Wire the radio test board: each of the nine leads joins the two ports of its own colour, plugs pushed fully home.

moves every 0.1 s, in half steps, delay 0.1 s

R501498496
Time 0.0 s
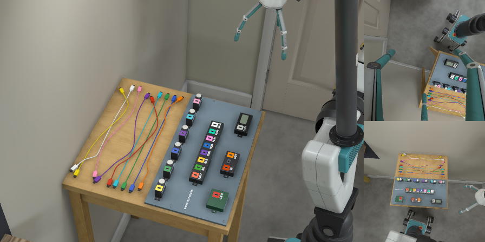C547 R573802620500600500447500415175t500404700i583548700m417548700e662734612

R494498491t500506500i495497500m505497500e494508512
R484498483t500512500i490494500m510494500e484512520
R470498476t500512500i490494500m510494500e471512527
R458498469t500511500i491495500m509495500e460508530
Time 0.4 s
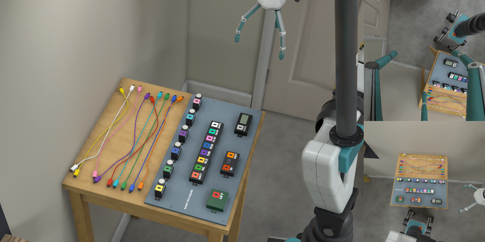C547 R571802619500600500447500415161t500413700i575543700m425543700e661735613

R457496467t500511500i490495500m510495500e458502522
R462496468t500511500i491495500m509495500e463502517
R474498477t500511500i491495500m509495500e474506514
R487498487t500511500i491494500m509494500e486508511
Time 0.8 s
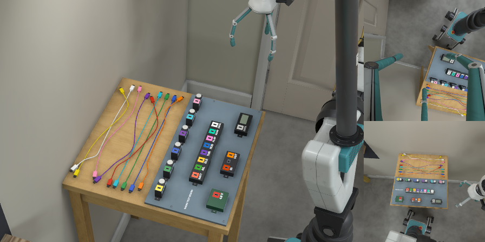C547 R564802614500600500447500415133t500428700i563537700m437537700e654734616

Rt500511500i491494500m509494500
Rt500511500i490494500m510494500
Rt500511500i490495500m510495500
Rt500511500i490495500m510495500
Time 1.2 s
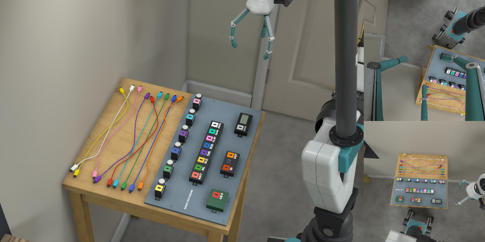C547 R563802613500600500447500415105t500442700i551529700m449529700e652735617

Rt500512500i490494500m510494500
Rt500512500i490494500m510494500
R501496494t500512500i490494500m510494500
Rt500512500i490494500m510494500
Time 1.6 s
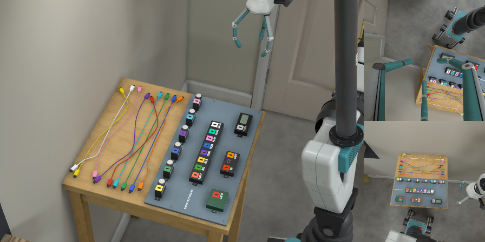C547 R563802613500600500447500415075t500458700i539522700m461522700e652735617

Rt500512500i489494500m511494500
R501496496t500513500i489494500m511494500
Rt500513500i489494500m511494500
Rt500506500i489493500m511493500
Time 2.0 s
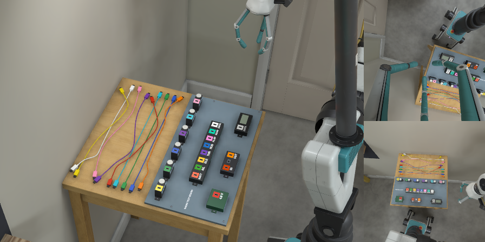C547 R563802613500600500447500415044t500475700i525515700m475515700e652735617

Rt500506500i495497500m505497500
Ri495497500m505497500
Rt500507498i493496498m507496498
R502490498t500501500i497498500m503498500e503492497
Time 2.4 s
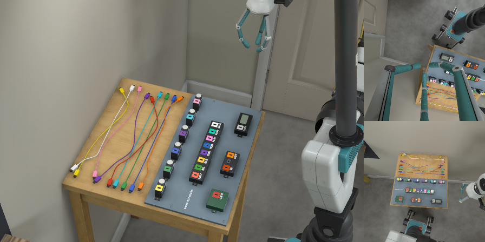C547 R563801613500600500447500415025t500482700i517510700m483510700e652735617

R503480495e507476484
R505468495502500502500e509458475
R505458493e508446473
R503450495e506436472
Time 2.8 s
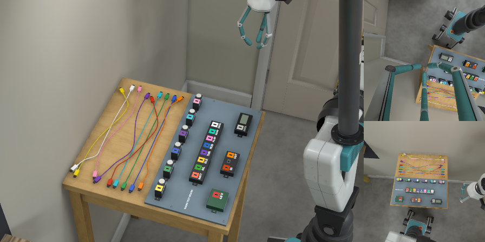C547 R563798612500600500447500415021t500483700i514508700m486508700e653731614

R501442496e503432470
R502436498e502432471
R502442498e501436477
R500444498e502438481
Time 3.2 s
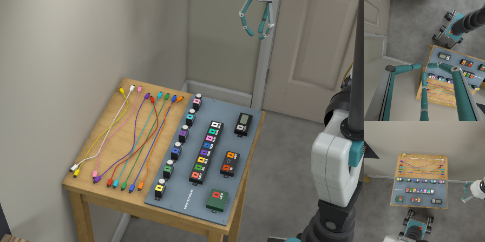C547 R564787612500600501447500415021t500483700i514508700m486508700e654718608

R499448496e500440484
R499446496e501442485
R502450498e501444487
R502450498e501444487
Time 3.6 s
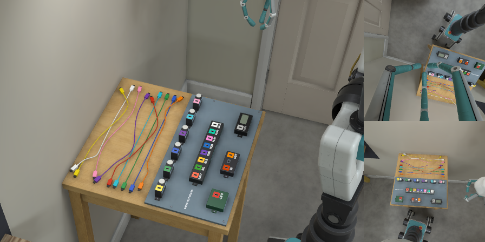C547 R564778612500600500447500415021t500483700i514508700m486508700e653706604

R500452498e500446492
R499448496e501448494
R500450498e499450496
R500448498e500452498
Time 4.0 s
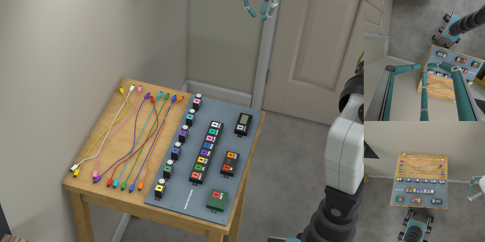C547 R564769612500600500447500415021t500483700i514508700m486508700e653696601

R500450498e500454502
R499450496e501456504
R499452496e501456506
R499450496e499456506
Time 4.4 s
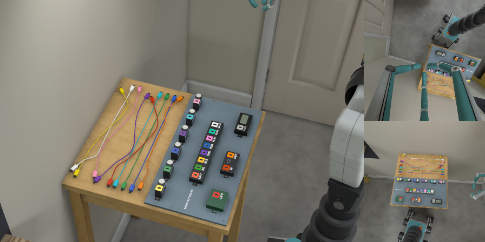C547 R563760612500600501447500415021t500483700i514508700m486508700e653687600

R500450498e501456506
R500450498e501456506
R500450498e499456506
R499448496500500500500e499454504
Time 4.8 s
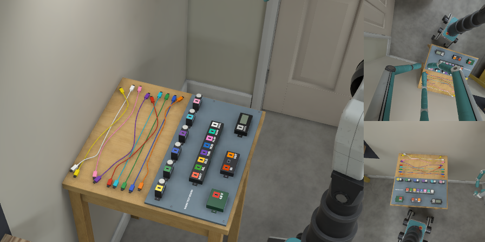C547 R563752613500600500447500415021t500483700i514508700m486508700e653678600

R501448496e499454504
R501448496e501454504
R500450498500500500500e501456506
R500454498e500456508
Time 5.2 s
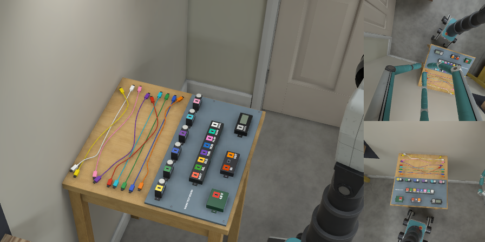C547 R563743613500600500447500415021t500483700i514508700m486508700e652669600

R500464498e500458510
R501474496e502468508
R501484496
R501492496500500500500
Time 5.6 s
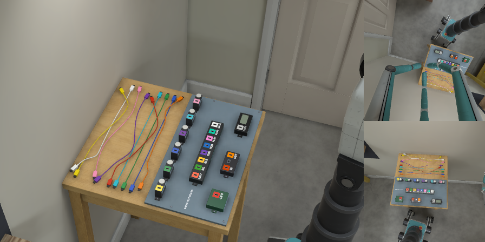C547 R563737613500600500447500415021t500483700i514508700m486508700e652661601

hold
hold
hold
B501501502
B503505511
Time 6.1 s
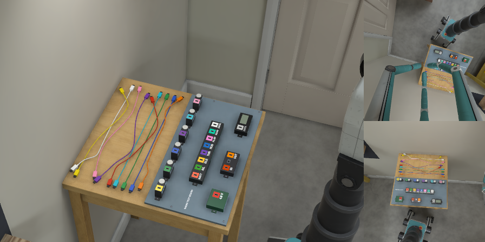C547 R563737613500600500447500415021t500483700i514508700m486508700e652661601

B507512526
B512519541
B516526554
B518531564
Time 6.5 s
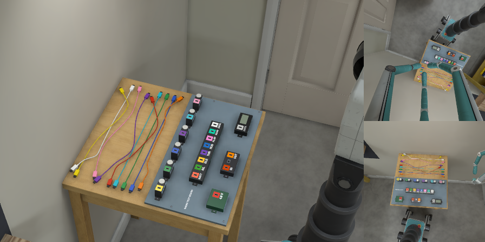C547 R548737605500600500455499411021t500483700i514508700m486508700e639660600

B519533569
B519533570
B518531567
B517527560
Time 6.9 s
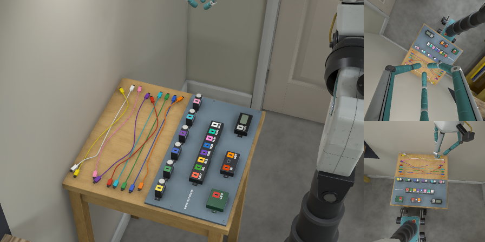C547 R513737576500600500475500403021t500483700i514508700m486508700e605660592

B514522550
B510516536
B505508519
hold
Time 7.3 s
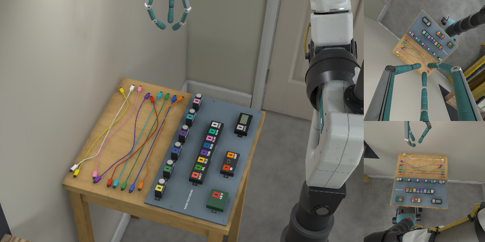C547 R494737556500600500488500401021t500483700i514508700m486508700e582661584

hold
hold
hold
hold
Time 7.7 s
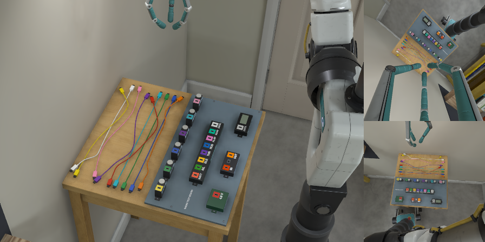C547 R495737558500600500488500401021t500483700i514508700m486508700e581661584

hold
hold
hold
hold
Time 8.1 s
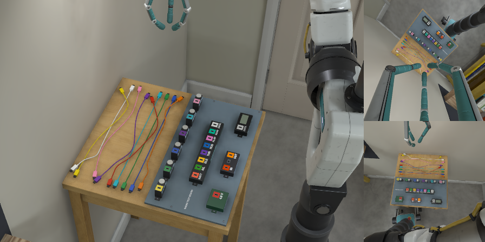C547 R494737556500600500488500401021t500483700i514508700m486508700e580660583

hold
hold
R504496499
R503494505498498502500
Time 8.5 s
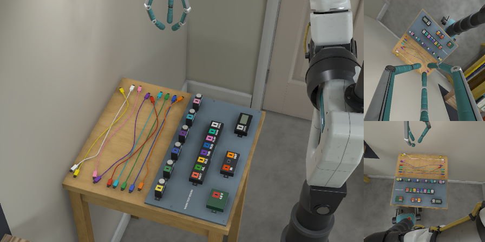C547 R494737556500600500488500401021t500483700i514508700m486508700e580661583

R504490518497496507500
R507486531496494509500e532510523
R510482545495492513500e544512529
R512478553495490515500e555518535
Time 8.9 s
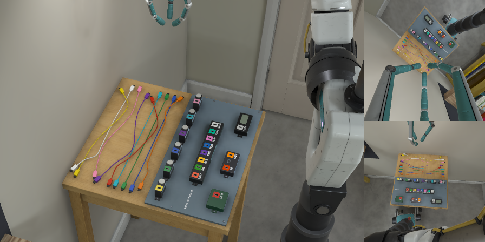C547 R495735560496600498491498400021t500483700i514508700m486508700e583662585

R514478562494488520500e561526543
R517480572493486522500e569534550
R520482579491482525500e576544554
R523488583492478527500e579554558
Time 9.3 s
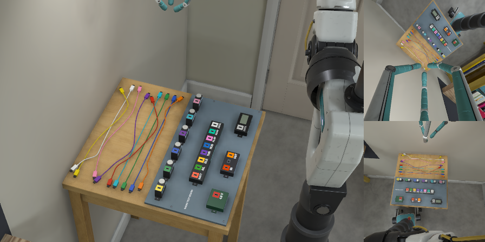C547 R496732572484598493499492400021t500483700i514508700m486508700e594665592

R524496585494476528500e579566560
R524510585497472530500e578576562
R522526585499468531500e574590563
R521548583501462531500e566602565
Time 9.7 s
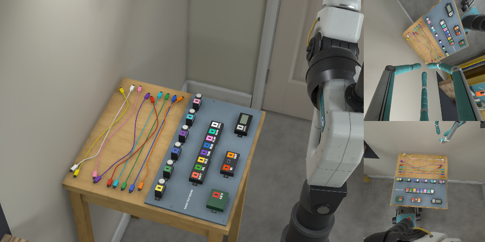C547 R499732588469594485517490402021t500483700i514508700m486508700e609676602

R516574578505456530500e554612564
R512602569510448526500e541620560
R506630552516442523500e523626556
R497648530519436522500e506628552
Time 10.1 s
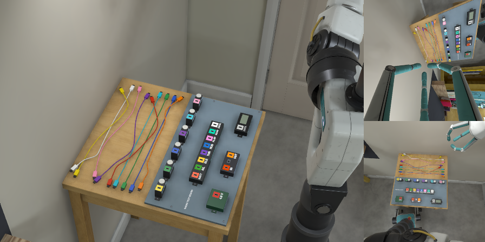C547 R501746602457587476545498411021t500483700i514508700m486508700e619695613

R486658503523430521500e490628547
R479658478525424521500e474622541
R470654451525420521500e461612534
R466644432526416523500e447604527
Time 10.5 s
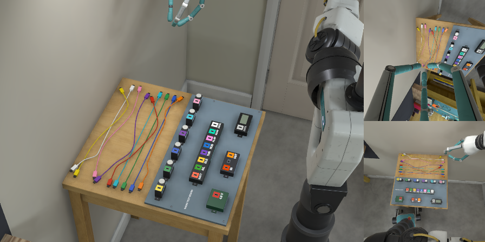C547 R498775602458585469578516440021t500483700i514508700m486508700e619718622

R462632416528414524500e441592522
R462618404529414526500e434578515
R464604397529416526500
R468592397526420525500
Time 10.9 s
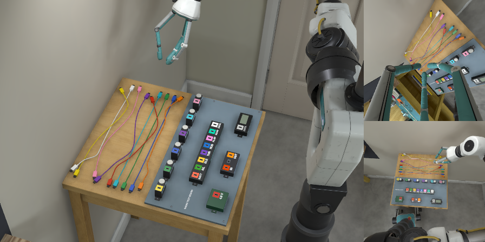C547 R492799587464585462593536491021t500483700i514508700m486508700e608735626

R471578400526422525500
R476566405524426525500e432536499
R480556414524432523500e438512498
R485544424521440522500e441500495
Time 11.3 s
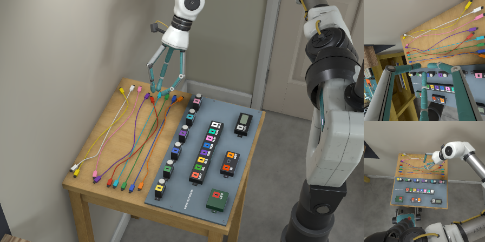C547 R486813570470586459579546540021t500483700i514508700m486508700e594746626

R489538435521446518500e450502495
R494530448516456515500e462506494
R497522460513466511500e472504496
R499514469508476508500e481504496
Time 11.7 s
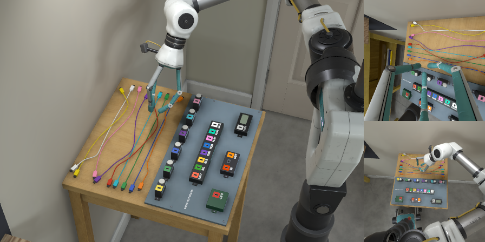C547 R484820559473588460556548568021t500483700i514508700m486508700e584746625

R500506482505486505500e489498498
Re496496499
R501498496
hold
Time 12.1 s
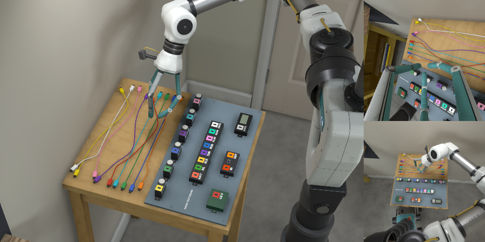C547 R484822556474588461549547574021t500483700i514508700m486508700e581746625

hold
R493504489
R479512478500498500500
R456528461496492501500
R435540447490484502500
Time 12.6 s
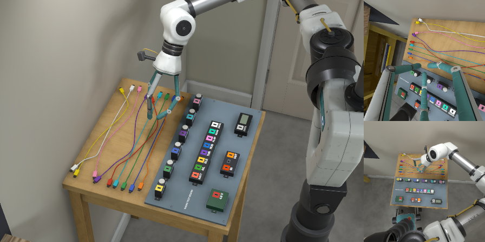C547 R482823555474588461548547574021t500483700i514508700m486508700e579746624

R415554433482472504500
R405564425475462508500
R400568422470456511500
R404568423469456515500
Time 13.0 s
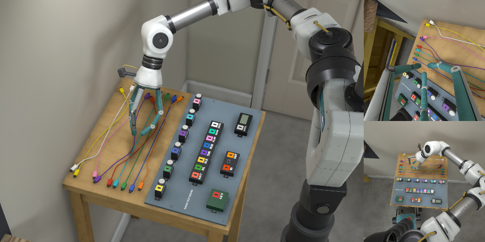C547 R469832543480584449536555576021t500483700i514508700m486508700e562755618

R423566432473462514500
R441564442478472513500
R466556459488482509500
R483548471493492506500
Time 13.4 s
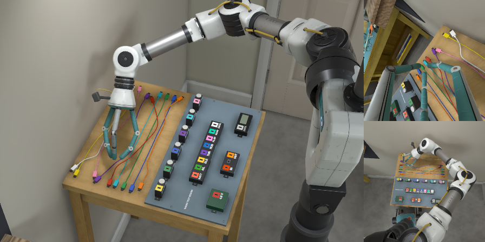C547 R454844530490572431513570570021t500483700i514508700m486508700e545771605

R494534483
R499524488
hold
hold
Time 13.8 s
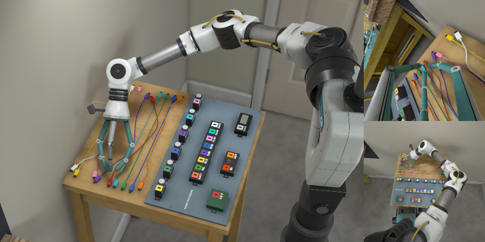C547 R451851526491569428509572568021t500483700i514508700m486508700e542777599

hold
hold
R503502493t500504499i496498499m504498499
R501508485t500508498i490495497m510495497
R499514478500502500500t500501500i499500500m501500500
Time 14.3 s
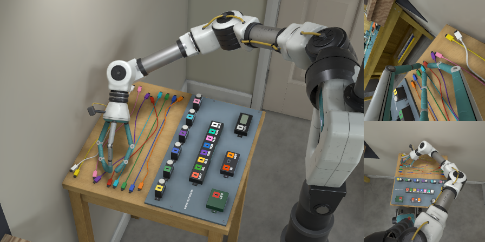C547 R451852525490569428509572569019t500484700i514508700m486508700e542777599

R496518474
R497516476498504500500
R497514480
R497510488
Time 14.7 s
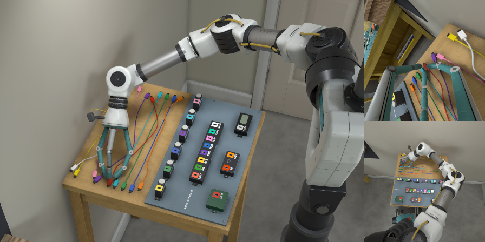C547 R451855522490569428510573568016t500485700i512507699m488507699e541779597

R497508495
R498512498
R500516498
R502514498
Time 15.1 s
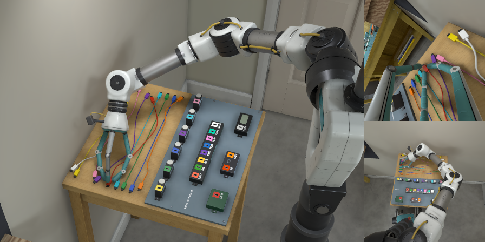C547 R450857521489568428510573568017t500485700i513508700m487507700e540781596

hold
hold
Ri502504501m500505501
Ri502505502m500506501
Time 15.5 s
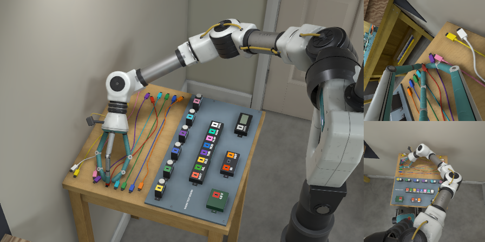C547 R450858521489568428510573567015t500485700i512504698m487504699e540781595

Rt500503500i499503502m502504501
Rt500505500i497501501m504502501
Rt500505500i496501501m504501501
R503506495t500505500i500503501m500504501
Rt500505500
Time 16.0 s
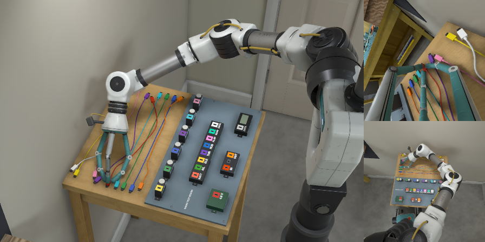C547 R449858521489568428510573567009t500490700i510503699m489503699e540781595

R503500495t500505500
R503494495t500502499i496501500m504502500
R503482495t500506497i490498497m510498497
R503472497t500507497i488495496m512496497
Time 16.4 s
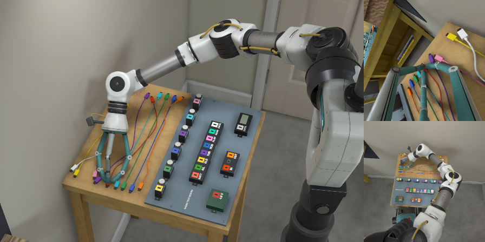C547 R449858521489568428510573567007t500494700i511504699m488504699e540781595

R502472498
hold
Rm511496496
hold
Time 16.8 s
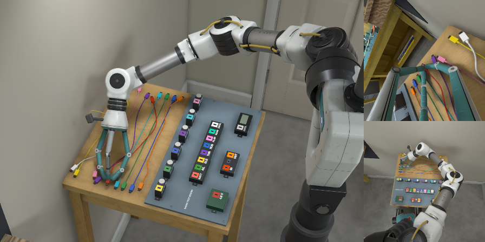C547 R449855520489568428510573568004t500497698i510503699m490504700e540780596

hold
R508492498
R514484499
R533474499506500499500
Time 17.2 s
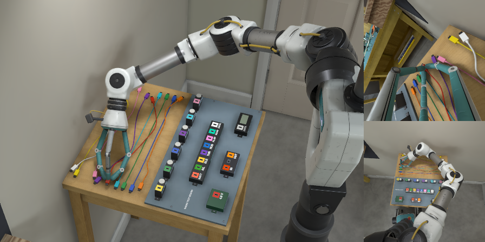C547 R450854520489568428510573568004t500497698i510503699m490504699e541779597

R553462498511500495500
R581452496526500488500
R605446494539500483500
R623448490558502476500e493392534
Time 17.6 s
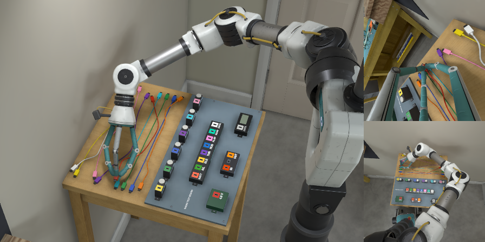C547 R458849521491573433513568572004t500497698i510503699m490504699e545773603

R632456486569502472500e467390510
R634464484579504470500
R635474481584506471500
R635482481588506474500
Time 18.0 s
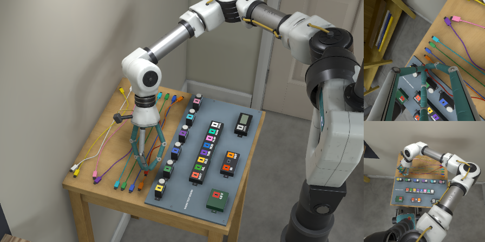C547 R482843521503594465522533592004t500497698i510503699m490504699e541754606

R637488481589506476500
R638490483587506478500e385470366
R637492487585506478500
R635492498574504483500
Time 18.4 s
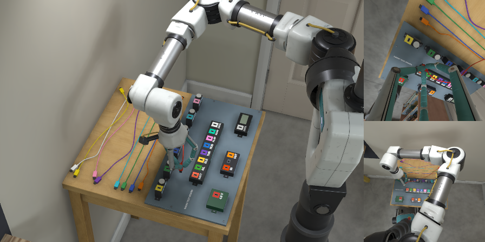C547 R507841521517597516527479594004t500497698i510503699m490504699e522745589

R629496507561502488500
R613504517541500493500m510496496
R591514520527500494500
R559522517
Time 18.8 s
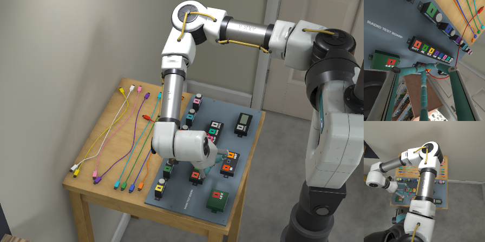C547 R530840524525582552526443578004t500497698i510503699m490504699e511748570

R535526510
R515524505
R508518500
R504510499500502500500i488496496
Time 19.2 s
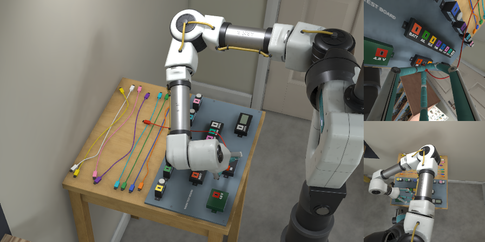C547 R538844528526578556525438575004t500497698i510503699m490504699e510753568

hold
hold
hold
R503500495497496507500
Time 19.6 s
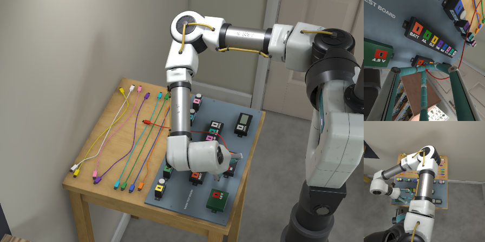C547 R539845528527578556525438574004t500497698i510503699m490504699e511754568

R505502495496492511500
R505506495496492511500
R503508497
R502508498
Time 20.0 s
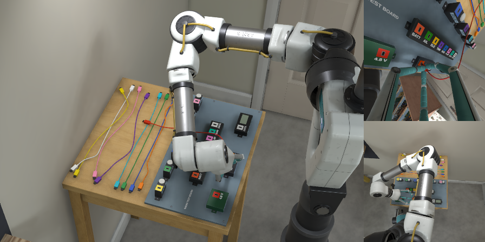C547 R539846527521581555526441576004t500497698i510503699m490504699e510754568

R502508498
R502506498
R502508498
hold
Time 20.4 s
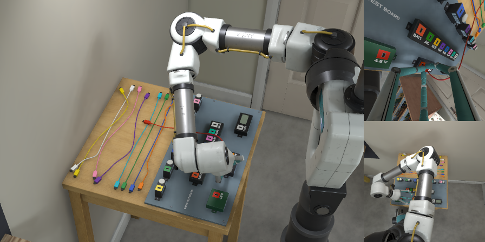C547 R538848527520581555526441577003t500498698i509504699m489504699e510754567

hold
hold
R502500502487500505500
R503498505473500508500
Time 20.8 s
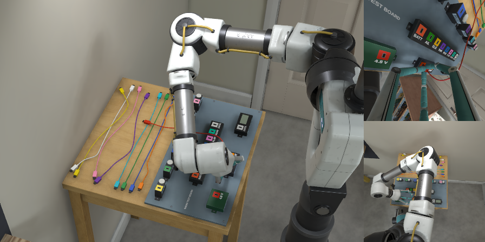C547 R538848527520581555526441577003t500499697i509504699m489505699e510755567

R507494511458500514500
R507494513450502516500
R507494513447502518500
R507494511451500517500e607472636
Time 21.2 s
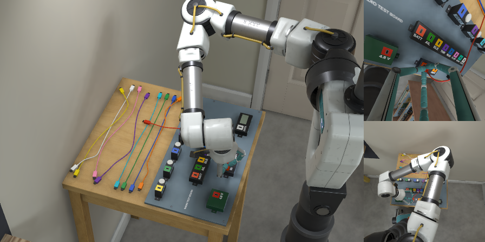C547 R539848527513593533530464588003t500499697i509504699m489505699e518750583

R505496505466500512500e581480592
R502500500
R499500496494500501500
hold
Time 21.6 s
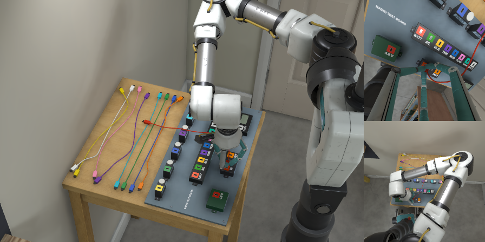C547 R539848528507599515532483593003t500498698i509504699m489504699e532747600

Rt500502499m511497497
hold
hold
R501502496t500504498i486493494m514495495
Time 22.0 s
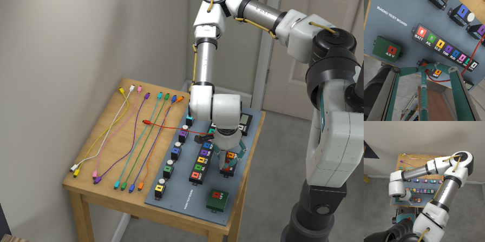C547 R539848528507599515532484593003t500498698i509504699m489505699e532746600

R501504496t500509496i479489490m521491491
Rt500512495i476488489m525489490
R500506498
R500508498i476489489
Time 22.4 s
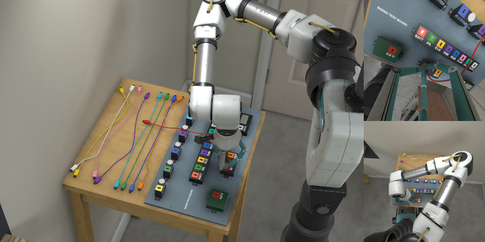C547 R539848527507599515532484593001t500499697i509503699m490504699e532747600

R502510498m524489490
R502510500t500510496m524490490
hold
hold
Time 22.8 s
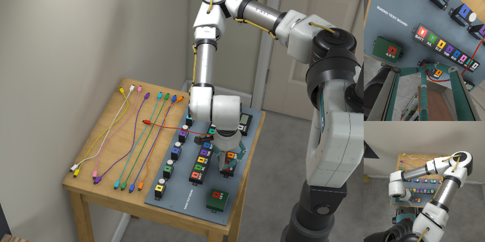C547 R539848527507599515532484593001t500500697i509503699m490504699e532747600

hold
R500502500t500505498i487494495m512495496
R500498500t500499500i500500501m500500501
R502496500i501500500m499500500
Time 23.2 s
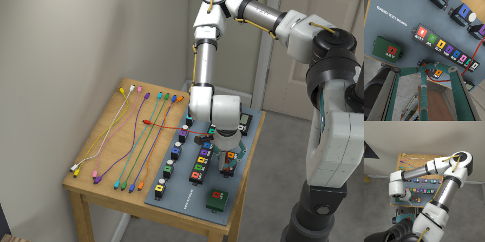C547 R539848527507599515532484593002t500499697i509503699m490504699e532747600

R502498498t500499500i501501500m499501500
Rt500498500i501501499m499501499
R502498498t500497500i502501500m498502500
R504492501t500490501i504503500m496504500
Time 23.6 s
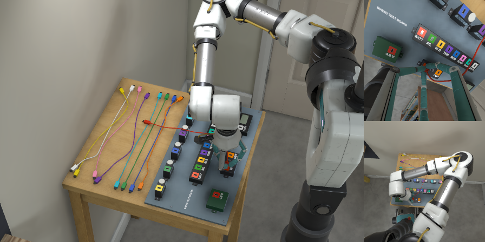C547 R538848527507599514532484593007t500497697i511505699m487505699e532747600

R507486505500498502500t500490501i503503500
R508480506501498504500t500492502m499502500
R506480507t500496501i500501500m501500500
R505486503t500498501
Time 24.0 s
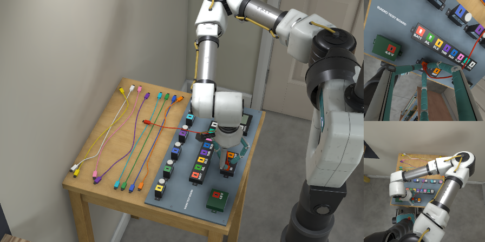C547 R539846529506599515531484594020t500486699i515507699m484509699e533746601

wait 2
Rt500499500
hold
Rt500502500i498500500m502499500
Rt500504500i496498500m504498500
R502498498t500504500
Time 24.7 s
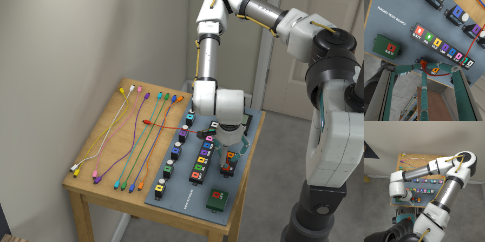C547 R539845529505599515531484594020t500484699i514508699m486508699e534745602

Rt500504500i496498500m504498500
Rt500504500i496498500m504498500
Rt500504500
Rt500504500i496498500m504498500
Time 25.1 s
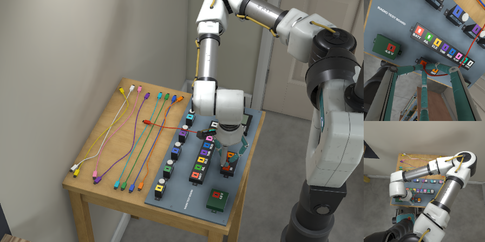C547 R539845529505599515531484594008t500490699i509505699m491505699e534745602

Rt500504500i496498500m504498500
Rt500504500
Rt500499500i501500500m504498500
Rt500499500m504497500
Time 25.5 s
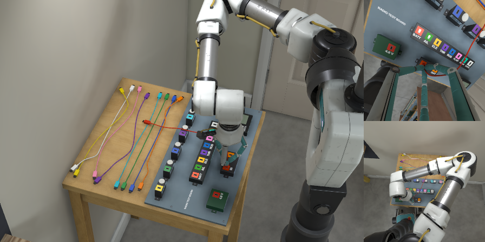C547 R539845529505599515531484594001t500493700i506504700m494504700e534745602

Rt500503499i497498499m503498499
Rt500508497i491495496m507496496
R502498498t500506498i493496497m504497497
hold
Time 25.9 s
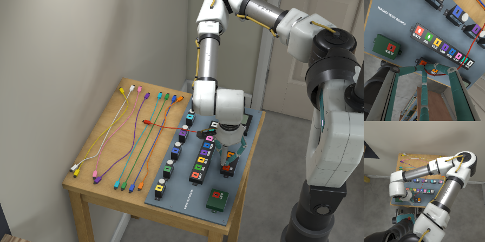C547 R539845529505599515531484594001t500493699i507504700m495503700e534745602

Rt500506499i493496498m505497498
hold
hold
Rt500505498
R502504500i492495497m506496497
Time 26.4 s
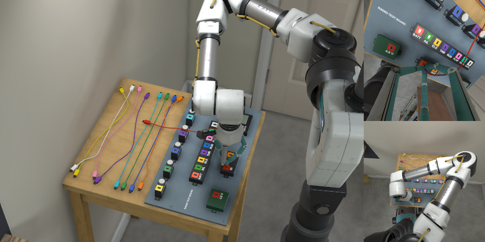C547 R539845529505599515531484594000t500494700i507504700m495503699e534745602

R502508500
R502512498
R502514498t500506498i491495497
R502518498t500507498i490494497m508495497
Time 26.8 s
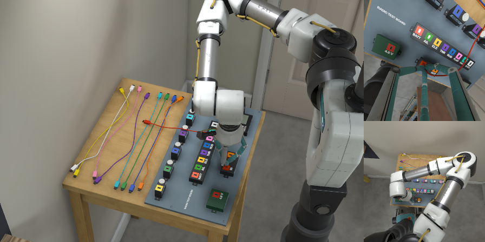C547 R539845529505599515531484594000t500495699i507505699m495504699e534745602

R502520500m508494497
hold
R502512500i490493497
R502504500
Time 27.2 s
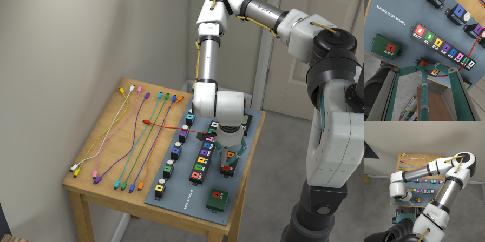C547 R539846529505599515531484594000t500495699i507505699m495504699e534746602

R502496500
R502494500
hold
Rt500508497
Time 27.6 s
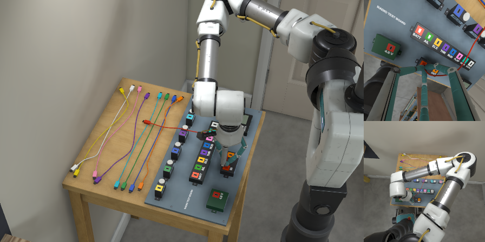C547 R540846529505599515531484594000t500494700i507504700m495503699e534746602

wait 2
Rt500506498i491495497m507496497
R502494498t500499499i498499498m500500498
R501488494t500491500i505503500m493504500
R498482490t500489500i508505500m490506500
R496472481t500490500i509505500m490506501
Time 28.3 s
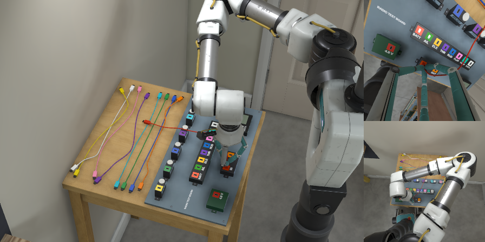C547 R539845529505599515531484594003t500492699i508504699m494504698e534745602

R490466474502502502500t500496500i504503500m495503500
R479462472503508505500i501501500m499501500e477478479
R464464476503520512500e482472484
R445472492504536519500e494480493
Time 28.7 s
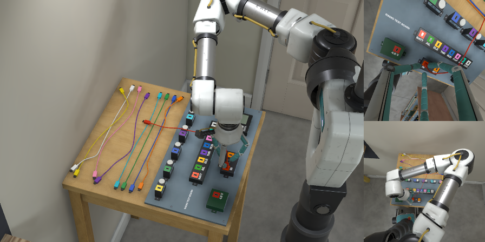C547 R537840526504599515533484593023t500482699i515509699m485509699e530743599

R428482508506552527500e503484505
R416494526506564534500
R408502539505572540500
R412506553502576543500
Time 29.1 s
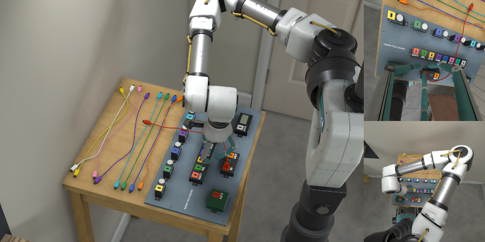C547 R524836527495598519560488579023t500482699i515509699m485509699e529740598

R419510566498578546500
R430512578495576548500
R436516587493576549500e566516555
R441518593489574550500e575514557
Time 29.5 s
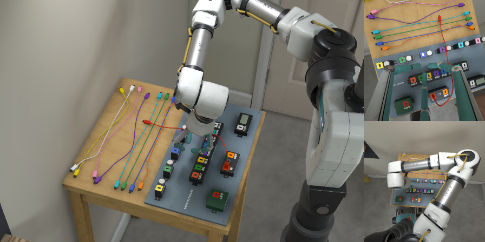C547 R508838538479595524590509542022t500482699i515509699m485509699e536742604

R444518595485572551500
R446518596483570551500
R446514596481566550500
R445510593482556545500
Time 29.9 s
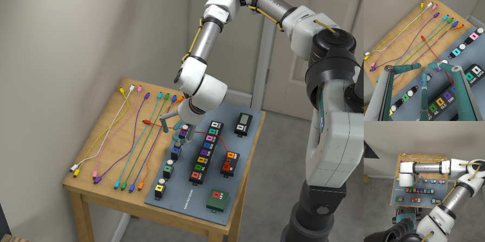C547 R496841556463588530592539497022t500482699i515509699m485509699e549745613

R445506584486544536500
R454508568491528525500
R461514552495516513500
R473526533497508507500e512500508
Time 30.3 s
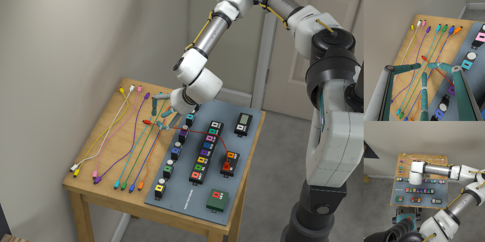C547 R486843573453581534575557467022t500482699i515509699m485509699e560748618

R482532519
R489530507
R496522501
R500510500
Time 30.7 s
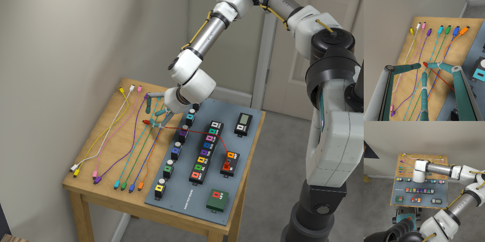C547 R481848578452580535572559463022t500482699i515509699m485509699e560749618

hold
R502500498
hold
hold
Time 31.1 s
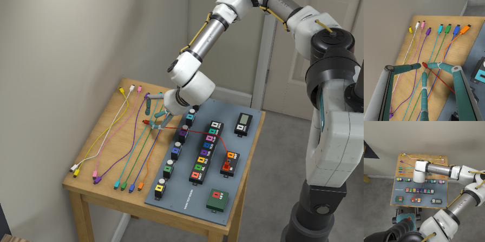C547 R481850578452580535572559463022t500482699i515509699m485509699e560750618

hold
hold
R498504500500498498500t500501500i499499500m501499500
R493510504499498496500t500507498i490494497m509494497
R487520507496498493500t500501500i498499500m501499500
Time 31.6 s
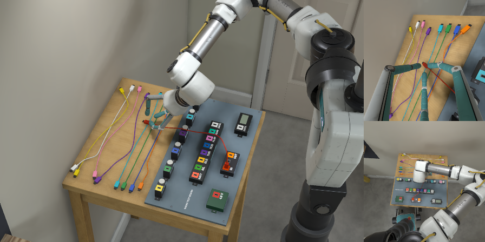C547 R481851578452581535573558464021t500483699i515508699m486508699e560750618

R484524510496498491500t500505499i493496498m506496498
R485524507t500498502i504502502m497502502
R489518507499500494500t500499501
R497510507
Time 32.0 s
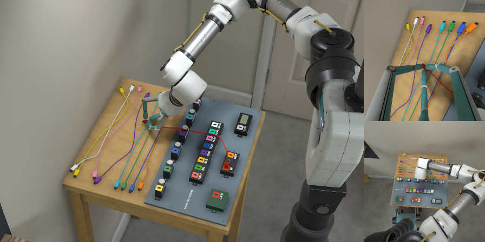C547 R478856580456584532576554463012t500486699i510506699m490506699e558750617

R502502508
R504502507m499501500
R503504503
hold
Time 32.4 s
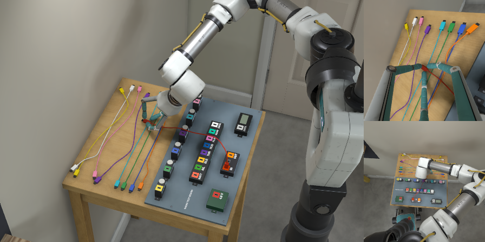C547 R478857581457584532576553463017t500485700i513507700m487507699e558751617

hold
hold
Rm499501501
hold
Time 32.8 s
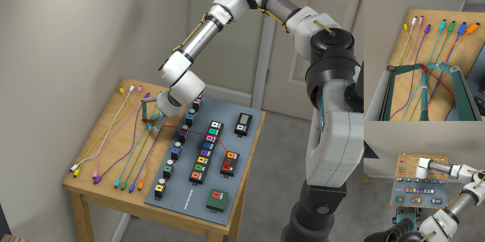C547 R478857581457584532576553463017t500485700i513507700m487507699e558751617

hold
hold
Rm499502501
hold
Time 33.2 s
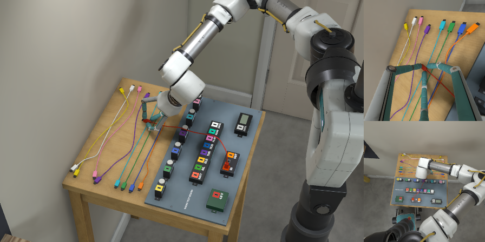C547 R478857581457584532576553463017t500485700i513507700m487507699e558751617

hold
R502498498499502504500
R504498499498508511500
R504498499497512515500
R503496497498516517500
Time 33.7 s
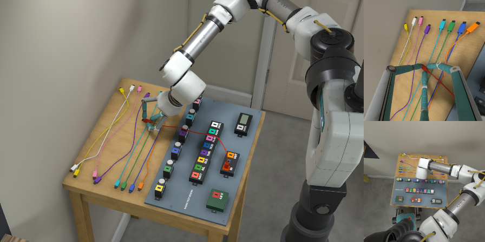C547 R478857581455583533574555461017t500485700i513507700m487508700e559751618

R502496498497512513500
R498496498m499500500
R496500501m500499500
R498502500
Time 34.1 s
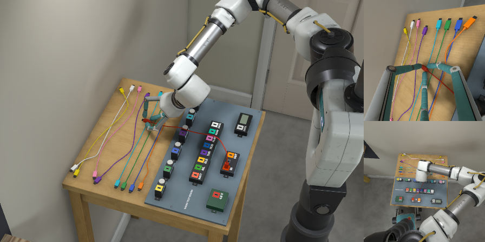C547 R478857582451580535566560455018t500485700i513507700m487509700e560753618

hold
hold
R502500500t500501500i498499500m502500500
Rt500505500i495497500m505498500
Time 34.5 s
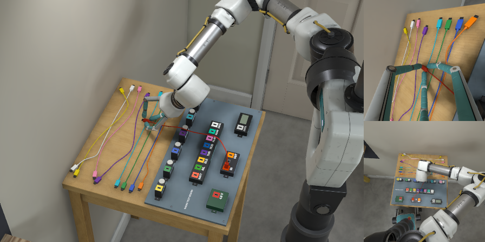C547 R477857582451580534566560455017t500485700i513507700m487507700e560753618

Rt500505500m505498500
Rt500505500i499500500m501500500
Rt500505500
Rt500505500
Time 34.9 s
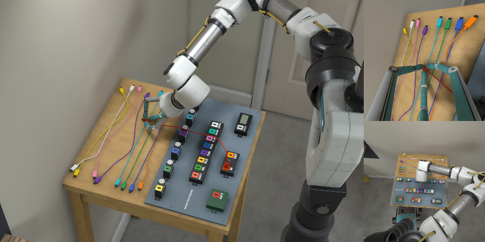C547 R477857582451580534566560455010t500490700i511505700m489505700e560753618

Rt500505500
Rt500503499i495497498m505499499
Rt500507497i489494496m511495497
Rt500507497i488493496m512495496
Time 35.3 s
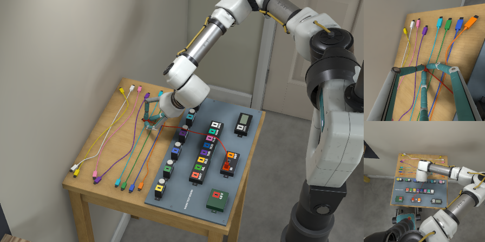C547 R477857582451580535566560455008t500495700i511506700m488505700e560753618

Rt500507497i488493496m512495496
Rm511495496
hold
hold
R502494498
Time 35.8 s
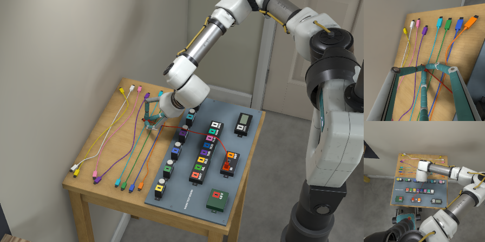C547 R477858582451580535566560455005t500496699i510505700m490504700e560753618

R502484498
R502472498
R502472498
R502482498
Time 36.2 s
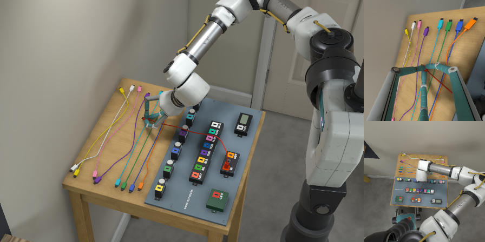C547 R477855582451580534566560455005t500496699i510504700m490504700e560752618

hold
hold
R503492495502500500500e498492500
R506484488505496497500
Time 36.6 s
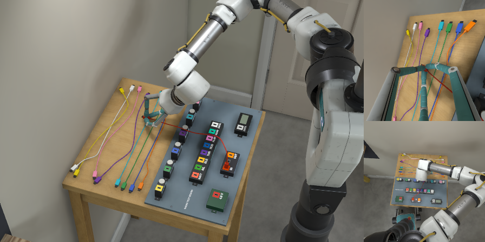C547 R477854582451580535566560455005t500496699i510504700m490504700e561752618

R512474471510488490500
R522468452518480479500
R532460427525470468500
R542456406533460457500e414480454
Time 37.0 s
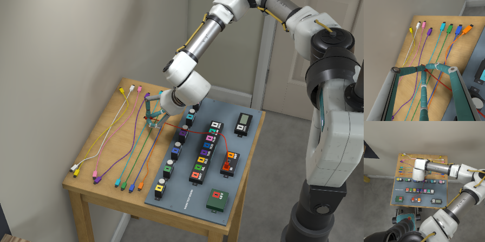C547 R480849577455581536574557465005t500496699i510504700m490504700e558750617

R551458390538452450500e393478436
R560462384539448446500e382480416
R565472382538448442500
R570478383534446441500
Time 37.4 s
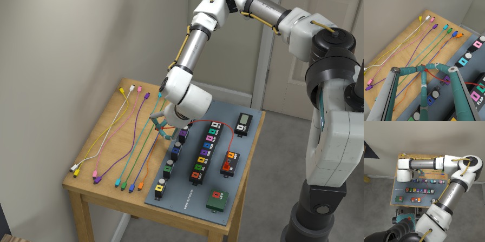C547 R490843558468584544594535502005t500496699i510504700m490504700e539747606

R572484385529446440500
R576488386527446438500e405490380
R576490386524446435500e410482367
R576492386520448434500e418466357
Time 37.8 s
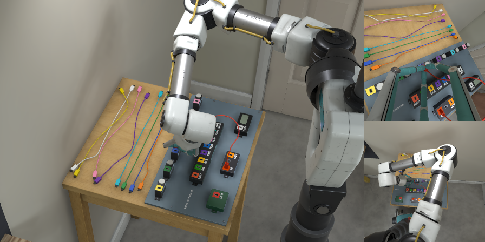C547 R504840538484584551593495537005t500496699i510504700m490504700e520746586

R575492386515448433500e435476359
R575494388513448433500e447478358
R573496391510450434500e462500371
R568500394508454437500e474520379
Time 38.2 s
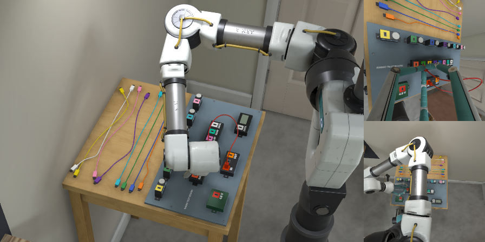C547 R518839519500582558565456562005t500496699i510504700m490504700e506742559

R558508411504462446500e485518397
R546518430502470456500e491520418
R529524458500480471500e497516449
R519528477498488484500
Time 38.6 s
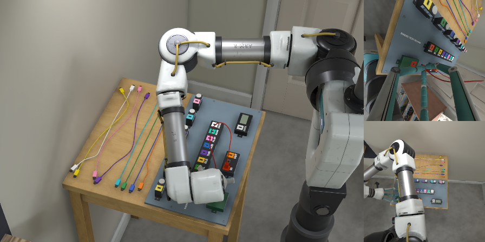C547 R528841504512578562532438572005t500496699i510504700m490504700e502744538

R509524494i488495496m512496496
R504518499
R502510500500500500500
hold
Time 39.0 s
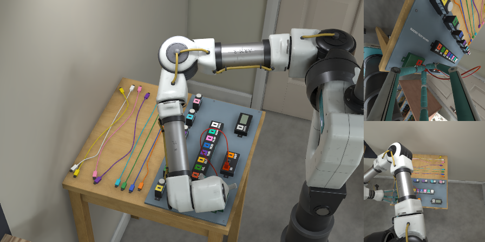C547 R530845502514577562526437573005t500496699i510505700m490504700e502747534

hold
hold
hold
hold
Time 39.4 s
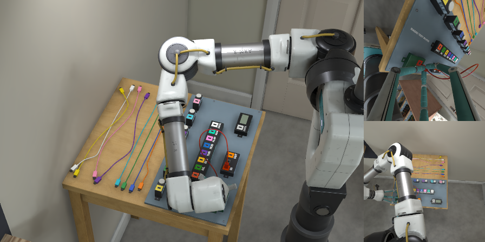C547 R530846502514577562526437573005t500496699i510505700m490504700e502748534

hold
R503504495502496502500
R503508495505494505500
R503512495505494503500
R502510498
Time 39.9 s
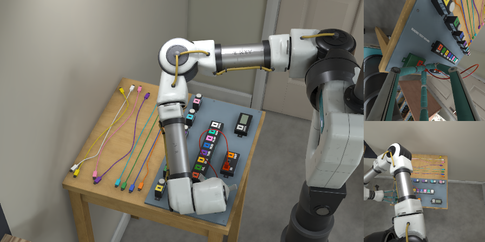C547 R530846502512577563526436573005t500496699i510505700m490504700e502749532

R502510498
R502508498
R502508498
R502508498
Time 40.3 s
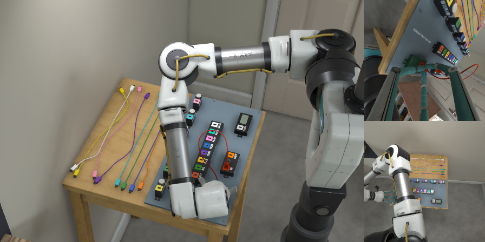C547 R530848502511576564525436572004t500497698i510505700m490505700e502750530

hold
hold
Rt500503499i488493495
hold
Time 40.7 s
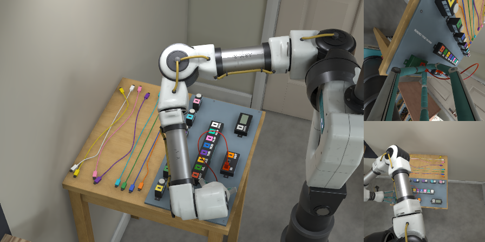C547 R530849502511576564525436572004t500498698i510506700m490506700e502750530

hold
R503500503485500506500
R504496507470500511500
R505494511453500517500
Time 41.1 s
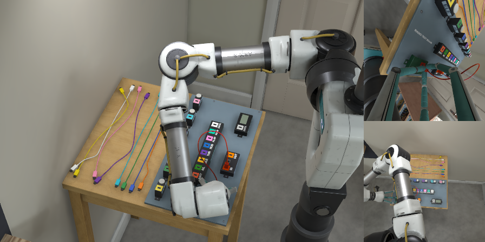C547 R530849502509579561526439575004t500498698i510506700m490506700e502750531

R507492515443500519500i487494495m511494495
R507492515437500521500
R507494513440500518500m511493496
R506496507460500511500
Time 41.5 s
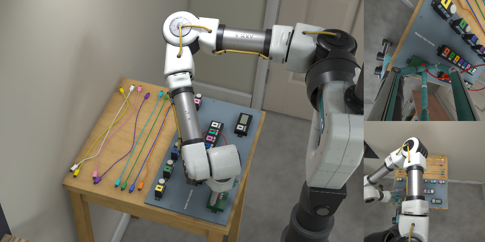C547 R530848503499595531531471590004t500497698i510505699m490506699e504743553

Rt500503499
R501500494494500501500i487495496
Rm512495496
hold
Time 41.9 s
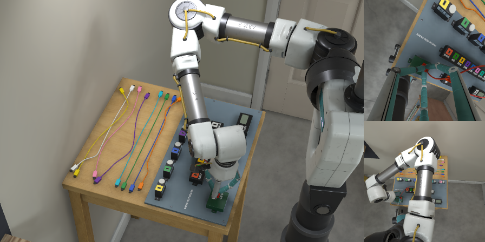C547 R530848503496598518532484593004t500497698i510505699m490505699e508741566

hold
Ri487496496
Rt500505498i485495494m514493495
R502502500t500510496i479491491m520490492
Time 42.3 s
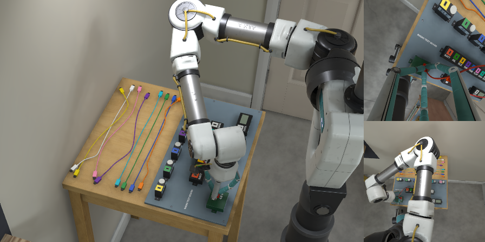C547 R530848502496598518532484593004t500497698i510505699m490505699e508741566

R502504500t500513495i475489489m524488490
R502506498
R502508498
R502510498
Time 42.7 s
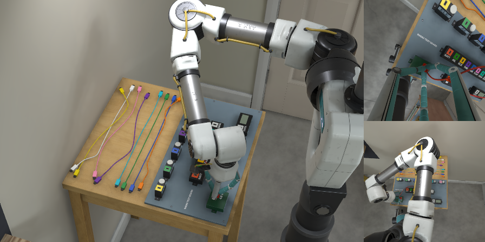C547 R530848502496598518532484593002t500499698i509505699m490504699e508741566

R500512500i476489490m523489490
R500512500
hold
hold
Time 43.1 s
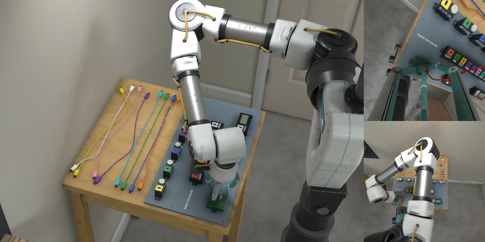C547 R530849502496598518532484593002t500499698i509505699m490504699e508742566

hold
R500510502t500515493i471487486m529487486
R500512502t500516493i469486486m531486486
R500514502i469486485
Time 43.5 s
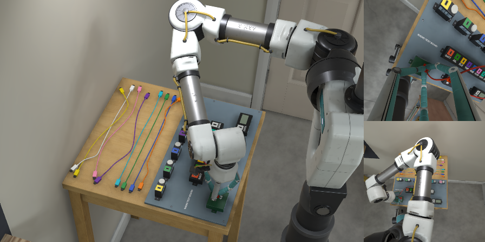C547 R530849502496598518532484593001t500499697i509505699m490504698e508742566

R502516502i470486486
R500518502
R500518502t500517492i472484486m529485487
R500512500
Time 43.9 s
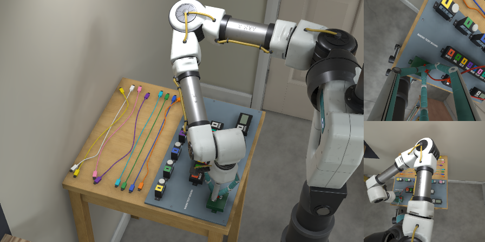C547 R530850502496598518532484593001t500500697i509505699m490504698e508742566

R502504500
R502498500
R502498500
hold
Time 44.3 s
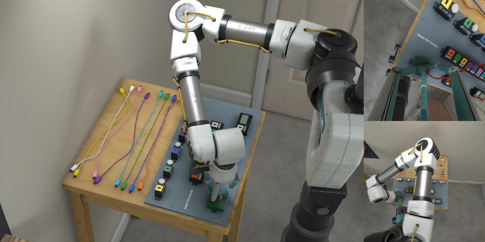C547 R530850502496598518532484593001t500499697i509504699m490504699e509742566

hold
Rt500509496i485492494m515492494
R502498500t500501500i500500501m500500501
Rt500499500i501500500m499500500
Rt500499500i501501500m499501500
Rt500499499i501501499m499501499
Rt500498500i502501500m499501500
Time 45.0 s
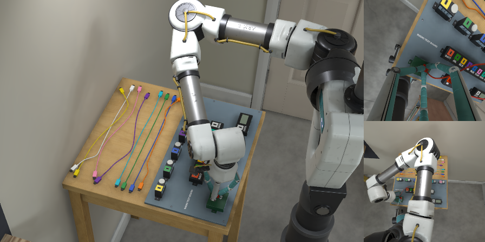C547 R530850503496598518532484593007t500496698i511505699m488505699e509742566

Rt500488501i505504500m495504500
Rm495505500
Rt500491501i502502500m497504500
Rt500497501m500501501
Rm502499501
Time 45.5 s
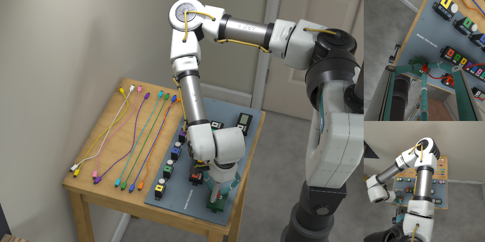C547 R530850503496598518532484593023t500485699i516509699m483509699e509742566

R502494498
R501490494
R500484490
R496478484
R492468475
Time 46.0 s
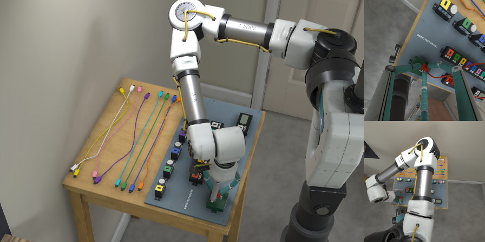C547 R530849502496598518532484593022t500483699i515509699m485509700e508741566

R483458469t500499500
R470450466
R447452475500502502500
R422458491500508502500
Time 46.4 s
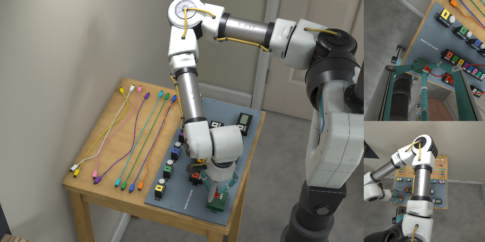C547 R527842497496598518532484593022t500483700i515509699m485509700e507738563

R400470513503520505500e512468526
R382482531506534507500
R373492544509552512500
R368498549512568516500
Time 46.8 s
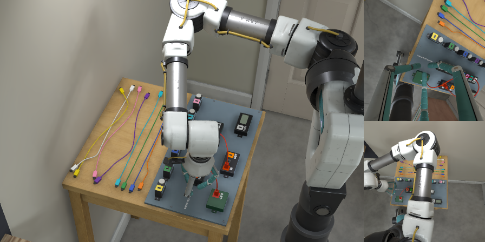C547 R510836499495598520542483589022t500482700i515509699m485509700e509732566

R370502550515578519500
R368504551515582521500
R372502552516582525500
R382502560517582529500e491504477
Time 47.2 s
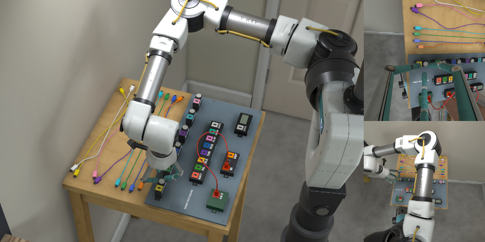C547 R486836509498595530578483560022t500482700i515509699m485509700e509733566

R404502573517582531500e495500487
R426504589518582533500
R451506608518580535500
R473506623521578536500
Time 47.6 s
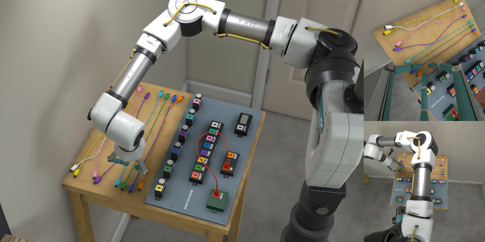C547 R467837522500591541599495511022t500482700i515509699m485509700e508734564

R488506634522576540500
R494506637520576543500
R495506639520576545500
R495506639520574545500
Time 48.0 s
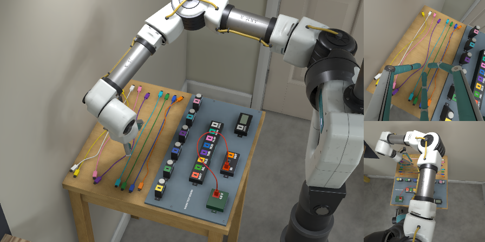C547 R463838547501586551591520464022t500482700i515509699m485509700e511734572

R495508639521572547500
R497508638521570548500
R496508636522570550500e523512538
R495506639524568552500e522510534
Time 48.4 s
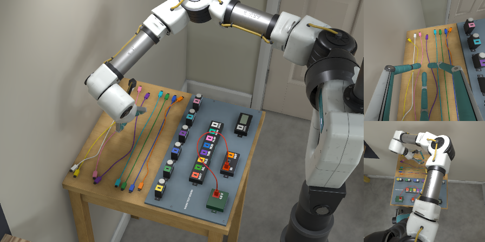C547 R462840573503579561557548434022t500482700i515509699m485509700e516736581

R494508635522562550500
R495510630520554545500
R498518615516542535500
R499526595512528524500
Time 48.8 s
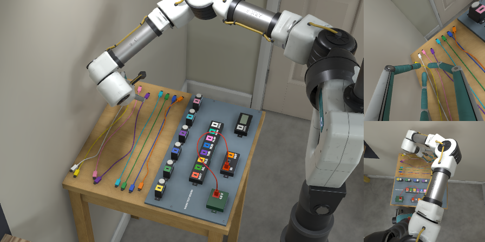C547 R461841599506572569511568428022t500482700i515509699m485509700e520738587

R501534567507514515500
R502536543504506507500
R503534524
R503526512
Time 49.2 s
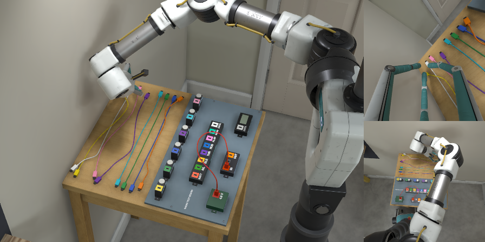C547 R461847613508569572493572431022t500482700i515509699m485509700e522743589

R501516504
hold
hold
hold
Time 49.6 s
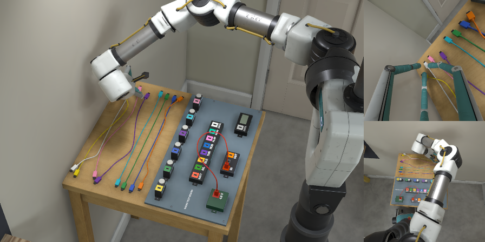C547 R461851615507569572493572431022t500482700i515509699m485509700e522746589

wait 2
R505502503t500501500i499500500m502499499
R504508509t500507498i492496498m509495497
R506514517t500502500i499499500m502499500
R507518521502502500500t500504499i495497499m505497499
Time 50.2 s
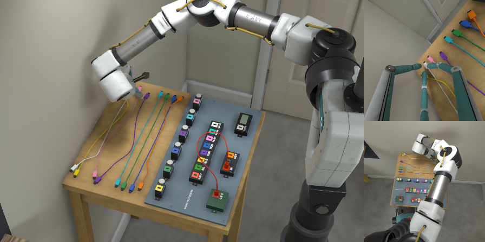C547 R461852616507569572493572431013t500487698i511507698m490506698e522746589

R506518519t500498501i502501501m496502501
R507514513
R509508504
R516508498m499501501
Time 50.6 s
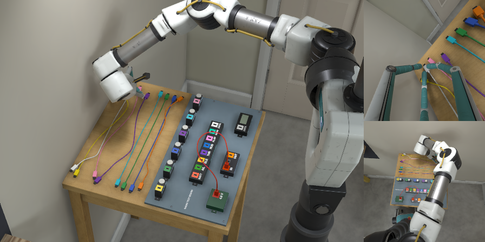C547 R462856620508568572492573432016t500485699i512507699m487507699e522749589

R513512495
R510518498
R506516499i501501501
Rm501507501
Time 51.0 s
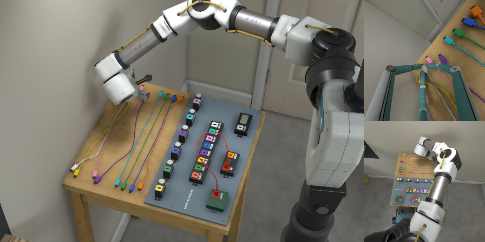C547 R463858619508568573492573432016t500485699i512507699m486501698e523750589

Rm501509502
hold
Rm500511503
Rt500502500i498500500m503510502
Rt500505500i496499500m505506502
Rm505505502
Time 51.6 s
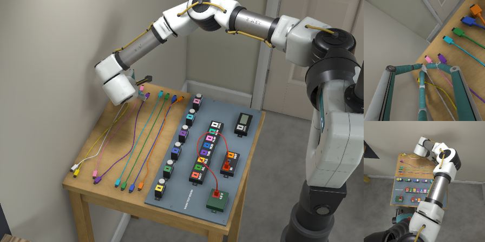C547 R463858619508568573492573432015t500486699i512506699m486500698e523750589

R507506503t500505500i496498500m505505501
Rt500505500i501501500m505505501
Rt500505500i500502500m505505501
Rt500505500
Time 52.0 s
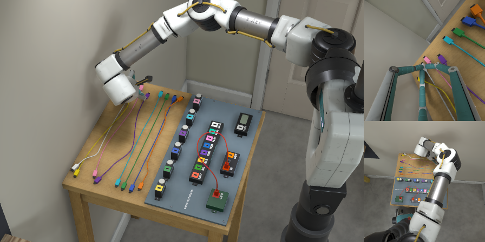C547 R464858619508568573492573432006t500492700i509504699m490498698e523751589

Rt500506500m505504502
Rt500501499i500502500m506504501
Rt500500499
Rm508503500
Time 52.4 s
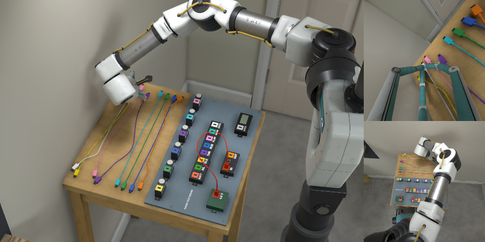C547 R464858620508568573492573432005t500494701i511504699m491498699e523751589

hold
hold
Ri500502501m508503500
Rm509503500
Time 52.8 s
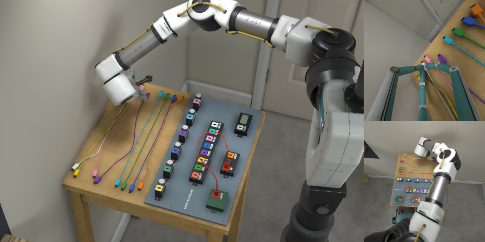C547 R464858620508568573492573432006t500492700i511504699m492497700e523751589

Rm506504499
Rt500507497i494499498m510502496
Rt500511496i489497496m515499495
hold
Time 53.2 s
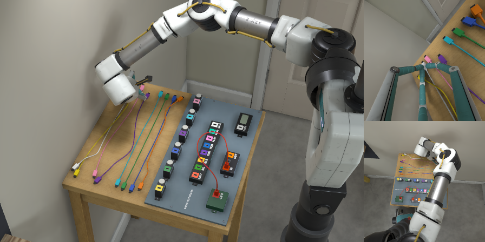C547 R464858619508568573492573432006t500492700i511504699m493497699e523751589

R503498497
R502492498
R502482500
R502472500
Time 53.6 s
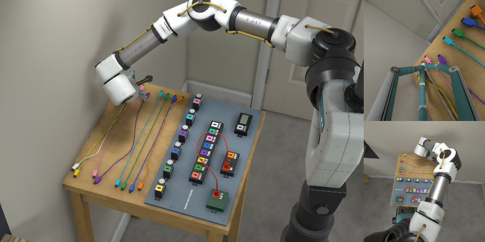C547 R464858620508568573492573432003t500495699i510504699m492497700e523750589

R503474497
Rt500503499i495498499m513498496
Rt500502499i497499499m511499496
hold
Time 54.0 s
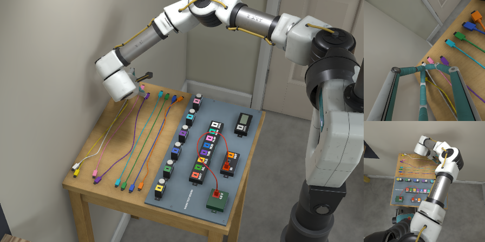C547 R464855620508569572493573432001t500497699i508504698m492500701e524748591

hold
Rt500504499i495498499m512497496
Ri494497498m513496495
Rt500505498i493497498m514496495
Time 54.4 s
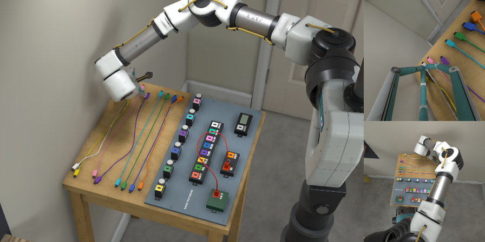C547 R464855620508569572492573432002t500496699i509504699m492500700e524748591

Rt500505498i492497497m515496495
Rt500502499i494498498m512497496
Rt500494500i500501500m503502498
Rt500488501i505504501m495507499
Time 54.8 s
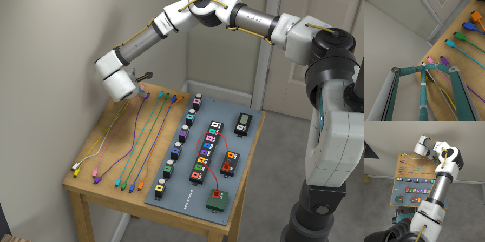C547 R464855620508568572492573432001t500497699i509504699m492500701e524748591

Rt500488501i506504501m493508499
Ri506504501m492507500
Rt500497500i502502500m496503500
hold
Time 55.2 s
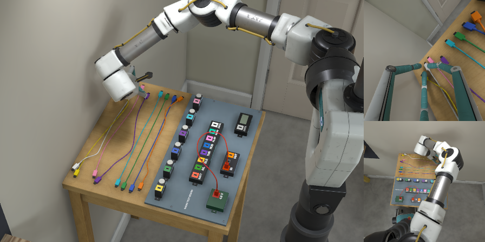C547 R464855620508568572492573432020t500484700i514508700m486508699e524748591

hold
R503492495
R502484491i500499500
R501472485
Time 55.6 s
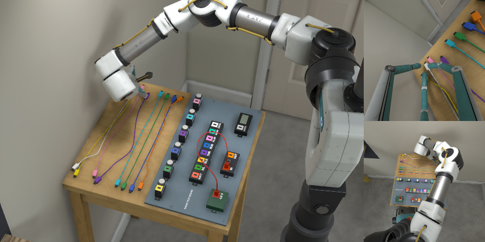C547 R464854619508568572493573432022t500483700i515509699m485509700e524748591

R499464476
R500464473
R500468475
R500478484
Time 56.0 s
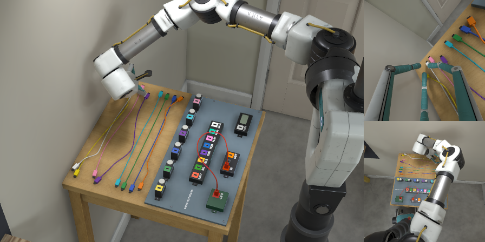C547 R464849616508568572492573432022t500483700i515508699m485509700e524745591

hold
hold
hold
R511506512500502510500
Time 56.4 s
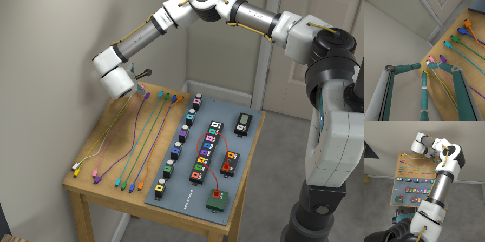C547 R463847615508569572492573432022t500483700i515508699m485509700e523743591

R518516527501504520500
R527526539500506529500
R527528539500506529500
R520528526501504520500e534524533
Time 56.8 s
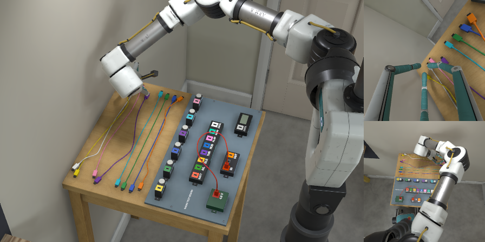C547 R466851620502569572482571432022t500483700i515508699m485509700e527744595

R513524511e523528519
R512516499
R516504496
R523500493
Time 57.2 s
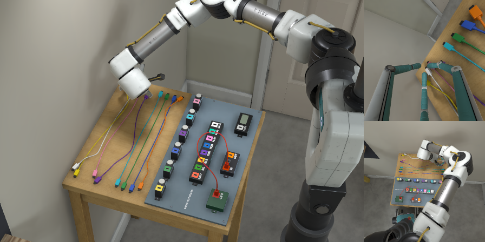C547 R468855622498569573476570433021t500483700i514507699m485509700e532747600

R525496492i501502501
R517486494
R505476493500500498500
R485474487495500489500
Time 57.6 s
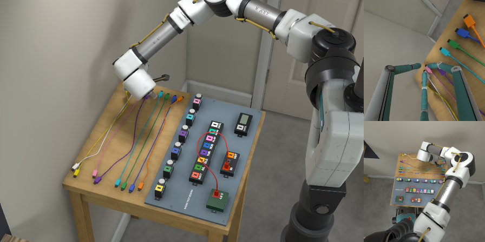C547 R471854621498569573476570433022t500483700i515509700m485509700e533747601

R468480477491500477500
R459486473490500474500
R463490474492500475500
R478492483494500485500
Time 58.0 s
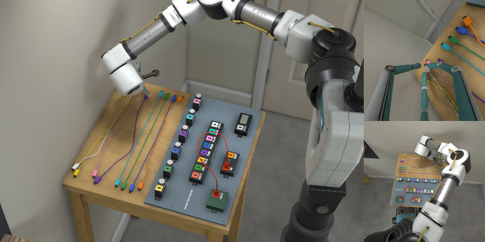C547 R466851618507572569485569429022t500483700i515509700m485509700e529746598

hold
hold
R502496498500500500500
hold
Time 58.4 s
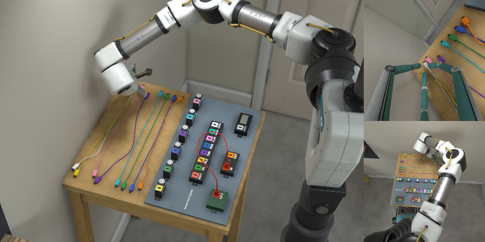C547 R465851616510573568489568428022t500483700i515509700m485509700e526747594

hold
R508502508504500509500
R515506519509500521500
R521512530513502528500
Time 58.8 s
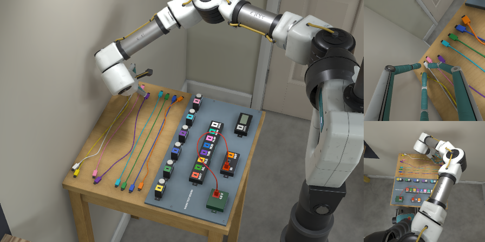C547 R465851617509572569487569429022t500483700i515509700m485509700e526747594

R521514530511502530500
R517514521509500523500
R508512508
R504508499
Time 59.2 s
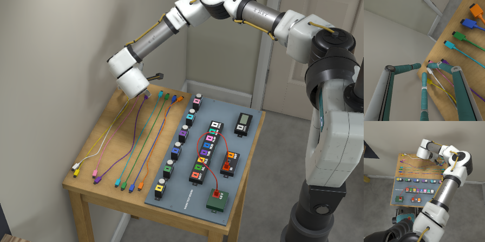C547 R467854622498568573475570433022t500483700i515509700m485509700e531747599

hold
Ri501501500
R502498498
hold
Ri502503501
R503498497
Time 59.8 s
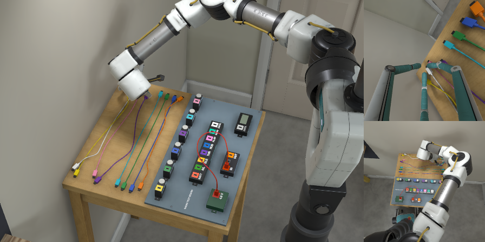C547 R467855622497568573475571434021t500483700i514507699m485509700e531748599

R509500496
R515500494i502504501
R519500496
R521500495i503505501
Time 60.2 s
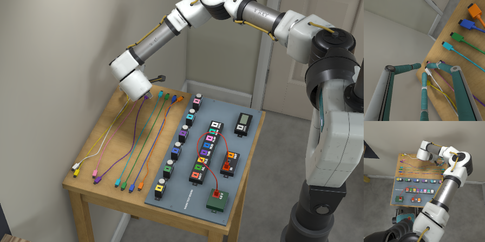C547 R468855622497568573475571434020t500483700i513507699m485509700e532748600

R521500495i504505501
R519498496i505505502e503496503
R514496497i505505502
R507492496i502502501
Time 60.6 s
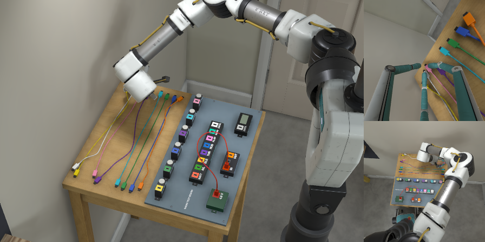C547 R472855621497568573475571434024t500483700i516511700m485509700e533747601

R503484497i499498500
R499478496500502498500i498497499
R483476488495502489500
R466480479491500477500
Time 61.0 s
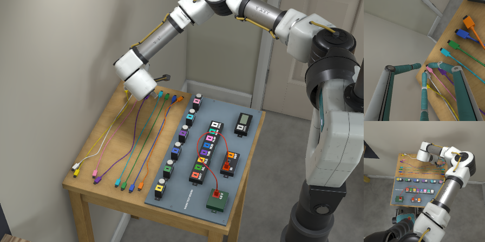C547 R472853621498568573475571434023t500483700i516509700m485509700e533746601

R456484471489500472500
R459488473489500472500
R473492482494500481500
hold
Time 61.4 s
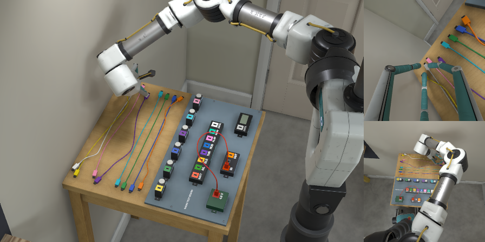C547 R465851617510572569487569429022t500483700i515509699m485509700e527747595

hold
hold
hold
hold
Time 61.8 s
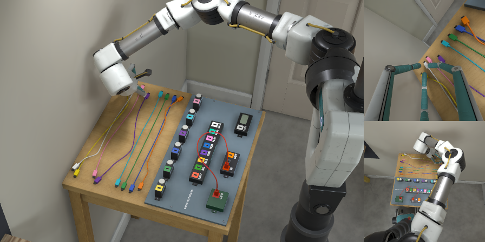C547 R464851616511572568488569429022t500483700i515509699m485509700e525747593

hold
hold
hold
hold
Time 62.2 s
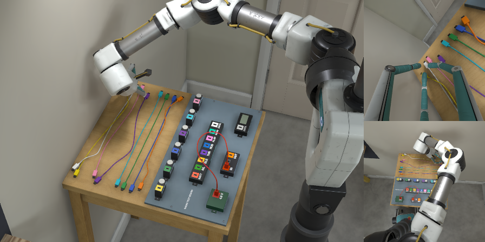C547 R464851616511572568488569429022t500483700i515509699m485509700e525747593

R508500500498486492500
R517504502498470484500
R524508507499456476500
R526510506498450472500
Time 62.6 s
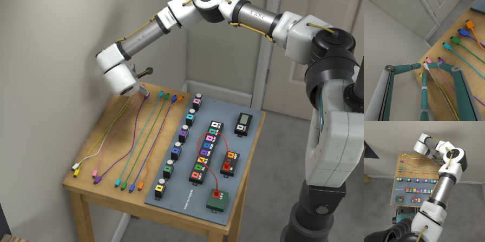C547 R466852617508572569500569427022t500483700i515509699m485509700e527747595

R524512507498452472500
R522514505499458476500
R515514503498472484500
R508514500
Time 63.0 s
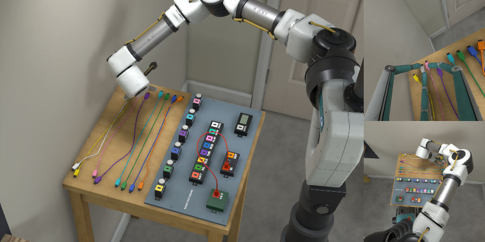C547 R469855618500573569532565431022t500483700i515509699m485509700e531745599

R506508499
R508504498
R516498496
R524496497
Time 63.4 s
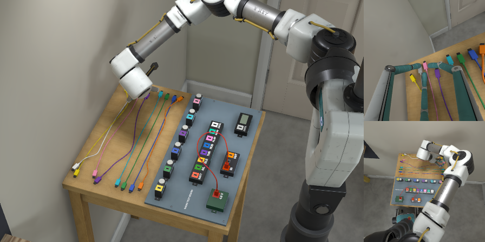C547 R470857619499573568535564432022t500483700i515509699m485509699e532745600

R528496498
R528496498
Re515508513
R510492498
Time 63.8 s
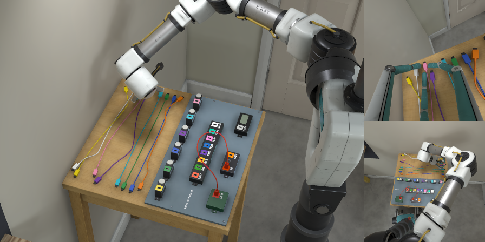C547 R474856618499573568535564432022t500483700i515509699m485509699e534745602

R502484500
R496474499502504502500
R485474495504516509500
R473480490506532517500
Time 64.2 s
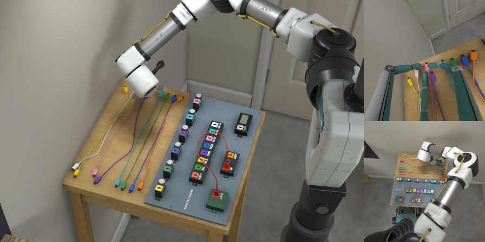C547 R474854619500573569534565432022t500483700i515509699m485509699e535745603

R462488486506544525500
R456490486507550529500
R460492487506548527500
R467492489507540523500
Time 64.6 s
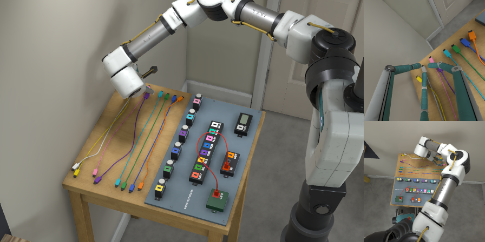C547 R468852617508570571505570429022t500483700i515509699m485509699e529747597

R479494490506526515500
hold
hold
hold
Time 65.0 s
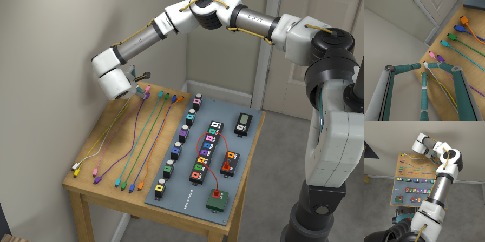C547 R464851616513569571488572432022t500483700i515509699m485509699e525750592

hold
R502498500
hold
R502498500
hold
R502496500
hold
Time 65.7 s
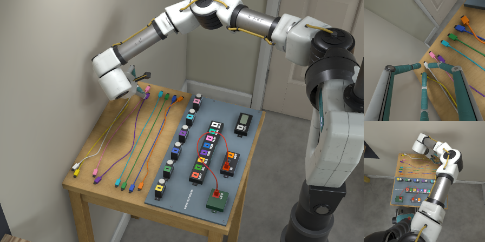C547 R464851616512569571488572432022t500483700i515509699m485509699e525750592

hold
R503502503498500500500t500502499i498499499m502498499
R502508510t500509497i489494496m511494496
R504516518496500501500t500502499i498499499m502498499
R505520521496500501500t500508498i490494497m510494497
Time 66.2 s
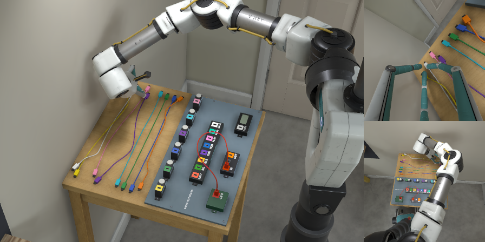C547 R464852618512570570488571431009t500488698i509505697m491505697e525751592

R506518519496500501500t500496502i504502503m495503503
R507514515t500502500i496498500m504498500
R513508505498500500500t500495502i506504502m494504502
R518504496i504502501
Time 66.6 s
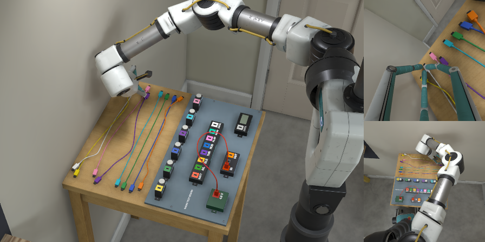C547 R465856621512572569488570430008t500488698i508505698m491505698e527753593

R515508494i505503501m495503501
R509516496i502501501m497504502
R505516497m499506502
hold
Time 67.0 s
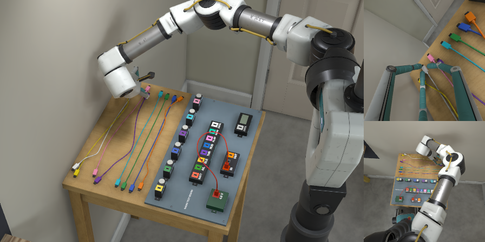C547 R467858620512572569487570429016t500486699i513507699m486500698e527753595

Rm499510503
Rm500507502
Ri501504501m500508502
Rt500503500i498502501m503504501
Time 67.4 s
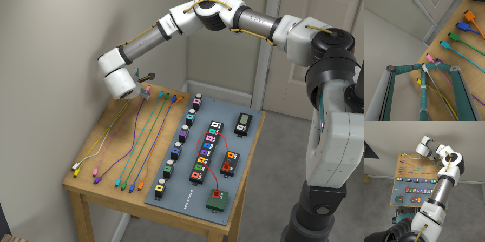C547 R467858620512572569487570429015t500486699i512505699m487504699e527754594

Rt500505500i496500501m505501501
R504506501m505500500
Rt500505500i500503500m501503500
Rt500505500i501504500m500504500
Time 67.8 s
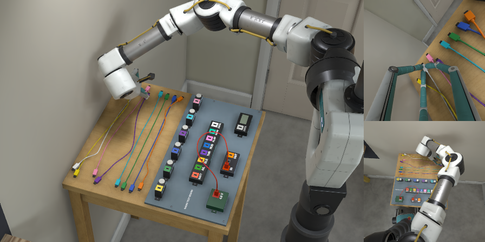C547 R467858620512572568487570429009t500490699i511502699m489502699e527754594

Rt500505500
Rt500502499i495501500m505501500
Rt500505497i490497497m510497497
Rt500506497i489496497m511497497
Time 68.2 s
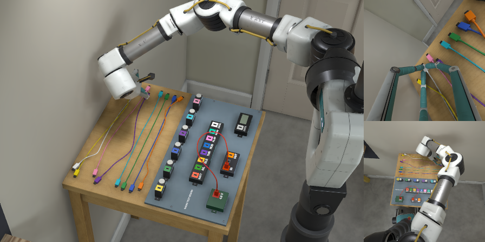C547 R467858620512572569487570429007t500493699i511503699m489503699e527754594

Ri489497497
Ri490498497m510499497
R504496499
R504490499
R503478497
R503468497t500504499m511497497
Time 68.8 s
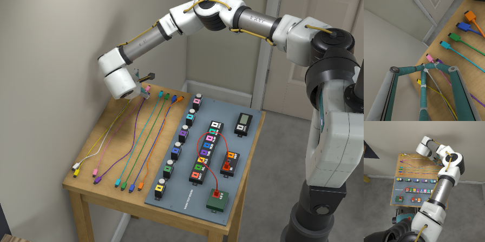C547 R467858621512572568488570429005t500495698i510503699m490503699e528754594

R501472496
Rt500502499m511496496
Ri489498496
hold
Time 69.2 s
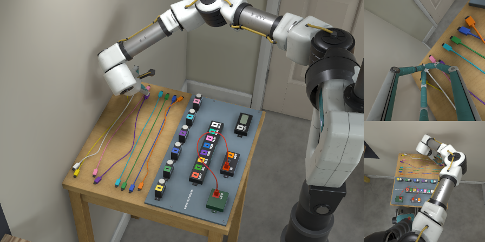C547 R467855621512572568488569429005t500495698i510503699m490504699e528751596

Rm510497497
hold
Ri489499497
R503496497i488499496m511496496
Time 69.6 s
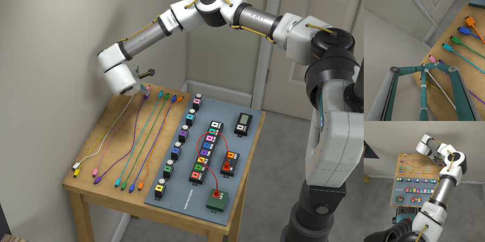C547 R467855621512572568488569429005t500495698i510503699m490504699e528751596

R503496495
hold
R502496498m511497496
hold
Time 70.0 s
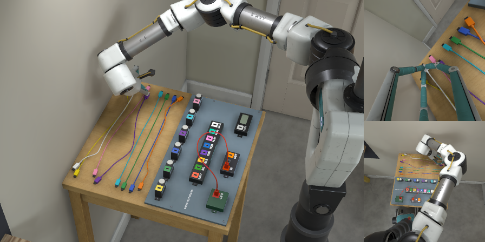C547 R467854620512572568488569429005t500495698i510503699m490503699e528751596

hold
R505490495498500502500t500501500
R509484488495500503500
R520472471481500508500
R534464453469500515500
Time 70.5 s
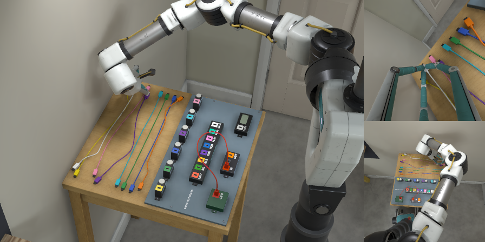C547 R468853620511573568487569428005t500495698i510503699m490503699e529750597

R558456440452500523500
R582456430437498529500
R605454429427498531500
R622456433421500530500
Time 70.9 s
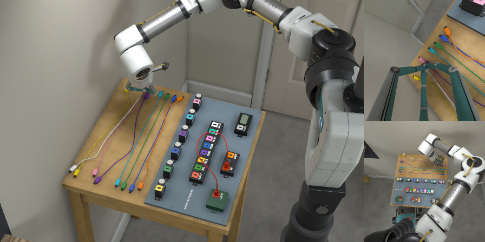C547 R475848609501589547480546413005t500495698i510503699m490503699e547744612

R634458439416500529500m511498496
R639462444416500529500
R642470447414500528500
R640476449416500527500e721490490
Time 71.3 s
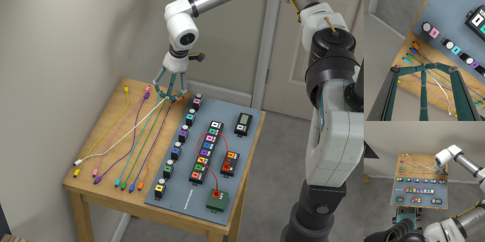C547 R497842594483599499477495403005t500495698i510503699m490504699e588743626

R635488453421500524500i488499496
R627498456431502520500
R610512462444502517500
R589522467460502511500m512497496
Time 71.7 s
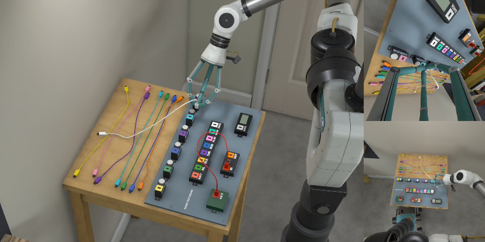C547 R521839582469584454482448417005t500495698i510504699m490504699e624740623

R560530474477500507500
R534530480
R515526486
R504518491
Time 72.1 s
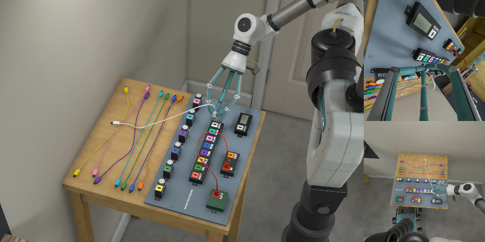C547 R533843577464572440484433428005t500495698i510504699m490504699e633740620

R501510496i487498496
hold
hold
Rm512498496
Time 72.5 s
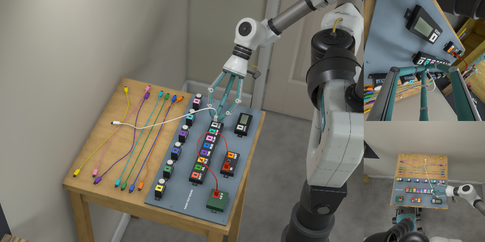C547 R534846576465572440485432428005t500495698i510504699m490504699e632741620

hold
hold
hold
hold
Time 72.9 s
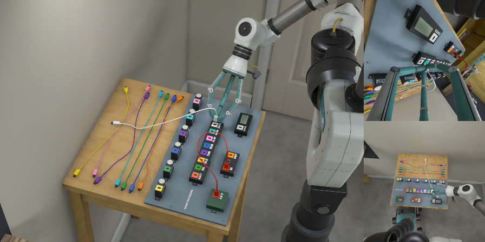C547 R534846576465572440485433428005t500495698i510504699m490504699e632741620

R499498496
hold
hold
hold
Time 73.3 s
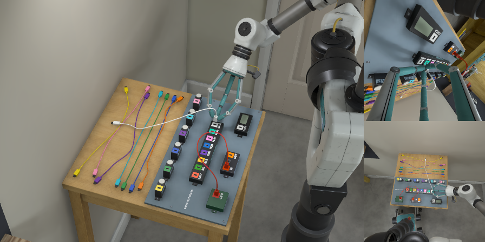C547 R533846576465572440485433428005t500495698i510504699m490504699e632741621

R500502498501498496500
R498508498500498492500
R496512499500498492500
R498510498501498496500m513498496e479500507
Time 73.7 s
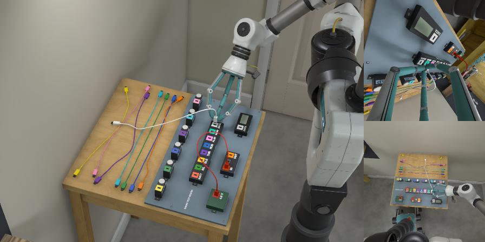C547 R533846576467573440484433428005t500495698i510504699m490504699e630741621

R500508498e485496506
R502506498
R502506498m512497496
R502504498
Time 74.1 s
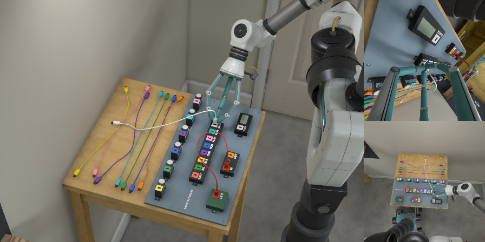C547 R533849576469574440483433427005t500496698i510504699m490504699e627740622

hold
hold
hold
R501498494515500494500i488497495
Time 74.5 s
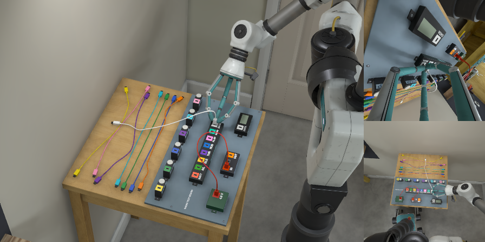C547 R533849576469573440483433427005t500496698i510504699m490505699e627740622

R500494490532500489500
R498490484549500483500
R497490480559500480500i488497496
R496490481563498479500
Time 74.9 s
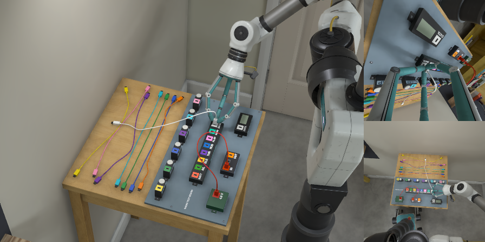C547 R533849576473583452480446418004t500496698i509504699m490505699e625737623

R493492485563500479500m512495496
R492494494548502485500t500503499i491497497m510495497
hold
hold
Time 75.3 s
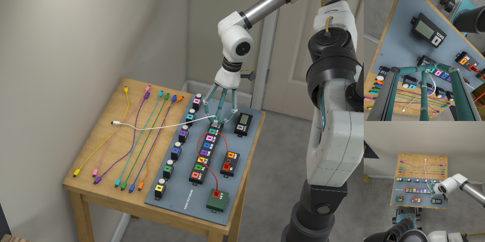C547 R533849575484597485476481405004t500496698i510503699m490505699e614738625

Ri490497497
hold
hold
hold
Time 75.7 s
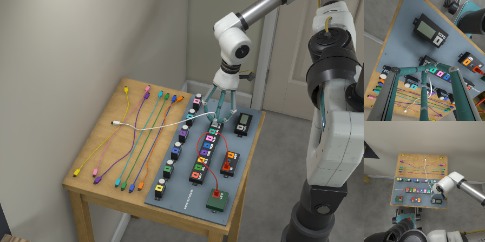C547 R533848575485598489475485404004t500497698i510503699m490505699e612739626

R500502500t500506497i484494494m516493494
R500504500t500511494i478490490m522489490
R502506498t500511495i477490490m523489490
R502508498
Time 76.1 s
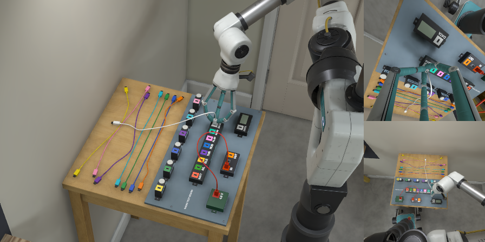C547 R533849576485598489475485404002t500499696i510503698m491504698e612739626

R502510498i477490490
Rt500509497
R502510500i477491491
hold
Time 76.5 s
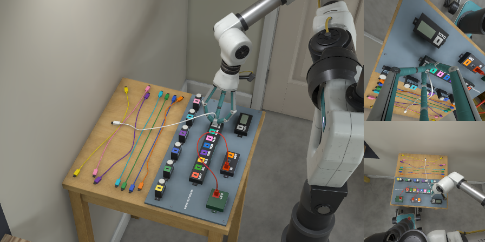C547 R533849575485598489475485404001t500499696i510503698m491504698e612739626

hold
hold
Rm523491491
R500510498t500513494i470488486m529487486
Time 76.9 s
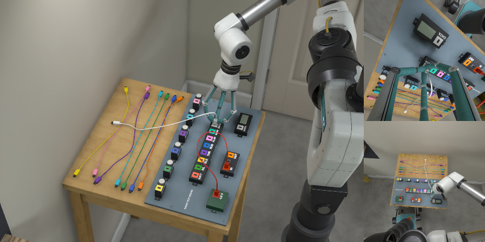C547 R533849575485598488475485404001t500499696i510503698m491504698e612739626

R498510498t500514494i469487486m530487486
R498512500i469487485m531487485
R498512500i468487485
R500514498
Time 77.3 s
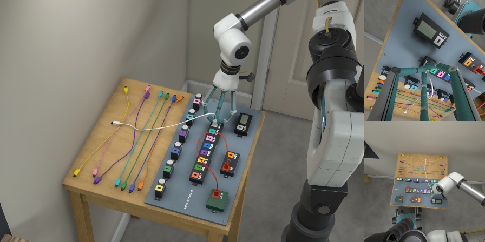C547 R533850576485598488475485404000t500500696i510502698m491504698e612739626

R500516498
R498516498
Ri468489485m532487485
R499508496t500515493i470487486m529485486
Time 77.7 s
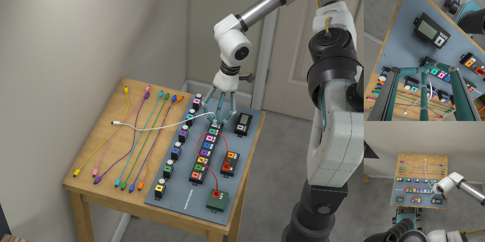C547 R533851576485598488475485404000t500500696i510502698m491504698e611739626

R499500496
R499496496
hold
hold
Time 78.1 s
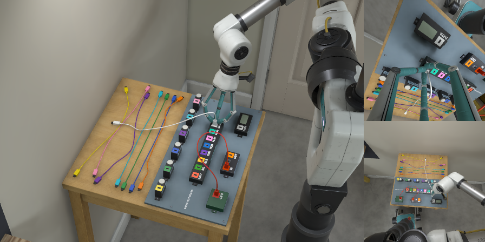C547 R533850576485598489475485404000t500501695i509500698m492504698e611739626

Rm527484487
Rm526484487
Rm526486487
hold
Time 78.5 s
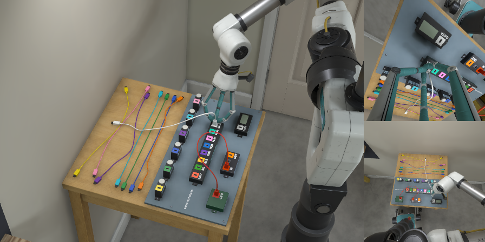C547 R533850576485598489475485404000t500501695i508499697m494501697e611739626

Rt500512495i475491488m524489488
Rt500500499i487498495m512496495
Rt500487503i501506500m498504500
Rt500483505i506509502m493507502
hold
Rt500493502i505509503
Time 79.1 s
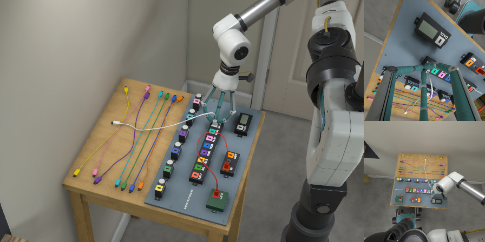C547 R533850576485598489475485404011t500487699i510500697m489506699e611739626

Ri506510503
Ri506511503
Ri502505501
Ri499499500
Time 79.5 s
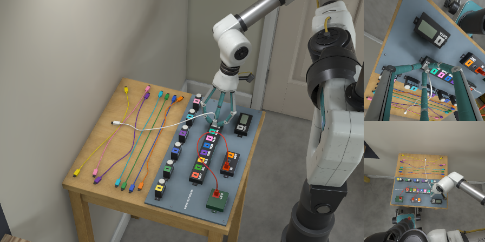C547 R533850576485598489475485404021t500484700i516511700m486508700e611740626

Ri498497499
hold
R502494498
R499490496499502496500
R499482494498504492500
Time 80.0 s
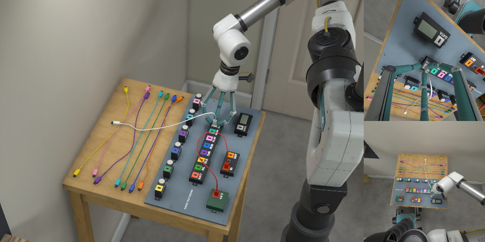C547 R533850576485598489475485404020t500484700i514509700m486508700e611739626

R498474492495506487500
R498470490494506485500
R498474492495504487500
R498482492496502491500
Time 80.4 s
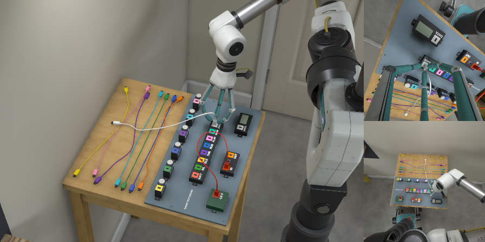C547 R532847575491599487471485406020t500484700i514509700m486508700e609740626

hold
R501494496
R503496497
hold
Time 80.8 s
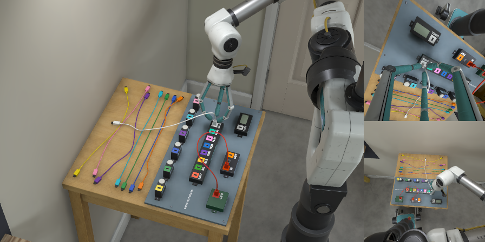C547 R532845574495599485470484406020t500484700i514509700m486508700e608741626

hold
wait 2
R503500497
hold
hold
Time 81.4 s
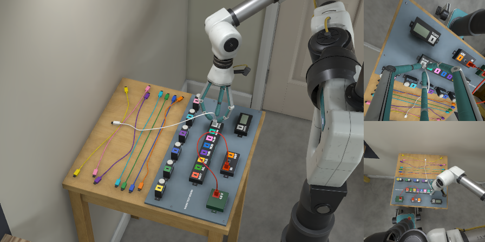C547 R533845574495599485470484406020t500484700i514509700m486508700e608740626

R502498498
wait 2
Rt500505500i496497500m505497500
R503498497500502502500
Rt500505500i496497500m505497500
Rt500505500i496497500m505497500
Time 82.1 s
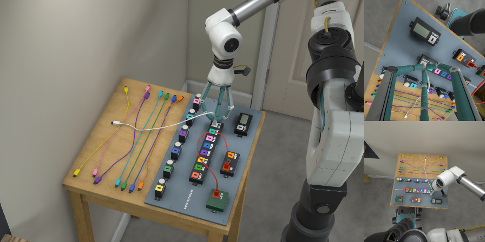C547 R533845574495599485469484406011t500488700i511506700m491505700e608740626

Rt500505500i496497500m505497500
Rt500505500i495498500m505497500
R502502498t500505500i495498500m506497500
R502508498t500506500i495498500m506497499
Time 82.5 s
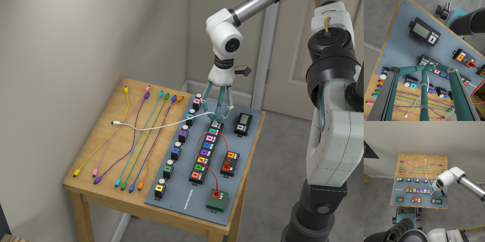C547 R533845574494599485469484406001t500494700i507503700m494503701e609740626

R502514498t500506499i494497499m507496498
R500518498502498498500t500503499i493496499m503498499
R502522498t500504499i495497498m505496498
R502524498t500507497i490494495m510492495
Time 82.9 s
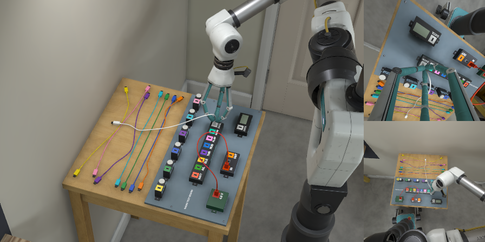C547 R533846574495599485469484406000t500497700i506504701m494506701e608740626

Rt500508497i488492494m513491494
R504518501
R504506501
R504498501
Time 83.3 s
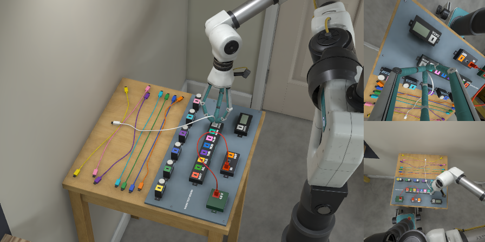C547 R532846574494599485470484406000t500499698i507505700m494506700e607741626

R504496499
hold
hold
hold
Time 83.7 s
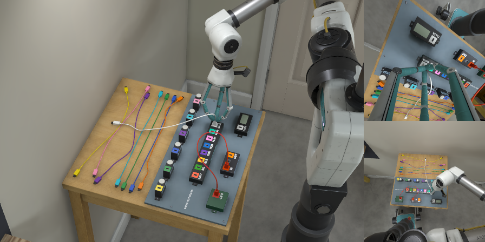C547 R533846574495599485469484406000t500498699i506503700m495503700e607741626

R502506500
R503512503
R503516503
R505520503
hold
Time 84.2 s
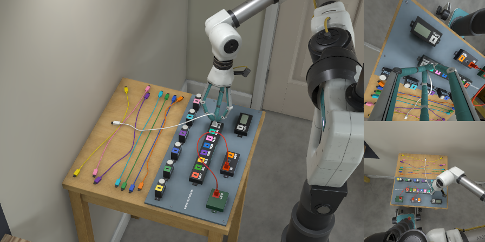C547 R533846575495599485470484406000t500499699i506502700m495504700e607741626

hold
R502508502
R504498501
hold
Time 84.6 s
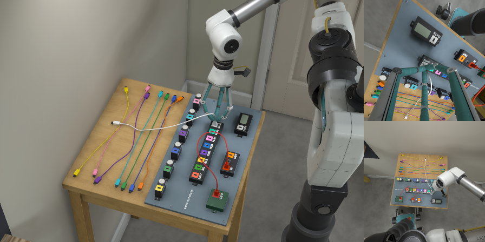C547 R533846575495599485470484406000t500499699i506502699m495504700e608740626

R503498497
Ri488495496
hold
hold
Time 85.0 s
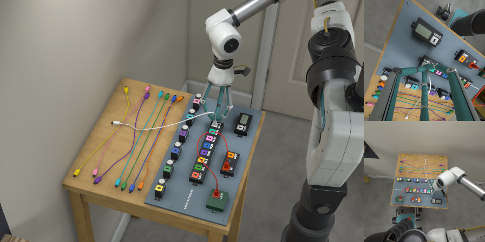C547 R533846575495599485470484406000t500499699i506501700m494504700e608740626

R501498496t500504498i490497496m510494496
R502494498t500496500i497501498m502498498
R504488501t500487500i505506499m494503499
R505482505t500485501i508507500m491505500
R507472513m492505500
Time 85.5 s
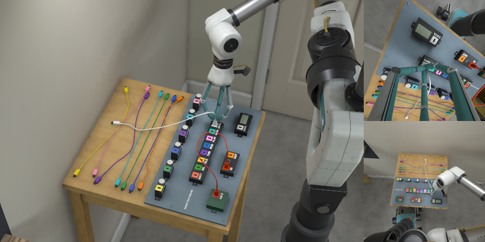C547 R533845576495599485470485406002t500494699i507503699m493504699e608740626

R505464521500500502500
R495462530501492506500
R477464532505482511500
R447474530508466519500
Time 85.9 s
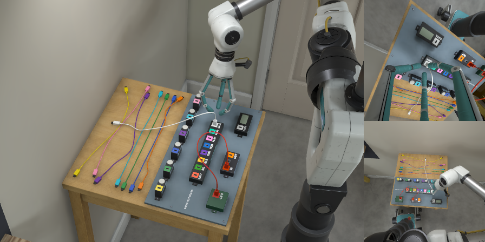C547 R533840579494599485471484406022t500483700i515509700m485509699e613738626

R418484525512452526500
R392494521516438533500
R375500516521430538500
R368504516526426541500
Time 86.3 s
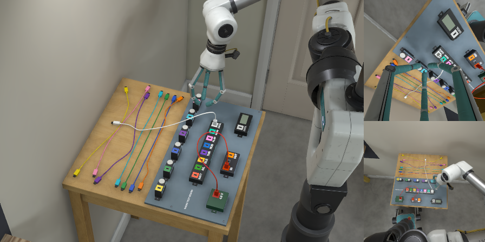C547 R519837585483598489499488401022t500483700i515509700m485509699e609739626

R366504514530426540500
R366504514534426541500
R372506513538428541500
R395512510542430540500
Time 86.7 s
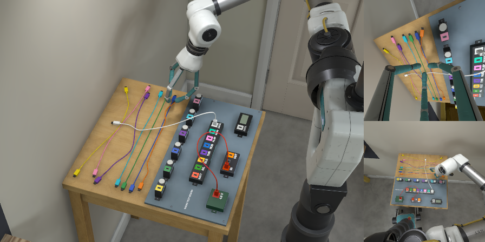C547 R494838589464593493544510411022t500483700i515509700m485509699e598743627

R421518504545432537500
R448522489551434535500
R459522474553438535500
R457518455553442533500
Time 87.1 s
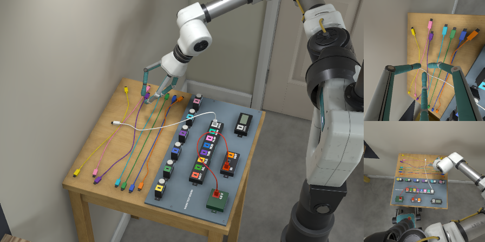C547 R476841591446584498570544444022t500483700i515509700m485509699e591747626

R446516445550448530500
R438518446542460523500
R441526458531472518500
R455532475519484510500
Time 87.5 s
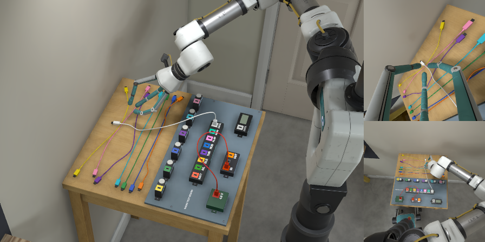C547 R466844582432573501572568486022t500483700i515509700m485509699e583752625

R471534488510492506500
R485530495
R491522498e485506495
R495510497
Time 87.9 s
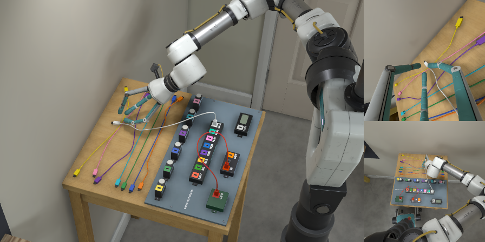C547 R459850580428569502569572498022t500483700i515509700m485509699e577757622

hold
hold
R504498499
hold
hold
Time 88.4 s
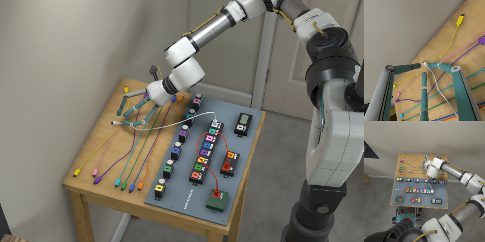C547 R458851580428569502569572497022t500483700i515509700m485509699e575757622

hold
R497502497t500503499i496498498m503498499
R489510496500502502500t500508497i490494496m509495497
R483518496t500502499i497498499m502499499
R479522497500504502500t500506499i492496498m507496498
R481520498t500497502i505503502m496502502
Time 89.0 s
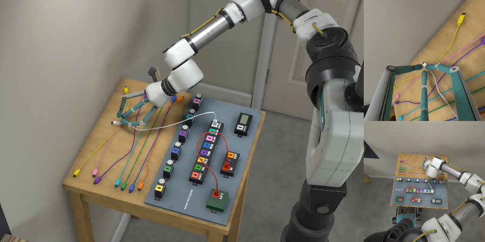C547 R456853580428569503569573497008t500488698i508505697m491505697e573759621

R485514499
R493508506
R499502515
R505500521
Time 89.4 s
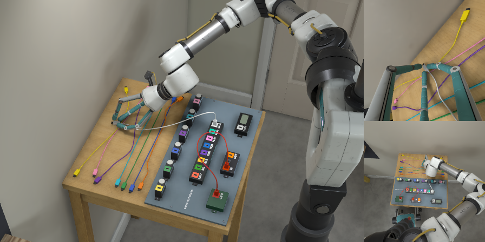C547 R453857580427569504568573496016t500486699i512507699m488507699e570761620

R505500523
R504508516
R501514506
R502512498
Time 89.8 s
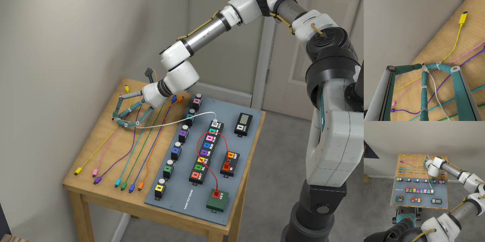C547 R453857584427568504568573496017t500485699i513508699m487507699e572761621

R502508498m500503501
Ri500503501m500505501
Rm500506502
Ri500504502m500507502
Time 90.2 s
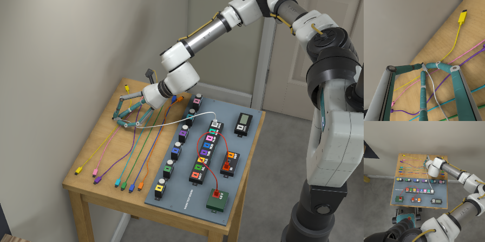C547 R453858584427568504568573496015t500485699i513505698m487503698e572761620

Rt500503500i499503502m502505502
R500506498t500505500i496501501m504502501
R500508498t500505500i495500500
Rt500505500i499502500m501504501
Rt500505500
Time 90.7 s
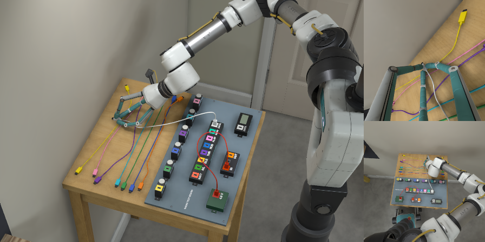C547 R453858584427568503568573496009t500490699i511503699m489502699e572761620

Rt500505500
Rt500503498i493500498m506502499
Rt500507496i488497496m511498497
R500506500t500507497m512498497
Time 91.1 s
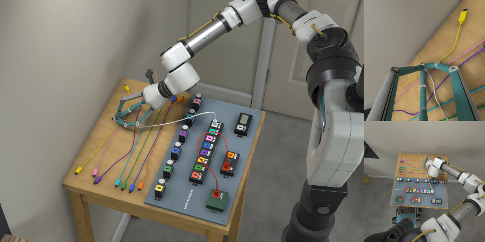C547 R453858584427568503568573496007t500493700i511503699m489502698e572761620

Ri488497497
hold
R500498500
R500492500
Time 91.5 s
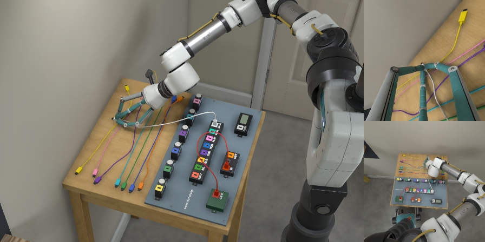C547 R453859584427568503568573496005t500494699i510502699m489501698e572762620

R500480500
R502470498
R501472496
hold
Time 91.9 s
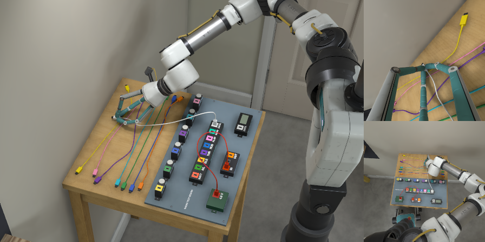C547 R453856584427568504568573496004t500496698i510503699m490503699e572760621

hold
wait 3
R502496500
hold
hold
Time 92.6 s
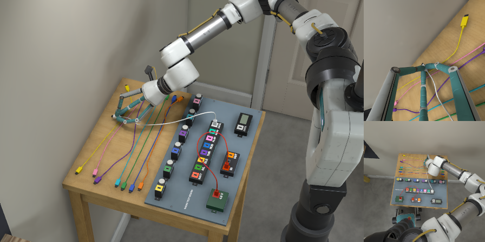C547 R453855584427569504568573496004t500496698i510503699m490503699e573760621

R503496497
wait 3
R505492497502500500500
R513486493505498497500
R530476489514494491500
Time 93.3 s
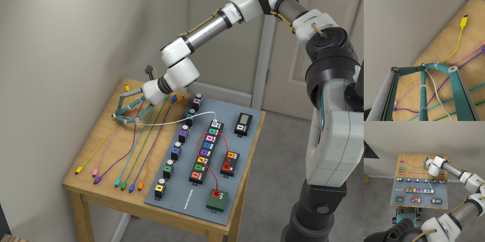C547 R453854584427569504568573496004t500496698i510503699m490503699e573759621

R553468482525488482500
R580462473537482473500e513462511
R605460468545476463500
R623460462551472455500
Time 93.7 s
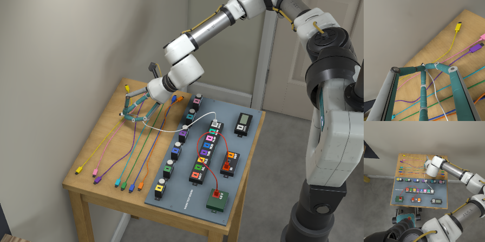C547 R462850582434574509575566510004t500496698i510503699m490503699e575756622

R630462458552468449500
R634464459551464445500
R634464457547464444500
R633466455544462441500
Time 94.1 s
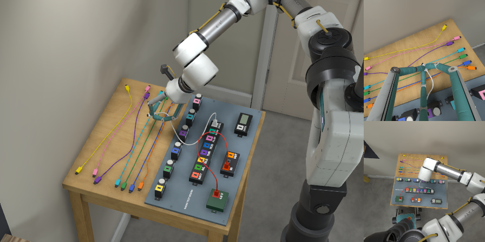C547 R485844577454585523584534542004t500496698i510503699m490503699e574751623

R630470452539462438500e436494480
R627476446534460435500
R624482443532460433500
R624488449527462430500
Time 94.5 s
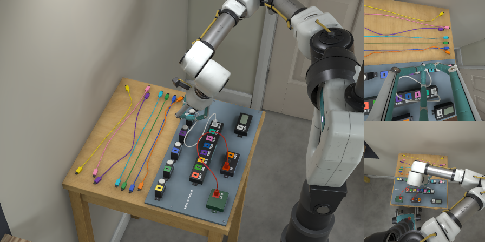C547 R510839570479590537576491565004t500496698i510504699m490503699e563751619

R623496462523462429500e423510460
R620500485517464430500e444488472
R617504508511466434500e463468480
R603512521507474443500e482468494
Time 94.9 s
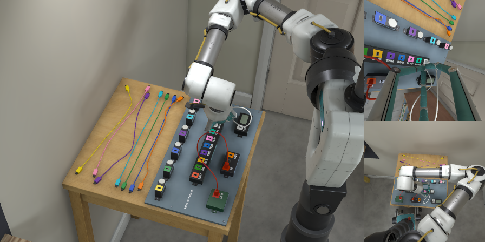C547 R534838564506587548546455576004t500496698i510503699m490503699e548752612

R584520526506480454500e497486503
R556526522503488470500e507506503
R534528513502494483500e507512503
R516524507e509510504
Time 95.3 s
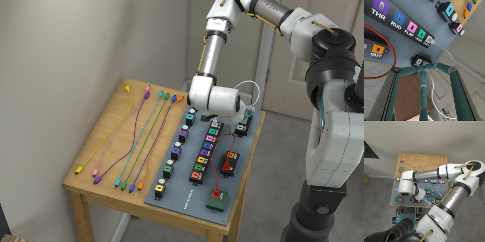C547 R551841568524581554519442579004t500496698i510503699m490503699e545749610

R506518501
R502510500
hold
hold
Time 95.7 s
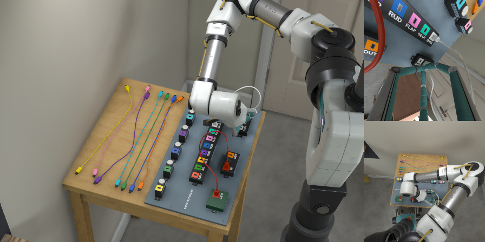C547 R553845570526580554517441579004t500496698i510503699m490503699e545751610

hold
hold
hold
hold
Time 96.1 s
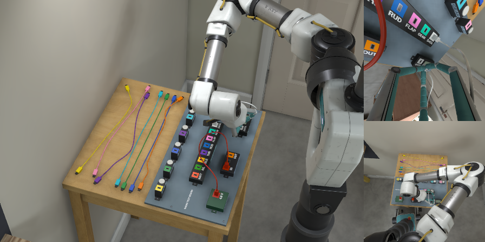C547 R553845570526580554517441579004t500496698i510503699m490503699e546751610

R497502497503504493500
R495506495505510485500
R490508494508514480500
R490510494508514480500
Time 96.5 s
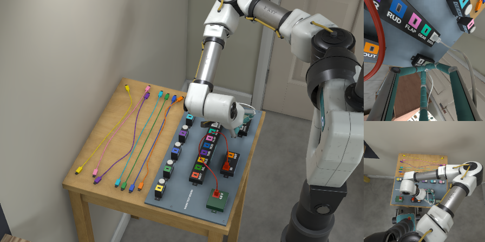C547 R553846569533577555516439577004t500496698i510503699m490503699e544752609

R497510495505510487500
R502508498
R502506500502502500500
R502506500
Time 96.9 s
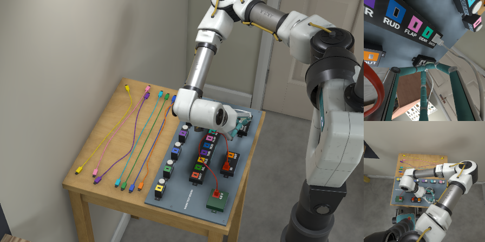C547 R552847569542573555516435574004t500496698i510503699m490503699e541755606

R502506498
R502506498498500500500
R502502502485500506500
R505498505468500511500
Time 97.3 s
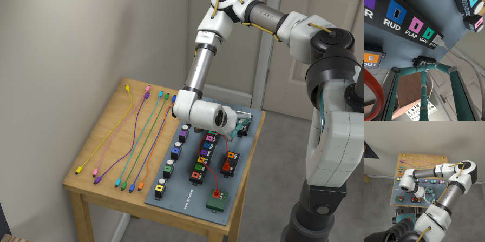C547 R552848569542573554516435575003t500497698i509504699m490503699e541755606

R507494511451500517500
R508492517439500520500
R508494517433500521500
R507496515437500521500
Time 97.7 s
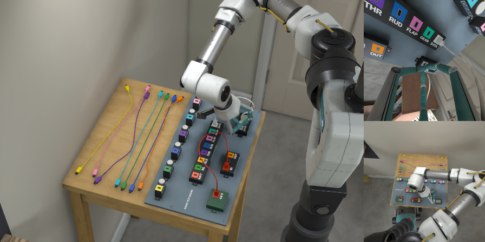C547 R552848569534589530521462590003t500498698i509505699m489503699e560749618

R504498509458500516500
R501500504479500509500
hold
hold
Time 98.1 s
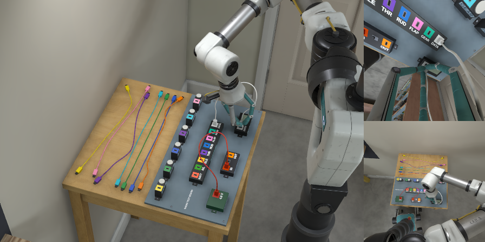C547 R552848570526596508523486596003t500497698i509505699m489502699e586745626

hold
hold
Rt500505498i488493495m514496495
R502504500t500511496i481489492m521492492
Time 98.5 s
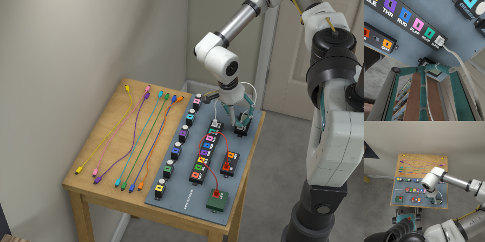C547 R552848569526596508523486596003t500497698i509505699m489502699e587745626

R504506499t500513494i478487490m524491490
R504508499i478487490m525491490
R504512499
R502514500i478487490
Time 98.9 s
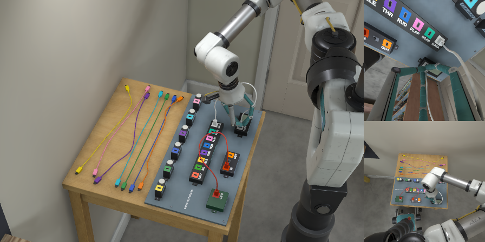C547 R552848569526596507523486596001t500499697i508505698m489501699e587745626

hold
hold
hold
R505504503m524492491
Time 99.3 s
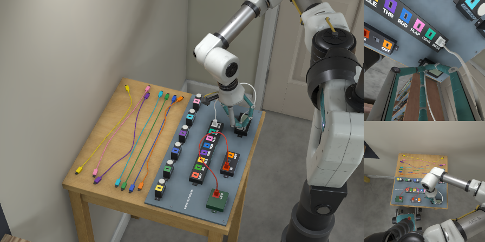C547 R552848569526596508523486596002t500498697i508504698m489500698e587745626

R505498503t500506497i485491494m518496494
R505498503t500495501i497498499m506502499
Rt500487502i505503501m498507501
Rt500486502i506505501m497508501
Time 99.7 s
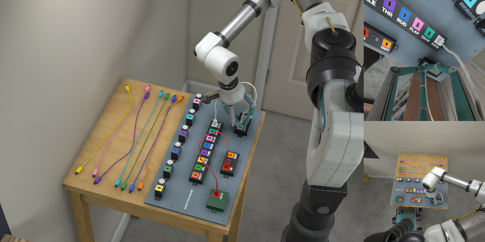C547 R552848570526596507523486596005t500495697i509504698m488501699e588745626

R502500498501500504500t500490502i506505502m497508501
R506490499505502513500t500497501i504502501
R511482502510504524500i501500500m499501500
R515476503513506532500t500501500m500499500
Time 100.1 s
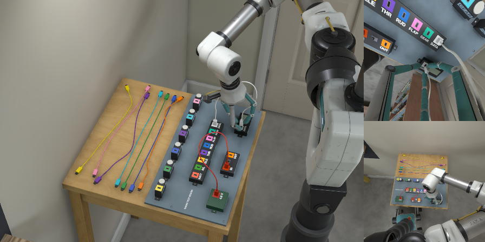C547 R553848570522597509525486596022t500483700i515509700m485509700e589745626

R515476501511508532500
R508482498507506523500i499500500
R503490497505502511500
hold
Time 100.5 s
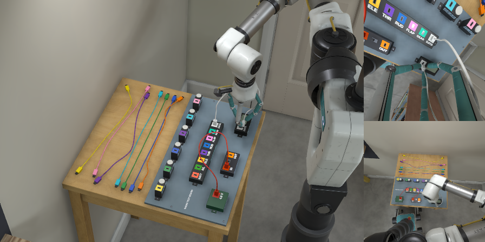C547 R553844571505599514531485594021t500484700i514508699m485508700e600743627

hold
hold
hold
hold
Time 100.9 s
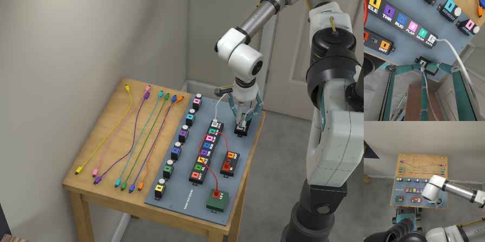C547 R553844571505599515531484594020t500484700i514508700m486508700e600743627

R502500498
hold
hold
hold
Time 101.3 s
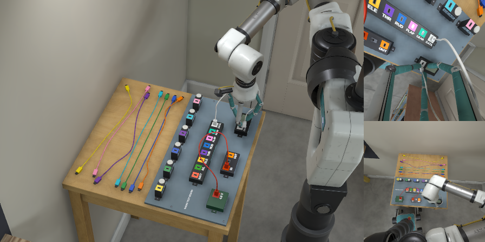C547 R553845571505599515531484594020t500484700i514508700m486508700e600743627

hold
hold
hold
hold
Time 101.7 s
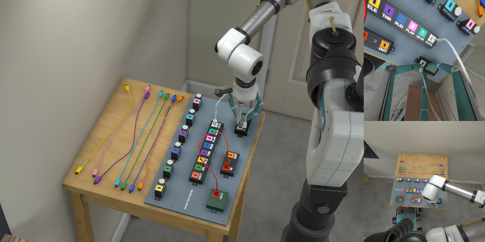C547 R553845571505599515531484594020t500484700i514508700m486508700e600743627

hold
hold
hold
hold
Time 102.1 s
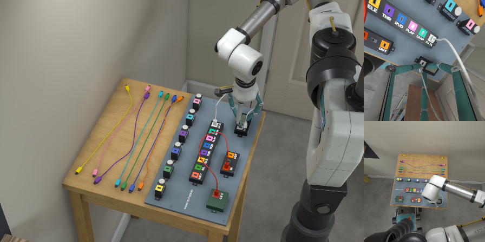C547 R553845571505599515531484594020t500484700i514508700m486508700e600743627

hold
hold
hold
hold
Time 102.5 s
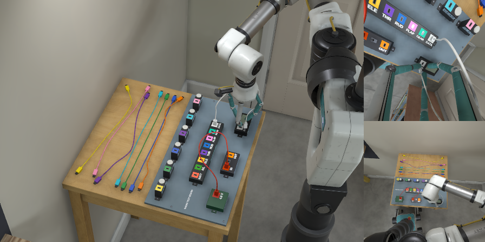C547 R553845571505599515531484594020t500484700i514508700m486508700e600743627

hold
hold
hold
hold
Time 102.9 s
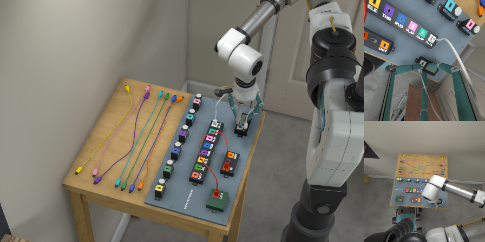C547 R553845571505599515531484594020t500484700i514508700m486508700e600743627

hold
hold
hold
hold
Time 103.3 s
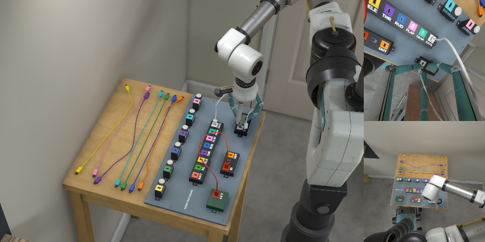C547 R553845571505599515531484594020t500484700i514508700m485508700e600743627

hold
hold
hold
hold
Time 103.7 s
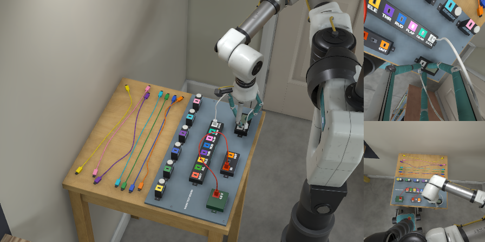C547 R553845571505599515531484594020t500484700i514508700m486508700e600743627

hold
R503498495502492498500t500501500i500499500m501500500
R505500493505480495500
R508500488506468492500
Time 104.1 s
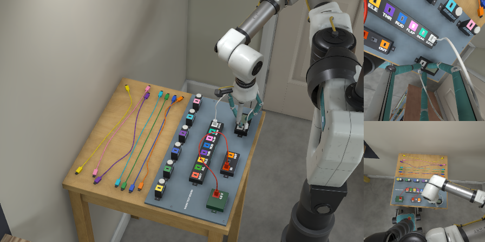C547 R554845571505599516528484595020t500484700i514508699m486508700e600743627

R509500486510462490500
R511498485509458488500
R511498485511456487500
R511500485509456488500e447502492
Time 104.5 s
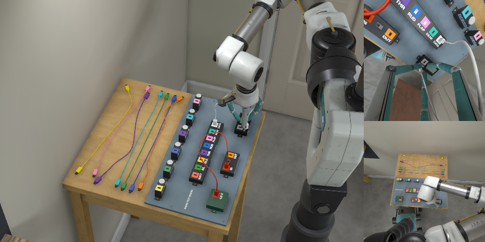C547 R555845570507597522504477597019t500485700i514508699m486508700e591744626

R511500485509456488500e444500490
R511500485509458488500e449502491
R511502487512462489500e448510489
R510508490511474493500e456516486
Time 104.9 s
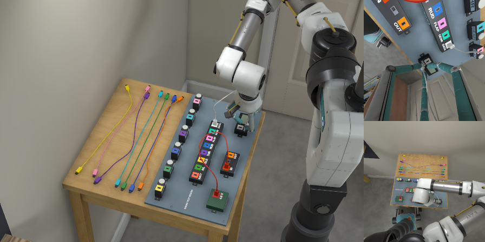C547 R557845568507595530476472593019t500485700i514508699m486508700e579745625

R508514490512484499500e449512485
R508516488517492504500e404498467
R508514488526494506500e342480436
R506508490535494510500e314496403
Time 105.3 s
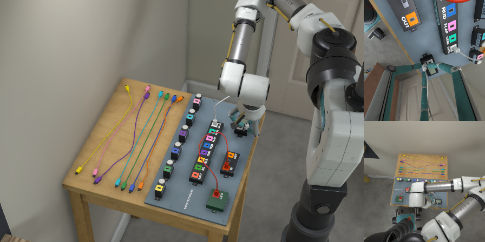C547 R558848567504592539466464587019t500485700i514508699m486508700e566747621

R504504491542494511500
R506504488538494512500
R508504488531494511500
hold
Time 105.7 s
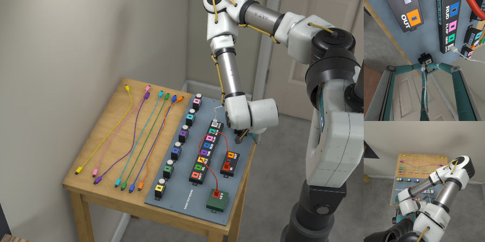C547 R558848567497580560466443575019t500484700i514508699m486508700e535752602

R503500497509498504500
hold
hold
hold
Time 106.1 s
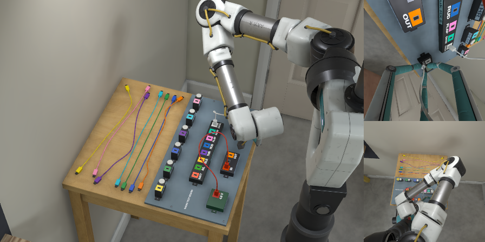C547 R558848567494576564467438571019t500484700i514508699m486508700e529759595

hold
hold
hold
hold
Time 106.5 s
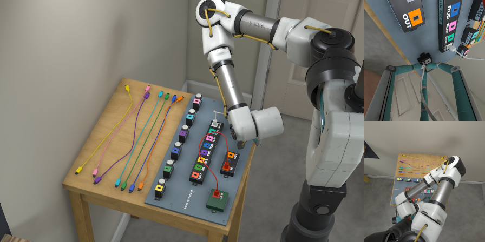C547 R558848567494576564467438571019t500484700i514508699m486508700e529759595

hold
hold
hold
hold
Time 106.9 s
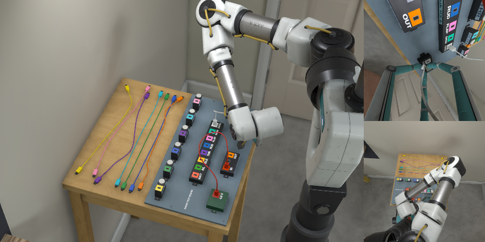C547 R558848567494576564467438571019t500484700i514508699m486508700e529759595

R504500499
R504500501
hold
hold
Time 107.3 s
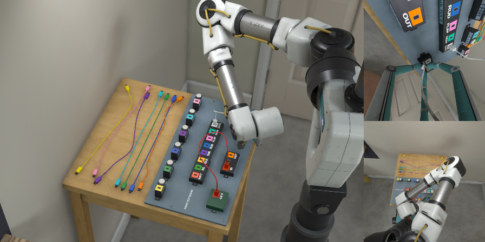C547 R558849567494576564467438571019t500484700i514508699m486508700e530759595

hold
Rt500503500i497499500m503498500
Rt500506500i496498500m504497500
Ri496498500m504497500
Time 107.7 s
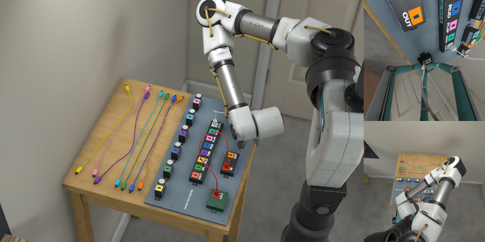C547 R558849568494576564467438571016t500486700i513507699m488507700e530759595

Rt500506500i496498500m505497500
Rt500500499i499500500m505497500
Rm505497500
Rt500505498i495497498m504498498
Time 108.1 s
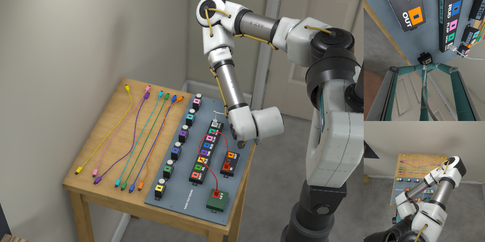C547 R558849568494576564467438571009t500489700i511507700m493504700e530759595

Rt500510498i490494496m507496496
Rt500507499i494496498m504498498
Rt500506499i493495498m504497498
Rt500506498i493494497m504496498
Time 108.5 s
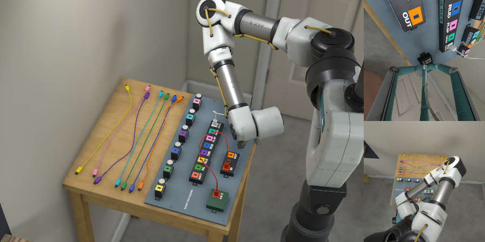C547 R558849568494576564467438571005t500492699i509507700m495504699e530759595

Rm505496498
R502494498t500507498i492494497
R501490496
R501486494
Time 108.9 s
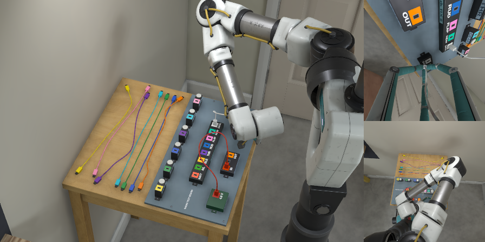C547 R558848568494576564467438571004t500492700i509507700m495504699e530758595

R500484492m506496497
R500484492t500507497i492493496m506495497
Ri491493496
Rt500508497m506495497
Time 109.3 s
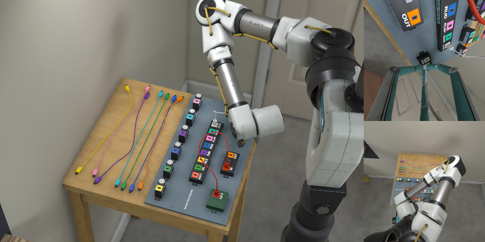C547 R558846567494576564467438571004t500492699i509507700m495504699e529758595

Rm507495497
R502498498
hold
Ri490493496
R500498498 B499500500
R496498499t500509497i490492496m508495496 B497500500
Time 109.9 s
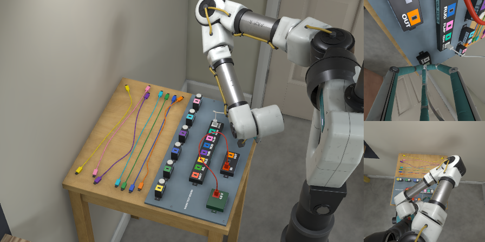C547 R558846567494576564467438571004t500492699i509507700m495504699e529757595

R489498498 B494500500
R485498499 B492500500
R480498501 B490500500
R476498501 B489500500
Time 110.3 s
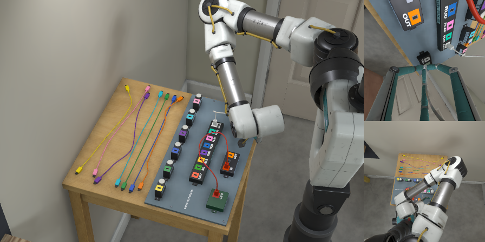C547 R558846567494576564466438571004t500492699i509507700m496504699e531756595

R471498500 B487500500
R469498501 B486500500
R467498501 B485500500
R466496502 B484500500
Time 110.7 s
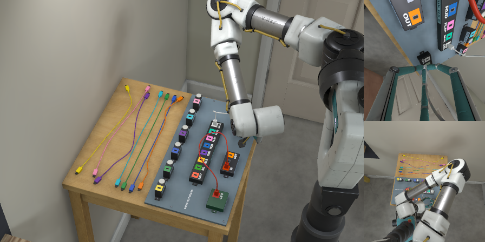C547 R559846567494576564466438571004t500492699i509507700m496504699e537753596

R466496502 B484500500
R466498502 B485500500
R466498502 B485500500
R467498501 B485500500
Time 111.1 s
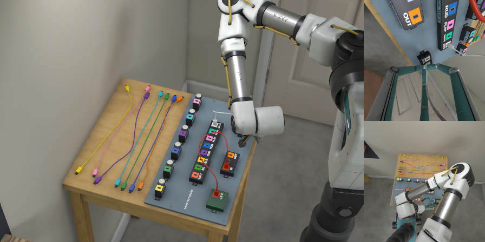C547 R559846567494576564467438571004t500492699i509507700m496504699e544749596

R471498500 B487500500
R475498500 B489500500
R478498501 B490500500
R482498500 B492500500
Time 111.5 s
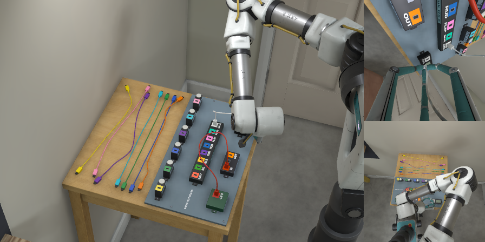C547 R559846566494576564467438571004t500492699i509507700m496504699e550747596

R488498501 B494500500
R492498500
hold
hold
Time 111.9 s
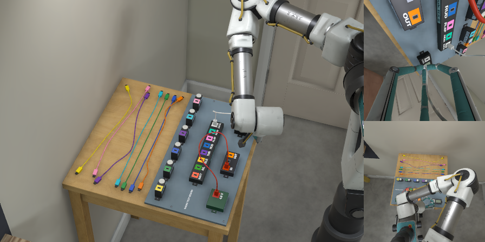C547 R558846567494576564466438571004t500492699i509507700m496504699e553746596

hold
hold
R502496500497504505500
R500496500492510508500
R499496504483520516500
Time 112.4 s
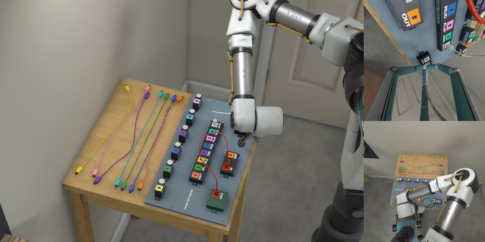C547 R558846567494577564467438571004t500492699i509507700m496504699e553746596

R499494506475528524500
R500494508470534529500
R500494508468538532500
R498494509466540532500
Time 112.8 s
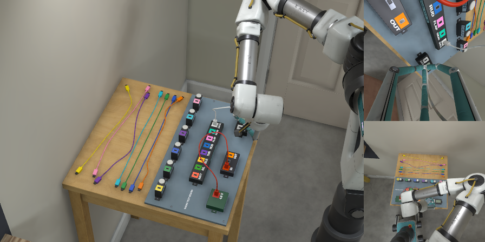C547 R558846567493584554487445583004t500492699i509507700m496504699e565743606

R498494509466540532500
R500494508467538534500
R500494508467538534500
R500496508467538534500
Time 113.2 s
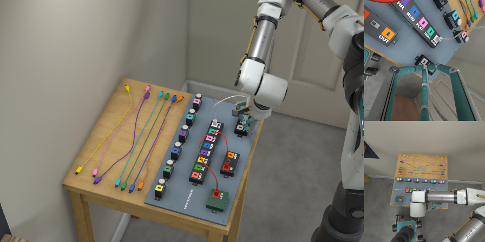C547 R557846568486591538518464592004t500492699i509507700m496504699e587741618

R500496508466538532500
R500496508468538532500
R500496508468538532500
R501498506468538532500
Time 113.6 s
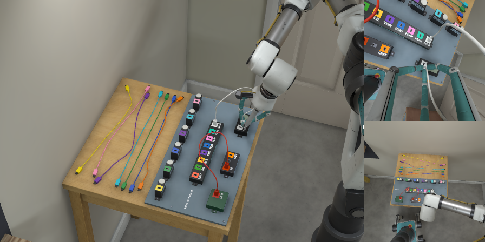C547 R556845570475594524545490589004t500492699i509507700m496504699e613742624

R503498505470534529500
R503498503477528524500
R502498502484520518500
hold
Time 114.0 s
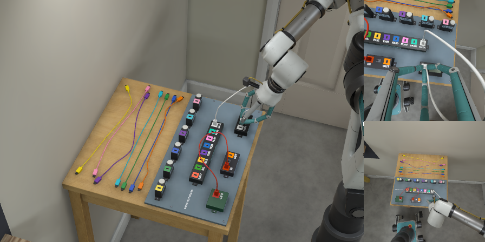C547 R555845570462591514563515576004t500492699i509507700m496504699e635744623

R500498498
hold
hold
R499502496499500494500t500511497i487491495m510493496
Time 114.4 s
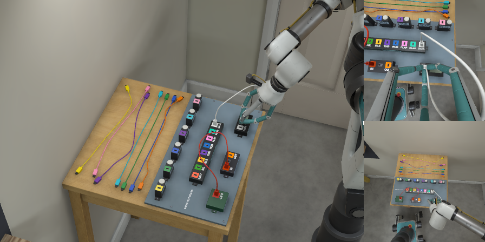C547 R555845571458590512565520573004t500492699i509507700m496504699e640744622

R497506495497500488500t500511496i487490494m510493495
R497508495m511493495
R497508497
R502506498
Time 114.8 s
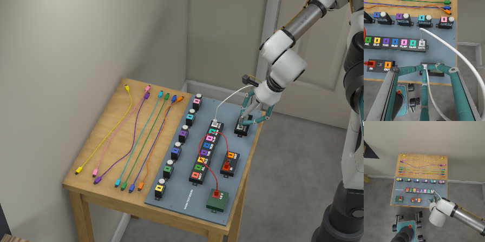C547 R554847570463592511566518573003t500493699i509507700m496504699e636744623

R503504497
R502504498
R502504498
R502504498
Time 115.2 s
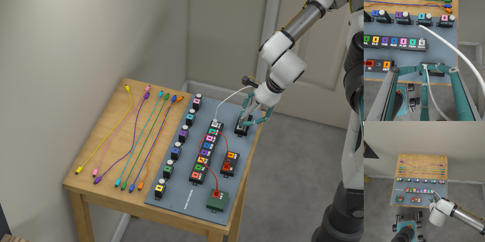C547 R554848570463592511566518573003t500493699i509507700m496504699e635744623

R502504498
R502504498
hold
hold
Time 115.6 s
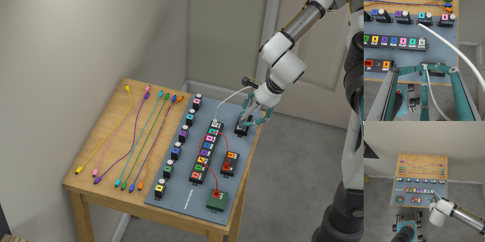C547 R555848570463592511566518573003t500493699i509507699m496504698e634744623

hold
R500502498t500516494i480487491m516489492
R500504498t500519492i476484488m520487489
R500506498m521487489
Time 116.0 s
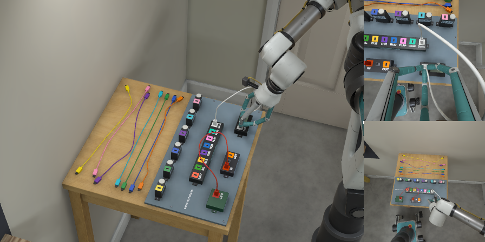C547 R555848570463592511566518573002t500493699i508507699m497503698e634744623

R500508498t500519492
R500510498
R498514498
R496516499
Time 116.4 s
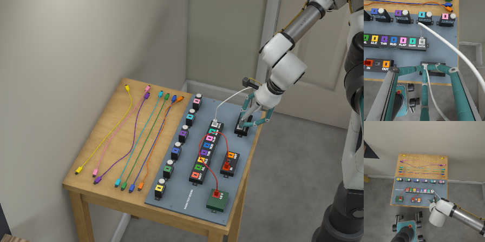C547 R555849570463592511566518573001t500494698i508507699m497503698e634744623

R496518501
hold
hold
R493508504
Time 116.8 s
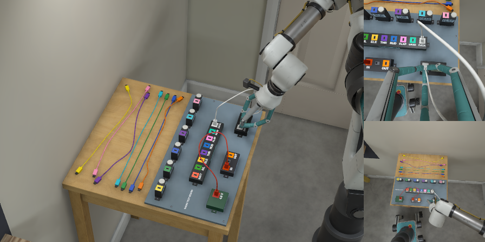C547 R555850570463592511566518573001t500494698i508508699m497503698e633744623

R492502502
R492500502
hold
hold
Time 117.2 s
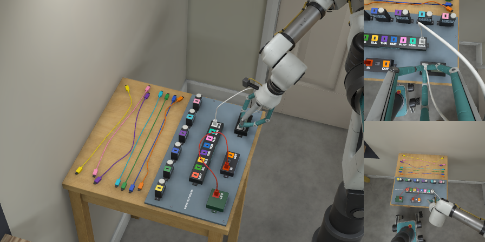C547 R555849570463592511566518573002t500494698i508507699m497503698e634744623

hold
R494506501t500519492i475483488m521486489
R492506502
R492508502t500520492
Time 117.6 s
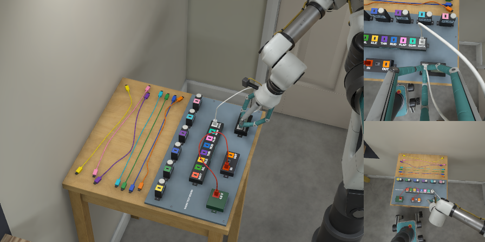C547 R555849570463592511566518573001t500494698i508507699m497503698e634744623

R492512502
R493516504
R493518504
hold
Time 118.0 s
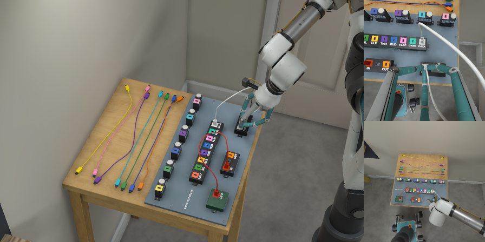C547 R555849570463592511566518573001t500494698i508507699m497503697e633744623

hold
R493510504
R495504503
hold
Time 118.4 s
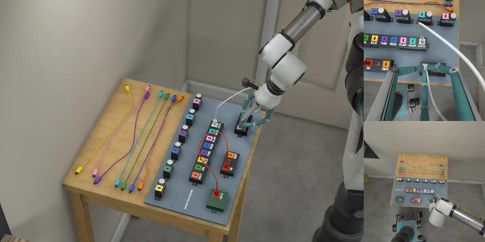C547 R555849570463592511566518573001t500494698i508507699m497503697e633744623

R494504501
hold
hold
R498502500t500517493i477484489m519488490
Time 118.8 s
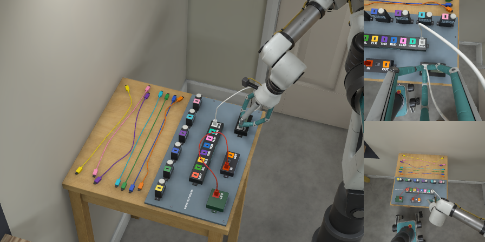C547 R554849570463592511566518573001t500494698i508507699m497503698e634744623

R500500498t500507497i488490495m508494496
R502500498t500495501i500497500m495502501
Rt500492501i505500501m490504502
Rt500492501m490505502
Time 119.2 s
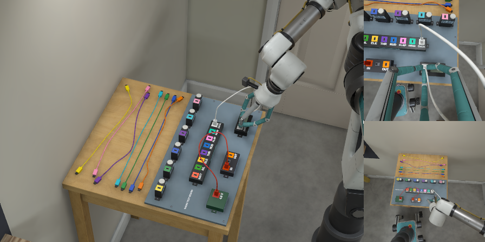C547 R555849570463592511566518573006t500490699i509506699m495503698e634744623

Rt500494501i505502501
R498494498499502494500t500499500i502501500m498501500
R496488501495504487500i500501500
R490482502493508477500i499500500
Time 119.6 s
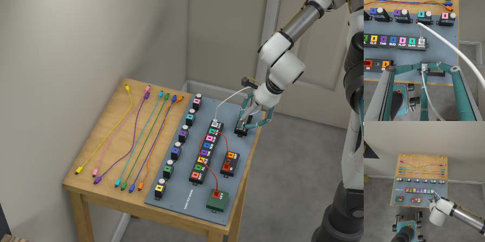C547 R555849570465593511567517572019t500484700i514508700m487508699e634744623

R488478503489508472500t500501500i499500500
R488478503490508474500
R492480502493506477500
R498488500495504487500
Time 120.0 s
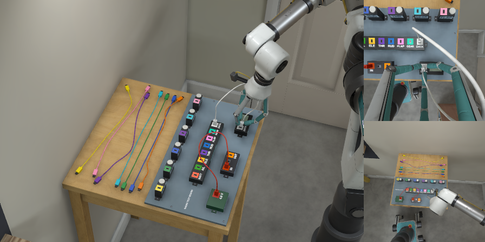C547 R554846571481598506573510568018t500485699i513508700m487507699e628743624

R500492498
hold
hold
hold
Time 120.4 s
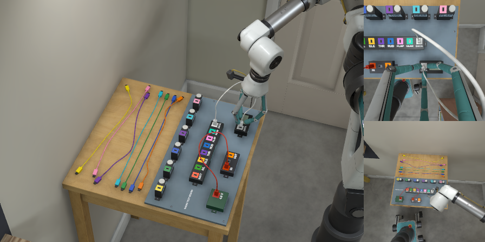C547 R554845571485599505574508567017t500485699i513508700m487507699e626743624

hold
hold
hold
hold
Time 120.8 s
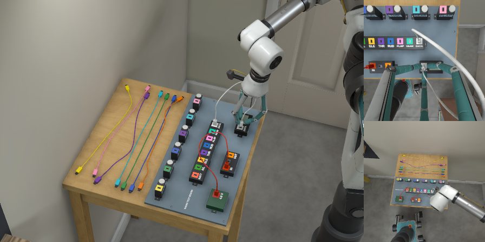C547 R554845571485599505574508567017t500485699i513508700m487507699e626743624

hold
hold
hold
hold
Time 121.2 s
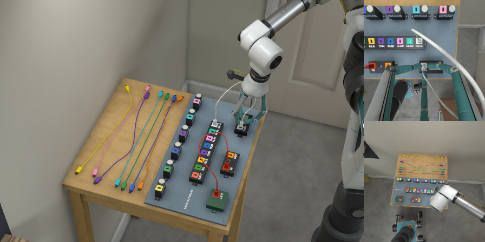C547 R554845571485599505574508567017t500485699i513508700m487507699e626743624

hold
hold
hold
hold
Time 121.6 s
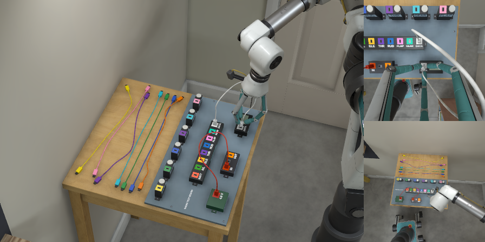C547 R554845571485599505574508567017t500485699i513508700m487507699e626743624

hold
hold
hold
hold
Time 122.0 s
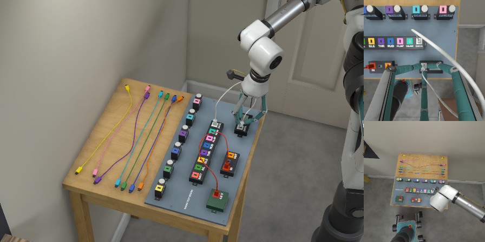C547 R554845571485599505574508567017t500485699i513508700m487507699e626743624

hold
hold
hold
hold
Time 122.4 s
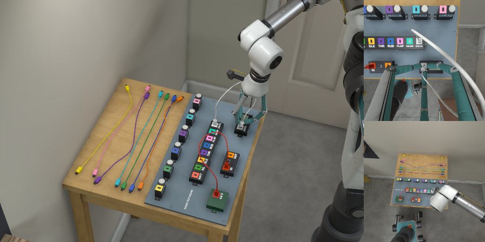C547 R554845571485599505574508567017t500485699i513508700m487507699e626743624

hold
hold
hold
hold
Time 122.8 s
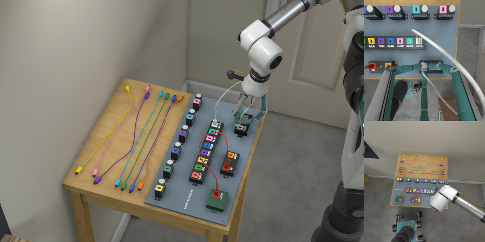C547 R554845571485599505574508567018t500485699i513508700m487507699e626743624

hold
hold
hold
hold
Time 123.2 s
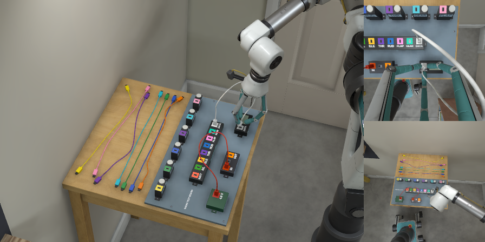C547 R554845571485599505574508567018t500485699i513508700m487507699e626743624

R503500497504490499500
R503502497506478501500
R505502495508464500500
R507504494511456502500
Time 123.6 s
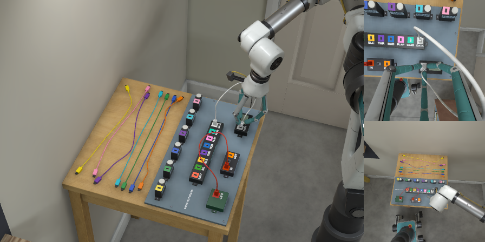C547 R554845571484599506568507573018t500485699i513508700m487507699e626743624

R509504494513450501500
R509506496513448501500
R507504496513448501500
R507506496511450502500
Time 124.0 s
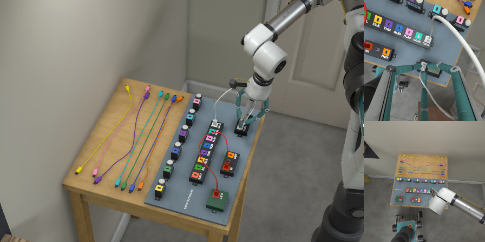C547 R555846571482598508543501590018t500485699i513508700m487507699e626743624

R505504497511456502500
R505502497508464500500
R503500497
hold
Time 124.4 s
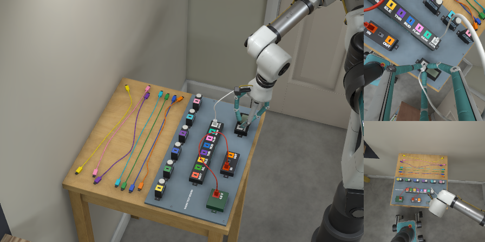C547 R555847571479597508518495598018t500485699i513508700m487507699e628743624

R501498496500498500500
hold
R502498498
hold
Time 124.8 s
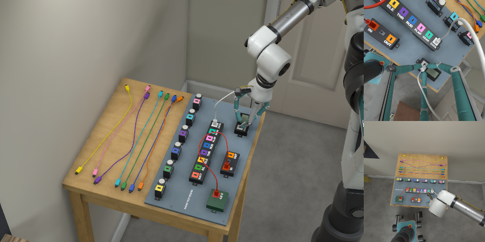C547 R555847571479597508516495599018t500485699i513508700m487507699e628743624

hold
hold
Rt500503500i497498500m502499500
Rt500505500i495497500m504498500
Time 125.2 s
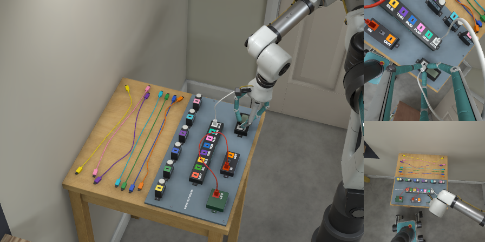C547 R555847571479597508516495599017t500485699i513508700m487507699e628743624

Rt500505500i495497500
Rt500499500i495497500m499500500
Rt500499500i495497500m499500500
Ri495497500
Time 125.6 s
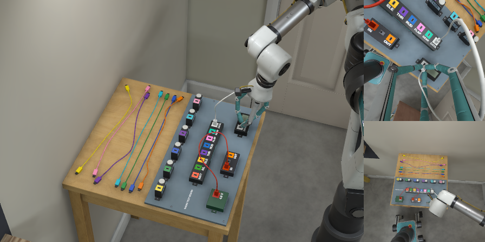C547 R555847571479597508516495599010t500487700i507504700m488507700e628743624

Ri495497500
Ri495497500
Rt500504499i496498498m504497499
Rt500506498i494497497m507495498
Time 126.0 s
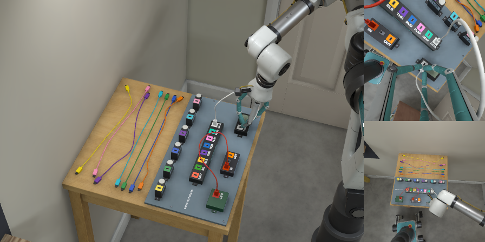C547 R555847571479597508516495599007t500487700i501501700m487507700e628743624

Ri496497497m507496498
Rt500505499i496497498
Rt500506498i495497497m507495497
R501496496i494496497m508495497
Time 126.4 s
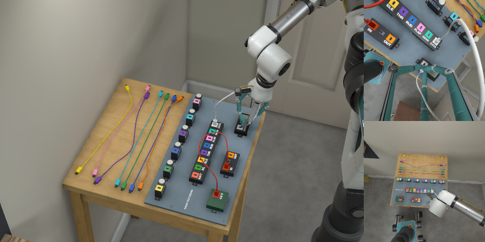C547 R555847571479597508516495599004t500489699i500500699m489507700e628743624

R501492496500496500500t500506498
R499490496501484496500t500506498
R498490498502468491500i494496497m508494497
R496494499503452485500
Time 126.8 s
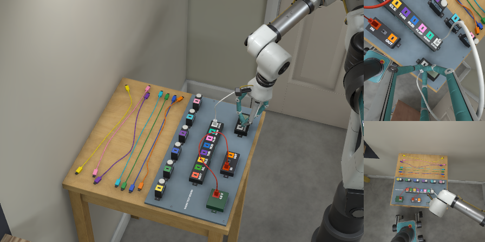C547 R555846571480598507510495599003t500489699i500500699m490507699e628743624

R495496497504442483500t500507498i493496497
R493498497504436481500m509494497
R495498497504434481500
R495498497503434479500i493495497
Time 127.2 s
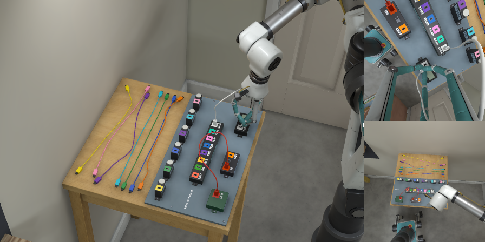C547 R555846571489599504474494596003t500490699i500501699m490507700e625743624

R493496497503434479500m509493496
R493498495503434479500e453498501
R495498495503434479500t500508497i492495496m510493496
R495498495504434481500
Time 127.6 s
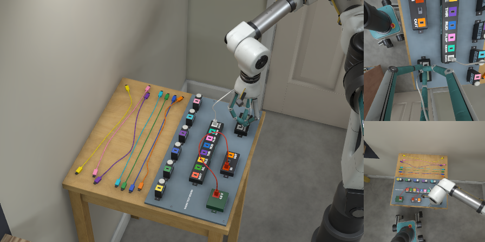C547 R554846571501600503437498578003t500489699i500500699m490507699e616743624

R495498495504434481500e445494494
R494498493504434481500
R492498494503434479500
R496498493503434479500
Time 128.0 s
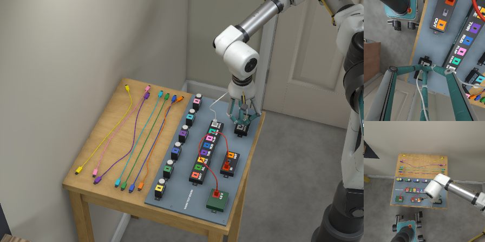C547 R554846570511599508411506546003t500490699i499500699m490507699e606742623

R497500495503434479500
R497498495504434481500e443492484
R497498495504436481500
R496498493504446483500
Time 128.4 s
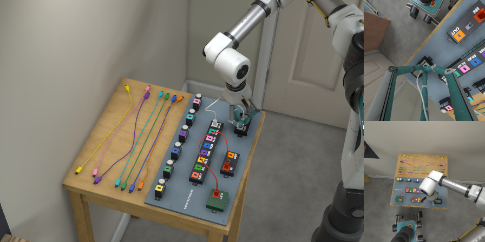C547 R553846570519597516402518507003t500490699i499500699m490507699e594741620

R499498494503458487500
R501498496503476493500
hold
R502498498500496500500
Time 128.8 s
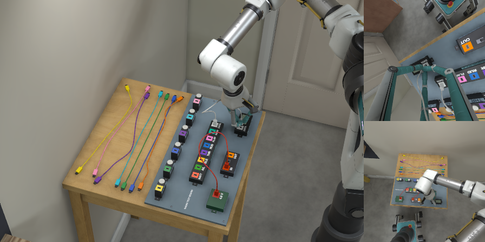C547 R553846570521595523405525484003t500490699i499500699m490507699e587740618

hold
R502498498500500500500
R501498496502502502500
R502500489512506508500
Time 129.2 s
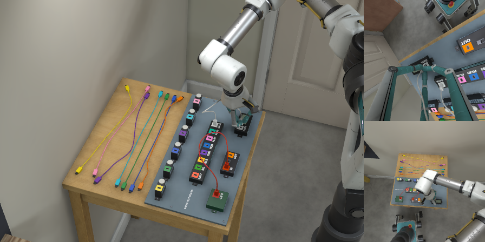C547 R553846570521595523405525483003t500490699i499500699m490507699e586740618

R502500481522510514500
R502500481520510514500
R501500487
hold
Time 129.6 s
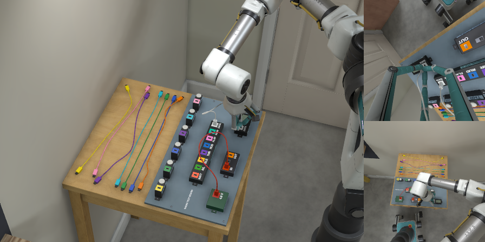C547 R552847568516594531403520490003t500490699i499500699m490507699e581741615

R502500500500500500500
hold
hold
hold
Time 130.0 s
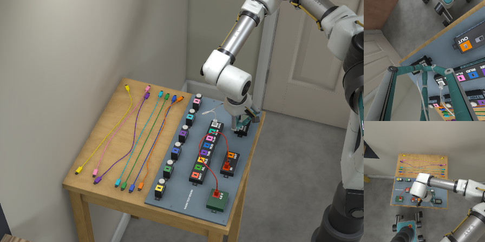C547 R552847568516594532402520490003t500490699i499500699m490507699e580741615

Rt500509497i490494495m512492495
R502500498t500510497i489493495m513491495
R502502498
R502504498
R502504500
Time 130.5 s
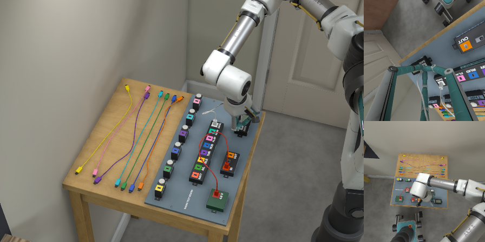C547 R552847568516594532402520490003t500490699i499500698m491507699e580741615

R502504500t500509497i491494495
Rt500500501i501500502m499498501
R503500497t500503501m501497501
Rm502496500
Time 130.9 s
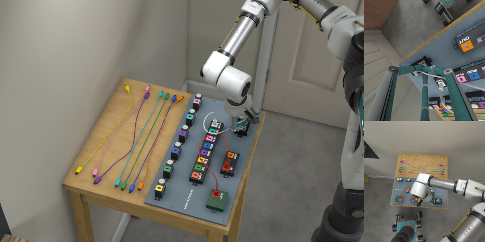C547 R552848569516594532402520490001t500491699i498499698m493506699e580742615

R502498498t500507499m505495499
Rt500508499
Rt500508499m506494499
Rt500509499
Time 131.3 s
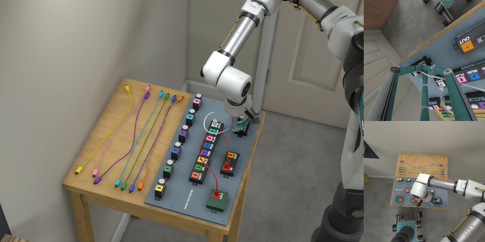C547 R552849569516594532402520490000t500492701i499500700m493507701e580742615

Rt500509498m507493498
Rm508493498
Rt500507497i498497498m505494497
Rt500511496i492494496m510491495
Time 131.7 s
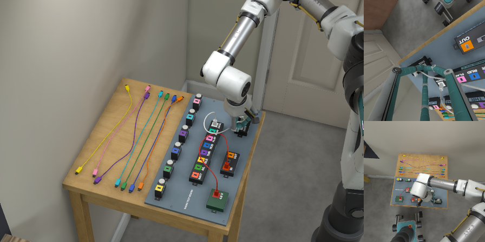C547 R552849569516594532402520490000t500494702i500502701m493507702e580742615

Rt500515494i487491493m515488492
Rt500517493i485489492m518487491
hold
hold
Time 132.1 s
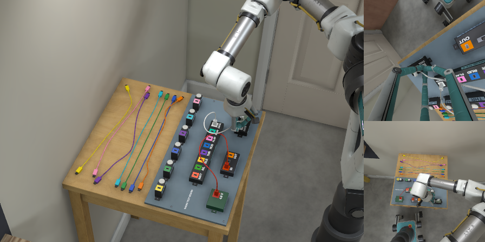C547 R552849569516594532402520490000t500495701i499502700m493506701e580742615

hold
hold
hold
hold
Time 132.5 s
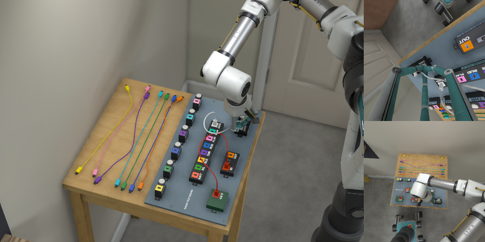C547 R552849569516594532402520490000t500495701i499502700m493506701e580742615

hold
hold
hold
hold
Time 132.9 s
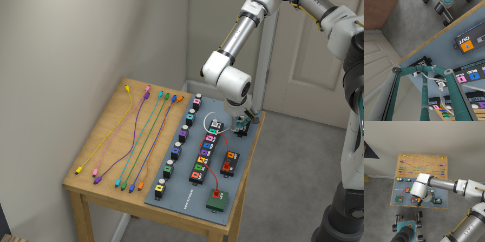C547 R552849569516594532402520490000t500495701i499502700m493506701e580742615

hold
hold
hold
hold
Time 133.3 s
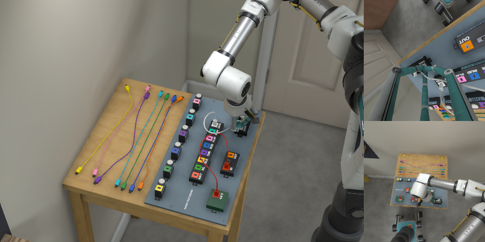C547 R552849569516594532402520490000t500495701i499502700m493506701e580742615

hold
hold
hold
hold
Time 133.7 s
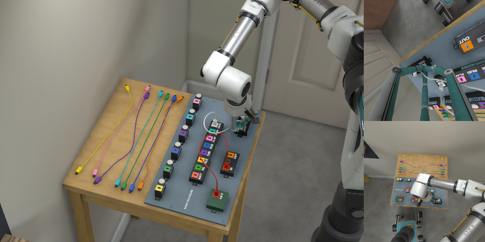C547 R552849569516594532402520490000t500495701i499502700m493506701e580742615

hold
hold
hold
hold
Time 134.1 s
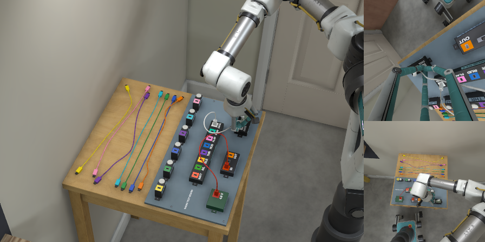C547 R552849569516594532402520490000t500495701i499502700m493506701e580742615

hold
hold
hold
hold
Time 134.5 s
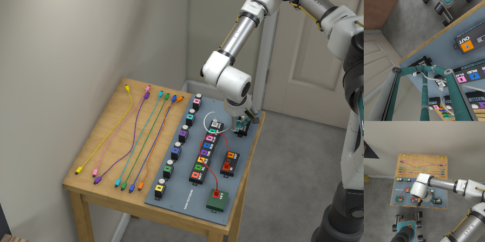C547 R552849569516594532402520490000t500495701i499502700m493506701e580742615

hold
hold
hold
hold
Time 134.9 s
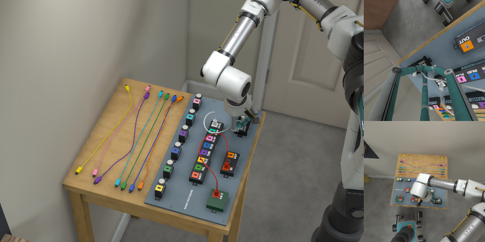C547 R552849569516594532402520490000t500495701i499502700m493506701e580742615

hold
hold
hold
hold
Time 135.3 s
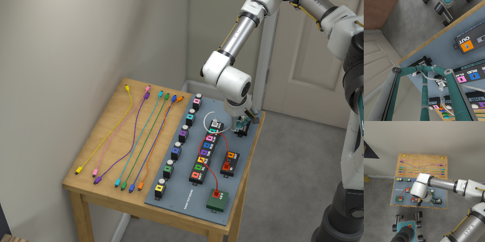C547 R552849569516594532402520490000t500495701i499502700m493506701e580742615

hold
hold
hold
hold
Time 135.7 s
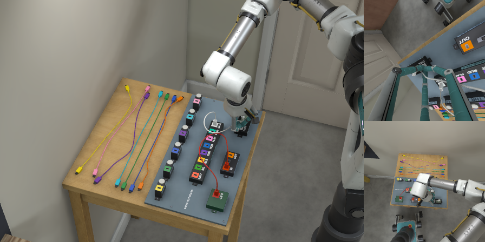C547 R552849569516594532402520490000t500495701i499502700m493506701e580742615

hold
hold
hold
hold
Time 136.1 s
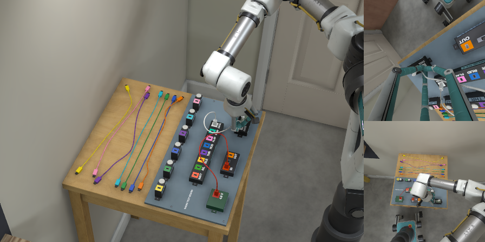C547 R552849569516594532402520490000t500495701i499502700m493506701e580742615

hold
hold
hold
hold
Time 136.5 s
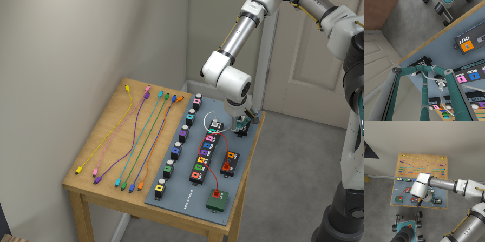C547 R552849569516594532402520490000t500495701i499502700m493506701e580742615

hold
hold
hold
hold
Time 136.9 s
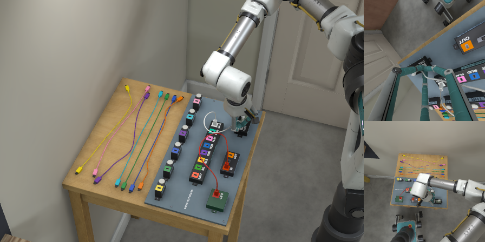C547 R552849569516594532402520490000t500495701i499502700m493506701e580742615

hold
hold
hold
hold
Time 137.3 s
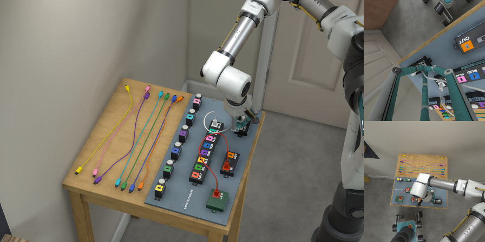C547 R552849569516594532402520490000t500495701i499502700m493506701e580742615

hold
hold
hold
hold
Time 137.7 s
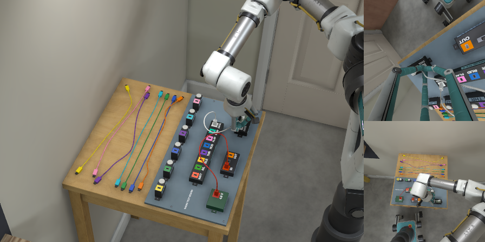C547 R552849569516594532402520490000t500495701i499502700m493506701e580742615

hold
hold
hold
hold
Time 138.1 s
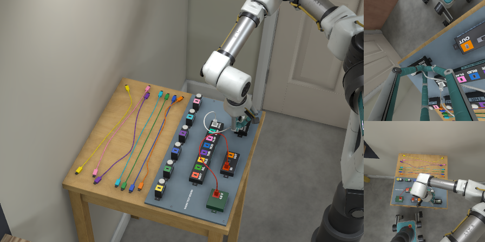C547 R552849569516594532402520490000t500495701i499502700m493506701e580742615

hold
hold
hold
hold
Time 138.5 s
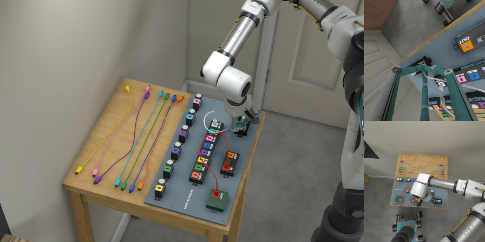C547 R552849569516594532402520490000t500495701i499502700m493506701e580742615

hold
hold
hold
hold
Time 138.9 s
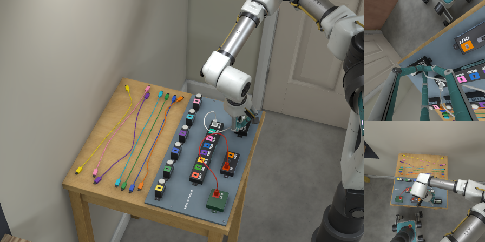C547 R552849569516594532402520490000t500495701i499502700m493506701e580742615

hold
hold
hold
R505502493
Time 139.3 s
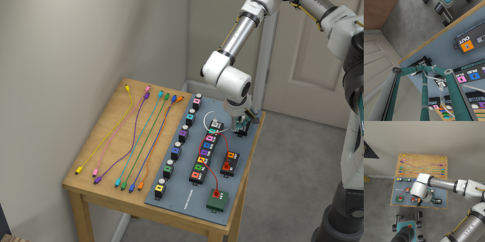C547 R552849569516594532402520490000t500495701i499502700m493506701e580742615

R508508490
R509512488
R509512488t500516494
hold
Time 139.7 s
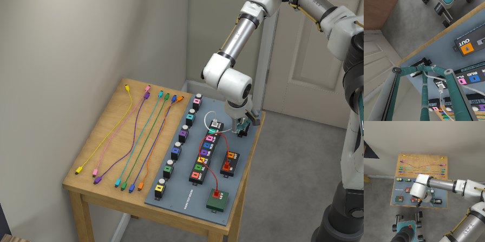C547 R553850568516594532402520490000t500495701i499502700m493506701e579742614

R505502493
hold
hold
hold
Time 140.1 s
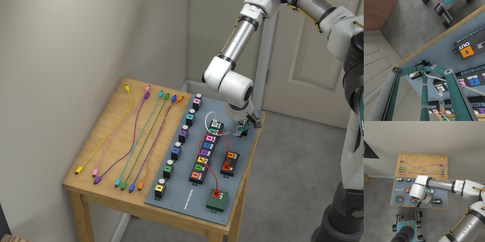C547 R554851567516594532402520491000t500495701i499502700m493506701e578743614

hold
hold
Ri486490493
Rt500510496i493493495m512491494
Rt500497498i506501498m500498497
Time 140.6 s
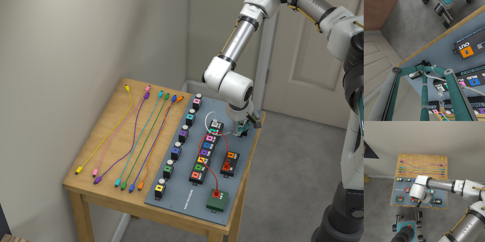C547 R554851567516594532402520490000t500495701i499502700m493506701e578743614

Rt500487498i516507499m491503498
Rt500487499i517508501m490504499
hold
hold
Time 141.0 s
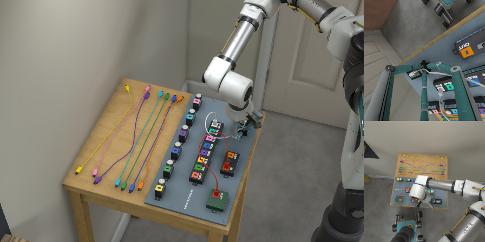C547 R554851567516594532402520490023t500482699i515508699m485509699e578743614

Ri501501500
hold
hold
hold
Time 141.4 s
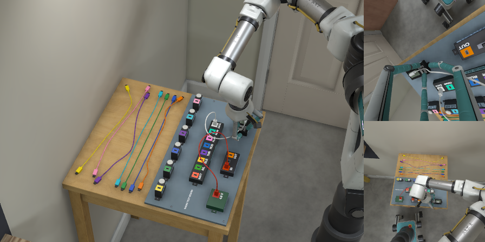C547 R554851567516594532402520490026t500481700i517510700m483510700e578743614

hold
hold
R500494498
R496492501
R492488502
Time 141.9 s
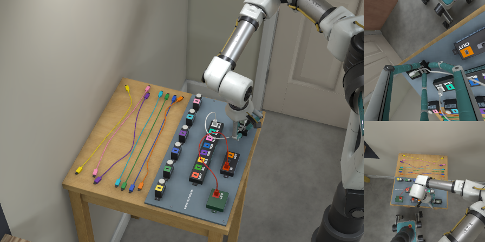C547 R554851567516594532402520490026t500481700i517510700m483510700e578743614

R490484502
R490478500
R490470500
R494458499
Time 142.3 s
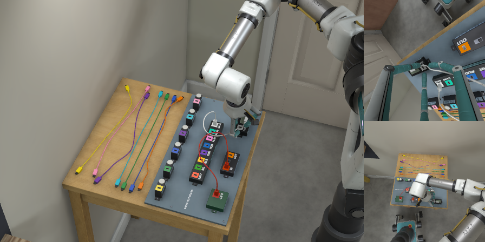C547 R552848567516594532402520491026t500481700i517510700m483510700e579742614

R498446498
R502438498
R503436497
R503434497
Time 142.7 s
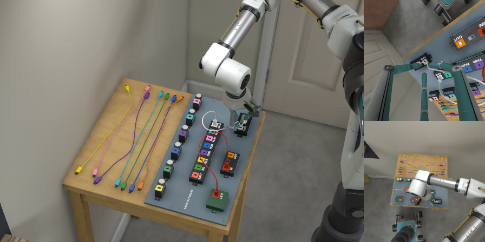C547 R551839568516594531402520490027t500481700i517510700m483510700e581739615

R502434498
R502444498
R502456498
R502474498
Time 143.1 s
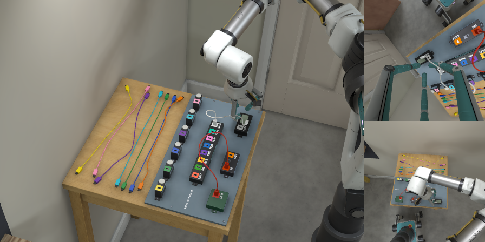C547 R551828568516594531402519490027t500481700i517510700m483510700e584735617

hold
hold
hold
hold
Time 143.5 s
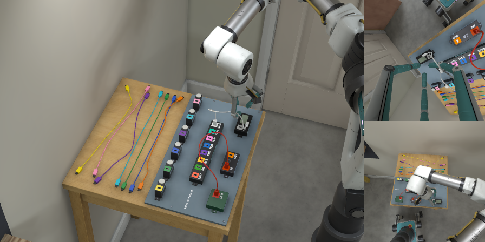C547 R551826568516594532402520490027t500481700i517510700m483510700e585735617

hold
hold
R499498496497500503500
R496498493489500507500
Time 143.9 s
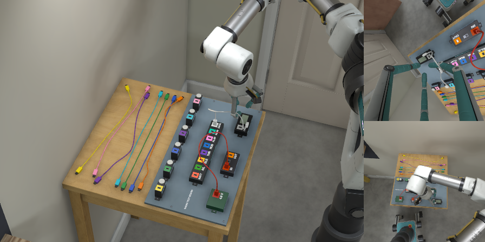C547 R551826568516594531402520490027t500481700i517510700m483510700e585735617

R494502491480500511500
R493504487472500513500
R491506486469500515500
R488506484467500516500
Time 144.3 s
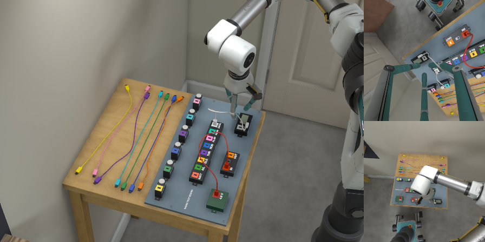C547 R549827565510598519401512489027t500481700i517510700m483510700e592736620

R488504484467500516500
R488500484471500515500
R492490481478500511500
R491480477487500507500
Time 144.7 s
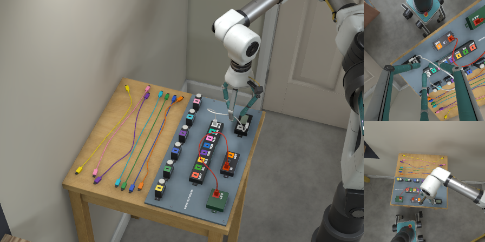C547 R546828562501600500401501487027t500481700i517510700m483510700e606738623

R492470473493500504500
R492466473
R495470477
R498478482
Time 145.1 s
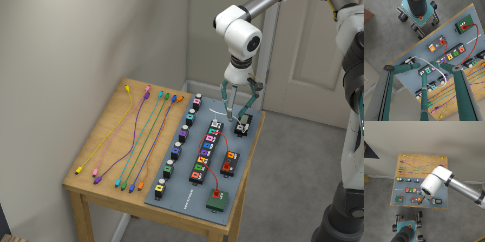C547 R544824557498600495401498487027t500481700i517510700m483510700e607738623

hold
hold
hold
hold
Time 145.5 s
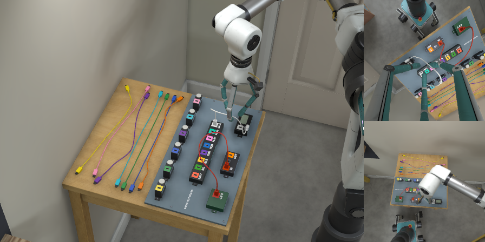C547 R544822556498600495401498487027t500481700i517510700m483510700e605737623

hold
Rt500503500i497498500m503498500
Rt500505500i495497500m505497500
Rt500505500
Rt500505500i495497500m505497500
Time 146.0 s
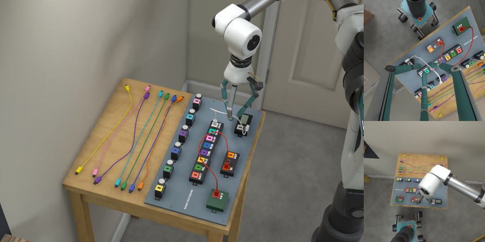C547 R544822556498600495401498487018t500484700i514508700m487508700e605737623

Rt500505500i495497500m505497500
Rt500505500i495497500
Rt500504499i495497498m504498498
Rt500508497i490494496m510495496
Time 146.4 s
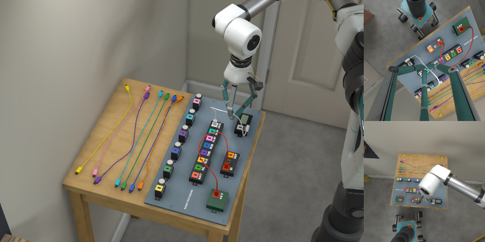C547 R544822556498600495401498487006t500491699i508505700m492505700e605737623

Rt500501500i500500501m501500500
Rt500499501i502501501
Rm498501501
hold
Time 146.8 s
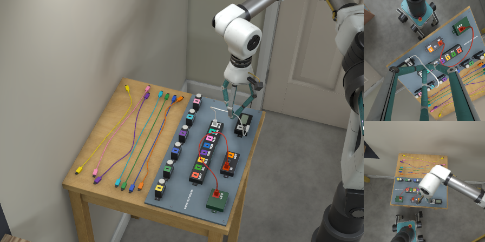C547 R544822556498600495401498487003t500492699i507504699m494504699e605737623

R502496498
R500496500
R497494505
R494494512
R491492516
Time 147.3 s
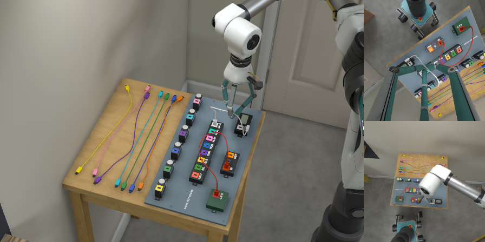C547 R544822557498600495401498487003t500492699i507504699m493504699e606737623

R488492521
R488492521
R488496519
R491502514
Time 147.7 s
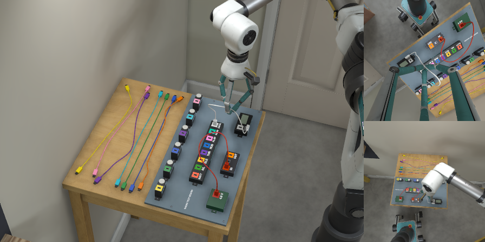C547 R542821560499600495401498487003t500492699i507504699m493504699e607737623

R494512508
R497520503
R500526498
R501528494
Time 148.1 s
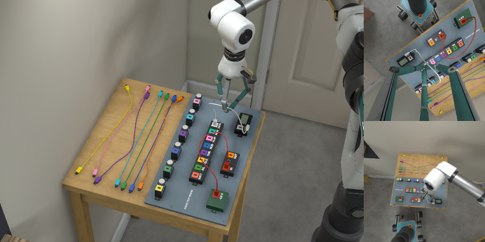C547 R540822563498600495401498487003t500492699i507504699m493504699e607738623

R501528494
R501528494e496498501
R501528494
R501526494
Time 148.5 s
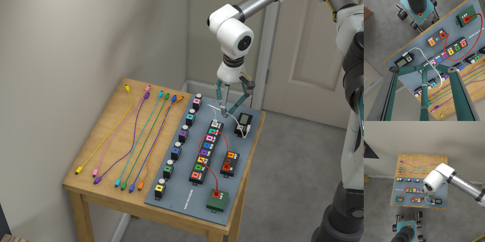C547 R540828562499600495401498487004t500492699i507504699m493504699e606739623

R501520496
R501514496
hold
hold
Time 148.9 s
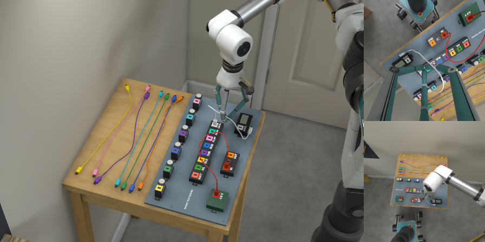C547 R540832562499600495401498487004t500492699i507504699m493504699e604739623

R502498498
hold
hold
R505496495t500494500i505503500m495503500
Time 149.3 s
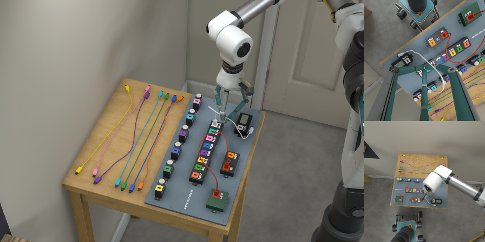C547 R539833562498600495401498487004t500492699i507504699m493504699e604739623

R510496491t500488500i510506500m490506500
R516496488t500489500i510506500m490506500
R520496487
R523498484t500498500
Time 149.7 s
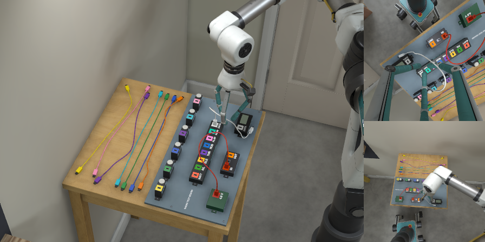C547 R541833561498600495401498487024t500481699i516509699m484509699e605739623

R527500484
R529506481
R530510481
R527520486
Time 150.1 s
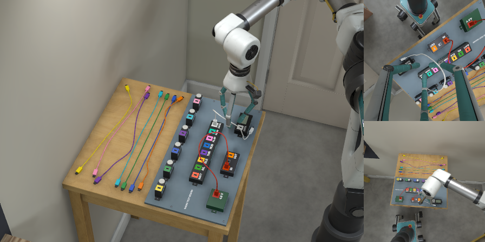C547 R545833558498600495401498487029t500479699i518510699m482511699e606739623

R523526493
R518532500
R517534502
R515534505
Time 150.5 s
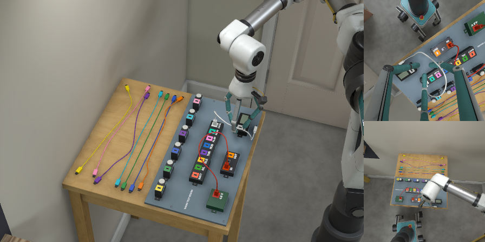C547 R549838557498600495401498487029t500479699i518510699m482511699e607740623

R515534505
R515534505
R515534505
R513528503
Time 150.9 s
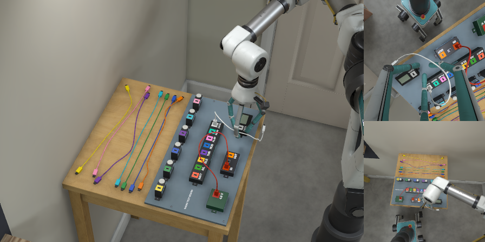C547 R552844558499600495401498487029t500479699i518510699m482511699e609742623

R511520502
R506510499
R504504499
R502500498
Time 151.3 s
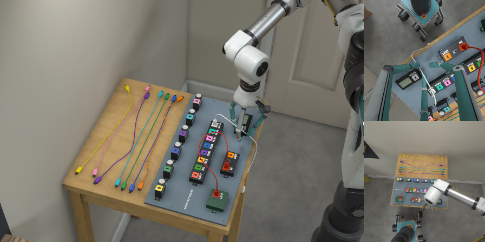C547 R553849559499600495401498487029t500479699i518510699m482511699e609743623

hold
hold
hold
hold
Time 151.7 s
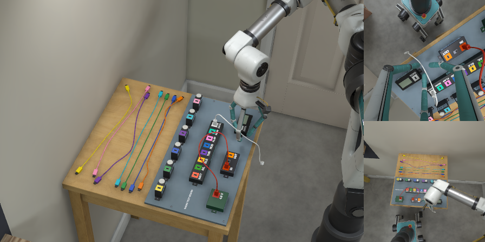C547 R553849559498600495401498487029t500479699i518510699m482511699e609743623

hold
hold
hold
hold
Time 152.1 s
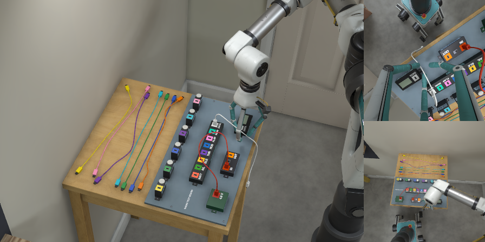C547 R553849559498600495401498487029t500479699i518510699m482511699e609743623

hold
hold
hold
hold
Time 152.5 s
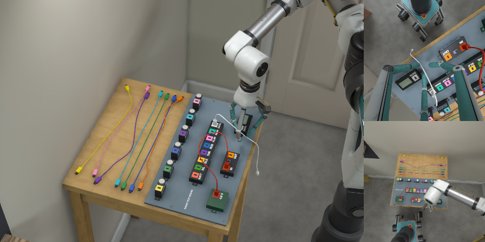C547 R553849559498600495401498487029t500479699i518510699m482511699e609743623

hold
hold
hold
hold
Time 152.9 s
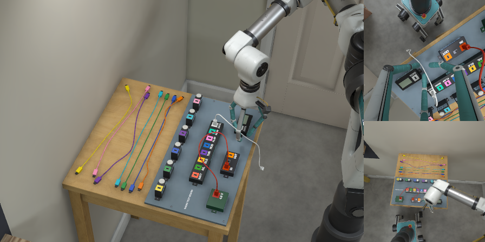C547 R553849559498600495401498487029t500479699i518510699m482511699e609743623

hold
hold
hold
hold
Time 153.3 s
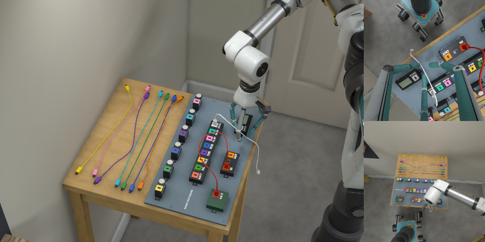C547 R553849559498600495401498487029t500479699i518510699m482511699e609743623

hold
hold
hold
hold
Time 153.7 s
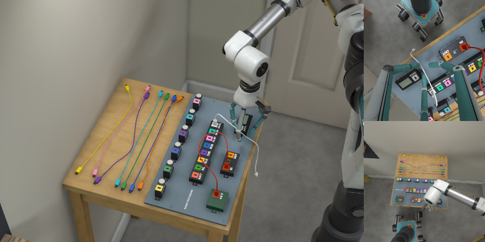C547 R553849559498600495401498487029t500479699i518510699m482511699e609743623

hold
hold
R503508497
R503518497
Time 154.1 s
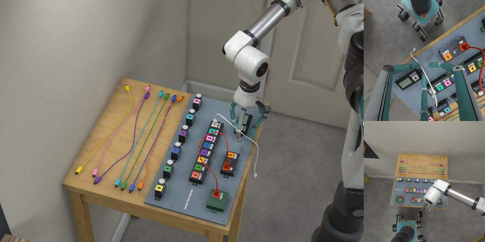C547 R553849559498600495401498487029t500479699i518510699m482511699e609743623

R505526497
R503524497
R503516497
hold
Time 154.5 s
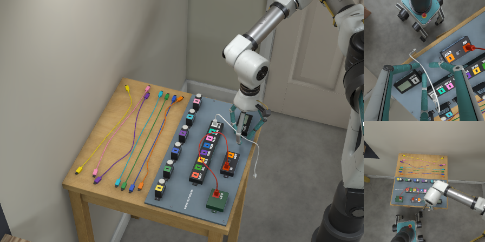C547 R554853559499600495401498487029t500479699i518510699m482511699e608744623

hold
hold
hold
hold
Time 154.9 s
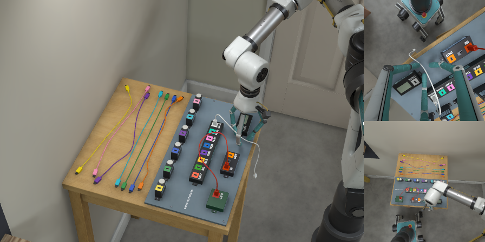C547 R554854559498600495401498487029t500479699i518510699m482511699e608744623

Rt500503500i498499500m502499500
Rt500505500i496498500m504498500
hold
Rt500505500i496498500m504498500
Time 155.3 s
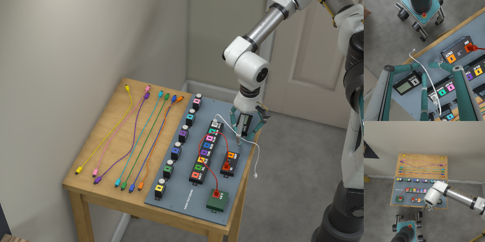C547 R554854559498600495401498487024t500482699i516509699m484510699e608744623

Rt500505500i496498500m504498500
Rt500505500i496498500m504498500
Rt500505500i496498500m503498500
Rt500505500i496498500m503497500
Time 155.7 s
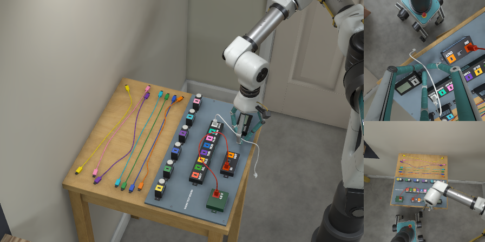C547 R554854559498600495401498487013t500488699i511507699m489507699e608744623

Rt500505500i496498500m503498500
Rt500505500i496498500m504498500
Rt500505500i496498500m504498500
Rt500505500i496497500m504498500
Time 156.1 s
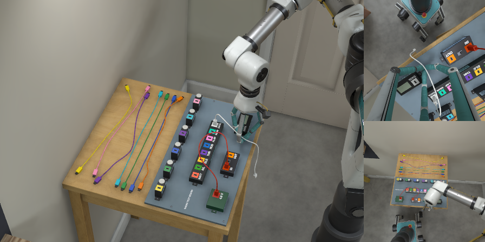C547 R554854559498600495401498487002t500495700i507504699m492504699e608744623

Rt500506500i496497500m504497500
Ri495496499m505497499
Ri494495499m506496499
Ri493495499
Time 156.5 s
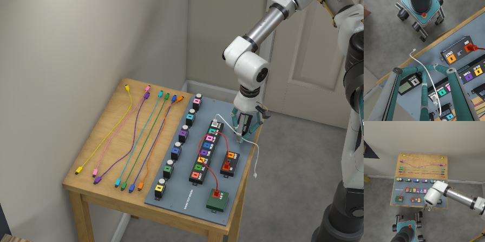C547 R554854559498600495401498487000t500497701i506505701m494504701e608744623

Rt500505498m507495499
Rt500507497i494495497m505496497
Rt500511496i489492494m511493495
R503490497t500515494i483489492m516490492
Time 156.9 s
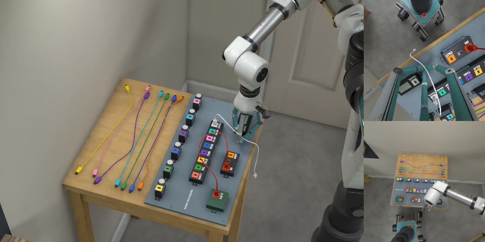C547 R554854559498600495401498487000t500496701i505504702m495504702e608744623

R506482499t500516493i482488491m518489492
R508466498t500516493
R510454498
R512444497
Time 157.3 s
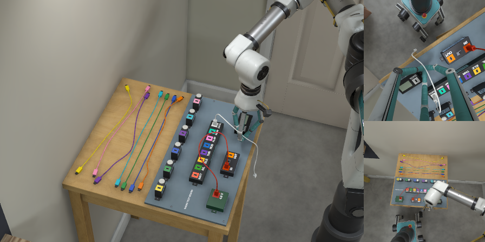C547 R554851559498600495401498487000t500498701i504504701m495504701e610744623

R512438497
R512436497
R512436497
R512434497
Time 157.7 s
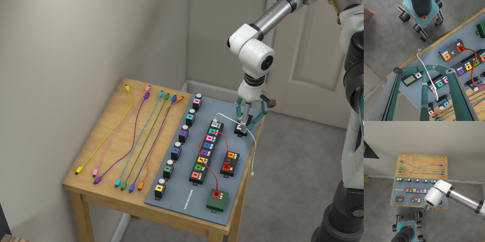C547 R556841559498600495401498487000t500498701i504504701m495504701e615742624

R510432498
R506430501
R502426502
R498424502
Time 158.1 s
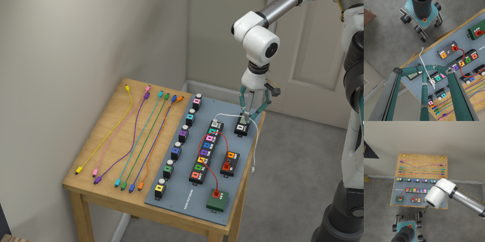C547 R558829559498600495401498487000t500498701i504504701m495504701e620740624

R497420503
R497422503
R496428501
R498442500
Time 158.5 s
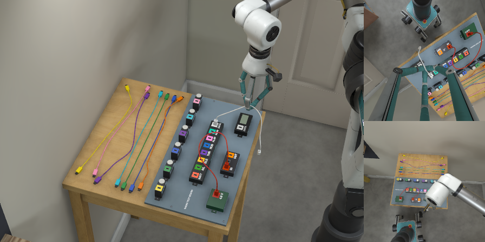C547 R557816561498600495401498487000t500498700i503505701m495504701e623739624

R500458498
R502474498
hold
hold
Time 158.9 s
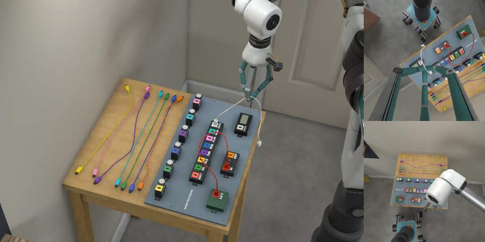C547 R556808561498600495401498487000t500498700i503506701m495504701e622738624

hold
hold
hold
hold
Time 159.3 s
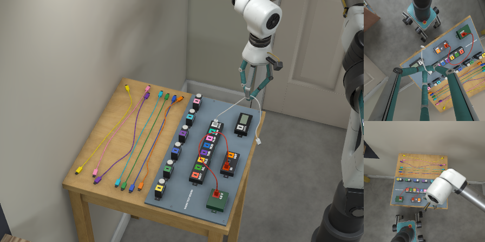C547 R556808561498600495401498487000t500498700i503506701m495504701e622738624

hold
hold
hold
hold
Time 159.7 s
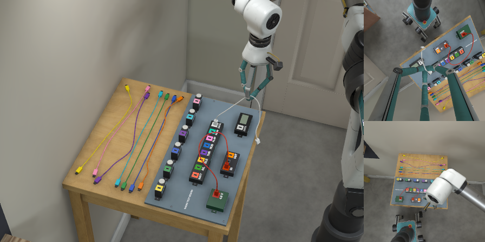C547 R556808561499600495401498487000t500498700i503506701m495504701e622738624

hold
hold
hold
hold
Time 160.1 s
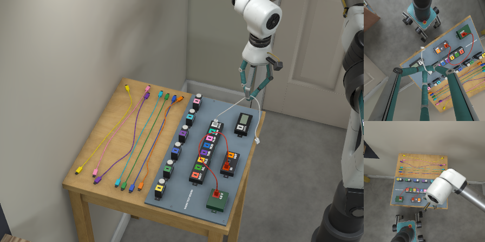C547 R556808561499600495401498487000t500498700i503506701m495504701e622738624

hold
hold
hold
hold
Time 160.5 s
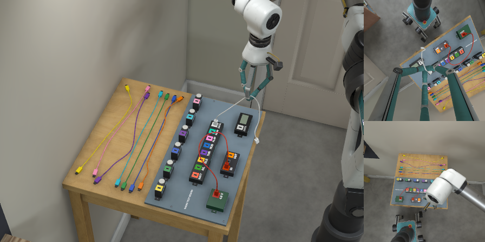C547 R556808561499600495401498487000t500498700i503506701m495504701e622738624

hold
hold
R500494498500506500500
R494492501500514500500
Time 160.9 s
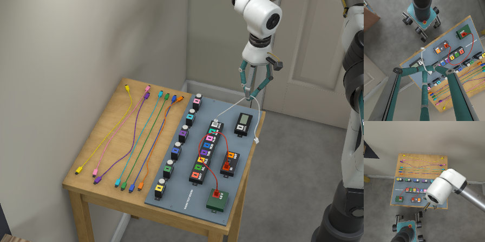C547 R556808561499600495401498487000t500498700i503506701m495504701e622738624

R487486505500528500500
R481480508500540500500
R474476512500552502500
R468472513500562502500
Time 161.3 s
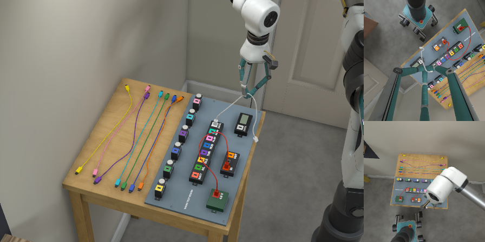C547 R554806562498600495400498502000t500498700i503505701m495504701e621738624

R466470514500568500500
R465468516500568500500
R465468516502568500500
R467468516502568502500
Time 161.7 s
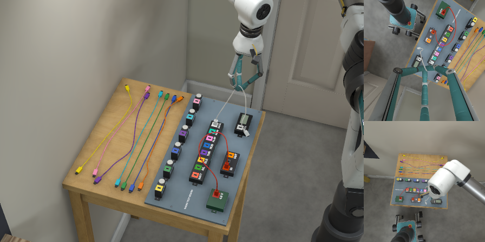C547 R548802566497600496409498541000t500498700i503505701m495504701e618737624

R466468514500570502500
R464468514500570502500
R461474511500570500500
R459478507500568500500
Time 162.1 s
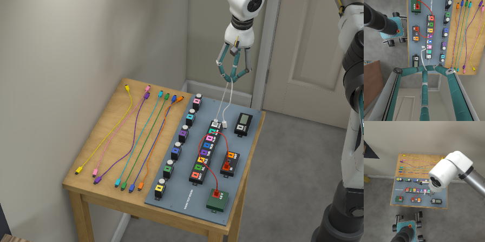C547 R541797569495600498434498575000t500498700i503505701m495504701e614736624

R455486500502568502500e466488495
R454490496502568502500e462486494
R449492493502570502500e457486493
R446496490500570502500e453492490
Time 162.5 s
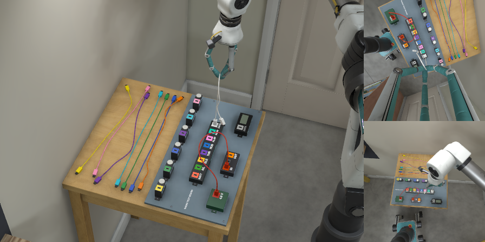C547 R533796571496600501472498596000t500498700i504505701m496504701e606734623

R446500490500570502500e452494488
R446502490502568502500e452494488
R446504490502568502500e452494486
R444504490502568502500e449498485
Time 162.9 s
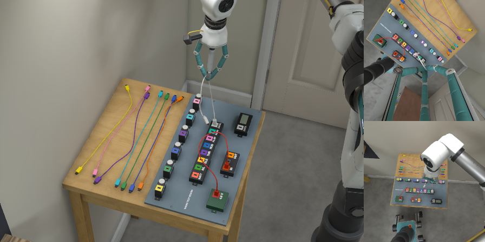C547 R523797570496600503515498599000t500498700i503505701m495504701e596732620

R444506490500570502500e453498484
R444508490500570502500e455498484
R446506490500568502500e455500482
R446504490500566502500e454498480
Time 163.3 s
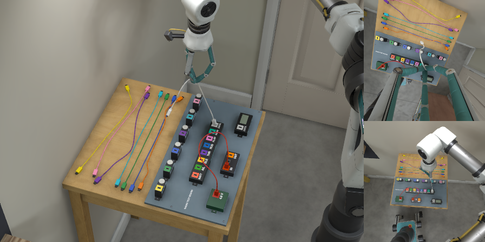C547 R512799569498600504555498583000t500498700i503506701m495504701e586731617

R451502491500562502500e459498481
R459506493502554502500e465500483
R470504495502540502500e477502489
R480500494500526502500e486502493
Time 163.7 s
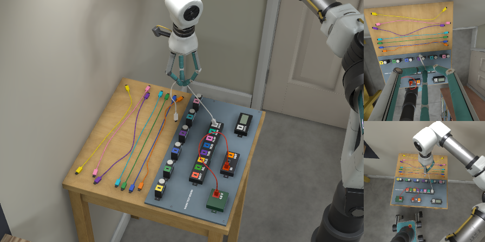C547 R503801568499600505583498556000t500498700i503506701m495505701e577731613

R489496496500514502500e495498497
hold
hold
hold
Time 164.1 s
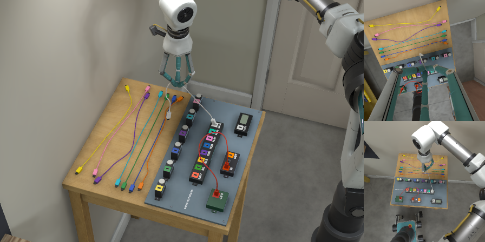C547 R500801568499600506589498546000t500498700i503506701m495505701e575730612

hold
hold
hold
hold
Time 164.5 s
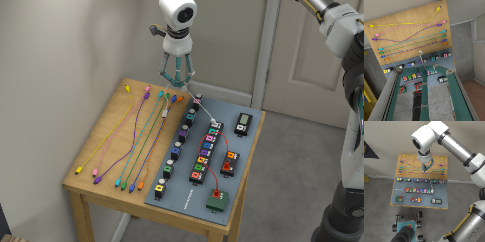C547 R500801568499600506589498546000t500498700i503506701m495505701e575730612

hold
hold
hold
hold
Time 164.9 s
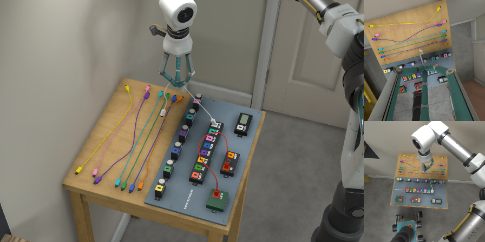C547 R500801568499600506589498546000t500498700i503506701m495505701e575730612

hold
hold
hold
hold
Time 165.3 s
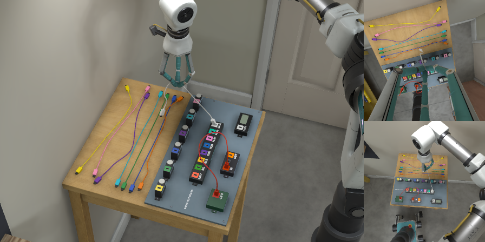C547 R500801568499600506589498546000t500498700i503506701m495505701e575730612

R501496496
R497496495
R490496494
R488496492
R486494493
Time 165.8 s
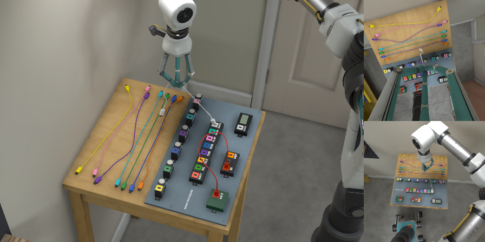C547 R500801567499600506589498546000t500498700i503506701m495505701e574730612

R488494494
R488494494
R488496492
R486496493
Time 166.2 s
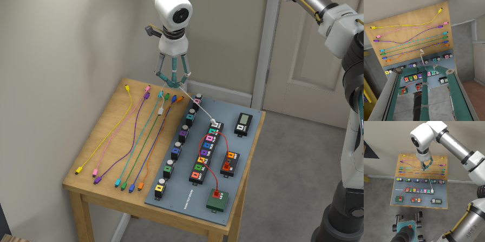C547 R497801567499600506589498546000t500498700i503506701m495505701e572730611

R486494493
R488494494
R488494494
R490496494
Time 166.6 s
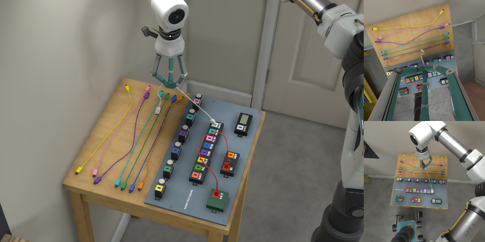C547 R495801566499600506589498546000t500498700i503506701m495505701e570730609

hold
hold
hold
hold
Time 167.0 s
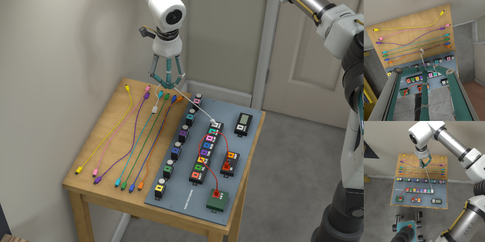C547 R493801566499600506589498546000t500498700i503506701m495505701e569730609

hold
hold
hold
hold
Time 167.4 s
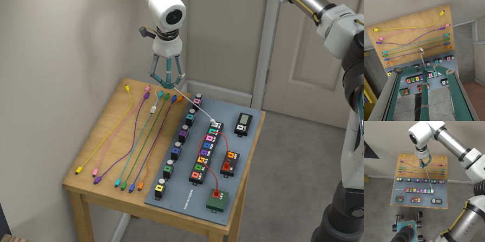C547 R493801566499600506589498546000t500498700i503506701m495505701e569730609

hold
hold
R497498497
R492504494
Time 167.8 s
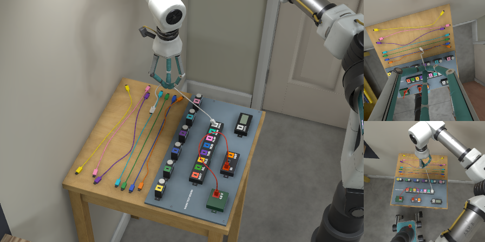C547 R493801566499600506589498546000t500498700i503506701m495505701e569730609

R484512491
R477520489
R473526488
R471528488
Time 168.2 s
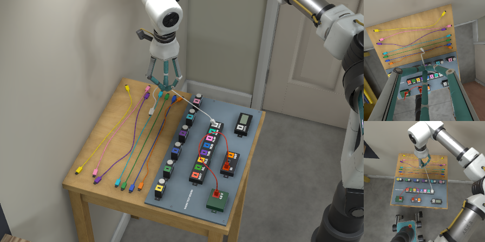C547 R491804565499600505589498546000t500498700i503506701m495505701e567731607

R469530489
R466530487
R468528487
R468528487
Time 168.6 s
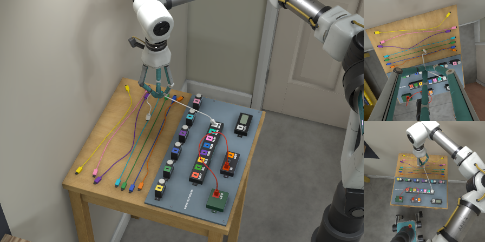C547 R485810564500600506589498546000t500498700i503506701m495505701e562733604

R468528487
R466528485
R466528487
R466530487
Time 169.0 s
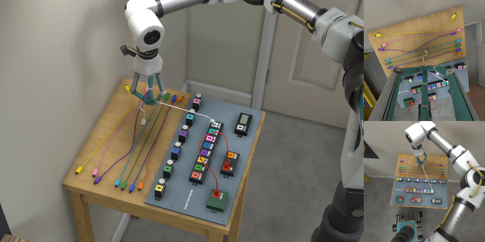C547 R479816562500600506589498546000t500498700i503506701m495504701e557736600

R466528487
R468530487
R471530488
R473530488
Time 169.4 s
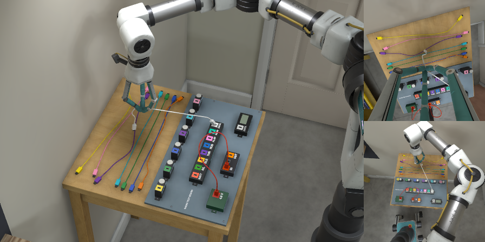C547 R473822560500600506589498546000t500498700i503506701m495504701e552739596

R479534490
R488538494
R495538497
R500540498
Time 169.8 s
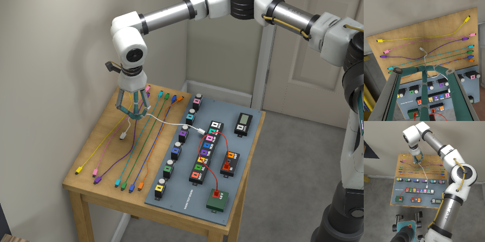C547 R468828558499600506589498546000t500498700i503506701m495504701e549742592

R502542498
R502540498498500502500
R508538500497502505500
R515534503496504511500
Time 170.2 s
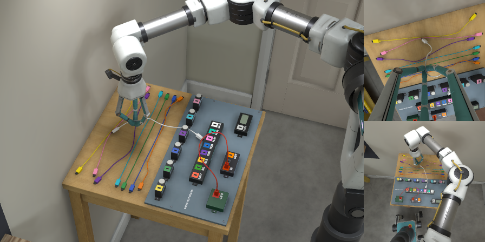C547 R468836558499600505589498546000t500498700i503506701m495504701e548746591

R521532503495506515500
R526530504492508520500
R528528504492508520500e551512546
R528528504490508521500e551508544
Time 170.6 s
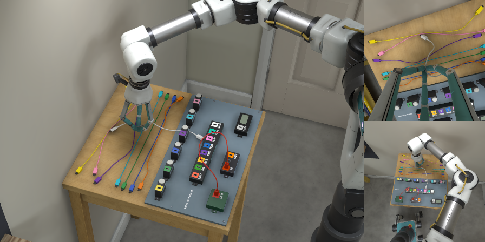C547 R470843559491600503590507543000t500498700i503506701m495504701e554749597

R528528504492508520500e550510540
R528530504492508520500
R526528504492508520500
R525526502492506520500
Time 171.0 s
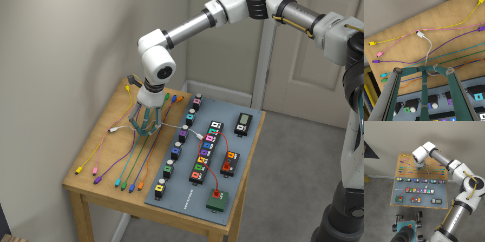C547 R474848560478598499590521538000t500498700i503506701m495504701e563750604

R519518502493504516500
R514512499496504511500
R508504498
R505500497498500502500
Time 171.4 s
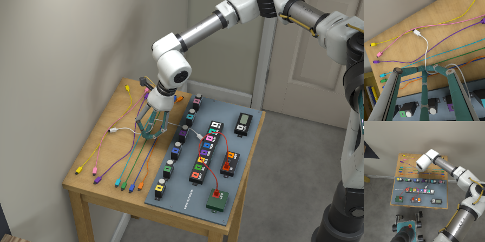C547 R476852561468595496589531534000t500498700i503506701m495504701e570752609

hold
R502498498
R502498498
hold
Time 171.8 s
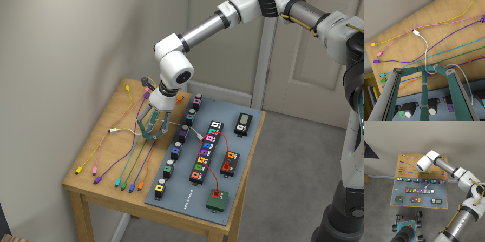C547 R477852561467594495588533533000t500498700i503506701m495504701e571753609

hold
R501502506
R499504515t500507496i491491494m510493494
R499504515t500492498i504499497m497501497
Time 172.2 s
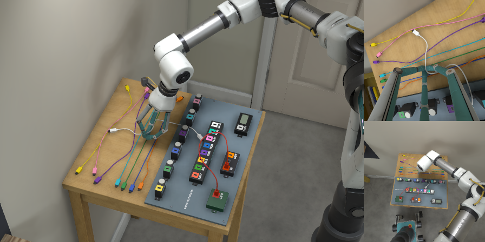C547 R477853561467594495589533533000t500498700i503506701m495504701e571753609

Rt500483499i513505498m488506498
Rt500484500i514506500m488507500
hold
hold
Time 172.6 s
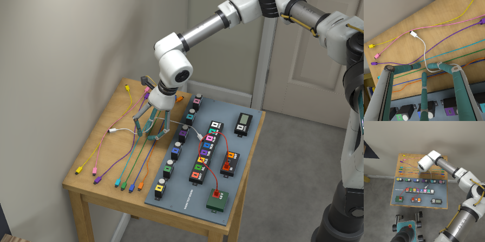C547 R476854563467594495589533533025t500481699i516509699m484509699e572753609

hold
R502492498
R500486498
R498476500
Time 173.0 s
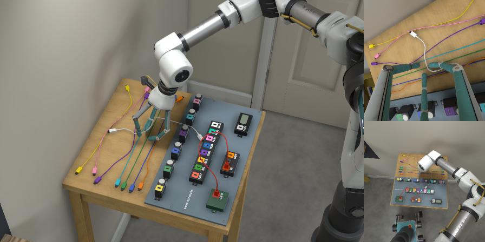C547 R476853563467594495589533533028t500479699i518510700m482510699e572753609

R497470503
R497464505
R497464503
R497468503
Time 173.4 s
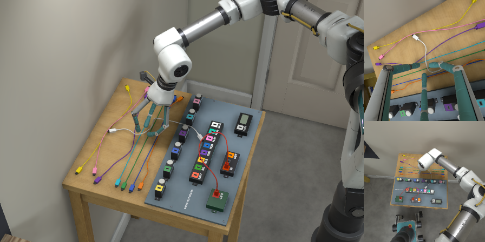C547 R475848564467594495588533533028t500479699i518510700m482510699e572751610

R498476500
hold
hold
hold
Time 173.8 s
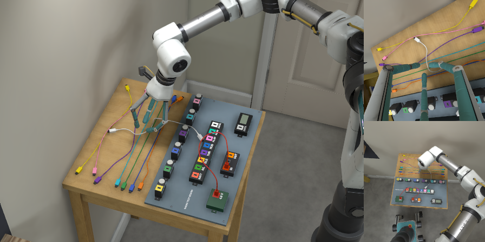C547 R475845564467594495589533533028t500479699i518510700m482510699e573750610

R504498501497502507500t500502500i497499500m502499500
R508498506493504516500t500503499i495497498m505497498
R514502515486504530500t500513496i483490494m517491494
R518502523481506541500t500501500i498499500m502499500
R518504527478506548500t500508498i490494497m509495497
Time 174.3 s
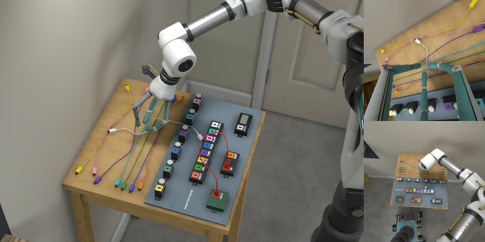C547 R475845565459591492586541530014t500485698i511506697m489506697e578751613

R518502525479506550500t500495503i508505504m492505504
R515502519483504541500
R513502511486504530500t500494502
R507500505492502518500i503502500
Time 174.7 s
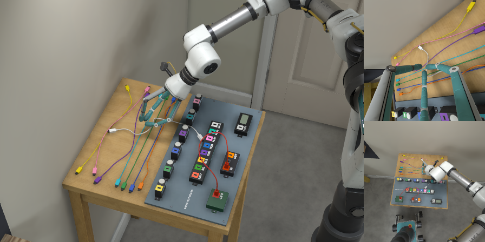C547 R476845570435574484571567521016t500485699i512507699m488507699e595753619

hold
hold
hold
hold
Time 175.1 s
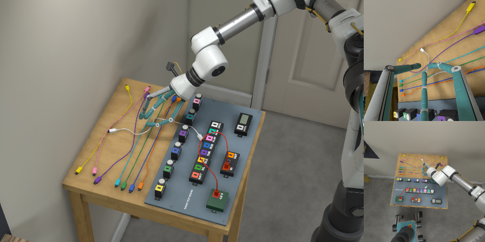C547 R476845571429568482566573517021t500483699i515509699m486509700e598753620

hold
hold
R505498493
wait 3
B501500500
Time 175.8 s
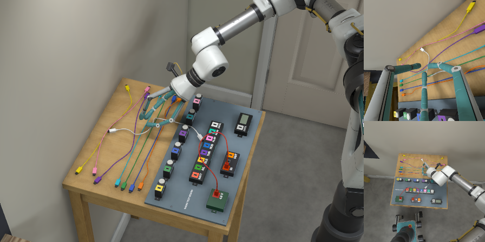C547 R476845571429568482566573517021t500483699i515509699m486509700e598753620

B510500500
B525500500
R497500497 B539500499
B545500499
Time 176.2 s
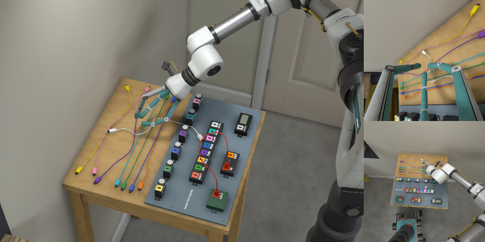C547 R470844572429568482566573517021t500483699i515509699m486509700e593753621

B541500499
B528500500
hold
hold
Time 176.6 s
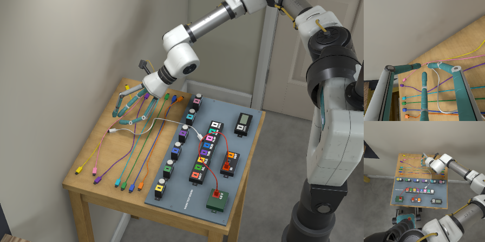C547 R454845574429568482566573517021t500483699i515509699m486509700e577753623

hold
hold
hold
hold
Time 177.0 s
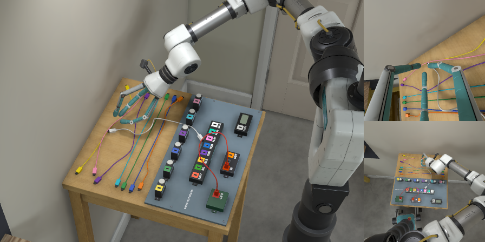C547 R455845573429568482566573517021t500483699i515509699m486509700e577753623

hold
R503500497
R502506498
R502516500
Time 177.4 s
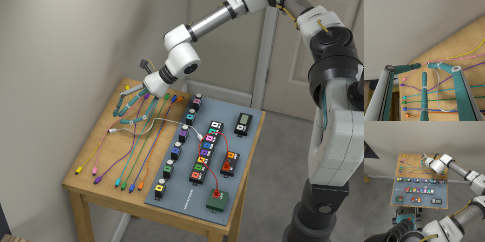C547 R455845574429568482566573517021t500483699i515509699m486509700e577753623

R502524500
R500528502
R498526502
R500516500
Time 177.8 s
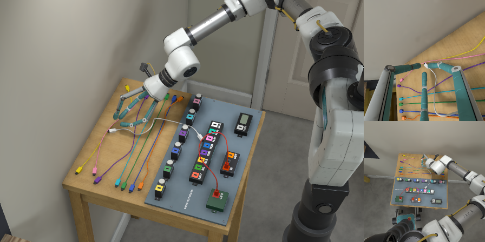C547 R455849574429568482566573517021t500483699i515509699m486509700e576755622

R502506498
hold
hold
R496504493t500502500i498499500m501499500
R491510488t500504499i495497499m506496498
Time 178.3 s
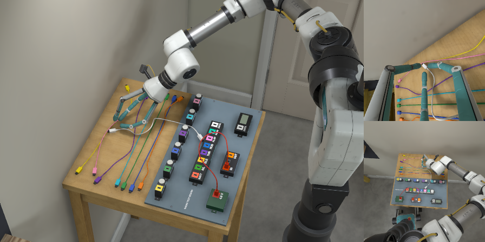C547 R455851575429568482566573517021t500483699i515509699m486509700e575756622

R484518483t500502500i499499500m501499500
R481522482500502500500t500505499i495497498m506496498
R484522485t500499501i501501501m498501501
R489520486
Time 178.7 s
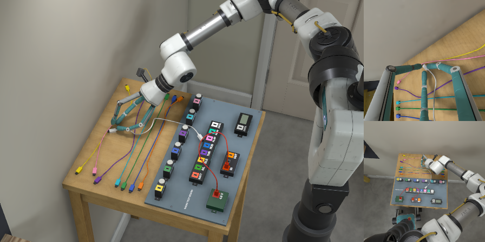C547 R452854573429568482566573517014t500486699i512507699m489506699e572758620

R492516492i503501501
R496518493
hold
R503508497
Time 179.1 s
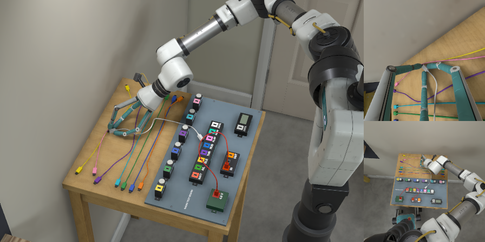C547 R450858572429568482566573517016t500485700i512506699m488506699e569761619

Ri501503501m498504501
Ri501504502
Ri501505502m498505501
Rt500504500i499503502m502503501
R503506497t500506500i496501501m504501501
R503508497t500506500i496500501
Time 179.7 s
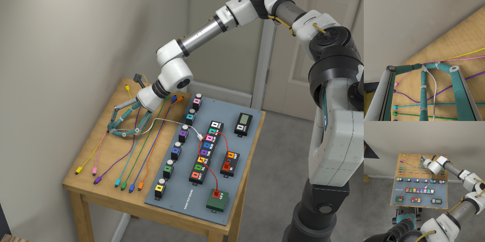C547 R450858572429568482566573516014t500486700i512504699m488504699e569762619

Rt500506499i500503500m500503500
Rt500506500i500504500
R503500495t500502500i497502500m503502500
R503492497t500504498i491498498m509499498
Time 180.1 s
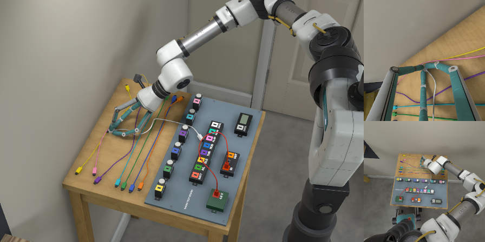C547 R450859572429568482566574516007t500493700i511502699m489503698e569762619

R503480497t500506496i487496496m512496496
R503470497t500506497m512496496
R503472495t500503499m512495496
R505484495i489496496m511496496
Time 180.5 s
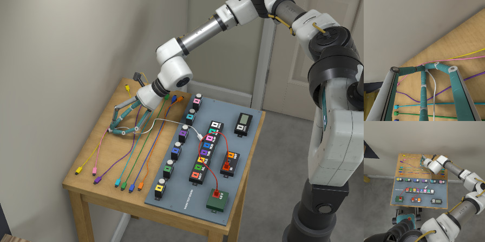C547 R450856572429568482566573517004t500496698i510503699m490503699e570761619

Ri489497496
Ri488497496
hold
R503496495m511497496
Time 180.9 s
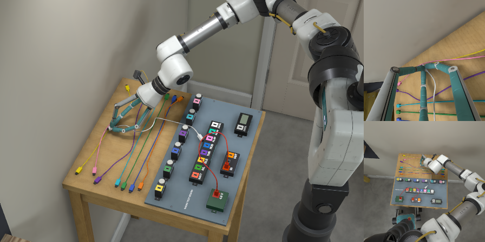C547 R450855572429568482566573517004t500496698i510503699m490503699e570760619

R503492495
R503484495m511498496
R507470496502498498500e501476506
R515454494503494495500e509464510
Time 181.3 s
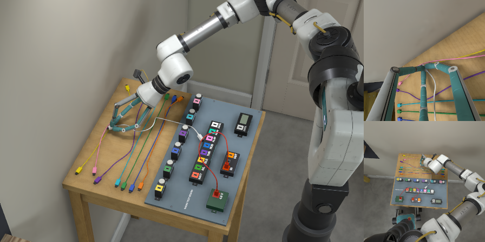C547 R450853572429568482566573517004t500496698i510503699m490503699e571759620

R523434493504490491500m512498496e520458514
R531418491504488489500t500502500
R539404491505484485500
R545394490506480482500i487498496
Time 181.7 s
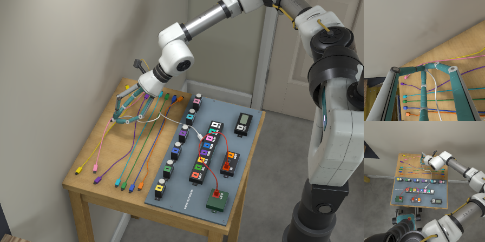C547 R454842572434572480569569522004t500496698i510503699m490504699e574753622

R549388489508478482500
R553386488508478480500
R553388488508478480500
R552388486508478480500t500501499
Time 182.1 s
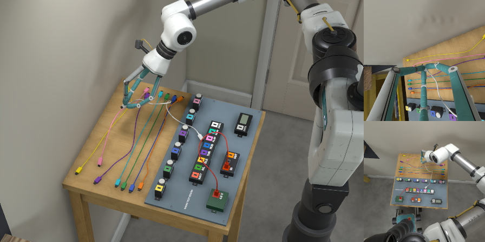C547 R463823570446581476573559534004t500496699i510503699m490504699e581746624

R550390486508478482500
R550392484509480484500
R547394483509482486500
R547396481509482488500t500501500
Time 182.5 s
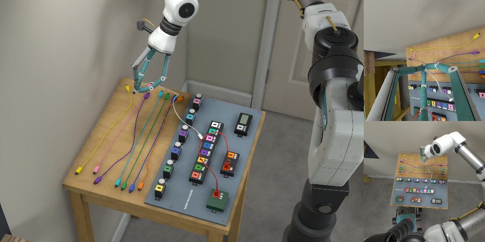C547 R473804568458587474573549547004t500496698i510503699m490504699e583741625

R547396479508484488500
R547398479508484488500
R547400479508484490500m513498496
R546400477508484490500
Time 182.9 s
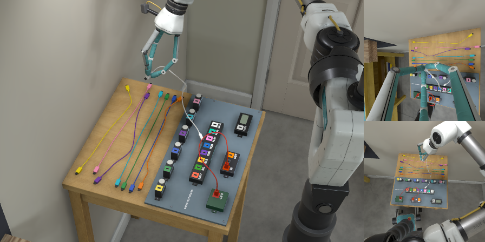C547 R482786565467591475571542556004t500495698i510503699m490504699e583737625

R544400478508484490500i486498495e487464495
R540404478508486490500e480466494
R528414479506486492500e475466491
R515428478505486493500
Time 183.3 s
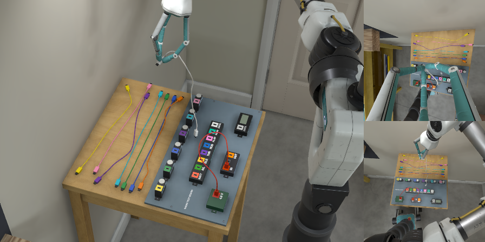C547 R490769561474594476568535565004t500496698i510504699m490504699e579731624

R493444479503488495500
R475458479500490498500
R456474479498490500500
R444486480497490503500
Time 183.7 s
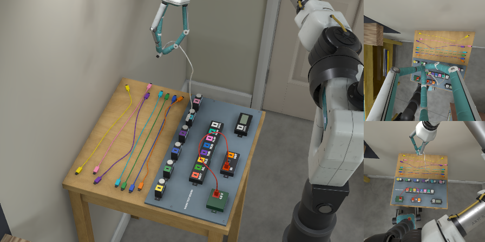C547 R488759558478595475563533570004t500496698i510504699m490504699e572727622

R436492480497492503500
R434494480497492505500
R432494481497492505500
R434494480495492505500
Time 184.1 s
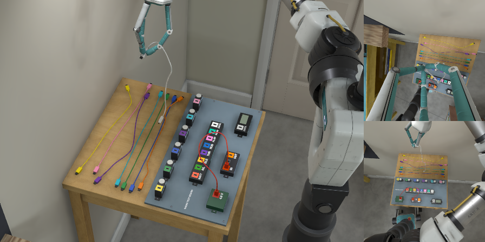C547 R477758555479594472559535573004t500496698i510504699m490504699e562726618

R434494480495494505500
R434494480495494505500
R436494482497492505500
R439494483497492505500
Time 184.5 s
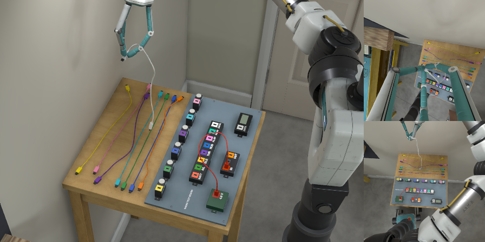C547 R464758552478592468555539574004t500496698i510504699m490504699e553725614

R447496483497494503500
R456496486497496503500e473496482
R469496489498496502500
R480494492499498504500
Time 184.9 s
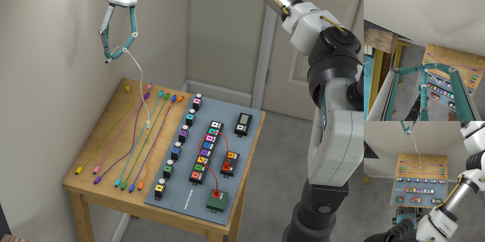C547 R454757549478591465551541576004t500496698i510504699m490504699e545725609

hold
hold
R502498498
hold
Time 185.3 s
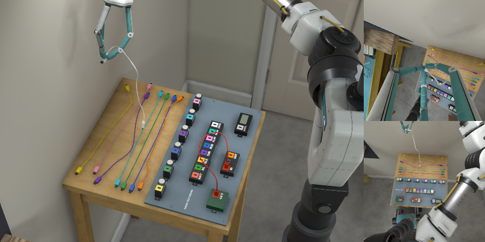C547 R452757549477591465550542576004t500496698i510504699m490504699e544724608

hold
hold
hold
hold
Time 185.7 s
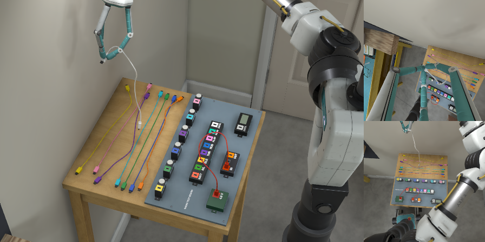C547 R452757549477591465550542576004t500496698i510504699m490504699e544724608

hold
hold
hold
hold
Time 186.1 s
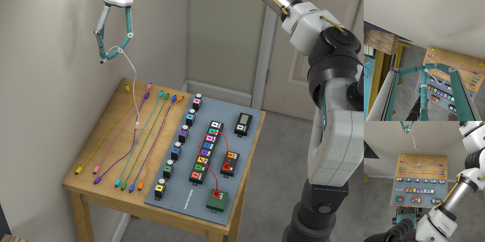C547 R452757549477591465550542576004t500496698i510504699m490504699e544724608

hold
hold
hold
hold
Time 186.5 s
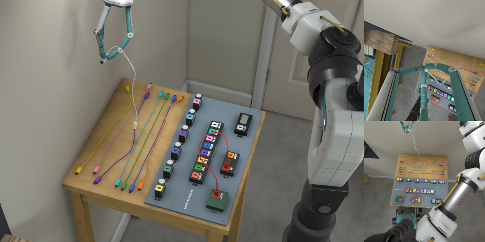C547 R452757549477591465550542576004t500496698i510504699m490504699e544724608

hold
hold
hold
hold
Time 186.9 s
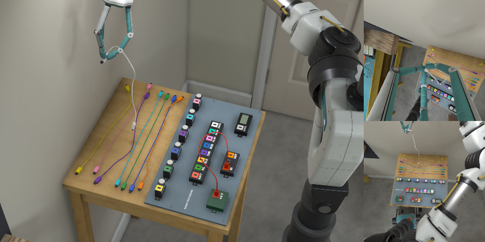C547 R452757549477591465550542576004t500496698i510504699m490504699e544724608

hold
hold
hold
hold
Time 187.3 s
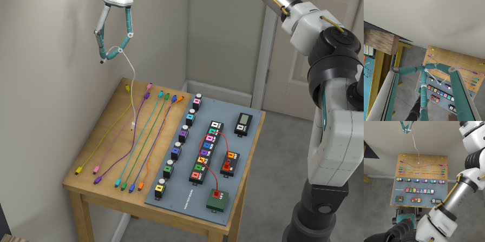C547 R452757549477591465550542576004t500496698i510504699m490504699e544724608

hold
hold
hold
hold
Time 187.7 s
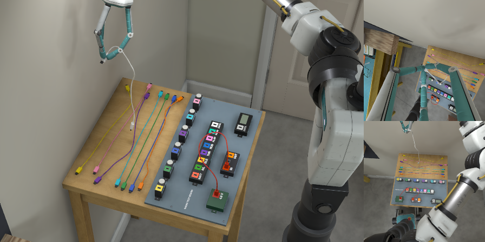C547 R452757549477591465550542576004t500496698i510504699m490504699e544724608

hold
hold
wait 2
R499498496500498502500
R494500493503498503500
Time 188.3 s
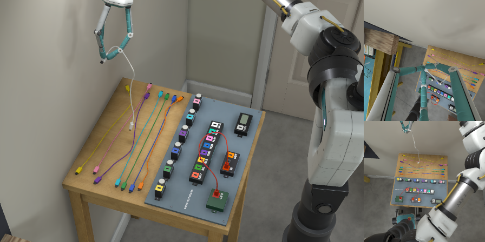C547 R452757549477591465550542576004t500496698i510504699m490504699e544724608

R485504489504498509500
R478508485505498513500
R473510482506496519500
R469512480507496521500
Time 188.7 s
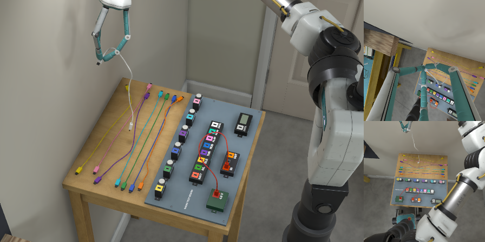C547 R449758548473590466547543577004t500496698i510504699m490504699e544725607

R467514481507496523500
R465516481507496523500
R470520484507496521500
R476528485506496517500
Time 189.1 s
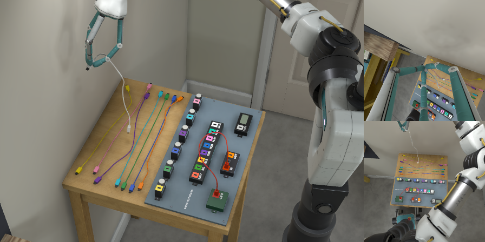C547 R442761545462587469539545580004t500496698i510504699m490504699e543726607

R485536489
R492542492503500505500i487497495
R497548495
R499550496500500502500
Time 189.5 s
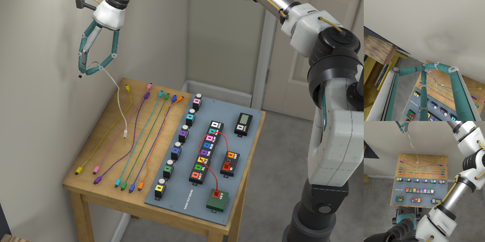C547 R438767543456585471534545582004t500496698i510504699m490504699e543729608

R505550497500500500500
R510548500502500498500
R523544503505498493500
R537540508508498488500
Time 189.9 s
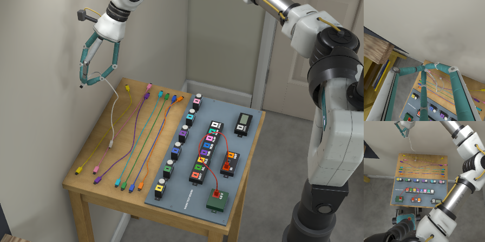C547 R438776543456585472534545582004t500496698i510503699m490504699e544733609

R555534514512496481500
R568530519515496474500
R577526521516494470500m513497495
R583526520518494469500e510488506
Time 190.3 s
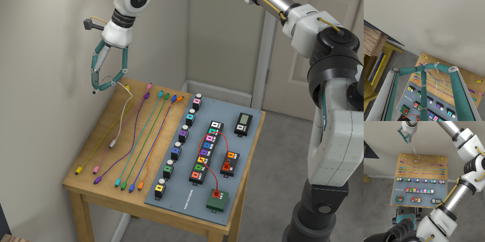C547 R447784546466591476537536586004t500496698i510503699m490504699e546734610

R583526522518494469500e509486504
R585526522518496469500
R585532522520496471500
R583532520523496474500
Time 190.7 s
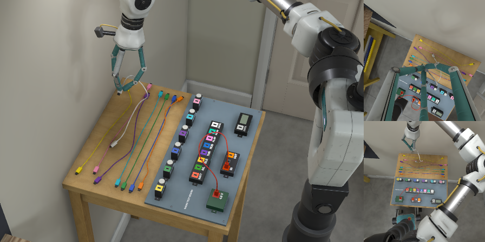C547 R463790551484598485539520590004t500496698i510503699m490504699e547732611

R585542520526494478500
R586548517528494479500
R588554515531494483500
R587556513533496484500
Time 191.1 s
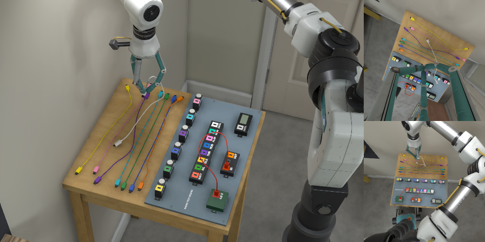C547 R479797556498600500538501592004t500496698i510503699m490504699e549732612

R585558513534494486500
R585558513534494486500
R586560515532494487500e495508497
R585560513532496489500
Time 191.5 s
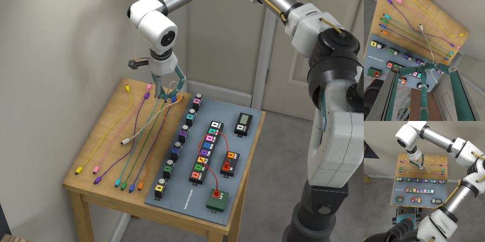C547 R495808561507598520534478592004t500496698i510503699m490504699e548734612

R585562513532496489500
R585566513530498489500
R582568516528500489500
R580570517528500489500e473502482
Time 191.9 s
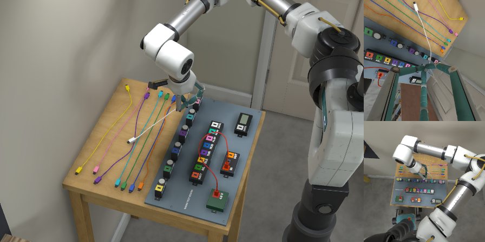C547 R510819565513591539530459586004t500496698i510503699m490504699e546736610

R575572516526502490500e466494475
R571570515525502492500e465506471
R561568515521504493500e475528479
R550564513517502494500
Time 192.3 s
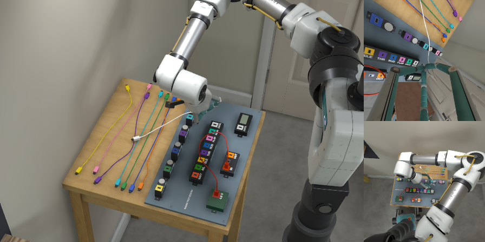C547 R524832569519582554527443578004t500496698i510503699m490504699e540738606

R533554511512502497500
R520546506
R511532504
R504520501500500500500
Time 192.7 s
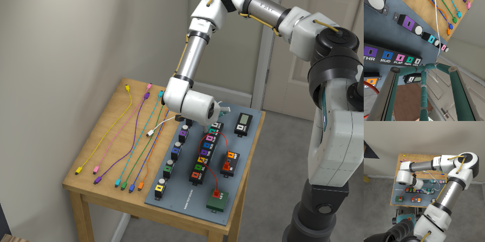C547 R531843572521577561527436572004t500496698i510503699m490504699e536744603

hold
R502502498
hold
hold
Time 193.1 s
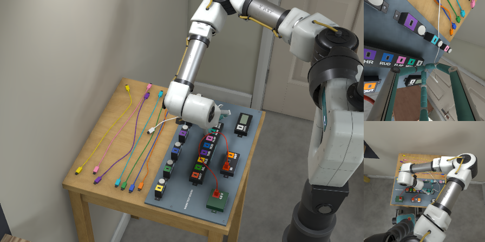C547 R531845572521577561527436572004t500496698i510503699m490504699e536746603

hold
hold
R500496500
hold
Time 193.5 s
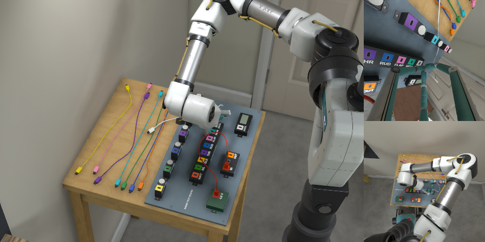C547 R531845572521577560527436572004t500496698i510503699m490504699e536746603

hold
hold
hold
hold
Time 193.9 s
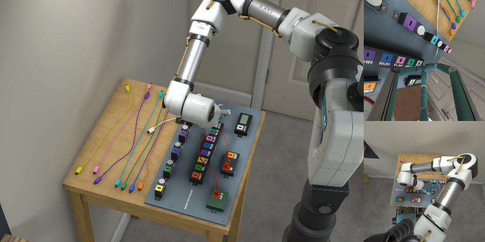C547 R531845573521577560527436572004t500496698i510503699m490504699e537745603

hold
hold
hold
hold
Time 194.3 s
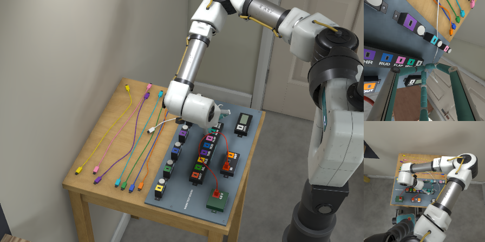C547 R531845573521577560527436572004t500496698i510503699m490504699e537745603

hold
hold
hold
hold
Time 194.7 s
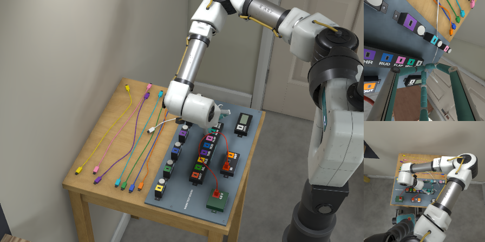C547 R531845573521577560527436572004t500496698i510503699m490504699e537745603

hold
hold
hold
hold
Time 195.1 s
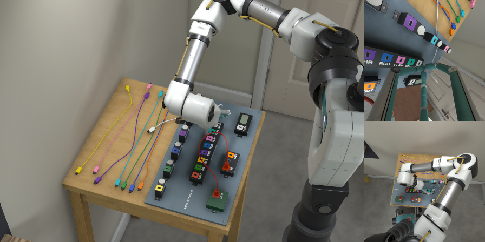C547 R531845573521577560527436572004t500496698i510503699m490504699e537745603

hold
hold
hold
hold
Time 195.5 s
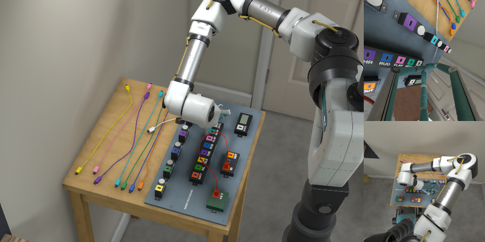C547 R531845573521577560527436572004t500496698i510503699m490504699e537745603

R503502495498498502500
R505508493497498503500
R506510492
R505510495
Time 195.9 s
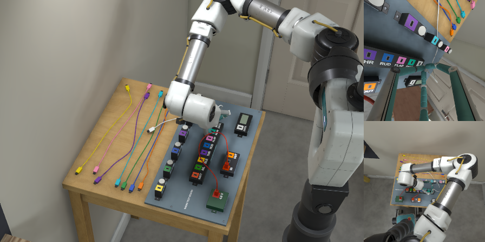C547 R531846572520577560527437573004t500496698i510503699m490504699e537746603

R501508496
R502506498
R502504498
R502504500498500500500
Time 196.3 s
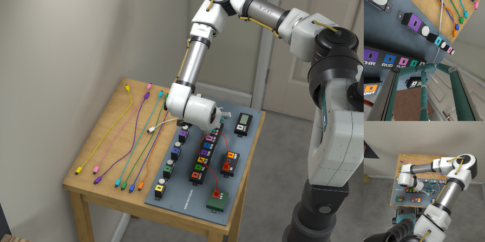C547 R532848572520578559527437573004t500496698i510503699m490504699e537747603

R502502502487500505500
R503498505472500511500
R506494509456500514500m513497496
R507492513445500519500
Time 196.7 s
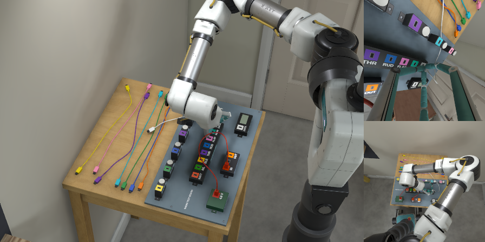C547 R531849572518582554528443577004t500496698i510504699m490504699e541745607

R507492515441500520500
R507492513445500519500
R504496507462500515500
Rt500504498i489496497m510496497
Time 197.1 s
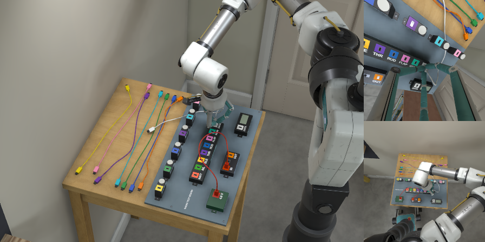C547 R532848572508597523533475591004t500496698i510504699m490504699e571741622

hold
R499500494498500500500
Rt500502500
Rm511496497
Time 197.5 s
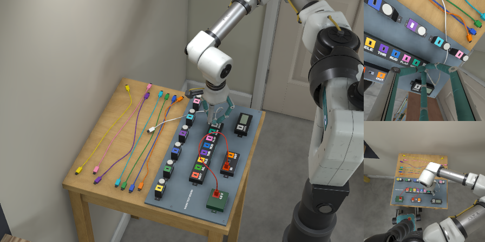C547 R532848572505599516533484593003t500498697i510504699m490504699e579741624

hold
Rt500504498i486494495m514494495
Rt500509495i479490491m521490491
R504502499t500512494i476489489m524489489
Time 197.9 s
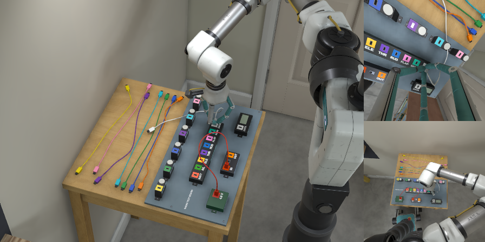C547 R532848572505599515533484593003t500497698i510504699m490504699e579741624

R502504500t500511495i476489489
R502506498t500510496
R502508498m524489490
R502512498i476490490m524490490
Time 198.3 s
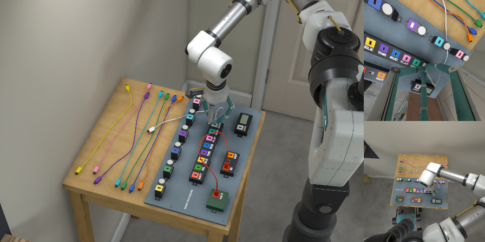C547 R532848572505599515533484593001t500499697i509503699m491503698e579741624

hold
hold
hold
R504510501
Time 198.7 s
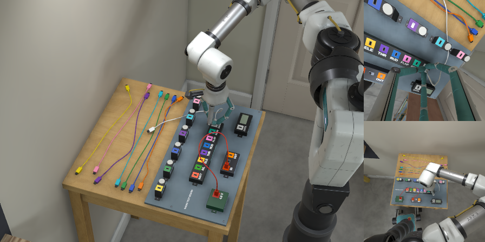C547 R532849572505599515533484593001t500499697i509503698m491503698e579742624

R505512503i475491489
hold
hold
R504510501
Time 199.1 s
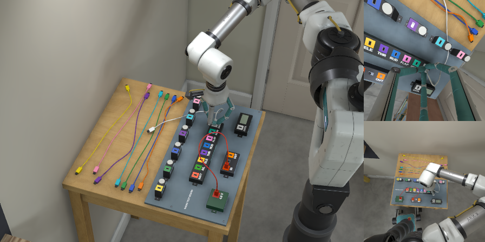C547 R532849572504599515533484593001t500499696i509503698m490503698e579742624

Rt500509497m525491490
hold
R504512501
R504516501
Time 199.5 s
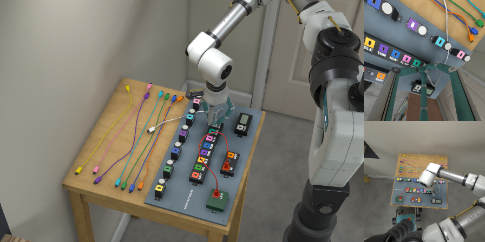C547 R532849572504599515533484593001t500499697i509503698m491504698e579742624

R504520501i474492490
hold
R504512501t500511495i477489490m523488490
R504506501
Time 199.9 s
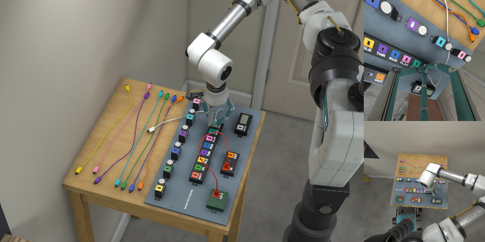C547 R532850572504599515533484593001t500499697i509503698m491504698e579742624

R504500501
R504498501
hold
Ri477491491m523490491
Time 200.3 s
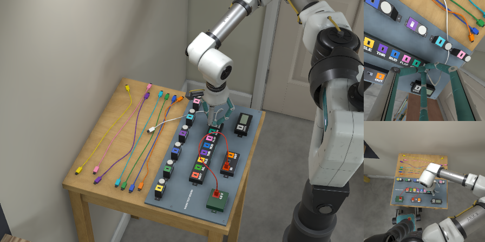C547 R532850572505599515533484593001t500498696i510502698m491503698e579742624

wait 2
Rt500506498i488495496m511495496
R504500499t500499500i499500500m500499500
R504498499i501500500m499500500
R503494497t500499500i501501500m499501500
R501488494t500499500i501501500m499502500
R499480488t500498500i501502500m498502500
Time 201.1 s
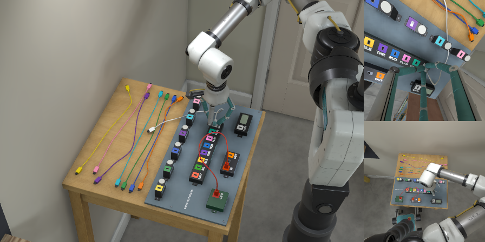C547 R532849572505599515533484593006t500496697i512503699m489503699e580742624

R495472479t500491501i504505500m496503500
R492468465t500490502i503505500
R490472449t500491502m498503501e457486491
R487482435498500502500i499501500
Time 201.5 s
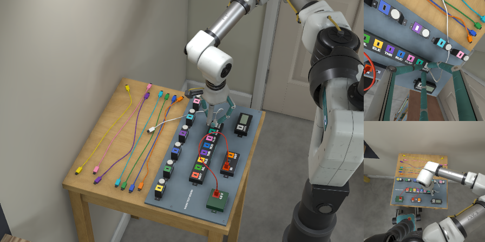C547 R531845568505599515534484593019t500487699i516508699m485507699e578741624

R477494434492500510500i499500500
R463504445486502518500t500499500
R441504475476502528500
R420500502467504536500
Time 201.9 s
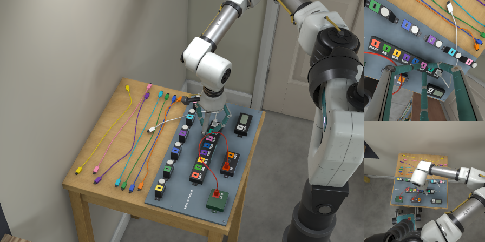C547 R525844558498600510535492593021t500483699i515508699m485508700e569740621

R397490532460504542500
R384484549457504547500
R374480560455504547500
R374480560456504549500
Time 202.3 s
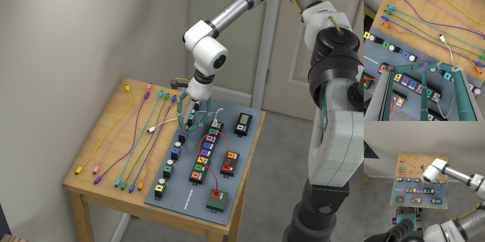C547 R505843561473595486535523591021t500483699i515508699m485508700e584742625

R392482558459504544500
R414486555464502541500
R446494551471502533500
R478504548476504528500
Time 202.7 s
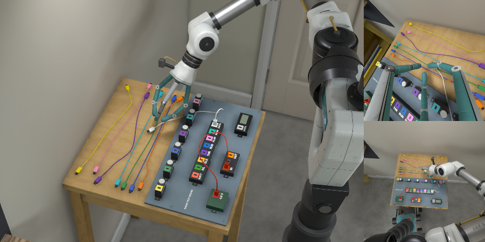C547 R485839570451580464527552581021t500483699i515508699m485508700e595743626

R507518541482504521500
R528532531
R530540514497502507500
R516540498
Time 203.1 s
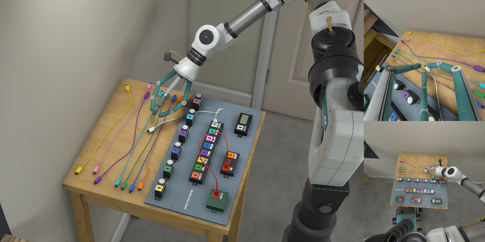C547 R485843577442570458522563575021t500483699i515508699m485508700e601745626

R502536491
R495526489
R496514493
hold
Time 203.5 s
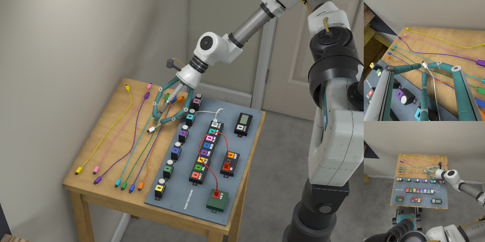C547 R486850577442569458521563575021t500483699i515508699m485508700e600747626

hold
hold
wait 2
R499492496
hold
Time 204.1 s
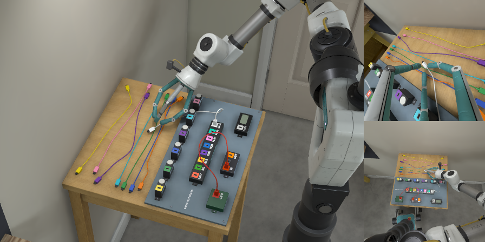C547 R486850576441569458521563575021t500483699i515508699m485508700e599747626

R499492496
hold
hold
hold
hold
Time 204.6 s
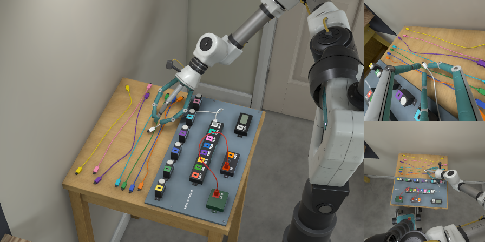C547 R486850576441569458521563575021t500483699i515508699m485508700e599747626

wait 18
R498502490497504505500
R497510488494508510500
R497522486489512515500
R497528488488516517500e593658460
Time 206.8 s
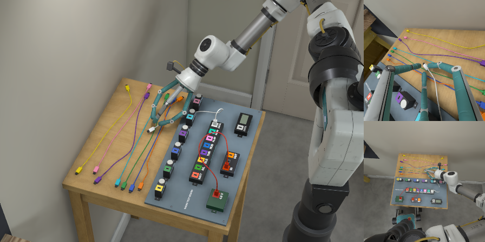C547 R485851575438566458521566572021t500483699i515508699m485508700e600749626

R493530489489516517500
R498540498489518515500
R511550522492522510500
R522552544
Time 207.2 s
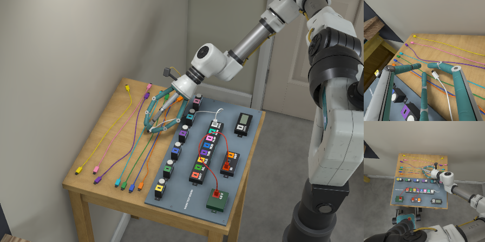C547 R479850566434559453514571569021t500483699i515508699m485508700e600758624

hold
R526534550
hold
hold
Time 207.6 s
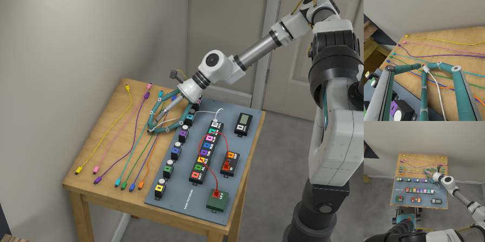C547 R482856573429558459520572566020t500483699i515508699m486507700e611773619

Rm499503500
hold
Rm498504500
hold
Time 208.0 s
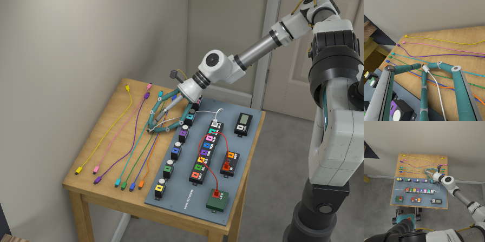C547 R482856573429558459521572566020t500483699i515508699m486507699e611773619

hold
R502498500498500502500m497504501
R502500502497502505500m497505501
R502500502
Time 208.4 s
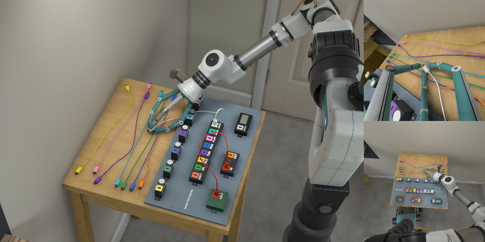C547 R482856573429557459520573566020t500483699i515508699m486507699e612773619

hold
Rm497505501
hold
Rm497506501
Rt500502500i498499500m501502501
Rt500504500i496498500m503499500
Rt500504500m504499500
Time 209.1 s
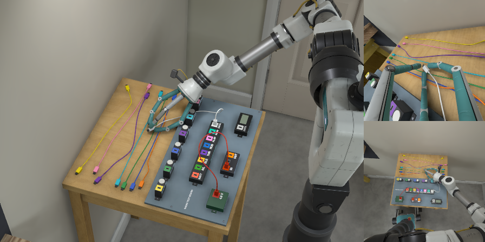C547 R482856574428556459520573565020t500484699i515508699m486507699e613775618

Rt500504500i496498500m504498500
Rt500504500i496498500m504499500
Rt500504500m504498500
Rt500504500i500501500m504498500
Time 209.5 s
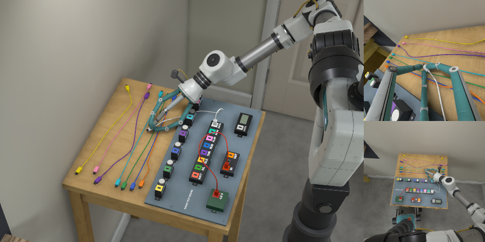C547 R482856574428556459520573565009t500489699i510505699m490505699e613775618

Rt500504500m500501500
Rt500504500i501501500m500501500
Rt500504500
Rt500502499i496498498m505497498
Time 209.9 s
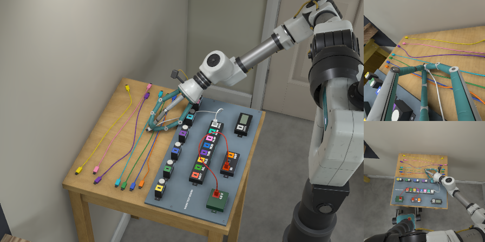C547 R482856574428556459520573565005t500495699i510506699m492505700e614776618

Rt500505497i490494496m511494496
Rt500505498i490494497m512493496
Rt500505498i490496497
Rt500501500i495500499m507497498
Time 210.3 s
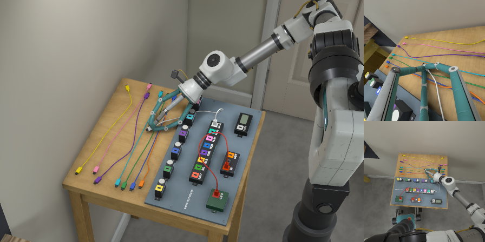C547 R482856574428556459520573565001t500497698i509503698m492503700e614776618

hold
R502494498
R502484498
R502472498
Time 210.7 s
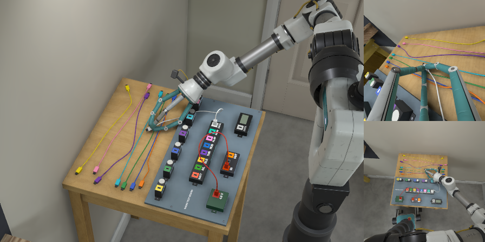C547 R482856574428556459520573565002t500497698i509503699m492503700e614776618

R502474498
hold
R500494498
hold
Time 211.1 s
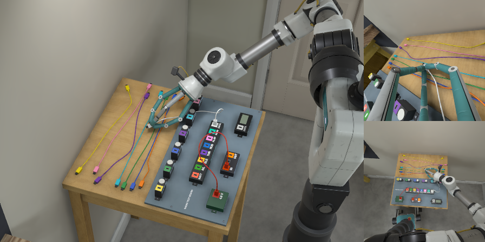C547 R482853574428556459520573565002t500497698i509503699m492503700e614772619

hold
hold
hold
R502500498
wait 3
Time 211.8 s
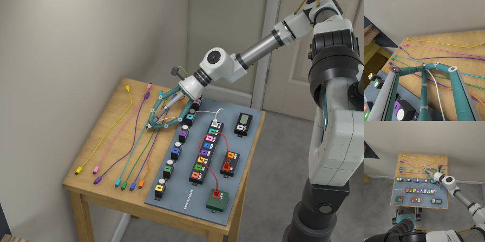C547 R482853574428556459520573565002t500497698i509503699m492503700e614773619

R498500498498504492500
R493502497494508483500
R489502496493512477500
R489502498492512473500
R492502500493514471500e446458514
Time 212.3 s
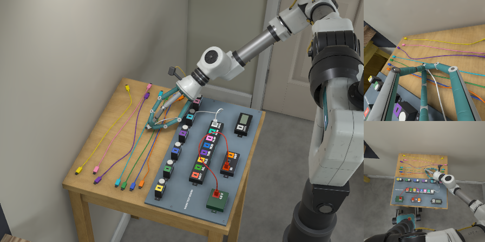C547 R481854574431560460528573562002t500497698i509503699m492503700e608767622

R490502502493514469500e451470509
R490506500493514469500e458488504
R490504500491514471500
R491502498493512477500
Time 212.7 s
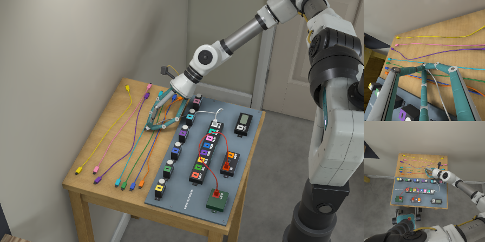C547 R480856574439570462546570555002t500497698i509503699m492503700e599761624

R496498499496508484500
hold
hold
R501498496
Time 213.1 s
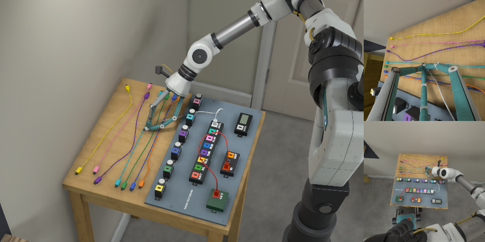C547 R479857575445575463556566550002t500496699i509503699m492503700e595761624

hold
Rt500501500m506498498
Rt500496500i499502499m502501498
Rt500490500i503504500m496504499
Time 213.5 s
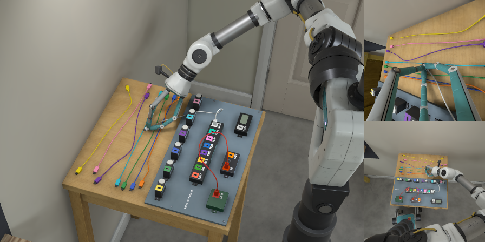C547 R479857575445575463556566550002t500496699i509503699m492503700e595761624

Rt500489501i505505501m494505500
Rt500492501i505505502m493506501
Ri503503501m494505501
hold
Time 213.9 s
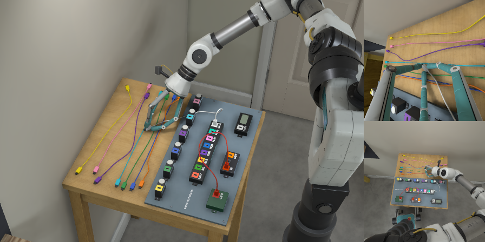C547 R479857575445575463556566551017t500485700i514507699m487506699e595761624

Rm500501500
R501500496i499500500
R501510496
R501516496
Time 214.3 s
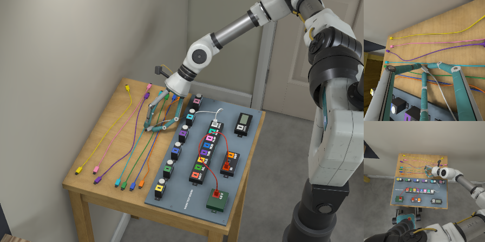C547 R479857575445575463556566550021t500484700i515509700m485508699e595761624

R499514496
Rm500504502
Rm500506503
Ri501503501m500507503
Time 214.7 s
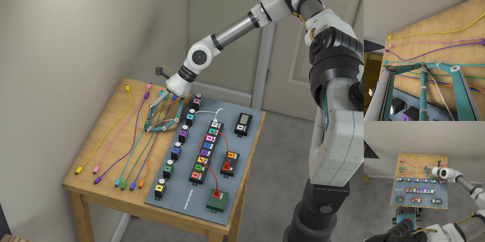C547 R479858575445575463556566550018t500484700i513506699m486504698e595762624

Rm499508503
Ri501504501m499509503
R499504496496498499500m499510503
R498498498484498493500i502505501m499511503
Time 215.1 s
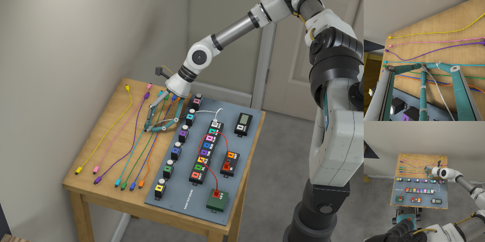C547 R479858575445575463556566550017t500484700i513506699m487504698e595762624

R498494502473496490500m498511503
R499494504467496489500m498511503
R501498506465494490500m497509502
R501500506465494490500m497507501
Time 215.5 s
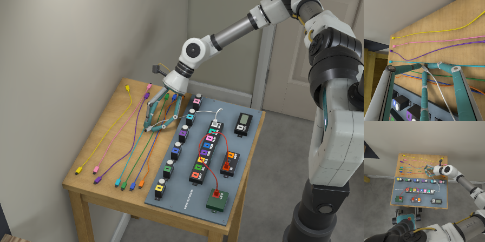C547 R479857575450572452559569543020t500484700i515509700m487510701e595765623

R501500504470496493500m497505500
R502504500481498496500m498502500
Ri500502501m499499500
R503504495m501495499
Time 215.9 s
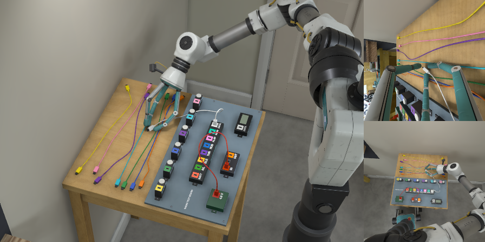C547 R479857576455564438561573531024t500484700i514508699m484515701e594771621

Rm501494499
hold
Rm501497499
Ri502505501
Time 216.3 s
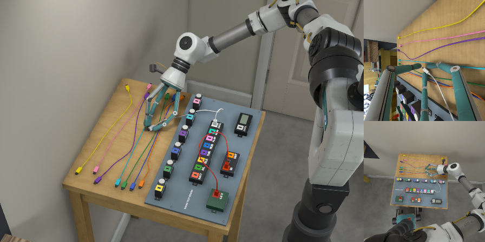C547 R479857576455564438561573530020t500484700i513506699m485510700e593772621

hold
Ri502506501
Ri503506502
R505500497502500500500
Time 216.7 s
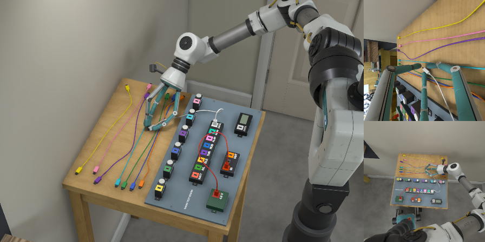C547 R479857576455564438561573530019t500484700i513507699m486508700e593772621

R512498499505500505500
R515500501508500506500i503507502
R515504503
R509506502
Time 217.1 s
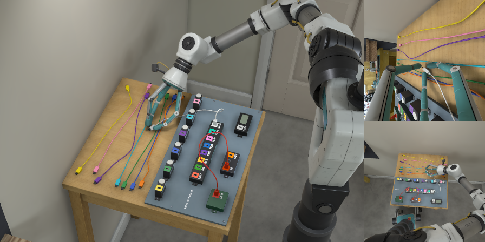C547 R480857576453564440559574533020t500484700i514507700m486508700e595770621

Ri502507501
hold
R504504499
Ri504509501
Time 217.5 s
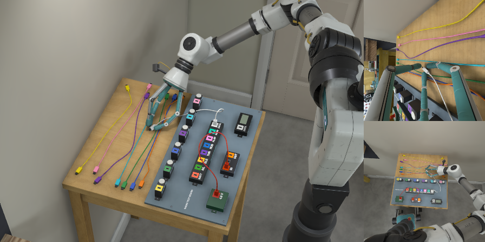C547 R481857576452564440558574533019t500484700i513506699m486508700e596770621

Ri504510501
hold
Ri505511502
hold
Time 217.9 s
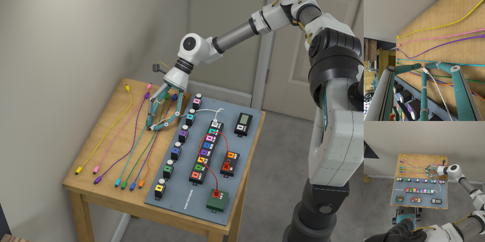C547 R481857576452564440558574533019t500484700i513506698m485508700e596770621

R506500499i505512503
R510496500
R513496503i505513503
R515504505
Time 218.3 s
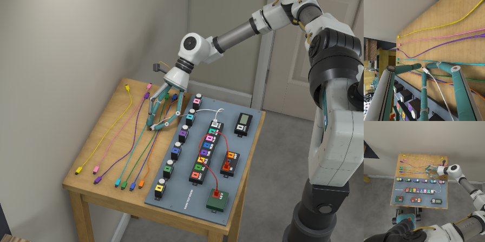C547 R481857576452564440558574533020t500484700i514508699m486508700e596770621

R513510505
hold
hold
hold
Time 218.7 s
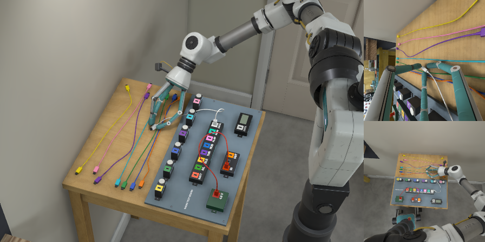C547 R483857577452564440558574533019t500484700i514506699m486508700e597769622

Ri505514503
hold
R506506499502500502500t500505500i498504502m504498500
R508508498508500506500i496501501m505498500
R507508496510500508500t500505500i496500500
Rt500505500i495500500m505498500
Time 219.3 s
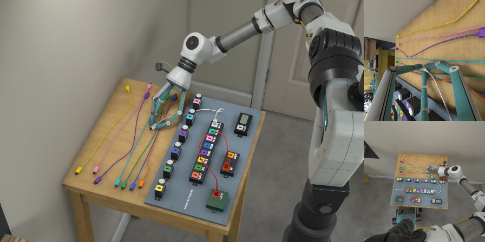C547 R483858578451565441557575535012t500488700i511504699m488506700e598768622

Rt500505500i495500500m500501500
Rt500501500i499502500m501501500
R501500496t500506498i493499498m508498498
R503496495t500509496i489496496m513495496
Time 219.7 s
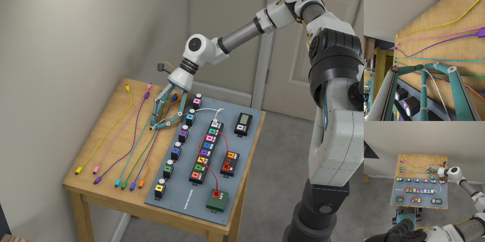C547 R483858578450565443555575537007t500491700i509503700m489504699e599768622

R501488496500500502500m512495496
R502476498
R502470498
R502476498
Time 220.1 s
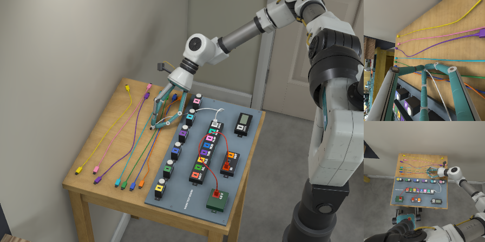C547 R483857578449565443555575537004t500494698i508503699m491504699e599767622

hold
R502494498
hold
hold
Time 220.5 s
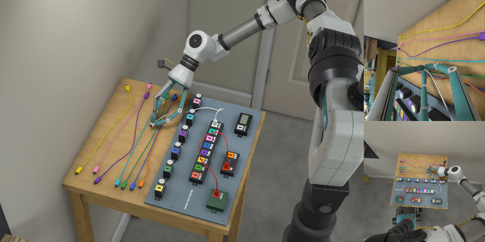C547 R483854578449565443555575537004t500494698i508503699m491504699e600765623

hold
R502490498500500498500
R503480497501500494500
R511458495500502484500
R521438493500506473500
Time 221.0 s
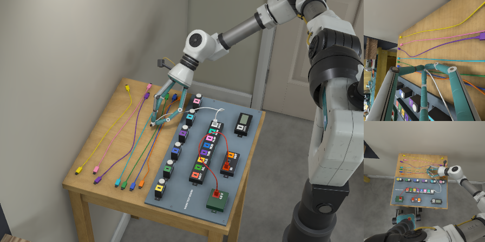C547 R483853578450565443556575537004t500494698i508503699m491504699e600764623

R535416492500512457500
R553406488501516442500
R571408486504520429500
R589418486507524423500
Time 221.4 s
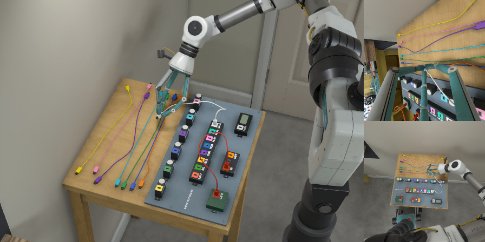C547 R490841577463575446573560533004t500494698i508503699m491504699e599753625

R605434484512528419500
R616448479517528420500
R622462478523530421500
R624476478528530424500
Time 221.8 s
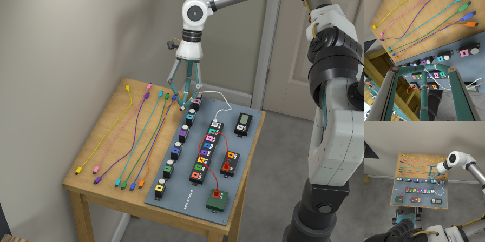C547 R509829575494589454596517521004t500494698i508503699m491504699e599747626

R625494480532530427500
R623512480535530428500
R611536483538528432500
R596554488541526437500
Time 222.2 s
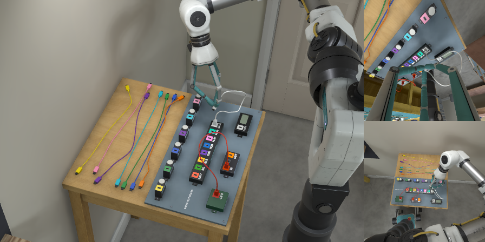C547 R533828573527591469596471500004t500494698i508503699m491504699e596749626

R573568489538522450500
R552570492530516462500
R532562495521510477500
R518550496511506487500
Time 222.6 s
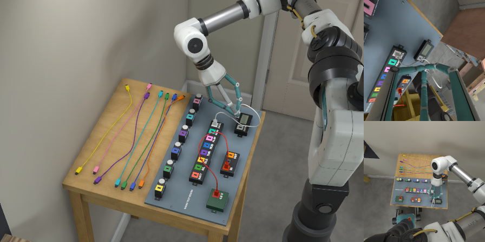C547 R549839572553583483580444477004t500494698i508503699m491504699e588760623

R509534496505502495500
R505522497
hold
hold
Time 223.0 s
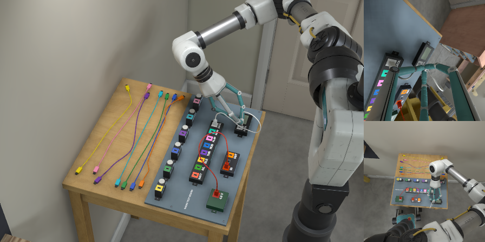C547 R552846572558580486576441472004t500494698i508503699m491504699e586765622

hold
hold
R497502497502500498500
R495506495503500495500e482508494
R495508495503500495500
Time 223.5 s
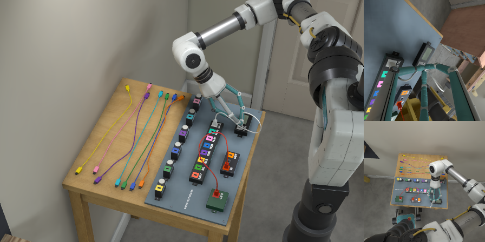C547 R552847572558580486576441472004t500494698i508503699m491504699e586765622

R499508496
R504506499
R504504499
R502504498
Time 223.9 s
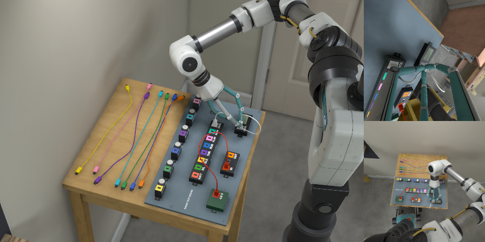C547 R551848572560579487574439472003t500495698i508503699m491504699e583766621

R502502498
hold
hold
R505498497505500513500
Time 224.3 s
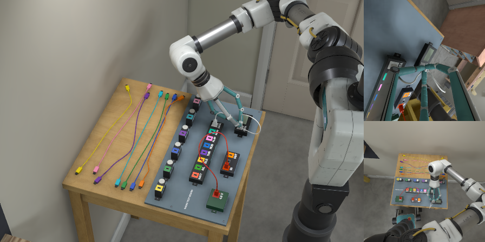C547 R551849572560579487574439472003t500495698i508503699m491504699e583767621

R507496496510500526500
R513492495516500543500
R517492494518500553500t500505499i489495496m511494496
R517492494519500557500
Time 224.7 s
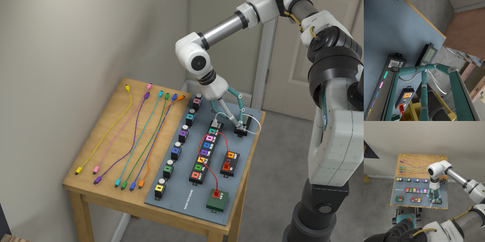C547 R551849572549587491581451469003t500495698i508503699m491505699e588761623

R515494493517500556500
R511496493511500539500t500505498
hold
hold
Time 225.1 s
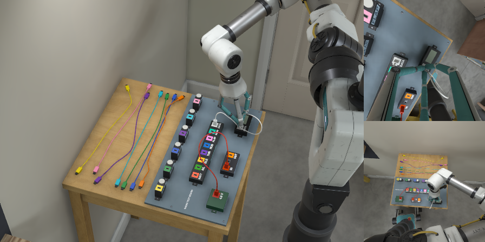C547 R552848572519598501592483465003t500496698i508503699m491505699e600747626

hold
hold
Rt500507498i486494495m514492495
Rt500512495i479490491m521488491
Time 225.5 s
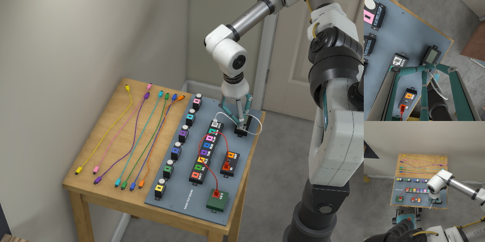C547 R552848572517599502593485465002t500496698i508503699m491505699e601746626

R500504498t500514494i477489490m523487490
R500506498i476489489m523487489
R502510498
R502512498
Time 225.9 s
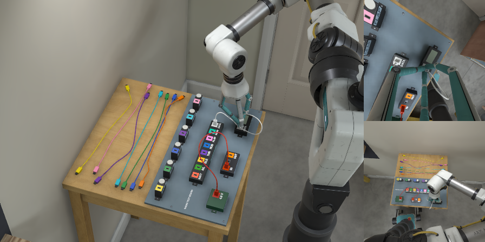C547 R551848572517599502593485465000t500498697i508502699m492505699e601746626

hold
Rm522487490
hold
hold
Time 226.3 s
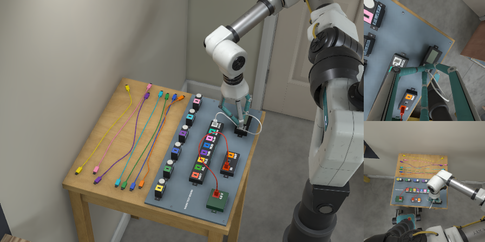C547 R551849572517599502592485465000t500498697i508502699m492505699e601747626

R502510498
R500514498
R500518498
R500520500
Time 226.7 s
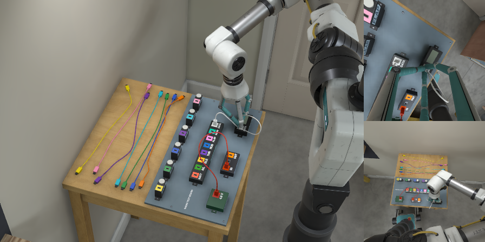C547 R551850572517599502592485465000t500498697i508502699m492505699e601747626

hold
R502516500
R502510500
R502502500
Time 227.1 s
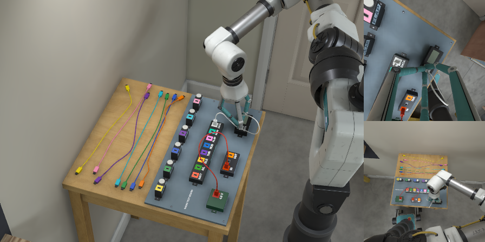C547 R551850572517599502592485465000t500498697i508502698m493505698e600748626

hold
hold
hold
R502498498
hold
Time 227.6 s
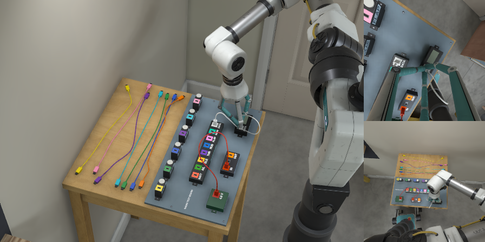C547 R551850572517599502593485465000t500498697i508502699m492505698e601747626

hold
hold
R502498498
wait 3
Rt500512495i478490490m522487490
R502502498t500505497i485494494m514492494
R502504498t500493501i498502499m502499499
Rt500486502i506506501m494503501
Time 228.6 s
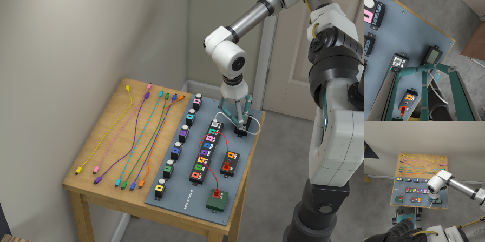C547 R551850572517599502593485465001t500497697i508502699m492505699e601747626

Rt500486503i507507501m493504501
Ri507507501m493504501
Rt500498500i503502500m496502500
R502498498m498501500
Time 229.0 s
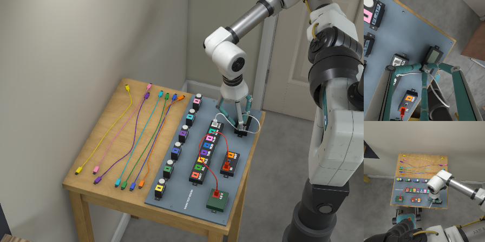C547 R551851572517599502593485465021t500483700i515509700m486508699e600748626

Ri499499500
R502496498m501500500
R500492498
R498486498
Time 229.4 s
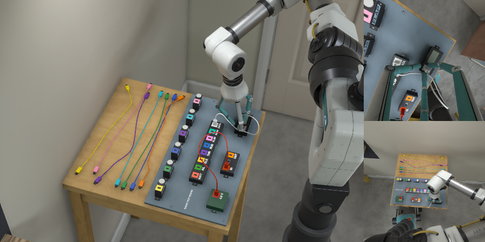C547 R551851572517599502593485465022t500483699i515509699m485509699e600748626

R492482502
R484474504
R475464506
R461452511
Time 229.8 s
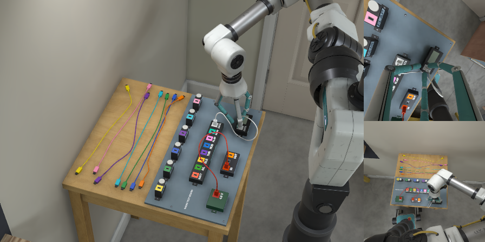C547 R550848572516599502593485465022t500483699i515509699m485509699e601747626

R446442514500498500500
R428436518496494501500
R412436518493488504500
R396446512485476507500
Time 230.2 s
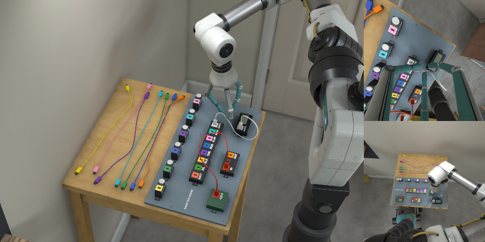C547 R540838575516599501593485467022t500483699i515509699m485509699e598748626

R385458502478462513500
R381476484470448519500
R381492464465438525500
R387508444462434529500
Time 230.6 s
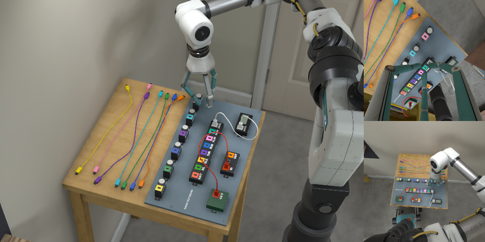C547 R520831576511599491599488488022t500483699i515509699m485509699e590754625

R391516428463432535500
R395520417464432539500
R398524413467432543500
R399524410468434548500
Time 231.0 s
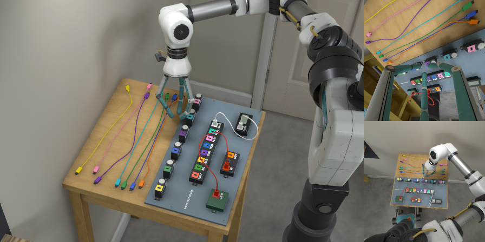C547 R499833563500595470595510530022t500483699i515509699m485509699e580764621

R399526410471436552500
R399524410474438555500
R400526412474442557500
R405528415478448556500
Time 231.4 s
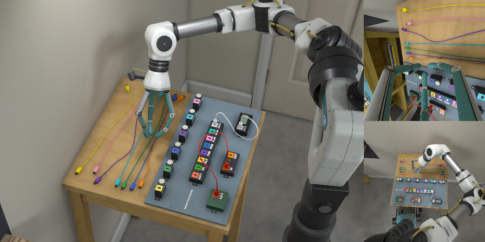C547 R479837546489586450568543559022t500483699i515509699m485509699e570776614

R415532423481454553500
R433538433486466544500
R451542446489476533500
R471544462494486520500
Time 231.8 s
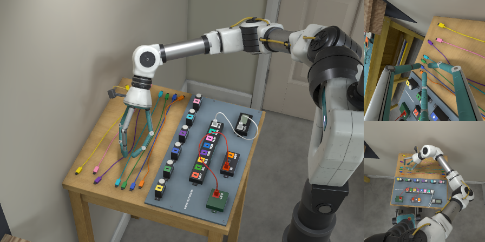C547 R463842531481574435531567567022t500483699i515509699m485509699e562788604

R486540474
R496530484
R500518490
R501508494
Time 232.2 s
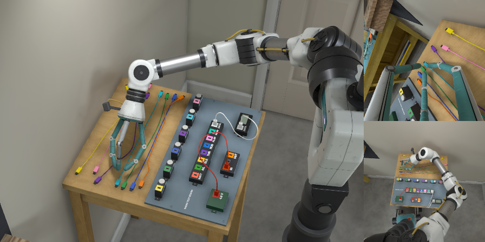C547 R458850526479570432521571567022t500483699i515509699m485509699e560794598

R502502498
hold
hold
hold
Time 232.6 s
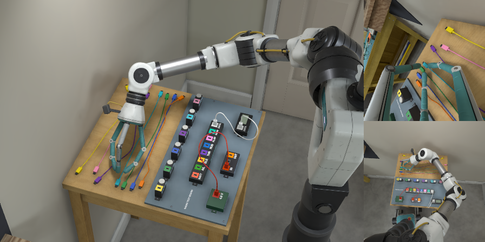C547 R458851525478570432521571567022t500483699i515509699m485509699e560794598

hold
R501498496
R500502492t500502499i497498499m502499499
R497508486498500500500t500509497i488493496m511493496
R496514481t500501500i498499500m501499500
R493520477496500501500t500507498i491495497m509494497
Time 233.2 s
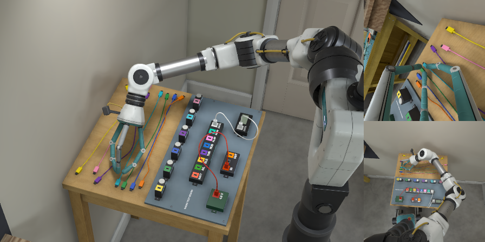C547 R458852524478570432521572567008t500488697i508505697m491505697e559795597

R495518477t500496502i505503502m495503502
R494514483m496502502
R492510492
R489510498
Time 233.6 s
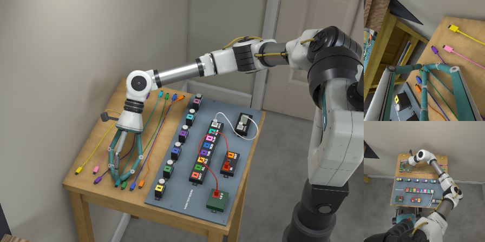C547 R456856521478569431521573566015t500485699i511507699m488507699e558797594

R492514500
R496518499
Rm501504501
R501510496500500500500m500507501
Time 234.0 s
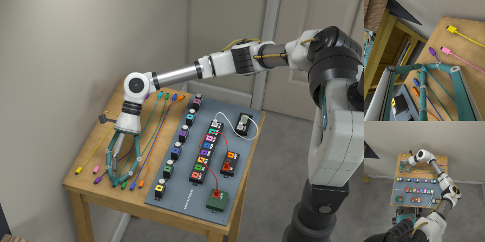C547 R455858521478569431521573565015t500485699i512505698m487505699e557798593

Ri502503501
Rm500505501
Ri502504502m500506502
Rt500503500i500503502m501504502
Rt500505500i497501501m504501501
R501508496i496500501m504500501
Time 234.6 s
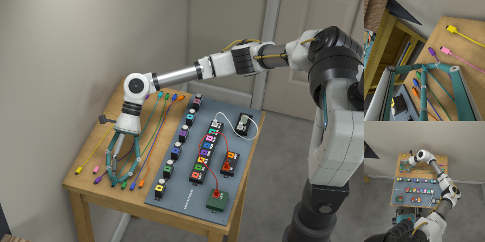C547 R454858521478568430520573565014t500485699i512505699m488504699e557798592

Rt500505500i500502500m501503500
R503504495t500505500m500504500
R503498495t500505500
R503492497t500501499i498502500m503502500
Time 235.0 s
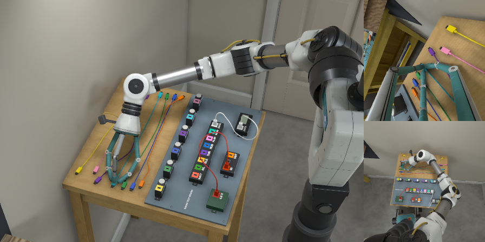C547 R454859521478568430520573565008t500492700i510503698m489502699e556798592

R504480499t500504498i492498498m508498498
R504470499t500505497i488495496m511495496
R502472498t500505498i490496497m510496497
hold
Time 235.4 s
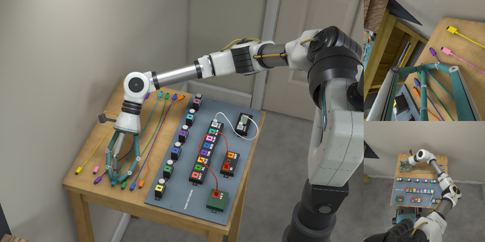C547 R455856521478569430521573565005t500495698i510504699m489503699e557797593

R502494498m510498497
hold
Ri490497497
hold
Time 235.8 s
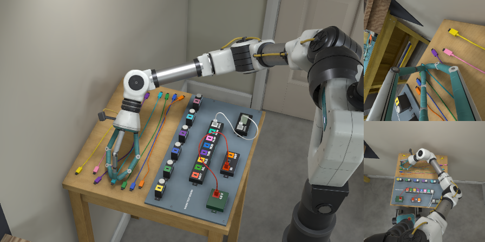C547 R454855521478569430521573565004t500496698i510504699m490503699e556797594

R506490499
R511480502t500502499
R524462507506500499500
R540444511515500494500m511497496
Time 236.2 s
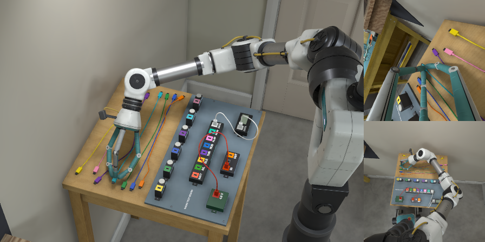C547 R455853521478569431521573565004t500496698i510504699m490503699e557796594

R562424519530500487500
R582414524545500480500
R595416531562500474500m510498497
R605430537573500469500
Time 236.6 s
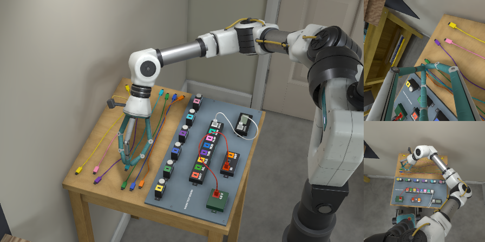C547 R467841526484583446526556578004t500496697i510504699m490503699e559786603

R609448545581500467500t500502500
R610468551585500466500
R613488554587500466500i489498496e433452476
R615502556585500468500m511498496e430444471
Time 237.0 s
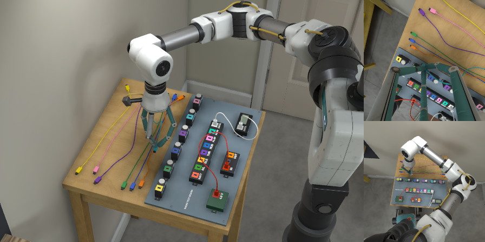C547 R488834537502600491533508594004t500496698i510504699m490504699e551772606

R616510558583500469500e430432471
R618516559580500471500e431430467
R617518561568502476500e447436473
R615522564555502481500e468446487
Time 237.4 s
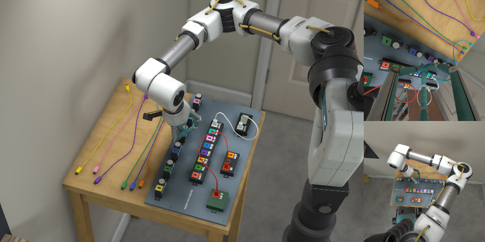C547 R509836551519590539530457585004t500496698i510504699m490504699e538761601

R600524559534500486500e490452502
R581528549519500492500e503458512
R555530533e504468509
R533532519e501478504
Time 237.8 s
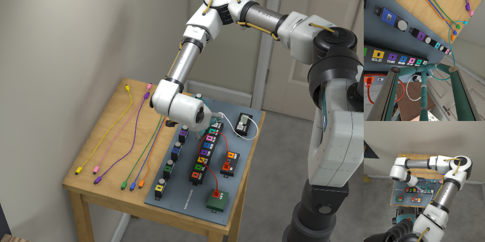C547 R527840563525578557527438574004t500496698i510504699m490504699e534752600

R516526509t500504499i490496497m510496497e498484500
R507518503e495486497
R502508500
Rm511496496
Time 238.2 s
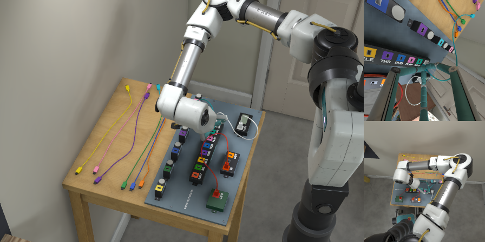C547 R530845565526578557527438573004t500497698i510504699m490504699e534749600

hold
hold
Ri489496496
R502498498
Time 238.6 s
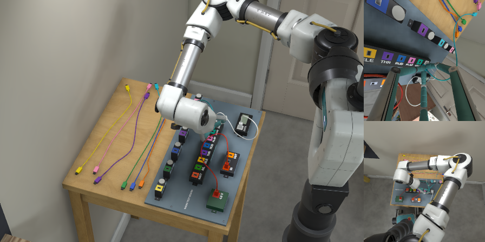C547 R530845565526578557527438574004t500497698i510504699m490504699e533748599

hold
hold
hold
hold
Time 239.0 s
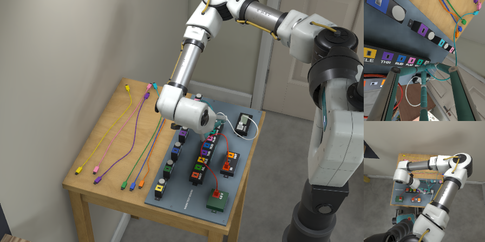C547 R529845565526578557527438574004t500497698i510504699m490504699e533748599

hold
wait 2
R499504494500498502500
R498508492499494504500
R501510494
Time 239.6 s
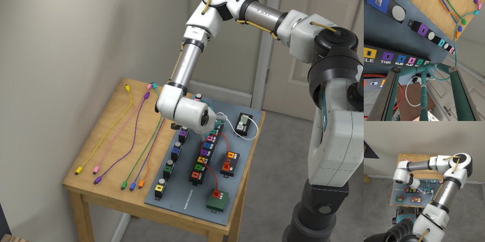C547 R529845565525578557527438574004t500497698i510504699m490504699e533749599

R504508499
R506506501
R507504503
R504504501
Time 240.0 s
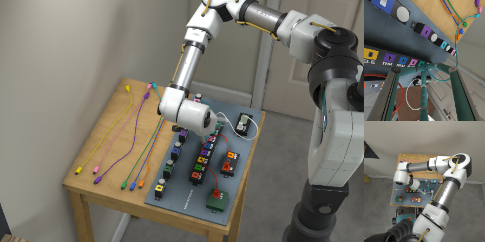C547 R529847565523579557526439575004t500497698i510504699m490504699e533749599

R502504500
R502504498
R502504498498500500500
R502502500487500505500
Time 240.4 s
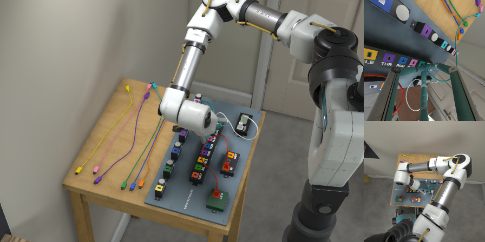C547 R529848565523579557526439575003t500498698i510504699m490504699e533750599

R503498505474500510500
R507494511458500514500
R507494515447500518500t500503499
R507494515443500519500
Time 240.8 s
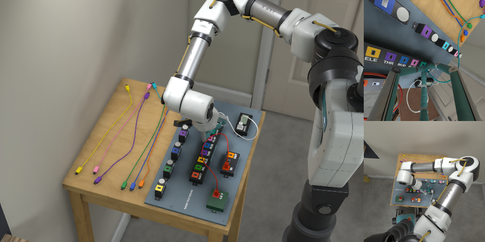C547 R529848564519587546528450582003t500498698i510505699m490504699e542747607

R507496513445500519500
R504498507462500513500
hold
hold
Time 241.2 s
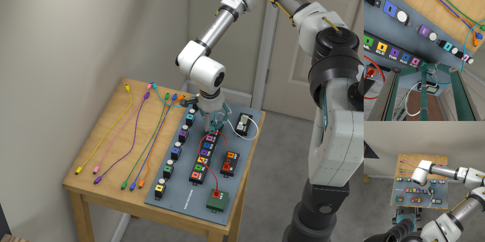C547 R530847565509598517532481593003t500498698i510504699m490504699e569743622

hold
hold
hold
hold
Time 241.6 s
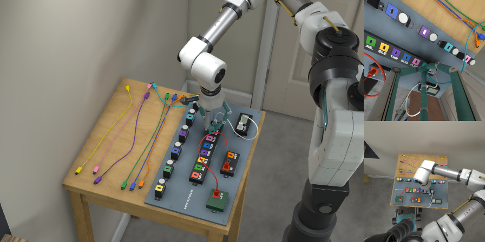C547 R530847565508599514532484593003t500498698i510504699m490504699e571743622

Rt500505498i487494496m513494496
R501504496t500510496i480490492m520490492
R501506496t500513494i477488490m523488490
R502508498m524489490
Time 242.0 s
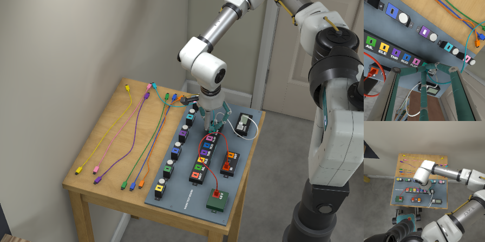C547 R529848565508599514532484593002t500499697i509504699m490504699e571743622

R502512498i477488490
R502514498
Rt500511496
R502510500
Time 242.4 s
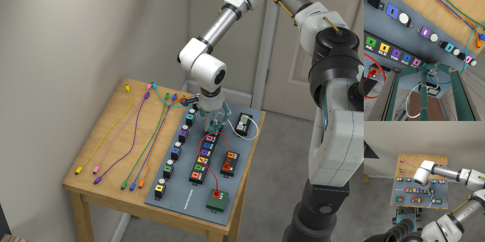C547 R529848565508599514532484593001t500500697i509504699m490504699e570744622

hold
hold
hold
R504514501
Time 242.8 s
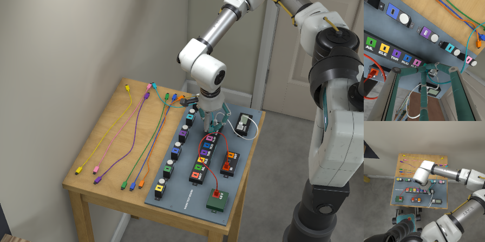C547 R529848564508599514532484593001t500500697i509504699m490504699e570744622

R504518501
R504520501
R504518501
R504520501
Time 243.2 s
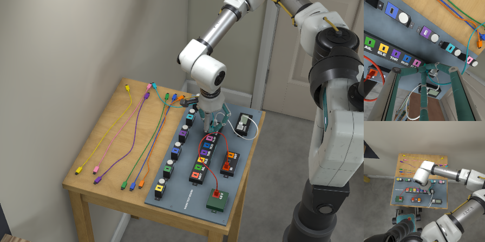C547 R529849565508599514532484593001t500500697i509504698m490504699e570744622

R504518501
R504510501
R504504501
R504502501
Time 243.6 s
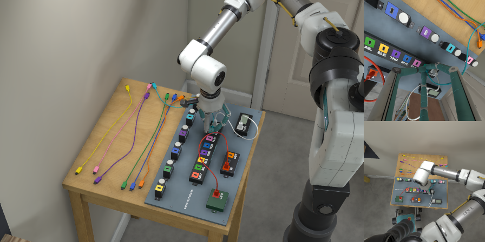C547 R529849565508599514532484593001t500500697i509504698m490504699e570744622

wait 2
Rt500509496i483492493m518492493
R504504499t500503499i494497498m506497498
R504500499t500499500i501500500m499500500
R502498500t500499500i501500500m499501500
R501492496t500498500i501501500m499501500
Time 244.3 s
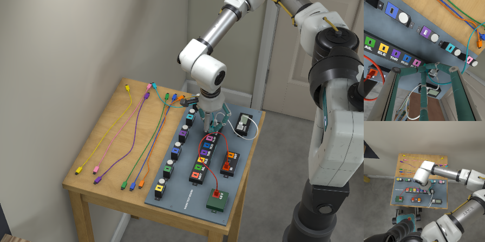C547 R529849565508599514532484593003t500499697i511504699m489504699e570744622

R500484490t500498500i501501500m498501500
R495472479t500492500i504504500m496504500
R489464472500504502500t500489501i505504500m495504500e482486494
R480462474503512505500t500490502m498503501
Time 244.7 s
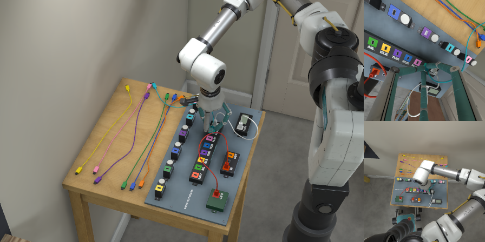C547 R529847564508599514532484593010t500494697i513506699m487505699e569744622

R471464482508522508500t500494502i500501501
R459472499513538513500t500497501
R448478516517554519500
R439486530520568524500t500499500
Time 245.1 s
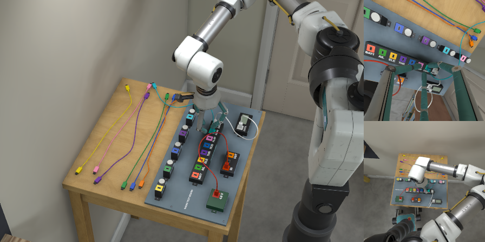C547 R524841561506598517544482588022t500484699i516509700m484508700e564741620

R437492537521576528500
R434496542522578532500e475498489
R434496544521578536500e477498489
R435494546520578541500
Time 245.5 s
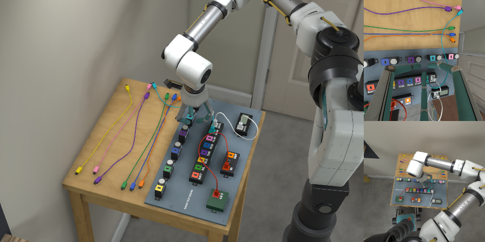C547 R512839568500596528580483557022t500483699i515509700m485508700e559741617

R439496549518578543500
R448500553517576545500
R459506561515576546500
R471512568514574550500
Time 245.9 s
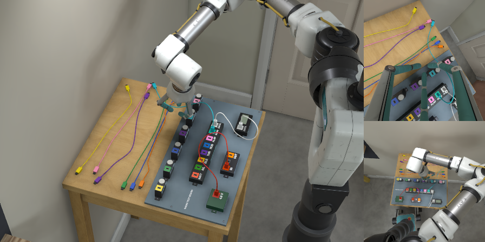C547 R500839578493591540599503512022t500483699i515509700m485508700e555742616

R480514572512572553500
R487516577511570555500e527514512
R487514577509570557500
R482512576508568560500
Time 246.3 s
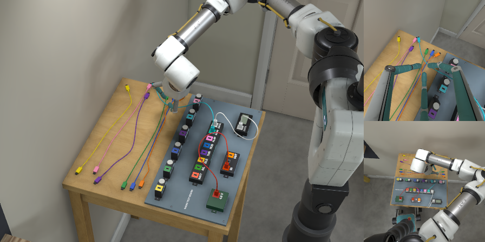C547 R495841592486584552589534469022t500483699i515509700m485508700e558745617

R478508575508566560500
R473504570505560558500
R470504564504552554500
R472510556504540544500
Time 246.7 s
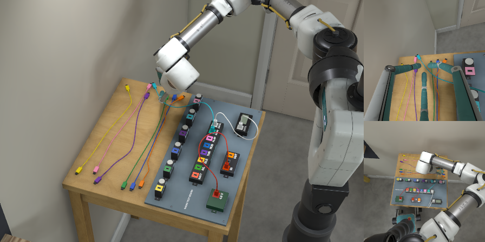C547 R490843607481576562552562441022t500483699i515509700m485508700e561748618

R476520547503528532500
R483530535503516520500
R489536523
R495530513501502504500e493508495
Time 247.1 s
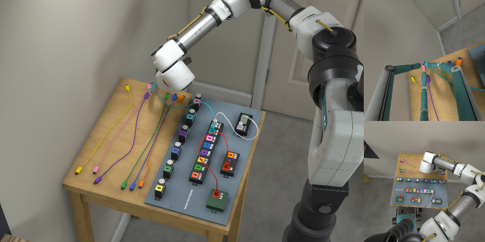C547 R485846617478570568524571434022t500483699i515509700m485508700e561752618

R497522507
R500510502
hold
hold
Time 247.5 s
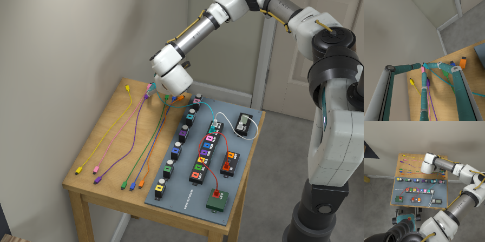C547 R484851619477569568522572434022t500483699i515509700m485508700e560753617

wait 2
R498502502t500502500i498499500m502499500
R498508509t500505499i494496498m507497498
R495514515502500502500t500502500i498499500m502499500
R494518520
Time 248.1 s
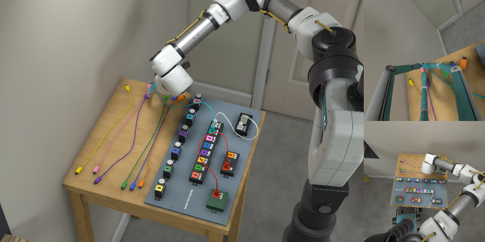C547 R484852620477569568522572434017t500485699i513507699m487507700e560753617

R496518517
R497514515
R502510508
R505508503
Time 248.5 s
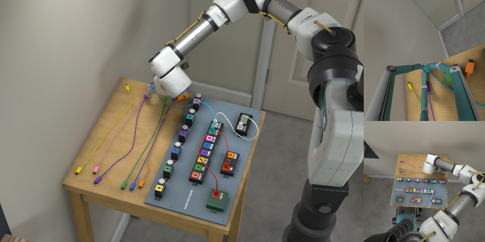C547 R483855623477569569522573435016t500486699i512507700m487507700e560755616

R504512501
R504518501m500502500
hold
Rm500506501
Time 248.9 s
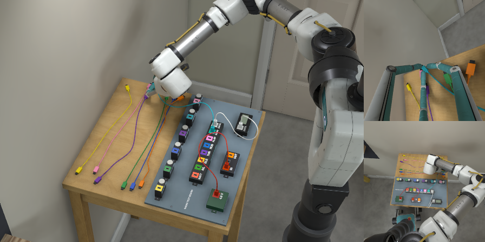C547 R483858624477569569521573435015t500486699i512507700m487503699e560756616

R502504500i502504501
Rm499505501
Ri502505501m499506501
Rt500502500i499503501m502503501
R502504500t500505500i497501501m504501501
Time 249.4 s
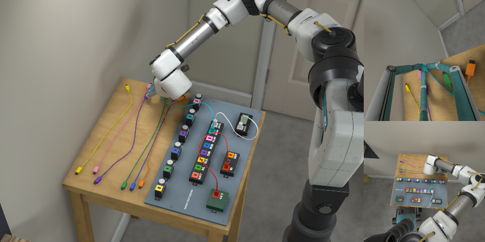C547 R483858624477568569521573435014t500486699i512504698m488504699e560756616

R502506500
Rt500505500i501503501m500503501
Rt500505500
R502498500t500505500
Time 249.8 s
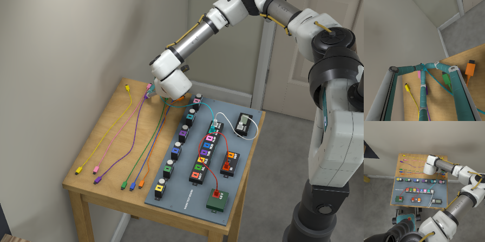C547 R483859624477568569521573435008t500492699i511502699m489502699e560756616

R502490500t500502499i496502500m504502499
R502480498t500505498i491498498m511498497
R502470498t500505497i489495496m513495495
R502472498i490496496m511496496
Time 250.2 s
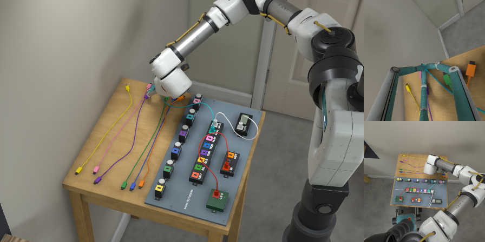C547 R483857624477569569522573435005t500495699i511504699m490504699e560756616

hold
Rm510497497
hold
R501496496i489498497
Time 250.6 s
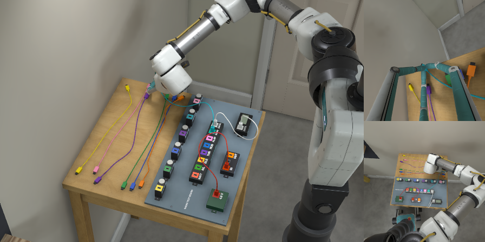C547 R483855624477569569522573435004t500496698i510503699m490503699e561754617

hold
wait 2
Rm511497496
R503494495502500500500
R505490493
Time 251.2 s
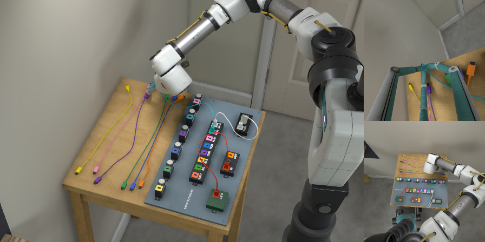C547 R483854624477569569522573435004t500496698i510504699m490503699e561754617

R509486486503496493500
R515484476503490485500
R523486464504480472500
R526488453507470457500e482486494
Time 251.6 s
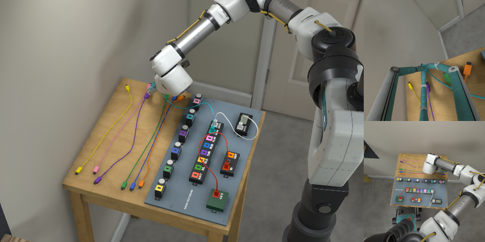C547 R485853622478569569526573436004t500496698i510504699m490503699e561754617

R531490448510460444500i489498496
R528488444510454436500t500502500
R528488444509450432500
R527484447508448428500m511498496
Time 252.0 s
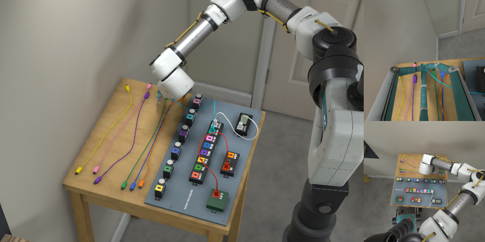C547 R490852614484571568560562450004t500496698i510504699m490503699e557751615

R527482447506446429500
R525478447504446429500e465478483
R525476447500446430500e465474481
R525476447498446429500m512498496
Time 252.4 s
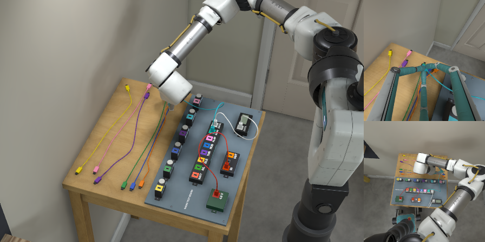C547 R495849604493574567593529478004t500496698i510504699m490504699e550749612

R525476447496444429500
R525476449496444429500
R528474451495444431500
R526472451491444432500
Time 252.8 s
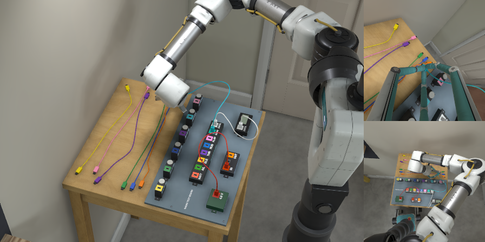C547 R500845595503576565598486512004t500496698i510504699m490504699e544745608

R526470451489444433500
R526470453486442431500
R529470454485444434500t500501499
R529472454483446436500
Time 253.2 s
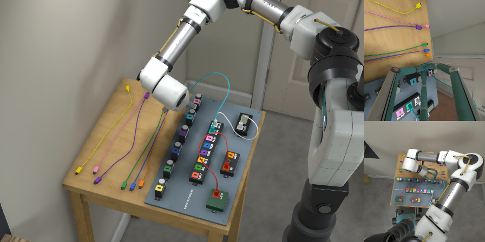C547 R505841586512576563574450546004t500496698i510504699m490504699e539742605

R527476459485452444500
R523488464487462454500
R518504473490474467500t500501500i488498496
R515516484494484481500
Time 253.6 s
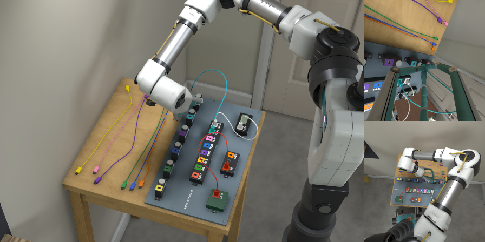C547 R510837579520577561535436568004t500496698i510504699m490504699e535740602

R511520493
R506518499
R502512500500500500500
R502506498
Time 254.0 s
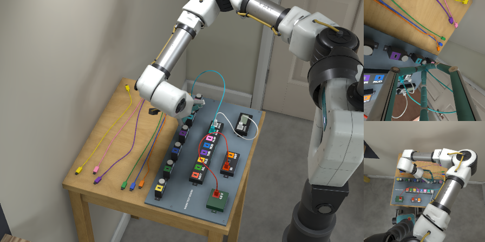C547 R512840577523576560525435572004t500496698i510504699m490504699e534741601

hold
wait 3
Rm512497496
hold
R500500498500502500500
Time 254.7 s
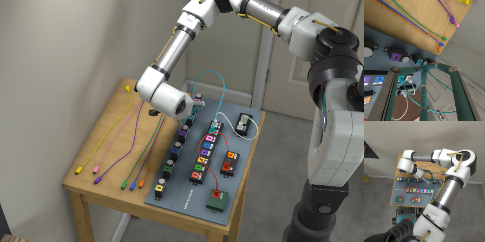C547 R512841577523576560525436572004t500496698i510504699m490504699e534742601

R495506495498506502500
R494510493498508502500
R499510496
R504508501e503498503
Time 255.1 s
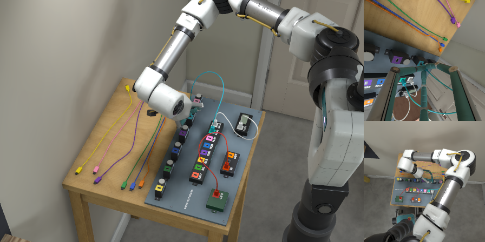C547 R511843577524577559528436572004t500496698i510504699m490504699e534743600

R505504503
R504502501
R504504499
hold
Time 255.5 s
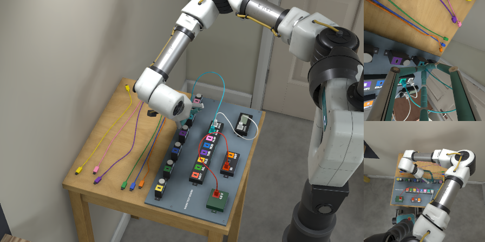C547 R511844577524577559528436572004t500496698i510504699m490504699e533743600

R502506498
R502504498492500502500m512497496
R502500502479500507500
R504496507464500512500
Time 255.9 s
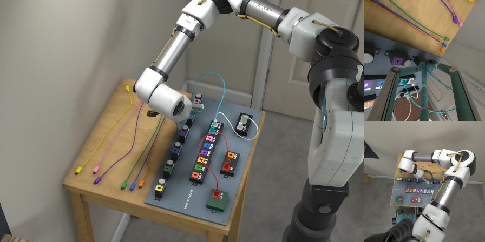C547 R511844577524579557528438573004t500497697i510506699m490505699e534743600

R507492513449500518500
R509492514441500520500
R507494515439500520500t500499500
R507496511451500517500t500502499i491495497m510495497
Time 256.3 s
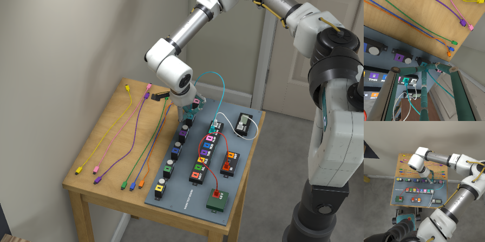C547 R511844577515594531533466588004t500497698i510506699m490505699e552740614

R503498505470500511500
hold
Ri490496497
hold
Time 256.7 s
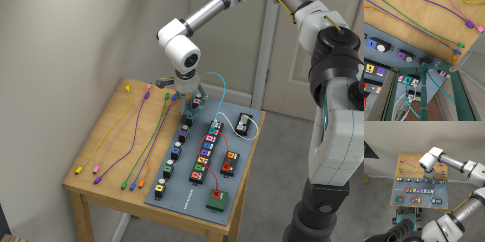C547 R511844578509599514535484592004t500497697i510505699m490504699e568740621

hold
hold
R502502498
Rm511497497
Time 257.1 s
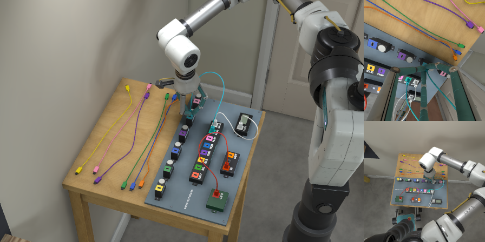C547 R511844578509599514535484592004t500497697i510505699m490504699e568740621

Rt500505498i486494495m515494495
Rt500511496i478490491m522490491
R501504496t500512495i477489490m523490490
R501508496
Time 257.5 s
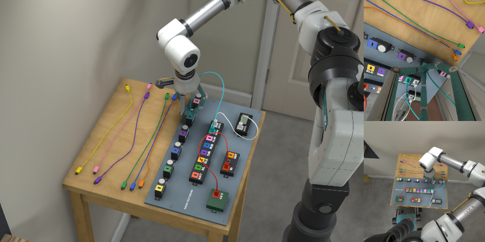C547 R511844578509599514535484592002t500499697i510504699m491503699e568740621

R502510498t500510496i477489490m523490490
R502512498t500509496
R503514497m524490490
hold
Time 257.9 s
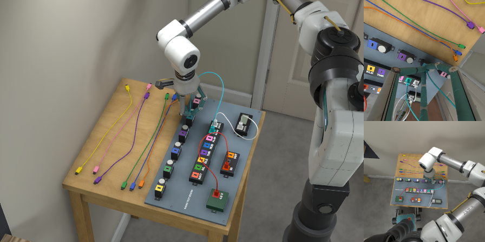C547 R511844577509599514535484592001t500499696i509504698m491503699e568741621

hold
hold
R502510502i477491491m524491490
hold
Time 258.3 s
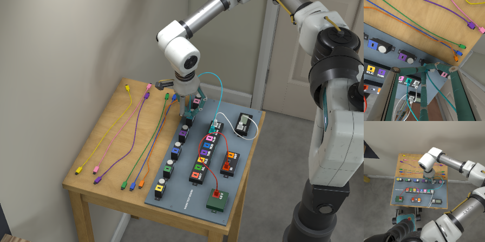C547 R511845577509599514535484592001t500499696i509504698m491503699e567741621

hold
hold
R504514501
R504518501
R506520501
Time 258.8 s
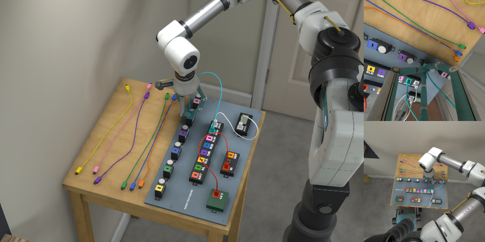C547 R511845577509599514535484592001t500499696i509504698m491503699e567741621

R506522501t500510496i478489491m522489490
hold
hold
R504508501
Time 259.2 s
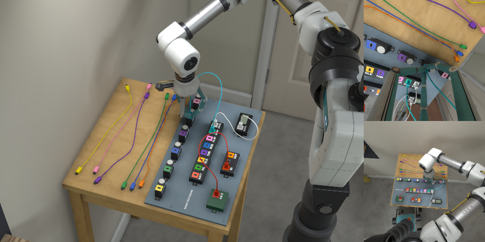C547 R511846577509599514535484592001t500500696i509504698m491503698e567741621

R504502501
R504500501
R504502499
hold
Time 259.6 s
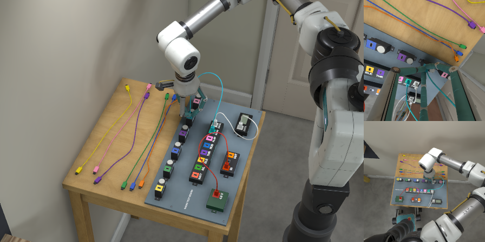C547 R511846577509599514535484592001t500499696i509504698m491503698e568741621

hold
R502498498
hold
hold
hold
R502498498
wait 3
Rt500508497i485493494m516493494
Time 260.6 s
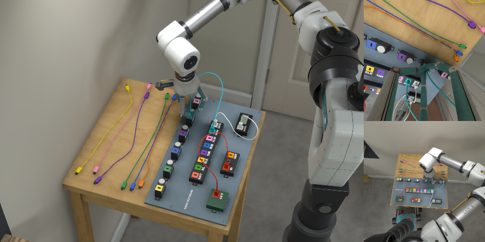C547 R511845577509599514535484592002t500499697i510504698m490503699e568741621

R503500497t500502499i495498498m505498498
R503502497t500499500i501500500m499500500
Rt500499500i501500500m499500500
Rt500498500i501501500m499501500
Rt500497500i501501500m498501500
R502500500t500491501i504503500m496503500
Rt500490502i505505501m496504501
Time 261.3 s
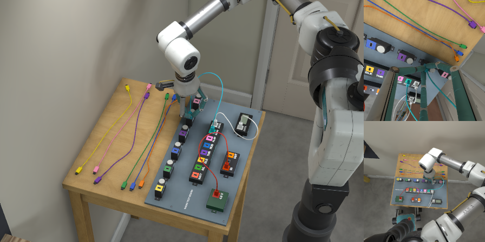C547 R511846577509599513535484592007t500496697i512505698m488504699e568741621

Rt500491502i503504501m498503501
Ri500501501
Rt500497501m500501500
R502494498
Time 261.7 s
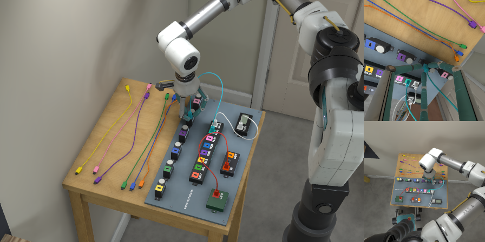C547 R511846577509599513535484592021t500485699i516509700m485508700e568741621

R501490496
R500486492t500499500
R499480486
R493472477
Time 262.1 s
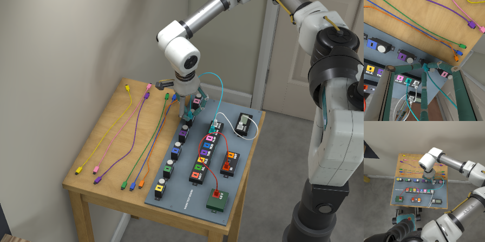C547 R511845577509599513535484592022t500483699i515508700m485508700e568741621

R486466466
R473466453497502503500
R458474442493502506500
R436488435482504510500
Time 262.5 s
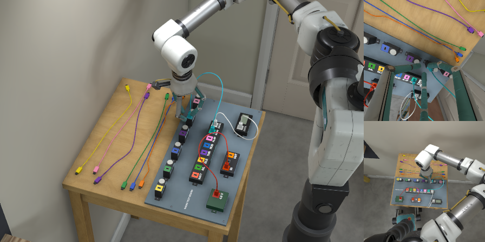C547 R508839571508599512536486592022t500483699i515508700m485508700e564740620

R417502433473506516500
R398512439462508523500
R385516444453510529500e500528498
R374518453447512530500e506536501
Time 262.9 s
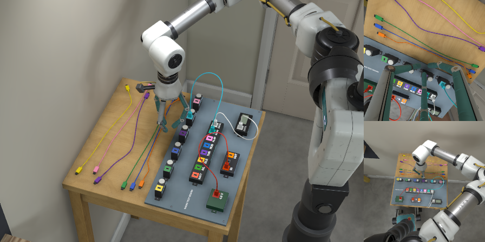C547 R491840558498600495539506592022t500483699i515508700m485508700e558742617

R370518460444512531500e503548497
R366518463444512531500e498560492
R367516465444512531500e493572485
R375514465447510530500
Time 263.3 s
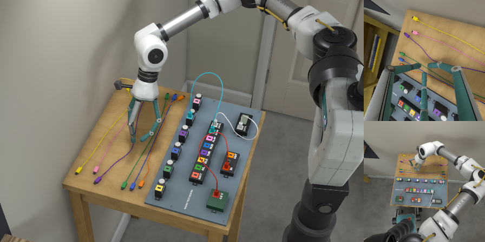C547 R466843548480591463541542581022t500483699i515508700m485508700e557749616

R388512466453510527500
R410516467462508523500
R436520470473506516500
R461528474484504510500
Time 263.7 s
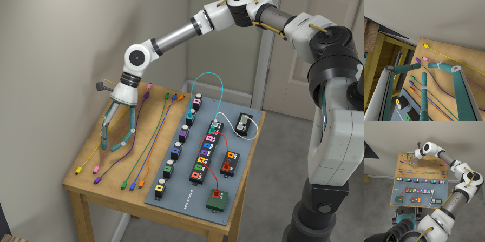C547 R446845541466573441537568563022t500483699i515508700m485508700e553763611

R479532480
R493530485
R497520488
hold
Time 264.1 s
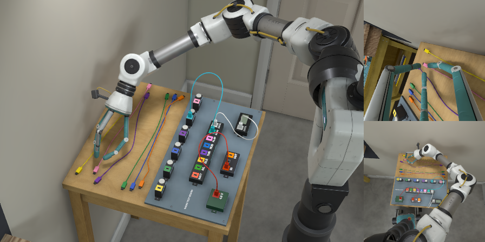C547 R442850538463569438536572559022t500483699i515508700m485508700e550771606

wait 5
R503498497
hold
hold
hold
R501504494t500502500i498499500m502499500
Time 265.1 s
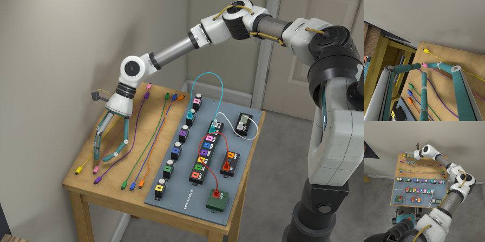C547 R442851537463569438536572559022t500483699i515508700m485508700e550772606

R497510488t500505499i493496498m507496498
R493518479498500502500t500501500i498499500m502499500
R490522476t500505499i493497498m507497498
R491522477t500499501i502502501m498502501
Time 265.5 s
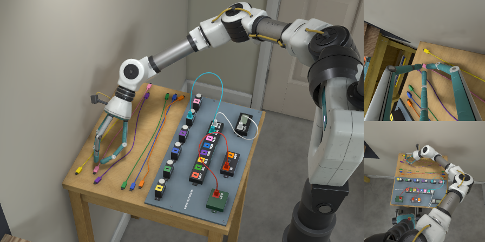C547 R441854535463569438535573559014t500486699i511506699m489506699e549773605

R492518483
R497518486
R501518494
R501512496
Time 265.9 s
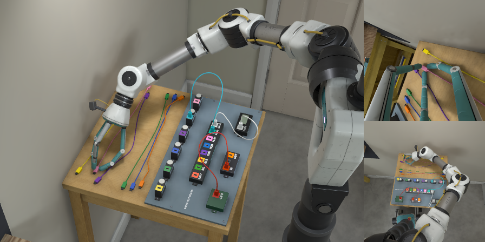C547 R439858533462568438535573559016t500485700i512507699m488507699e547776602

hold
hold
R503504495500500500500i502504501m499504501
R503504495i502505502m499505502
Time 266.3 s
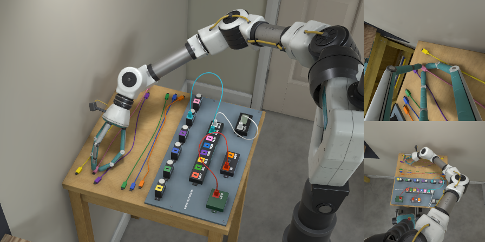C547 R439858533462568438535573558014t500485700i512504698m488504698e547777601

Rt500503500i499503502m501503502
Rt500506500i497501501m503501501
R503506495i496500501m504500501
Rt500506500i500503500m500503500
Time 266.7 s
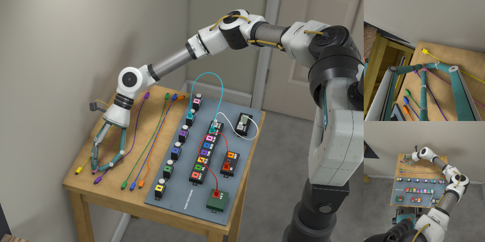C547 R439858533462568437535573558010t500490700i511503699m489503699e548777601

Rt500506500
R503498495t500501500i497503500m503503500
R503492497t500504498i491498498m509498498
R503480497t500506496i487495496m512495496
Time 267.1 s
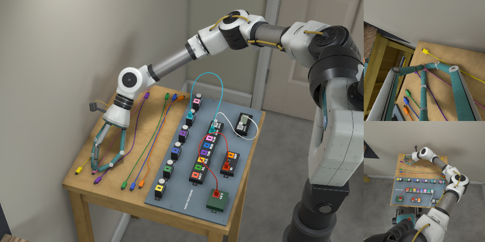C547 R439858533462568437535573558007t500493700i511503699m489503699e548778601

R503470497t500506497
R502472498m512496496
R502484498t500503499i489496496
Rm512497496
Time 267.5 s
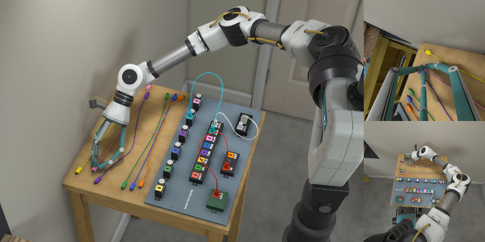C547 R439855532462568438535573558004t500496698i510503699m490502699e548775602

R502496498
hold
Ri489497496
R506492499502500500500m512498496
R513486501506500499500t500502499
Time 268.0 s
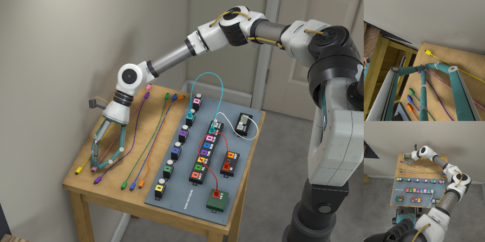C547 R439855532462568437535573558004t500496698i510503699m490503699e548775603

R531478509516500496500
R553474517525500494500t500502500
R582470526539498489500i488497496e512400544
R604470532550498484500
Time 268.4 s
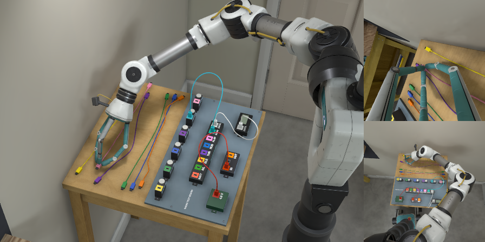C547 R444852534463574443537568564004t500495698i510503699m490503699e549769606

R620468538560496482500
R628466538563496479500
R630462540564496477500
R630460538566496477500
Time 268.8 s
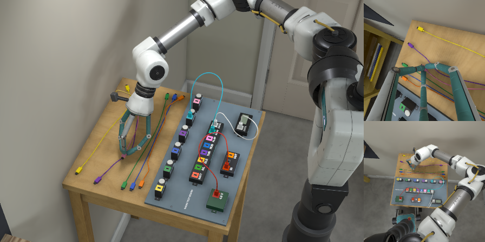C547 R464848542472591470540540582004t500495699i510503699m490503699e551748613

R629458536566496475500m513498496
R630460530566496473500i488498496e459448474
R632466523565496471500
R635474516565496469500
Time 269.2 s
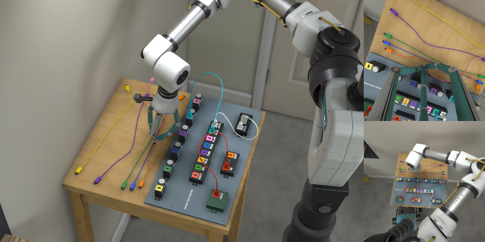C547 R488842552485599507541500591004t500496699i510503699m490503699e549737612

R637486506562496467500
R631496499560496468500t500501500
R616508494551498472500e410520414
R591516495540498478500
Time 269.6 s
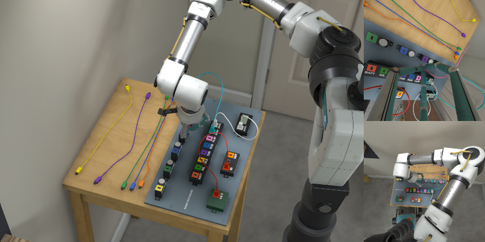C547 R513839556502591542535460584004t500496699i510503699m490503699e535734601

R563524498527500486500i487498496
R539528501516500490500
R519526502t500505497i489496496m512496496
R508518500
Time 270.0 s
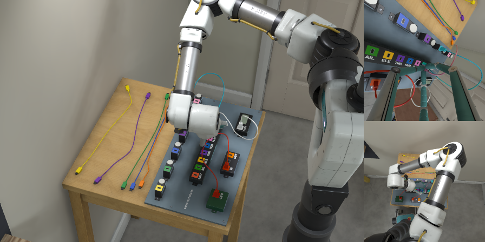C547 R526842557510580560530440575004t500495699i510504699m490503699e524739590

R504510499t500505498
hold
R502500498
hold
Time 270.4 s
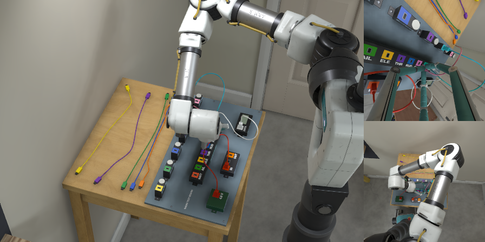C547 R527845558511579560529439574004t500497698i510503699m490503699e523741589

hold
hold
hold
hold
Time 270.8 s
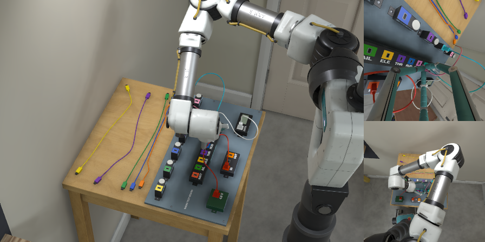C547 R527845558511579560529440574003t500497698i510503699m490503699e523741589

hold
hold
hold
hold
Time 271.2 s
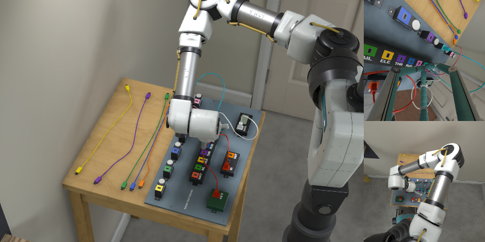C547 R527845558511579560529440574003t500497698i510503699m490503699e523741589

hold
R500502492500496502500
R499506488501494504500
R500508492501494504500
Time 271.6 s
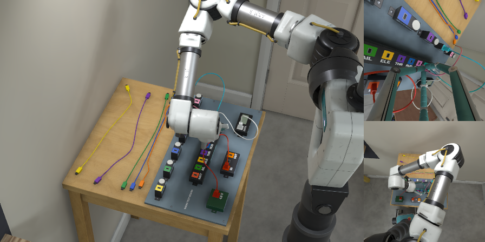C547 R527845557510579560529440574003t500497698i510503699m490503699e523741589

R503506497
R504504501
R504504501
R504504499
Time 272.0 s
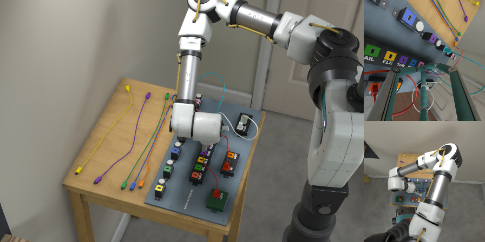C547 R527847557508579561528440575003t500497698i510503699m490503699e522742588

hold
R502502498
R500502498498500500500
R502500500487500505500
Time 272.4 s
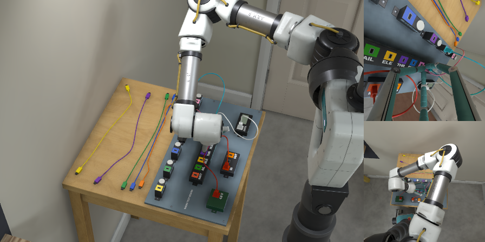C547 R527847557508579561528440575003t500498698i510504699m490503699e522743588

R503496503474500510500
R507494511458500514500
R507492515448500516500
R507492515445500519500
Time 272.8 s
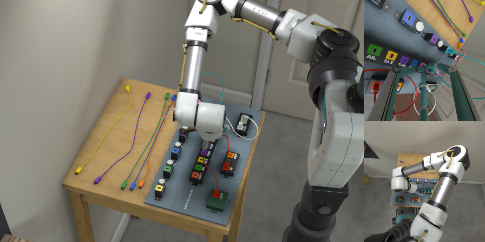C547 R527848557504587550530452582003t500498697i510504699m490504699e530740597

R507494511447500518500e674484614
R503496505464500514500
hold
hold
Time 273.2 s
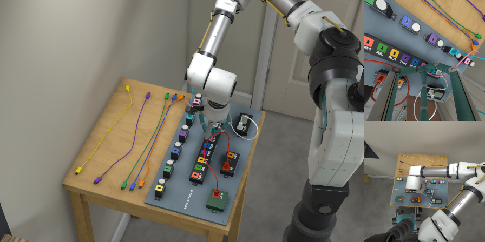C547 R527847558494598521534482592003t500498697i510504699m490504699e557736617

hold
hold
hold
hold
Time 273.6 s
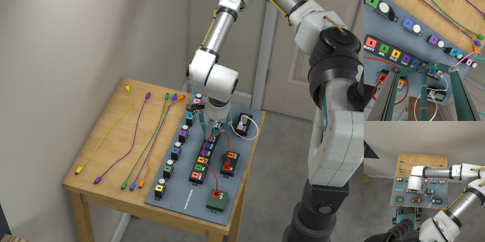C547 R527847557493598519534484593003t500498697i510504699m490504699e559736617

R502500498t500504498i486494495m514494495
R501502496t500510496i479490492m521490492
R501504496t500512495i476488490m524488490
R502506498t500512495m524488489
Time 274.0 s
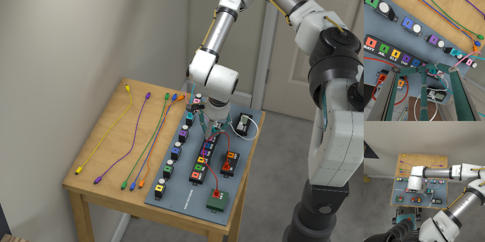C547 R527847557493598519534484593002t500499697i510503699m490504699e559736617

R502510498i476489489
R502512500
hold
hold
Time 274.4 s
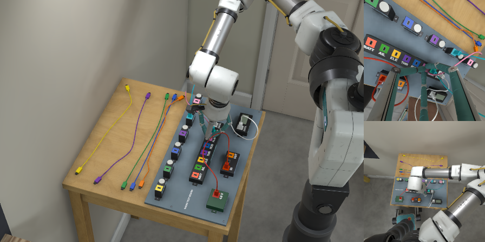C547 R527848557493598519534484593001t500499697i510503699m491504699e558737617

hold
R502510500
R502514500
R502518500
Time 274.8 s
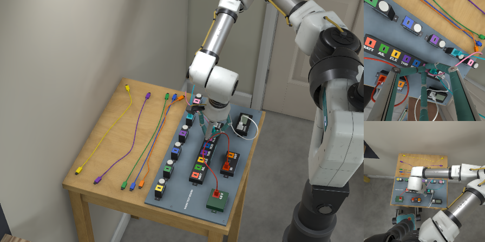C547 R527849557493598519534484593001t500499697i510503699m491504699e558737617

R502518500
hold
hold
R502508500
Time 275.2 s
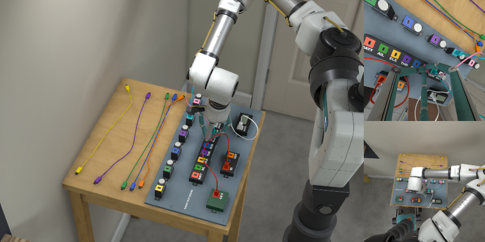C547 R527850557493598520534484593001t500500696i510503699m491504698e558737617

R502500502
hold
R502502500
R502502500
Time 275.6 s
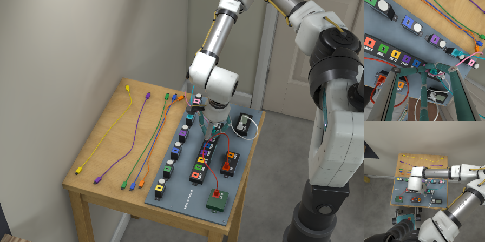C547 R527849557493598519534484593001t500500696i510502699m491504699e558737617

hold
hold
R502498498
hold
hold
hold
R502498498
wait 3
Ri477490490m523488490
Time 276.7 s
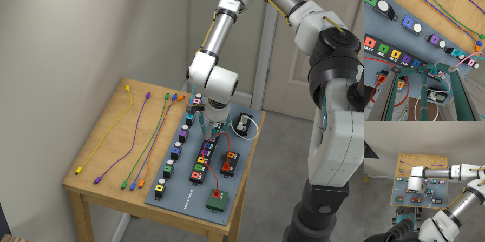C547 R527849557493598519534484593001t500499697i510502699m491504699e558737617

R502500498t500503498i484494494m515493494
R502502500t500491501i497502498m502500498
Rt500484503i505506501m494505501
Rt500483503i506507501m494506501
R502500498t500491502i506507502m494506502
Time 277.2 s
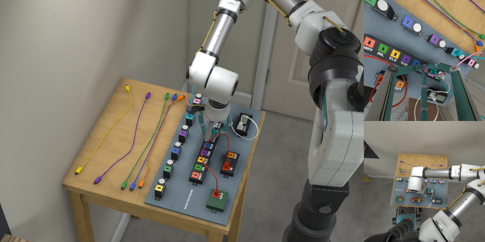C547 R527849557493598519534484593014t500487699i512505699m488506699e558737617

Ri503503500m497502500
Ri500501500m499500500
Ri499499500m501499500
R502496498
R501492496
R500486492
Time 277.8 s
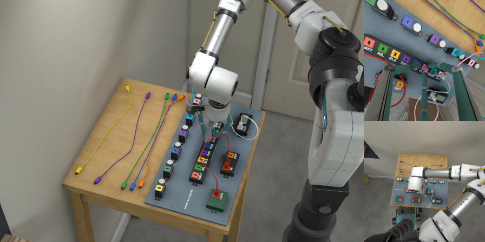C547 R527849557493598519534484593024t500482700i516509700m484509700e558737617

R497480486
R493472479
R487464472500502500500
R475454471498506500500
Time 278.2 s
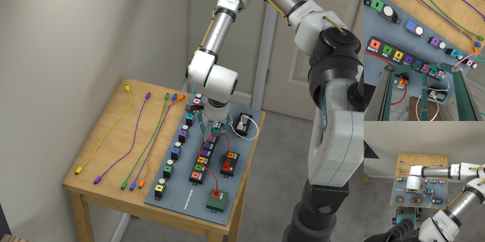C547 R526846555493598519534484593024t500482700i516509700m485509700e557736617

R459450474497512503500
R440450487493526506500
R427454502490542509500e516486509
R419460523484560510500e535490517
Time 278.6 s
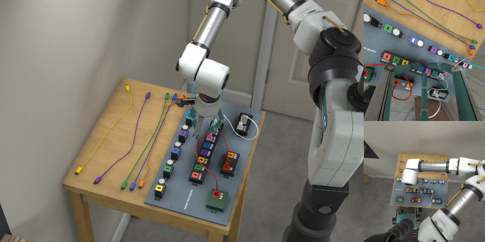C547 R518838552493598517544488589024t500482700i516509700m485509700e554733615

R421468541480574513500e551500525
R423476557478582513500e562506531
R427482566476584512500e559512525
R431488573477584509500e554512522
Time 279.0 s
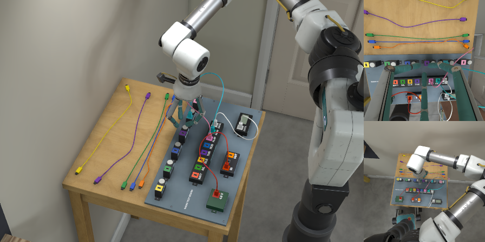C547 R503832559492599508579501561024t500482700i516509700m485509700e560732618

R438492578477584507500e552516521
R451494583477584505500e556516520
R467498588476584503500
R488506593476584501500
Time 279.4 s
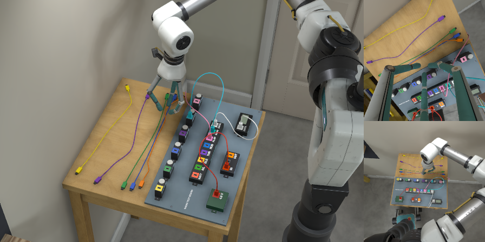C547 R492831573490599498599510512024t500482700i516509700m485509700e569734622

R504510598475584500500
R515512601475584498500
R519514602474584496500
R523514601474584494500
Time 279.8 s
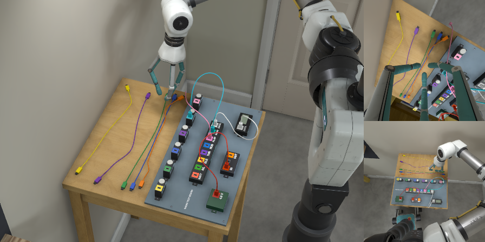C547 R492833590487598488591507459024t500482700i516509700m485509700e582738625

R525516601473584490500
R533518597473582488500
R537522592472582486500
R546526586472582484500
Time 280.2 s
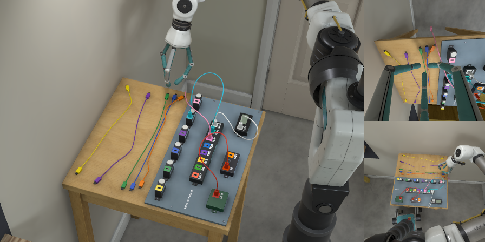C547 R497837608485596478558490419024t500482700i516509700m485509700e593741626

R554530582473580480500
R559532579473578480500
R558536573473574480500
R551540562475564481500
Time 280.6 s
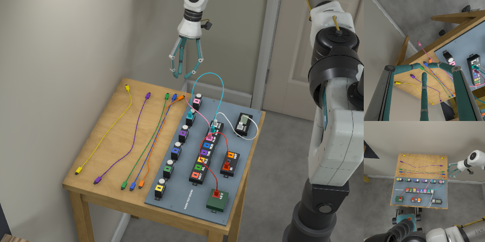C547 R506843623483593469510470405024t500482700i516509700m485509700e600742626

R541544546480550486500
R527550527488534491500
R515552513494520493500
R506550501
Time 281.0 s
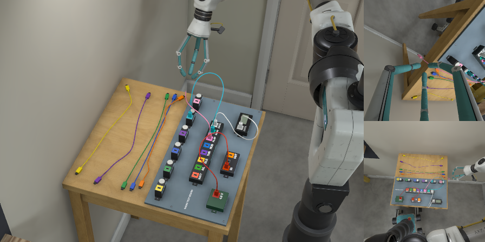C547 R512851631481591463479459411024t500482700i516509700m485509700e601743626

R501546496
R501534494
R501522494
hold
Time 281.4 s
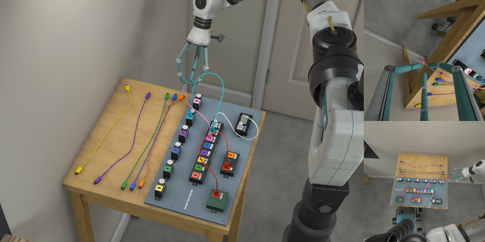C547 R513859631481591463477459412024t500482700i516509700m485509700e597746626

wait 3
R502496498
R502498498
R499506496
R498516492502500500500
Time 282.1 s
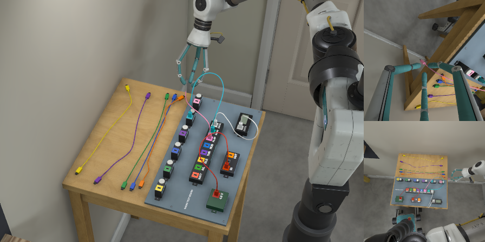C547 R513861631481591463477459412024t500482700i516509700m485509700e597746626

R495528489504500499500
R493536485505500497500
R491538486505498497500
R491536486505498497500
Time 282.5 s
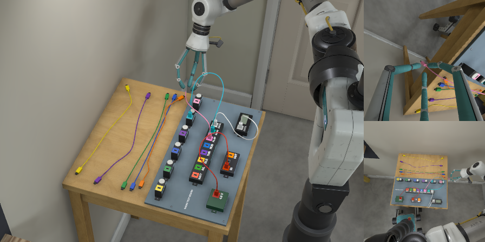C547 R512865629482592465476461411024t500482700i516509700m485509700e594747626

R495532487
R495524489
R498516492
R501510494
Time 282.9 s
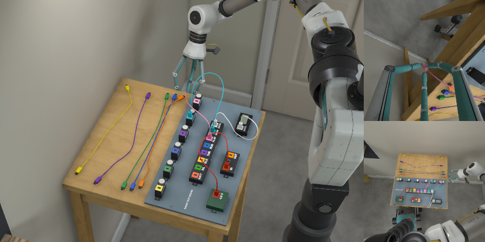C547 R510872628484593466477463410024t500482700i516509700m485509700e589750625

R501504494
hold
hold
hold
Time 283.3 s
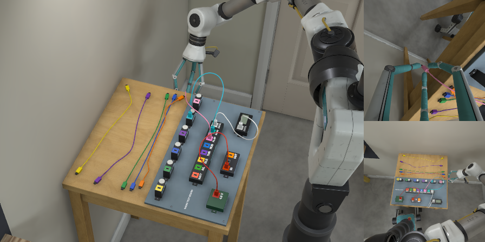C547 R510874627484593466477463410024t500482700i516509700m485509700e588751625

hold
R502496498t500501500i499499500m501499500
Rt500506500i495497500m505497500
hold
Rt500506500i495497500m505497500
Rt500506500i495497500m505497500
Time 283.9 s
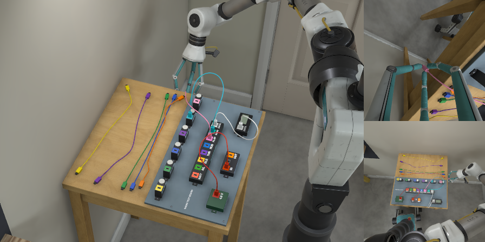C547 R510874627484593466477463410014t500487700i512507700m488507700e588751625

Rt500506500i495497500m505497500
Rt500506500i499500500m501500500
Rt500502500i497499499m503499499
Rt500504498i491496497m509496497
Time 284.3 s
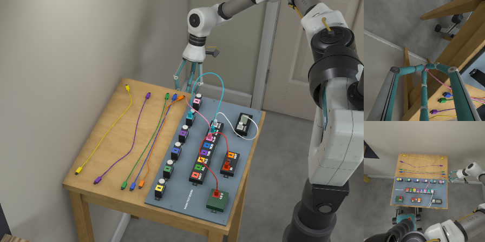C547 R510874627484593466477463410006t500493700i510505701m491505701e588751625

Rt500507496i486492494m513492494
Ri487493495m513493495
hold
Rt500506498i488495495m512496495
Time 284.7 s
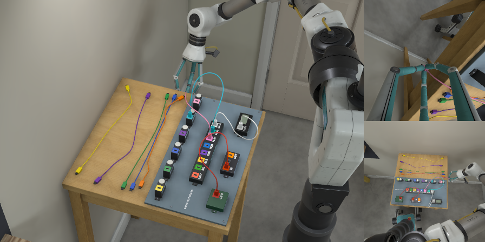C547 R510874627484593466477463410003t500495699i509503700m492503700e588751625

hold
hold
R502488498
R502474498
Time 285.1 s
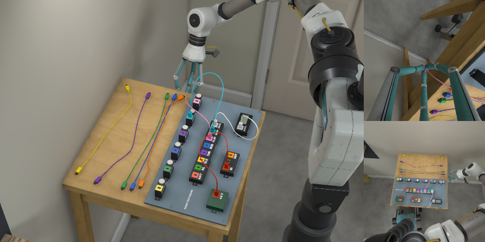C547 R510874627484593466477463410003t500495699i509504700m492504700e588751625

R502472498
R502480498
Ri487496496m512496496
hold
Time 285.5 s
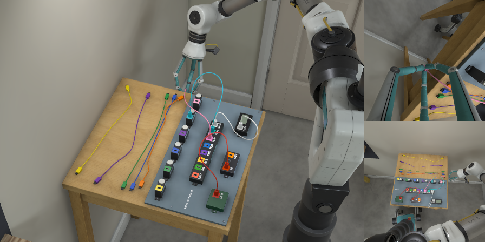C547 R510871627484593467477463410003t500495699i509504700m492504700e590749625

R503496497
hold
R504492499
R503490503
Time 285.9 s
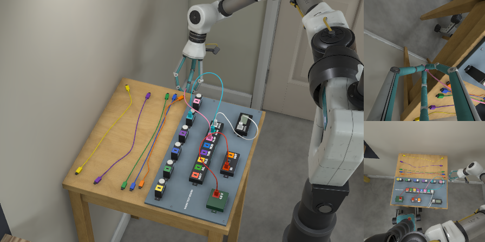C547 R510871627484593466477463410003t500495698i509504700m492504700e590749625

R504480509
R507472515t500504499i487496495
R508456517
R510440516
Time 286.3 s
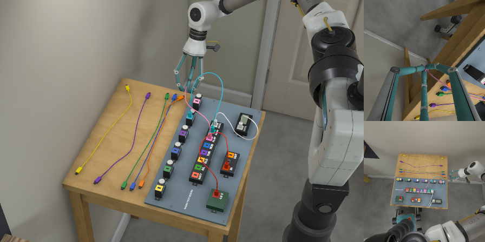C547 R510868629484593467477463410003t500495699i509504700m492504700e591748626

R509424510
R505412503
R503418493502492498500
R498430482503480497500
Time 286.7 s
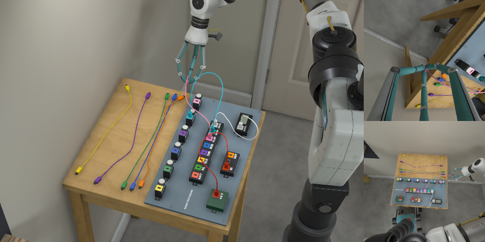C547 R511856632483593467477464410003t500495699i508504700m491504700e597745626

R493454469505462493500
R492474455506446490500e446496498
R491486443507430486500e425498495
R495488433505420485500e418494492
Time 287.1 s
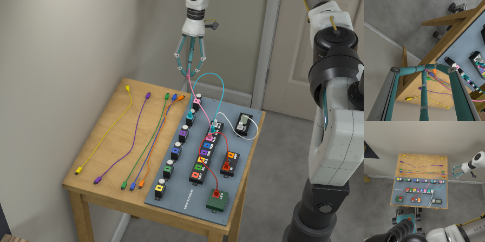C547 R511847627493594467494466406003t500495699i508504700m491504700e595743626

R498486429500414484500m513497496
R502482428496412482500
R504478429492412481500
R504474429487414480500m513496495
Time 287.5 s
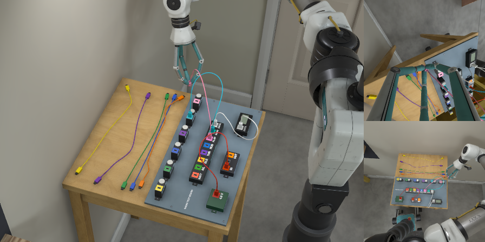C547 R512845616518594471538466414003t500495699i508504700m492504700e581742625

R503468434483416479500i486496495
R504466436479420478500
R505470443477432481500
R508480453479446482500e438502473
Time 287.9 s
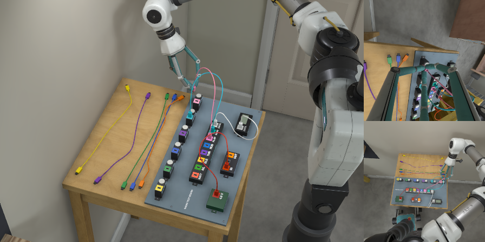C547 R514840605543588479571452448003t500495699i508504700m492504700e566742620

R509494467485462487500t500503499e458500479
R507508478492478492500
R507516486495490497500
R506518492
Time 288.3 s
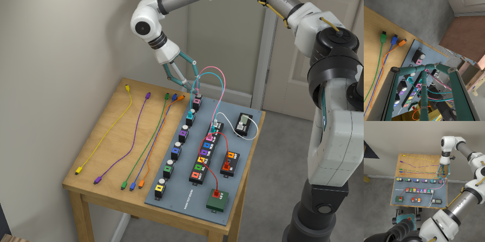C547 R515838598556581484577442474003t500495699i508504700m492504700e557742616

R505512497
hold
hold
hold
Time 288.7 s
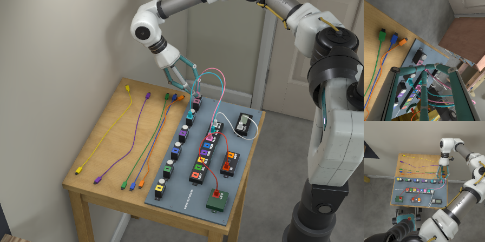C547 R516841598557581484577441476003t500495699i508504700m492504700e556743616

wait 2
R500504500503500503500
R498508500504500507500m514497495
R500510498
R503506495
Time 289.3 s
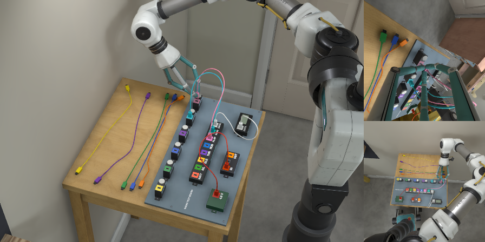C547 R516842598555582484578443475003t500495699i508504700m492504700e557743616

R505504495
R505504495
R503504495
hold
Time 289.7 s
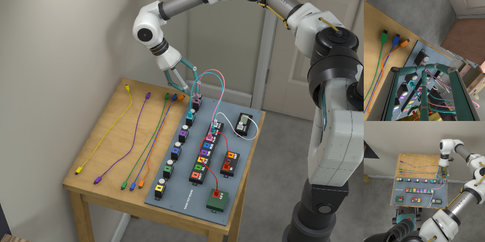C547 R516844598554583485579444475003t500495699i508504700m492505700e557744617

R502502498
R502504500
hold
Rm513496495
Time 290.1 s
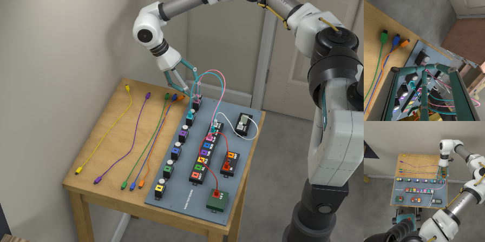C547 R516844598554583485579444475003t500495699i508504700m492505700e557744616

R502500498
hold
hold
hold
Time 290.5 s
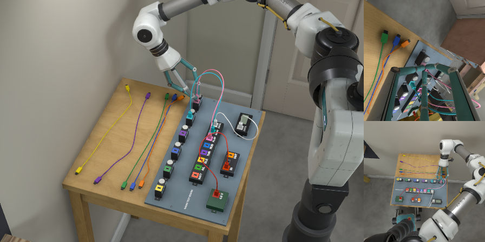C547 R516844598554583485579444475003t500495699i508505700m492505700e557744616

hold
Rt500502499
R503500497502500502500
R505498497505500511500
R509496496507500523500
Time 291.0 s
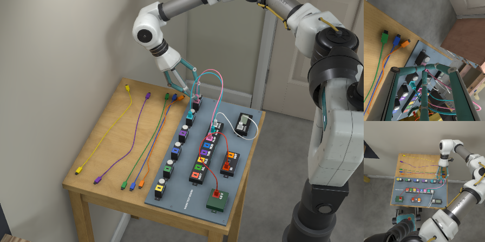C547 R515844598554583485579445474003t500495699i508505700m492505700e557744616

R514494497512500536500
R516492496517500545500
R515492494517500549500
R513494493515500548500t500505498i488494495m511493496
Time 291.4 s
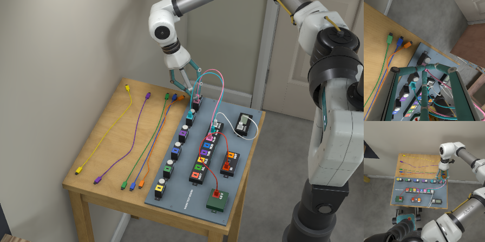C547 R516844598534594493589465471003t500495698i508505700m492505699e569741621

R509496494510500535500
hold
hold
hold
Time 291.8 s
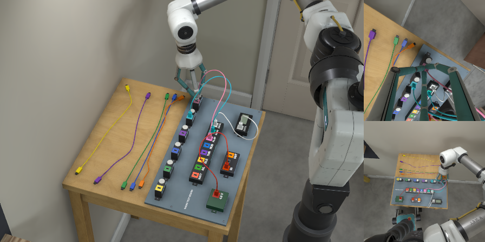C547 R516844598516599498594484470002t500496698i508504700m492504699e583740625

hold
R502498498
hold
Rt500506498i487494495m513493495
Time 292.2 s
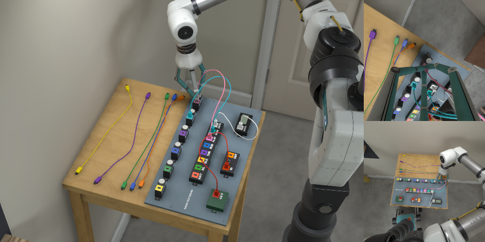C547 R516844598516599498594484470002t500496698i508504700m491504699e583740625

Rt500512495i480490491m520489491
R502500498t500515494i476487489m524487489
R502502498
R502506498
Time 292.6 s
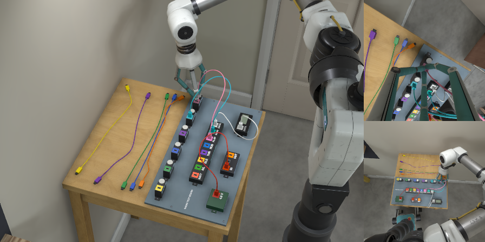C547 R516844598516599498594484470000t500498698i508503700m492504699e583740625

R502508498
R502512498
R502512500
hold
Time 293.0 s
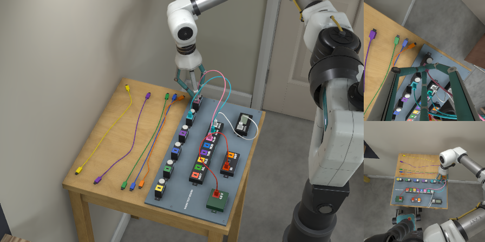C547 R516845597516599498594484470000t500498697i508503699m492504699e583740625

hold
hold
hold
hold
hold
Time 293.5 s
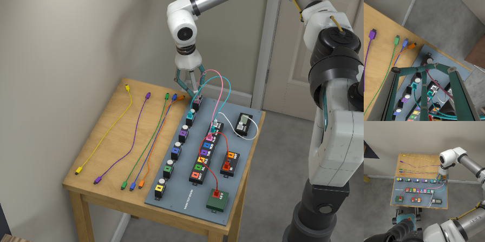C547 R516845598516599498594484470000t500498697i508503699m492504699e583740625

hold
hold
hold
R502510498
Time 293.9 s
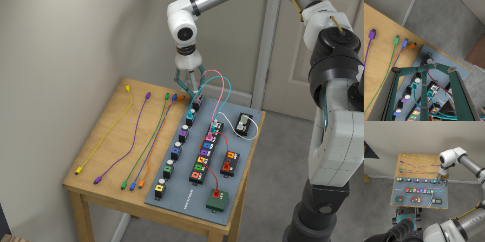C547 R516845598516599498594484470000t500498697i508503699m492504699e583740625

R502514498
hold
hold
R504504499
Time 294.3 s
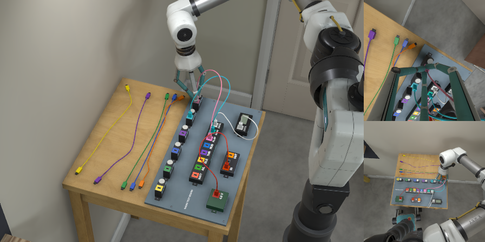C547 R516846597516599498594484470000t500498697i508503699m493504699e582740625

R504496499
hold
hold
hold
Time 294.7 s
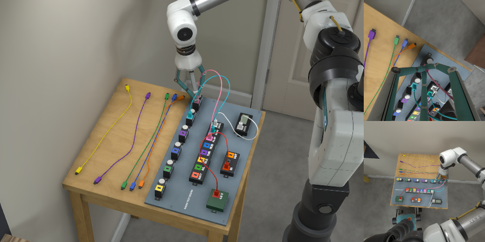C547 R516845598516599498594484470000t500498697i508503699m492504699e583740625

hold
R502498498
hold
Rt500511495i479489490m521488490
Rt500501498i489495495m510495495
Rt500490501i501502499m498502499
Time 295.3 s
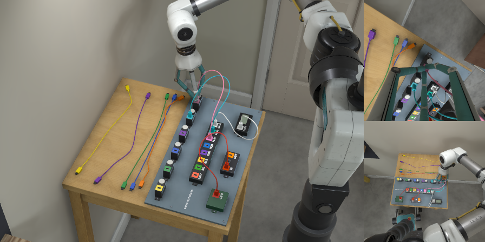C547 R516845598516599498594484470000t500498697i508503699m492504699e583740625

Rt500487502i506505500m494504500
Rt500487503i506506501m494505501
Rt500494501m495504501
Rt500499500i501501500m498501500
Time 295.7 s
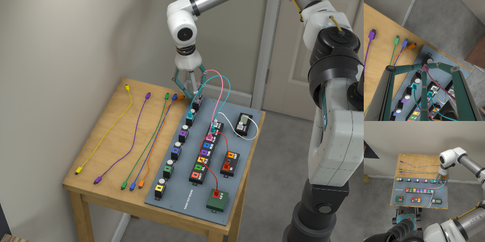C547 R516845598516599498594484470020t500483700i514508700m486508699e583740625

hold
Rm501499500
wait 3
R503494497
R508488498498502500500
R512482497497504503500
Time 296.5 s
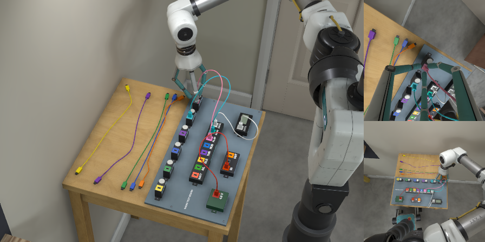C547 R516845598516599498594484470020t500483699i514508699m486508699e583740625

R514478497495504503500
R512480497
hold
hold
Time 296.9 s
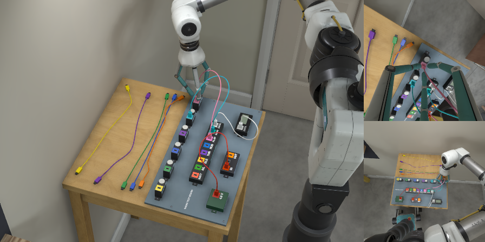C547 R518842597514599495594485468020t500483699i514508699m486508699e587740626

hold
Rt500502500i498498500m502499500
Rt500504500i496497500m504498500
Rt500504500m504498500
Rt500504500i496498500m504498500
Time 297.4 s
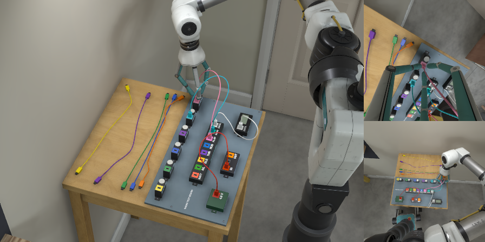C547 R518842597514599495594485468016t500486699i512507699m488507699e588740626

Rt500504500i496498500m504498500
Rt500504500i496498500m504498500
Rt500504500i496498500m504498500
Rt500504500i496498500m504498500
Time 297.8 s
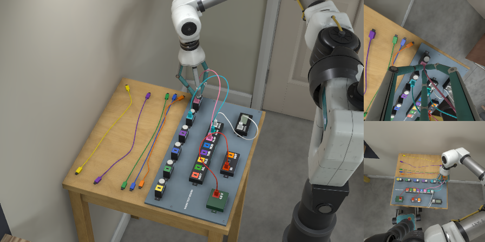C547 R518842597514599495594485468004t500491699i507504699m493504699e588740626

Rt500500501i496498500m504497500
Rt500501500i499499500m501499500
Rt500506498i493496497m507496497
R502498498t500510496i489494495m511494495
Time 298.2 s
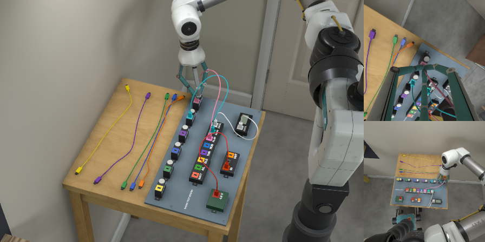C547 R518842597514599495594485468002t500492700i505503700m494503700e588740626

hold
hold
Ri490494496
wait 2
R502504498
R502510498
R502514498
R504518499
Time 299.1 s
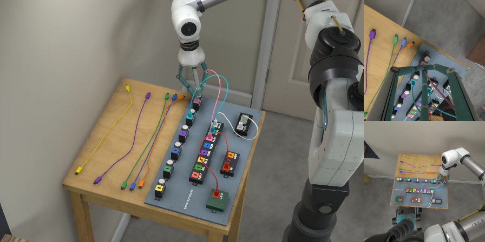C547 R518842597514599495594485468000t500493699i505504699m496504699e587740626

R504518499
R504516499
R504506499
R504496499
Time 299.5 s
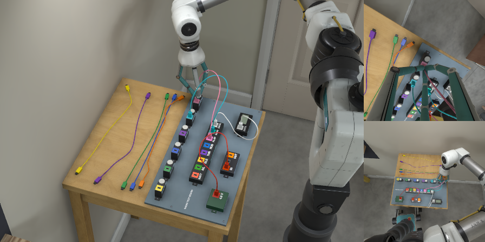C547 R518842597514599495594485468000t500494699i505504699m496505699e587740626

R504494499
hold
hold
R503502497t500507498i491494497m508494497
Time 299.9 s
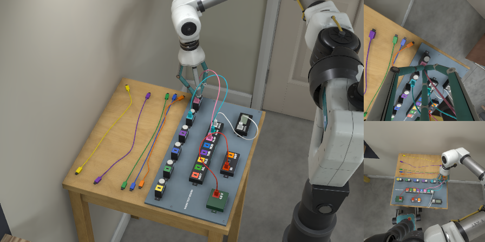C547 R518842597514599495594485468000t500493699i505504700m496504699e588740626

R503508497t500508497i490494496m509493496
R502512498i490493496
R502516498t500509497i488493495m511492495
R504522499t500510497i487492495m512491495
R504526499t500511496i486490494m513490494
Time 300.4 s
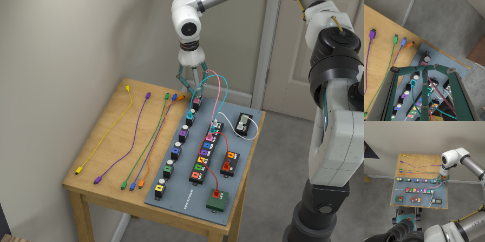C547 R518842597514599495594485468000t500494699i505504699m496505699e587740626

hold
R504524499500500498500
R506510499i486490495
R506496499
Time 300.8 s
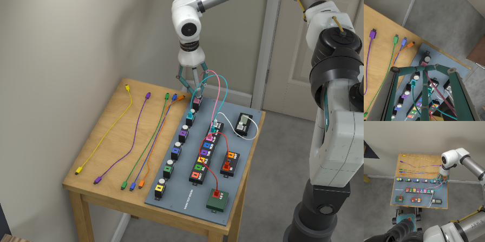C547 R517843597514599495594485468000t500495698i505505699m496506699e587740626

R506492499
hold
R503496497t500508498i490493497m509493497
Ri490493496
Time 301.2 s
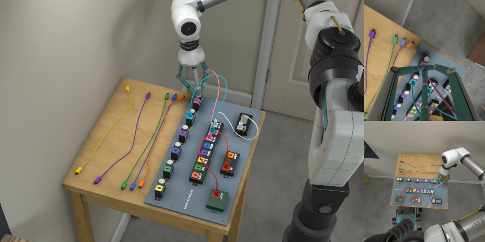C547 R518842597515599495594484468000t500493699i505504699m496504699e588740626

hold
hold
R502504498
R502508498
R502514498t500508497
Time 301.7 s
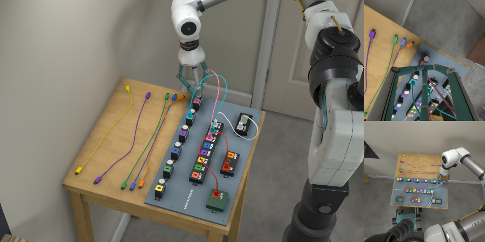C547 R518842597515599495593484468000t500493700i505503700m496504699e588740626

R502518498t500509497i489493495
R504524499t500509497i488492495m511492495
R504528499t500510496i486490494m512490494
R504534499t500511496i485489494m513489494
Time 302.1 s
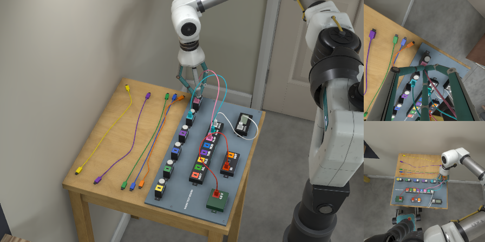C547 R517842597514599495594485468000t500494699i505505699m496505699e587740626

R506538499i484488493m515488493
R506538499t500512496i482487493m516487493
R506534499t500513496m517486493
R506516499
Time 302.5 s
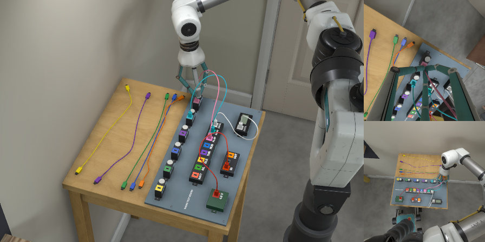C547 R517843597514599495594485468000t500495698i505506698m496506698e587741626

R506496499
R506492499
hold
Rt500510496i487491494m511491495
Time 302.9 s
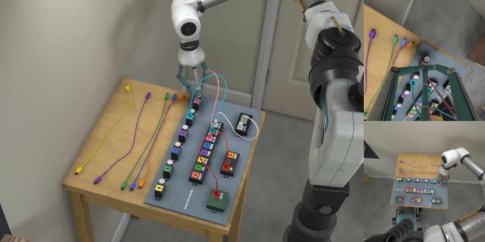C547 R518842597515599495594484468000t500494699i505504700m497504699e588741626

Rt500508497i490493496m507493496
hold
Rt500508497i490494496
R502496498t500504498i495497497m503496498
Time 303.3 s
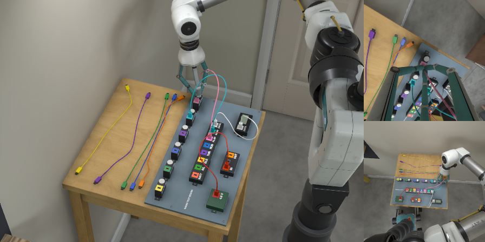C547 R518842597515599495593484468000t500493700i505503700m497504699e588741626

R502494498t500496499i504502499m495501499
R498488498t500491500i509505500m489504501
R492480500t500490501i511506501m489505501e496492501
R484470504t500494501m492504501e492490500
R475464506498498500500i503501500m497501500e485488499
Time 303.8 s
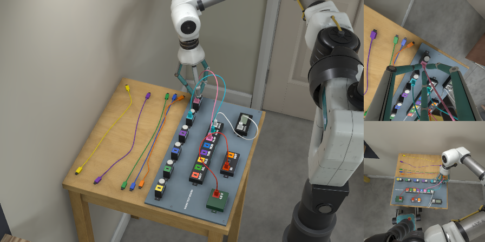C547 R517840598515599495593485468017t500484700i512507700m487507700e588740626

R458458504495490503500
R440458499489482507500m501500500
R425466478481466515500
R420476457474452520500
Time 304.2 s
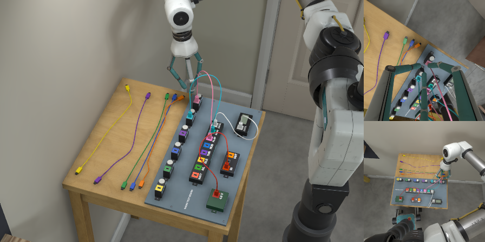C547 R510834598513599492595485473022t500483700i515508700m484509700e584738625

R421488426467440528500
R424496402465434535500
R432508384466430541500
R440514374467430544500e472520492
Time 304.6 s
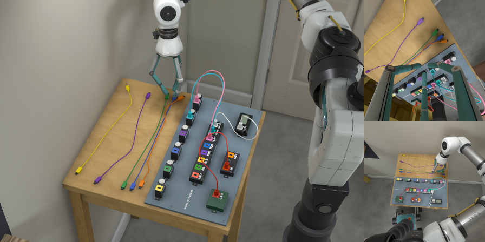C547 R495831587504597477600498509022t500483700i515508700m485509700e576739624

R450520370468430548500
R453524367469432552500
R457528366472436558500
R459530366475438561500
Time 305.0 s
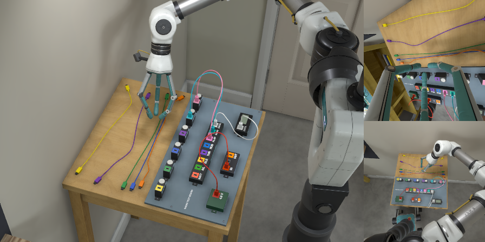C547 R483834563492590457583530547022t500483700i515508700m485509700e570743622

R462532369479444560500
R464536377480448558500
R470542396484460549500e472564478
R477546417488470538500e474558477
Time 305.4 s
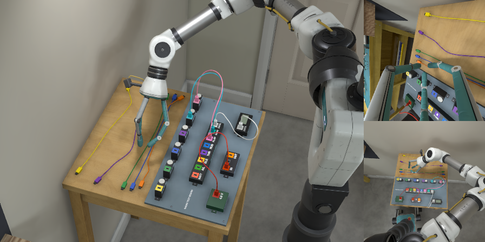C547 R475839538480577440545562565022t500483700i515508700m485509700e565753619

R485546444493484524500
R492544463497492513500
R495534479
R497522488
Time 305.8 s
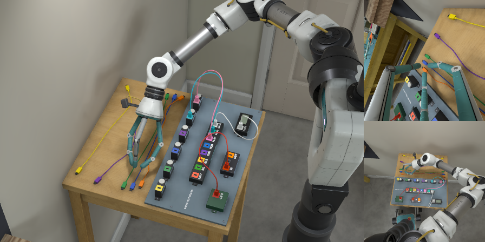C547 R471848526476570433524571566022t500483700i515508700m485509700e560762615

R501510494
hold
hold
hold
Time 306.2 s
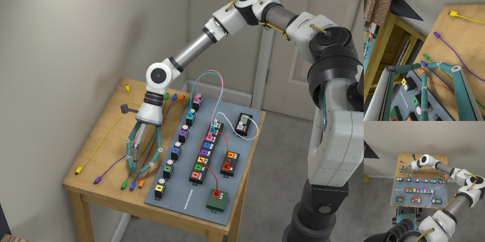C547 R470851525476570433523572566022t500483700i515508700m485509700e559764614

R501512496500498500500
R503524495500496500500
R504532491
R506528490500498500500
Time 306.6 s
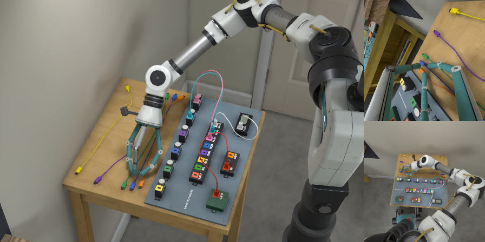C547 R470854524477570432522572566022t500483700i515508700m485509700e559765613

R509518484
R507506478
R498500474
R489498472
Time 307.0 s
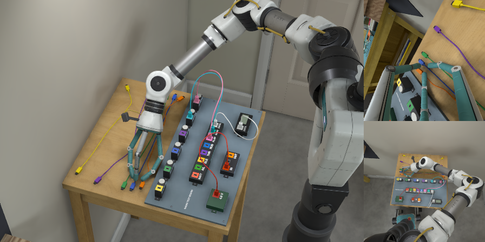C547 R471857522477570432522572566022t500483700i515508700m486508700e558768612

R486498473
R486496476m499500500
R492496483
hold
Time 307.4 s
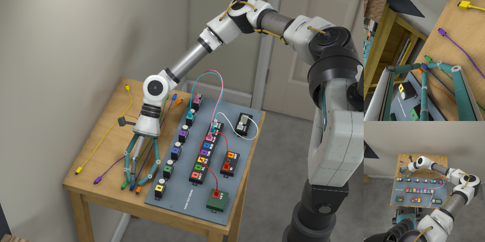C547 R469857518478570432522572566022t500483700i515508700m485508700e554769610

hold
R502498498
hold
Rt500502500i498499500m502499500
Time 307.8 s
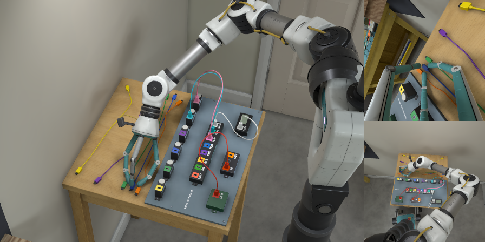C547 R468857517477570432522572566022t500483700i515508700m485508700e554769610

R501498496498500500500t500506498i494497498m506497498
R501500496496502501500t500502500i498499500m502499500
R501508494
R501514496
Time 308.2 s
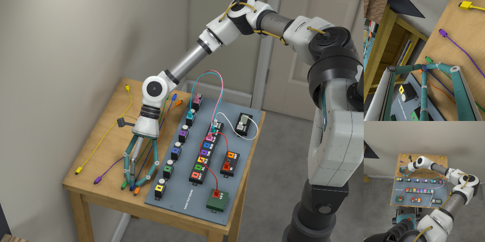C547 R468857517477569431523573565015t500486699i512507699m488506699e554769609

hold
R503508495m499503501
Ri501504501
Rm499505501
Ri501505502m499506502
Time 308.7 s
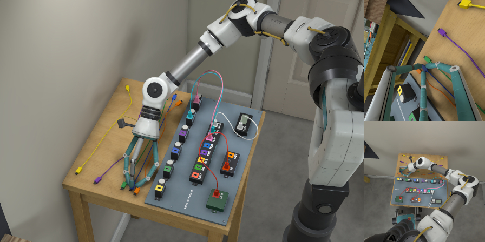C547 R468858517476568431523573564015t500485700i512504699m487504699e554771609

Rt500504499i498503501m502503501
Rt500506500i496501501m504501501
Ri496500501
Rt500505500i500503500m500503500
Rt500506499i501504500
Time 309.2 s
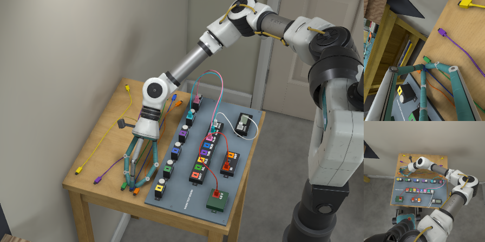C547 R468858517476568431522573564008t500490700i511503699m489503699e554771609

hold
Rt500503499i495500500m505501500
Rt500506497i489497497m510497497
hold
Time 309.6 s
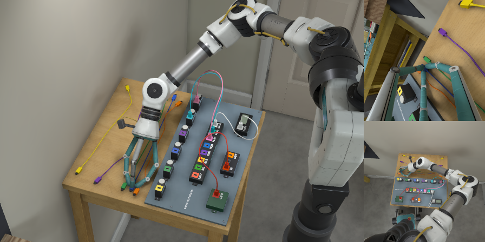C547 R468858516476568431522573564007t500494699i511503699m489504698e554771609

Ri489497497m510497497
Rt500506498
R504498499
R504492499
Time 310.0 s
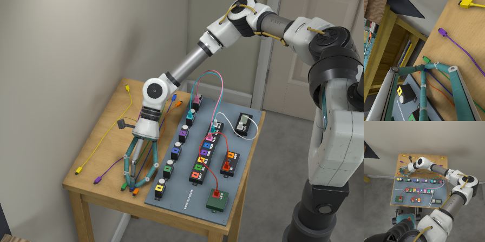C547 R468859516476568431522573564005t500494698i510502699m490502698e554771609

R502480498
R502470498
R502474498
hold
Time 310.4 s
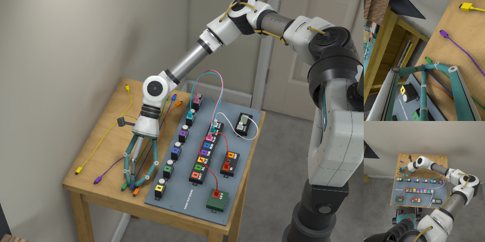C547 R468856516477568431523573565004t500496698i510503699m490503699e554769610

hold
R502496498
hold
R502494498
R500490498
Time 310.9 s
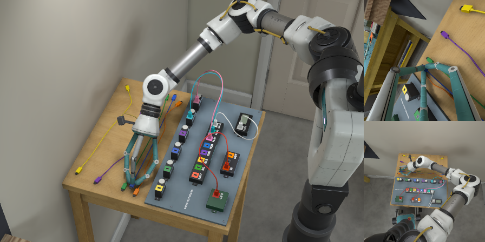C547 R468855516477568431523573565004t500496698i510503699m490503699e555769610

R493482497
R481466496506500499500
R466446493512500497500e461452492
R447422494521500493500
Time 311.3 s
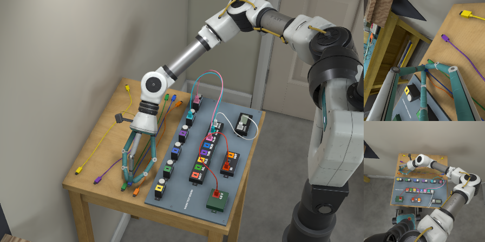C547 R466851517477570432523572566004t500496698i510503699m490503699e554767610

R439406493530500489500
R451400499542500484500
R473404506551500480500
R514418517555502479500
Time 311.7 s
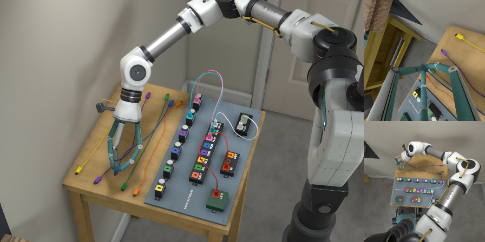C547 R457836517482583447527556578004t500496698i510503699m490503699e541751606

R551434525557502481500e463382465
R588454533555502481500e484394477
R611470538555502481500e491408477
R626486539555502479500e493424477
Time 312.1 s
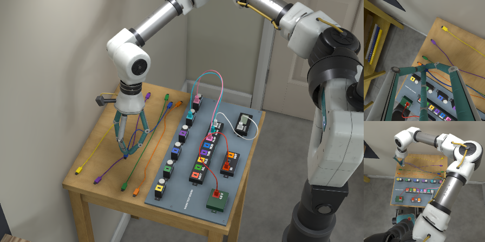C547 R467826524492597478533524591004t500496698i510503699m490503699e533729599

R630496538557502479500
R628506538557500479500
R628516538555500479500e471488464
R626526539555500479500e462510458
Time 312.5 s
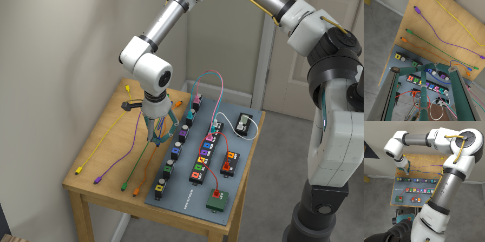C547 R490826534504599512535488593004t500496698i510503699m490503699e531717594

R624536539555502479500e456540459
R615546537553502482500e450548452
R607554535549502483500
R587558531542500484500
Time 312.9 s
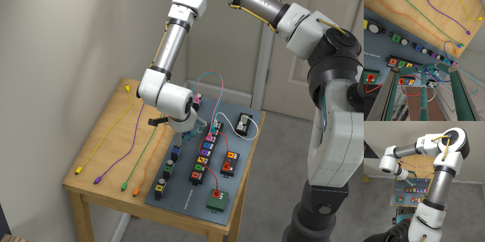C547 R512833544515589543533454583004t500496698i510503699m490503699e523721586

R567558524532500489500e463564457
R543552517521500493500e480572484
R527542510511500495500
R513530505
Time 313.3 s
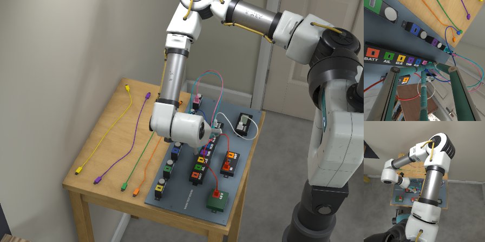C547 R523842549521578559529438573004t500496698i510503699m490503699e516732578

R506518501
R502510500
hold
hold
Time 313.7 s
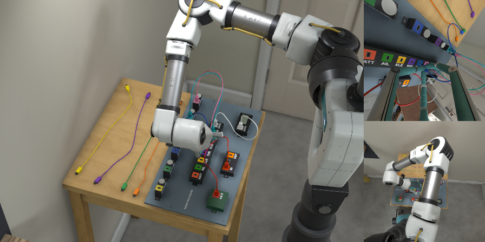C547 R524846550521577560528437572004t500496698i510503699m490503699e516737578

hold
R503500493500494500500
R502502491502488500500
R504506491502482500500
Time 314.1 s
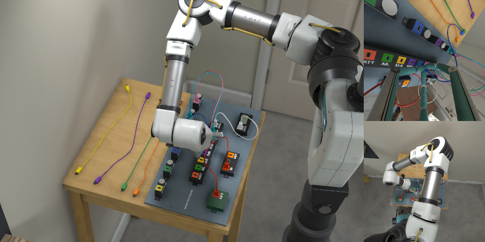C547 R524846550520577560527437573004t500496698i510503699m490503699e516737578

R503506493502482502500
R505506497500486502500
R506506501
R507506503500498500500
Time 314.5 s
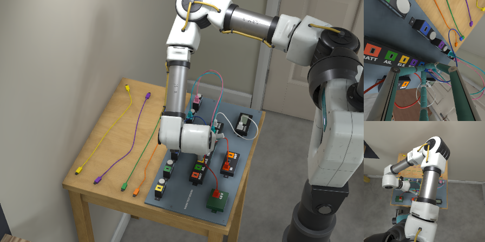C547 R524847549514577562520436574004t500496698i510503699m490503699e514737574

hold
R504504499
hold
R502504498
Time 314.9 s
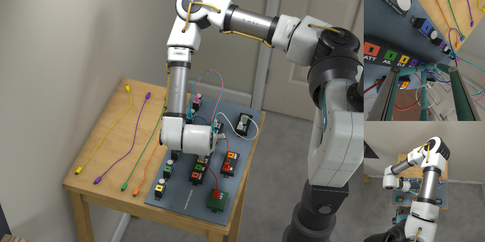C547 R525848550514577562520436574004t500497698i510504699m490504699e514738575

R502504498498500500500
R502502502486500503500
R505498505471500509500e554492590
R505494511454500515500e595492638
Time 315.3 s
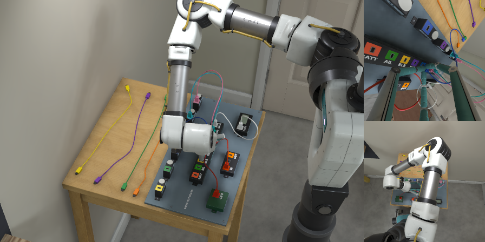C547 R525849549513580559520439577003t500497698i510504699m490504699e515738576

R507492515443500519500
R506492517439502520500
R507494513443500519500e666498643
R503496505460500515500e629510596
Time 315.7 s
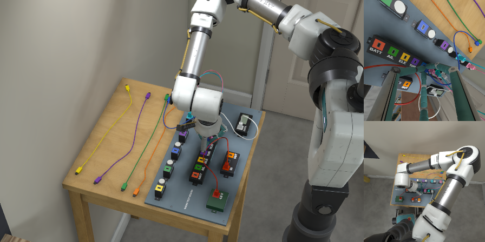C547 R525848550504595530526471592003t500498697i510504699m490504699e534735601

hold
hold
hold
hold
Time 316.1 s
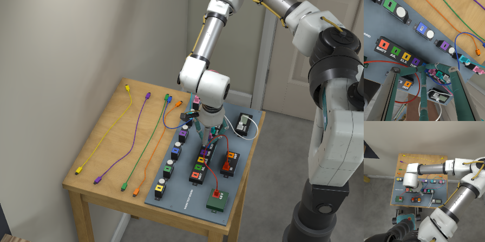C547 R525848550499599517527484595003t500497698i510504699m490504699e549736613

hold
hold
R502502498t500505498i487494495m513495496
R500502498t500510496i480490492m520491492
R502506498t500513494i477488489m523489490
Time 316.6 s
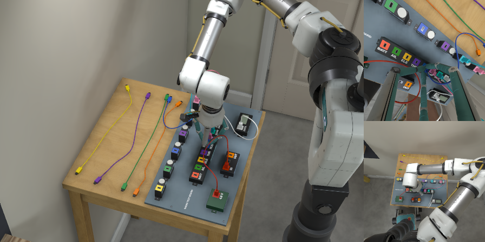C547 R525848550499598517527484595003t500498697i510504699m490504699e549736612

R502508498
R502510498t500512495
R500512498
hold
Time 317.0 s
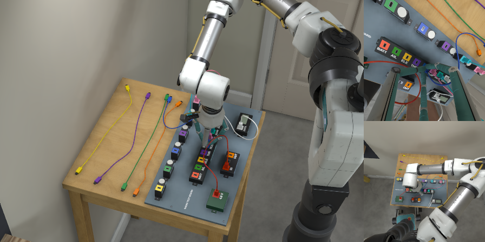C547 R525849550499598517527484595001t500499696i509504699m490503698e549737612

hold
hold
hold
R500510500
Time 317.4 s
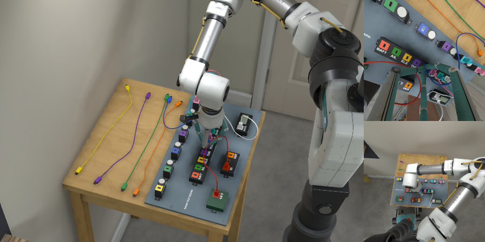C547 R525849550499598517527484595001t500499696i509504699m490503698e549737612

R500514500
R500518500
R502520500
R502518502
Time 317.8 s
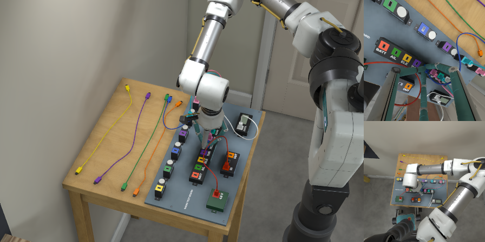C547 R525850550499598517527484595001t500500696i509504698m491503698e549737612

R502516502
R502508502
R502502502
R502502502
hold
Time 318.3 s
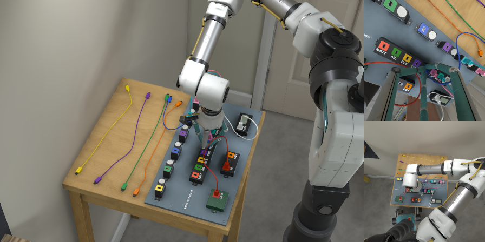C547 R525850550499598517527484595001t500500696i509504698m491503698e549737612

hold
Rt500509496i480490491m520491492
R502502500t500499500i490496497m510497497
R502500500t500488502i501502500m499503500
R502498498t500485503i505505501m495506501
R501492494t500486503i506506501m494507502
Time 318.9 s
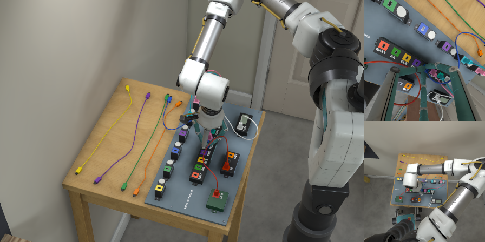C547 R525850550499599517527484595005t500495697i510504699m490503698e549737612

R499482488t500494501i505505501m495506502
R495470477i502501500m498501500
R492462465m501499500
R484452448i499499500
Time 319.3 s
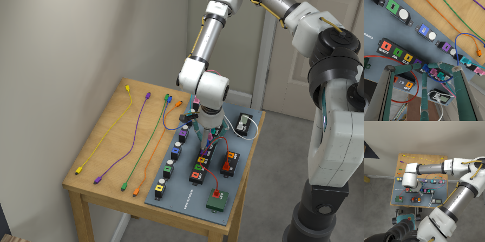C547 R524848549499599517527484595024t500482700i516509700m484510700e548736612

R477446434e448474461
R458446425496502501500e450474462
R438450428491504504500e462476468
R416460445480508511500e497486497
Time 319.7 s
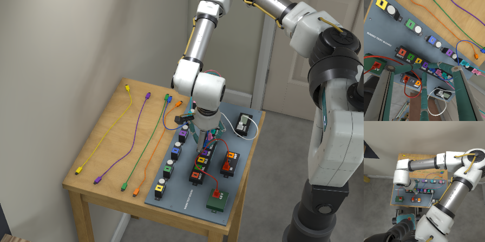C547 R520839538499599517527484595022t500483699i515509699m485509700e539732605

R395470464471510517500
R376482489460514522500
R364490507452516525500
R358494516447518527500
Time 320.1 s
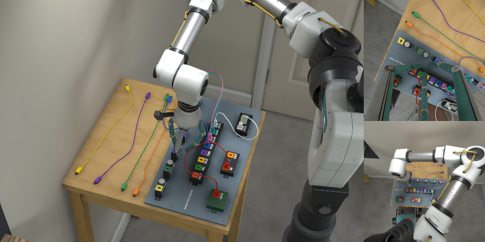C547 R501833530491600501533502594022t500482699i515509699m485509700e540731606

R357496519445518527500e566544544
R360506516444518525500
R361516511444516525500
R370534505446516523500
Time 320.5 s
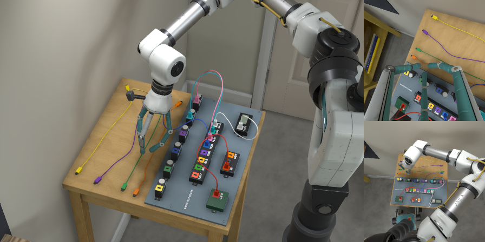C547 R475833530475592471540537584022t500482699i515509699m485509700e550739613

R383550500449514520500
R406566495458512516500
R430572489468510511500
R456566486479506509500
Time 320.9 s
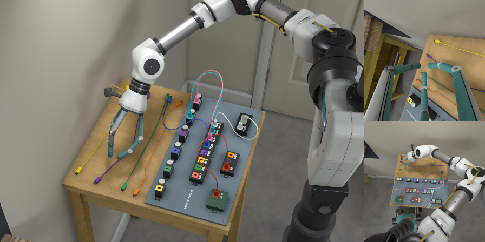C547 R452839530463576447541565564022t500482699i515509699m485509700e551756612

R478556483
R491538486
R497524488
R500510492
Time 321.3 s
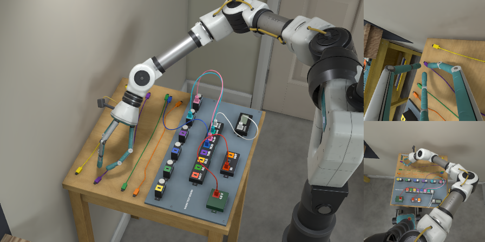C547 R445850527459570441540571557022t500482699i515509699m485509700e550767608

hold
R502500498
hold
hold
R498502492t500503500i498499500m502499500
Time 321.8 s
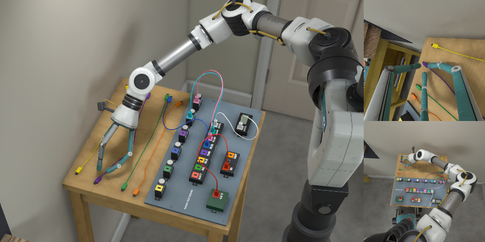C547 R445851527459570441540572557022t500482699i515509699m485509700e549769607

R495510487498500500500t500505499i494497498m506496498
R492518481t500502500i498499500m501499500
R489522480498500502500
R489520480498500502500
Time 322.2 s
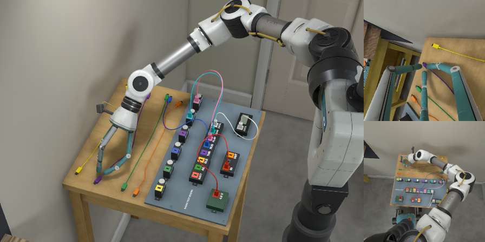C547 R444853525459569441540572556013t500486699i511506698m489506699e548771606

R492518483
R495516489
R498518492
R501512496
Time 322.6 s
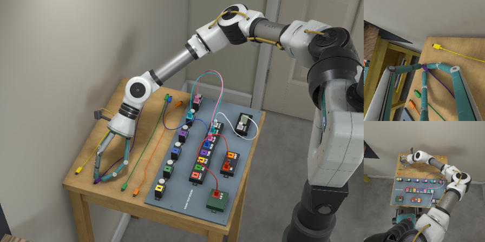C547 R442857523458568440539573556017t500485699i512507699m487507700e547774603

hold
Ri501503501m500503501
R502504498m500504501
Ri502505501m500505501
Rt500502500i499502501m502503501
R502506498t500505500i497500501m504501501
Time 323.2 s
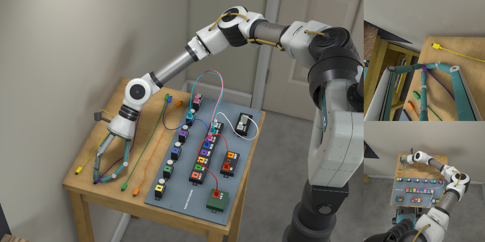C547 R442858522458568440539573556015t500485699i512505698m487504699e547775602

R502508498m504500501
Rt500505500i501503501m501503500
Rt500505500m500504500
R503498497t500505500
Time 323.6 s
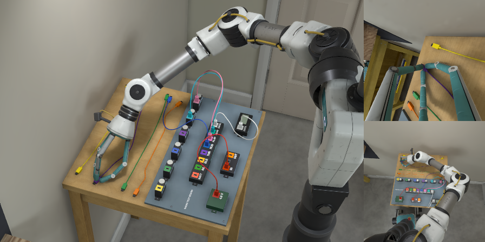C547 R441859522458568440539573556008t500491699i511502699m489502699e547776602

R503492497t500501499i497502500m504502500
R503480497t500504498i491498498m510498498
R504470499t500506497i489496496m511496496
R502472500t500505498
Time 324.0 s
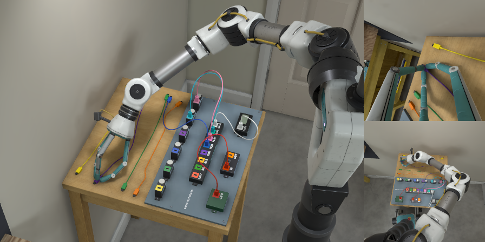C547 R442857522458568440539573556005t500495698i510504699m490504699e547775602

R503484497
hold
Ri490497497m510497497
R502496498t500502499
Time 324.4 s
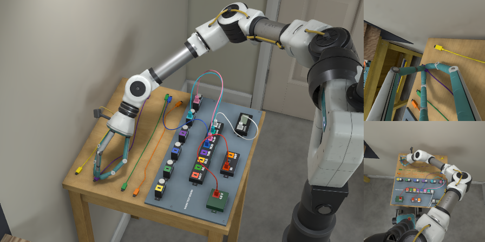C547 R442855522458568440539573556004t500496698i510504699m490503699e547773603

hold
Rm511497496
R503494497
R506488499502500500500
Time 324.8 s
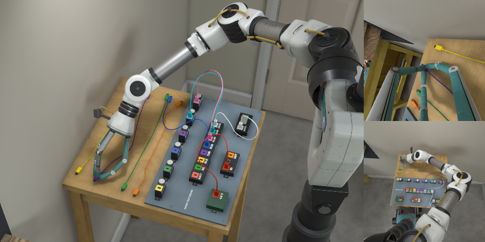C547 R442854522458568440539573556004t500496698i510504699m490503699e547773604

R516474498510500498500e494458512
R531458499519500494500i489497496e486422518
R555442498530498487500e482392521
R576430501543496482500e479380515
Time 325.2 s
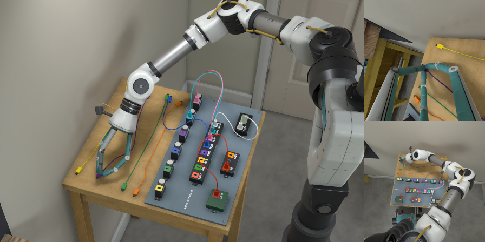C547 R445850523460573445541568561004t500496698i510504699m490503699e546766605

R595428505554494477500
R609434510562494474500i489498497m511498497
R620448514565494471500
R626462514567494468500
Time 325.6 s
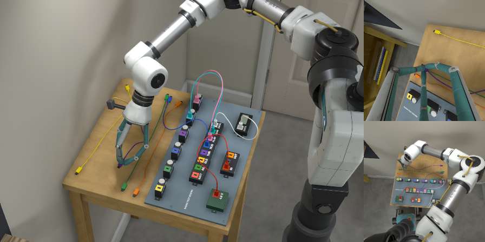C547 R463840525472591470546540579004t500496698i510504699m490504699e542744607

R629474518568494466500i489497496m511497496e442424445
R631480517568492464500e433436429
R631488517565492462500e431452423
R632498519563492461500m511498496e429474414
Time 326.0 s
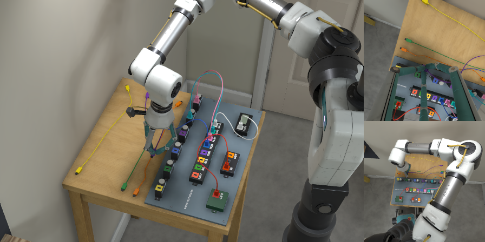C547 R487836531491599508546497589004t500496697i510504699m490504699e532729599

R630508521561492461500e430494409
R624516521559494462500t500502500e431514407
R609526520552494466500e438530410
R586534519542496470500i489498496e452546427
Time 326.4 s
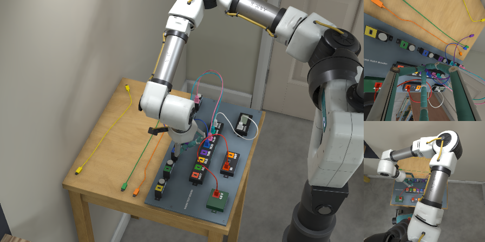C547 R511837538511589543537456582004t500496698i510504699m490504699e520726583

R563538516530498479500e466544448
R540538511517500486500t500504499i490496497m511496497
R520528506
R511524504503500497500
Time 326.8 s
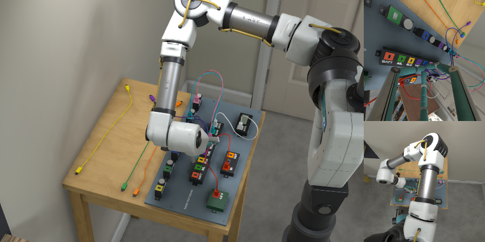C547 R521843542521579558529438573004t500497698i510504699m490504699e513733572

R504514501i489496496
Rm511495496
hold
hold
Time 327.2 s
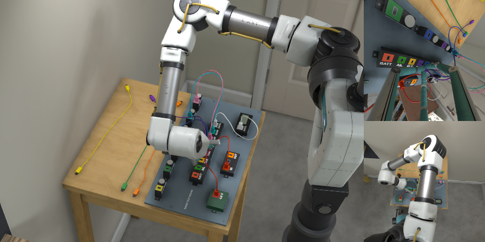C547 R522846542522578559529437572004t500497698i510504699m490503700e512736571

hold
R499504494500496500500
R498508492500494498500
R501510494
R503508497
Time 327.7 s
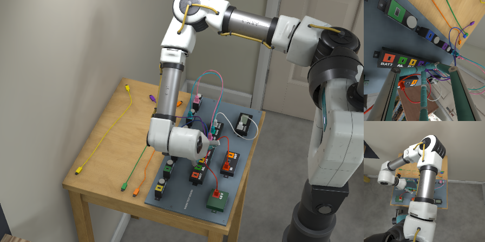C547 R522847542521578559527437573004t500497698i510504699m490503700e512737570

R506506501
R507504503
R504504501
R502504500
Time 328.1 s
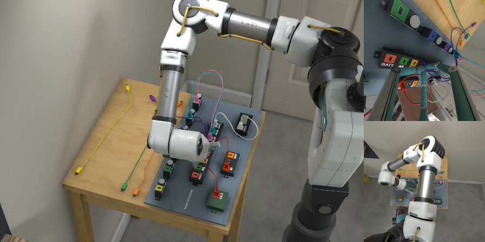C547 R522848542521578559526437573003t500497698i510504699m490503700e511738569

R502504498
R500504498498500500500
R502502502487500505500
R503498505472500511500e544492584
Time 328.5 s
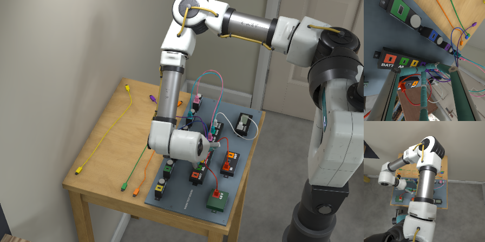C547 R522849542521578559526437573003t500498698i510505699m490503700e511738569

R507494511455500517500e580494634
R507494515445500519500e611494661
R506494517441500520500e632492663
R505494513443500519500e637492641
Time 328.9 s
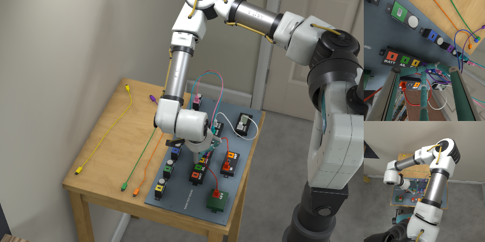C547 R522849542514591540530458585003t500498698i510505699m490504700e523736589

R504498507462500513500e600500594
R502500500481500506500
hold
R500502492498500500500
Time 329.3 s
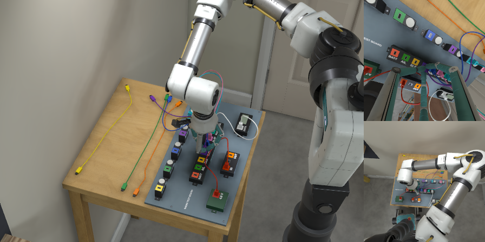C547 R522848543506599515533484593003t500498698i510504699m490504700e540735606

hold
hold
hold
R502502500t500505498i486494496m514494495
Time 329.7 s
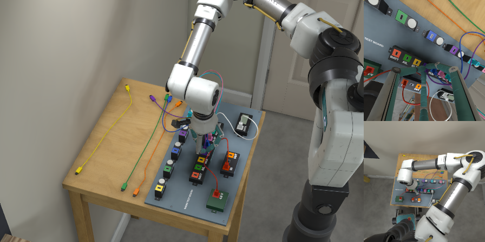C547 R522848542506599515533484593003t500498698i510504699m490503700e541735606

Rt500510496i479490492m521490491
R502506500t500513494i476488490m524488489
R502508498
R502512498
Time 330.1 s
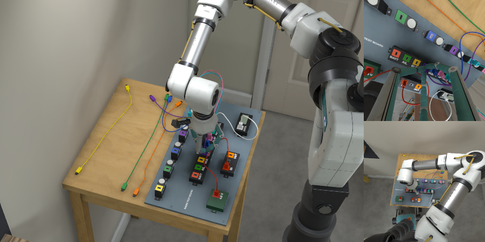C547 R522849542506599514533484593001t500499697i509504699m491503699e541736607

R502512500
R502512500
hold
hold
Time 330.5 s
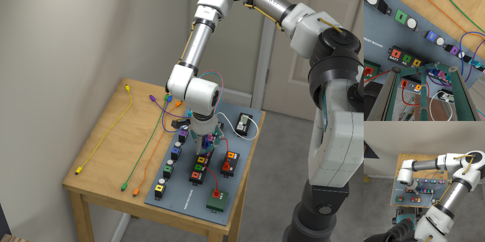C547 R522849542506599515533484593001t500500697i509504699m491503699e541736607

hold
hold
R502502500
R502500500
hold
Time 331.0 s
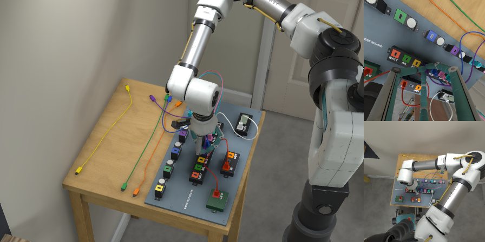C547 R522850542506599515533484593001t500499697i509504699m491503699e541736607

hold
R502498498
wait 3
Rt500510495i478489490m523490490
Rt500502498i487494494m514495494
R502500498t500490502i499501499m501502499
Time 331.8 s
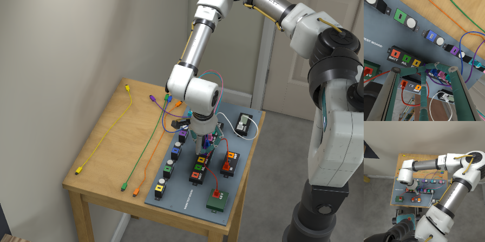C547 R522849543506599514533484593001t500499697i510504699m491503699e541736607

Rt500484503i505505501m495506500
Rt500484503i505506501m494506501
Rt500492501i505505501m495506501
Rt500499500i502502500m498502500
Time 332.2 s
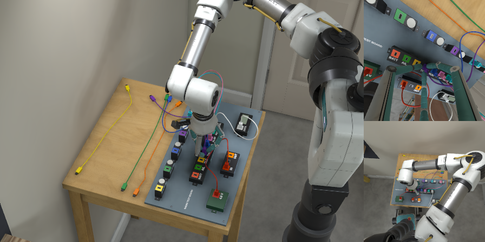C547 R522850542506599514533485593019t500484699i513507699m487508699e541736607

Rm500500499
R502496498i499499500m501499500
R502494498
R501490496
R500486492
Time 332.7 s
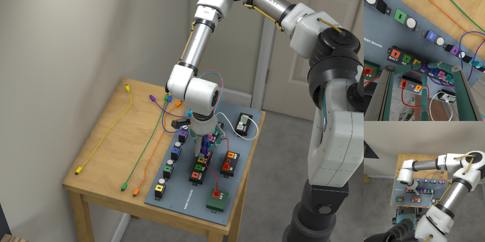C547 R522850543506599514533485593022t500483699i515509700m485509699e541736607

R497478486
R495470477
R485462471
R468458466502502502500
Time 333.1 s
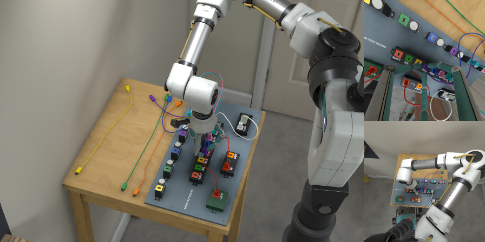C547 R521846541506599514533485593022t500483699i515508700m485509700e540735606

R448456471503508503500
R426460482506520509500
R409468496507534515500e475482473
R397478509513550522500e473482473
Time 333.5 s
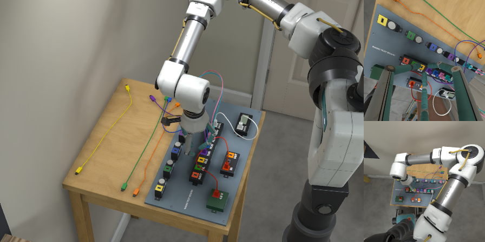C547 R513839536504599516538484591022t500483699i515508700m485509700e535732601

R394486520514564527500e476486475
R394490528516572533500
R402494539515576538500
R413496551516578542500
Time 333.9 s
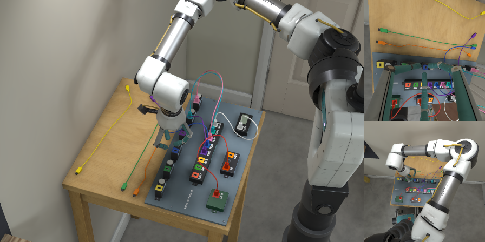C547 R493836540497597524570485570022t500483699i515508700m485509700e530729596

R426500564512576544500
R442502579511576547500
R459506591507574548500e522504524
R478508600505574550500e533508536
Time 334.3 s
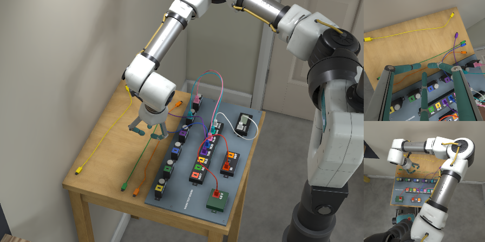C547 R478836552486593535596503529022t500483699i515508700m485509700e529730595

R495510602504572552500
R513512604502570555500
R530516602501568557500
R540516602497566558500
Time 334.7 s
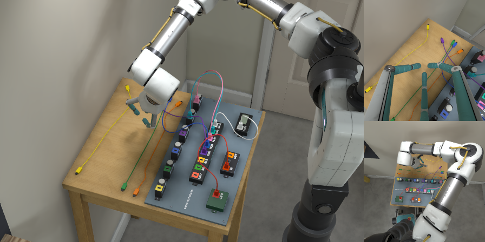C547 R475838571477586546593534485022t500483699i515508700m485509700e536732602

R545516598495564559500e574528555
R546518594495560557500
R540522585496552552500
R530530569495540542500
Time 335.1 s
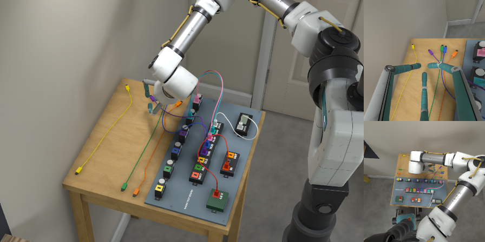C547 R481841590468577555562561452022t500483699i515508700m485509700e548737612

R518536553497528530500
R506540536500516516500
R499538521
R496528509
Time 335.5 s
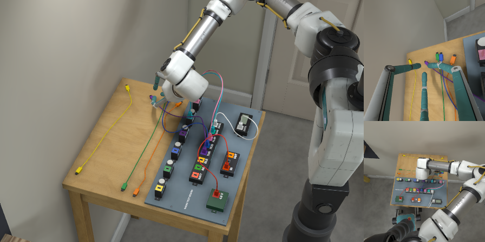C547 R485847602464571560537570440022t500483699i515508700m485509700e555743616

R497516503500500502500
R500506500
hold
R502498498
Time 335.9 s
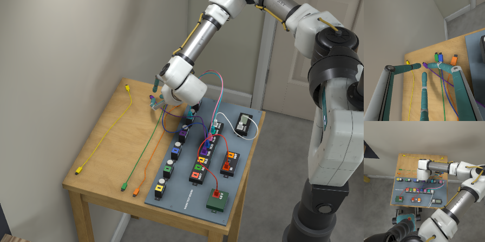C547 R484851604463570561536571440022t500483699i515508700m485509700e554745615

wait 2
R498504502i499499500m501499500e498500498
R495510507t500506498i492496497m508495497e493500495
R491518512502500502500t500502500i498499500m502499500e490506494
R491524516504500501500t500504499i494497498m506497498
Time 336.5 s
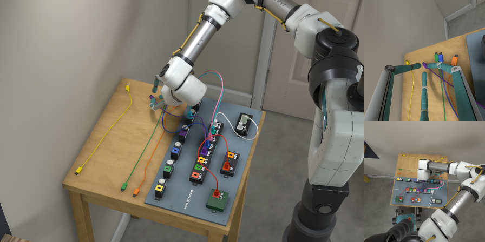C547 R484852604463570561536571440017t500484699i513507699m487507699e553745615

R491522516t500509497i488493496m512493496
R492518512502500502500t500499501i503501501m497501501
R495516505
R498518502
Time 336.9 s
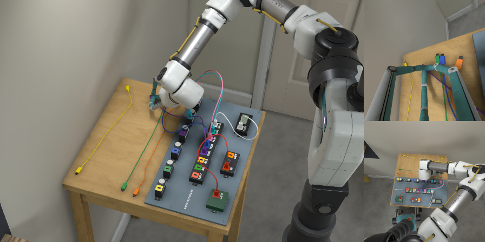C547 R482856608463569562535573441002t500491697i506502697m494503697e552747614

R502516500i504504502m494507503
Ri501501500m493511504
Rm491513505
Ri501505501m496508502
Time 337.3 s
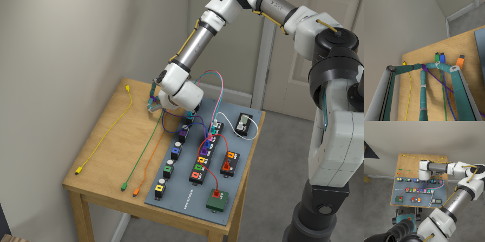C547 R481858608462568563535573441014t500485700i512504699m489504698e551748613

Ri501506502m495509503
Rt500503500i499504501m500505502
R502504502t500505500i496502501m503502501
R502506502t500506500i496501501m503501501
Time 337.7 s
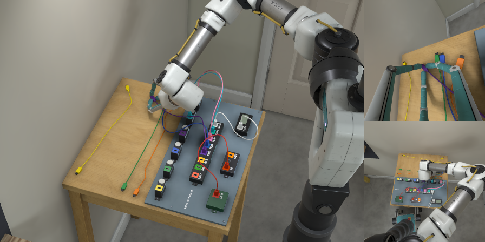C547 R481858608462568563535573441014t500486700i512504699m488504698e551748613

Rt500505500i500504501m500503501
Rt500505500
R502498502t500502499i497503500m503503500
R502492500t500505497i491499498m508499498
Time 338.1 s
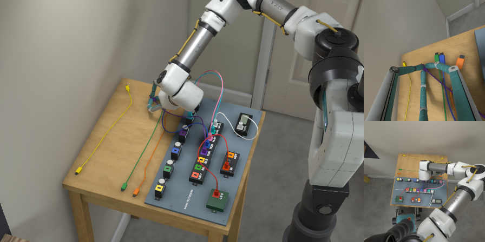C547 R481859608462568563535573441008t500492700i511502699m489502699e551748613

R502480500t500507497i489497497m511497497
R502470500t500505498i489496496
R502472498i489496496m512496496
Rt500502499m511496496
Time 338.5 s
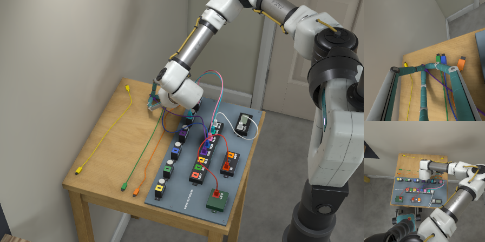C547 R481856608463569562535573441004t500496698i510503699m490503699e552747614

Rm511497496
R502496498
Rt500502500
Ri489497496
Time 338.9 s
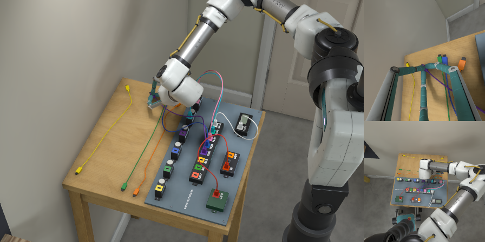C547 R481855608463569562535573441004t500495698i510503699m490503699e553746614

R501492496502498498500m511498496
R500486492503496495500i488497496
R497476480507490484500
R494468466510482473500i489498496e475476487
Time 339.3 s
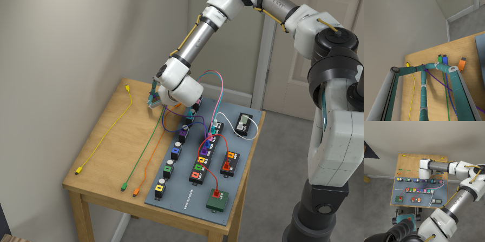C547 R481854608463569563537573442004t500495698i510503699m490503699e553746614

R490464449515470458500t500501499e455470473
R487462435518462445500e440464462
R485462425520456436500e429464451
R486462421521452432500
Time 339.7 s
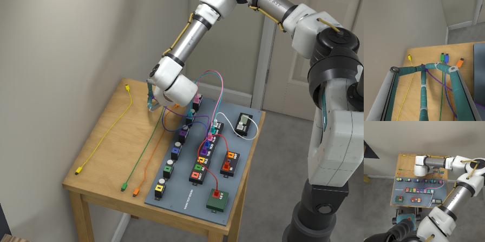C547 R480849600469571563561566456005t500495698i510503699m490503699e545741610

R491464418518450428500t500501500m512499496
R498466418515448429500
R506468419512448427500i488498496
R512470419508446428500
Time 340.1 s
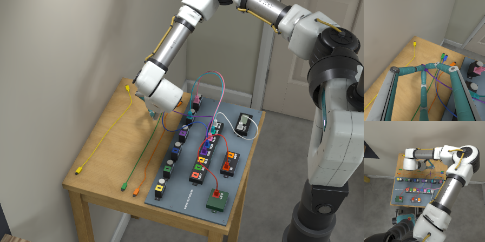C547 R479843586482575564593535486005t500495698i510503699m490503699e532735599

R516472418506446429500
R521474421504446429500
R527476428502446430500e464484451
R537478436498446429500e472486459
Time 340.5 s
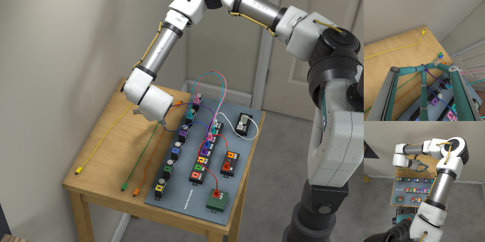C547 R482838572494577563598491520005t500495698i510503699m490504699e523731589

R550482450494446430500e484490475
R563486461492446430500e493496489
R572492473489446433500i488499496e503498503
R573496479487448435500i487499496
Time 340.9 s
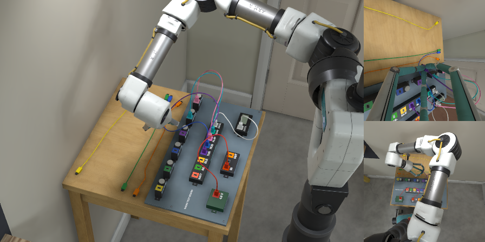C547 R491835562508578562573453550005t500495698i510503699m490504699e519729583

R564504485487456445500
R553514488490464455500m513498496
R536524494493478471500
R522528497498488482500
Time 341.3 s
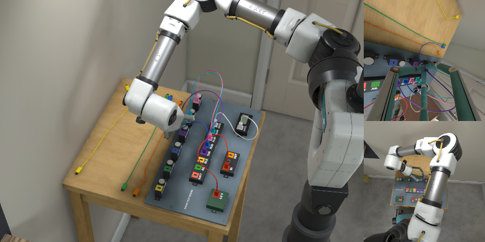C547 R503836559518578559536439570005t500495698i510504699m490504699e520730584

R512524499
R506518499500498498500
R504508499
hold
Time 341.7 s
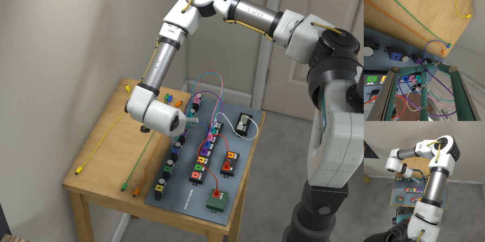C547 R506841559521578560527437573005t500495698i510504699m490504699e519733583

R502498500500500500500
R502498498i488498496
hold
R501500496500498500500
R499504494498494500500
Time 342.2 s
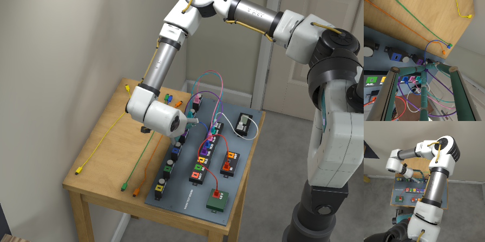C547 R506841559521578559527437573005t500495698i510504699m490504699e519734583

R496510493498488500500
R499510494498490500500
R502508498
R504506501
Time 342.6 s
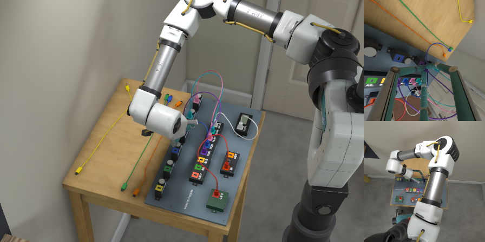C547 R505843558517578559523438575005t500495698i510504699m490504699e519734582

R505504503
R504504501t500504499i490496497m510496497
hold
R502504498
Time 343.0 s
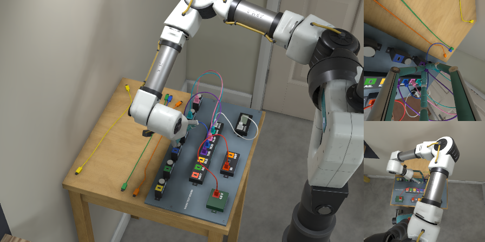C547 R506844559517579559522438575004t500496698i510504699m490504699e519735583

R500504498498500500500t500502499
R502500502487500505500m511496496
R503496505471500509500
R507494511456500514500m510496496
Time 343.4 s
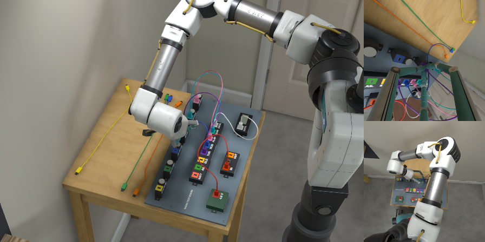C547 R505845559516581556523442578004t500497698i510504699m490504699e520735584

R507494515445500519500
R507494515441500520500m510497497e635490625
R507494513445500519500e638504610
R504496507462500513500e598510570
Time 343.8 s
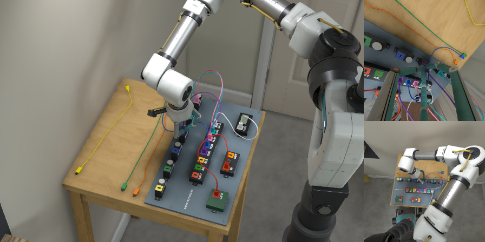C547 R506844559507596527528472592004t500497698i510504699m490504699e538732604

Rt500503499m510496497e551508534
hold
hold
hold
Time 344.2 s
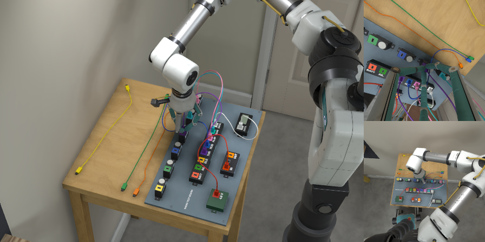C547 R505844560503599515528484595004t500497697i510504699m490504699e550732612

hold
hold
hold
hold
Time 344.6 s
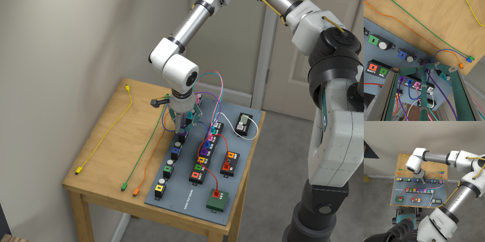C547 R505844559503599516529484595004t500497697i510504699m490504699e549732612

hold
hold
hold
hold
R503502495t500507497i484492494m516493494
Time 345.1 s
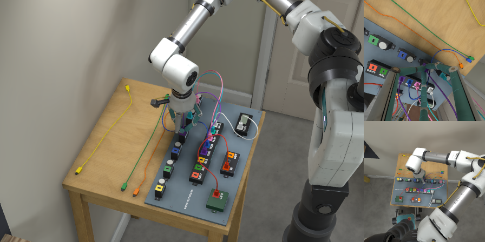C547 R505844559503599516528484595004t500497697i510504699m490504699e549732612

R503504495t500512495i478489490m522489490
R501508496i477489490m523489490
R502510498i477489490
R502512498t500511495
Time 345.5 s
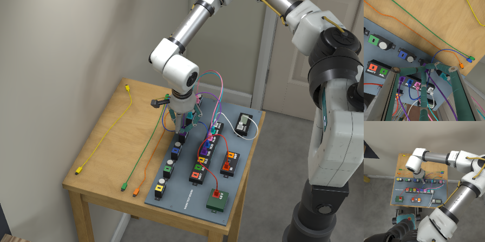C547 R506844559503599515529484595002t500499697i510503699m491503698e549732612

hold
R502510500
hold
hold
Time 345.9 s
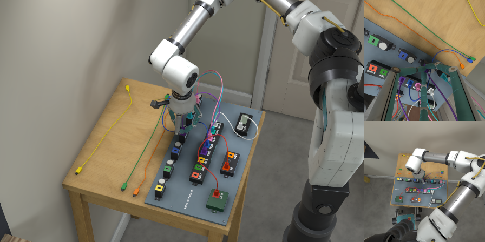C547 R505845559503599515529484595001t500499696i509503698m491504698e549732612

hold
R504512501
R504516501
R504520501
R502518500
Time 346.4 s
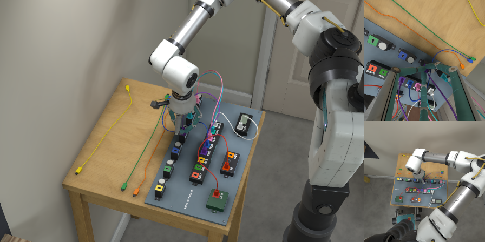C547 R506846559503599515529484595001t500499696i510503698m491503698e549733612

R504518499
R504516501
R504508501
R502502502
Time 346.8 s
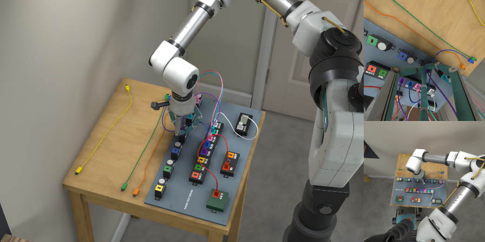C547 R505846559502599516529484595001t500500696i509504698m491504698e549733612

R502502502
hold
hold
R502498498
hold
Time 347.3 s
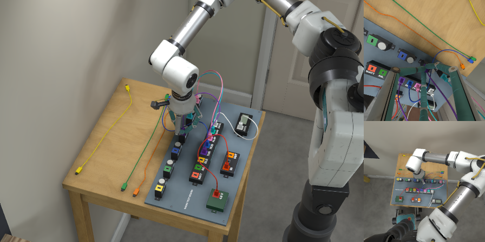C547 R505846559503599515529485595001t500499696i510503698m491503698e549733612

hold
hold
R502498498
hold
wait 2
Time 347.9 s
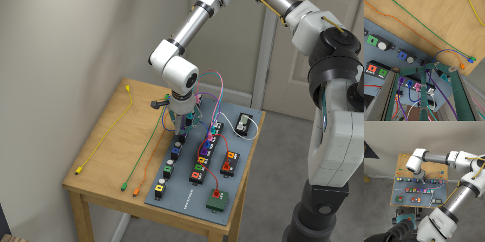C547 R505846559503599515529485595001t500499696i510503698m491503698e549733612

Rt500510496i478490491m522490491
R502500500t500504498i485494494m515494494
R504502499t500492502i497501499m503501499
Rt500485503i505505501m495505501
Rt500485503i505506501m495506501
R502502498i505506501m494506501
Rt500498500i502503500m497502500
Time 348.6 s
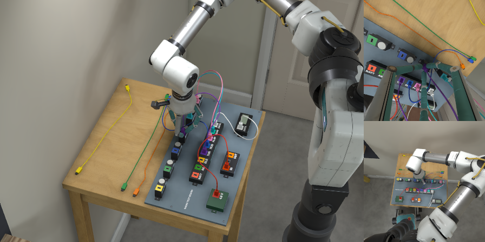C547 R506846559503599515529485595017t500485699i513507699m487507699e549733612

R502498498i501500500m499500500
Ri499499500m501499500
R502496498
R502492498
R501486494
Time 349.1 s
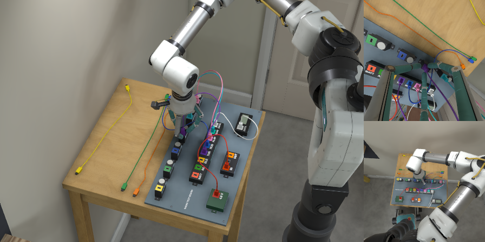C547 R506846559503599515529485595022t500483699i515509699m485509699e549733612

R499480488
R496474481
R492468473502502500500
R486462466502510502500
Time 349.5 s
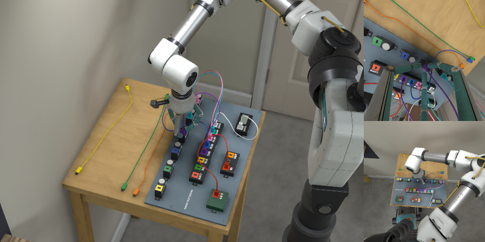C547 R505843557503599515529485595022t500483699i515509699m485509699e549732612

R480462468505522503500
R469466474509538504500
R462474486512552506500
R457484500516566509500e460492468
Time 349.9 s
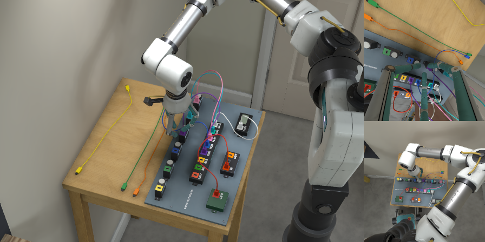C547 R501837553504598518544482588022t500483699i515509699m485509699e543730608

R453490511519576510500e462490468
R453492521520582514500
R452494525522582515500
R457496528522582517500
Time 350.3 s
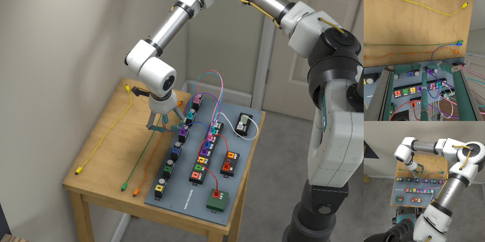C547 R492835556508596526580478556022t500483699i515509699m485509699e536728602

R460498530525582519500
R466500532526580523500
R474504537526578525500
R483508541527578527500e487504487
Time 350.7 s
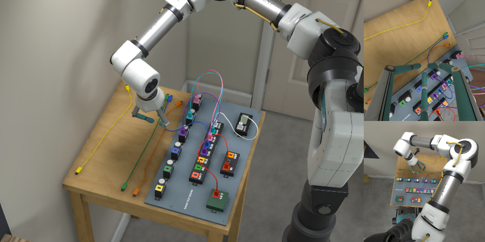C547 R485835562513593535598484507022t500483699i515509699m485509699e530729597

R492510547529578526500
R497512548529576528500
R499514549529576530500
R501514551530576532500
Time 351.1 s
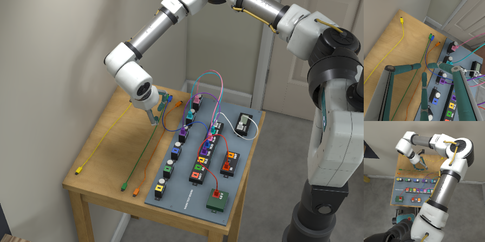C547 R484837572517588544591503459022t500483699i515509699m485509699e528730594

R503514551530574534500
R507512550533572536500
R511508547535570535500
R517506547535570537500e497506497
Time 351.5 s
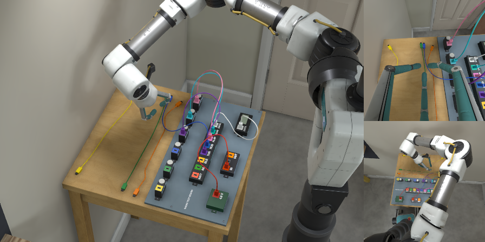C547 R484839582521583552560531426022t500483699i515509699m485509699e527733594

R521506547536568541500e500510502
R521506548537568543500e503512505
R523508546537564543500e504514507
R521510547534560541500
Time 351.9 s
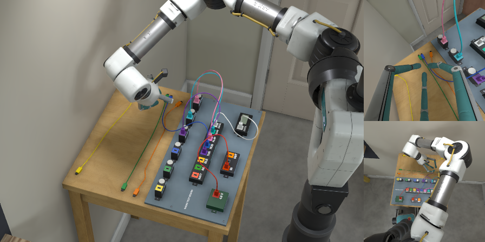C547 R488841591525576559515558420022t500483699i515509699m485509699e527734594

R520516543531552536500
R519524537525542529500
R517532531517530521500
R514538524511518512500e505536505
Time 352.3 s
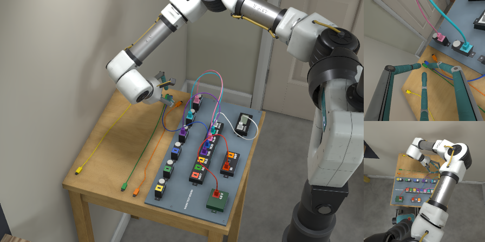C547 R491844599529571564478570432022t500483699i515509699m485509699e528737594

R510536516506508507500e510542510
R509530510
R505520505
hold
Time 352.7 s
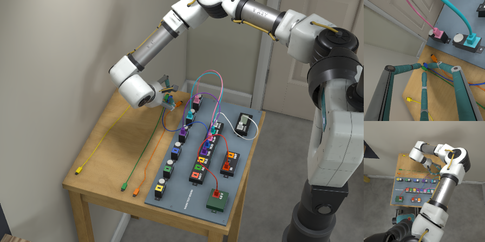C547 R493851603530570565471572436022t500483699i515509699m485509699e529744596

hold
R502498498
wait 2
R506500509499500494500
R511504520496500491500
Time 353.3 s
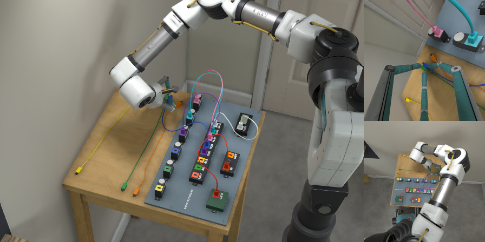C547 R493852603530570565471572436022t500483699i515509699m485509699e529745596

R515510531495500487500
R516514535494500485500
R512514526
R507512513499500494500
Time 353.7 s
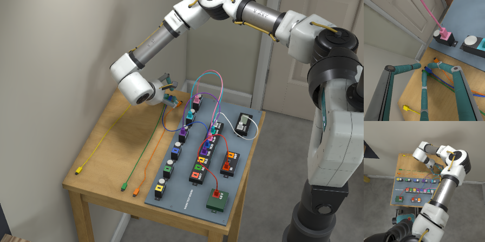C547 R496854609536569563477572434022t500483699i515509699m485509699e530746597

R501506504
R494500501
R488498503
R484498504m499502501
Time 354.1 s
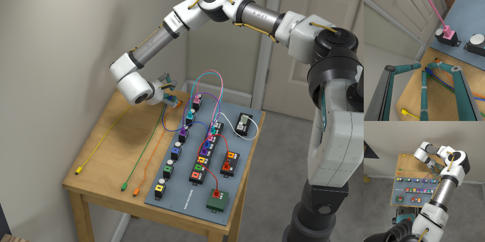C547 R495855610537569563478572434021t500483699i515509699m486507699e530748596

R486498503
R488496501
R494492499m498503501
R499488494500500502500m498503501
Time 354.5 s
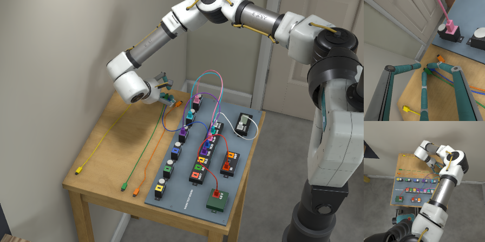C547 R493855611537569563478572434021t500483699i515509699m486508699e529748595

R507488484502500508500m499500500
R512490473505500513500m500499500
R515494468506500515500
R514498470505500513500
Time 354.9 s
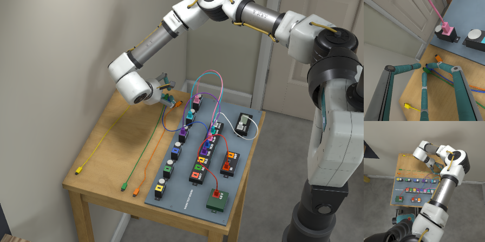C547 R493854608533570564475572435022t500483699i515509699m485509700e530747596

R510498481
R506498490
hold
hold
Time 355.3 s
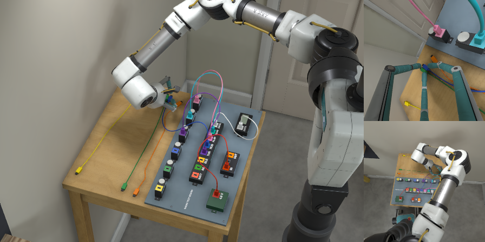C547 R494854605530570565471571436022t500483699i515509699m485509700e530746597

R502498498
hold
R502498498499500496500
R503498497495500487500
R505500497493500477500
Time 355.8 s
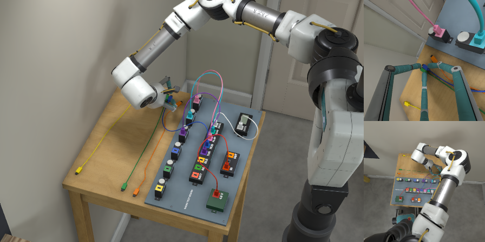C547 R494854605530570565472571436022t500483699i515509699m485509700e530746596

R507500494489500470500
R505502495489500470500
R503502497492500475500
R502506500496500484500
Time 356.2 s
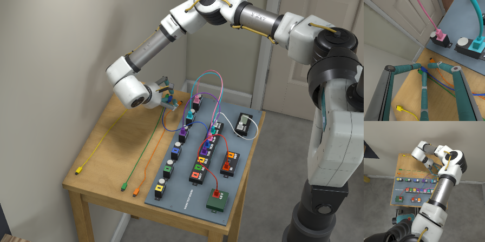C547 R496854604542568561483571432022t500483699i515509699m485509700e527749593

R498506498
R494506501501500504500
R492504502506500515500
R493502504508500525500
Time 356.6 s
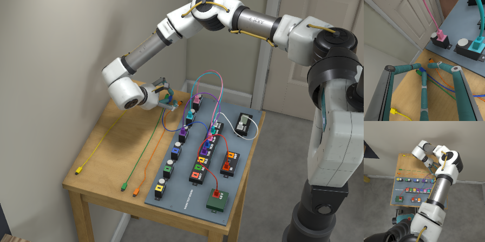C547 R496856605546566559488571431020t500483699i515509699m487507699e526751591

R497500505509500529500m496503501
R503498505509500529500m497502501
R511496504508500525500
R513496501506500517500
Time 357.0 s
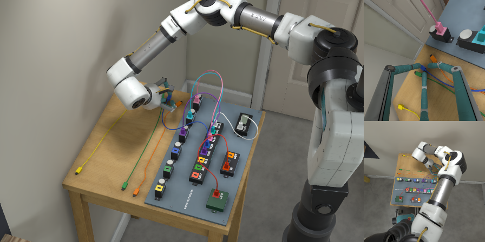C547 R494857606535569563477572434022t500483699i515509699m485508699e528749594

Rm500501500
Rm501500499
hold
hold
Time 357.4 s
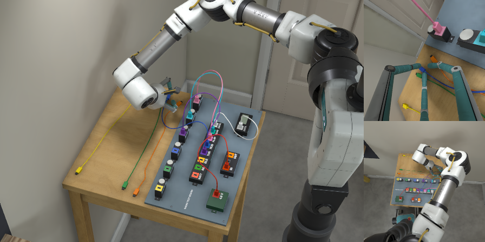C547 R495857607530570565471571436022t500483699i515509699m484509700e530748597

R498498498
R494498501e492498492
R490498502e492500492
R489498505
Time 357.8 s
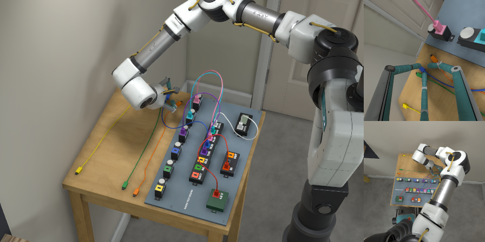C547 R494857607530570565471571436022t500483699i515509699m485509699e530748596

R493498504
hold
R500496502
hold
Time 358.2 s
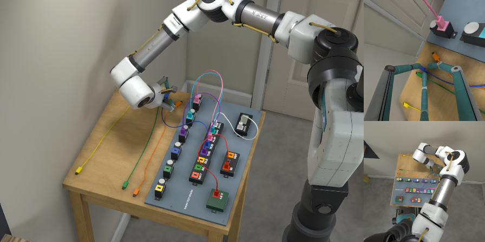C547 R493857608530570565471571436022t500483699i515509699m485509699e529747596

R502496500
hold
hold
hold
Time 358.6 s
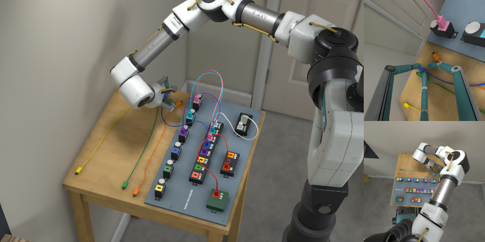C547 R492857608530570565471571436022t500483699i515509699m485509699e529747596

hold
R496498499499494496500
R490498500498488492500
R484498504498480492500
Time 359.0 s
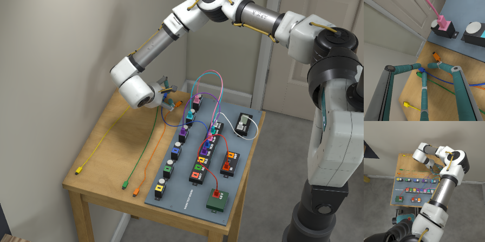C547 R492857608530570565473571435022t500483699i515509699m485509699e529747596

R481498506499476494500e500506500
R479498507500474498500e510510510
R479498507500474500500
R479498507500476500500m500500501
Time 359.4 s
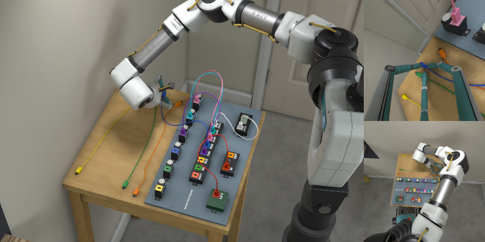C547 R488857610523570568485571432022t500483699i515509699m485509699e529748596

R481496506500480500500
R489496505500488500500
hold
hold
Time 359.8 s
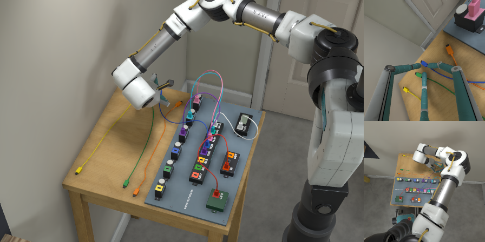C547 R484857611515570570493571430021t500483699i515509699m485508700e530747597

hold
hold
hold
hold
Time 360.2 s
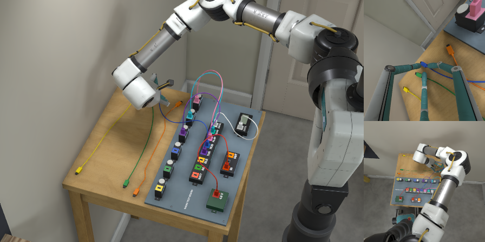C547 R484857611515570570493571430021t500483699i515509699m485508700e530747597

hold
hold
hold
hold
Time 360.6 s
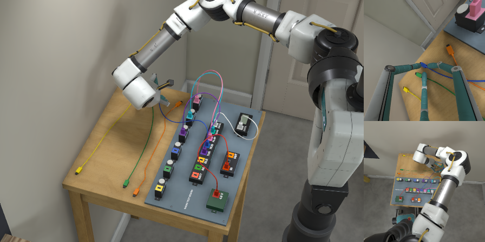C547 R484857611515570570493571430021t500483699i515509699m485508700e530747597

hold
hold
hold
hold
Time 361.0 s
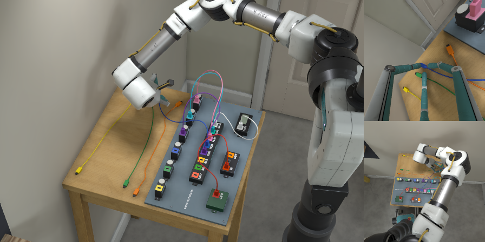C547 R484857611515570570493571430021t500483699i515509699m485508700e530747597

hold
hold
hold
R503498497502498502500m501499500
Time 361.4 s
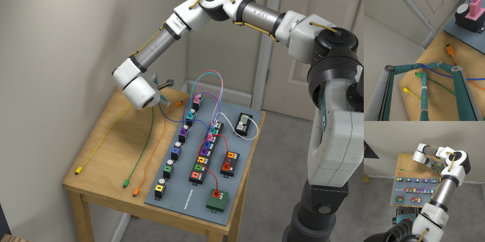C547 R484857611515570570493571430021t500483699i515509699m485508700e530747597

R510498498503494505500t500502500i497498500m503498499
R516496500504490509500t500508498i490494497m511494496e524504523
R513496513504492509500t500502499i498499499m503499499e534510531
R508496525t500499501i502501501m498502501
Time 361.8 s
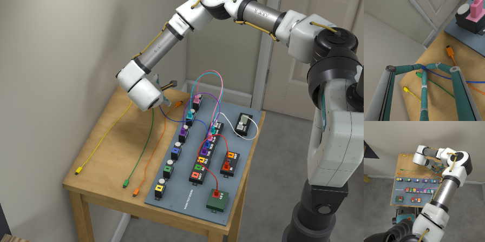C547 R485857612510569572494572431008t500488698i509505698m492505697e532747598

R505498521
R507500513t500499501m495503502
R509510502
R506516501m496503502
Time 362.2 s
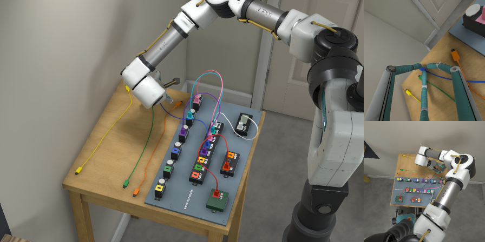C547 R486857615508569572493573432016t500485700i513507700m488506699e535748602

hold
R502506500
Ri501504501
Ri501505501m498506502
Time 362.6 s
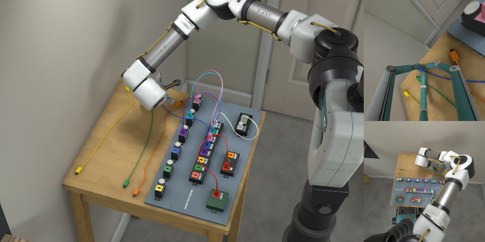C547 R486858615508568573493573432015t500485700i512504699m487504699e535749601

R502504502i501506501m498507502
R502504502500498500500
R502500500500488500500i501507501m498508502
R502496500500480500500i501508501m498509502
R502492500500472500500
R502490500500472500500i500507502m497509502
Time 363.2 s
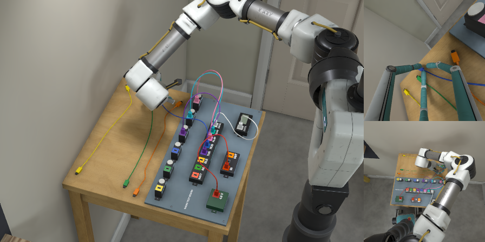C547 R486858615504568573497573432016t500485700i513506699m488505699e536748602

R498492511500480500500
R493496524m496506501
R493506524m496503501
R495516515i500501500
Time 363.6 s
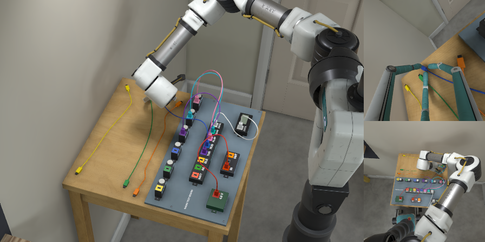C547 R485857617494568573506573432020t500485700i513511700m488511700e540746606

Rm497502502
R501512504i500503501m496503502
Ri501505501
hold
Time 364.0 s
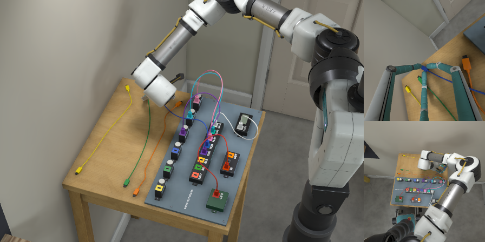C547 R484858619494568573506573432015t500485700i512506699m488506699e540747606

Rm496507503
Ri503507502m496508503
R502504502t500498500i505509502m494510503
R502500502i506509503
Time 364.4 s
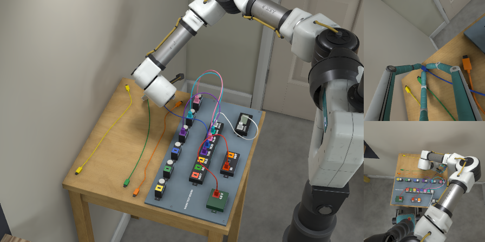C547 R484858619494568573506573432015t500485700i511505698m487505699e540747606

R504494499i506510503m493511503
R505486493i507509503m493511503
R505476485i507509503m493510503
R503468479i506507502
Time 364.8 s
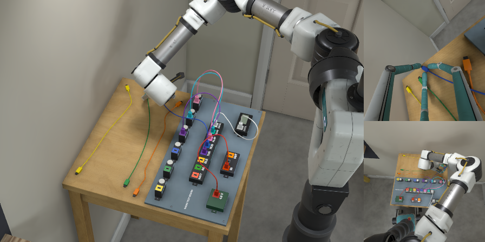C547 R484857619494568573506573432024t500483700i515511700m484511700e541746606

R504464474i502502500m497504501
R503468477500500500500i498495499m502495499e500482502
R502476481i496493498m504492498e495486497
R502486489m505493498
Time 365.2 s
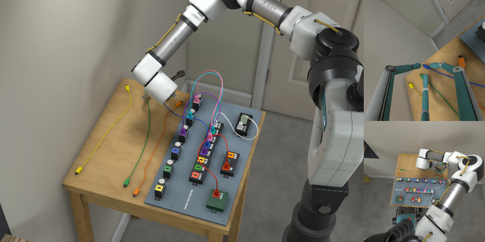C547 R485852615494568573506573432029t500483700i518513701m481514701e541743606

Ri498497499
hold
hold
R503504503500492500500t500503499i497498499m503498499
R504512509500486500500t500507498i491495497m509494497
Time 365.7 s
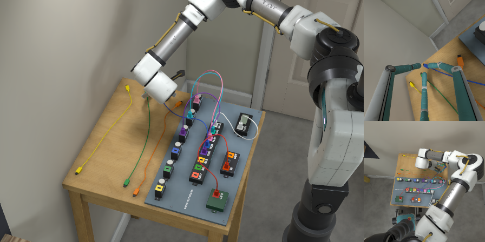C547 R485851614494568573506573432022t500483700i515509700m485509700e540742606

R506522519500478500500t500502499i498499499m503498499
R507526523500474500500t500505499i493496498m507496498
R503524522500474500500t500497502i504502502m496502502
R504520516500480500500
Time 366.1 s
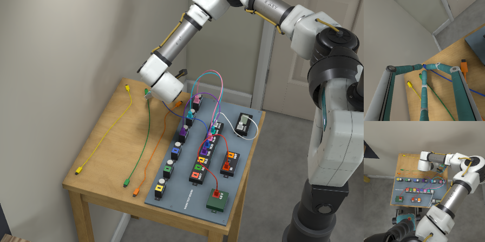C547 R485854617486568571514573433010t500488698i510506698m491505698e544743609

R500518510t500496501
R501518504m496504502
R500514502m498503500
hold
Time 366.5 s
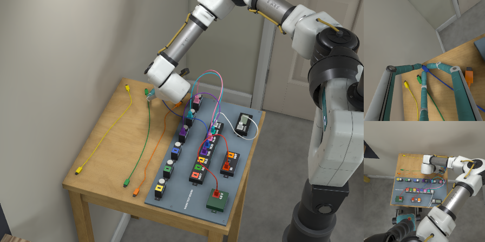C547 R484858620480569570520573434015t500485700i513505699m488505699e546744610

Ri500504501m498505501
Ri501506502m498506502
Rm498507502
Rt500503500i498504502m501504502
R502506500t500505500i496502501m503502501
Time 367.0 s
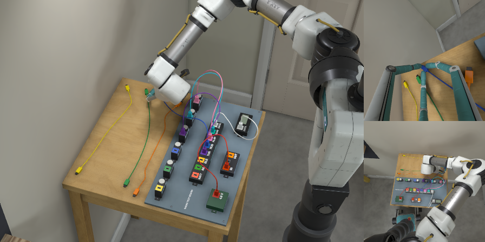C547 R484858620479568570520573435014t500485699i512503699m488504698e546744610

Rt500505500i495501501m504501501
Rt500505500i499504500m500504501
Rt500505500m499505501
R502498502t500501500i498504500m501504501
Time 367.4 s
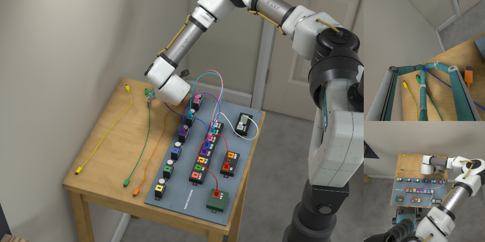C547 R484859620479568570520573435008t500491700i511501699m489502699e546744610

R502490500t500503498i492500498m506501499
R502480500t500506497i488497497m511497497
R502470500m511497497
R502472498t500504499
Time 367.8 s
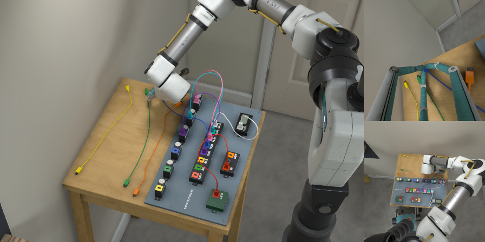C547 R484857620480569570520573434005t500495698i510503699m489503699e547744610

hold
Ri489497496
R502496498m511497496
hold
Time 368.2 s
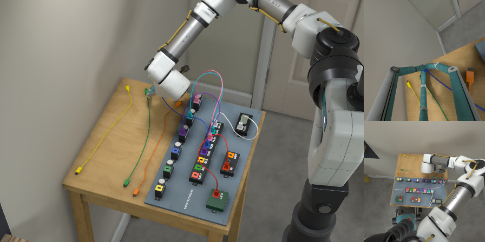C547 R484855620480569570520573434004t500495698i509503699m489503699e548742611

hold
R503492495500498500500m511498496
R502486491501496496500
R501478479503490487500e502500502
R500472463504482474500e493498495
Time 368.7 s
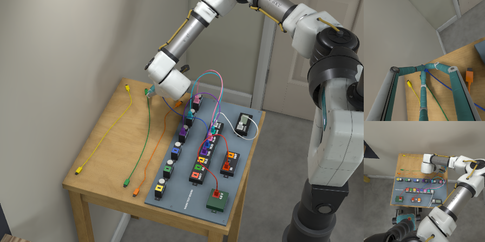C547 R484854620479569570521573435004t500495698i509503699m489503699e548742612

R497468443505472460500
R496464427507462449500
R493464415507456441500
R495466409508452435500i489498496e448486461
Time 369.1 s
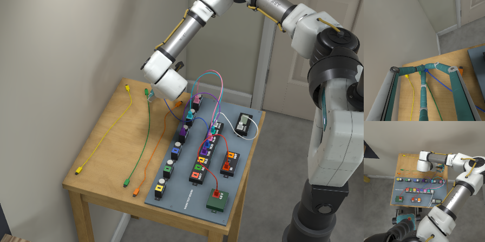C547 R484849611484571569546567442004t500495698i509503699m489503699e544740609

R497468406507450433500e450490462
R499468406505448433500
R503468407501446432500t500502499
R503468407499446433500
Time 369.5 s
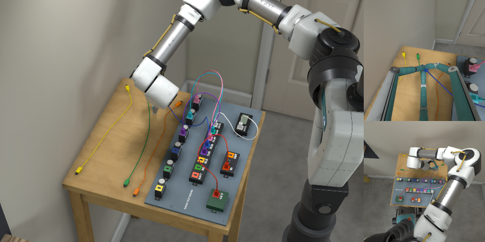C547 R484844595492573568584542465004t500496698i509503699m489503699e534737601

R505468406497446433500m512499496
R505470406497446435500
R507472406495446435500
R511476405494446436500i488497496
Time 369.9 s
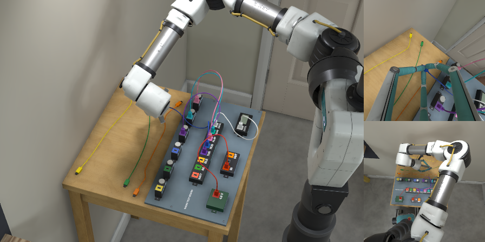C547 R484839578500575566600503496004t500496698i510503699m490504699e526734592

R515480406492446436500
R520482407490444437500
R524488408487444435500e466486442
R531490413486444438500
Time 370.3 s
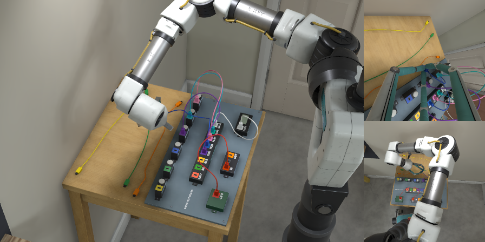C547 R487835561509577564589465530004t500496698i510503699m490504699e518733581

R537496420484446440500m511498496
R543502429485450444500
R543510445485458452500
R540518460488468464500t500501500
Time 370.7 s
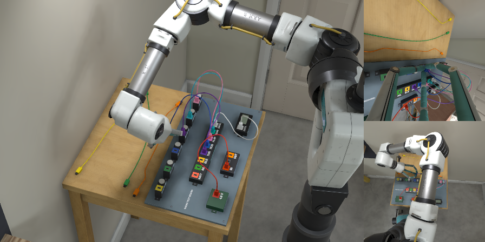C547 R494835546517578561555441560004t500496698i509503699m490504699e513732572

R528524477493478477500
R518528488495488487500
R509524496i487498496
R504518499
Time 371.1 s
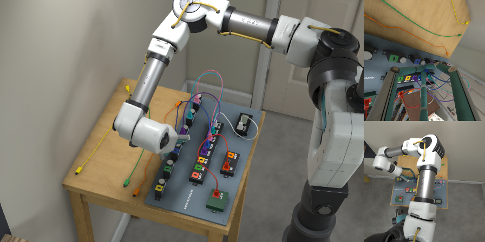C547 R499839541521578559533437571005t500495698i509503699m490504699e511736569

hold
hold
hold
hold
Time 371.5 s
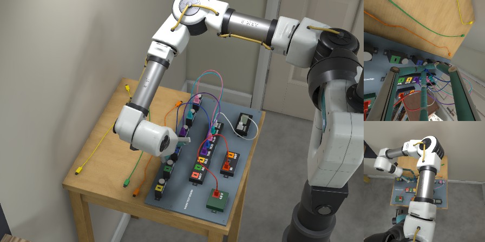C547 R500841541521578559532437571005t500495698i509503699m489504699e511738569

R501508494504490501500
R498516490508484500500
R500516492506484501500
R503510495
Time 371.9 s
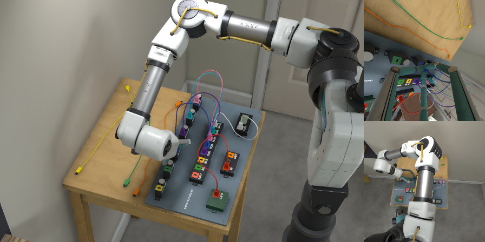C547 R499843541518576562528436571005t500495698i509503699m489504699e510739567

R507506503
R507504503500500500500
R504502501t500502499i490496497m511496497
R502504500
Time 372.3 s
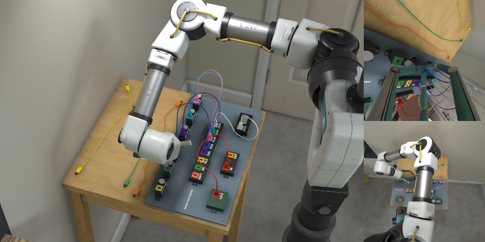C547 R499845541516576563527435571004t500496698i509504699m489504699e510740566

R502504498
R502506498498500500500
R502502502487500505500
R503498505469500509500i489495496
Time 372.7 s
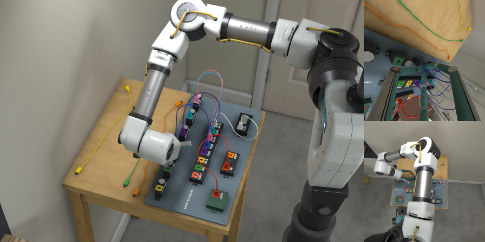C547 R499845541516576563527436572004t500497697i509504699m490504699e510740566

R505494513452500515500
R508494517441500520500
R508494517437502521500i489496496
R507496513441502520500
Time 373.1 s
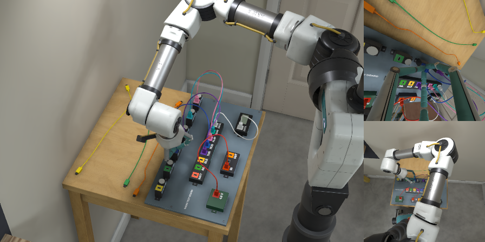C547 R499845541508592538532461587004t500497697i509503699m490504699e519736583

R506498507458500514500
Ri489497497
R501502496m511495496
hold
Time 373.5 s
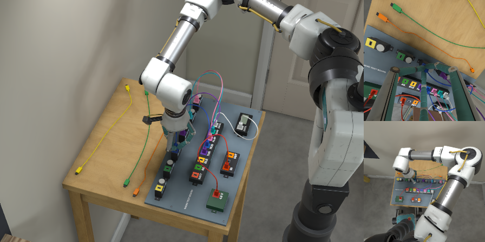C547 R500845542500599516534485593004t500497697i509503699m489504699e535736602

hold
hold
hold
hold
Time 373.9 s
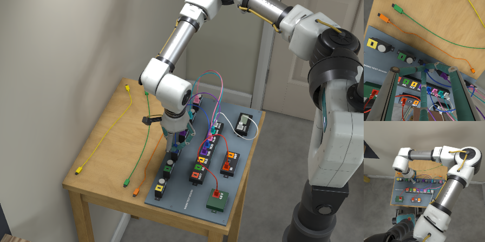C547 R499845541501599516534485593004t500496697i510503699m490504699e535736601

hold
R502504498t500505498i482494493m516493494
R502506498t500511495i476490489m523489490
R502510498e500498502
R502512500t500510496i476491490m524489490e503502503
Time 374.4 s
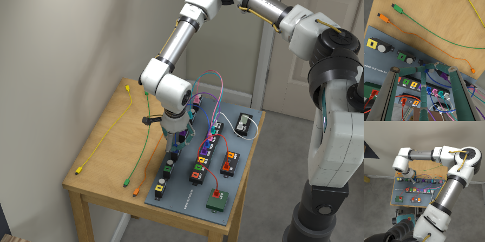C547 R499845541501599516534485593002t500498696i509503698m490503699e535736602

R502514500t500509497e503506503
Rm524490490e503508503
hold
Ri476492490
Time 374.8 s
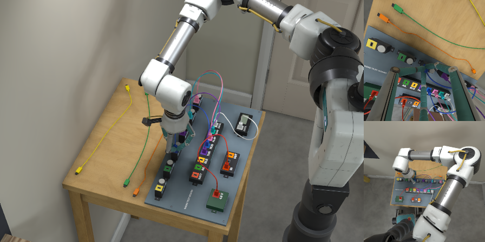C547 R499845541500599516534485593002t500498697i509503698m490503698e534736601

hold
hold
R504514501
R504518501
R504522501
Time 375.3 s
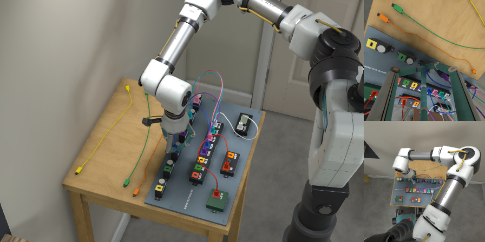C547 R499846541500599516534485593002t500498697i509503698m490503698e534736601

R505524503t500510496i477489491m523490491
R502520502
hold
R502510502
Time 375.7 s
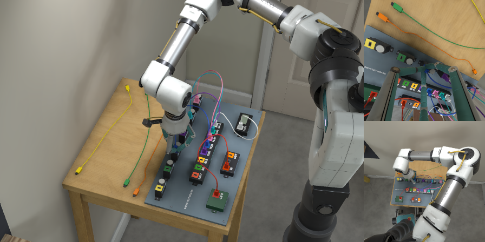C547 R499847541500599516534485593001t500499696i509503698m490503698e534736601

R502504502
R502504502
hold
hold
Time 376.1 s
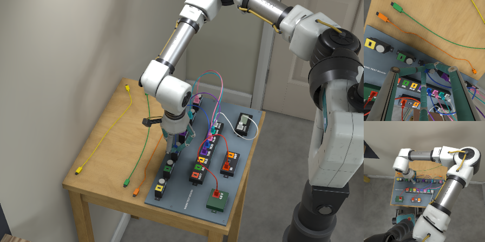C547 R499846541501599516534485593002t500498696i509502699m490503698e535736601

hold
R504504499t500505498i488495496m512495496
Rt500500499i500500501m500500501
R502502500t500499500i501500500m499500500
R502498500t500499500i501501500m499501500
R501490494t500498500i501501499m499501499
R499482488t500497500i502502500m498502500
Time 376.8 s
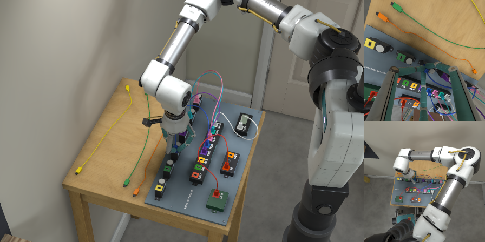C547 R499846541501599516534485593006t500496697i511502699m488503699e535736601

R495472477t500491501i504504500m496505500
R490466465496500501500t500490502i503504500
R479464452486498501500t500492502i502504500m499503500
R466470440474494502500m501501501
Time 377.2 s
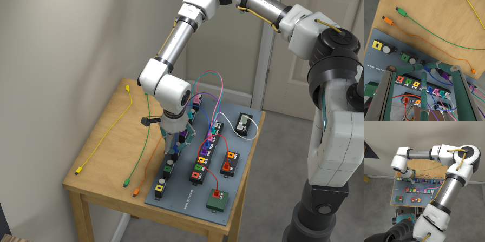C547 R498843538500599515534485593018t500487698i514506699m485508699e533735600

R447480438456488506500t500498501i500501501
R426492447440484508500
R405498470425482511500
R388502495417482515500
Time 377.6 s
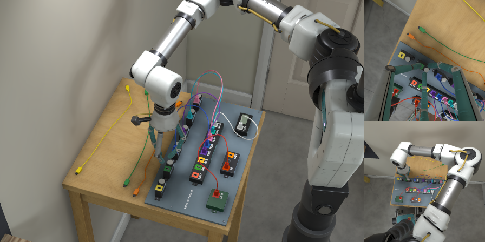C547 R489839526498600492528508596021t500483699i515508700m485509700e536738603

R385506518422484518500
R396512530431488520500
R422514528446492516500
R449514520462494513500e518558498
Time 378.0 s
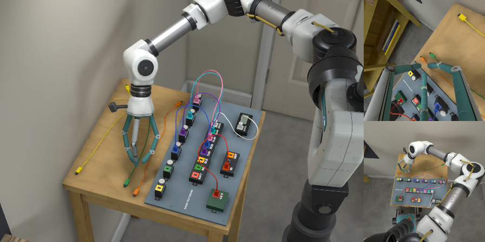C547 R470839524494585447516553583021t500483699i515508700m485509700e546754609

R476508510479498509500
hold
R502498498498500502500
hold
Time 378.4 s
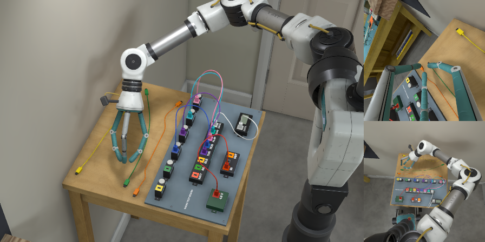C547 R463840526491574433510567573021t500483699i515508700m485509700e548761609

hold
R507512496498508500500
R511528495496516501500
R517544494494526501500
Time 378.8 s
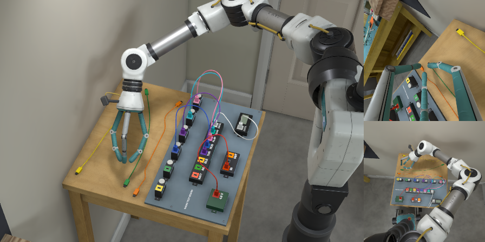C547 R463841526490574433511567573021t500483699i515508700m485509700e549761609

R519548492492530502500
R519546492492526502500
R515534494495520503500
R509518496497512503500
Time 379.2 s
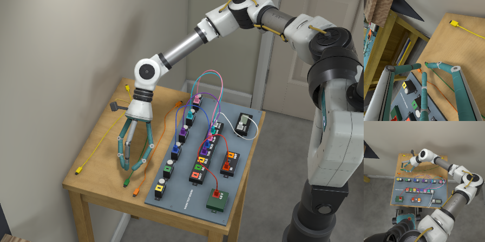C547 R465849525479571433522571567021t500483699i515508700m485509700e555766611

hold
R502500498500502500500
hold
hold
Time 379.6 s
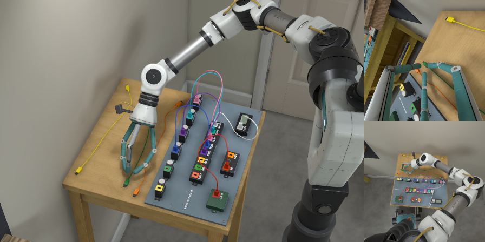C547 R465852525475570433525572565021t500483699i515508700m485509700e558767612

R500504492t500502500i498499500m502499500
R499510486t500504499i494497498m506496498
R496518481498502500500t500501500i499499500m501499500
R493522477
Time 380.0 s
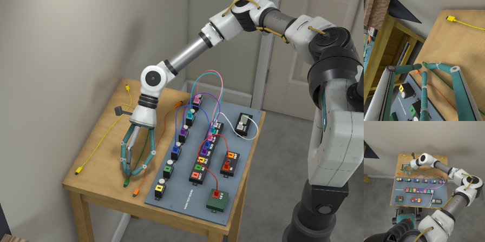C547 R465853524475570433525572565014t500486699i511506699m489506699e557768612

R493520479496502501500t500499501i502501501
R496518481
R497516488
R500518492
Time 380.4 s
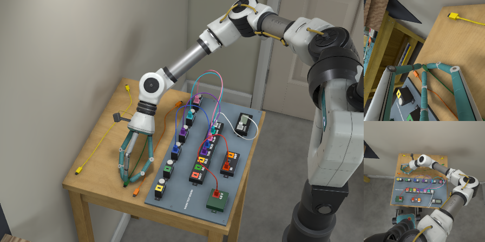C547 R464857521474568432525573563017t500485700i513507700m487507700e555772609

R501512496
Ri501502500
Ri501504501m500504501
Ri501505501m500505501
hold
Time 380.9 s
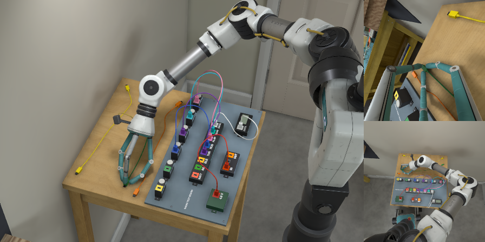C547 R463858520473568432525573563015t500485700i512504698m487504699e555773608

Rt500503500i499503501m502503501
R503506497t500506500i497501501m504501501
hold
Rt500506500i501503501m500503501
Rt500506500
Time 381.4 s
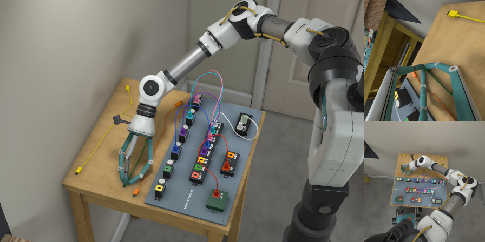C547 R463859520473568432525573563008t500491700i511502699m489502699e555773608

R503498495t500501499i499503500m502503500
R503492497t500504498i493500499m508499498
R503480497t500507497i488496497m512496497
R502470498i489497497m511496497
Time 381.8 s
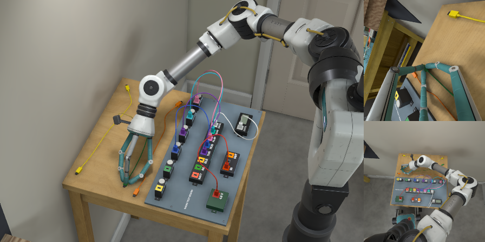C547 R463858520474568432525573563006t500494699i511504699m490503699e555773608

R502472498i489496496m511496496
hold
Rt500503498
Rm511497496
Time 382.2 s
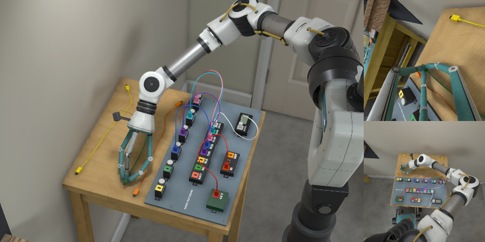C547 R463855520474568432525573563004t500496698i510503699m490503699e555771610

Rt500503499i490497496
R502496498
R503492497502500500500m511498496
R507484496506500499500i489497496
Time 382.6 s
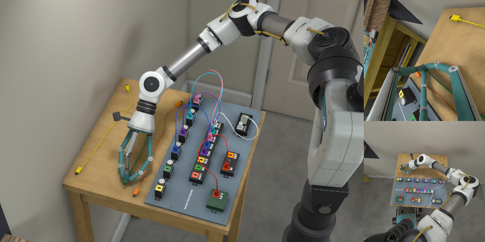C547 R463854520474568432525573563004t500496698i511503699m490503699e555771610

R518474496515500494500
R525466494528500487500t500502499
R535462490545500480500i489498496
R540462487562500474500e420396471
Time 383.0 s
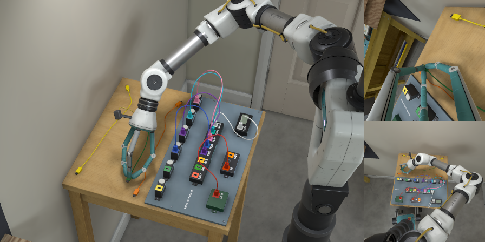C547 R467851520477576440528565571004t500496698i511503699m491503699e553764611

R540466489575500468500e394392442
R539468489583500467500
R539470489587500466500
R540472487588500465500
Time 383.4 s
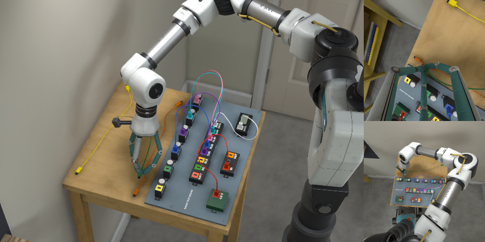C547 R475847521493597478536523590004t500496698i510504699m490503699e536746602

R542476486588502465500
R544478486587502466500m512498496
R546476485577502468500
R548474485566500473500
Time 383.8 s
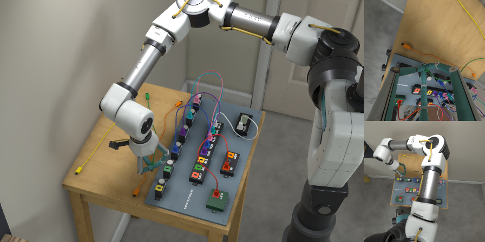C547 R483843523514594530536467587004t500496698i511504699m491504699e514735574

R549480489549500481500t500501500
R543488492534498488500
R532500497519500494500i488498497
R520510499507500496500
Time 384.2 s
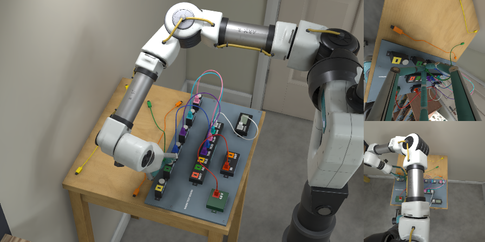C547 R492839523524580556531439573004t500496698i511504699m491504699e506736554

R513514501
R506514501i488498496
R504508499
hold
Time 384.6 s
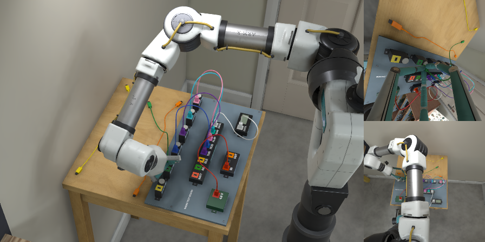C547 R493841523525578557530438572004t500496698i511504699m491504699e505738552

hold
hold
R500506492504494499500
R497512488506490499500
R500514490506490499500
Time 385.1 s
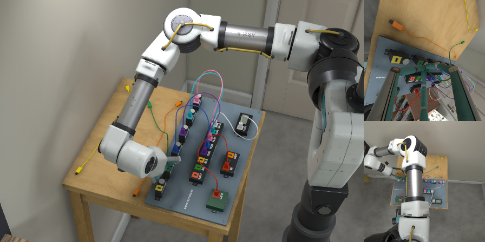C547 R493842523524578558529437572004t500496698i510504699m491504699e505738551

R503508495
R507504503
R507504503
R504504501m513498496
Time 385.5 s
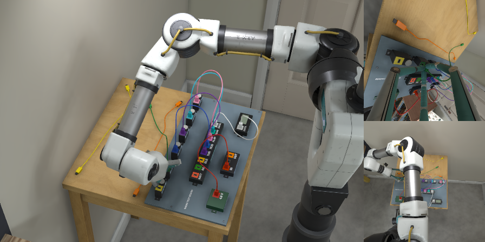C547 R493844522522576560526436572004t500496698i510504699m491504699e505740548

R502504500t500504498i490496496m510496496
R502504500
R502504500498500500500t500502499
R502502502487500505500e507484531
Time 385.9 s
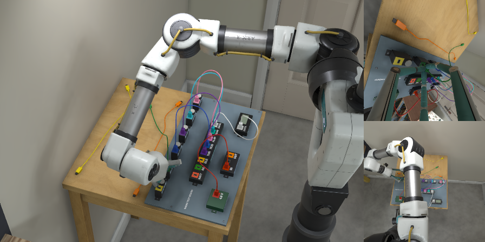C547 R494845523522577560526436572003t500498697i511505699m491504699e505740548

R503498505472500511500i490496497
R504494509454500515500
R507492513441500520500
R507492515437500521500
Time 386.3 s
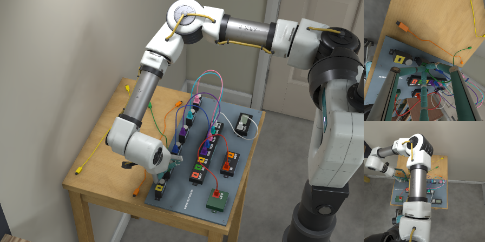C547 R493845523517588545529452583003t500498697i511505699m491504699e507736558

R507494515441500520500
R506498507460500513500
hold
R501500494i489497497
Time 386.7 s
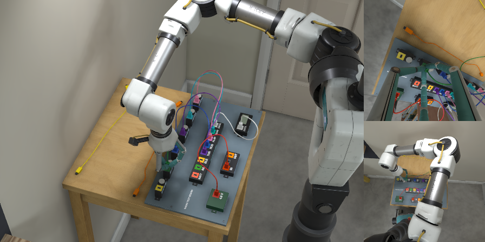C547 R494844524507598516533483593003t500497697i511504699m491504699e520734584

Rm510497497
hold
hold
hold
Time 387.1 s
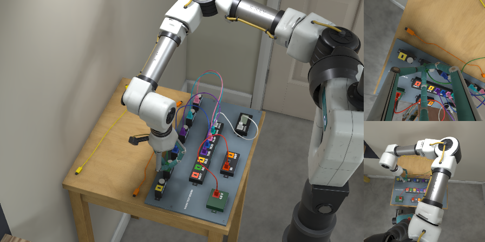C547 R493844523507599515533484593004t500497697i511505699m491504699e520734585

R502502498t500503499i486495495m513495495
R502504498t500509497i479491492m520491492
R503506497t500511496i476489490m523490490
R503508497m524490490
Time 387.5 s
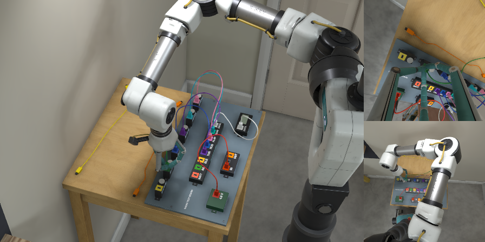C547 R493845523507599515533484593002t500499697i510504699m491504699e520734585

R503512497
R502514498i476490489
hold
Ri476490490
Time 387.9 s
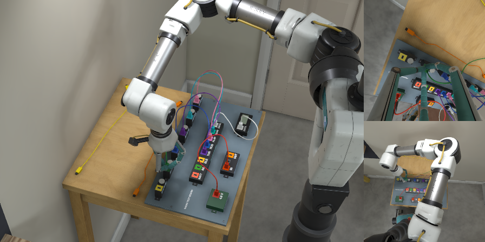C547 R493845523507599515533484593001t500499697i510504698m491504698e520734585

hold
hold
R504514501
R504516501
R507520503i476492490m524491490
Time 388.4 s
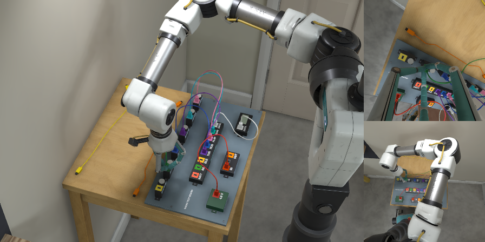C547 R493845523507599515533484593001t500499697i510504698m491504698e520735585

R505522503
hold
R504514501t500510495i478489491m522488490
R504508501
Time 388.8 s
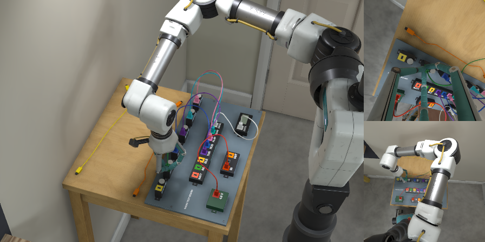C547 R493846523506599515533484593001t500500696i510504698m491504698e520735585

R504502501
R504500501
hold
hold
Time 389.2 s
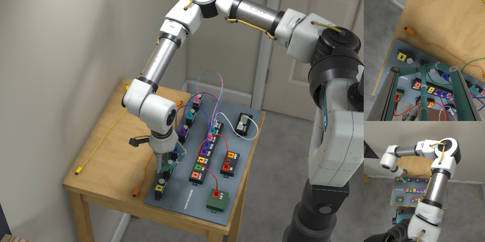C547 R494846523507599515533484593001t500499696i510503698m491503698e521735585

Rt500506498i489495496m511495496
R503500497t500501500i500500501m500500501
R503498497t500499500i501501500m499501500
R502496498t500499500i501501500m499501500
R501490494t500498499i501501499m499501499
R499482488t500497500i502501500m498501500
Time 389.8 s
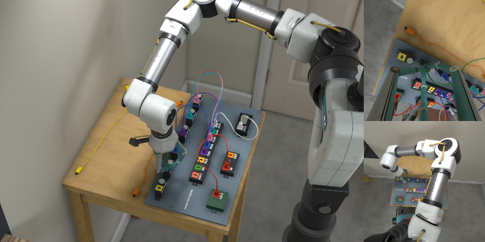C547 R494846523507599515533484593006t500497697i512504698m489504699e521735585

R497472478t500491501i504504500m496503500
R493468471498500500500t500490503i503504501m497504501
R492476465497504505500t500491502i501503501
R489488468492510510500
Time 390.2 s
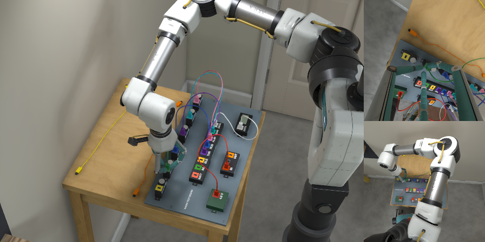C547 R493842520507599514533484593017t500488698i515507699m486507699e520733584

R476502475488516519500
R454510486482522527500t500499500
R421508496475528532500t500499501e525512537
R392500504469532536500
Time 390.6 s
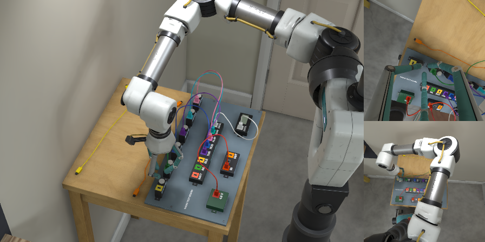C547 R488842515498600508542494591021t500484699i515508699m485508699e520734585

R374492513465534537500
R369492520463534535500
R376500539461534536500e547536555
R386508557459534534500
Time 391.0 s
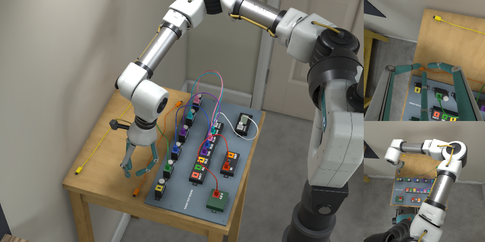C547 R465842516476597490558522578021t500483700i515508699m485508699e526737593

R399520580458532532500
R413530596457530528500
R425540595461526525500
R435544585468520522500
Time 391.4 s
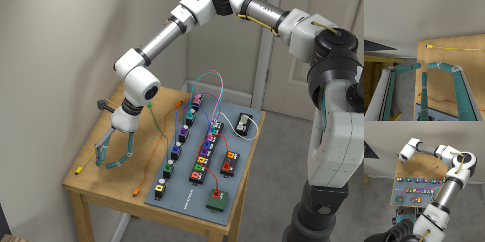C547 R444844528456586474565551556021t500483700i515508699m485508699e536746603

R450544561477514516500
R462540540486510511500
R477530518
R489522505
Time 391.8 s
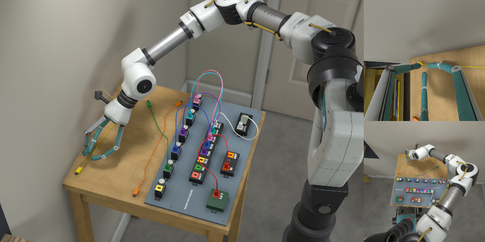C547 R433852540445576465564565540021t500483700i515508699m485508699e543758606

R496510499
hold
hold
hold
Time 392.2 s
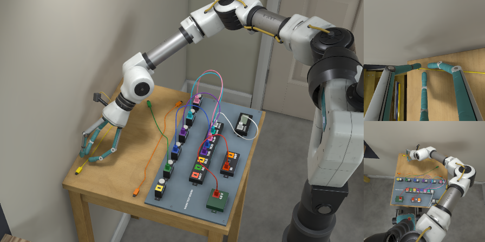C547 R431855541443574465563567539021t500483700i515508699m485508699e543761605

hold
hold
hold
R503496495
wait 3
R503502497
R505510497
R509514496
R517514492
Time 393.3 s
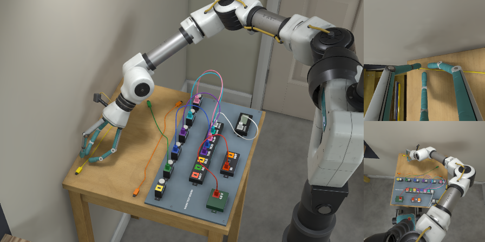C547 R431855541443574465563567539021t500483700i515508699m485508699e543762605

R532508487
R547502483e516486515
R561498478e519480518
R564496477e519478518
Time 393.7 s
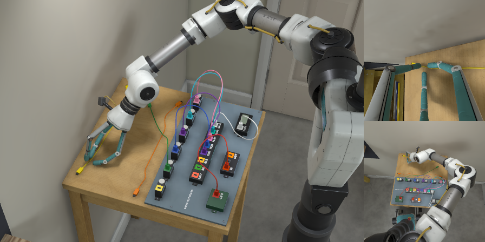C547 R436858540443574465563567539021t500483700i515507699m486507699e544761606

R560494476m499502501e516478517
R550488478i499502501e516484515
R532472476i500501500m499501500e511482512
R513456475e504478507
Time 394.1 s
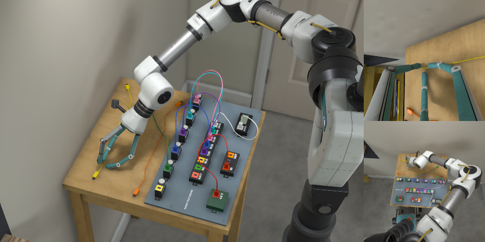C547 R446857536443574465563567539022t500483700i515509700m485509700e547757609

R500448471
R497452468
R499468476
R501484485
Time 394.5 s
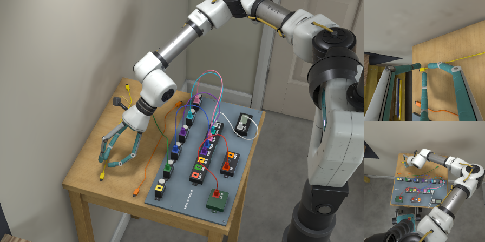C547 R447849532443574465563567539022t500483700i515509699m485509699e547753610

hold
R502496498
hold
R503498497498498500500
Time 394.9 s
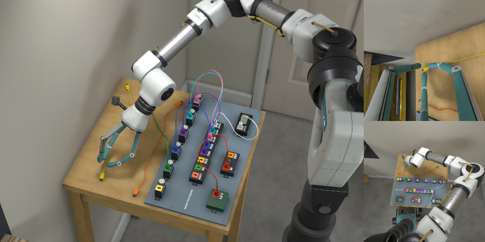C547 R446848531443574465563567539022t500483700i515509699m485509699e546753609

R503500497498490500500
R502502500498482500500
R498502500498472502500
R497504503498466502500e530560505
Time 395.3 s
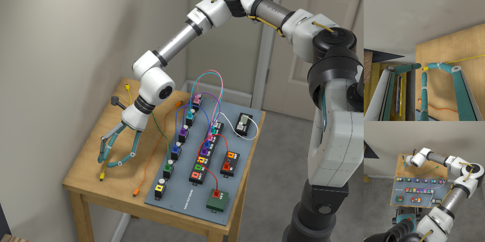C547 R447848531445574462562567542022t500483700i515509699m485509699e547753610

R497506503498460502500
R497506503497452503500
R495506503495446505500
R492506502495444505500
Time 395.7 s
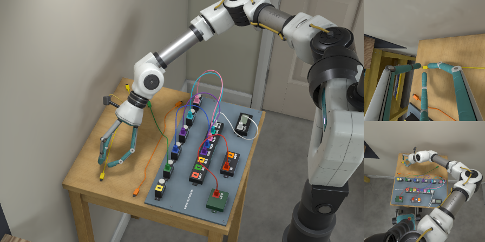C547 R446849531455574449550567554022t500483700i515509699m485509699e550763609

R492506502495446505500
R494502499495454505500
R498502498497466505500
R502500498498480502500
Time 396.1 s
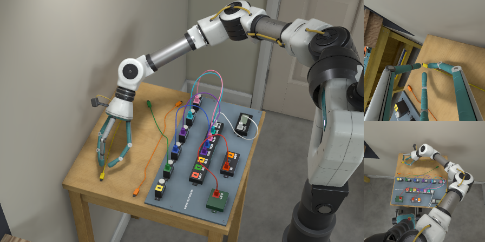C547 R446851531473571435529570565022t500483700i515509699m485509699e547772604

hold
hold
hold
hold
hold
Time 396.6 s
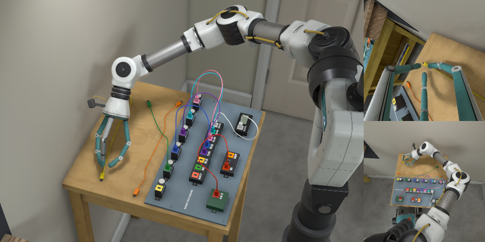C547 R446851531478570432522571567022t500483700i515509699m485509699e545774602

R500498498
R500498500
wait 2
R502500498t500501500
R498504492500498500500t500502499i498499499m502499499
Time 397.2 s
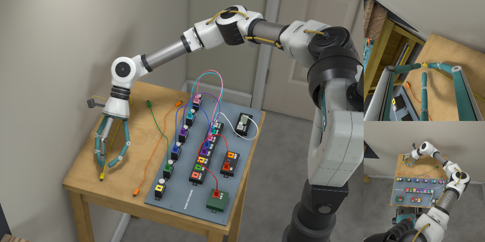C547 R446851531478570432522571567022t500483700i515509699m485509699e545774602

R497512486500494500500t500508497i491494497m510494497
R494518481498490502500t500501500i499499500m501499500
R493524479497490503500t500506499i493496498m507496498
R493522479496490501500t500497502i503502502m496502502
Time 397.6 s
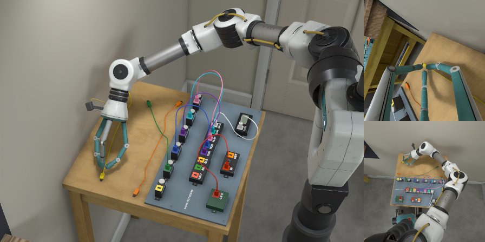C547 R445853529480570431520572567010t500488698i509505697m491505698e543775599

R496520482
R497518488500496500500t500496501
R500518492
R503512495
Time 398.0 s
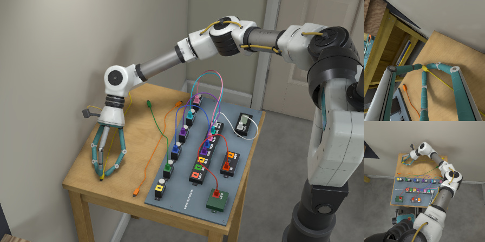C547 R444858526483568429516573566016t500486700i512507699m487507699e540779595

R503508497i502502501
Ri502504501m500504501
Rm500505501
Ri503506502m500506502
Rt500503500i500504502m502504501
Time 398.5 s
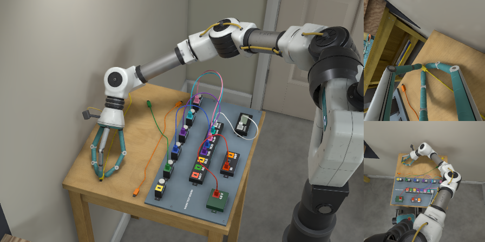C547 R444858526483568429516573566014t500485699i512504698m487504698e540780594

R503506495t500505500i497501501m504502501
Rt500505500m504501501
Rt500505500i501503501m500504501
Rt500505500i501504501
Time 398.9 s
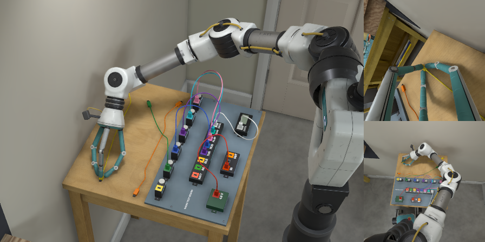C547 R444859526483568429516573566008t500490699i511502699m489502699e540780594

R503500495t500505500
R503494497t500502499i495501499m506501499
R503482497t500505497i490497497m511496497
R504472499t500505497i488495496m512495496
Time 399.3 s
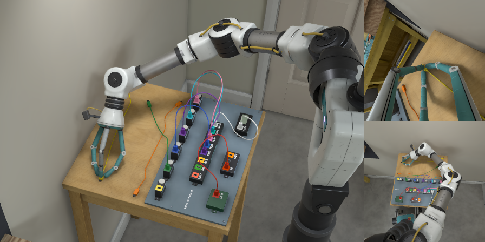C547 R444858526483568429516573567007t500494699i511504699m489504699e540780594

R502472500
Rt500502499
Ri490497496m511497496
hold
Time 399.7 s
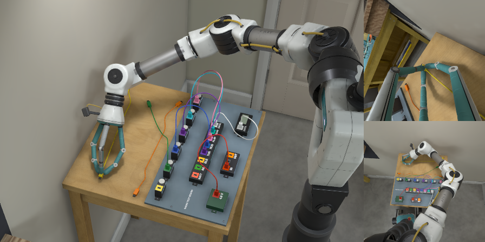C547 R444855526483569429516573567004t500495698i510503699m490503699e540778595

hold
R505490497502500500500
R511482495506500499500i489498497
R527464494518500496500
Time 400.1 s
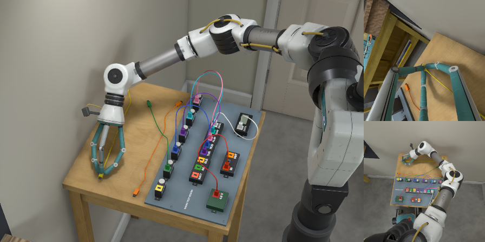C547 R444854526483569430516572567004t500495698i510503698m490503699e540777596

R549448491529500491500
R575428487546502485500t500502500e500390545
R597420484559502480500m511498496e487366534
R611414483569504480500e470356511
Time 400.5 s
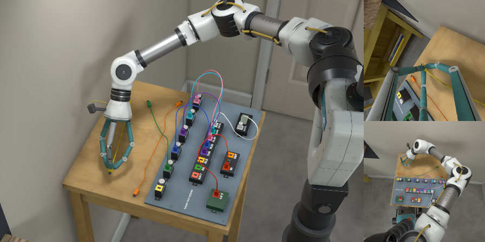C547 R454846525487583445521556580005t500495698i510504699m490503699e541766602

R617416481575504477500
R618416477579504478500
R617422473581504477500
R615438474581504477500
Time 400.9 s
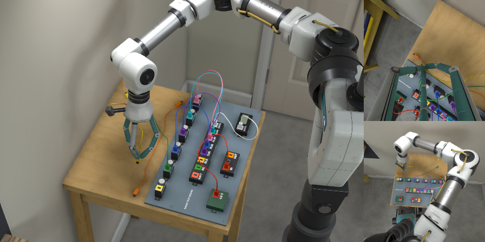C547 R475832525498599487528514595004t500495698i510504699m490503699e534741601

R614460476581506477500e405432374
R614492488579506480500m512498496e412458366
R613520501576504481500t500501499i488497496
R613546519564502485500
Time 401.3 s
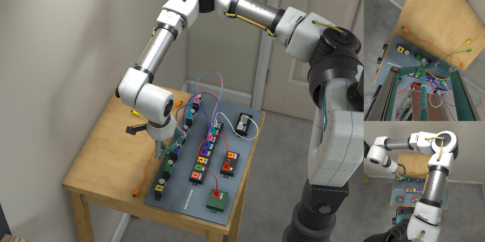C547 R496827525510593534530464589004t500495698i510504699m490503699e518728581

R608558531549502489500
R594564536531502493500t500501500i488498496m512499496
R575562532
R550554523505500497500
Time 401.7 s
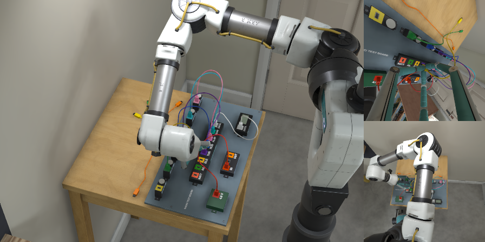C547 R515836532516579559528439574005t500495698i510504699m490503699e510734566

R530544514
R514532507502500500500
R506520501t500505498i490496497m510496497
hold
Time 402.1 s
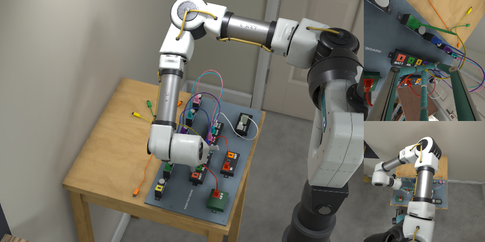C547 R520844535517578560527438573005t500495698i510504699m490503699e510740567

hold
R502500498
hold
hold
R501502496497496503500
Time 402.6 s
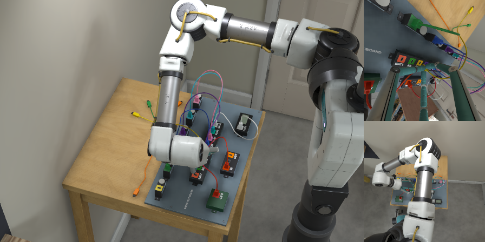C547 R520845535517578560527438573004t500496698i510503699m490503699e510741566

R501506494493494504500
R501508496493494504500
R502506500
R504506501
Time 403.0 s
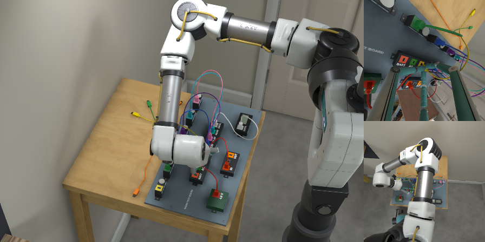C547 R519847534514580558526440576004t500496698i510503699m490503699e510741567

R504504501
R504504501
hold
R502504500
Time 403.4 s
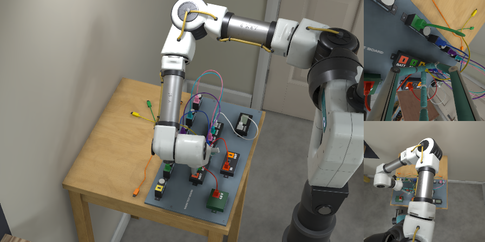C547 R520848535514581558526441576003t500497697i510504699m490503699e511741568

R502504498498500500500
R502502500487500505500
R503498503476500510500
R505496511460500513500
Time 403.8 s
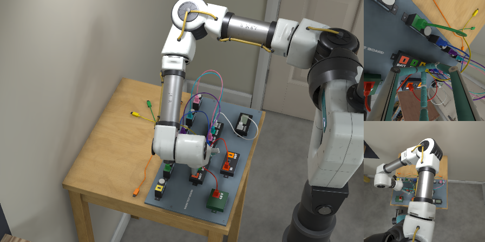C547 R520848535513582556526443578003t500498697i510504699m490504699e511741569

R507494513450500516500
R507494515447500518500
R507496513451500517500
R503498505466500512500e580494588
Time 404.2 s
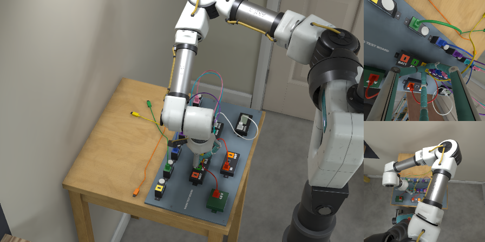C547 R520848535505595532531468590003t500498697i510504699m490504699e524737590

R502500500
R499502494494500501500
R499502494
hold
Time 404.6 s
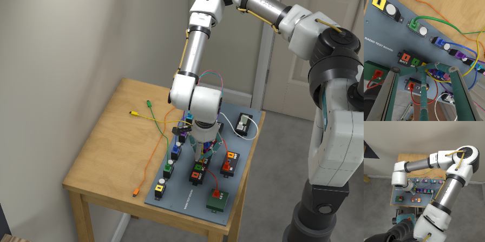C547 R520848536500598518532483593003t500498697i510504699m490504699e533736600

hold
hold
Rt500504498i487495495m513495495
R502502498t500510496i480491492m520491492
R502506498t500512495i477489490m523489490
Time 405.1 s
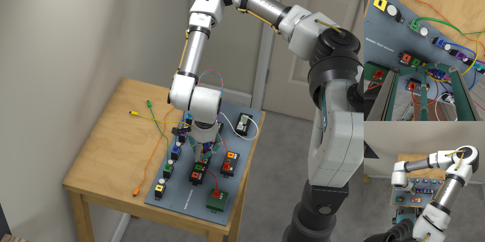C547 R520848535500598517532484593003t500498697i510504699m490504699e533736600

R502508498
R500510498
R500512498m523489490
R500512500
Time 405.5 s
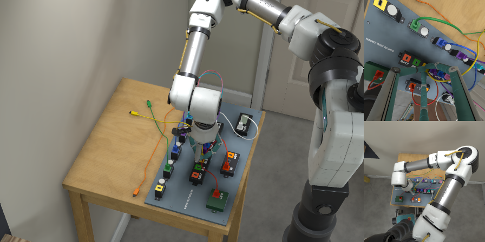C547 R520848535500598517532484593001t500499696i510503699m491503699e533736600

R502510500
hold
hold
R502514500
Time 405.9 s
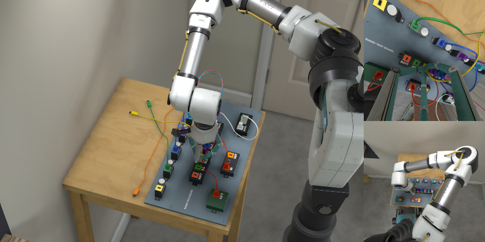C547 R520849535500598517532484593001t500499696i510503699m491503699e533737600

R502518500
R502520500
R502520500
hold
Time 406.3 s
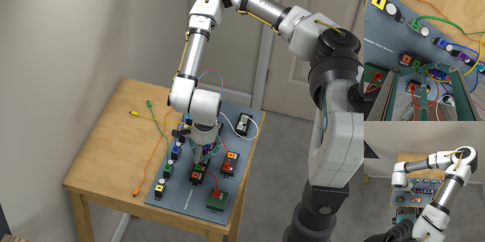C547 R520850535500598517532484593001t500500696i510503698m491503699e533737600

hold
R502508502
R502502502
R502502502
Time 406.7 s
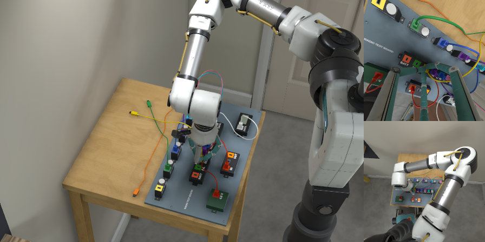C547 R520850535500598518532483593001t500500696i510504698m491504698e533737600

R502502500
hold
hold
R502498498
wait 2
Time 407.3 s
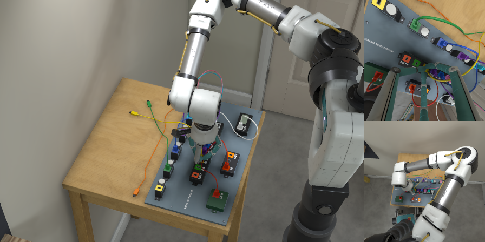C547 R520849535500598517532484593001t500499696i510503699m491503699e533737600

hold
R502498498
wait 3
Ri478490491m522489491
R502502498t500503498i485494494m515494494
R502504500t500492502i497501499m503501499
Rt500485503i504505501m495505501
Rt500484503i505506501m494506501
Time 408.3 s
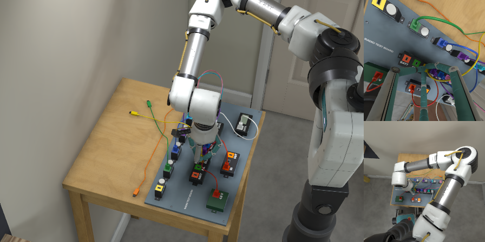C547 R520849535500598517532484593003t500497696i510503699m490503699e533737600

Rt500491502i505506501m494506501
Rt500498500i503502500m497502500
Ri501500500m500500499
Ri499499500m501499500
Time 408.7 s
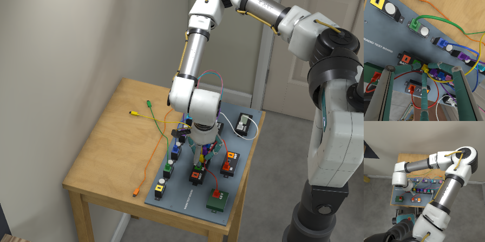C547 R520850535500599517532484593024t500483700i516509699m484509700e533737600

R502494498
R501492496
R500486492
R499480486
R495470477
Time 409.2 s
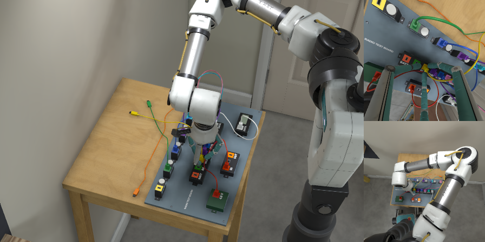C547 R520849535500599517532484593022t500483699i515509700m485509700e533737600

R489460470
R481444461
R470430460500502502500
R454418469499510506500
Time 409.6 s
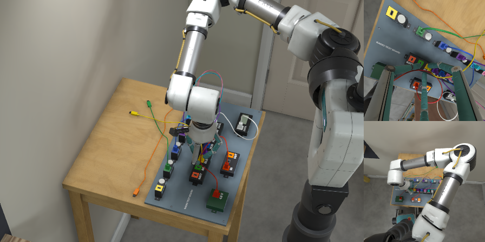C547 R518843530500599517532484593022t500483699i515509700m485509700e530734597

R438414488499520513500e509452502
R421420514499536523500e525450519
R410432539499550531500
R408452564495562540500
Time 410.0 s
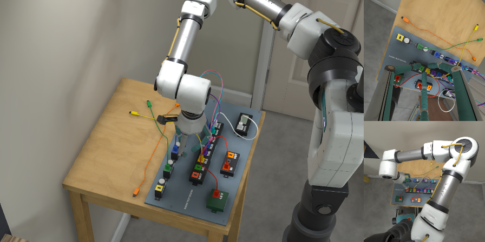C547 R507828528495598517543487589022t500483699i515509700m485509700e530726596

R408470583492568547500
R416492599489572550500
R425508610485572551500
R437526617481572550500e589540568
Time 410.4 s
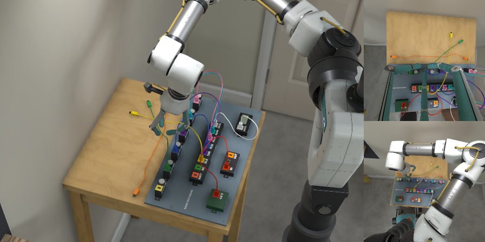C547 R489822542476595519576507564022t500483699i515509700m485509700e540724605

R448538621477570550500e597544566
R463550623473568551500e602554561
R475560623471564552500e609556555
R488566616468560550500e607556547
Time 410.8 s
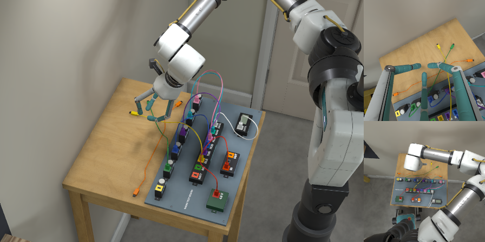C547 R476828564456588521589539523022t500483699i515509700m485509700e557732616

R497568603469552546500e594548536
R501570584474542537500
R500566562480530527500
R496560536489518515500
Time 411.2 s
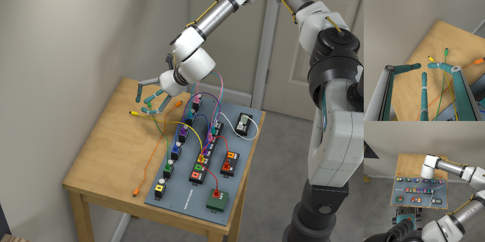C547 R474840584440577522576563484022t500483699i515509700m485509700e573741623

R491548516495508507500
R493534504
R494522501
hold
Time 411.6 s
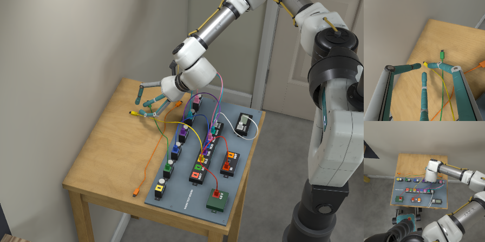C547 R472849589437574523570567475022t500483699i515509700m485509700e573745622

R500502498
hold
hold
R502498498m501500500
R498504498t500502500i497498499m503498499
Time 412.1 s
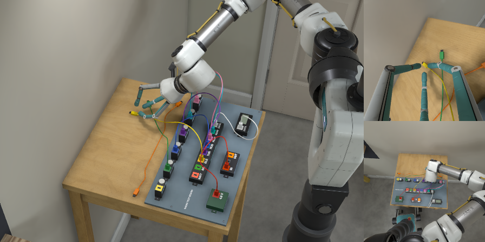C547 R472851589437574523570567475022t500483699i515509700m485509700e572746622

R492512500t500508498i489493496m511493496
R484520504500500502500t500501500i497498499m503498499
R481526504t500507498i491495497m510495497
R481522506t500497501i505503502m495503502
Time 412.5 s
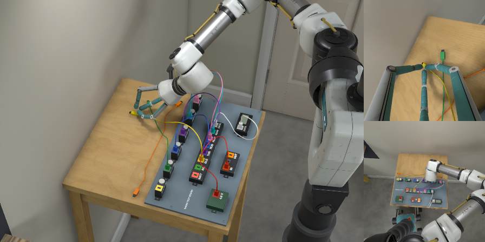C547 R470854590437574523570567475009t500487698i508505697m492504697e570747622

R484518504500500502500i505503502m495503502
R492516500e487504495
R498518498m495504502
R500516500m496505502
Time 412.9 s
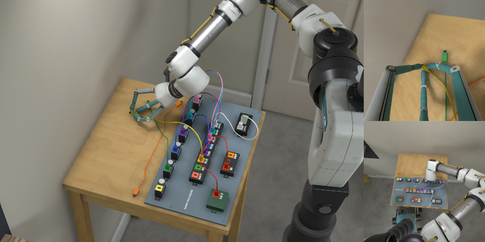C547 R467858591436573523569568475015t500485699i512507699m488505699e567749620

hold
Ri501504502
Rm498506502
Ri502506502
Rt500502501i499503502m501504502
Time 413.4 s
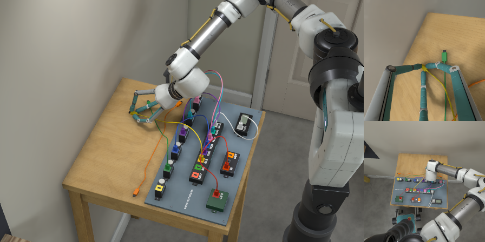C547 R467858591436573523569569475014t500485699i512504698m488504698e566749620

Rt500504500i497501501m503501501
Rt500505500i496501501m504501501
Rt500505500i500503501m500504501
Rt500504500
Rt500505500
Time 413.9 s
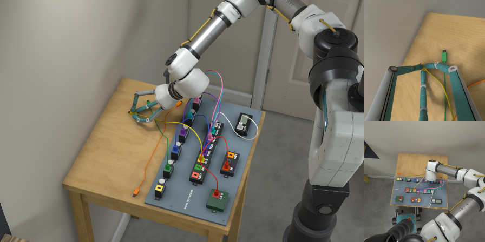C547 R467859591436573523569568475008t500491699i510502699m489502699e566749620

Rt500502499i496501499m504501499
Rt500505497i490498497m510498497
Rt500506497i488497496m512497496
Ri489498497m511498497
Ri490498497
R502498498
R502492498
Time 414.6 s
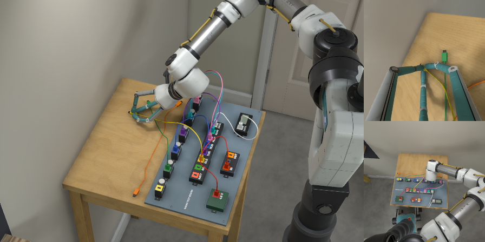C547 R466859591436573523569569475006t500493698i510502699m490502698e566749620

R502480498
R503470497i489497497
R502472498t500503499m511497496
hold
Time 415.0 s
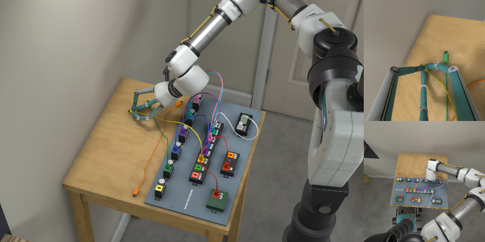C547 R466856591436573523569568475004t500495698i510503699m490503699e567748620

Ri489497496
hold
Rt500502500
R503496497i489498496m511498497
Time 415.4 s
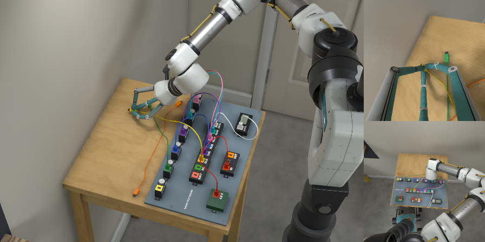C547 R466855591436573523569568475004t500495698i510503699m490503699e567747621

hold
R503494495t500502499
R501488494502498498500m512497496
R500476482507494494500
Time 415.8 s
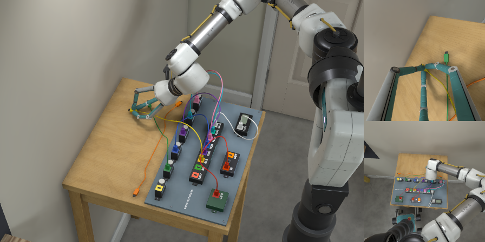C547 R467854591436573523569568475005t500495698i510503699m489503699e568747621

R500460465515490486500m512498496
R499446441528482477500i488498496e447466481
R498436418537476465500
R497432396545468457500
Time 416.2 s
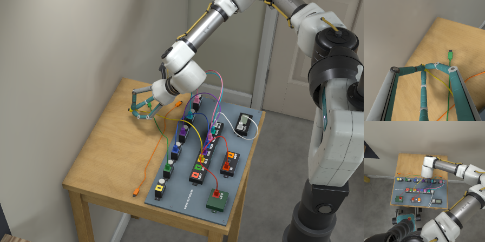C547 R467848584441576527577563489005t500495698i510503699m490504699e563744619

R502434383548464450500t500501500
R508438373549460446500
R511446370546458442500e362448382
R515454367541458439500
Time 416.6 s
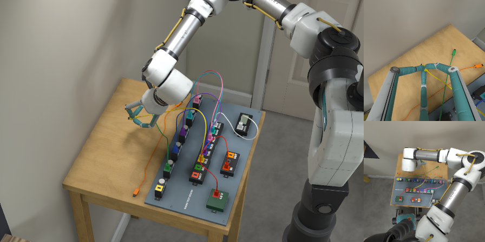C547 R468837565458582539591535523005t500495698i509503699m490504699e541736606

R517462367537458436500
R521470366534458435500
R524480365530458434500
R531492366526458433500
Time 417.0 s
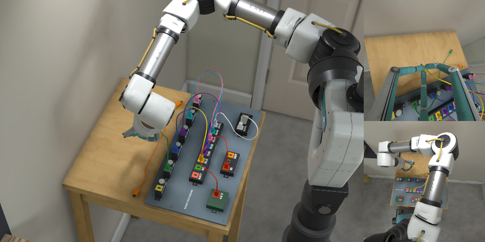C547 R472831542480584550586490550005t500495699i509503699m490504699e519729582

R535502367521458430500
R540510372517460430500m513498496
R545518381511462432500i487499496
R544524398509466441500e477540380
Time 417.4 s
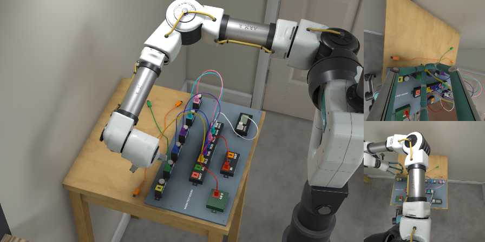C547 R480831519502581559558451565005t500495699i510503699m490504699e506734555

R539530419505472450500e487530396
R531534446502480465500e493526424
R520532471499488480500e498522455
R512532489500494490500e499526480
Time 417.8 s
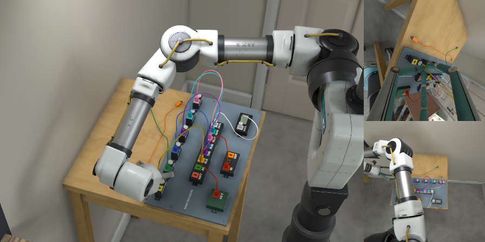C547 R487837505516576563529435571005t500495698i509504699m490504699e503740535

R505524497e500520492
R504516499
R502504500
hold
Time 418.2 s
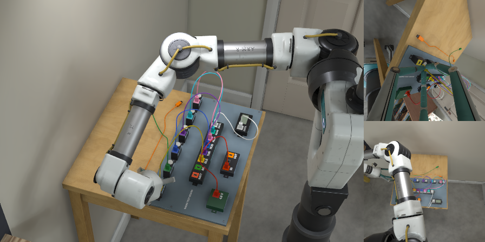C547 R488841505517576563526435571005t500495698i509504699m490504699e503744532

Ri487498496
hold
hold
hold
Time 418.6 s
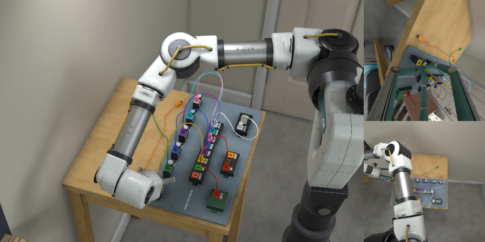C547 R488841505517576563526435571005t500495698i509504699m490504699e503744533

hold
R497506495505502495500
R494512491506502490500
R496514493506502490500
R500510498i487497495
R505506503
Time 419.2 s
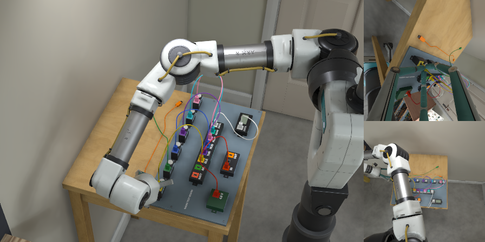C547 R487843504521573565524432569005t500495698i509504699m490504699e503747529

R507504503
R504502501t500504498i490496496m510496496
R502504500
R502504498i490496497
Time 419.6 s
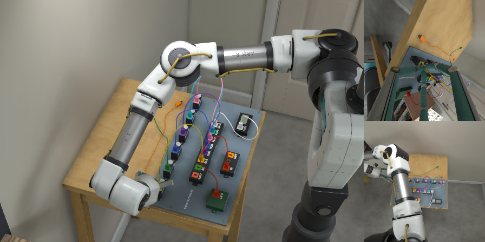C547 R488844505521573565524431569004t500496698i509504699m490504699e503747529

R502504498498500500500t500502500
R502500502485500506500
R503496505468500511500m511496497
R505492511449500518500t500501499
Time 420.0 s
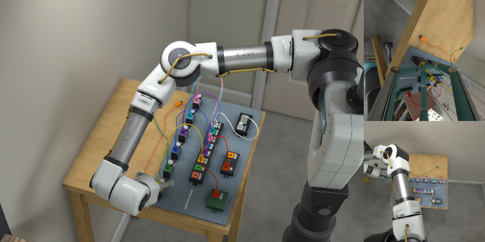C547 R488844505521574564524433570004t500497698i509505699m489504699e503747531

R506492515435500521500i490495496m511497497
R506490517431500522500
R508492517435500521500
R506496509456500514500i489496497
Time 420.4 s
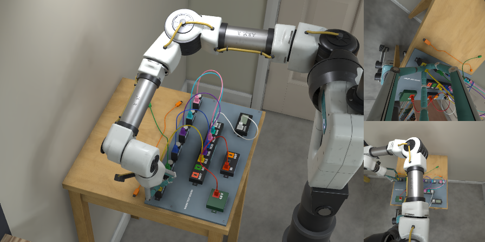C547 R487844505510593534530464588004t500497697i510504699m490504699e507741557

R504498501477500507500i489497497
hold
hold
Rt500501500m511496496
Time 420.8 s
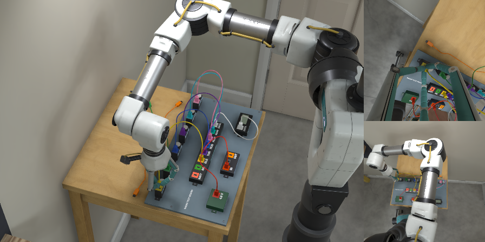C547 R488844506504599515532484594004t500497697i510504699m490505699e513740572

hold
Ri488498496
hold
hold
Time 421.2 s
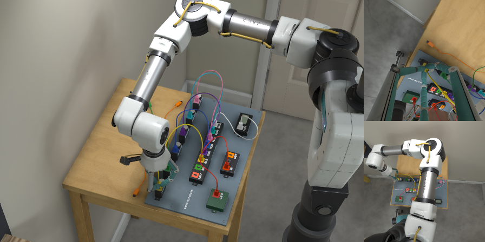C547 R487844505504599515532484594004t500497698i510504699m490504699e513740572

hold
R501502496
Rt500506498i482495493m517493494
R501506496t500511495i475491489m523489490
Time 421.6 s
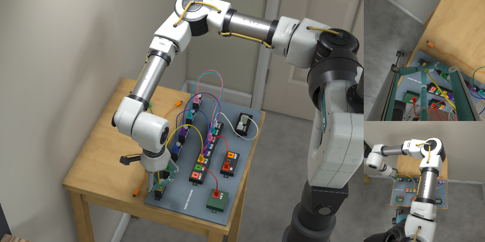C547 R487844505504599515532484594004t500497698i510504699m490504699e513740572

R502508498m524489489
R502510498t500509496
R502512498
Ri476492490m523490490
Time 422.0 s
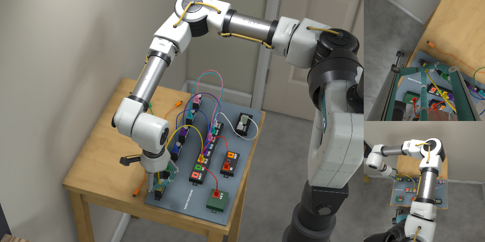C547 R487844505504599515532484594001t500499697i509503698m490504698e512741572

R502510500
Ri475492490
R502510502
hold
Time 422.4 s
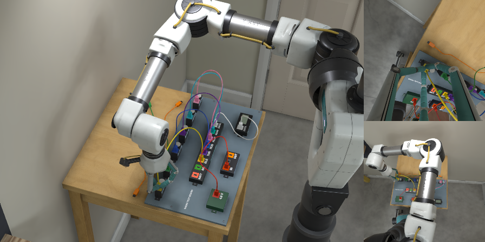C547 R487844504504599515532484594002t500499697i509503698m490503698e512741571

hold
R502514502t500508497i475493490m524491491
R502518502
R502522502
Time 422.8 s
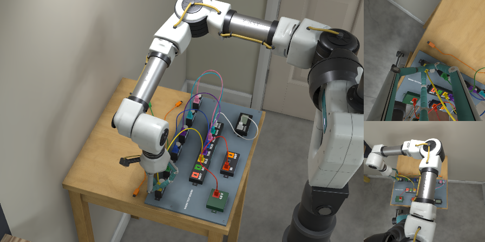C547 R487845505504599515532484594002t500499697i509503698m490503698e512741571

R503522503
R505522503t500511496i478489491m522489491
hold
R502508502
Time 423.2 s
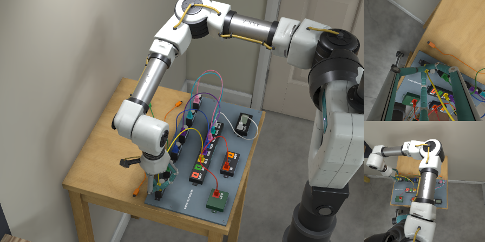C547 R487846505504599515532484594001t500499696i509504698m490504698e512742571

R502502502
R502502502
hold
hold
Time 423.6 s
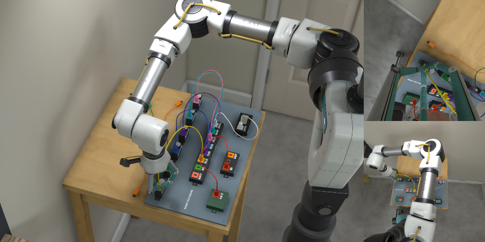C547 R487846505504599515532484594002t500499697i509503698m490503698e513742572

hold
hold
hold
hold
R502498498
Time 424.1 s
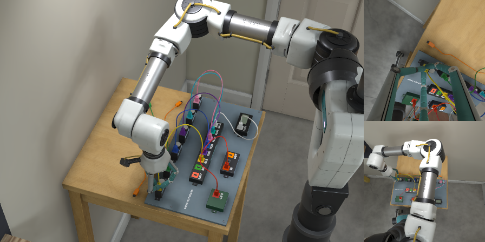C547 R487846505504599515532484594002t500499697i509503698m490503698e513742572

hold
hold
hold
R502498498
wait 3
Rt500508497i484493494m516493494
R502502498t500502499i495498498m505498498
R502504498t500499500i501500500m499500500
Rt500499500i501501500m499500500
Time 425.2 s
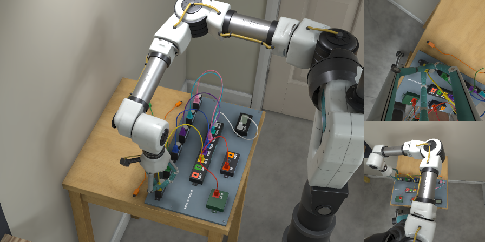C547 R487845505504599515532484594003t500498697i510503699m490503699e513741572

Rt500498500i501501500m499501500
Rt500497500i502501500m498501500
Rt500491501i505504500m495504500
Rt500490501m495505500
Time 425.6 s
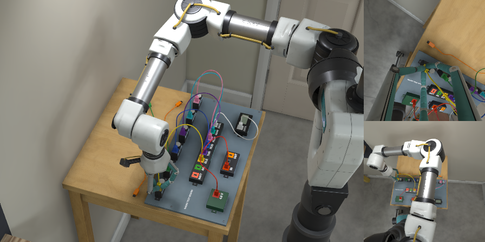C547 R487846505504599515532484594007t500496697i512504699m487504699e512742572

Rt500491502i502503501m498503501
Rm501501501
Rt500497501
R502496498
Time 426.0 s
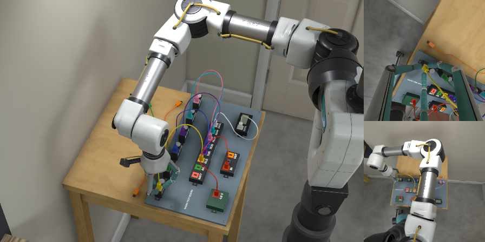C547 R487846505504599515532484594021t500484699i515508700m484508700e513742572

R502492498
R501488494
R500482490
R496474481
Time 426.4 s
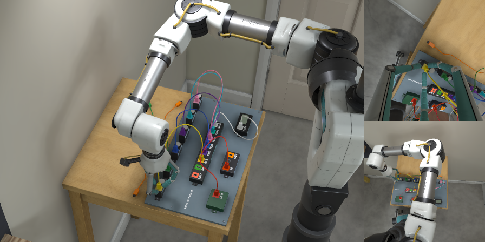C547 R487845505504599515532484594022t500483699i515508700m485508700e513741572

R490468476
R477466472
R462468478500502500500
R444474496502506502500
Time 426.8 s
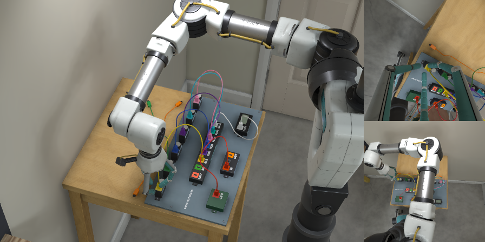C547 R484840501504599515532484594022t500483699i515508700m485508700e511739569

R431482520505514503500
R430492545508526508500
R437498564511540514500
R454502578515556519500
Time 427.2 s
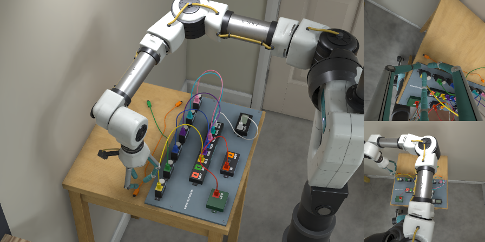C547 R472837506503598518542482589022t500483699i515508700m485508700e510738567

R473502586518568525500
R490504591521574528500
R503506592522576532500
R507508593520576534500e516486533
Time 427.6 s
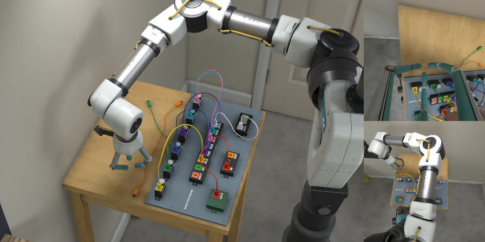C547 R467838522499596528577483562022t500483699i515508700m485508700e512736571

R509508594519576537500
R514506595517574539500
R517506593516574542500
R521506592514572544500
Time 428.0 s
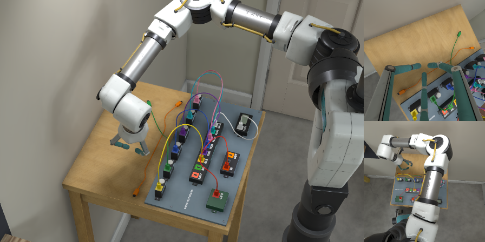C547 R468839540493591541598499518022t500483699i515508700m485508700e516734578

R525506593515572546500
R527506592514570550500
R529506592514568552500
R529506592510566553500e530506542
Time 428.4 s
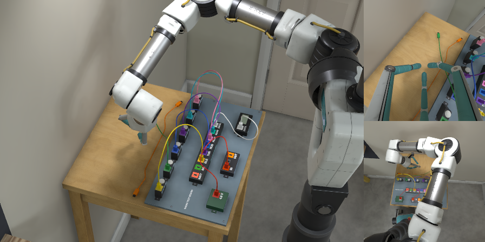C547 R472840558488584552593528476022t500483699i515508700m485508700e521735585

R527506592511566555500
R527506592509564557500
R527504590508562560500
R526510586507556556500
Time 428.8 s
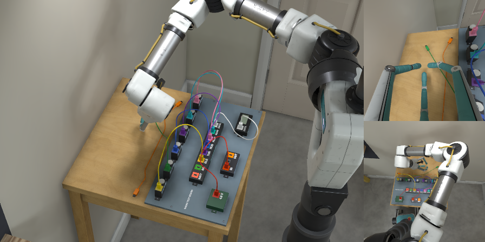C547 R476841576483576563562558446022t500483699i515508700m485508700e526736593

R524516579506548552500
R517524566505538540500
R510530551505528530500
R504536536504516518500
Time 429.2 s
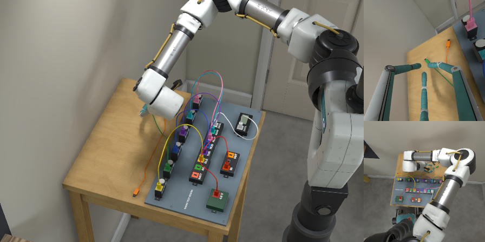C547 R480845591481569570525573436022t500483699i515508700m485508700e533741600

R501536522e502520502
R499528513e500514498
R499518506e500508498
R500510502
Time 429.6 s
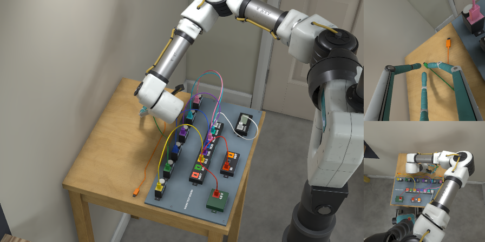C547 R480851596481566572517575436022t500483699i515508700m485508700e533745600

hold
hold
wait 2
Ri499500500m501500500
R500502502498500500500t500502500i496498499m504498499
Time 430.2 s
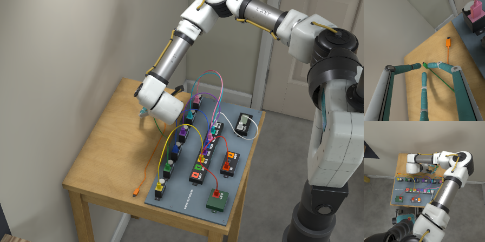C547 R480852596481566572518575436022t500483699i515508700m485508700e533746600

R498508509t500508497i489494496m511494496
R496516517496500499500t500502499i497498499m503498499
R495520522t500499501i502502501m498502501
R495518522
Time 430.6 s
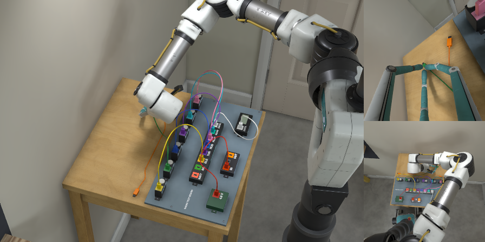C547 R479854598481568571518574435009t500487698i509504698m491505698e534746600

R497516515498498500500m497502501
R498514509
R501516504
R502512500
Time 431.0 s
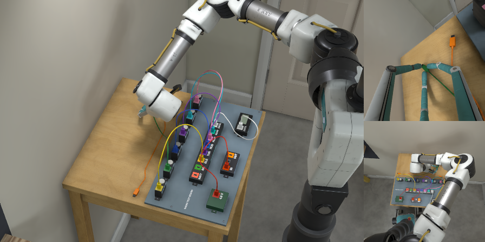C547 R478858601480569570518573434016t500485700i512507699m487507699e535748601

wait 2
Ri501505502m499505502
Ri501506502
Rt500503500i499504502m501504502
R502506502t500505500i496501501m504501501
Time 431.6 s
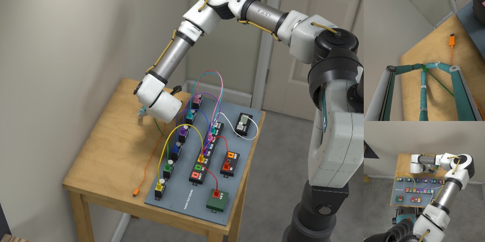C547 R478858601480568570518573434014t500485700i512504699m488504699e535749601

Rt500505500i495501501
R502506502t500505500i499503501m500503501
Rt500505500i500504500
R502498500t500505500
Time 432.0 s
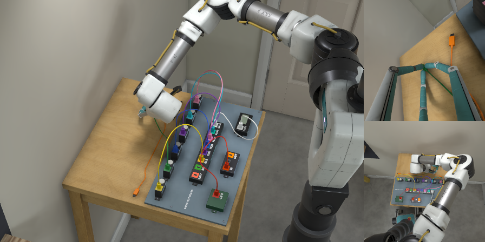C547 R478859601480568570518573434008t500491700i511501699m489502699e535749601

R502492500t500503499i493500499m506501499
R502480500t500506496i487496496m512497496
R502470498t500505497i487494496m512495496
R502472498m512495495
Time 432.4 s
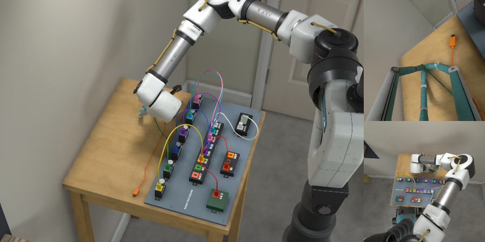C547 R478858601480569570519573434005t500495699i510503699m489504699e535748602

Rt500502500i489496496m511496496
Ri489498496
hold
Rm511497496
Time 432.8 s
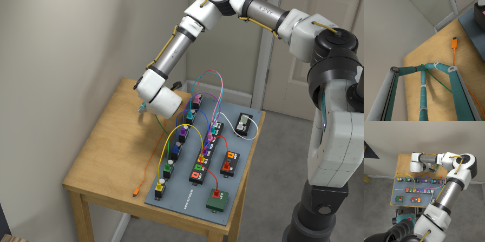C547 R478855601480569570518573434004t500495698i510502699m490503699e536746602

hold
R501496496m511498496
R501490494502498498500i488498496
R500484490501496496500
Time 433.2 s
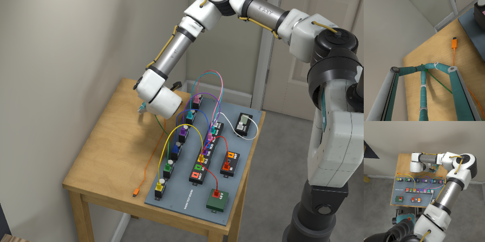C547 R478855601480569570519573434004t500495698i510502699m490503699e536746602

R499474478501490485500m512497496e490482492
R495468460502480475500e480472484
R490458439506468462500t500501499m512498496
R486454421507460449500
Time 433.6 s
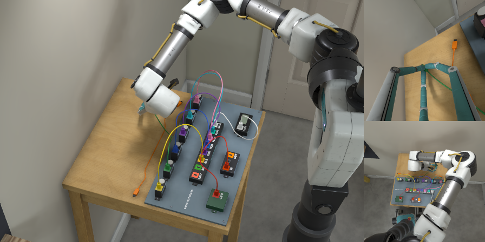C547 R477850596482570569532571437004t500496698i510503699m490503699e534743601

R485448407507454441500
R484448401506448435500
R487446398506446435500t500501500
R489444400504444436500i487498496
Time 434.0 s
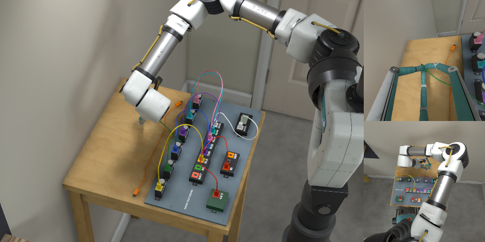C547 R475842580488573567571554455004t500495698i510503699m490503699e526738592

R492442401502444436500
R495440405499442434500m513498496
R497438404499442434500
R499436404498442437500e470466441
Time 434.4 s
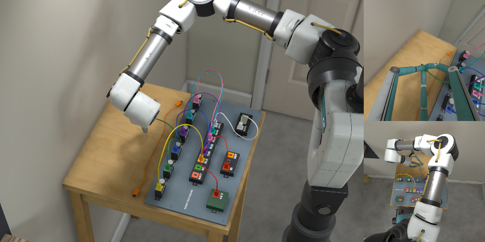C547 R473832563494576565597519486004t500495698i510503699m490503699e518732582

R500438403496442437500e475464444
R503440405494440438500
R511444403492440438500
R517446404492440440500
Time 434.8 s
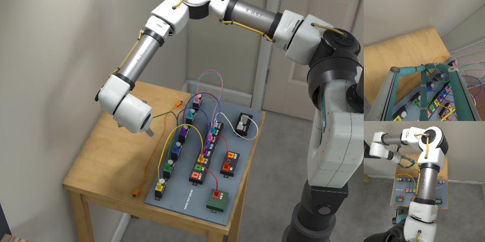C547 R474822546501579562595481523004t500495698i510503699m490503699e513725571

R525450402491438441500
R533454404489438441500i486499495e486476446
R540462407487440442500e487472442
R550468413487442445500e491476451
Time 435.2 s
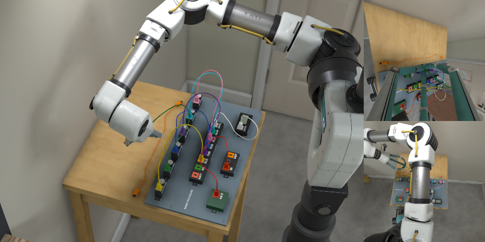C547 R478813528508581558567452557004t500495698i509503699m490503699e510722561

R565482424489450453500e493482459
R581498440490460463500m514498495e497480470
R595522466492474475500i487498495
R601542491494484485500
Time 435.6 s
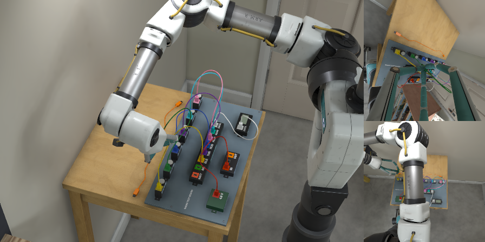C547 R490811515513582556532443575004t500495698i509503699m490504699e508717552

R597564521
R586578542
R568586554
R554588555t500504499i489496497m511496497e505560548
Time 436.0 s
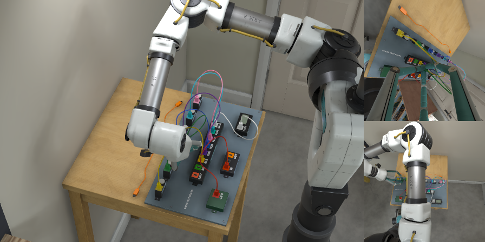C547 R507823519514582556526443578004t500495698i510503699m490504699e508721556

R535582547
R527574537
R521560520i489496496m511496496
R518546508
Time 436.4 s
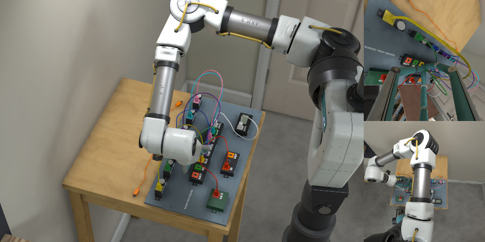C547 R513838528514582555526443578004t500496698i510503700m490503700e509731562

R518532498t500504499i488496496m512496496
R519522494
R517512494
R513506495t500504498
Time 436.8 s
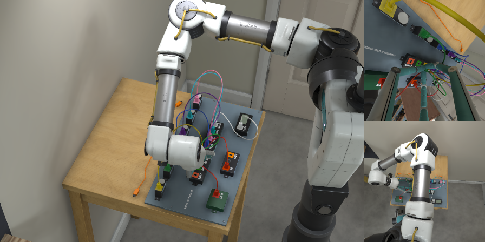C547 R516844528514582555526443578003t500497698i510503700m490503700e509735562

hold
hold
hold
R499506494506500499500
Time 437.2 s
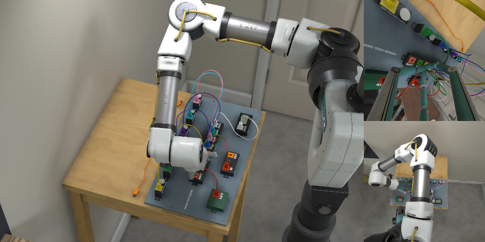C547 R517845528514582555526443578003t500497698i510503700m490503700e508736562

R496514491509500496500
R498516492
R501510496
R504506501
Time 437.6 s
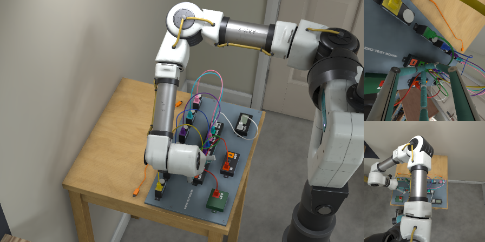C547 R517847527516579559525439575003t500497698i510503700m490503700e507739558

R505504503
R504504501
hold
R502504498
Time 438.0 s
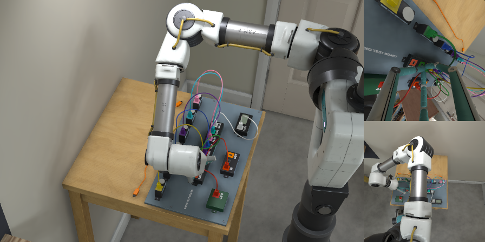C547 R517848528516579559525439575003t500498697i510503700m490504700e507740558

R502504498498500500500
R502502500487500505500
R503498505474500510500
R505494511458500514500
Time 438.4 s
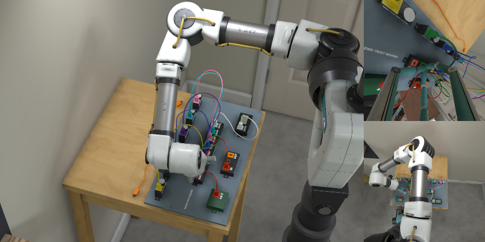C547 R517848527515582555526443578003t500498697i510504700m490504700e508739559

R507494515446500516500
R507494515443500519500
R507496511445500519500
R505498505464500512500
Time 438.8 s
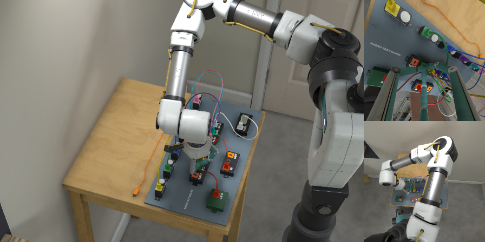C547 R517848528505596527530472591003t500498697i510503700m490504700e518735582

R502500500481500506500
hold
hold
hold
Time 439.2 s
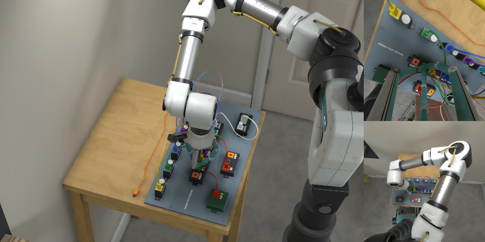C547 R517848528501599516531485594003t500498697i510503700m490504700e527734594

hold
hold
hold
Rt500505499i485494495m514493495
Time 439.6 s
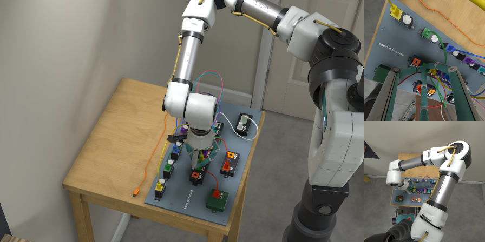C547 R517848528501599516531485594003t500498697i510503700m490504700e527734594

R501504496t500510496i478490491m521489491
R502506498t500513495i475488489m524488489
R502508498
R502512498
R502514498t500511495
hold
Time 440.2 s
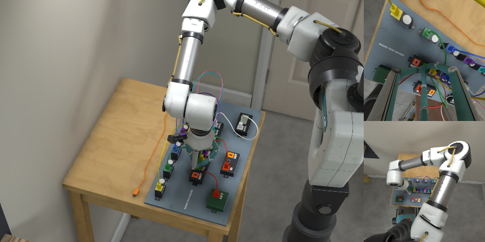C547 R517848528501599516531485594001t500500697i509503699m491504699e527735594

hold
hold
hold
R500514500
R500518500
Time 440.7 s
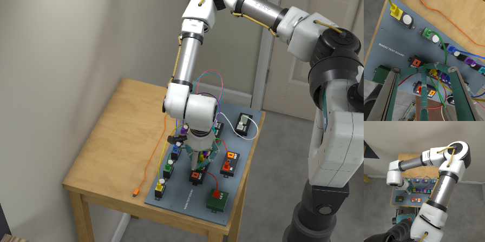C547 R517849528501599516531485594001t500500696i509503699m491504699e527735593

R502522500
R502522498
hold
R502516500
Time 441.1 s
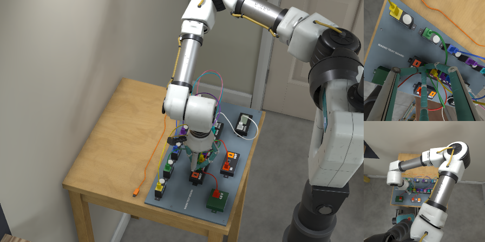C547 R517850527501599516531485594001t500500696i509503699m491504699e527736593

R502508502
R502502502e503496505
R502502502
hold
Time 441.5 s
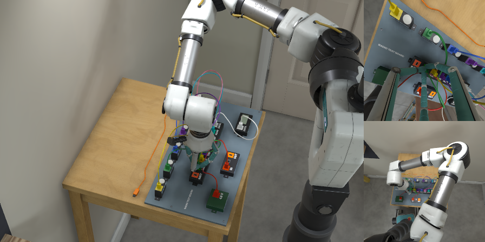C547 R517850527501599516531485594001t500500696i509503699m491504699e527735593

hold
R502504500
hold
R502498498
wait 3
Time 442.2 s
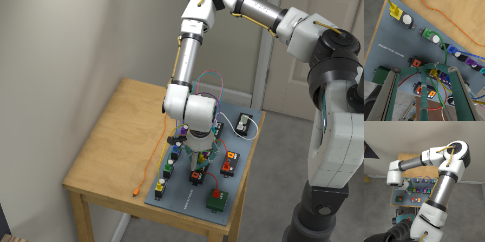C547 R517849528501599515531485594001t500500697i509503699m490504699e527735593

R502498498
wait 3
Rm524488490
R502500498t500508497i479490491m521490492
R502502498t500498500i490497496m510496496
R502504500t500487502i502504499m498503499
Rt500484503i505506500m495505501
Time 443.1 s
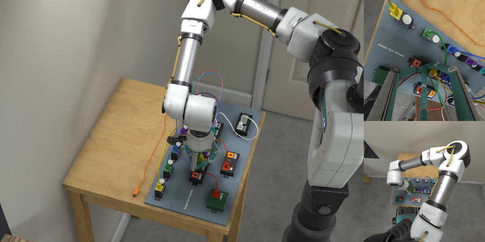C547 R517849528501599515531485594003t500498697i510503699m490504699e526735593

Rt500486502i506506500m495505501
Rt500495501i505505501m496504501
Ri502501500m499501500
Ri499500500
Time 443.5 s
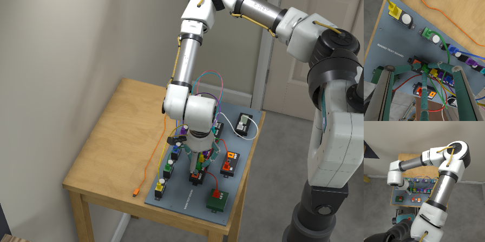C547 R517850528501599515531485594024t500482700i516510699m485509700e527735593

R502496498i499499500
R502494498
R501490496
R500486492
R498478484
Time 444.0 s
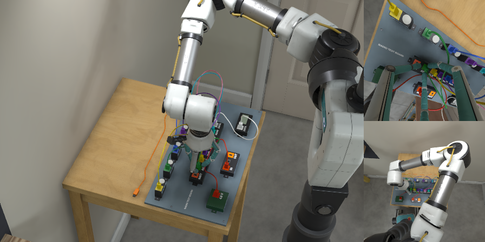C547 R517849528501599515531485594022t500483700i515509699m485509700e527735593

R495470477
R490458467
R486446458
R480434447
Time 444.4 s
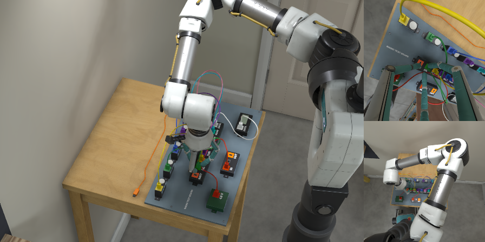C547 R516844523501599515531485594022t500483700i515509699m485509700e525733591

R475426436
R464428422e466464442
R449434413e462466431
R428446412
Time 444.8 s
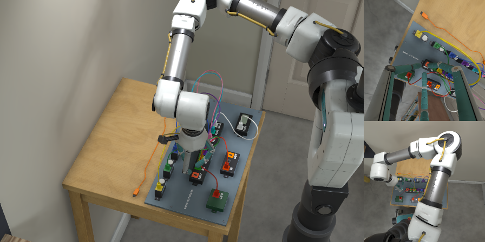C547 R510831512501599515531485594022t500483700i515509699m485509700e520727583

R410460422496500501500
R395476444486498501500
R385490471474496504500
R384506504456492506500
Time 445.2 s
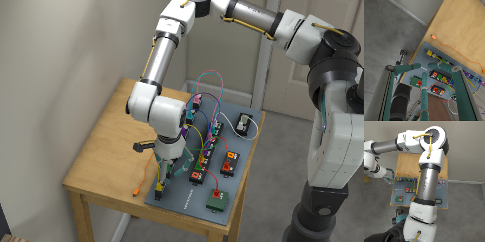C547 R493825499501599511531489595022t500483700i515509699m485509700e514724572

R387520534441490509500
R406536565427488515500
R430550588420486516500
R463564597420486518500
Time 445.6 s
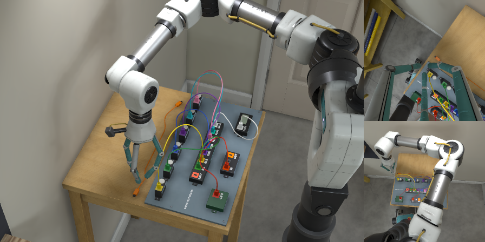C547 R474829503497597475524525594022t500483700i515509699m485509700e523737589

R488572593426490519500
R507576576440494518500
R516572552456496514500e591588539
R514564524472496511500e555564514
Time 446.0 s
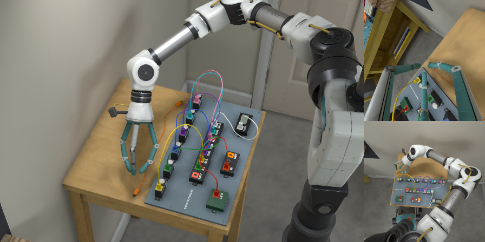C547 R471840516491577436514564575022t500483700i515509699m485509700e547760609

R508552500485498507500e522544499
R504540489
R503526487
R502514491500500500500
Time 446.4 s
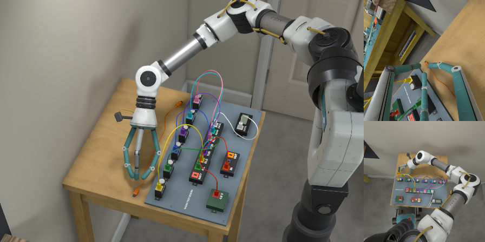C547 R472849517489570429510571569022t500483700i515509699m485509700e553768610

hold
R502500498
hold
hold
R502498498t500501500
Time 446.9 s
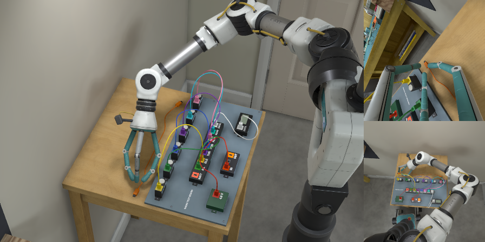C547 R472851516489570429511571569022t500483700i515509699m485509700e553770609

R500504492500502500500t500503499i497498499m503498499
R501512485498506500500t500509497i489494496m511493496
R501520479496508501500t500502499i498499499m502498499
R503524477496510501500t500507498i492495497m508495497
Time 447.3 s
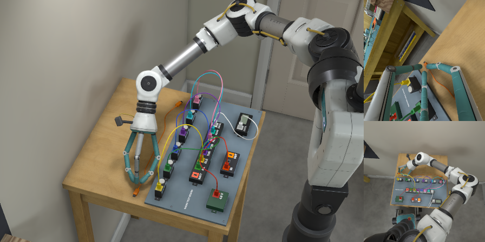C547 R472852515488569429512572568008t500489698i509505697m491505697e553771609

R503524477t500496502i505503503m495503503
R502520481498506500500
R501520487
R501518494m498501500
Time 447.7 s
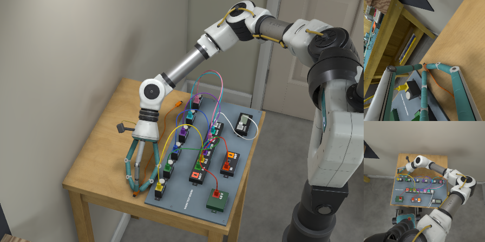C547 R472857511485568428515573566015t500486699i512507699m488507700e553774607

R501512496
hold
Rm500503501
Ri502504501m500504501
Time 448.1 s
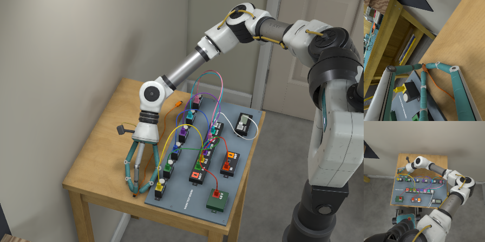C547 R471858511484568428515574566014t500485699i512504699m487504699e553775607

Ri502505501m500505501
Ri502506501m499506501
Rt500502500i499503501m502503501
R503506497t500505500i497501501m503501501
R503508497
R503508497t500505500i501503501m500503501
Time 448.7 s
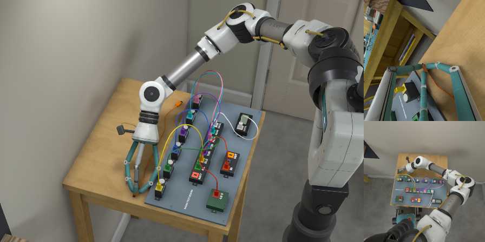C547 R471858511484568428515574566010t500489699i511503699m488503699e553775607

Rt500505500
R503500495t500505500m499505501
R503492497502500500500t500501499i497502500m503502500
R503480497t500504498i491498498m509498498
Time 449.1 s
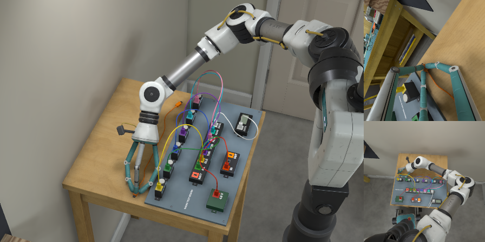C547 R471858511484568428515574566007t500493700i511504699m489504699e553776606

R503472497t500505497i488495496m511495496
R503472497t500505498i490496497m510496497
hold
hold
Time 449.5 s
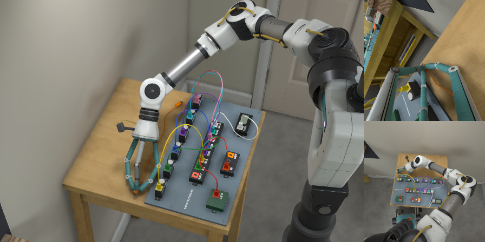C547 R471855511484568429515573567004t500496698i510503699m490503699e553773608

hold
R498490498502500500500
R494480499506500499500m510498496
R479460499517500494500i490498496
R463442500532498487500
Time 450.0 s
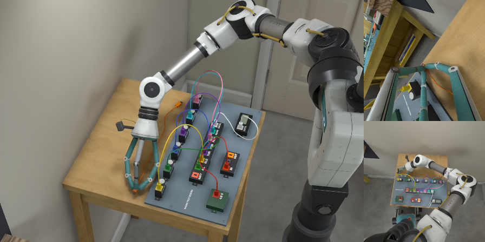C547 R471853511484569429515572567004t500496698i510503699m490503699e553772608

R445418502548498479500t500502499m510497497e394390457
R433402505564498473500
R436388506575500470500
R450380505584500471500
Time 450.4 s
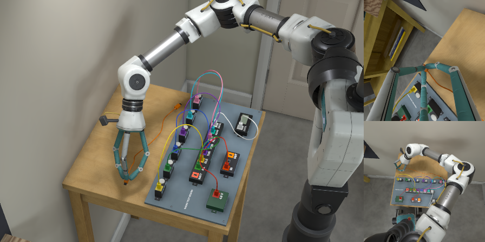C547 R463842513494585448521552583004t500496698i510504699m490504699e536755601

R482378500585502470500
R513384495586502472500
R553400488586502472500i489498497
R582420483586500474500e448416352
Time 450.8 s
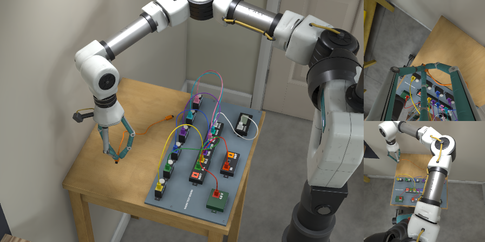C547 R459823517511599496527501596004t500496697i510504699m490504699e516731578

R608444477581500475500e463436365
R623464474571498480500t500502500e474460385
R633490474554498484500m511498496
R634510475539500489500
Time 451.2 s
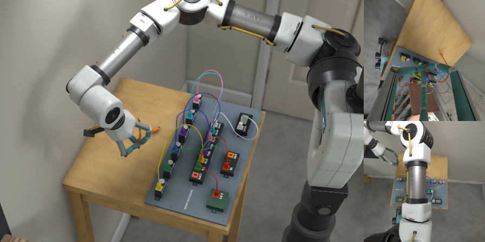C547 R476811517525587543524452584004t500496698i510504699m490504699e508718554

R630536485521500493500
R619558493
R602580505
R581596514i489498496
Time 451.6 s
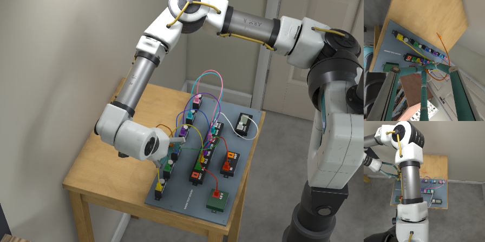C547 R499815515528577558521437574004t500496698i510504699m490504699e507720548

R557602518500502498500
R539598520
R526584517e496548499
R519570512e495538497
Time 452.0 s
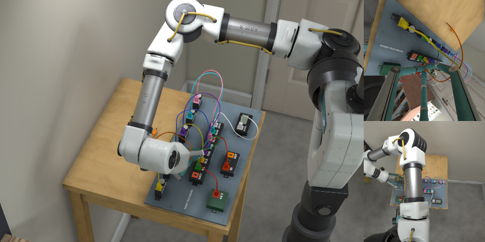C547 R511833518529576558521436574004t500496698i510504699m490504699e506730551

R513552505
R513538501t500504499i490496497m510496497
R510522500
R510514498
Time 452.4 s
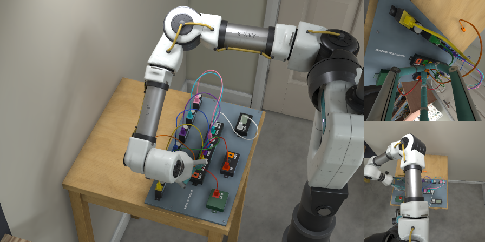C547 R514844520529576558521436574004t500497698i510504699m490504699e505736550

Ri489496496
hold
hold
hold
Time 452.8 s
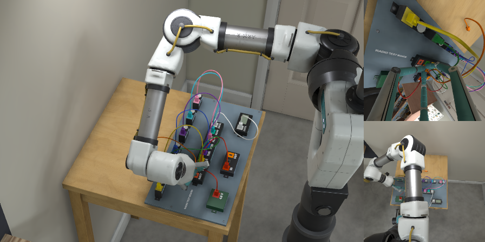C547 R515846520529577557521436574004t500497698i510504699m490504699e505738550

hold
hold
hold
hold
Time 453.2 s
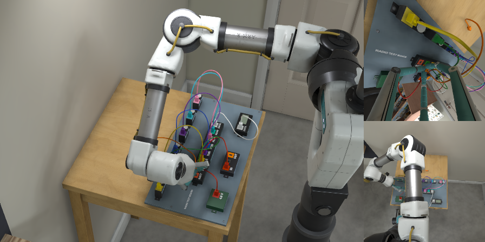C547 R515846520529577557521436574004t500497698i510504699m490504699e505738550

hold
hold
hold
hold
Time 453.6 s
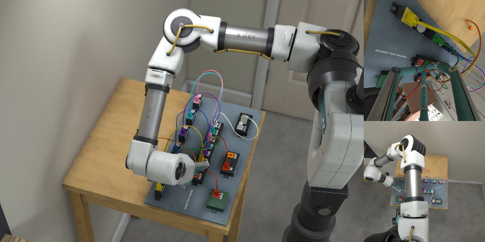C547 R515846520529577557521436574004t500497698i510504699m490504699e505738550

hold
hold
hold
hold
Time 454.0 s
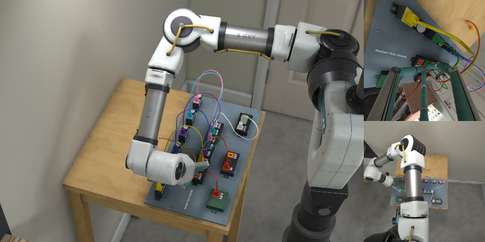C547 R515846520529577557521436574004t500497698i510504699m490504699e505738550

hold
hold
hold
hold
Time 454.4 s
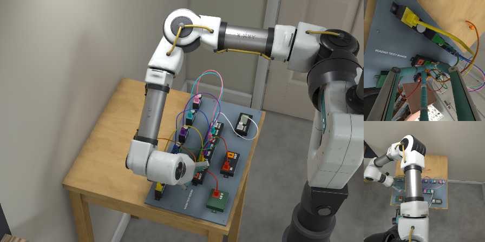C547 R515846520529577557521436574004t500497698i510504699m490504699e505738550

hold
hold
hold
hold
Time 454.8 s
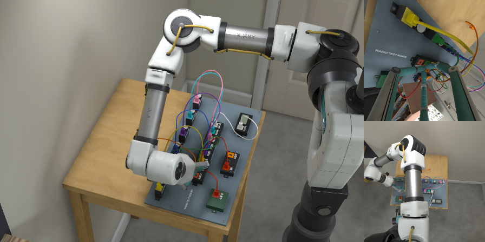C547 R515846520529577557521436574004t500497698i510504699m490504699e505738550

R501504496500498508500
R502510491499496513500
R503510493499496513500
R506508499
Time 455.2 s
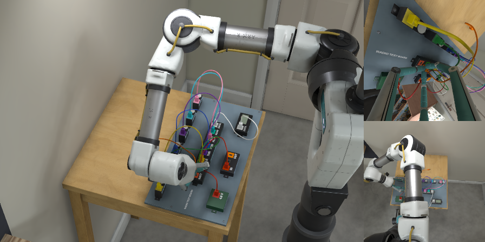C547 R514847520526578557522437575004t500497698i510504699m490504699e505737549

R507506503498500502500
R507504503
R506504501m511495496
R504504499
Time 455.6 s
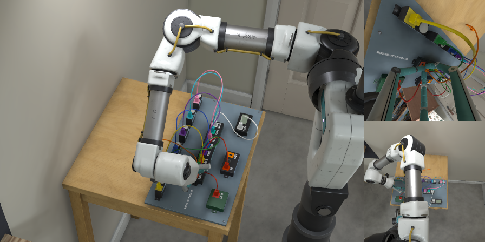C547 R515848520523579557523439576004t500497698i510504699m490504699e505737550

R502504498
R500504498498500500500
R502502500487500505500
R503498505474500510500
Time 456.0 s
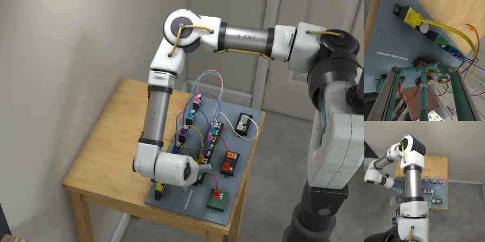C547 R515849520523579557523439576003t500498698i510504699m490504699e505738550

R505494511456500514500
R506494515446500516500
R506494515443500519500
R507494513447500518500
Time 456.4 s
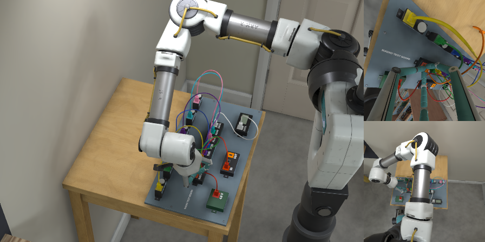C547 R515849520517591538527459587003t500498698i510504699m490504699e510733567

R505496505462500513500
hold
hold
hold
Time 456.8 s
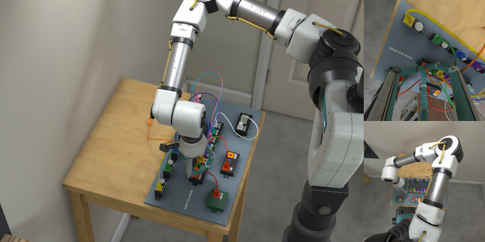C547 R515848521508599514530484594003t500498698i510504699m490504699e521732586

Rt500503499
hold
hold
hold
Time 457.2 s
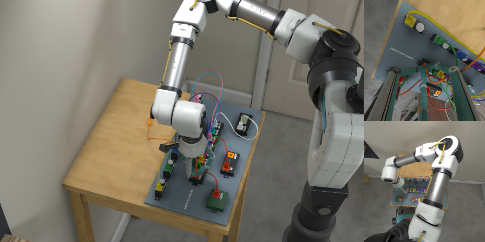C547 R515848520509599514530484594003t500498698i510504699m490504699e521732586

R499502496
Rt500508497i484492494m517492494
R499504496t500513494i477489490m523489490
R502508498i477488490m523488490
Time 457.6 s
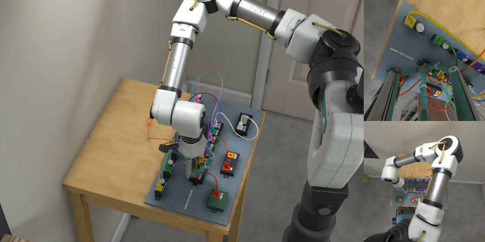C547 R515848520509599514530484594002t500499698i510504699m490504699e521732586

R502510498
R502512498i477488490
Rm523489490
R500510498
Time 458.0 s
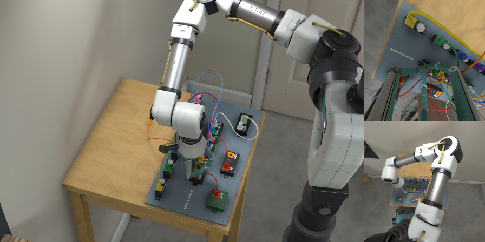C547 R515849520509599514530484594001t500500697i509504699m490503699e521733585

hold
hold
hold
R502502500
R502498500
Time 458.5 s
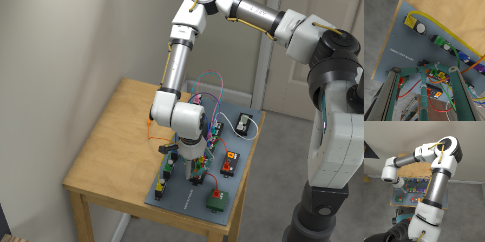C547 R514850520509599514530484594001t500500697i509504699m490503699e521733585

hold
R502498498
hold
hold
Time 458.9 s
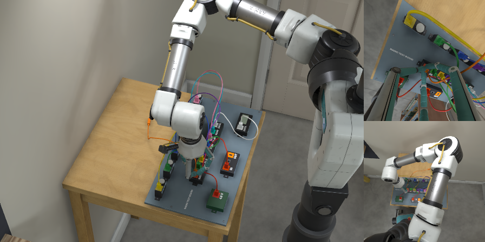C547 R515849520509599514530484594001t500500697i510504699m491503699e521733586

Rt500509496i479490491m521490491
Rt500499499i489496496m511496496
R501496496t500488502i501502500m499503500
Rt500484503i505505501m495505501
Rt500486503i505506501m495506501
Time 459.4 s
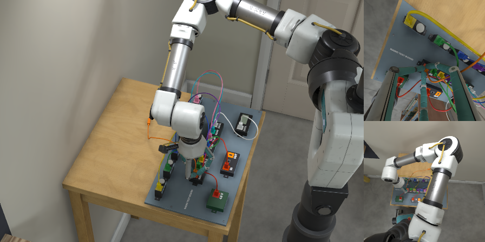C547 R515849520509599514530484594009t500492698i511505699m489504699e521733585

Rt500494501i505504501m495505501
R502498500t500499500i502501500m498501500
hold
Rm501499500
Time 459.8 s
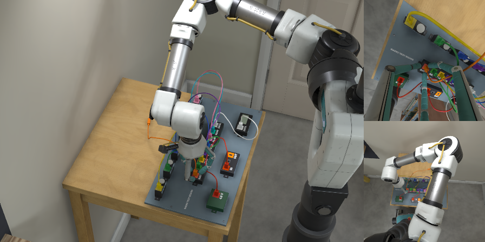C547 R514849520509599514530485594023t500482700i516509700m484509700e521733585

R502496498i499499500
R501490496
R500484492
R498478484
R495470477e493480487
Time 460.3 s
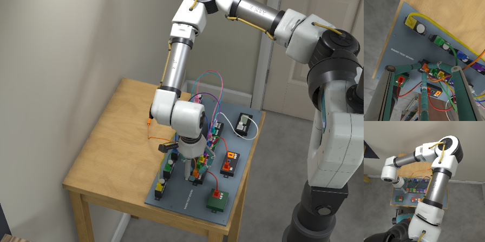C547 R514848520509599514530485594022t500483700i515508700m485509700e521732586

R490456467
R485442460
R477430454502506502500
R466418450505516503500
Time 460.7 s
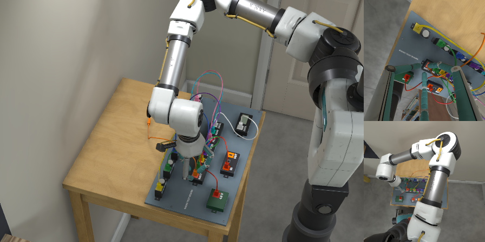C547 R513841515509599514530484594022t500483700i515508700m485509700e519728582

R453416449509530504500
R440422452514546507500
R429434461519562512500e478456431
R418448474524572515500
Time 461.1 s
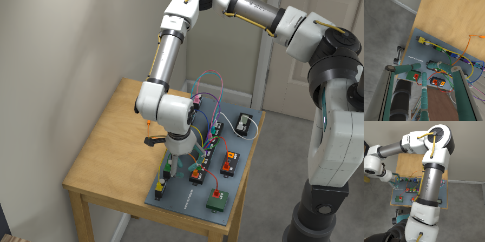C547 R505827507509598517545481587022t500483700i515508700m485509700e515721574

R413464489526578517500
R407478507527580520500
R407492523526580525500
R412502539527578527500
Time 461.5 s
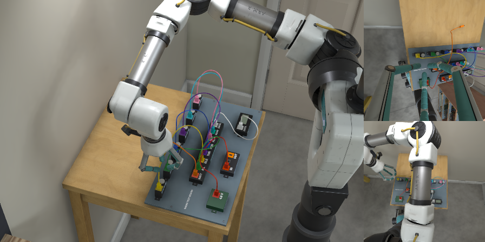C547 R489820505510596528581476554022t500483700i515508700m485509700e511715561

R420512553527578529500
R426520564528576531500
R432526571528576533500
R441530575529574536500e490534492
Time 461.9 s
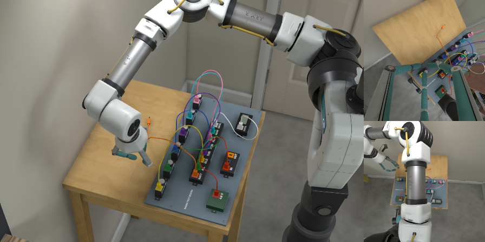C547 R474821515511592539599486505022t500483700i515508700m485509700e509716555

R455532580529574538500e492538502
R470532585528572541500e496544519
R486534591528570543500e500540527
R497534595529570545500e503534530
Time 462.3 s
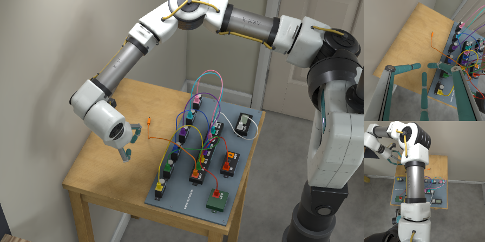C547 R464827530512586549591511459022t500483700i515508700m485509700e508723554

R507536595529568547500e506536536
R513534593530568549500e509538541
R525536591530566549500
R535534588528564551500
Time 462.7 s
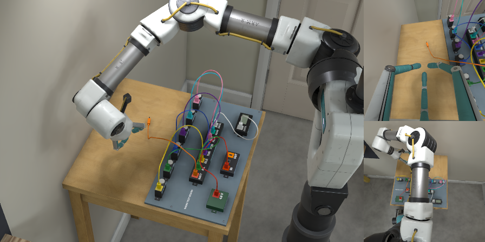C547 R464833548511580559558543431022t500483700i515508700m485509700e509729561

R543534580528560551500
R550534575526556550500
R548538565522548542500
R539542555518538533500e515550538
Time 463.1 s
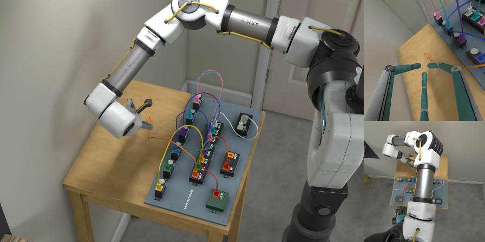C547 R471839564512573568513566426022t500483700i515508700m485509700e511732568

R530544540513524522500
R519544529507514513500
R508536519e507540513
R504526509e507536511
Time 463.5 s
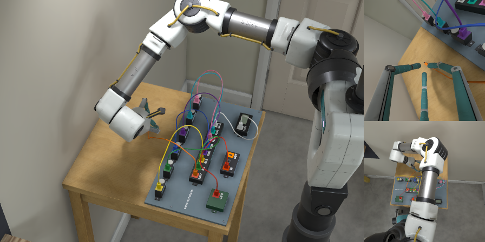C547 R477847573513569572489573432022t500483700i515508700m485509700e513740573

R503516503e507530511
hold
hold
hold
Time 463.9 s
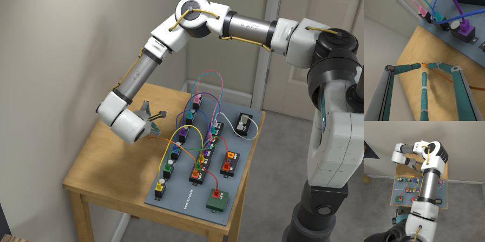C547 R477851575513569572487573433022t500483700i515508700m485509700e514745574

hold
hold
R503504505t500503499i497498499m503498499
R505510511t500507498i491495497m509495497
R504518519502500500500t500502499i497498499m503498499
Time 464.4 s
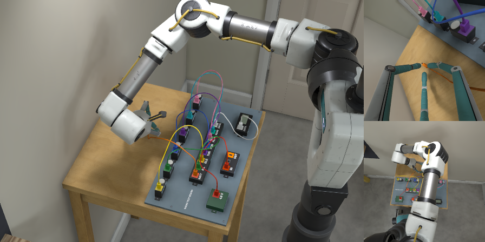C547 R477852575513569572488573433020t500483699i514508700m486508700e514745575

R505522523t500505499i493496498m507496498
R505520521t500497502i504503502m496502502
R504516518500498500500
R504516509t500497501
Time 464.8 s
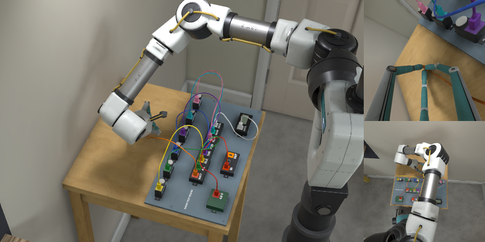C547 R478856579514568572488573433007t500488698i507504698m492504698e515747576

R503516503e505522505
R502512500i501500500
hold
Ri501503501m499504501
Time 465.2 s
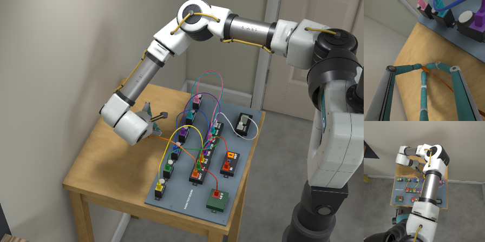C547 R478858580513568572488573433015t500485700i512505699m488505699e515750577

Ri501504501
Ri501505501m499505501
Rt500503500i498503501m502503501
Rt500505500i496501501m504501501
Rt500505500m504500501
Rt500505500i495500500m505500500
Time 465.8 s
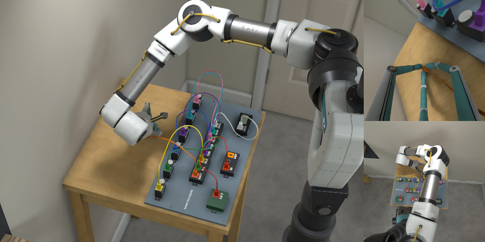C547 R478858580513568572488573433011t500488700i511504699m489504699e516750577

Rt500502500i498501500m502501500
Rt500505497i493498497m508498497
Rt500508496i490497496m511497496
hold
R502498500t500507498
R502494500
R502488500
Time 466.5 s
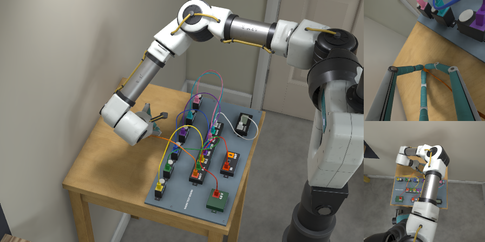C547 R478859581513568572488573433005t500491698i509503699m491503699e516750577

R503478497
R503468497t500504499i490496497m510495496
R502472498
R502484498
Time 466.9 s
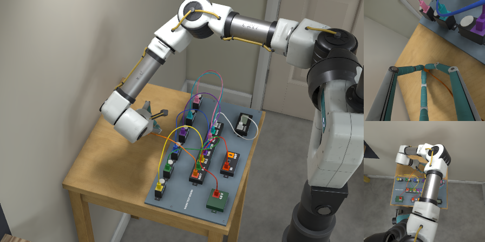C547 R478855581513568572488573433005t500492698i509503699m491503699e516748578

Ri490496496
hold
Rm511496496
hold
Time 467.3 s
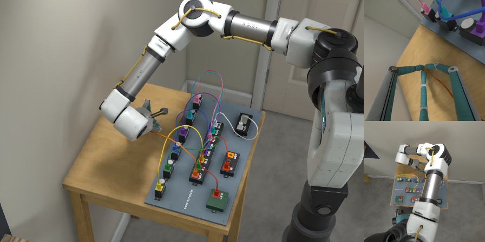C547 R478854581513568572488573433005t500492699i508503699m491503699e516747578

R502496498
R502490498500500498500
R503480495497498495500
R506460492491494486500
R512438489482488477500
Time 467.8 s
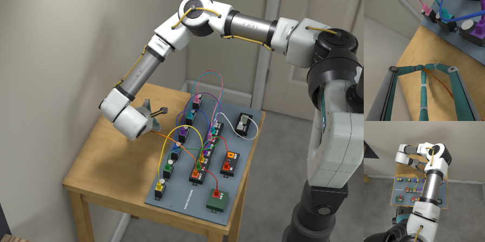C547 R478853581514568572490573432005t500492699i508503699m491503699e516746579

R517414486471480464500
R524400480462474451500
R531394474455470445500
R538394471448466444500
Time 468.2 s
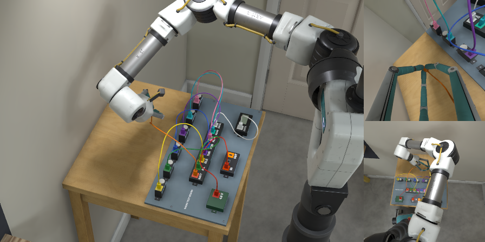C547 R481840578521576562511561422005t500492699i508503699m491503699e521738585

R547398465445464447500
R555404461441460450500
R564414457438460455500m511497496
R570424455437458457500
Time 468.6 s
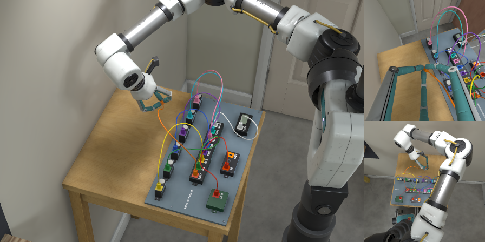C547 R490823571535584541545524414005t500492699i508503699m491503699e528730594

R578438455434458462500t500504499
R586452454433458466500
R594468454430460471500e562520554
R600480452429460475500
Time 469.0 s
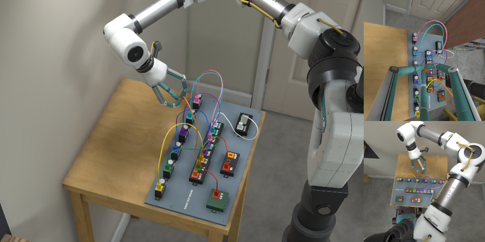C547 R504811561548586517567477429005t500492699i509503699m491503699e537730603

R604494452430464481500
R606506453435468486500
R607524455448476489500
R603542456461482492500
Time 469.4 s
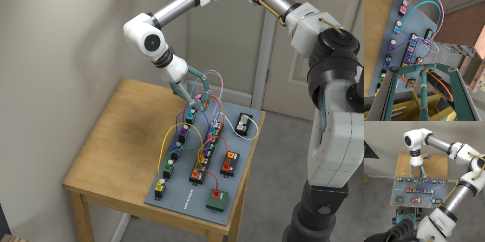C547 R523810551557582494575445464005t500492699i509503699m491503699e549736612

R587566460476490495500
R569586468e525534513
R546602477e506536501
R526604486e495534495
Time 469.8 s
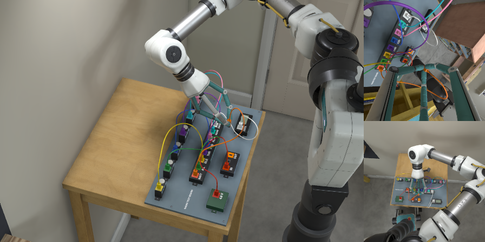C547 R539820544561578484575437481005t500492699i509503699m491503699e556743616

R510596491
R503584497500500502500i489497496
R500564498t500506498i490496497
R500546500
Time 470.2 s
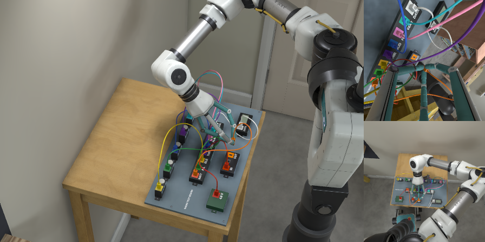C547 R542838542561577484575437481005t500492699i509503699m491503699e554749615

R498530498
R498520498m510495496
R500510498
hold
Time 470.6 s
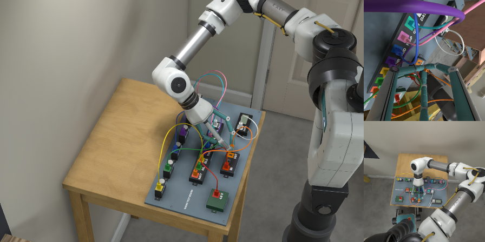C547 R542845543561578484575437481004t500493699i509503699m492504699e553752614

hold
hold
hold
hold
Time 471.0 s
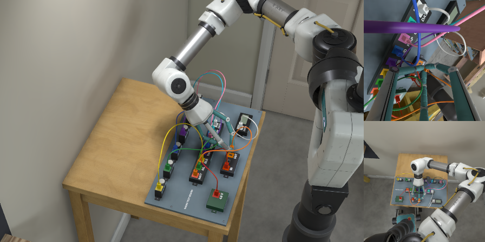C547 R542846543560578484576437481004t500493699i509503699m492503699e553753614

R499506496506504501500
R497514497511508504500
R499516494511508502500
R503510493
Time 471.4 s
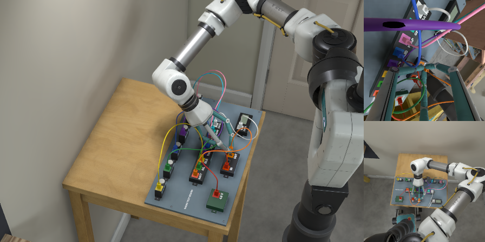C547 R541847543559579485576439476004t500493699i509503699m492503699e553753613

R506506492
R507506494
hold
R503504495
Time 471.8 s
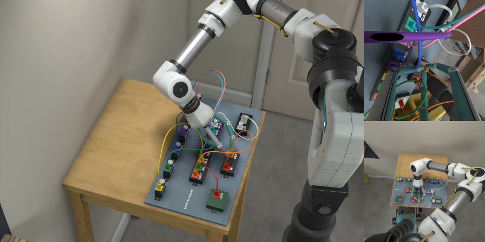C547 R542849542559580485575440474004t500494698i509503699m492503699e552753613

R501504496
R502506498
R502504498
hold
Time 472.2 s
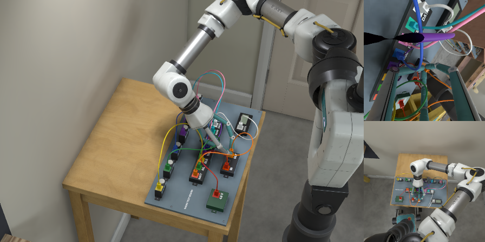C547 R542849542559580485575439474003t500494698i509504699m492504699e552754613

hold
hold
hold
R505500497505500513500
R509496496509500529500
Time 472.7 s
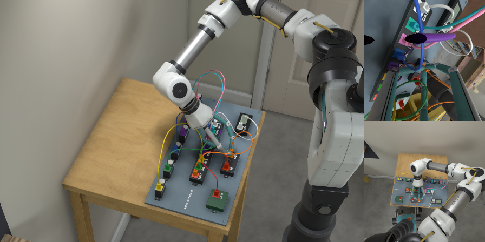C547 R542849542559579485575439474003t500494698i509504699m492504699e552754613

R513494495514498544500
R517492494518498551500t500504499
R517494492519498555500e545470525
R513494493518500551500
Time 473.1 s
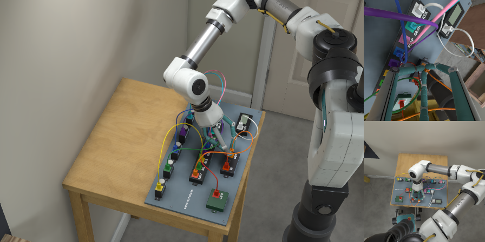C547 R542849542540591492587459471003t500495698i509504699m492504699e558750617

R509496494510500537500
hold
hold
hold
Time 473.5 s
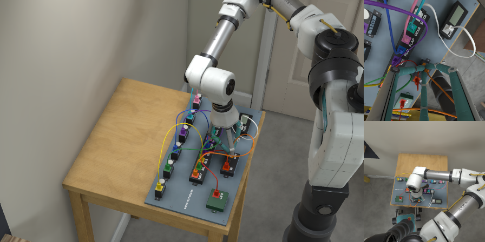C547 R542849542517599499594484469003t500495698i509503699m492503699e562747619

hold
hold
R500502498t500506498i487494495m513494496
R500502500t500511495i480490491m520490492
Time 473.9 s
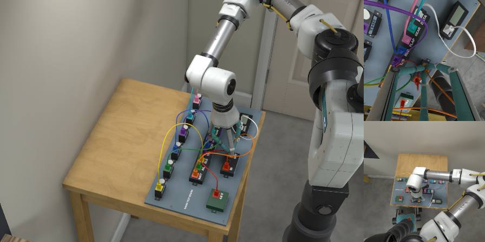C547 R542849542517599499594484469003t500495698i509503699m492503699e562747619

R500504500t500514494i477488489m523488490
R502508500
R502510500t500512495m523488489
R500512500i477489490
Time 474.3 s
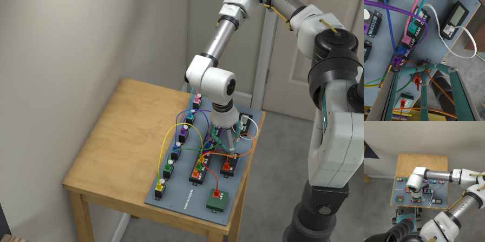C547 R542849542517599499594484469001t500497697i508503699m492503699e562747619

hold
Rm522489490
hold
hold
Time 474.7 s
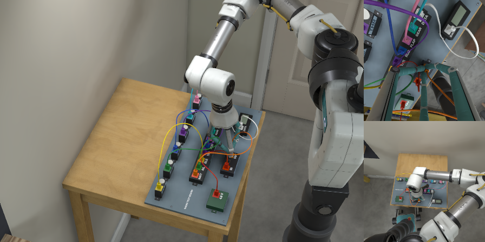C547 R542850542517599499594484469001t500497697i508503699m493503698e562747619

hold
R504512499
R504514499
R506518499
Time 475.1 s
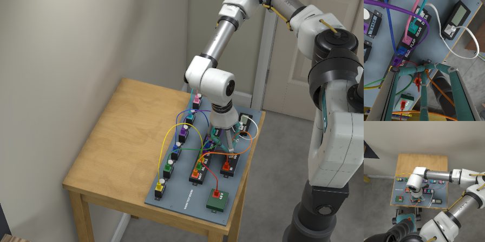C547 R542850542517599499594484469001t500497697i508503699m493503698e562747619

R504518499
R504516499
R504514499
R504506499
R504500499
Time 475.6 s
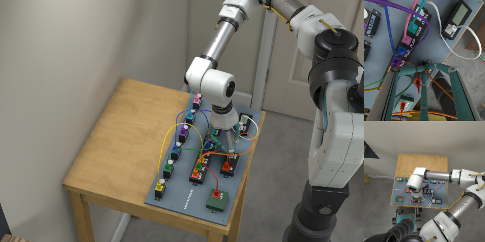C547 R542851542517599499594484469000t500497697i509503699m493503698e562748619

R504500499
hold
hold
R502498498
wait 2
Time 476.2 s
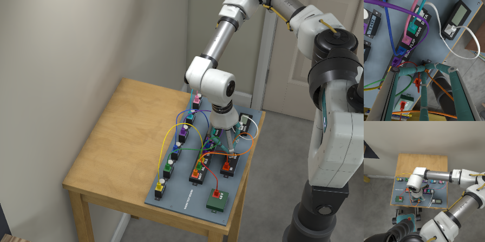C547 R542851542517599499594484469001t500497697i509503699m493503698e562748619

hold
Rt500510496i479490491m520490491
R503500497t500497499i492498496m506498496
R504500499t500479502i511509500m488508500
Rt500475502i520514500m479514501
Rt500476502i522515501m478515502
Ri512507501m487508501
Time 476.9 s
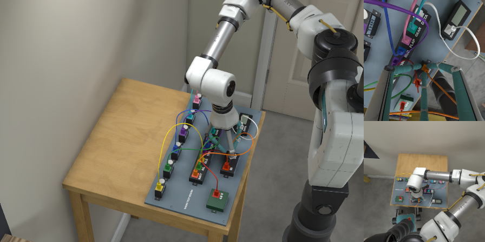C547 R542851542517599499594484469029t500478699i518510699m483510698e562748619

Rt500494500m497502500
Rt500497500i499500500
Rm501499500
R502496498t500498501
R500492498
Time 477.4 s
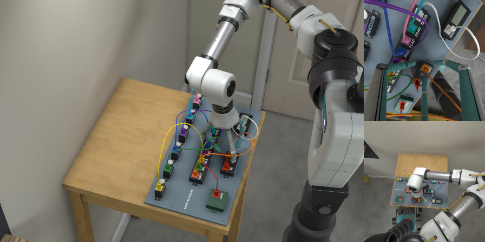C547 R542851542517599499594484469055t500466699i529517699m471517699e562748619

R496486499
R490480500
R482472504t500501500
R475460506
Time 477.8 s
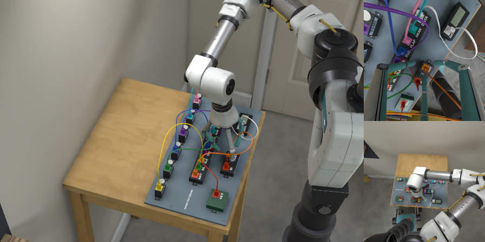C547 R541849543517599499594484469056t500465700i529517699m471517699e563747619

R469444509
R467428508
R467412510
R469398507
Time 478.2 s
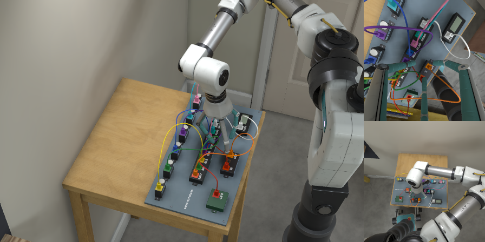C547 R536840544516599499594484469055t500466700i529517699m471517699e564744620

R469386507
R463382508
R454386513502500500500e502454500
R440398516
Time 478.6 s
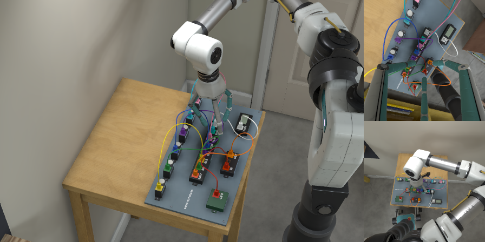C547 R530821546516599499594484469055t500466700i529517699m471517699e566738620

R424416519
R410434521
R397456524
R391470525
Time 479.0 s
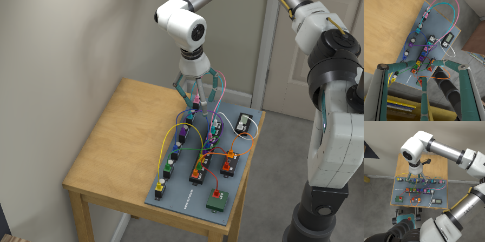C547 R517805550517599499594484469055t500466700i529517699m471517699e561731618

R396482522
R414488518e465490481
R439492512
R461492507
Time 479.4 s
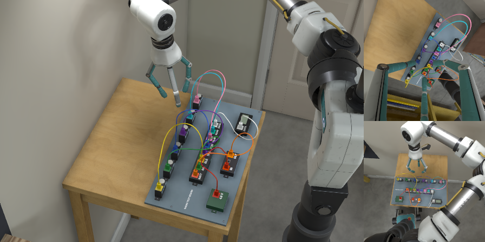C547 R498801555517598499593483469055t500466700i529517699m471517699e552729613

hold
hold
R502498498
hold
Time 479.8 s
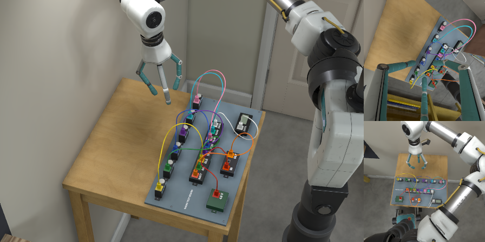C547 R493801556517599499593484468055t500466700i529517699m471517699e550728612

R502498498
Rt500496499i504502500m496502500
Rt500490499i509505500m491505500
Rt500488500i511506501m489506501
Ri508504500m492505500
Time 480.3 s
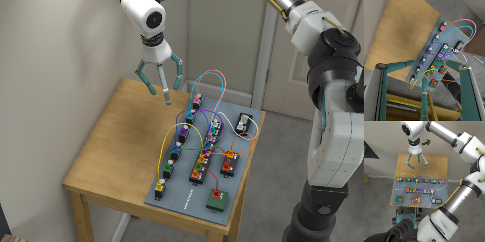C547 R492801556517599499594484469064t500461699i533519699m467519699e550728612

hold
hold
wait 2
R509500494500494500500t500504500i496498500m504498500
R518504490498486500500t500510500i491495500m509495500
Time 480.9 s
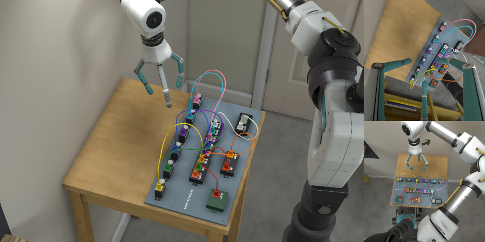C547 R492801556517599499594484469081t500453700i541523699m459524699e550728612

R532508480498472502500t500512500i490494500m510494500
R545514473498458502500t500512500i490494500m510494500
R560518466498446500500t500512500i490494500m510494500
R567522462498436500500t500513500i490494500m510494500
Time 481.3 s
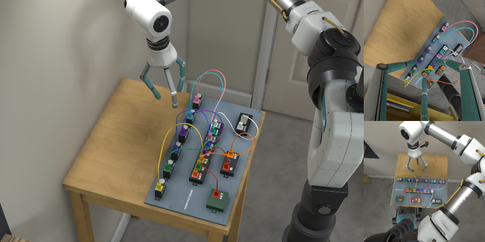C547 R497802554516599501597485483057t500466700i530517699m470518699e551729613

R569528462498432500500t500513500i490494500m510494500
R567534462498430498500t500506500i490495500m510494500e508508506
R560544466497432497500t500505500i496498500m504498500
R551554470497436497500i496498500m503498500
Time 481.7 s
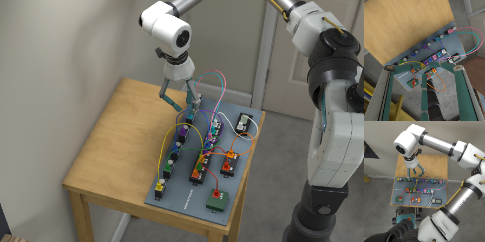C547 R509808548514599506596485524027t500481700i518510699m482510699e552731613

R542564476497446497500t500507498i494497498m505497498
R536572479498456498500t500501500i499499500m502499500
R529574485498472498500t500499500
R524574488500484500500i502501501m498501501
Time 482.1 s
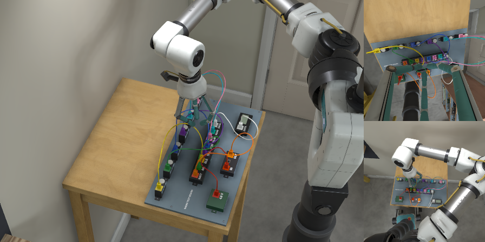C547 R517819543513599510581484556015t500487699i512507698m488507698e550735613

R519570496
R516564498
R515556503e510520506
R513550505e512516508
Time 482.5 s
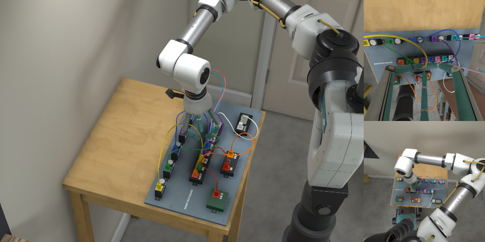C547 R520832543513599511577484562020t500484699i514508699m486508699e549740612

R512542506
R509532504
R509522502
R507514503
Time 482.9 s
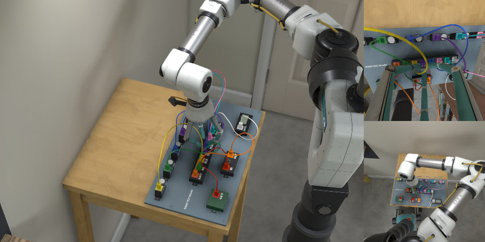C547 R522840544512599510577484561020t500484699i514508699m486508699e549743612

hold
hold
hold
R502504498
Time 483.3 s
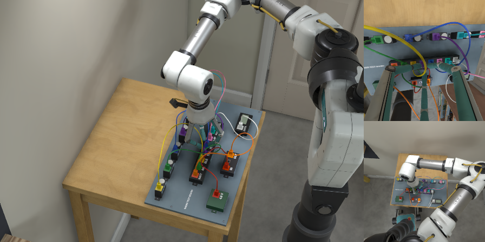C547 R523843544512599510577484561020t500484699i514508699m486508699e550744613

R503510497498500500500
R503514497
R503512497
R501508496
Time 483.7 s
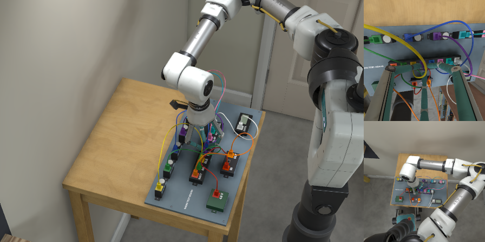C547 R523845544512599509577484562020t500484699i514508699m486508699e550745613

hold
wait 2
Rt500502500i498499500m502499500
Rt500505500i496498500m504498500
R502500498
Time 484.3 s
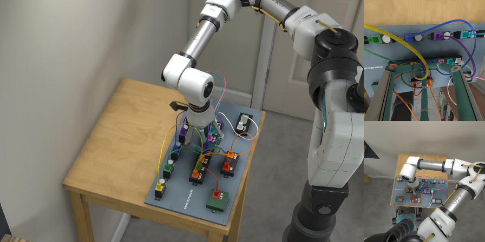C547 R523846544512599509577485562019t500484699i514508699m486508699e550746613

Rt500505500i496498500m504498500
Rt500505500i496498500m504497500
Ri496498500
Rt500505500i496498500m504497500
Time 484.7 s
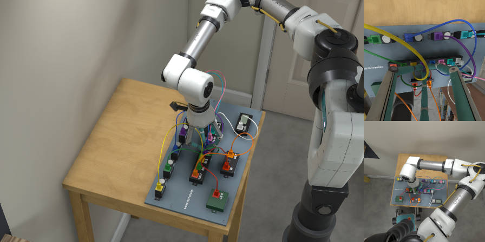C547 R523846544512599509577485562007t500491699i509505699m491505699e550746613

Rt500505500i496498500m504498500
Rt500499500i496498500m504498500
Rt500503499i498498499m502499499
R502498500t500508497i493495497m508495497
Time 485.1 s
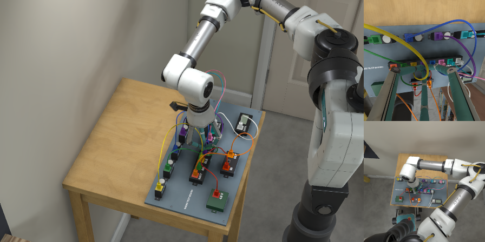C547 R523846544512599509577485562002t500493700i506504700m494504700e550746613

Rt500510497i490494496m510494496
Ri490494496m510494496
R502502498
R502506498
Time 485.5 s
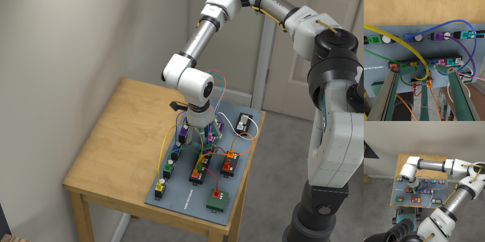C547 R523846544512599509577485562001t500494700i506504700m494504700e550746613

R502510498
R502514500
R504518499
R504520499
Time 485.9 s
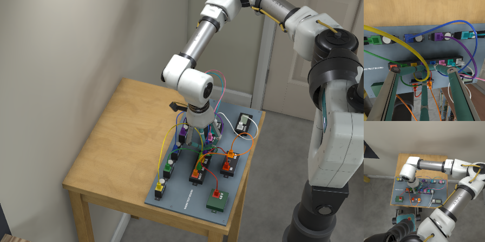C547 R522846544512599509577485562001t500494699i506504700m494504700e550746613

hold
R506516501
R506506501
R506496501
R506494501
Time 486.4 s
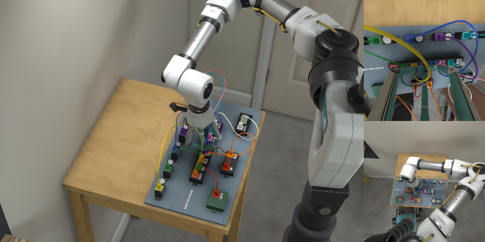C547 R522846544512599509577485562001t500495699i506505699m494505700e550746613

hold
hold
hold
Rt500505498i494496497m506497497
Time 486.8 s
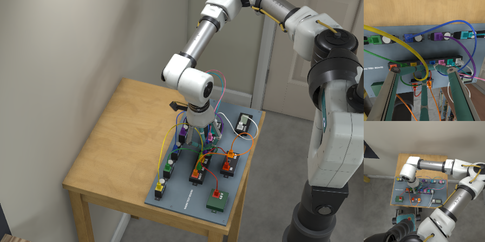C547 R522846544512599509577485562001t500493700i506504700m494503700e550746613

Rt500487500i510506500m490506500
Rt500467500i528516500m472516500
Rt500467501i534520501m466520501
Rt500474499
Rt500489499
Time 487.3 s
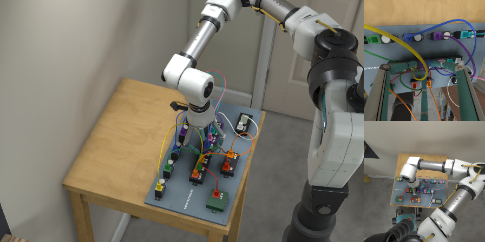C547 R523846544512599509577485562057t500464700i530517700m470517700e550746613

hold
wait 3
R502496498
R502494498
R499486496
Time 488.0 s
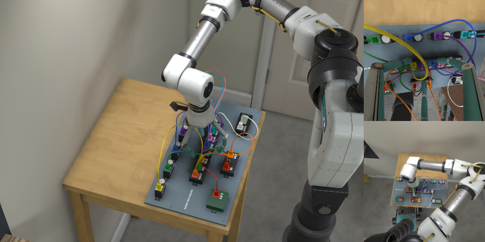C547 R523846544512599509577485562081t500453699i540523700m460523700e550746613

R499478494
R496468493
R494460491
R491450490e500474502
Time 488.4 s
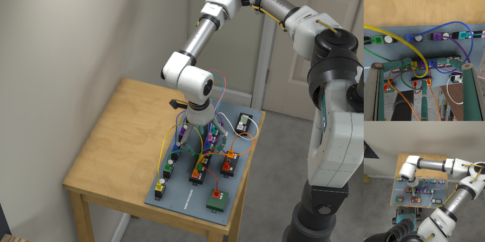C547 R522843544512599509577485562081t500453699i540523700m460523700e550745613

R489442488
R487432489
R486422491
R481412498
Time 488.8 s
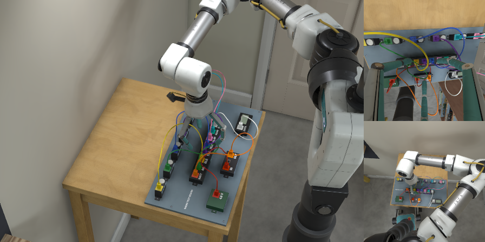C547 R520833542512599509577485562081t500453699i540523700m460523700e549740612

R475402506
R461400517
R447404527e511462504
R428420537e506464501
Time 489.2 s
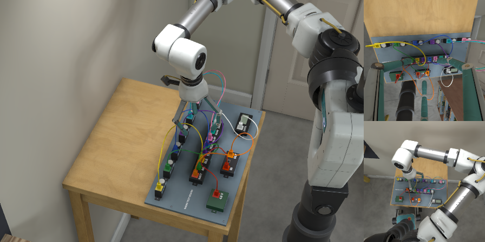C547 R515817543512599509577485562081t500453699i540523700m460523700e550734613

R410438545
R404458547
R405470544
R422480536
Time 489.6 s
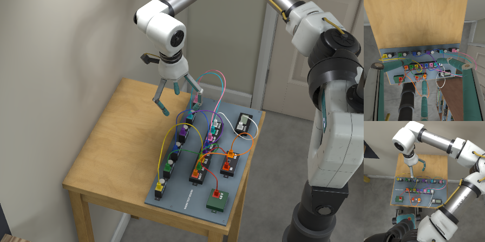C547 R500805551512599509577485562081t500453699i540523700m460523700e549729612

R443486527
R467490516
R485494506
hold
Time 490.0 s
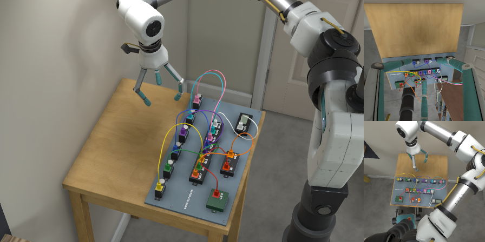C547 R488802557513599509577484562081t500453699i540523700m460523700e546728609

hold
hold
hold
hold
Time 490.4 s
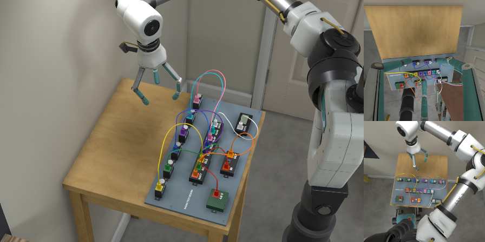C547 R488802558512599509577485562081t500453699i540523700m460523700e545728609

hold
hold
hold
hold
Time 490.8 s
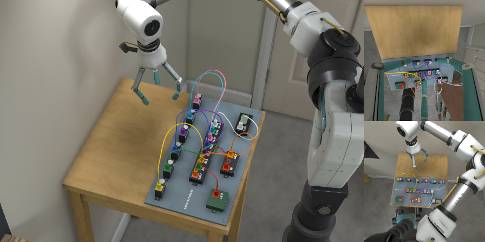C547 R488802558512599509577485562081t500453699i540523700m460523700e546728609

done
